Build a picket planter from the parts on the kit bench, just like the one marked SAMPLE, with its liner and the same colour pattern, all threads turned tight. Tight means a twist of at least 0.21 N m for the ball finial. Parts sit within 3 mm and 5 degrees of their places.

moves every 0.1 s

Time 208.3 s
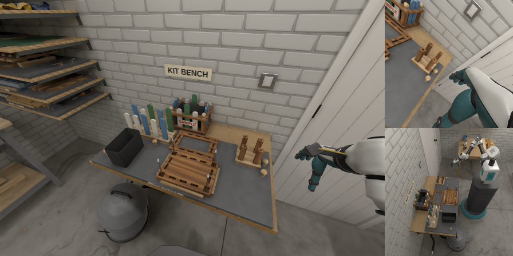C539 R589600318500600500525500597096t515488623i521606624m504606625r487607622l472604602e612512229 E514539

R498499500
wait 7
Ri501500500r500492501l500499501
Ri502500500m501500500r500462496l502480507
Rm502500500r502438471l505448498
Rm502500500r502448450l507438471
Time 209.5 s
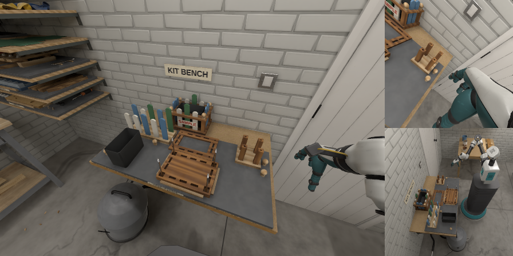C539 R589600318500600500525500597096t515488623i523605624m505606625r487564615l474578609e612512229 E514539

Ri501500500r503476452l505461452
Rr501496474l502488464
Rl500501484
Rr500500498
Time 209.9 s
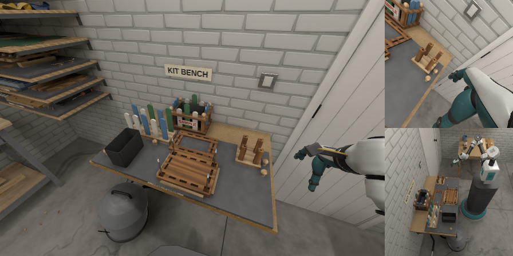C539 R589600318500600500525500597096t515488623i524605624m506606625r490540568l479539563e612512229 E514539

R499496500r500500499l500501497
R499489500l500500498e501493498
R498481500e501483499
R498474500e500477499
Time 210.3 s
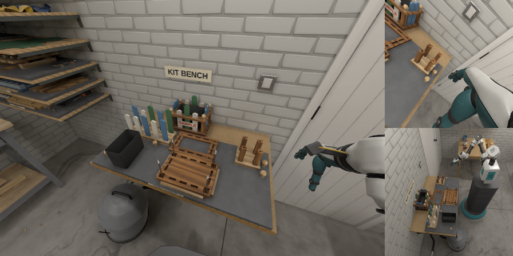C539 R589599318500600500525500597096t515488623i524605624m506606625r490540566l478539560e612511229 E514539

R498474500e500478498
R499476501e501480498
R499479501e502482499
R499486500e504487501
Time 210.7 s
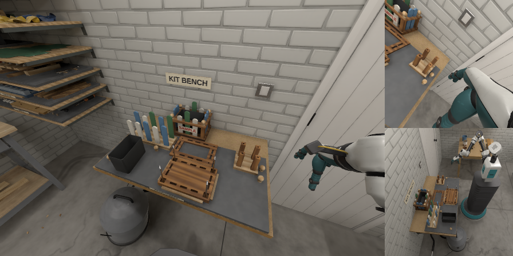C539 R589599319500600500525500597096t515488623i524605624m506606625r490540566l478539560e611510230 E514539

hold
hold
hold
hold
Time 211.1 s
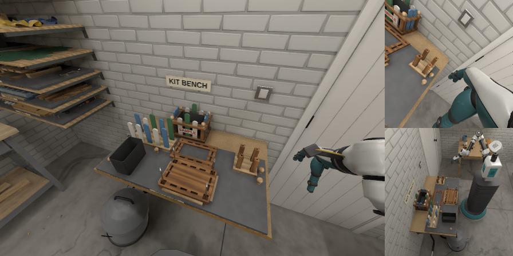C539 R590601319500600500525500597096t515488623i524605624m506606625r490540566l478539560e612511231 E514539

hold
R497506511t500508501i500489501m500492500
R497515522t500512501i500485501m500488500
R497525533500501500500t500513501i500487500m500488500
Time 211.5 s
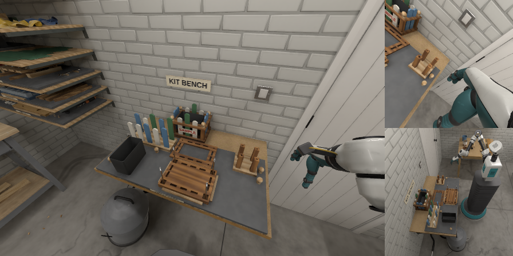C539 R589603322500600500525500597092t515493624i524598626m506602625r490540566l478539560e608508239 E514539

R497531540501502500500t500512500i500489500m500488500
R496532539501502500500t500513500i500488500m500488500
R497519523t500512500i500488500m500488500
R498505507501501501500t500512500i500490500m500488500
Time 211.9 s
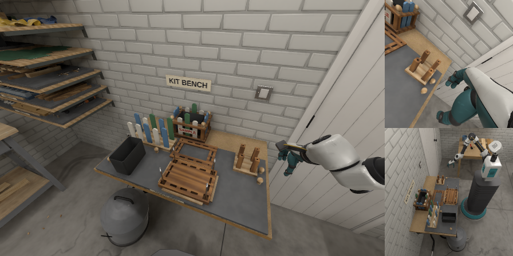C539 R588616337500600500527500596056t515511624i524580625m506584625r490540566l478539560e598508261 E514539

Rt500509500i500495500m500495500
Rt500502500i500497500m500495500
R499498499t500502500i500499500m500497500
Rt500502499i500497499m500497499r500500499
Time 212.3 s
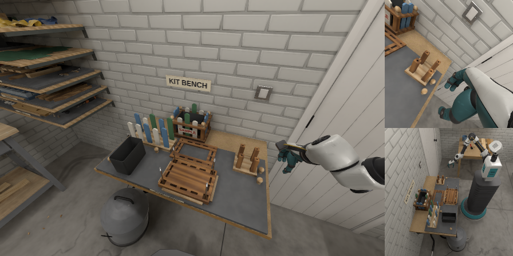C539 R588616338499600501528499596042t515518624i524574625m506576625r490540566l478539560e598508262 E514539

Rt500502500i501500500m500498500r500500499
R498498500t500504500i500498500m500498500
R498497499t500500501i500501500m500500501r500500501
Rt500499500
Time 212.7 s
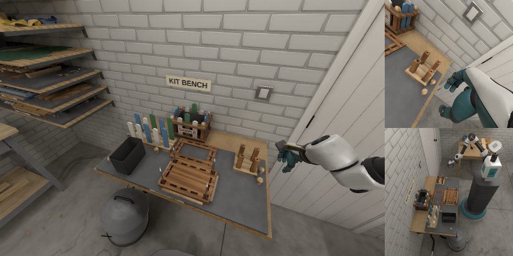C539 R588616338499600501528500596037t515521624i524572625m506574625r490540566l478539559e598508261 E514539

Rm500501500
hold
hold
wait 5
R499497498
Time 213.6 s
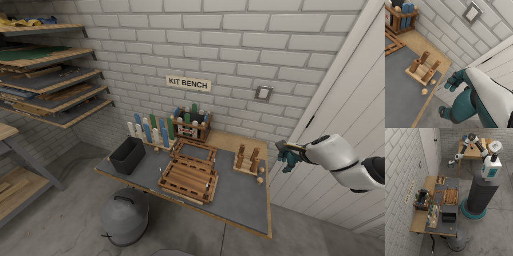C539 R588616338499600501528500596040t515519624i524574625m506574625r490540566l478539560e598508261 E514539

hold
hold
hold
R499502502
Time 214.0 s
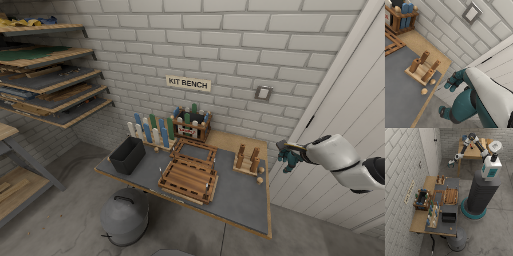C539 R588615337499600501528500596040t515519624i524574625m506574625r490540566l478539560e599508261 E514539

hold
hold
R499498500
hold
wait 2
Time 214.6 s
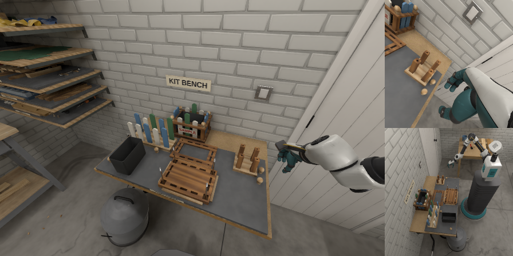C539 R588616338499600501528500596040t515519624i524574625m506574625r490540566l478539560e598509262 E514539

hold
R499497500501500500500
R501496500
R503494500502500500500
R504493500
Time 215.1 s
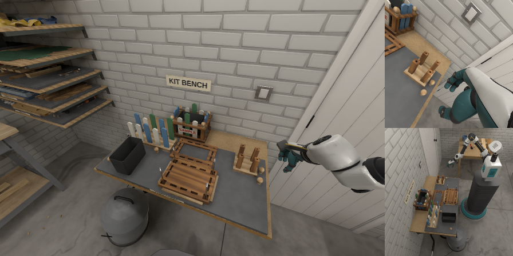C539 R589615338499600502528498596040t515519624i524574625m506574625r490540566l478539560e600509260 E514539

R505492500502500501500
R506491500503500501500
R508490500504500500500
R509489500504500500500
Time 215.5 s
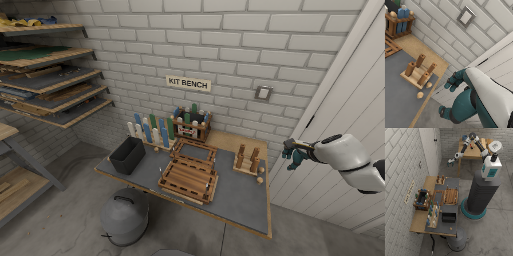C539 R593612339498600506528494596040t515519624i524574625m506574625r490540566l478539560e603510256 E514539

R510488500505500500500
R511487500505500501500
R513486499506500501500
R513486499506500500500
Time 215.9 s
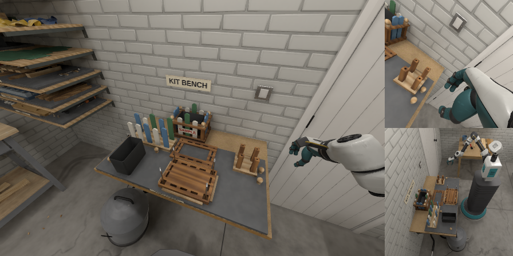C539 R598607339497599514528487595040t515519624i524574625m506574625r490540566l478539560e609513248 E514539

R514486498506500500500
R515485498507500501500
R515486498508500501500
R515486497508500500500
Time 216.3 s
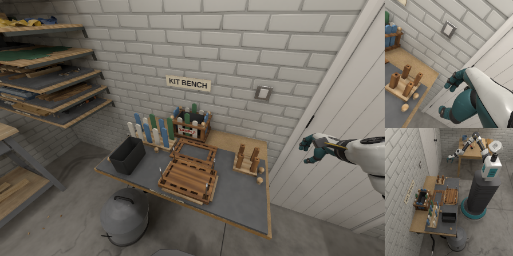C539 R604602339496597523528479594040t515519624i524574625m506574625r490540566l478539560e615519237 E514539

R516485497508500500500
R516486496508501500500
R516487496509501500500
R516487495510501500500
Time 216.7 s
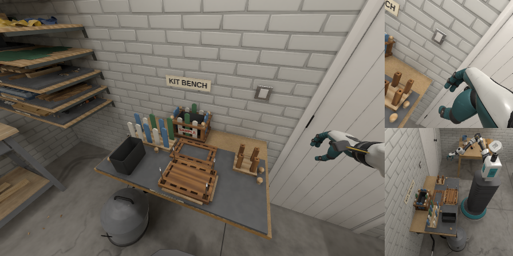C539 R612596338496593536529466590040t515519624i524574625m506574625r490540566l478539560e620529226 E514539

R516488495510501500500
R515490495509501500500
R515491495510501500500
R513492496510501500500
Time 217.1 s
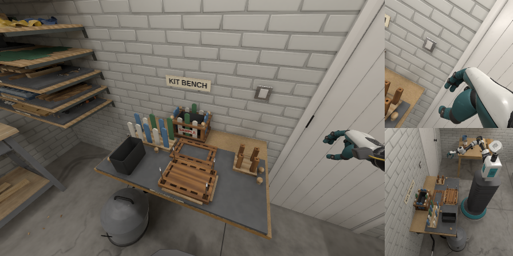C539 R620592337497587550530454583040t515519624i524574625m506574625r490540566l478539560e623544215 E514539

R512493496510502500500
R511494497511502499500
R509496497511502499500
R508497498510502500500
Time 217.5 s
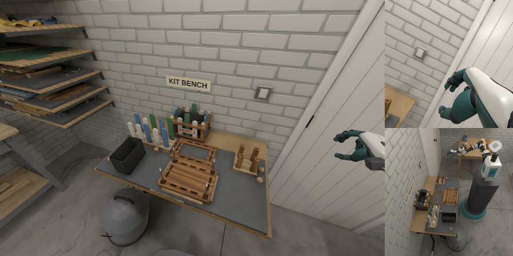C539 R625589335499578562532441574040t515519624i524574625m506574625r490540566l478539560e623562208 E514539

R506498500510502500500e489552492
R504499501510502500500e487553497
R502500503510503500500
R500499504510503500500
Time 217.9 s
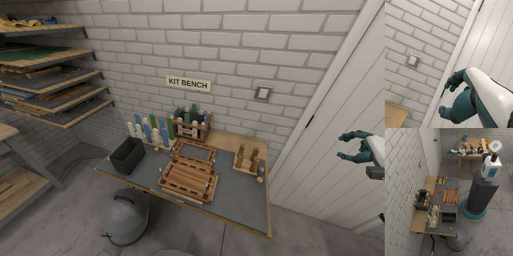C539 R628589336501569572534432565040t515519624i524574625m506574625r490540566l478539560e617584206 E514539

R497500506510503500500
R495501508510503500500
R493501510510503500500
R491500511509503500500
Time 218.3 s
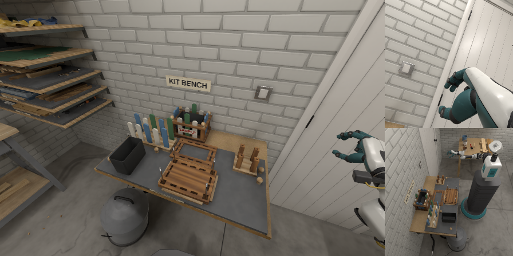C539 R627589338504558581537424553040t515519624i524574625m506574625r490540566l478539560e608604211 E514539

R489499513508503501500
R487498515508502501500
R484497516508502501500
R483496517508503501500
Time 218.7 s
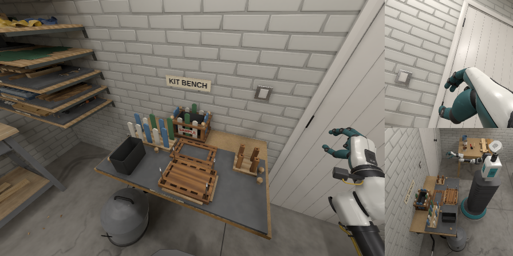C539 R623589344507548588539418542040t515519624i524574625m506574625r490540566l478539560e594619222 E514539

R482494518507503501500
R482494518506503501500
R483495520504503501500
R486499522501505502500
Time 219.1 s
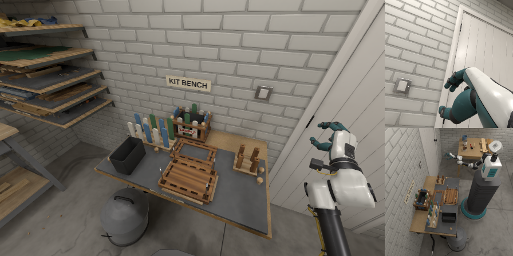C539 R615587353511539592543415531040t515519624i524574625m506574625r490540566l478539560e579628235 E514539

R489505525497506503500
R492514530491508504500
R495525532484508504500
R494532531479506504500
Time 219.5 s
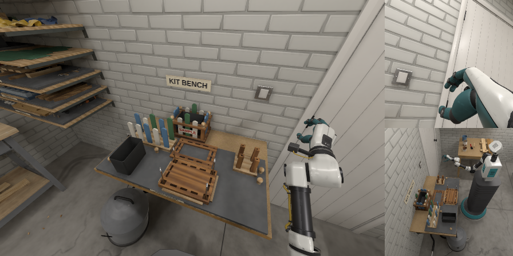C539 R613592363517547586550420534040t515519624i524574625m506574625r490540566l478539560e565629253 E514539

R492534526478503504500
R490534521477501504500
R487532516477499503500
R484528512478498503500
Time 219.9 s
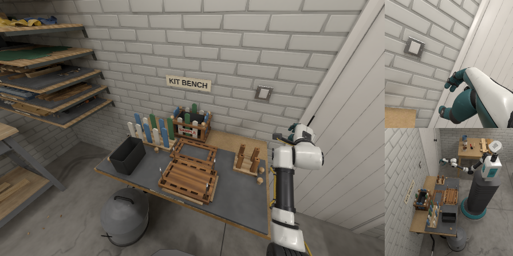C539 R610609373517574565556438556040t515519624i524574625m506575625r490540566l478539560e558625265 E514539

R482525509479496503500
R481522507480495502500
R481519504481494502500
R480517502483493502500
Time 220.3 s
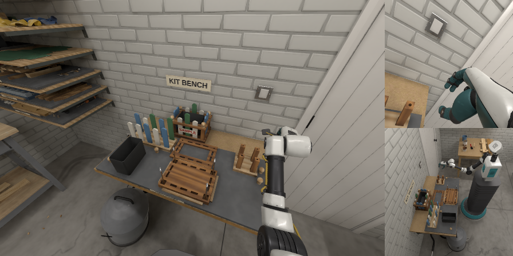C539 R601622376509592538553464577040t515519624i524574625m506575625r490540566l478539560e554619273 E514539

R480514501484493502500
R480511500485493502500
R482508499487493502500
R483506498489494502500
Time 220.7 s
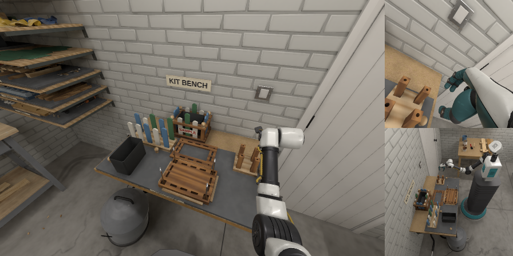C539 R593628376504598517545483588040t515519624i524574625m506575625r490540566l478539560e552615279 E514539

R484505498490494501500
R486503498492494501500
R489502497493495501500
R491500497495497501500
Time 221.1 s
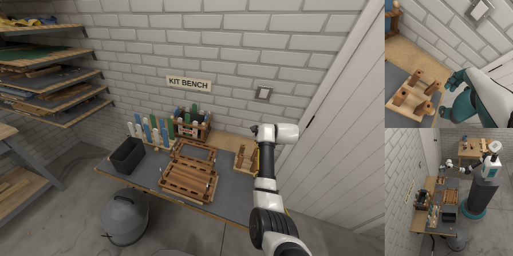C539 R588631375501600504537496593040t515519624i524574625m506575625r490540566l478539560e550612282 E514539

R492500498496497501500
R494500499497498500500
hold
R498498499
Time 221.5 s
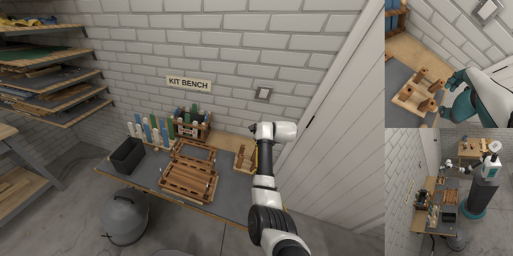C539 R586631374500600500535500594040t515519624i524574625m506575625r490540566l478539560e549611283 E514539

hold
hold
R499508499
R499519499
R499529498
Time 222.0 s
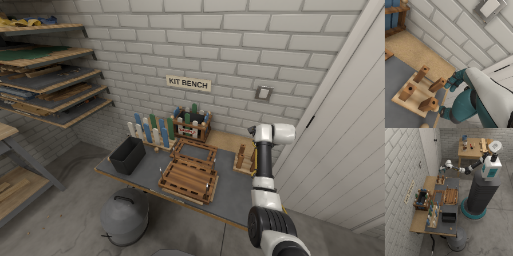C539 R586635374500600500535500594040t515519624i524574625m506575625r490540566l478539560e549612282 E514539

R499532498
R498530499
R498526499
R499520499
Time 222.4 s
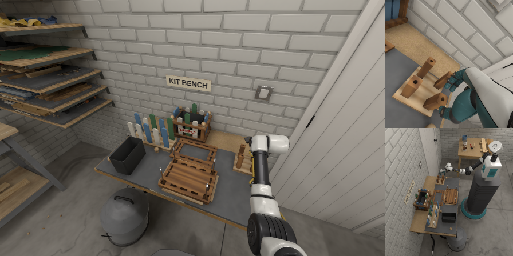C539 R586649374500600500535500594040t515519624i524574625m506575625r490540566l478539560e549616279 E514539

R499517499500500500500
R499513500
R498510499
R499504499
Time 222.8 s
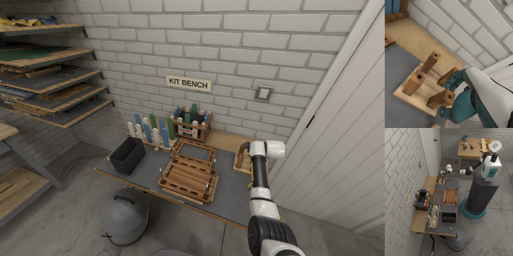C539 R586655374500600500535500594040t515519624i524574625m506575625r490540566l478539560e549617278 E514539

hold
R499499499
hold
Rt500505500i500496500m500495500
hold
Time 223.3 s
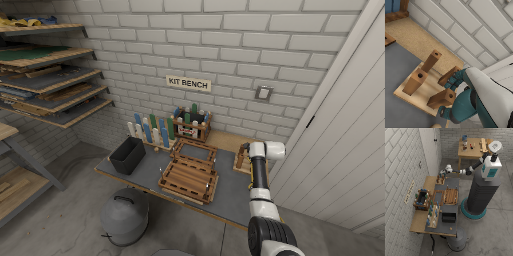C539 R586656374500600500535500594038t515520624i524573625m506573625r490540566l478539560e549617277 E514539

Rt500505500m500495500
Rt500504500i500496500m500495500
Rt500504500m500495500
Rt500504500i500496500m500495500
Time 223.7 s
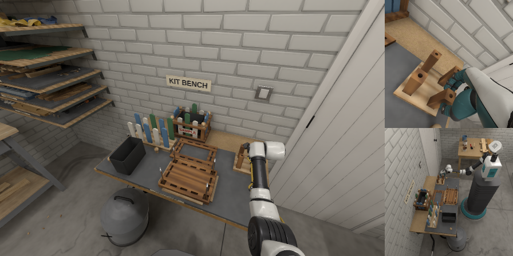C539 R586656374500600500535500594026t515526624i524567625m506566626r490540566l478539560e549617277 E514539

Rt500504500i500496500m500495500
Rt500499500m500500499
Rt500505499i500499500m500497499r500500499
Rt501517496i499495499m500492497r500500497l501500498
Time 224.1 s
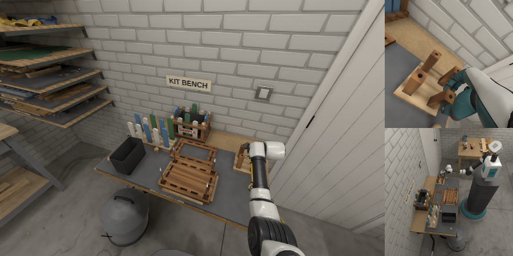C539 R586656374500600500535500594024t515526625i524565625m506565625r490540566l478539560e549617277 E514539

Rt502527491i498490497m500487495
Rt503528489i498487496m499486494r500500497l501501497
Rt502528489i498486495m499484493r500500497
Rr500500497l501500498
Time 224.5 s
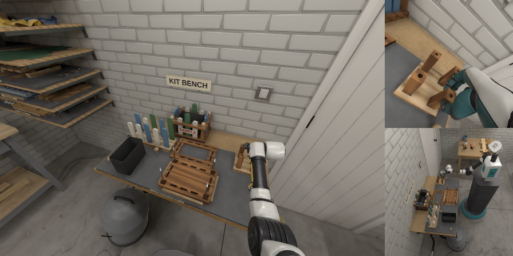C539 R586656374500600500535500594020t516530624i524565625m506565625r490540563l479540557e549617277 E514539

Rt502527490r500500497l500500498
Rr500500497l500500498
hold
R499496499r500501497l500501498
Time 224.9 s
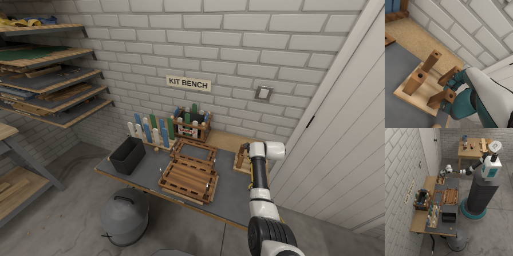C539 R586656374500600500535500594020t515529624i523565625m506564625r490540559l479540554e549617277 E514539

R499488500
R499479498500499500500
R500473489500495500500r499501499l500501498
R502470478500490500500
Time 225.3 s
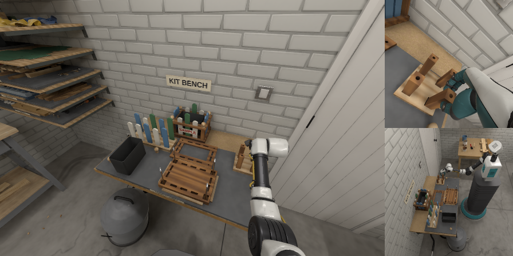C539 R586649372500600500532500595020t515529624i523565625m506564625r490541557l478541552e549617277 E514539

R505468469500486500500
R506465464500483501500m500485494r500502499
R506464462499481501500
R506463463499481500500
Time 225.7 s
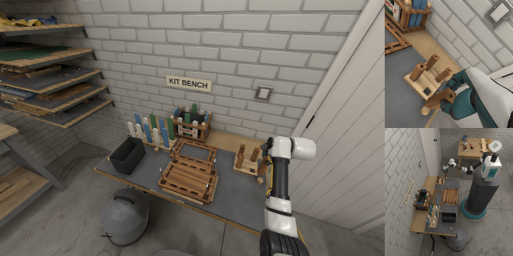C539 R588635358500600500509500600020t515529624i524565625m507564626r490543556l478542551e557622270 E514539

R506463464499481500500
R505463464499481501500
R506463463500483501500
R507465463500486500500
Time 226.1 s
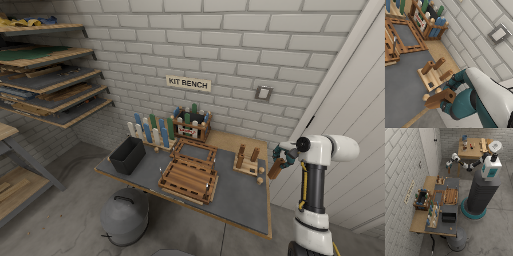C539 R591620343500600500483500599020t515529624i524565625m507564626r490543556l478542551e573621262 E514539

R506470467499491500500
R504477473
R501486484
hold
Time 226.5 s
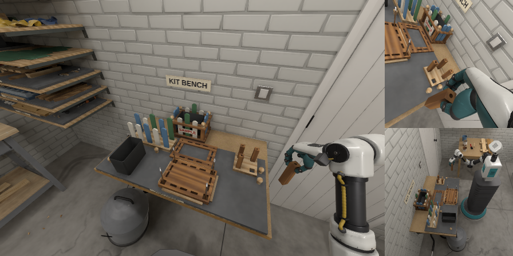C539 R593611332501600500475500597020t515529624i524565625m507564626r490543556l478542551e586617255 E514539

hold
R499498501
hold
B498499505
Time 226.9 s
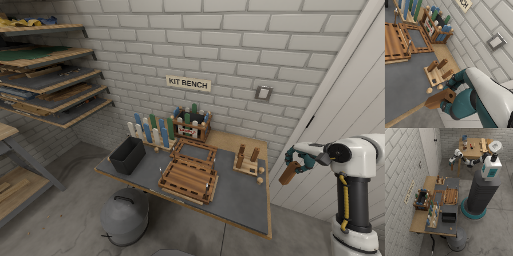C539 R593611332500600499475501597020t515529624i524565625m507564626r490543556l478542551e587617254 E514539

B496496514
B492493525
B489491534
B487488543
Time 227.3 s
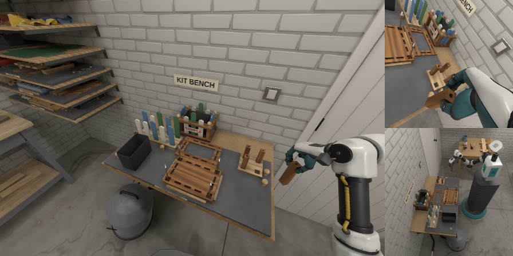C539 R594611332500600499475501597020t515529624i524565625m507564626r490543556l478542551e588617253 E514539

B484485553
B482483560
B480482566
B478480571
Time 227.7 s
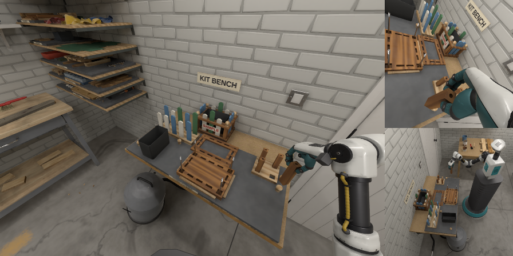C539 R594611332500600499475501597020t515529624i524565625m507564626r490543556l478542551e588617254 E514539

B477478576
B477477579
B476477581
B476477582
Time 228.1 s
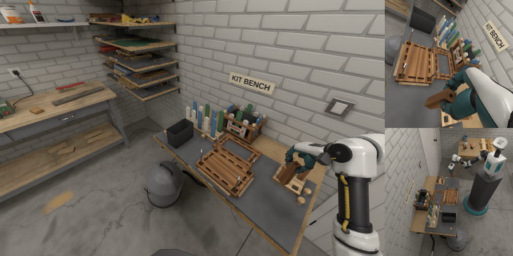C539 R594611332500600499475501597020t515529624i524565625m507564626r490543556l478542551e588617255 E514539

B476478580
B477478577
B479480571
B480481567
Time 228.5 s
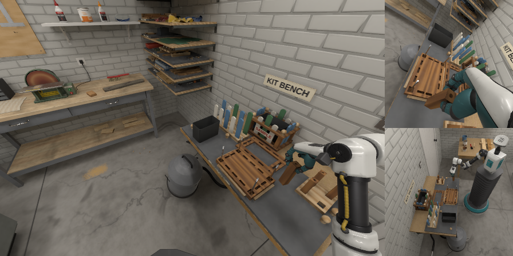C539 R594611332500600500475500597020t515529624i524565625m507564626r490543556l478542551e587617255 E514539

B481483562
B483485555
B486487546
B489490537
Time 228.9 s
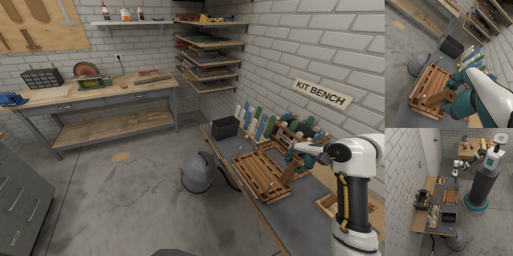C539 R593611332500600499475500597020t515529624i524565625m507564626r490543556l478542551e587617255 E514539

B491493528
B495496516
B498498506
hold
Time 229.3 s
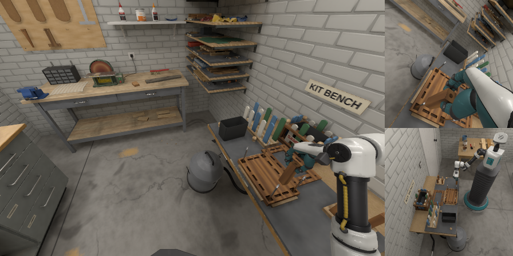C539 R593611332500600500475500597020t515529624i524565625m507564626r490543556l478542551e587617255 E514539

Rt503528489i499488496m498484493
hold
hold
R497503499500499499500
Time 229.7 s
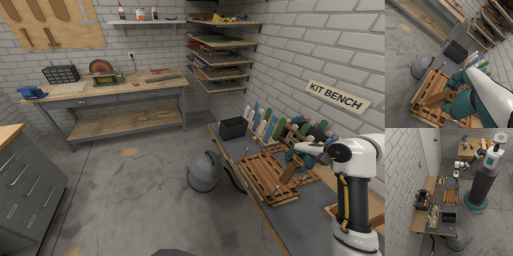C539 R594611332500600499475501597020t516529624i524565625m506564626r490543556l478542551e587617254 E514539

R496508499501498499500
R495510500501498499500
R496509500501498499500
R497505500
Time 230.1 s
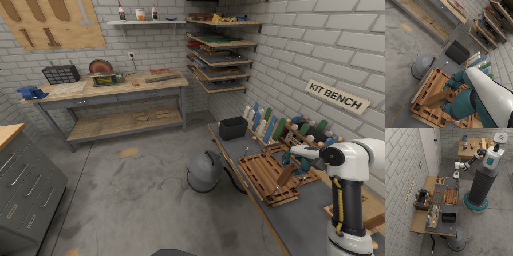C539 R592615332501600500473500596020t516529624i524565625m506564626r490543556l478542551e585620253 E514539

hold
hold
R498499499
R498501500
R497503500
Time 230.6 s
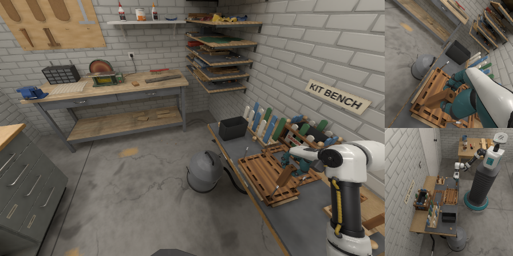C539 R592616332501600501472500596020t516529624i524565625m506564626r490543556l478542551e584620252 E514539

R498504500
R498504500
R498504500
R498503499
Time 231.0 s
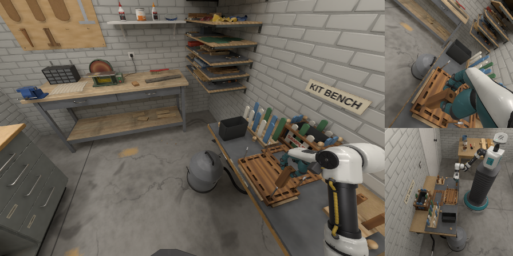C539 R592619332501600501472500596020t516529624i524565625m506564626r490543556l478542551e583621251 E514539

R499503499
R499502500
hold
hold
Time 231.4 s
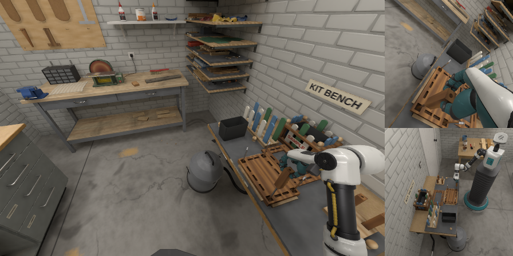C539 R592620332501600501472500596020t516529624i524565625m506564626r490543556l478542551e583622251 E514539

R498498499
hold
R498506499501499500500
R499516499
R499525499500499500500
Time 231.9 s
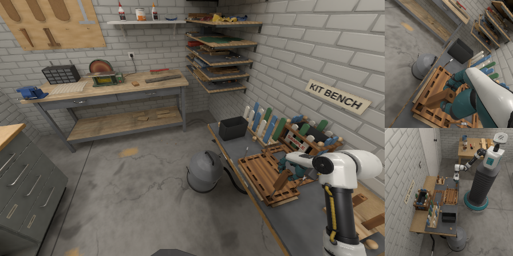C539 R592625332501600502471499596020t516529624i524565625m506564626r490543556l478542551e583623248 E514539

R499530499
R498535500
R498537500
R499534499
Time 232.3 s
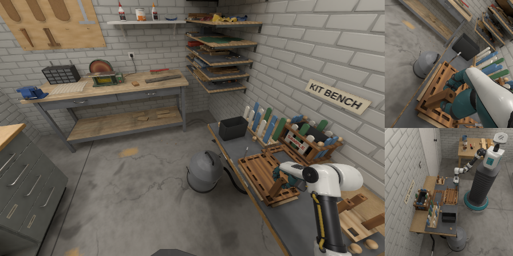C539 R592641332501600501471499596020t516529624i524565625m506564626r490543556l478542551e578627243 E514539

R499528499
R499519499
R498512500
R499508500
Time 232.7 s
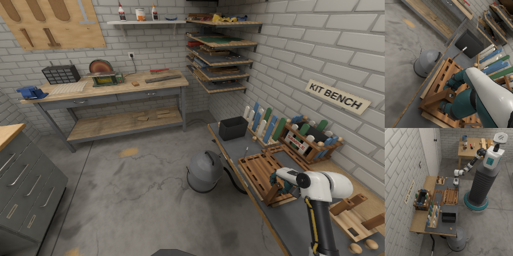C539 R592650332501600501471499596020t516529624i524565625m506564626r490543556l478542551e575629240 E514539

R499508500
R499508499
R498507499
R499504499
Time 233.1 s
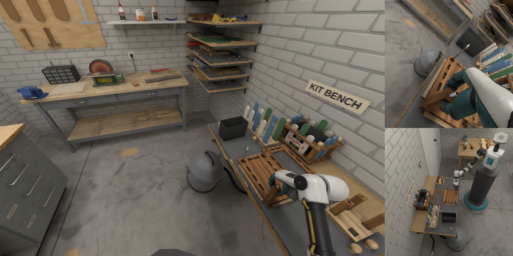C539 R592653332501600501471499596020t516529624i524565625m506564626r490543556l478542551e574630239 E514539

R499501500
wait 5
R499498500
hold
hold
E495501
E475505
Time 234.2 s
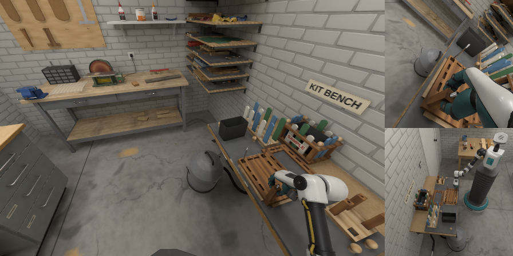C539 R592654333501600501470499596020t516529624i524565625m506564626r490543556l478542551e573630240 E514539

E444512
E411520
E384526
E369529
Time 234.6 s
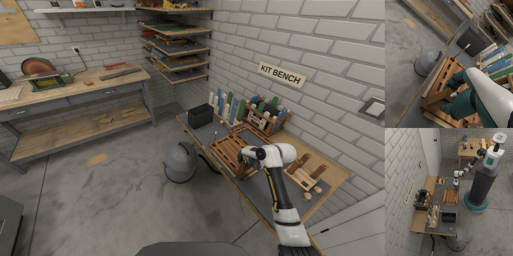C542 R563652353501600502448499585020t516529624i524565625m506564626r490543556l478542551e569629258 E500542

E369528
E384525
E414518
hold
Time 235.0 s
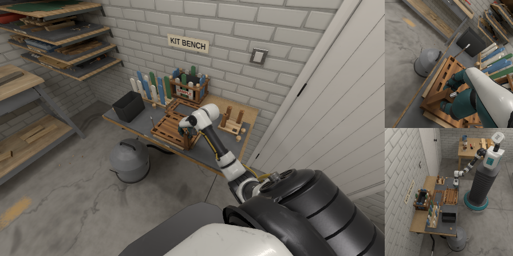C549 R490650371500600502411499546020t516529624i524565625m506564626r490543556l478542551e544627292 E469549

hold
Rt502527490i498487496m499485494
hold
hold
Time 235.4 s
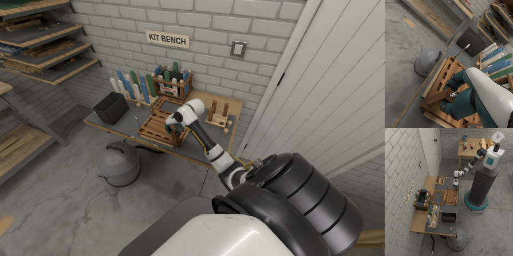C550 R474650369500600502406499535020t516529624i524565625m505564626r490543556l478542551e536626297 E462550

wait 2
Rt501518494i498491497m500490496
Rt500504499i500498499m500498499
Rt500499500i500502500m500501500
Rt500497500i501504500m500504500
Rt500494500i500507500m500507500r500499501l500500501
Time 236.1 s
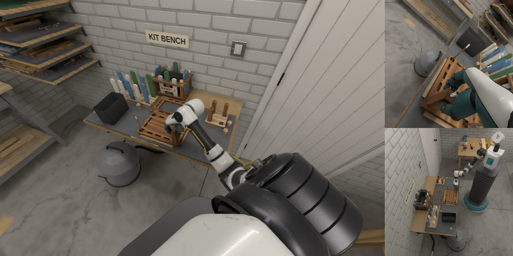C550 R474650369500600502406499535027t516526624i525568625m505567626r490543556l478542551e536626297 E462550

Rt500490499i500509500m500510499r500498504l500499503
Rt500494500i499505501m500506500r500499503l501497504
Ri499501500m501502500r500499506l501498505
Rl500499503
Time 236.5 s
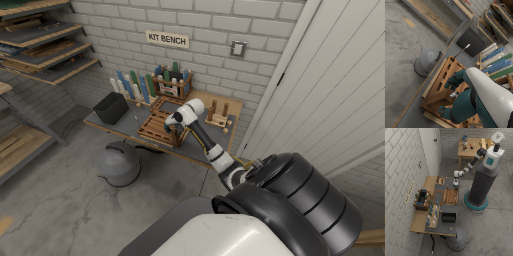C550 R474650369500600502406499535040t515519624i524574625m506574626r490541561l479539556e536626297 E462550

Rl500500502
R499496499r500500502l501500502
R499486499r500500502l501500502
R500475500501501500500r500500502
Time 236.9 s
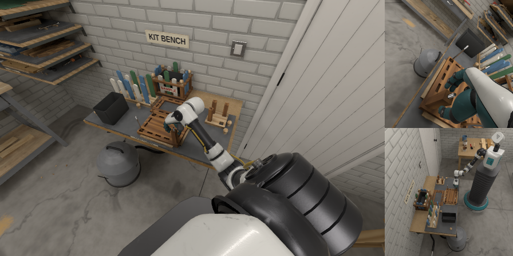C550 R474648369500600502406499535040t515519624i524574625m506574626r490541564l479539558e536626298 E462550

R502467502500504500500l500500502
R506467509500509500500r500499501
R517476523500518500500
R528486534500525500500
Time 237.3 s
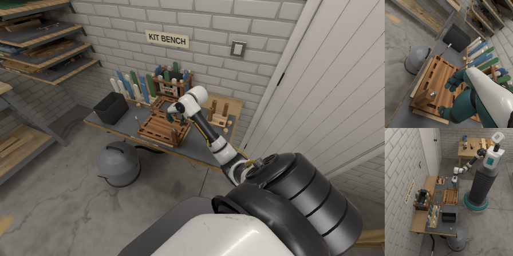C550 R479635376500600502415499553040t515519624i524574625m506574626r490540566l479539560e539623304 E462550

R535495538500527500500
R538499538500527500500
R539501535500526499500
R540500533500526499500
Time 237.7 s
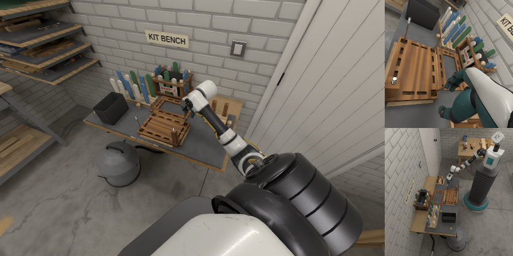C550 R493635391501600501438500579040t515519624i524574625m506574626r490540566l479539560e548617309 E462550

R540500532501526500500
R542500531501527500500
R544500530500527500500
R545500529500526500500
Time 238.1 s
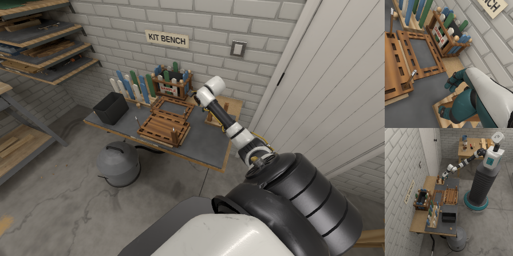C550 R514636406501600500478500598040t515519624i524574625m506574626r490540566l479539560e554612313 E462550

R546500528500525499500
R546500526500524499500
R546501525500524500500
R547503523501523500500
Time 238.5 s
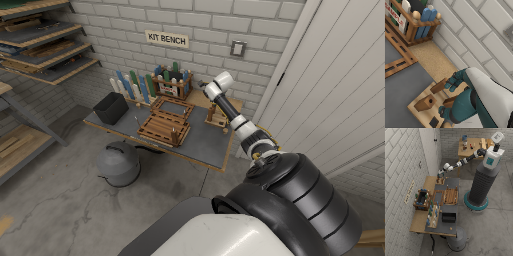C550 R534637418500600499514501599040t515519624i524574625m506574626r490540566l479539560e556607318 E462550

R547505521501522500500
R544508518500519500500
R535514512500512500500
R523519506501506499500
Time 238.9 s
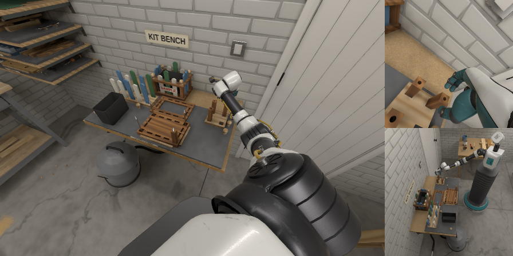C550 R552642425499600500537501593040t515519624i524574625m506574626r490540566l479539560e555602322 E462550

R511522502501502499500
R502521499
R498517498
R499513498
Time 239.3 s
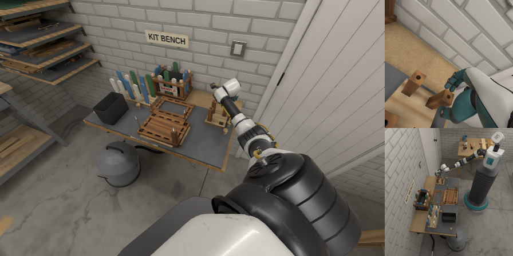C550 R553650426500600500538500593040t515519624i524574625m506574626r490540566l479539560e553604322 E462550

hold
hold
R499498498
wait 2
Rt500503500i500499500m500497500
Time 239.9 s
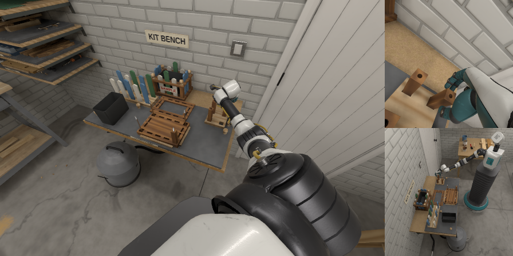C550 R553652426500600500538500593040t515519624i524574625m506574626r490540566l479539560e552605321 E462550

Rt500505500i500496500m500494500
hold
Rt499505500i500496501m500494500
Rt499504500i500496500m500494500
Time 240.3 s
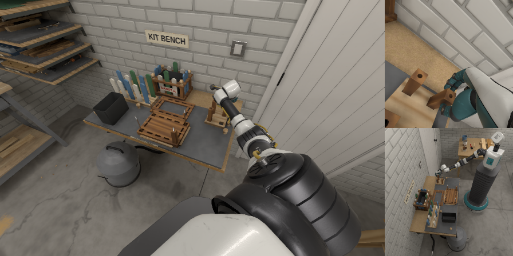C550 R553652426500600500538500593028t515525624i524569626m506567626r490540566l479539560e552605321 E462550

Rt500504500i500495500m500494500
Rt500504500i500494500m500497500
Rt500499500m500500499
Rt500502500i500499500m500497499
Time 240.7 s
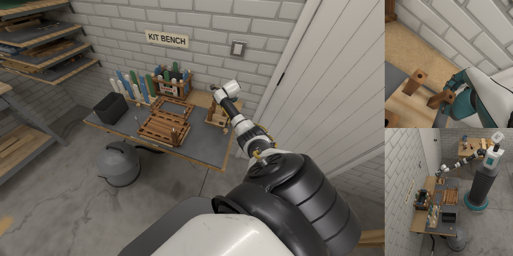C550 R553652426500600500538500593024t515525625i524564626m507564626r490540566l479539560e552605321 E462550

Rt501514496i499495498m499492497r500500499l500500499
Rt502525492i499490496m499488495r500500497l501500497
Rt503531489i498487496m499485494
Rt503529490i498487496r500500497l501501497
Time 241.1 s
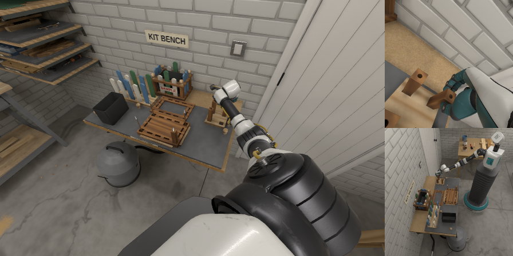C550 R553652426500600500538500593020t515528624i523564625m506563625r490540563l479539557e552605321 E462550

Rr500500497l501501497
Rr500500497
Rr500500497l500500498
hold
Rr500501497l500500498
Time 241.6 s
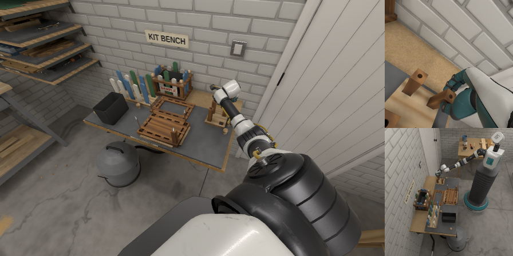C550 R553652426500600500538500593020t515528624i523564625m506563626r490540559l479540554e552605321 E462550

R500491499
R500480499
R499469498t502528489r499501499l500501499
R498461497
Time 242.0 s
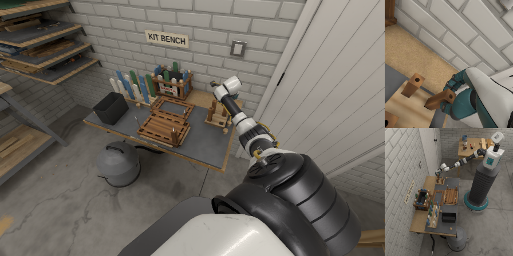C550 R553645425500600500538500593020t515528624i523564625m506563626r490541557l479540552e555603322 E462550

R493456495
R487452493m499485493r500501499l500501499
R478454490
R471458487501500500500
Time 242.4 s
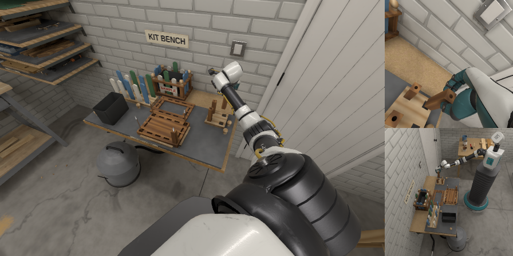C550 R547627423500600501538499593020t515528624i523564625m505563626r490542556l478541551e557600323 E462550

R463464484
R459470483
R455475483500500499500
R454479483
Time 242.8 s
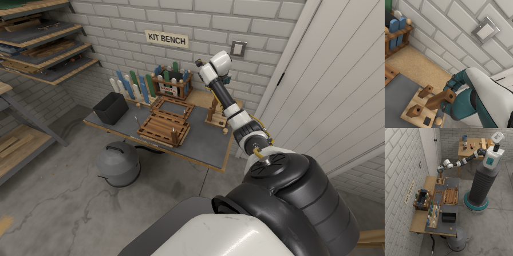C550 R531614417501600502538498593020t515528624i523564625m505563626r490542556l478542551e547603325 E462550

R453483483
R452486483
R452490483
R451493483499499501500
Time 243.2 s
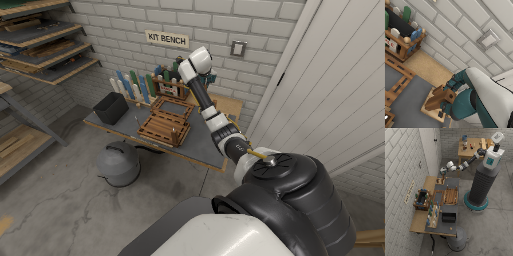C550 R511609410501600502538498593020t515528624i523564625m505563626r490542556l478542551e526606325 E462550

R453497484
R454501485
R461506488499500500500t501527490i499486495r500501500
R471508492
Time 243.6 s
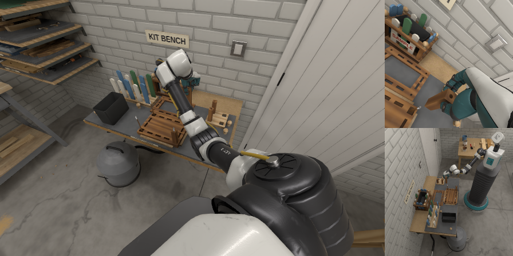C550 R492609405500600501537499593020t515528624i523564625m505563626r490542556l478542551e509606320 E462550

R484507495
R494502497
hold
hold
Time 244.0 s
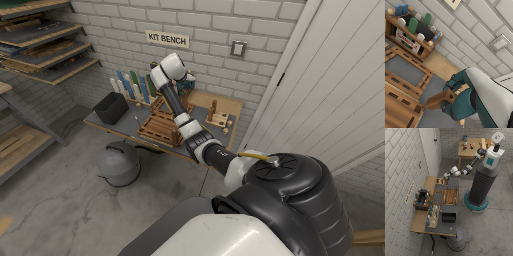C550 R487612404500600500537500593020t514528624i524563625m505563626r490543556l478542551e506607319 E462550

R500498498
hold
R499499498
R499500498500499500500
R500501498500499499500
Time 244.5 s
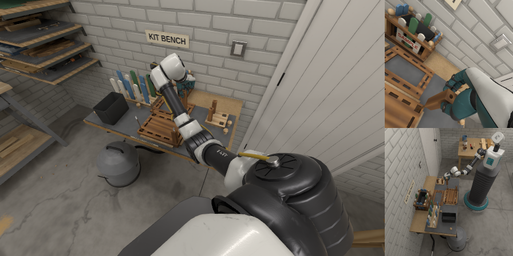C550 R487612403500600500537500593020t514528624i524563625m505563626r490543556l478542551e506607318 E462550

R500501498
R499503498
R500503498
R500503498
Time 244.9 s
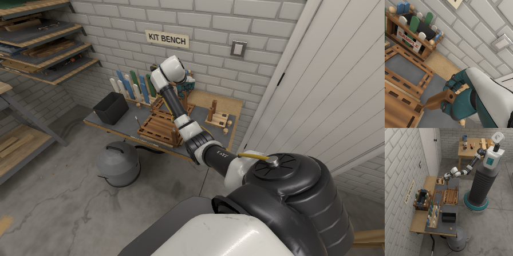C550 R487614403501600500536499593020t514528624i524563625m505563626r490543556l478542551e506608318 E462550

R500503498
R500504498
R500502498
hold
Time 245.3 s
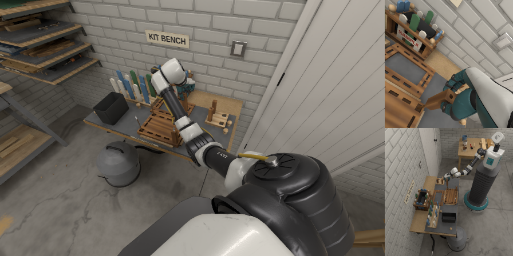C550 R487616403501600500536499593020t514528624i524563625m505563626r490543556l478542551e506609317 E462550

Rm500484492
hold
hold
hold
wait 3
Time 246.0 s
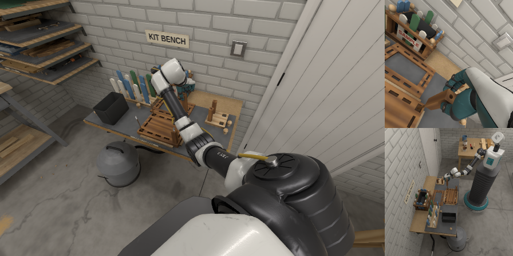C550 R487616403501600500536499593020t514528624i524563625m506563625r490543556l478542551e506609317 E462550

R500508498500499500500
R500519499
R500527499
R500530499
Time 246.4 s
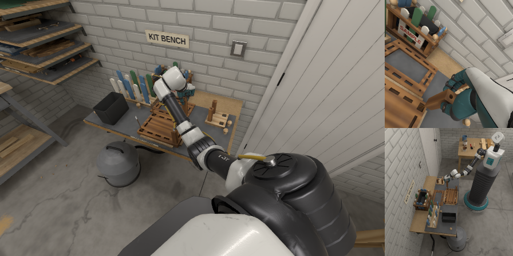C550 R487626403501600500535500593020t514528624i524563625m506563625r490543556l478542551e508611315 E462550

R500535498
R500537498
R499533498
R499526499
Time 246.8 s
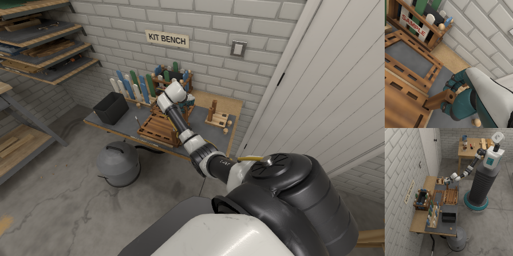C550 R487641403501600500535500594020t514528624i524563625m506563625r490543556l478542551e510616310 E462550

R500517499
R500511498
R500507498
R500507498t503528490i497486495
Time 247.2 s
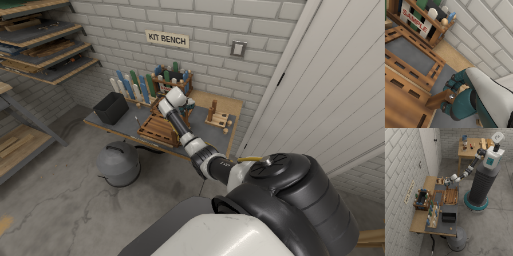C550 R487646403501600500535500594020t514528624i524563625m506563625r490543556l478542551e511617309 E462550

R500507499
R500507499
hold
R499500498
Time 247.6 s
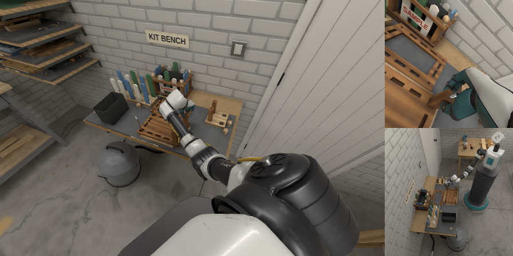C550 R487650403501600500536500593020t515528624i522563625m505563625r490543556l478542551e511618308 E462550

hold
hold
R500498499t502521493i499490497m500488495
Rt500507498i500496499m500496498
Rt500499500i500501500m500501500
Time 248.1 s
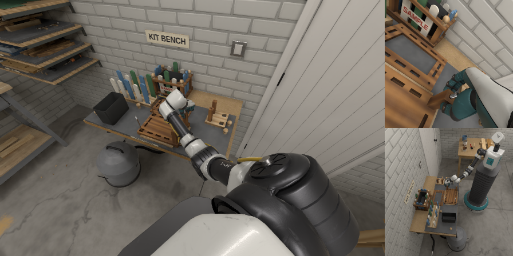C550 R487650403501600500535500593021t515527624i523563625m506563625r490543556l478542551e511618308 E462550

Rt500497500i500503500m500503500
Rt500496500i500505500m500505500
Rt500492500i500510500m500511500r500499502l500499504
Rt500494500i501507500m500509500r500498506l500499503
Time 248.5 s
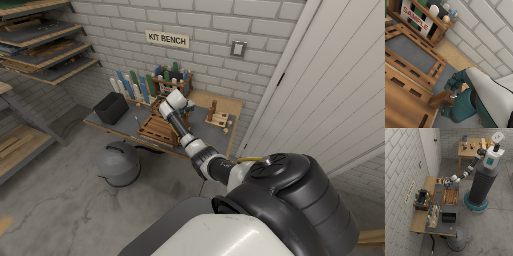C550 R487650403501600500535500593033t514522624i523570625m506569625r490543557l478541552e511618308 E462550

Rt501497500m501505500r500499504l501498506
Rl500499503
Rr500500502l500500503
Rt500501500l500500502
Rr500500502
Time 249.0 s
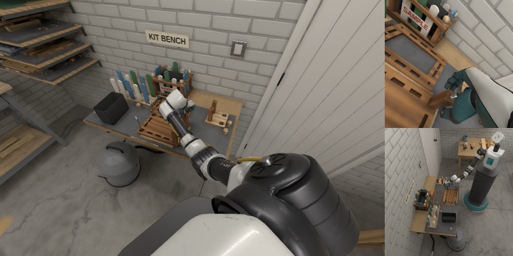C550 R487650403501600500535500593040t515519624i524573625m506574625r490541562l478540558e511618308 E462550

R500496498r500500502l501500501
R500487498r500500502l501500501
R501478498r500500502
R505471498
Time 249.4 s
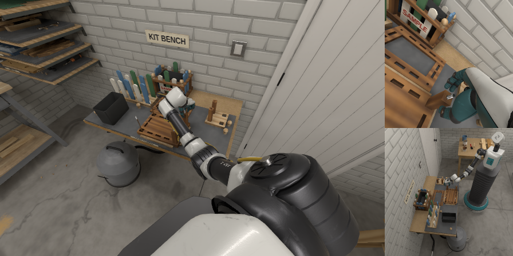C550 R487645403501600500535499594039t515520624i524573625m506574625r490541565l479539559e511617309 E462550

R512470498499500499500r500499501
R529479500498500496500r500499501
R544492503497500493500
R551499509496501491500
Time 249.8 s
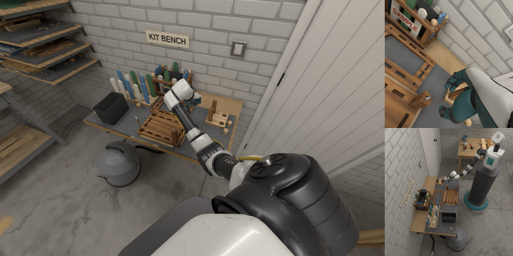C550 R499637404506600498535500594039t515520624i524573625m507574625r490540566l479539559e519616312 E462550

R550500514496501490500
R548502518496501490500
R544505519497501491500
R535510516498500493500
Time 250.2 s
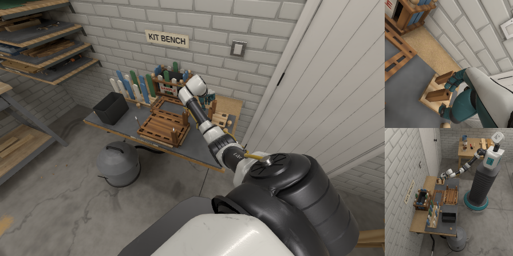C550 R520639411520598491537501593039t515520624i524573625m507574625r490540566l479539559e528612319 E462550

R524515511499500496500
R511519505
R503520500501500499500
R499518498
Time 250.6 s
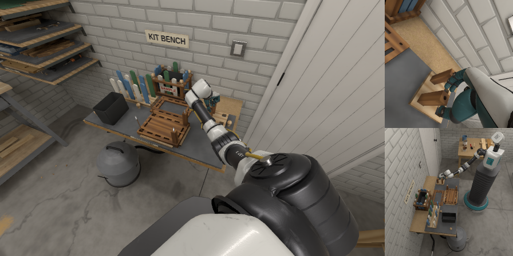C550 R527648414524597490537500593039t515520624i524573625m507574625r490540566l479539559e529611319 E462550

R499514498
R500507499
hold
hold
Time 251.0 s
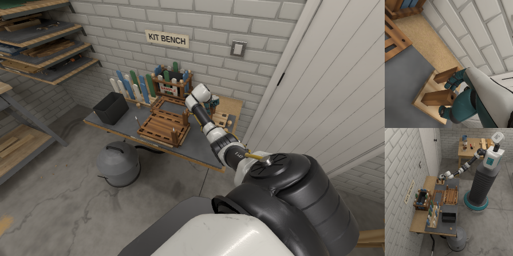C550 R527652415524597491537500593039t515520624i524573625m507574625r490540566l479539559e529612319 E462550

hold
Rt500505500i500496500m500495500
hold
Ri500496500m500495500
Rt500504500i500496500m500495500
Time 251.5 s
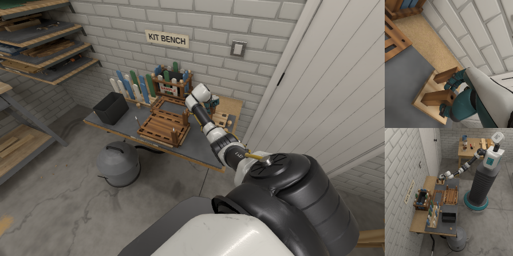C550 R527652415524597491537500593031t515524624i524570625m506570625r490540566l479539559e529612319 E462550

Rt500504500i500496500m500495500
Rt500504500i500496500m500495500
Rt500504500i500496500m500494500
Rt500499500i500495500m500500499
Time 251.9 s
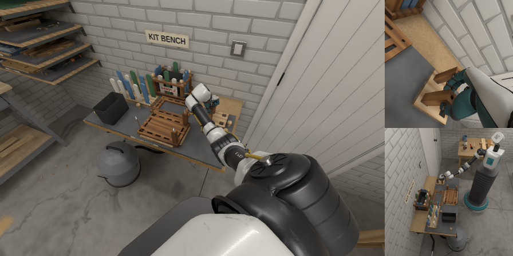C550 R527652415524597491537500593024t515527625i524566625m507565626r490540566l479539559e529612319 E462550

Rt500506498i500498499m500497498
Rt501518495i499495498m499492497r500500498l500500498
Rt503528490i498490496m499488495r500500497
Rt503529490i498487496m499486495r500500497l501500497
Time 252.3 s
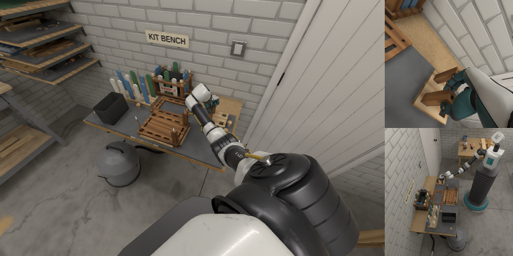C550 R527652415524597491537500593021t515529624i524564625m506564625r490540564l479540558e529612319 E462550

Rt503527490m499486494r500500497
Rr500500497l501501498
Rt502527490r500500497l500500498
Rm500486494r500500497l500500498
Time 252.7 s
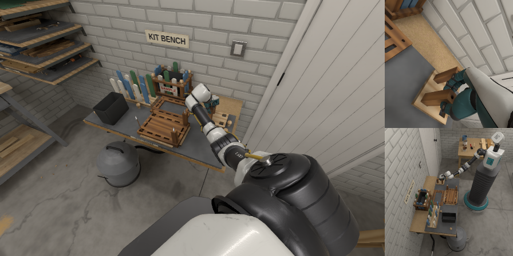C550 R527652415524597491537500593020t516529624i523565625m505564625r490540561l479540555e529612319 E462550

hold
R500496498r500501497l500501498
R500487498
R498476499
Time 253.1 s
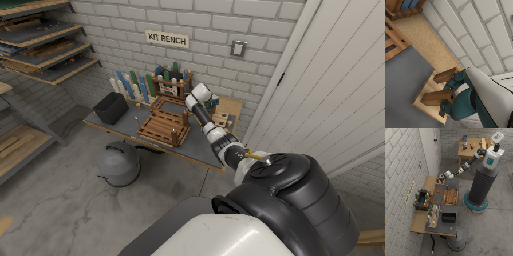C550 R527650414524597491537500593020t515529624i524564625m506564625r490541557l479541552e529612319 E462550

R487470501r499501499l500501499
R473468503
R460472504
R452475505499499500500r500502499l500500499
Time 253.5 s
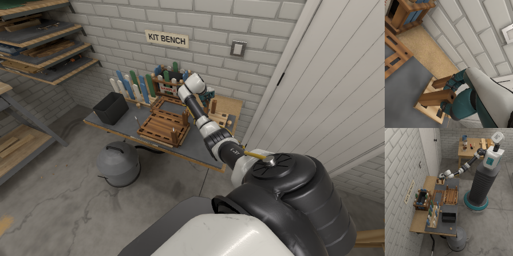C550 R517638416524597491537500593020t515529624i524564625m506564625r490541557l478542552e520608322 E462550

R449478502499493500500
R447478500500486500500
R449481496500480500500
R449480494500477500500
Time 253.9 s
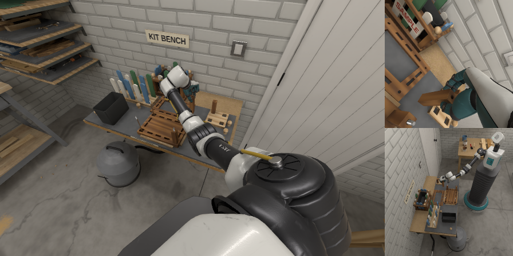C550 R495630417526597494519501598020t515529624i524564625m506564625r490543556l478542551e506602323 E462550

R449481492500476500500
R449480490500475501500
R449481487500473501500
R450481485501472500500
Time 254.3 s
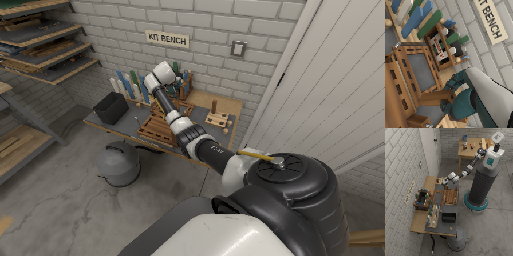C550 R473623414526597504481501598020t515529624i524564625m506564625r490543556l478542551e497601320 E462550

R450481483501472500500
R451481481500472501500
R452483479500472501500
R452484478500472501500
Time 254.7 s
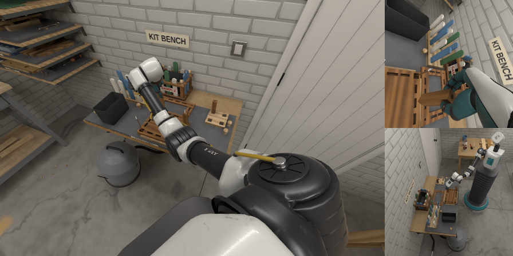C550 R454616408522597514447500585020t515529624i524564625m506564625r490543556l478542551e489599316 E462550

R452485477500473500500
R452485475500474500500
R453488473500475501500
R457492473500477501500
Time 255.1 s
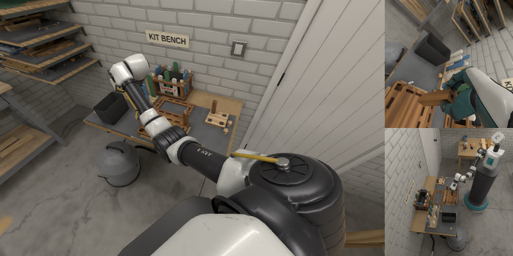C550 R431610397514596522415500553020t515529624i524564625m506564625r490543556l478542551e481594313 E462550

R466499478500483501500
R476504484500489501500
R489505491
R497500496
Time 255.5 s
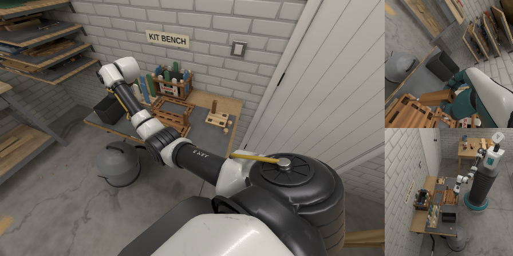C550 R420612391509597524407500537020t515529624i524564625m506564625r490543556l478542551e477593310 E462550

R500498498500500500500
hold
hold
R499500498500499500500
R499501498
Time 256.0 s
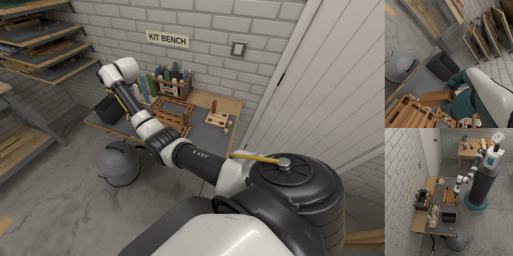C550 R420612391509597524407500537020t515529624i524564625m506564625r490543556l478542551e477593310 E462550

R500501498501499501500t501526490i498486495
R500501498501499501500
R500502498
R500503498
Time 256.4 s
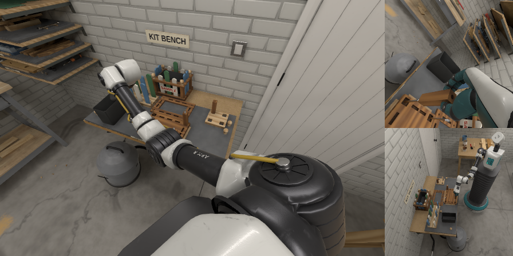C550 R419613391508596525406499535020t515529624i523564625m506564625r490543556l478542551e478594310 E462550

R500504498
R500504498
R500504498
R500502498
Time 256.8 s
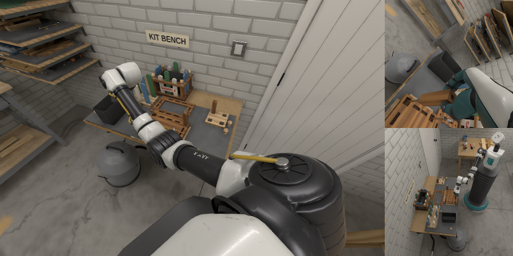C550 R419616391508597525406499535020t515529624i523564625m506564625r490543556l478542551e478595309 E462550

hold
hold
R500508499
R500519499
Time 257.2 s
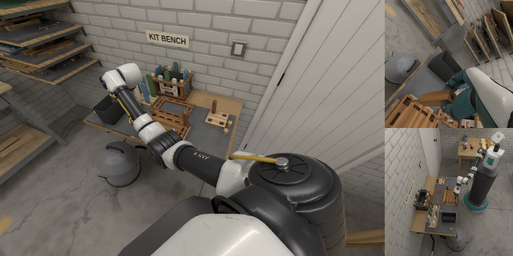C550 R419618391508596525407498535020t515529624i523564625m506564625r490543556l478542551e478596309 E462550

R500528498
R500531498501500501500
R500536498
R500537499
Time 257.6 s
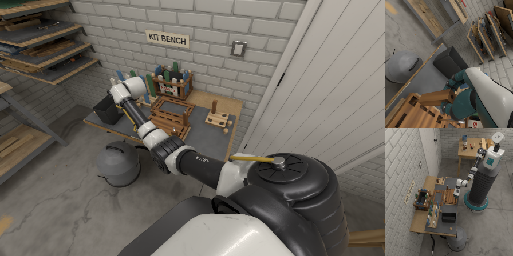C550 R419632391507596525407498535020t515529624i523564625m506564625r490543556l478542551e481600307 E462550

R500532499
R500525498
R500518498
R500511498
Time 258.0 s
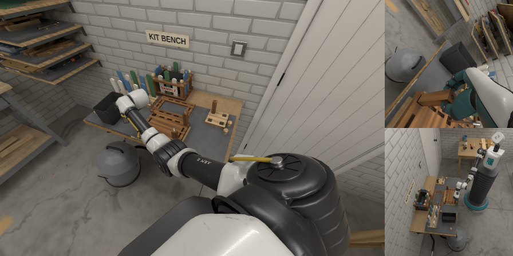C550 R419644391507596525407498535020t515529624i523564625m506564625r490543556l478542551e482603306 E462550

R500507499
R500507499
R500507499
R500507498
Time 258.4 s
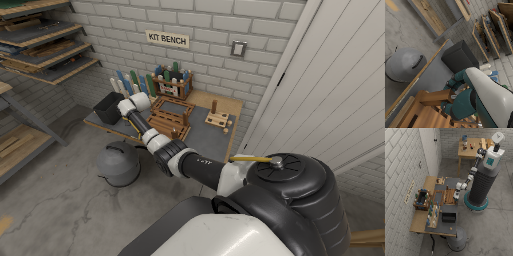C550 R419648391507596526407498535020t515529624i523564625m506564625r490543556l478542551e482603306 E462550

hold
hold
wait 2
Rt501514496i499493498m500493497
Rt500501500i500499500m500499500
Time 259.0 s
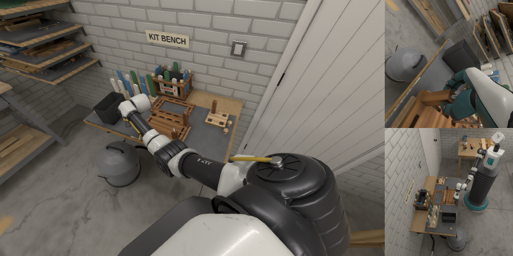C550 R419650391507596526407498535021t515529624i523564625m506564625r490543556l478542551e482603306 E462550

Rt500498500i500502500m500502500
Rt500497500i500504500m500504500
R500499499t500492500i500510500m500510500r500499502l500499501
Rr500497503l501498505
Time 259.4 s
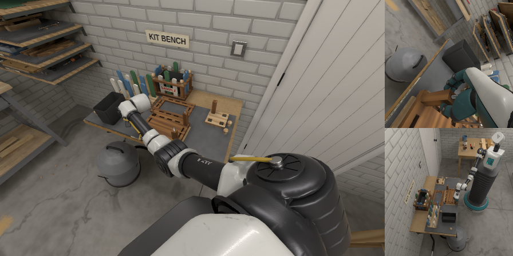C550 R419650391507596526407498535031t514524624i523569625m506569626r490543556l478541551e482603306 E462550

Rt500495500i500505500m500505500r500499505l500499504
R500498498r500499503l501498504
Rr500500502l501499504
Rt501500500r500499505l501500504
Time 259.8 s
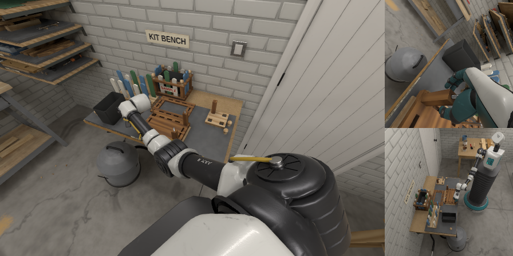C550 R419650391507596526407498535040t514519624i523574625m506574626r490541561l478539556e482603306 E462550

R500492498
R500482499r500499503
R501471499r500500502l500500501
R502464499
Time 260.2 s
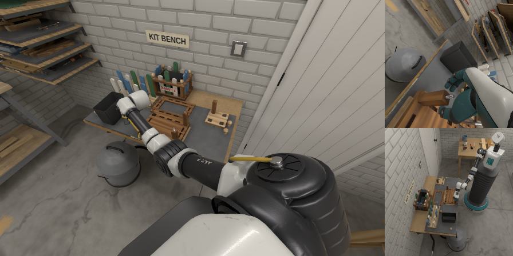C550 R420643391507596526407498535040t515519624i523574625m506574626r490540565l479539559e482603306 E462550

R512463503499505500500
R528468510498512500500
R543478515497518500500
R549490517496520501500
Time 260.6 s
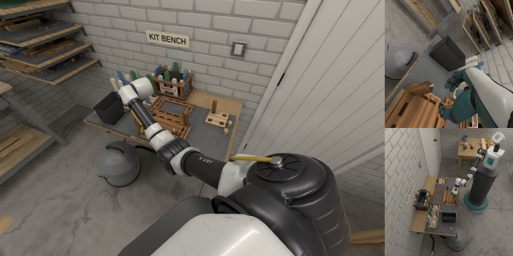C550 R431631395510597522413498550040t515519624i523574625m506574626r490540566l479539560e486604308 E462550

R551497518496521502500
R551500519497521502500
R550500518497521501500
R551499518497522502500
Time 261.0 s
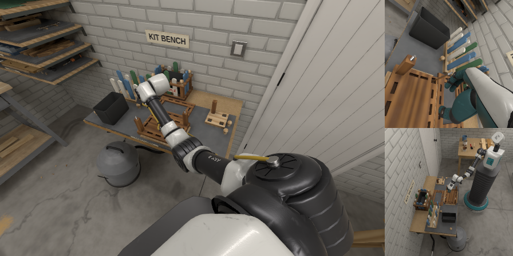C550 R450631402512598514430499571040t515519624i523574625m506574626r490540566l479539560e496608312 E462550

R552499518497522502500
R551499518498521502500
R551499518498522503500
R551500518498522503500
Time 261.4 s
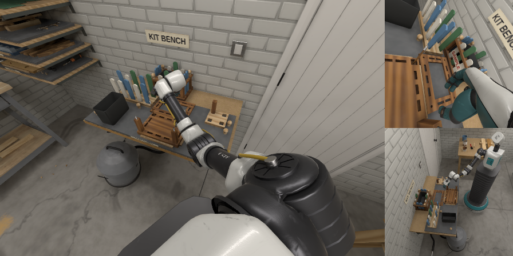C550 R475631411511599505461500592040t515519624i523574625m506574626r490540566l479539560e509609317 E462550

R551500518499521503500
R552501518500521503500
R551502517500521503500
R552503517500521503500
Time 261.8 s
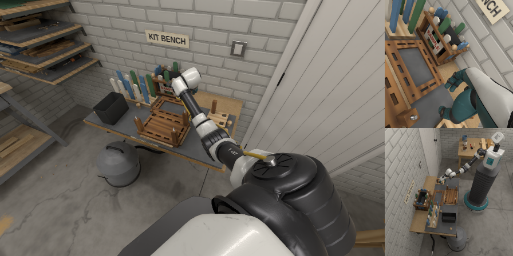C550 R497633419507600500492500600040t515519624i523574625m506574626r490540566l479539560e522608322 E462550

R551504517500520503500
R551506518501519502500
R550508518501518502500
R550510517501518502500
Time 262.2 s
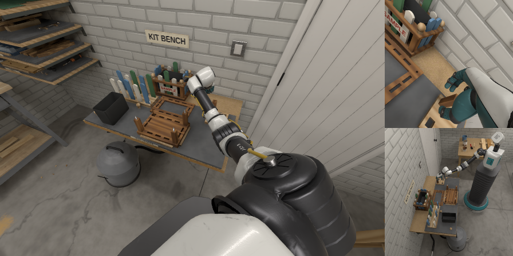C550 R519636427502600499520500598040t515519624i523574625m506574626r490540566l479539560e531604326 E462550

R544513514501515502500
R536516511501511501500
R523518506501506501500
R510520502
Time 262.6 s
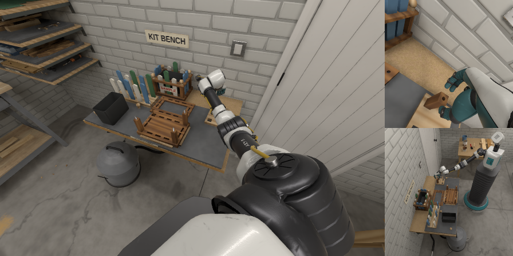C550 R534643432500600499536501593040t515519624i523574625m506574626r490540566l479539560e534600329 E462550

R501520498
R498516498
R499510498
R500503498
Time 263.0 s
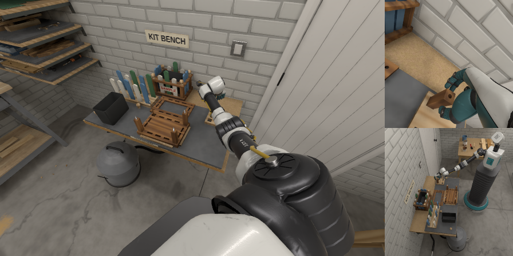C550 R535652433499600500537500593040t515519624i523574625m506574626r490540566l479539560e533600329 E462550

hold
hold
hold
Rt500505500i500496500m500494500
hold
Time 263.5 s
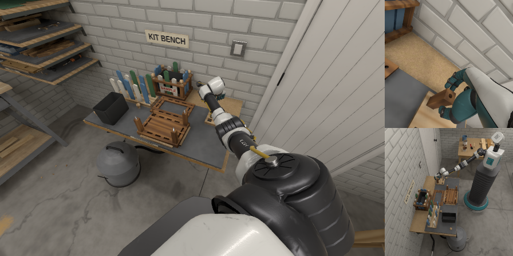C550 R535652433500600500537500593040t515519624i523574625m506574626r490540566l479539560e532600329 E462550

Ri500496500m500494500
Rt500504500i500496500m500494500
Ri500496500m500494500
Rt500504500i500496500m500494500
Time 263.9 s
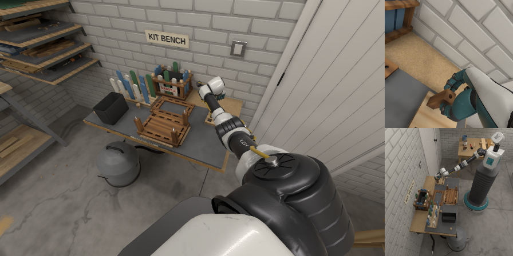C550 R535652433500600500537500593026t515525624i523568625m506565626r490540566l479539560e533600329 E462550

Rt500499500i500496500m500499499
Ri500496500m500500499
Ri500496500
Ri500495500
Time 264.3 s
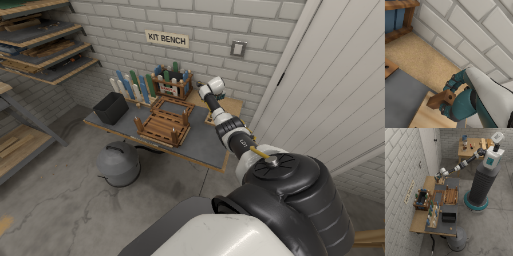C550 R535652433500600500537500593025t515524624i524564625m506564625r490540566l479539560e533600329 E462550

Rt501511498i500497499m500496499r500500499l500500499
Rt502523494i499493497m500491496r500500497l500500497
Rt503530489i498488495m499487494l501500497
Rt502527490r500500497
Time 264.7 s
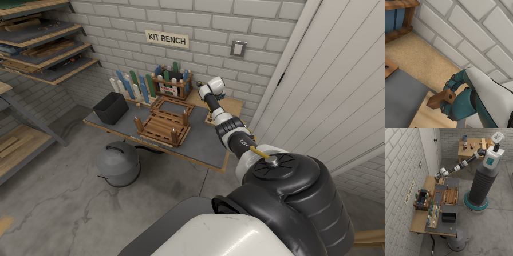C550 R535652433500600500537500593021t516528624i524563625m506563625r490540564l479539557e533600329 E462550

Rt502527490i498486495m499486494r500500497l501501498
Rt502526491r500500497l501500498
Rr500500497l500500498
Rr500500497l500500498
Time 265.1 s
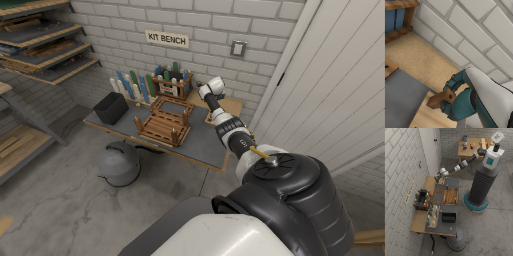C550 R535652433500600500537500593020t516528624i524563625m506563625r490540561l479540555e533600329 E462550

hold
R500492498r500501498l500501498
R500481498
R493473495
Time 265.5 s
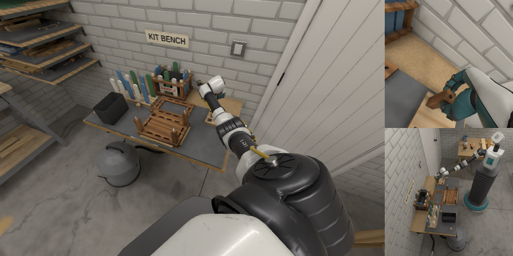C550 R535649433500600500537500593020t516528624i524563625m506563625r490541558l479541553e533601329 E462550

R481471489500501500500r499501498l500501498
R469470483500502500500
R463467480500503500500
R462465479500504500500r500502499
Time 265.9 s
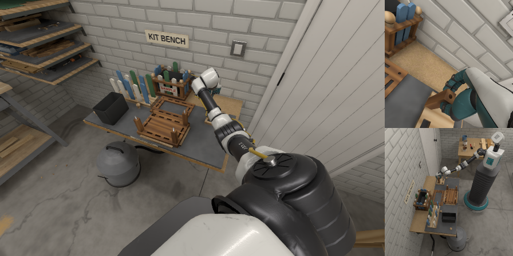C550 R523637427500600501539500592020t516528624i524563625m506563625r490541556l478542551e531604326 E462550

R463463479500504500500
R464463478500504500500
R464463476499504500500
R464464475499504500500
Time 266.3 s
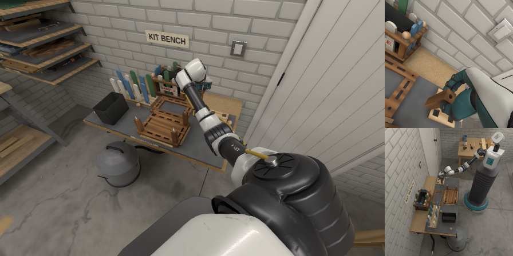C550 R510624419500600501544499590020t516528624i524563625m506563625r490543556l478542551e521605325 E462550

R464465474500505500500
R462468471500505500500
R461473468499504500500
R463481469499503500500
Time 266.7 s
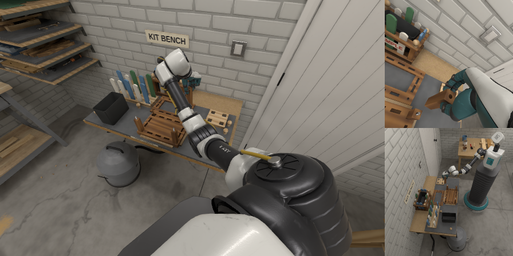C550 R493609406500600501551500586020t516528624i524563625m506563625r490543556l478542551e506604322 E462550

R467488472499502500500
R477493479
R490497490500501500500
hold
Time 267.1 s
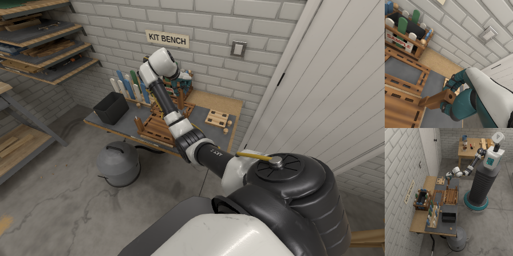C550 R483606399500600501553500585020t516528624i524563625m506563625r490543556l478542551e498604318 E462550

hold
hold
R499497498 B502500502
B509498506
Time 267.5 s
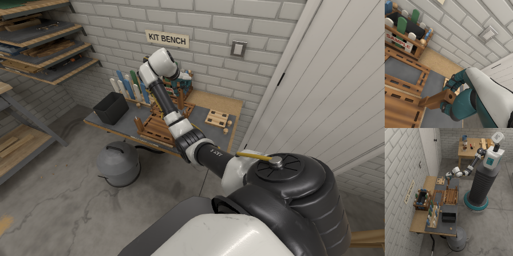C550 R483606399499600500553500585020t516528624i524563625m506563625r490543556l478542551e497604318 E462550

B518496512
B526495518
B534494524
B539494527
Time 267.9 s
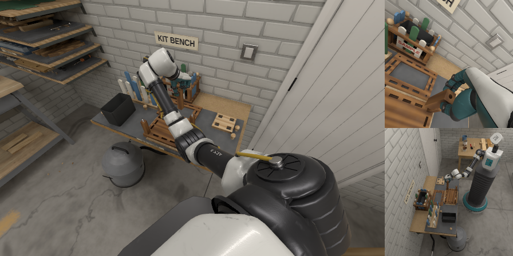C550 R483606399499600501553500585020t516528624i524563625m506563625r490543556l478542551e494603321 E462550

B541493528
B541493529
B539493528
B534494524
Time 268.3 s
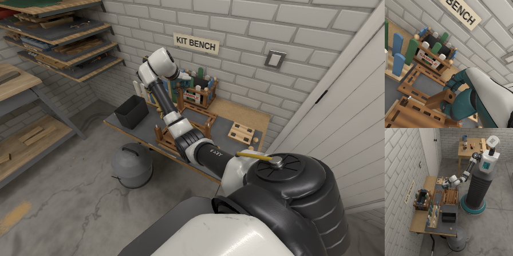C550 R483607398500600500553500585020t516528624i524563625m506563625r490543556l478542551e498603317 E462550

B528495519
B520497514
B510498507
hold
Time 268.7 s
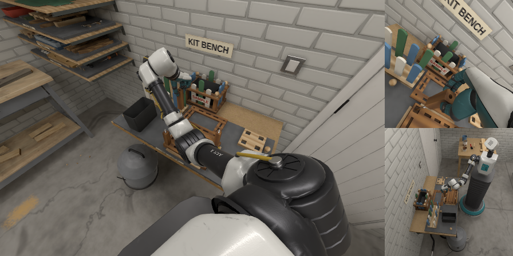C550 R483607397500600500553500585020t516528624i524563625m506563625r490543556l478542551e498604316 E462550

hold
hold
hold
hold
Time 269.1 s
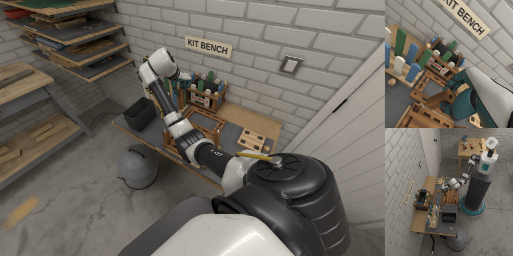C550 R483606399499600500553500585020t516528624i524563625m506563625r490543556l478542551e497604318 E462550

hold
hold
hold
hold
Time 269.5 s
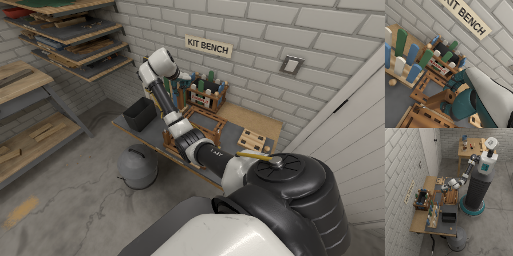C550 R483606398500600500553500585020t516528624i524563625m506563625r490543556l478542551e497604317 E462550

hold
R499504498
R498509498499499500500
R499511497
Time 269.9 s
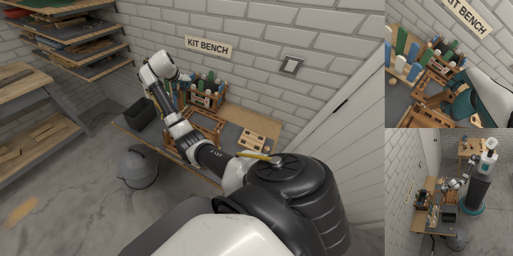C550 R483608398500600500553500585020t516528624i524563625m506563625r490543556l478542551e498605317 E462550

R500509498499499500500
R500504498
hold
R499498498
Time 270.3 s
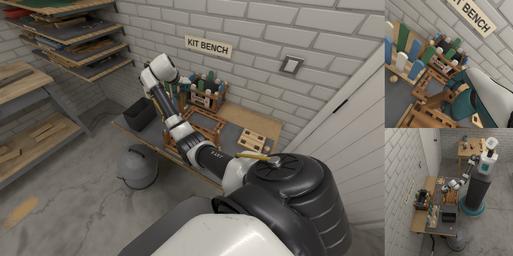C550 R483612398500600499552501585020t516528624i524563625m506563625r490543556l478542551e498606316 E462550

hold
Ri497485495
R500501499
R500503499
R500504498
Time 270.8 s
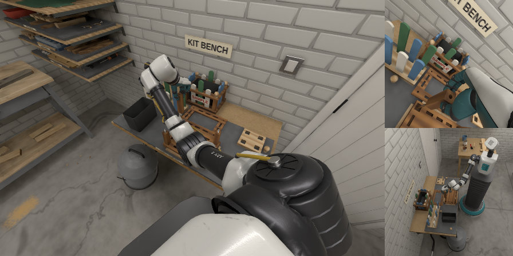C550 R482613398500600498552502585020t516528624i523563625m506563625r490543556l478542551e499606316 E462550

R500503498
R500504498
R500504499
R500503499
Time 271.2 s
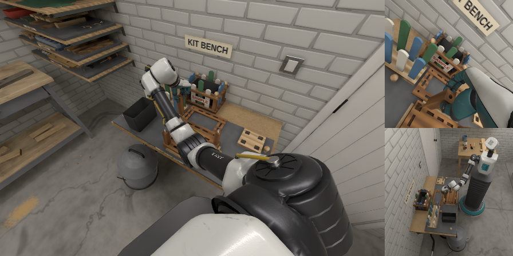C550 R483615398500600499552502585020t516528624i523563625m506563625r490543556l478542551e499607315 E462550

R500502499
hold
hold
R499499498
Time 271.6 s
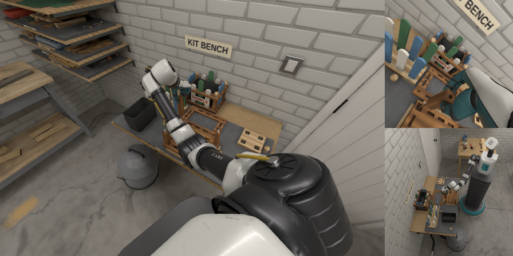C550 R483617398500600499552501585020t516528624i523563625m506563625r490543556l478542551e499608315 E462550

R499508498
R499518497501500500500
R500526498
R500530498
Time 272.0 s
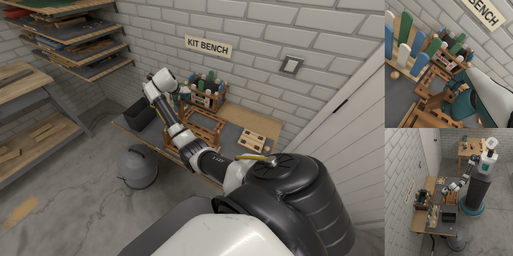C550 R482624398500600499552501585020t516528624i523563625m506563625r490543556l478542551e501611312 E462550

R500535498
R499537498
R500532499
R500526499
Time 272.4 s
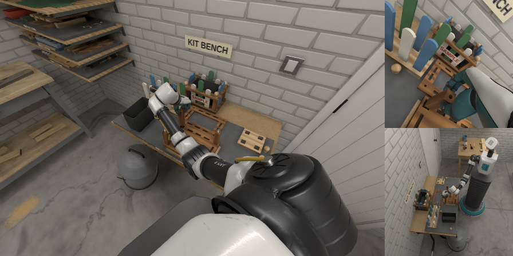C550 R482641398500600499552501585020t516528624i523563625m506563625r490543556l478542551e503615308 E462550

R500517498
R500510498
R500507499
R500508499
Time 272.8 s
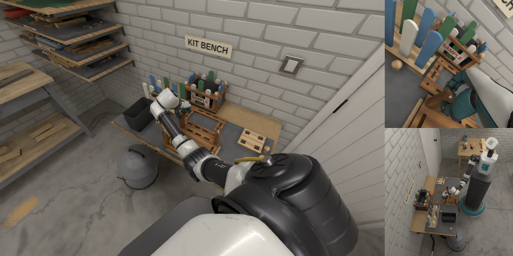C550 R482647398500600499552501585020t516528624i523563625m506563625r490543556l478542551e504616307 E462550

R500508499
R500506498
R500503498
hold
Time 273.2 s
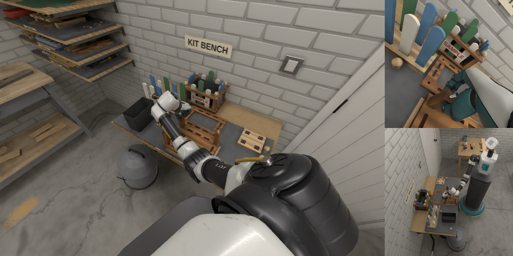C550 R482650398500600499552501585020t516528624i523563625m506563625r490543556l478542551e505617306 E462550

Rt501526491
hold
Rt501520494i499489496m500490496
Rt500507499i500496499m500496499
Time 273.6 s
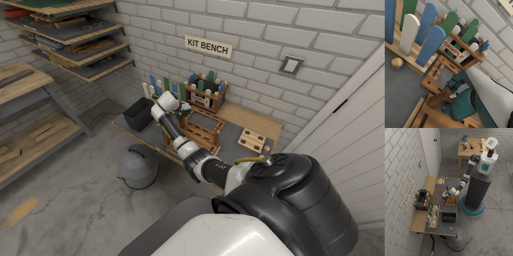C550 R482650398500600499552501585021t515527624i523563625m507563625r490543556l478542551e505617306 E462550

Rt501499500i500501500m500501500
Rt501497500i499504500m500503500
Rt501496500i499505500m500505500
Rt500492500i500510500m500511500r500498504l500499504
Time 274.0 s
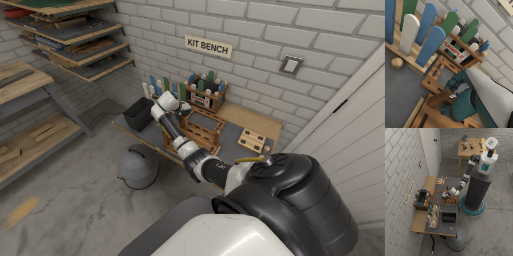C550 R482650398499600499552501585029t516523624i522568625m506567625r490543556l478542551e505617306 E462550

Rt499495500i501508500m500508500l500499503
Rr500498507l501498505
Rl500500503
Rr500500504l500500503
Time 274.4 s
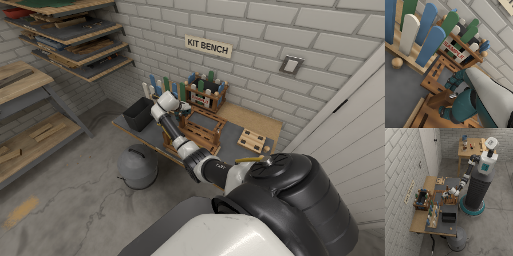C550 R482650398499600499552501585040t515519624i523574625m506574625r490540563l478540556e505617306 E462550

Rt500501500r500500502l500500503
Rr500500502l500500502
Rr500500502
Rl501500501
hold
R499496499t500494500i500506500m500506500
R499487499t500489500i500510500m500511500l500499501
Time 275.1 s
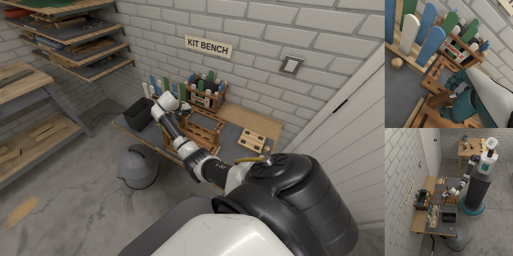C550 R482649398499600499552501585042t515519624i524576625m507575625r490541566l479540559e504617306 E462550

R501477498m500509500
R511474495
R522479493501500499500
R536494496
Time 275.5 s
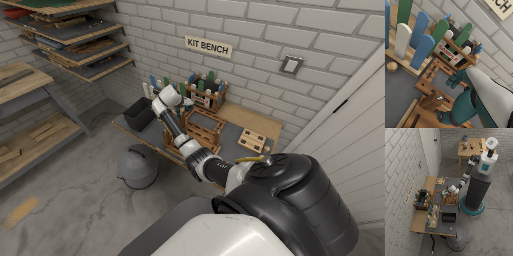C550 R487641397500600500552500585060t515509624i524584625m507584625r490540566l479539560e508618307 E462550

R547508501501500499500
R550518507
R548522512501501500500
R546523515
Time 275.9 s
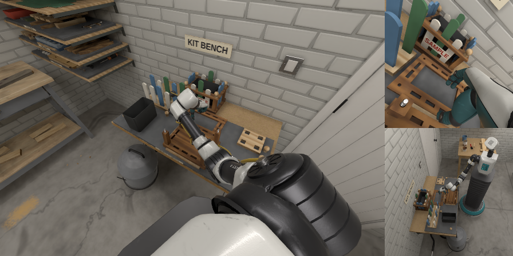C550 R507647400501600501552499585060t515509624i523584625m507584625r490540566l479539560e525621307 E462550

R544523517
R542522520
R542522523500500500500
R542520526
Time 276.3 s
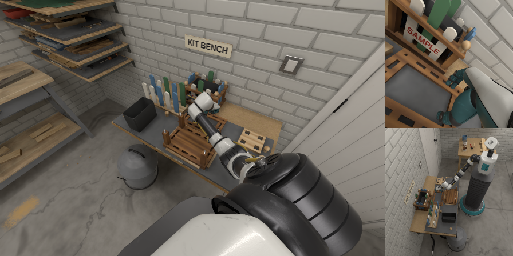C550 R523657408501600501553499585060t515509624i523584625m507584625r490540566l479539560e538618311 E462550

R539516528500501500500
R531510526
R521505521500500500500
R510500511
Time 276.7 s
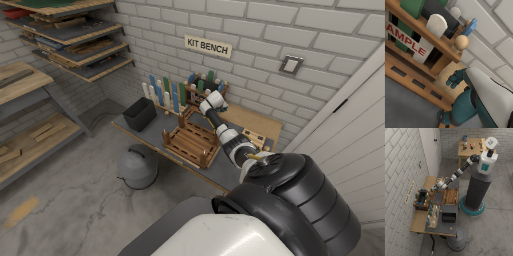C550 R539664420500600500553500585060t515509624i523584625m507584625r490540566l479539560e539611319 E462550

hold
hold
hold
R499507498
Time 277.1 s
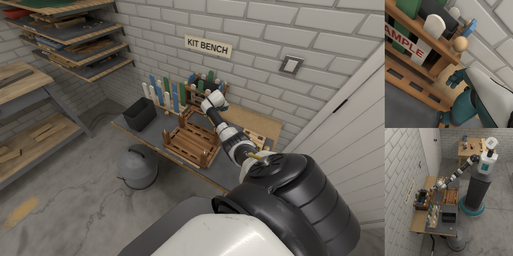C550 R540664421500600500553500585060t515509624i523584625m507584625r490540566l479539560e539610320 E462550

R499517499
R499519499
R499516498501500500500
R500513498
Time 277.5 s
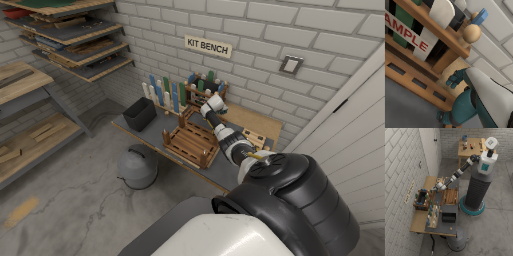C550 R540672421500600500553500585060t515509624i523584625m507584625r490540566l479539560e536610320 E462550

R500511498
R500504498
hold
hold
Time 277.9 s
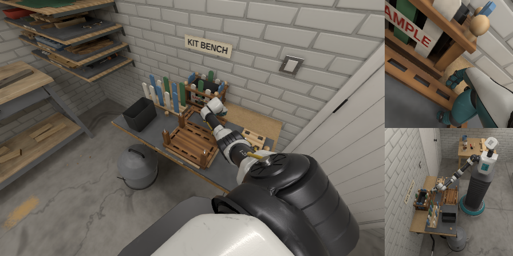C550 R540675421500600501553500585060t515509624i523584625m507584625r490540566l479539560e534610320 E462550

hold
Rt500506500i500495500m500495500
hold
Ri500495500m500495500
Rt500505500i500495500m500495500
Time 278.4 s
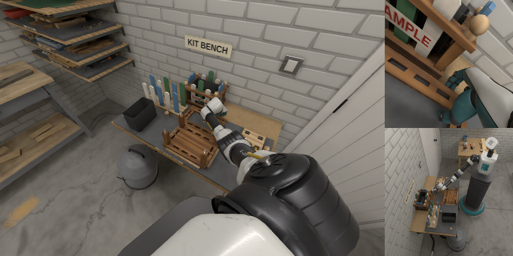C550 R540675421500600500553500585053t515511624i523579625m507579625r490540566l479539560e534610321 E462550

R500499499t500505500i500495500m500495500
Rt499500500i500495500m500495500
Rt500502500i501500500m500499500
Rt500510499i500497499m500497499r500500499l500500499
Rt501521497i499492499m500493498r500500497l501500497
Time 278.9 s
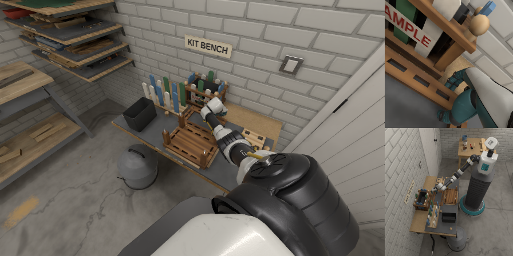C550 R540675421500600500553500585048t515512624i524575625m506575625r490540566l478539560e534610321 E462550

Rt502531493i498487497m499487496
Rt502527493i499487497m499487496r500500497l501501497
Rt503529492i499483496m499484495r500500497l501500497
Rr500500497l501500498
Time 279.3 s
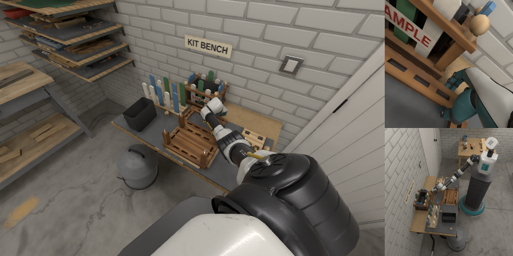C550 R540675421500600500553500585038t515520624i524573625m506573625r490540562l479540556e534610321 E462550

Rm500484495r500500497l500500498
Rr500500497l500500498
hold
Rr500501498l500501498
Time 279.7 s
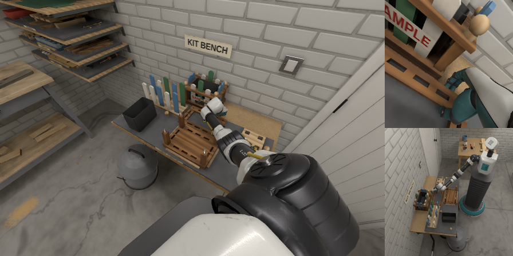C550 R540675421500600500553500585038t515519624i524573625m507573625r490541558l479540552e534610321 E462550

Rl501499501
hold
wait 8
R505498495
R511498492
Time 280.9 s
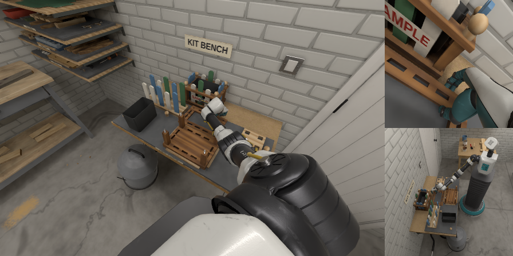C550 R542675420500600501553500585038t516520624i524573625m507573625r491541558l479538554e535611320 E462550

R515498490
R515498489
R515498489
R514498489
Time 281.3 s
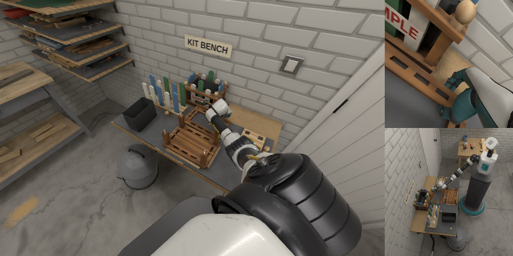C550 R547675417500600501553499585038t518520624i524573625m507573625r491541558l479538554e542613316 E462550

R514498489
R514498489
R514498490500500500500
R515498490
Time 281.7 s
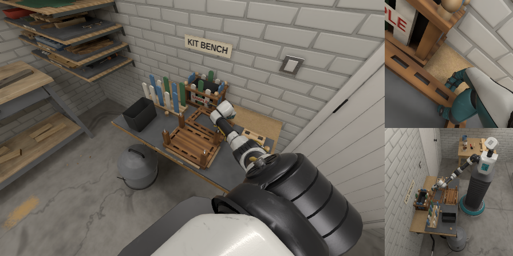C550 R553675414500600501553500584038t519520624i524573625m507572625r491541558l479538554e549614313 E462550

R515498490
R515498492
R510498495
R504498497
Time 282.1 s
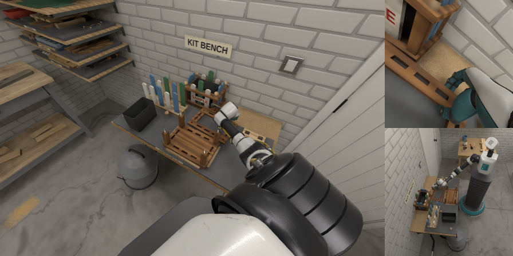C550 R557675412499600501553500584038t519519624i524573625m507572625r491541558l479538554e555614310 E462550

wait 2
Rt499522494i499487497m499489496
Rt500508499i500496499m500496499
Rt500499500i500501500m500501500
Rt500497500i500503500m500503500
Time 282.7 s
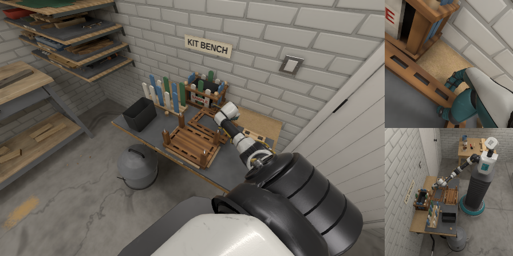C550 R558675412500600501553500585042t519517624i525574625m507573625r491541558l479538554e555614310 E462550

Rt500496500i500505500m500505500
Rt498490500i499512500m500512500r500500503l500500503
Rt496490500i499508500m500510500r500500504
Rt495491500r500499503
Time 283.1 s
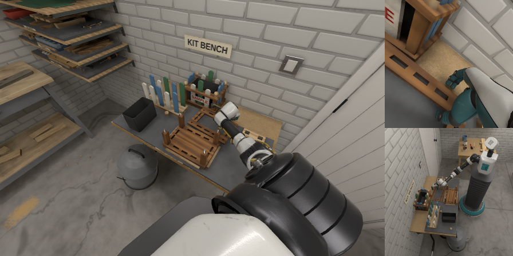C550 R558675411500600501553500585062t517508624i524584625m507584625r491541561l479538556e555614310 E462550

Rt497498500r499500502l500500502
Rt499502500r499500502
Rr500500502
Rr500500502l500500501
Rt500501500r500500502l500501501
Rr500500502
Rr500500502l500501501
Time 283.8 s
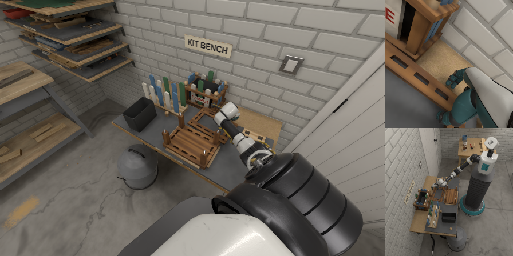C550 R558675411500600501553500585061t515508624i524584625m507585625r490540565l479539559e555614310 E462550

R500496499
R500489499
R498482500
R491481505500502500500
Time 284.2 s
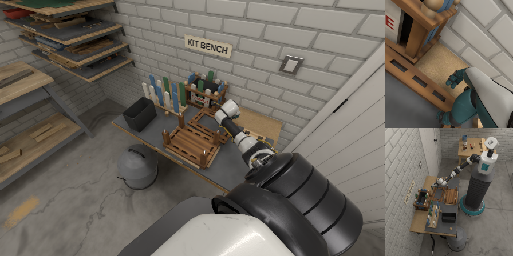C550 R557672412500600501553499585061t515509624i524584625m507585625r490540566l478539560e557613310 E462550

R482483512500503500500
R474484517500504500500
R470485519499505500500
R473489516499504500500
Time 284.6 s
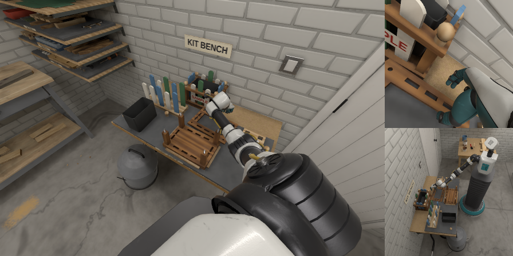C550 R548666419500600500558500581061t515509624i524584625m507585625r490540566l478539560e545611317 E462550

R480493511500502500500
R490496504
hold
hold
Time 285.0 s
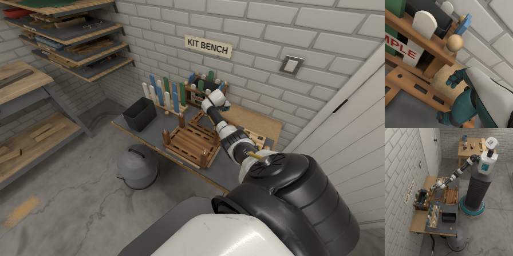C550 R543664422500600500560500580061t515509624i524584625m507585625r490540566l478539560e538609321 E462550

hold
R500507499
R500516499
R500519499
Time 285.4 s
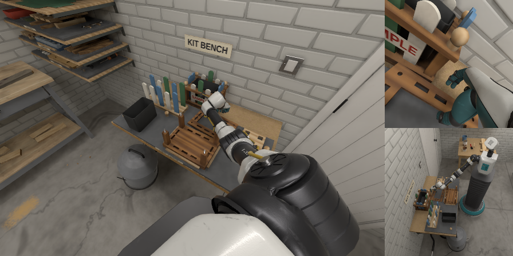C550 R543669422500600500560500580061t515509624i524584625m507585625r490540566l478539560e537609321 E462550

R500516499
R500513498
R500510498
R500505498
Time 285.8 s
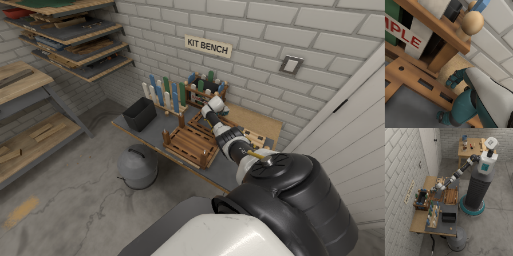C550 R543675422500600500560500580061t515509624i524584625m507585625r490540566l478539560e533608323 E462550

hold
hold
Rt500506500i500495500m499495500
hold
Ri500495500m500495500
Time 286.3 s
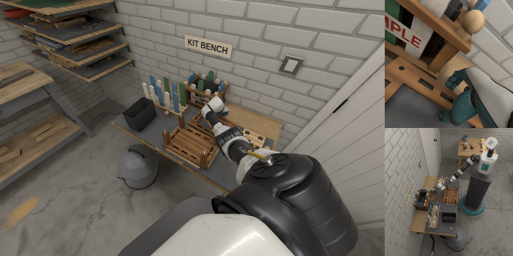C550 R543675422500600500560500580053t515512624i524580625m506580625r490540566l478539560e533608323 E462550

Rt500504500i500495500m500496500
Rt500504500i500495500m500495500
Rt500504500i500495500m500496500
Rt500505500i500495500m500496500
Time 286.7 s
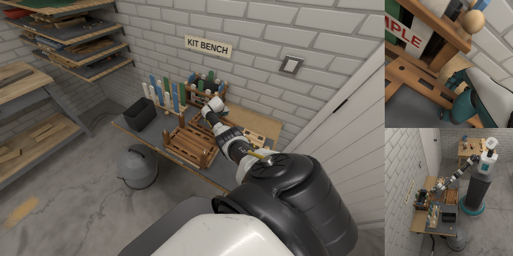C550 R543675422499600500560500580046t515515624i524575625m506576625r490540566l478539560e533608323 E462550

Ri500501500m500496500
Rt500505500i500501500m500496500
Rt500505500m500501500
Ri500498500m500498500
Rt501516497i499492499m500492498r500500498l501500498
Rt502527493i499486497m500485495r500500497
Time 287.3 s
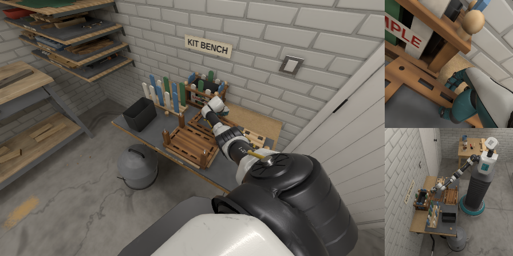C550 R543675422499600500560500580040t515518625i524574625m506574625r490540566l479539559e533608323 E462550

Rt503531491i499485496m499484494r500500497l501500497
Rt503532490i498484496m499483494r500500497
Rr500500497l500500498
Rr500500497l500500498
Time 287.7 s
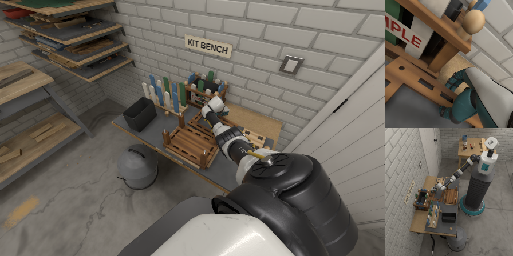C550 R543675422499600500560501580038t515520624i523573625m506573625r490540562l479539556e533608323 E462550

R500498499501501499500r500500497l500500498
hold
R500498498i499485497r500501497l500501498
R500498498500500500500
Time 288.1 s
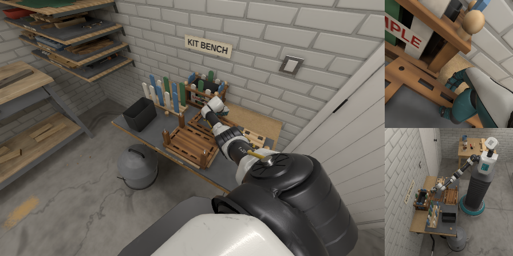C550 R543675422500600500560500580038t514520624i523573625m506573625r490540559l479540554e532607323 E462550

hold
Rr500501498l500501498
Rl502498501
hold
hold
Rl501499502
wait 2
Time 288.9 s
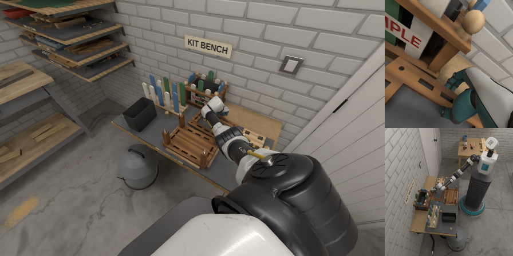C550 R543675422500600500560500580038t515520624i524573625m506573625r490542556l480538554e532607323 E462550

hold
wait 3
R500489498500500500500
R500481498499500501500
R500476499499500501500
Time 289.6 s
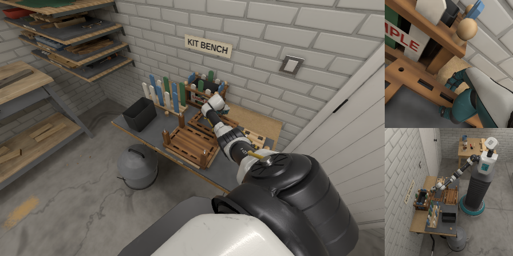C550 R543671422499600499560501580038t515519624i524572625m506572625r490542556l480538554e535608322 E462550

R500478499498500501500
R500483499
hold
hold
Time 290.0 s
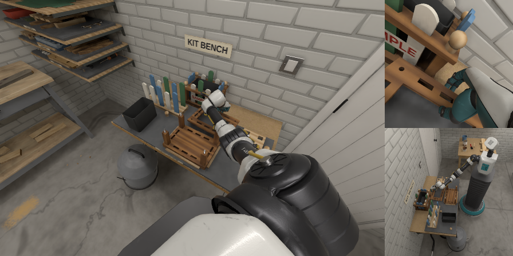C550 R543667422499600498560502580038t515519624i524572625m506572625r490542556l480538554e537608322 E462550

hold
R499485498499500501500
R498471498498499502500
R496459497495499503500
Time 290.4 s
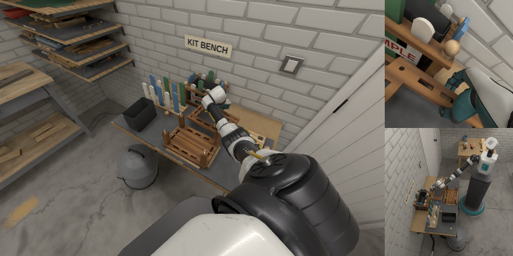C550 R542659422497600496560505580038t515519624i524572625m506572625r490542556l480538554e539608322 E462550

R492453495490499505500
R484452492486498507500
R476456487483497509500
R469466478484497508500
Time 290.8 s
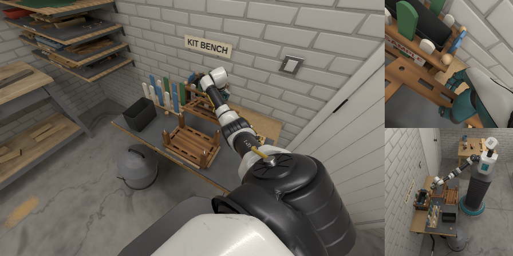C550 R534641417488596477556526579038t515519624i524572625m506572625r490542556l480538554e538601328 E462550

R465474471488497506500
R465482465494497503500
R465484460501497501500
R468485457508498498500
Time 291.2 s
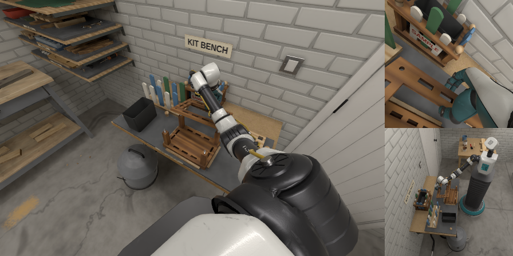C550 R520634402486595473552530580038t515519624i524572625m506572625r490542556l480538554e537606324 E462550

R470486456513498496500
R471488455516499495500
R473491456516500495500
R481501465511500497500
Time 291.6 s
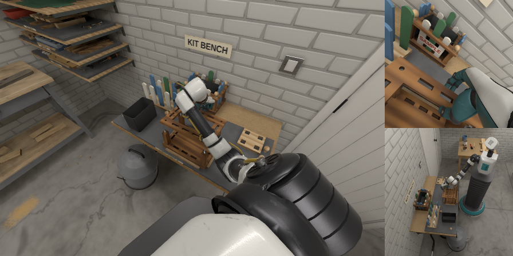C550 R509630386494600497552506585038t515519624i524572625m506572625r490542556l480538554e533621308 E462550

R490511479506500499500
R496511490
hold
R499499499499500500500
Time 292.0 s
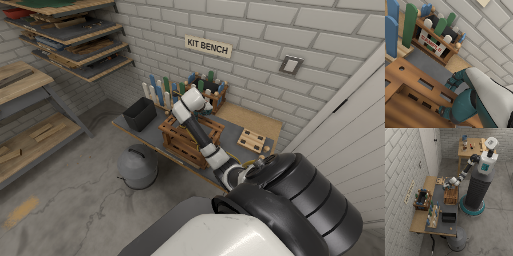C550 R507634382495600500552503585038t515519624i524572625m506572625r490542556l480538554e532625300 E462550

hold
hold
hold
hold
R500498499
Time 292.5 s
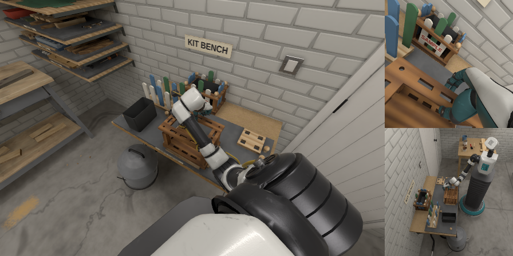C550 R507635382495600500552503585038t515519624i524572625m506572625r490542556l480538554e531625300 E462550

R500501500499500500500
R499503500
R499503499
R499503498
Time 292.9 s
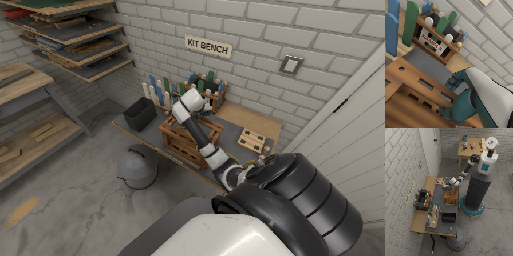C550 R507636383496600499552503585038t515519624i524572625m506572625r490542556l480538554e531625300 E462550

R499504498
R500504499
R500503499
R500503499
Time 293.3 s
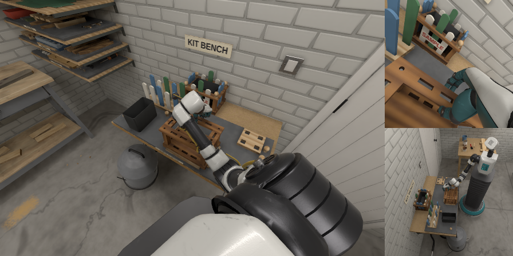C550 R507639383496600499552503585038t515519624i524572625m506572625r490542556l480538554e532626299 E462550

R499503498
R499504498
R499503499
R499503499
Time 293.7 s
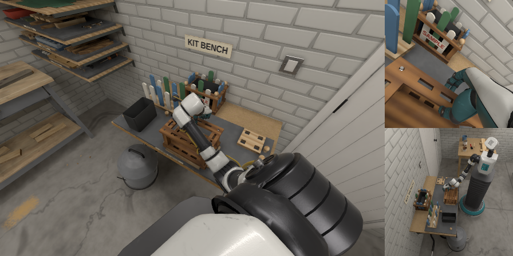C550 R507641383496600499552503585038t515519624i524572625m506572625r490542556l480538554e532626298 E462550

R500503499
R500501498
hold
hold
Rt502530491i499486497m500485495l499500500
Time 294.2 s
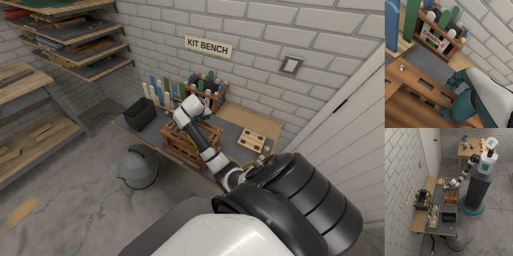C550 R507643382495600499552503585038t515519624i524572625m506572625r490542556l480538554e532627297 E462550

R499499499500500499500t501515497i499493499m500492498
Rt500499500i500501500m499500500l501500500
Rt500498500i500502500m500502500l501500500
Rt500496500i500504500m500504500
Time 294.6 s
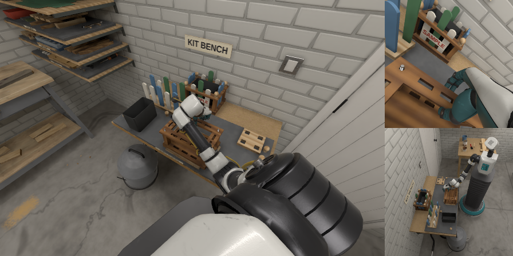C550 R507643383496600499552502585042t515517624i524574625m506574625r490542556l479538554e531627297 E462550

Rt500489500i500511500m500512500r500499502l500500501
R500498499t500490500i500511500m500512500r500499503l500500503
Rt500495500i500506500m500507500r500499507
Rm500501500
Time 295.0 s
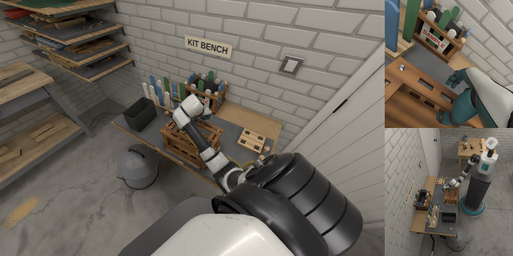C550 R507643383496600499552503585063t515507625i524585626m506586625r491541560l479538557e531627297 E462550

Rt500501500l500500501
Rt500501500r499500502l500501501
Rt500501500r499500502
Rr500500502l500501501
Rt500501500i500499500m500499500r500500502l500501502
R499492499t500505500i500496500m500495500
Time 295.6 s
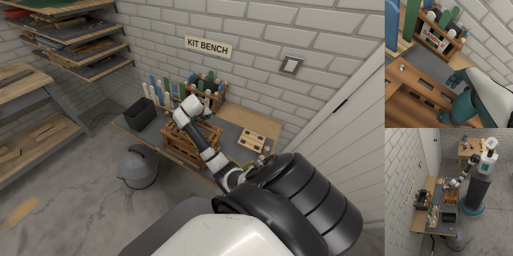C550 R507643383496600499552503585061t515509624i524584626m506585625r490540565l478539559e531627297 E462550

R500483499i500496500
R506480506497501502500t500505500i500495500m500495500
R515483517491504505500t500504500i500495500m500495500
R522493530486507508500t500504500
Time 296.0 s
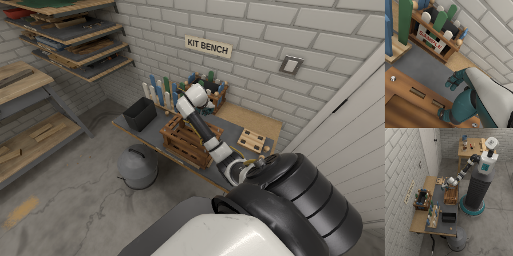C550 R511636388491599491555513582047t515515625i524578626m506577625r490540566l478539560e535622305 E462550

R524504539483509511500t500503500m500499500l501500499
R519518537484509511500t500510499i500495499m500496499r500500498l501500498
R510531528487508510500t500502500i500498500m500498500r500500499l501500500
R502537517491506507500t500499500i500501500m500500501r500500501l500500501
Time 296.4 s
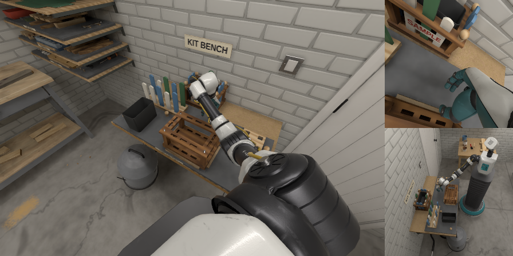C550 R517644400475593472560537571037t515522624i524574625m506574625r490540565l479539559e538610320 E462550

R498535508495503504500t500496500r500500501
R497524502
Rm500501500
hold
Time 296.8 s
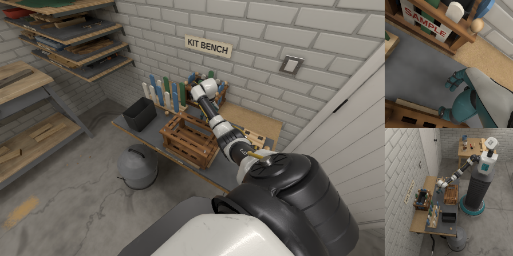C550 R517655402471590468561543567043t515518624i524576625m506576626r490540566l479539560e535609322 E462550

R500499498
hold
B497499496
R499498499 B488496485
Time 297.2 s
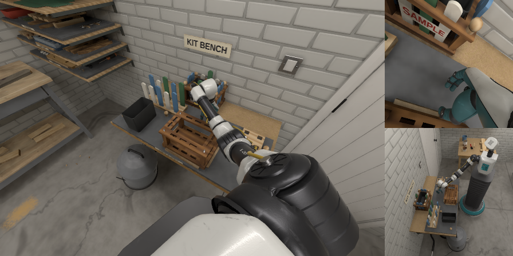C550 R517655402472591469561542567044t515518624i524576625m506576626r490540566l479539560e535609321 E462550

B477492471
B467490458
B459488448
B454486442
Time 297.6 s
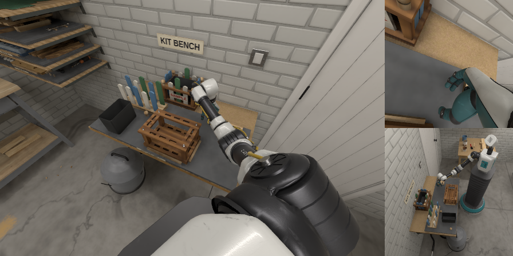C550 R518655402472591469561542567044t515518624i524576625m506576626r490540566l479539560e537609320 E462550

B453486440
B454487442
B459488449
B468490459
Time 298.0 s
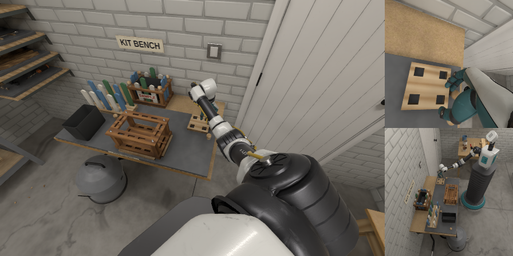C550 R516655403471591469561542567044t515518624i524576625m506576626r490540566l479539560e530609324 E462550

B479493472
B490497486
hold
hold
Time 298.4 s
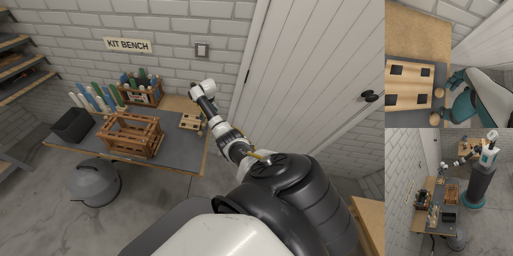C550 R516655403471591469561542567044t515518624i524576625m506576626r490540566l479539560e532609323 E462550

hold
hold
hold
hold
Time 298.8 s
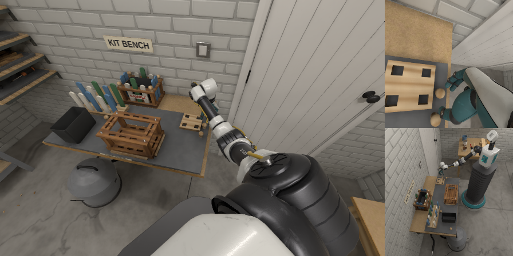C550 R517655403471591469561542567044t515518624i524576625m506576626r490540566l479539560e534609321 E462550

hold
hold
R499511499
R501523498
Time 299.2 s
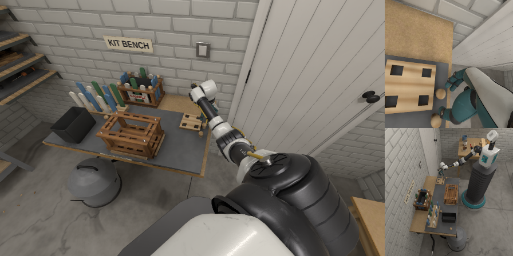C550 R517657403471591469561542567044t515518624i524576625m506576626r490540566l479539560e534609321 E462550

R502529497
R501528497
R500523498
R500515498
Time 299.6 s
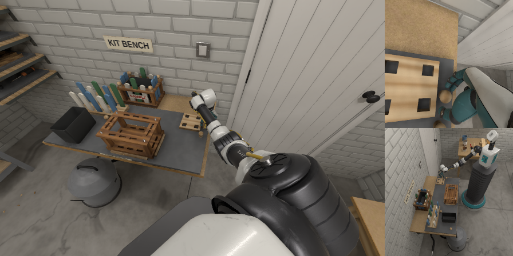C550 R517670402471590468561543567044t515518624i524576625m506576626r490540566l479539560e532611320 E462550

R500507499
hold
hold
hold
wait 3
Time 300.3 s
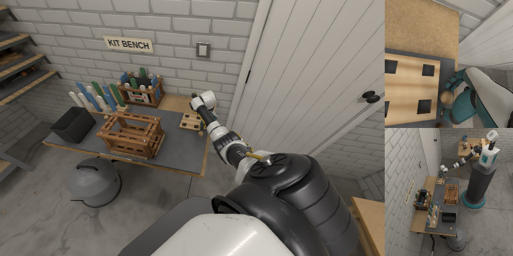C550 R517672402471591469561542567044t515518624i524576625m506576626r490540566l479539560e531611320 E462550

R501497498
hold
hold
hold
Rt500505500i500495500m500494500
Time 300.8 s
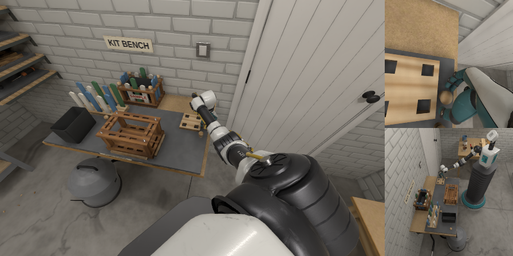C550 R518671402471591469561542567043t515518624i524576625m506576626r490540566l479539560e531611320 E462550

hold
Ri500495500m500494500
Rt500503500i500495500m500494499
Rt500503500i500495500m500494500
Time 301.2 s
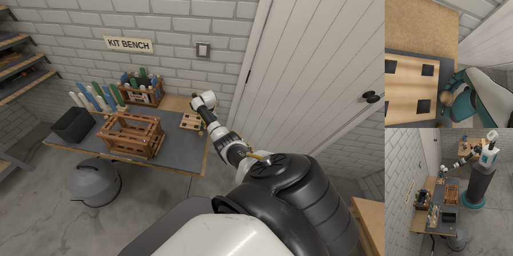C550 R518671402471591469561542567030t515523624i524569625m506568625r490540566l479539560e531611320 E462550

Rt500503500i500495500m500495500
Rt500504500i500495500m500495500
Rt500499500i500495500m500499500
Rt499500500i500499500m500499500
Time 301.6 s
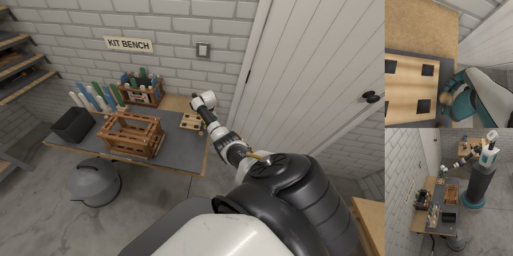C550 R518671402471591469561542567026t515524625i524565626m506564626r490540566l479539560e531611320 E462550

Rt500511498i499496499m500495498r500500499l500500499
Rt502523494i499492497m500490496r500500497l500500497
Ri499491497l501500497
Ri499490497m500489495r500500497
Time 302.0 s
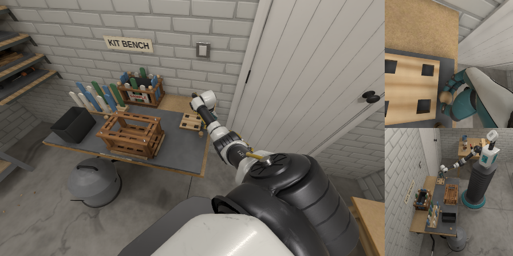C550 R518671402471591469561542567022t515527624i524564625m506564626r490540564l479539557e531611320 E462550

Rm500488495r500500497l501501498
Rl501500498
Rt502520494r500500497l500500498
Rl500500498
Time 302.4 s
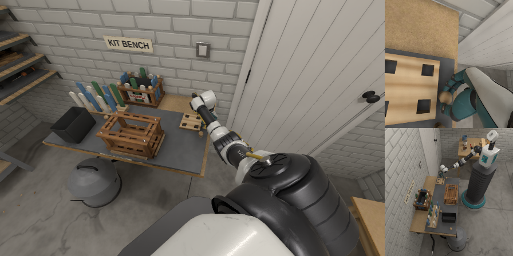C550 R518671402471591469561542567022t515526624i524564625m507564625r490540560l479540555e531611320 E462550

R499492499r500501497l500500498
R499482499500498500500
R491473497500491500500r500501498l500501498
R478469494500482500500
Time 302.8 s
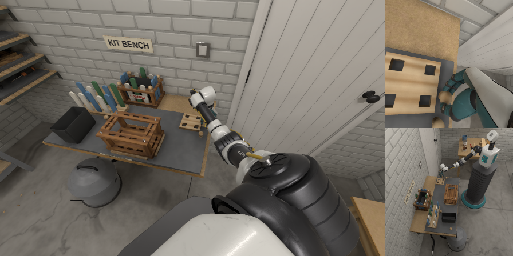C550 R516665402473591467557542571022t516527624i524564625m507564625r490541558l479540553e532611320 E462550

R465470492500475500500
R458471491500472500500t502521493i498489496m499488495r500501499l500501499
R454471490499472500500
R454472490499472500500i498489497
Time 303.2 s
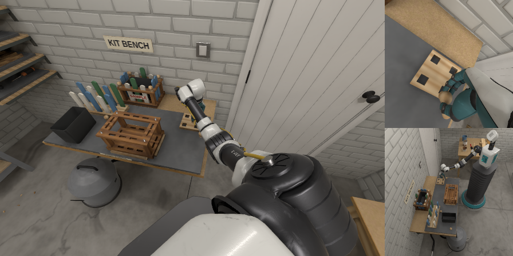C550 R500653399488590459526543587022t516527624i524563625m507563625r490542557l478542551e524610320 E462550

R454472490499471501500t503521494i498490497r499501499
R454473489499471501500
R454473489500472500500
R454474489500472500500
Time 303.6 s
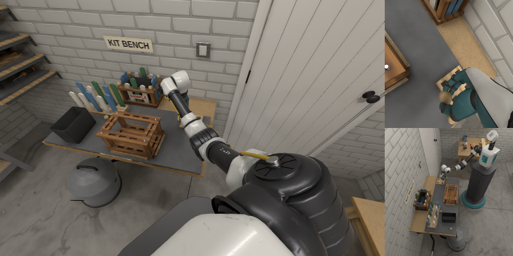C550 R481642395506590457488543589022t517526624i524564625m507563625r490543556l478542551e510606321 E462550

R453475488500472500500
R451476488501472501500
R451480488501473501500
R452484488501475500500
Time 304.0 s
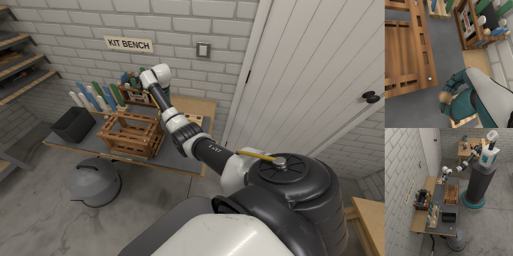C550 R459632390524590465449543574022t517526624i524564625m507563625r490543556l478542551e495599320 E462550

R457490488500478500500
R466496491500482500500
R479499494501489501500t501523493i498489496m499488495
R492499497501496501500
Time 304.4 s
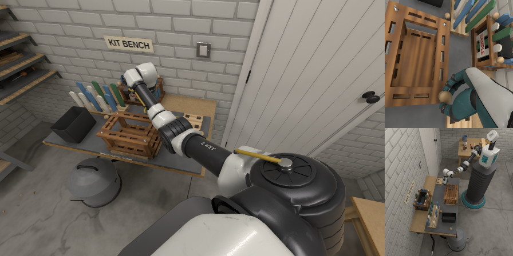C550 R447631388531591471434543562022t517527624i524563625m506563625r490543556l478542551e486591319 E462550

hold
R501498498500500500500
hold
R500500498
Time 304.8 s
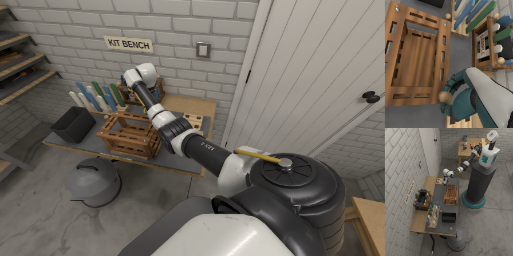C550 R447631387531591471433542561022t516527624i524563625m506563625r490543556l478542551e485591319 E462550

R501502498
R502504498
R501504498
R500503498
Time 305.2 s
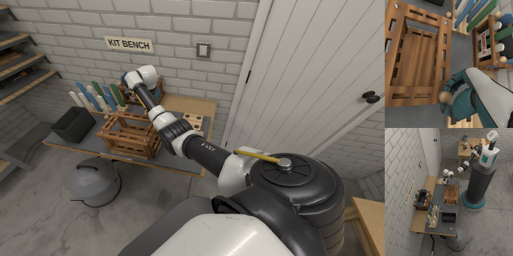C550 R447634387531591471433542561022t516527624i524563625m506563625r490543556l478542551e486592319 E462550

R500503498
R500503498
hold
Rt502525492i498489497m500488495
Rt502527490i498488496m500486494
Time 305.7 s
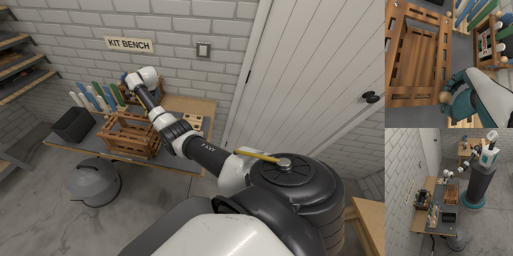C550 R447635387531591472433542561022t516526624i524563625m506563625r490543556l478542551e486593319 E462550

Rt502529490i497487496
R501500499500512500500t502527491i497488496m499487494
R502500500500533500500t502525492m499487495
R503500500500548500500i498489497m499488495
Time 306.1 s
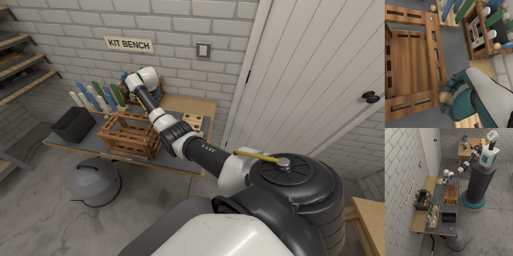C550 R447635388520591463455542579022t515526624i523563625m506563625r490543556l478542551e486594318 E462550

R504500500500553500500t502524493i499490497
R504500499500554500500
R504500498500554499500t502523493m500489496
R504500497499553499500
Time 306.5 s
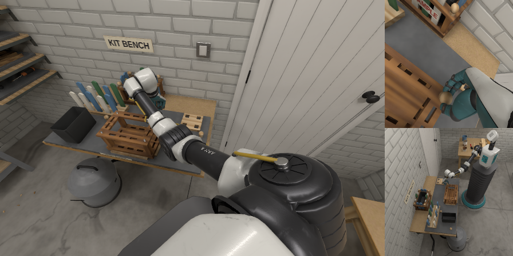C550 R448635388492591459515542590022t515526624i524562625m505563625r490543556l478542551e486596316 E462550

R504500496499554500500
R503500495500554500500
R502500494500554500500t504523493i498491497
R501500494500554500500
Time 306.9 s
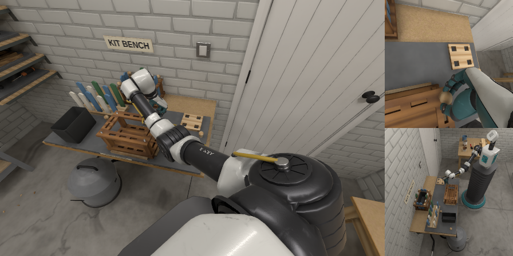C550 R448635387462591481579542544022t515526624i524563625m505563626r490543556l478542551e484596315 E462550

R500500494499553500500
R499500494499553500500t504522493
R498500494499554500500
R498500495500542500500
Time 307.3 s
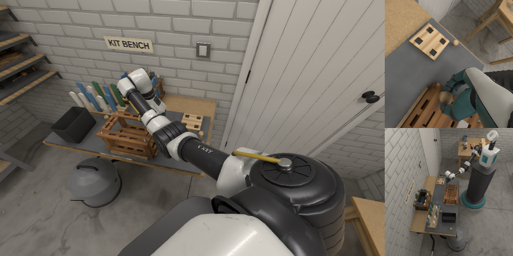C550 R448635387460591512588542476022t515526624i524563625m505563626r490543556l478542551e482592316 E462550

R498500497500521500500
hold
hold
R500498499500500500500
hold
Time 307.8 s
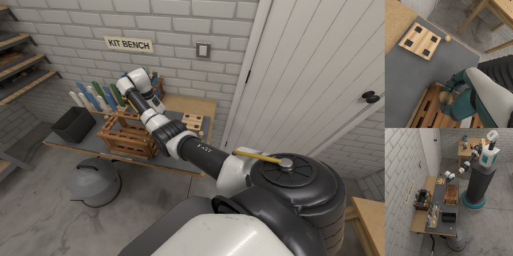C550 R449635387461591516585542467022t516526624i524563625m505563626r490543556l478542551e481591317 E462550

hold
hold
R500498498
hold
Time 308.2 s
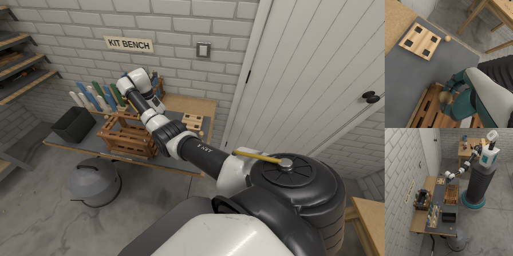C550 R449635386461591516585542467022t516526624i524563625m505563626r490543556l478542551e481591316 E462550

hold
hold
R500498499500499500500t502521494
R500499500500492501500t501510498i499495499m500495498
R499499501500481501500t500499500i500501500m500501500
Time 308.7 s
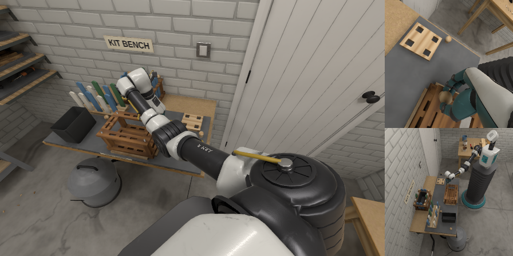C550 R449635386460591513586542471022t516526624i524563625m505563626r490543556l478542551e482591316 E462550

R499499502500466500500t500498500i500502500m500503500
R499498503500453500500t500496500i500504500m500504500
R498498504500447500500t500496500i500504500m500504500
R498498503500444500500m500502500
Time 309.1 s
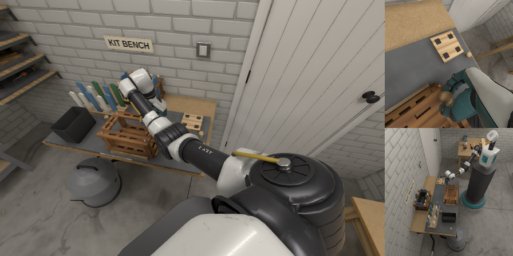C550 R448635387459591491589542518029t516523624i524567626m505567626r490543556l478542551e483594316 E462550

R498499501500444500500t499500500m500503500r500500501l500500501
R497498500501445500500i500501500r500498503
R497498500501445500500t499502500m501501500r500498506l501498505
R496498500500445500500m501500499r500500504l501499503
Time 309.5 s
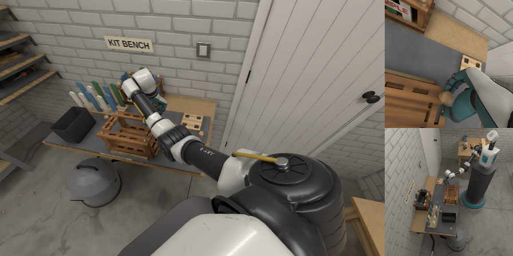C550 R448635387482591462539542582033t515522624i524570626m505570626r490541559l478541553e485596315 E462550

R496498500500445500500r500500503l501498505
R495498499500444500500r500500502l500499504
R496498497500445500500r500500502
R496498496500445501500r500500502
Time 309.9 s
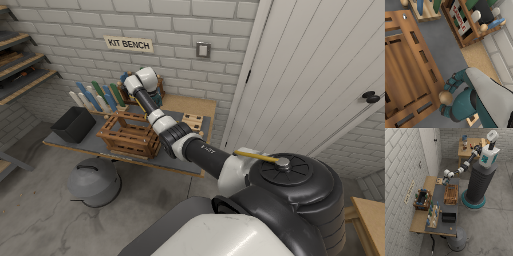C550 R447635387517590460466543584032t515523624i524570626m506570625r490541563l478539558e486594317 E462550

R497498496500445501500r500500502l501500501
R498498495500445500500
R498498494501445500500r500500502
R498498494500445501500r500499501
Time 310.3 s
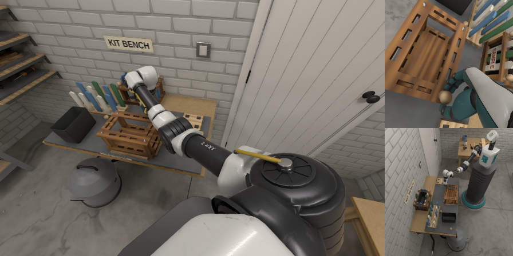C550 R447635387540590485416543532032t515523624i524570626m506570625r490541565l479539559e485591319 E462550

R499498494500445500500r500499501
R501497495500444500500
R502499494500444500500
R503498495500445500500
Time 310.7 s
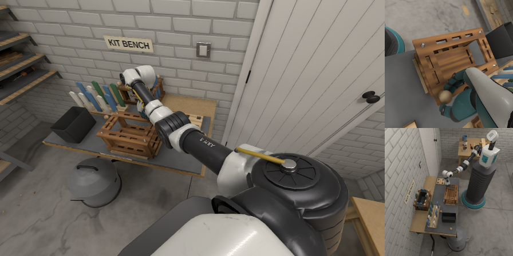C550 R447635386540590515415543468032t515523624i524570626m506570625r490540566l479539559e484586321 E462550

R503498495500445500500
R503497496500445500500
R504498496499445500500
R505499497499445500500
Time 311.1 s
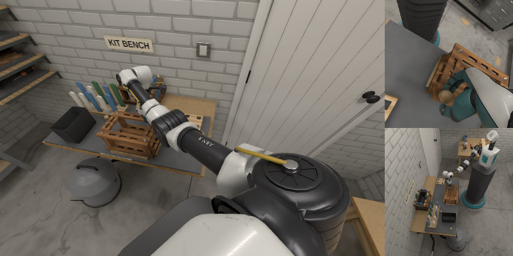C550 R448635386512591541474542413032t515523624i524570626m506570625r490540566l479539559e482584321 E462550

R505498498500445500500
R504498498500448500500
R502498498500468499500
R500498499500489499500
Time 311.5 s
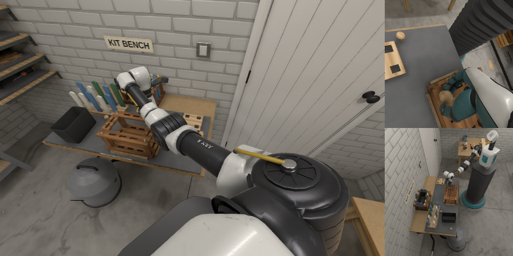C550 R448635386484591539535542416032t515523624i524570626m506570625r490540566l479539559e481586319 E462550

hold
R500498498500500500500
hold
hold
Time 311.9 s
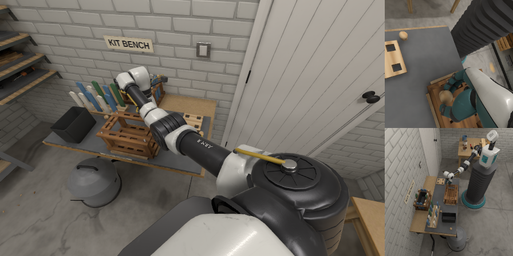C550 R448635386483591539536542417032t515523624i524570626m506570625r490540566l479539559e481586319 E462550

R500499498500502500500t500505500i500494500m500496500
R500499498500505500500
R499498499501509500500t500505500i500494500m500496500
R499498499501513500500t500499500i500499500m500495500
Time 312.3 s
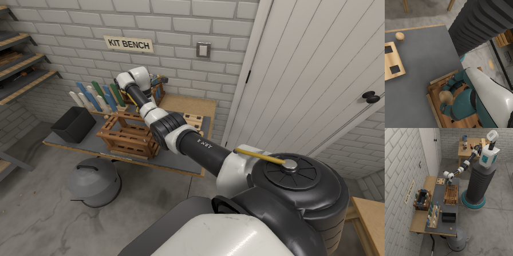C550 R448635386486591540530542414026t514526625i524566626m506567625r490540566l479539559e481585319 E462550

R498498498500521500500t501505499i499496499m500498499
R497498498500530500500t502513497i498492498m500495498r500501498l500500498
R497498499501542500500t502520494i498489496m500492496r500500497
R496498499501551501500r500500497l501500497
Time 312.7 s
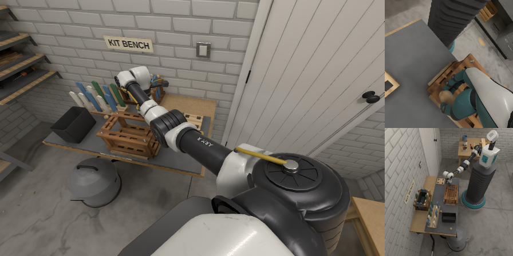C550 R448635386505591542491542410023t514528624i524565626m506566625r490540564l479539558e481584320 E462550

R496498500500555501500t503519495i498488497m500491497r500500497
R496498501500556500500i498488497r500500497l501501498
R496498501500557500500r500500497l500500498
R497498502501556500500t503519494r500500497l500500498
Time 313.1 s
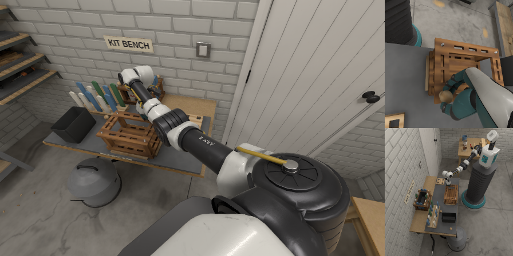C550 R447635386532591528434542438022t514528624i525565626m507566625r490540561l479540555e483584322 E462550

R498498503501557500500t503520494l500500498
R499498503501556500500r500501497l500501498
R500498503501556500500t503521493i497488496m499491496l500501498
R500498503501556500500i497487496
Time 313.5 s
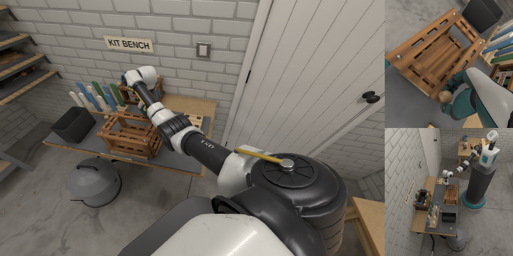C550 R447635387542590492411543517022t515528624i524564626m506565625r490541558l479540552e485590320 E462550

R501498503501556500500
R502498503501556500500r500501499l500501499
R503498502500557500500
R504498501500556500500
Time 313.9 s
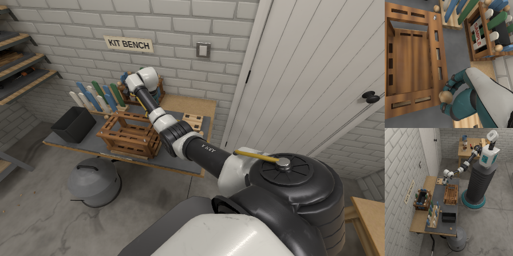C550 R447635387525591466445542572022t514527624i524564626m506564624r490541557l478541551e486594318 E462550

R504498500500557499500t504522493i498488496m500492497r499502499
R504498500500557499500
R504498499500557499500
R504498497500555499500
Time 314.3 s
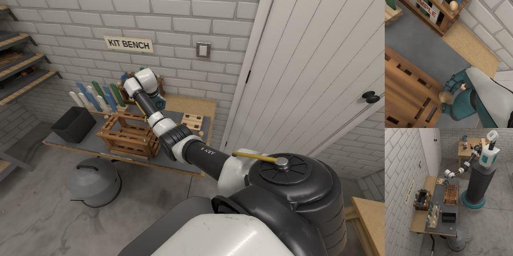C550 R448635387487591460527543586022t514527624i524564626m506564624r490543556l478542551e485596316 E462550

R504498497500555499500
R503498496500557499500
R502498495500557499500
R502498495500556500500
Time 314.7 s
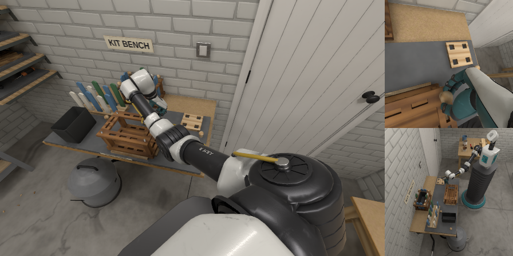C550 R448635387462591483582542538022t513527624i524564626m506564624r490543556l478542551e483595315 E462550

R501498495500554500500
R500498495499551500500
R500498496499534500500
R500498497499513500500
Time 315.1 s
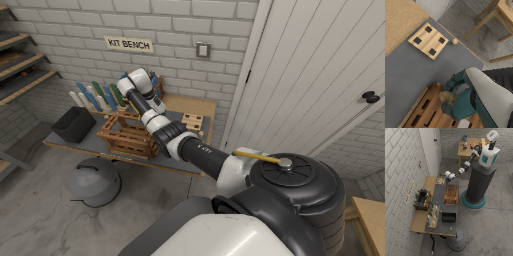C550 R448635387459591510588542481022t513528624i524564626m506565624r490543556l478542551e482591316 E462550

hold
R500498498500500500500
Rt505520494i498489497m500493498
R500498499500499500500t504517495i498491497m500494498
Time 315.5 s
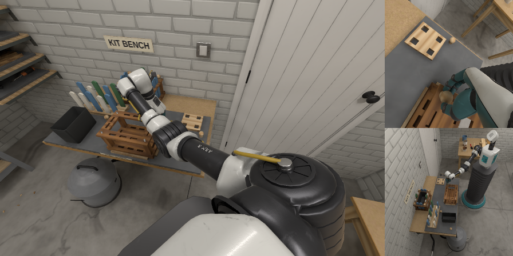C550 R449635387459591512587542476022t514528624i524564626m506565624r490543556l478542551e482591316 E462550

R500498499500492500500t502507499i499496499m500498499
R500498500500482500500t500499500i500501500m500501500
R500498502500467500500t499497500i500502500m500503500
R500498503500453500500t499496500i500504500m500504500
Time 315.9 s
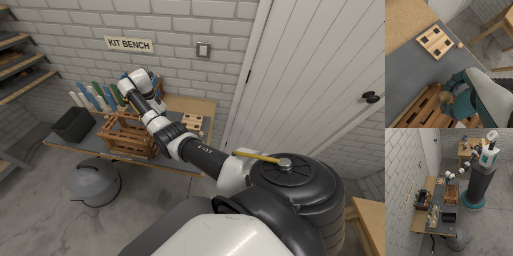C550 R448635387458591503590542493025t514526625i524566626m505566625r490543556l478542551e482593316 E462550

R499498502500446500500
R498499501500444500500m500500499
R497498501500443500500i500502500m501500500r500498504l500499503
R496498501501442500500t501500500r500499503
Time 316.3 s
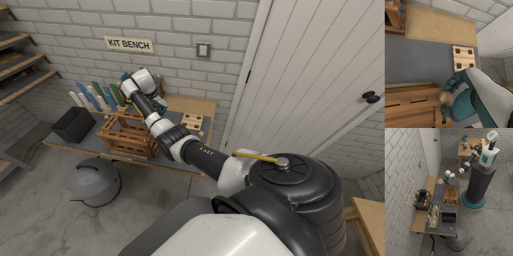C550 R448635387468590472568543559031t513523625i524569626m506569624r490543556l478541551e484595315 E462550

R496498501501441500500r500498507l501498506
R496499499500442500500t501501500m500501501r500500504
R495498498500442500500r500500504l500500503
R495498497500441500500r500500502l500500502
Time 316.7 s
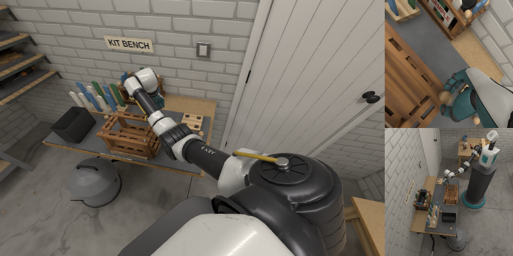C550 R448635387505590458489543590032t514523625i524570626m506570625r490541563l478539557e486595316 E462550

R496498497500441500500r500500502
R496498496500441501500
R497498495500441501500r500499501l501500501
R498498494501442500500
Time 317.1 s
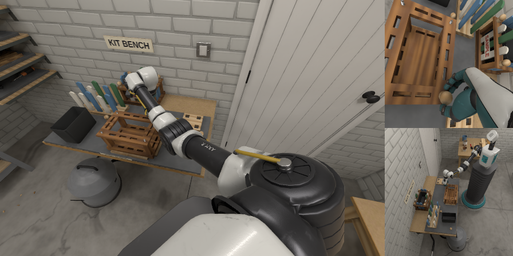C550 R447635387533590473430543557032t514524625i524570626m506570625r490541565l478539559e486592319 E462550

R499498494501441500500r500499501
R500498493500440500500
R501497494500441500500
R502498494500442500500
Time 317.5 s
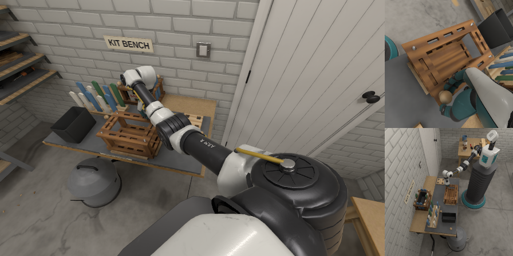C550 R447635386541590513414543474032t514524625i524570626m506570625r490540566l479539559e484587321 E462550

R503498495499441500500
R503499495499441500500
R504498496500441500500
R504498497500442500500
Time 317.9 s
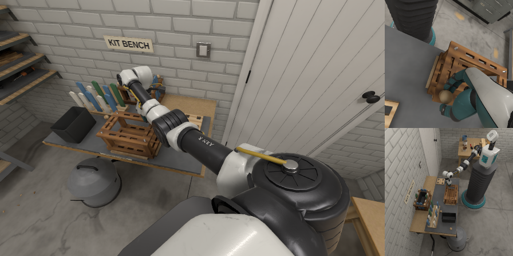C550 R448635386521590537456543421032t514524625i524570626m506570625r490540566l479539559e482584321 E462550

R504498498500443500500
R505498498500444500500
R504499498500459500500
R501498499500481499500
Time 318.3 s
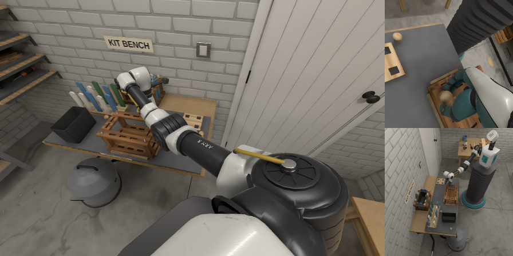C550 R448635386484590540532543416032t514524625i524570626m506570625r490540566l479539559e481587319 E462550

hold
hold
hold
hold
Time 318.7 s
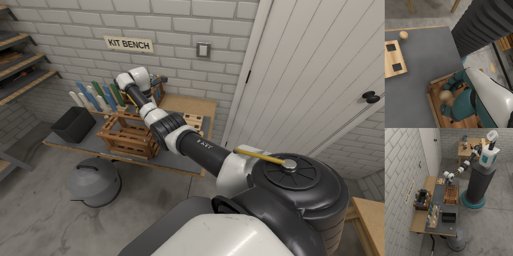C550 R448635386484591539536542417032t514524625i524570626m506570625r490540566l479539559e481586319 E462550

R500498498500502500500t501506500i500493500m500495500
R500498498500505500500
R500498498500509500500t500505500i500492499m500494500
R499498498500513500500t500505499i499496499m500498499
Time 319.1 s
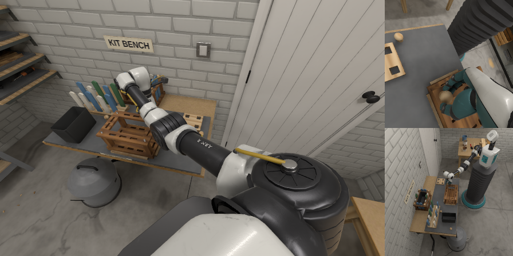C550 R448635386487591540528542414025t514526625i525565626m506566626r490540566l479539559e481585319 E462550

R498498498500521500500t501513496i498493497m500494497r500500498l500500498
R497498499501531501500t503521493i498490497m500491496r500500497
R497498499501542501500t504522493i498489497m499490496l501500497
R496498499500551500500i498488496r500500497
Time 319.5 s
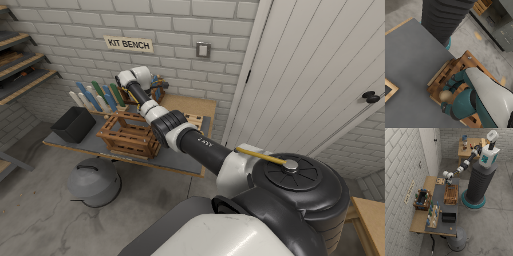C550 R448635386509591542482542411022t514528624i524565626m506566625r490540563l479539557e481584320 E462550

R496498500500554500500r500500497l501501498
R496498501501557500500l500500498
R496498501501556500500r500500497l500500498
R497498502501556501500
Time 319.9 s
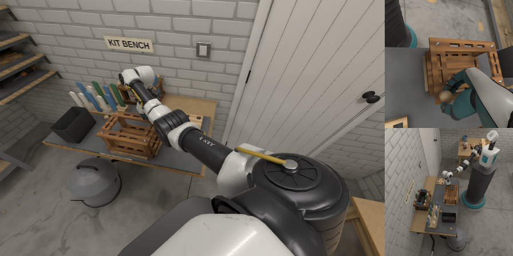C550 R447635386535590525427543446022t514528624i524565625m505566625r490540560l479540555e483585321 E462550

R498498503501556501500r500501497l500501498
R498498503501556500500
R499498503500555500500
R500498503500556500500i498489497r500501499l500501498
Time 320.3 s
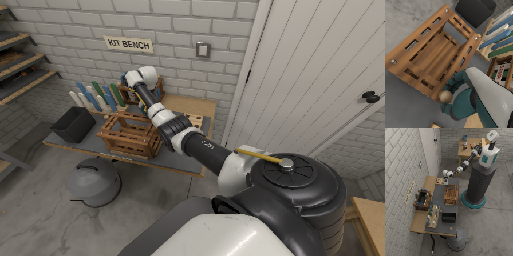C550 R447635387540591487413542527022t515528624i524565625m505565625r490541557l478541552e485590320 E462550

R501498503501556500500
R502498502501556499500
R503498502500557499500m501492497r500501499
R503498501500557499500
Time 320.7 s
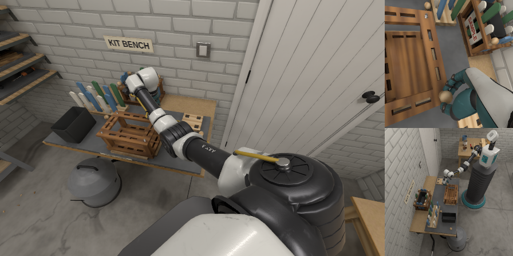C550 R448635387517590461462543582022t515528624i524564625m506565625r490542556l478541551e486594318 E462550

R504498500501556499500
R504498499500556500500
R504498499500556500500
R504498498500556499500
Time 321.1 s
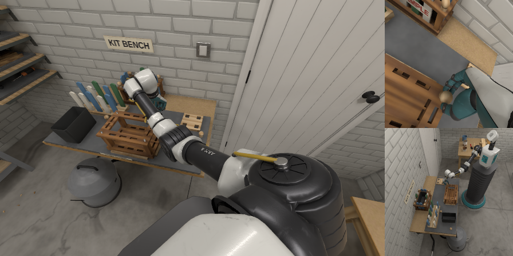C550 R448635387483591461535542584022t514527624i524564625m506565625r490542556l478541551e486597316 E462550

R503498497500556499500
R503498496499557499500
R503498495499556500500
R502498495500556500500t506522493r499501500
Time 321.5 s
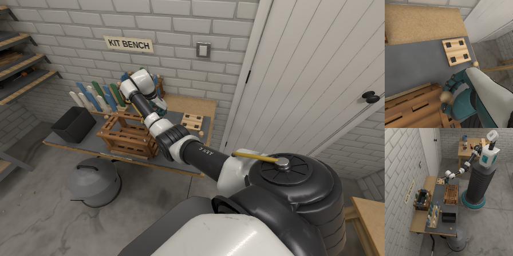C550 R448635387460590486585543531022t513528624i524564625m506565625r490542556l478541551e484595315 E462550

R501498495500555499500
R500498495499552500500
R500498496499534500500
R500498498499514500500
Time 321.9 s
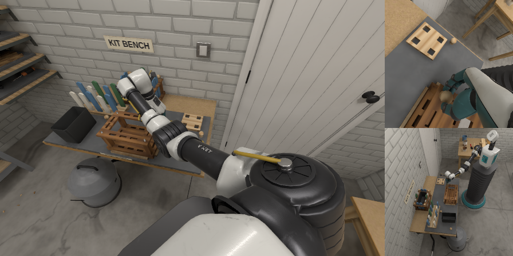C550 R448635387459591511588542476022t513528624i525564626m506566625r489543556l478541551e482591316 E462550

hold
R500498498500500500500
hold
Rt507522493m499491497
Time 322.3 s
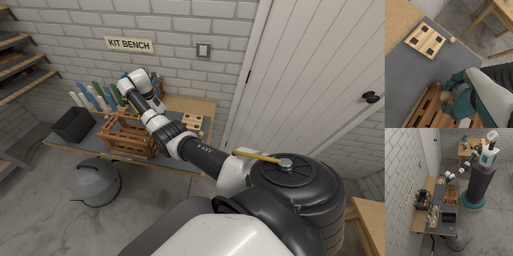C550 R448635387459591512587542475022t513528624i525564626m506566625r489543556l478541551e482591316 E462550

R501498499500498500500t506518494i498491497m499493497
R501498499500491500500t502507498i499497499m500497499
R501498500500482500500t499499500i500501500m501501500
R501498502500467500500t499497500i500503500m501503500
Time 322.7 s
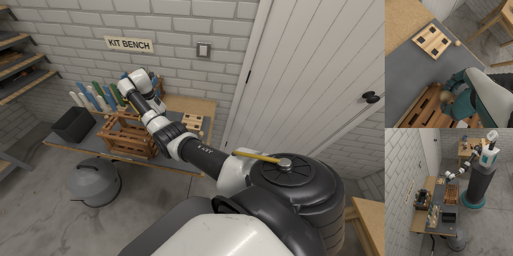C550 R449635387458591503590542493025t514526624i525566626m506567625r489543556l478541551e482592316 E462550

R500498503500453500500t499496500i500504500m501505500
R499498502500446500500
R498499501500444500500m500501500
R497498501500443500500t501500500i500501500r500498503l500499504
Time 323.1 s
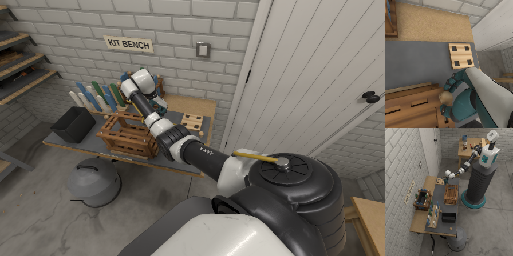C550 R448635387468590472568543559032t514523624i525570626m507570625r489543556l478541551e484595315 E462550

R496498501500442500500r500499503l500499503
R496499500501442500500r500498506l501498505
R496499499501441500500r500500504l501500503
R495498498500441500500r500500504l500500503
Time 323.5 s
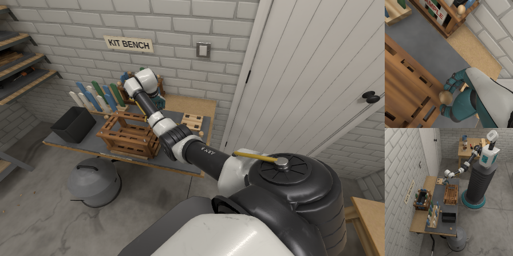C550 R448635387501591458499542591032t514523624i525570626m507570625r490541562l478540556e486596316 E462550

R495497498500442500500i499500499l500500502
R496498496500441500500r500500502
R497498496500441500500i499500500l501500501
R497498495500442501500l501500501
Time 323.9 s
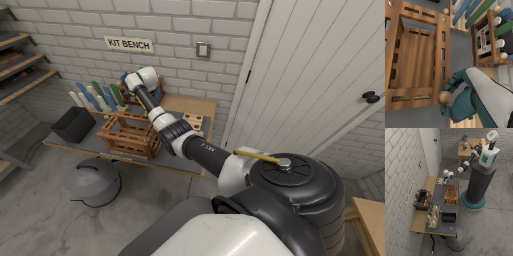C550 R447635387533590473430543557032t514523624i523570625m507570625r490541565l478540558e486593318 E462550

R498498494500441501500r500499501
R499498494501441500500l500500501
R500498494500442500500
R500498494500441500500r500500501
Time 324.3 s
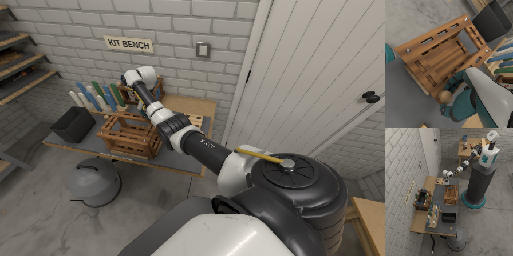C550 R447635387543590503410543493032t514523624i523570625m507570625r490540565l478540559e484588320 E462550

R502498494500441500500
R503498494500441500500
R503498495499442500500
R504498496499442500500
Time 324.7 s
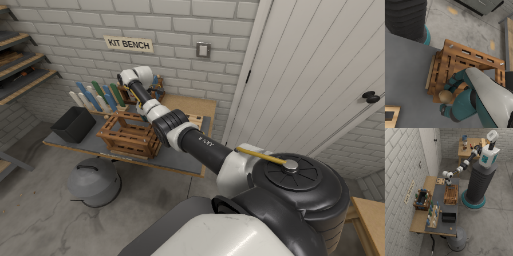C550 R447635386525590535447543427032t515523624i523570625m507570625r490541566l478540559e482584321 E462550

R505498497500441500500
R505499497500442500500
R504498498500444500500
R503498499500458500500
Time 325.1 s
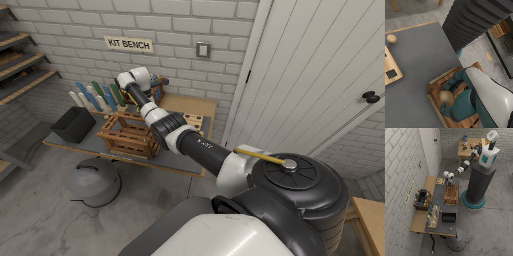C550 R448635386490590541521543412032t515523624i523570625m507570625r490541566l478540559e481586319 E462550

R501498499500481499500
R500498499500495499500
R500498498
hold
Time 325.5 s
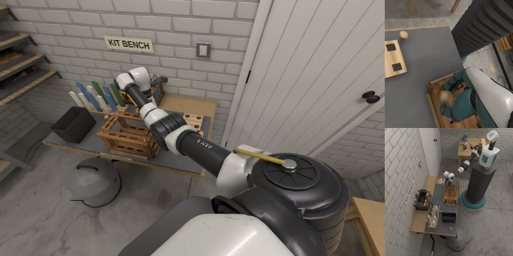C550 R448635386483591539537542417032t515523624i523570625m507570625r490541566l478540559e481586319 E462550

hold
Rt500501500i500499500
R500498498500502500500t500505500i500495500m500496500
R499498498500505500500
R499498499500509500500t500501500i500495500m500496500
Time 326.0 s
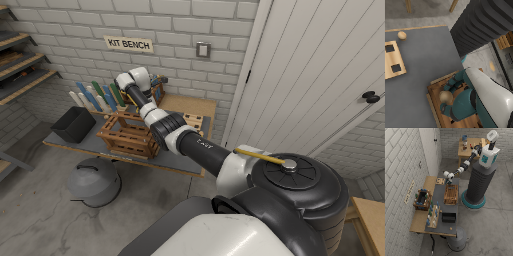C550 R448635386485591539534542416026t515526624i523567626m507567625r490541566l478540559e481586319 E462550

R499498498500513500500t501501500i500499500m499500500
R498498498501521500500t501509498i500496499m499497499r500500499l501500499
R497498499501530500500t502517496i499493498m500493498r500500497l501500497
R497498499500542501500
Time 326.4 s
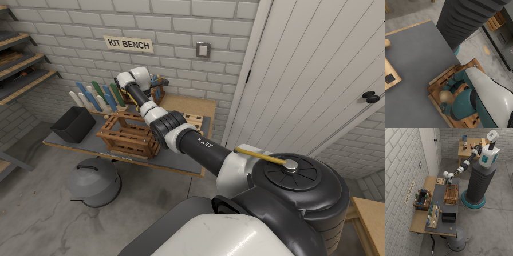C550 R448635386498591542507542410023t514528624i524566626m506566625r490541565l479540558e481584320 E462550

R496498499500552501500i499491497m500493497r500500497
R496499500500555500500r500500497l501500498
R496498500500556500500t502515496l501501498
R496498501501557500500t503515496m500493498r500500497l500500498
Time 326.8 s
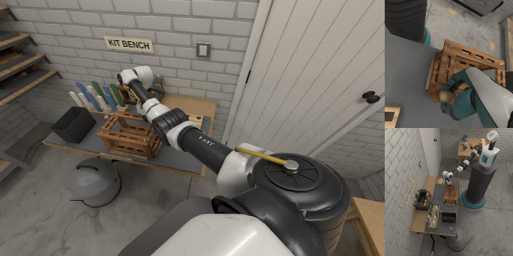C550 R448635386525591534447542426022t514528624i525565625m506566624r490540562l479540556e482584322 E462550

R497498502501557500500t503517495i498491498l500500498
R498498502501557500500t503518495m500492498r500501497l500500498
R499498503501557501500t503519494i497489497l500501498
R500498503501557501500t503520494m499492497r500501498l500501498
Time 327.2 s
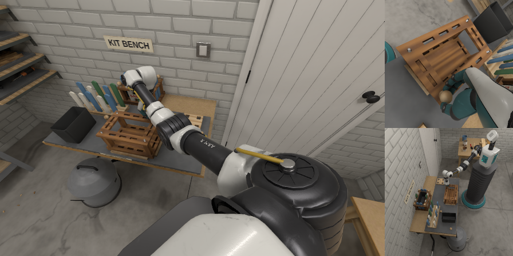C550 R447635387543591500409543501022t515528624i524565626m506565625r490541558l478540553e485589320 E462550

R501498503500556500500r500501498
R501499503500557500500t503521493m500491496l500501499
R502499502500557500500
R503498502501557500500m500492497r500501499
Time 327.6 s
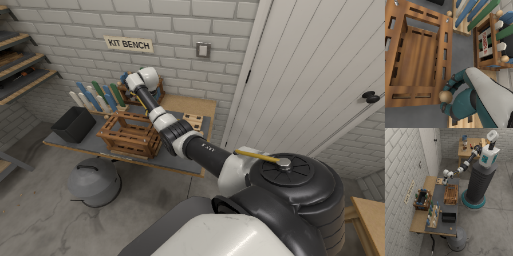C550 R447635387527591468440542568022t514528624i524565626m506565625r490542556l478542551e486594318 E462550

R503498501500556499500
R504498500500557499500
R504498499500557499500
R504498498500557499500
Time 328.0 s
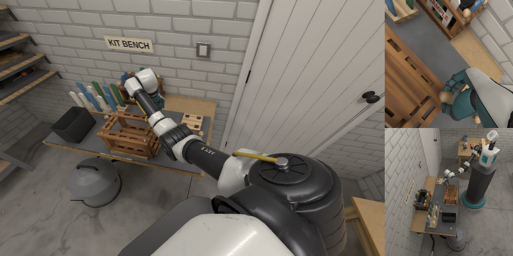C550 R448635387495591458510542590022t514528624i524565625m506565625r490543556l478542551e486596316 E462550

R504498498500557499500
R504498497500558499500
R503498496500556500500
R503498495500557500500
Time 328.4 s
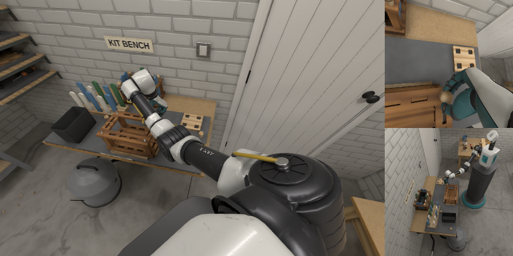C550 R448636387468591473568542559022t513528624i524564625m506565625r490543556l478542551e484596315 E462550

R502498495500557499500
R501498494499556499500
R500498494499552500500
R500498496499535500500
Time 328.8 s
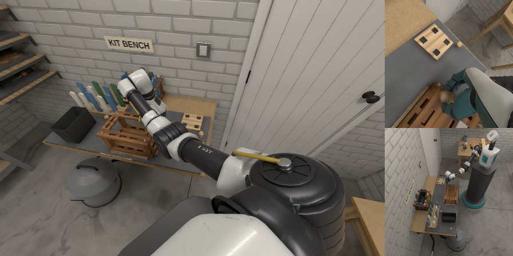C550 R449636387459591509589542482022t513528624i524565625m506565625r490543556l478542551e482592316 E462550

hold
hold
R500498498500500500500
hold
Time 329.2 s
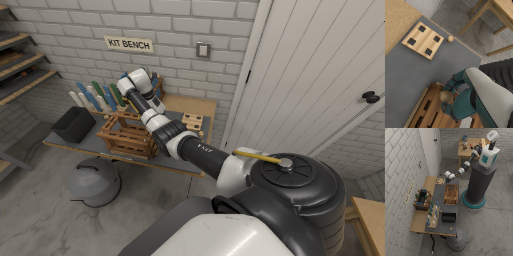C550 R448636387460591514586542471022t513528624i524565626m506565625r490543556l478542551e482591316 E462550

hold
R501498499500491500500t505517495i498491497m500493497
R501498500500480500500t502507499i499496499m500497499
R501498502500465500500t499499500i500501500m500501500
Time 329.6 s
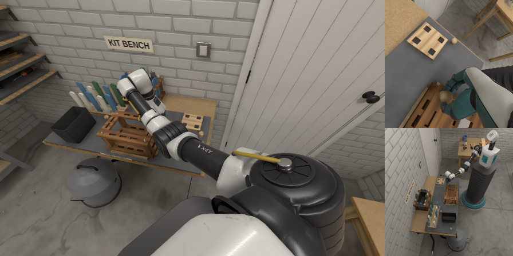C550 R449636387459591508589542483023t515528624i523565626m505565625r490543556l478542551e482592316 E462550

R500498503500453500500t498497500i500503500m500503500
R499498503500446500500t499497500i500504500m500504500
R498499502500445500500
R497499501500443500500m500501500
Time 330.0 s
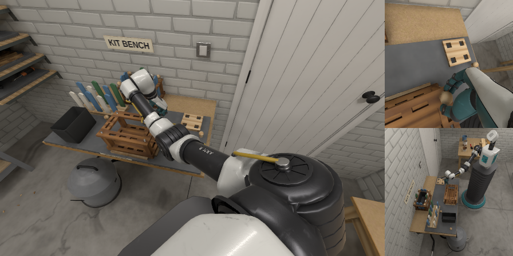C550 R448636387462591481581542540030t513524624i523569626m505569625r490543556l478542551e484595315 E462550

R496498501500443500500
R496498500500443500500
R496498499501442500500i500501500r500499502l500499502
R495499498501441500500t501500500m501500500r500499504l501498503
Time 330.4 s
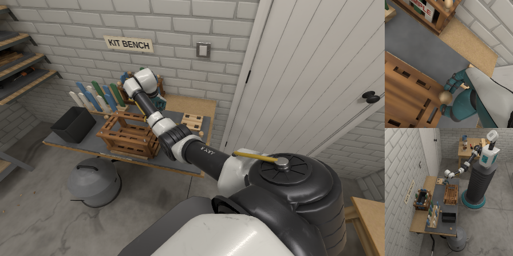C550 R448635387494591458514542589031t513524625i523570626m505569625r490542556l478542551e486596316 E462550

R495499498500441500500l501497504
R496498497500441500500r500499506l501499504
R497498496500441500500t501500500i500499500l500500503
R497497495500441501500r500499504l500500503
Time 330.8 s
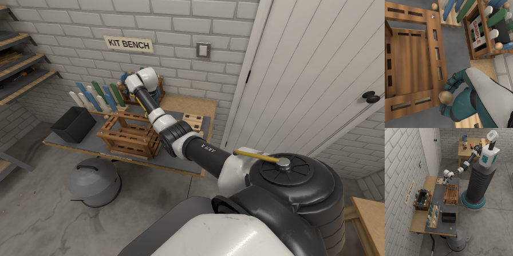C550 R447636387529590468440543567031t514524625i523570626m506569625r490541563l479539556e486593318 E462550

R498498494500441501500
R499498494500441500500r500500502l500500502
R500498494500440500500
R500497494500441501500
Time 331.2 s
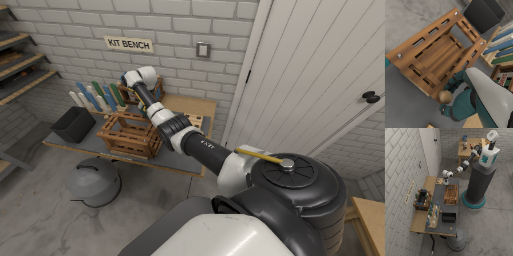C550 R447636387543590501410543497031t515524625i523570626m506569625r490540566l478539559e485588321 E462550

R501498494500440501500
R502498494500441500500
R504498495500440500500
R504498496500442500500
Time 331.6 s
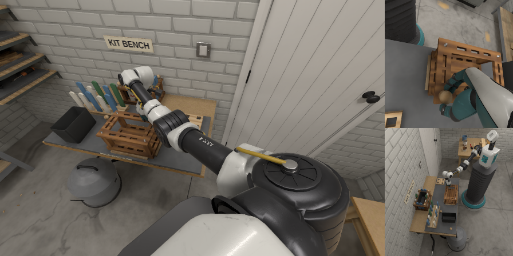C550 R448635386525591534446542428031t515524625i523570626m506569625r490540566l478539559e482584321 E462550

R504499496500443500500
R504498497500444500500
R505498498500444499500
R504498499500454499500
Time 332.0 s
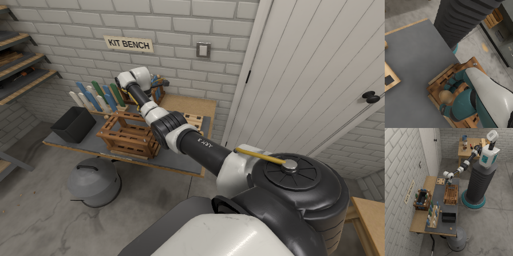C550 R448635386491590542518543411031t515524625i523570626m506569625r490540566l478539559e481585319 E462550

R502499499500477500500
R500498499500493500500
hold
hold
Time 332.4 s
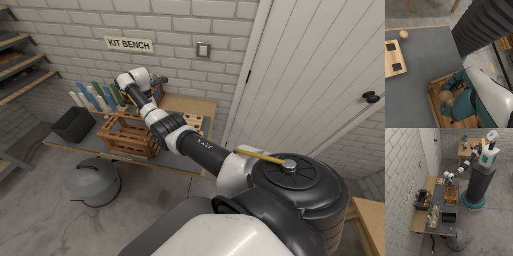C550 R448636386483591539537542417031t515524625i523570626m506569625r490540566l478539559e481586319 E462550

hold
hold
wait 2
R499499498500502500500t500506500i500494500m500496501
R499499498500505500500
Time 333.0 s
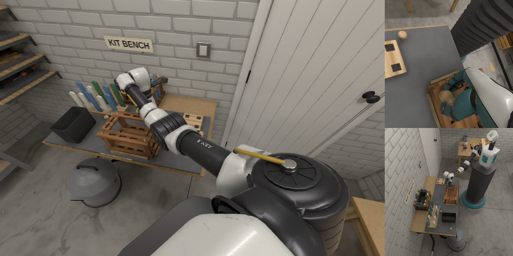C550 R448636386484591539535542417029t515525625i523568626m506568625r490540566l478539559e481586319 E462550

R499498498500509500500t500505500i500494500m500495500
R499498498500513500500t500504499i500497499m500498499
R498498498500521500500t501513497i499493498m500495498r500500498l501500499
R498498498501530500500t503520493i498490496m499491496r500500497l501500497
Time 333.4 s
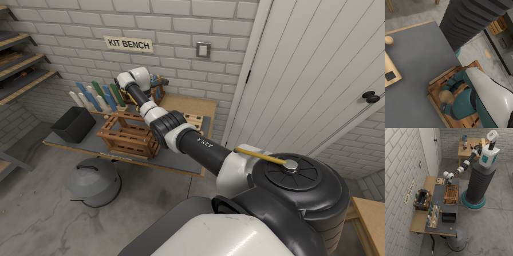C550 R448636386495591542512542410023t514528625i524566626m506566625r490540565l479539559e481584320 E462550

R497498498501542500500t504522493i498488496m499490496
R496498499500552500500t504522493i498487496m500489496r500500497l501500497
R495497499500556500500r500500497
R496497500501557501500l500500498
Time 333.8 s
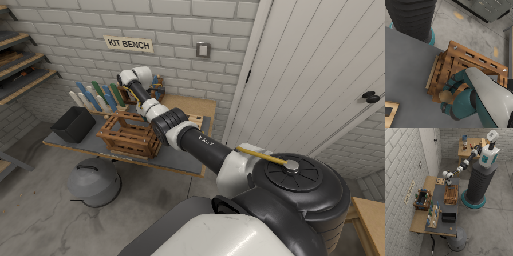C550 R447636386526590534447543426022t514528624i525565625m506565625r490540561l479539555e482583321 E462550

R497498501501558501500r500500497l500500498
R497498501501558500500t503519494i498489497m500492497l500500498
R498497502500557500500t503516496i498491498m500493498r500501497l500501498
R498497502500557500500t504519495i498490497m500492497
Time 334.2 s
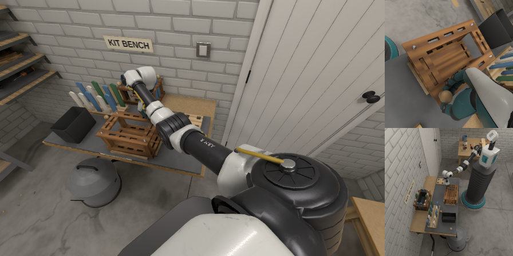C550 R447636387542591503410542492022t514528624i525565626m506565625r491541558l479540552e484587321 E462550

R499498502501557500500t504521494i497489497l500501499
R500498502501557500500t504523492i497488496m499491496r499501499l500501499
R501498502501558500500r499501499
R502498502500558500500t505523492l500501499
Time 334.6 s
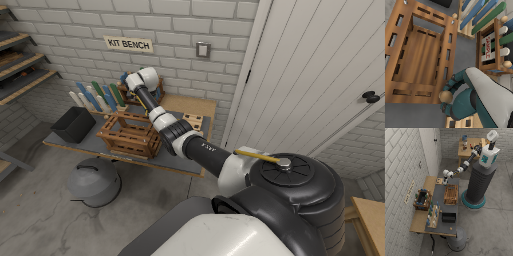C550 R447636387530591471434542563022t514528624i524564626m505565625r490542557l478541551e486593319 E462550

R502498501500557499500r500501499
R503498501500558499500
R503497500501557499500
R503497499501557499500
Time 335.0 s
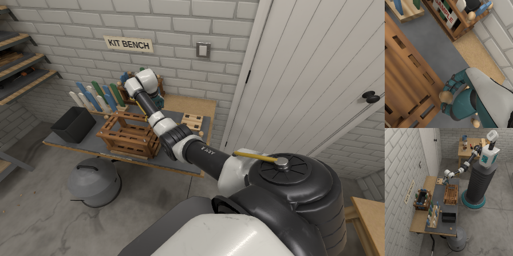C550 R448636387498591458504542591022t514528624i524564626m505564625r490542556l478542551e486596316 E462550

R503497498500557500500
R503497497500557500500
R503497496500557499500
R502497496500557499500
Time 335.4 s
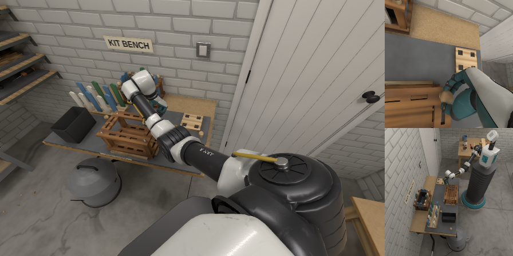C550 R448636387467591474571542557022t514528624i524565626m505565625r490542556l478542551e484596315 E462550

R502498495500557500500
R501498495500556500500
R500497495499555500500
R499497495499553500500
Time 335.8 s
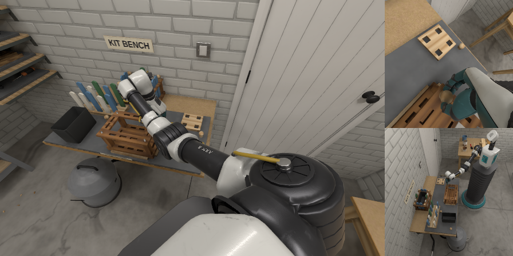C550 R448636387458591506590542487022t514528624i524565626m505565625r490542556l478542551e482593316 E462550

R500497496500537500500
R500497497500515500500
hold
Rt505520494m501491497
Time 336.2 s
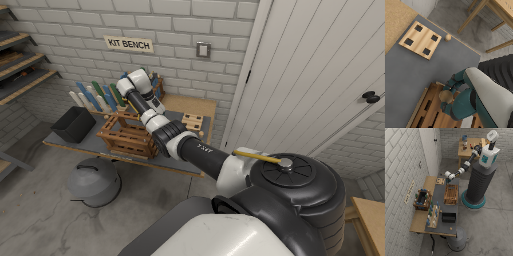C550 R448636386461591516584542467022t514528624i524565626m505565625r490542556l478542551e481591316 E462550

R500497499500500500500t505519494m501492497
hold
R501497499500497500500t503512497i499493498m500495498
R501497500500489500500t500502500i500499500m500499500
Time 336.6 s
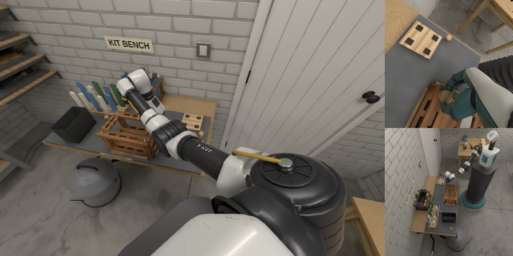C550 R448636386461591515585542468022t515528624i524565626m506565625r490542556l478542551e481591316 E462550

R501498501500477500500t499498500i500502500m500502500
R501498502500461500500t499497500i500503500m500504500
R500498503500450500500t500496500i500504500m500504500
R499498502500446500500
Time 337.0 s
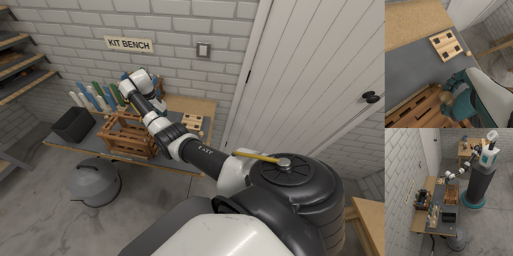C550 R448636387459591489588542524031t515524624i524570626m506570625r490542556l478542551e483593315 E462550

R498499502500445500500m500501500r500499502l500499501
R497499501500444500500r500499504l500498504
R496498501501445501500t500501500i499499500l500499503
R496499500500445500500r500499506l501499505
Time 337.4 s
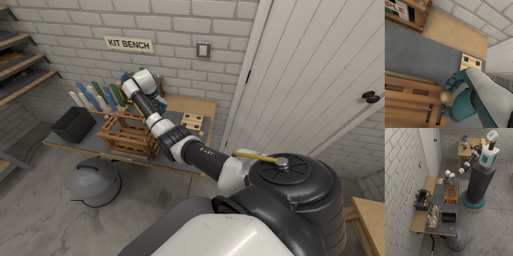C550 R448636387481591462541542581032t515523624i524570626m506570625r490541560l478540554e485596315 E462550

R496499499500445500500i500499499
R496498499500445500500r500499505l500500503
R496498498501445500500r500500502l500500502
R496498497500446500500r500500502
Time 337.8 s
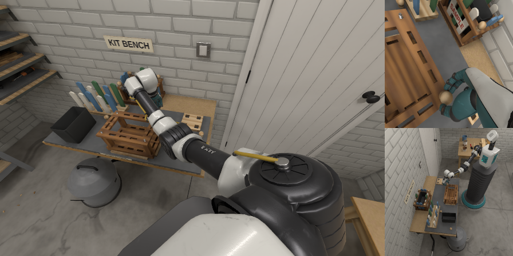C550 R447636387515591460470542585031t515524625i524569625m506570625r490540565l478540558e486595317 E462550

R496498496500445501500
R497497496500444501500l501500501
R498498495500445500500
R498498494500445500500
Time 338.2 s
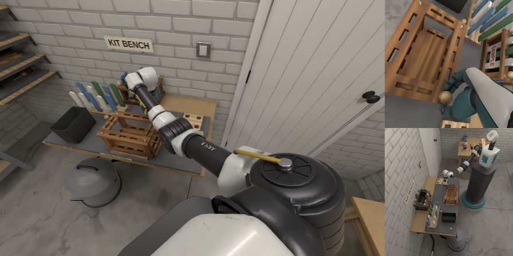C550 R447636387537590479421543544031t515524625i524570625m506570625r490540566l479540559e486591319 E462550

R499498494500444501500
R500498494500445501500
R501498495500445500500
R502498494500445500500
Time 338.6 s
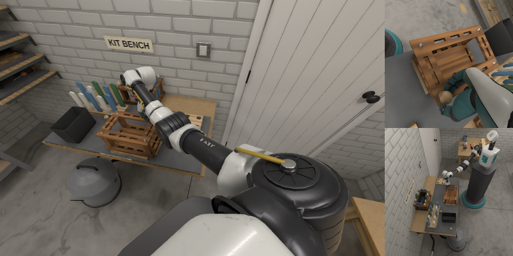C550 R447636386539590517417543463031t515524625i524570625m506570625r490540566l479540559e484587321 E462550

R502498494500445500500
R503498495500445500500
R504498496500444500500
R504498497500445500500
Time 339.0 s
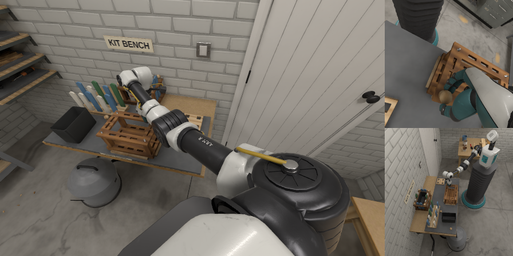C550 R448636386514590540471543414031t515524625i524570625m506570625r490540566l479540559e482584321 E462550

R504498497500445500500
R505498498500445500500
R504499499500454499500
R502498499500475499500
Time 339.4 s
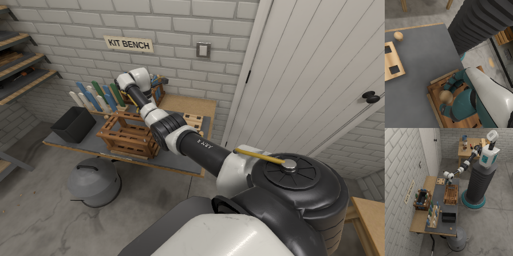C550 R448636386484591540534543416031t515524625i524570625m506570625r490540566l479540559e481586319 E462550

R500498498500492500500
hold
hold
R500498498500502500500t500505500i500496500m500495500
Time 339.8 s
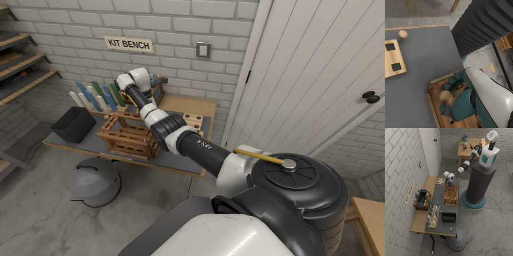C550 R448636386483591539536543417031t515524625i524569625m506570625r490540566l479540559e481586319 E462550

R500498498500505500500
R499498498500509500500t500505500i500496500m500495500
R499499498500513500500t500500499i499501500
R499499498500521500500t501512497i499496499m500495498r500500499l500500499
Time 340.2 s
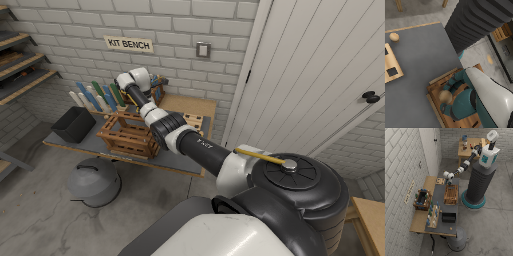C550 R448636386489591541522542412026t514525625i524567625m506565626r490540566l479540559e481586319 E462550

R498498499500530500500t503524492i498490497m500490495r500500497l500500497
R497498499500540500500t505533488i498485496m500486494
R497498499500547500500r500500497l500500498
R497498499500549500500i498485495r500500497l500500498
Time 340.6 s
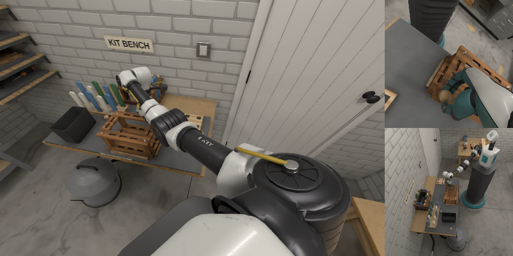C550 R447636386515591539468542415022t513529624i524566625m506564625r490540563l479540556e481583321 E462550

R498498499500550500500r500500497l501501498
R498498500501551500500t507530488r500500497l501501498
R498498500501550500500
R498498500501550500500r500501497l500500498
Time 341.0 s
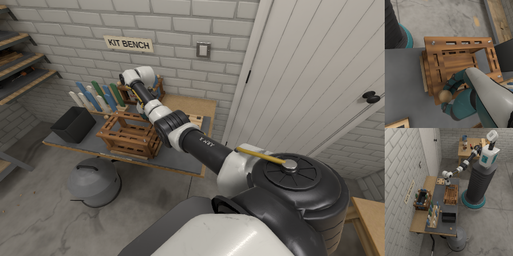C550 R447636386538591519419542459021t513529624i524565625m506564625r490540560l479541554e483585321 E462550

R499498500500550500500
R499498501500551500500
R499498501501550500500t508530488m499486494r499501498l500501498
R499498500501549500500
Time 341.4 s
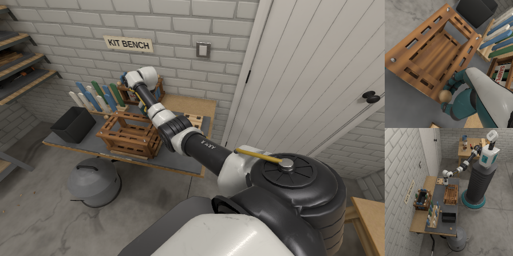C550 R447636387542591492411542517021t513529624i524566625m506564625r490541557l479541552e485590320 E462550

R500498500501549500500
R500498500500542500500m500487494r500502499
R499498500500535500500
R499498499500531499500
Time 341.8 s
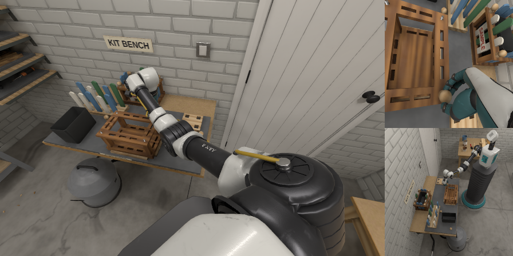C550 R448636387527591467442542569021t514528624i524566625m506564625r490543556l478542551e486594318 E462550

R499498499501530499500
R499498499501530500500
R499498499500530500500t509531488
R499498499500530500500
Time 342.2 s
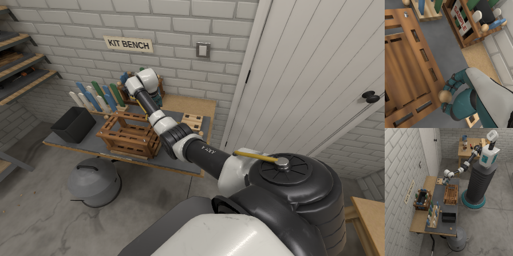C550 R448636387511591459478542588021t513528624i524565625m506564625r490543556l478542551e486595317 E462550

R499498499500531500500
R500498499500531500500
R500498499500529500500
R499498499500522500500t512531487
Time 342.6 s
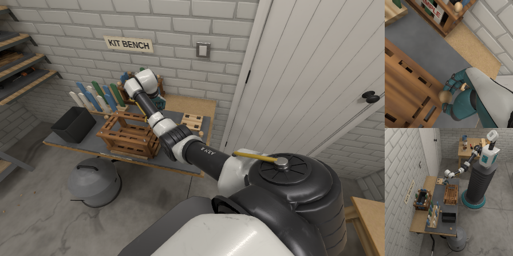C550 R448636387493591458516542589021t511528624i524565625m506564625r490543556l478542551e486596316 E462550

R499498499500515500500
R499498499500511500500
R500498499500500500500
Rt514532487
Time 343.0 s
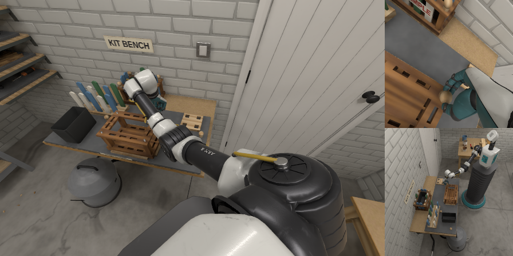C550 R448636387489591459523542588021t512528624i524564625m506565625r490543556l478542551e486597316 E462550

hold
hold
hold
R500498499500508500500
R500498499500515500500
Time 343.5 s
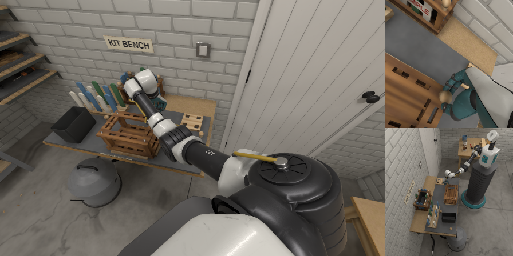C550 R448636387486591460528542586021t513528624i524564625m506565625r490543556l478542551e486597316 E462550

R500498499500512500500t514532487i497486495
hold
hold
R500498499500505499500
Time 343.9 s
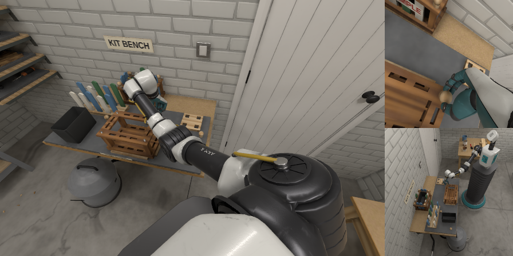C550 R448636387483591461535542584022t513528624i524564625m506565625r490543556l478542551e485597315 E462550

R500498499500508499500
R500498499500506500500
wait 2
Rt511525492i497489497m499489496
Rt504509498i499496499m500496499
Rt500499500i500501500m500501500
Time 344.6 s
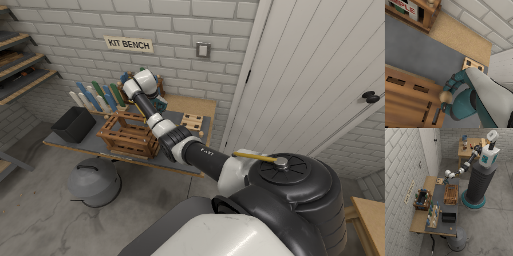C550 R448636387481591462540542581022t513527624i524565625m506565625r490543556l478542551e485597315 E462550

Rt500497500i500503500m500504500
Rt500496500i500505500m500505500
Rt502489499i500513500m500511500r500498504l500499504
R500498498i500508500m500508500l500499503
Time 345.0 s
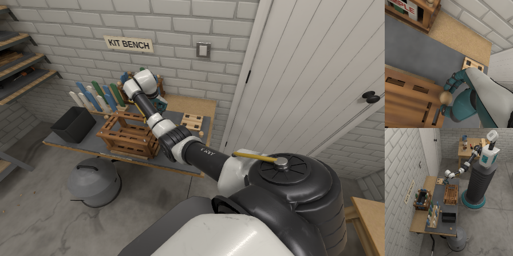C550 R448636387481591462541542581035t514521624i524571625m506571625r490543557l478541552e485597315 E462550

Rt501495500r500498507l501498505
Rr500500504l500499503
Rt500502500r500500504l500500503
Ri499500500r500500502l500500503
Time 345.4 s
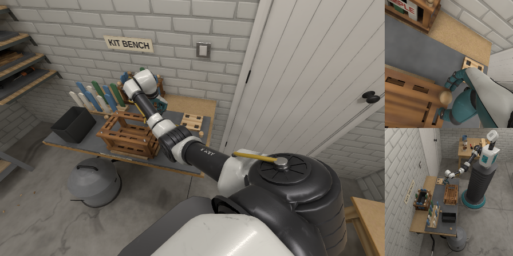C550 R448636387481591462541542581045t515516624i524576625m506576625r490541563l478540556e485597315 E462550

Rt500501500r500500502l500500502
R500497498r500500502
R500487498l501500501
R501478499500499500500r500499501
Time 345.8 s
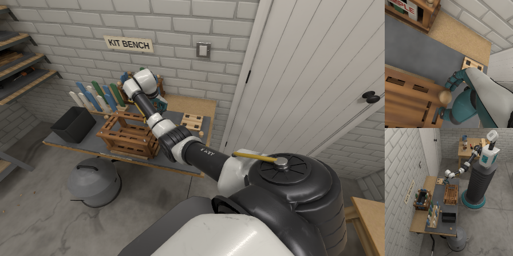C550 R448634387481591462541542581044t515517624i523576625m506576625r490541566l478540559e485596315 E462550

R509482499500493500500
R520492499500486500500
R531505498500478500500
R537512499500472500500
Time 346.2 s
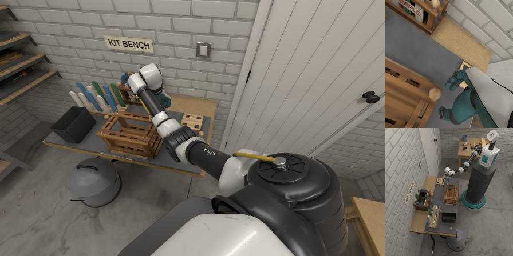C550 R456631387488591459524542587044t515517624i523576625m506576625r490540566l479540559e491600316 E462550

R537517498500470500500
R535517498500470500500
R533517498500470500500
R532516498500469500500
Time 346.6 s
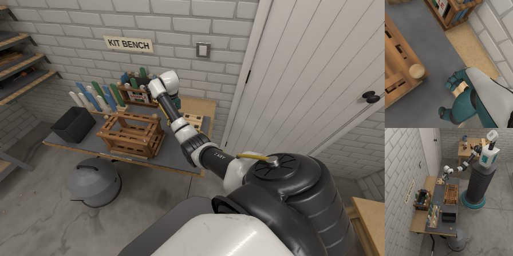C550 R472639387507591458484542589044t515517624i523576625m506576625r490540566l479540559e504609316 E462550

R530515497500470500500
R529515496500470500500
R530516496500470500500
R531515496500470500500
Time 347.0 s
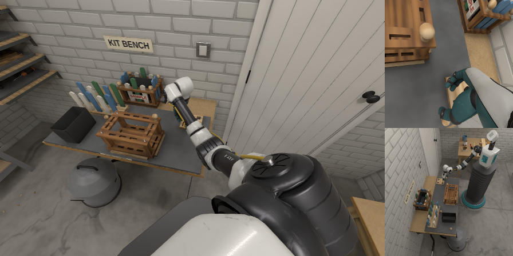C550 R484646386523591464450543575044t515517624i523576625m506576625r490540566l479540559e517613316 E462550

R533515495500470500500
R535515495500470500500
R536516495500471500500
R536517495500472500500
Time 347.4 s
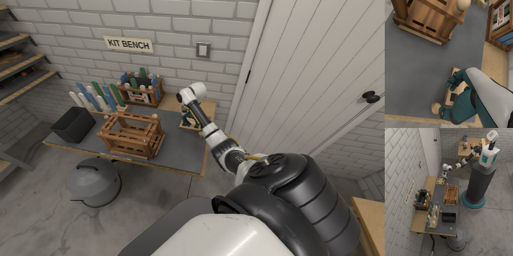C550 R501654385538590480420543542044t515517624i523576625m506576625r490540566l479540559e532615315 E462550

R530516495500476500500
R521513496500483501500
R510507497500491501500
hold
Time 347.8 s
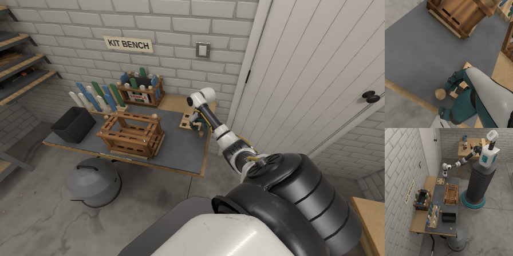C550 R511660384541591491411542519044t515517624i523576625m506576625r490540566l479540559e540615314 E462550

hold
hold
hold
R500508499
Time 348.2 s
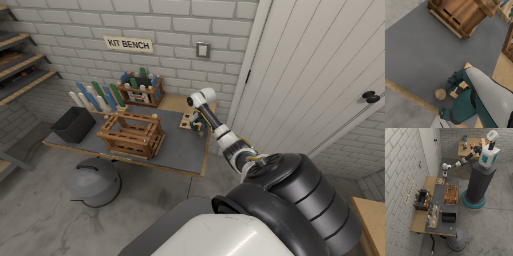C550 R511660384541591491411542519044t515517624i523576625m506576625r490540566l479540559e541615314 E462550

R500517499
R499520498501500499500
R499517499
R500514498
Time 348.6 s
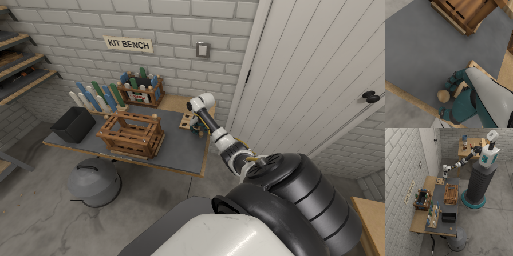C550 R511668384542590491412543520044t515517624i523576625m506576625r490540566l479540559e538617312 E462550

R500510499
hold
R499500499
hold
hold
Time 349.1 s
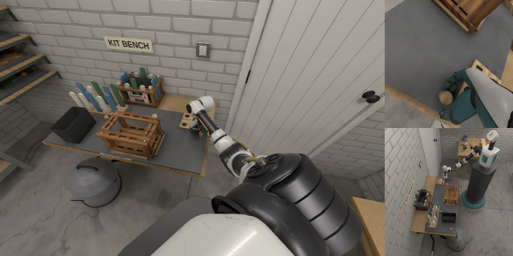C550 R511672384542590491412543520044t515517624i523576625m506576625r490540566l479540559e537617312 E462550

Rt500505500i500496500m500496500
hold
Ri500496500m500496500
Rt500504500i500496500m500496500
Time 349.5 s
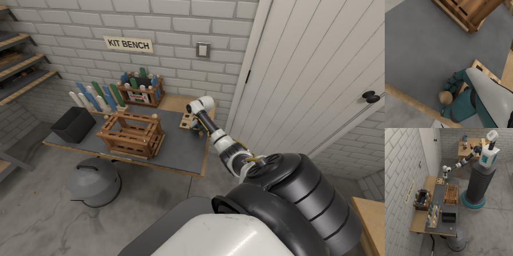C550 R511672384542590491412543520036t515522624i523572625m506572625r490540566l479540559e537617312 E462550

Ri500496500m500496500
Rt500503500i500496500m500496500
Rt500503500i500496500m500496500
R500498499t500504500i500496500m500496500
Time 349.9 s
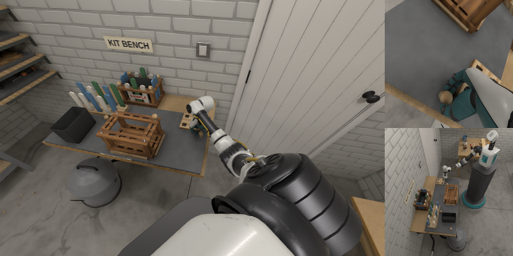C550 R511671384542590491412543520027t515525624i523567625m506567625r490540566l479540559e537617312 E462550

Rt500499500i500496500m500496500
Ri500501500m500496500
Rt501507498i500498499m500498499
Rt502520495i499493498m500495498r500500497l500500498
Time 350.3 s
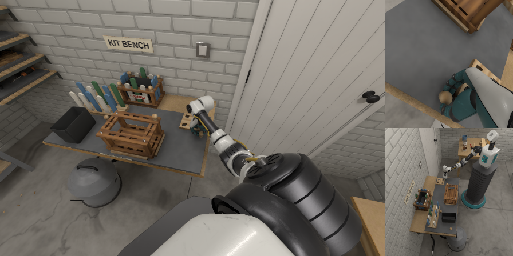C550 R511671384542590491412543520025t515525624i524566625m506564625r490540566l479540559e537617312 E462550

Rt502523494i499491498m500493497
Rt501520495r500500497l500500497
Ri499490497m499492497r500500497
Rr500500497l501501498
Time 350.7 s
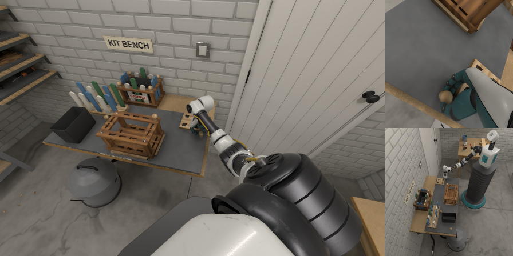C550 R511671385542590491412543520022t515528624i524565625m506565625r490540562l479540556e537617312 E462550

Rr500500497l501501498
hold
Rt502519494i498490497m500491496r500501497l500500498
hold
Rt502521494r500501498l500500498
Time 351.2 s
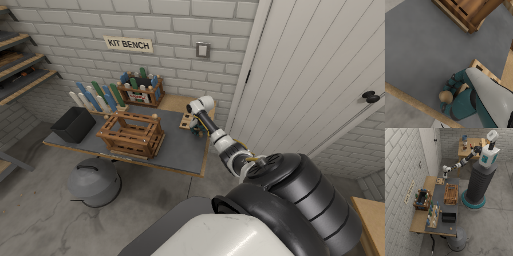C550 R511671384542590491412543520022t515528624i524565625m505564625r491541558l479540553e537617312 E462550

Rt502521493i498489497m500490496r499501498
R500499500t502522493l500501498
Rr499501499
Rt502524492i498488496m500489495r500502499
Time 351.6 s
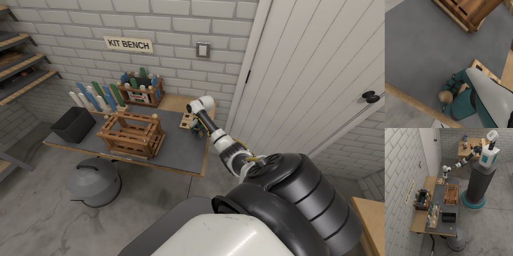C550 R511671385542591491412543520022t515528624i524565625m506564625r490542556l478541551e537617312 E462550

Rt503527491i498487496m500488495
hold
R499494499500502500500
R497485499500504500500
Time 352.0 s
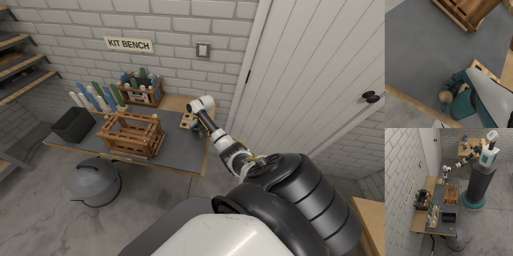C550 R510670385541591490412542521022t515528624i524565625m506565625r490543556l478541551e537617312 E462550

R488476501500509500500
R475470504500518500500
R464468505500524500500
R459467505500527500500
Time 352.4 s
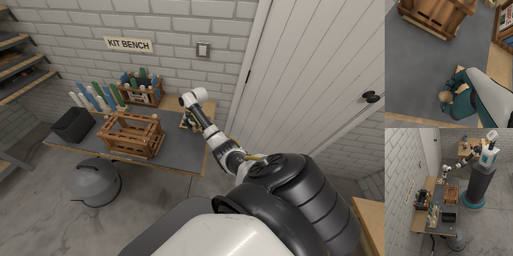C550 R499658386537591479421542545022t515528624i524565625m506565625r490543556l478541551e531616314 E462550

R459466505500528500500
R460465504500528500500
R461465503500528500500
R462465502500529500500
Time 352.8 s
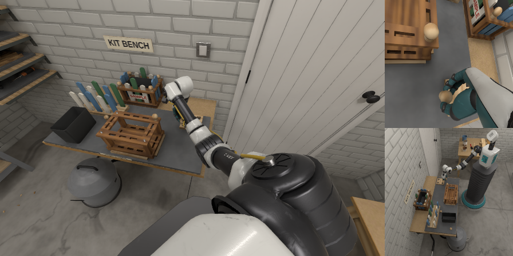C550 R484646388526591467442542570022t515528624i524565625m506565625r490543556l478541551e515612317 E462550

R462465501500529500500
R461464501501528500500
R460464500501527500500t502526490i497486495
R461466499501526500500
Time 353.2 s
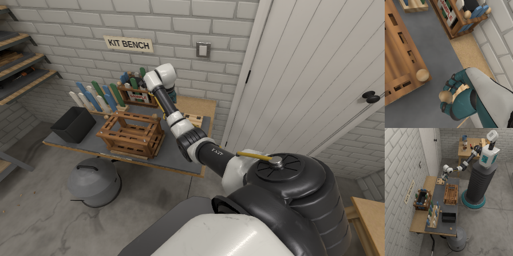C550 R464629389508591459481542589022t515528624i524565625m506565625r490543556l478541551e499603318 E462550

R464469499501524500500
R469473498500520500500
R478480498500514500500
R490491498
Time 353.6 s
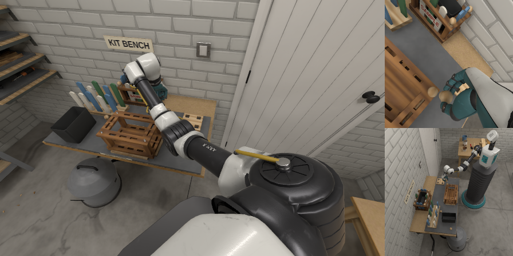C550 R453620389498591459504541591022t515529624i523565625m506565625r490543556l478541551e488594319 E462550

hold
hold
hold
hold
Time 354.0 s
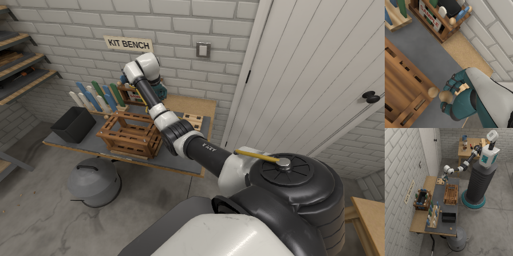C550 R453620389498591459504541591022t515529624i523565625m506565625r490543556l478541551e487593319 E462550

B500501500
B496505500
B489514500
B482523500
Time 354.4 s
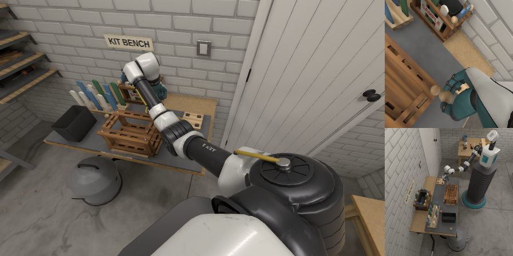C551 R452621387498591458504542591022t515529624i523565625m506565625r490543556l478541551e487594317 E462550

B476531499
B471537499
B470539499
B471538499
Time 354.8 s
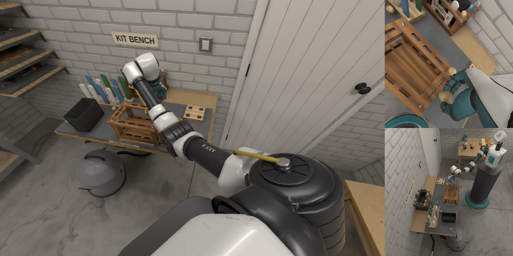C550 R452620388498591459504541591022t515529624i523565625m506565625r490543556l478541551e487594322 E462550

Rt502525491i498485495 B474534499
B478528499
B484520500
B492510500
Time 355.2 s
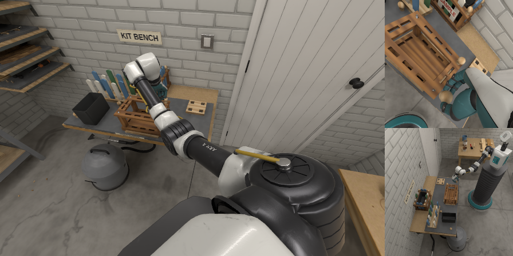C550 R453620390498591459504541591021t515528624i524565625m506565625r490543556l478541551e488593322 E462550

hold
hold
hold
hold
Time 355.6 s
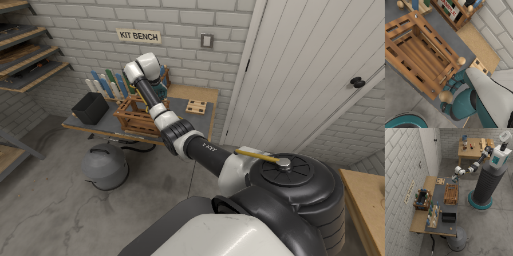C550 R453621389498591458504542591021t515528624i524565625m506565625r490543556l478541551e487593318 E462550

hold
hold
hold
hold
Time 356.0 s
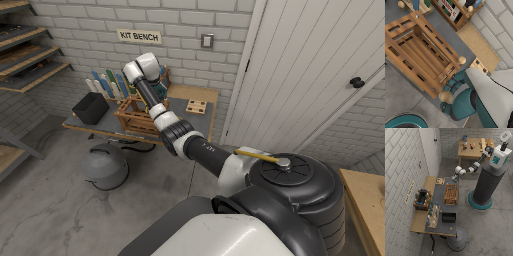C550 R453620389498591459504541591021t515528624i524565625m506565625r490543556l478541551e487594319 E462550

hold
hold
R496509498500505500500
R492519498501510500500
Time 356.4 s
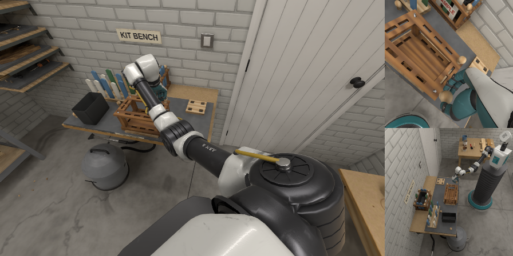C550 R452622389497591459506541591021t515528624i524565625m506565625r490543556l478541551e487594318 E462550

R492524498501512500500
R494521499501510501500
R497512499500506501500
R499503499
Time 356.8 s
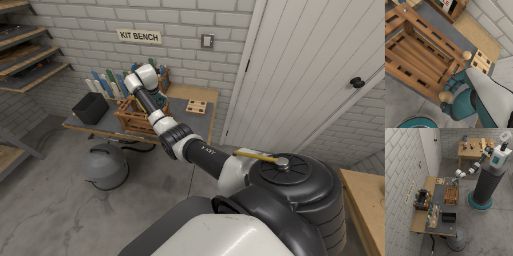C550 R449631389490591460519541589021t515528624i524565625m506565625r490543556l478541551e486596317 E462550

hold
hold
hold
Rt501525491
hold
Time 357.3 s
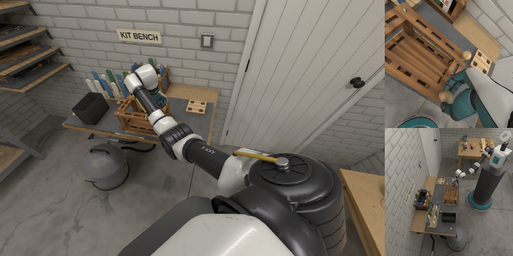C550 R449631389490591460519541589021t515528624i524565625m506565625r490543556l478541551e486596317 E462550

R500498498
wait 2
R500499498
R500502498
R500504498
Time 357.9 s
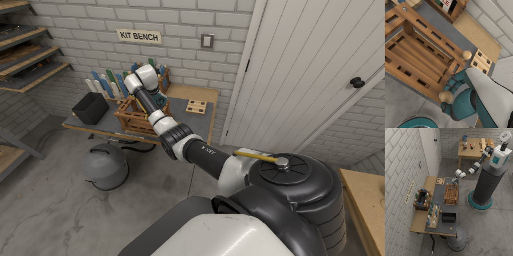C550 R449631389490591460519541589021t514528624i524565625m506565625r490543556l478541551e486596316 E462550

R500504498
R500503498
R500504499
R500503499
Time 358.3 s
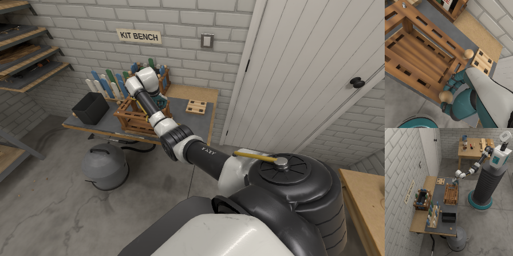C550 R449634389490591460519541589021t514528624i524565625m506565625r490543556l478541551e487597316 E462550

hold
hold
R502499498500521500500
R503499497500543500500t501523492i498487495m501489495
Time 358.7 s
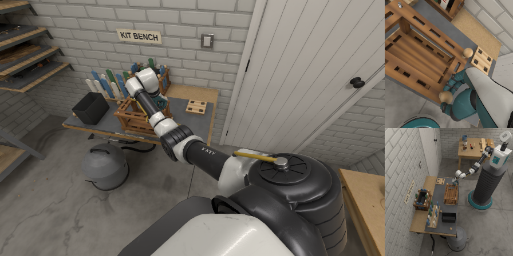C550 R449635389489591461522541589022t514528624i524564625m506564625r490543556l478541551e487597316 E462550

R503499496500551500500t502522493i498487496m501490496
R503499495500552500500t502522493i497488496
R502499495500553500500t502521493i497489496m500491496
R501499495500552500500t502521494
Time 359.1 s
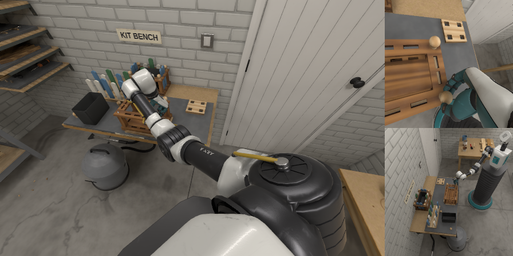C550 R450635388463591483581541542022t513527624i523564625m507564625r490543556l478541551e484595315 E462550

R501499494500552500500t503521494m499491497
R500499494500552500500
R499499495499552500500
R498498495499548500500
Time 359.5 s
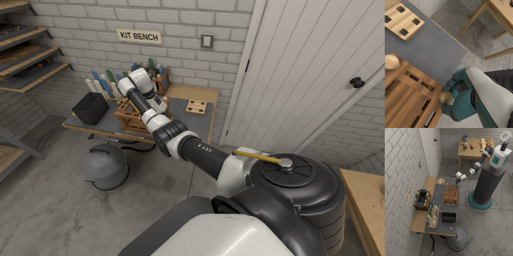C550 R450635388462591514587541473022t513527624i523564625m506564625r490543556l478541551e482590317 E462550

R498498496500530500500t504521494i499490497
R499499498500511500500
hold
Rt503520494i498489497
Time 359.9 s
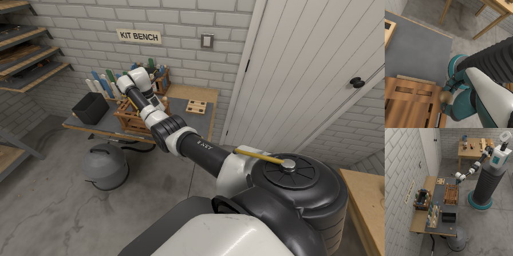C550 R450635388467591523577540450022t514527624i524564625m506564625r490543556l478541551e481587318 E462550

R500499499500498500500t502515496i498492498m500493498
R500498499500491501500t501505499i499497499m500498499
R501498500500481501500t500499500i500501500m500501500
R501498501500466501500t499497500i500503500m500503500
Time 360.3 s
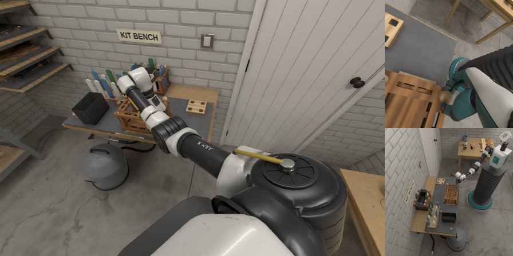C550 R450635388464591520581541457024t515526624i523565625m506565625r490543556l478541551e481589318 E462550

R501497503500453502500t499497500m500503500
R501497503500447501500i500502500
R500498503500446500500m500501500
R498498502500444500500m500501500r500499501l500499501
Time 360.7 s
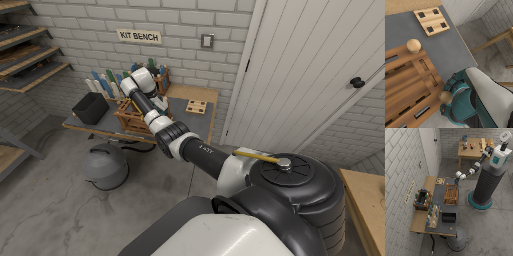C550 R450635388460591487587542527030t514523624i523568625m506568625r490543556l478541551e484593316 E462550

R498498502500444500500m500501500r500499502l501497503
R497498501501444500500i500501500m500501500r500498506l500498505
R496498501501443500500t501500500m500501500r500499504
R495498500500442500500r500499507l500500502
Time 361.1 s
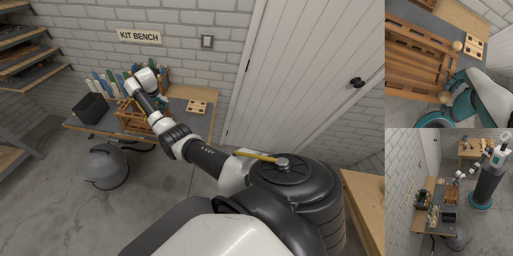C550 R449635389482591461538542582031t514523624i524569625m506569625r490541561l478539555e486595316 E462550

R496498499500443500500l500501503
R496498498500443500500r500499503
R496498497501443501500r500500501l501500502
R496498496501443501500l501500501
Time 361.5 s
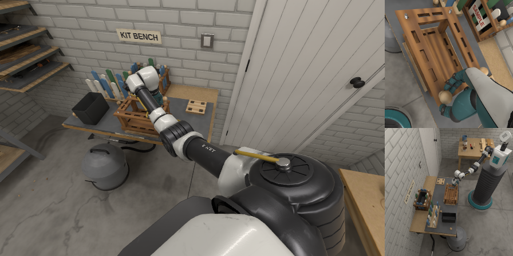C550 R449635389514590459473543586031t515523624i524569625m506570625r490540565l478540558e487594318 E462550

R496498495500443500500r500500501
R497498495500443500500l500500501
R498498495500443500500
R500499494500443500500
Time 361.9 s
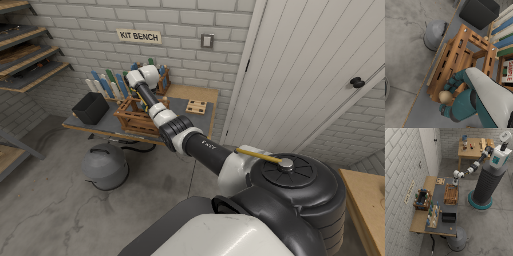C550 R448635388541590487414543528031t515523624i524569625m506570625r490540566l479540559e486590321 E462550

R500498494500442500500
R501498494500443500500
R502497494500444501500
R503498494500443500500
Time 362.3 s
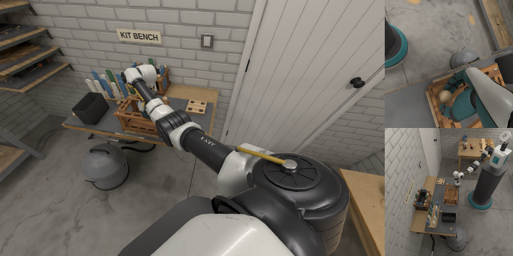C550 R449635388539590518418543462031t515523624i524569625m506570625r490540566l479540559e484585322 E462550

R503498495500443500500
R504498496500443500500
R505498497500444500500
R505498498500444499500
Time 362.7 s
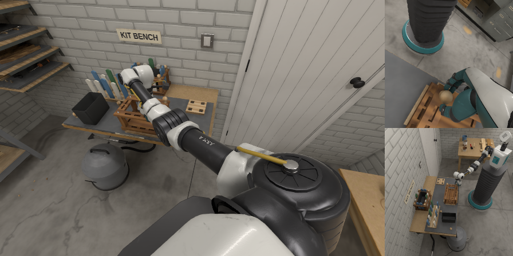C550 R449635388508590542482543411031t515523624i524569625m506570625r490540566l479540559e482584321 E462550

R504498498500444499500
R502499498499462500500
R501499498499484500500
hold
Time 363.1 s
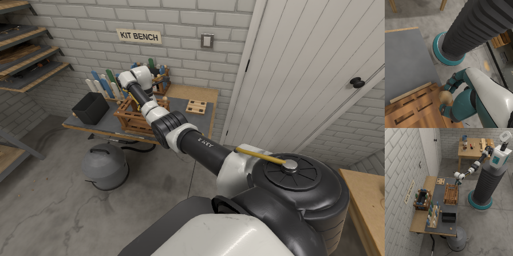C550 R449635387485591539532542415031t515523624i524569625m506570625r490540566l479540559e481585320 E462550

hold
R500498499501502500500t500504500i500497500m500497500
R499498498501505500500t500505500i500496500m500496500
R499498498500509500500i500496500m500496500
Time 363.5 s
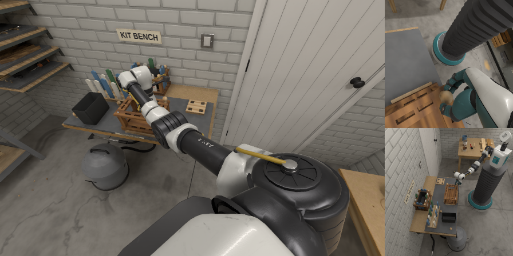C550 R449635388486591540530542414027t515526624i524567625m506567625r490540566l479540559e481585320 E462550

R499498498500513500500t500499500i500496500m500495500
R498498498500522500500t500504499i500499499m500499499
R497498498500530500500t501512497i499495499m500495498r500500498l500500499
R496498499500542500500t502520495i499493498m500492497r500500497l501500497
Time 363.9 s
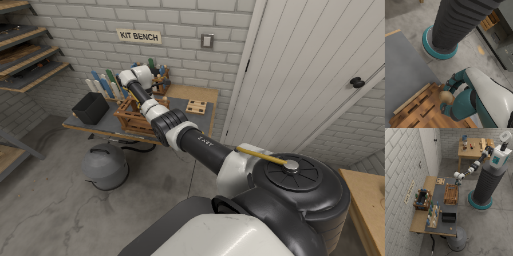C550 R449635388499591542502542409025t514527624i524566625m506566625r490540566l478540559e481583321 E462550

R496498499501551500500t503522493i499491497m500490496r500500497
R496498500501556500500i498490497m500489496r500500497l501501498
R497498501500559500500t503520494r500500497l500500498
R497498502500559501500r500500497l500500498
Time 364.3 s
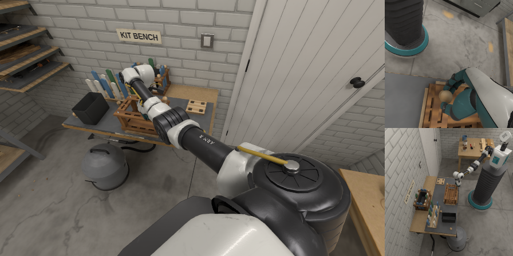C550 R449635388530591530436542436022t514528624i524565625m506566625r490540562l479540556e483583322 E462550

R498498502501559500500m499489496r500500497l500500498
R499498502501560500500
R499498503501560500500t504520494r500501497l500501498
R500498503501559500500
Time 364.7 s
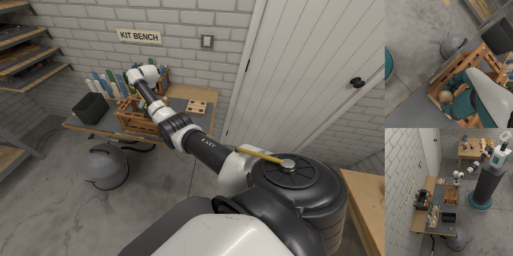C550 R449635388542591496410542509022t515528624i524565625m506565625r490540559l479540553e486588321 E462550

R501498503500559500500
R502498502500559500500r499501499l500501498
R503498502501559500500
R503498501501559499500
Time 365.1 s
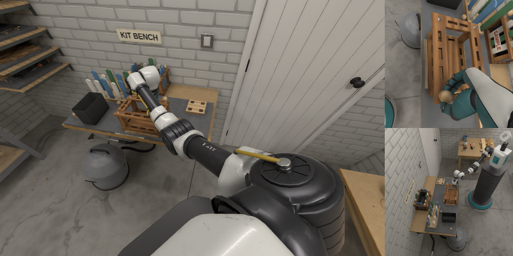C550 R449635389524591465448542575022t516528624i524565625m505565625r490541557l478542551e487594319 E462550

R504498500500560499500t502521493r500501499
R504498499500558500500
R504498498500559500500
R504498497500560500500
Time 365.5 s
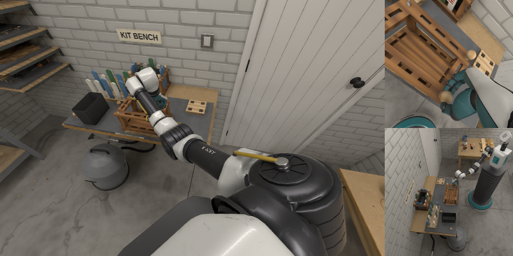C550 R449635389493591458515542590022t515528624i524565625m505565625r490542556l478542551e486596316 E462550

R504498497500560499500
R503498496500558499500
R503498495499556500500
R502498495499556500500
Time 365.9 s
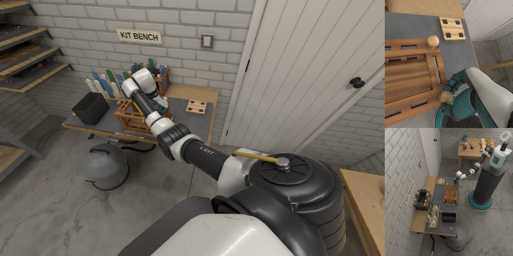C550 R450635389463591479578542546022t514528624i523565625m505565625r490542556l478542551e484595316 E462550

R501498495499554500500
R500498494500553500500
R500498494500554500500
R499498495499543500500
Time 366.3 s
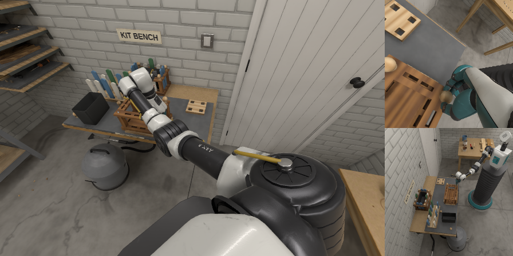C550 R450635388461590516584543468022t514528624i523565625m505565625r490542556l478542551e482591317 E462550

R500498497499523500500
hold
R501498498500501500500
hold
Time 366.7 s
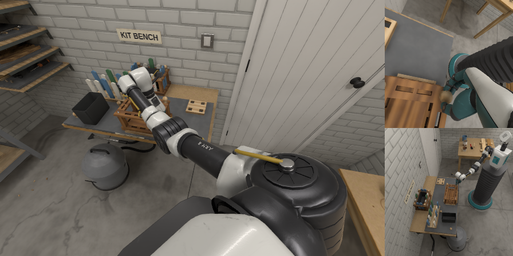C550 R450635388465591524576542451022t514528624i523565625m505565625r490542556l478542551e482589318 E462550

hold
R501498499499491500500t502512497i499494498m500495498
R501498500500480500500t500501500i500499500m500499500
R502498501500466500500t499498500i500502500m500502500
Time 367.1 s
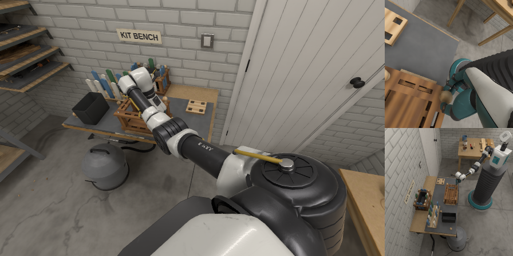C550 R450635388462591518582542461023t515527624i524566625m505565625r490542556l478542551e482589318 E462550

R501498502500453500500t500497500i500504500m500504500
R500498503500447500500
R499499502500445500500i500501500
R498499502500445500500
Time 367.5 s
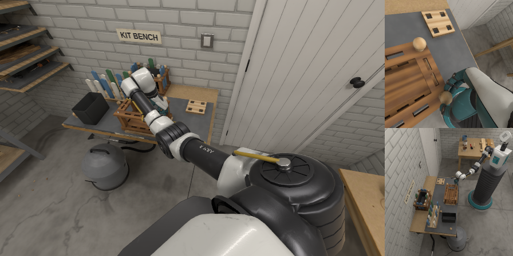C550 R450635388461591483583542535030t514524624i524569625m505569625r490542556l478542551e484593316 E462550

R497498502500443500500
R497498501501444500500
R496498501501443500500t500499500
R495498500500443500500i500501500r500498503l500499501
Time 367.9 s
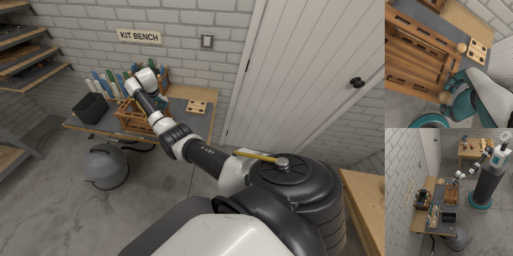C550 R449635389487591460529542586030t514524624i523568625m505569625r490542556l478542551e486595316 E462550

R495498499500443500500
R496498498500443501500m501500500r500498503l501498505
R496498497500443501500r500500504l500499504
R496498496501443500500m501501500r500500504l500499503
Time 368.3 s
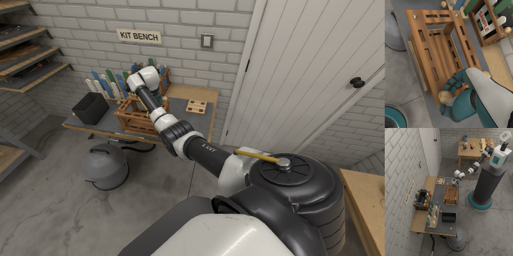C550 R449635389521590463456543579031t514523624i524569625m506569625r490540561l478540555e487594318 E462550

R496498495501442500500l500500502
R497498494500442500500r500500502
R498498494500443500500r500500502l501500502
R499499494500444500500r500500502
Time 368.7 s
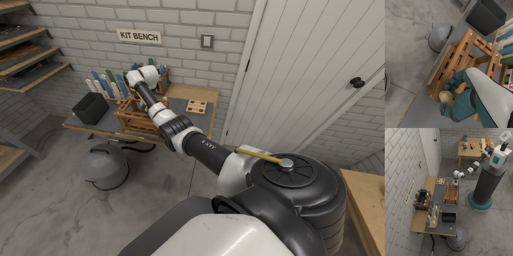C550 R448635388542590492412543518031t514523624i524569625m506570625r490540564l479540557e486590321 E462550

R500498494500443500500r500500502l500500502
R501498494500443500500l500500502
R502498495500443500500
R503498495499443500500
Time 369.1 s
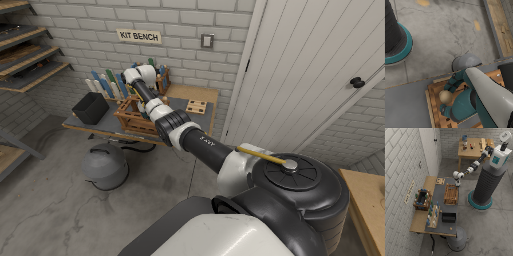C550 R449635388534590526428543446032t514523624i524569625m506570625r490540566l478539559e484585322 E462550

R503497495499444500500
R504498495500444500500
R505498497500444500500
R505498498500443500500
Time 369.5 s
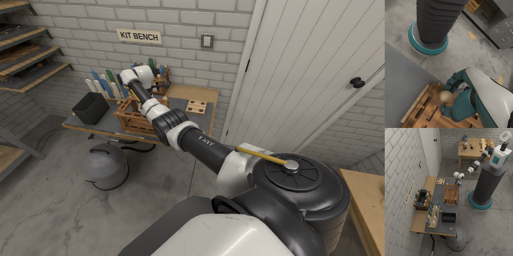C550 R449635388508590542483543411032t514523624i524569625m506570625r490540566l478539559e482583321 E462550

R504498499500444500500
R503499498500462500500
R501498498500485499500
hold
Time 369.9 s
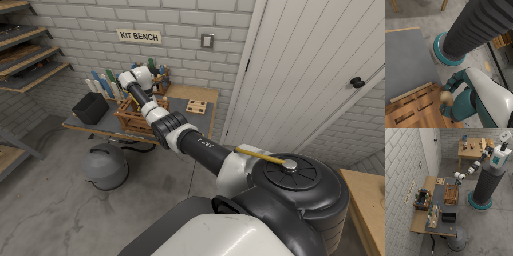C550 R449635388485591540533542416032t514523624i524569625m506570625r490540566l478539559e481585320 E462550

hold
R500499498500502500500t501504500i500498500m500497500
R500498498500505500500t501505500i500496500m500495500
R500498498500509500500t500505500
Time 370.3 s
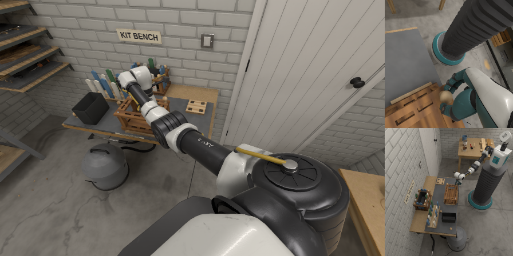C550 R449635388487591540529542414026t515526625i524567625m506567625r490540566l478539559e481585320 E462550

R499498498500514500500t500499500i500496500m500495500
R498498498500522500500t501505499i500499500m500498499
R498498498500530500500t502514497i499496499m500495498r500501498l501500498
R497498499501542501500t503522493i499493497m499492496r500500497
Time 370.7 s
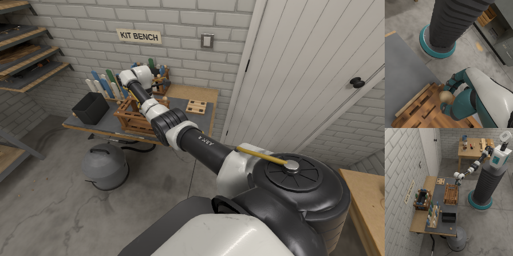C550 R449635388500591542502542409025t514527624i524566625m507567625r490540565l479539559e481583321 E462550

R496498499501551500500t503518495i499493498r500500497l501500497
R496498500500556500500t502514496i499495498m500492497r500500497
R496498501500558501500i499494499r500500497l500500498
R496498501501560501500t503516495i499493498m500491497r500500497l500500498
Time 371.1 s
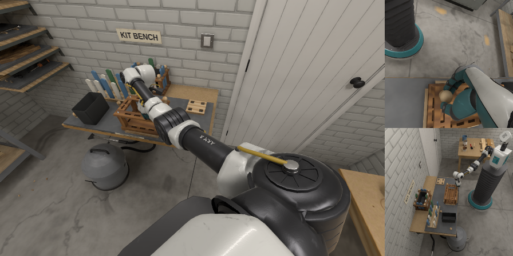C550 R449635388530591530436542436023t515528624i524566625m506566625r490540561l479540556e483583322 E462550

R497498502501559500500t502513497i499494499m500493498r500500497l500500498
R498499503500560500500l500501498
R499498503500559500500r500501497l500501498
R500498503501559500500t502514496l500501498
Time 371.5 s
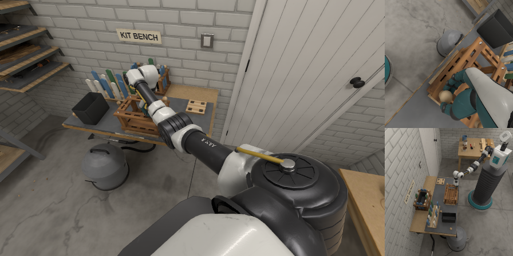C550 R448635388542590491411543518023t515528624i524566625m506566625r490541558l479541553e485588322 E462550

R502499503501559500500
R502499502501559500500r499501499l500501499
R503498502500560500500t502516495i499494498m499492497l500501499
R504498501500559500500t502515495m499493497r500502499
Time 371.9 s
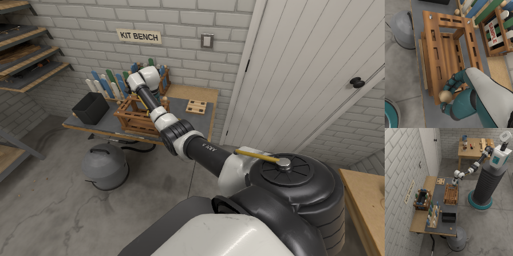C550 R449635389520591462457542580023t515528624i524565625m506566625r490542556l478542551e487593319 E462550

R504499500500559500500t503517495i498493498m500492497
R504498499500560499500t503519494i498492498m500492497
R504498498500560499500t503520494m500491497
R504498498500559499500
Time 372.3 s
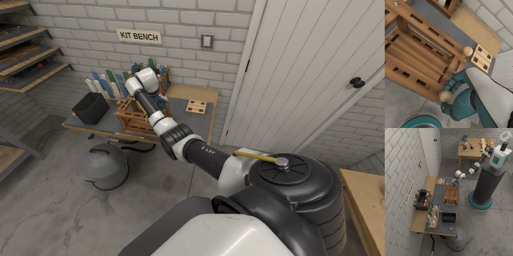C550 R449635389483591461534542584022t515528624i524565625m506565625r490543556l478542551e486596317 E462550

R504498497500559499500
R504498496500558499500
R503498495500556500500
R502498495500556500500
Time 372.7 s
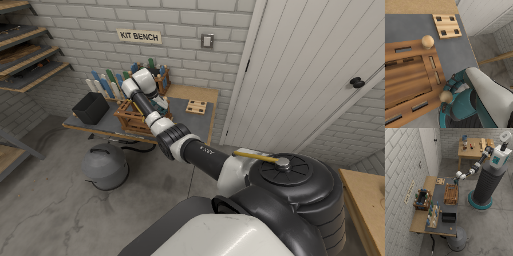C550 R450635389459591487586542529022t514528624i524565625m506565625r490543556l478542551e484595316 E462550

R501498495499555500500
R500498494499553500500
R500498494499554500500
R499498495499544500500
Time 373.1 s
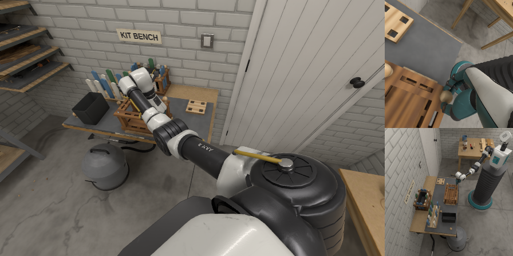C550 R450635388462590519581543460022t514528624i524565625m506565625r490543556l478542551e482590317 E462550

R500498497499524500500
hold
R501498498
hold
hold
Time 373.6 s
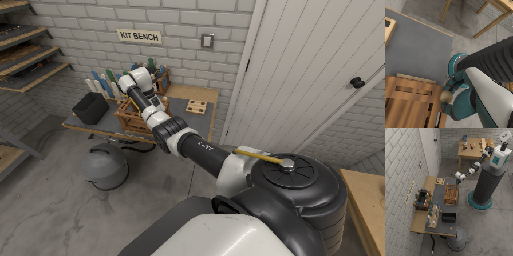C550 R450635388465591523576542450022t514528624i524565625m506565625r490543556l478542551e482589318 E462550

R501498499500491500500t502511497i499495498m500495498
R501498500500480500500t500501500i500499500m500499500
R502498501501465500500t499498500i500502500m500502500
R501498502501453500500t499497500i500503500m500504500
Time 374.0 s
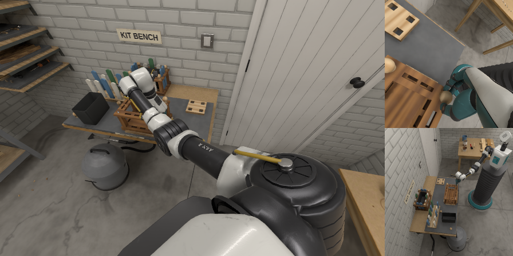C550 R450635388459591512587542474025t515526624i524566625m505566625r490543556l478542551e483591317 E462550

R500498503500448500500i500503500
R499499502500446500500m500501500
R498498502500445500500t500499500r500500501l500500501
R497499502500443500500
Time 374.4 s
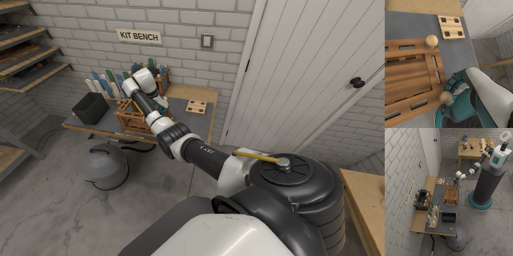C550 R450635388463590479579543544030t514524624i524569625m505569625r490543556l478542551e484594316 E462550

R496498502501444500500
R496498500501443500500t501500500m500501500r500498504l500500501
R496498499501443500500l500500501
R496498499500443500500m501501500r500499504l501497503
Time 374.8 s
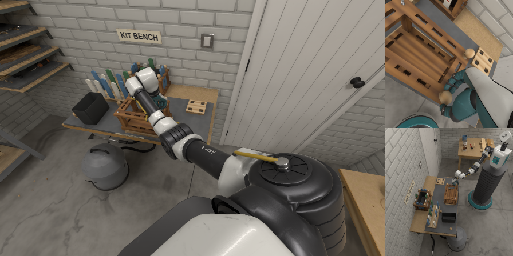C550 R449635389495591458510542590031t515524624i524569625m505569625r490541560l478542553e486596317 E462550

R495498498500443500500r500499504l501499503
R495498497500444500500r500499504l500500503
R496498496500444500500l500500503
R497498495500443501500i500501500r500500502
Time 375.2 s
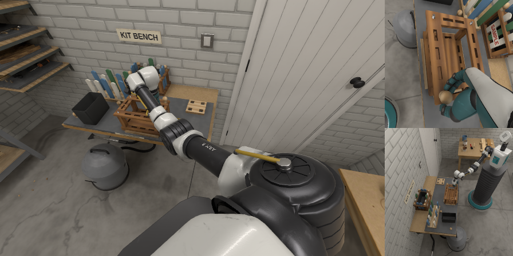C550 R449635388529590468440543567031t515524624i524569625m506570625r490540564l478540557e487593319 E462550

R498498495500444501500
R498498495501443500500r500500501l500500501
R499498494501444500500l500500501
R500498494500443500500
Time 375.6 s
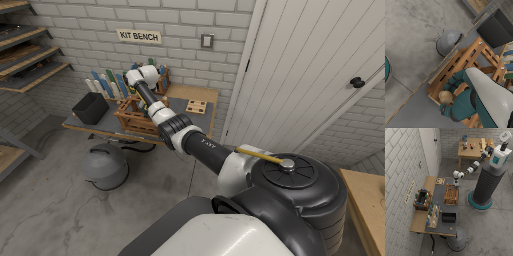C550 R448635388543590496410543509031t515524624i524570625m506570625r490540566l478540558e485589321 E462550

R501498494500443500500l501499501
R502498494500444500500
R503498494499444500500
R503498495499443500500
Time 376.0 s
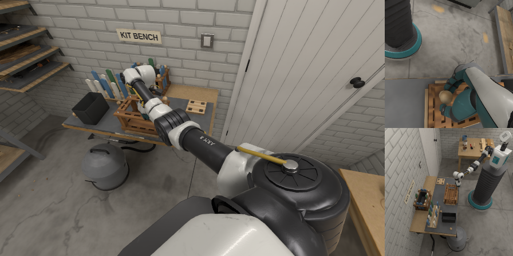C550 R449635388531590529434543438031t515524624i524570625m506570625r491540566l479539559e483584322 E462550

R504498496500443500500
R505498497500444500500
R505498498500443500500
R504498498500445500500
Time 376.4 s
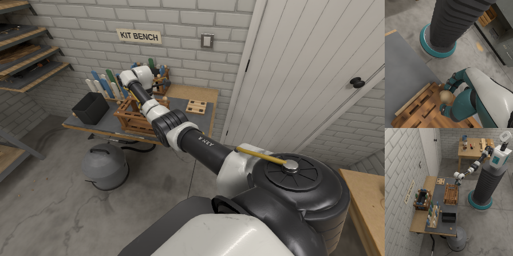C550 R449635388494590542512543410031t515524624i524570625m506570625r491540566l479539559e482584321 E462550

R502498498500463499500
R501499498500485499500
R500498499500497500500
hold
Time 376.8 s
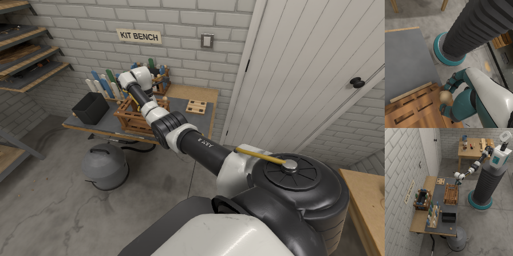C550 R449635387485591540533542415031t515524624i524570625m506570625r491540566l479539559e481585320 E462550

Rt500503500i500497500m500497500
R500498498500502500500t500505500i500496500m500496500
R500498498500504500500i500496500m500496500
R500498498500508500500t500499500i500496500m500495500
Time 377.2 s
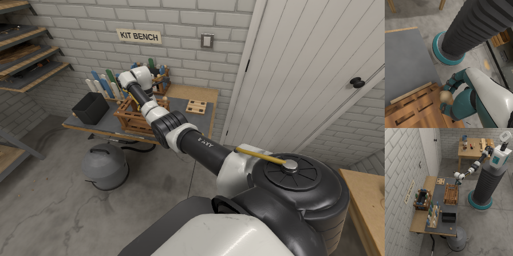C550 R449635388487591540529542414026t515526625i524567625m506567625r491540566l479539559e481585320 E462550

R499498498500512500500t501505498i499498499m500498499
R498498498500520500500t502514496i499495498m500495497r500501498l500500498
R498498498501528500500t503522493i499492497m499492496r500500497
R497498498501539500500t503516496i499493499m499493498l501500497
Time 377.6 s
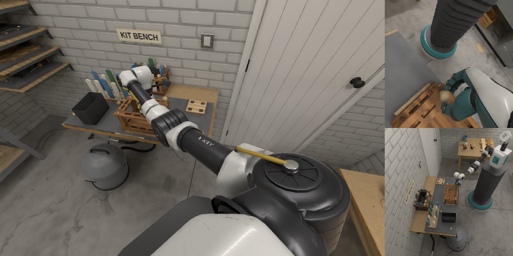C550 R449635388501590543498543410023t514528624i524566625m506566624r491540564l479539557e482583321 E462550

R496498499500549500500t503516496r500500497
R496498500500556500500t503513497i499494499m500494498r500500497l501501498
R496499500500558500500l500500498
R497499501501559501500t502514497i499493498r499500497l500500498
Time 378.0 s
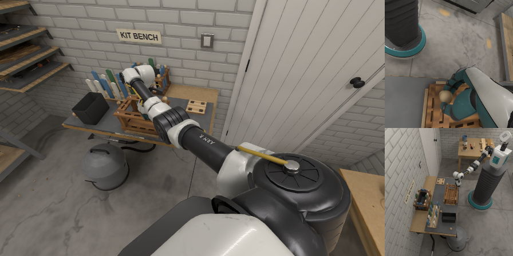C550 R449635388532591527432542440023t515528624i524566625m506566625r491540561l479539555e483582322 E462550

R498498502501560501500t502514496l500500498
R498498503501559500500t502517496i499492498m500493498r500501497l500501498
R499499503500559500500t503514496i499494498m500494498r500501498l500501498
R500499503500559500500
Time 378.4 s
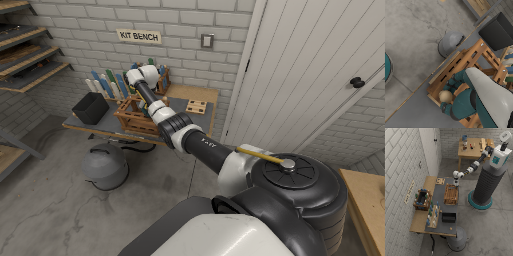C550 R448635388542591493411542514023t514528624i524566625m506566625r490541557l479540552e485588322 E462550

R501499503501559500500r500501499l500501499
R502499502501559500500t502517495i499492498m500493497
R503498501501559500500t502519494m500492497r500501499l500501499
R503498501500559500500t502520494i498491498r499501499
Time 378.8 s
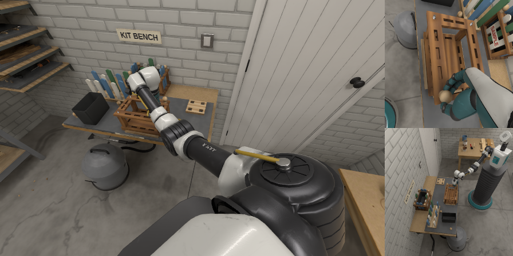C550 R449635389525591466445542573023t515528624i524566625m507566625r490541557l478541551e487594319 E462550

R504499500500559500500t503519494
R504499500500560499500r499502499
R504499499500560499500t503520494i499491497
R504498498500560500500r500501500
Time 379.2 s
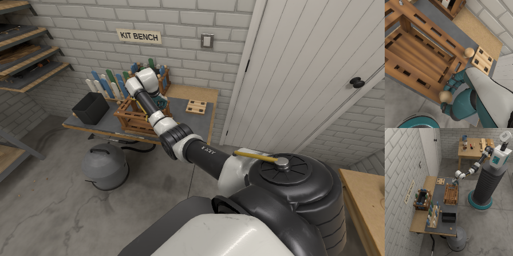C550 R449635389490591459521542588023t514528624i523566625m507565625r489543556l478542551e486596317 E462550

R504498497500559500500
R503498496500557499500t504520494
R503498495499557499500
R502498495499556500500
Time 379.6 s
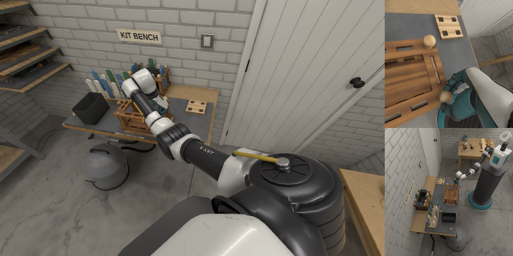C550 R450635389462591481581542541023t514528624i524566625m507565625r490543556l478542551e484594316 E462550

R501498495500554500500
R501498495500555500500
R500498495500554500500
R499498495499547500500
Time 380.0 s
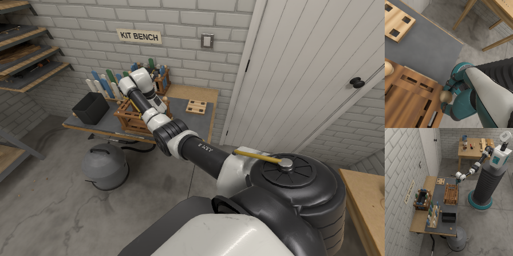C550 R450635388460591515585543470023t514528624i524566625m507565625r490543556l478542551e482591317 E462550

R500498497499527500500
hold
hold
R501498499500491500500t504518495i499492498
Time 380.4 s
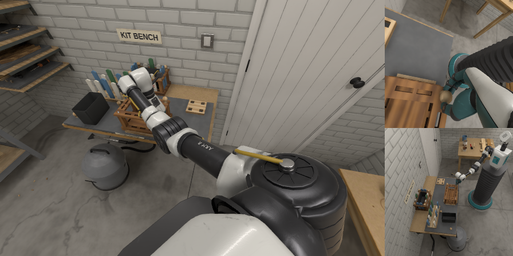C550 R450635388465591523576542451023t514528624i524566625m507565625r490543556l478542551e482589318 E462550

R501498500500480500500t502508498i499496499m500497499
R502498502500465500500t499500500i500501500m500501500
R502498503500452500500t499497500i500502500m500503500
R500499503500446500500i500503500m500503500
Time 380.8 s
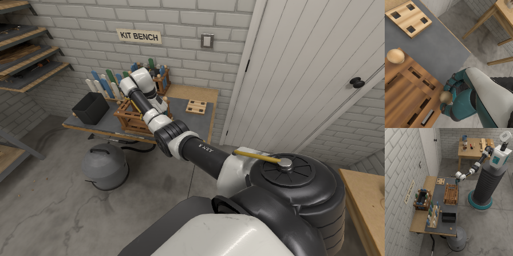C550 R450635388458591500591542500028t515525624i524568625m506568625r490543556l478542551e483592317 E462550

R499499502500445500500i500501500
R498498502500445500500
R497498502500444500500
R496498501500443500500
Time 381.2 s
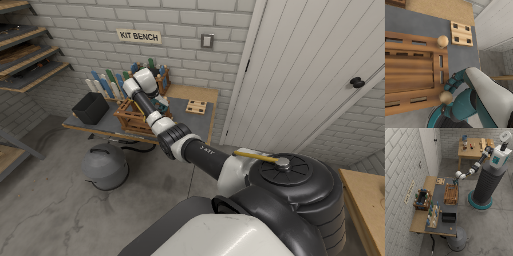C550 R449635389471590469562543566029t514524624i524568625m507569625r490543556l478542551e485595316 E462550

R496498500501443500500
R496498500501443500500
R496498499500443500500t500499500i500501500r500500503l500499501
R496498498500443500500r500500504l501497503
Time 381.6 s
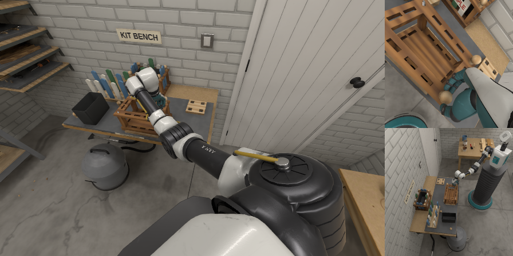C550 R449635389505590458491543590030t514524624i524569625m507569625r490543558l478541551e486595317 E462550

R496499497500443500500m500501500r500498506l501498505
R496498496500444500500r500499503
R496498495500442501500t501500500r500500502l500500502
R497498495500443501500i500501500r500500502l500500502
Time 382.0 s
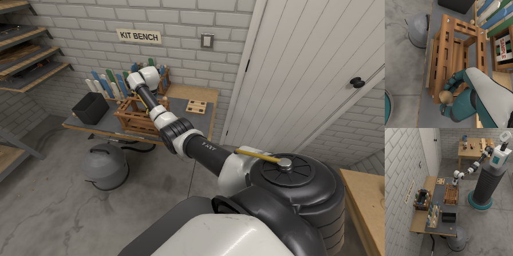C550 R449636388535590475426543553031t515524624i524569625m507570625r490542562l478539556e487592320 E462550

R498498495501444500500
R499498494501444500500r500500502
R500498493500442500500r500500502l500500502
R501498494500442500500r500499501
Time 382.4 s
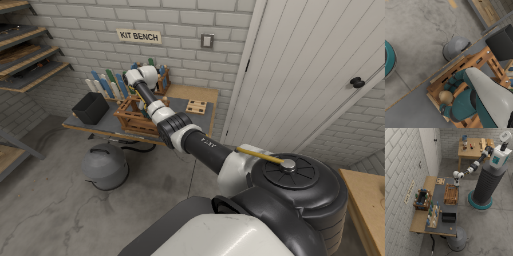C550 R449635388542590509412543481031t515524624i524570625m507570625r490542565l478539558e485587321 E462550

R502498494500443500500r500499501
R503498494499443500500l501500501
R503498495499443500500r500499501
R504498496500443500500
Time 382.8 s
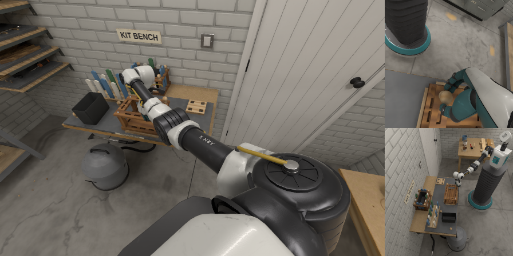C550 R449636387521591537456542421031t515524624i524570625m507570625r490541566l479539559e483583322 E462550

R505498497500442500500
R505498498500443500500
R504498499500444500500
R503498498500462500500
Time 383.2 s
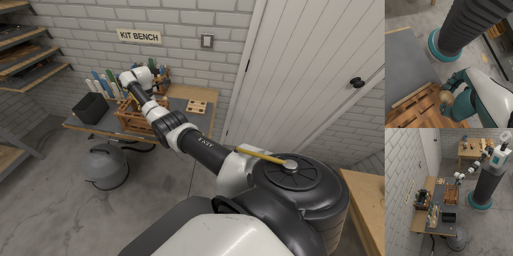C550 R449635388487590541527543414031t515524624i524570625m507570625r490540566l479539559e482585320 E462550

R501498498500484499500
hold
hold
R500498498500503500500t500503500i500498500m500497500
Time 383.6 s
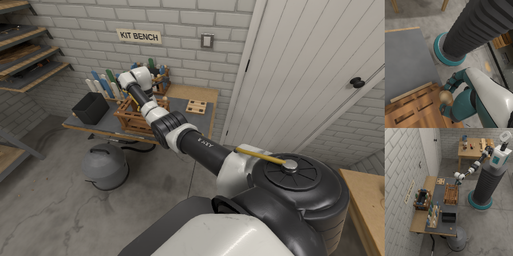C550 R449635388485591540532542415031t515524624i524570625m507570625r490540566l479539559e481585320 E462550

R500498498500505500500t500504500i500496500m500496500
R500498498500509500500t500504500m500496500
R499498498500513500500t500499500i500496500m500498500
R498499498500521500500i500496500m500501500
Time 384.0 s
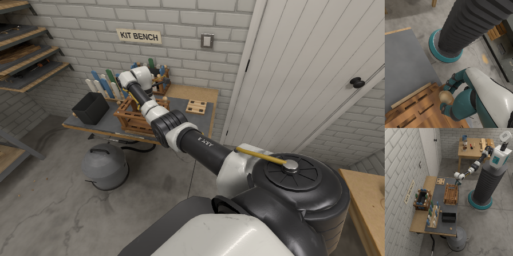C550 R449635388492591541518542411026t515525624i524566625m507567625r490540566l479539559e481584320 E462550

R498499498500530500500t500503499i499500500m500498499
R496498499501542500500t501512497i499497499m500495498r500500498l500500498
R495498499501551500500t501511498r500500497
R496498500500556501500t502511498i499494499m499495499r500500497l501500497
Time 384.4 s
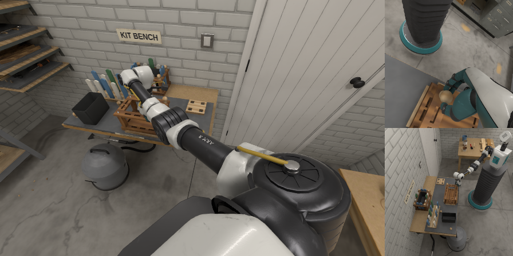C550 R449636388519590538460543419024t514527624i524566625m507566625r490540564l479539558e482582322 E462550

R497498501500558501500t502513497i499493498m499494498r500500497
R497498501501559500500t502514497m499493498r500500497l501501497
R497498502501559500500t502515497i499492498m500492498r500500497
R498498503500559500500t503515496r500500497l500500498
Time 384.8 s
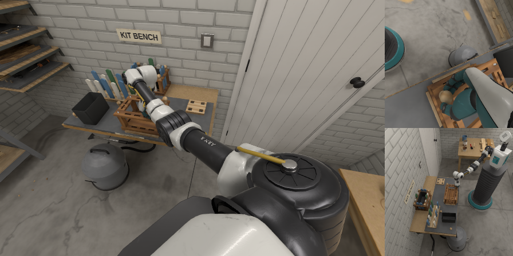C550 R448636388542590510412543479023t514527624i524566625m506566625r490540560l479540554e484585322 E462550

R500498503500559500500t503517495i499492497m500492497r500501497l500500498
R501498503501559500500i499491497l500500498
R501498502501559500500t502518495r500501498l500501498
R502498502501559500500
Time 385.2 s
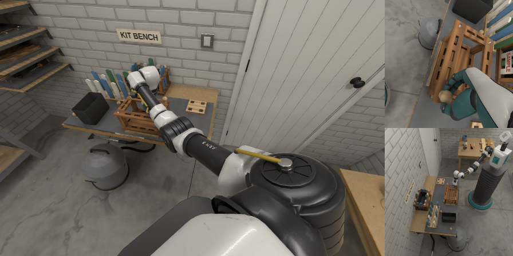C550 R449636388534591474428543554023t515528624i524566625m506566625r490541557l479540552e487591320 E462550

R503498502501559500500
R503498501500558500500t502520494i498490498m499491497r499501499l500501499
R504498500500558500500t502521493i498490497
R504498499500560500500m500490496r500501499
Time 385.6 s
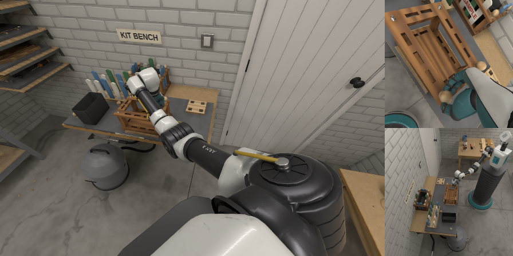C550 R449636389502591458495542590023t514528624i524565625m506565625r490542556l478541551e487595318 E462550

R504498498500560499500r500501499
R505498497500560499500
R504498497500560500500
R503498496500558500500
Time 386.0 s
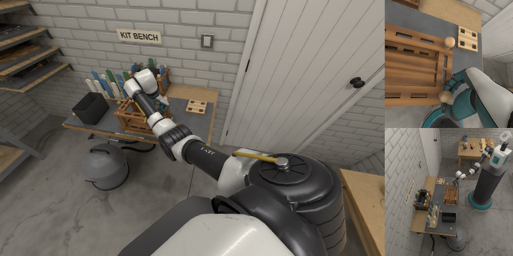C550 R450636389472591469559542568023t514528624i524565625m507565625r490543556l478542551e486596316 E462550

R503498495500557499500
R502498495499555499500
R501498495499554500500t504521493
R500498494500554500500
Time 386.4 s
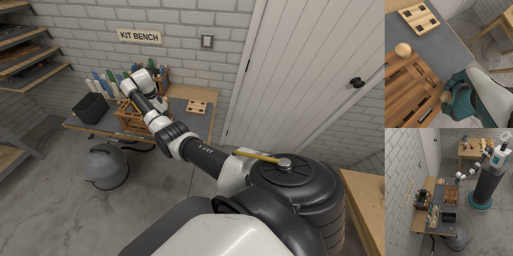C550 R450636388458591499591542502023t513528624i524565625m507565625r490543556l478542551e483592317 E462550

R500498494500554500500
R499498495499544500500
R500498497499523500500
hold
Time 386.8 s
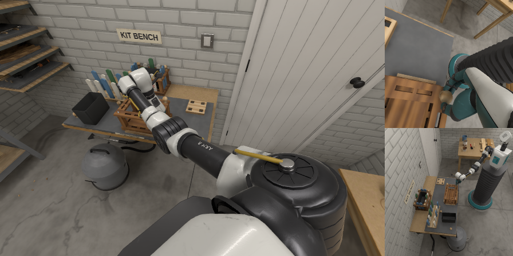C550 R450636388465591524576542450023t514528624i524565625m507565625r490543556l478542551e482589318 E462550

hold
R501498499500491500500t504517495i499492498m499492497
R501498500500480500500t501507499i500497499m500497499
R502498501500465500500t499499500i500501500m500501500
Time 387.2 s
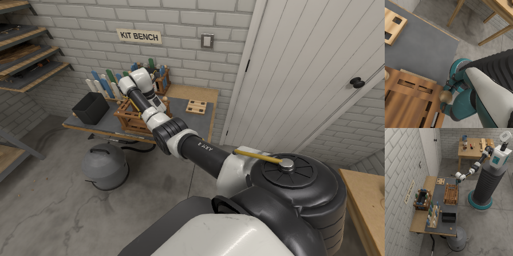C550 R450636388462591518582542461023t515527624i524566625m506565625r490543556l478542551e482589318 E462550

R502498503500453500500t499497500i500503500m501503500
R500498503500447500500m500503500
R499499502500445500500i500501500
R498498502500445500500m500501500
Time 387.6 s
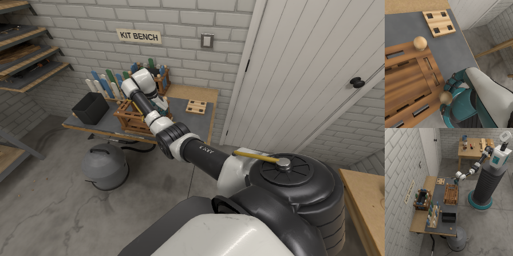C550 R450636388460591487586542527030t514524624i524568625m507568625r490543556l478542551e484594316 E462550

R497498502500444500500
R496498501500444500500
R496498500500444500500
R496498500500443500500
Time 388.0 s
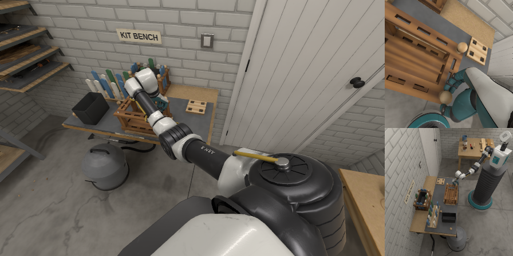C550 R449636389487590459529543585029t514524624i524568625m507569625r490543556l478542551e486595317 E462550

R496498499501443501500i500501500m500501500r500500503l500499504
R495498498501443501500t501500500r500499504l500499503
R496499497500443500500r500498507l501498506
R496498496500443500500i500501500l500500503
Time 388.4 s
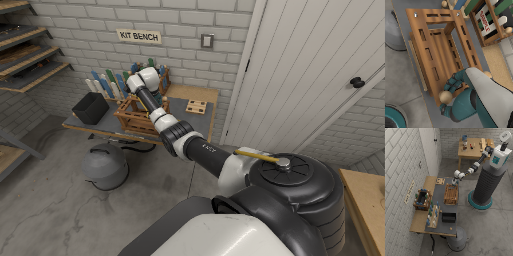C550 R449636389521590463456543579030t515524624i524569625m507570625r490541562l478540556e487594318 E462550

R496498495500443500500r500501503l500500503
R497498495500443500500r500500502l500500502
R498498495500443501500r500500502
R499498494500443501500r500499502
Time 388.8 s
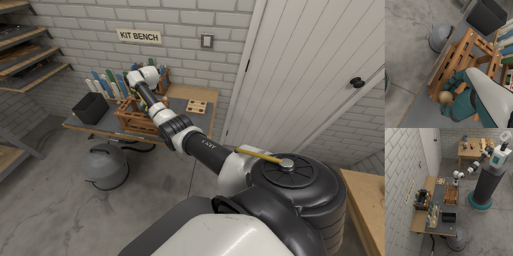C550 R448636388541590487414543527031t515524624i524570625m507570625r490541564l478540558e486589321 E462550

R500498494500443500500l501500501
R501498494500444500500
R502498494500444500500r500500501
R503498494500443501500l500499501
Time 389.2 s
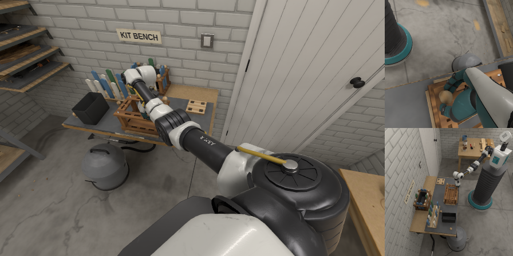C550 R449636388534590525428543446031t515524624i524570625m507570625r490540566l479540559e484584322 E462550

R503498495500443500500
R504498496500444500500
R505498497500443500500
R505498498500443500500
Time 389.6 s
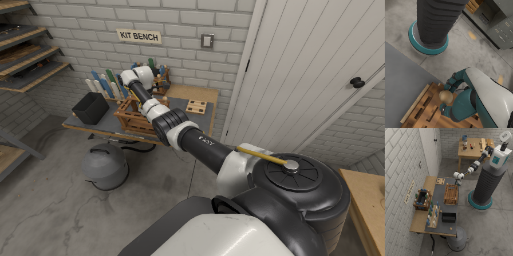C550 R449636388503590542493543410031t515524624i524570625m507570625r490540566l479539560e482583321 E462550

R504498498500445500500
R503498498500463500500
R501499498500485499500
hold
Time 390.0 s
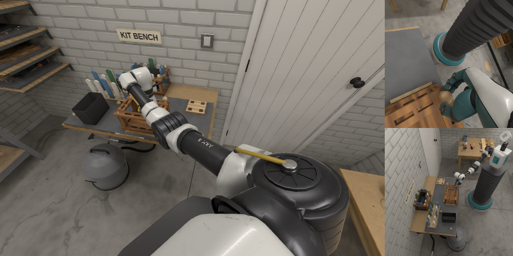C550 R449636388485591540532542415031t515524624i524570625m507570625r490540566l479539560e481585320 E462550

R500498499500500500500
hold
Rt500503500i500497500m500497500
R500498498500502500500t500504500i500496500m500495500
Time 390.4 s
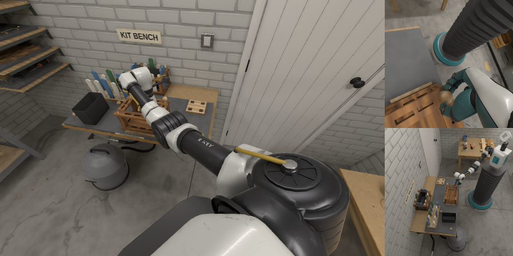C550 R449636388485591539532542415030t515525624i524569625m507569625r490540566l479539560e482585320 E462550

R499498498500504500500t500504500i500496500
R499498498500507500500t500499500i500496500m499500500
R499498498500512500500t500502500i499500500m499498500
R499498498500520500500t501514496i499495498m499493497r500500498l500501498
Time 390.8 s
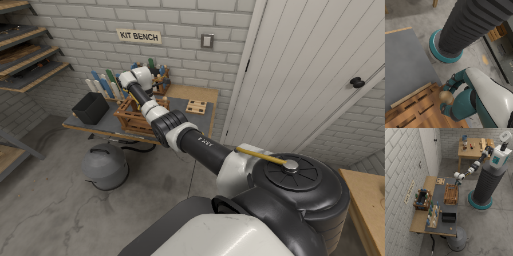C550 R449636388491591541519542411025t515526624i524566625m506567626r490540566l479539560e481584321 E462550

R498498498501528500500t502523493i498491497m500489496r500500497l501500497
R496498498501540500500i499490497r500500497l501501497
R496498498500551500500r500500497l501501497
R495498500500557500500r500500497
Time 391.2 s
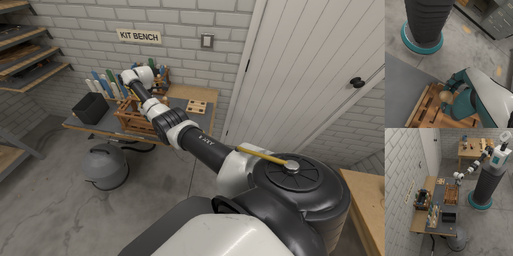C550 R449636388514591540471542414022t514528624i524565625m506566625r490540563l479540556e482583322 E462550

R496498501500558500500t503522493i498490497m500489496r500500497l500500498
R496498501501559501500r500500497l500500498
R497498502501560500500t503520493m499490496l500500498
R498498503501559500500r500501497l500501498
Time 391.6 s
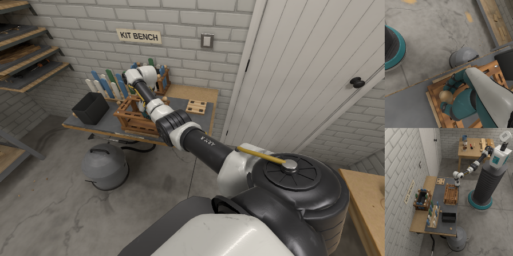C550 R448636388541590511413543476022t515528624i524565625m506566625r490540559l479540553e484585322 E462550

R499498503501559500500
R500498503501559500500
R501497503500558500500r500501499l500501498
R501497502500549500500t502522493
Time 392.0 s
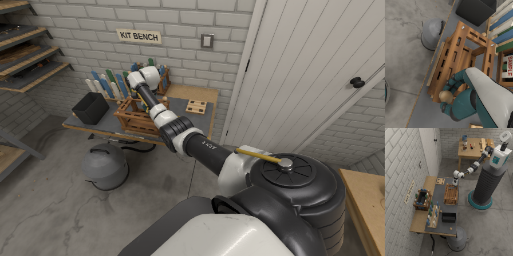C550 R449636388537591480420542542022t515528624i524565625m506565625r490541557l478541552e486591320 E462550

R502497502501540500500t502520494r499501499
R502497501501533499500t503523492i498489497m500489496r499501499
R502497501500532499500t503526490i498487496m500488495
R502498500500532500500t503529489i498486496m500487495
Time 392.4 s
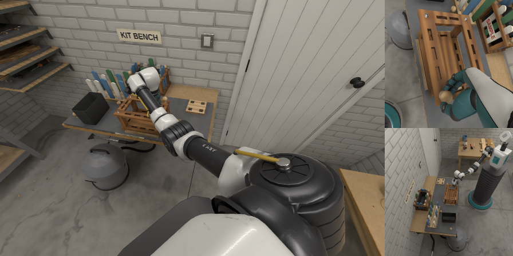C550 R449636389522591463453542578022t515528624i524565625m506565625r490543556l478542551e487594319 E462550

R502498500500532500500
R502497500500532499500
R502498499500531499500
R503498499500532499500
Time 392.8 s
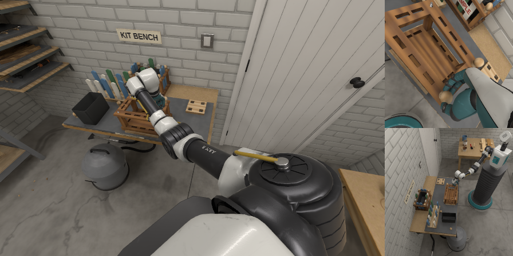C550 R449636389500591458499542591021t514528624i524564625m506565625r490543556l478542550e487596317 E462550

R503498499500532500500
R503498498500532500500
R503498498499532499500
R503498498499532499500t507530488
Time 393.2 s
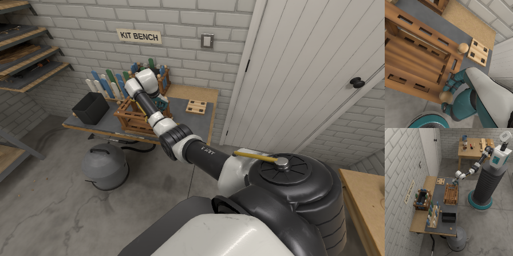C550 R449636389481591463541542581021t512528624i525563625m506565625r490543556l478542550e486596316 E462550

R503498497500532500500
R503498496500532500500
R503498496499532500500
R503498497499525500500t510530489i497487495m499485494
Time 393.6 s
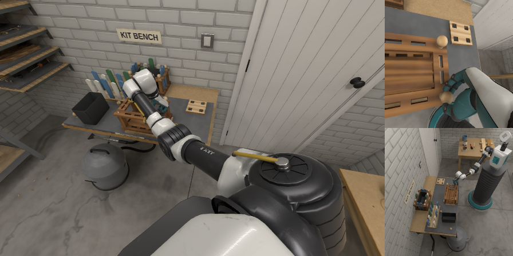C550 R450636389466591476573542554021t510529624i525563625m506566625r490543556l478542550e485595315 E462550

R500498498500497500500
hold
R500498498500495500500t512530488
hold
hold
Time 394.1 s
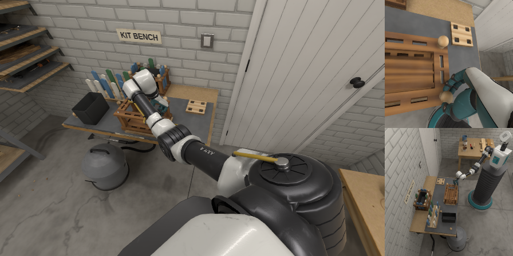C550 R449636389468591474569541560021t512529624i525564625m506566625r490543556l478542550e485596315 E462550

R501498498500508500500
R501498498500515500500
R501498498499512500500
Rt513530488
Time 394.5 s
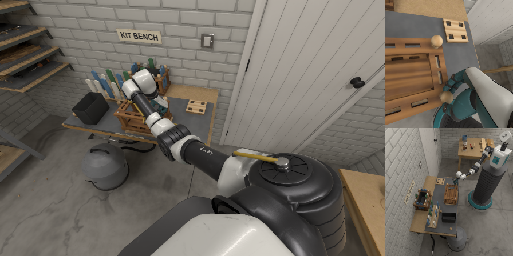C550 R449636389465591478576541550021t511529624i525564625m506566625r490543556l478542550e485595315 E462550

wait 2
Rt507516496i498493498m500492498
Rt499500500i500499500m500499500
Rt500498500i500502500m500502500
Rt500496500i500504500m500504500
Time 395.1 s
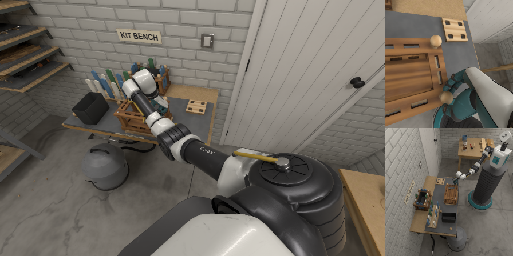C550 R450636389465591478576542550024t510527624i525564625m506566625r490543556l478542550e485595316 E462550

Rt502490500i500511500m500511500r500499502l500499501
Rt504489500i499511500m500509500r501497503l501498505
Rt503494500i499507500m500505500r500498506l500499504
Rt502499500r500499504l501498504
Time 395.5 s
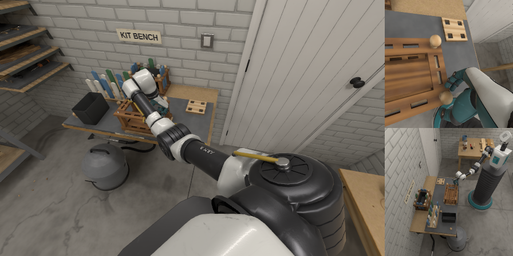C550 R449636389464591478576542549045t514516624i524576625m506576625r490540560l478540554e484595316 E462550

Rt501501500l500499504
Rr500500502l501499504
Rr500500502
Rr500500502
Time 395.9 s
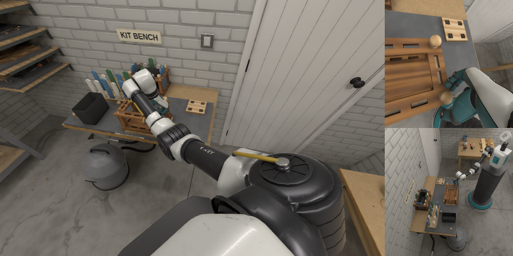C550 R449636389464591478576542549044t514517624i524576625m506576625r490540564l479539559e484595316 E462550

Rr500500502l500500501
Rr500500502
R500492498
R500481498
R506477503
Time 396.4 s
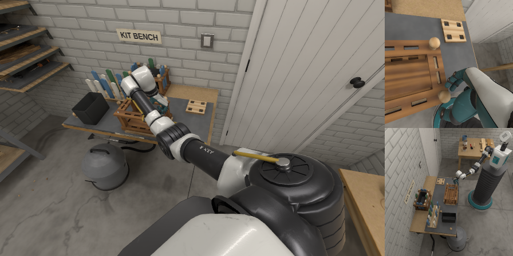C550 R449633389464591478576542549044t514517624i524576625m506576625r490540566l478539560e484594316 E462550

R516481510
R530488518500501500500
R541492524500502500500
R548494525501506500500
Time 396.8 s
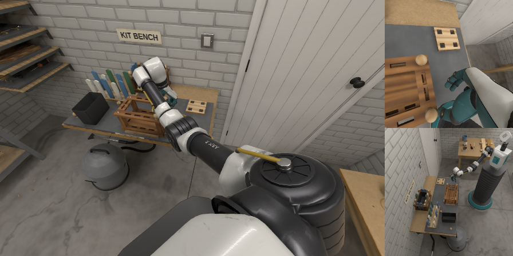C550 R464627398464591479578542547044t514517624i524576625m506576625r490540566l478539560e490592322 E462550

R551495525501512500500
R551495522501516501500
R550495520501518501500
R551495519501520501500
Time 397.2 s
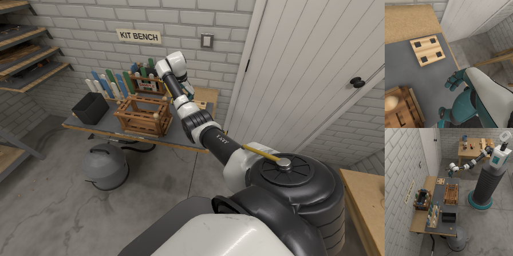C550 R483626407459591488585542531044t514517624i524576625m506576625r490540566l478539560e503592329 E462550

R551495517501520501500
R554494516502521501500
R554493515502522500500
R553492512501523500500
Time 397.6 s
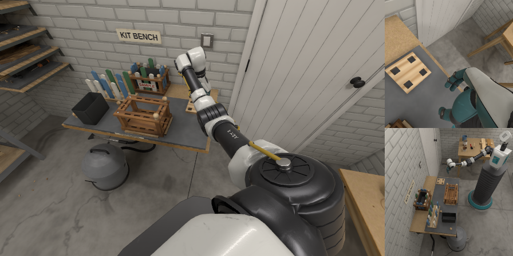C550 R508624416457590505590543500044t514517624i524576625m506576625r490540566l478539560e515589334 E462550

R553491510502522501500
R554489508502522501500
R554487506502521500500
R550487503502518500500
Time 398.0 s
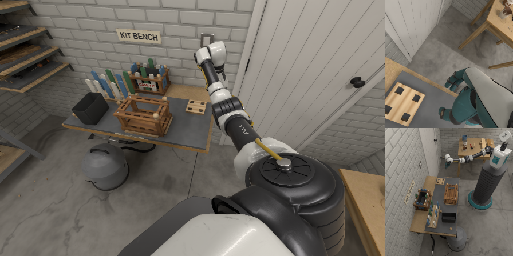C550 R531620421460589521585545473044t514517624i524576625m506576625r490540566l478539560e528585338 E462550

R542488501501514500500
R530491499501510500500
R513494498
hold
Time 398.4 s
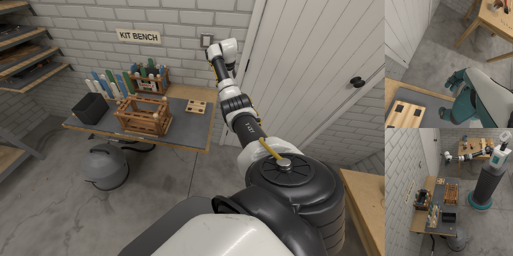C550 R542618422462589527581546463044t514517624i524576625m506576625r490540566l478539560e534583339 E462550

hold
hold
hold
hold
B503500503
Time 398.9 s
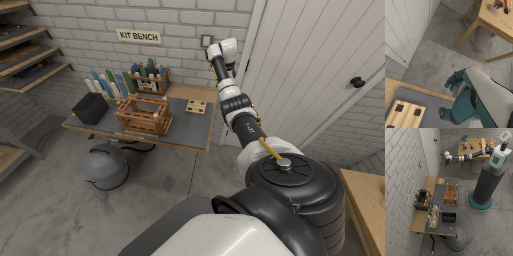C550 R542618422462589526581545464044t514517624i524576625m506576625r490540566l478539560e535583339 E462550

B507500508
B513501513
B518501519
B523501524
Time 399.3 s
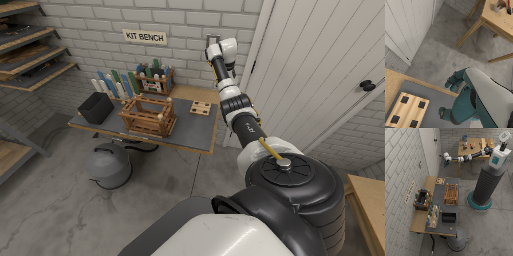C550 R541617422462589527581546464044t514517624i524576625m506576625r490540566l478539560e534583340 E462550

B527501529
B532502533
B536502537
B539502542
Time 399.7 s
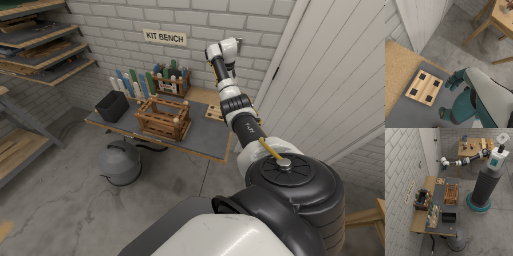C550 R541617422462589527581546464044t514517624i524576625m506576625r490540566l478539560e531583341 E462550

B541503545
B544503547
B548503549
B548504550
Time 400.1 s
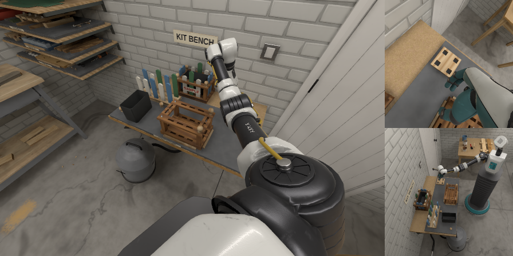C550 R541617422462589527581545464044t514517624i524576625m506576625r490540566l478539560e530583342 E462550

B548504551
B548503552
R500497497500500500500 B548503551
B547504549
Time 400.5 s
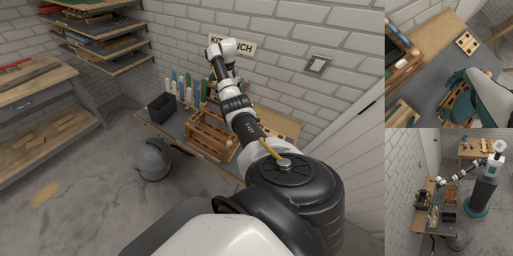C550 R541618421462589526581545464044t514517624i524576625m506576625r490540566l478539560e531582341 E462550

R500498497 B545503547
B543503545
B540503543
B538503540
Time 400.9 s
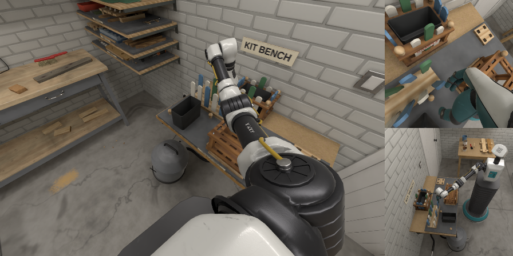C550 R541618421462589526581545463044t514517624i524576625m506576625r490540566l478539560e532583340 E462550

B533502536
B530501531
B525501527
B520501522
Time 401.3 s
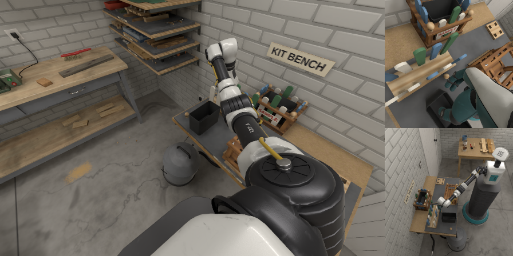C550 R542618421463589526581545463044t514517624i524576625m506576625r490540566l478539560e534583339 E462550

B515501516
B510500510
B505500505
hold
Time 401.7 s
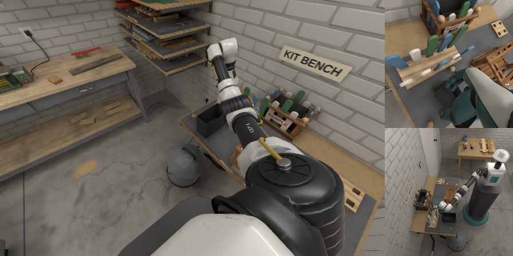C550 R542618421463589526581545463044t514517624i524576625m506576625r490540566l478539560e536583338 E462550

hold
hold
hold
hold
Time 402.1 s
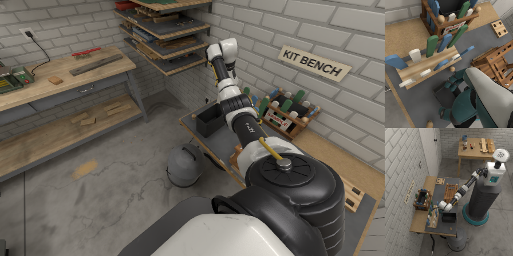C550 R541618422462589526581545464044t514517624i524576625m506576625r490540566l478539560e534582339 E462550

R503509494
R509521488501501501500
R517530480502504503500
R524532474503508505500
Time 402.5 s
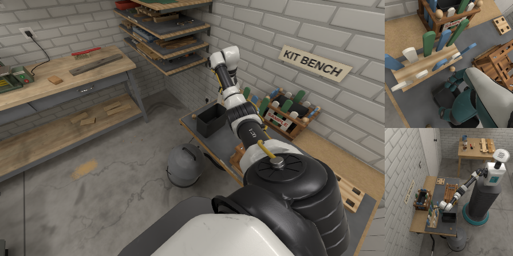C550 R544624419462588528580546463044t514517624i524576625m506576625r490540566l478539560e544591334 E462550

R530529470501515504500
R534525469498520503500
R533527473495521501500
R530533478494520500500
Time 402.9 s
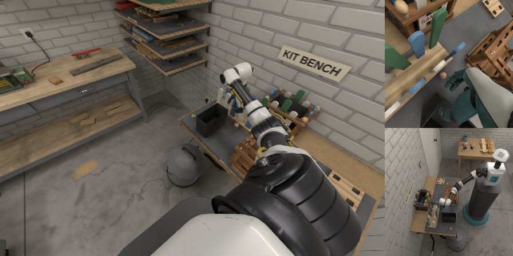C550 R558639407467587536565549442044t514517624i524576625m506576625r490540566l478539560e564595323 E462550

R525539484493516499500
R521541488494511499500
R514534492496505499500
R510525494
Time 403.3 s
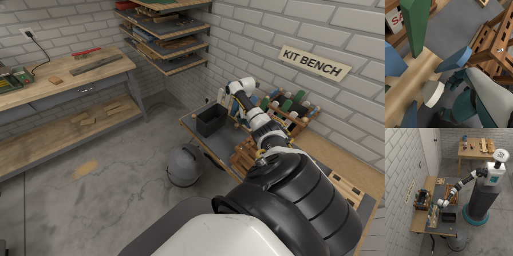C550 R568655402474590534555543428044t514517624i524576625m506576625r490540566l478539560e563598322 E462550

R504513496
hold
hold
hold
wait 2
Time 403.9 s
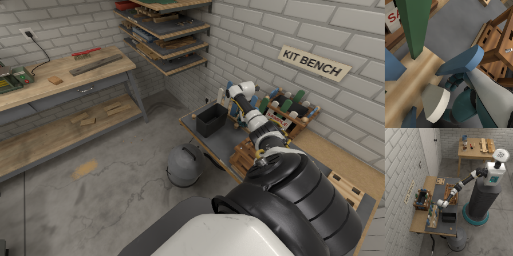C550 R569660401474590534555543428044t514517624i524576625m506576625r490540566l478539560e562599322 E462550

hold
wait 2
R498498497
hold
hold
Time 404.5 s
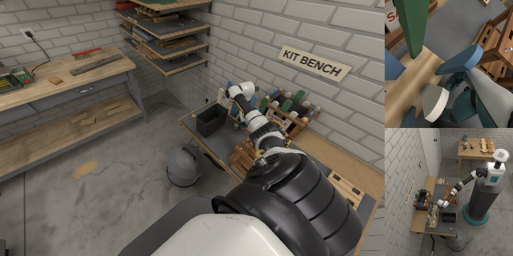C550 R569660401474590534555543428044t514517624i524576625m506576625r490540566l478539560e562599321 E462550

R500497498
hold
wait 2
R500498499
hold
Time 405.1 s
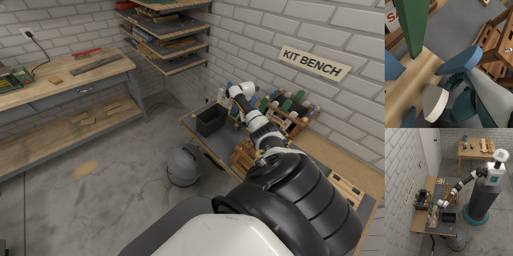C550 R569660401474590534555543428044t514517624i524576625m506576625r490540566l478539560e563599321 E462550

hold
hold
R500498500
R500498501
R500498500
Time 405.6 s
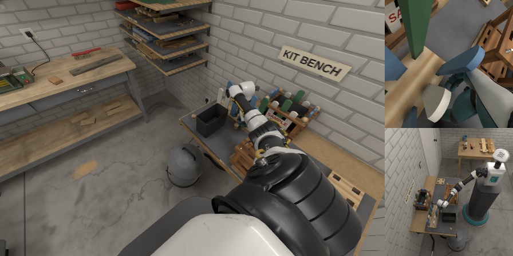C550 R570660401474590534555543428044t514517624i524576625m506576625r490540566l478539560e561599322 E462550

hold
hold
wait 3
R499506497
R499515496500500499500
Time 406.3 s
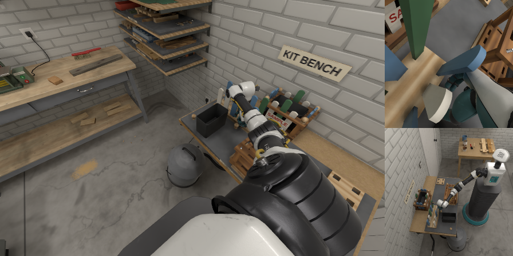C550 R570661401474591534555543428044t514517624i524576625m506576625r490540566l478539560e561599322 E462550

R498518496
R499516497
R499514498
R499510498
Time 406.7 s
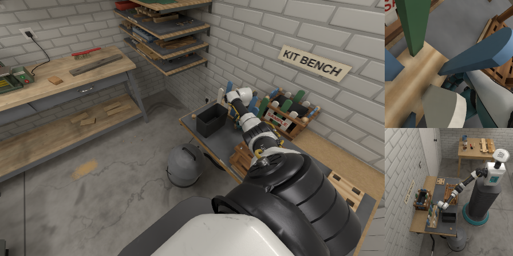C550 R570669401475591534555542428044t514517624i524576625m506576625r490540566l478539560e556601323 E462550

R499505498
hold
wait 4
R500497498
hold
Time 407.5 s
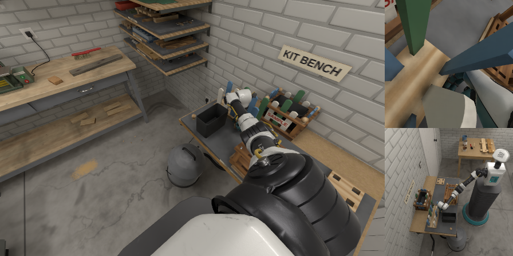C550 R570671401475591534555542428044t514517624i524576625m506576625r490540566l478539560e555601323 E462550

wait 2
Rt501505500i500495500m500495500
hold
Ri500495500m500495500
Rt500504500i500495500m500495500
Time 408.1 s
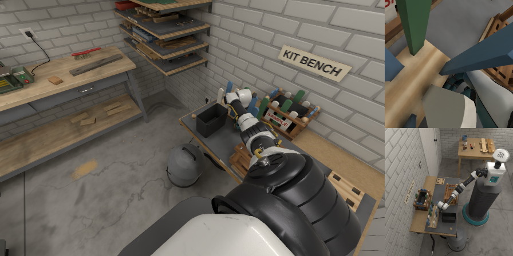C550 R570671401475591534555542428035t515522624i524571625m506571625r490540566l478539560e555601323 E462550

Ri500496500m500495500
Rt500503500i500495500m500495500
Rt500503500i500495500m500495500
Rt500504500i500495500m500495500
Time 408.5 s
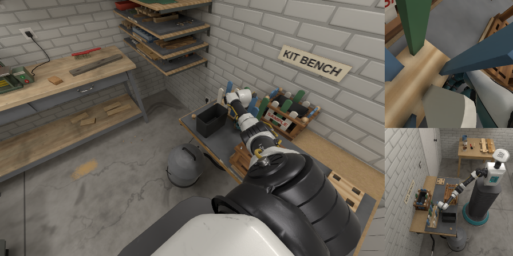C550 R570671401475591534555542428026t515524624i524565625m506566626r490540566l478539560e555601323 E462550

Rt500499500i500495500m500499500
Rt500506499i499498499m500497499
Rt501517496i498494498m500493497r500501498l501501498
Rt503528491i498490496m499488494r500500497
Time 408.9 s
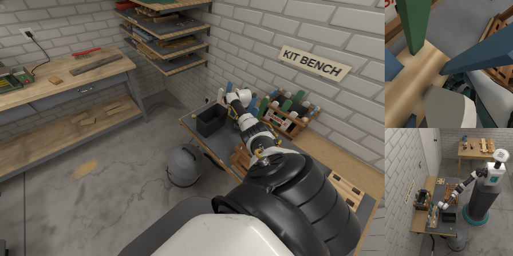C550 R570671401475591534555542428024t515525624i524564625m506564626r490540566l479539560e555601323 E462550

Rt503528491i498487496m499487494r500500497l501500497
Rt503528490i498485495m500485494r500500497l500500497
Rm500486494r500500497
Rr500500497l500500498
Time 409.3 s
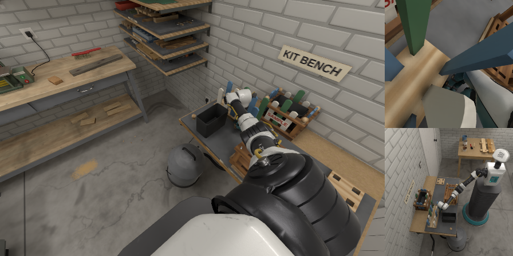C550 R570671401475591534555542428021t515527624i524563625m506564625r490540561l479540555e555601323 E462550

Rr500500497l501501498
R499491497
R497480496r500501498l500501498
R495474494500494500500
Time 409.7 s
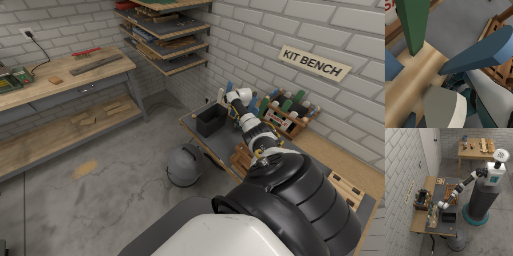C550 R570669400475591534555542428021t515527624i524563625m506564625r490540559l479540553e558601322 E462550

R491477493500483501500
R489481492500474502500t502527490r500501499l500501498
R489484493500470502500
R489485494500469502500
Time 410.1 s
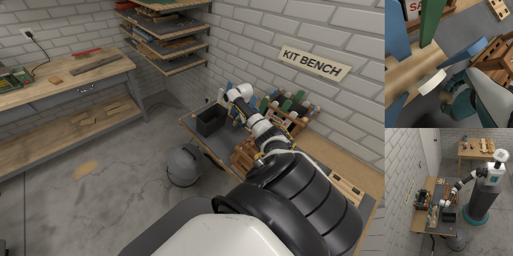C550 R565661398466590525572543446021t515528624i524563625m506564625r490542557l478541551e567600317 E462550

R489486495500469502500r499501499
R490486496500469502500
R490486496499469502500
R491485497499470502500
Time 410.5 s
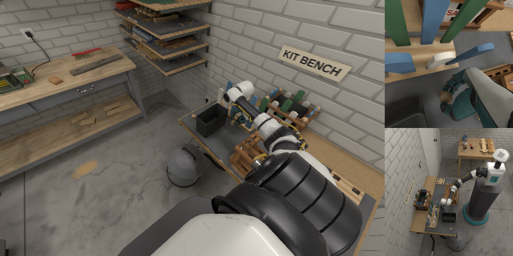C550 R561655396456589507588545483021t515528624i524563625m506564625r490542556l478542551e574598315 E462550

R491486498499469502500
R492486499499470501500
R491486499499470501500
R491486499500470501500
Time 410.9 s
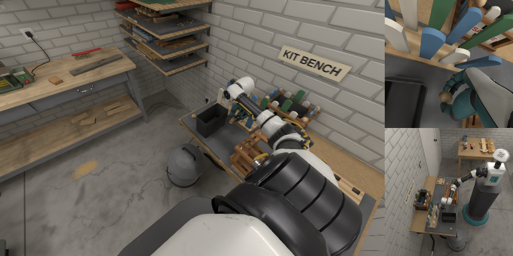C550 R557649394456588482584547527021t515528624i524563625m506564625r490542556l478542551e576595315 E462550

R492486500500469501500
R493486500499469501500
R492486500499470500500
R492486501500470500500
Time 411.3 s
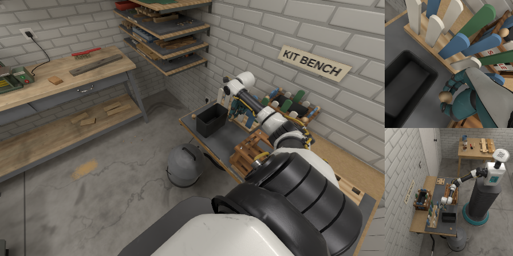C550 R554644394468588463563548561021t515528624i524563625m506564625r490542556l478542551e576593317 E462550

R493486501500469500500
R494485501500469500500
R494486501500469500500
R495485502500469500500
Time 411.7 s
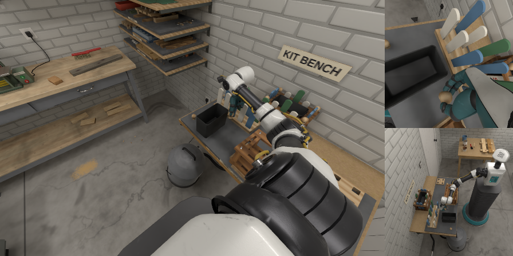C550 R552638395488587453529548583021t515528624i524563625m506564625r490542556l478542551e574592319 E462550

R495486502500470500500
R496486502501470501500
R497487502501469501500
R498486503501469500500
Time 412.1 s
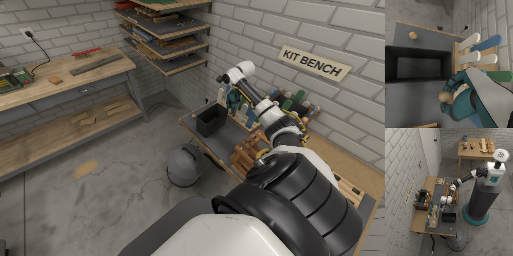C550 R552633396510588453488548587021t515528624i524563625m506564625r490542556l478542551e573591321 E462550

R499487504501470501500
R500487504501469501500
R501488504501469501500
R501488504500470501500
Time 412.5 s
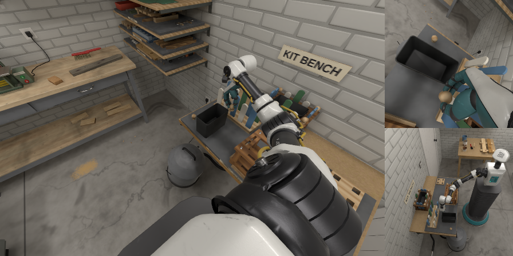C550 R553628399528589463451546574021t515528624i524563625m506564625r490542556l478542551e570589324 E462550

R502489504500469501500
R503489505500469501500
R505490506500470501500
R506491506500469502500
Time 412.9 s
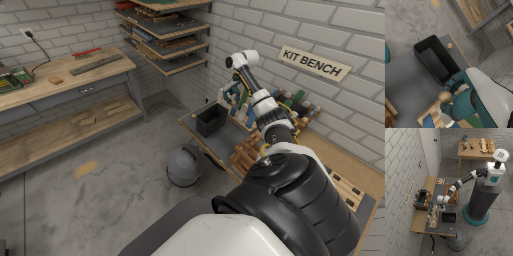C550 R555624402540589479422545544021t515528624i524563625m506564625r490542556l478542551e565588328 E462550

R507493506500469502500
R508494506500469501500
R508495507500469501500
R508497507500469501500
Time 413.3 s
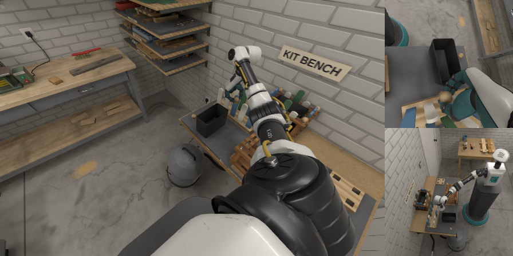C550 R558623407543590498410543504021t515528624i524563625m506564625r490542556l478542551e558585332 E462550

R509500506500469501500
R508504504500471500500
R506507502500475500500
R503506499500483500500
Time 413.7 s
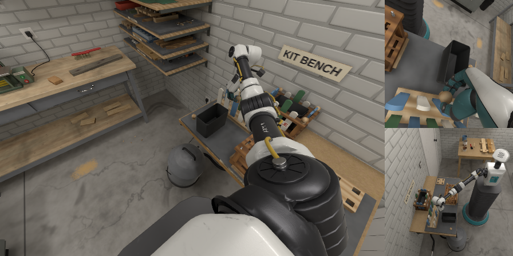C550 R562625410539591515415542467021t515528624i524563625m506564625r490542556l478542551e550580337 E462550

R501501498500492500500
hold
hold
R499498496500500499500
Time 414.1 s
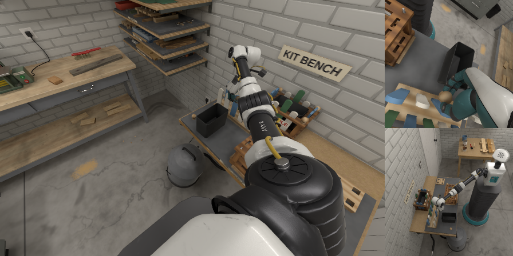C550 R562626411538591518418542461021t515528624i524563625m506564625r490542556l478542551e549579338 E462550

hold
hold
R500498497t501526491i497485495
hold
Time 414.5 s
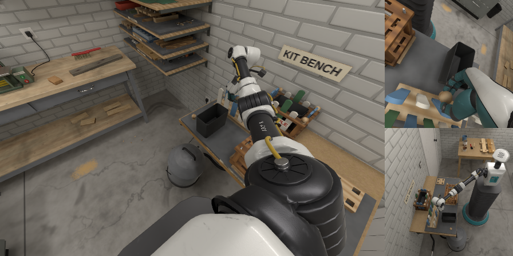C550 R562626411538591518418542460021t515527624i524563625m506564625r490542556l478542551e549579338 E462550

B495501502
B487503507
B477506512
B468508515
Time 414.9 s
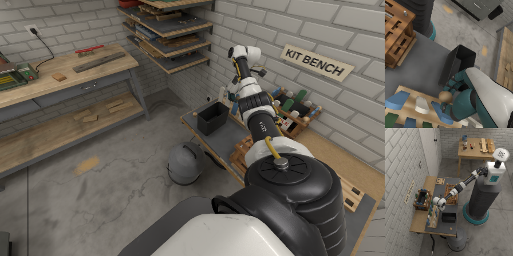C551 R563626410538591517418542460021t514527624i523563625m505564625r490542556l478542551e550579337 E462550

B460510519
B453511523
B446512527
B440513530
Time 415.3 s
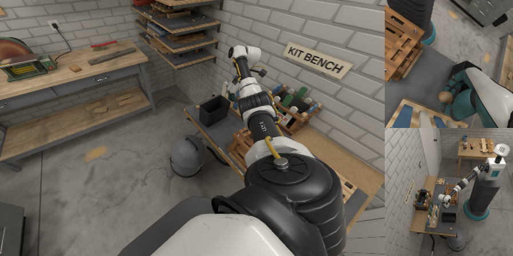C550 R563626410538591517418542460021t514527624i523563625m505564625r490542556l478542551e550579337 E462550

B438514531
B434515532
B432515533
B433515533
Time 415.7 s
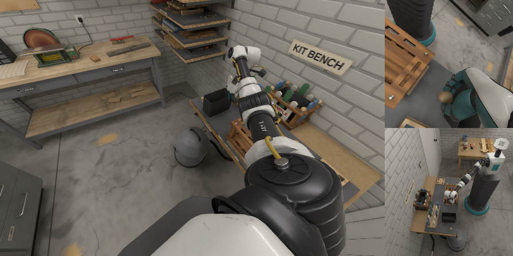C550 R562626410538591518418542460021t514527624i523563625m505564625r490542556l478542551e549579341 E462550

B434515532
B437514531
B442513529
B449512525
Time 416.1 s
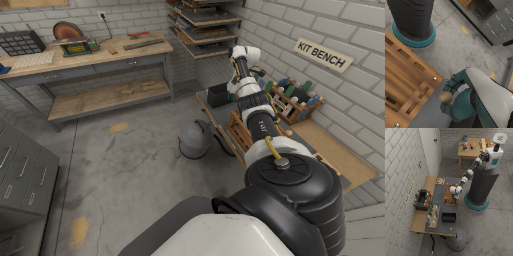C550 R562626411538591518418542460021t514527624i523563625m505564625r490542556l478542551e548579341 E462550

B455510522
B463508518
B471507514
B480505510
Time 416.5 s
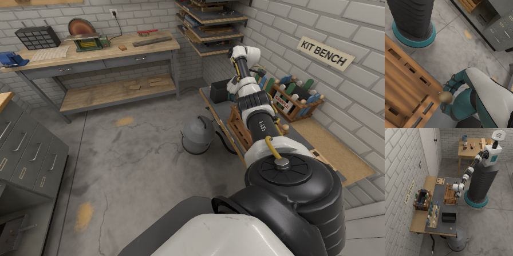C550 R562626411538591518418542461021t514527624i523563625m505564625r490542556l478542551e548579340 E462550

B489503506
R498499500500500500500
hold
hold
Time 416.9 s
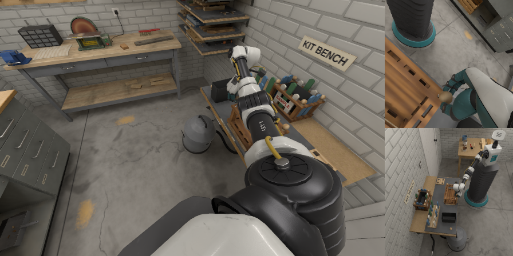C550 R562626411538591518418542460021t514527624i523563625m505564625r490542556l478542551e548579338 E462550

hold
hold
hold
R501500496500494500500
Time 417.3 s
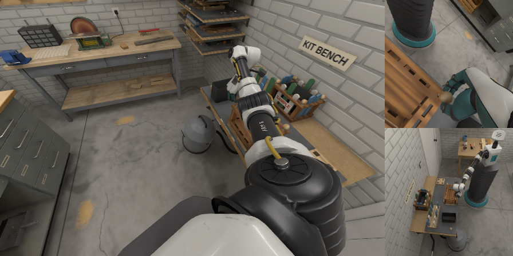C550 R562626411538591518418542460021t514527624i523563625m505564625r490542556l478542551e549579338 E462550

R501503497501488500500
R502505497501482500500
R504506497501479500500
R503506497501481501500
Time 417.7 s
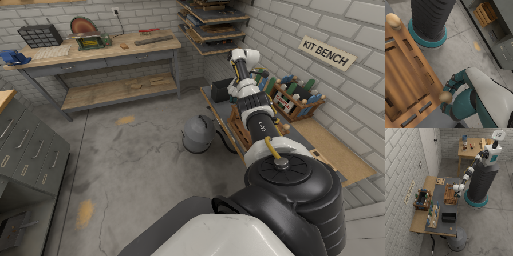C550 R563629411531591528432542440021t514527624i523563625m505564625r490542556l478542551e548580338 E462550

R502505496501486501500
R501502496501492500500
hold
hold
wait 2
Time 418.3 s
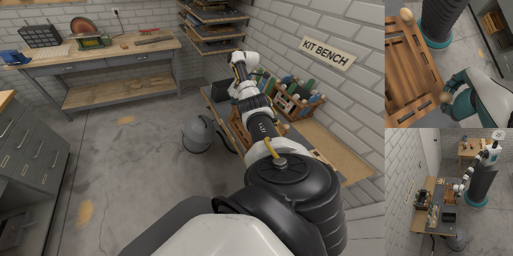C550 R564631411528590532438543434021t514527624i523563625m505564625r490542556l478542551e549581337 E462550

R499498496
hold
hold
hold
R499499497
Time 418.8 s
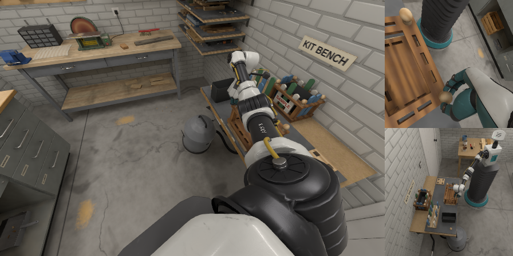C550 R564631411528590532438543434021t514527624i523563625m505564625r490542556l478542551e549581337 E462550

R499501497
R499503498
R499504498
R499504497
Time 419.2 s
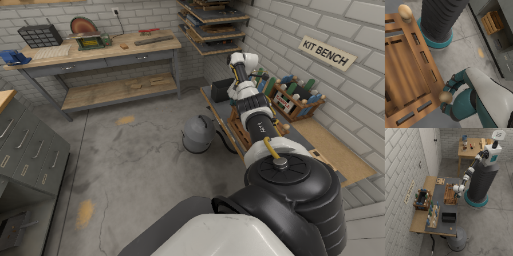C550 R563633411528590532438543434021t514527624i523563625m505564625r490542556l478542551e548581337 E462550

R500503496
R500502497
R499500497
Rt503527490m500487495
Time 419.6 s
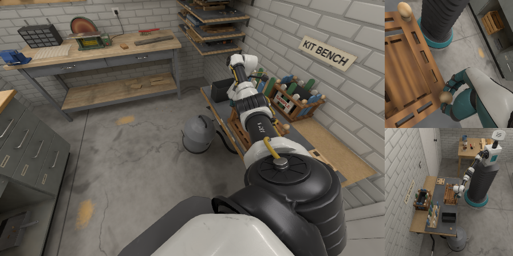C550 R564635411528590532438543434021t514527624i523563625m505563625r490542556l478542551e547581337 E462550

hold
hold
R498499498500523500500t503526491
R497499500500547500500t503525492i498486495m500488496
R497499501500558500500t503524492i498487495m500489496
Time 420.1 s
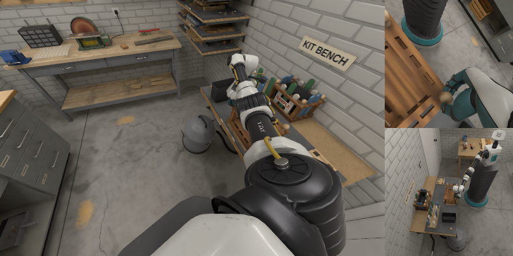C550 R563635412537591521420542457021t514527624i523563625m506563625r490542556l478542551e547580338 E462550

R498499502500558500500t504523493i498488496
R500499502500557500500m500490496
R501499502501556499500t504522493m500491497
R502499501501555499500t503522493
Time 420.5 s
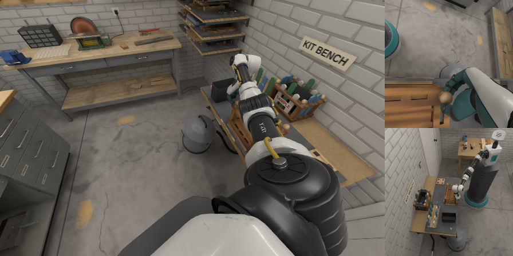C550 R563635412541591490412542522022t514526624i523563625m506563625r490542556l478542551e551582336 E462550

R503499501501555500500
R504499500500555500500i499489496
R504499499500555500500
R504499498500555499500
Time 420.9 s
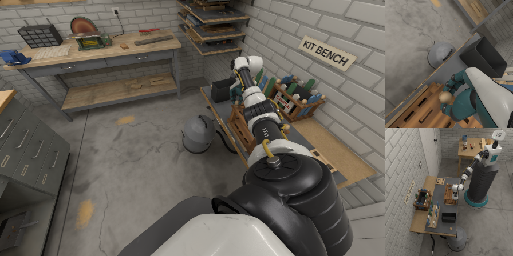C550 R563635413517591461464542583021t514527624i524563625m506563625r490542556l478542551e556586333 E462550

R505499497500555499500
R505499496500556500500
R505499495499555500500
R504499495499555500500
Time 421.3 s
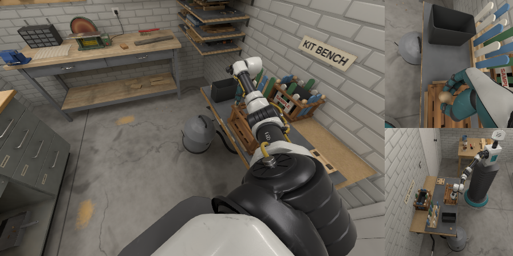C550 R564635413483590461536543583021t514527624i524563625m506563625r490542556l478542551e558588330 E462550

R503499494499557499500
R503499493499558499500
R502499492499558500500
R501499492500557500500t504521494
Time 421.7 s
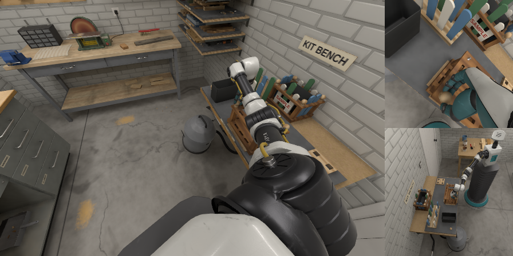C550 R565635413460590486586543528021t514527624i524563625m506563625r490542556l478542551e557590330 E462550

R500499492500557500500
R499499492500557500500
R498499493499557500500
R497499493499558501500
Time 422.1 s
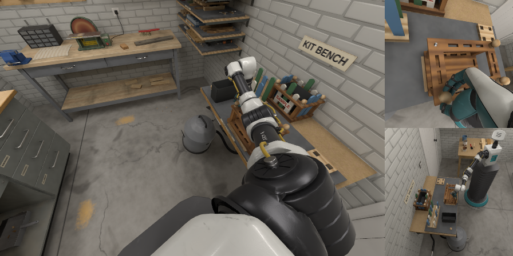C550 R565635412463590521577543453022t515526624i524562625m506563625r490542556l478542551e553589332 E462550

R496498494500557500500
R496498495500545500500
R498498496500522500500
hold
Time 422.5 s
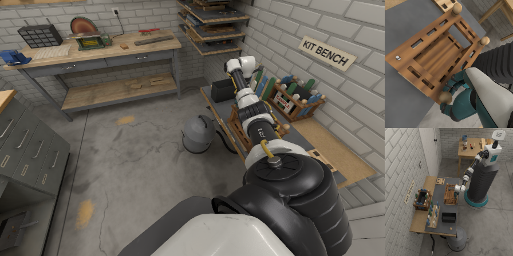C550 R564635411482590539536543417022t515526624i524562625m506563625r490542556l478542551e550587334 E462550

hold
R500498498500491500500t502517496i498492498m500494498
R501498499500480500500t501506499i499497499m500498499
R501498500501465499500t499499500i500501500m500501500
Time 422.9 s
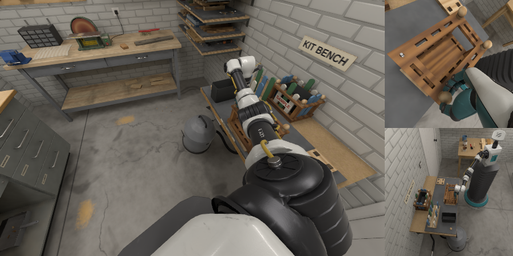C550 R564635411479591537543542420022t516526624i524563625m506563626r490542556l478542551e551587334 E462550

R502498501501453499500t499497500i500503500m500503500
R502498501501447499500t499495500i500504500m500504500
R501498502500446500500
R500498502500446500500t500499500i500502500m500504500r500499501l500499501
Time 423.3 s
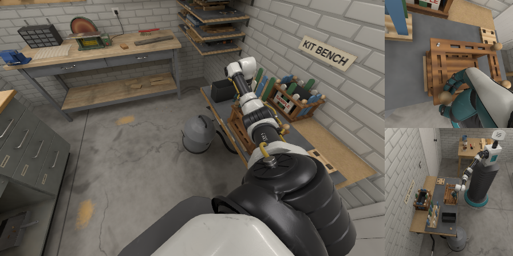C550 R565635412461591516584542467030t515522625i524567625m506567626r490542556l478542551e555590331 E462550

R499497502501446500500t500501500i500502500r500497503
R499497502501446500500t500502500r500498506l500499504
R498498502500446500500m501500500l501499503
R497498501500446500500l501499506
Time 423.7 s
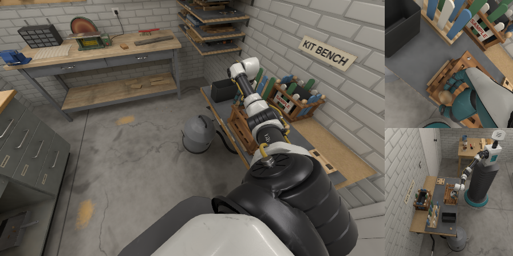C550 R564635412463590478578543545032t515523625i524569625m506570626r490540561l478540554e559590329 E462550

R496498501501446500500t500501500r500500502
R496498501501446500500r500500502l500499504
R496498500500446500500r500500502l500500502
R495498498500447500500r500500502
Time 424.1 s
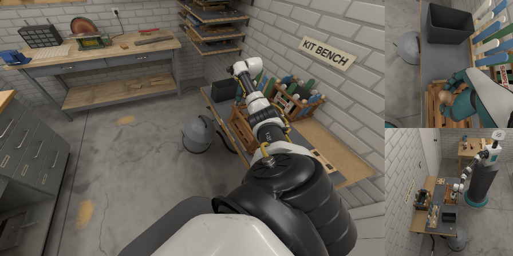C550 R564635413490590458522543588031t515523625i524569625m507570626r490540564l478539559e559588330 E462550

R495498498501448500500r500500502
R495498497501448500500
R496498496500448500500
R496498495500448500500
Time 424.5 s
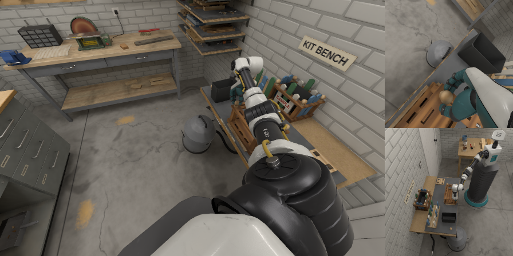C550 R564635413518591462462542582031t515524625i524569625m507570626r490540566l478539559e555585334 E462550

R496498494500449500500
R497497493501447500500
R499497493501447500500
R499498494500462500500
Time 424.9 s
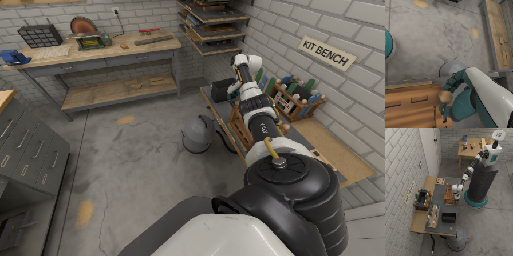C550 R564635412541591489413542524031t515524625i524569625m507570626r490540566l478539559e550580337 E462550

R498498495500483500500
hold
R501497496500500500500
hold
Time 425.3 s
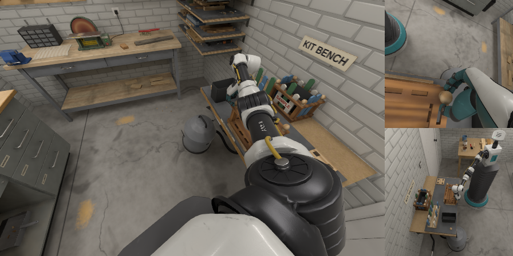C550 R563635412542591495410542510031t515524625i524569625m507570626r490540566l478539559e548579338 E462550

hold
R498497497500502500500t500503500i499498500m500497500
R499497497500505500500t500506500i499495500m500494500
R499498497500509500500
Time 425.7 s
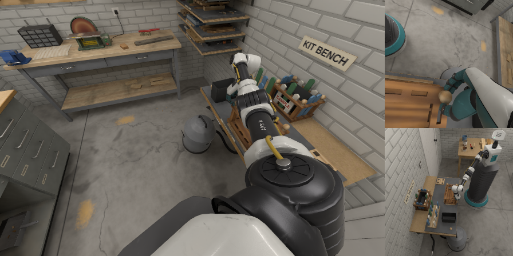C550 R563635412542591494410542512028t516525625i524568625m507568626r490540566l478539559e547578339 E462550

R500498497500513500500t499500500i500495500m500499500
R501498497500521500500t500506498i500499499m500497498
R501498498501530500500t502515496i499496498m499493497r500501498l501500498
R502498499501540499500t503523493i499492497m499490496r500500497
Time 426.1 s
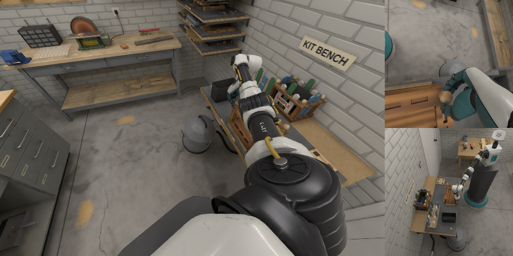C550 R564635412538591481418542540024t514527624i524566625m506566625r490540565l479539559e551581337 E462550

R502498500500548500500i499490498m499489496r500500497l501500497
R502498500500551500500r500500497
R503498499500552500500r500500497l501500498
R503498499500552500500i498491497r500500497l500500498
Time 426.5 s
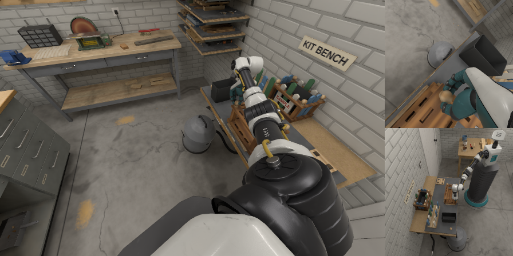C550 R564635413516591461466542584022t514528624i524565625m506565625r490540562l479540556e556585333 E462550

R504498498500552500500r500500497l500500498
R504498497500552499500
R504498496500554499500t504521493r500501497l500501498
R503498496500555500500
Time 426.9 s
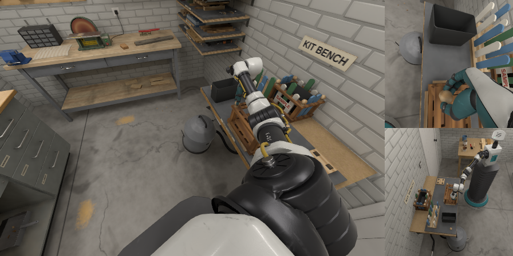C550 R564635412484591461535542584022t515529624i524566625m505565625r490540559l479540553e560589329 E462550

R503498495500555500500
R503498494500556500500i498490497r500501499l500501498
R502498494499557500500
R501498493499557500500
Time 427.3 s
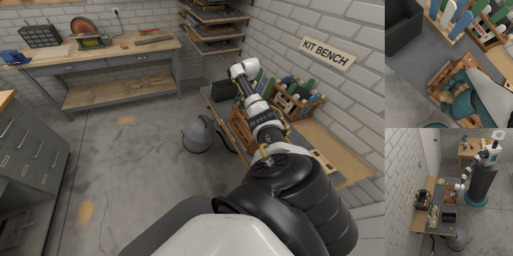C550 R564635412460591486585543531022t516528624i524566625m505564625r490541557l478541551e559590329 E462550

R500498493500557500500t501520493r500501499
R500498493500556500500
R499498493499556500500
R498498493499557500500
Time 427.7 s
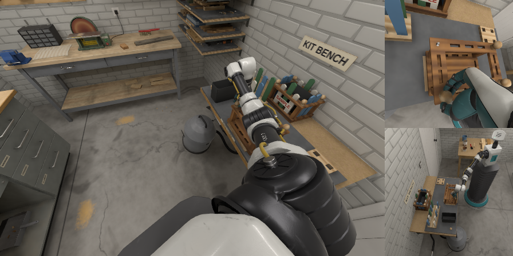C550 R564635412461590517584543465022t515528624i524565625m505564625r490542556l478541551e554590331 E462550

R497498494500557500500
R497498494500548500500
R498497495500526500500
R500497496500508500500
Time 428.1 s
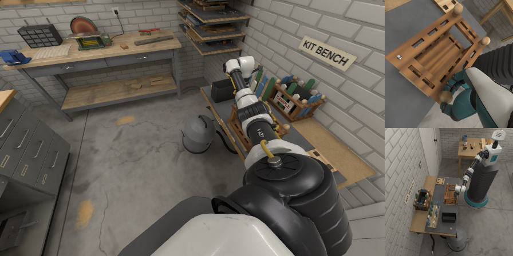C550 R564635411483591539537542417022t515528624i524565625m505564625r490542556l478541551e550587334 E462550

hold
hold
R501497497500491500500t502513497i499494499m501495498
R501497497500480500500t500502500i500499500m500499500
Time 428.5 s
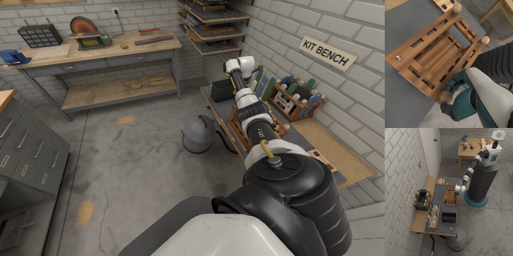C550 R564635411482591538540542418022t515528624i524565625m505564625r490542556l478541551e550587334 E462550

R503498498501464500500t499498500i500502500m500502500
R504498500501450501500t499497500i500503500m499504500
R503498501500444500500i500503500
R501498502500443500500i500501500m500502500
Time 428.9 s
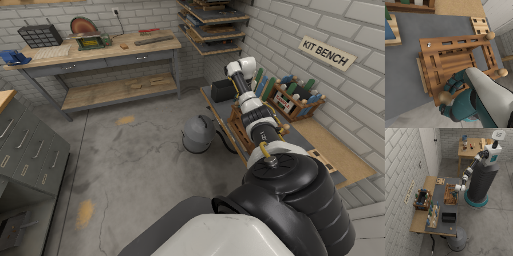C550 R565635412462591519581542460030t515523624i524568625m505568625r490542556l478541551e554590331 E462550

R499498503500442500500
R499497503501442500500
R498498502501444500500i500501500m500501500r500499502l500499502
R497498502501444500500r500499504l500499503
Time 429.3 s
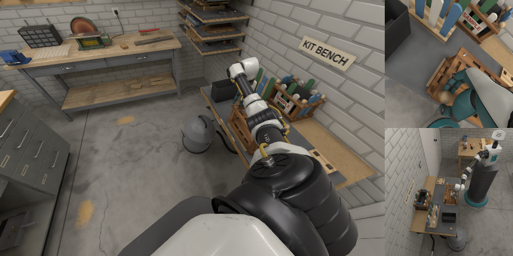C550 R564635412461590484584543534030t515524624i524568625m505568625r490542556l478541551e559590329 E462550

R497498501500444500500m501501500l500499503
R497498501500445500500m501501500
R496498500501445500500r500500502l501498503
R495498499501446500500l501498503
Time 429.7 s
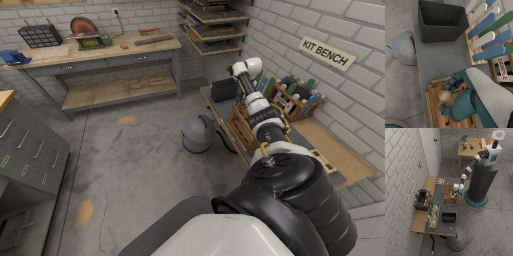C550 R564635412485590460532543585031t515524624i524569625m506570625r490541560l478540555e559589330 E462550

R495497498501446500500i500501500r500500502l501499503
R494498498500447500500r500500502
R495498497500448500500l500500502
R496498496501449500500r500500502
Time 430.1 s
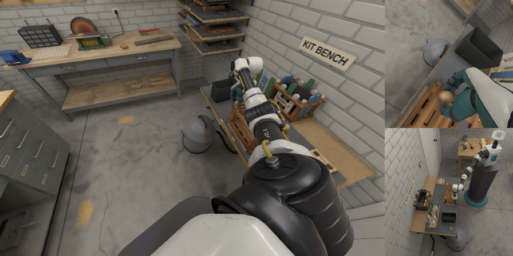C550 R563635413518590461462543582031t515524624i524570625m506570625r490541563l479538558e555585333 E462550

R497498494501448500500
R497498493500447500500r500500502l500501501
R497497494500448500500
R498497493500447500500r500499501
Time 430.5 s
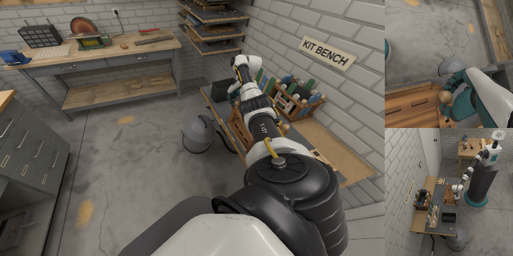C550 R563635412539591485416542533031t515524624i524570625m506570625r490541565l478539559e550580337 E462550

R499498492500451500500r500499501
R499497494500471500500
hold
hold
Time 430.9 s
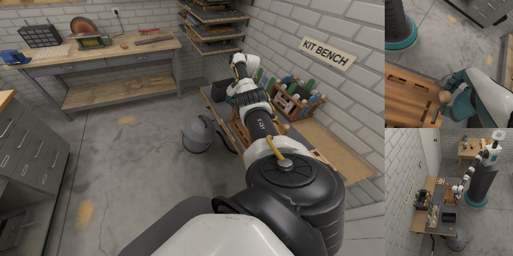C550 R563635412542591504410542491031t515524624i524570625m506570625r490540566l478539559e546577339 E462550

R500498495500500500500
hold
Rt500505500i500496500m500495500
R499498497501502500500
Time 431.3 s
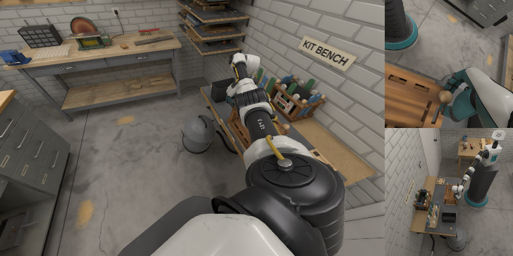C550 R563635412542591504410542491029t515525624i524569625m506569625r490540566l478539559e546577339 E462550

R499498497501505500500t500505500i500496500m500495500
R499498497500509500500t500499500m500499500
R500498497500514500500t501509498i499497499m500496498r500500499
R500498498500522500500t502517495i499494498m500493497r500500497l501500497
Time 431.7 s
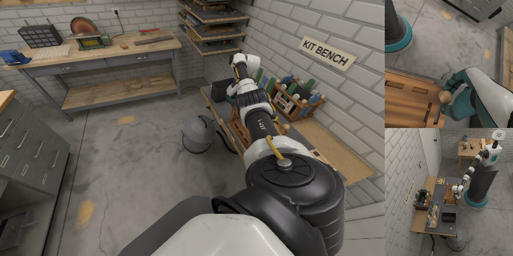C550 R563635412542591500409542500026t515525625i524566625m506566626r490540566l478539559e547578339 E462550

R500497499500531500500t503524493i499491498m500490496
R501497499500542500500t503522493r500500497
R501498499500550500500m499490496r500500497l501500498
R502498499500553500500i498491497m499489496l500500498
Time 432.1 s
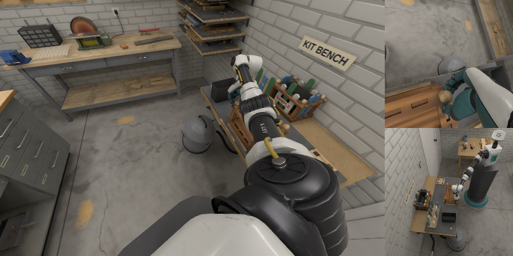C550 R563635412534591475426542553023t514528624i524565625m506566625r491540562l479539556e551582336 E462550

R502498499501552499500t504521493r500500497l500500498
R503498499500551499500l500500498
R503498498500552500500r499500497l500501498
R503498498500553500500
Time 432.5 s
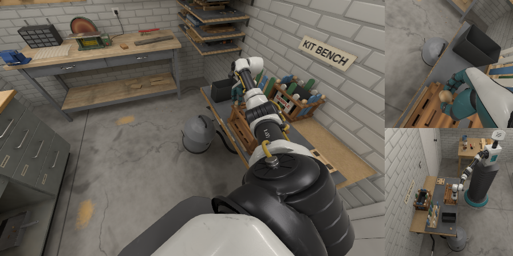C550 R564635413507591458484542589023t514528624i523566625m506565625r490540559l479540553e557587332 E462550

R503498497500554499500
R503498496500554499500r500501499l500501498
R503498496500554500500
R503498495500555500500
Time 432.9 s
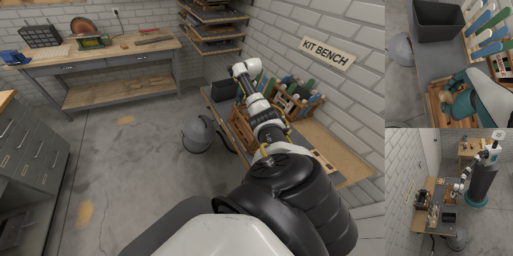C550 R564635412475591466552542574023t515528624i523566625m506565625r490541557l478541551e560590329 E462550

R502498494500554500500r500502499
R502498494499553500500
R501498494499555500500
R500498494500555500500
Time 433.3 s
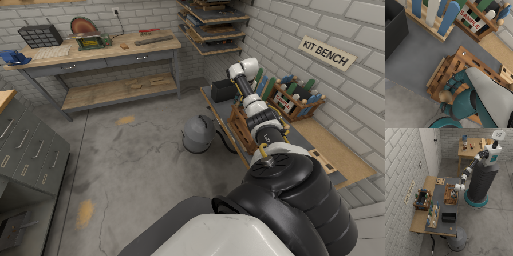C550 R564635412458591494590542513023t515528624i523566625m506565625r490542556l478541551e558591329 E462550

R500498494500554500500
R499498493500554500500
R498498494499553500500
R498497494499554501500
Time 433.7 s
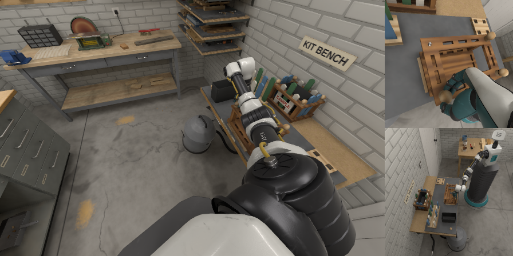C550 R564635412467591526572542445023t515528624i523566625m506565625r490542556l478541551e553589332 E462550

R497497494500552501500
R498498495500534500500
R500497496500513500500
hold
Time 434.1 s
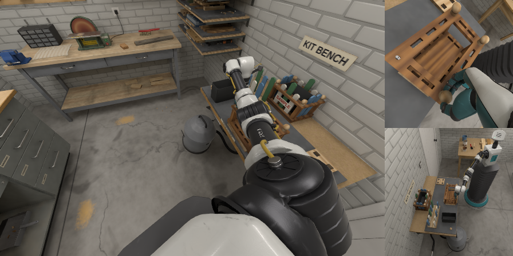C550 R564635411483591539537542417023t515527624i523566625m506565625r490542556l478541551e550587334 E462550

hold
R501497497500491500500t503518495i499493498m500493497
R502497498500480500500t501507498i500497499m500497499
R503497499501464500500t499499500i500501500m500501500
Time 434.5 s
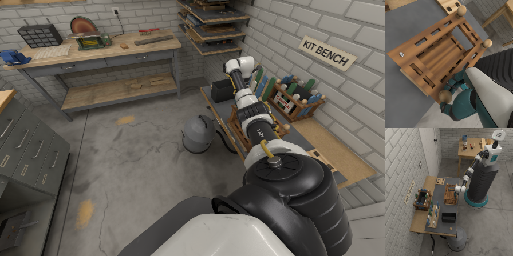C550 R564635411478591536547542422023t516527624i523566625m506565625r490542556l478541551e550587334 E462550

R504498500501451500500t499497500i500503500m500503500
R503498501500445500500t499497500m500503500
R502498502500444500500i500501500
R500498502501445500500
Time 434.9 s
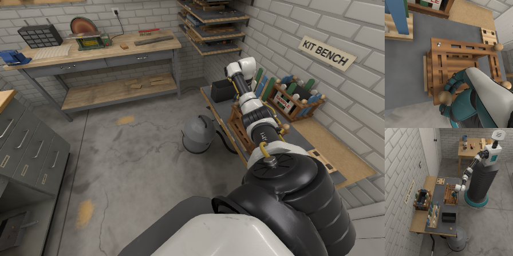C550 R565635412460591515585542468030t515523624i523569625m506568625r490542556l478541551e555590331 E462550

R499498502500445500500i500499500
R498498502500444500500m500502500r500499502l500499501
R497497502501444500500i500501500r500497503l501498503
R496498501501444500500r500499506l501499505
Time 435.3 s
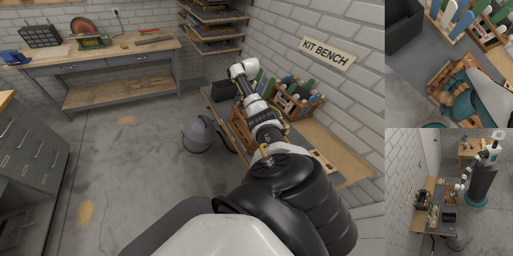C550 R564635412464591477576542549031t515523624i524568625m506569625r490541558l478540552e559590329 E462550

R496498501500445500500
R496498500500446500500l500500502
R495498500501446500500r500500502l500500502
R496498499501447500500r500500502
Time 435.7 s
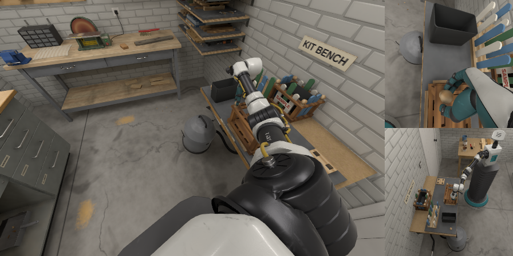C550 R564635413492591458517542589031t515523624i524569625m506570625r490541563l479540556e559588330 E462550

R495498497500447500500r500500502l500500502
R495498496500447500500r500500502l500500502
R496498496500448500500
R497498495500447500500r500499501
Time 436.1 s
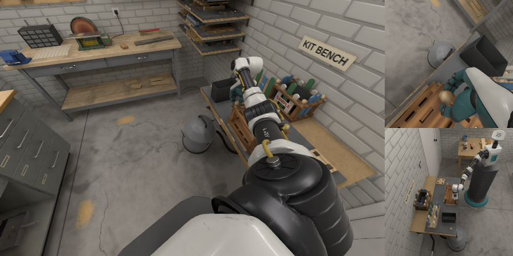C550 R564635412520590462457543580031t515523624i524569625m506570625r490541565l478540559e554584334 E462550

R496498494500447500500
R497497493501447500500
R498497492501446501500
R499497493500458501500
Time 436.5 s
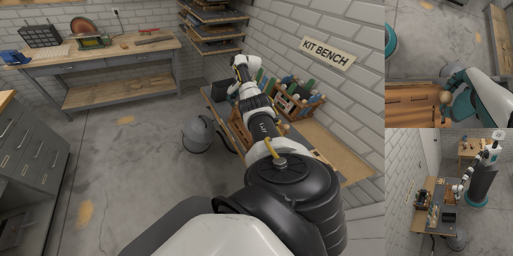C550 R563635412541591492411542517032t515523624i524569625m506570625r490540566l478540559e549580337 E462550

R499497495500480500500
hold
hold
hold
hold
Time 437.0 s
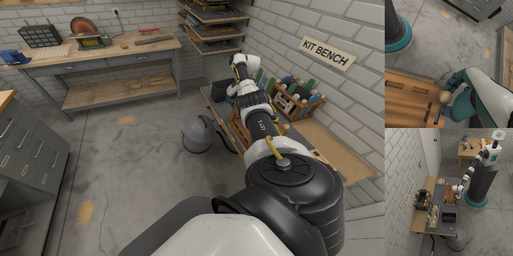C550 R563635412542591500409542501032t515523624i524569625m506570625r490540566l478540559e547578339 E462550

hold
R500498495
hold
hold
hold
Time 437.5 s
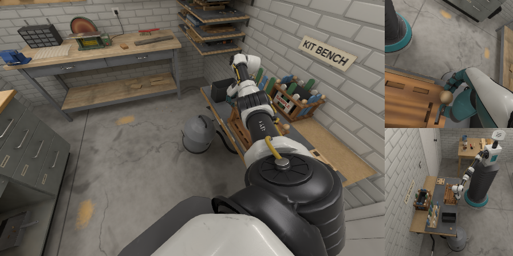C550 R563635412542591500409542501032t515523624i524569625m506570625r490540566l478540559e548579338 E462550

R499497497500502500500t500505500i500497500m500495500
R499497497500504500500
R499497497500508500500i500497500m500495500
R500498497500514500500t500499500i500496501m500501500
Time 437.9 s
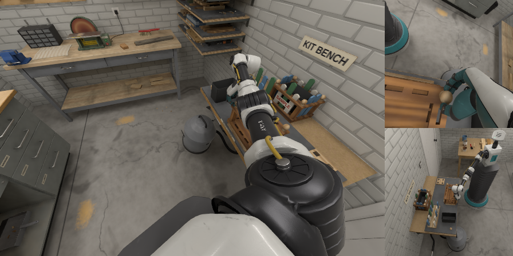C550 R563635412542591495410542509026t515526624i524567625m506566626r490540566l478540559e548578338 E462550

R500498498500522500500t500501499i500501500m500499499
R501497499501530500500t501509498i500498499m500495498r500500499
R501498499501540499500t502516496i499495498m500492497r500500497l501500497
R502498499500548500500t502516496i499493498m500491497
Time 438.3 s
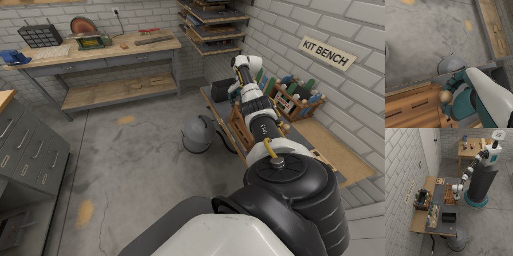C550 R564635412535591476426543552024t514528624i524566625m506566625r490540564l479540557e552582336 E462550

R502498499500552500500t503516496i499492498r500500497
R503498499500554500500t503518495i499491498m500490497r500500497l500500498
R503498499500553500500t503519494i498490497m499489496l500500498
R504498498500553500500r500500497l500501498
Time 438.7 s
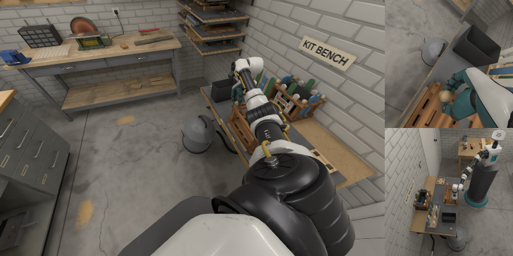C550 R564635412507591458484542589023t514528624i524566625m506566625r490540561l479540555e557586332 E462550

R504498497500553500500r500500497l500501498
R504498496500553500500t503519494m500489496l500501498
R504498495500554500500
R504498495500555499500r500501499l500501498
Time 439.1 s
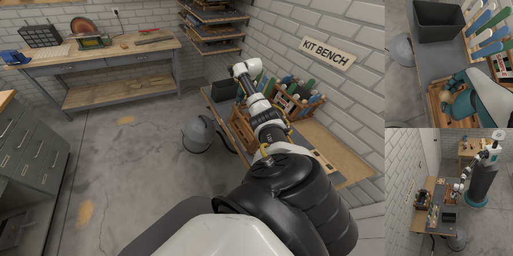C550 R564635412475591466553542574023t515528624i523567625m506565625r491540558l478541552e561589329 E462550

R503498494499556499500
R502498493499557500500
R502498493500558500500r499501499
R501498493500558500500
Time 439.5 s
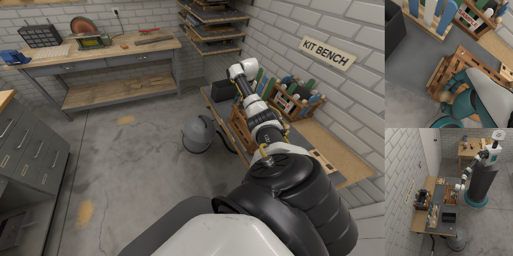C550 R565635412459591491589542519023t516528624i523566625m506565625r490541557l478542551e559591329 E462550

R500498492500559500500
R499498492499559500500t501520494r500502499
R498498493499559500500
R497498493500558500500
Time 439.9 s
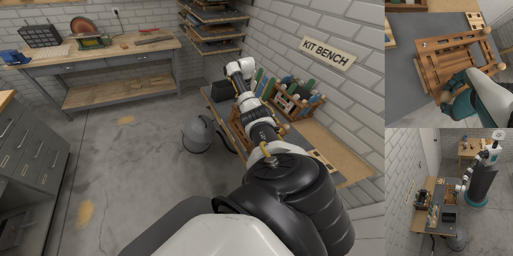C550 R564635411467591526572542445023t515528624i523566625m506564625r490543556l478542551e553589332 E462550

R497498494500553500500
R498498495500532500500
R500497496500511500500
hold
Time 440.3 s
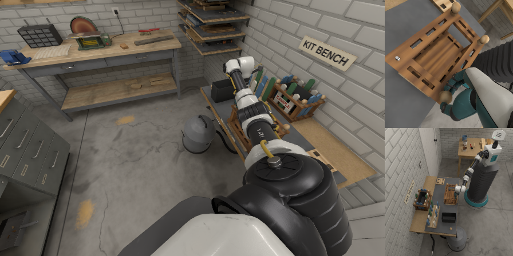C550 R564635411484591539536542417023t515527624i523565625m506564625r490543556l478542551e550587334 E462550

hold
R500497497
hold
hold
hold
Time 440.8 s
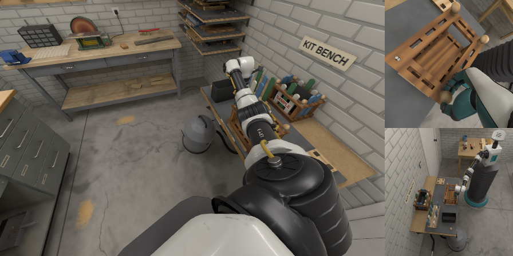C550 R564635411484591539536542417023t515527624i523565625m506564625r490543556l478542551e550587334 E462550

R501498497500491500500t501517495i499493498m500493497
R502498497500480500500t500507498i500497499m500497499
R503497498500464500500t500499500i500501500m500501500
R503498499500451501500t500497500i500503500m500503500
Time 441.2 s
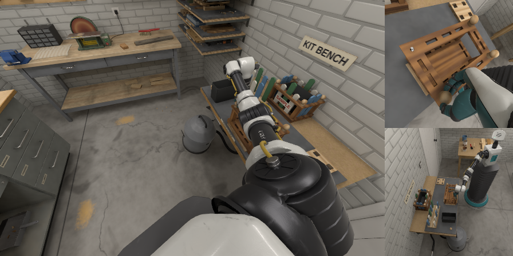C550 R564635411473591532558542430025t515526624i523566625m506565625r490543556l478542551e552588333 E462550

R503498501500445501500i500503500m500504500
R502498502501444500500t499499500
R500497503501444500500i500499500m500501500
R499498502501445500500
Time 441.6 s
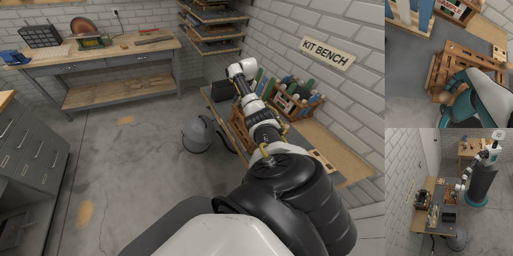C550 R565635412457590498590543503030t515523624i523568625m506568625r490543556l478542551e556590330 E462550

R498498502501445500500i500500501m500501500r500499502l500499501
R497498502501445500500r500497504l501497503
R497497502500445500500i500501500
R497498501500446500500r500499503l501499502
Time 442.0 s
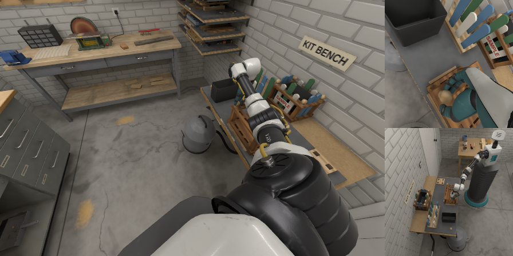C550 R564635412469590471566543562031t515523624i523569626m506569625r490540559l479539554e560590329 E462550

R495498500501446500500l500500501
R495498499501446500500l500500501
R495498498501446500500r500501501l500500501
R495498498500446500500
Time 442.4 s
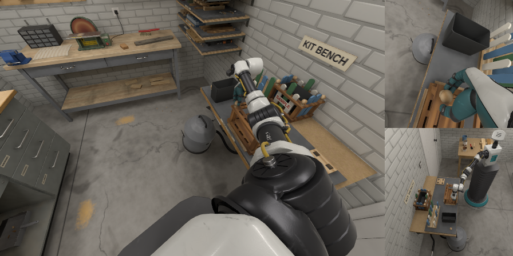C550 R564635412504591458492542590031t515523624i523569625m506569625r490541561l479539555e559588330 E462550

R495498497500448500500l500501501
R496498496501448500500
R497498495501448500500r500500501l500500501
R497498494500448500500r500500502l500500502
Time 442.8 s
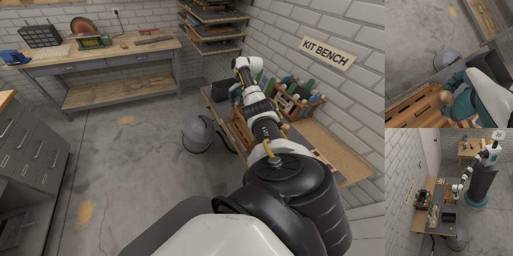C550 R564635412532591473431542559031t515523624i523569625m506569625r490541562l478539556e554584334 E462550

R497497493500447500500
R498497493500448500500i500501500m500501500r500500502
R499498494500461500500r500500502l501500502
R498498495500482500500
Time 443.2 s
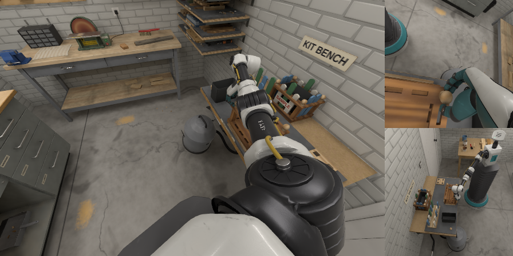C550 R563636412542591497410542506032t515523624i523570625m506570625r490541565l479539559e547578338 E462550

Rr500499501
Rr500499501
Rt500502500m500499500
R500497496500502500500t500505500i500496500m500495500
R499497496500503500500t500505500
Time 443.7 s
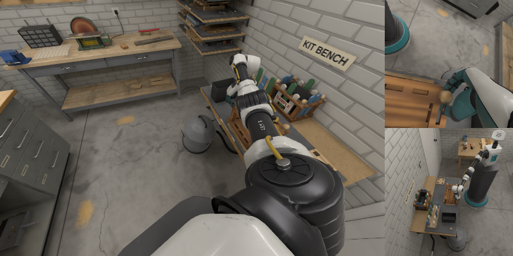C550 R563636412542591497410542505031t515524624i523570625m506570625r490540566l479540559e547578339 E462550

R499497497501507500500t500505500i500496500m500495500
R500498497501511500500t501500500i500496500m500501500
R500498498500518500500t501502500i500501500m500499500
R500498498500526500500t501510497i500497499m500495498r500500499l500500499
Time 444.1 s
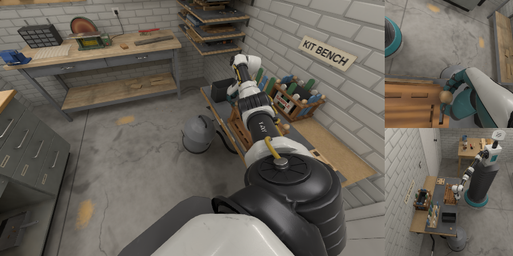C550 R563635412541591490412542521026t515526625i524566626m506567626r490540566l479540559e549580338 E462550

R501497499500536500500t502518495i499493498m500491497r500500497l500500497
R502498500500546500500t502517495
R502498500500551500500r500500497l501500497
R503497499501552499500i499493498r500500497l501501498
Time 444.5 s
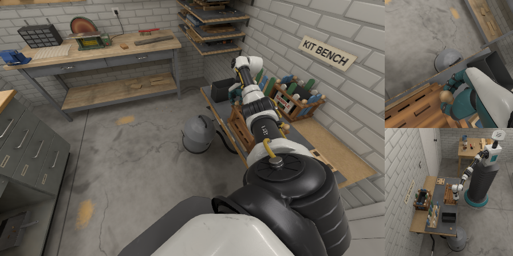C550 R564635412530591470435542563023t514528624i524566625m506566625r490540563l479540557e554584334 E462550

R503498499500552499500r500500497l501501498
R504498498500552500500t503515496r500500497l500500498
R504498497500553500500t503516496i499492498m500491497r500500497l500500498
R504498497500554500500l500500498
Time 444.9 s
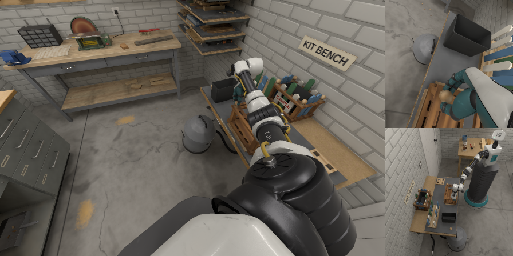C550 R564635412501591458498542591023t515528624i524566625m506566625r491540559l479540554e559588330 E462550

R504498496500555500500r499501498l500501498
R503497495500555500500t502517495
R503498494500555500500t501518495i498491498
R502498494499555500500m499491496r500501499l500501499
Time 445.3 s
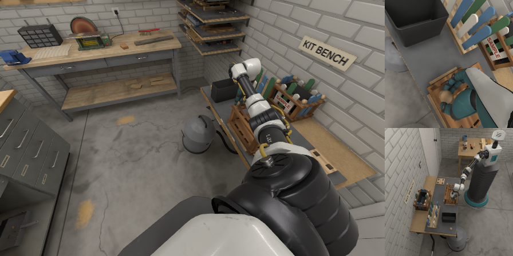C550 R564636412467591474571542557023t515528624i524566625m507566625r490541557l479541552e561590328 E462550

R502498493499556500500
R501498493499557500500t502519494i498490497r500502499
R500498492500558500500t502520494m500491497
R499498492500559500500t502522493i498490497
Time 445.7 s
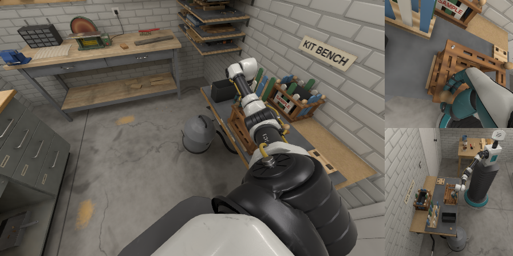C550 R565636412458590508589543485023t515528625i524566625m506565625r490542556l478542551e557591330 E462550

R498497492499558500500
R498498493499557500500
R497498494500555500500
R498497494500538500500
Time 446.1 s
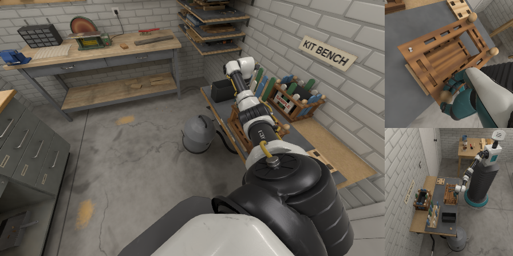C550 R564636411474591534555542428023t515528625i524565625m507565625r490543556l478542551e551588333 E462550

R499498495500516500500
R500498496
hold
R500497496500500500500
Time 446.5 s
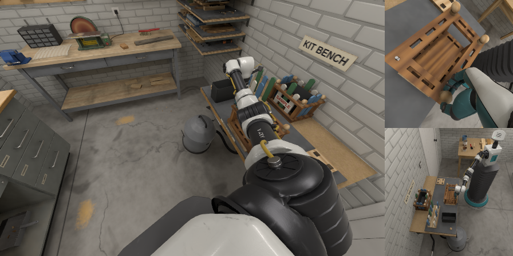C550 R564636411484591539536542417023t515528625i524565625m507565625r490543556l478542551e550587334 E462550

hold
hold
hold
R500498496500498500500t502521493
R501498497500490501500t501510498i499495499m500496499
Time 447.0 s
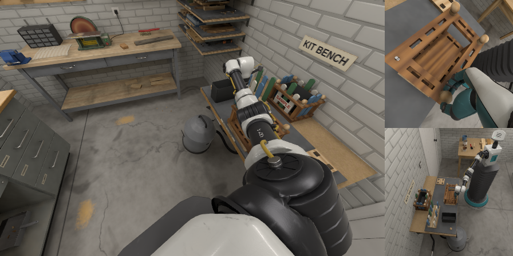C550 R564636411484591539536542417023t515528625i524565625m507565625r490543556l478542551e549587334 E462550

R502497497500480501500t500499500i500501500m500501500
R503497498501464500500t499498500i500503500m500503500
R503498500501451500500t499497500i500504500m500505500
R503498501500445500500
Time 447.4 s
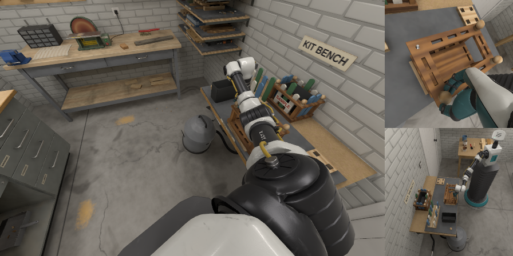C550 R564635411467591526571542443029t516524625i524568625m507568625r490543556l478542551e553589332 E462550

R502498502500443500500i500501500
R500498503501443500500
R498498503501443500500t500499500r500500501l500500501
R498498502500444500500r500498503l500499501
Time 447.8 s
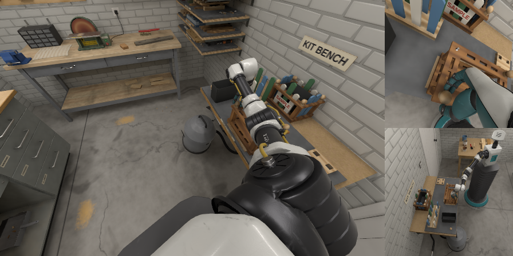C550 R564635412458591493589542515032t515523625i524569625m507570625r490543556l478542551e558591329 E462550

R498498502500444500500t500500499r500498506l501498505
R497498501500444500500r500500504l500499503
R496498501501443500500r500500503l501499505
R495498500501444500500r500500502l500499504
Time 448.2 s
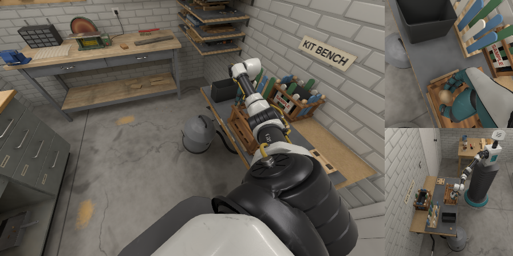C550 R564636412477590464548543576032t515523624i524570625m507570625r490541561l478540555e560589329 E462550

R495497499501447500500r500500502
R495498498500446500500r500500502
R496498498500446500500r500500502l501500501
R495498497500447500500
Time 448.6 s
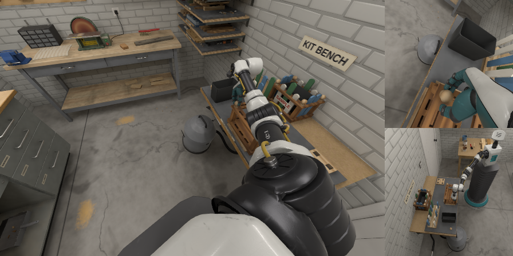C550 R564636412510590458479543588032t515523624i524569625m507570625r490541564l478539559e557587332 E462550

R496497496501446500500r500500502
R496498494501446501500r500499501
R497498493500446500500
R497498493500446500500
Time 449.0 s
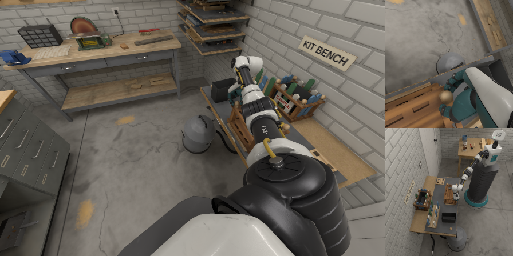C550 R563636412536591478422542546032t515523624i524569625m507570625r490540566l479539559e552582336 E462550

R498497493500446500500
R499497494500458500500
R499497495500480500500
hold
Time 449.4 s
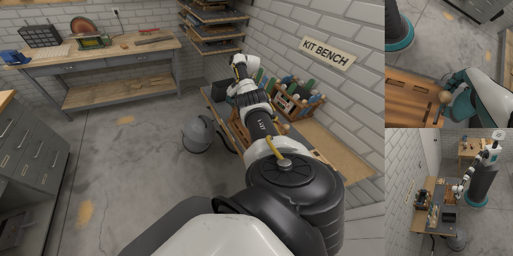C550 R563636412542591501409542497032t515523624i524569625m507570625r490540566l479539559e546577339 E462550

R500498495
hold
hold
R499497496501502500500t500504500i500495500m500495500
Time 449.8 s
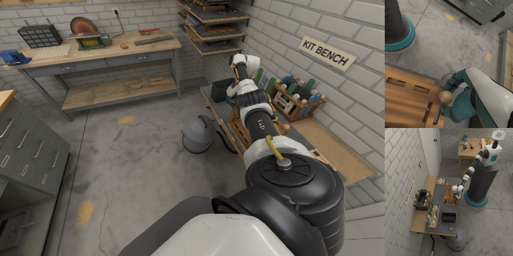C550 R563636412542591501409542496032t515523624i524569625m507570625r490540566l479539559e546578339 E462550

R499497497501505500500
R500498497500509500500i500495500m500495500
R500498497500513500500t499500500i500499500m500499500
R500498498500521500500t501511497i499494498m499494497r500500499l500500499
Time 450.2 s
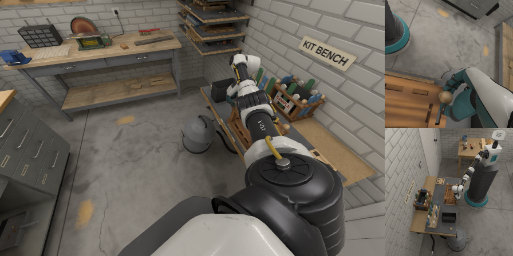C550 R563636412542591496410542507026t515525624i524565626m507566626r490540566l479539559e548579338 E462550

R501498499500530500500t502523493i498489496m499489495r500500497l500500497
R502498500500541500500t504530489i498486495m499485493
R502497500501549500500r500500497l501500497
R503497500501552499500i498486496m499485494r500500497
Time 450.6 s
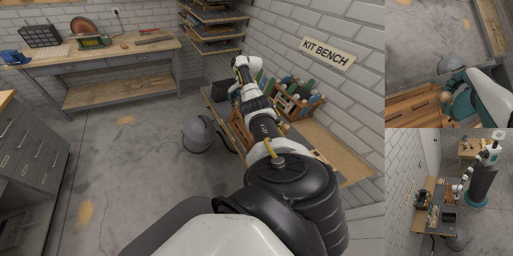C550 R564636412535591477423542548022t515528624i524564625m506566625r490540563l479539557e553583335 E462550

R503497499500552500500l501501498
R503498499500552500500i497485495m500485494r500500497l500500498
R503498498500552500500l500500498
R504498497500553500500r500501497l500500498
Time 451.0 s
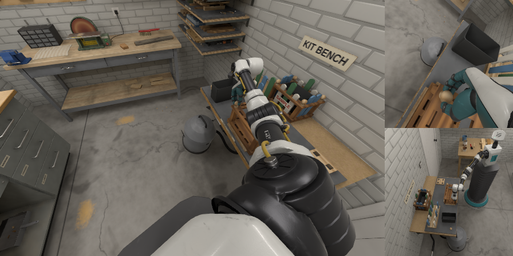C550 R564636412506591458486542590021t515529623i525564625m506565625r490540559l479540554e558587331 E462550

R504498496499553500500
R504498496499554500500
R503498495499556499500r499501499l500501499
R503498494500557499500
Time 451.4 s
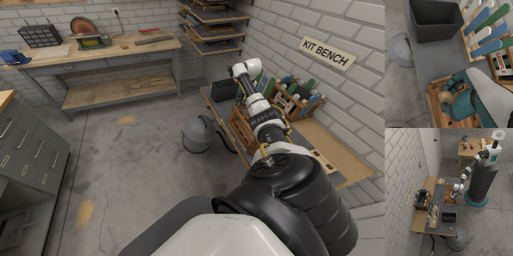C550 R564636412477591464547542577021t515528624i525564625m506565625r490541557l479540552e560590329 E462550

R503498493500557500500
R502498493500559501500r500501499l500501499
R501498492499559500500
R500498492499559500500
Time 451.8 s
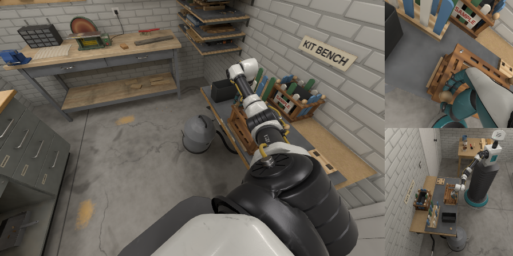C550 R564636412458591494589542515021t515528624i525564625m506565625r490542556l478541551e558591329 E462550

R499498492500559500500
R498498492500560500500
R497498493500560501500
R497498494500556501500
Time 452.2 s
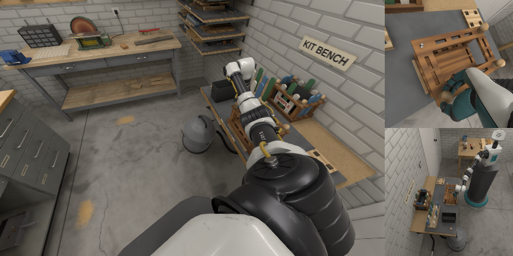C550 R564636411468591528569542441021t516528624i525564625m506564625r490542556l478542551e552589332 E462550

R498497494499538500500
hold
R500497496500503501500
hold
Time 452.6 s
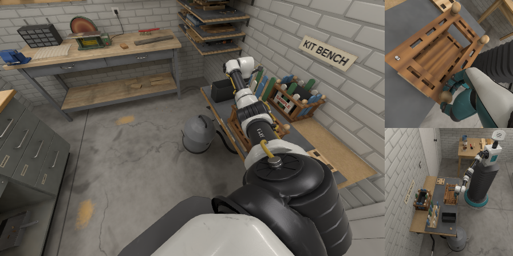C550 R564636411483591538536542417021t515528624i525563625m506564625r490542556l478542551e550587334 E462550

hold
R499497496500500500500
hold
hold
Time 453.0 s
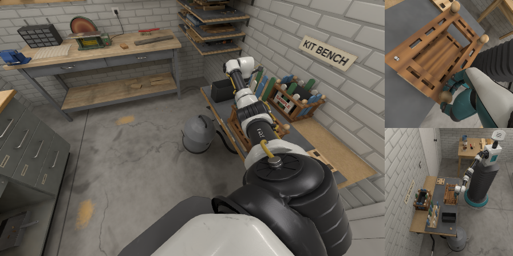C550 R564636411484591538535542416021t515528624i525563625m506564625r490542556l478542551e549587334 E462550

hold
R501497497501490500500t503526491i497487495m500488495r500501500
R502497497501479500500t501512497i498494498m500495498
R503497498501463500500t500499500i500501500m500501500r500499500
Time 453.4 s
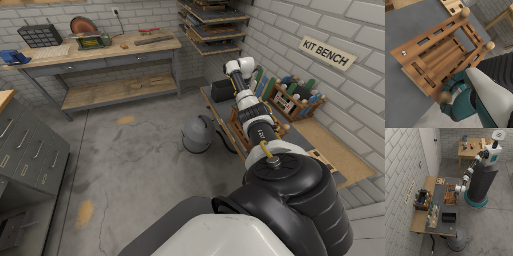C550 R564636411476591535551542425022t516527624i525564625m506564625r490543556l478542551e551588333 E462550

R503497500500450500500t499498500i500503500m500503500r500499500
R503498501500444500500t499496500i500504500m500505500
R502498502501442500500
R500498503501442500500m500502500
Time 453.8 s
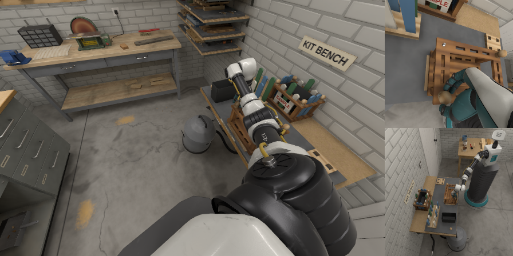C550 R565636411459591510588542477030t515523624i525568625m506569625r490542556l478542551e556591330 E462550

R499498503500444500500i500502500r500500501l500499501
R498497503500444500500t500501500r500498503
R498498502501444500500i499501500r500499506l500499504
R497498501501444500500m500501500r500499504
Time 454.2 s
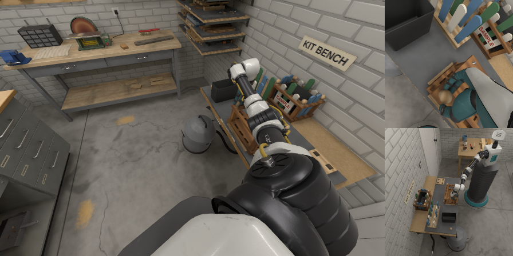C550 R564636412465591476576543550031t515523624i524570625m506569625r490540559l478541553e559590329 E462550

R496498501501444500500r500500503l501499506
R496498501500445500500r500500502
R495498499500445500500r500500502l501499504
R494498498501445500500r500500502
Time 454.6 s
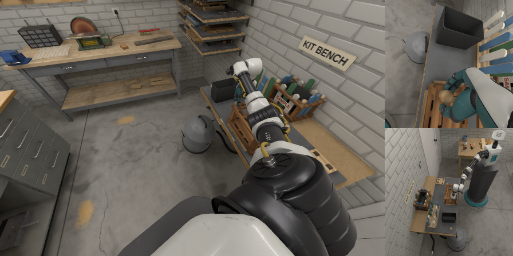C550 R564636412497590457506543590032t516523624i524570625m506570625r490540563l479539559e559588330 E462550

R495498497501446500500r500500502
R496498497500447500500r500500502
R496497496500447500500
R496497495500446500500
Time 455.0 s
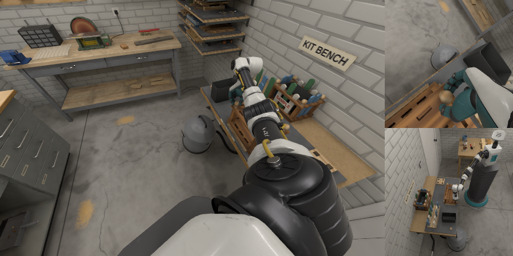C550 R563636412525591466446542573032t516523624i524570625m506570625r490540565l479539560e554585334 E462550

R497498494500446500500
R498498493500446500500
R498497492500447500500
R498497493500458501500
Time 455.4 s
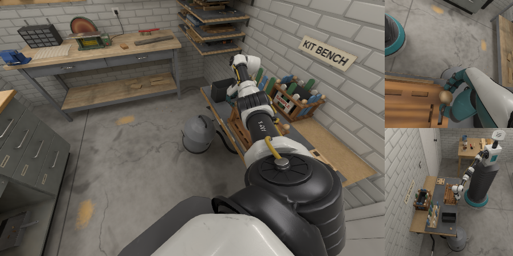C550 R563636412542591494410543513032t516524624i524570625m506570625r490540566l479539560e548579338 E462550

R500497495500479500500
R500498495
hold
hold
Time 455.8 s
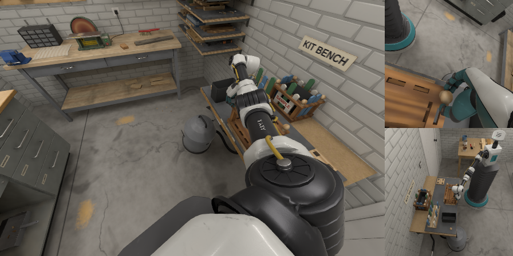C550 R563636412542591502410542496032t516524624i524570625m506570625r490540566l479539560e546578339 E462550

R499497496
R499497496501501500500t499504500i500496500m500496500
R499497497501503500500
R500498497500507500500t500504500i500496500m500496500
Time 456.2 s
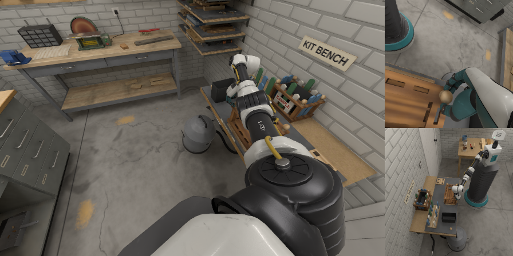C550 R563636412542591501409542499026t515526624i524567625m506567625r490540566l479539560e547579338 E462550

R499498497500511501500t500499500i500501500m500499500
R499498497500517500500t501510498i499495499m500496499r500500499l500500499
R500498498500525500500t502523493i498490497m500491496r500500497l500500497
R501497499500535500500t504531488i498485495m500486494
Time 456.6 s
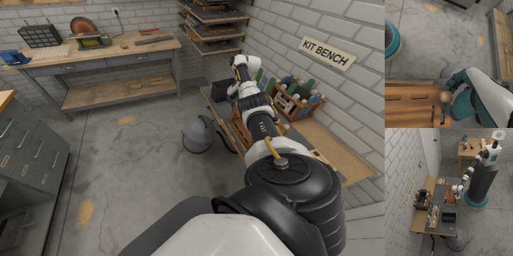C550 R563636412540591487413542526023t514528624i523565625m506566625r490540564l479539558e549580338 E462550

R501497500500544500500t504529489r500500497l501500497
R501498500501546500500t504529489i498486495m499485494r500500497l501501497
R502497499501540499500
R502497499500535500500i498486496r500500497l500500498
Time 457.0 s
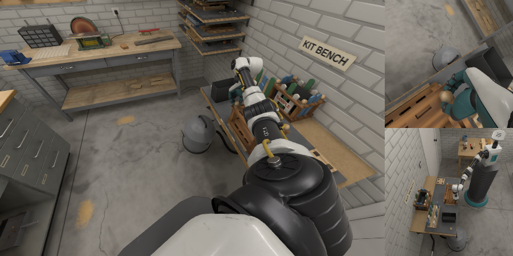C550 R563636412526591466445542572022t514529624i524565625m506566625r490540560l479540554e554584334 E462550

R502498499500533500500l500500498
R502498499500532500500t505528489r500501497l500500498
R502498498500532499500
R502498498500532499500
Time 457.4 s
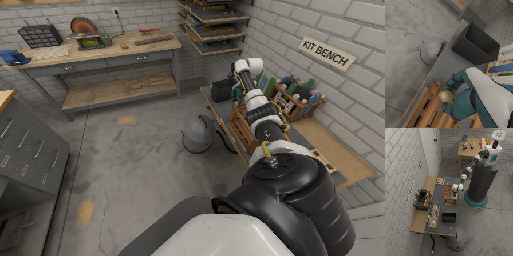C550 R564636412507591458484542589021t513529624i525564625m506566625r491541557l479540552e557587332 E462550

R502498498500532500500i497486495r499501499l500501499
R503497497500532500500
R503497497500532500500
R503498497500532500500t507528489r500502499l500501499
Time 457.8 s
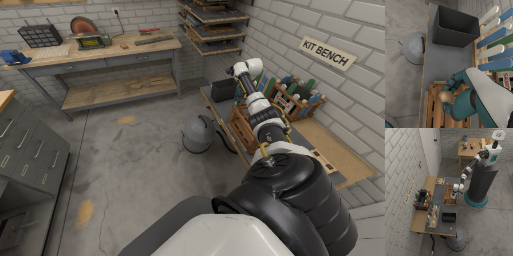C550 R564636412487591460526542587021t512529624i525564625m506566625r490541556l478541552e560589329 E462550

R503498496500532499500
R503497496499528499500t509529489
R502498496499520500500
R502498496499514500500t511528489
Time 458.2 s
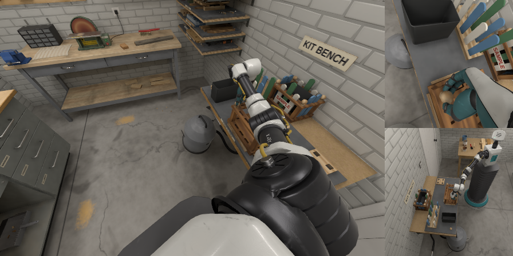C550 R564636412475591466553542573021t510529623i525564625m506566625r490543556l478542551e561590328 E462550

R500498497500496500500
Rt513529489
hold
hold
hold
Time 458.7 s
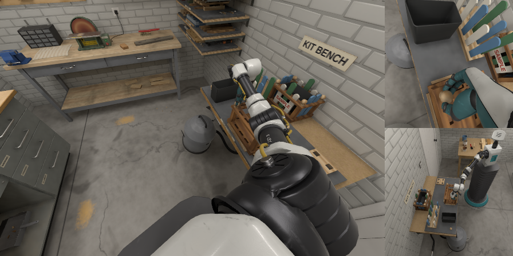C550 R564636412476591466550542576021t512529624i525564625m506566625r490543556l478542551e561590329 E462550

R500498497500510500500
R501498497500519500500t512529489i496485495
R501498497500514500500
R500498497500506499500
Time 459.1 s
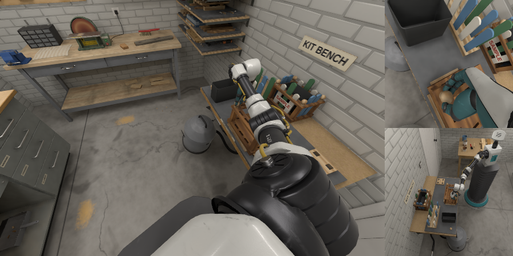C550 R564636412471591470562542566021t512529624i524564625m506566625r490543556l478542551e561590328 E462550

hold
R500498497499501500500
Rt514529488
hold
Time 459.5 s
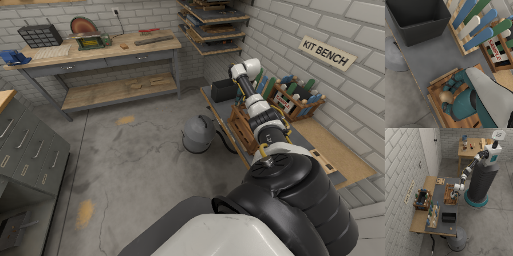C550 R564636412471591470563542566021t512529624i524564625m506566625r490543556l478542551e560590328 E462550

Rt511522492i497489496m500489496
Rt503508498i499496499m500496499
Rt499499500i500501500m500501500
Rt499497500i500503500m500503500
Rt500495500i500505500m500505500
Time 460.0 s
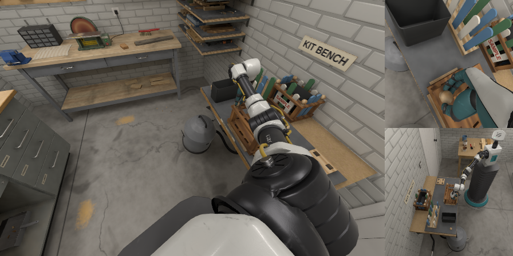C550 R564636412471591470563542565026t512527624i525567625m506568625r490543556l478542551e560590328 E462550

Rt502489500i500511500m500512500r500498504l500499504
Rt503491500i499510500m500507500r500499504l500499503
Ri499505500r500498507l501498506
Rt501499500r500499504l500499503
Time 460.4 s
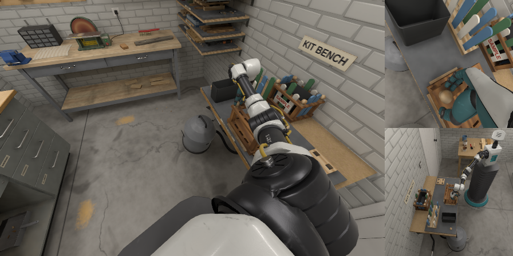C550 R564636412470591470563542565045t514517624i524577625m506576625r490541560l478540555e560590329 E462550

Rr500500503l500500503
Rr500500502l500500502
Rr500500502
Rr500500502
Rr500500502l501500501
R499496498
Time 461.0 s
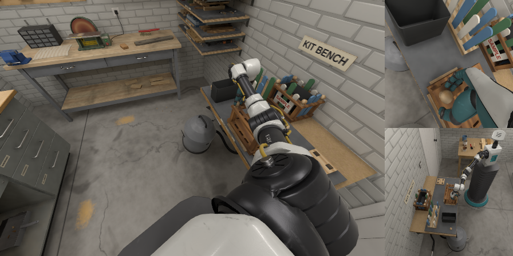C550 R564636412470591470563542565044t514517624i524577625m506576625r490541565l478539559e560590329 E462550

R499487498
R499476498
R494468497
R485467495
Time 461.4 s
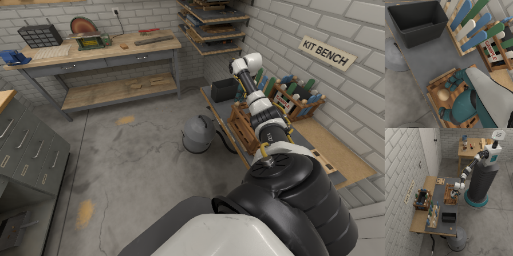C550 R563628412470591470563542565044t514517624i524577625m506576625r490541566l479540559e561588329 E462550

R468478490
R453492486
R448504485499498500500
R447510486499496501500
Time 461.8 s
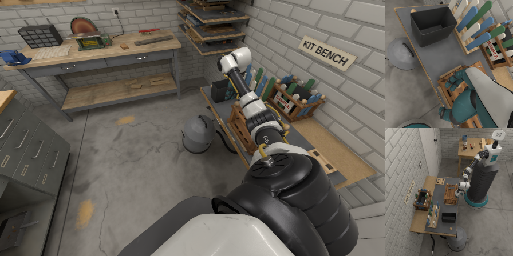C550 R546623408471591470563542566044t514517624i524577625m506576625r490541566l479540559e557593328 E462550

R447514486499493501500
R449516486499491500500
R448518486499489500500
R449518487500489501500
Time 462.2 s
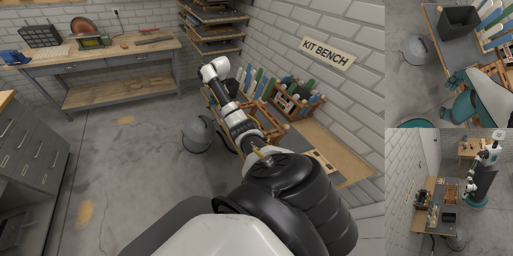C550 R527630403474590466556543571044t514517624i524577625m506576625r490541566l479540559e543602326 E462550

R448518486500488501500
R450518486500487500500
R450519486500487500500
R449519486500487500500
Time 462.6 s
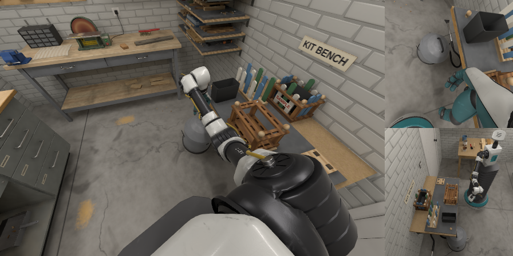C550 R505638398480590462541543580044t514517624i524577625m506576625r490541566l479540559e527609322 E462550

R449518486500487500500
R449516486500486500500
R449516485500487500500
R449515485501487500500
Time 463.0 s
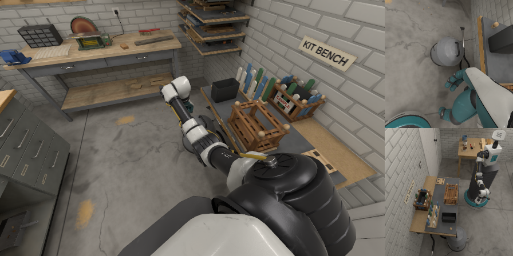C550 R481648391490590458522544587044t514517624i524577625m506576625r490541566l479540559e510610317 E462550

R448514484501487500500
R448512484501488500500
R454509486501491500500
R464506489501494500500
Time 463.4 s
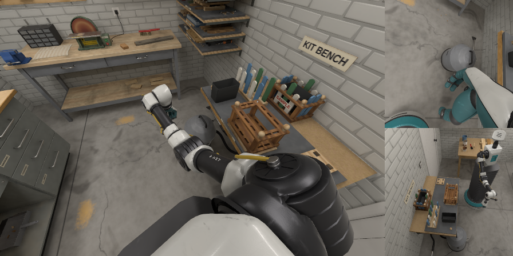C550 R460654386497590457507543590044t514517624i524577625m506576625r490541566l479540559e495607312 E462550

R480502493
R493499496500499501500
hold
hold
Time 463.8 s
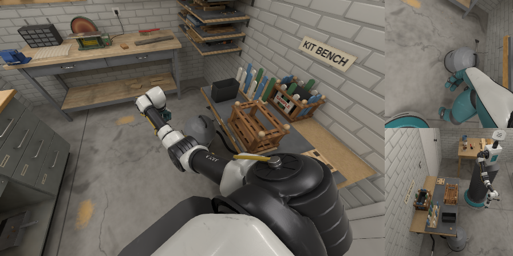C550 R454655384498590457504543590044t514517624i524577625m506576625r490541566l479540559e492606311 E462550

hold
hold
R499499500
R500499501
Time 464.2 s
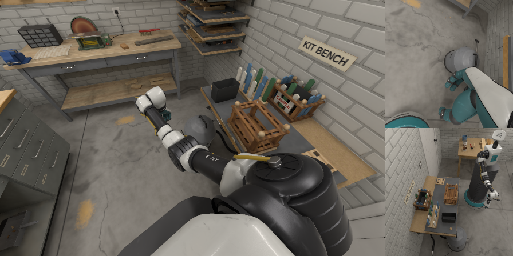C550 R454655384498590457504543590044t514517624i524577625m506576625r490541566l479540559e492606311 E462550

hold
hold
hold
hold
B502501499
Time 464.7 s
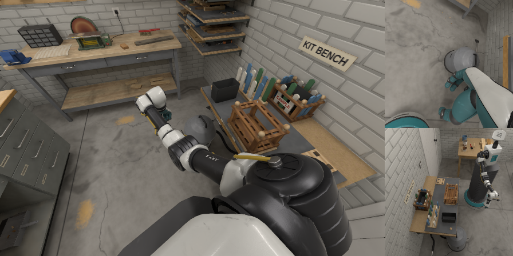C550 R454655385498590457504543590044t514517624i524577625m506576625r490541566l479540559e492606312 E462550

B505502496
B507503493
R498499500 B510504491
B513505489
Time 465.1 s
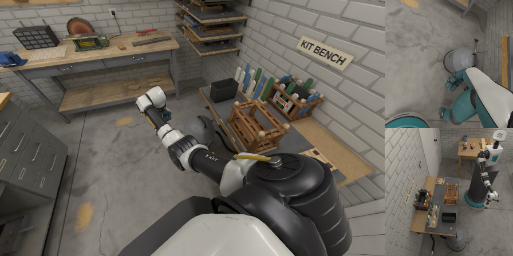C550 R454655385498590457504543590044t514517624i524577625m506576625r490541566l479540559e492605312 E462550

B516506486
B519507483
B521508481
B523508479
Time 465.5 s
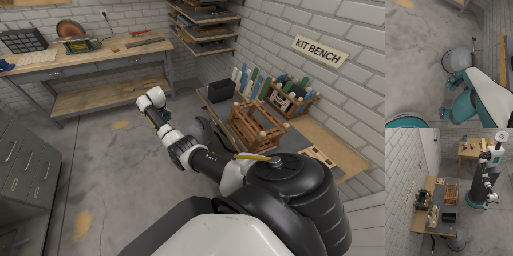C550 R454655385498590457504543590044t514517624i524577625m506576625r490541566l479540559e492605311 E462550

B526509477
B529511475
B531512473
B533512471
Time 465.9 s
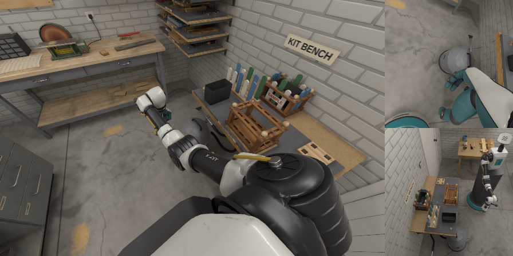C550 R454655385498590457504543590044t514517624i524577625m506576625r490541566l479540559e492605311 E462550

B536512468
B538513467
B540514465
B540514464
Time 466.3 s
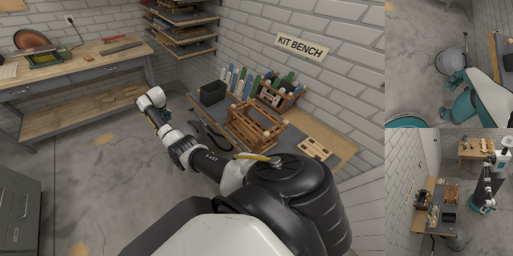C550 R454655385498590457504543590044t514517624i524577625m506576625r490541566l479540559e493605311 E462550

B543515462
B544516462
B547517459
B547516458
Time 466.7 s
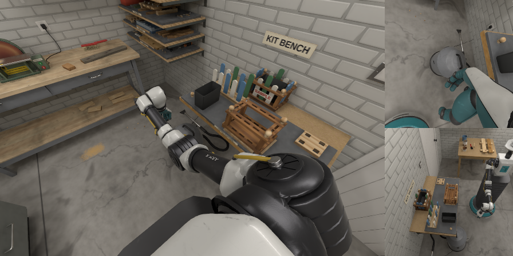C550 R454655385498590457504543590044t514517624i524577625m506576625r490541566l479540559e493605311 E462550

B548516458
B549517457
B550518456
B551518456
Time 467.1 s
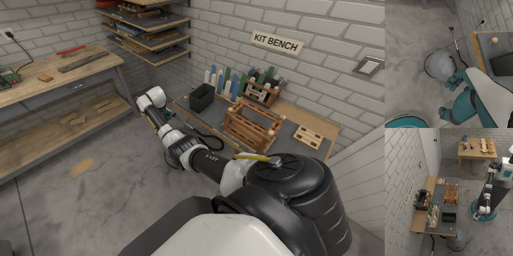C550 R454655385498590457504543590044t514517624i524577625m506576625r490541566l479540559e492605312 E462550

B552518455
B552517454
B552518454
B552518455
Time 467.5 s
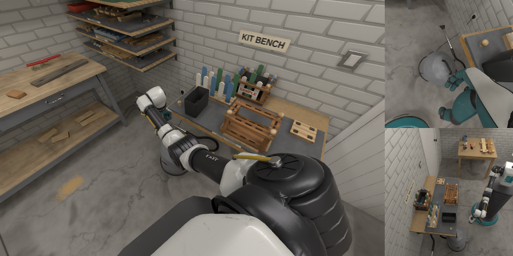C550 R454655385498590457504543590044t514517624i524577625m506576625r490541566l479540559e493605311 E462550

B551518455
B550517456
B550517456
B550517456
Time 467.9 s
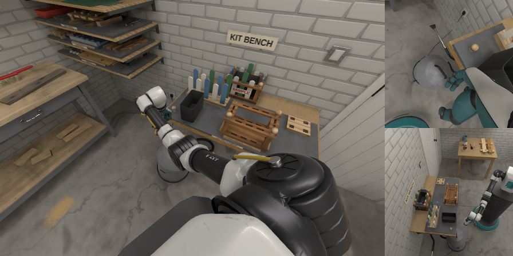C550 R454655385498590457504543590044t514517624i524577625m506576625r490541566l479540559e493606311 E462550

B550517456
B548516458
B546516459
B546516459
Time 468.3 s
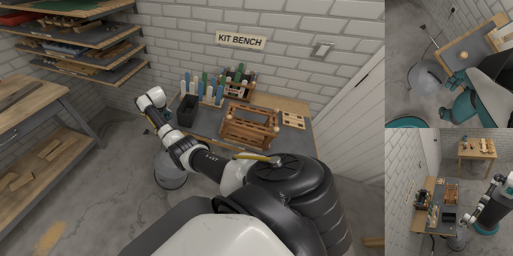C550 R455655385498590457504543590044t514517624i524577625m506576625r490541566l479540559e493606310 E462550

B544516461
B543515463
B541515464
B539514466
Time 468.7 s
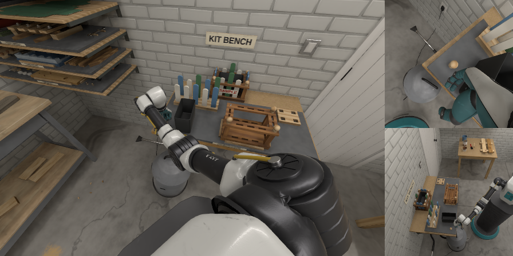C550 R455655385498590457504543590044t514517624i524577625m506576625r490541566l479540559e493606312 E462550

B537513467
B536513468
B533512471
B531511473
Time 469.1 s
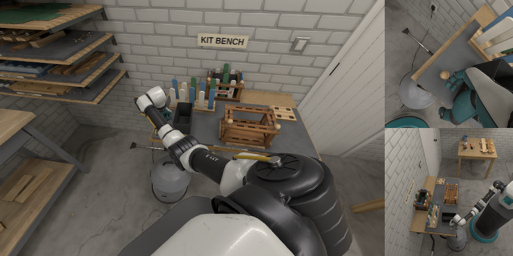C550 R455655385498590457504543590044t514517624i524577625m506576625r490541566l479540559e492606312 E462550

B528510475
B526509477
B524509479
B520508482
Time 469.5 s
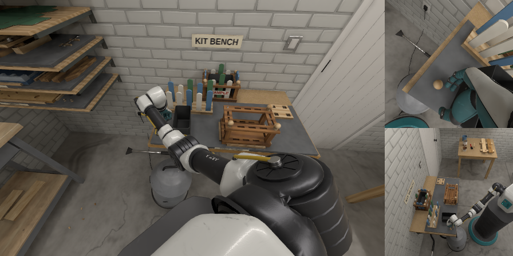C550 R455655385498590457504543590044t514517624i524577625m506576625r490541566l479540559e493606311 E462550

B518507484
B516506486
B513505489
B510503491
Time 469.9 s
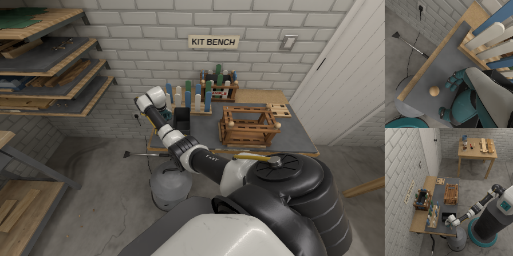C550 R455655385498590457504543590044t514517624i524577625m506576625r490541566l479540559e493606311 E462550

B507502494
B504502496
hold
hold
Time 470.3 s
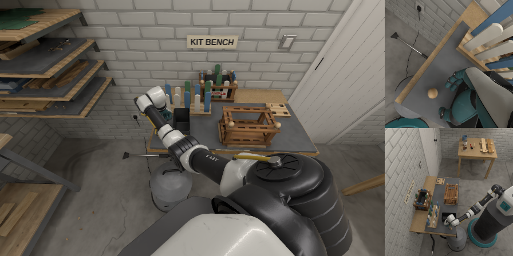C550 R455655384498590457504543590044t514517624i524577625m506576625r490541566l479540559e492606312 E462550

hold
hold
R499500499
R495506497
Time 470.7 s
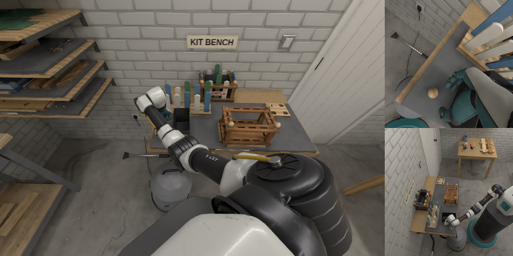C550 R454655385498590457504543590044t514517624i524577625m506576625r490541566l479540559e492606312 E462550

R490513494501499500500
R489519493
R491523494501499500500
R495522496
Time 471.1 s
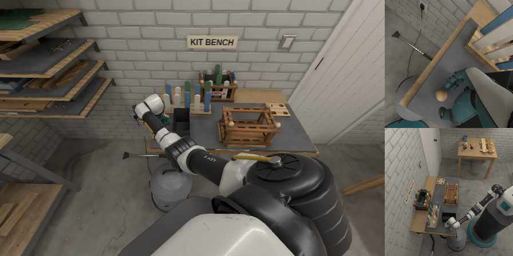C550 R450664383499591458503542591044t514517624i524577625m506576625r490541566l479540559e490605310 E462550

R498518498
R500513499
R500510499
R500505498
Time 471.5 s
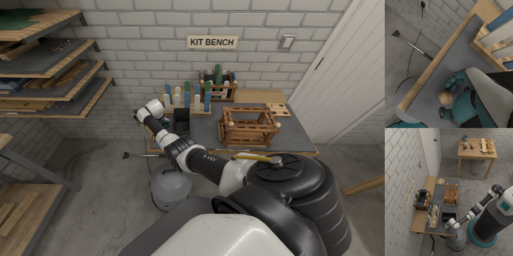C550 R450671383499591458503542591044t514517624i524577625m506576625r490541566l479540559e489604311 E462550

R500500498
hold
hold
Rt501504500i500495500m500496500
hold
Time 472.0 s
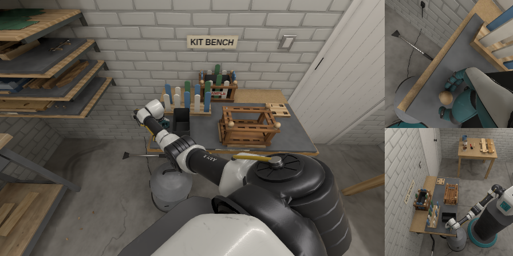C550 R450671383499591458503542591042t515518624i524575625m506575625r490541566l479540559e489604311 E462550

Rt500504500i500495500m500496500
Rt500503500i500495500m500496500
Rt500503500i500495500m500496500
Ri500495500m500496500
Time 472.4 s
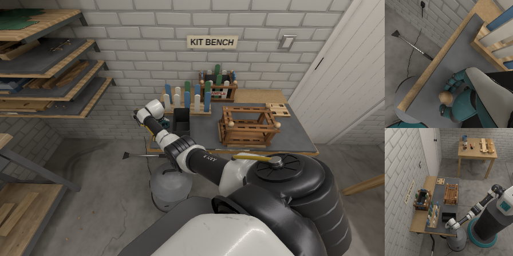C550 R450671383499591458503542591032t515523624i524568625m506570625r490541566l479540559e489605311 E462550

Rt500503500i500495500m500496500
Rt500503500i500495500m500496500
Ri500495500m500496501
Rt500498500i500500499m500496500
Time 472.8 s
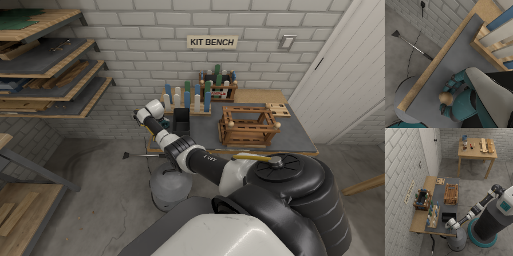C550 R450671383499591458503542591025t515524624i524563626m506565626r490541566l479540559e489605311 E462550

Rt500505499i499497499m500499499
Rt501517496i499492498m500495497r500500497l500500498
Rt502522494i498490497m500493496
Rt502519495i498490497r500500497l501500497
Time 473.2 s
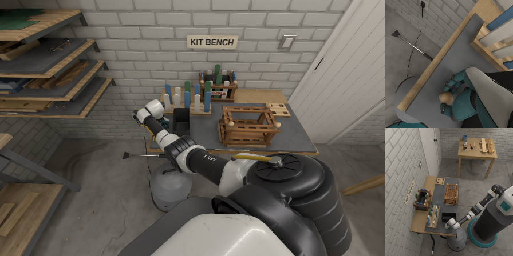C550 R450671383499591458503542591022t515526624i524563625m506564624r490541564l479540557e489605311 E462550

Rt502519495i498489497m500491497r500500497
Rr500500497l501500498
Rr500500497l500500498
hold
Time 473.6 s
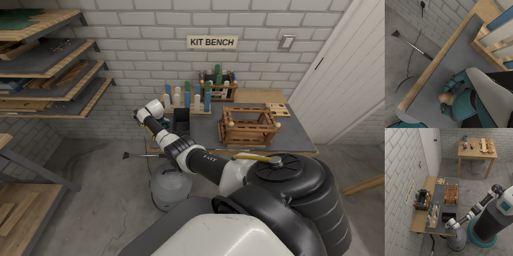C550 R450671383499591458503542591022t515526624i524562626m506564625r490541560l479540555e489604311 E462550

Ri498489496r500500497l500500498
R500492498
R500480498r500501497l500501498
R501466499
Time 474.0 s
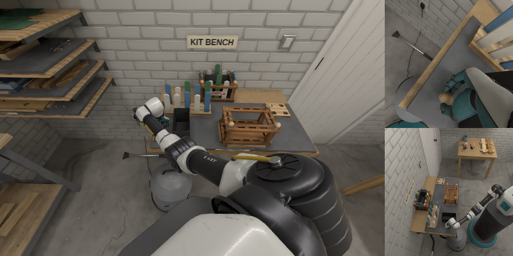C550 R450668382498591458503542591022t515526624i524562625m506564625r491541558l479540553e490605310 E462550

R502454499t502520494l500501499
R506448500500498500500t503523493i498488496m499490496r499501499l500501499
R512447502499495500500t503526491i498486495m499489495
R521451505499491499500t503527491m499488495r499502499
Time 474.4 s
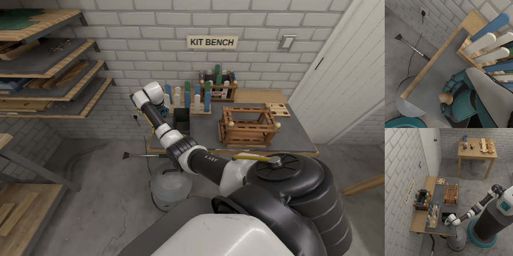C550 R453648383500591458500542591021t515526624i524562625m506564625r490542556l478541551e491606311 E462550

R532458508500487499500i497486495m500488495
R541467510500483500500
R547478511499482500500
R551484512499481500500
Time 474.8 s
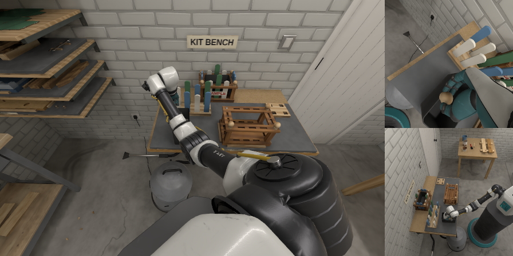C550 R472633388511591460476542588021t515527624i524562625m506564625r490543556l478542551e501606317 E462550

R551489512500481500500
R551492513500482500500
R551494513500482500500
R552494513500482500500
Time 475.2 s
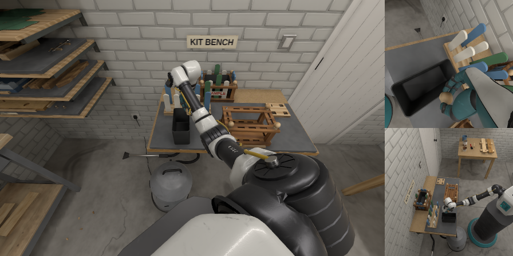C550 R495631395522591464453542578021t515527624i524562625m506564625r490543556l478542551e519606324 E462550

R552495512500482500500
R552496513500483500500
R553496513500483500500
R552497512500484500500
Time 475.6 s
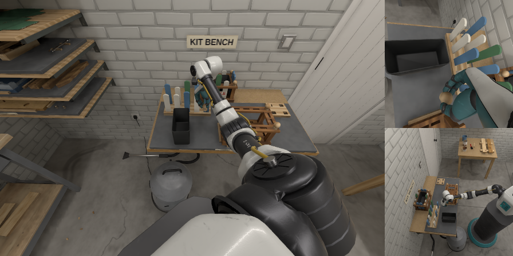C550 R518630401530591471435542563021t515527624i524562625m506564625r490543556l478542551e537601328 E462550

R551497513501485500500
R551497513501486500500
R551497513500488500500
R546499511500492500500
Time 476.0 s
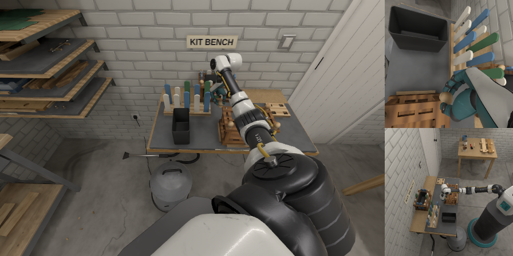C550 R540630407535591477424542549021t515527624i524562625m506564625r490543556l478542551e549593331 E462550

R534503508500496500500
R521503504
R508500500
R501498498
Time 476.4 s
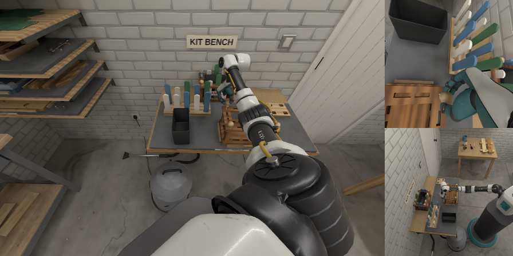C550 R547631409536591478423542547021t515527624i524562625m506564625r490543556l478542551e551589333 E462550

hold
hold
R499499497
R499501496
R499503496
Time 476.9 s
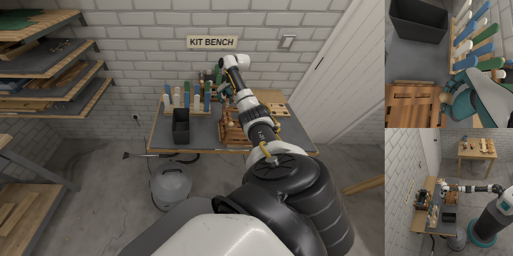C550 R547632409536591478423542547021t515527624i524562625m506564625r490543556l478542551e552590332 E462550

R500503497
R499503497
R499504497
R500498498
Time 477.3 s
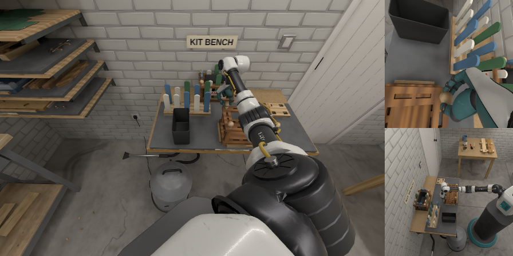C550 R547633409536591478423542548021t515526624i524561625m506563625r490543556l478542551e552590332 E462550

hold
hold
hold
hold
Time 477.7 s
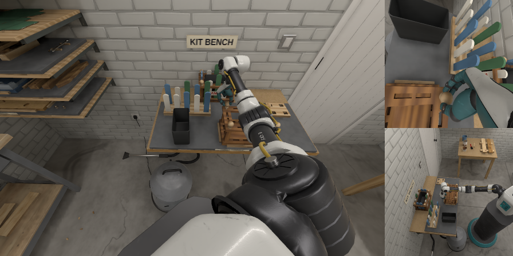C550 R547633409536591478423542547021t515526624i524561625m506564625r490543556l478542551e552590332 E462550

hold
R499498498
R499496498
R499494498
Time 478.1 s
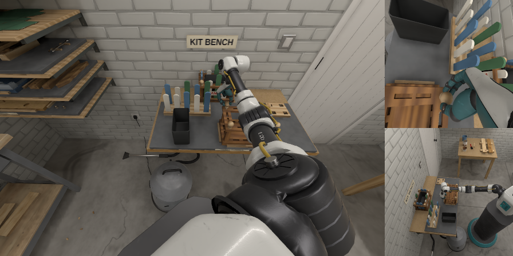C550 R547633409536591478423542547021t515526624i524561625m506564625r490543556l478542551e552590332 E462550

Ri497485494
hold
hold
hold
hold
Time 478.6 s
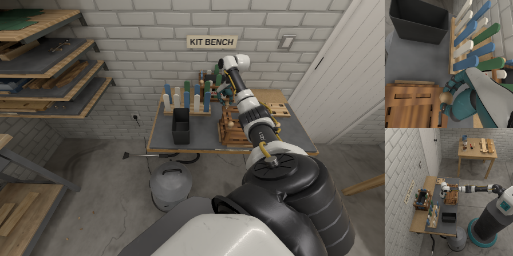C550 R547632409536591478423542547021t515526624i523561625m506564625r490543556l478542551e552590332 E462550

R501497497
hold
hold
hold
R499499498
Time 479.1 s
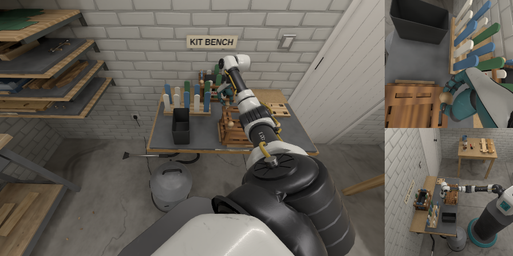C550 R547632408536591478423542547021t515526624i523561625m506564625r490543556l478542551e552590332 E462550

R498501498
R498503498
R499504498
R500504498
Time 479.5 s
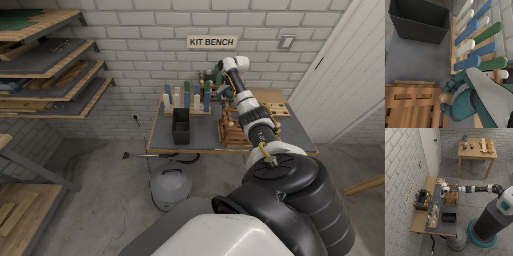C550 R547634408536591478423542547021t515526624i523561625m506564625r490543556l478542551e552591332 E462550

R500503498
hold
hold
R500500500500523500500t503526491i498486495m500490496
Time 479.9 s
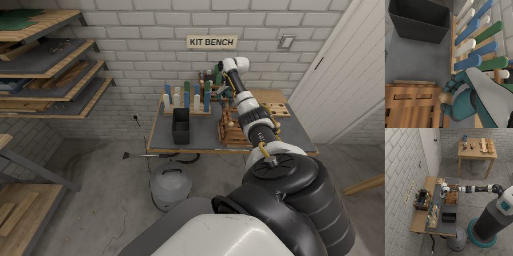C550 R547635409535591477424542550021t514526624i523561625m506563625r490543556l478542551e552591332 E462550

R502500502500547500500t503524493i498487496m500491497
R503500502500557500500t503523493i498488496
R504500501500556500500t503522493i498489496m500492497
R505500500500557500500
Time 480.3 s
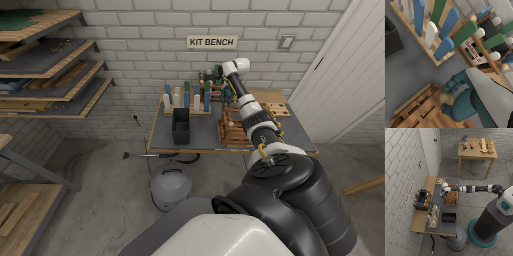C550 R548635410506591458484542589021t513526624i524561625m505564625r490543556l478542551e555593329 E462550

R506500499500558500500t504521494
R506500498500557499500
R506500497500558499500
R505500495500559500500
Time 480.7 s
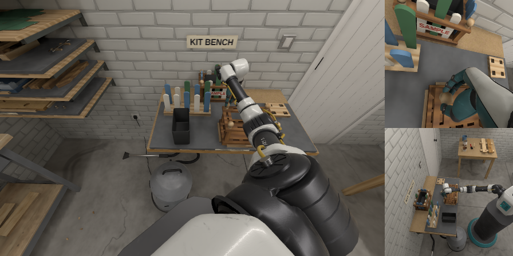C550 R549635410477591465548542577022t514526624i524561625m505563625r490543556l478542551e556595327 E462550

R505500494500560500500
R504500493499559500500
R503500492499560500500
R502500492499559500500
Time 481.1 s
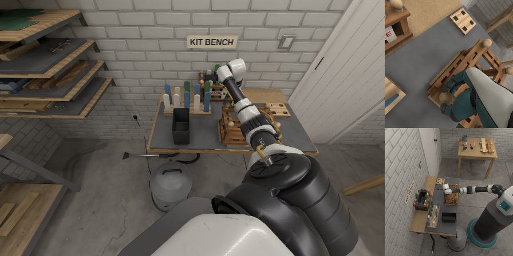C550 R550635409458591496590542512022t514525624i524561625m505563625r490543556l478542551e554596327 E462550

R500499491499558500500
R500499492499544500500
R500499495499522500500
hold
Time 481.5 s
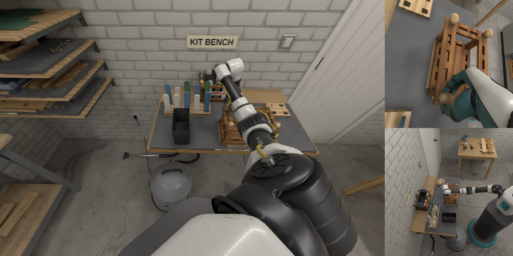C550 R550635408463590521580543457022t514525624i524560625m505563625r490543556l478542551e551596329 E462550

hold
R500499498500491500500t503517496i498492497m500495498
R499498499500480500500t501506499i499497499m500498499
R499498500500464500500t499499500i500501500m500501500
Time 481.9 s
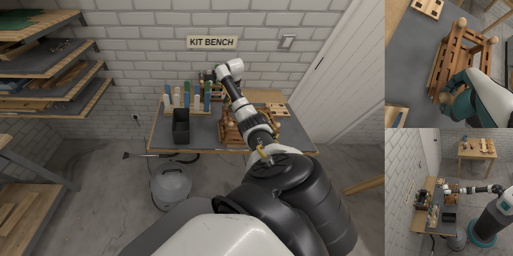C550 R550635408460591513586542473023t516525624i524562625m505564625r490543556l478542551e552596328 E462550

R498498501500451500500t498497500i500503500m500503500
R497498501500445500500t498496500i500504500m500505500
R497497502500443499500
R497497503500444499500t500499500m500502500
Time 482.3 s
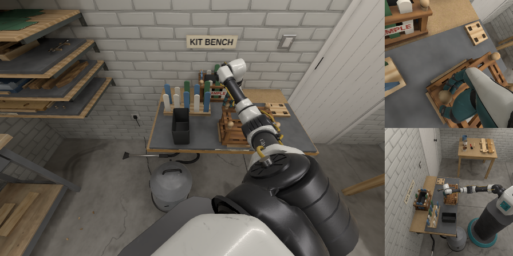C550 R549635409463591479579542544032t514521624i524567625m505568625r490543556l478542551e555596327 E462550

R497498502501445500500
R496498501501445500500i500498499
R496498500500445500500
R496497500500444500500
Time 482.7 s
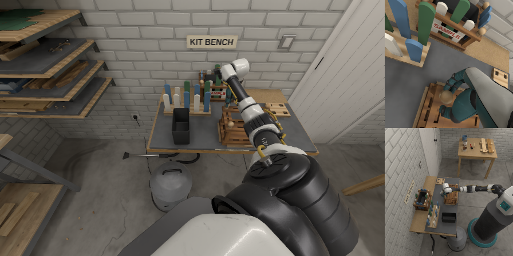C550 R548635409490591459521543588032t514521624i524567625m505568625r490543556l478542551e557595327 E462550

R496498499501445500500i500498500
R495498497501445500500
R496498496500444500500
R496498495500444500500
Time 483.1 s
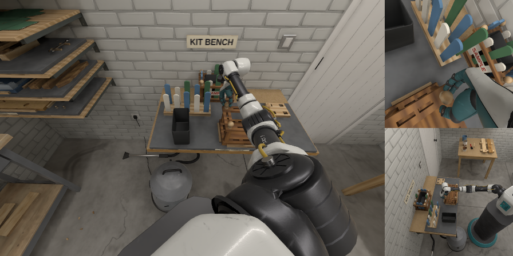C550 R548635409524591465450542575031t514521624i524566625m505568625r490543556l478542551e555592329 E462550

R497498495500444500500
R498498495501445500500i499499500
R498498494501445500500
R499498493500444500500
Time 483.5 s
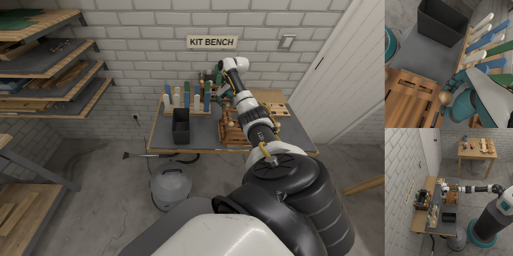C550 R548635408542591494410542514031t514521624i523565625m505568625r490543556l478542551e551590332 E462550

R500497493500444500500
R501497494500445499500
R502498494500444499500
R503498494500445500500i501500500
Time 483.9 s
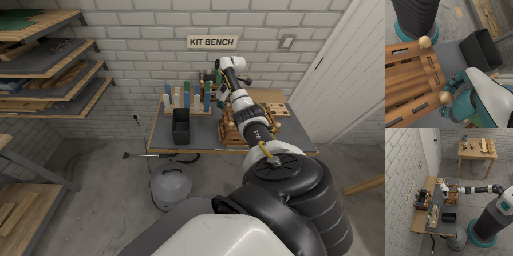C550 R548635408533590527429543444031t514521624i523566625m505568625r490543556l478542551e547590333 E462550

R503498495500448500500
R502498496500467500500
hold
R500498498t500501500i499503500m500501500r500499502l500499502
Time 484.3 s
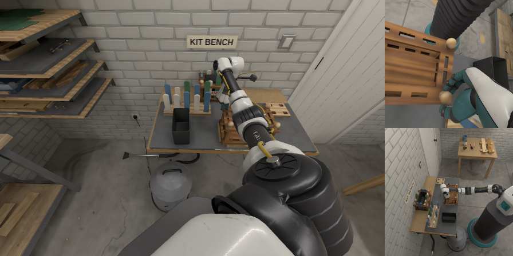C550 R548635408520590538456543421031t514521624i524566625m505568625r490543556l478541551e547591333 E462550

Rt501502500m501501500r500498506l501498505
Rt501506500i500495500m501496501r500497510l501498508
R499498498500502500500i500495500m501496501
R499498498500504500500t500505500i500495500m500495500
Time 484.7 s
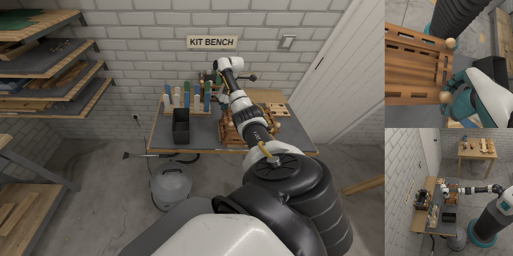C550 R548635408521591537455542422026t515525625i524565626m506566626r490540566l479539559e546591333 E462550

R499498498500508500500t500501500i500499500m500499500
R499498499500514500500t501509498i499495498m500496498r500501499
R499498499500522500500t502517495i498491497m500493497r500500497l500500497
R498498500500530500500t503523493i498489496m499490496l501500497
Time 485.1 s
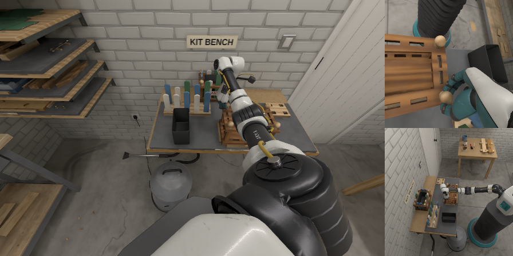C550 R548635408530591530436542436023t514527624i524564625m506565625r490540564l479539558e546590334 E462550

R498497501500542500500r500500497
R498497501501552500500t503517495i498490497m500491497r500500497l501501498
R498498502501556500500t502514497i499492498m500493498l500500498
R499498502501557500500r500500497l500500498
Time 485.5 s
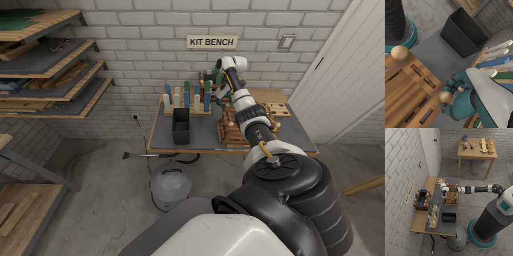C550 R548635408542591506410542487022t514527624i524564625m506565625r490540561l479540555e548589333 E462550

R500498502500557500500t503516495i498491497m500492497l500500498
R502498502500555500500t503514496i498492498m500493497r500501497l500501498
R502498502501555500500t503517495i498491497l500501498
R503498501501555500500t503520494i498489496m500491496r500501498l500501498
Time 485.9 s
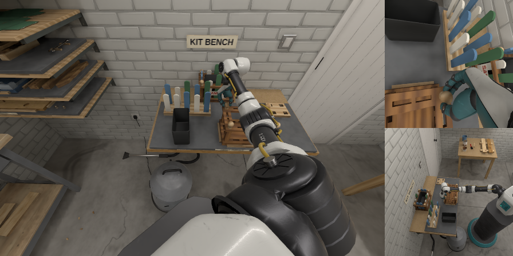C550 R548635409532591473431542558022t515527624i524564625m506565625r490541558l478540553e553591331 E462550

R504497500500555500500t503516495i498491497m500493497r500501498
R504498499500555500500t503515496l500501499
R504498498500555500500r500501499
R504498497500555500500r500502499
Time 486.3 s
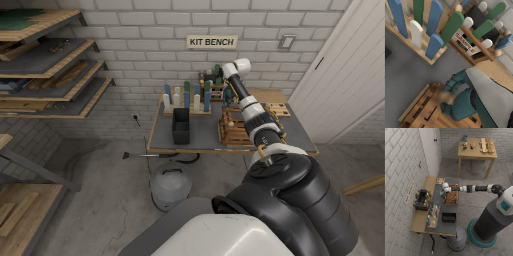C550 R548635409498591458503542591022t515527624i524564625m506565625r490542556l478542551e557594328 E462550

R504498497500555500500t502516496i498490497m500492497
R504498496500557500500t502517495i498489497
R504498495500558500500
R503498494499557500500
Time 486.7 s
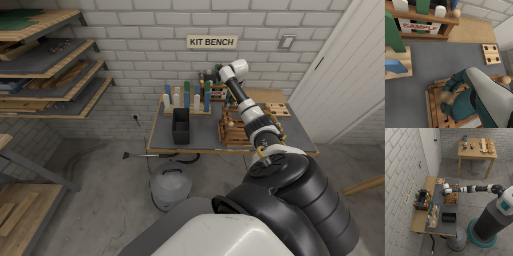C550 R549635409467591474570542558022t515527624i524564625m506565625r490543556l478542551e558596326 E462550

R502498493499557500500
R501498493500557500500
R500498493500557500500
R499498493500557501500t502519494i498488496m500491496
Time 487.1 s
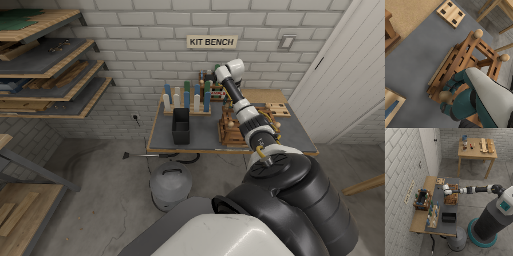C550 R549635408459591508589542485022t515527624i524564625m506565625r490543556l478542551e554597327 E462550

R499498494499543500500
R499498496499520500500t502520494
R500497497m500491497
hold
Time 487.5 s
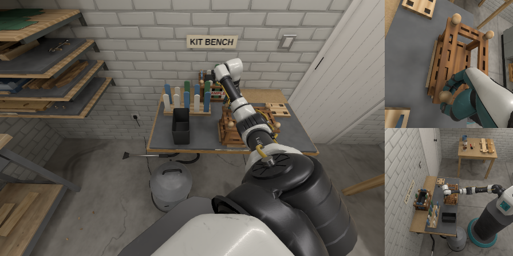C550 R549635408462591519582542460022t515527624i524564625m506564625r490543556l478542551e551596328 E462550

Rt502519494m500492497
R500497498500494500500t501509498i499495499m500496499
R500498499501485500500t500499500i500501500m500501500
R501498500501471500500t500498500i500502500m500503500
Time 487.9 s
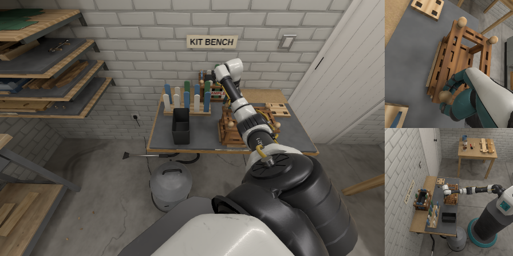C550 R549635408461591515585542468024t516526624i525565626m506565625r490543556l478542551e551596328 E462550

R501498501500456500500t499496500i500504500m500504500
R500498503500448500500
R499498504500444500500
R498497503500444500500t499500500i500502500m500501500r500498504l501498502
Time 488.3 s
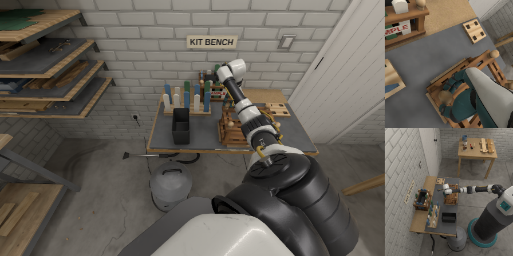C550 R549635409462591481581542541031t515523624i525569626m506569625r490543556l478542551e555596327 E462550

R497498502500445500500t500501500i499501500m500501500r500499504l501498503
R496498501501445500500t500501500r500498507l500498505
R495498500501445500500l500499504
R496498499501445500500r500500503
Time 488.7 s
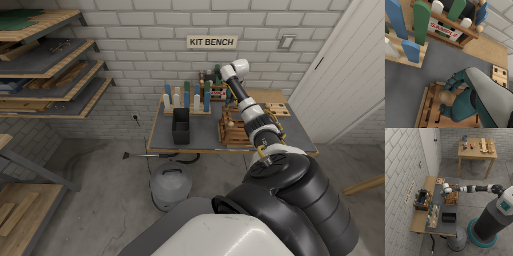C550 R548635409488591460525542587031t515523624i524570626m506569625r490540563l478539556e557595327 E462550

R495498499500445500500r500500502l501500502
R495498498500446500500r500500502
R495498497500445500500l500500502
R496498496501445500500r500500501
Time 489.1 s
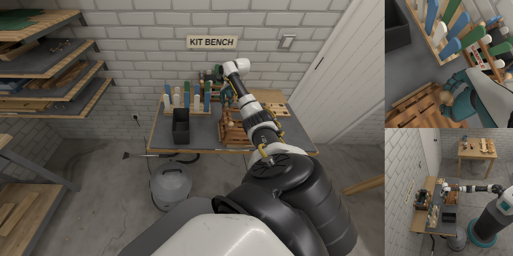C550 R548635409522591464454542578031t515523624i524570626m506570625r490541565l479539559e555593329 E462550

R497498496501445500500
R498498495500445500500
R498498494500445500500
R498498494500445500500
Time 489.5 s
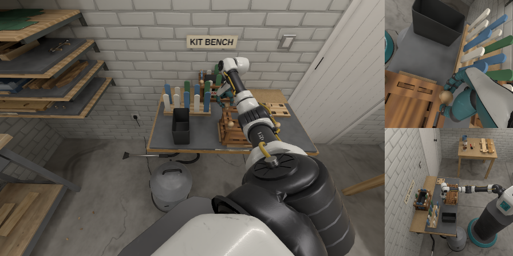C550 R548635408540591487414542529031t515524624i524570626m506570625r490541565l478539559e551590332 E462550

R499497494500445500500
R501497494500446500500
R502498493500445500500
R502498494500445499500
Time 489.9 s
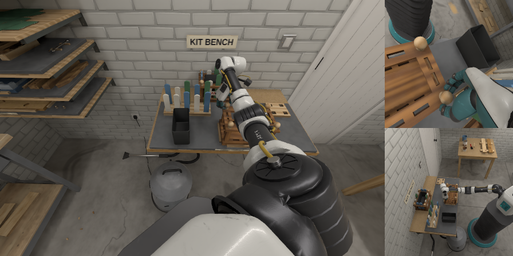C550 R548635408537591520420542457031t515524624i524570626m506570625r490541565l478539559e547589333 E462550

R503498494500445499500
R502498496500460500500
R500498497500481500500
hold
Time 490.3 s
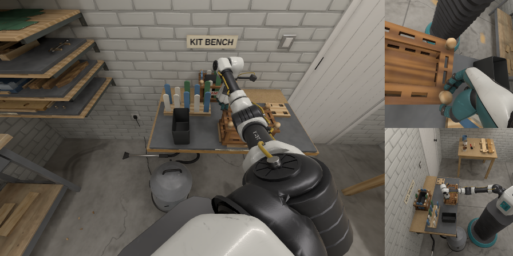C550 R548635408520590538457543420031t515524624i524570626m506570625r490541565l478539559e546591333 E462550

hold
R500498498500501500500t500501500i500498500m500499500
R500498498500502500500t500505500i500494500m500495500
R500498498500505500500i500494500
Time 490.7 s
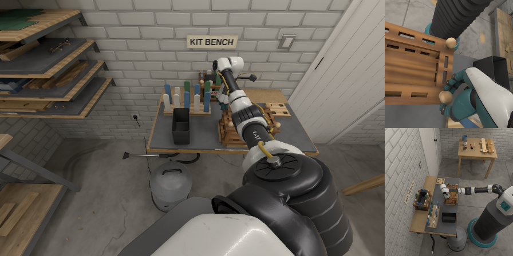C550 R548635408521590537456543421028t515525624i524567626m506568625r490541565l478539559e546591333 E462550

R499498498500509500500t500499500i500494500m500495500
R499498498500513500500t500504499i500497499m500498499
R499498499501521500500t501513497i499494498m500495498r500500498l501500499
R498498500501531500500t502522494i498492497m500492496r500500497l501501497
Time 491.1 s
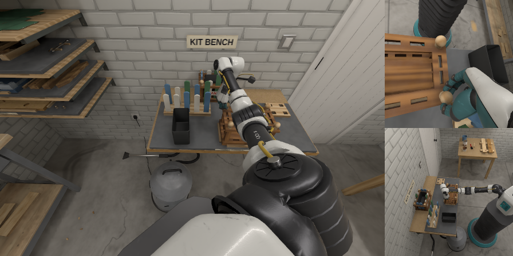C550 R548635408528590532441543432024t514526624i524564626m506566625r490541565l479539559e546590334 E462550

R498498501500543500500t503522493i498490496m500490496
R498498502500552501500t504522493i498489496r500500497l501500497
R498498502501556500500i498489497r500500497l500500498
R499498502501557500500t504521494m499490496l500500498
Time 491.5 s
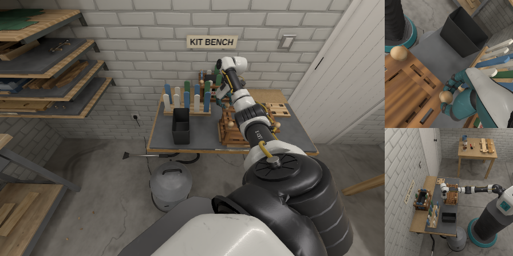C550 R548635408543590501410543498022t514528624i524564625m506565625r490541561l479540555e548590333 E462550

R500498502501556500500r500500497l500500498
R501498502501555500500
R502498502500555500500r500501497l500501498
R503498501500555501500
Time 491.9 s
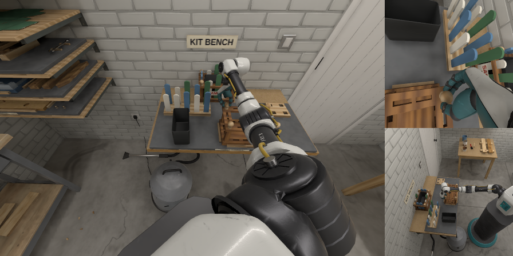C550 R548635409530591469437543565022t515528624i524564626m506565625r491541558l479540552e553591331 E462550

R503498500501554500500
R504498500501555500500i498488496r499501499l500501499
R504498499500555500500
R504498498500555500500
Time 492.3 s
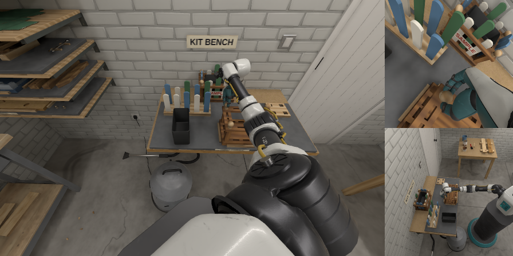C550 R548635409502591458494542591022t515528624i524564626m506565625r490542557l478541551e557594328 E462550

R504498497500556500500
R504498496500557500500
R504498495500557500500
R503498494500557500500
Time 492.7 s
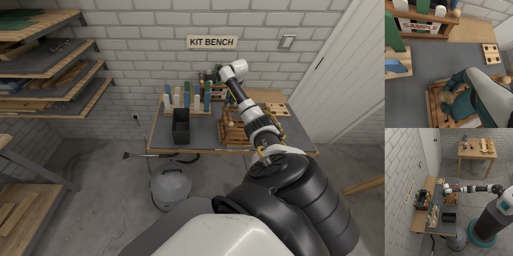C550 R549635409467591474570542558022t515528624i524564626m506565625r490542556l478542551e558596326 E462550

R502498493499557500500
R502498493499558500500
R500498493500557500500
R499498493500557500500
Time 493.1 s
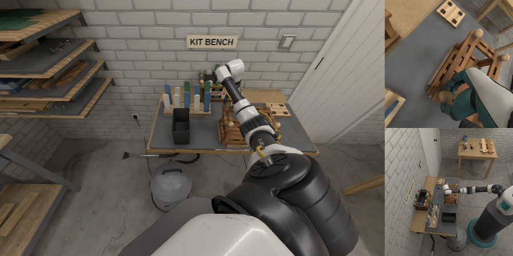C550 R549635408459591508589542485022t516528624i524564626m506564625r490542556l478542551e554597327 E462550

R499498494500542500500
R500498496499520500500
hold
hold
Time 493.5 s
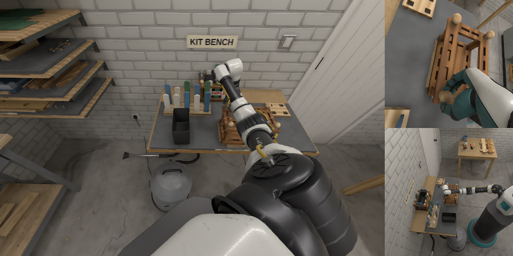C550 R549635408462591519582542460022t516528624i524564625m506564625r490542556l478542551e551596328 E462550

R500498498500491500500t501515496i499491498m500494498r500501499
R501498499500480500500t500504499i500498499m500498499r500501500
R501498500501464500500t499499500i500501500m500501500r500499500
R500498502501451500500t499497500i499503500m500504500r500499500
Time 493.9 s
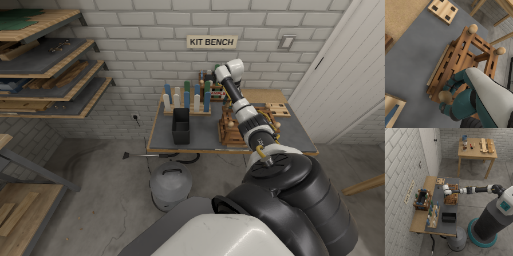C550 R549635408458591504590542493025t517525625i525566626m505565625r490542556l478542551e553596328 E462550

R499498503500445500500t499497500i499504500m500504500
R499498503500444500500m500503500
R498498503501445500500m500501500
R497498502501445500500i500501500r500499502l500499501
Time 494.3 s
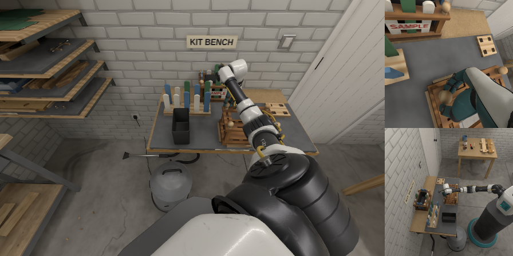C550 R549635409469591471566542562031t516523624i524569626m506569625r490542556l478541551e556596327 E462550

R496497501500445500500m500501500r500499506l500499503
R496497500500444500500t499500500m501501500l501497504
R495498500501444500500l501499505
R495498499501445500500r500500502
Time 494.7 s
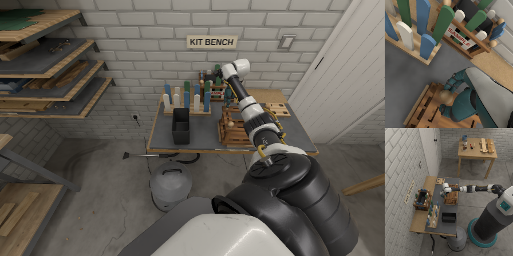C550 R548635409500591458500542591032t515523624i524570626m506570625r490541562l479539556e557594328 E462550

R495498498501446500500r500500502l500500503
R496498496501445500500r500500502
R496498495500446500500r500500502l500500502
R497498495500446500500r500500502
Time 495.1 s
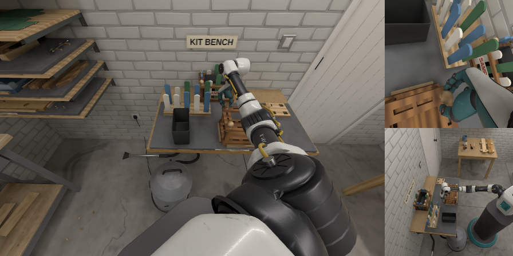C550 R548635408528591468440542568032t515523624i524570626m506570625r490540565l478539559e554592330 E462550

R497498495500445500500
R498498494500444500500
R499498494500445500500
R500498494501446500500
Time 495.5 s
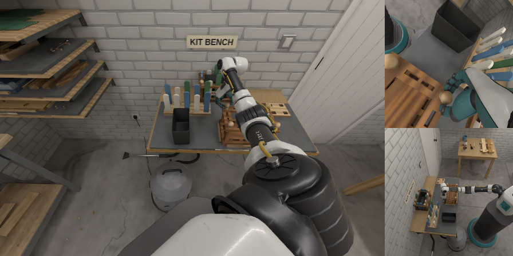C550 R548635408542591503410542494032t515523624i524570626m506570625r490540566l478539559e549590333 E462550

R501498493501445500500
R502498493500445500500
R503497494500444499500
R503497495500448499500
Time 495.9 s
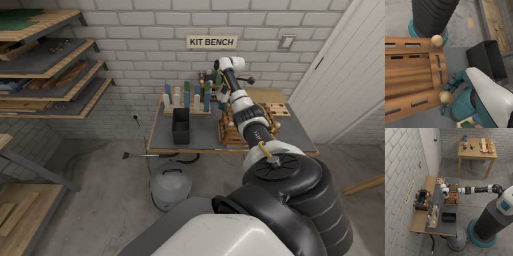C550 R548635408527590534442543431032t515523624i524570626m506570625r490540566l478539559e547590333 E462550

R501498496500467500500
hold
R500498498
hold
Rt500505500i500494500m500496501
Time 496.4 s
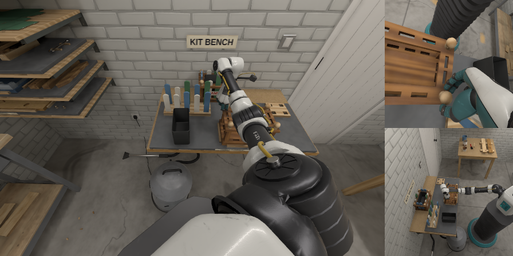C550 R548635408520590538456543421032t515523624i524570626m506570625r490540566l478539559e546591333 E462550

R500498498500502500500
R499498498500504500500t500505500i500494500m500495500
R499498498500508500500t500501500i500498500m500499500
R499498499500513500500t501509498i499495499m500496498r500500499l501500499
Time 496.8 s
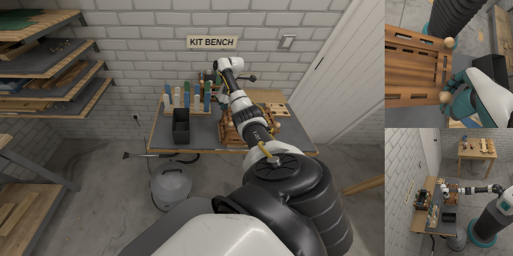C550 R548635408523591536451542424025t514525625i524565626m507566626r490540566l478539559e546590333 E462550

R499498499500522500500t502518495i499492497m499492497r500500497l501500497
R498498500500531500500t503523493i498489496m499489496
R497498500500542500500r500500497l501500497
R497498501501552500500i498489497m500489496r500500497l500500498
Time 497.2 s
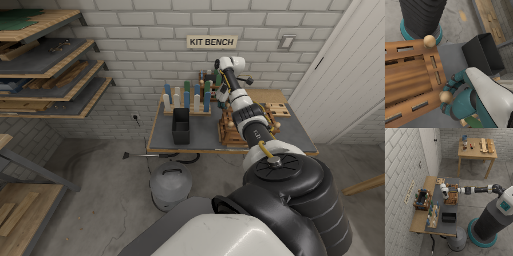C550 R548635408536591522423542452022t514527624i524564625m506565625r490540563l479539556e546589334 E462550

R498498502501557500500t504522493l500500498
R500498503501557500500r500500497l500500498
R501498503500557500500
R501498502500556500500r500501497l500501498
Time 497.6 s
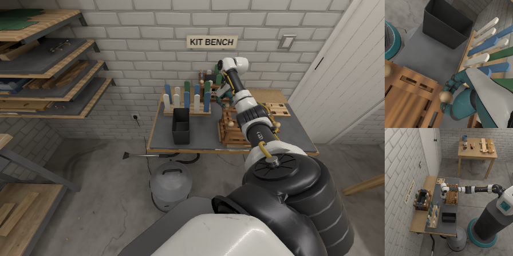C550 R548635409541591488413542526022t515528624i524564626m506565625r490540559l479539554e550590332 E462550

R502498501501555500500
R503498501501554500500
R504498500500555500500i498488496r500501498l500501499
R504498499500555500500
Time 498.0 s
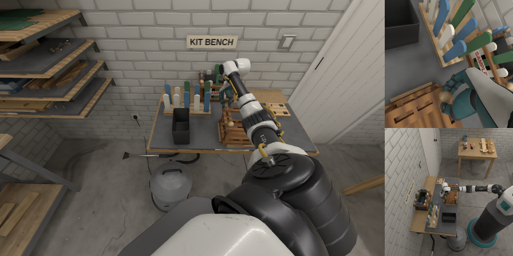C550 R548635409519591463459542581022t515528624i524564626m506565625r490541557l478541552e555593329 E462550

R504498498500555499500
R504498498500555500500r499502499l500501499
R504498497500556500500
R504498495500557500500
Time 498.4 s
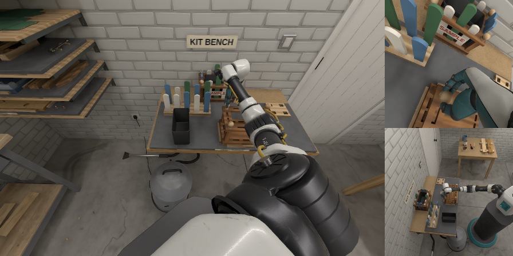C550 R549635409485591461531542586022t515528624i524564626m506565625r490543556l478542551e558595327 E462550

R504498495499558500500
R503498494499557500500
R502498493500557500500
R501498493500557500500
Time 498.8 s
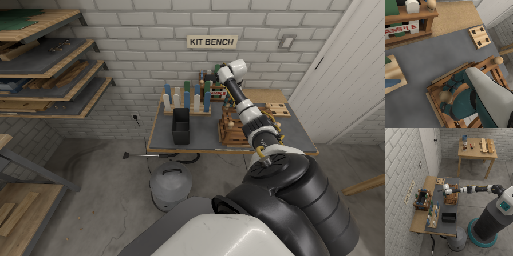C550 R549635408461591486585542533022t515528624i524564626m506565625r490543555l478542551e556597326 E462550

R500498493500557501500
R499498493500557501500
R499498494499542500500
R499498496499520500500
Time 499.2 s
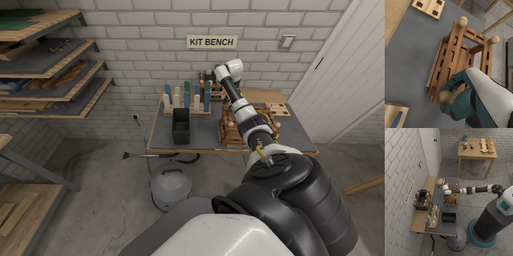C550 R549635408462591517583542465022t516527624i524564626m506565625r490543555l478542551e551596328 E462550

R500498497
hold
Rt501521493m500490496
R500498498500494500500t501510497i499495498m500495498
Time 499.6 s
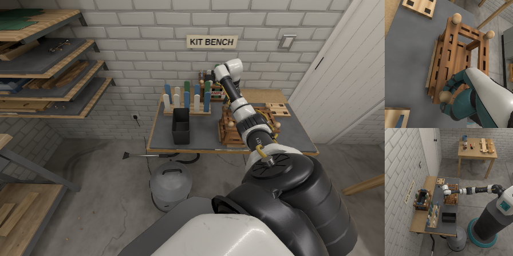C550 R549636408462591519582542460022t516527624i524564626m506565625r490543555l478542551e551596328 E462550

R500498499500485500500t500499500i500501500m500501500
R501498500500471501500t500498500i500502500m500503500
R501498501501456500500t499496500i500504500m500505500
R500498503501448500500t499497500
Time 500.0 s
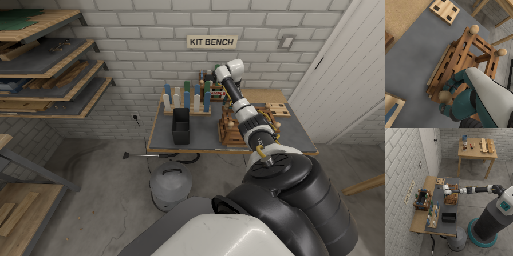C550 R549635408458591502591542496028t516524624i525567626m507568625r490543555l478542551e553597327 E462550

R498498503500445500500
R498497503500445500500t499500500i500502500r500499502l500499501
R497498502501444500500i499502500r500498506l501498505
R496498501501445500500i499501500r500498504l500499503
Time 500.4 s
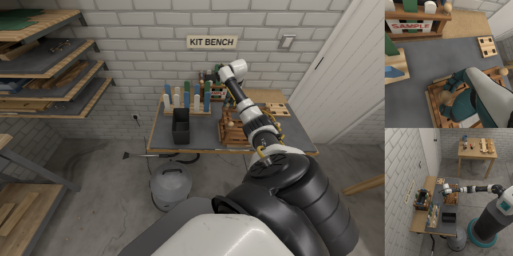C550 R549635409467591474571542556032t515523624i525569626m507570625r490543557l478541552e557596327 E462550

R496498500501445500500t500501500r501497504l501498505
R496497500501445500500r500498504l501499504
R496498499500445499500l501499504
R495498498500446499500r500500502
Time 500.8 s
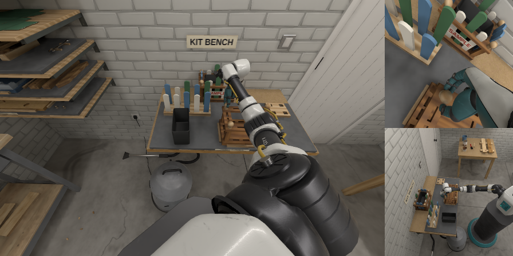C550 R548635409501591458498542591032t515524624i524570626m507570625r490539564l479539558e557594328 E462550

R495498497500446500500r500500502
R496498496500445500500l500500501
R497498495500445500500r500501501
R497498495501445500500r500501501
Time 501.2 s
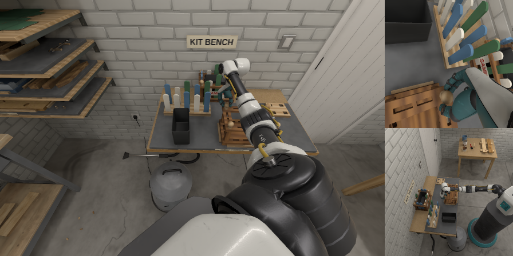C550 R548636408529590469439543567032t515524624i524570626m507570625r490539565l479539559e553592331 E462550

R498498495500445500500
R498498494500445500500
R499498493500445500500
R501498493500445500500
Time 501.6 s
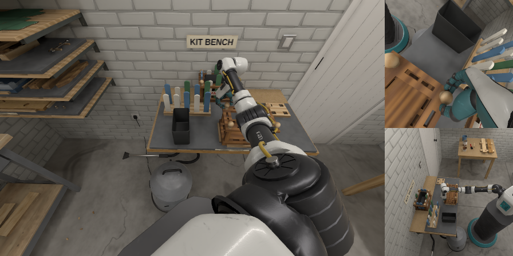C550 R548636408543590500410543502032t515524624i524570626m507570625r490540566l478539560e549590333 E462550

R502498494500445500500
R502498494500445500500
R503497495500445500500
R502497496500459500500
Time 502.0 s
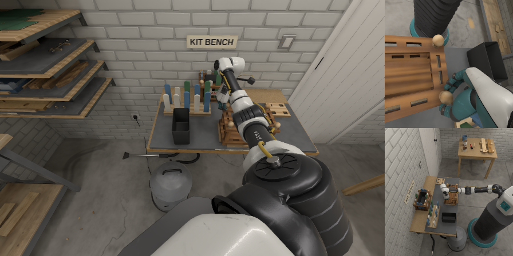C550 R548635408526590534444543429032t515524624i524570626m507570625r490540566l478539560e547590333 E462550

R501498497500481499500
hold
hold
Rt500501500i500498500m500499500
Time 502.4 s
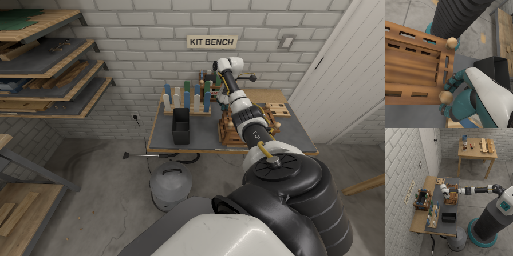C550 R548636408520590538457543421032t515524624i524570626m507570625r490540566l478539560e546591333 E462550

R499498498500502500500t500505500i500495500m500495500
R499498498500505500500i500495500
R499498498500509500500t499500500i500494500m500495500
R499498498500513501500i500494500m500499500
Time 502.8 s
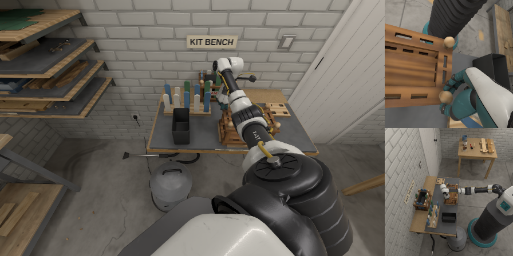C550 R548636408522590536453543423026t515525625i524566626m507567626r490540566l478539560e546591333 E462550

R498498499500521500500t500506499i500498499m500497499
R498498500500531500500t502516496i499496498m499494497r500500498l501500498
R498498501501542500500t503523494i498492497m499490496r500500497
R498498501501552500500t504523493i498490497m499490496r500500497l501500497
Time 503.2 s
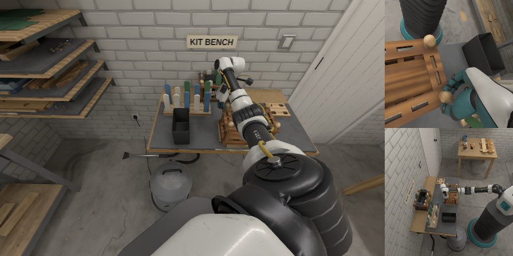C550 R548636408534591525428542445023t514527624i524564625m506565625r490540565l479539559e547590334 E462550

R498497502501557500500r500500497
R499498502500558501500r500500497l501500497
R500498502501556501500r500500497
R501498502501555500500r500500497l500500498
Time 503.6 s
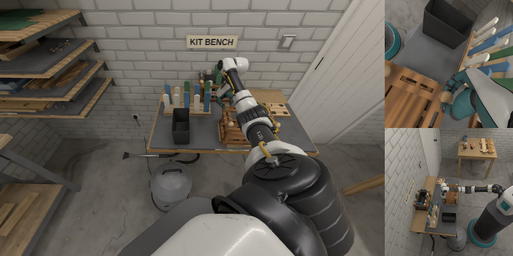C550 R548636408540591488413542526022t514528624i524564625m505565625r490540561l480539555e551590332 E462550

R502498502500555500500r500501497l500500498
R503498501500555500500
R503498500501555500500i498489496r500501498l500501498
R504498500501555500500
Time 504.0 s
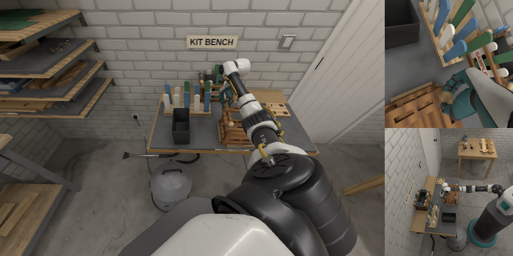C550 R548636409519591463459542581022t515528624i524564625m505565625r490541558l479539553e556593329 E462550

R504498499500555500500
R504498498500555500500r499501499l500501499
R504498497500555500500
R504498496500557500500
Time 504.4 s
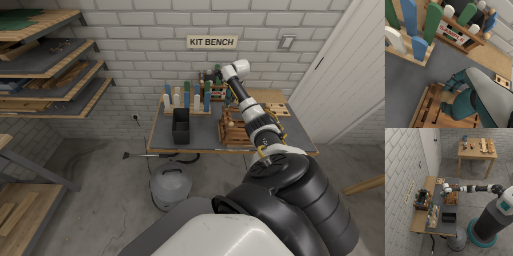C550 R548636409489591460522542588022t515528624i524565625m505565625r490541557l478541551e558595327 E462550

R504498495499557500500r500502499l500501499
R503498494499558500500
R502498494500557500500
R501498493500557500500
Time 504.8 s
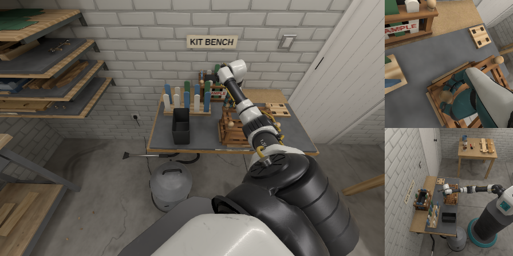C550 R549636408460591486585542533022t516528624i524565625m505565625r490543556l478542550e556597326 E462550

R501498493500557500500
R500498493500558500500
R499498494499543500500
R500498496499521500500
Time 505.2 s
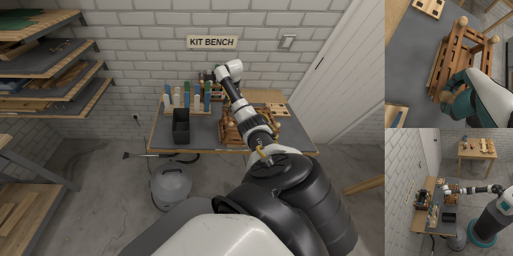C550 R549636408462591517583542464022t516528624i524565625m505564625r490543556l478542550e551596328 E462550

hold
Rt501521493m501491497
Rt501520494i498489497m500492497
R501498498500494500500t500510498i499495499m500496499
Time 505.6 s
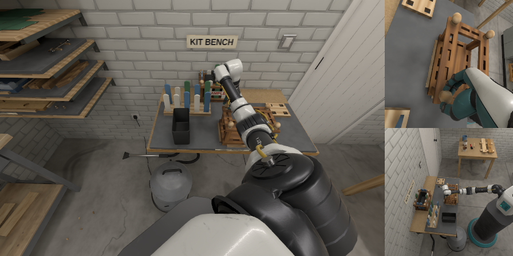C550 R549636408462591519582542460022t516528624i524564625m506564625r490543556l478542550e551596328 E462550

R501498499500485500500t500499500i500501500m499500500
R501498500501471500500t500498500i500502500m500503500
R500498501501456500500t499497500i500504500m500504500
R500498503500447500500
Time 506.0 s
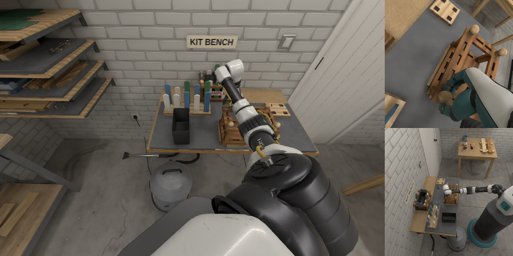C550 R549636408458591502591542496028t517524625i524567625m505567625r490543556l478542550e553597327 E462550

R499498503500444500500
R498497503500444500500m500501500r500499502l500499501
R496498502500445500500m501501500r500498506l501498505
R496498501501445500500i500501500m501501500r500498504l500498504
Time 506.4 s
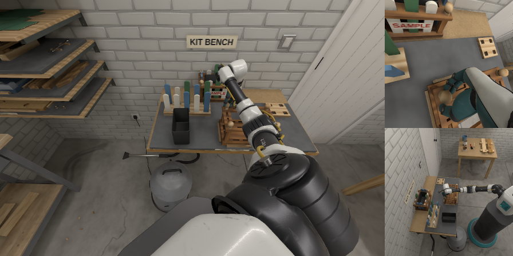C550 R549636409470591470564542564030t516524625i524569625m506569625r490542558l478541552e556596327 E462550

R496498500501445500500r500497504l501499506
R496497499501445500500t499500500m500501500r500498504
R495498499500445500500l501500504
R495498498500444500500l500500502
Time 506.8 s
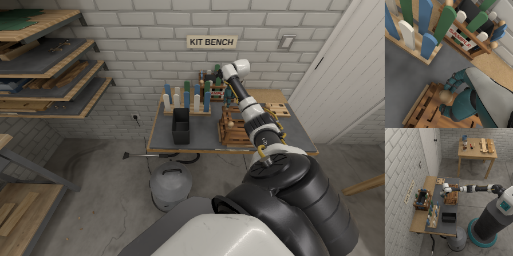C550 R549636409497591458506542591032t515523625i524570625m506570625r490539563l479539558e557594328 E462550

R495498497500444500500r500500502
R496498496501444500500
R496498495501444500500r500501501
R498498495500445500500r500501501
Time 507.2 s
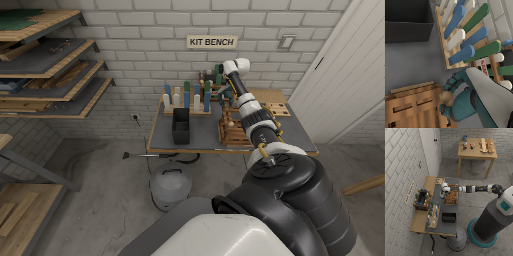C550 R548636408529591470437542565032t515523625i524570625m506570625r490539565l478539559e554592330 E462550

R498498494500444500500
R498498494500444500500
R500498494500445500500
R501497493500444500500
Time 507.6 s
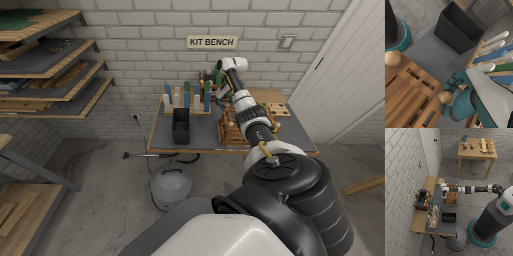C550 R548636408542591505410542489032t515523625i524570625m506570625r490540566l478539559e548590333 E462550

R501498493500444500500
R502498494500444500500
R504498495500445499500
R503498496500459500500
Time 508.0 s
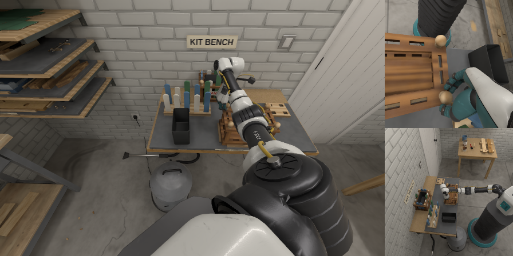C550 R548636408525590535448543426032t515523625i524570625m506570625r490540566l478539559e546591333 E462550

R500498497500481500500
hold
hold
Rt500502500i500499500m500499500
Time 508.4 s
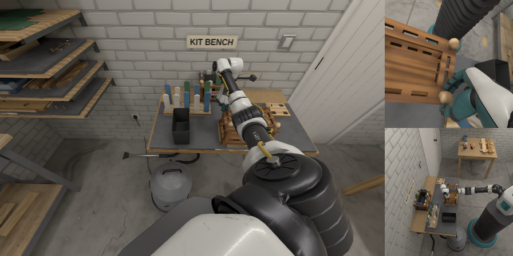C550 R548636408519590538461543419032t515523625i524570625m506570625r490540566l478539559e546591333 E462550

R500498498500502500500t500506500i500495500m500495500
R500498498500504500500
R499498498500508500500t500501500i500495500m500495500
R499498498500514500500i500495500m500499500
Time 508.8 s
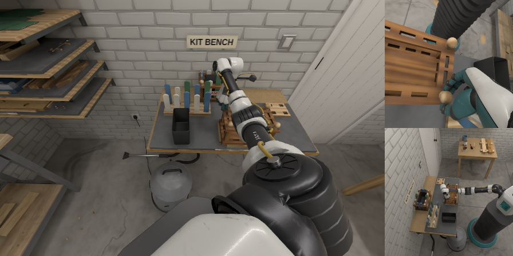C550 R548636408521591537456542421026t514525625i524565626m506566626r490540566l478539559e546591333 E462550

R498498499500522500500t501508498i499498499m500497499
R498498500501530500500t502521494i498494498m500492497r500500498l501500498
R498498501501543500500t503531489i498488496m499486494r500500497
R498498501500553500500t504532488i498485495m499485494r500500497l501500497
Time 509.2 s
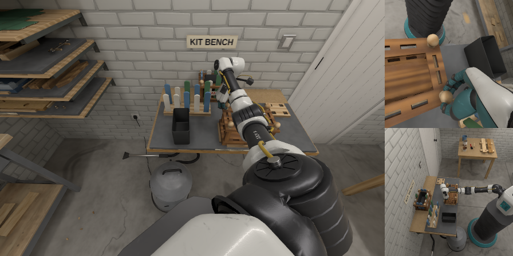C550 R548636408535590524426543448022t514528624i524564625m506565625r490540564l479539558e546590334 E462550

R498498502500557500500m499485493r500500497
R499498502501556500500r500500497l500500498
R500498502501557500500t506531488r500500497l500500498
R501498502501557500500r500500497l500500498
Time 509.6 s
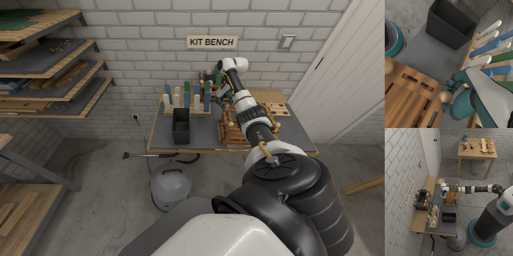C550 R548636408541591490412542521021t513528624i524564625m505565625r490540561l479540555e550590332 E462550

R502498502501556500500
R502498501501556500500r500501497l500501498
R503498500500556500500
R504498500500556500500
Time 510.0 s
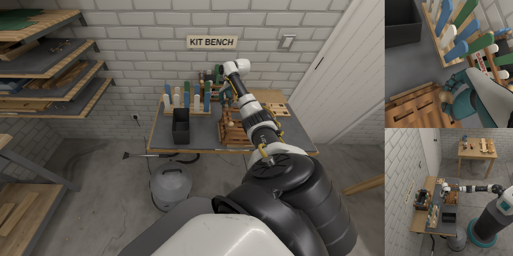C550 R548636409520591463456542580021t514529624i525564625m505565625r490541558l479540553e555593329 E462550

R504498499500557500500r499501499l500501498
R504498498500556499500
R504498497500556500500
R504498496500557500500i497485494r500502499
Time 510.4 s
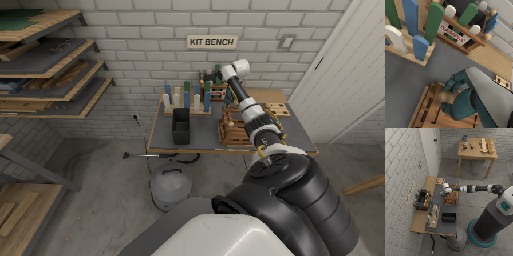C550 R548636409490591459521542589021t514529624i525564625m505565625r490542557l478541551e558595327 E462550

R504498495499557500500
R503498495499557500500
R502498494500558500500
R502498493500559500500
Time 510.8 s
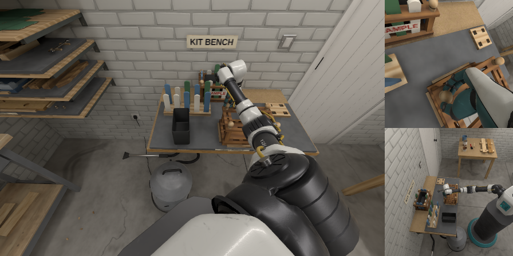C550 R549636408461591485584542534021t515529624i525564625m505565625r490543556l478541551e556597326 E462550

R501498493500559500500
R500498493500559501500
R499498494500549501500
R500498495499526500500
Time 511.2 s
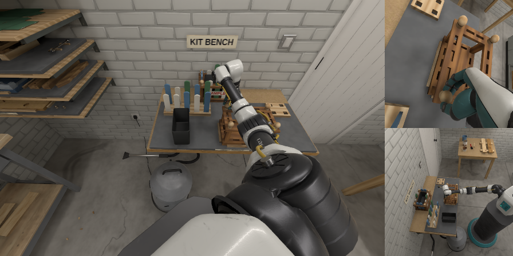C550 R549636408462590519582543462021t515528624i525564625m505565625r490543556l478541551e552597328 E462550

R500498497499507500500
hold
hold
R501498498500491500500t502522493i497489497m501490496
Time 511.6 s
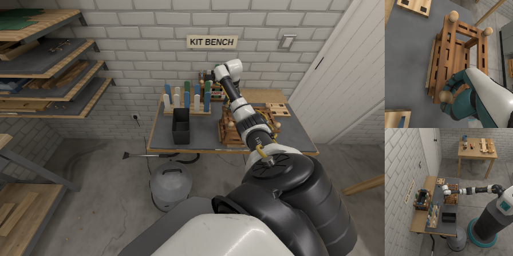C550 R549636408463591521579542456021t515528624i525564625m505564625r490543556l478541551e550596328 E462550

R501498499500480500500t500507498i499497499m500497499
R501498500501463500500t499499500i500501500m500502500
R501498502501449500500t499497500i501503500m499504500
R500498503500442500500t499496500i500504500m500505500
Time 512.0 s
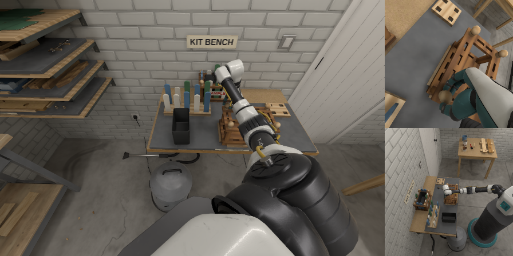C550 R549636408458591501591542498026t516525625i525566625m505566625r490543556l478541551e554597327 E462550

R499498503500440500500
R497498503501441500500t500498500i500501500m500501500
R496498502501442500500m501500500r500500503l500499501
R496498501501443500500t500501500i499500500r500498506l500498505
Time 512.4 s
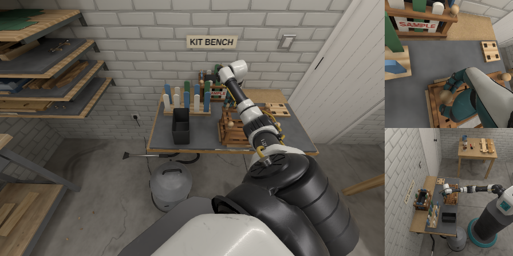C550 R549636409472591468559542569032t515523624i525569625m505569625r490543557l478541551e557596326 E462550

R496497501501445500500t500501500m501501500r500499504l500499504
R496497500500444500500i499501500r500498505l501499506
R495498499500445500500r500499504
R495499497501445500500r500498503l501499504
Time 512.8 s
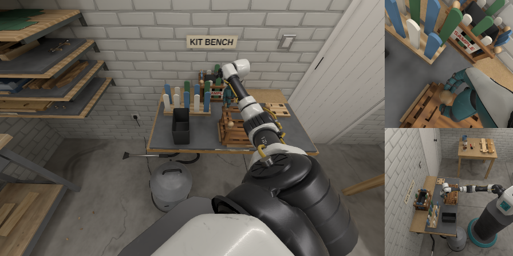C550 R548636409505590458489543590032t515524624i524570625m506570625r490541563l479539558e556594328 E462550

R496498496501445500500r500500502l500500502
R497497496501444500500r500500502
R496498495500444500500
R497498494500445499500
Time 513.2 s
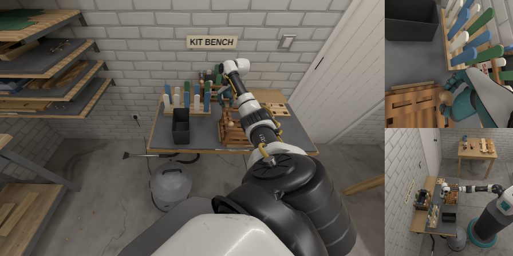C550 R548636409534591475427542553032t515524624i524570625m506570625r490540566l478539560e553591331 E462550

R498498494500445500500
R499498494500444500500
R500498493500443500500
R501498493500442500500
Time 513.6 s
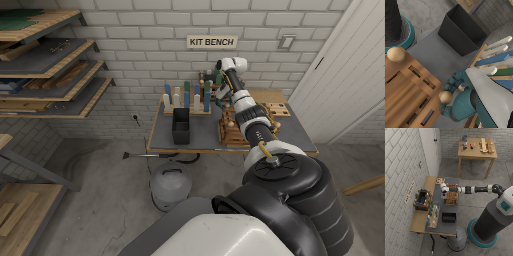C550 R548636408542591509411543482032t515524624i524570625m506570625r490540566l478539560e548590333 E462550

R502498494500442500500
R502497495500454500500
R501497496500477500500
hold
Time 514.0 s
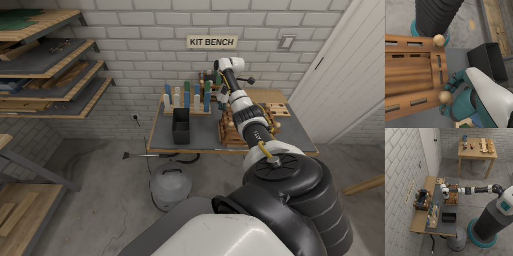C550 R548636408528591532439542433032t515524624i524570625m506570625r490540566l478539560e546590333 E462550

R500498498
hold
hold
R500498498500502500500t500505500i500496500m500496500
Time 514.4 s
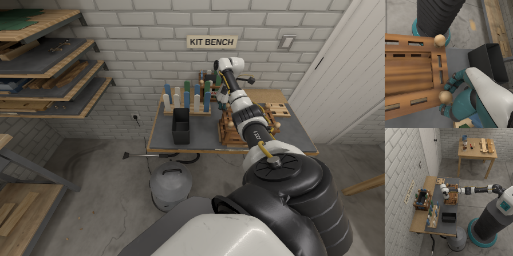C550 R548636408528591532439542433032t515524624i524570625m506570625r490540566l478539560e546590333 E462550

R500498498500505500500
R499498498500509500500t500505500i500496500m500496500
R499498498500513500500t500499499i500496500m500496500
R499498499500521500500i500501500m500496500
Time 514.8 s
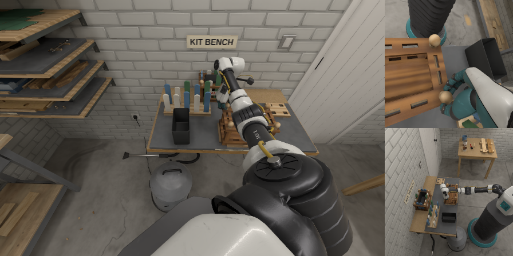C550 R548636408532591528431542441026t514525625i524566625m506566625r490540566l478539560e546590334 E462550

R499498500501529500500t501508498i500498499m500499499
R499498500501533500500t502521495i499493498m500494497r500500497l501500498
R499498500500534500500t503530490i498487496m499488494
R499498500500534500500t505531489i498486496m499486494r500500497l501500497
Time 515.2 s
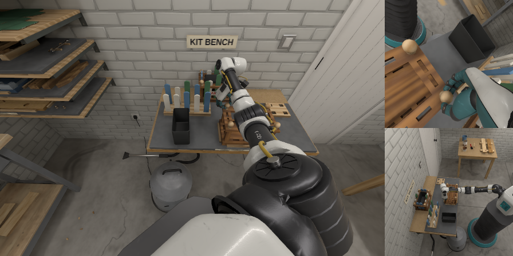C550 R548636408540590513414543473023t514528624i524565625m506566625r490540565l479539559e548590333 E462550

R499498500501534500500m500485494r500500497
R499498501501533500500t504523493i498490497m500489496r500500497l501500497
R500498501500532500500t504521493i498491497r500500497
R500498500500532500500m500490496r500500497l500500498
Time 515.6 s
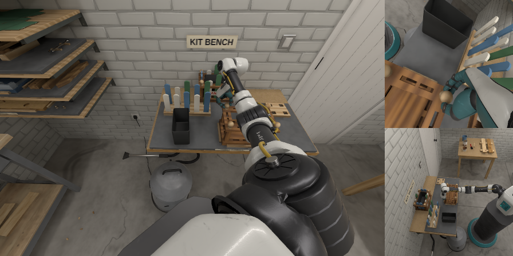C550 R548636408541591490412542522022t513528624i524565625m506566625r490540561l480539555e550590332 E462550

R500498500501532500500t505521493l500500498
R501498500501532500500r500501497l500500498
R501498500500532500500l500501498
R501498500500532500500t505523493i498489497m499489496
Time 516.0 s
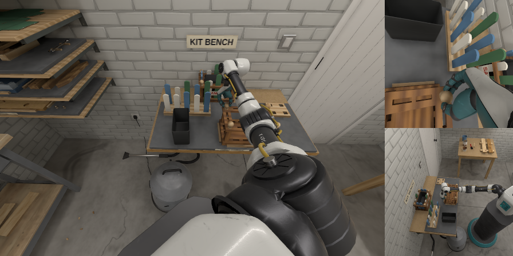C550 R548636409532591472432542560022t513528624i524565625m506566625r490541557l479540552e553592330 E462550

R502498500500532500500t506525491i498488496m499487495r499501499l500501499
R502498500501532500500t508528490i498487496m499485494l500501499
R503498500501531500500t509530489r500501499
R503498499500523500500t510530489r500502499l500501499
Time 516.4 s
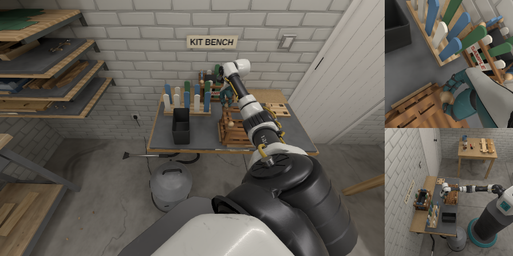C550 R548636409515591461466541584021t510529624i524563625m506566625r490542556l478541551e556593329 E462550

R499498498500489500500t512530488i497487495m499484493
hold
hold
hold
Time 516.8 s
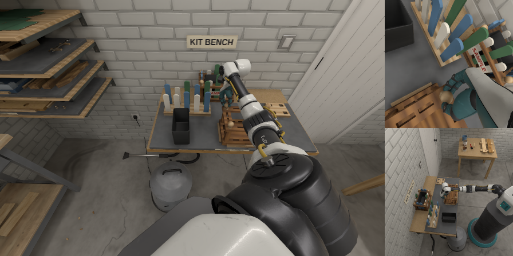C550 R548636409519591463458541581021t512529624i524564625m505566625r490543556l478542550e556593329 E462550

hold
R500498499500511499500
R501498499500520499500
R501498499500516500500t511529489i498486495
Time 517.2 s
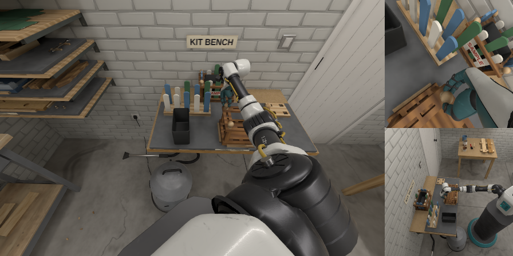C550 R548636409514591461469541586021t510529624i524564625m506566625r490543556l478542550e556593329 E462550

Rt514530489
R500499499500502499500
hold
hold
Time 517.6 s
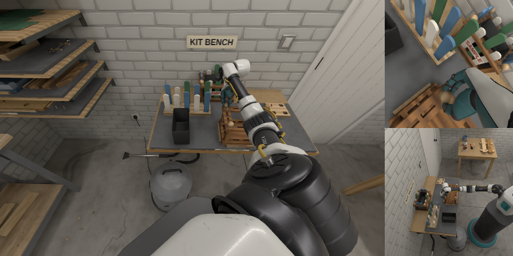C550 R548636409512591460474542587021t511529624i525564625m505566625r490543556l478542550e556593329 E462550

R500498498500505500500t515530488i497486495
R500498498500508500500
hold
hold
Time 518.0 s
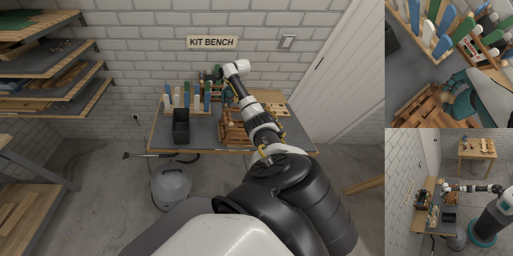C550 R548636409509591459479542589020t511529624i525564625m505566625r490543556l478542550e557594328 E462550

hold
Rt517530488i496485495
hold
hold
R499499499
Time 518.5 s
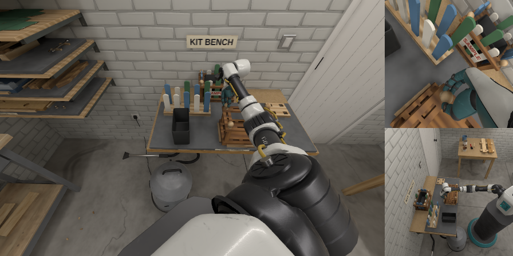C550 R548636409509591459479542588021t512529624i525564625m505566625r490543556l478542550e557594328 E462550

R499499499500502499500
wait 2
Rt512523492i497488496m500489496
Rt505508498i499496499m500496499
Rt500499500i500501500m500501500
R499498498t500497500i500503500m500503500
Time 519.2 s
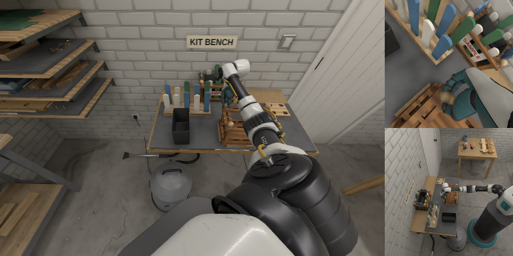C550 R548636409509591459480542589023t512527624i525564625m505566625r490543556l478542550e556594328 E462550

Rt501496500i500506500m500505500
Rt502489500i500512500m500512500r500498504l500499503
Rt503490500i499509500m501509500r500499504
Rt502495500m501504500r500498507l501498506
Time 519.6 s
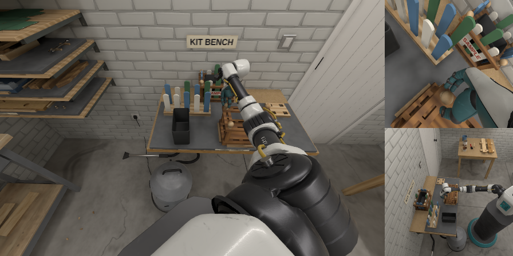C550 R548636409509591459481542589040t513520624i525573625m505575625r490542558l478541552e556594328 E462550

Rr500499504l501499503
Rr500500503
Rr500500502l500500502
Rr500500502
Rr500500502
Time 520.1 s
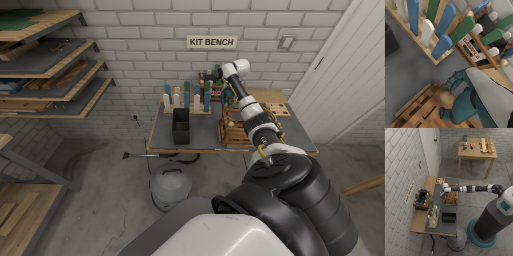C550 R548636409509591459481542589044t515517624i524576625m506576625r490541564l478539557e556594328 E462550

Rr500500502l500500502
Rr500499501
R500497498t500505500i500496500m500495500l501500501
R500488498m500490500
R498479499i500496500m500496500
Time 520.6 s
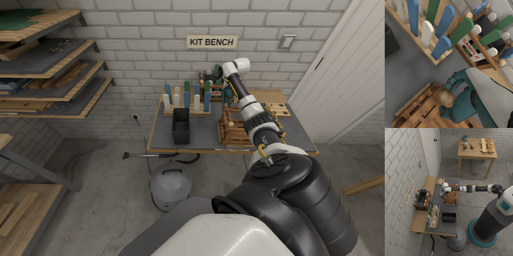C550 R548634409509591459481542589037t515520624i524573625m506571625r490540566l479539559e557593328 E462550

R491476503501500501500t500504500i500496500m500496500
R482479507503501501500i500496500m500501500
R469484512506504501500t500504500i500496500
R459488517509506501500t500501500i499500500m500499500
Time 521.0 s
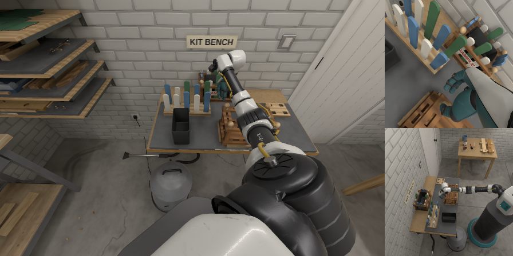C550 R538626414506593465484536592029t515525624i524568625m506570625r490540566l479539559e551592331 E462550

R454489519512507502500t501508498i499497499m500495499r500500499l500500499
R454489518513507501500t500502500i500499500m500499500r500501500l500499500
R454491516514507501500t501508498i500496499m500498499r500501499l500500499
R453493515513507501500t500499500i501501500m500500501r500500501l500500501
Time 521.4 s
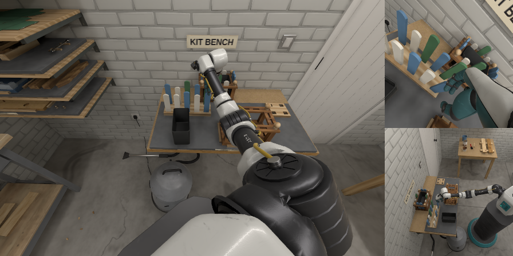C550 R518623423502598483493517598020t516531623i523565624m506567624r490541565l479539559e536595332 E462550

R452496514513507501500t500506499i500498500m500496500r500500499l500500499
R452499514512506500500t499498501i500502501m500501501r500500501l500500501
R451503514510505500500t500504500i500498500m500498499r500500499l500500499
R454504513507504500500t500495501i500501500m500502500r500500501l500500501
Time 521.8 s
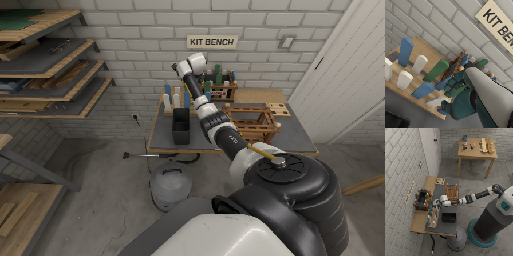C550 R498623430500600498502502600018t515532623i523565625m506565625r490540565l479539559e518595331 E462550

R465509510504502500500
R477513507
R489517502
R497518499
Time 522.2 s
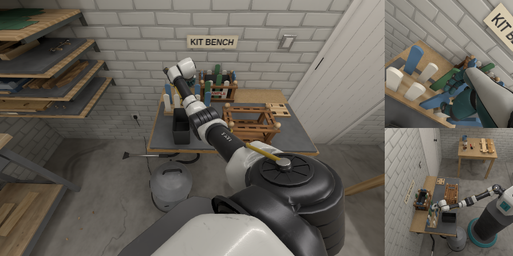C550 R489629433500600500503500600024t515528624i523567625m506567625r490540566l478539560e509591332 E462550

R501518498
R501513498
R500505498
hold
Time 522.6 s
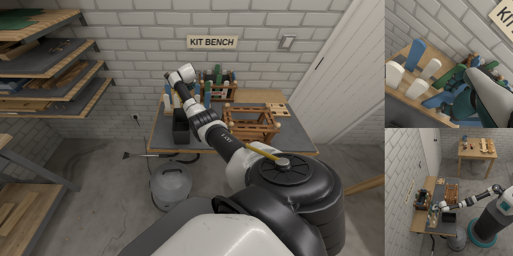C550 R489635433500600500503500600024t515527624i523567625m506567625r490540566l478539560e509592331 E462550

R500498498
hold
R500498498
hold
hold
R500497498
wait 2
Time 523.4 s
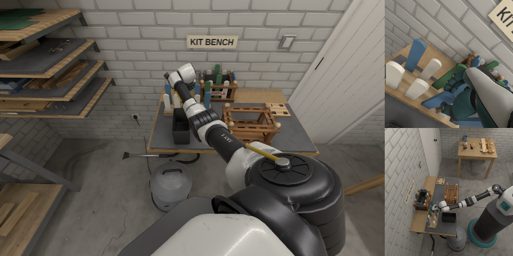C550 R489635433500600500503500600024t515527624i523567625m506567625r490540566l478539560e509592331 E462550

hold
Rt500504500i500497500m500496500
hold
Rt500504500i500497500m500496500
Rt500503500i500497500m500496500
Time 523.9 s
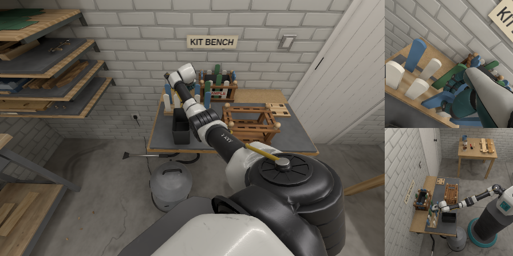C550 R489635433500600500503500600017t515532624i523563625m506563625r490540566l478539560e509592331 E462550

Rt500503500i500497500m500496500
Ri500497500m500496500
Rt499503500i500497500m500496500
Rt499503500i500496500m500496500
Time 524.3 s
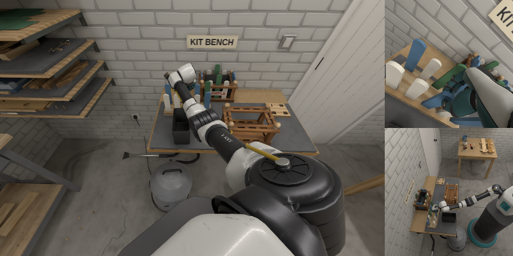C550 R489635433500600500503500600009t515534624i523560625m506558625r490540566l478539560e509592331 E462550

Rt500503500m500496500
Rt500499500i500496500m500501500
Ri500496500
Rt500506499i500499500m500497499
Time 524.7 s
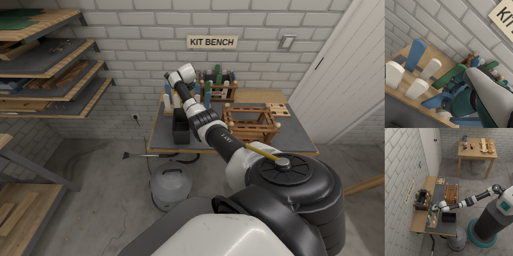C550 R489635433500600500503500600009t515533624i524556625m506558625r490540566l478539560e509592331 E462550

Rt502518495i499495498m500491497r500500498l501500498
Rt503527489i498490495m499487494r500500497
Rt503527488i497488494m499486493l501500497
Rt503527488i497487495m499485493r500500497
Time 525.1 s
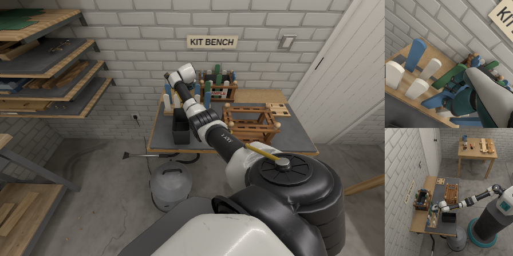C550 R489635433500600500503500600004t515537624i523557625m506556625r490540563l479539557e509592331 E462550

Ri497486495r500500497l501500497
Rr500500497
Rr500500497l500500498
Rl501499499
Ri498487494
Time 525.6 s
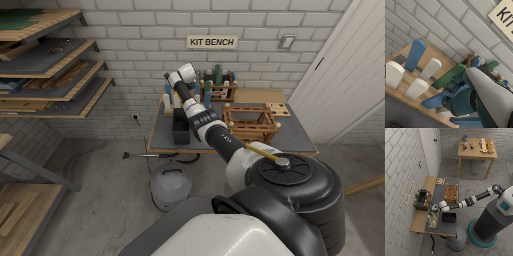C550 R489635433500600500503500600004t515537624i523556625m507556625r491540559l480538554e509592331 E462550

hold
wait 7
R500487498
R500476498
R500466498501496500500
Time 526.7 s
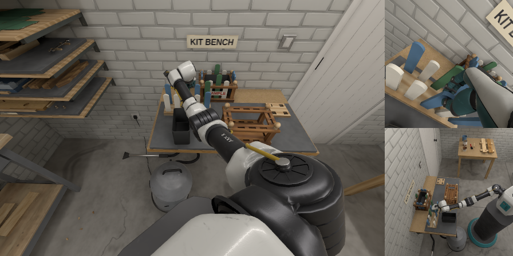C550 R489631433500600500503500600004t515537624i523556625m507556625r491540559l480538554e509592331 E462550

R499462496500491499500
R498455492500483499500
R496450487500477499500
R496454479500474499500
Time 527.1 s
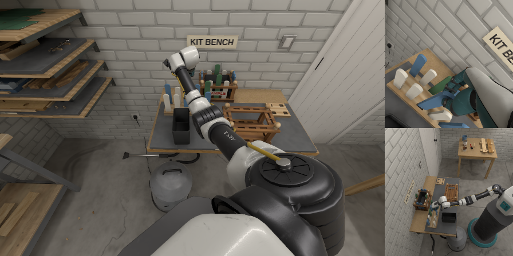C550 R488613431502600501480500598004t515537624i523556625m507556626r491540559l480538554e512590333 E462550

R495458472500472499500
R496467465500471500500
R496473460500470500500
R497480456500470500500
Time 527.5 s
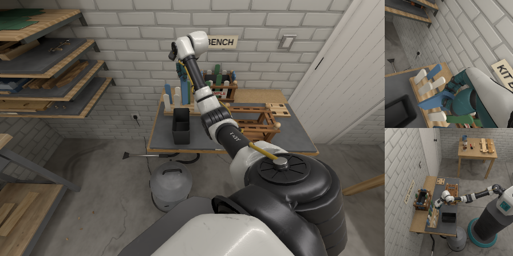C550 R487600419502600503446499584004t515537624i523556625m507555626r491540559l480538554e521593333 E462550

R498484454499471500500
R500488452498471500500
R500491450498471500500
R501494449498471500500
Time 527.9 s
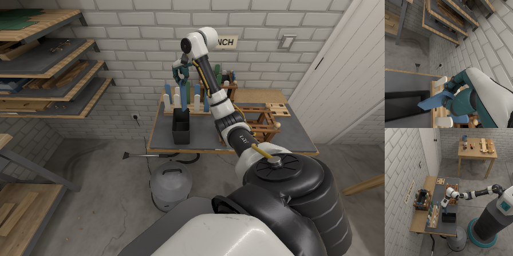C550 R486594400502600503416500554004t515537624i523556625m507555626r491540559l480538554e534597331 E462550

R501495447497471500500
R502497446496472500500
R503498447497473500500
R503499454497476500500
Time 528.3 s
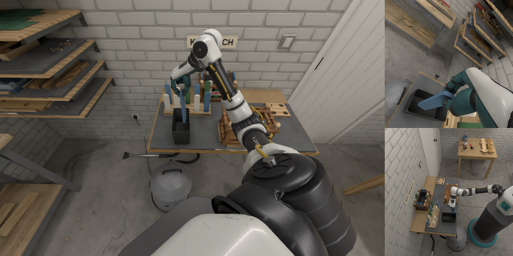C550 R487593376502600502400501510004t515537624i523556625m507555626r491540559l480538554e549596329 E462550

R503499463497480500500
R501499479498489501500
hold
hold
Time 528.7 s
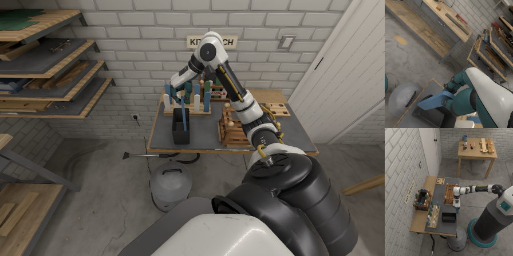C550 R488593366501600501400501491004t515537624i523556625m507555626r491540559l480538554e555594328 E462550

hold
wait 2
R499499498
R499499499
hold
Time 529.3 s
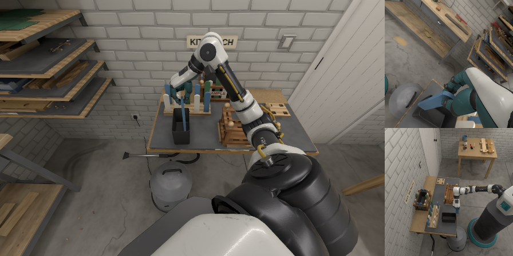C550 R488593366501600500400501491004t515537624i523556625m507555626r491540559l480538554e555594328 E462550

hold
hold
B500498499
B499492495
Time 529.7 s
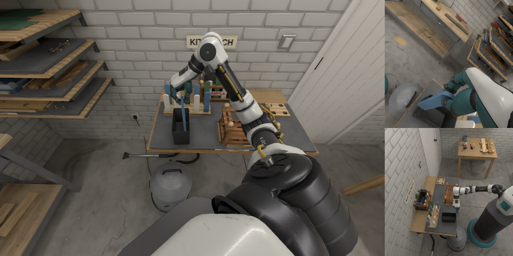C550 R488593366501600500400501491004t515537624i523556625m507555626r491540559l480538554e556595329 E462550

B499483490
B498474486
B498467482
B497461479
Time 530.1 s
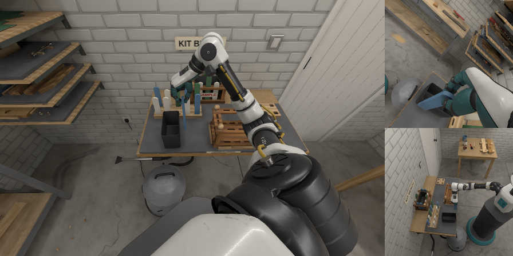C550 R488594367501600500400501491004t515537624i523556625m507555626r491540559l480538554e554594328 E462550

B497457476
B497456476
B497457476
B497460477
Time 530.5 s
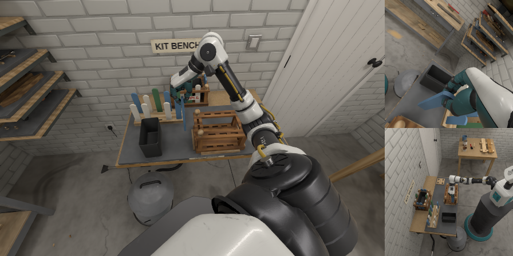C550 R488594366501600500400501491004t515537624i523556625m507555626r491540559l480538554e555594328 E462550

B497464480
B497471484
B498479488
B499488493
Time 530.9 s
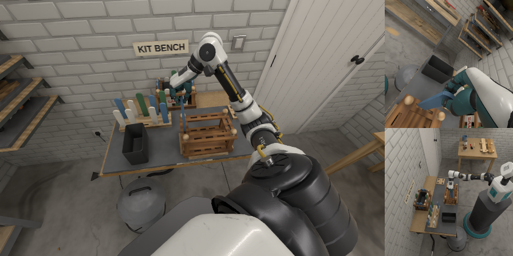C550 R487593365500600500400500491004t515537624i523556625m507555626r491540559l480538554e552595327 E462550

hold
hold
hold
hold
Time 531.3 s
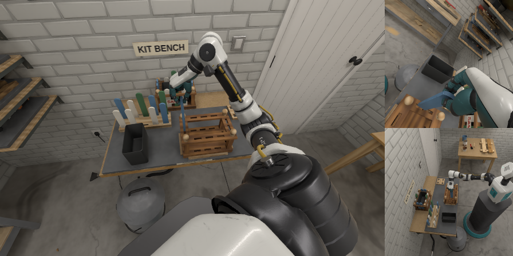C550 R487593366501600500400501491004t515537624i523556625m507555626r491540559l480538554e555595329 E462550

hold
hold
hold
hold
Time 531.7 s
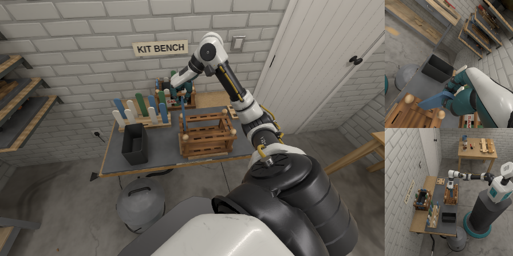C550 R488594366501600500400501491004t515537624i523556625m507555626r491540559l480538554e555594328 E462550

hold
R498498498
hold
R500502497501498501500
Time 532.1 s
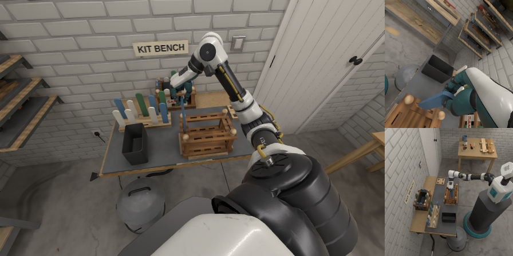C550 R487594366500600500400500491004t515537624i523556625m507555626r491540559l480538554e555595328 E462550

R500506494501495501500
R500508493501494501500
R500508494502495501500
R500505496502497501500
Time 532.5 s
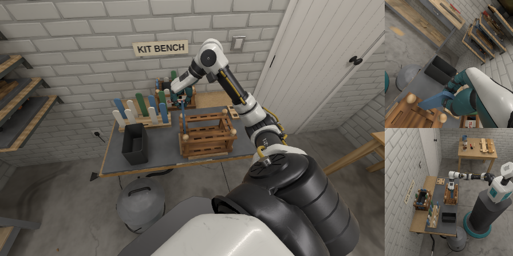C550 R488598364499600502401499483004t515537624i523556625m507555626r491540559l480538554e558595326 E462550

R499501497
R499499498500499500500
hold
hold
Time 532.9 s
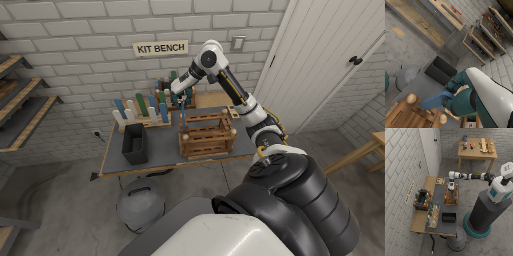C550 R488598364498600502402499482004t515537624i523556625m507555626r491540559l480538554e559595326 E462550

hold
R499500499
R499503499
R500504499
R500504499
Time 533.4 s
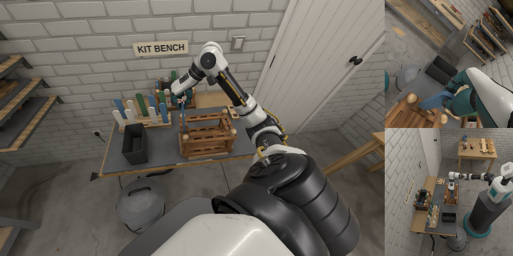C550 R488599364499600502402499482004t515537624i523556625m507555626r491540559l480538554e560596326 E462550

R499504499
R499504498
R499504498
R499503499
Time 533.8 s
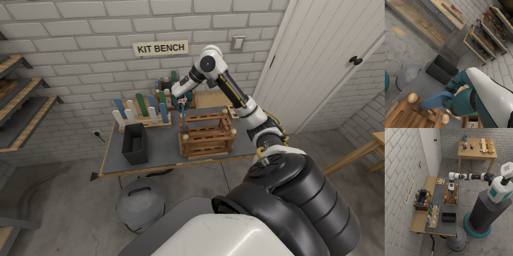C550 R488602364499600502402499482004t515537624i523556625m507555626r491540559l480538554e560597325 E462550

R499500499
hold
hold
R499508499
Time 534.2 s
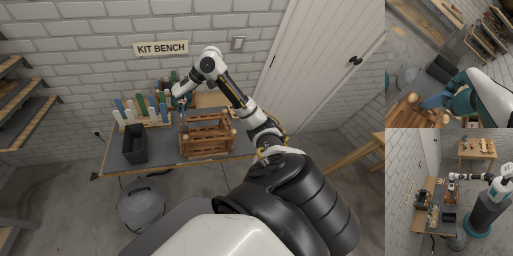C550 R488603364498600502402499482004t515537624i523556625m507555626r491540559l480538554e560597324 E462550

R499518499
R500526498
R500530499
R499534499
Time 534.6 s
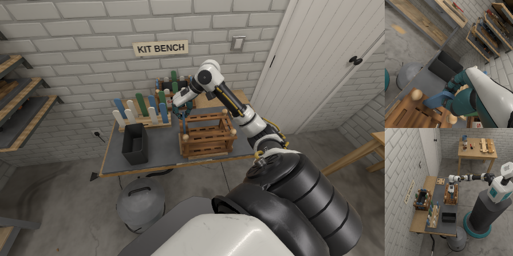C550 R488615364499600502402499482004t515537624i523556625m507555626r491540559l480538554e561602320 E462550

R499534499
R499528499
R499520499
R500514498
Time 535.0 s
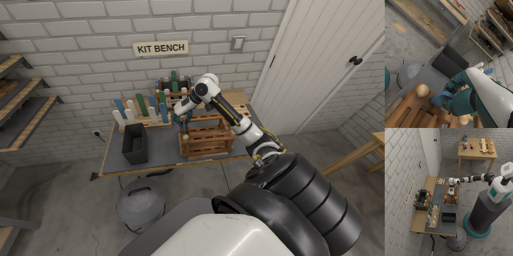C550 R488626364499600502402499482004t515537624i523556625m507555626r491540559l480538554e560607315 E462550

R500510498
R499508499
R499508499
R499507499
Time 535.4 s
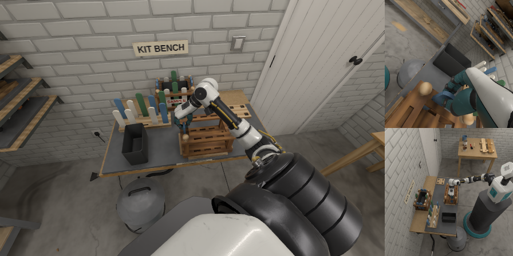C550 R488631364499600502402499482004t515537624i523556625m507555626r491540559l480538554e560609313 E462550

R499507499
hold
hold
R500499499
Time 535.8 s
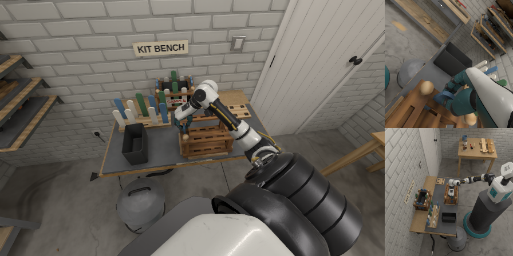C550 R488633364499600502402499482004t515537624i523556625m507555626r491540559l480538554e559610312 E462550

hold
Rt502521492i498490496m499489495l500500501
Rt501507498i499497499m500496499l499500500
Rt500499500i500501500m500501500l501500500
Rt500497500i500503500m500503500l501500500
Rt500496500i500505500m500505500
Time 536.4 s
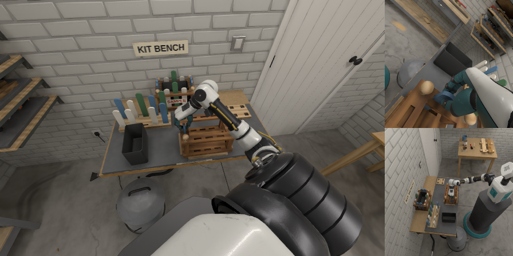C550 R488633364499600502402499482008t516535625i523558625m507557626r491540559l480538554e560610312 E462550

Rt500491500i500510500m500512499r500500502l500500502
Rt500493500i501507500m499509499
Rm499505500r499501504l499501504
Rr499500504l500500503
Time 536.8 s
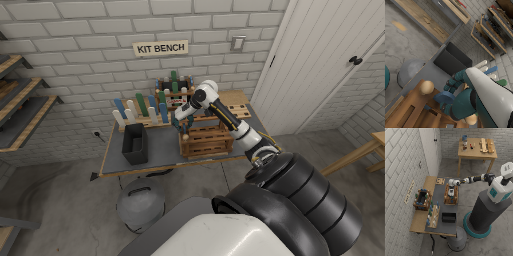C550 R488633364499600502402499482025t515527624i524567625m506567625r490540562l479538556e560610312 E462550

Rr500500504l500500503
Rr500500502
Rr500500502l500501501
R499497499r500500501
R499488499
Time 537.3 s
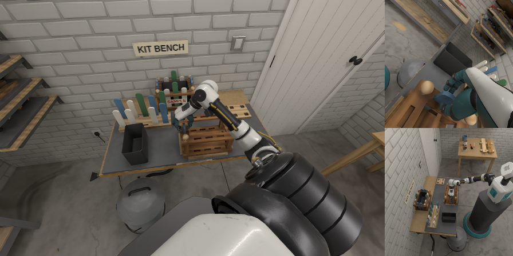C550 R488633364499600502402499482026t515526624i524567625m506567626r490540566l479539560e560610312 E462550

R498477500500501500500
R492474506500507500500
R484477513500514500500
R473483521500522500500
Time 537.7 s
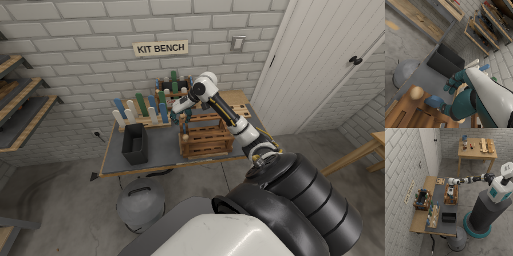C550 R484624367498600502400499493026t515526624i524567625m506567626r490540566l479539560e555609316 E462550

R466489528499527500500
R464493529499530500500
R465495528500531499500
R467496526500530499500
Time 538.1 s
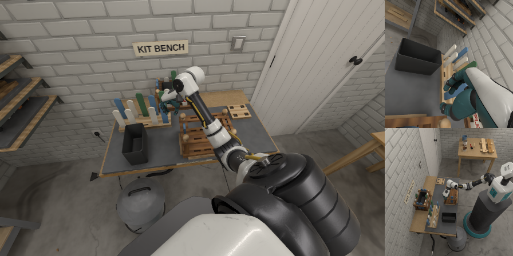C550 R471621379499600501406499535026t515526624i524567625m506567626r490540566l479539560e528615315 E462550

R467496526501530499500
R468498525501531499500
R469500524501531500500
R469503523501530500500
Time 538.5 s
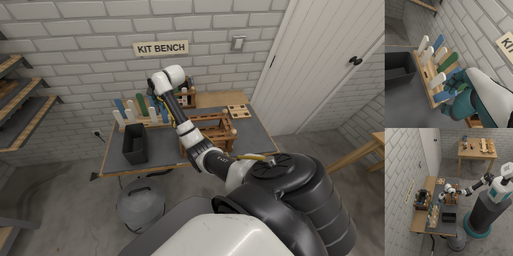C550 R457620391499600500431500572026t515526624i524567625m506567626r490540566l479539560e504612313 E462550

R469505523501530499500
R468510523501530499500
R468514522501530500500
R474519517501525500500
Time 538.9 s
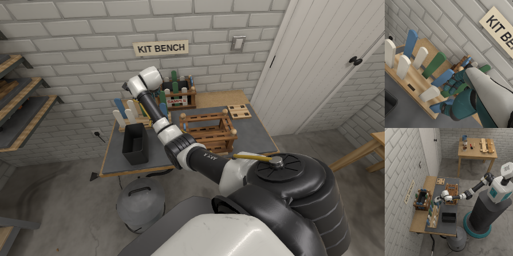C550 R444625401500600499469501595026t515526624i524567625m506567626r490540566l479539560e488602312 E462550

R483522512502519500500
R492525506501511500500
R497524501
R501520498
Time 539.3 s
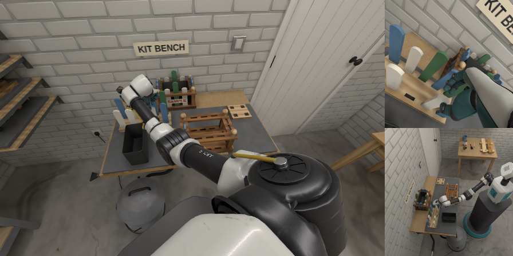C550 R439635405499600499486500599026t515526624i524567625m506567626r490540566l479539560e484598313 E462550

R501516498
R500508499
hold
hold
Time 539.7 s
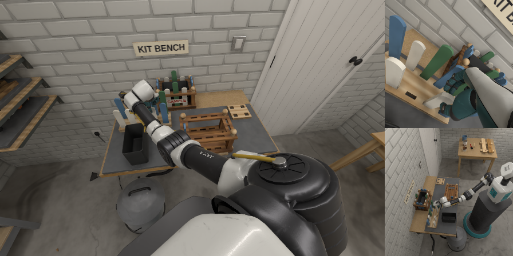C550 R439640405499600500486500599026t515526624i524567625m506567626r490540566l479539560e485599312 E462550

hold
hold
hold
R501498498
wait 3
Rt500505500i500496500m500494500
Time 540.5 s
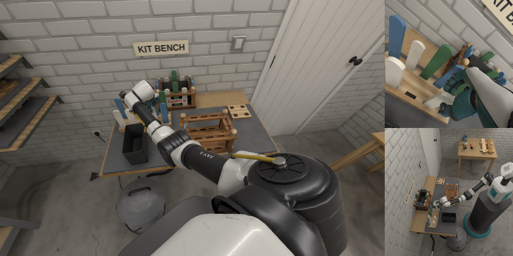C550 R439640405499600500486500599026t515526624i524567625m506567626r490540566l479539560e485599312 E462550

hold
Rt499505500i500496500m500494499
Rt499504500i500496500m500494499
Rt500504500i500496500m500495500
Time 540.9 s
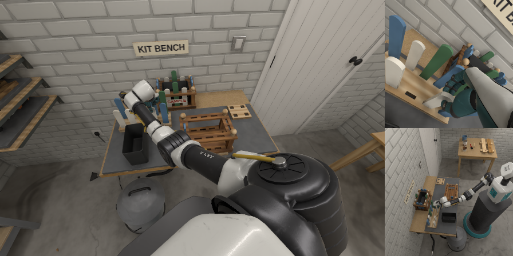C550 R439640405499600500486500599014t515532624i524562625m506560625r490540566l479539560e485599312 E462550

Rt500505500i500496500m500496500
Rt500505500i500495500m500495500
Rt500500499i500495500m501500500
Rt500499499i500497500m500500499
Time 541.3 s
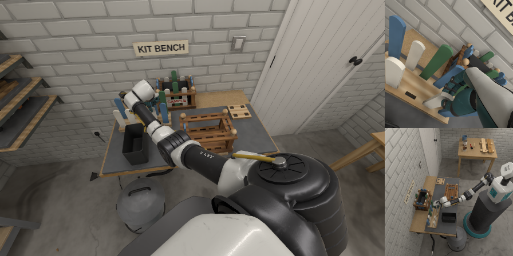C550 R439639405499600500486500599008t515533625i524556626m507557626r490540566l479539560e485599312 E462550

Rt501513496i499496498m500495497r500500499l500500499
Rt503525491i498493496m499489495r500500497l500500497
Rt504531487i497489495m499486493l501500497
Rt503528488i497487495r500500497
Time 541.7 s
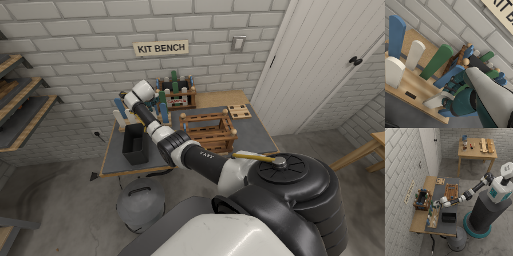C550 R439640405499600500486500599005t515537624i524557625m507556625r490540564l479539557e485599312 E462550

Rr500500497l501501498
Rm498485493l501501498
Rr500500497l500500498
Rl500500498
Rl501498500
Rr500501499
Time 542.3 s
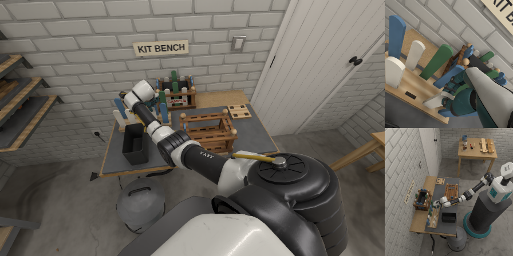C550 R439640405499600500486500599004t515537624i524556625m508556625r490540559l479540554e485599312 E462550

hold
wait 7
R500488498
R500477499
R501469501
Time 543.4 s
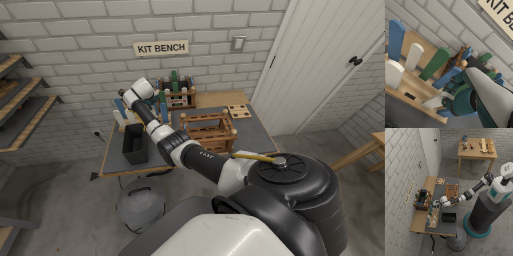C550 R439637405499600500486500599004t515537624i524556625m508556625r491541559l480538555e484598312 E462550

R503466506
R511465516501500499500
R520467523
R532471523501500499500
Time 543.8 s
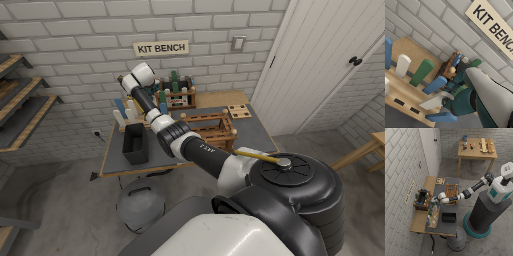C550 R444621412500600501486499599004t515537624i524556625m508556625r491541559l480538555e485592319 E462550

R539476516
R545478507501500500500
R547480498
R548481490
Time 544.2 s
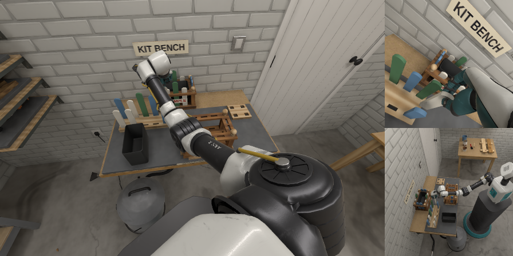C550 R460614416500600502486498599004t515537624i524556625m508556625r491541559l480538555e496596323 E462550

R547481484
R545482480
R542482476
R540482472498500500500
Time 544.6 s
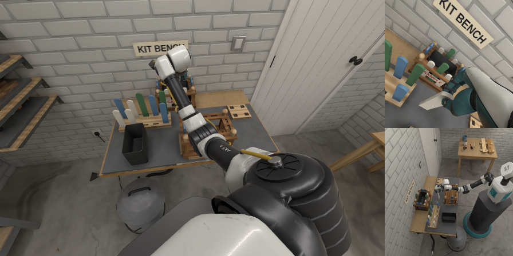C550 R479607410500600503486497599004t515537624i524556625m508556625r491541559l480538555e511604323 E462550

R538483469
R536484467498501500500
R531488466498501501500
R522498472
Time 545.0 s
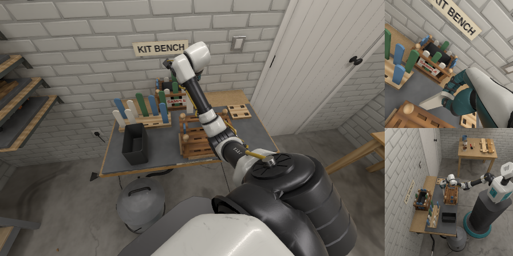C550 R497600395500600501486499599004t515537624i524556625m508556625r491541559l480538555e529609322 E462550

R512506481
R504506490
R500501496499500500500
hold
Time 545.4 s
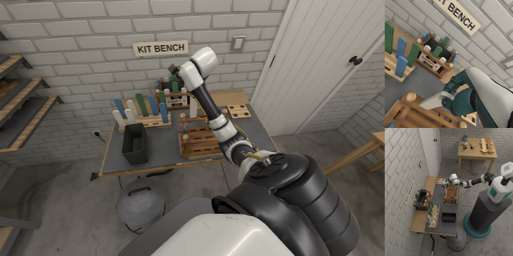C550 R500602390499600500486500599004t515537624i524556625m508556625r491541559l480538555e536611320 E462550

hold
hold
hold
R500499498
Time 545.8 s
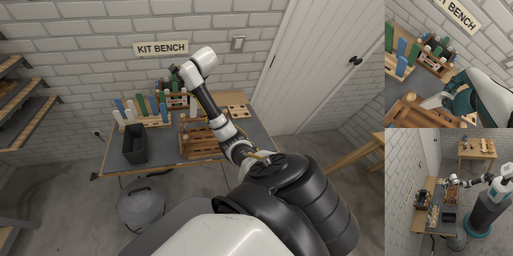C550 R500602390499600500486500599004t515537624i524556625m508556625r491541559l480538555e536610320 E462550

R500500499501499499500
R499501499
R499501499502500499500
R499502498502500499500
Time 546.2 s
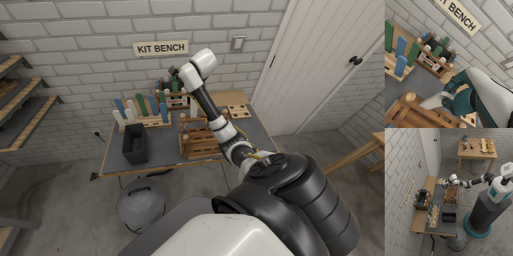C550 R500603390501600502486498599004t515537624i524556625m508556625r491541559l480538555e536611319 E462550

R499503498
R499504498
R499504499
R499504499
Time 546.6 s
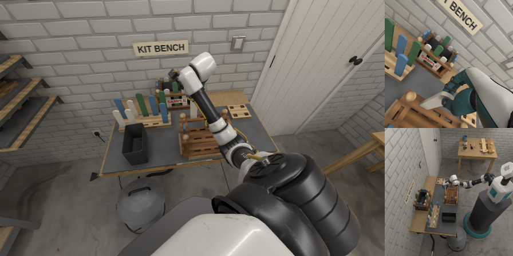C550 R500606390501600502485498599004t515537624i524556625m508556625r491541559l480538555e536612318 E462550

R500503499
R500501498
hold
hold
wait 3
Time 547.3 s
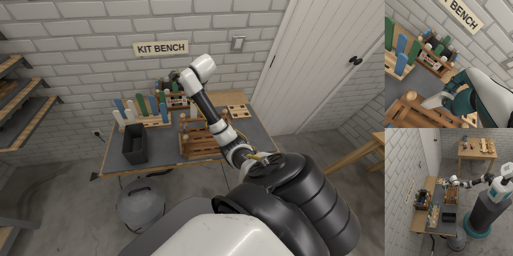C550 R500607390501600502486498599004t515537624i524556625m508556625r491541559l480538555e537613317 E462550

R499498499
hold
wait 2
R499508498
R499518498
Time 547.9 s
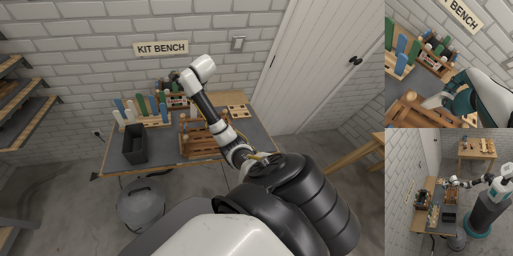C550 R500608390501600502485498599004t515537624i524556625m508556625r491541559l480538555e537614316 E462550

R499526499
R499530499
R499534498
R499534498
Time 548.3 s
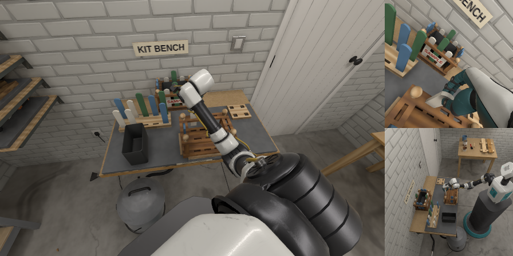C550 R500621390501600502486498599004t515537624i524556625m508556625r491541559l480538555e540618310 E462550

R499529498
R500521499
R500513499
R499510499
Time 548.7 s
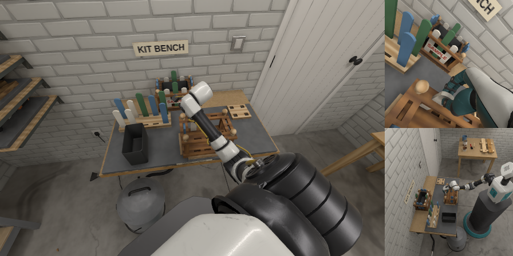C550 R500632390501600502485498599004t515537624i524556625m508556625r491541559l480538555e541622305 E462550

R499508499
R499508498
R499507498
R500506499
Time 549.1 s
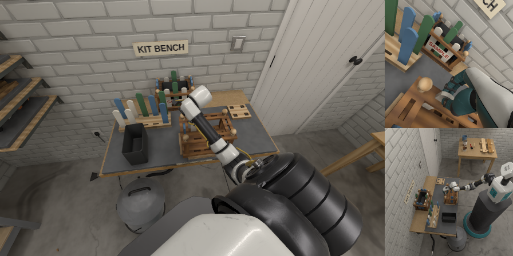C550 R500636390501600502485498599004t515537624i524556625m508556625r491541559l480538555e541623303 E462550

R500503499
hold
R499499499500500499500
hold
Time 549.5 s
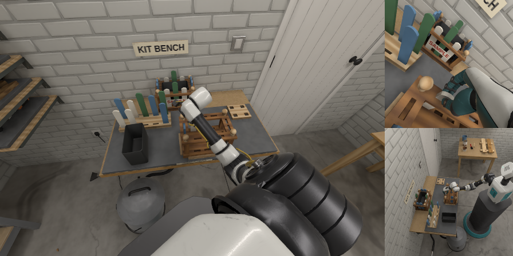C550 R500637390501600502485498599004t515537624i524556625m508556625r491541559l480538555e541623303 E462550

hold
Rt502525489i497489495m498487493l499500500
R500500499t501512496i499495498m499494497l499500500
Rt500499500i500501500m499500500l501500500
Rt500497500i501503500m500502500l501500500
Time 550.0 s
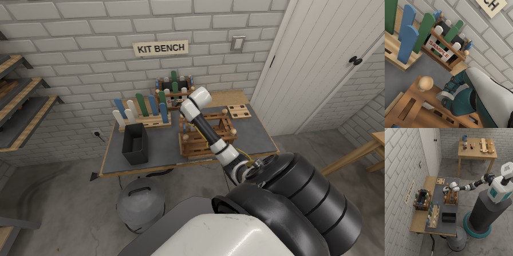C550 R500637390502600502485498599006t515536624i524557625m508557626r491541559l479538554e541623303 E462550

Rt500496500i500504500m500504500
R499499499t500491500i500510500m500511499r500500502l500500502
Ri500508500m499510500l500500503
Rt500495500i500505500m498506500
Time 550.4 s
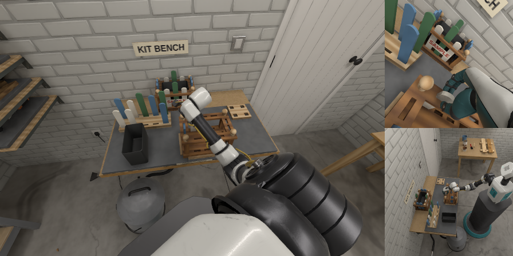C550 R500638390502600502485498599024t515528624i524566625m508566625r491541560l479538556e541623303 E462550

Rt500499500m499501500r500500502l500501503
Rm499499500
Rr499500502
R499490499r499500502
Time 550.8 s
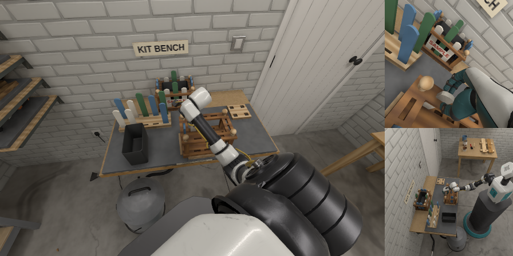C550 R500637390502600502485498599026t515526624i524567625m506567625r490541563l479539559e541623303 E462550

R499479499l500500501
R492473502r500500502
R483474506501500499500
R468480511501500496500
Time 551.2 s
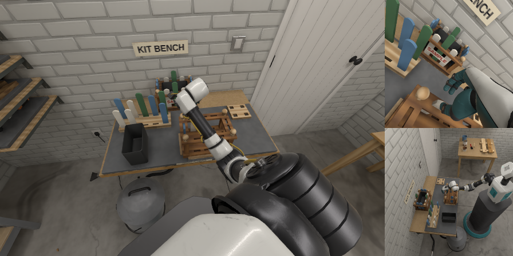C550 R495627392503600503486497599025t515526624i524567625m506567625r490541565l478539560e534621307 E462550

R455486516501500493500r500499501
R447490518501501492500
R445491518501501491500
R446493518501500491500
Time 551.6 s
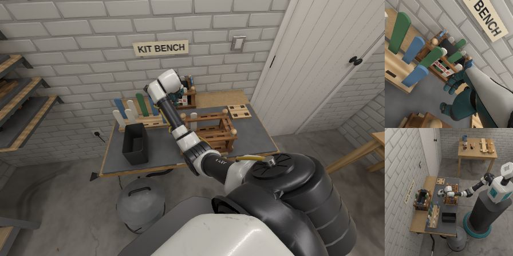C550 R474623400515599503486499599025t515527624i524567625m506567625r490540566l478539560e505613311 E462550

R447496517501500491500
R454502514501500492500
R462508511501500494500
R477516506501500497500
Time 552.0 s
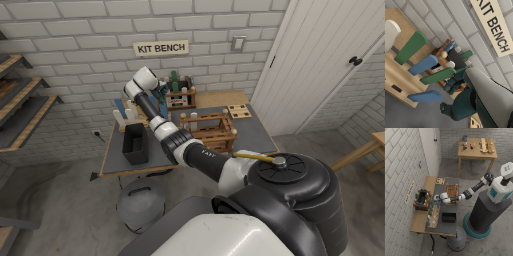C550 R457625406525597503486501599025t515527624i524567625m506567625r490540566l478539560e487599314 E462550

R492521502
R500522499
R502517499501501500500
R501509499
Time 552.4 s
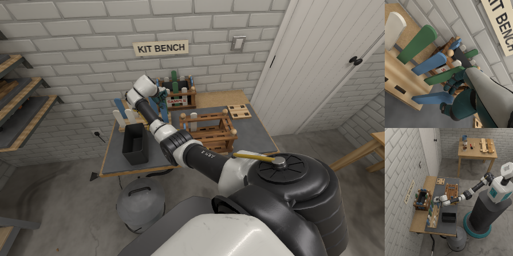C550 R455634407526597504487500599025t515527624i524567625m506567625r490540566l478539560e486600313 E462550

R499503498
hold
hold
hold
hold
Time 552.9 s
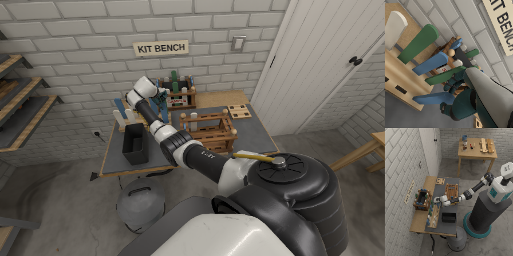C550 R455635407526597504487500599025t515527624i524567625m506567625r490540566l478539560e487600313 E462550

R501498499
R501498499
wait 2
Rt500505500i500496500m500495500
hold
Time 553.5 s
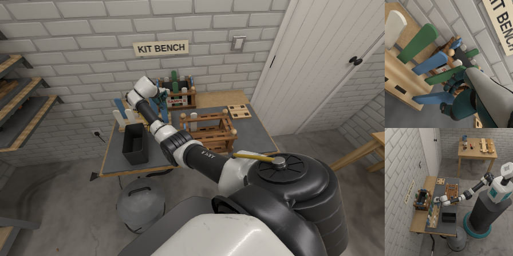C550 R455635407526597504487500599023t515528624i524566625m506566625r490540566l478539560e487600313 E462550

Rt500505500i500496500m500495500
Rt500505500i500496500m500495500
Rt500504500i500496500m500495500
Rt500505500i500495500m500495500
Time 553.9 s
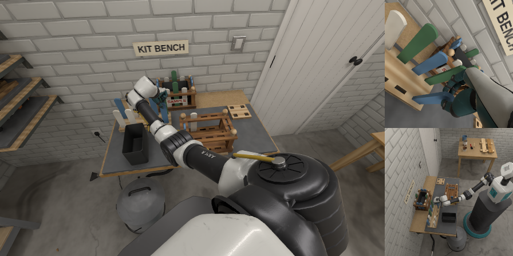C550 R455635407526597504487500599011t515534625i524560625m506559625r490540566l478539560e487600313 E462550

Rt500505500i500495500m500495500
Rt499500500i500495500m500500499
Rt500503499i499499500m500498499
Rt501515495i498495498m499493497r500500499l501500498
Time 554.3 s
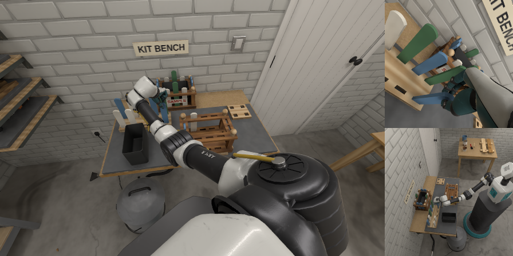C550 R455635407526597504487500599008t515534625i524556626m506557625r490540566l478539560e487600313 E462550

Rt503525490i498491496m499488495r500500497l501500497
Rt503530487i498487494m499486493
R501498498r500500497l501500497
Rm499486493r500500497
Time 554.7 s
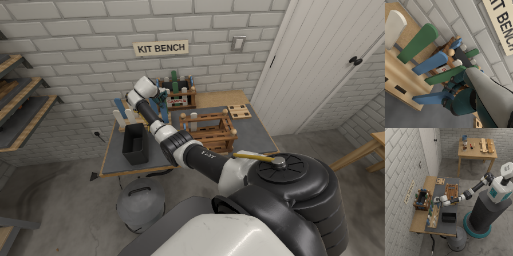C550 R455635407526597504487500599004t515537624i524556625m507556625r490540563l479539557e487600313 E462550

Rl501501498
Rr500500497l500500498
hold
Rl501499500
Rr500501499
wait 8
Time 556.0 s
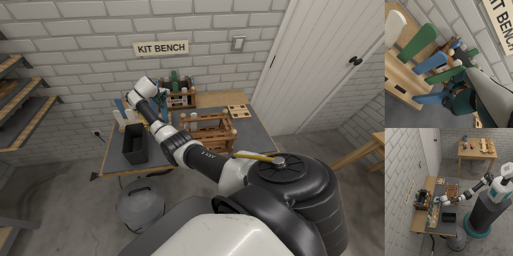C550 R455635407526597504487500599004t515537624i525556625m507556625r490540559l480539554e487600313 E462550

R499487498
R500476497500498500500
R500470493501493501500
R502471486501486501500
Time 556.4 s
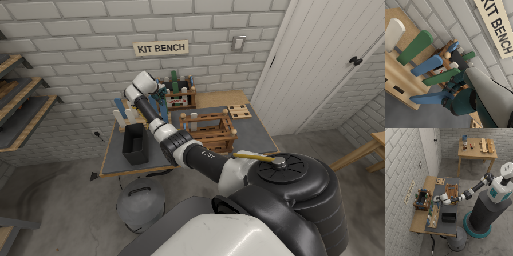C550 R455629406525597504484500599004t515537624i525556625m507556625r490540559l480539554e487601313 E462550

R505471479502480501500
R508470474502476502500
R510471472502474503500
R512469472502472504500
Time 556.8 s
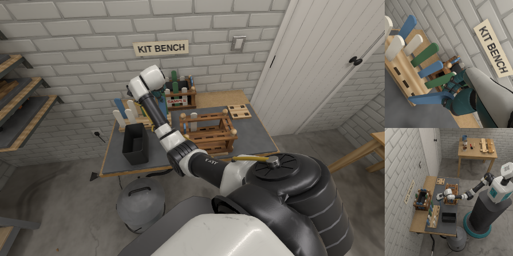C550 R458615397518597516451495587004t515537624i525556625m507556626r490540559l480539554e493609308 E462550

R515470473501470504500
R517469474501469503500
R520471476500470501500
R522472478499470499500
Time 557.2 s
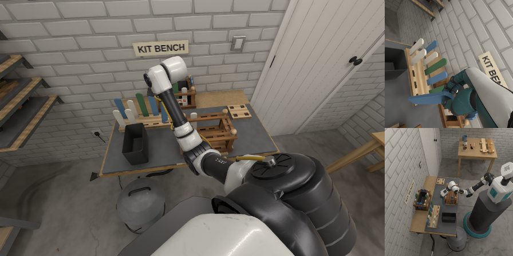C550 R463604387506597524422490562004t515537624i525556625m507556626r490540559l480539554e507613312 E462550

R526474479499470497500
R530478480499470496500
R534485483499471496500
R537492485500471495500
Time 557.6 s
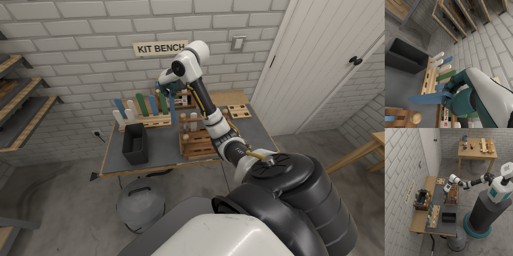C550 R475595379501597525403495522004t515537624i525556625m507556626r490540559l480539554e534607324 E462550

R532501488500475496500
R522507492499481498500
R511506496499488500500
R503502499
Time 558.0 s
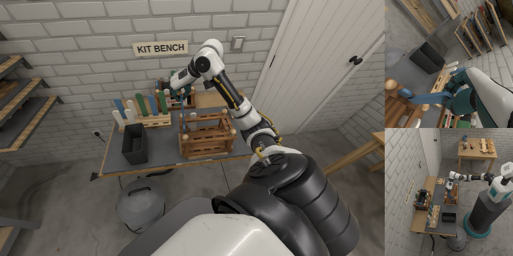C550 R486597375497597526401500487004t515537624i525556625m507556626r490540559l480539554e556598325 E462550

hold
hold
hold
hold
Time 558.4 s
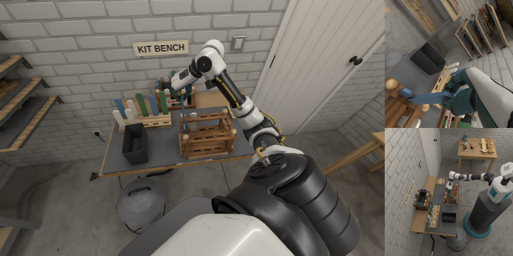C550 R487597375496597525401500487004t515537624i525556625m507556626r490540559l480539554e557598325 E462550

hold
R499499500
hold
hold
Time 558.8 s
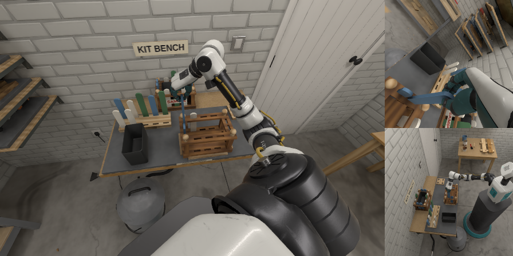C550 R487598376496597525401500487004t515537624i525556625m507556626r490540559l480539554e557598325 E462550

hold
R498499499
R496501500
R496502500
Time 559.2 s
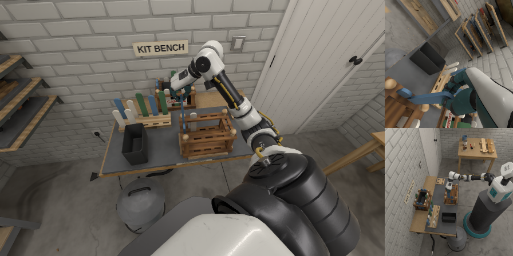C550 R486598376496597525401500487004t515537624i525556625m507556626r490540559l480539554e555599325 E462550

R497503500
R499504499
R499504499
R500504499
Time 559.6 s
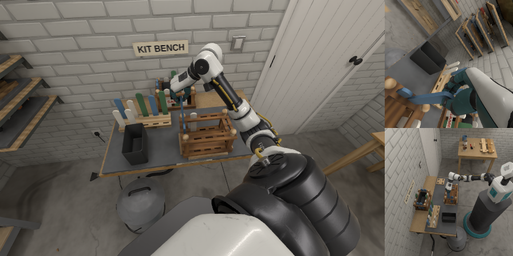C550 R485600376496597525401500487004t515537624i525556625m507556626r490540559l480539554e555600325 E462550

R499504498
R499502499
R499500499
hold
hold
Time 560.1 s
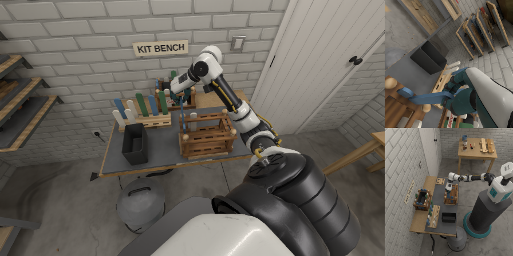C550 R485602376496597525401500487004t515537624i525556625m507556626r490540559l480539554e555601324 E462550

hold
hold
R499498498
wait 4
R500500498
R501508497501500501500
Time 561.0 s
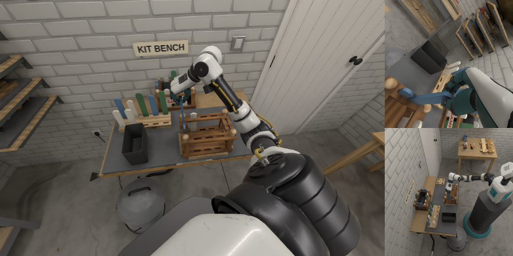C550 R485602376496597525401500487004t515537624i525556625m507556626r490540559l480539554e555601324 E462550

R502517496502500501500
R502525496502500501500
R501529497
R500534498
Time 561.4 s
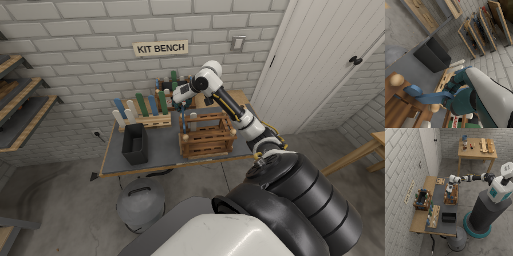C550 R486614375495596527401499487004t515537624i525556625m507556626r490540559l480539554e561604319 E462550

R499534498
R499530498
R499521499
R499514499
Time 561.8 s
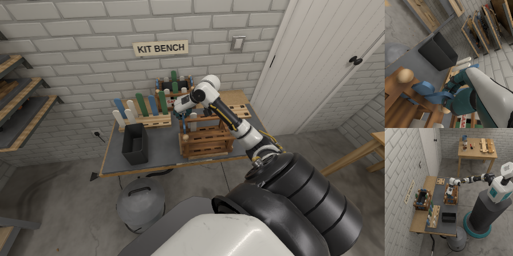C550 R486626375495596527401499487004t515537624i525556625m507556626r490540559l480539554e560609313 E462550

R499509499
R499508499
R499508499
R499508499
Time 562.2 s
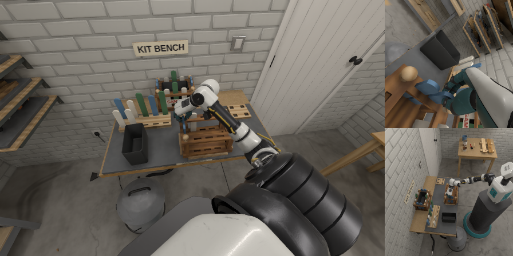C550 R486631375495596527401499487004t515537624i525556625m507556626r490540559l480539554e560612311 E462550

R499506499
R500503499
hold
hold
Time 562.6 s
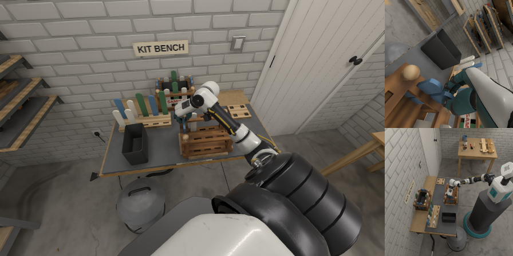C550 R486632375495596527401499487004t515537624i525556625m507556626r490540559l480539554e560612310 E462550

hold
R499499499
hold
hold
R498500499
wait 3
Rt501515495i498494498m499493497l500499500
Rt499500500i500499500m500499500l500500501
Rt500498500i500502500m500502500l500501500
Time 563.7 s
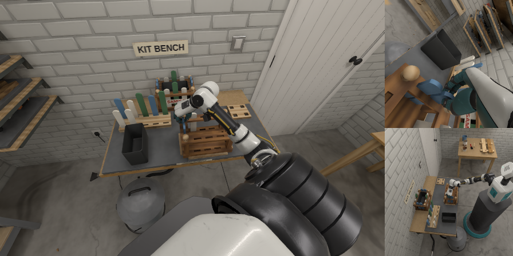C550 R486632375495596527401499487005t515536625i524556625m507556626r490540559l479538554e559613310 E462550

Rt500496500i500504500m500504500l500501500
Rt500491499i501511500m500511499r500500502l500500501
Ri500510500r500500504l500500502
Rt500495500i499505500m500506500
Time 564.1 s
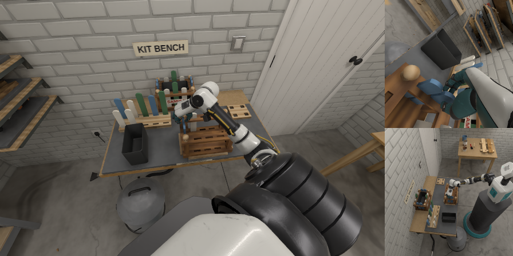C550 R486633375495596527401499487020t515529624i525564625m507564625r490540560l479539555e559613310 E462550

Rr500500504l500500502
Rr500500502
Rm500499500r500500502l500500502
R500493499r500500502
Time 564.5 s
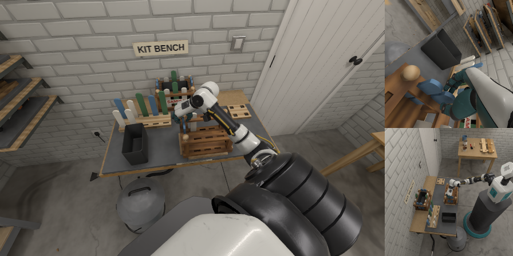C550 R486633375495596527401499487026t515526625i524566625m507567625r490540564l478539558e559613310 E462550

R500483499l501500502
R500477501500503500500
R500476504500508500500
R502480508500515500500
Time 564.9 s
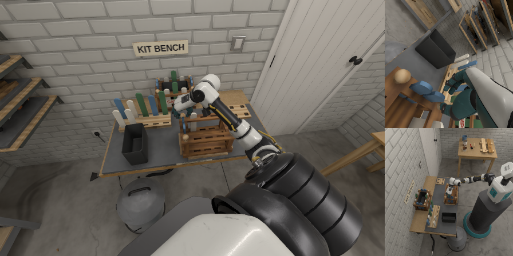C550 R487625376496596527400499492025t515526625i524566625m507567625r490540566l479539559e560610313 E462550

R505484515500522500500
R507489520500526500500
R508492522500528500500
R507493521500528500500
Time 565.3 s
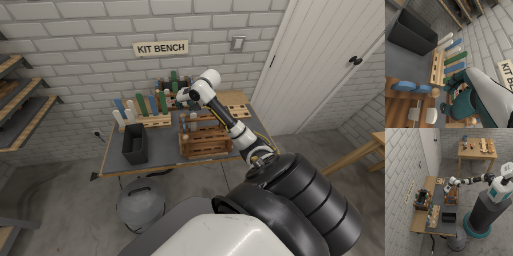C550 R491620385507596526406498533025t515526625i524566625m507567625r490540566l479539559e555611313 E462550

R507494520500528500500
R507495520500528500500
R507495520500528500500
R507496520500529500500
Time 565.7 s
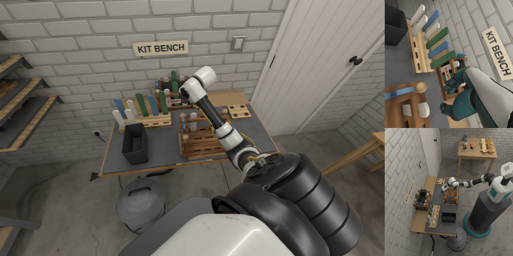C550 R494618394516597520427498569025t515526625i524566625m507567625r490540566l479539559e543615314 E462550

R507496521500529499500
R507496521501528499500
R507495520501527499500
R508495521500528499500
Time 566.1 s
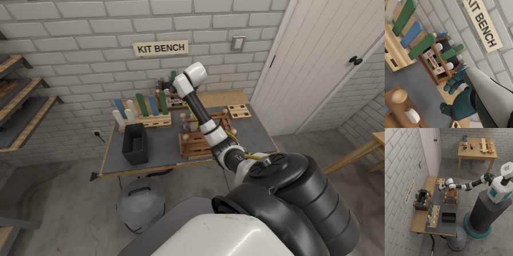C550 R498617403522597511462498592025t515526625i524566625m507567625r490540566l479539559e529614316 E462550

R508495522500528499500
R508495523501528499500
R509494524501528499500
R508494522501526500500
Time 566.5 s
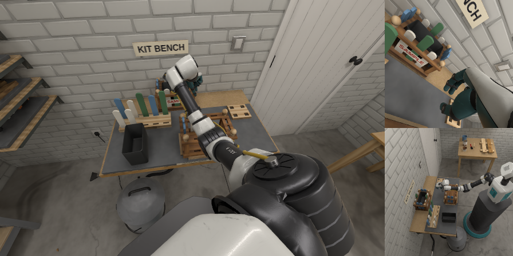C550 R502615413525597501502498600025t515526625i524566625m507567625r490540566l479539559e517607322 E462550

R507494518501522500500
R505496511500515499500
R502497504500507499500
hold
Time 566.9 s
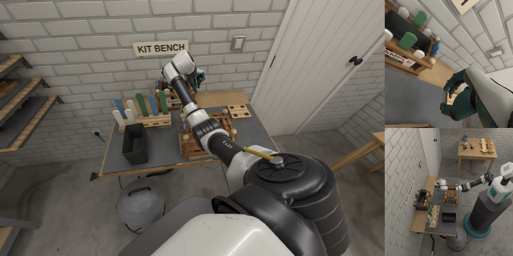C550 R504614418525597496521498598025t515526625i524566625m507567625r490540566l479539559e511600326 E462550

hold
hold
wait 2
R501498499
hold
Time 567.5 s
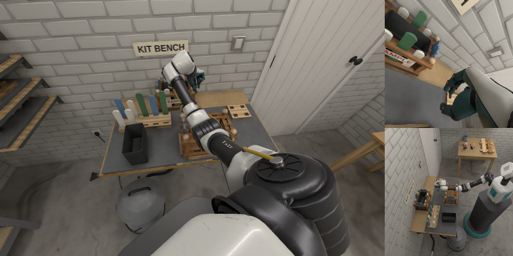C550 R504614418525597497521498598025t515526625i524566625m507567625r490540566l479539559e511600327 E462550

hold
hold
B500499503
B500498511
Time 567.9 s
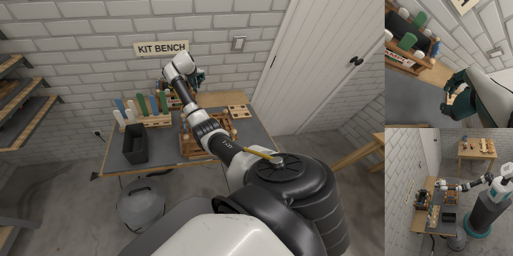C550 R504614418525597497521498598025t515526625i524566625m507567625r490540566l479539559e512600327 E462550

B500496523
B501494536
B502492546
B502490556
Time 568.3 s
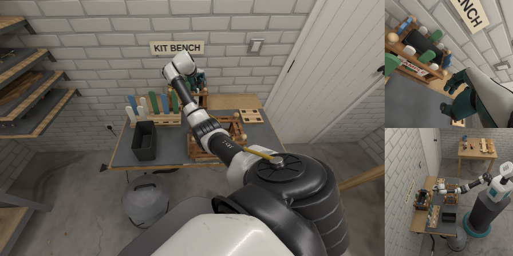C550 R504614418525597497521498598025t515526625i524566625m507567625r490540566l479539559e513600326 E462550

B502489565
R500498498 B502488570
B502487573
B502487577
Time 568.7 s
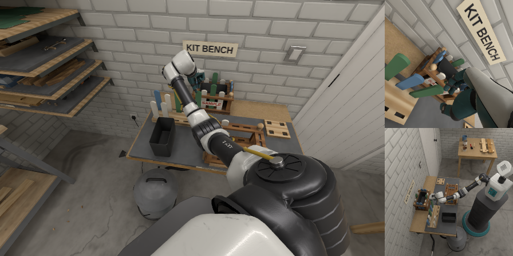C550 R504614418525597497521498598025t515526625i524566625m507567625r490540566l479539559e514600326 E462550

B502487577
B502487573
B502488569
B502489565
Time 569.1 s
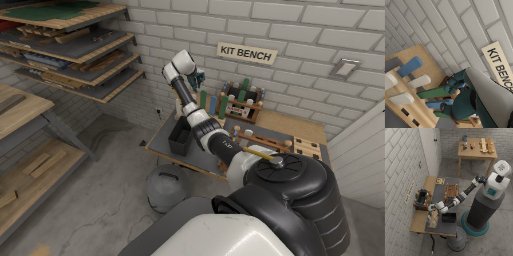C550 R504614418525597497521498598025t515526625i524566625m507567625r490540566l479539559e513600326 E462550

B501490556
B501492546
B501494536
B501496523
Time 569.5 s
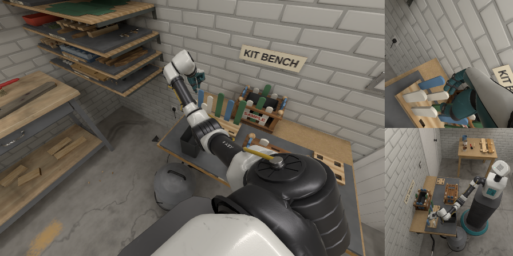C550 R504614418526597497521498598025t515526625i524566625m507567625r490540566l479539559e512600326 E462550

B500498511
hold
hold
hold
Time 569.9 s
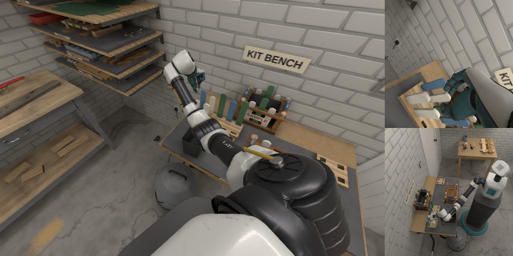C550 R504614418526597497521498598025t515526625i524566625m507567625r490540566l479539559e512600326 E462550

hold
hold
hold
hold
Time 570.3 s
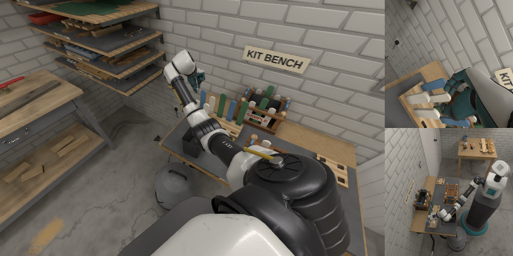C550 R504614418525597497521498598025t515526625i524566625m507567625r490540566l479539559e512600327 E462550

R500505499500504500500
R500513501500509500500
R500521502500513500500
R501526503499516500500
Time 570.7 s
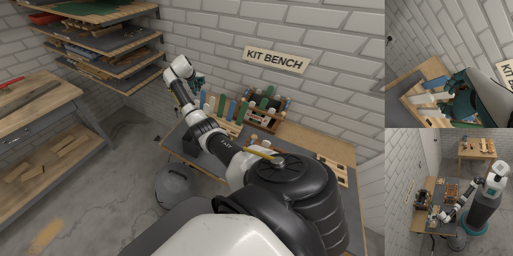C550 R504620419525597493532498595025t515526625i524566625m507567625r490540566l479539559e510599327 E462550

R501528503499517500500
R501526503500516500500
R501525501500511500500
R501523499
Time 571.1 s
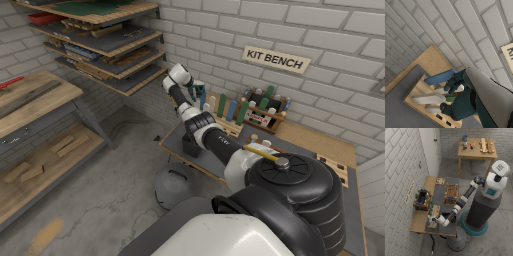C550 R505634420522597486552500585025t515526625i524566625m507567625r490540566l479539559e505594329 E462550

R500519498501501500500
R500514498
R500506498
hold
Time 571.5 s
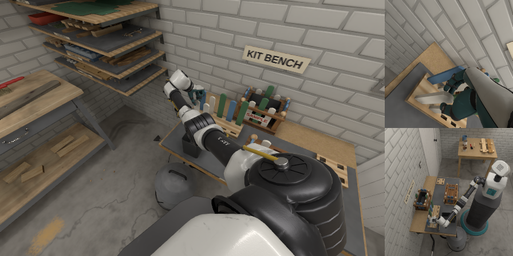C550 R505640420522597487553499585025t515526625i524566625m507567625r490540566l479539559e505595328 E462550

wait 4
R500497498
hold
hold
hold
Rt500506500i500496500m500495500
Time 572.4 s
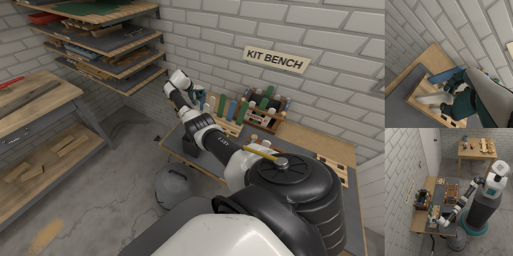C550 R505639420522597487553499585025t515527625i524566625m507566625r490540566l479539559e505595328 E462550

hold
Rt500505500i500496500m500495500
Rt500505500i500496500m500495500
Rt500505500i500496500m500495500
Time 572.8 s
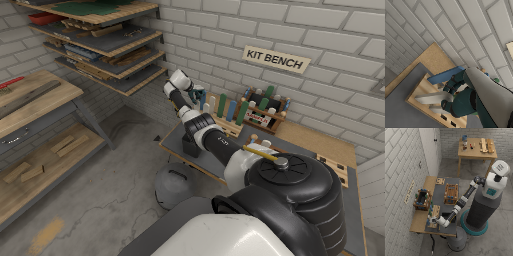C550 R505639420522597487553499585013t515533625i524561625m507560625r490540566l479539559e505595328 E462550

Rt500505500i500496500m500494500
Rt500505500i500496500m500494500
Rt500500499i500495500m499500499
Rt500500499i500497500
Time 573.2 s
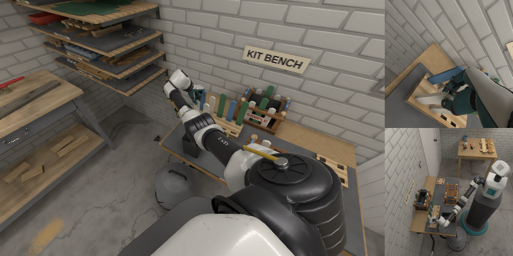C550 R505639420522597487553499585008t515534625i524557626m506557626r490540566l479539559e505595328 E462550

Rt501514496i499496499m499493497r500500499l500501499
Rt503525491i498492496m499487495r500500497l500500498
Rt504532486i497488494m499484493l500500497
Rt503530487i497487494r500500497l501500497
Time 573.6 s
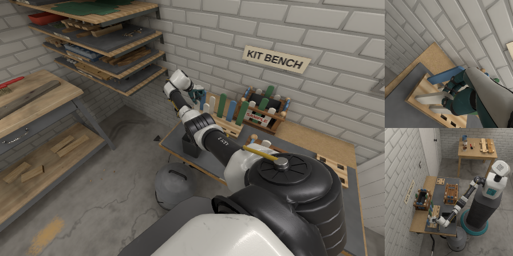C550 R505639420522597487553499585004t515537624i524557625m505556626r491540564l479539557e505595328 E462550

Rr500500497
Rl501501498
Rr499500497l500500498
hold
Rl501498500
hold
hold
Rl501500500
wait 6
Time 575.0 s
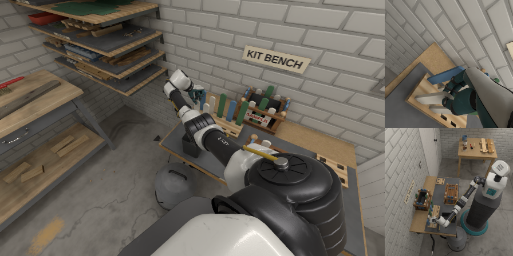C550 R505639420522597487553499585004t514537625i523557625m504556626r490540559l480538554e505595328 E462550

R500487498
R500475498
R499465496
R499460492500498500500
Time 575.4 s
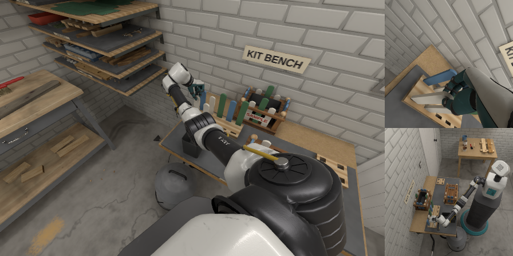C550 R505631420522597487553499585004t515537625i523557625m504556626r490540559l480538554e505594328 E462550

R499453487500492500500
R500449483500486500500
R501448481499483499500
R502446481499481499500
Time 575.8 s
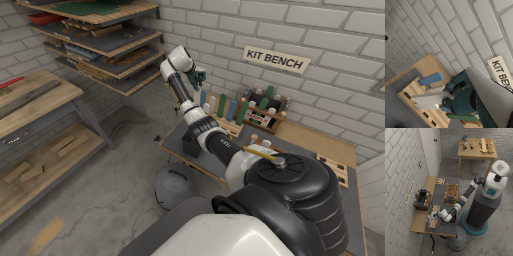C550 R505611414524597492537499593004t515537625i523557625m504556626r490540559l480538554e509598327 E462550

R503446481500480499500
R505447482500481500500
R506453485499484500500
R506460489500487500500
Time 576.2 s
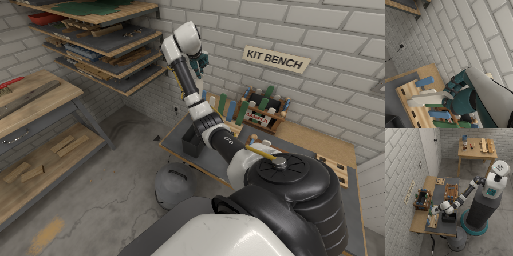C550 R507589408526596499510499599004t515537625i523557625m504555626r490540559l480538554e513596330 E462550

R503477493500493500500
hold
hold
R500498499500500500500
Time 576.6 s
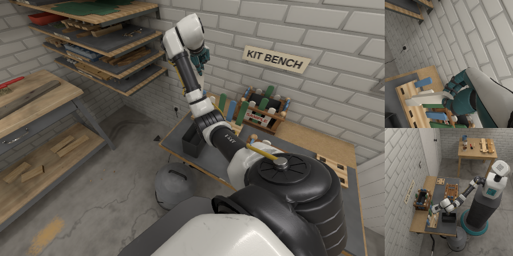C550 R507584406526596500504499600004t515537625i523557625m504555626r490540559l480538554e513594331 E462550

hold
R500497498 B496504494
B490510485
B484518474
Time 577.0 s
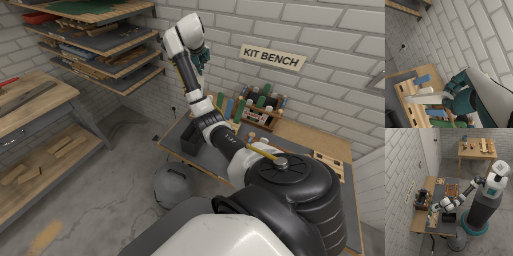C551 R507584405526596500504499600004t515537625i523557625m504555626r490540559l480538554e512594330 E462550

B478526464
B473531455
B468536448
B465541442
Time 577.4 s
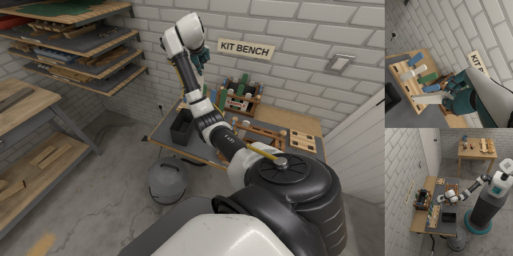C550 R507584405526596500504499600004t515537625i523557625m504555626r490540559l480538554e511594334 E462550

B463544439
B463543438
B464543439
B465541442
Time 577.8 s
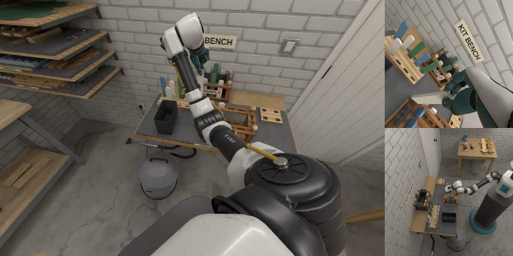C550 R507583406526597500504499600004t515537625i523557625m504555626r490540559l480538554e512594332 E462550

B467538446
B472533453
B477527461
B482521470
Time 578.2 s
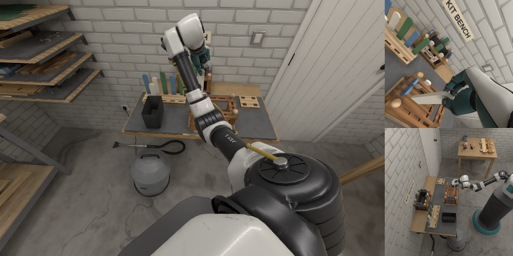C550 R508583407526597501504498600004t515537625i523557625m504555626r490540559l480538554e513594335 E462550

B488513480
B494506491
hold
hold
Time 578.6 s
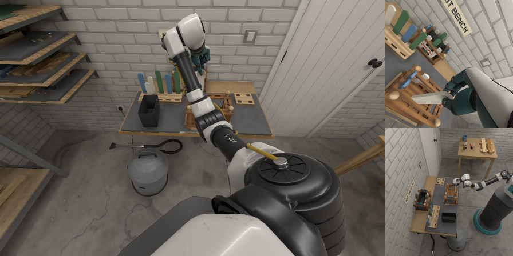C550 R508584407526597500504499600004t515537625i523557625m504555626r490540559l480538554e514594333 E462550

hold
hold
hold
hold
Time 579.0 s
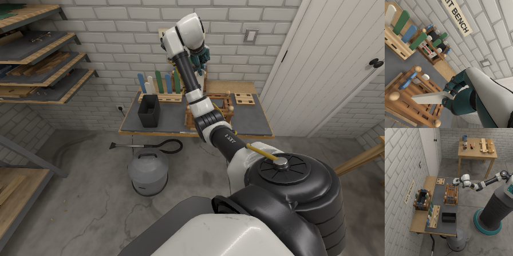C550 R507584406526596500504499600004t515537625i523557625m504555626r490540559l480538554e513594331 E462550

hold
hold
R500508498500499500500
R501519496499497499500
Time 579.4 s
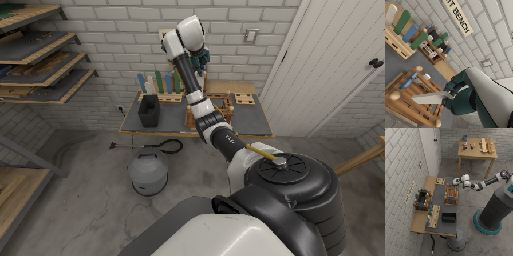C550 R507585406526597500503499600004t515537625i523557625m504555626r490540559l480538554e514595331 E462550

R502529494499496499500
R502533494499496499500
R501531495499497499500
R500523496
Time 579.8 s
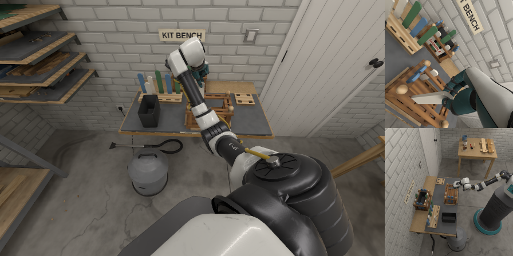C550 R508599405528596500498501600004t515537625i523557625m504555626r490540559l480538554e520603326 E462550

R499511498500499500500
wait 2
R500498498
hold
R500500498
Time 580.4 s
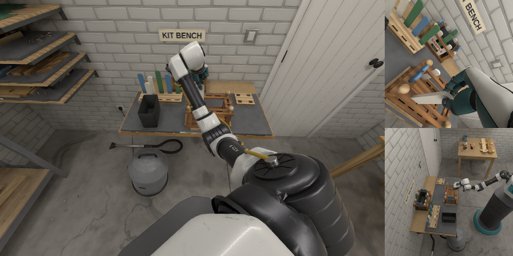C550 R508602404528596500497501600004t515537625i523557625m504555626r490540559l480538554e521605324 E462550

R500503498
R500504498
R500504498
R500503498
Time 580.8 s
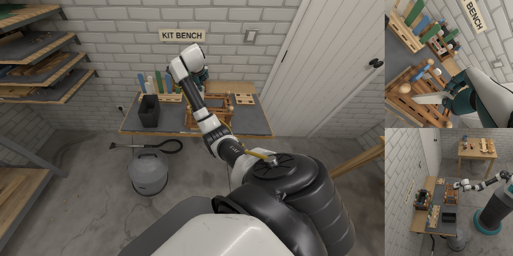C550 R508604404528596500497501600004t515537625i523557625m504555626r490540559l480538554e522606324 E462550

R499503498
R499503498
R500502498
hold
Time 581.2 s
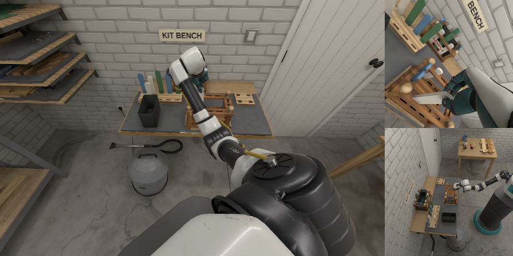C550 R508607404528596500497501600004t515537625i523557625m504555626r490540559l480538554e522607323 E462550

hold
hold
hold
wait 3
R499508498
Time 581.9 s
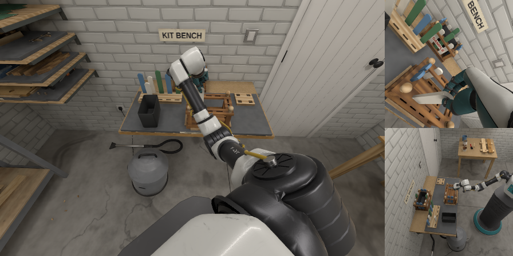C550 R508607404528596500497501600004t515537625i523557625m504555626r490540559l480538554e522607323 E462550

R499518498
R499526498
R500529499
R500533499
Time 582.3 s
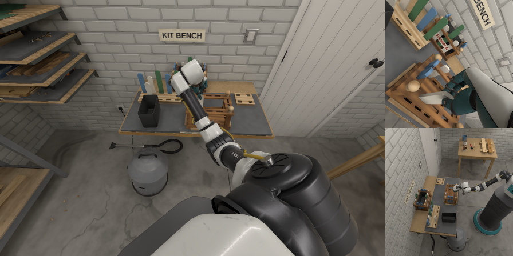C550 R508619404528596500497501600004t515537625i523557625m504555626r490540559l480538554e524612319 E462550

R500534498
R500529498
R500521498
R500513498
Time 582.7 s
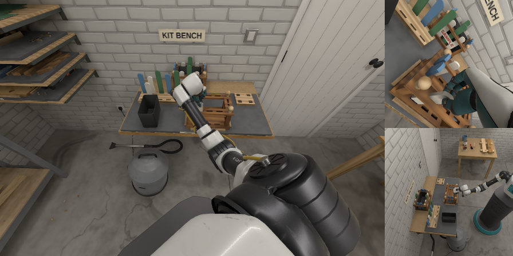C550 R508630404528596500497501600004t515537625i523557625m504555626r490540559l480538554e526616314 E462550

R500509498
R500507499
R500507499
R500507498
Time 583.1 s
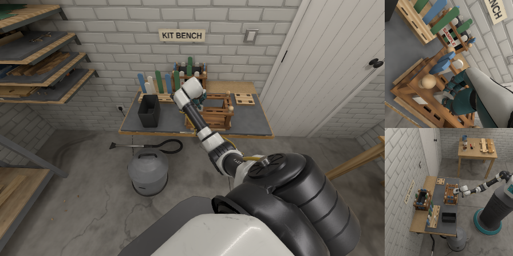C550 R508635404528596500497501600004t515537625i523557625m504555626r490540559l480538554e527617313 E462550

R499506498
R499503499
hold
hold
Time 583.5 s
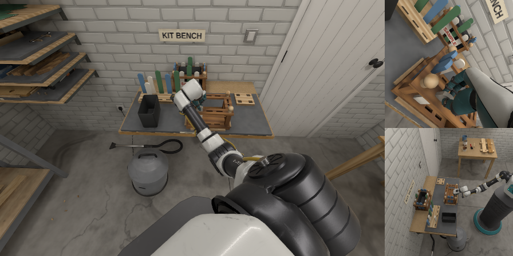C550 R508637404528596500497501600004t515537625i523557625m504555626r490540559l480538554e527618312 E462550

Rt501515495i499493498m500492497l499500500
Rt500499500i500499500m500499500l500500501
Rt500498500i500502500m500502500l501500500
Rt500496500i500504500m500504500l501500500
Rt500491499i500511500m500511499r500500502l500500501
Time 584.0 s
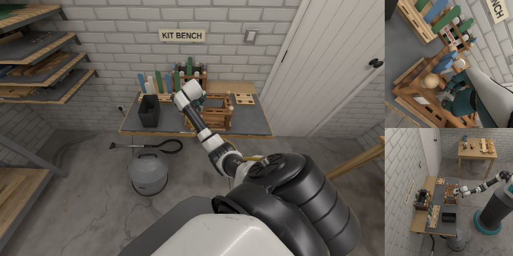C550 R508637404528596500497501600012t514533625i523560625m504559626r490540559l479538554e527618312 E462550

Rm501510499l500500502
Rt501495500i501505500m502506500
Rr500500502l501500502
R500498498m501500500r500500502
Rr500500502
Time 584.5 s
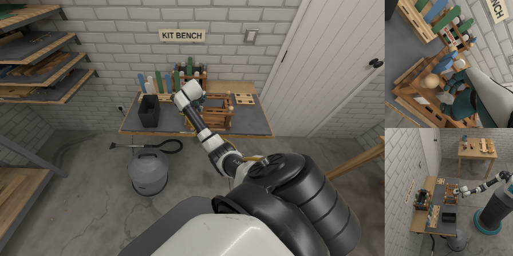C550 R508637404528596500497501600026t515526625i524567625m506567626r490540562l479538557e527618312 E462550

R500493499r500500502l500500501
R500484499r500500502
R499477501500501500500r500500502l500501501
R499475504500503500500r500500502
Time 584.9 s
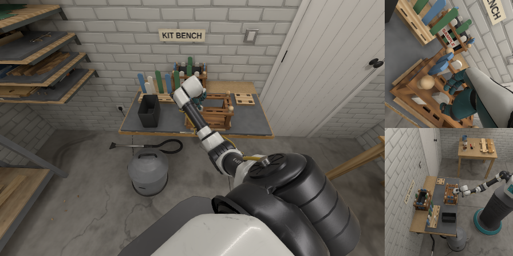C550 R508633404528596500497501600026t515526625i524567625m506567625r490540564l479538558e526616314 E462550

R495476512500509501500l500501501
R488479525501516501500
R479483530501519501500
R471484526501520501500
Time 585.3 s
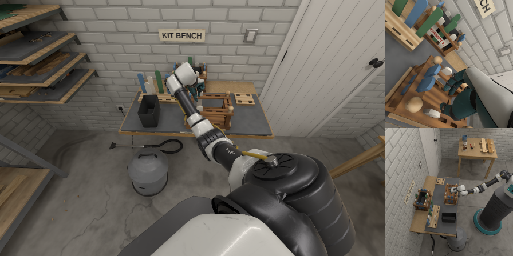C550 R503624414526597495517501598026t515526625i524567625m506567625r490540566l478539559e513606323 E462550

R468486519501518500500
R469490512501513499500
R476494506501508500500
R488497501
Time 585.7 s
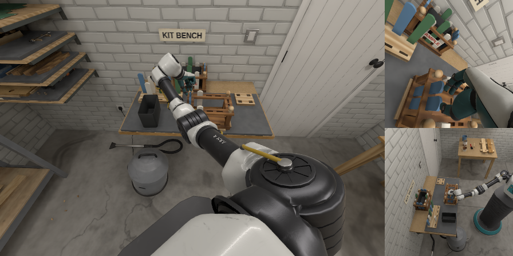C550 R492620420524596490536501593026t515526625i524567625m506567625r490540566l478539559e499590328 E462550

R497498499501501500500
hold
hold
B501499501
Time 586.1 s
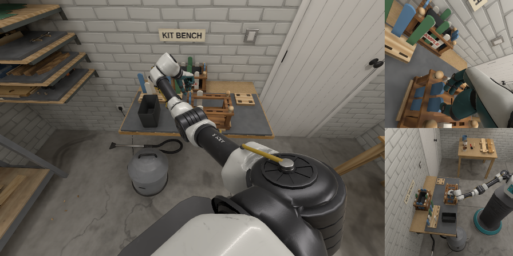C550 R490620421524597490538500592026t515526625i524567625m506567625r490540566l478539559e497589328 E462550

B506495507
B514488515
B523481524
B530476531
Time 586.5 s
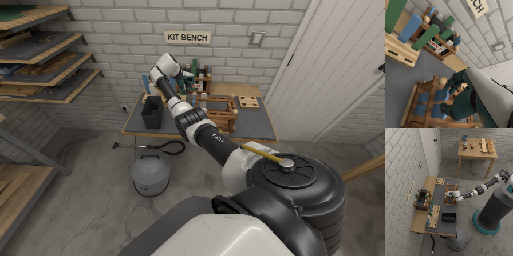C550 R491619422524597491538499592026t515526625i524567625m506567625r490540566l478539559e498589331 E462550

B535471537
B540467543
B543466546
B544466547
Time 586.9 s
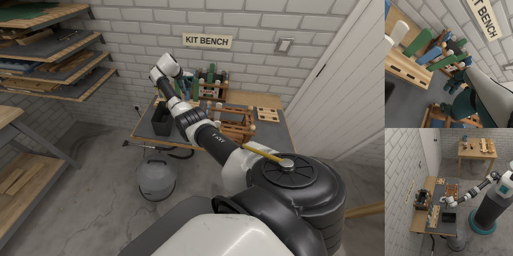C550 R490621421524597490538500592026t515526625i524567625m506567625r490540566l478539559e497589329 E462550

B544466546
B541468543
B536471538
B530475532
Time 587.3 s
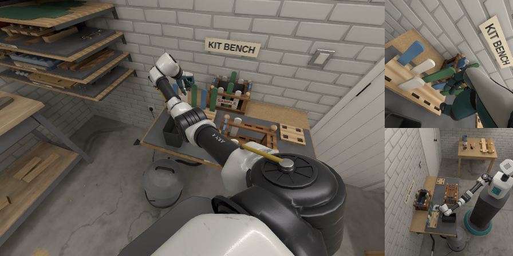C550 R490621420524597490538500592026t515526625i524567625m506567625r490540566l478539559e497589327 E462550

B522482524
B515488516
hold
hold
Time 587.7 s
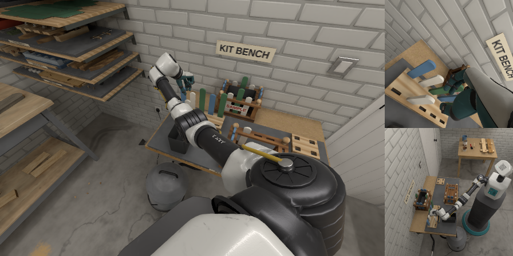C550 R490620419524597490538500592026t515526625i524567625m506567625r490540566l478539559e498590326 E462550

hold
hold
hold
hold
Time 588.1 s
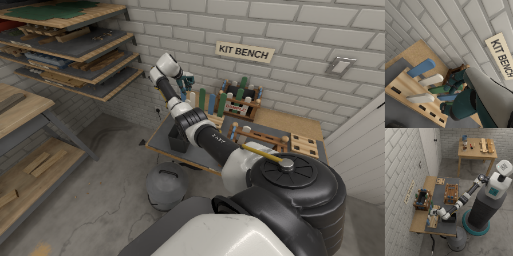C550 R490620421524597491538500592026t515526625i524567625m506567625r490540566l478539559e498589329 E462550

hold
hold
hold
R500507497
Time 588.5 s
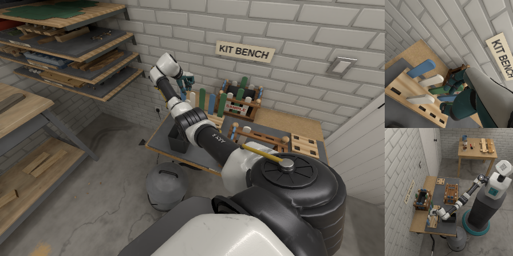C550 R490620420524597490538500592026t515526625i524567625m506567625r490540566l478539559e498589328 E462550

R501518498
R501526499
R501527499
R500525498
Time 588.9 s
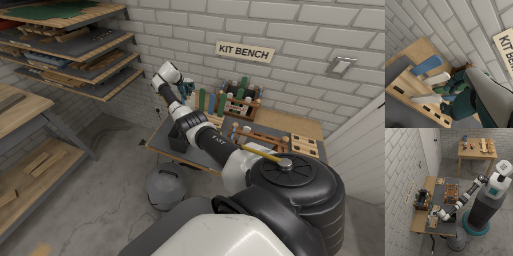C550 R491631421524597490538500592026t515526625i524567625m506567625r490540566l478539559e498591327 E462550

R500520498
R500515498
R500511497
R500505498
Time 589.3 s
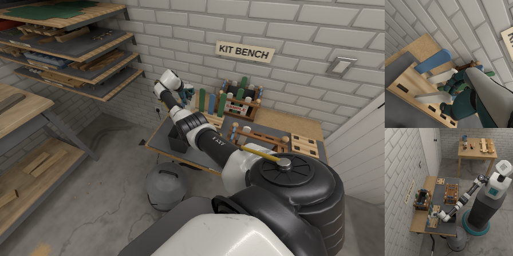C550 R491639420524597490538500592026t515526625i524567625m506567625r490540566l478539559e498592327 E462550

hold
hold
R500498498
Rt500506500i500495500m500495500
hold
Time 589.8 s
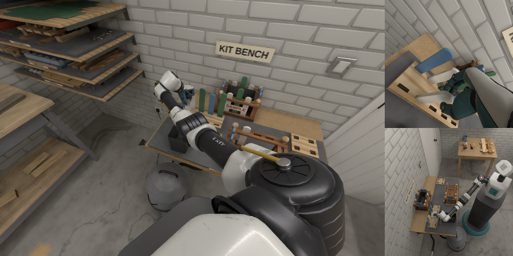C550 R491639420524597490538500592020t515529625i524565626m506564625r490540566l478539559e498593327 E462550

Rt500506500i500495500m500495500
Rt500505500i500494500m500495500
Rt500505500i500495500m500495500
Rt500505500i500494500m500495500
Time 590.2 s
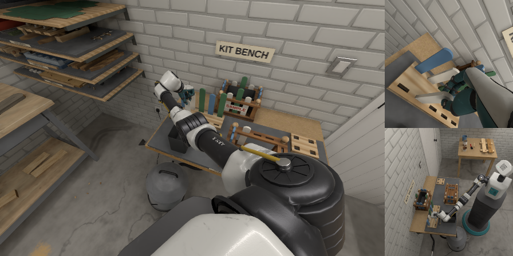C550 R491639420524597490538500592009t515535625i524559626m506559625r490540566l478539559e498593327 E462550

Ri500494500m500495500
Rt500506498i499497499m500498499
Rt501518493i498493496m500494496r500501498l501501498
Rt503528488i497489495m499490494r500500497
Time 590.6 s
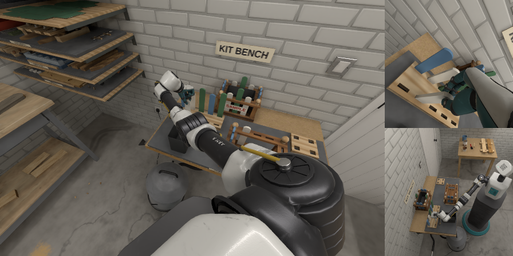C550 R491639420524597490538500592005t515537624i524557625m506557625r490541565l479539558e498593327 E462550

Rt503529487i497487494m499487493r500500497l501500497
Ri497486494r500500497l500500498
Rt503527488i497485494r500500497l500500498
Rr500500497l500500498
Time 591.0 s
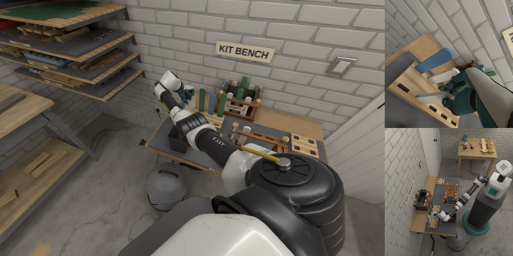C550 R491639420524597490538500592004t515538624i523557625m505557625r490540562l479540556e498593326 E462550

Rr500500497l501501498
Rl502498499
hold
hold
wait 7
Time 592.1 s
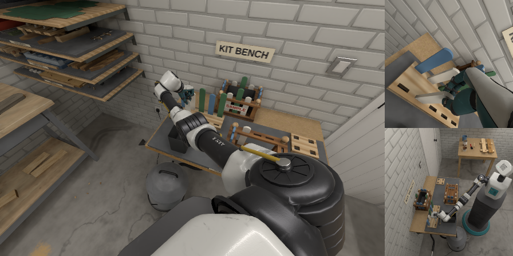C550 R491639420524597490538500592004t515538624i523557625m505557625r490540559l480538554e498593326 E462550

R500488498
R501478498
R508472496
R516472493500499500500
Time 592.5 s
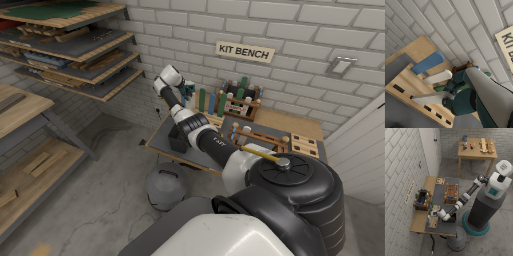C550 R493631420524597491538500593004t515538624i523557625m505557625r490540559l480538554e500593326 E462550

R525471490500497500500
R533469488500494500500
R537467486500492499500
R536465485500491499500
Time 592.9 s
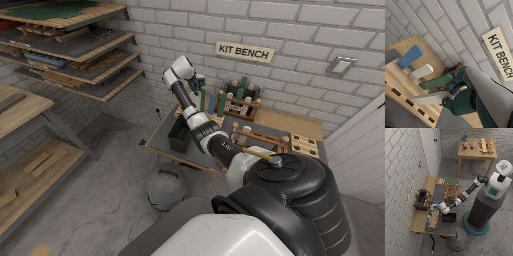C550 R507618415525597494529499596004t515538624i523557625m505557625r490540559l480538554e511602325 E462550

R534464485499491500500
R534463485499491500500
R534463485499491499500
R534464484499491499500
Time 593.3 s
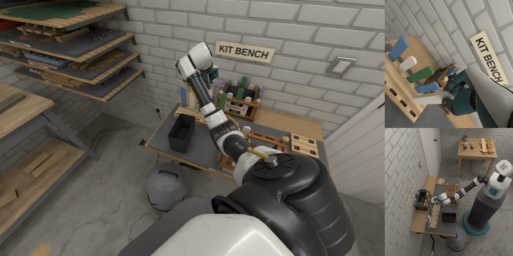C550 R522603409526596496515499599004t515538624i523557625m505557625r490540559l480538554e528603327 E462550

R534464484500491500500
R533464484500492501500
R529468485500494500500
R522475487500497500500
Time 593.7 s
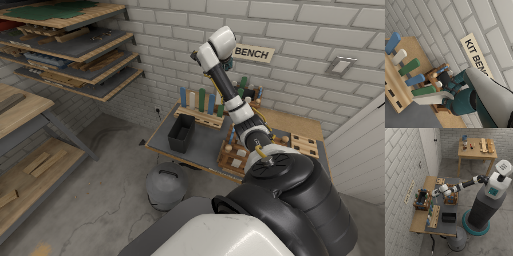C550 R535590403527596500505499600004t515538624i523557625m505557625r490540559l480538554e549597328 E462550

R512485492
hold
R499498499499500500500
hold
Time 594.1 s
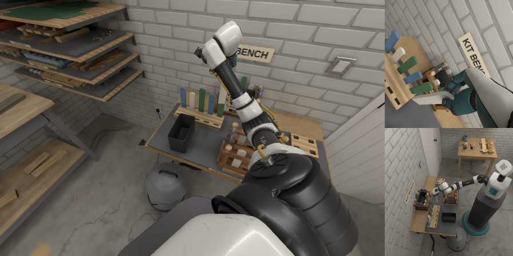C550 R537588402527596499504500600004t515538624i523557625m505557625r490540559l480538554e556594328 E462550

hold
hold
hold
B498502498
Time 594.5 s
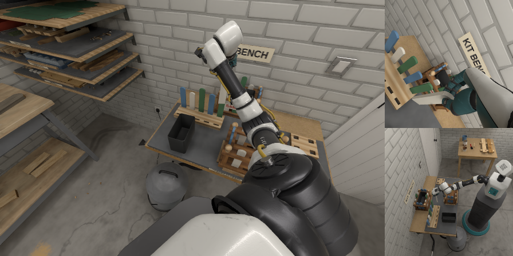C550 R537588402526596499504500600004t515538624i523557625m505557625r490540559l480538554e555594328 E462550

B492507491
B483514482
B475522473
B467529464
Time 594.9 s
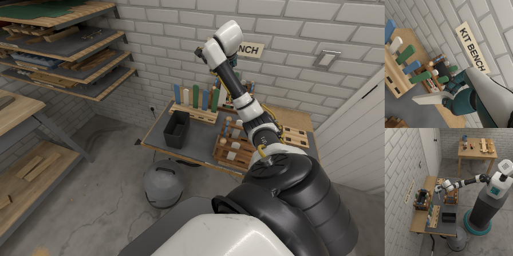C551 R537589400527596498504500600004t515538624i523557625m505557625r490540559l480538554e556594325 E462550

B462534458
B459537454
B457539452
B457539452
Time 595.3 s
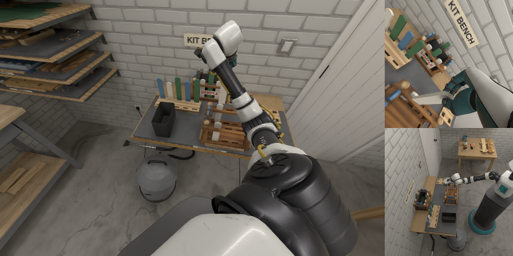C550 R536588402526596499504500600004t515538624i523557625m505557625r490540559l480538554e555594328 E462550

B459537454
B463534458
B468529464
B475522473
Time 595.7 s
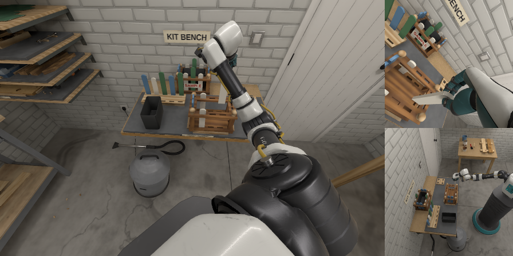C550 R537588403526596499504499600004t515538624i523557625m505557625r490540559l480538554e554594333 E462550

B483514482
B492506491
hold
hold
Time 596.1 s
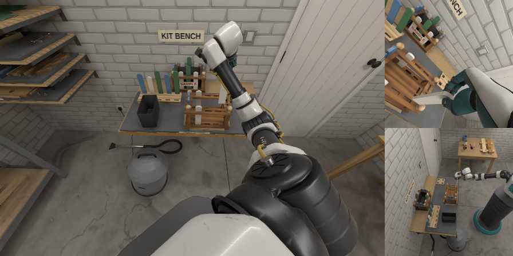C550 R537588403526596499504500600004t515538624i523557625m505557625r490540559l480538554e555594330 E462550

hold
hold
hold
hold
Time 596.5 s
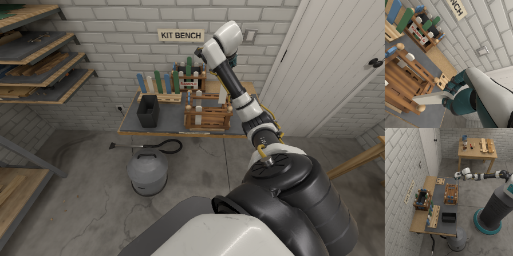C550 R537588402527596499504500600004t515538624i523557625m505557625r490540559l480538554e555594328 E462550

hold
hold
R499507500
R498515499500499501500
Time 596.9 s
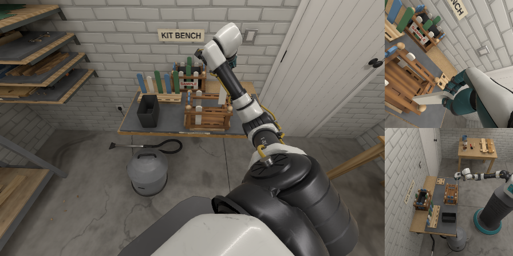C550 R537589402526596499504500600004t515538624i523557625m505557625r490540559l480538554e556594328 E462550

R497522499500498501500
R497524499501498501500
R497522499501498501500
R498516499
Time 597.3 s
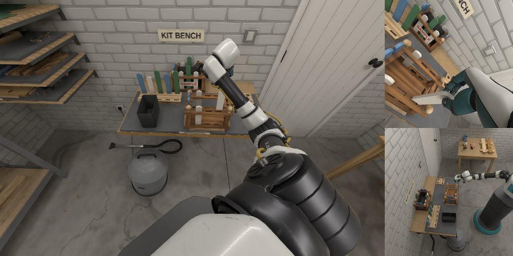C550 R536601402525597500501499600004t515538624i523557625m505557625r490540559l480538554e562597323 E462550

R498508499
R498502499
hold
hold
R500498499
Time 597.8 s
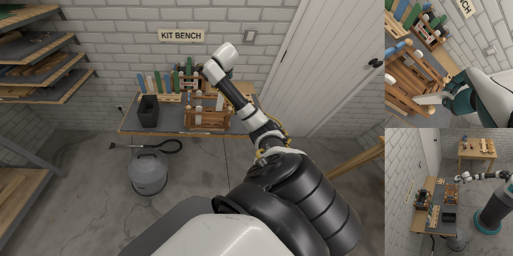C550 R535603402525597500501499600004t515538624i523557625m505557625r490540559l480538554e562598322 E462550

R500500499
R500503499
R499504499
R499504499
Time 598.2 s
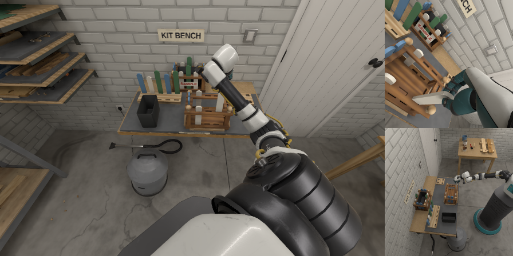C550 R536604403525597500501499600004t515538624i523557625m505557625r490540559l480538554e563599322 E462550

R499504499
R499504499
R499503499
hold
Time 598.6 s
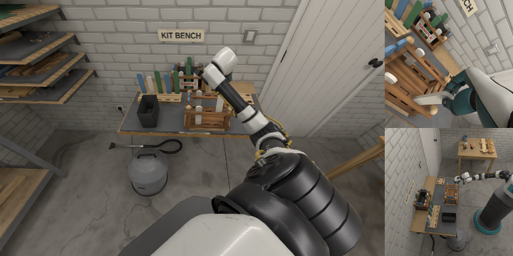C550 R536606403525597500501499600004t515538624i523557625m505557625r490540559l480538554e563600321 E462550

hold
R499499498
hold
hold
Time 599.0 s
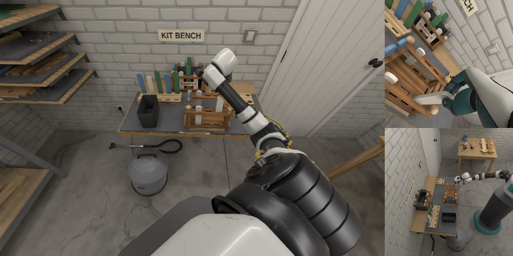C550 R536607402525597500501499600004t515538624i523557625m505557625r490540559l480538554e563600321 E462550

R500507499
R500518498501499500500
R499526498
R499529499
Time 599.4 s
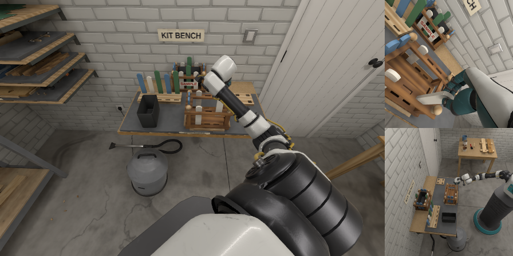C550 R536614402525597501500499600004t515538624i523557625m505557625r490540559l480538554e565602318 E462550

R499534499
R500535499
R499528499
R499520499
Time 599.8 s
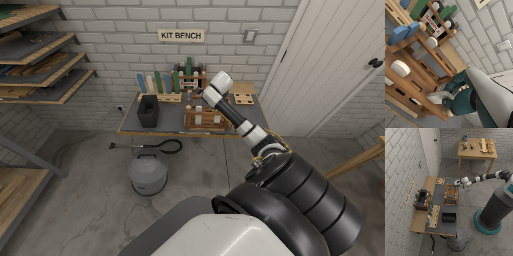C550 R536628402525597501500499600004t515538624i523557625m505557625r490540559l480538554e564608312 E462550

R499513499
R500510499
R499508499
R499507499
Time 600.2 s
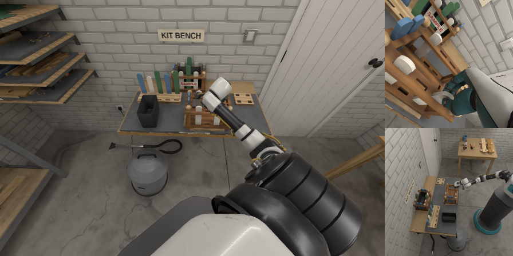C550 R536634402525597501500499600004t515538624i523557625m505557625r490540559l480538554e563610311 E462550

R499507499
R500506499
R500503499
R499500499
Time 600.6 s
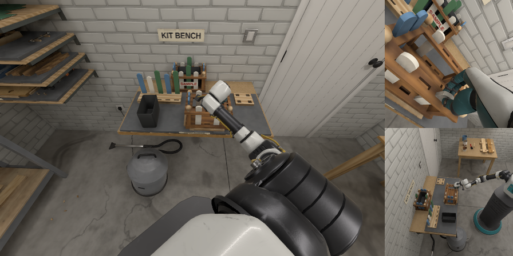C550 R536637402525597501500499600004t515538624i523557625m505557625r490540559l480538554e563611310 E462550

R499499499
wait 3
Rt501514495i499492497m500493497l499500500
Rt501500500i500499500m500499500l500500501
Rt500498500i500502500m500502500l501500500
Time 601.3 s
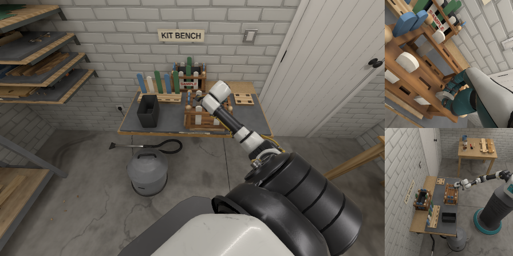C550 R536637403525597501500498600007t515536625i523558626m505557625r490540559l479538554e563611310 E462550

Rt500496500i500504500m500504500l501500500
Rt500491500i500510500m500510500r500500502l500500501
Rt500491500i500509500r500500503l500500502
Rt500494500i500505500m501505500r500500504l500501504
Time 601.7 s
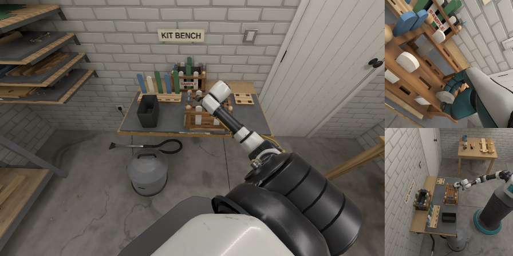C550 R536637402525597501500499600025t515527625i523567626m505567625r490540561l479538556e563611309 E462550

Rt500499500r500501503
Rr500501503l500501503
Ri501500500r500500502
Rr500500502
hold
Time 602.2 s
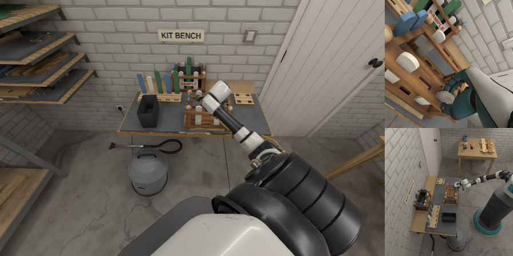C550 R536637402525597501500499600025t515527625i524567626m506567625r490541565l479539559e562611309 E462550

R499492499
R499482499
R498475503500503500500
R495473511500509500500
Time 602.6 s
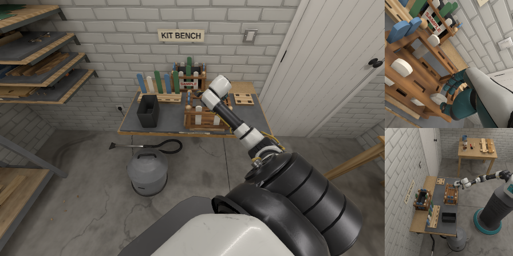C550 R536631403525597501502498600025t515527625i524567626m506567625r490541566l479539559e562609312 E462550

R491474520499516500500
R486474529499522499500
R483474531500524499500
R483475528500522499500
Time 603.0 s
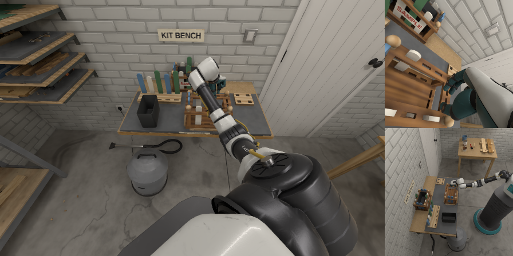C550 R530620415523597492535500594025t515527625i524567626m506567625r490541566l479539559e537606324 E462550

R488478520500518499500
R495487509
hold
R501498498
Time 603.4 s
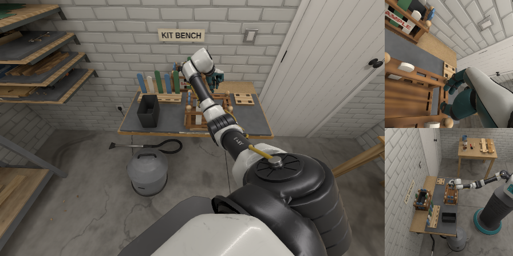C550 R528616419523597489545500589025t515527625i524567626m506567625r490541566l479539559e525598330 E462550

hold
B501499502
B506494508
B513486518
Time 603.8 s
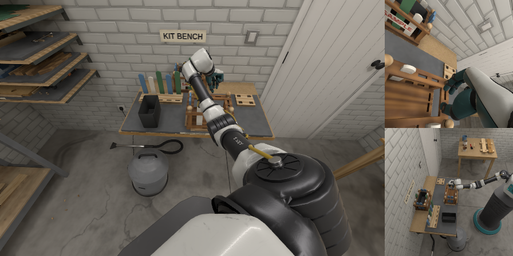C550 R528615420523597489545499589025t515527625i524567626m506567625r490541566l479539559e525598331 E462550

B521479530
B529472540
B536465549
B541461556
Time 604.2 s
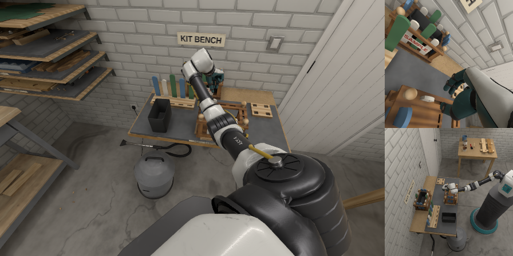C550 R528616421523597489545499589025t515527625i524567626m506567625r490541566l479539559e526598328 E462550

B545458561
B546457563
B547456564
B547457563
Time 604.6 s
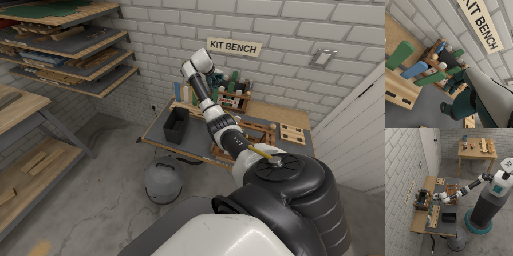C550 R528616419523597489545499589025t515527625i524567626m506567625r490541566l479539559e526598326 E462550

B544459560
B540462555
B534467547
B528473538
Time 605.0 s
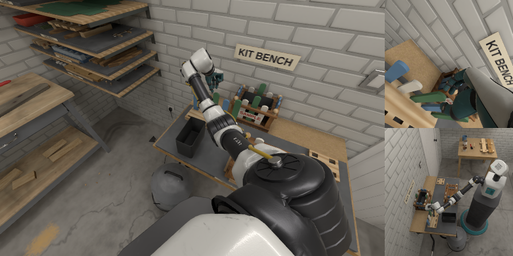C551 R528616418523597489545500589025t515527625i524567626m506567625r490541566l479539559e525598326 E462550

B521480529
B512487518
B504495507
hold
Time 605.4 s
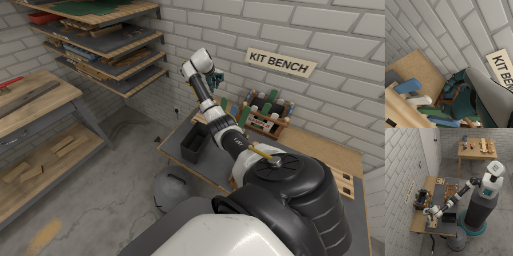C551 R528616418523597489545500589025t515527625i524567626m506567625r490541566l479539559e525599328 E462550

hold
hold
hold
hold
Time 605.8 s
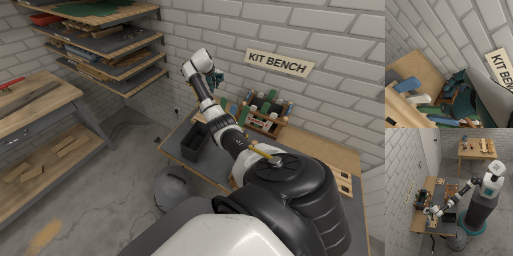C550 R528616420523597489545500589025t515527625i524567626m506567625r490541566l479539559e525598331 E462550

hold
hold
hold
R501509498500502500500
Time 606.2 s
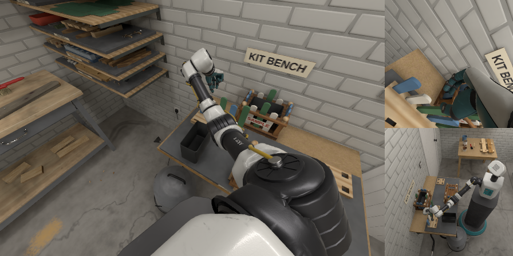C550 R528616419523597489546499589025t515527625i524567626m506567625r490541566l479539559e525598330 E462550

R501522499500505500500
R501533500500507500500
R502536500500508500500
R502533499
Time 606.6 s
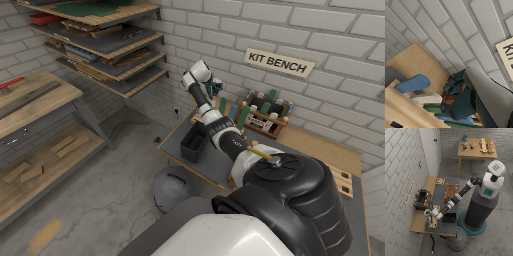C550 R529631420522597486554500584025t515527625i524567626m506567625r490541566l479539559e523600329 E462550

R501526498501502500500
R500518498
R500512498
R500505498
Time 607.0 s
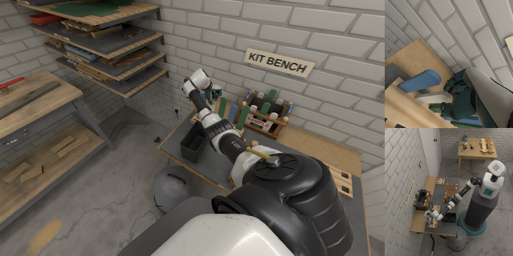C550 R529639420521597486555500584025t515527625i524567626m506567625r490541566l479539559e523602327 E462550

hold
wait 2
Rt500506500i500494500m500495500
hold
Rt500506500i500494500m500495500
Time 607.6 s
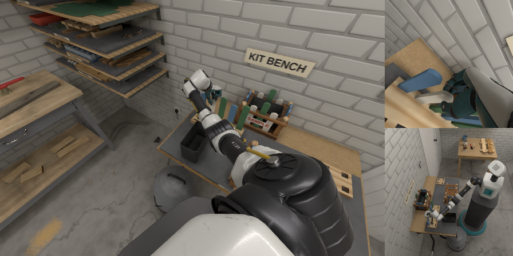C550 R529639420521597487555499584017t515531625i524563626m506563625r490541566l479539559e523602327 E462550

Rt500505500i500494500m500495500
Rt500505500i500494500m500495500
Rt500505500i500494500m500495500
Rt500501499i499498499m500495500
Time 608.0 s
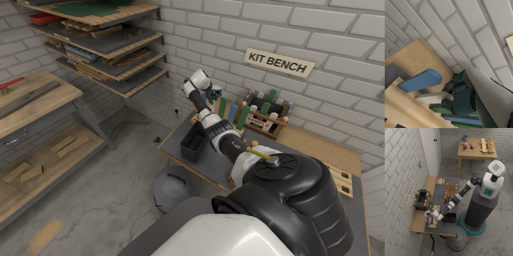C550 R529639420521597487555499584008t515535625i525557626m506558626r490541566l479539559e523602327 E462550

Rt501507497i499496498m500498498
Rt502519493i498491496m499494496r500500498l500501498
Rt503529488i497487495m499490494r500500497
Rt503529487i497486494m499488494l501500497
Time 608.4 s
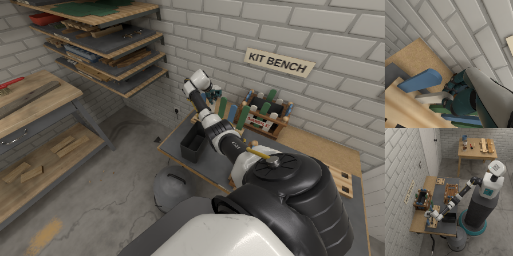C550 R529639420521597487555499584005t515537624i524556625m506557625r490541564l479540558e523602327 E462550

Ri497485494r499500497l501500498
Rr499500497l501500498
Rl500500498
Rt503527488r500501497l500500498
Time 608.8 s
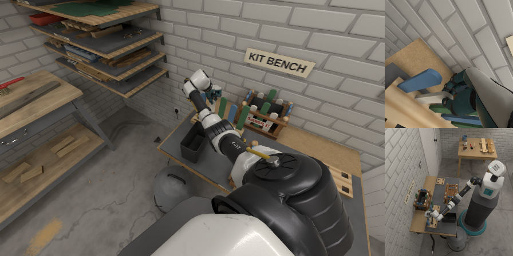C550 R529639420522597487555499584004t515537624i525556625m506557625r490541560l479540554e523602327 E462550

Rl501498499
hold
hold
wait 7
R500487499
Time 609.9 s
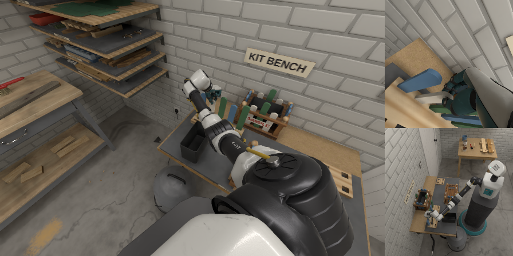C550 R529639420522597486555499584004t515537624i525556625m506557625r490541559l479538554e523602327 E462550

R499475498500499500500
R498466495500493500500
R496462490500485500500
R496455485501478499500
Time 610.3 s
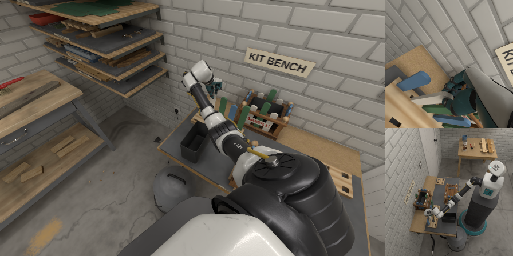C550 R528625418524597490542499591004t515537624i525556625m506557625r490541559l479538554e527603327 E462550

R496451481501473499500
R496448478501470500500
R496449478501471500500
R498455480501475500500
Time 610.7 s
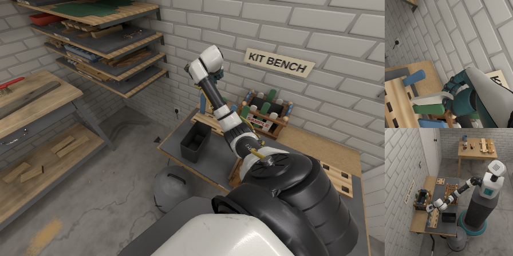C550 R526604410526596504501496600004t515537624i525556625m506557625r490541559l479538554e541604325 E462550

R499463484500480500500
R499478490500488501500
R499491496500495501500
hold
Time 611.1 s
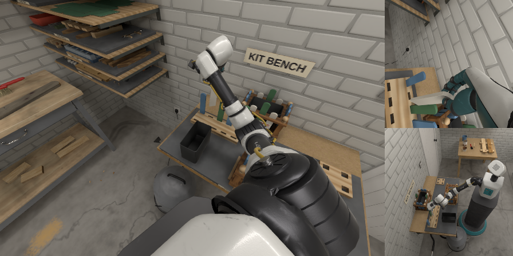C550 R526597407525596508486496599004t514537624i525556625m506557625r490541559l479538554e550600326 E462550

hold
hold
hold
B500501497
B498504489
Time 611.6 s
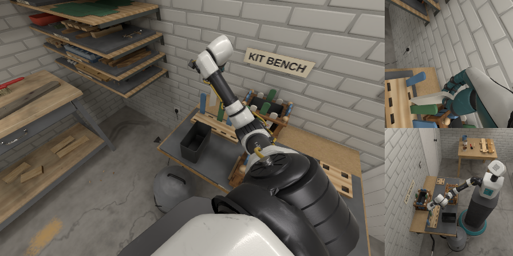C550 R526597407525597508486496599004t514537624i525556625m506557625r490541559l479538554e551600326 E462550

R499498498 B496508477
B494512465
B492517454
B491520445
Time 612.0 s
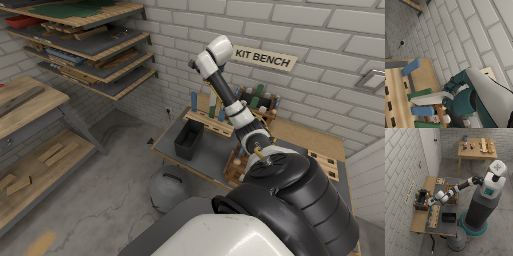C550 R526597406525597508486496599004t514537624i525556625m506557625r490541559l479538554e550600325 E462550

B490523436
B489525430
B488527425
B488528423
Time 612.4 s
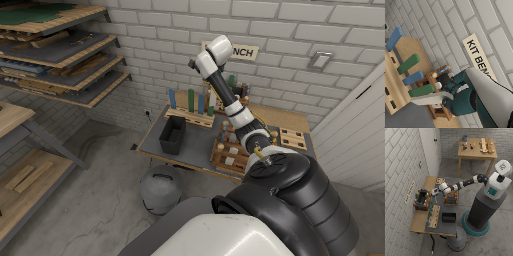C550 R526597407525597508486496599004t514537624i525556625m506557625r490541559l479538554e550600326 E462550

B488529422
B488528424
B488526428
B489523434
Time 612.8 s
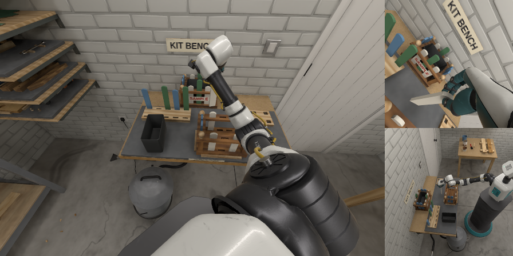C550 R526597407525597508486496599004t514537624i525556625m506557625r490541559l479538554e552600323 E462550

B491520443
B493517452
B494514463
B495510474
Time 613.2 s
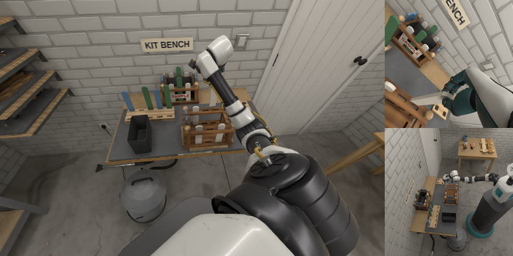C550 R526597407525597508486496599004t514537624i525556625m506557625r490541559l479538554e552600325 E462550

B497505486
hold
hold
hold
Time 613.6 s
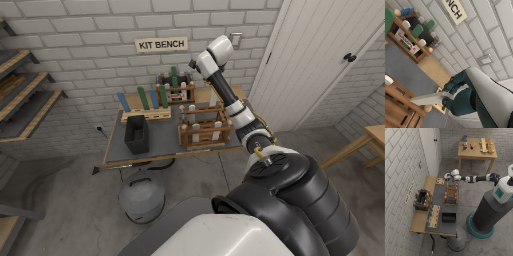C550 R527597407525597508486496599004t514537624i525556625m506557625r490541559l479538554e551600327 E462550

hold
hold
hold
hold
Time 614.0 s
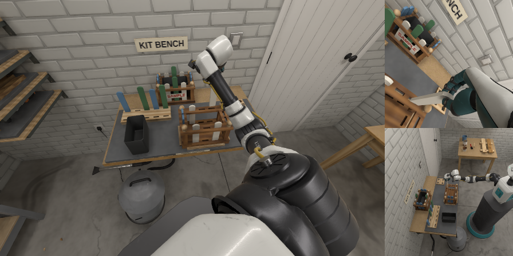C550 R526597407525597508486496599004t514537624i525556625m506557625r490541559l479538554e550600326 E462550

hold
hold
R500503501500502500500
R501508503500504500500
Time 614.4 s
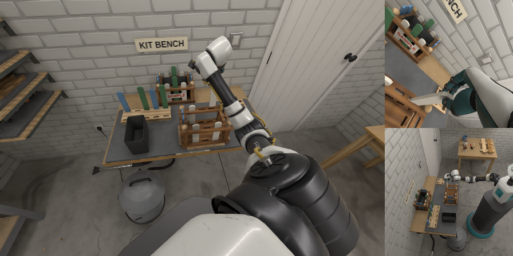C550 R526598407525597507488496599004t514537624i525556625m506557625r490541559l479538554e550601326 E462550

R500511504500505500500
R499510503500504500500
R499505501
hold
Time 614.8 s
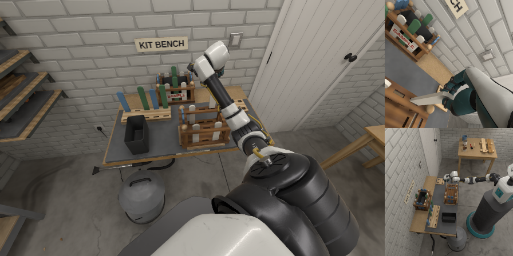C550 R527602409525597506492496600004t514537624i525556625m506557625r490541559l479538554e548602325 E462550

hold
hold
R500499498
R499502499
R499503499
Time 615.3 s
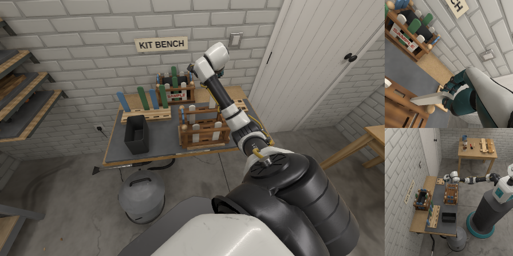C550 R526603409525597506492496600004t514537624i525556625m506557625r490541559l479538554e548603325 E462550

R499504499
R500503498
R500504498
R500503499
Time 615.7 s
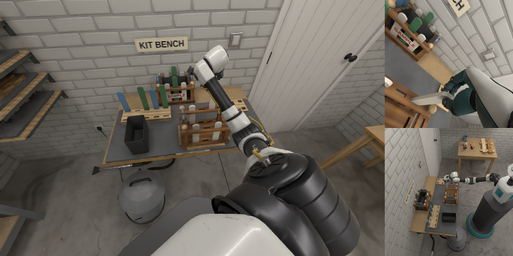C550 R527605409525597506492496600004t514537624i525556625m506557625r490541559l479538554e548604324 E462550

R499503499
hold
hold
hold
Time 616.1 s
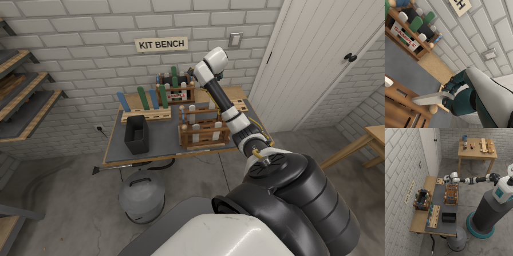C550 R526607409525597506492496600004t514537624i525556625m506557625r490541559l479538554e548604323 E462550

R500507498501501500500
R500518498
R500526498
R500529498
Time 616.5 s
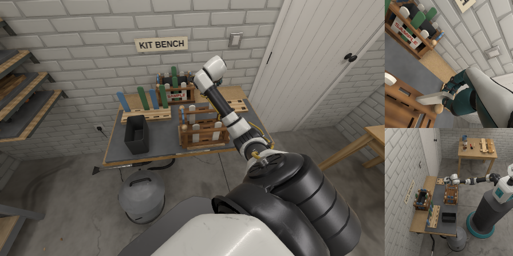C550 R527615409525597506493495600004t514537624i525556625m506557625r490541559l479538554e550607320 E462550

R500533498
R499535498
R499529498
R500520499
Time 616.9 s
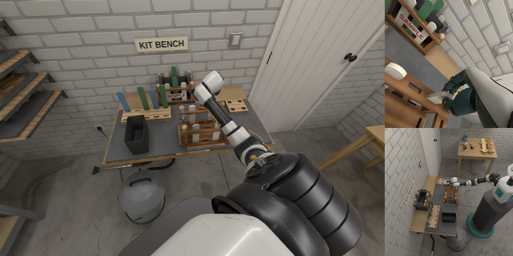C550 R527629409525597506493495600004t514537624i525556625m506557625r490541559l479538554e550612315 E462550

R500513499
R499509499
R499508499
R500507499
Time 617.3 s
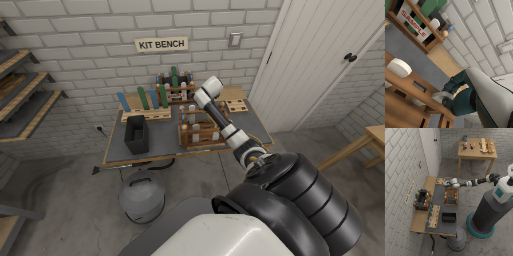C550 R526634409525597506493495600004t514537624i525556625m506557625r490541559l479538554e550613313 E462550

R500507498
R499507498
R499504499
hold
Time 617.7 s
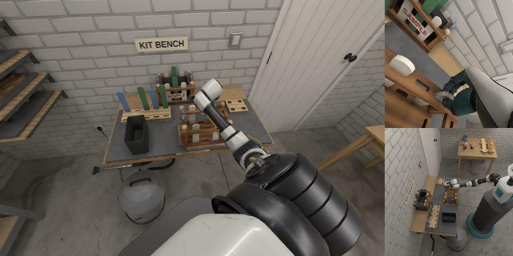C550 R527637409525597506493495600004t514537624i525556625m506557625r490541559l479538554e549614312 E462550

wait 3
Rt502514495i498493497m499494497
Rt501500500i500499500m500499500
Rt500498500i500502500m500502500
Rt500496500i500504500m500504500
Rt500491500i500510500m500510500r500500502l500500501
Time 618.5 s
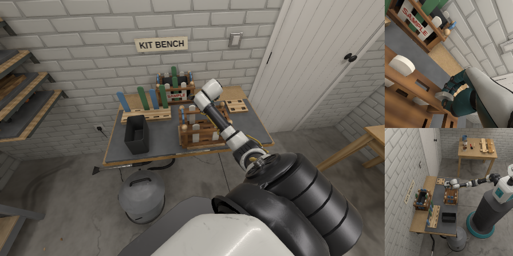C550 R527637409525597506493495600010t514534624i525558625m506560625r490541559l479538554e550614312 E462550

Rt501491500i499510500r500499504l500500503
Rt501494500i499506500m500504500r500499504
Rt500499500r500499505
Rr500500502l500500501
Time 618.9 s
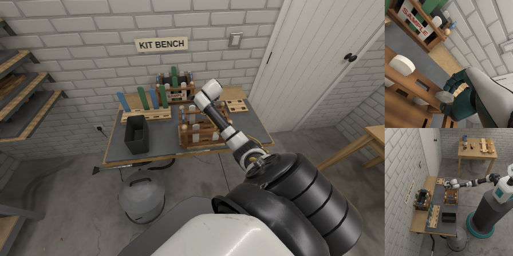C550 R527637409525597506493495600026t515526624i524567626m506567625r490540563l479538557e549614312 E462550

Rr500500502
Rl500501501
hold
Rr500500501l500501501
hold
Rl500500501
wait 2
R500489498
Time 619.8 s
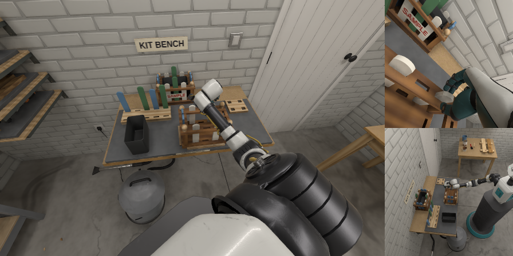C550 R527637409525597506493495600025t515527624i524567626m506567625r490540566l478538559e549614312 E462550

R500480498
R500475499
R500476499
R499483499
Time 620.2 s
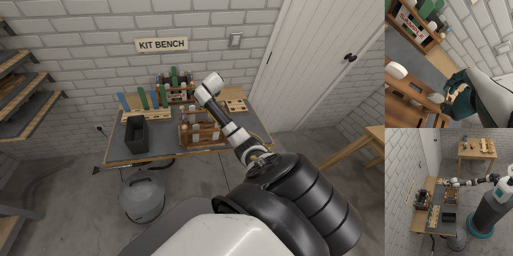C550 R527628409525597506493495600025t515527624i524567626m506567625r490540566l478538559e551612315 E462550

R499493499
hold
hold
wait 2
R499499499
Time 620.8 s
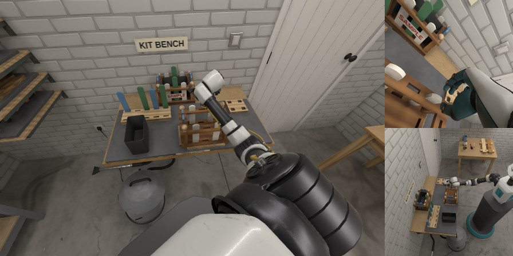C550 R527627409525597506493495600025t515527624i524567626m506567625r490540566l478538559e550611315 E462550

hold
hold
hold
R489495495500499501500t500488500i500511500m500512500
R476492491500495501500t500476500i500523500m500524500
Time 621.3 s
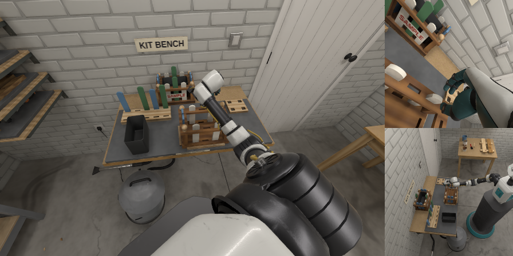C550 R525627408524597506493495600030t515525625i524569626m506570625r490540566l478538559e549612315 E462550

R463492487500488502500t500467500i500532500m500533500
R455493484500482503500t501473499i499527499m500528500
R451493482499478503500t501484498i499515498
R450492482499476503500
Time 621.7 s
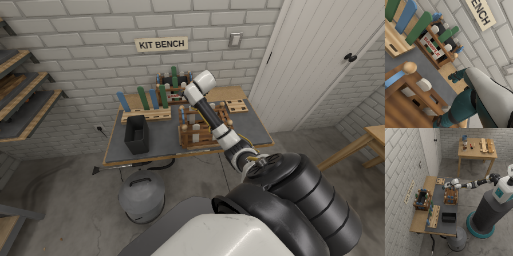C550 R510625404520597511473495596096t515492624i524603625m506604626r490540566l478538559e540616313 E462550

R450492482498474503500i500502499
R451492483498474504500
R450493483497474504500
R449494482497473503500
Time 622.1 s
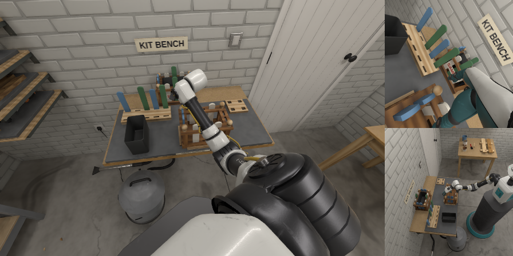C550 R485622396510599514436496577096t516488623i523602625m506607626r490540566l478538559e529617313 E462550

R449497482496473502500
R450500483496474502500
R450503483496474502500
R451506483496475502500
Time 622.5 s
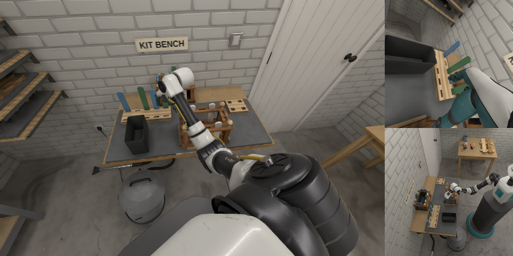C550 R463622389502599510411497546096t516488623i523602625m506607626r490540566l478538559e515614314 E462550

R451508483496476501500
R452511484496477500500
R452514483497478500500
R452516483497479500500
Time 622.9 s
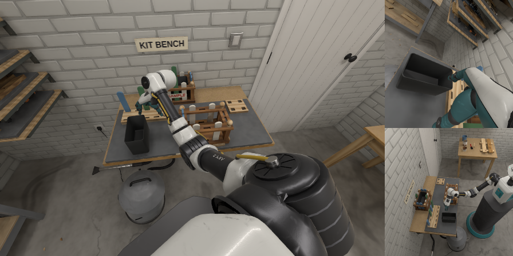C550 R442628382500600505401499512096t516488623i523602625m506607626r490540566l478538559e499608314 E462550

R454517484497481500500
R457517486498483500500
R466516488499487500500
R475513490499491500500
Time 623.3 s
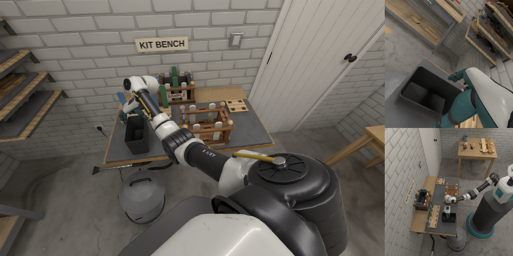C550 R425635377500600501401500488096t516488623i523602625m506607626r490540566l478538559e487598315 E462550

R488506494
R496500497500499500500
hold
hold
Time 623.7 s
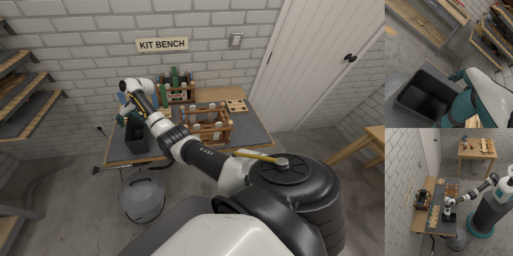C550 R421638375500600500402500482096t516488623i523602625m506607626r490540566l478538559e485596315 E462550

hold
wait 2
R500500499
R501509498
R502517498
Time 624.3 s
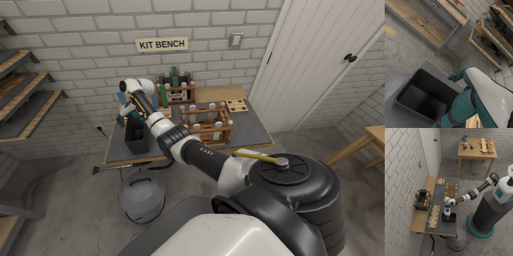C550 R421640375500600500401500483096t516488623i523602625m506607626r490540566l478538559e485596315 E462550

R502520498
R500514499
R500507498
R500501498501499500500
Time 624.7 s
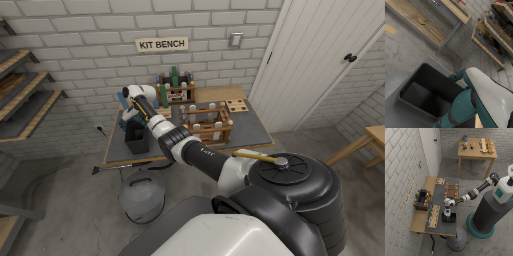C550 R421647375500600500402500483096t516488623i523604625m506607626r490540566l478538559e485597315 E462550

R501499498i501503499
Ri501504499
hold
Rt499509501i500499500m500495500
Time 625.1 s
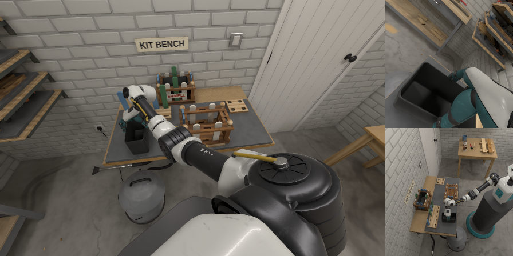C550 R421647375500600500402500482096t516488623i524606624m506607626r490540566l478538559e485597315 E462550

Ri500499500
Rt500508501m500496500
Rt500502501i500495502m500499500
Rt500513502i499490503m500494500r500500499l501501499
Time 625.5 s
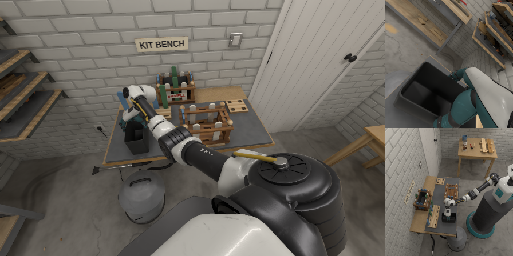C550 R421647375500600500402500482096t515494624i524605624m506603625r490540566l478538559e485597315 E462550

Rt501525502i499485504m500488501r500500497l501501498
Rt501534501i499483504m500485501l501501497
Ri499483503r500500497
Rr500500497l500500498
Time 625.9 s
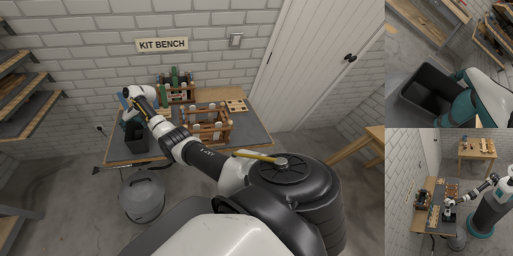C550 R421647375500600500402500482092t515495624i524604625m506602626r490540563l479540557e485597315 E462550

Rr500500497l500500498
Rr500500497l500500498
hold
Rr500501497l500501498
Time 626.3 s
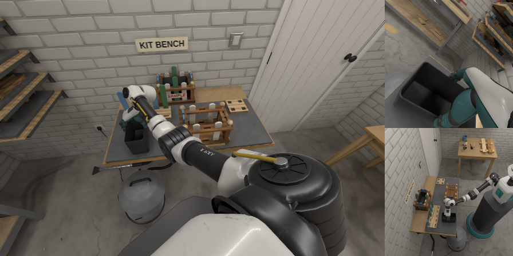C550 R421647375500600500402500482092t515495624i524602625m506602626r490540559l479540554e485597315 E462550

R500491499
R500479499
R504464503r499501498l500501498
R511453508
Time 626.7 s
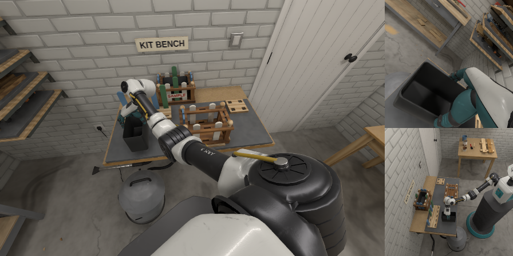C550 R423637376500600500402500482092t515496624i524603625m507602626r490542557l478541551e486597315 E462550

R519448514501502500500
R525451516500505500500i499484503m499485500r500502499
R531456518500510500500
R535458518501516499500
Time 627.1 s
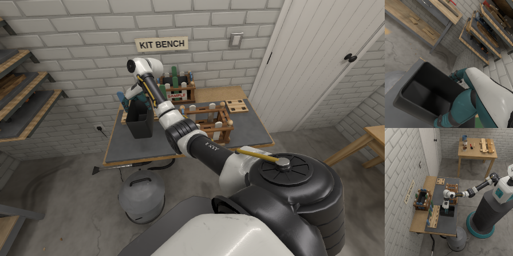C550 R434618384500600501400500493092t515496624i524603625m506602626r490543556l478542551e491594321 E462550

R539462517501520499500
R541464515500522499500
R542468514500524500500
R544469514500525500500
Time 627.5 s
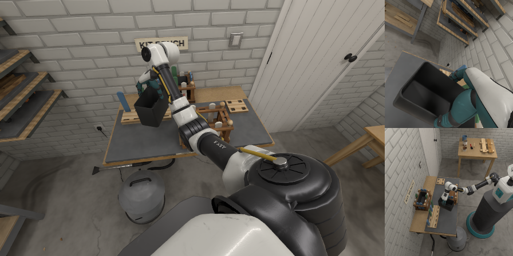C550 R452604391500600502404500527092t515496624i523603625m506602626r490543556l478542551e501597325 E462550

R547472513500526499500
R549473512500527499500
R549475510500527499500
R550478508500527499500
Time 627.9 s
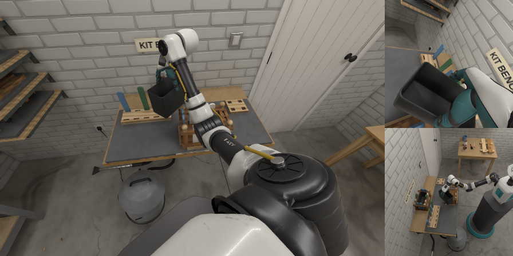C550 R473594397502600501422501562092t515496624i523603625m506602626r490543556l478542551e513598328 E462550

R552480506500528500500
R553483504500529500500
R553486500500528500500
R555491497500528500500
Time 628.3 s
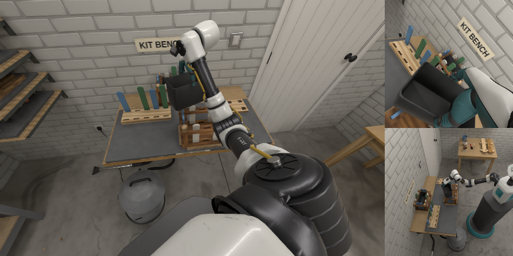C550 R496588398502600501454500589092t515496624i523603625m506602626r490543556l478542551e530598330 E462550

R552500491500528501500
R548512484500527501500
R536526481500520501500
R520538480
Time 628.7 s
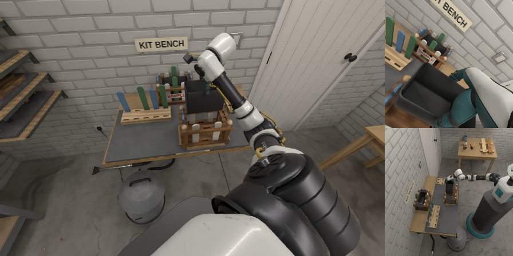C550 R514596392500600501487499599092t515496624i523603625m506602626r490543556l478542551e558598324 E462550

R507540484499502500500
R500535490i500485503
R497522496
R497509499
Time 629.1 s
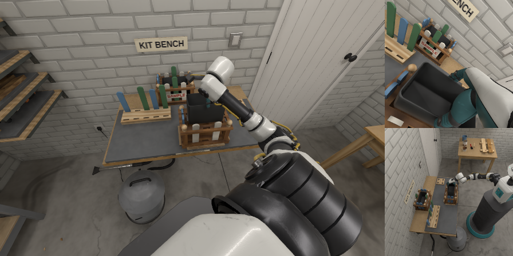C550 R515610389500600500487500599092t515496624i524603625m506602626r490543556l478542551e569600316 E462550

hold
hold
hold
hold
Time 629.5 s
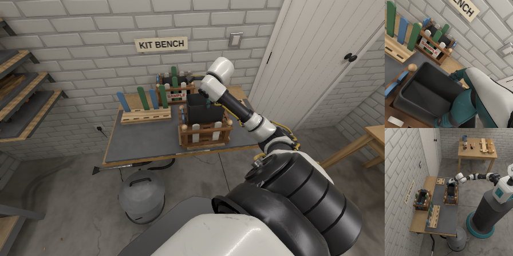C550 R515610389500600500487500599092t515496624i524603625m506602626r490543556l478542551e569600316 E462550

R499497499
R498497499
hold
hold
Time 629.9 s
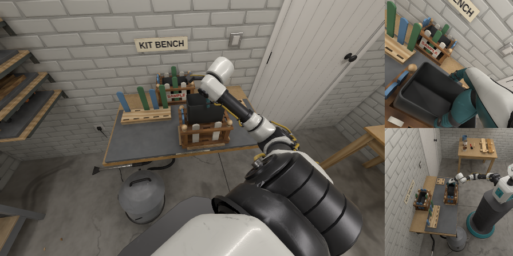C550 R515610389500600500487500599092t515496624i524603625m506602626r490543556l478542551e569601316 E462550

hold
R499498499
R499500499501501500500
R499502499
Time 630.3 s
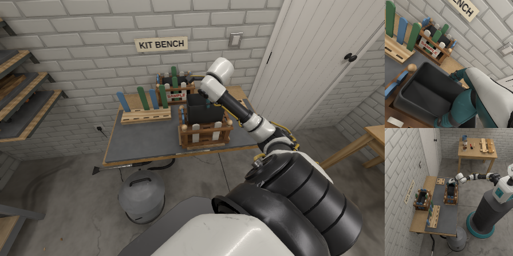C550 R515610389500600500488500599092t515496624i524603625m506602626r490543556l478542551e569601316 E462550

R499503499500501500500
R499503499
R499504499
R499504499
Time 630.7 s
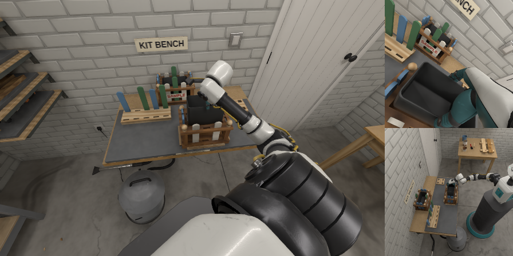C550 R515613389500600500488500599092t515496624i524603625m506602626r490543556l478542551e569602315 E462550

R499503499
R499501499
hold
hold
hold
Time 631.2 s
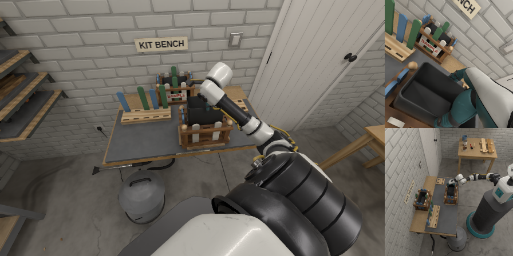C550 R515614389500600500488500599092t515496624i524603625m506602626r490543556l478542551e569603314 E462550

R498508499
R498519499
R498527499
R499530499t502533501i499486503
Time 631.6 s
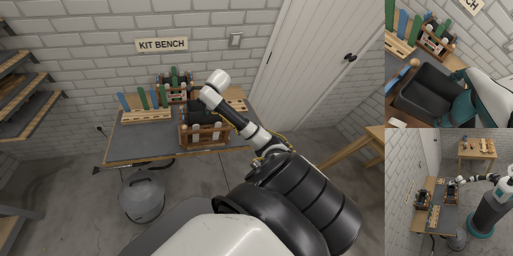C550 R514622389500600500488500599092t515496624i524603625m506602626r490543556l478542551e567607311 E462550

R499534499
R499533499
R499526499
R499516499
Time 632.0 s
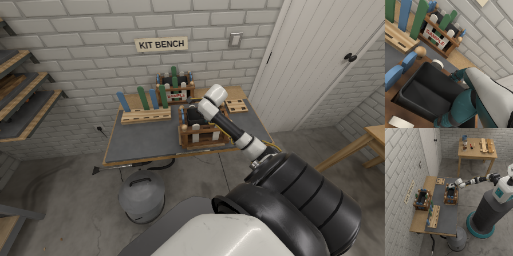C550 R514635389500600500488500599092t515496625i524603625m506602626r490543556l478542551e564614304 E462550

R499510499
R499507499
R499503499
hold
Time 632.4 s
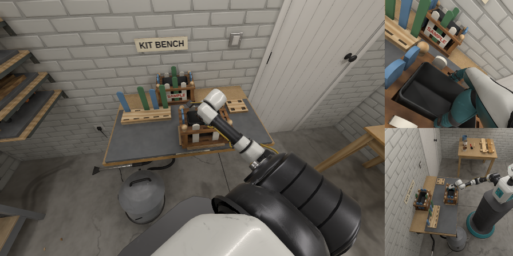C550 R514640389500600500488500599092t515496625i524603625m506602626r490543556l478542551e563616303 E462550

hold
R500500499t501524502i500489503m500488501
Rt500508501i500496501m500496500
Rt500499500i500501500m500501500
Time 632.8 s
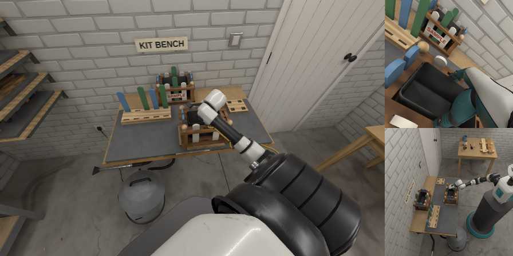C550 R515640389500600501488499599094t515495624i524605625m506603625r490543556l478542551e564615303 E462550

Rt500497500i500502499m500503500
Ri500502499
hold
R499499499
hold
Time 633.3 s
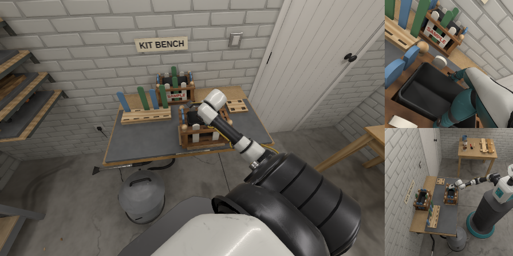C550 R515640389500600500488500599096t515491624i524606624m506605626r490543556l478542551e564615303 E462550

Rm500499500
Rt500502500i500502499
hold
R499499499i500503499
R499493499
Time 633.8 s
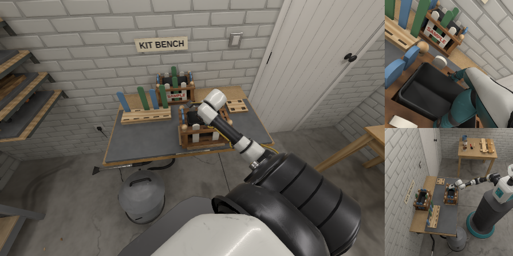C550 R514640389500600500488500599096t515492624i524606624m506604626r490543556l478542551e563615303 E462550

R499486499t500502500
R499481500t500501500i500499500
R499481499t500498500i500498501
R499487499t500496500i500498501r500499502l500499501
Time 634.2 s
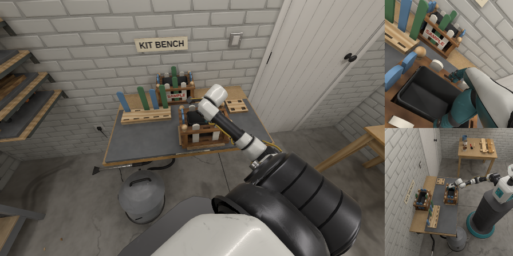C550 R515634389500600500488500599096t515493624i524607624m506604626r490543556l478542551e565613305 E462550

Ri500498501r500498506l500498505
Rt500498500r500498504l500499504
Rr500498506l501499506
Rr500499505
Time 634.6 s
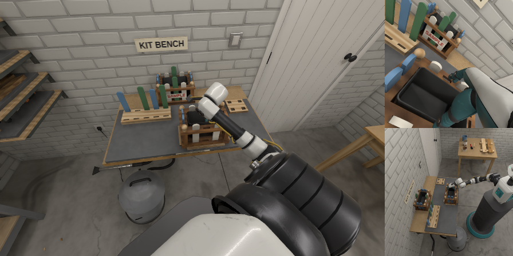C550 R515633389500600500488500599096t515489623i524605625m506604626r490541561l478540556e565612306 E462550

Rl501499504
R497496504501502498500t500514501i500488501m500489500r500500503
R492493512501504496500
R486490521501508494500i500489500m500489500
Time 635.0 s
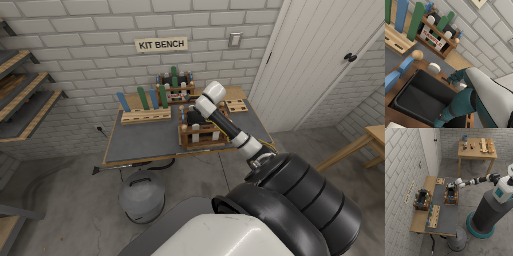C550 R514632391502600501490499600087t515495624i524597626m506598626r490540566l479539559e558615307 E462550

R479487529500512491500t500506500i500491499m500488499
R474484533500513489500t500501499i500490500m500488500
R472481534500514488500t500502498i500489500m500488500
R472480534499513489500t500508499i500488500m500488500
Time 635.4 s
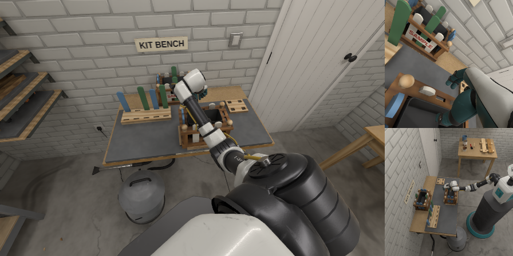C550 R505626405516599498510500599062t515505625i524582626m506581625r490540566l479539560e524614317 E462550

R472480533499511491500t500509500i500488500m500488500
R474481529500508494500t500511500i500489500m500489500
R477485523t500511500i500494500m500495500
R484490515501501499500t500511500i500496500m500497500
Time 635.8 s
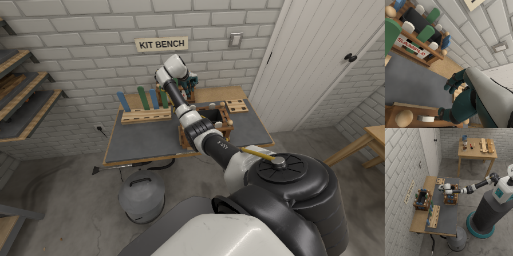C550 R494619418525597494521501598036t515518625i524568626m506568625r490540566l479539560e504597326 E462550

R493495506t500500499
Rt500506499i500495499m500495499r500500499l500500499
Rt500505500i500499500m500499500r500500499l500501500
Rt500507499i500498499m500498499
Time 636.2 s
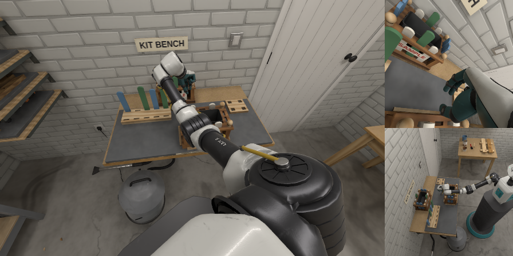C550 R492618420525597494522500598025t515525624i524565625m506565625r490540566l479539559e502595327 E462550

Rt500502500i500502500m500502500r500500501l500500501
hold
R501499498
hold
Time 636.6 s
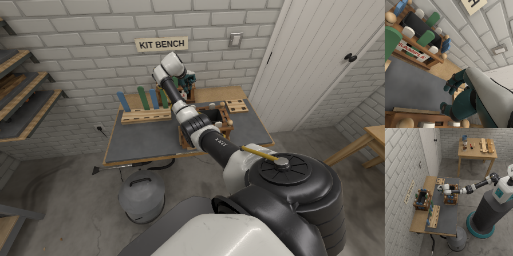C550 R492618420525597495522500598025t515527624i524566625m506567625r490540566l478539560e502595327 E462550

hold
hold
B502498504
B506491516
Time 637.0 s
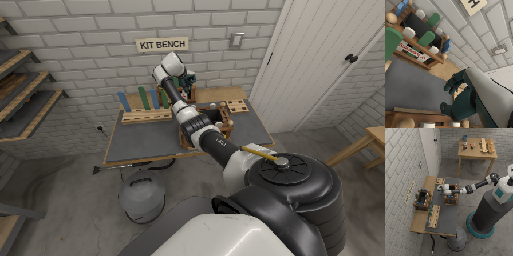C550 R493618420525597495522500598025t515527624i524566625m506567625r490540566l478539560e503595327 E462550

B512482533
B519473549
B524467559
B527464564
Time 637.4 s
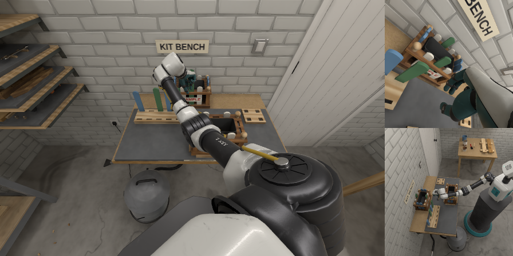C550 R493618421525597495522500598025t515527624i524566625m506567625r490540566l478539560e504595326 E462550

B526465564
B524468559
B520474550
R499495494 B513482535
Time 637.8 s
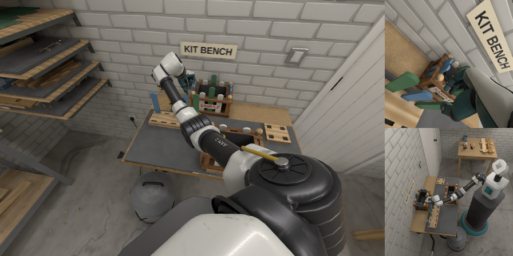C551 R492619419525597494522500598025t515527624i524566625m506567625r490540566l479539560e502595323 E462550

B506491517
hold
hold
hold
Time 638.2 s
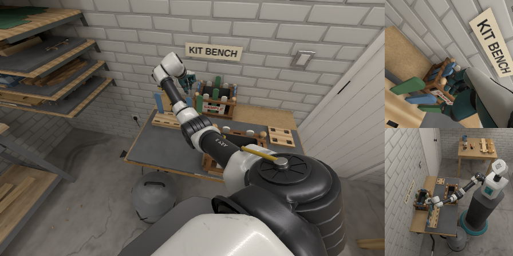C550 R492618419525597495522500598025t515527624i524566625m506567625r490540566l479539560e502596327 E462550

hold
hold
hold
hold
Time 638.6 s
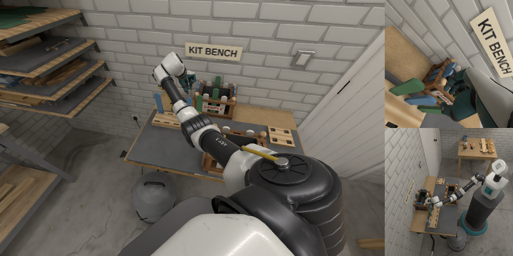C550 R493618420525597494522500598025t515527624i524566625m506567625r490540566l479539560e502595327 E462550

hold
hold
hold
R500511498
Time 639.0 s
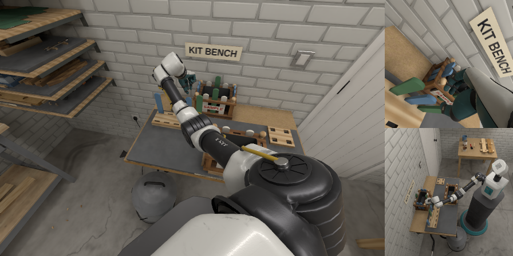C550 R493618420525597495522500598025t515527624i524566625m506567625r490540566l479539560e502595327 E462550

R500524498
R499530497
R499528497
R500522498
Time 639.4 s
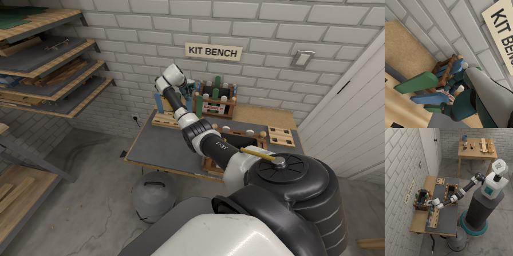C550 R492630419525597494522500598025t515527624i524566625m506567625r490540566l479539560e503599324 E462550

R500516498
R500507498
hold
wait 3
Rt500504500i500496500m500496500
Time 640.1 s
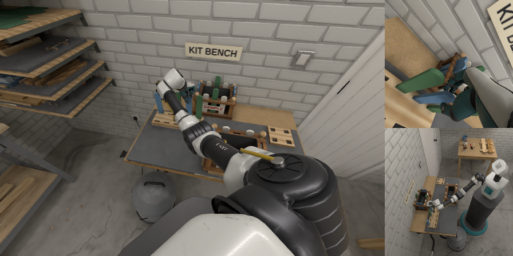C550 R492635419525597495522500598025t515527624i524566625m506567625r490540566l479539560e504600324 E462550

hold
Ri500496500m500496500
Rt500503500i500496500m500496500
Ri500496500m500496500
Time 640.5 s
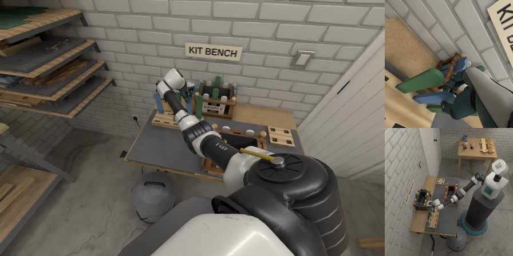C550 R492635419525597495522500598016t515531624i524562625m506562625r490540566l479539560e504600324 E462550

Rt500503500i500496500m500496500
Rt500503500i500495500m500496500
Rt500503500i500495500m500496500
Rt500503500i500495500m500496500
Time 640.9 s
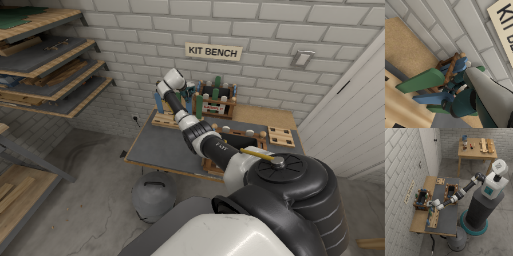C550 R492635419525597495522500598009t515534624i524557626m506557625r490540566l479539560e504600324 E462550

Rt500499500i500501500m500498500
Rt501510497i499495498m500497498r500500499l500500499
Rt502521492i498491496m499492495r500500497l501500497
Rt503528488i497486494m499489493
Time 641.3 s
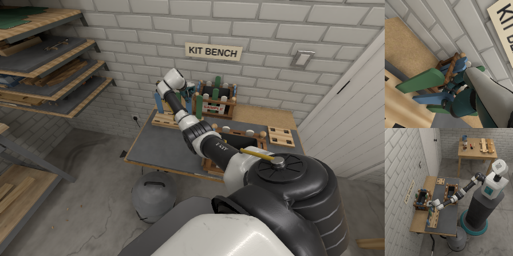C550 R492635419525597495522500598006t516534624i524555625m506556625r490540566l478539559e504600324 E462550

Rr500500497l501501497
Rm500488494r500500497l501500497
Rr500500497l500500498
Rr500500497l500500498
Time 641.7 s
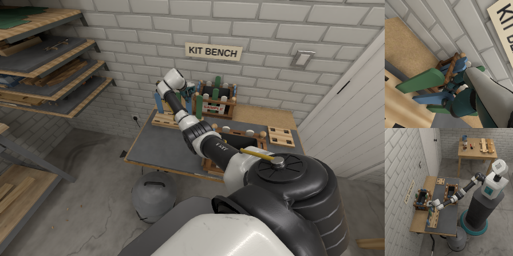C550 R492635419525597495522500598004t516536624i524555625m508555624r490540560l479539555e504600324 E462550

hold
Rr500501497l500501498
Rl501499500
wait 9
R500488498
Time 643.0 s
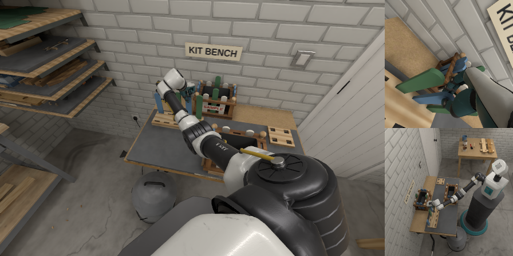C550 R492635419525597495522500598004t516536624i524555625m508555624r491541558l479539554e504600324 E462550

R500477498
R501468500501496500500
R502464501500490500500
R505458504500482500500
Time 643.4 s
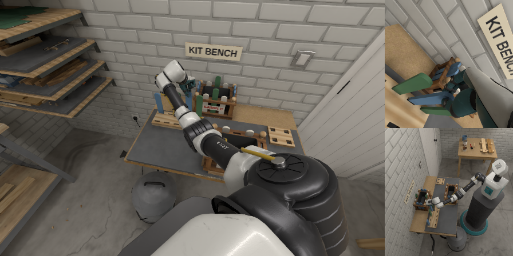C550 R493623420525597497515499599004t516536623i524555625m508555625r490541558l479539554e505599325 E462550

R509454508500476499500
R513454510501473499500
R515458510500472500500
R517461509500471500500
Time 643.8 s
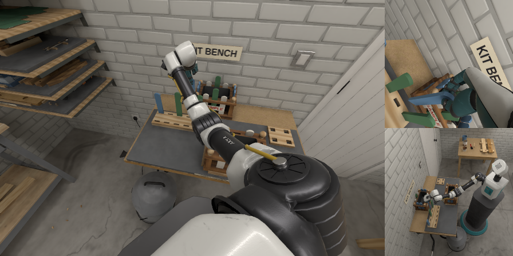C550 R498605425526596507477499597004t516536623i524555625m508555625r491541558l479539554e513595331 E462550

R519463507501471500500
R520467504501472501500
R522468502500472501500
R524471499500472500500
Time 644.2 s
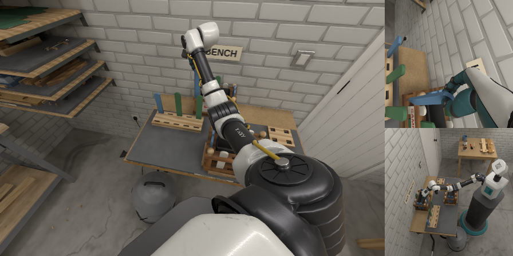C550 R505593428521596516443499582004t516536623i524555625m508555625r490541558l479539554e527587337 E462550

R525473496500472500500
R526478492499472500500
R528482488499472500500
R529489483499472500500
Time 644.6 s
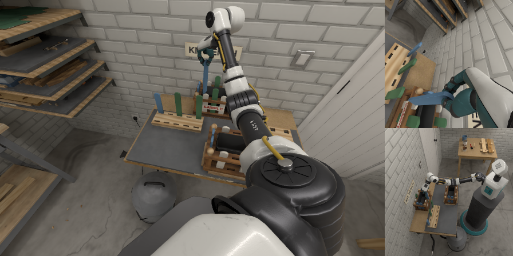C550 R517582426512596524412500547004t516536623i524555625m508555625r490541558l479539554e541579339 E462550

R527496479499473500500
R520505480499477500500
R513510484500481500500
R506508490499489500500
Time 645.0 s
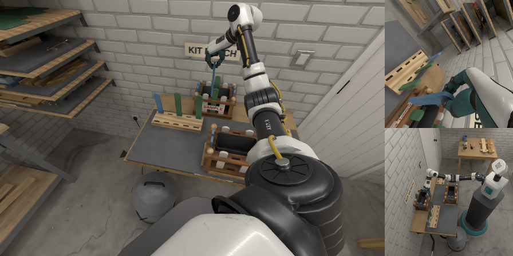C550 R525584419504596527401500513004t516536623i524555625m508555625r491541558l479539554e554576337 E462550

R502502495
hold
R499499498500500500500
hold
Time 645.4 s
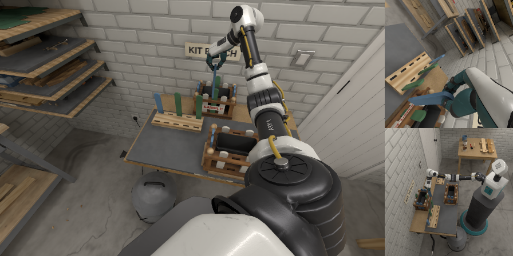C550 R526585418503596526400500510004t516536623i524555625m508555625r490541558l479539554e555576337 E462550

B495504494
B486512484
B477521472
B469528463
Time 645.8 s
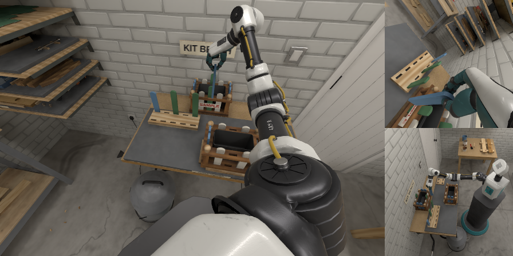C551 R526586416503597526400500510004t516536623i524555625m508555625r490541558l479539554e556576333 E462550

B462534455
B458538450
B457539447
B459538449
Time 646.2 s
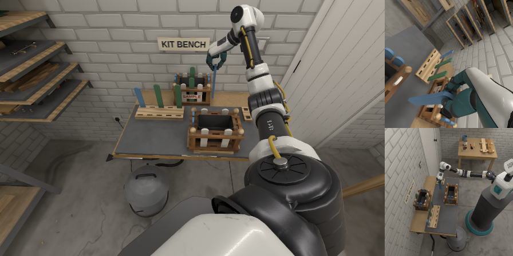C550 R526584417503596527400500510004t516536623i524555625m508555625r490541558l479539554e557576333 E462550

B461536452
B465532458
B473524467
B481517476
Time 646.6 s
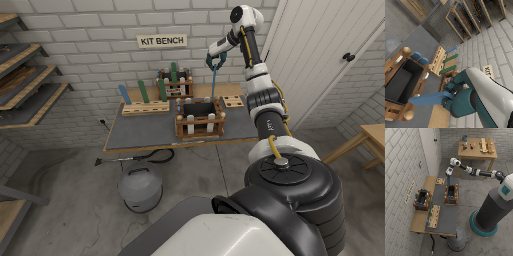C550 R526584419503596527400500510004t516536623i524555625m508555625r490541558l479539554e555576339 E462550

B490508488
hold
hold
hold
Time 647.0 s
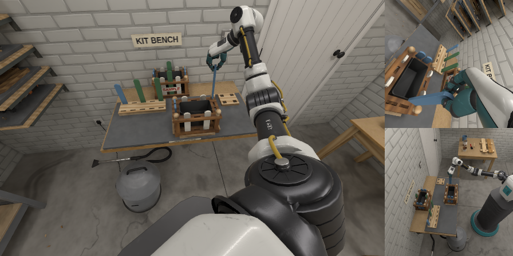C550 R526586419503596526400500510004t516536623i524555625m508555625r490541558l479539554e555576338 E462550

hold
hold
hold
hold
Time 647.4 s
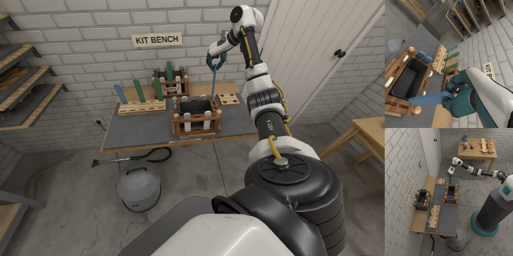C550 R526585418503596526400500510004t516536623i524555625m508555625r490541558l479539554e555576337 E462550

hold
R503506500500497501500
R508513499500493501500
R511519499500489501500
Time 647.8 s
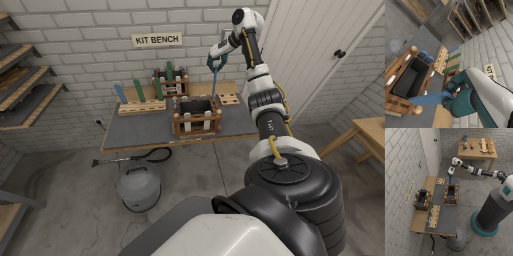C550 R527587418501596526400500507004t516536623i524555625m508555625r490541558l479539554e557576336 E462550

R511521499500487501500
R508519498500488501500
R505514498500492501500
R502507497500496500500
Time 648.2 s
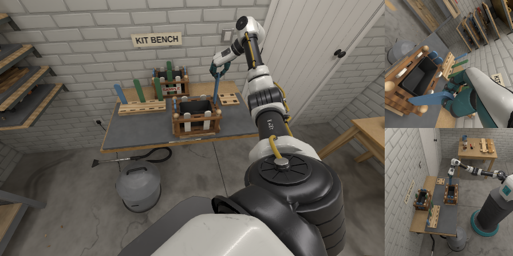C550 R531597419495596526401498489004t516536623i524555625m508555625r490541558l479539554e556575337 E462550

R500501497
hold
hold
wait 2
R500498497
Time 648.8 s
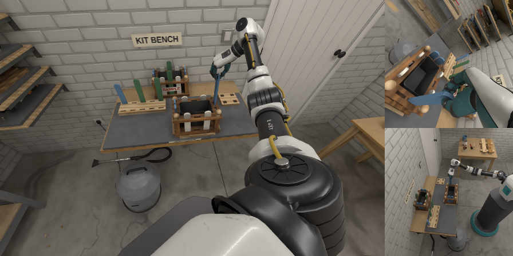C550 R531598418495597526401498488004t516536623i524555625m508555625r490541558l479539554e555575337 E462550

hold
hold
hold
R500499497
R499501497
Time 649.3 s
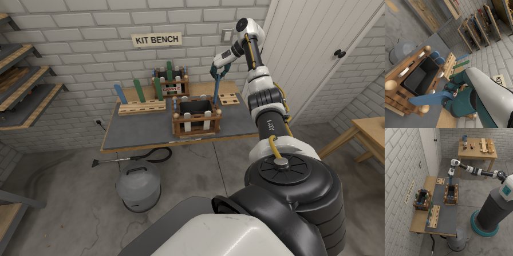C550 R531598418495597526401498488004t516536623i524555625m508555625r491541558l479539554e556576337 E462550

R499503497
R499504497
R500504497
R500504497
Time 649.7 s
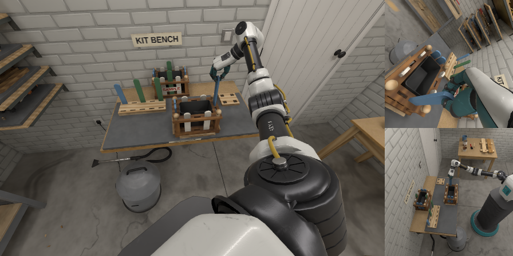C550 R531601418495597526401498488004t516536623i524555625m508555625r490541558l479539554e557577336 E462550

R499503498
R499502498
hold
hold
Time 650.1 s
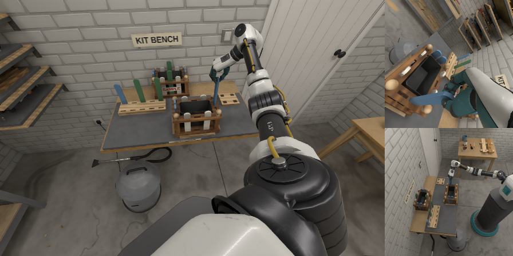C550 R531602418495597526401498488004t516536623i524555625m508555625r490541558l479539554e557577336 E462550

R501507497
R501518497500499501500
R501526498
R500529498
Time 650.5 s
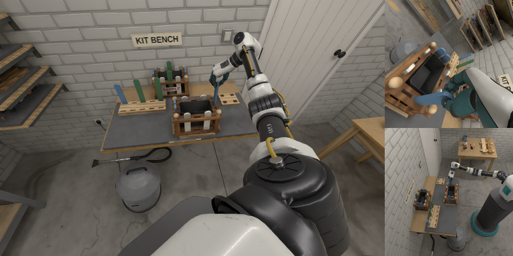C550 R531611418494597525401497487004t516536623i524555625m508555625r490541558l479539554e558580335 E462550

R499533498
R499534498
R500528498
R500520498
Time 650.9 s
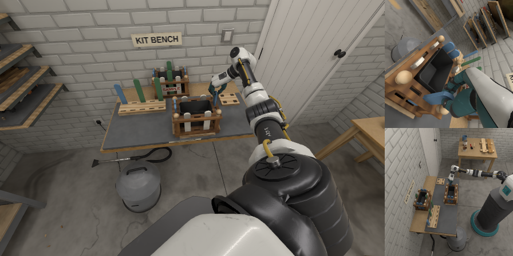C550 R531625418494597525401497487004t516536623i524555625m508555625r490541558l479539554e557584333 E462550

R500513498
R500509497
R500507497
R499507498
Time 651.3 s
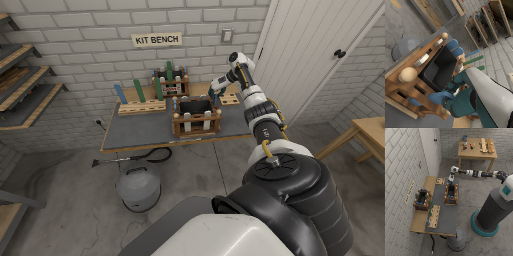C550 R531630418494597525401497487004t516536623i524555625m508555625r490541558l479539554e556586333 E462550

R499507498
R499506498
R500503497
hold
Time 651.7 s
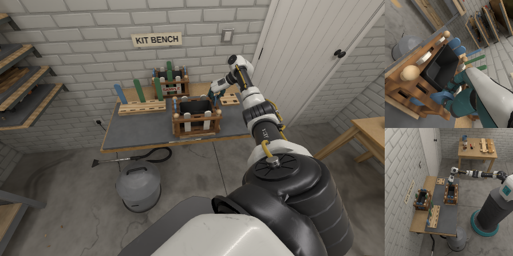C550 R531632418494596526401497487004t516536623i524555625m508555625r490541558l479539554e555586333 E462550

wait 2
Rt502519492i498490496m498491495l500499500
Rt501507498i499497499m499497499l500499500
Rt500499500i500501500m500501500l500501500
Rt500497500i500503500m501503500l500501500
Rt500496500i500505500m501505500
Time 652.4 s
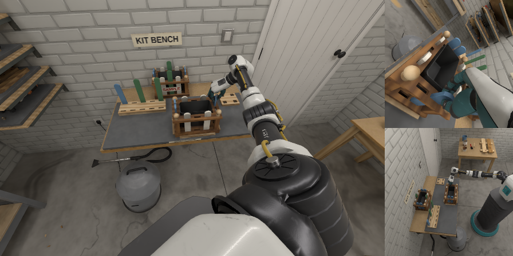C550 R531632418494596525401497487009t516534624i524557625m508557625r490541558l479539554e555586333 E462550

Rt500491500i500512500m500511500r500500502l500500502
Rt499494500i499509500m498509500r499501504
Rt499497501m498505501r500499505l500501504
Rr500499504l501500503
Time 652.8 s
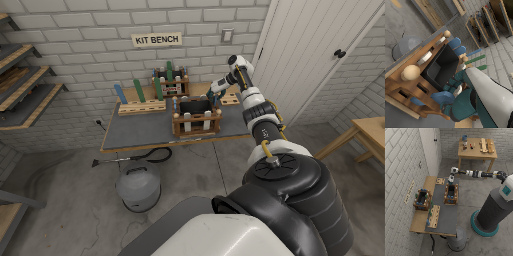C550 R531633418494597525401497487026t515527624i524567625m507567625r490541561l478539556e555586333 E462550

Rm499500500r500499504l500500503
R499496498r500500502
R500487498r500500502l500500501
R499477498501501500500
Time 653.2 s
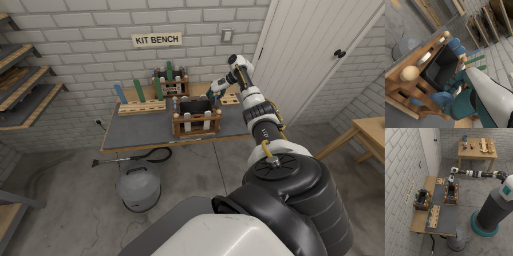C550 R531631418494597525401497487025t515527625i523567625m506567625r490540565l478539559e555586333 E462550

R496475499501507500500
R490480500500515500500
R482484502500522500500
R476486504500527500500
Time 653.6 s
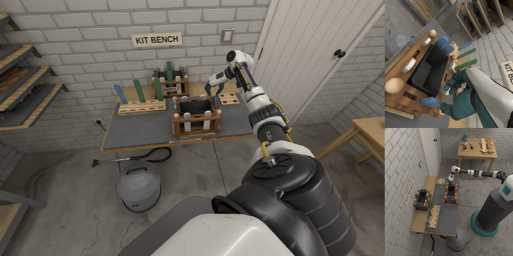C550 R528623419498596526400497502025t515527625i523567625m506567625r490540566l478539559e560588330 E462550

R473487506500530500500
R473488506500530500500
R474488506500530500500
R475488507500531500500
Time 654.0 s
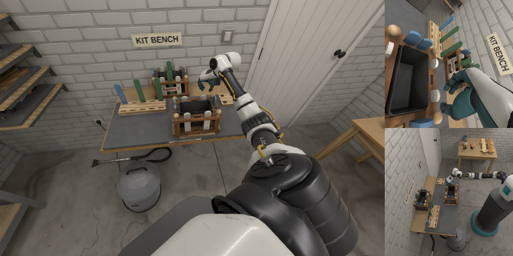C550 R517618423511597524413498549025t515527625i523567625m506567625r490540566l478539559e553596328 E462550

R475488507500530499500
R475488507500530499500
R474488507500530499500
R475488506499530499500
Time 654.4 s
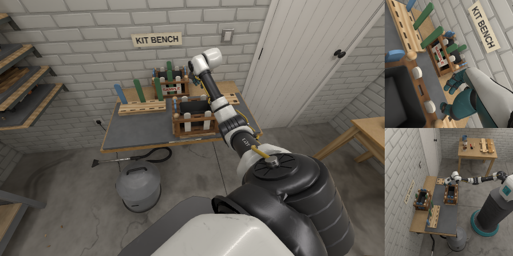C550 R507614426520597516443498582025t515527625i523567625m506567625r490540566l478539559e532599330 E462550

R478490505500526499500
R483493504500521499500
R491497501500512499500
hold
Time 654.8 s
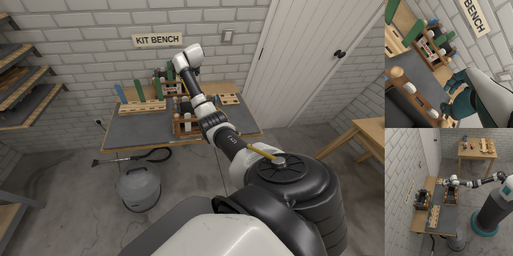C550 R500611428524597509470499595025t515527625i523567625m506567625r490540566l478539559e517595331 E462550

R501499498500501500500
hold
hold
B500499501
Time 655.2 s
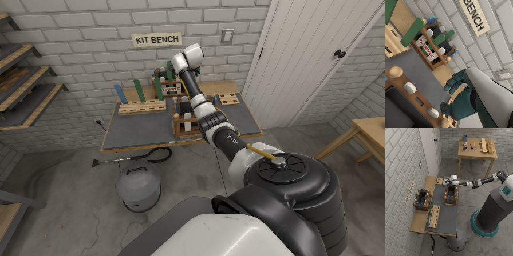C550 R500611428524597508471499596025t515527625i523567625m506567625r490540566l478539559e516595331 E462550

B505494508
B513484522
R500500502 B522472538
B530464550
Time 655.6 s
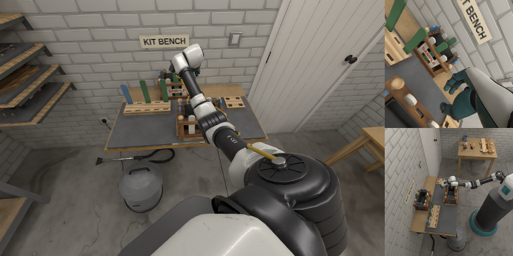C550 R501610430524597509471498596025t515527625i523567625m506567625r490540566l478539559e517595335 E462550

B536458559
B538455562
B537456561
B533461555
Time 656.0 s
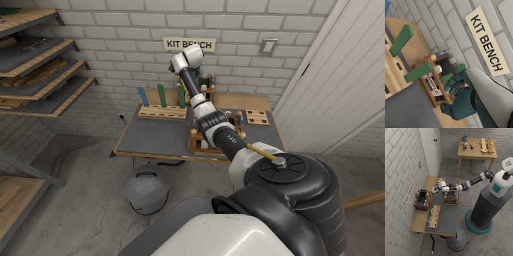C550 R500612428524597508471499596025t515527625i523567625m506567625r490540566l478539559e515595330 E462550

B526468545
B519477533
B509489516
hold
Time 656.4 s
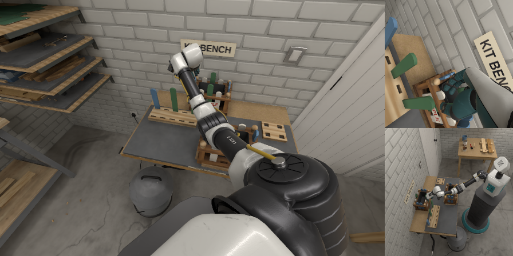C551 R500612426524597508471499596025t515527625i523567625m506567625r490540566l478539559e516596328 E462550

hold
hold
hold
hold
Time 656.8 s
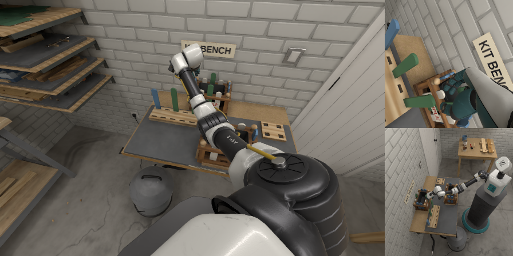C550 R500610428524597509471499596025t515527625i523567625m506567625r490540566l478539559e516596332 E462550

hold
hold
hold
hold
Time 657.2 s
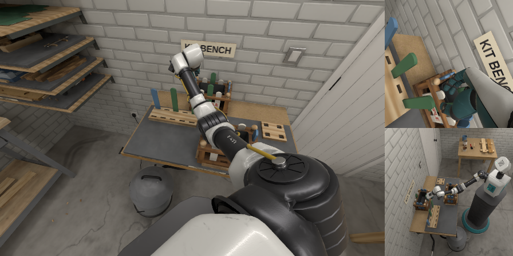C550 R500611428524597508471499596025t515527625i523567625m506567625r490540566l478539559e516595330 E462550

hold
R500500498500506500500
R501503498500512500500
R501505498500518500500
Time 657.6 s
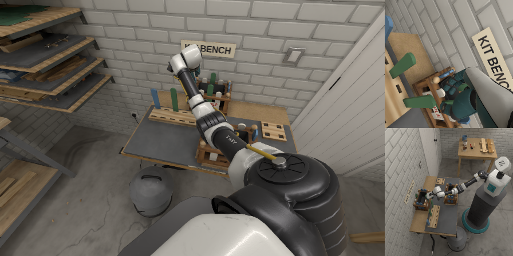C550 R500612428525597507477499597025t515527625i523567625m506567625r490540566l478539559e515595331 E462550

R501507497500522500500
R501509496500524499500
R501511496500523499500
R501513498500517500500
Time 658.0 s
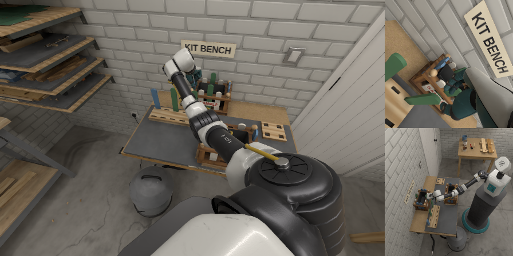C550 R501617427526597497513499599025t515527625i523567625m506567625r490540566l478539559e508593330 E462550

R500517498500510500500
R500518498
R500518498
R500514498500500500500
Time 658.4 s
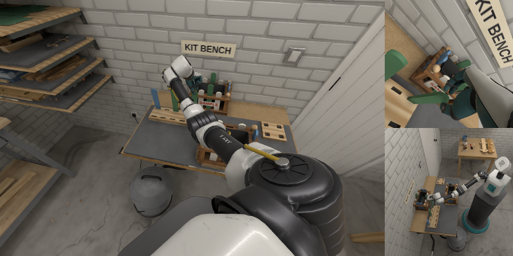C550 R501625427525597495522500598025t515527625i523567625m506567625r490540566l478539559e507593330 E462550

R500510498
R500506498
hold
hold
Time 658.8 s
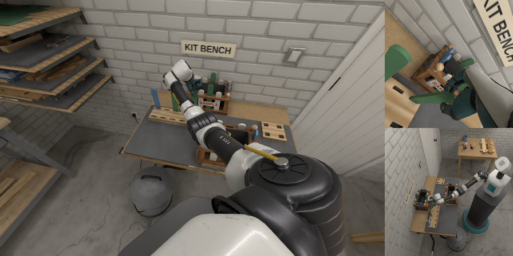C550 R501629427525597494522500598025t515527625i523567625m506567625r490540566l478539559e507594329 E462550

hold
hold
hold
R500497499
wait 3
Rt500506500i500495500m500496500
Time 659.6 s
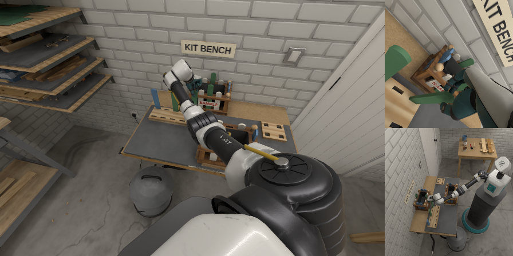C550 R501628427525597494522500598025t515527625i523567625m506567625r490540566l478539559e507594329 E462550

hold
Rt500506500i500495500m500495500
Rt500506500i500495500m500495500
Rt500505500i500495500m500495500
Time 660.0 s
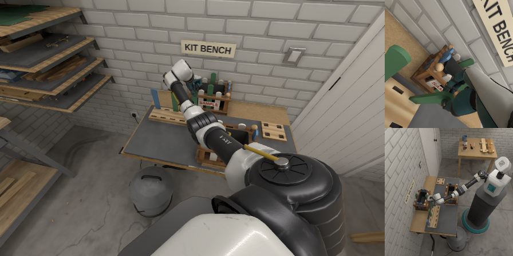C550 R501628427525597494522500598010t515535625i524560626m506561625r490540566l478539559e507594329 E462550

Rt500506500i500495500m500495500
Rt500502500i500494500m500495500
Rt501507498i500497499m500498499
Rt502518493i498493497m500494497r500501498l501501498
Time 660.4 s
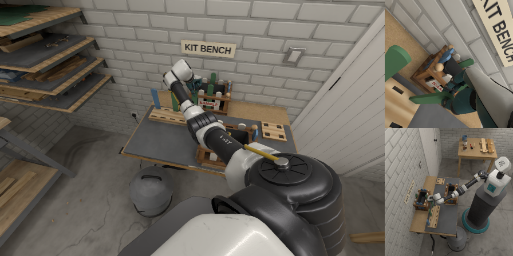C550 R501628427525597494522500598007t515536625i524557626m506558626r490540566l478539559e507594329 E462550

Rt503529487i497489495m499490494r500500497
Rt503529486i497486494m499488493r500500497l501500497
Rt503528487i498485494m499486493r500500497l500500498
Rr500500497l500500498
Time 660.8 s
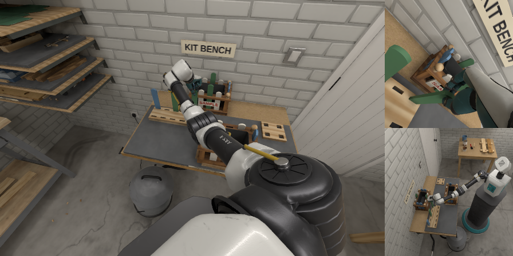C550 R501629427525597495522500598004t515539624i524558626m506558625r490540562l479540556e507594329 E462550

Rr500500497l500500498
Rr500500497l500501498
Rl502498499
hold
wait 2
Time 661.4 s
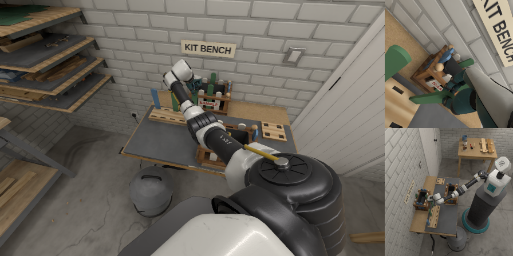C550 R501629427525597495522500598004t515539624i524558626m506558625r491540559l480538554e507594329 E462550

hold
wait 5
R499488498
R501477498
R507470497
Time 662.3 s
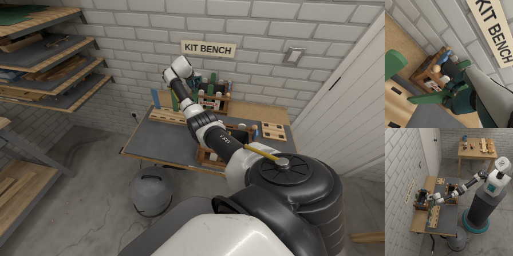C550 R501624427525597495522500598004t515539624i524558626m506558625r491540559l480538554e507593330 E462550

R515469495
R527468492
R536467490
R540466490
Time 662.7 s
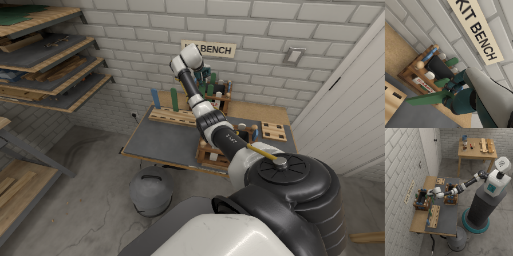C550 R514610424525597495522499598004t515539624i525557626m506558625r491540559l480538554e515594331 E462550

R540466491
R539465491
R539465492499499500500
R539465492
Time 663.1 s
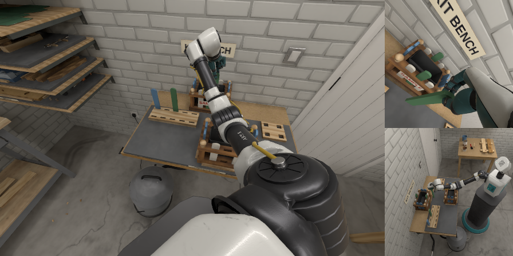C550 R531596421525597494521500598004t515539624i525557626m506558625r491540559l480538554e528592334 E462550

R539465493500500500500
R534470494
R527475495
R515485496
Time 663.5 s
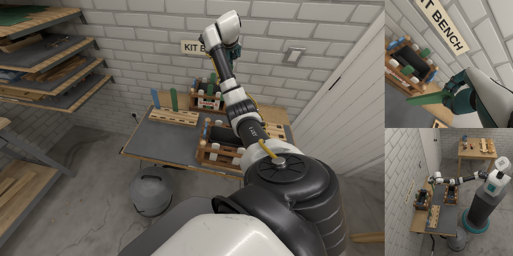C550 R543585419525597495521500598004t515539624i525557626m506558625r491540559l480538554e540587336 E462550

R504493497
hold
hold
hold
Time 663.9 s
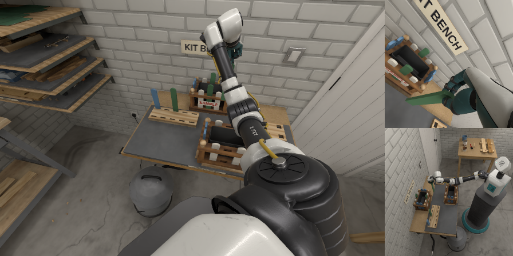C550 R545584419525597495521500598004t515539624i525557626m506558625r491540559l480538554e541586336 E462550

hold
B498502500
B490508500
B479516499
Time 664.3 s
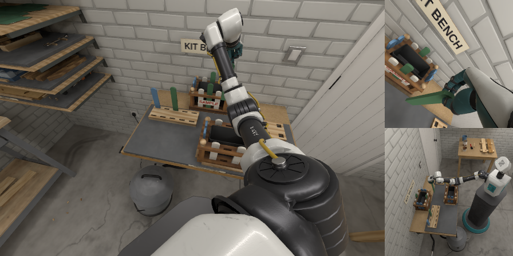C551 R545585418525597494521501598004t515539624i525557626m506558625r491540559l480538554e541586335 E462550

B469524499
B461530499
B456533499
B454534498
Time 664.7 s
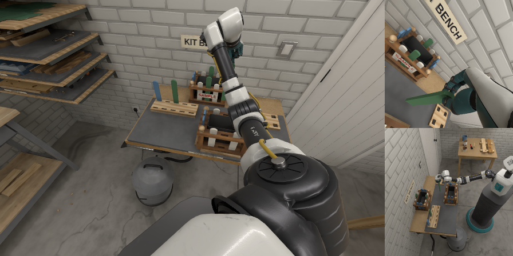C550 R545583418525597495521500598004t515539624i525557626m506558625r491540559l480538554e542586340 E462550

B457533498
B462529499
B468524499
B479517499
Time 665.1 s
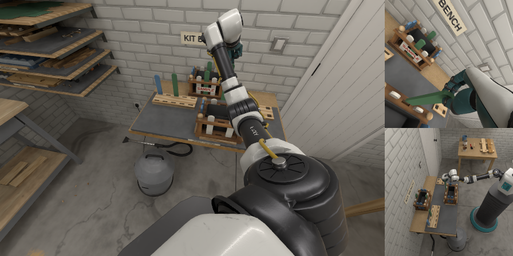C550 R545584420525597495521500598004t515539624i525557626m506558625r491540559l480538554e541586340 E462550

B490509500
hold
hold
hold
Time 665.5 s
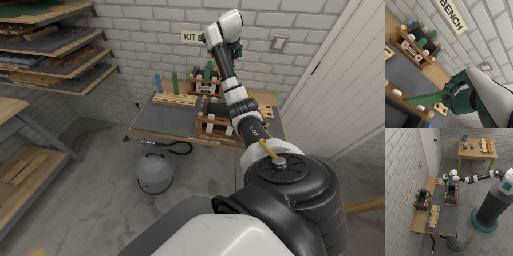C550 R545585420525597494521500598004t515539624i525557626m506558625r491540559l480538554e541586336 E462550

hold
hold
hold
hold
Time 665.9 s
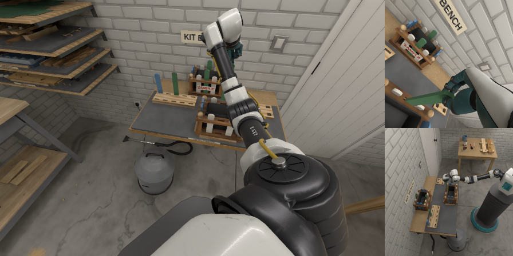C550 R545584419525597495521500598004t515539624i525557626m506558625r491540559l480538554e541586337 E462550

hold
R500506500501500500500
R501513500502501500500
R502515499503501500500
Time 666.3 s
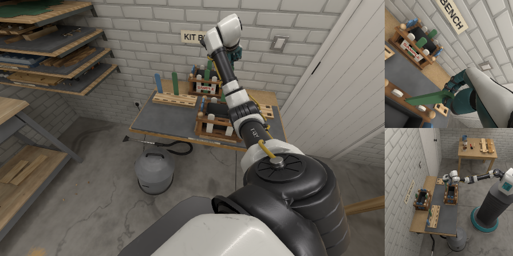C550 R545588419525597496522498598004t515539624i525557626m506558625r491540559l480538554e543588335 E462550

R502512499
R501506498
R500501498
hold
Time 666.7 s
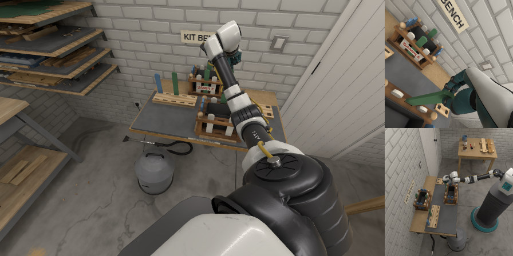C550 R545591420525597497522497597004t515539624i525557626m506558625r491540559l480538554e545591334 E462550

hold
hold
R500500498
R500502498
R500504498
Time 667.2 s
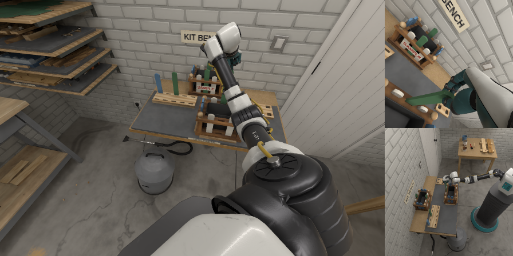C550 R546593420525597497522497597004t515539624i525557626m506558625r491540559l480538554e546591333 E462550

R500504498
R500504498
R500503498
R499502498
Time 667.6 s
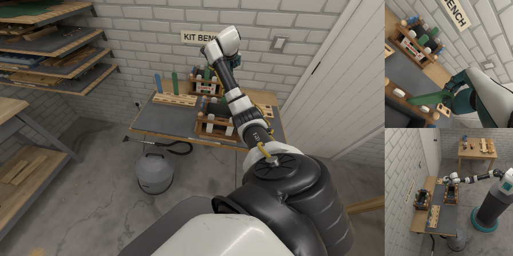C550 R546595419525597497522497597004t515539624i525557626m506558625r491540559l480538554e547592332 E462550

R499500498
hold
hold
hold
R500508498501500499500
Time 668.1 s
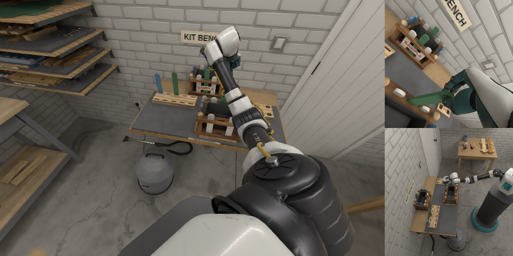C550 R545596419525597497522497598004t515539624i525557626m506558625r491540559l480538554e547592332 E462550

R499518498
R499526498
R499529498
R500533498
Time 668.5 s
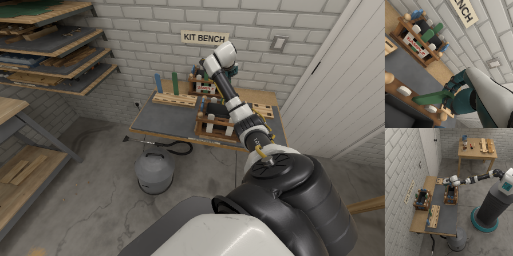C550 R545608419526597498522496597004t515539624i525557626m506558625r491540559l480538554e549597328 E462550

R500533498
R500528498
R499520498
R499514498
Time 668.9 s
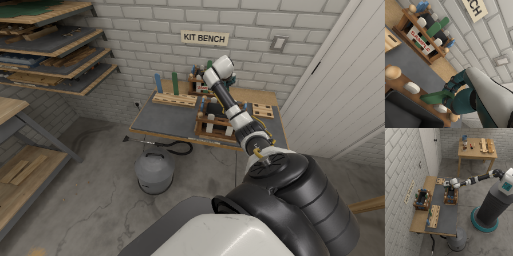C550 R545620419526597498522496597004t515539624i525557626m506558625r491540559l480538554e550602324 E462550

R499509499
R500507499
R500507498
R500507498
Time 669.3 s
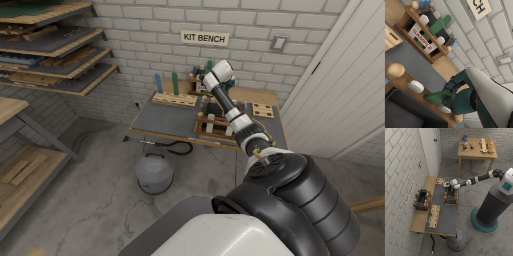C550 R545624419526597498522496597004t515539624i525557626m506558625r491540559l480538554e550603323 E462550

R500506499
R500503499
R499500498
hold
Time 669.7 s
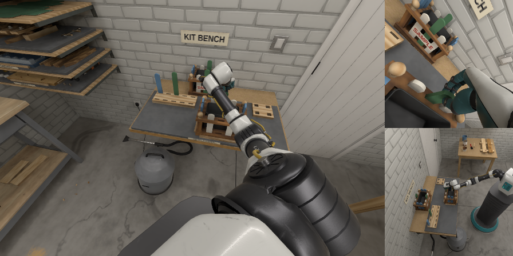C550 R545626419526597498522496597004t515539624i525557626m506558625r491540559l480538554e550604323 E462550

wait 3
R500499499
hold
hold
Rt502521491i498489496m499489495l499500500
Rt501507498i499496499m500496499l499500500
Rt500499500i500501500m500501500l501500500
Rt500497500i500503500m500503500l501500500
Rt500496500i500505500m500505500
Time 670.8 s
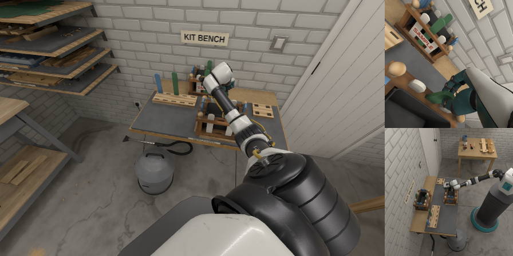C550 R545626419526597498522496597009t515536625i525559626m506560625r491540559l480538554e550604323 E462550

Rt500489500i500510500m500511500r500500503l500500502
Rt500491500i499507500m500507500r500500504l500501504
Ri499503500m500502500r500499503
Rt500499500r500500502l500501503
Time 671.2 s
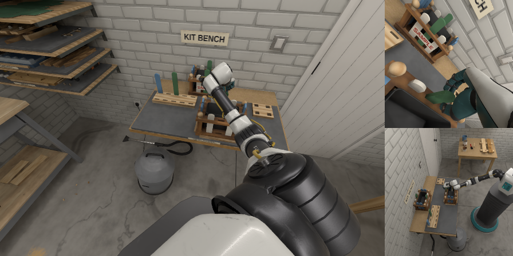C550 R545626419526597498522496597026t515527625i524567626m506568625r491540562l479538557e550604323 E462550

Rr500500502
hold
Rr499500502l500500501
R499497499
R499488499r500500502
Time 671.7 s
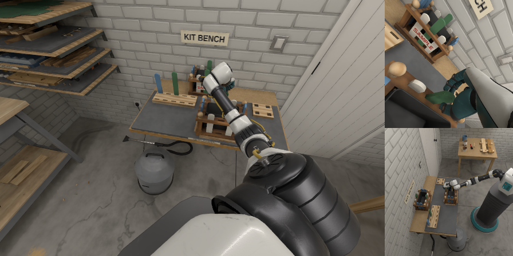C550 R545626419526597498522496597025t515527625i524567626m506567625r490540565l479539559e550604323 E462550

R499479499500501500500
R494475502500506500500
R488477506499512500500r500501500
R481481508498516501500
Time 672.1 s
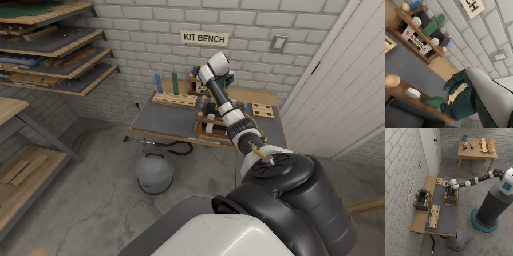C550 R542617421525597494534497594025t515527625i524567626m506567625r490540566l479539559e542601328 E462550

R479485509498516500500
R486491505499510499500
R495495500500504500500
hold
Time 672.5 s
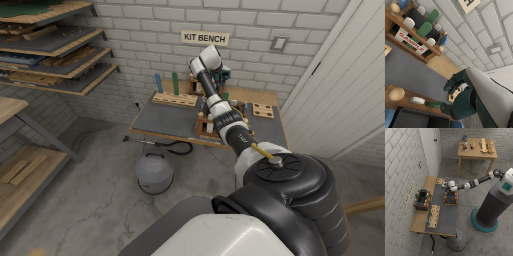C550 R538614423523597489545499589025t515527625i524567626m506567625r490540566l479539559e530595332 E462550

hold
hold
hold
hold
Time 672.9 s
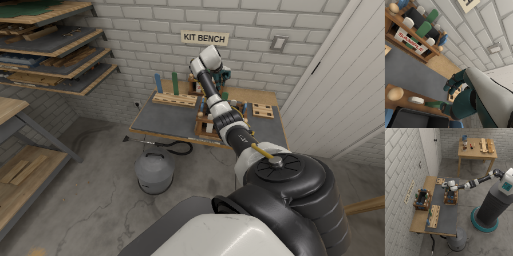C550 R537614423523597490545499589025t515527625i524567626m506567625r490540566l479539559e530595332 E462550

R498498498
hold
R500497498
hold
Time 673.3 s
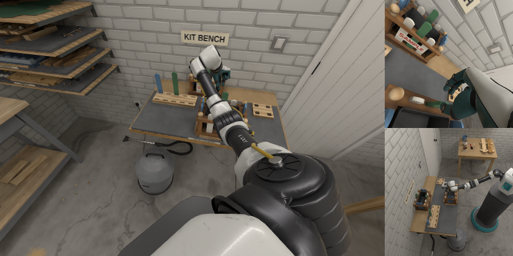C550 R537614423523597490545499589025t515527625i524567626m506567625r490540566l479539559e530595332 E462550

hold
B502498503
B508490511
B518480523
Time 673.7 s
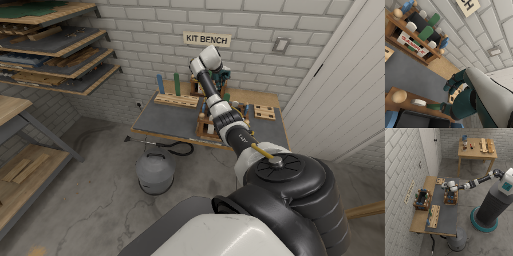C550 R537613424523597490545498589025t515527625i524567626m506567625r490540566l479539559e531595333 E462550

B527471535
B534464545
B539458552
B542456555
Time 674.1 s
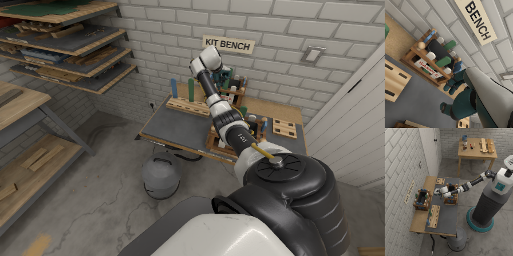C550 R537614424523597489545499589025t515527625i524567626m506567625r490540566l479539559e531595329 E462550

B542456555
B540458552
B536463547
B529470538
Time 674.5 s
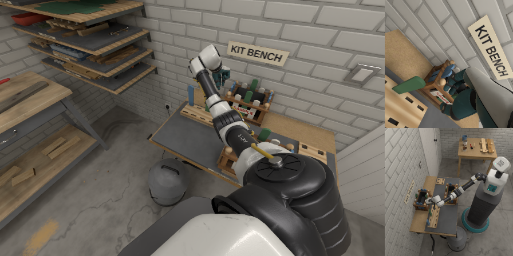C550 R537614423523597489545499589025t515527625i524567626m506567625r490540566l479539559e529595331 E462550

B520478527
B510488515
hold
hold
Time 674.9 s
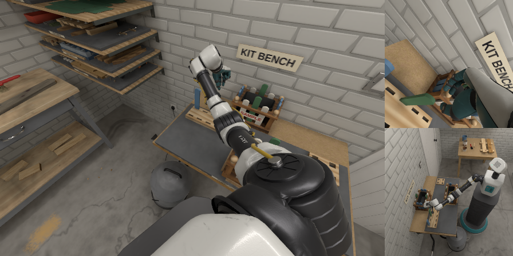C550 R537614421523597490545499589025t515527625i524567626m506567625r490540566l479539559e530596330 E462550

hold
hold
hold
hold
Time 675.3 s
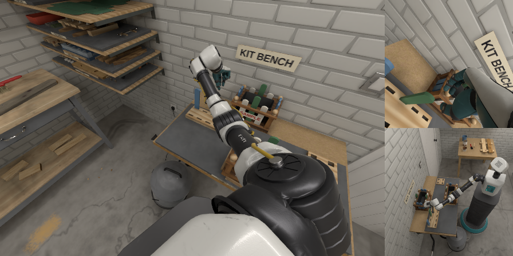C550 R537614423523597489545499589025t515527625i524567626m506567625r490540566l479539559e530595333 E462550

hold
hold
hold
R495507498500504500500
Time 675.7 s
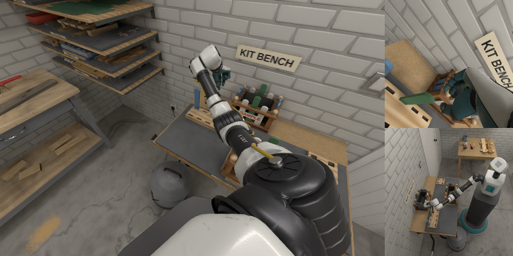C550 R537614423523597490546499589025t515527625i524567626m506567625r490540566l479539559e530595332 E462550

R490518499500508500500
R490525499499508500500
R494524499500505500500
R498521498
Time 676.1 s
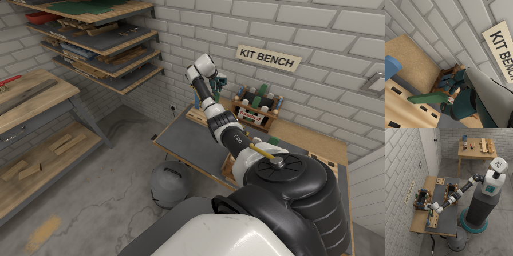C550 R534625423522597486554500584025t515527625i524567626m506567625r490540566l479539559e525596332 E462550

R500515498
R500506498
hold
hold
hold
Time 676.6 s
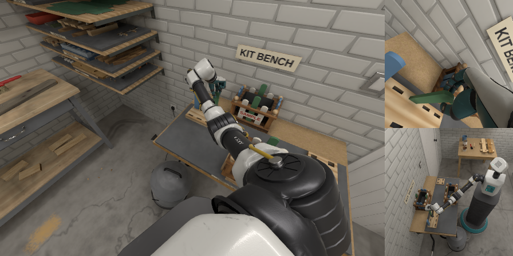C550 R534628423522597487554499584025t515527625i524567626m506567625r490540566l479539559e525597331 E462550

Rt500506500i500494500m500495500
hold
Rt500506500i500493500m500495500
Rt500506500i500493500m500495500
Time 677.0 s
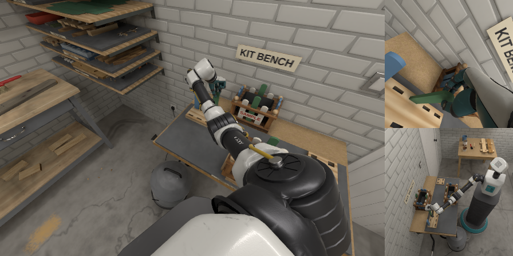C550 R534628423522597487554499584012t515533625i524560626m506561625r490540566l479539559e525597331 E462550

Rt500505500i500493500m500495500
Rt500506500i500493500m500495500
Rt500501499i500498499m500494500
Rt501508498i499494498m500498499
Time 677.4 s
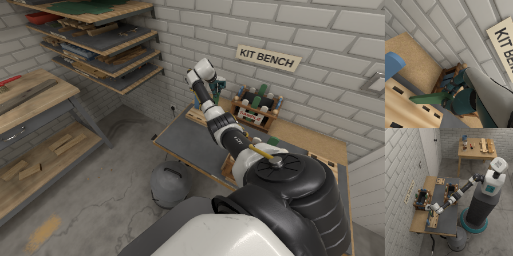C550 R534628423522597487554499584007t515534626i525556627m506557626r490540566l479539559e525597331 E462550

Rt502519493i497490496m500494496r500500498l500501498
Rt503529488i496486494m500490494r500500497l501500497
Rt504531486i496483493m499487493l501500497
R500498498r500500497l501500498
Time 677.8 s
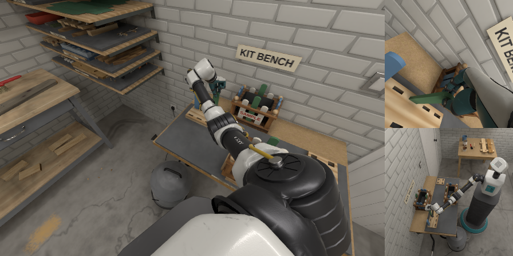C550 R534628423522597487554499584004t515537625i525555626m506556625r491540563l479539556e525597331 E462550

Rr500500497l500500498
Rl500500498
Rr500500497l500500498
Ri496487495l501499499
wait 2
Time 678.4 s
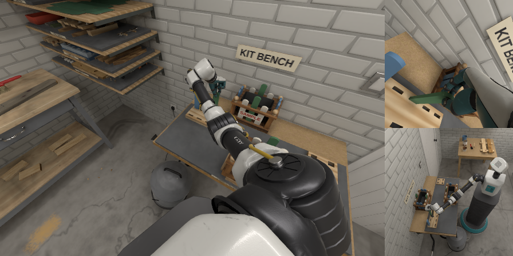C550 R534628423522597487554499584004t515537625i526555626m505556625r491540559l480538554e525597331 E462550

hold
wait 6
R500488498
R499478498
R495471496500499500500
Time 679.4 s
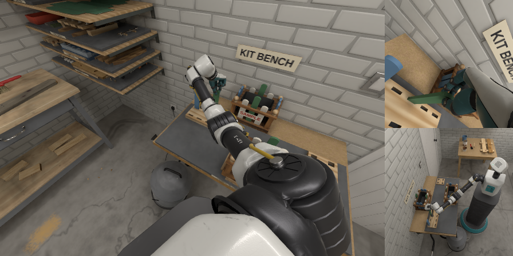C550 R533623423522597487554499584004t515537625i526555626m505556625r491540559l480538554e525596331 E462550

R488469494500497500500
R479467490500494500500
R472464487500493500500
R467462486500492500500
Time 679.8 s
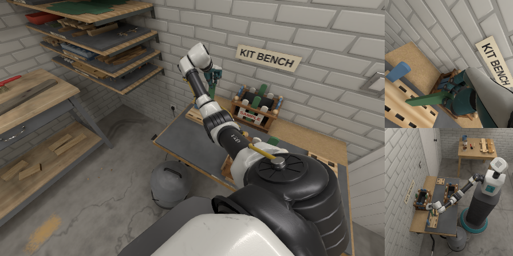C550 R524609419523597489547499588004t515537625i526555626m505556625r491540559l480538554e521595332 E462550

R467461487499491500500
R468462487499490500500
R468461487500490500500
R469461486500491500500
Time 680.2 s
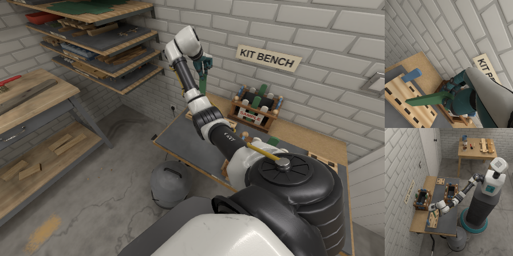C550 R510593415524597492533499594004t515537625i526555626m506556625r491540559l480538554e512591332 E462550

R469461486500491500500
R469461487500492500500
R469462487500493500500
R473466489500495500500
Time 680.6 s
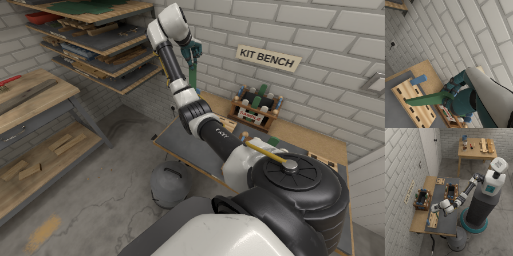C550 R497577410525597495522499597004t515537624i526555626m506556625r491540559l480538554e501584332 E462550

R478473491500497500500
R488484494
hold
hold
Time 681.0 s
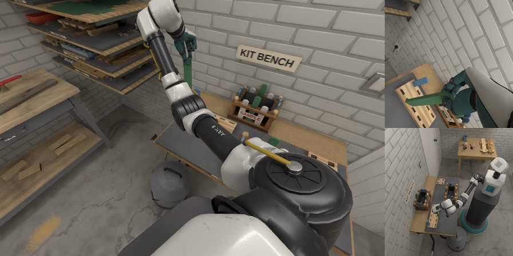C550 R493572409525597496521499598004t515537624i526555626m506556625r491540559l480538554e496579332 E462550

hold
hold
hold
B498501499
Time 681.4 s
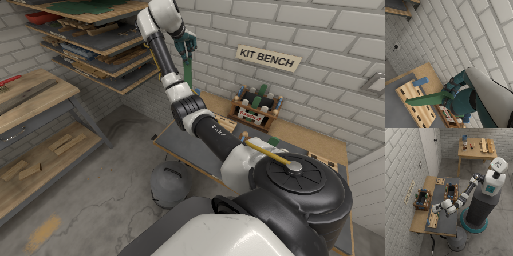C550 R493572408525597495521499598004t515537624i526555626m506556625r491540559l480538554e495579332 E462550

B491503495
B482507489
B472510484
B462514479
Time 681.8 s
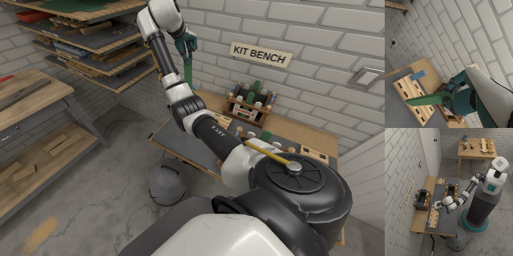C551 R493573407525597495521499598004t515537624i526555626m506556625r491540559l480538554e495579332 E462550

B454517474
B448520470
B443522467
B440524465
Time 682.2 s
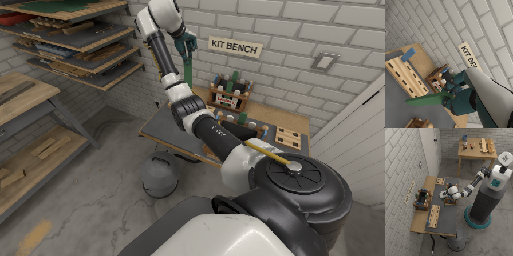C550 R493572408525597495521499598004t515537624i526555626m506556625r491540559l480538554e493579335 E462550

B437525463
B436525463
B438524463
B440523465
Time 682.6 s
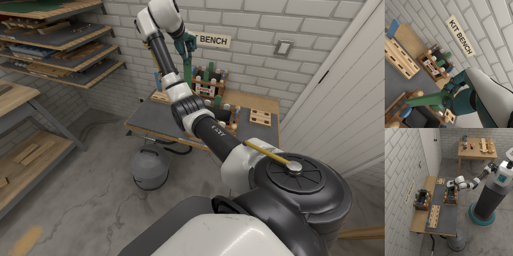C550 R493572408525597496521499598004t515537624i526555626m505556625r491540559l480538554e492579336 E462550

B445521468
B450519471
B457517475
B465513480
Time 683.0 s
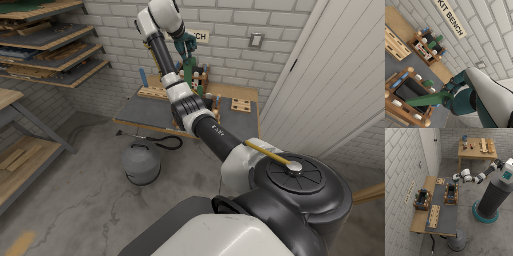C550 R493572409525597496521499598004t515537624i526555626m506556625r491540559l480538554e493579335 E462550

B473510484
B483507490
B493503496
hold
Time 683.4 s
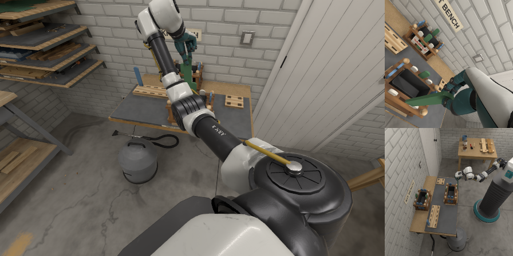C550 R493572409525597496521499598004t515537624i526555626m506556625r491540559l480538554e495579334 E462550

hold
hold
hold
hold
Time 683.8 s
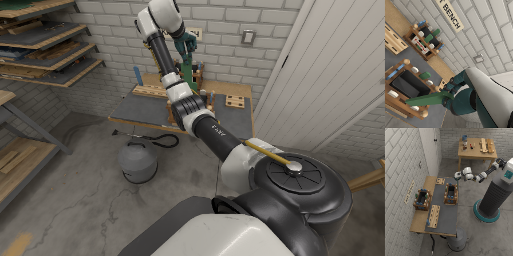C550 R493572408525597495521499598004t515537624i526555626m506556625r491540559l480538554e496579332 E462550

hold
hold
hold
hold
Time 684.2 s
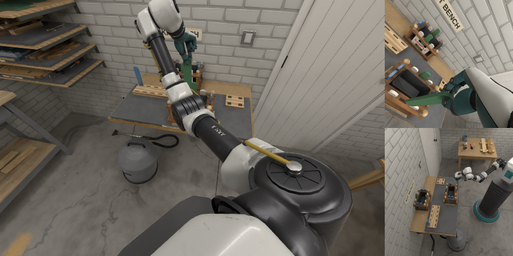C550 R493572409525597496521499598004t515537624i526555626m506556625r491540559l480538554e495579332 E462550

hold
R500508498501501500500
R500519499
R500529501502502500500
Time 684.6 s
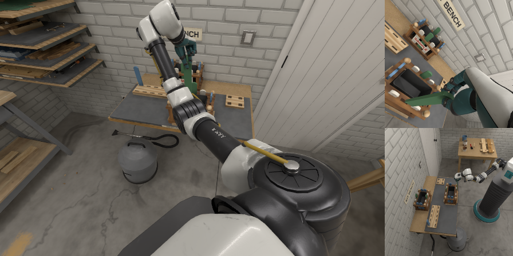C550 R493577409525597496522499598004t515537624i526555626m506556625r491540559l480538554e496582331 E462550

R500533502503503500500
R500531501
R500522499
R500511498
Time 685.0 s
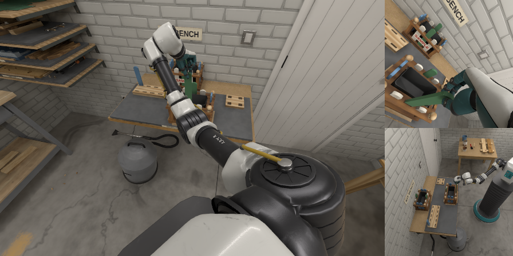C550 R493591410525597497524496597004t515537624i526555626m506556625r491540559l480538554e499591328 E462550

R500502498
hold
hold
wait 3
R501498498
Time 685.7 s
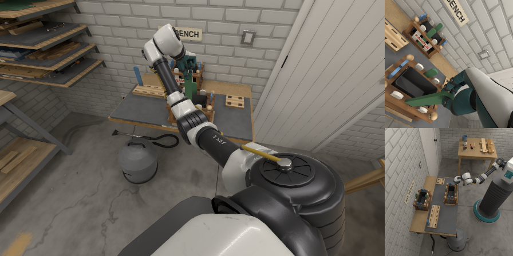C550 R493591410525597498524496597004t515537624i526555626m506556625r491540559l480538554e499591328 E462550

hold
hold
hold
R499499499
R499501499
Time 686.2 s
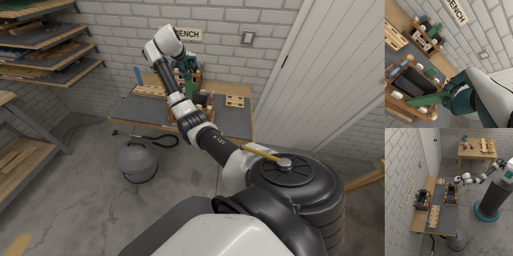C550 R493591410525597498524496597004t515537624i526555626m506556625r491540559l480538554e499591328 E462550

R499503499
R499504498
R499504498
R500503498
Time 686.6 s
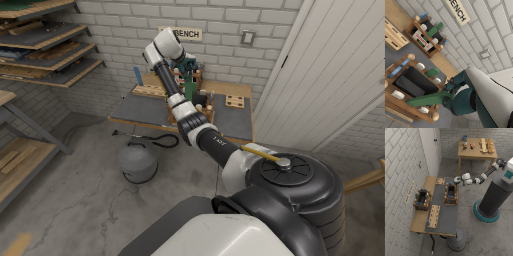C550 R493594410525597498524496597004t515537624i526555626m506556625r491540559l480538554e500593327 E462550

R500503498
R500503498
hold
hold
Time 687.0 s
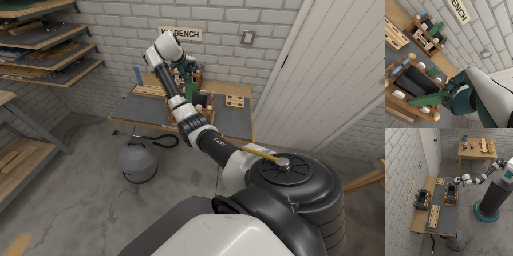C550 R493596410525597498524496597004t515537624i526555626m506556625r491540559l480538554e500594327 E462550

hold
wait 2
R500507498501500500500
R500518498
R500527498
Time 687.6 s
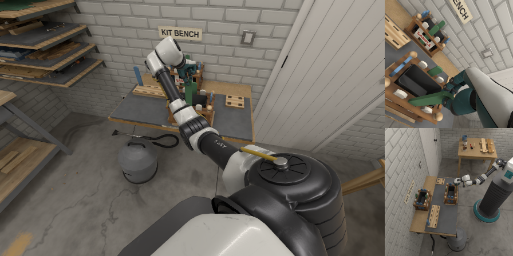C550 R493601410525597498524495597004t515537624i526555626m506556625r491540559l480538554e501596325 E462550

R500529498
R500533498
R500534498
R500528498
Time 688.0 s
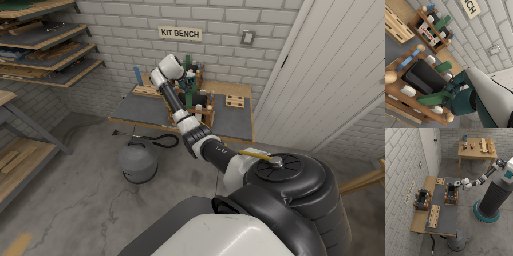C550 R493616410525597498524496597004t515537624i526555626m506556625r491540559l480538554e504603321 E462550

R500520499
R500513499
R500509498
R500507498
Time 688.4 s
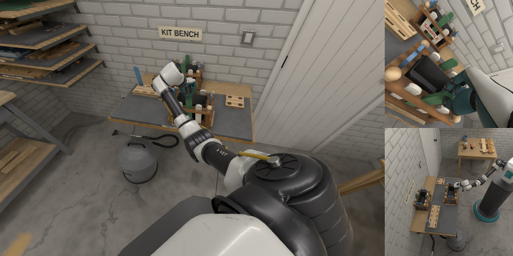C550 R493622410525597498524496597004t515537624i526555626m506557625r491540559l480538554e505606319 E462550

R500507499
R500507499
R500507498
hold
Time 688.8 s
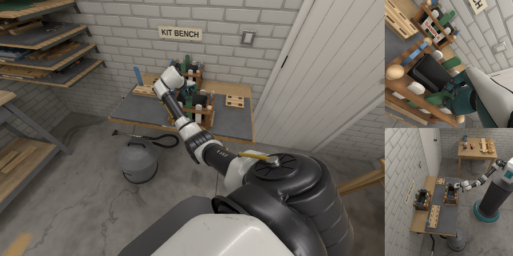C550 R493626410525597498524496597004t515537624i526555626m505557625r491540559l480538554e506607318 E462550

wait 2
Rt503523491i497490496m500490495l500500501
Rt501508498i499497499m500497499l500500501
Rt500499500i500501500m500501500l500500499
Rt500497500i500503500m499503500l500500499
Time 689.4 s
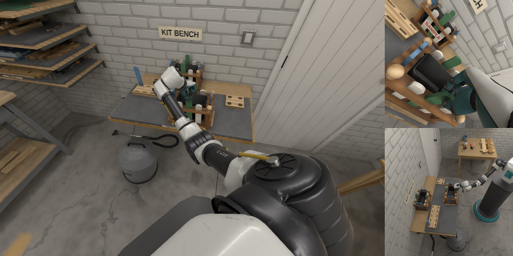C550 R493626410525597498524495597007t514536625i526556627m506558626r491540559l479538554e506607318 E462550

Rt500495500i500506500m499505500
Rt501490499i499515500m500512499r500500503l500500502
Rt501492500i499509499m501507500r500500504l500501504
Rt500496500i498504499r500499503
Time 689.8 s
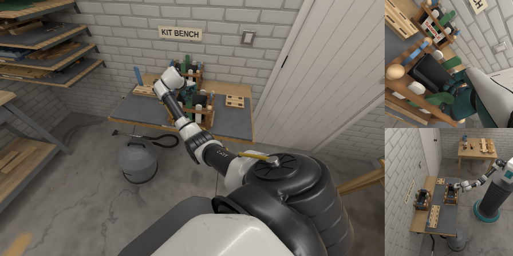C550 R493626410525597498524495597027t515526624i525568626m506568625r491540562l479539556e506607318 E462550

Rr499500502l500500503
Ri499499500r499500502l500500502
Rr500500502l500500502
Rr500500502
R500497499r500500502
R499488499
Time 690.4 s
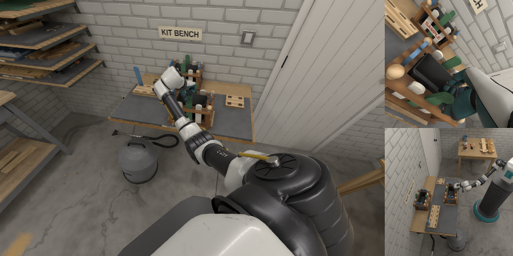C550 R493626410525597498524495597026t515526625i524567626m506567626r490540565l478539559e506607318 E462550

R501478498
R509475498500501500500
R519478499500503500500
R534487500500506500500
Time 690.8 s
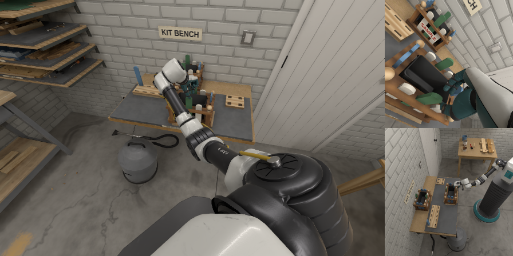C550 R496618410525597498525496597026t515526625i524567626m506567626r490540566l478539559e507605321 E462550

R547495501500508500500
R552500502500509500500
R553501502499511500500
R552501502499512501500
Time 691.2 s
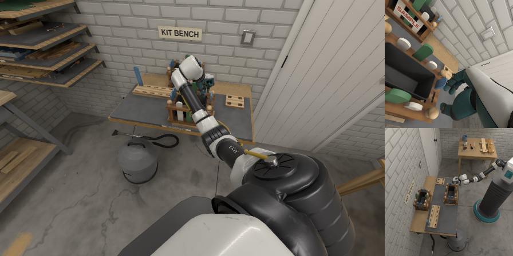C550 R518617411524597494539496592026t515526625i524567626m506567626r490540566l478539559e522606324 E462550

R551500502500511501500
R552500502500512500500
R552499502499512500500
R552499503499512500500
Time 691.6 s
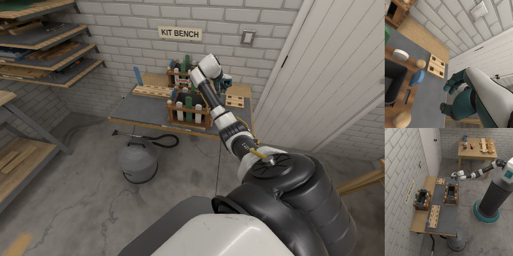C550 R541618413522597489555498584026t515526625i524567626m506567626r490540566l478539559e538603326 E462550

R551499504500512500500
R552499504499512500500
R552498504499512500500
R552498504500512500500
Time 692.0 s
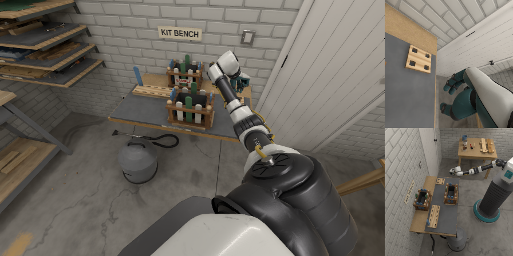C550 R563619415518597483569499573026t515526625i524567626m506567626r490540566l478539559e550597329 E462550

R550499505500511499500
R545500504499510499500
R535500503500508500500
R519499501
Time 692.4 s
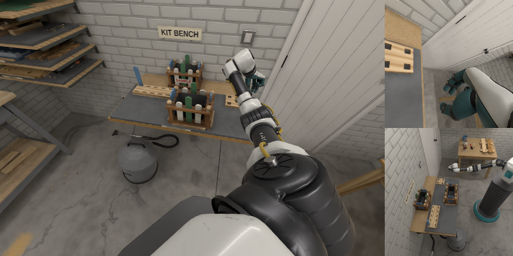C550 R582620417515597480579500561026t515526625i524567626m506567626r490540566l478539559e553589332 E462550

hold
R499498498500500499500
hold
hold
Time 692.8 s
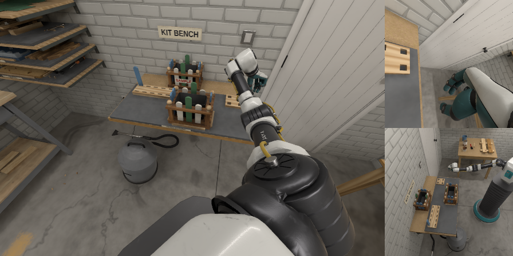C550 R584619417516597480580500561026t515526625i524567626m506567626r490540566l478539559e553589332 E462550

hold
B503499503
B508496509
B514493516
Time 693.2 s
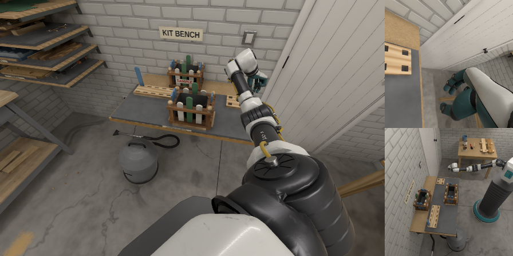C550 R584619418516597480579499561026t515526625i524567626m506567626r490540566l478539559e553589333 E462550

B520491522
B526489528
B530487533
B535485538
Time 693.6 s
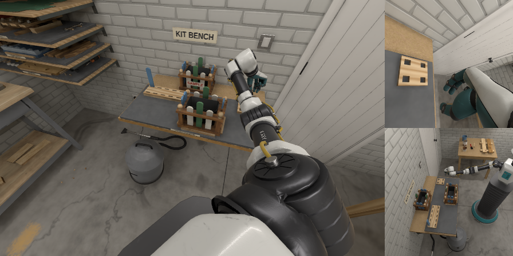C550 R583620418516597480579500561026t515526625i524567626m506567626r490540566l478539559e553589333 E462550

B540484543
B543483547
B546481550
B548480552
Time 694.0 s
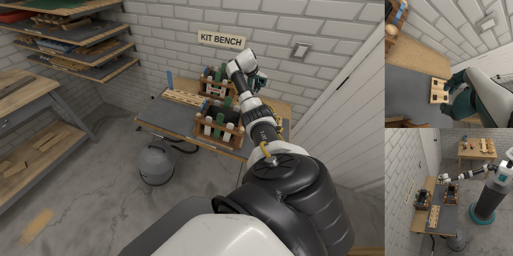C550 R584619417516597480579500561026t515526625i524567626m506567626r490540566l478539559e553589332 E462550

B550480554
B551480556
B551480555
B551480555
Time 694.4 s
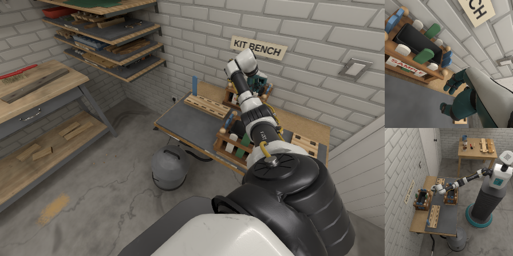C550 R583620417516597480579500561026t515526625i524567626m506567626r490540566l478539559e550589336 E462550

B549480553
B546481551
B544482548
B540484544
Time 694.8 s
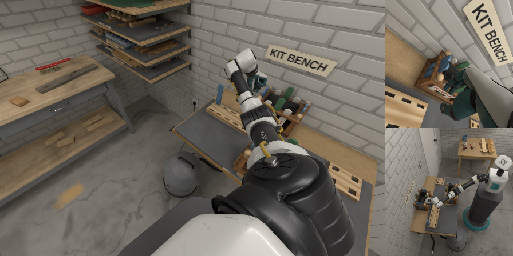C550 R583620417516597480579500561026t515526625i524567626m506567626r490540566l478539559e553589331 E462550

B537485540
B532486535
B527488530
B522491524
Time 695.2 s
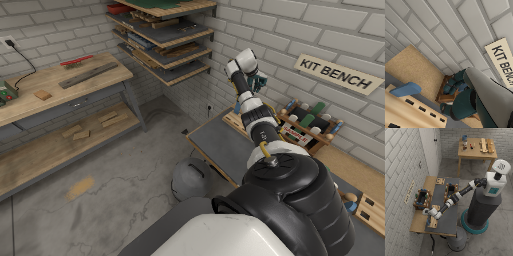C550 R584620417516597480579500561026t515526625i524567626m506567626r490540566l478539559e554589331 E462550

B516493518
B510495511
hold
hold
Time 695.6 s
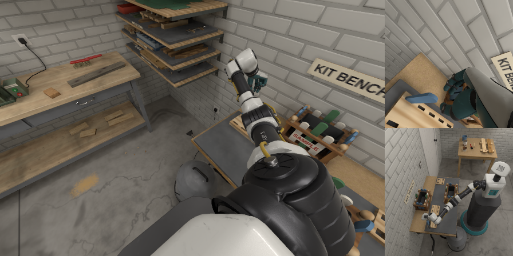C550 R584620416516597480579500561026t515526625i524567626m506567626r490540566l478539559e555589330 E462550

hold
hold
hold
hold
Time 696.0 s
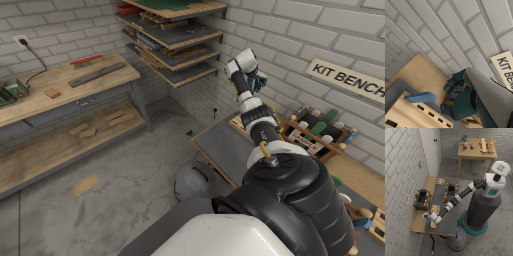C550 R584619417516597480580499561026t515526625i524567626m506567626r490540566l478539559e553589333 E462550

hold
hold
hold
R499509499
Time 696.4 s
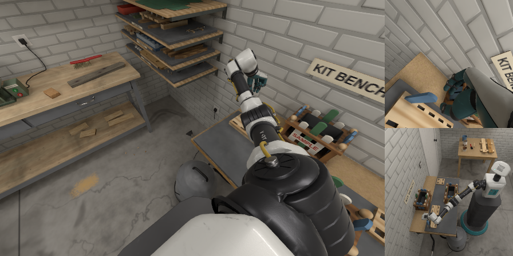C550 R584620417516597480579500561026t515526625i524567626m506567626r490540566l478539559e553589332 E462550

R499521501
R499527501
R499525500
R499520498
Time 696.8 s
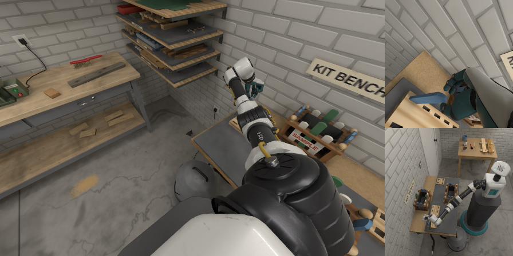C550 R583630418516597480579500561026t515526625i524567626m506567626r490540566l478539559e550591332 E462550

R500514497
R500506497
R499500498
hold
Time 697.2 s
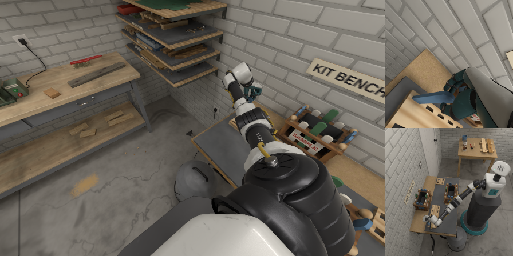C550 R583635418516597480580500561026t515526625i524567626m506567626r490540566l478539559e549592332 E462550

hold
Rt500506500i500494500m500495500
hold
Rt500506500i500494500m500494500
Rt500505500i500494500m500494500
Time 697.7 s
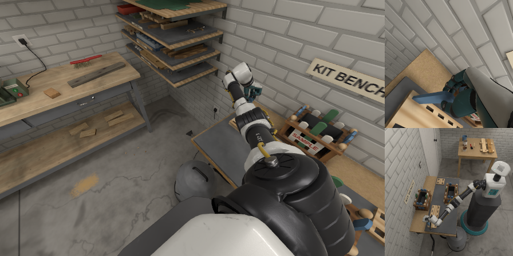C550 R583635418516597480579500561015t515532625i524561626m506562626r490540566l478539559e549592332 E462550

Rt500505500i500494500m500494500
Rt500505500i500493500m500494500
Rt500501499i500498499m500494499
Rt501508497i499496498m500497498
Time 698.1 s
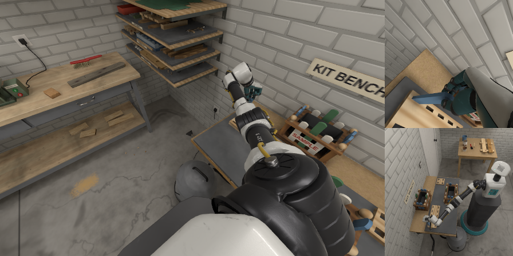C550 R583635418516597480579500561007t515534625i524556627m506557626r490540566l478539559e549592332 E462550

Rt502520493i498492497m500494496r500501498l501500498
Rt503529488i497487495m499490494r500500497
Rt503529487i497486494m499487493r500500497l501500497
Ri496485493r500500497
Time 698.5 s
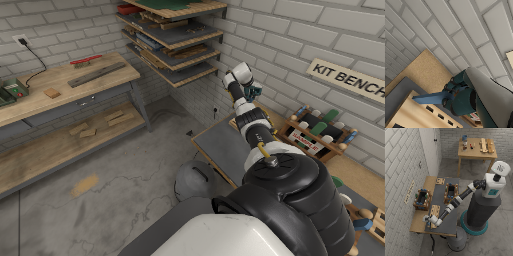C550 R583635418516597480579500561004t515537624i524556626m506556625r490540563l479539557e549592331 E462550

Rr500500497l501500497
Rr500500497
Rr500500497l500500498
Rl501499500
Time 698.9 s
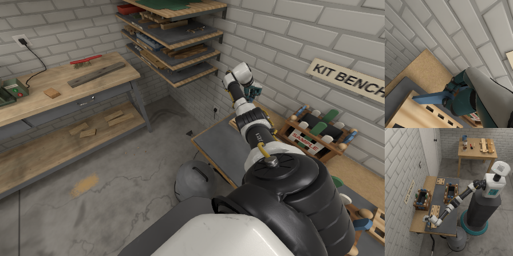C550 R583635418516597480579499561004t515537624i522556626m507556625r490540559l479539554e549592331 E462550

hold
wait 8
R500487497
R499476498500499500500
R493470498500493500500
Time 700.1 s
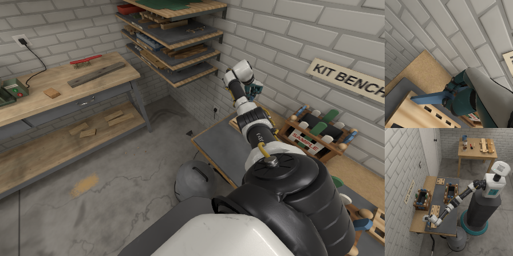C550 R583632418516597480579499561004t515537624i522556626m507556625r490540559l480538554e551591331 E462550

R483469498500486500500
R470469497500478500500
R459470496500473501500
R455472495499471501500
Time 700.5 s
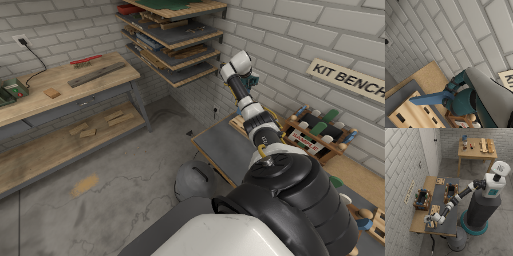C550 R572618418521597486558499582004t515537624i522556626m507556625r490540559l480538554e557594328 E462550

R455473495499470500500
R456475494499469500500
R458477493500470501500
R459477491500470501500
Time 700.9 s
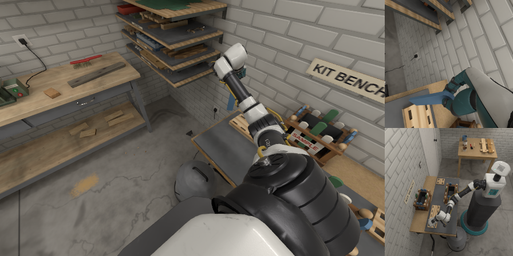C550 R553608417526596496516500599004t515537624i522556626m507556625r490540559l480538554e562594325 E462550

R461477490499470501500
R461476488499470501500
R461476487500470501500
R461476486500470501500
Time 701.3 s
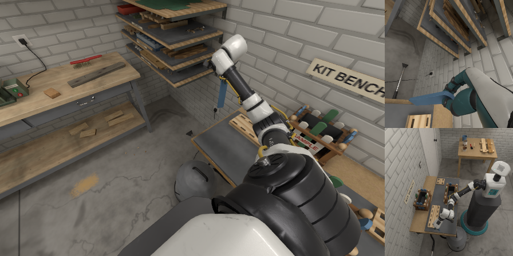C550 R537599413526596507472501596004t515537624i522556626m507556625r490540559l480538554e565592325 E462550

R463475485500470501500
R463473483500470501500
R464472481500470501500
R464470479500470501500
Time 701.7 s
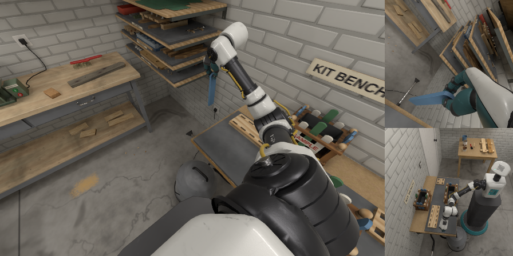C550 R523590407521596516438500578004t515537624i522556626m507556625r490540559l480538554e564588328 E462550

R466470479500471501500
R471473481500474501500
R478479485500479500500
R489488492500488500500
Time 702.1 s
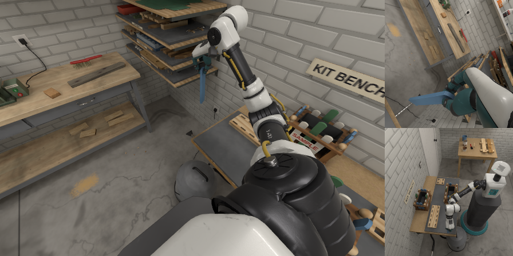C550 R509578399512596524410500545004t515537624i522556626m507556625r490540559l480538554e559586332 E462550

R496494497
hold
hold
hold
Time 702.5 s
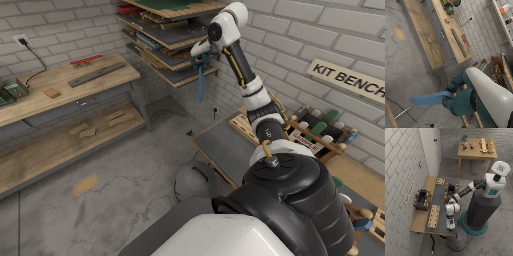C550 R508577398511596524409500541004t515537624i522556626m507556625r490540559l480538554e558585332 E462550

hold
R498498498
hold
hold
R499498499
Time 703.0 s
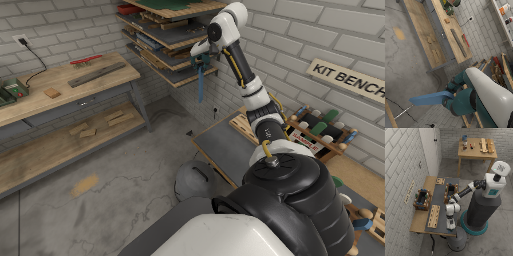C550 R508577398511596524409500541004t515537624i522556626m507556625r490540559l480538554e558585332 E462550

hold
hold
B498500498
B491501491
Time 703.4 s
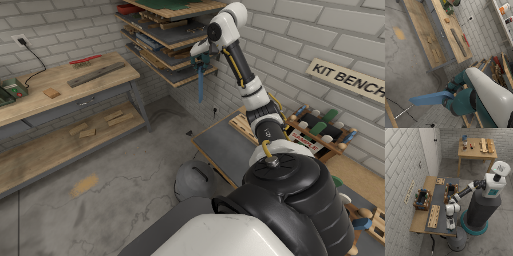C550 R508577398511596524409500541004t515537624i522556626m507556625r490540559l480538554e557585332 E462550

B482503482
R503496494 B472505472
B463506463
B455507455
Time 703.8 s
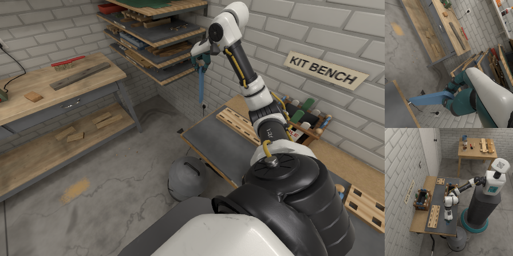C550 R508577397511596524409500541004t515537624i522556626m507556625r490540559l480538554e557585334 E462550

B448509447
B442511441
B437512437
B435512434
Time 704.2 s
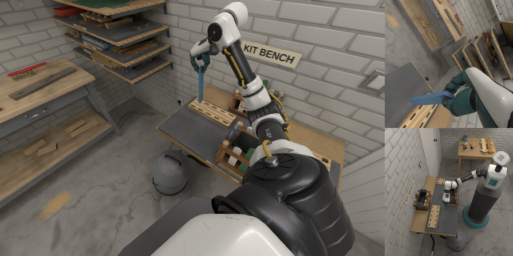C550 R507577397511596524409500541004t515537624i522556626m507556625r490540559l480538554e558585331 E462550

B433513432
B433513431
B433513432
B436512435
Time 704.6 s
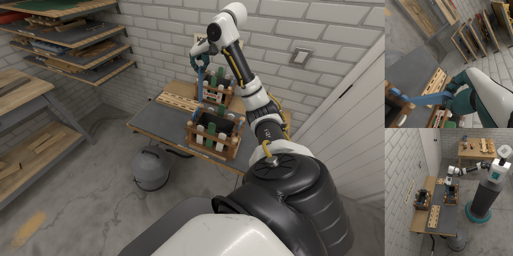C550 R507577398511596524409500541004t515537624i522556626m507556625r490540559l480538554e556585333 E462550

B440512439
B445511443
B452509451
B459507459
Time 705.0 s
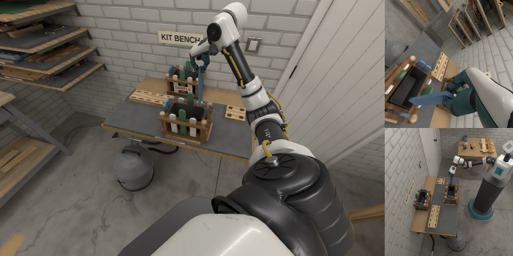C550 R507577398511596525409500541004t515537624i522556626m507556625r490540559l480538554e553585337 E462550

B467505467
B476503476
B486502486
hold
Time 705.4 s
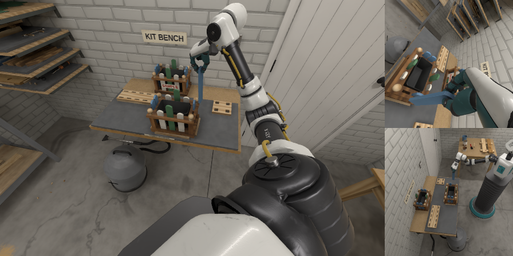C550 R507577399511596525409500541004t515537624i522556626m507556625r490540559l480538554e555586335 E462550

hold
R492510500498497499500 B500500500
R490522496497493500500
R486532495498489501500
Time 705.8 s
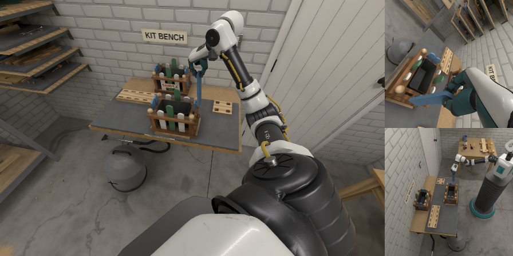C550 R505584397510597522406501535004t515537624i522556626m507556625r490540559l480538554e558587331 E462550

R483536496500487502500
R483533499502489502500
R486525502502492502500
R491513502502495502500
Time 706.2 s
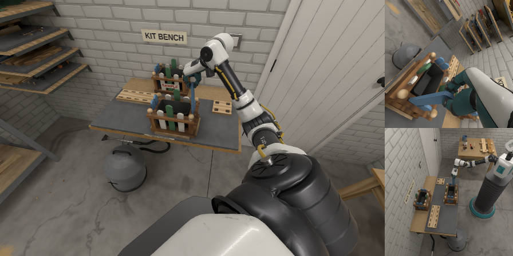C550 R498598398503597525402498520004t515537624i522556626m507556625r490540559l480538554e556594328 E462550

R496503500501498501500
hold
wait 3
R500498499
hold
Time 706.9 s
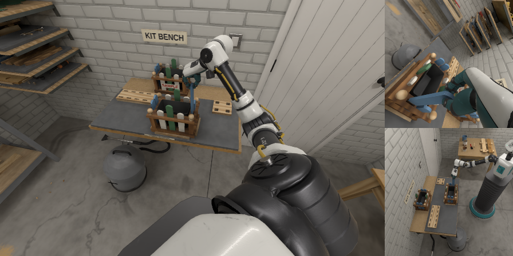C550 R498598398503597526402497520004t515537624i522556626m507556625r490540559l480538554e556595328 E462550

hold
hold
R501499498
R501500496
R501502495
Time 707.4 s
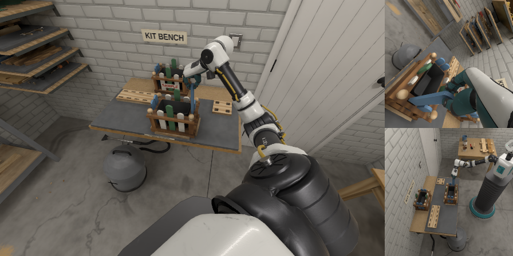C550 R498598398503597526402497520004t515537624i522556626m507556625r490540559l480538554e557594327 E462550

R501503496
R500504498
R500504499
R499504499
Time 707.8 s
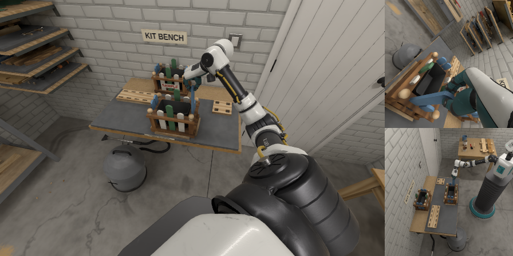C550 R499601397503597526402497520004t515537624i522556626m507556625r490540559l480538554e559595326 E462550

R499503499
hold
R500499498
hold
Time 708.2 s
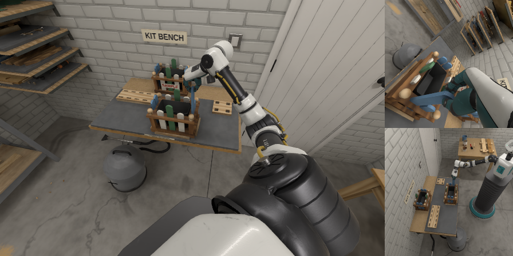C550 R499602397503597525402498520004t515537624i522556626m507556625r490540559l480538554e559595326 E462550

hold
R499508499
R499518499
R499526499500499500500
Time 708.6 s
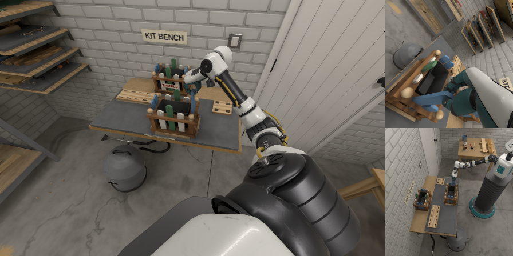C550 R499608398503597526402498520004t515537624i522556626m507556625r490540559l480538554e560597325 E462550

R500530499
R500534499
R500534499
R499529499
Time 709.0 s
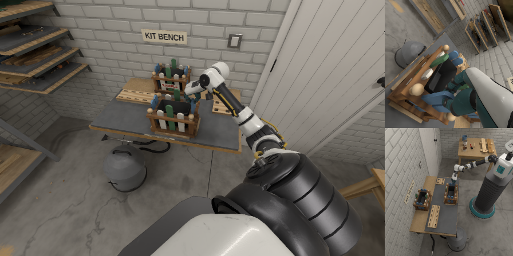C550 R499623398502597525402497519004t515537624i522556626m507556625r490540559l480538554e560602320 E462550

R499520499
R499513498
R500509498
R500508499
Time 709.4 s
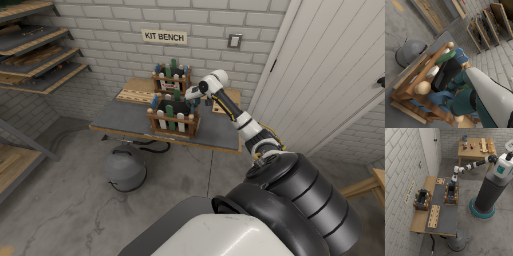C550 R499629398502597525402497519004t515537624i522556626m507556625r490540559l480538554e560605318 E462550

R500508499
R499507499
R499506499
R499503499
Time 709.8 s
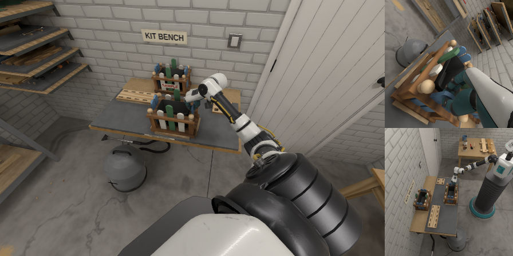C550 R499633398502597526402497519004t515537624i522556626m507556625r490540559l480538554e559607317 E462550

hold
R500499498
hold
Rt502521491i498489495m499490495l499500500
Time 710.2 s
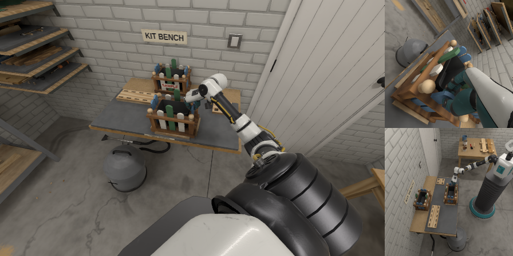C550 R499632398502597526402497519004t515537624i522556626m507556625r490540559l480538554e559607317 E462550

Rt501507498i499496499m500496499l499500500
Rt500499500i500501500m500501500l501500500
Rt500497500i500503500m500503500l501500500
Rt500496500i500505500m500505500
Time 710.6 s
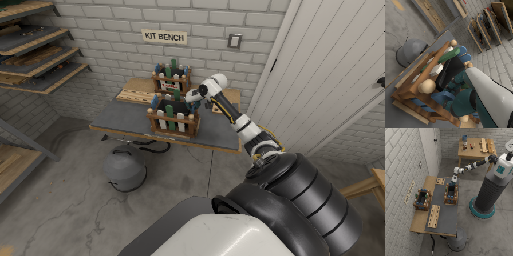C550 R499633398502597526402498519010t514534624i522558626m507559625r490540559l479538554e559607316 E462550

Rt501491500i501511500m500511500r500500503l500500502
Ri501508500m499508500r500500504
R499498499t501496500i501504500l500501504
Rt500499500m499500500r500500502
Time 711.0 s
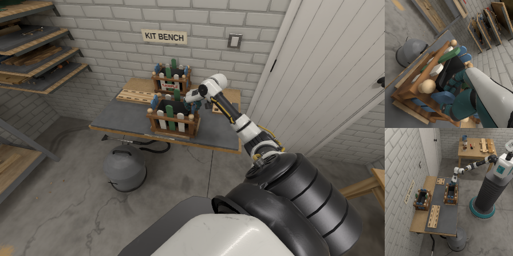C550 R499633398502597525402497519026t515527624i523567626m507567625r491540562l479538557e559607316 E462550

Ri501500500r500500502l500501503
Rr500500502
Rl500500501
Rr500500502
Rr500501501
hold
R500497499t500494500i500506500m500506500
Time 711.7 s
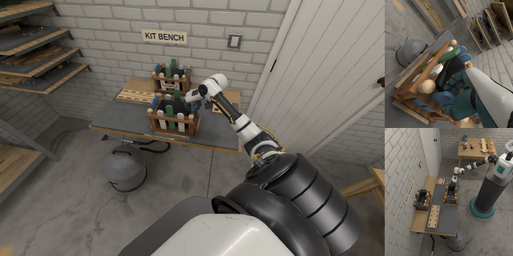C550 R499633398502597526402497519026t515526624i524567626m506567625r491540566l479539560e559607316 E462550

R500487499t500483500i500518500m500518500
R499476499t500483500i500517500m500518500
R499466499
R499459498
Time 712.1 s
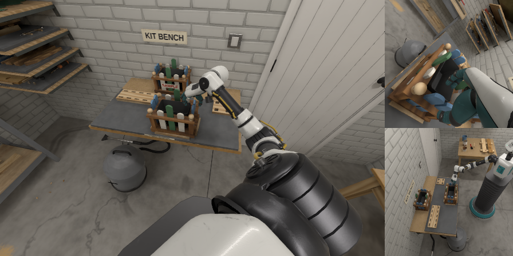C550 R499624398502597526402497519060t515510624i524584626m506585626r491540566l479539560e560604319 E462550

R499452498
R500449499
R500456499
R499465499
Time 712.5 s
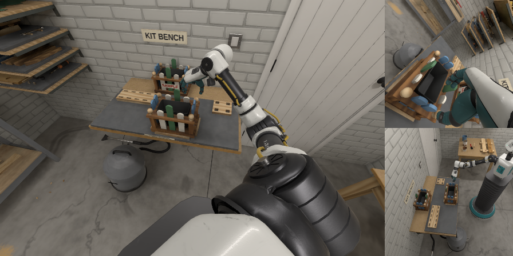C550 R499603398502597526402497519062t515508624i524585626m506586625r491540566l479539560e560596325 E462550

R499480499
hold
hold
hold
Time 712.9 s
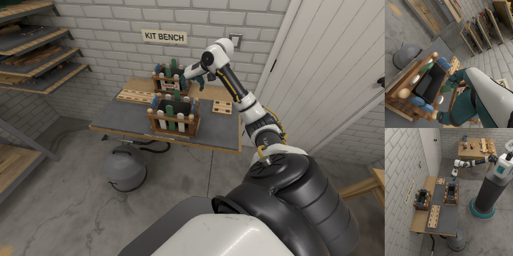C550 R499600398502597526402497519062t515508624i524585626m506586625r491540566l479539560e559595327 E462550

hold
hold
hold
hold
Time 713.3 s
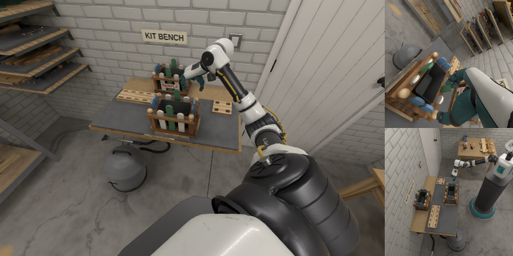C550 R499600398502597526402497519062t515508624i524585626m506586625r491540566l479539560e559595327 E462550

hold
hold
hold
hold
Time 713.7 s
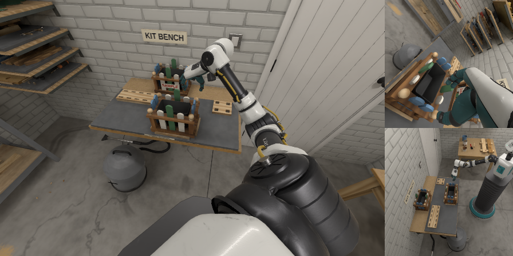C550 R499600398502597526402497519062t515508624i524585626m506586625r491540566l479539560e559595327 E462550

done
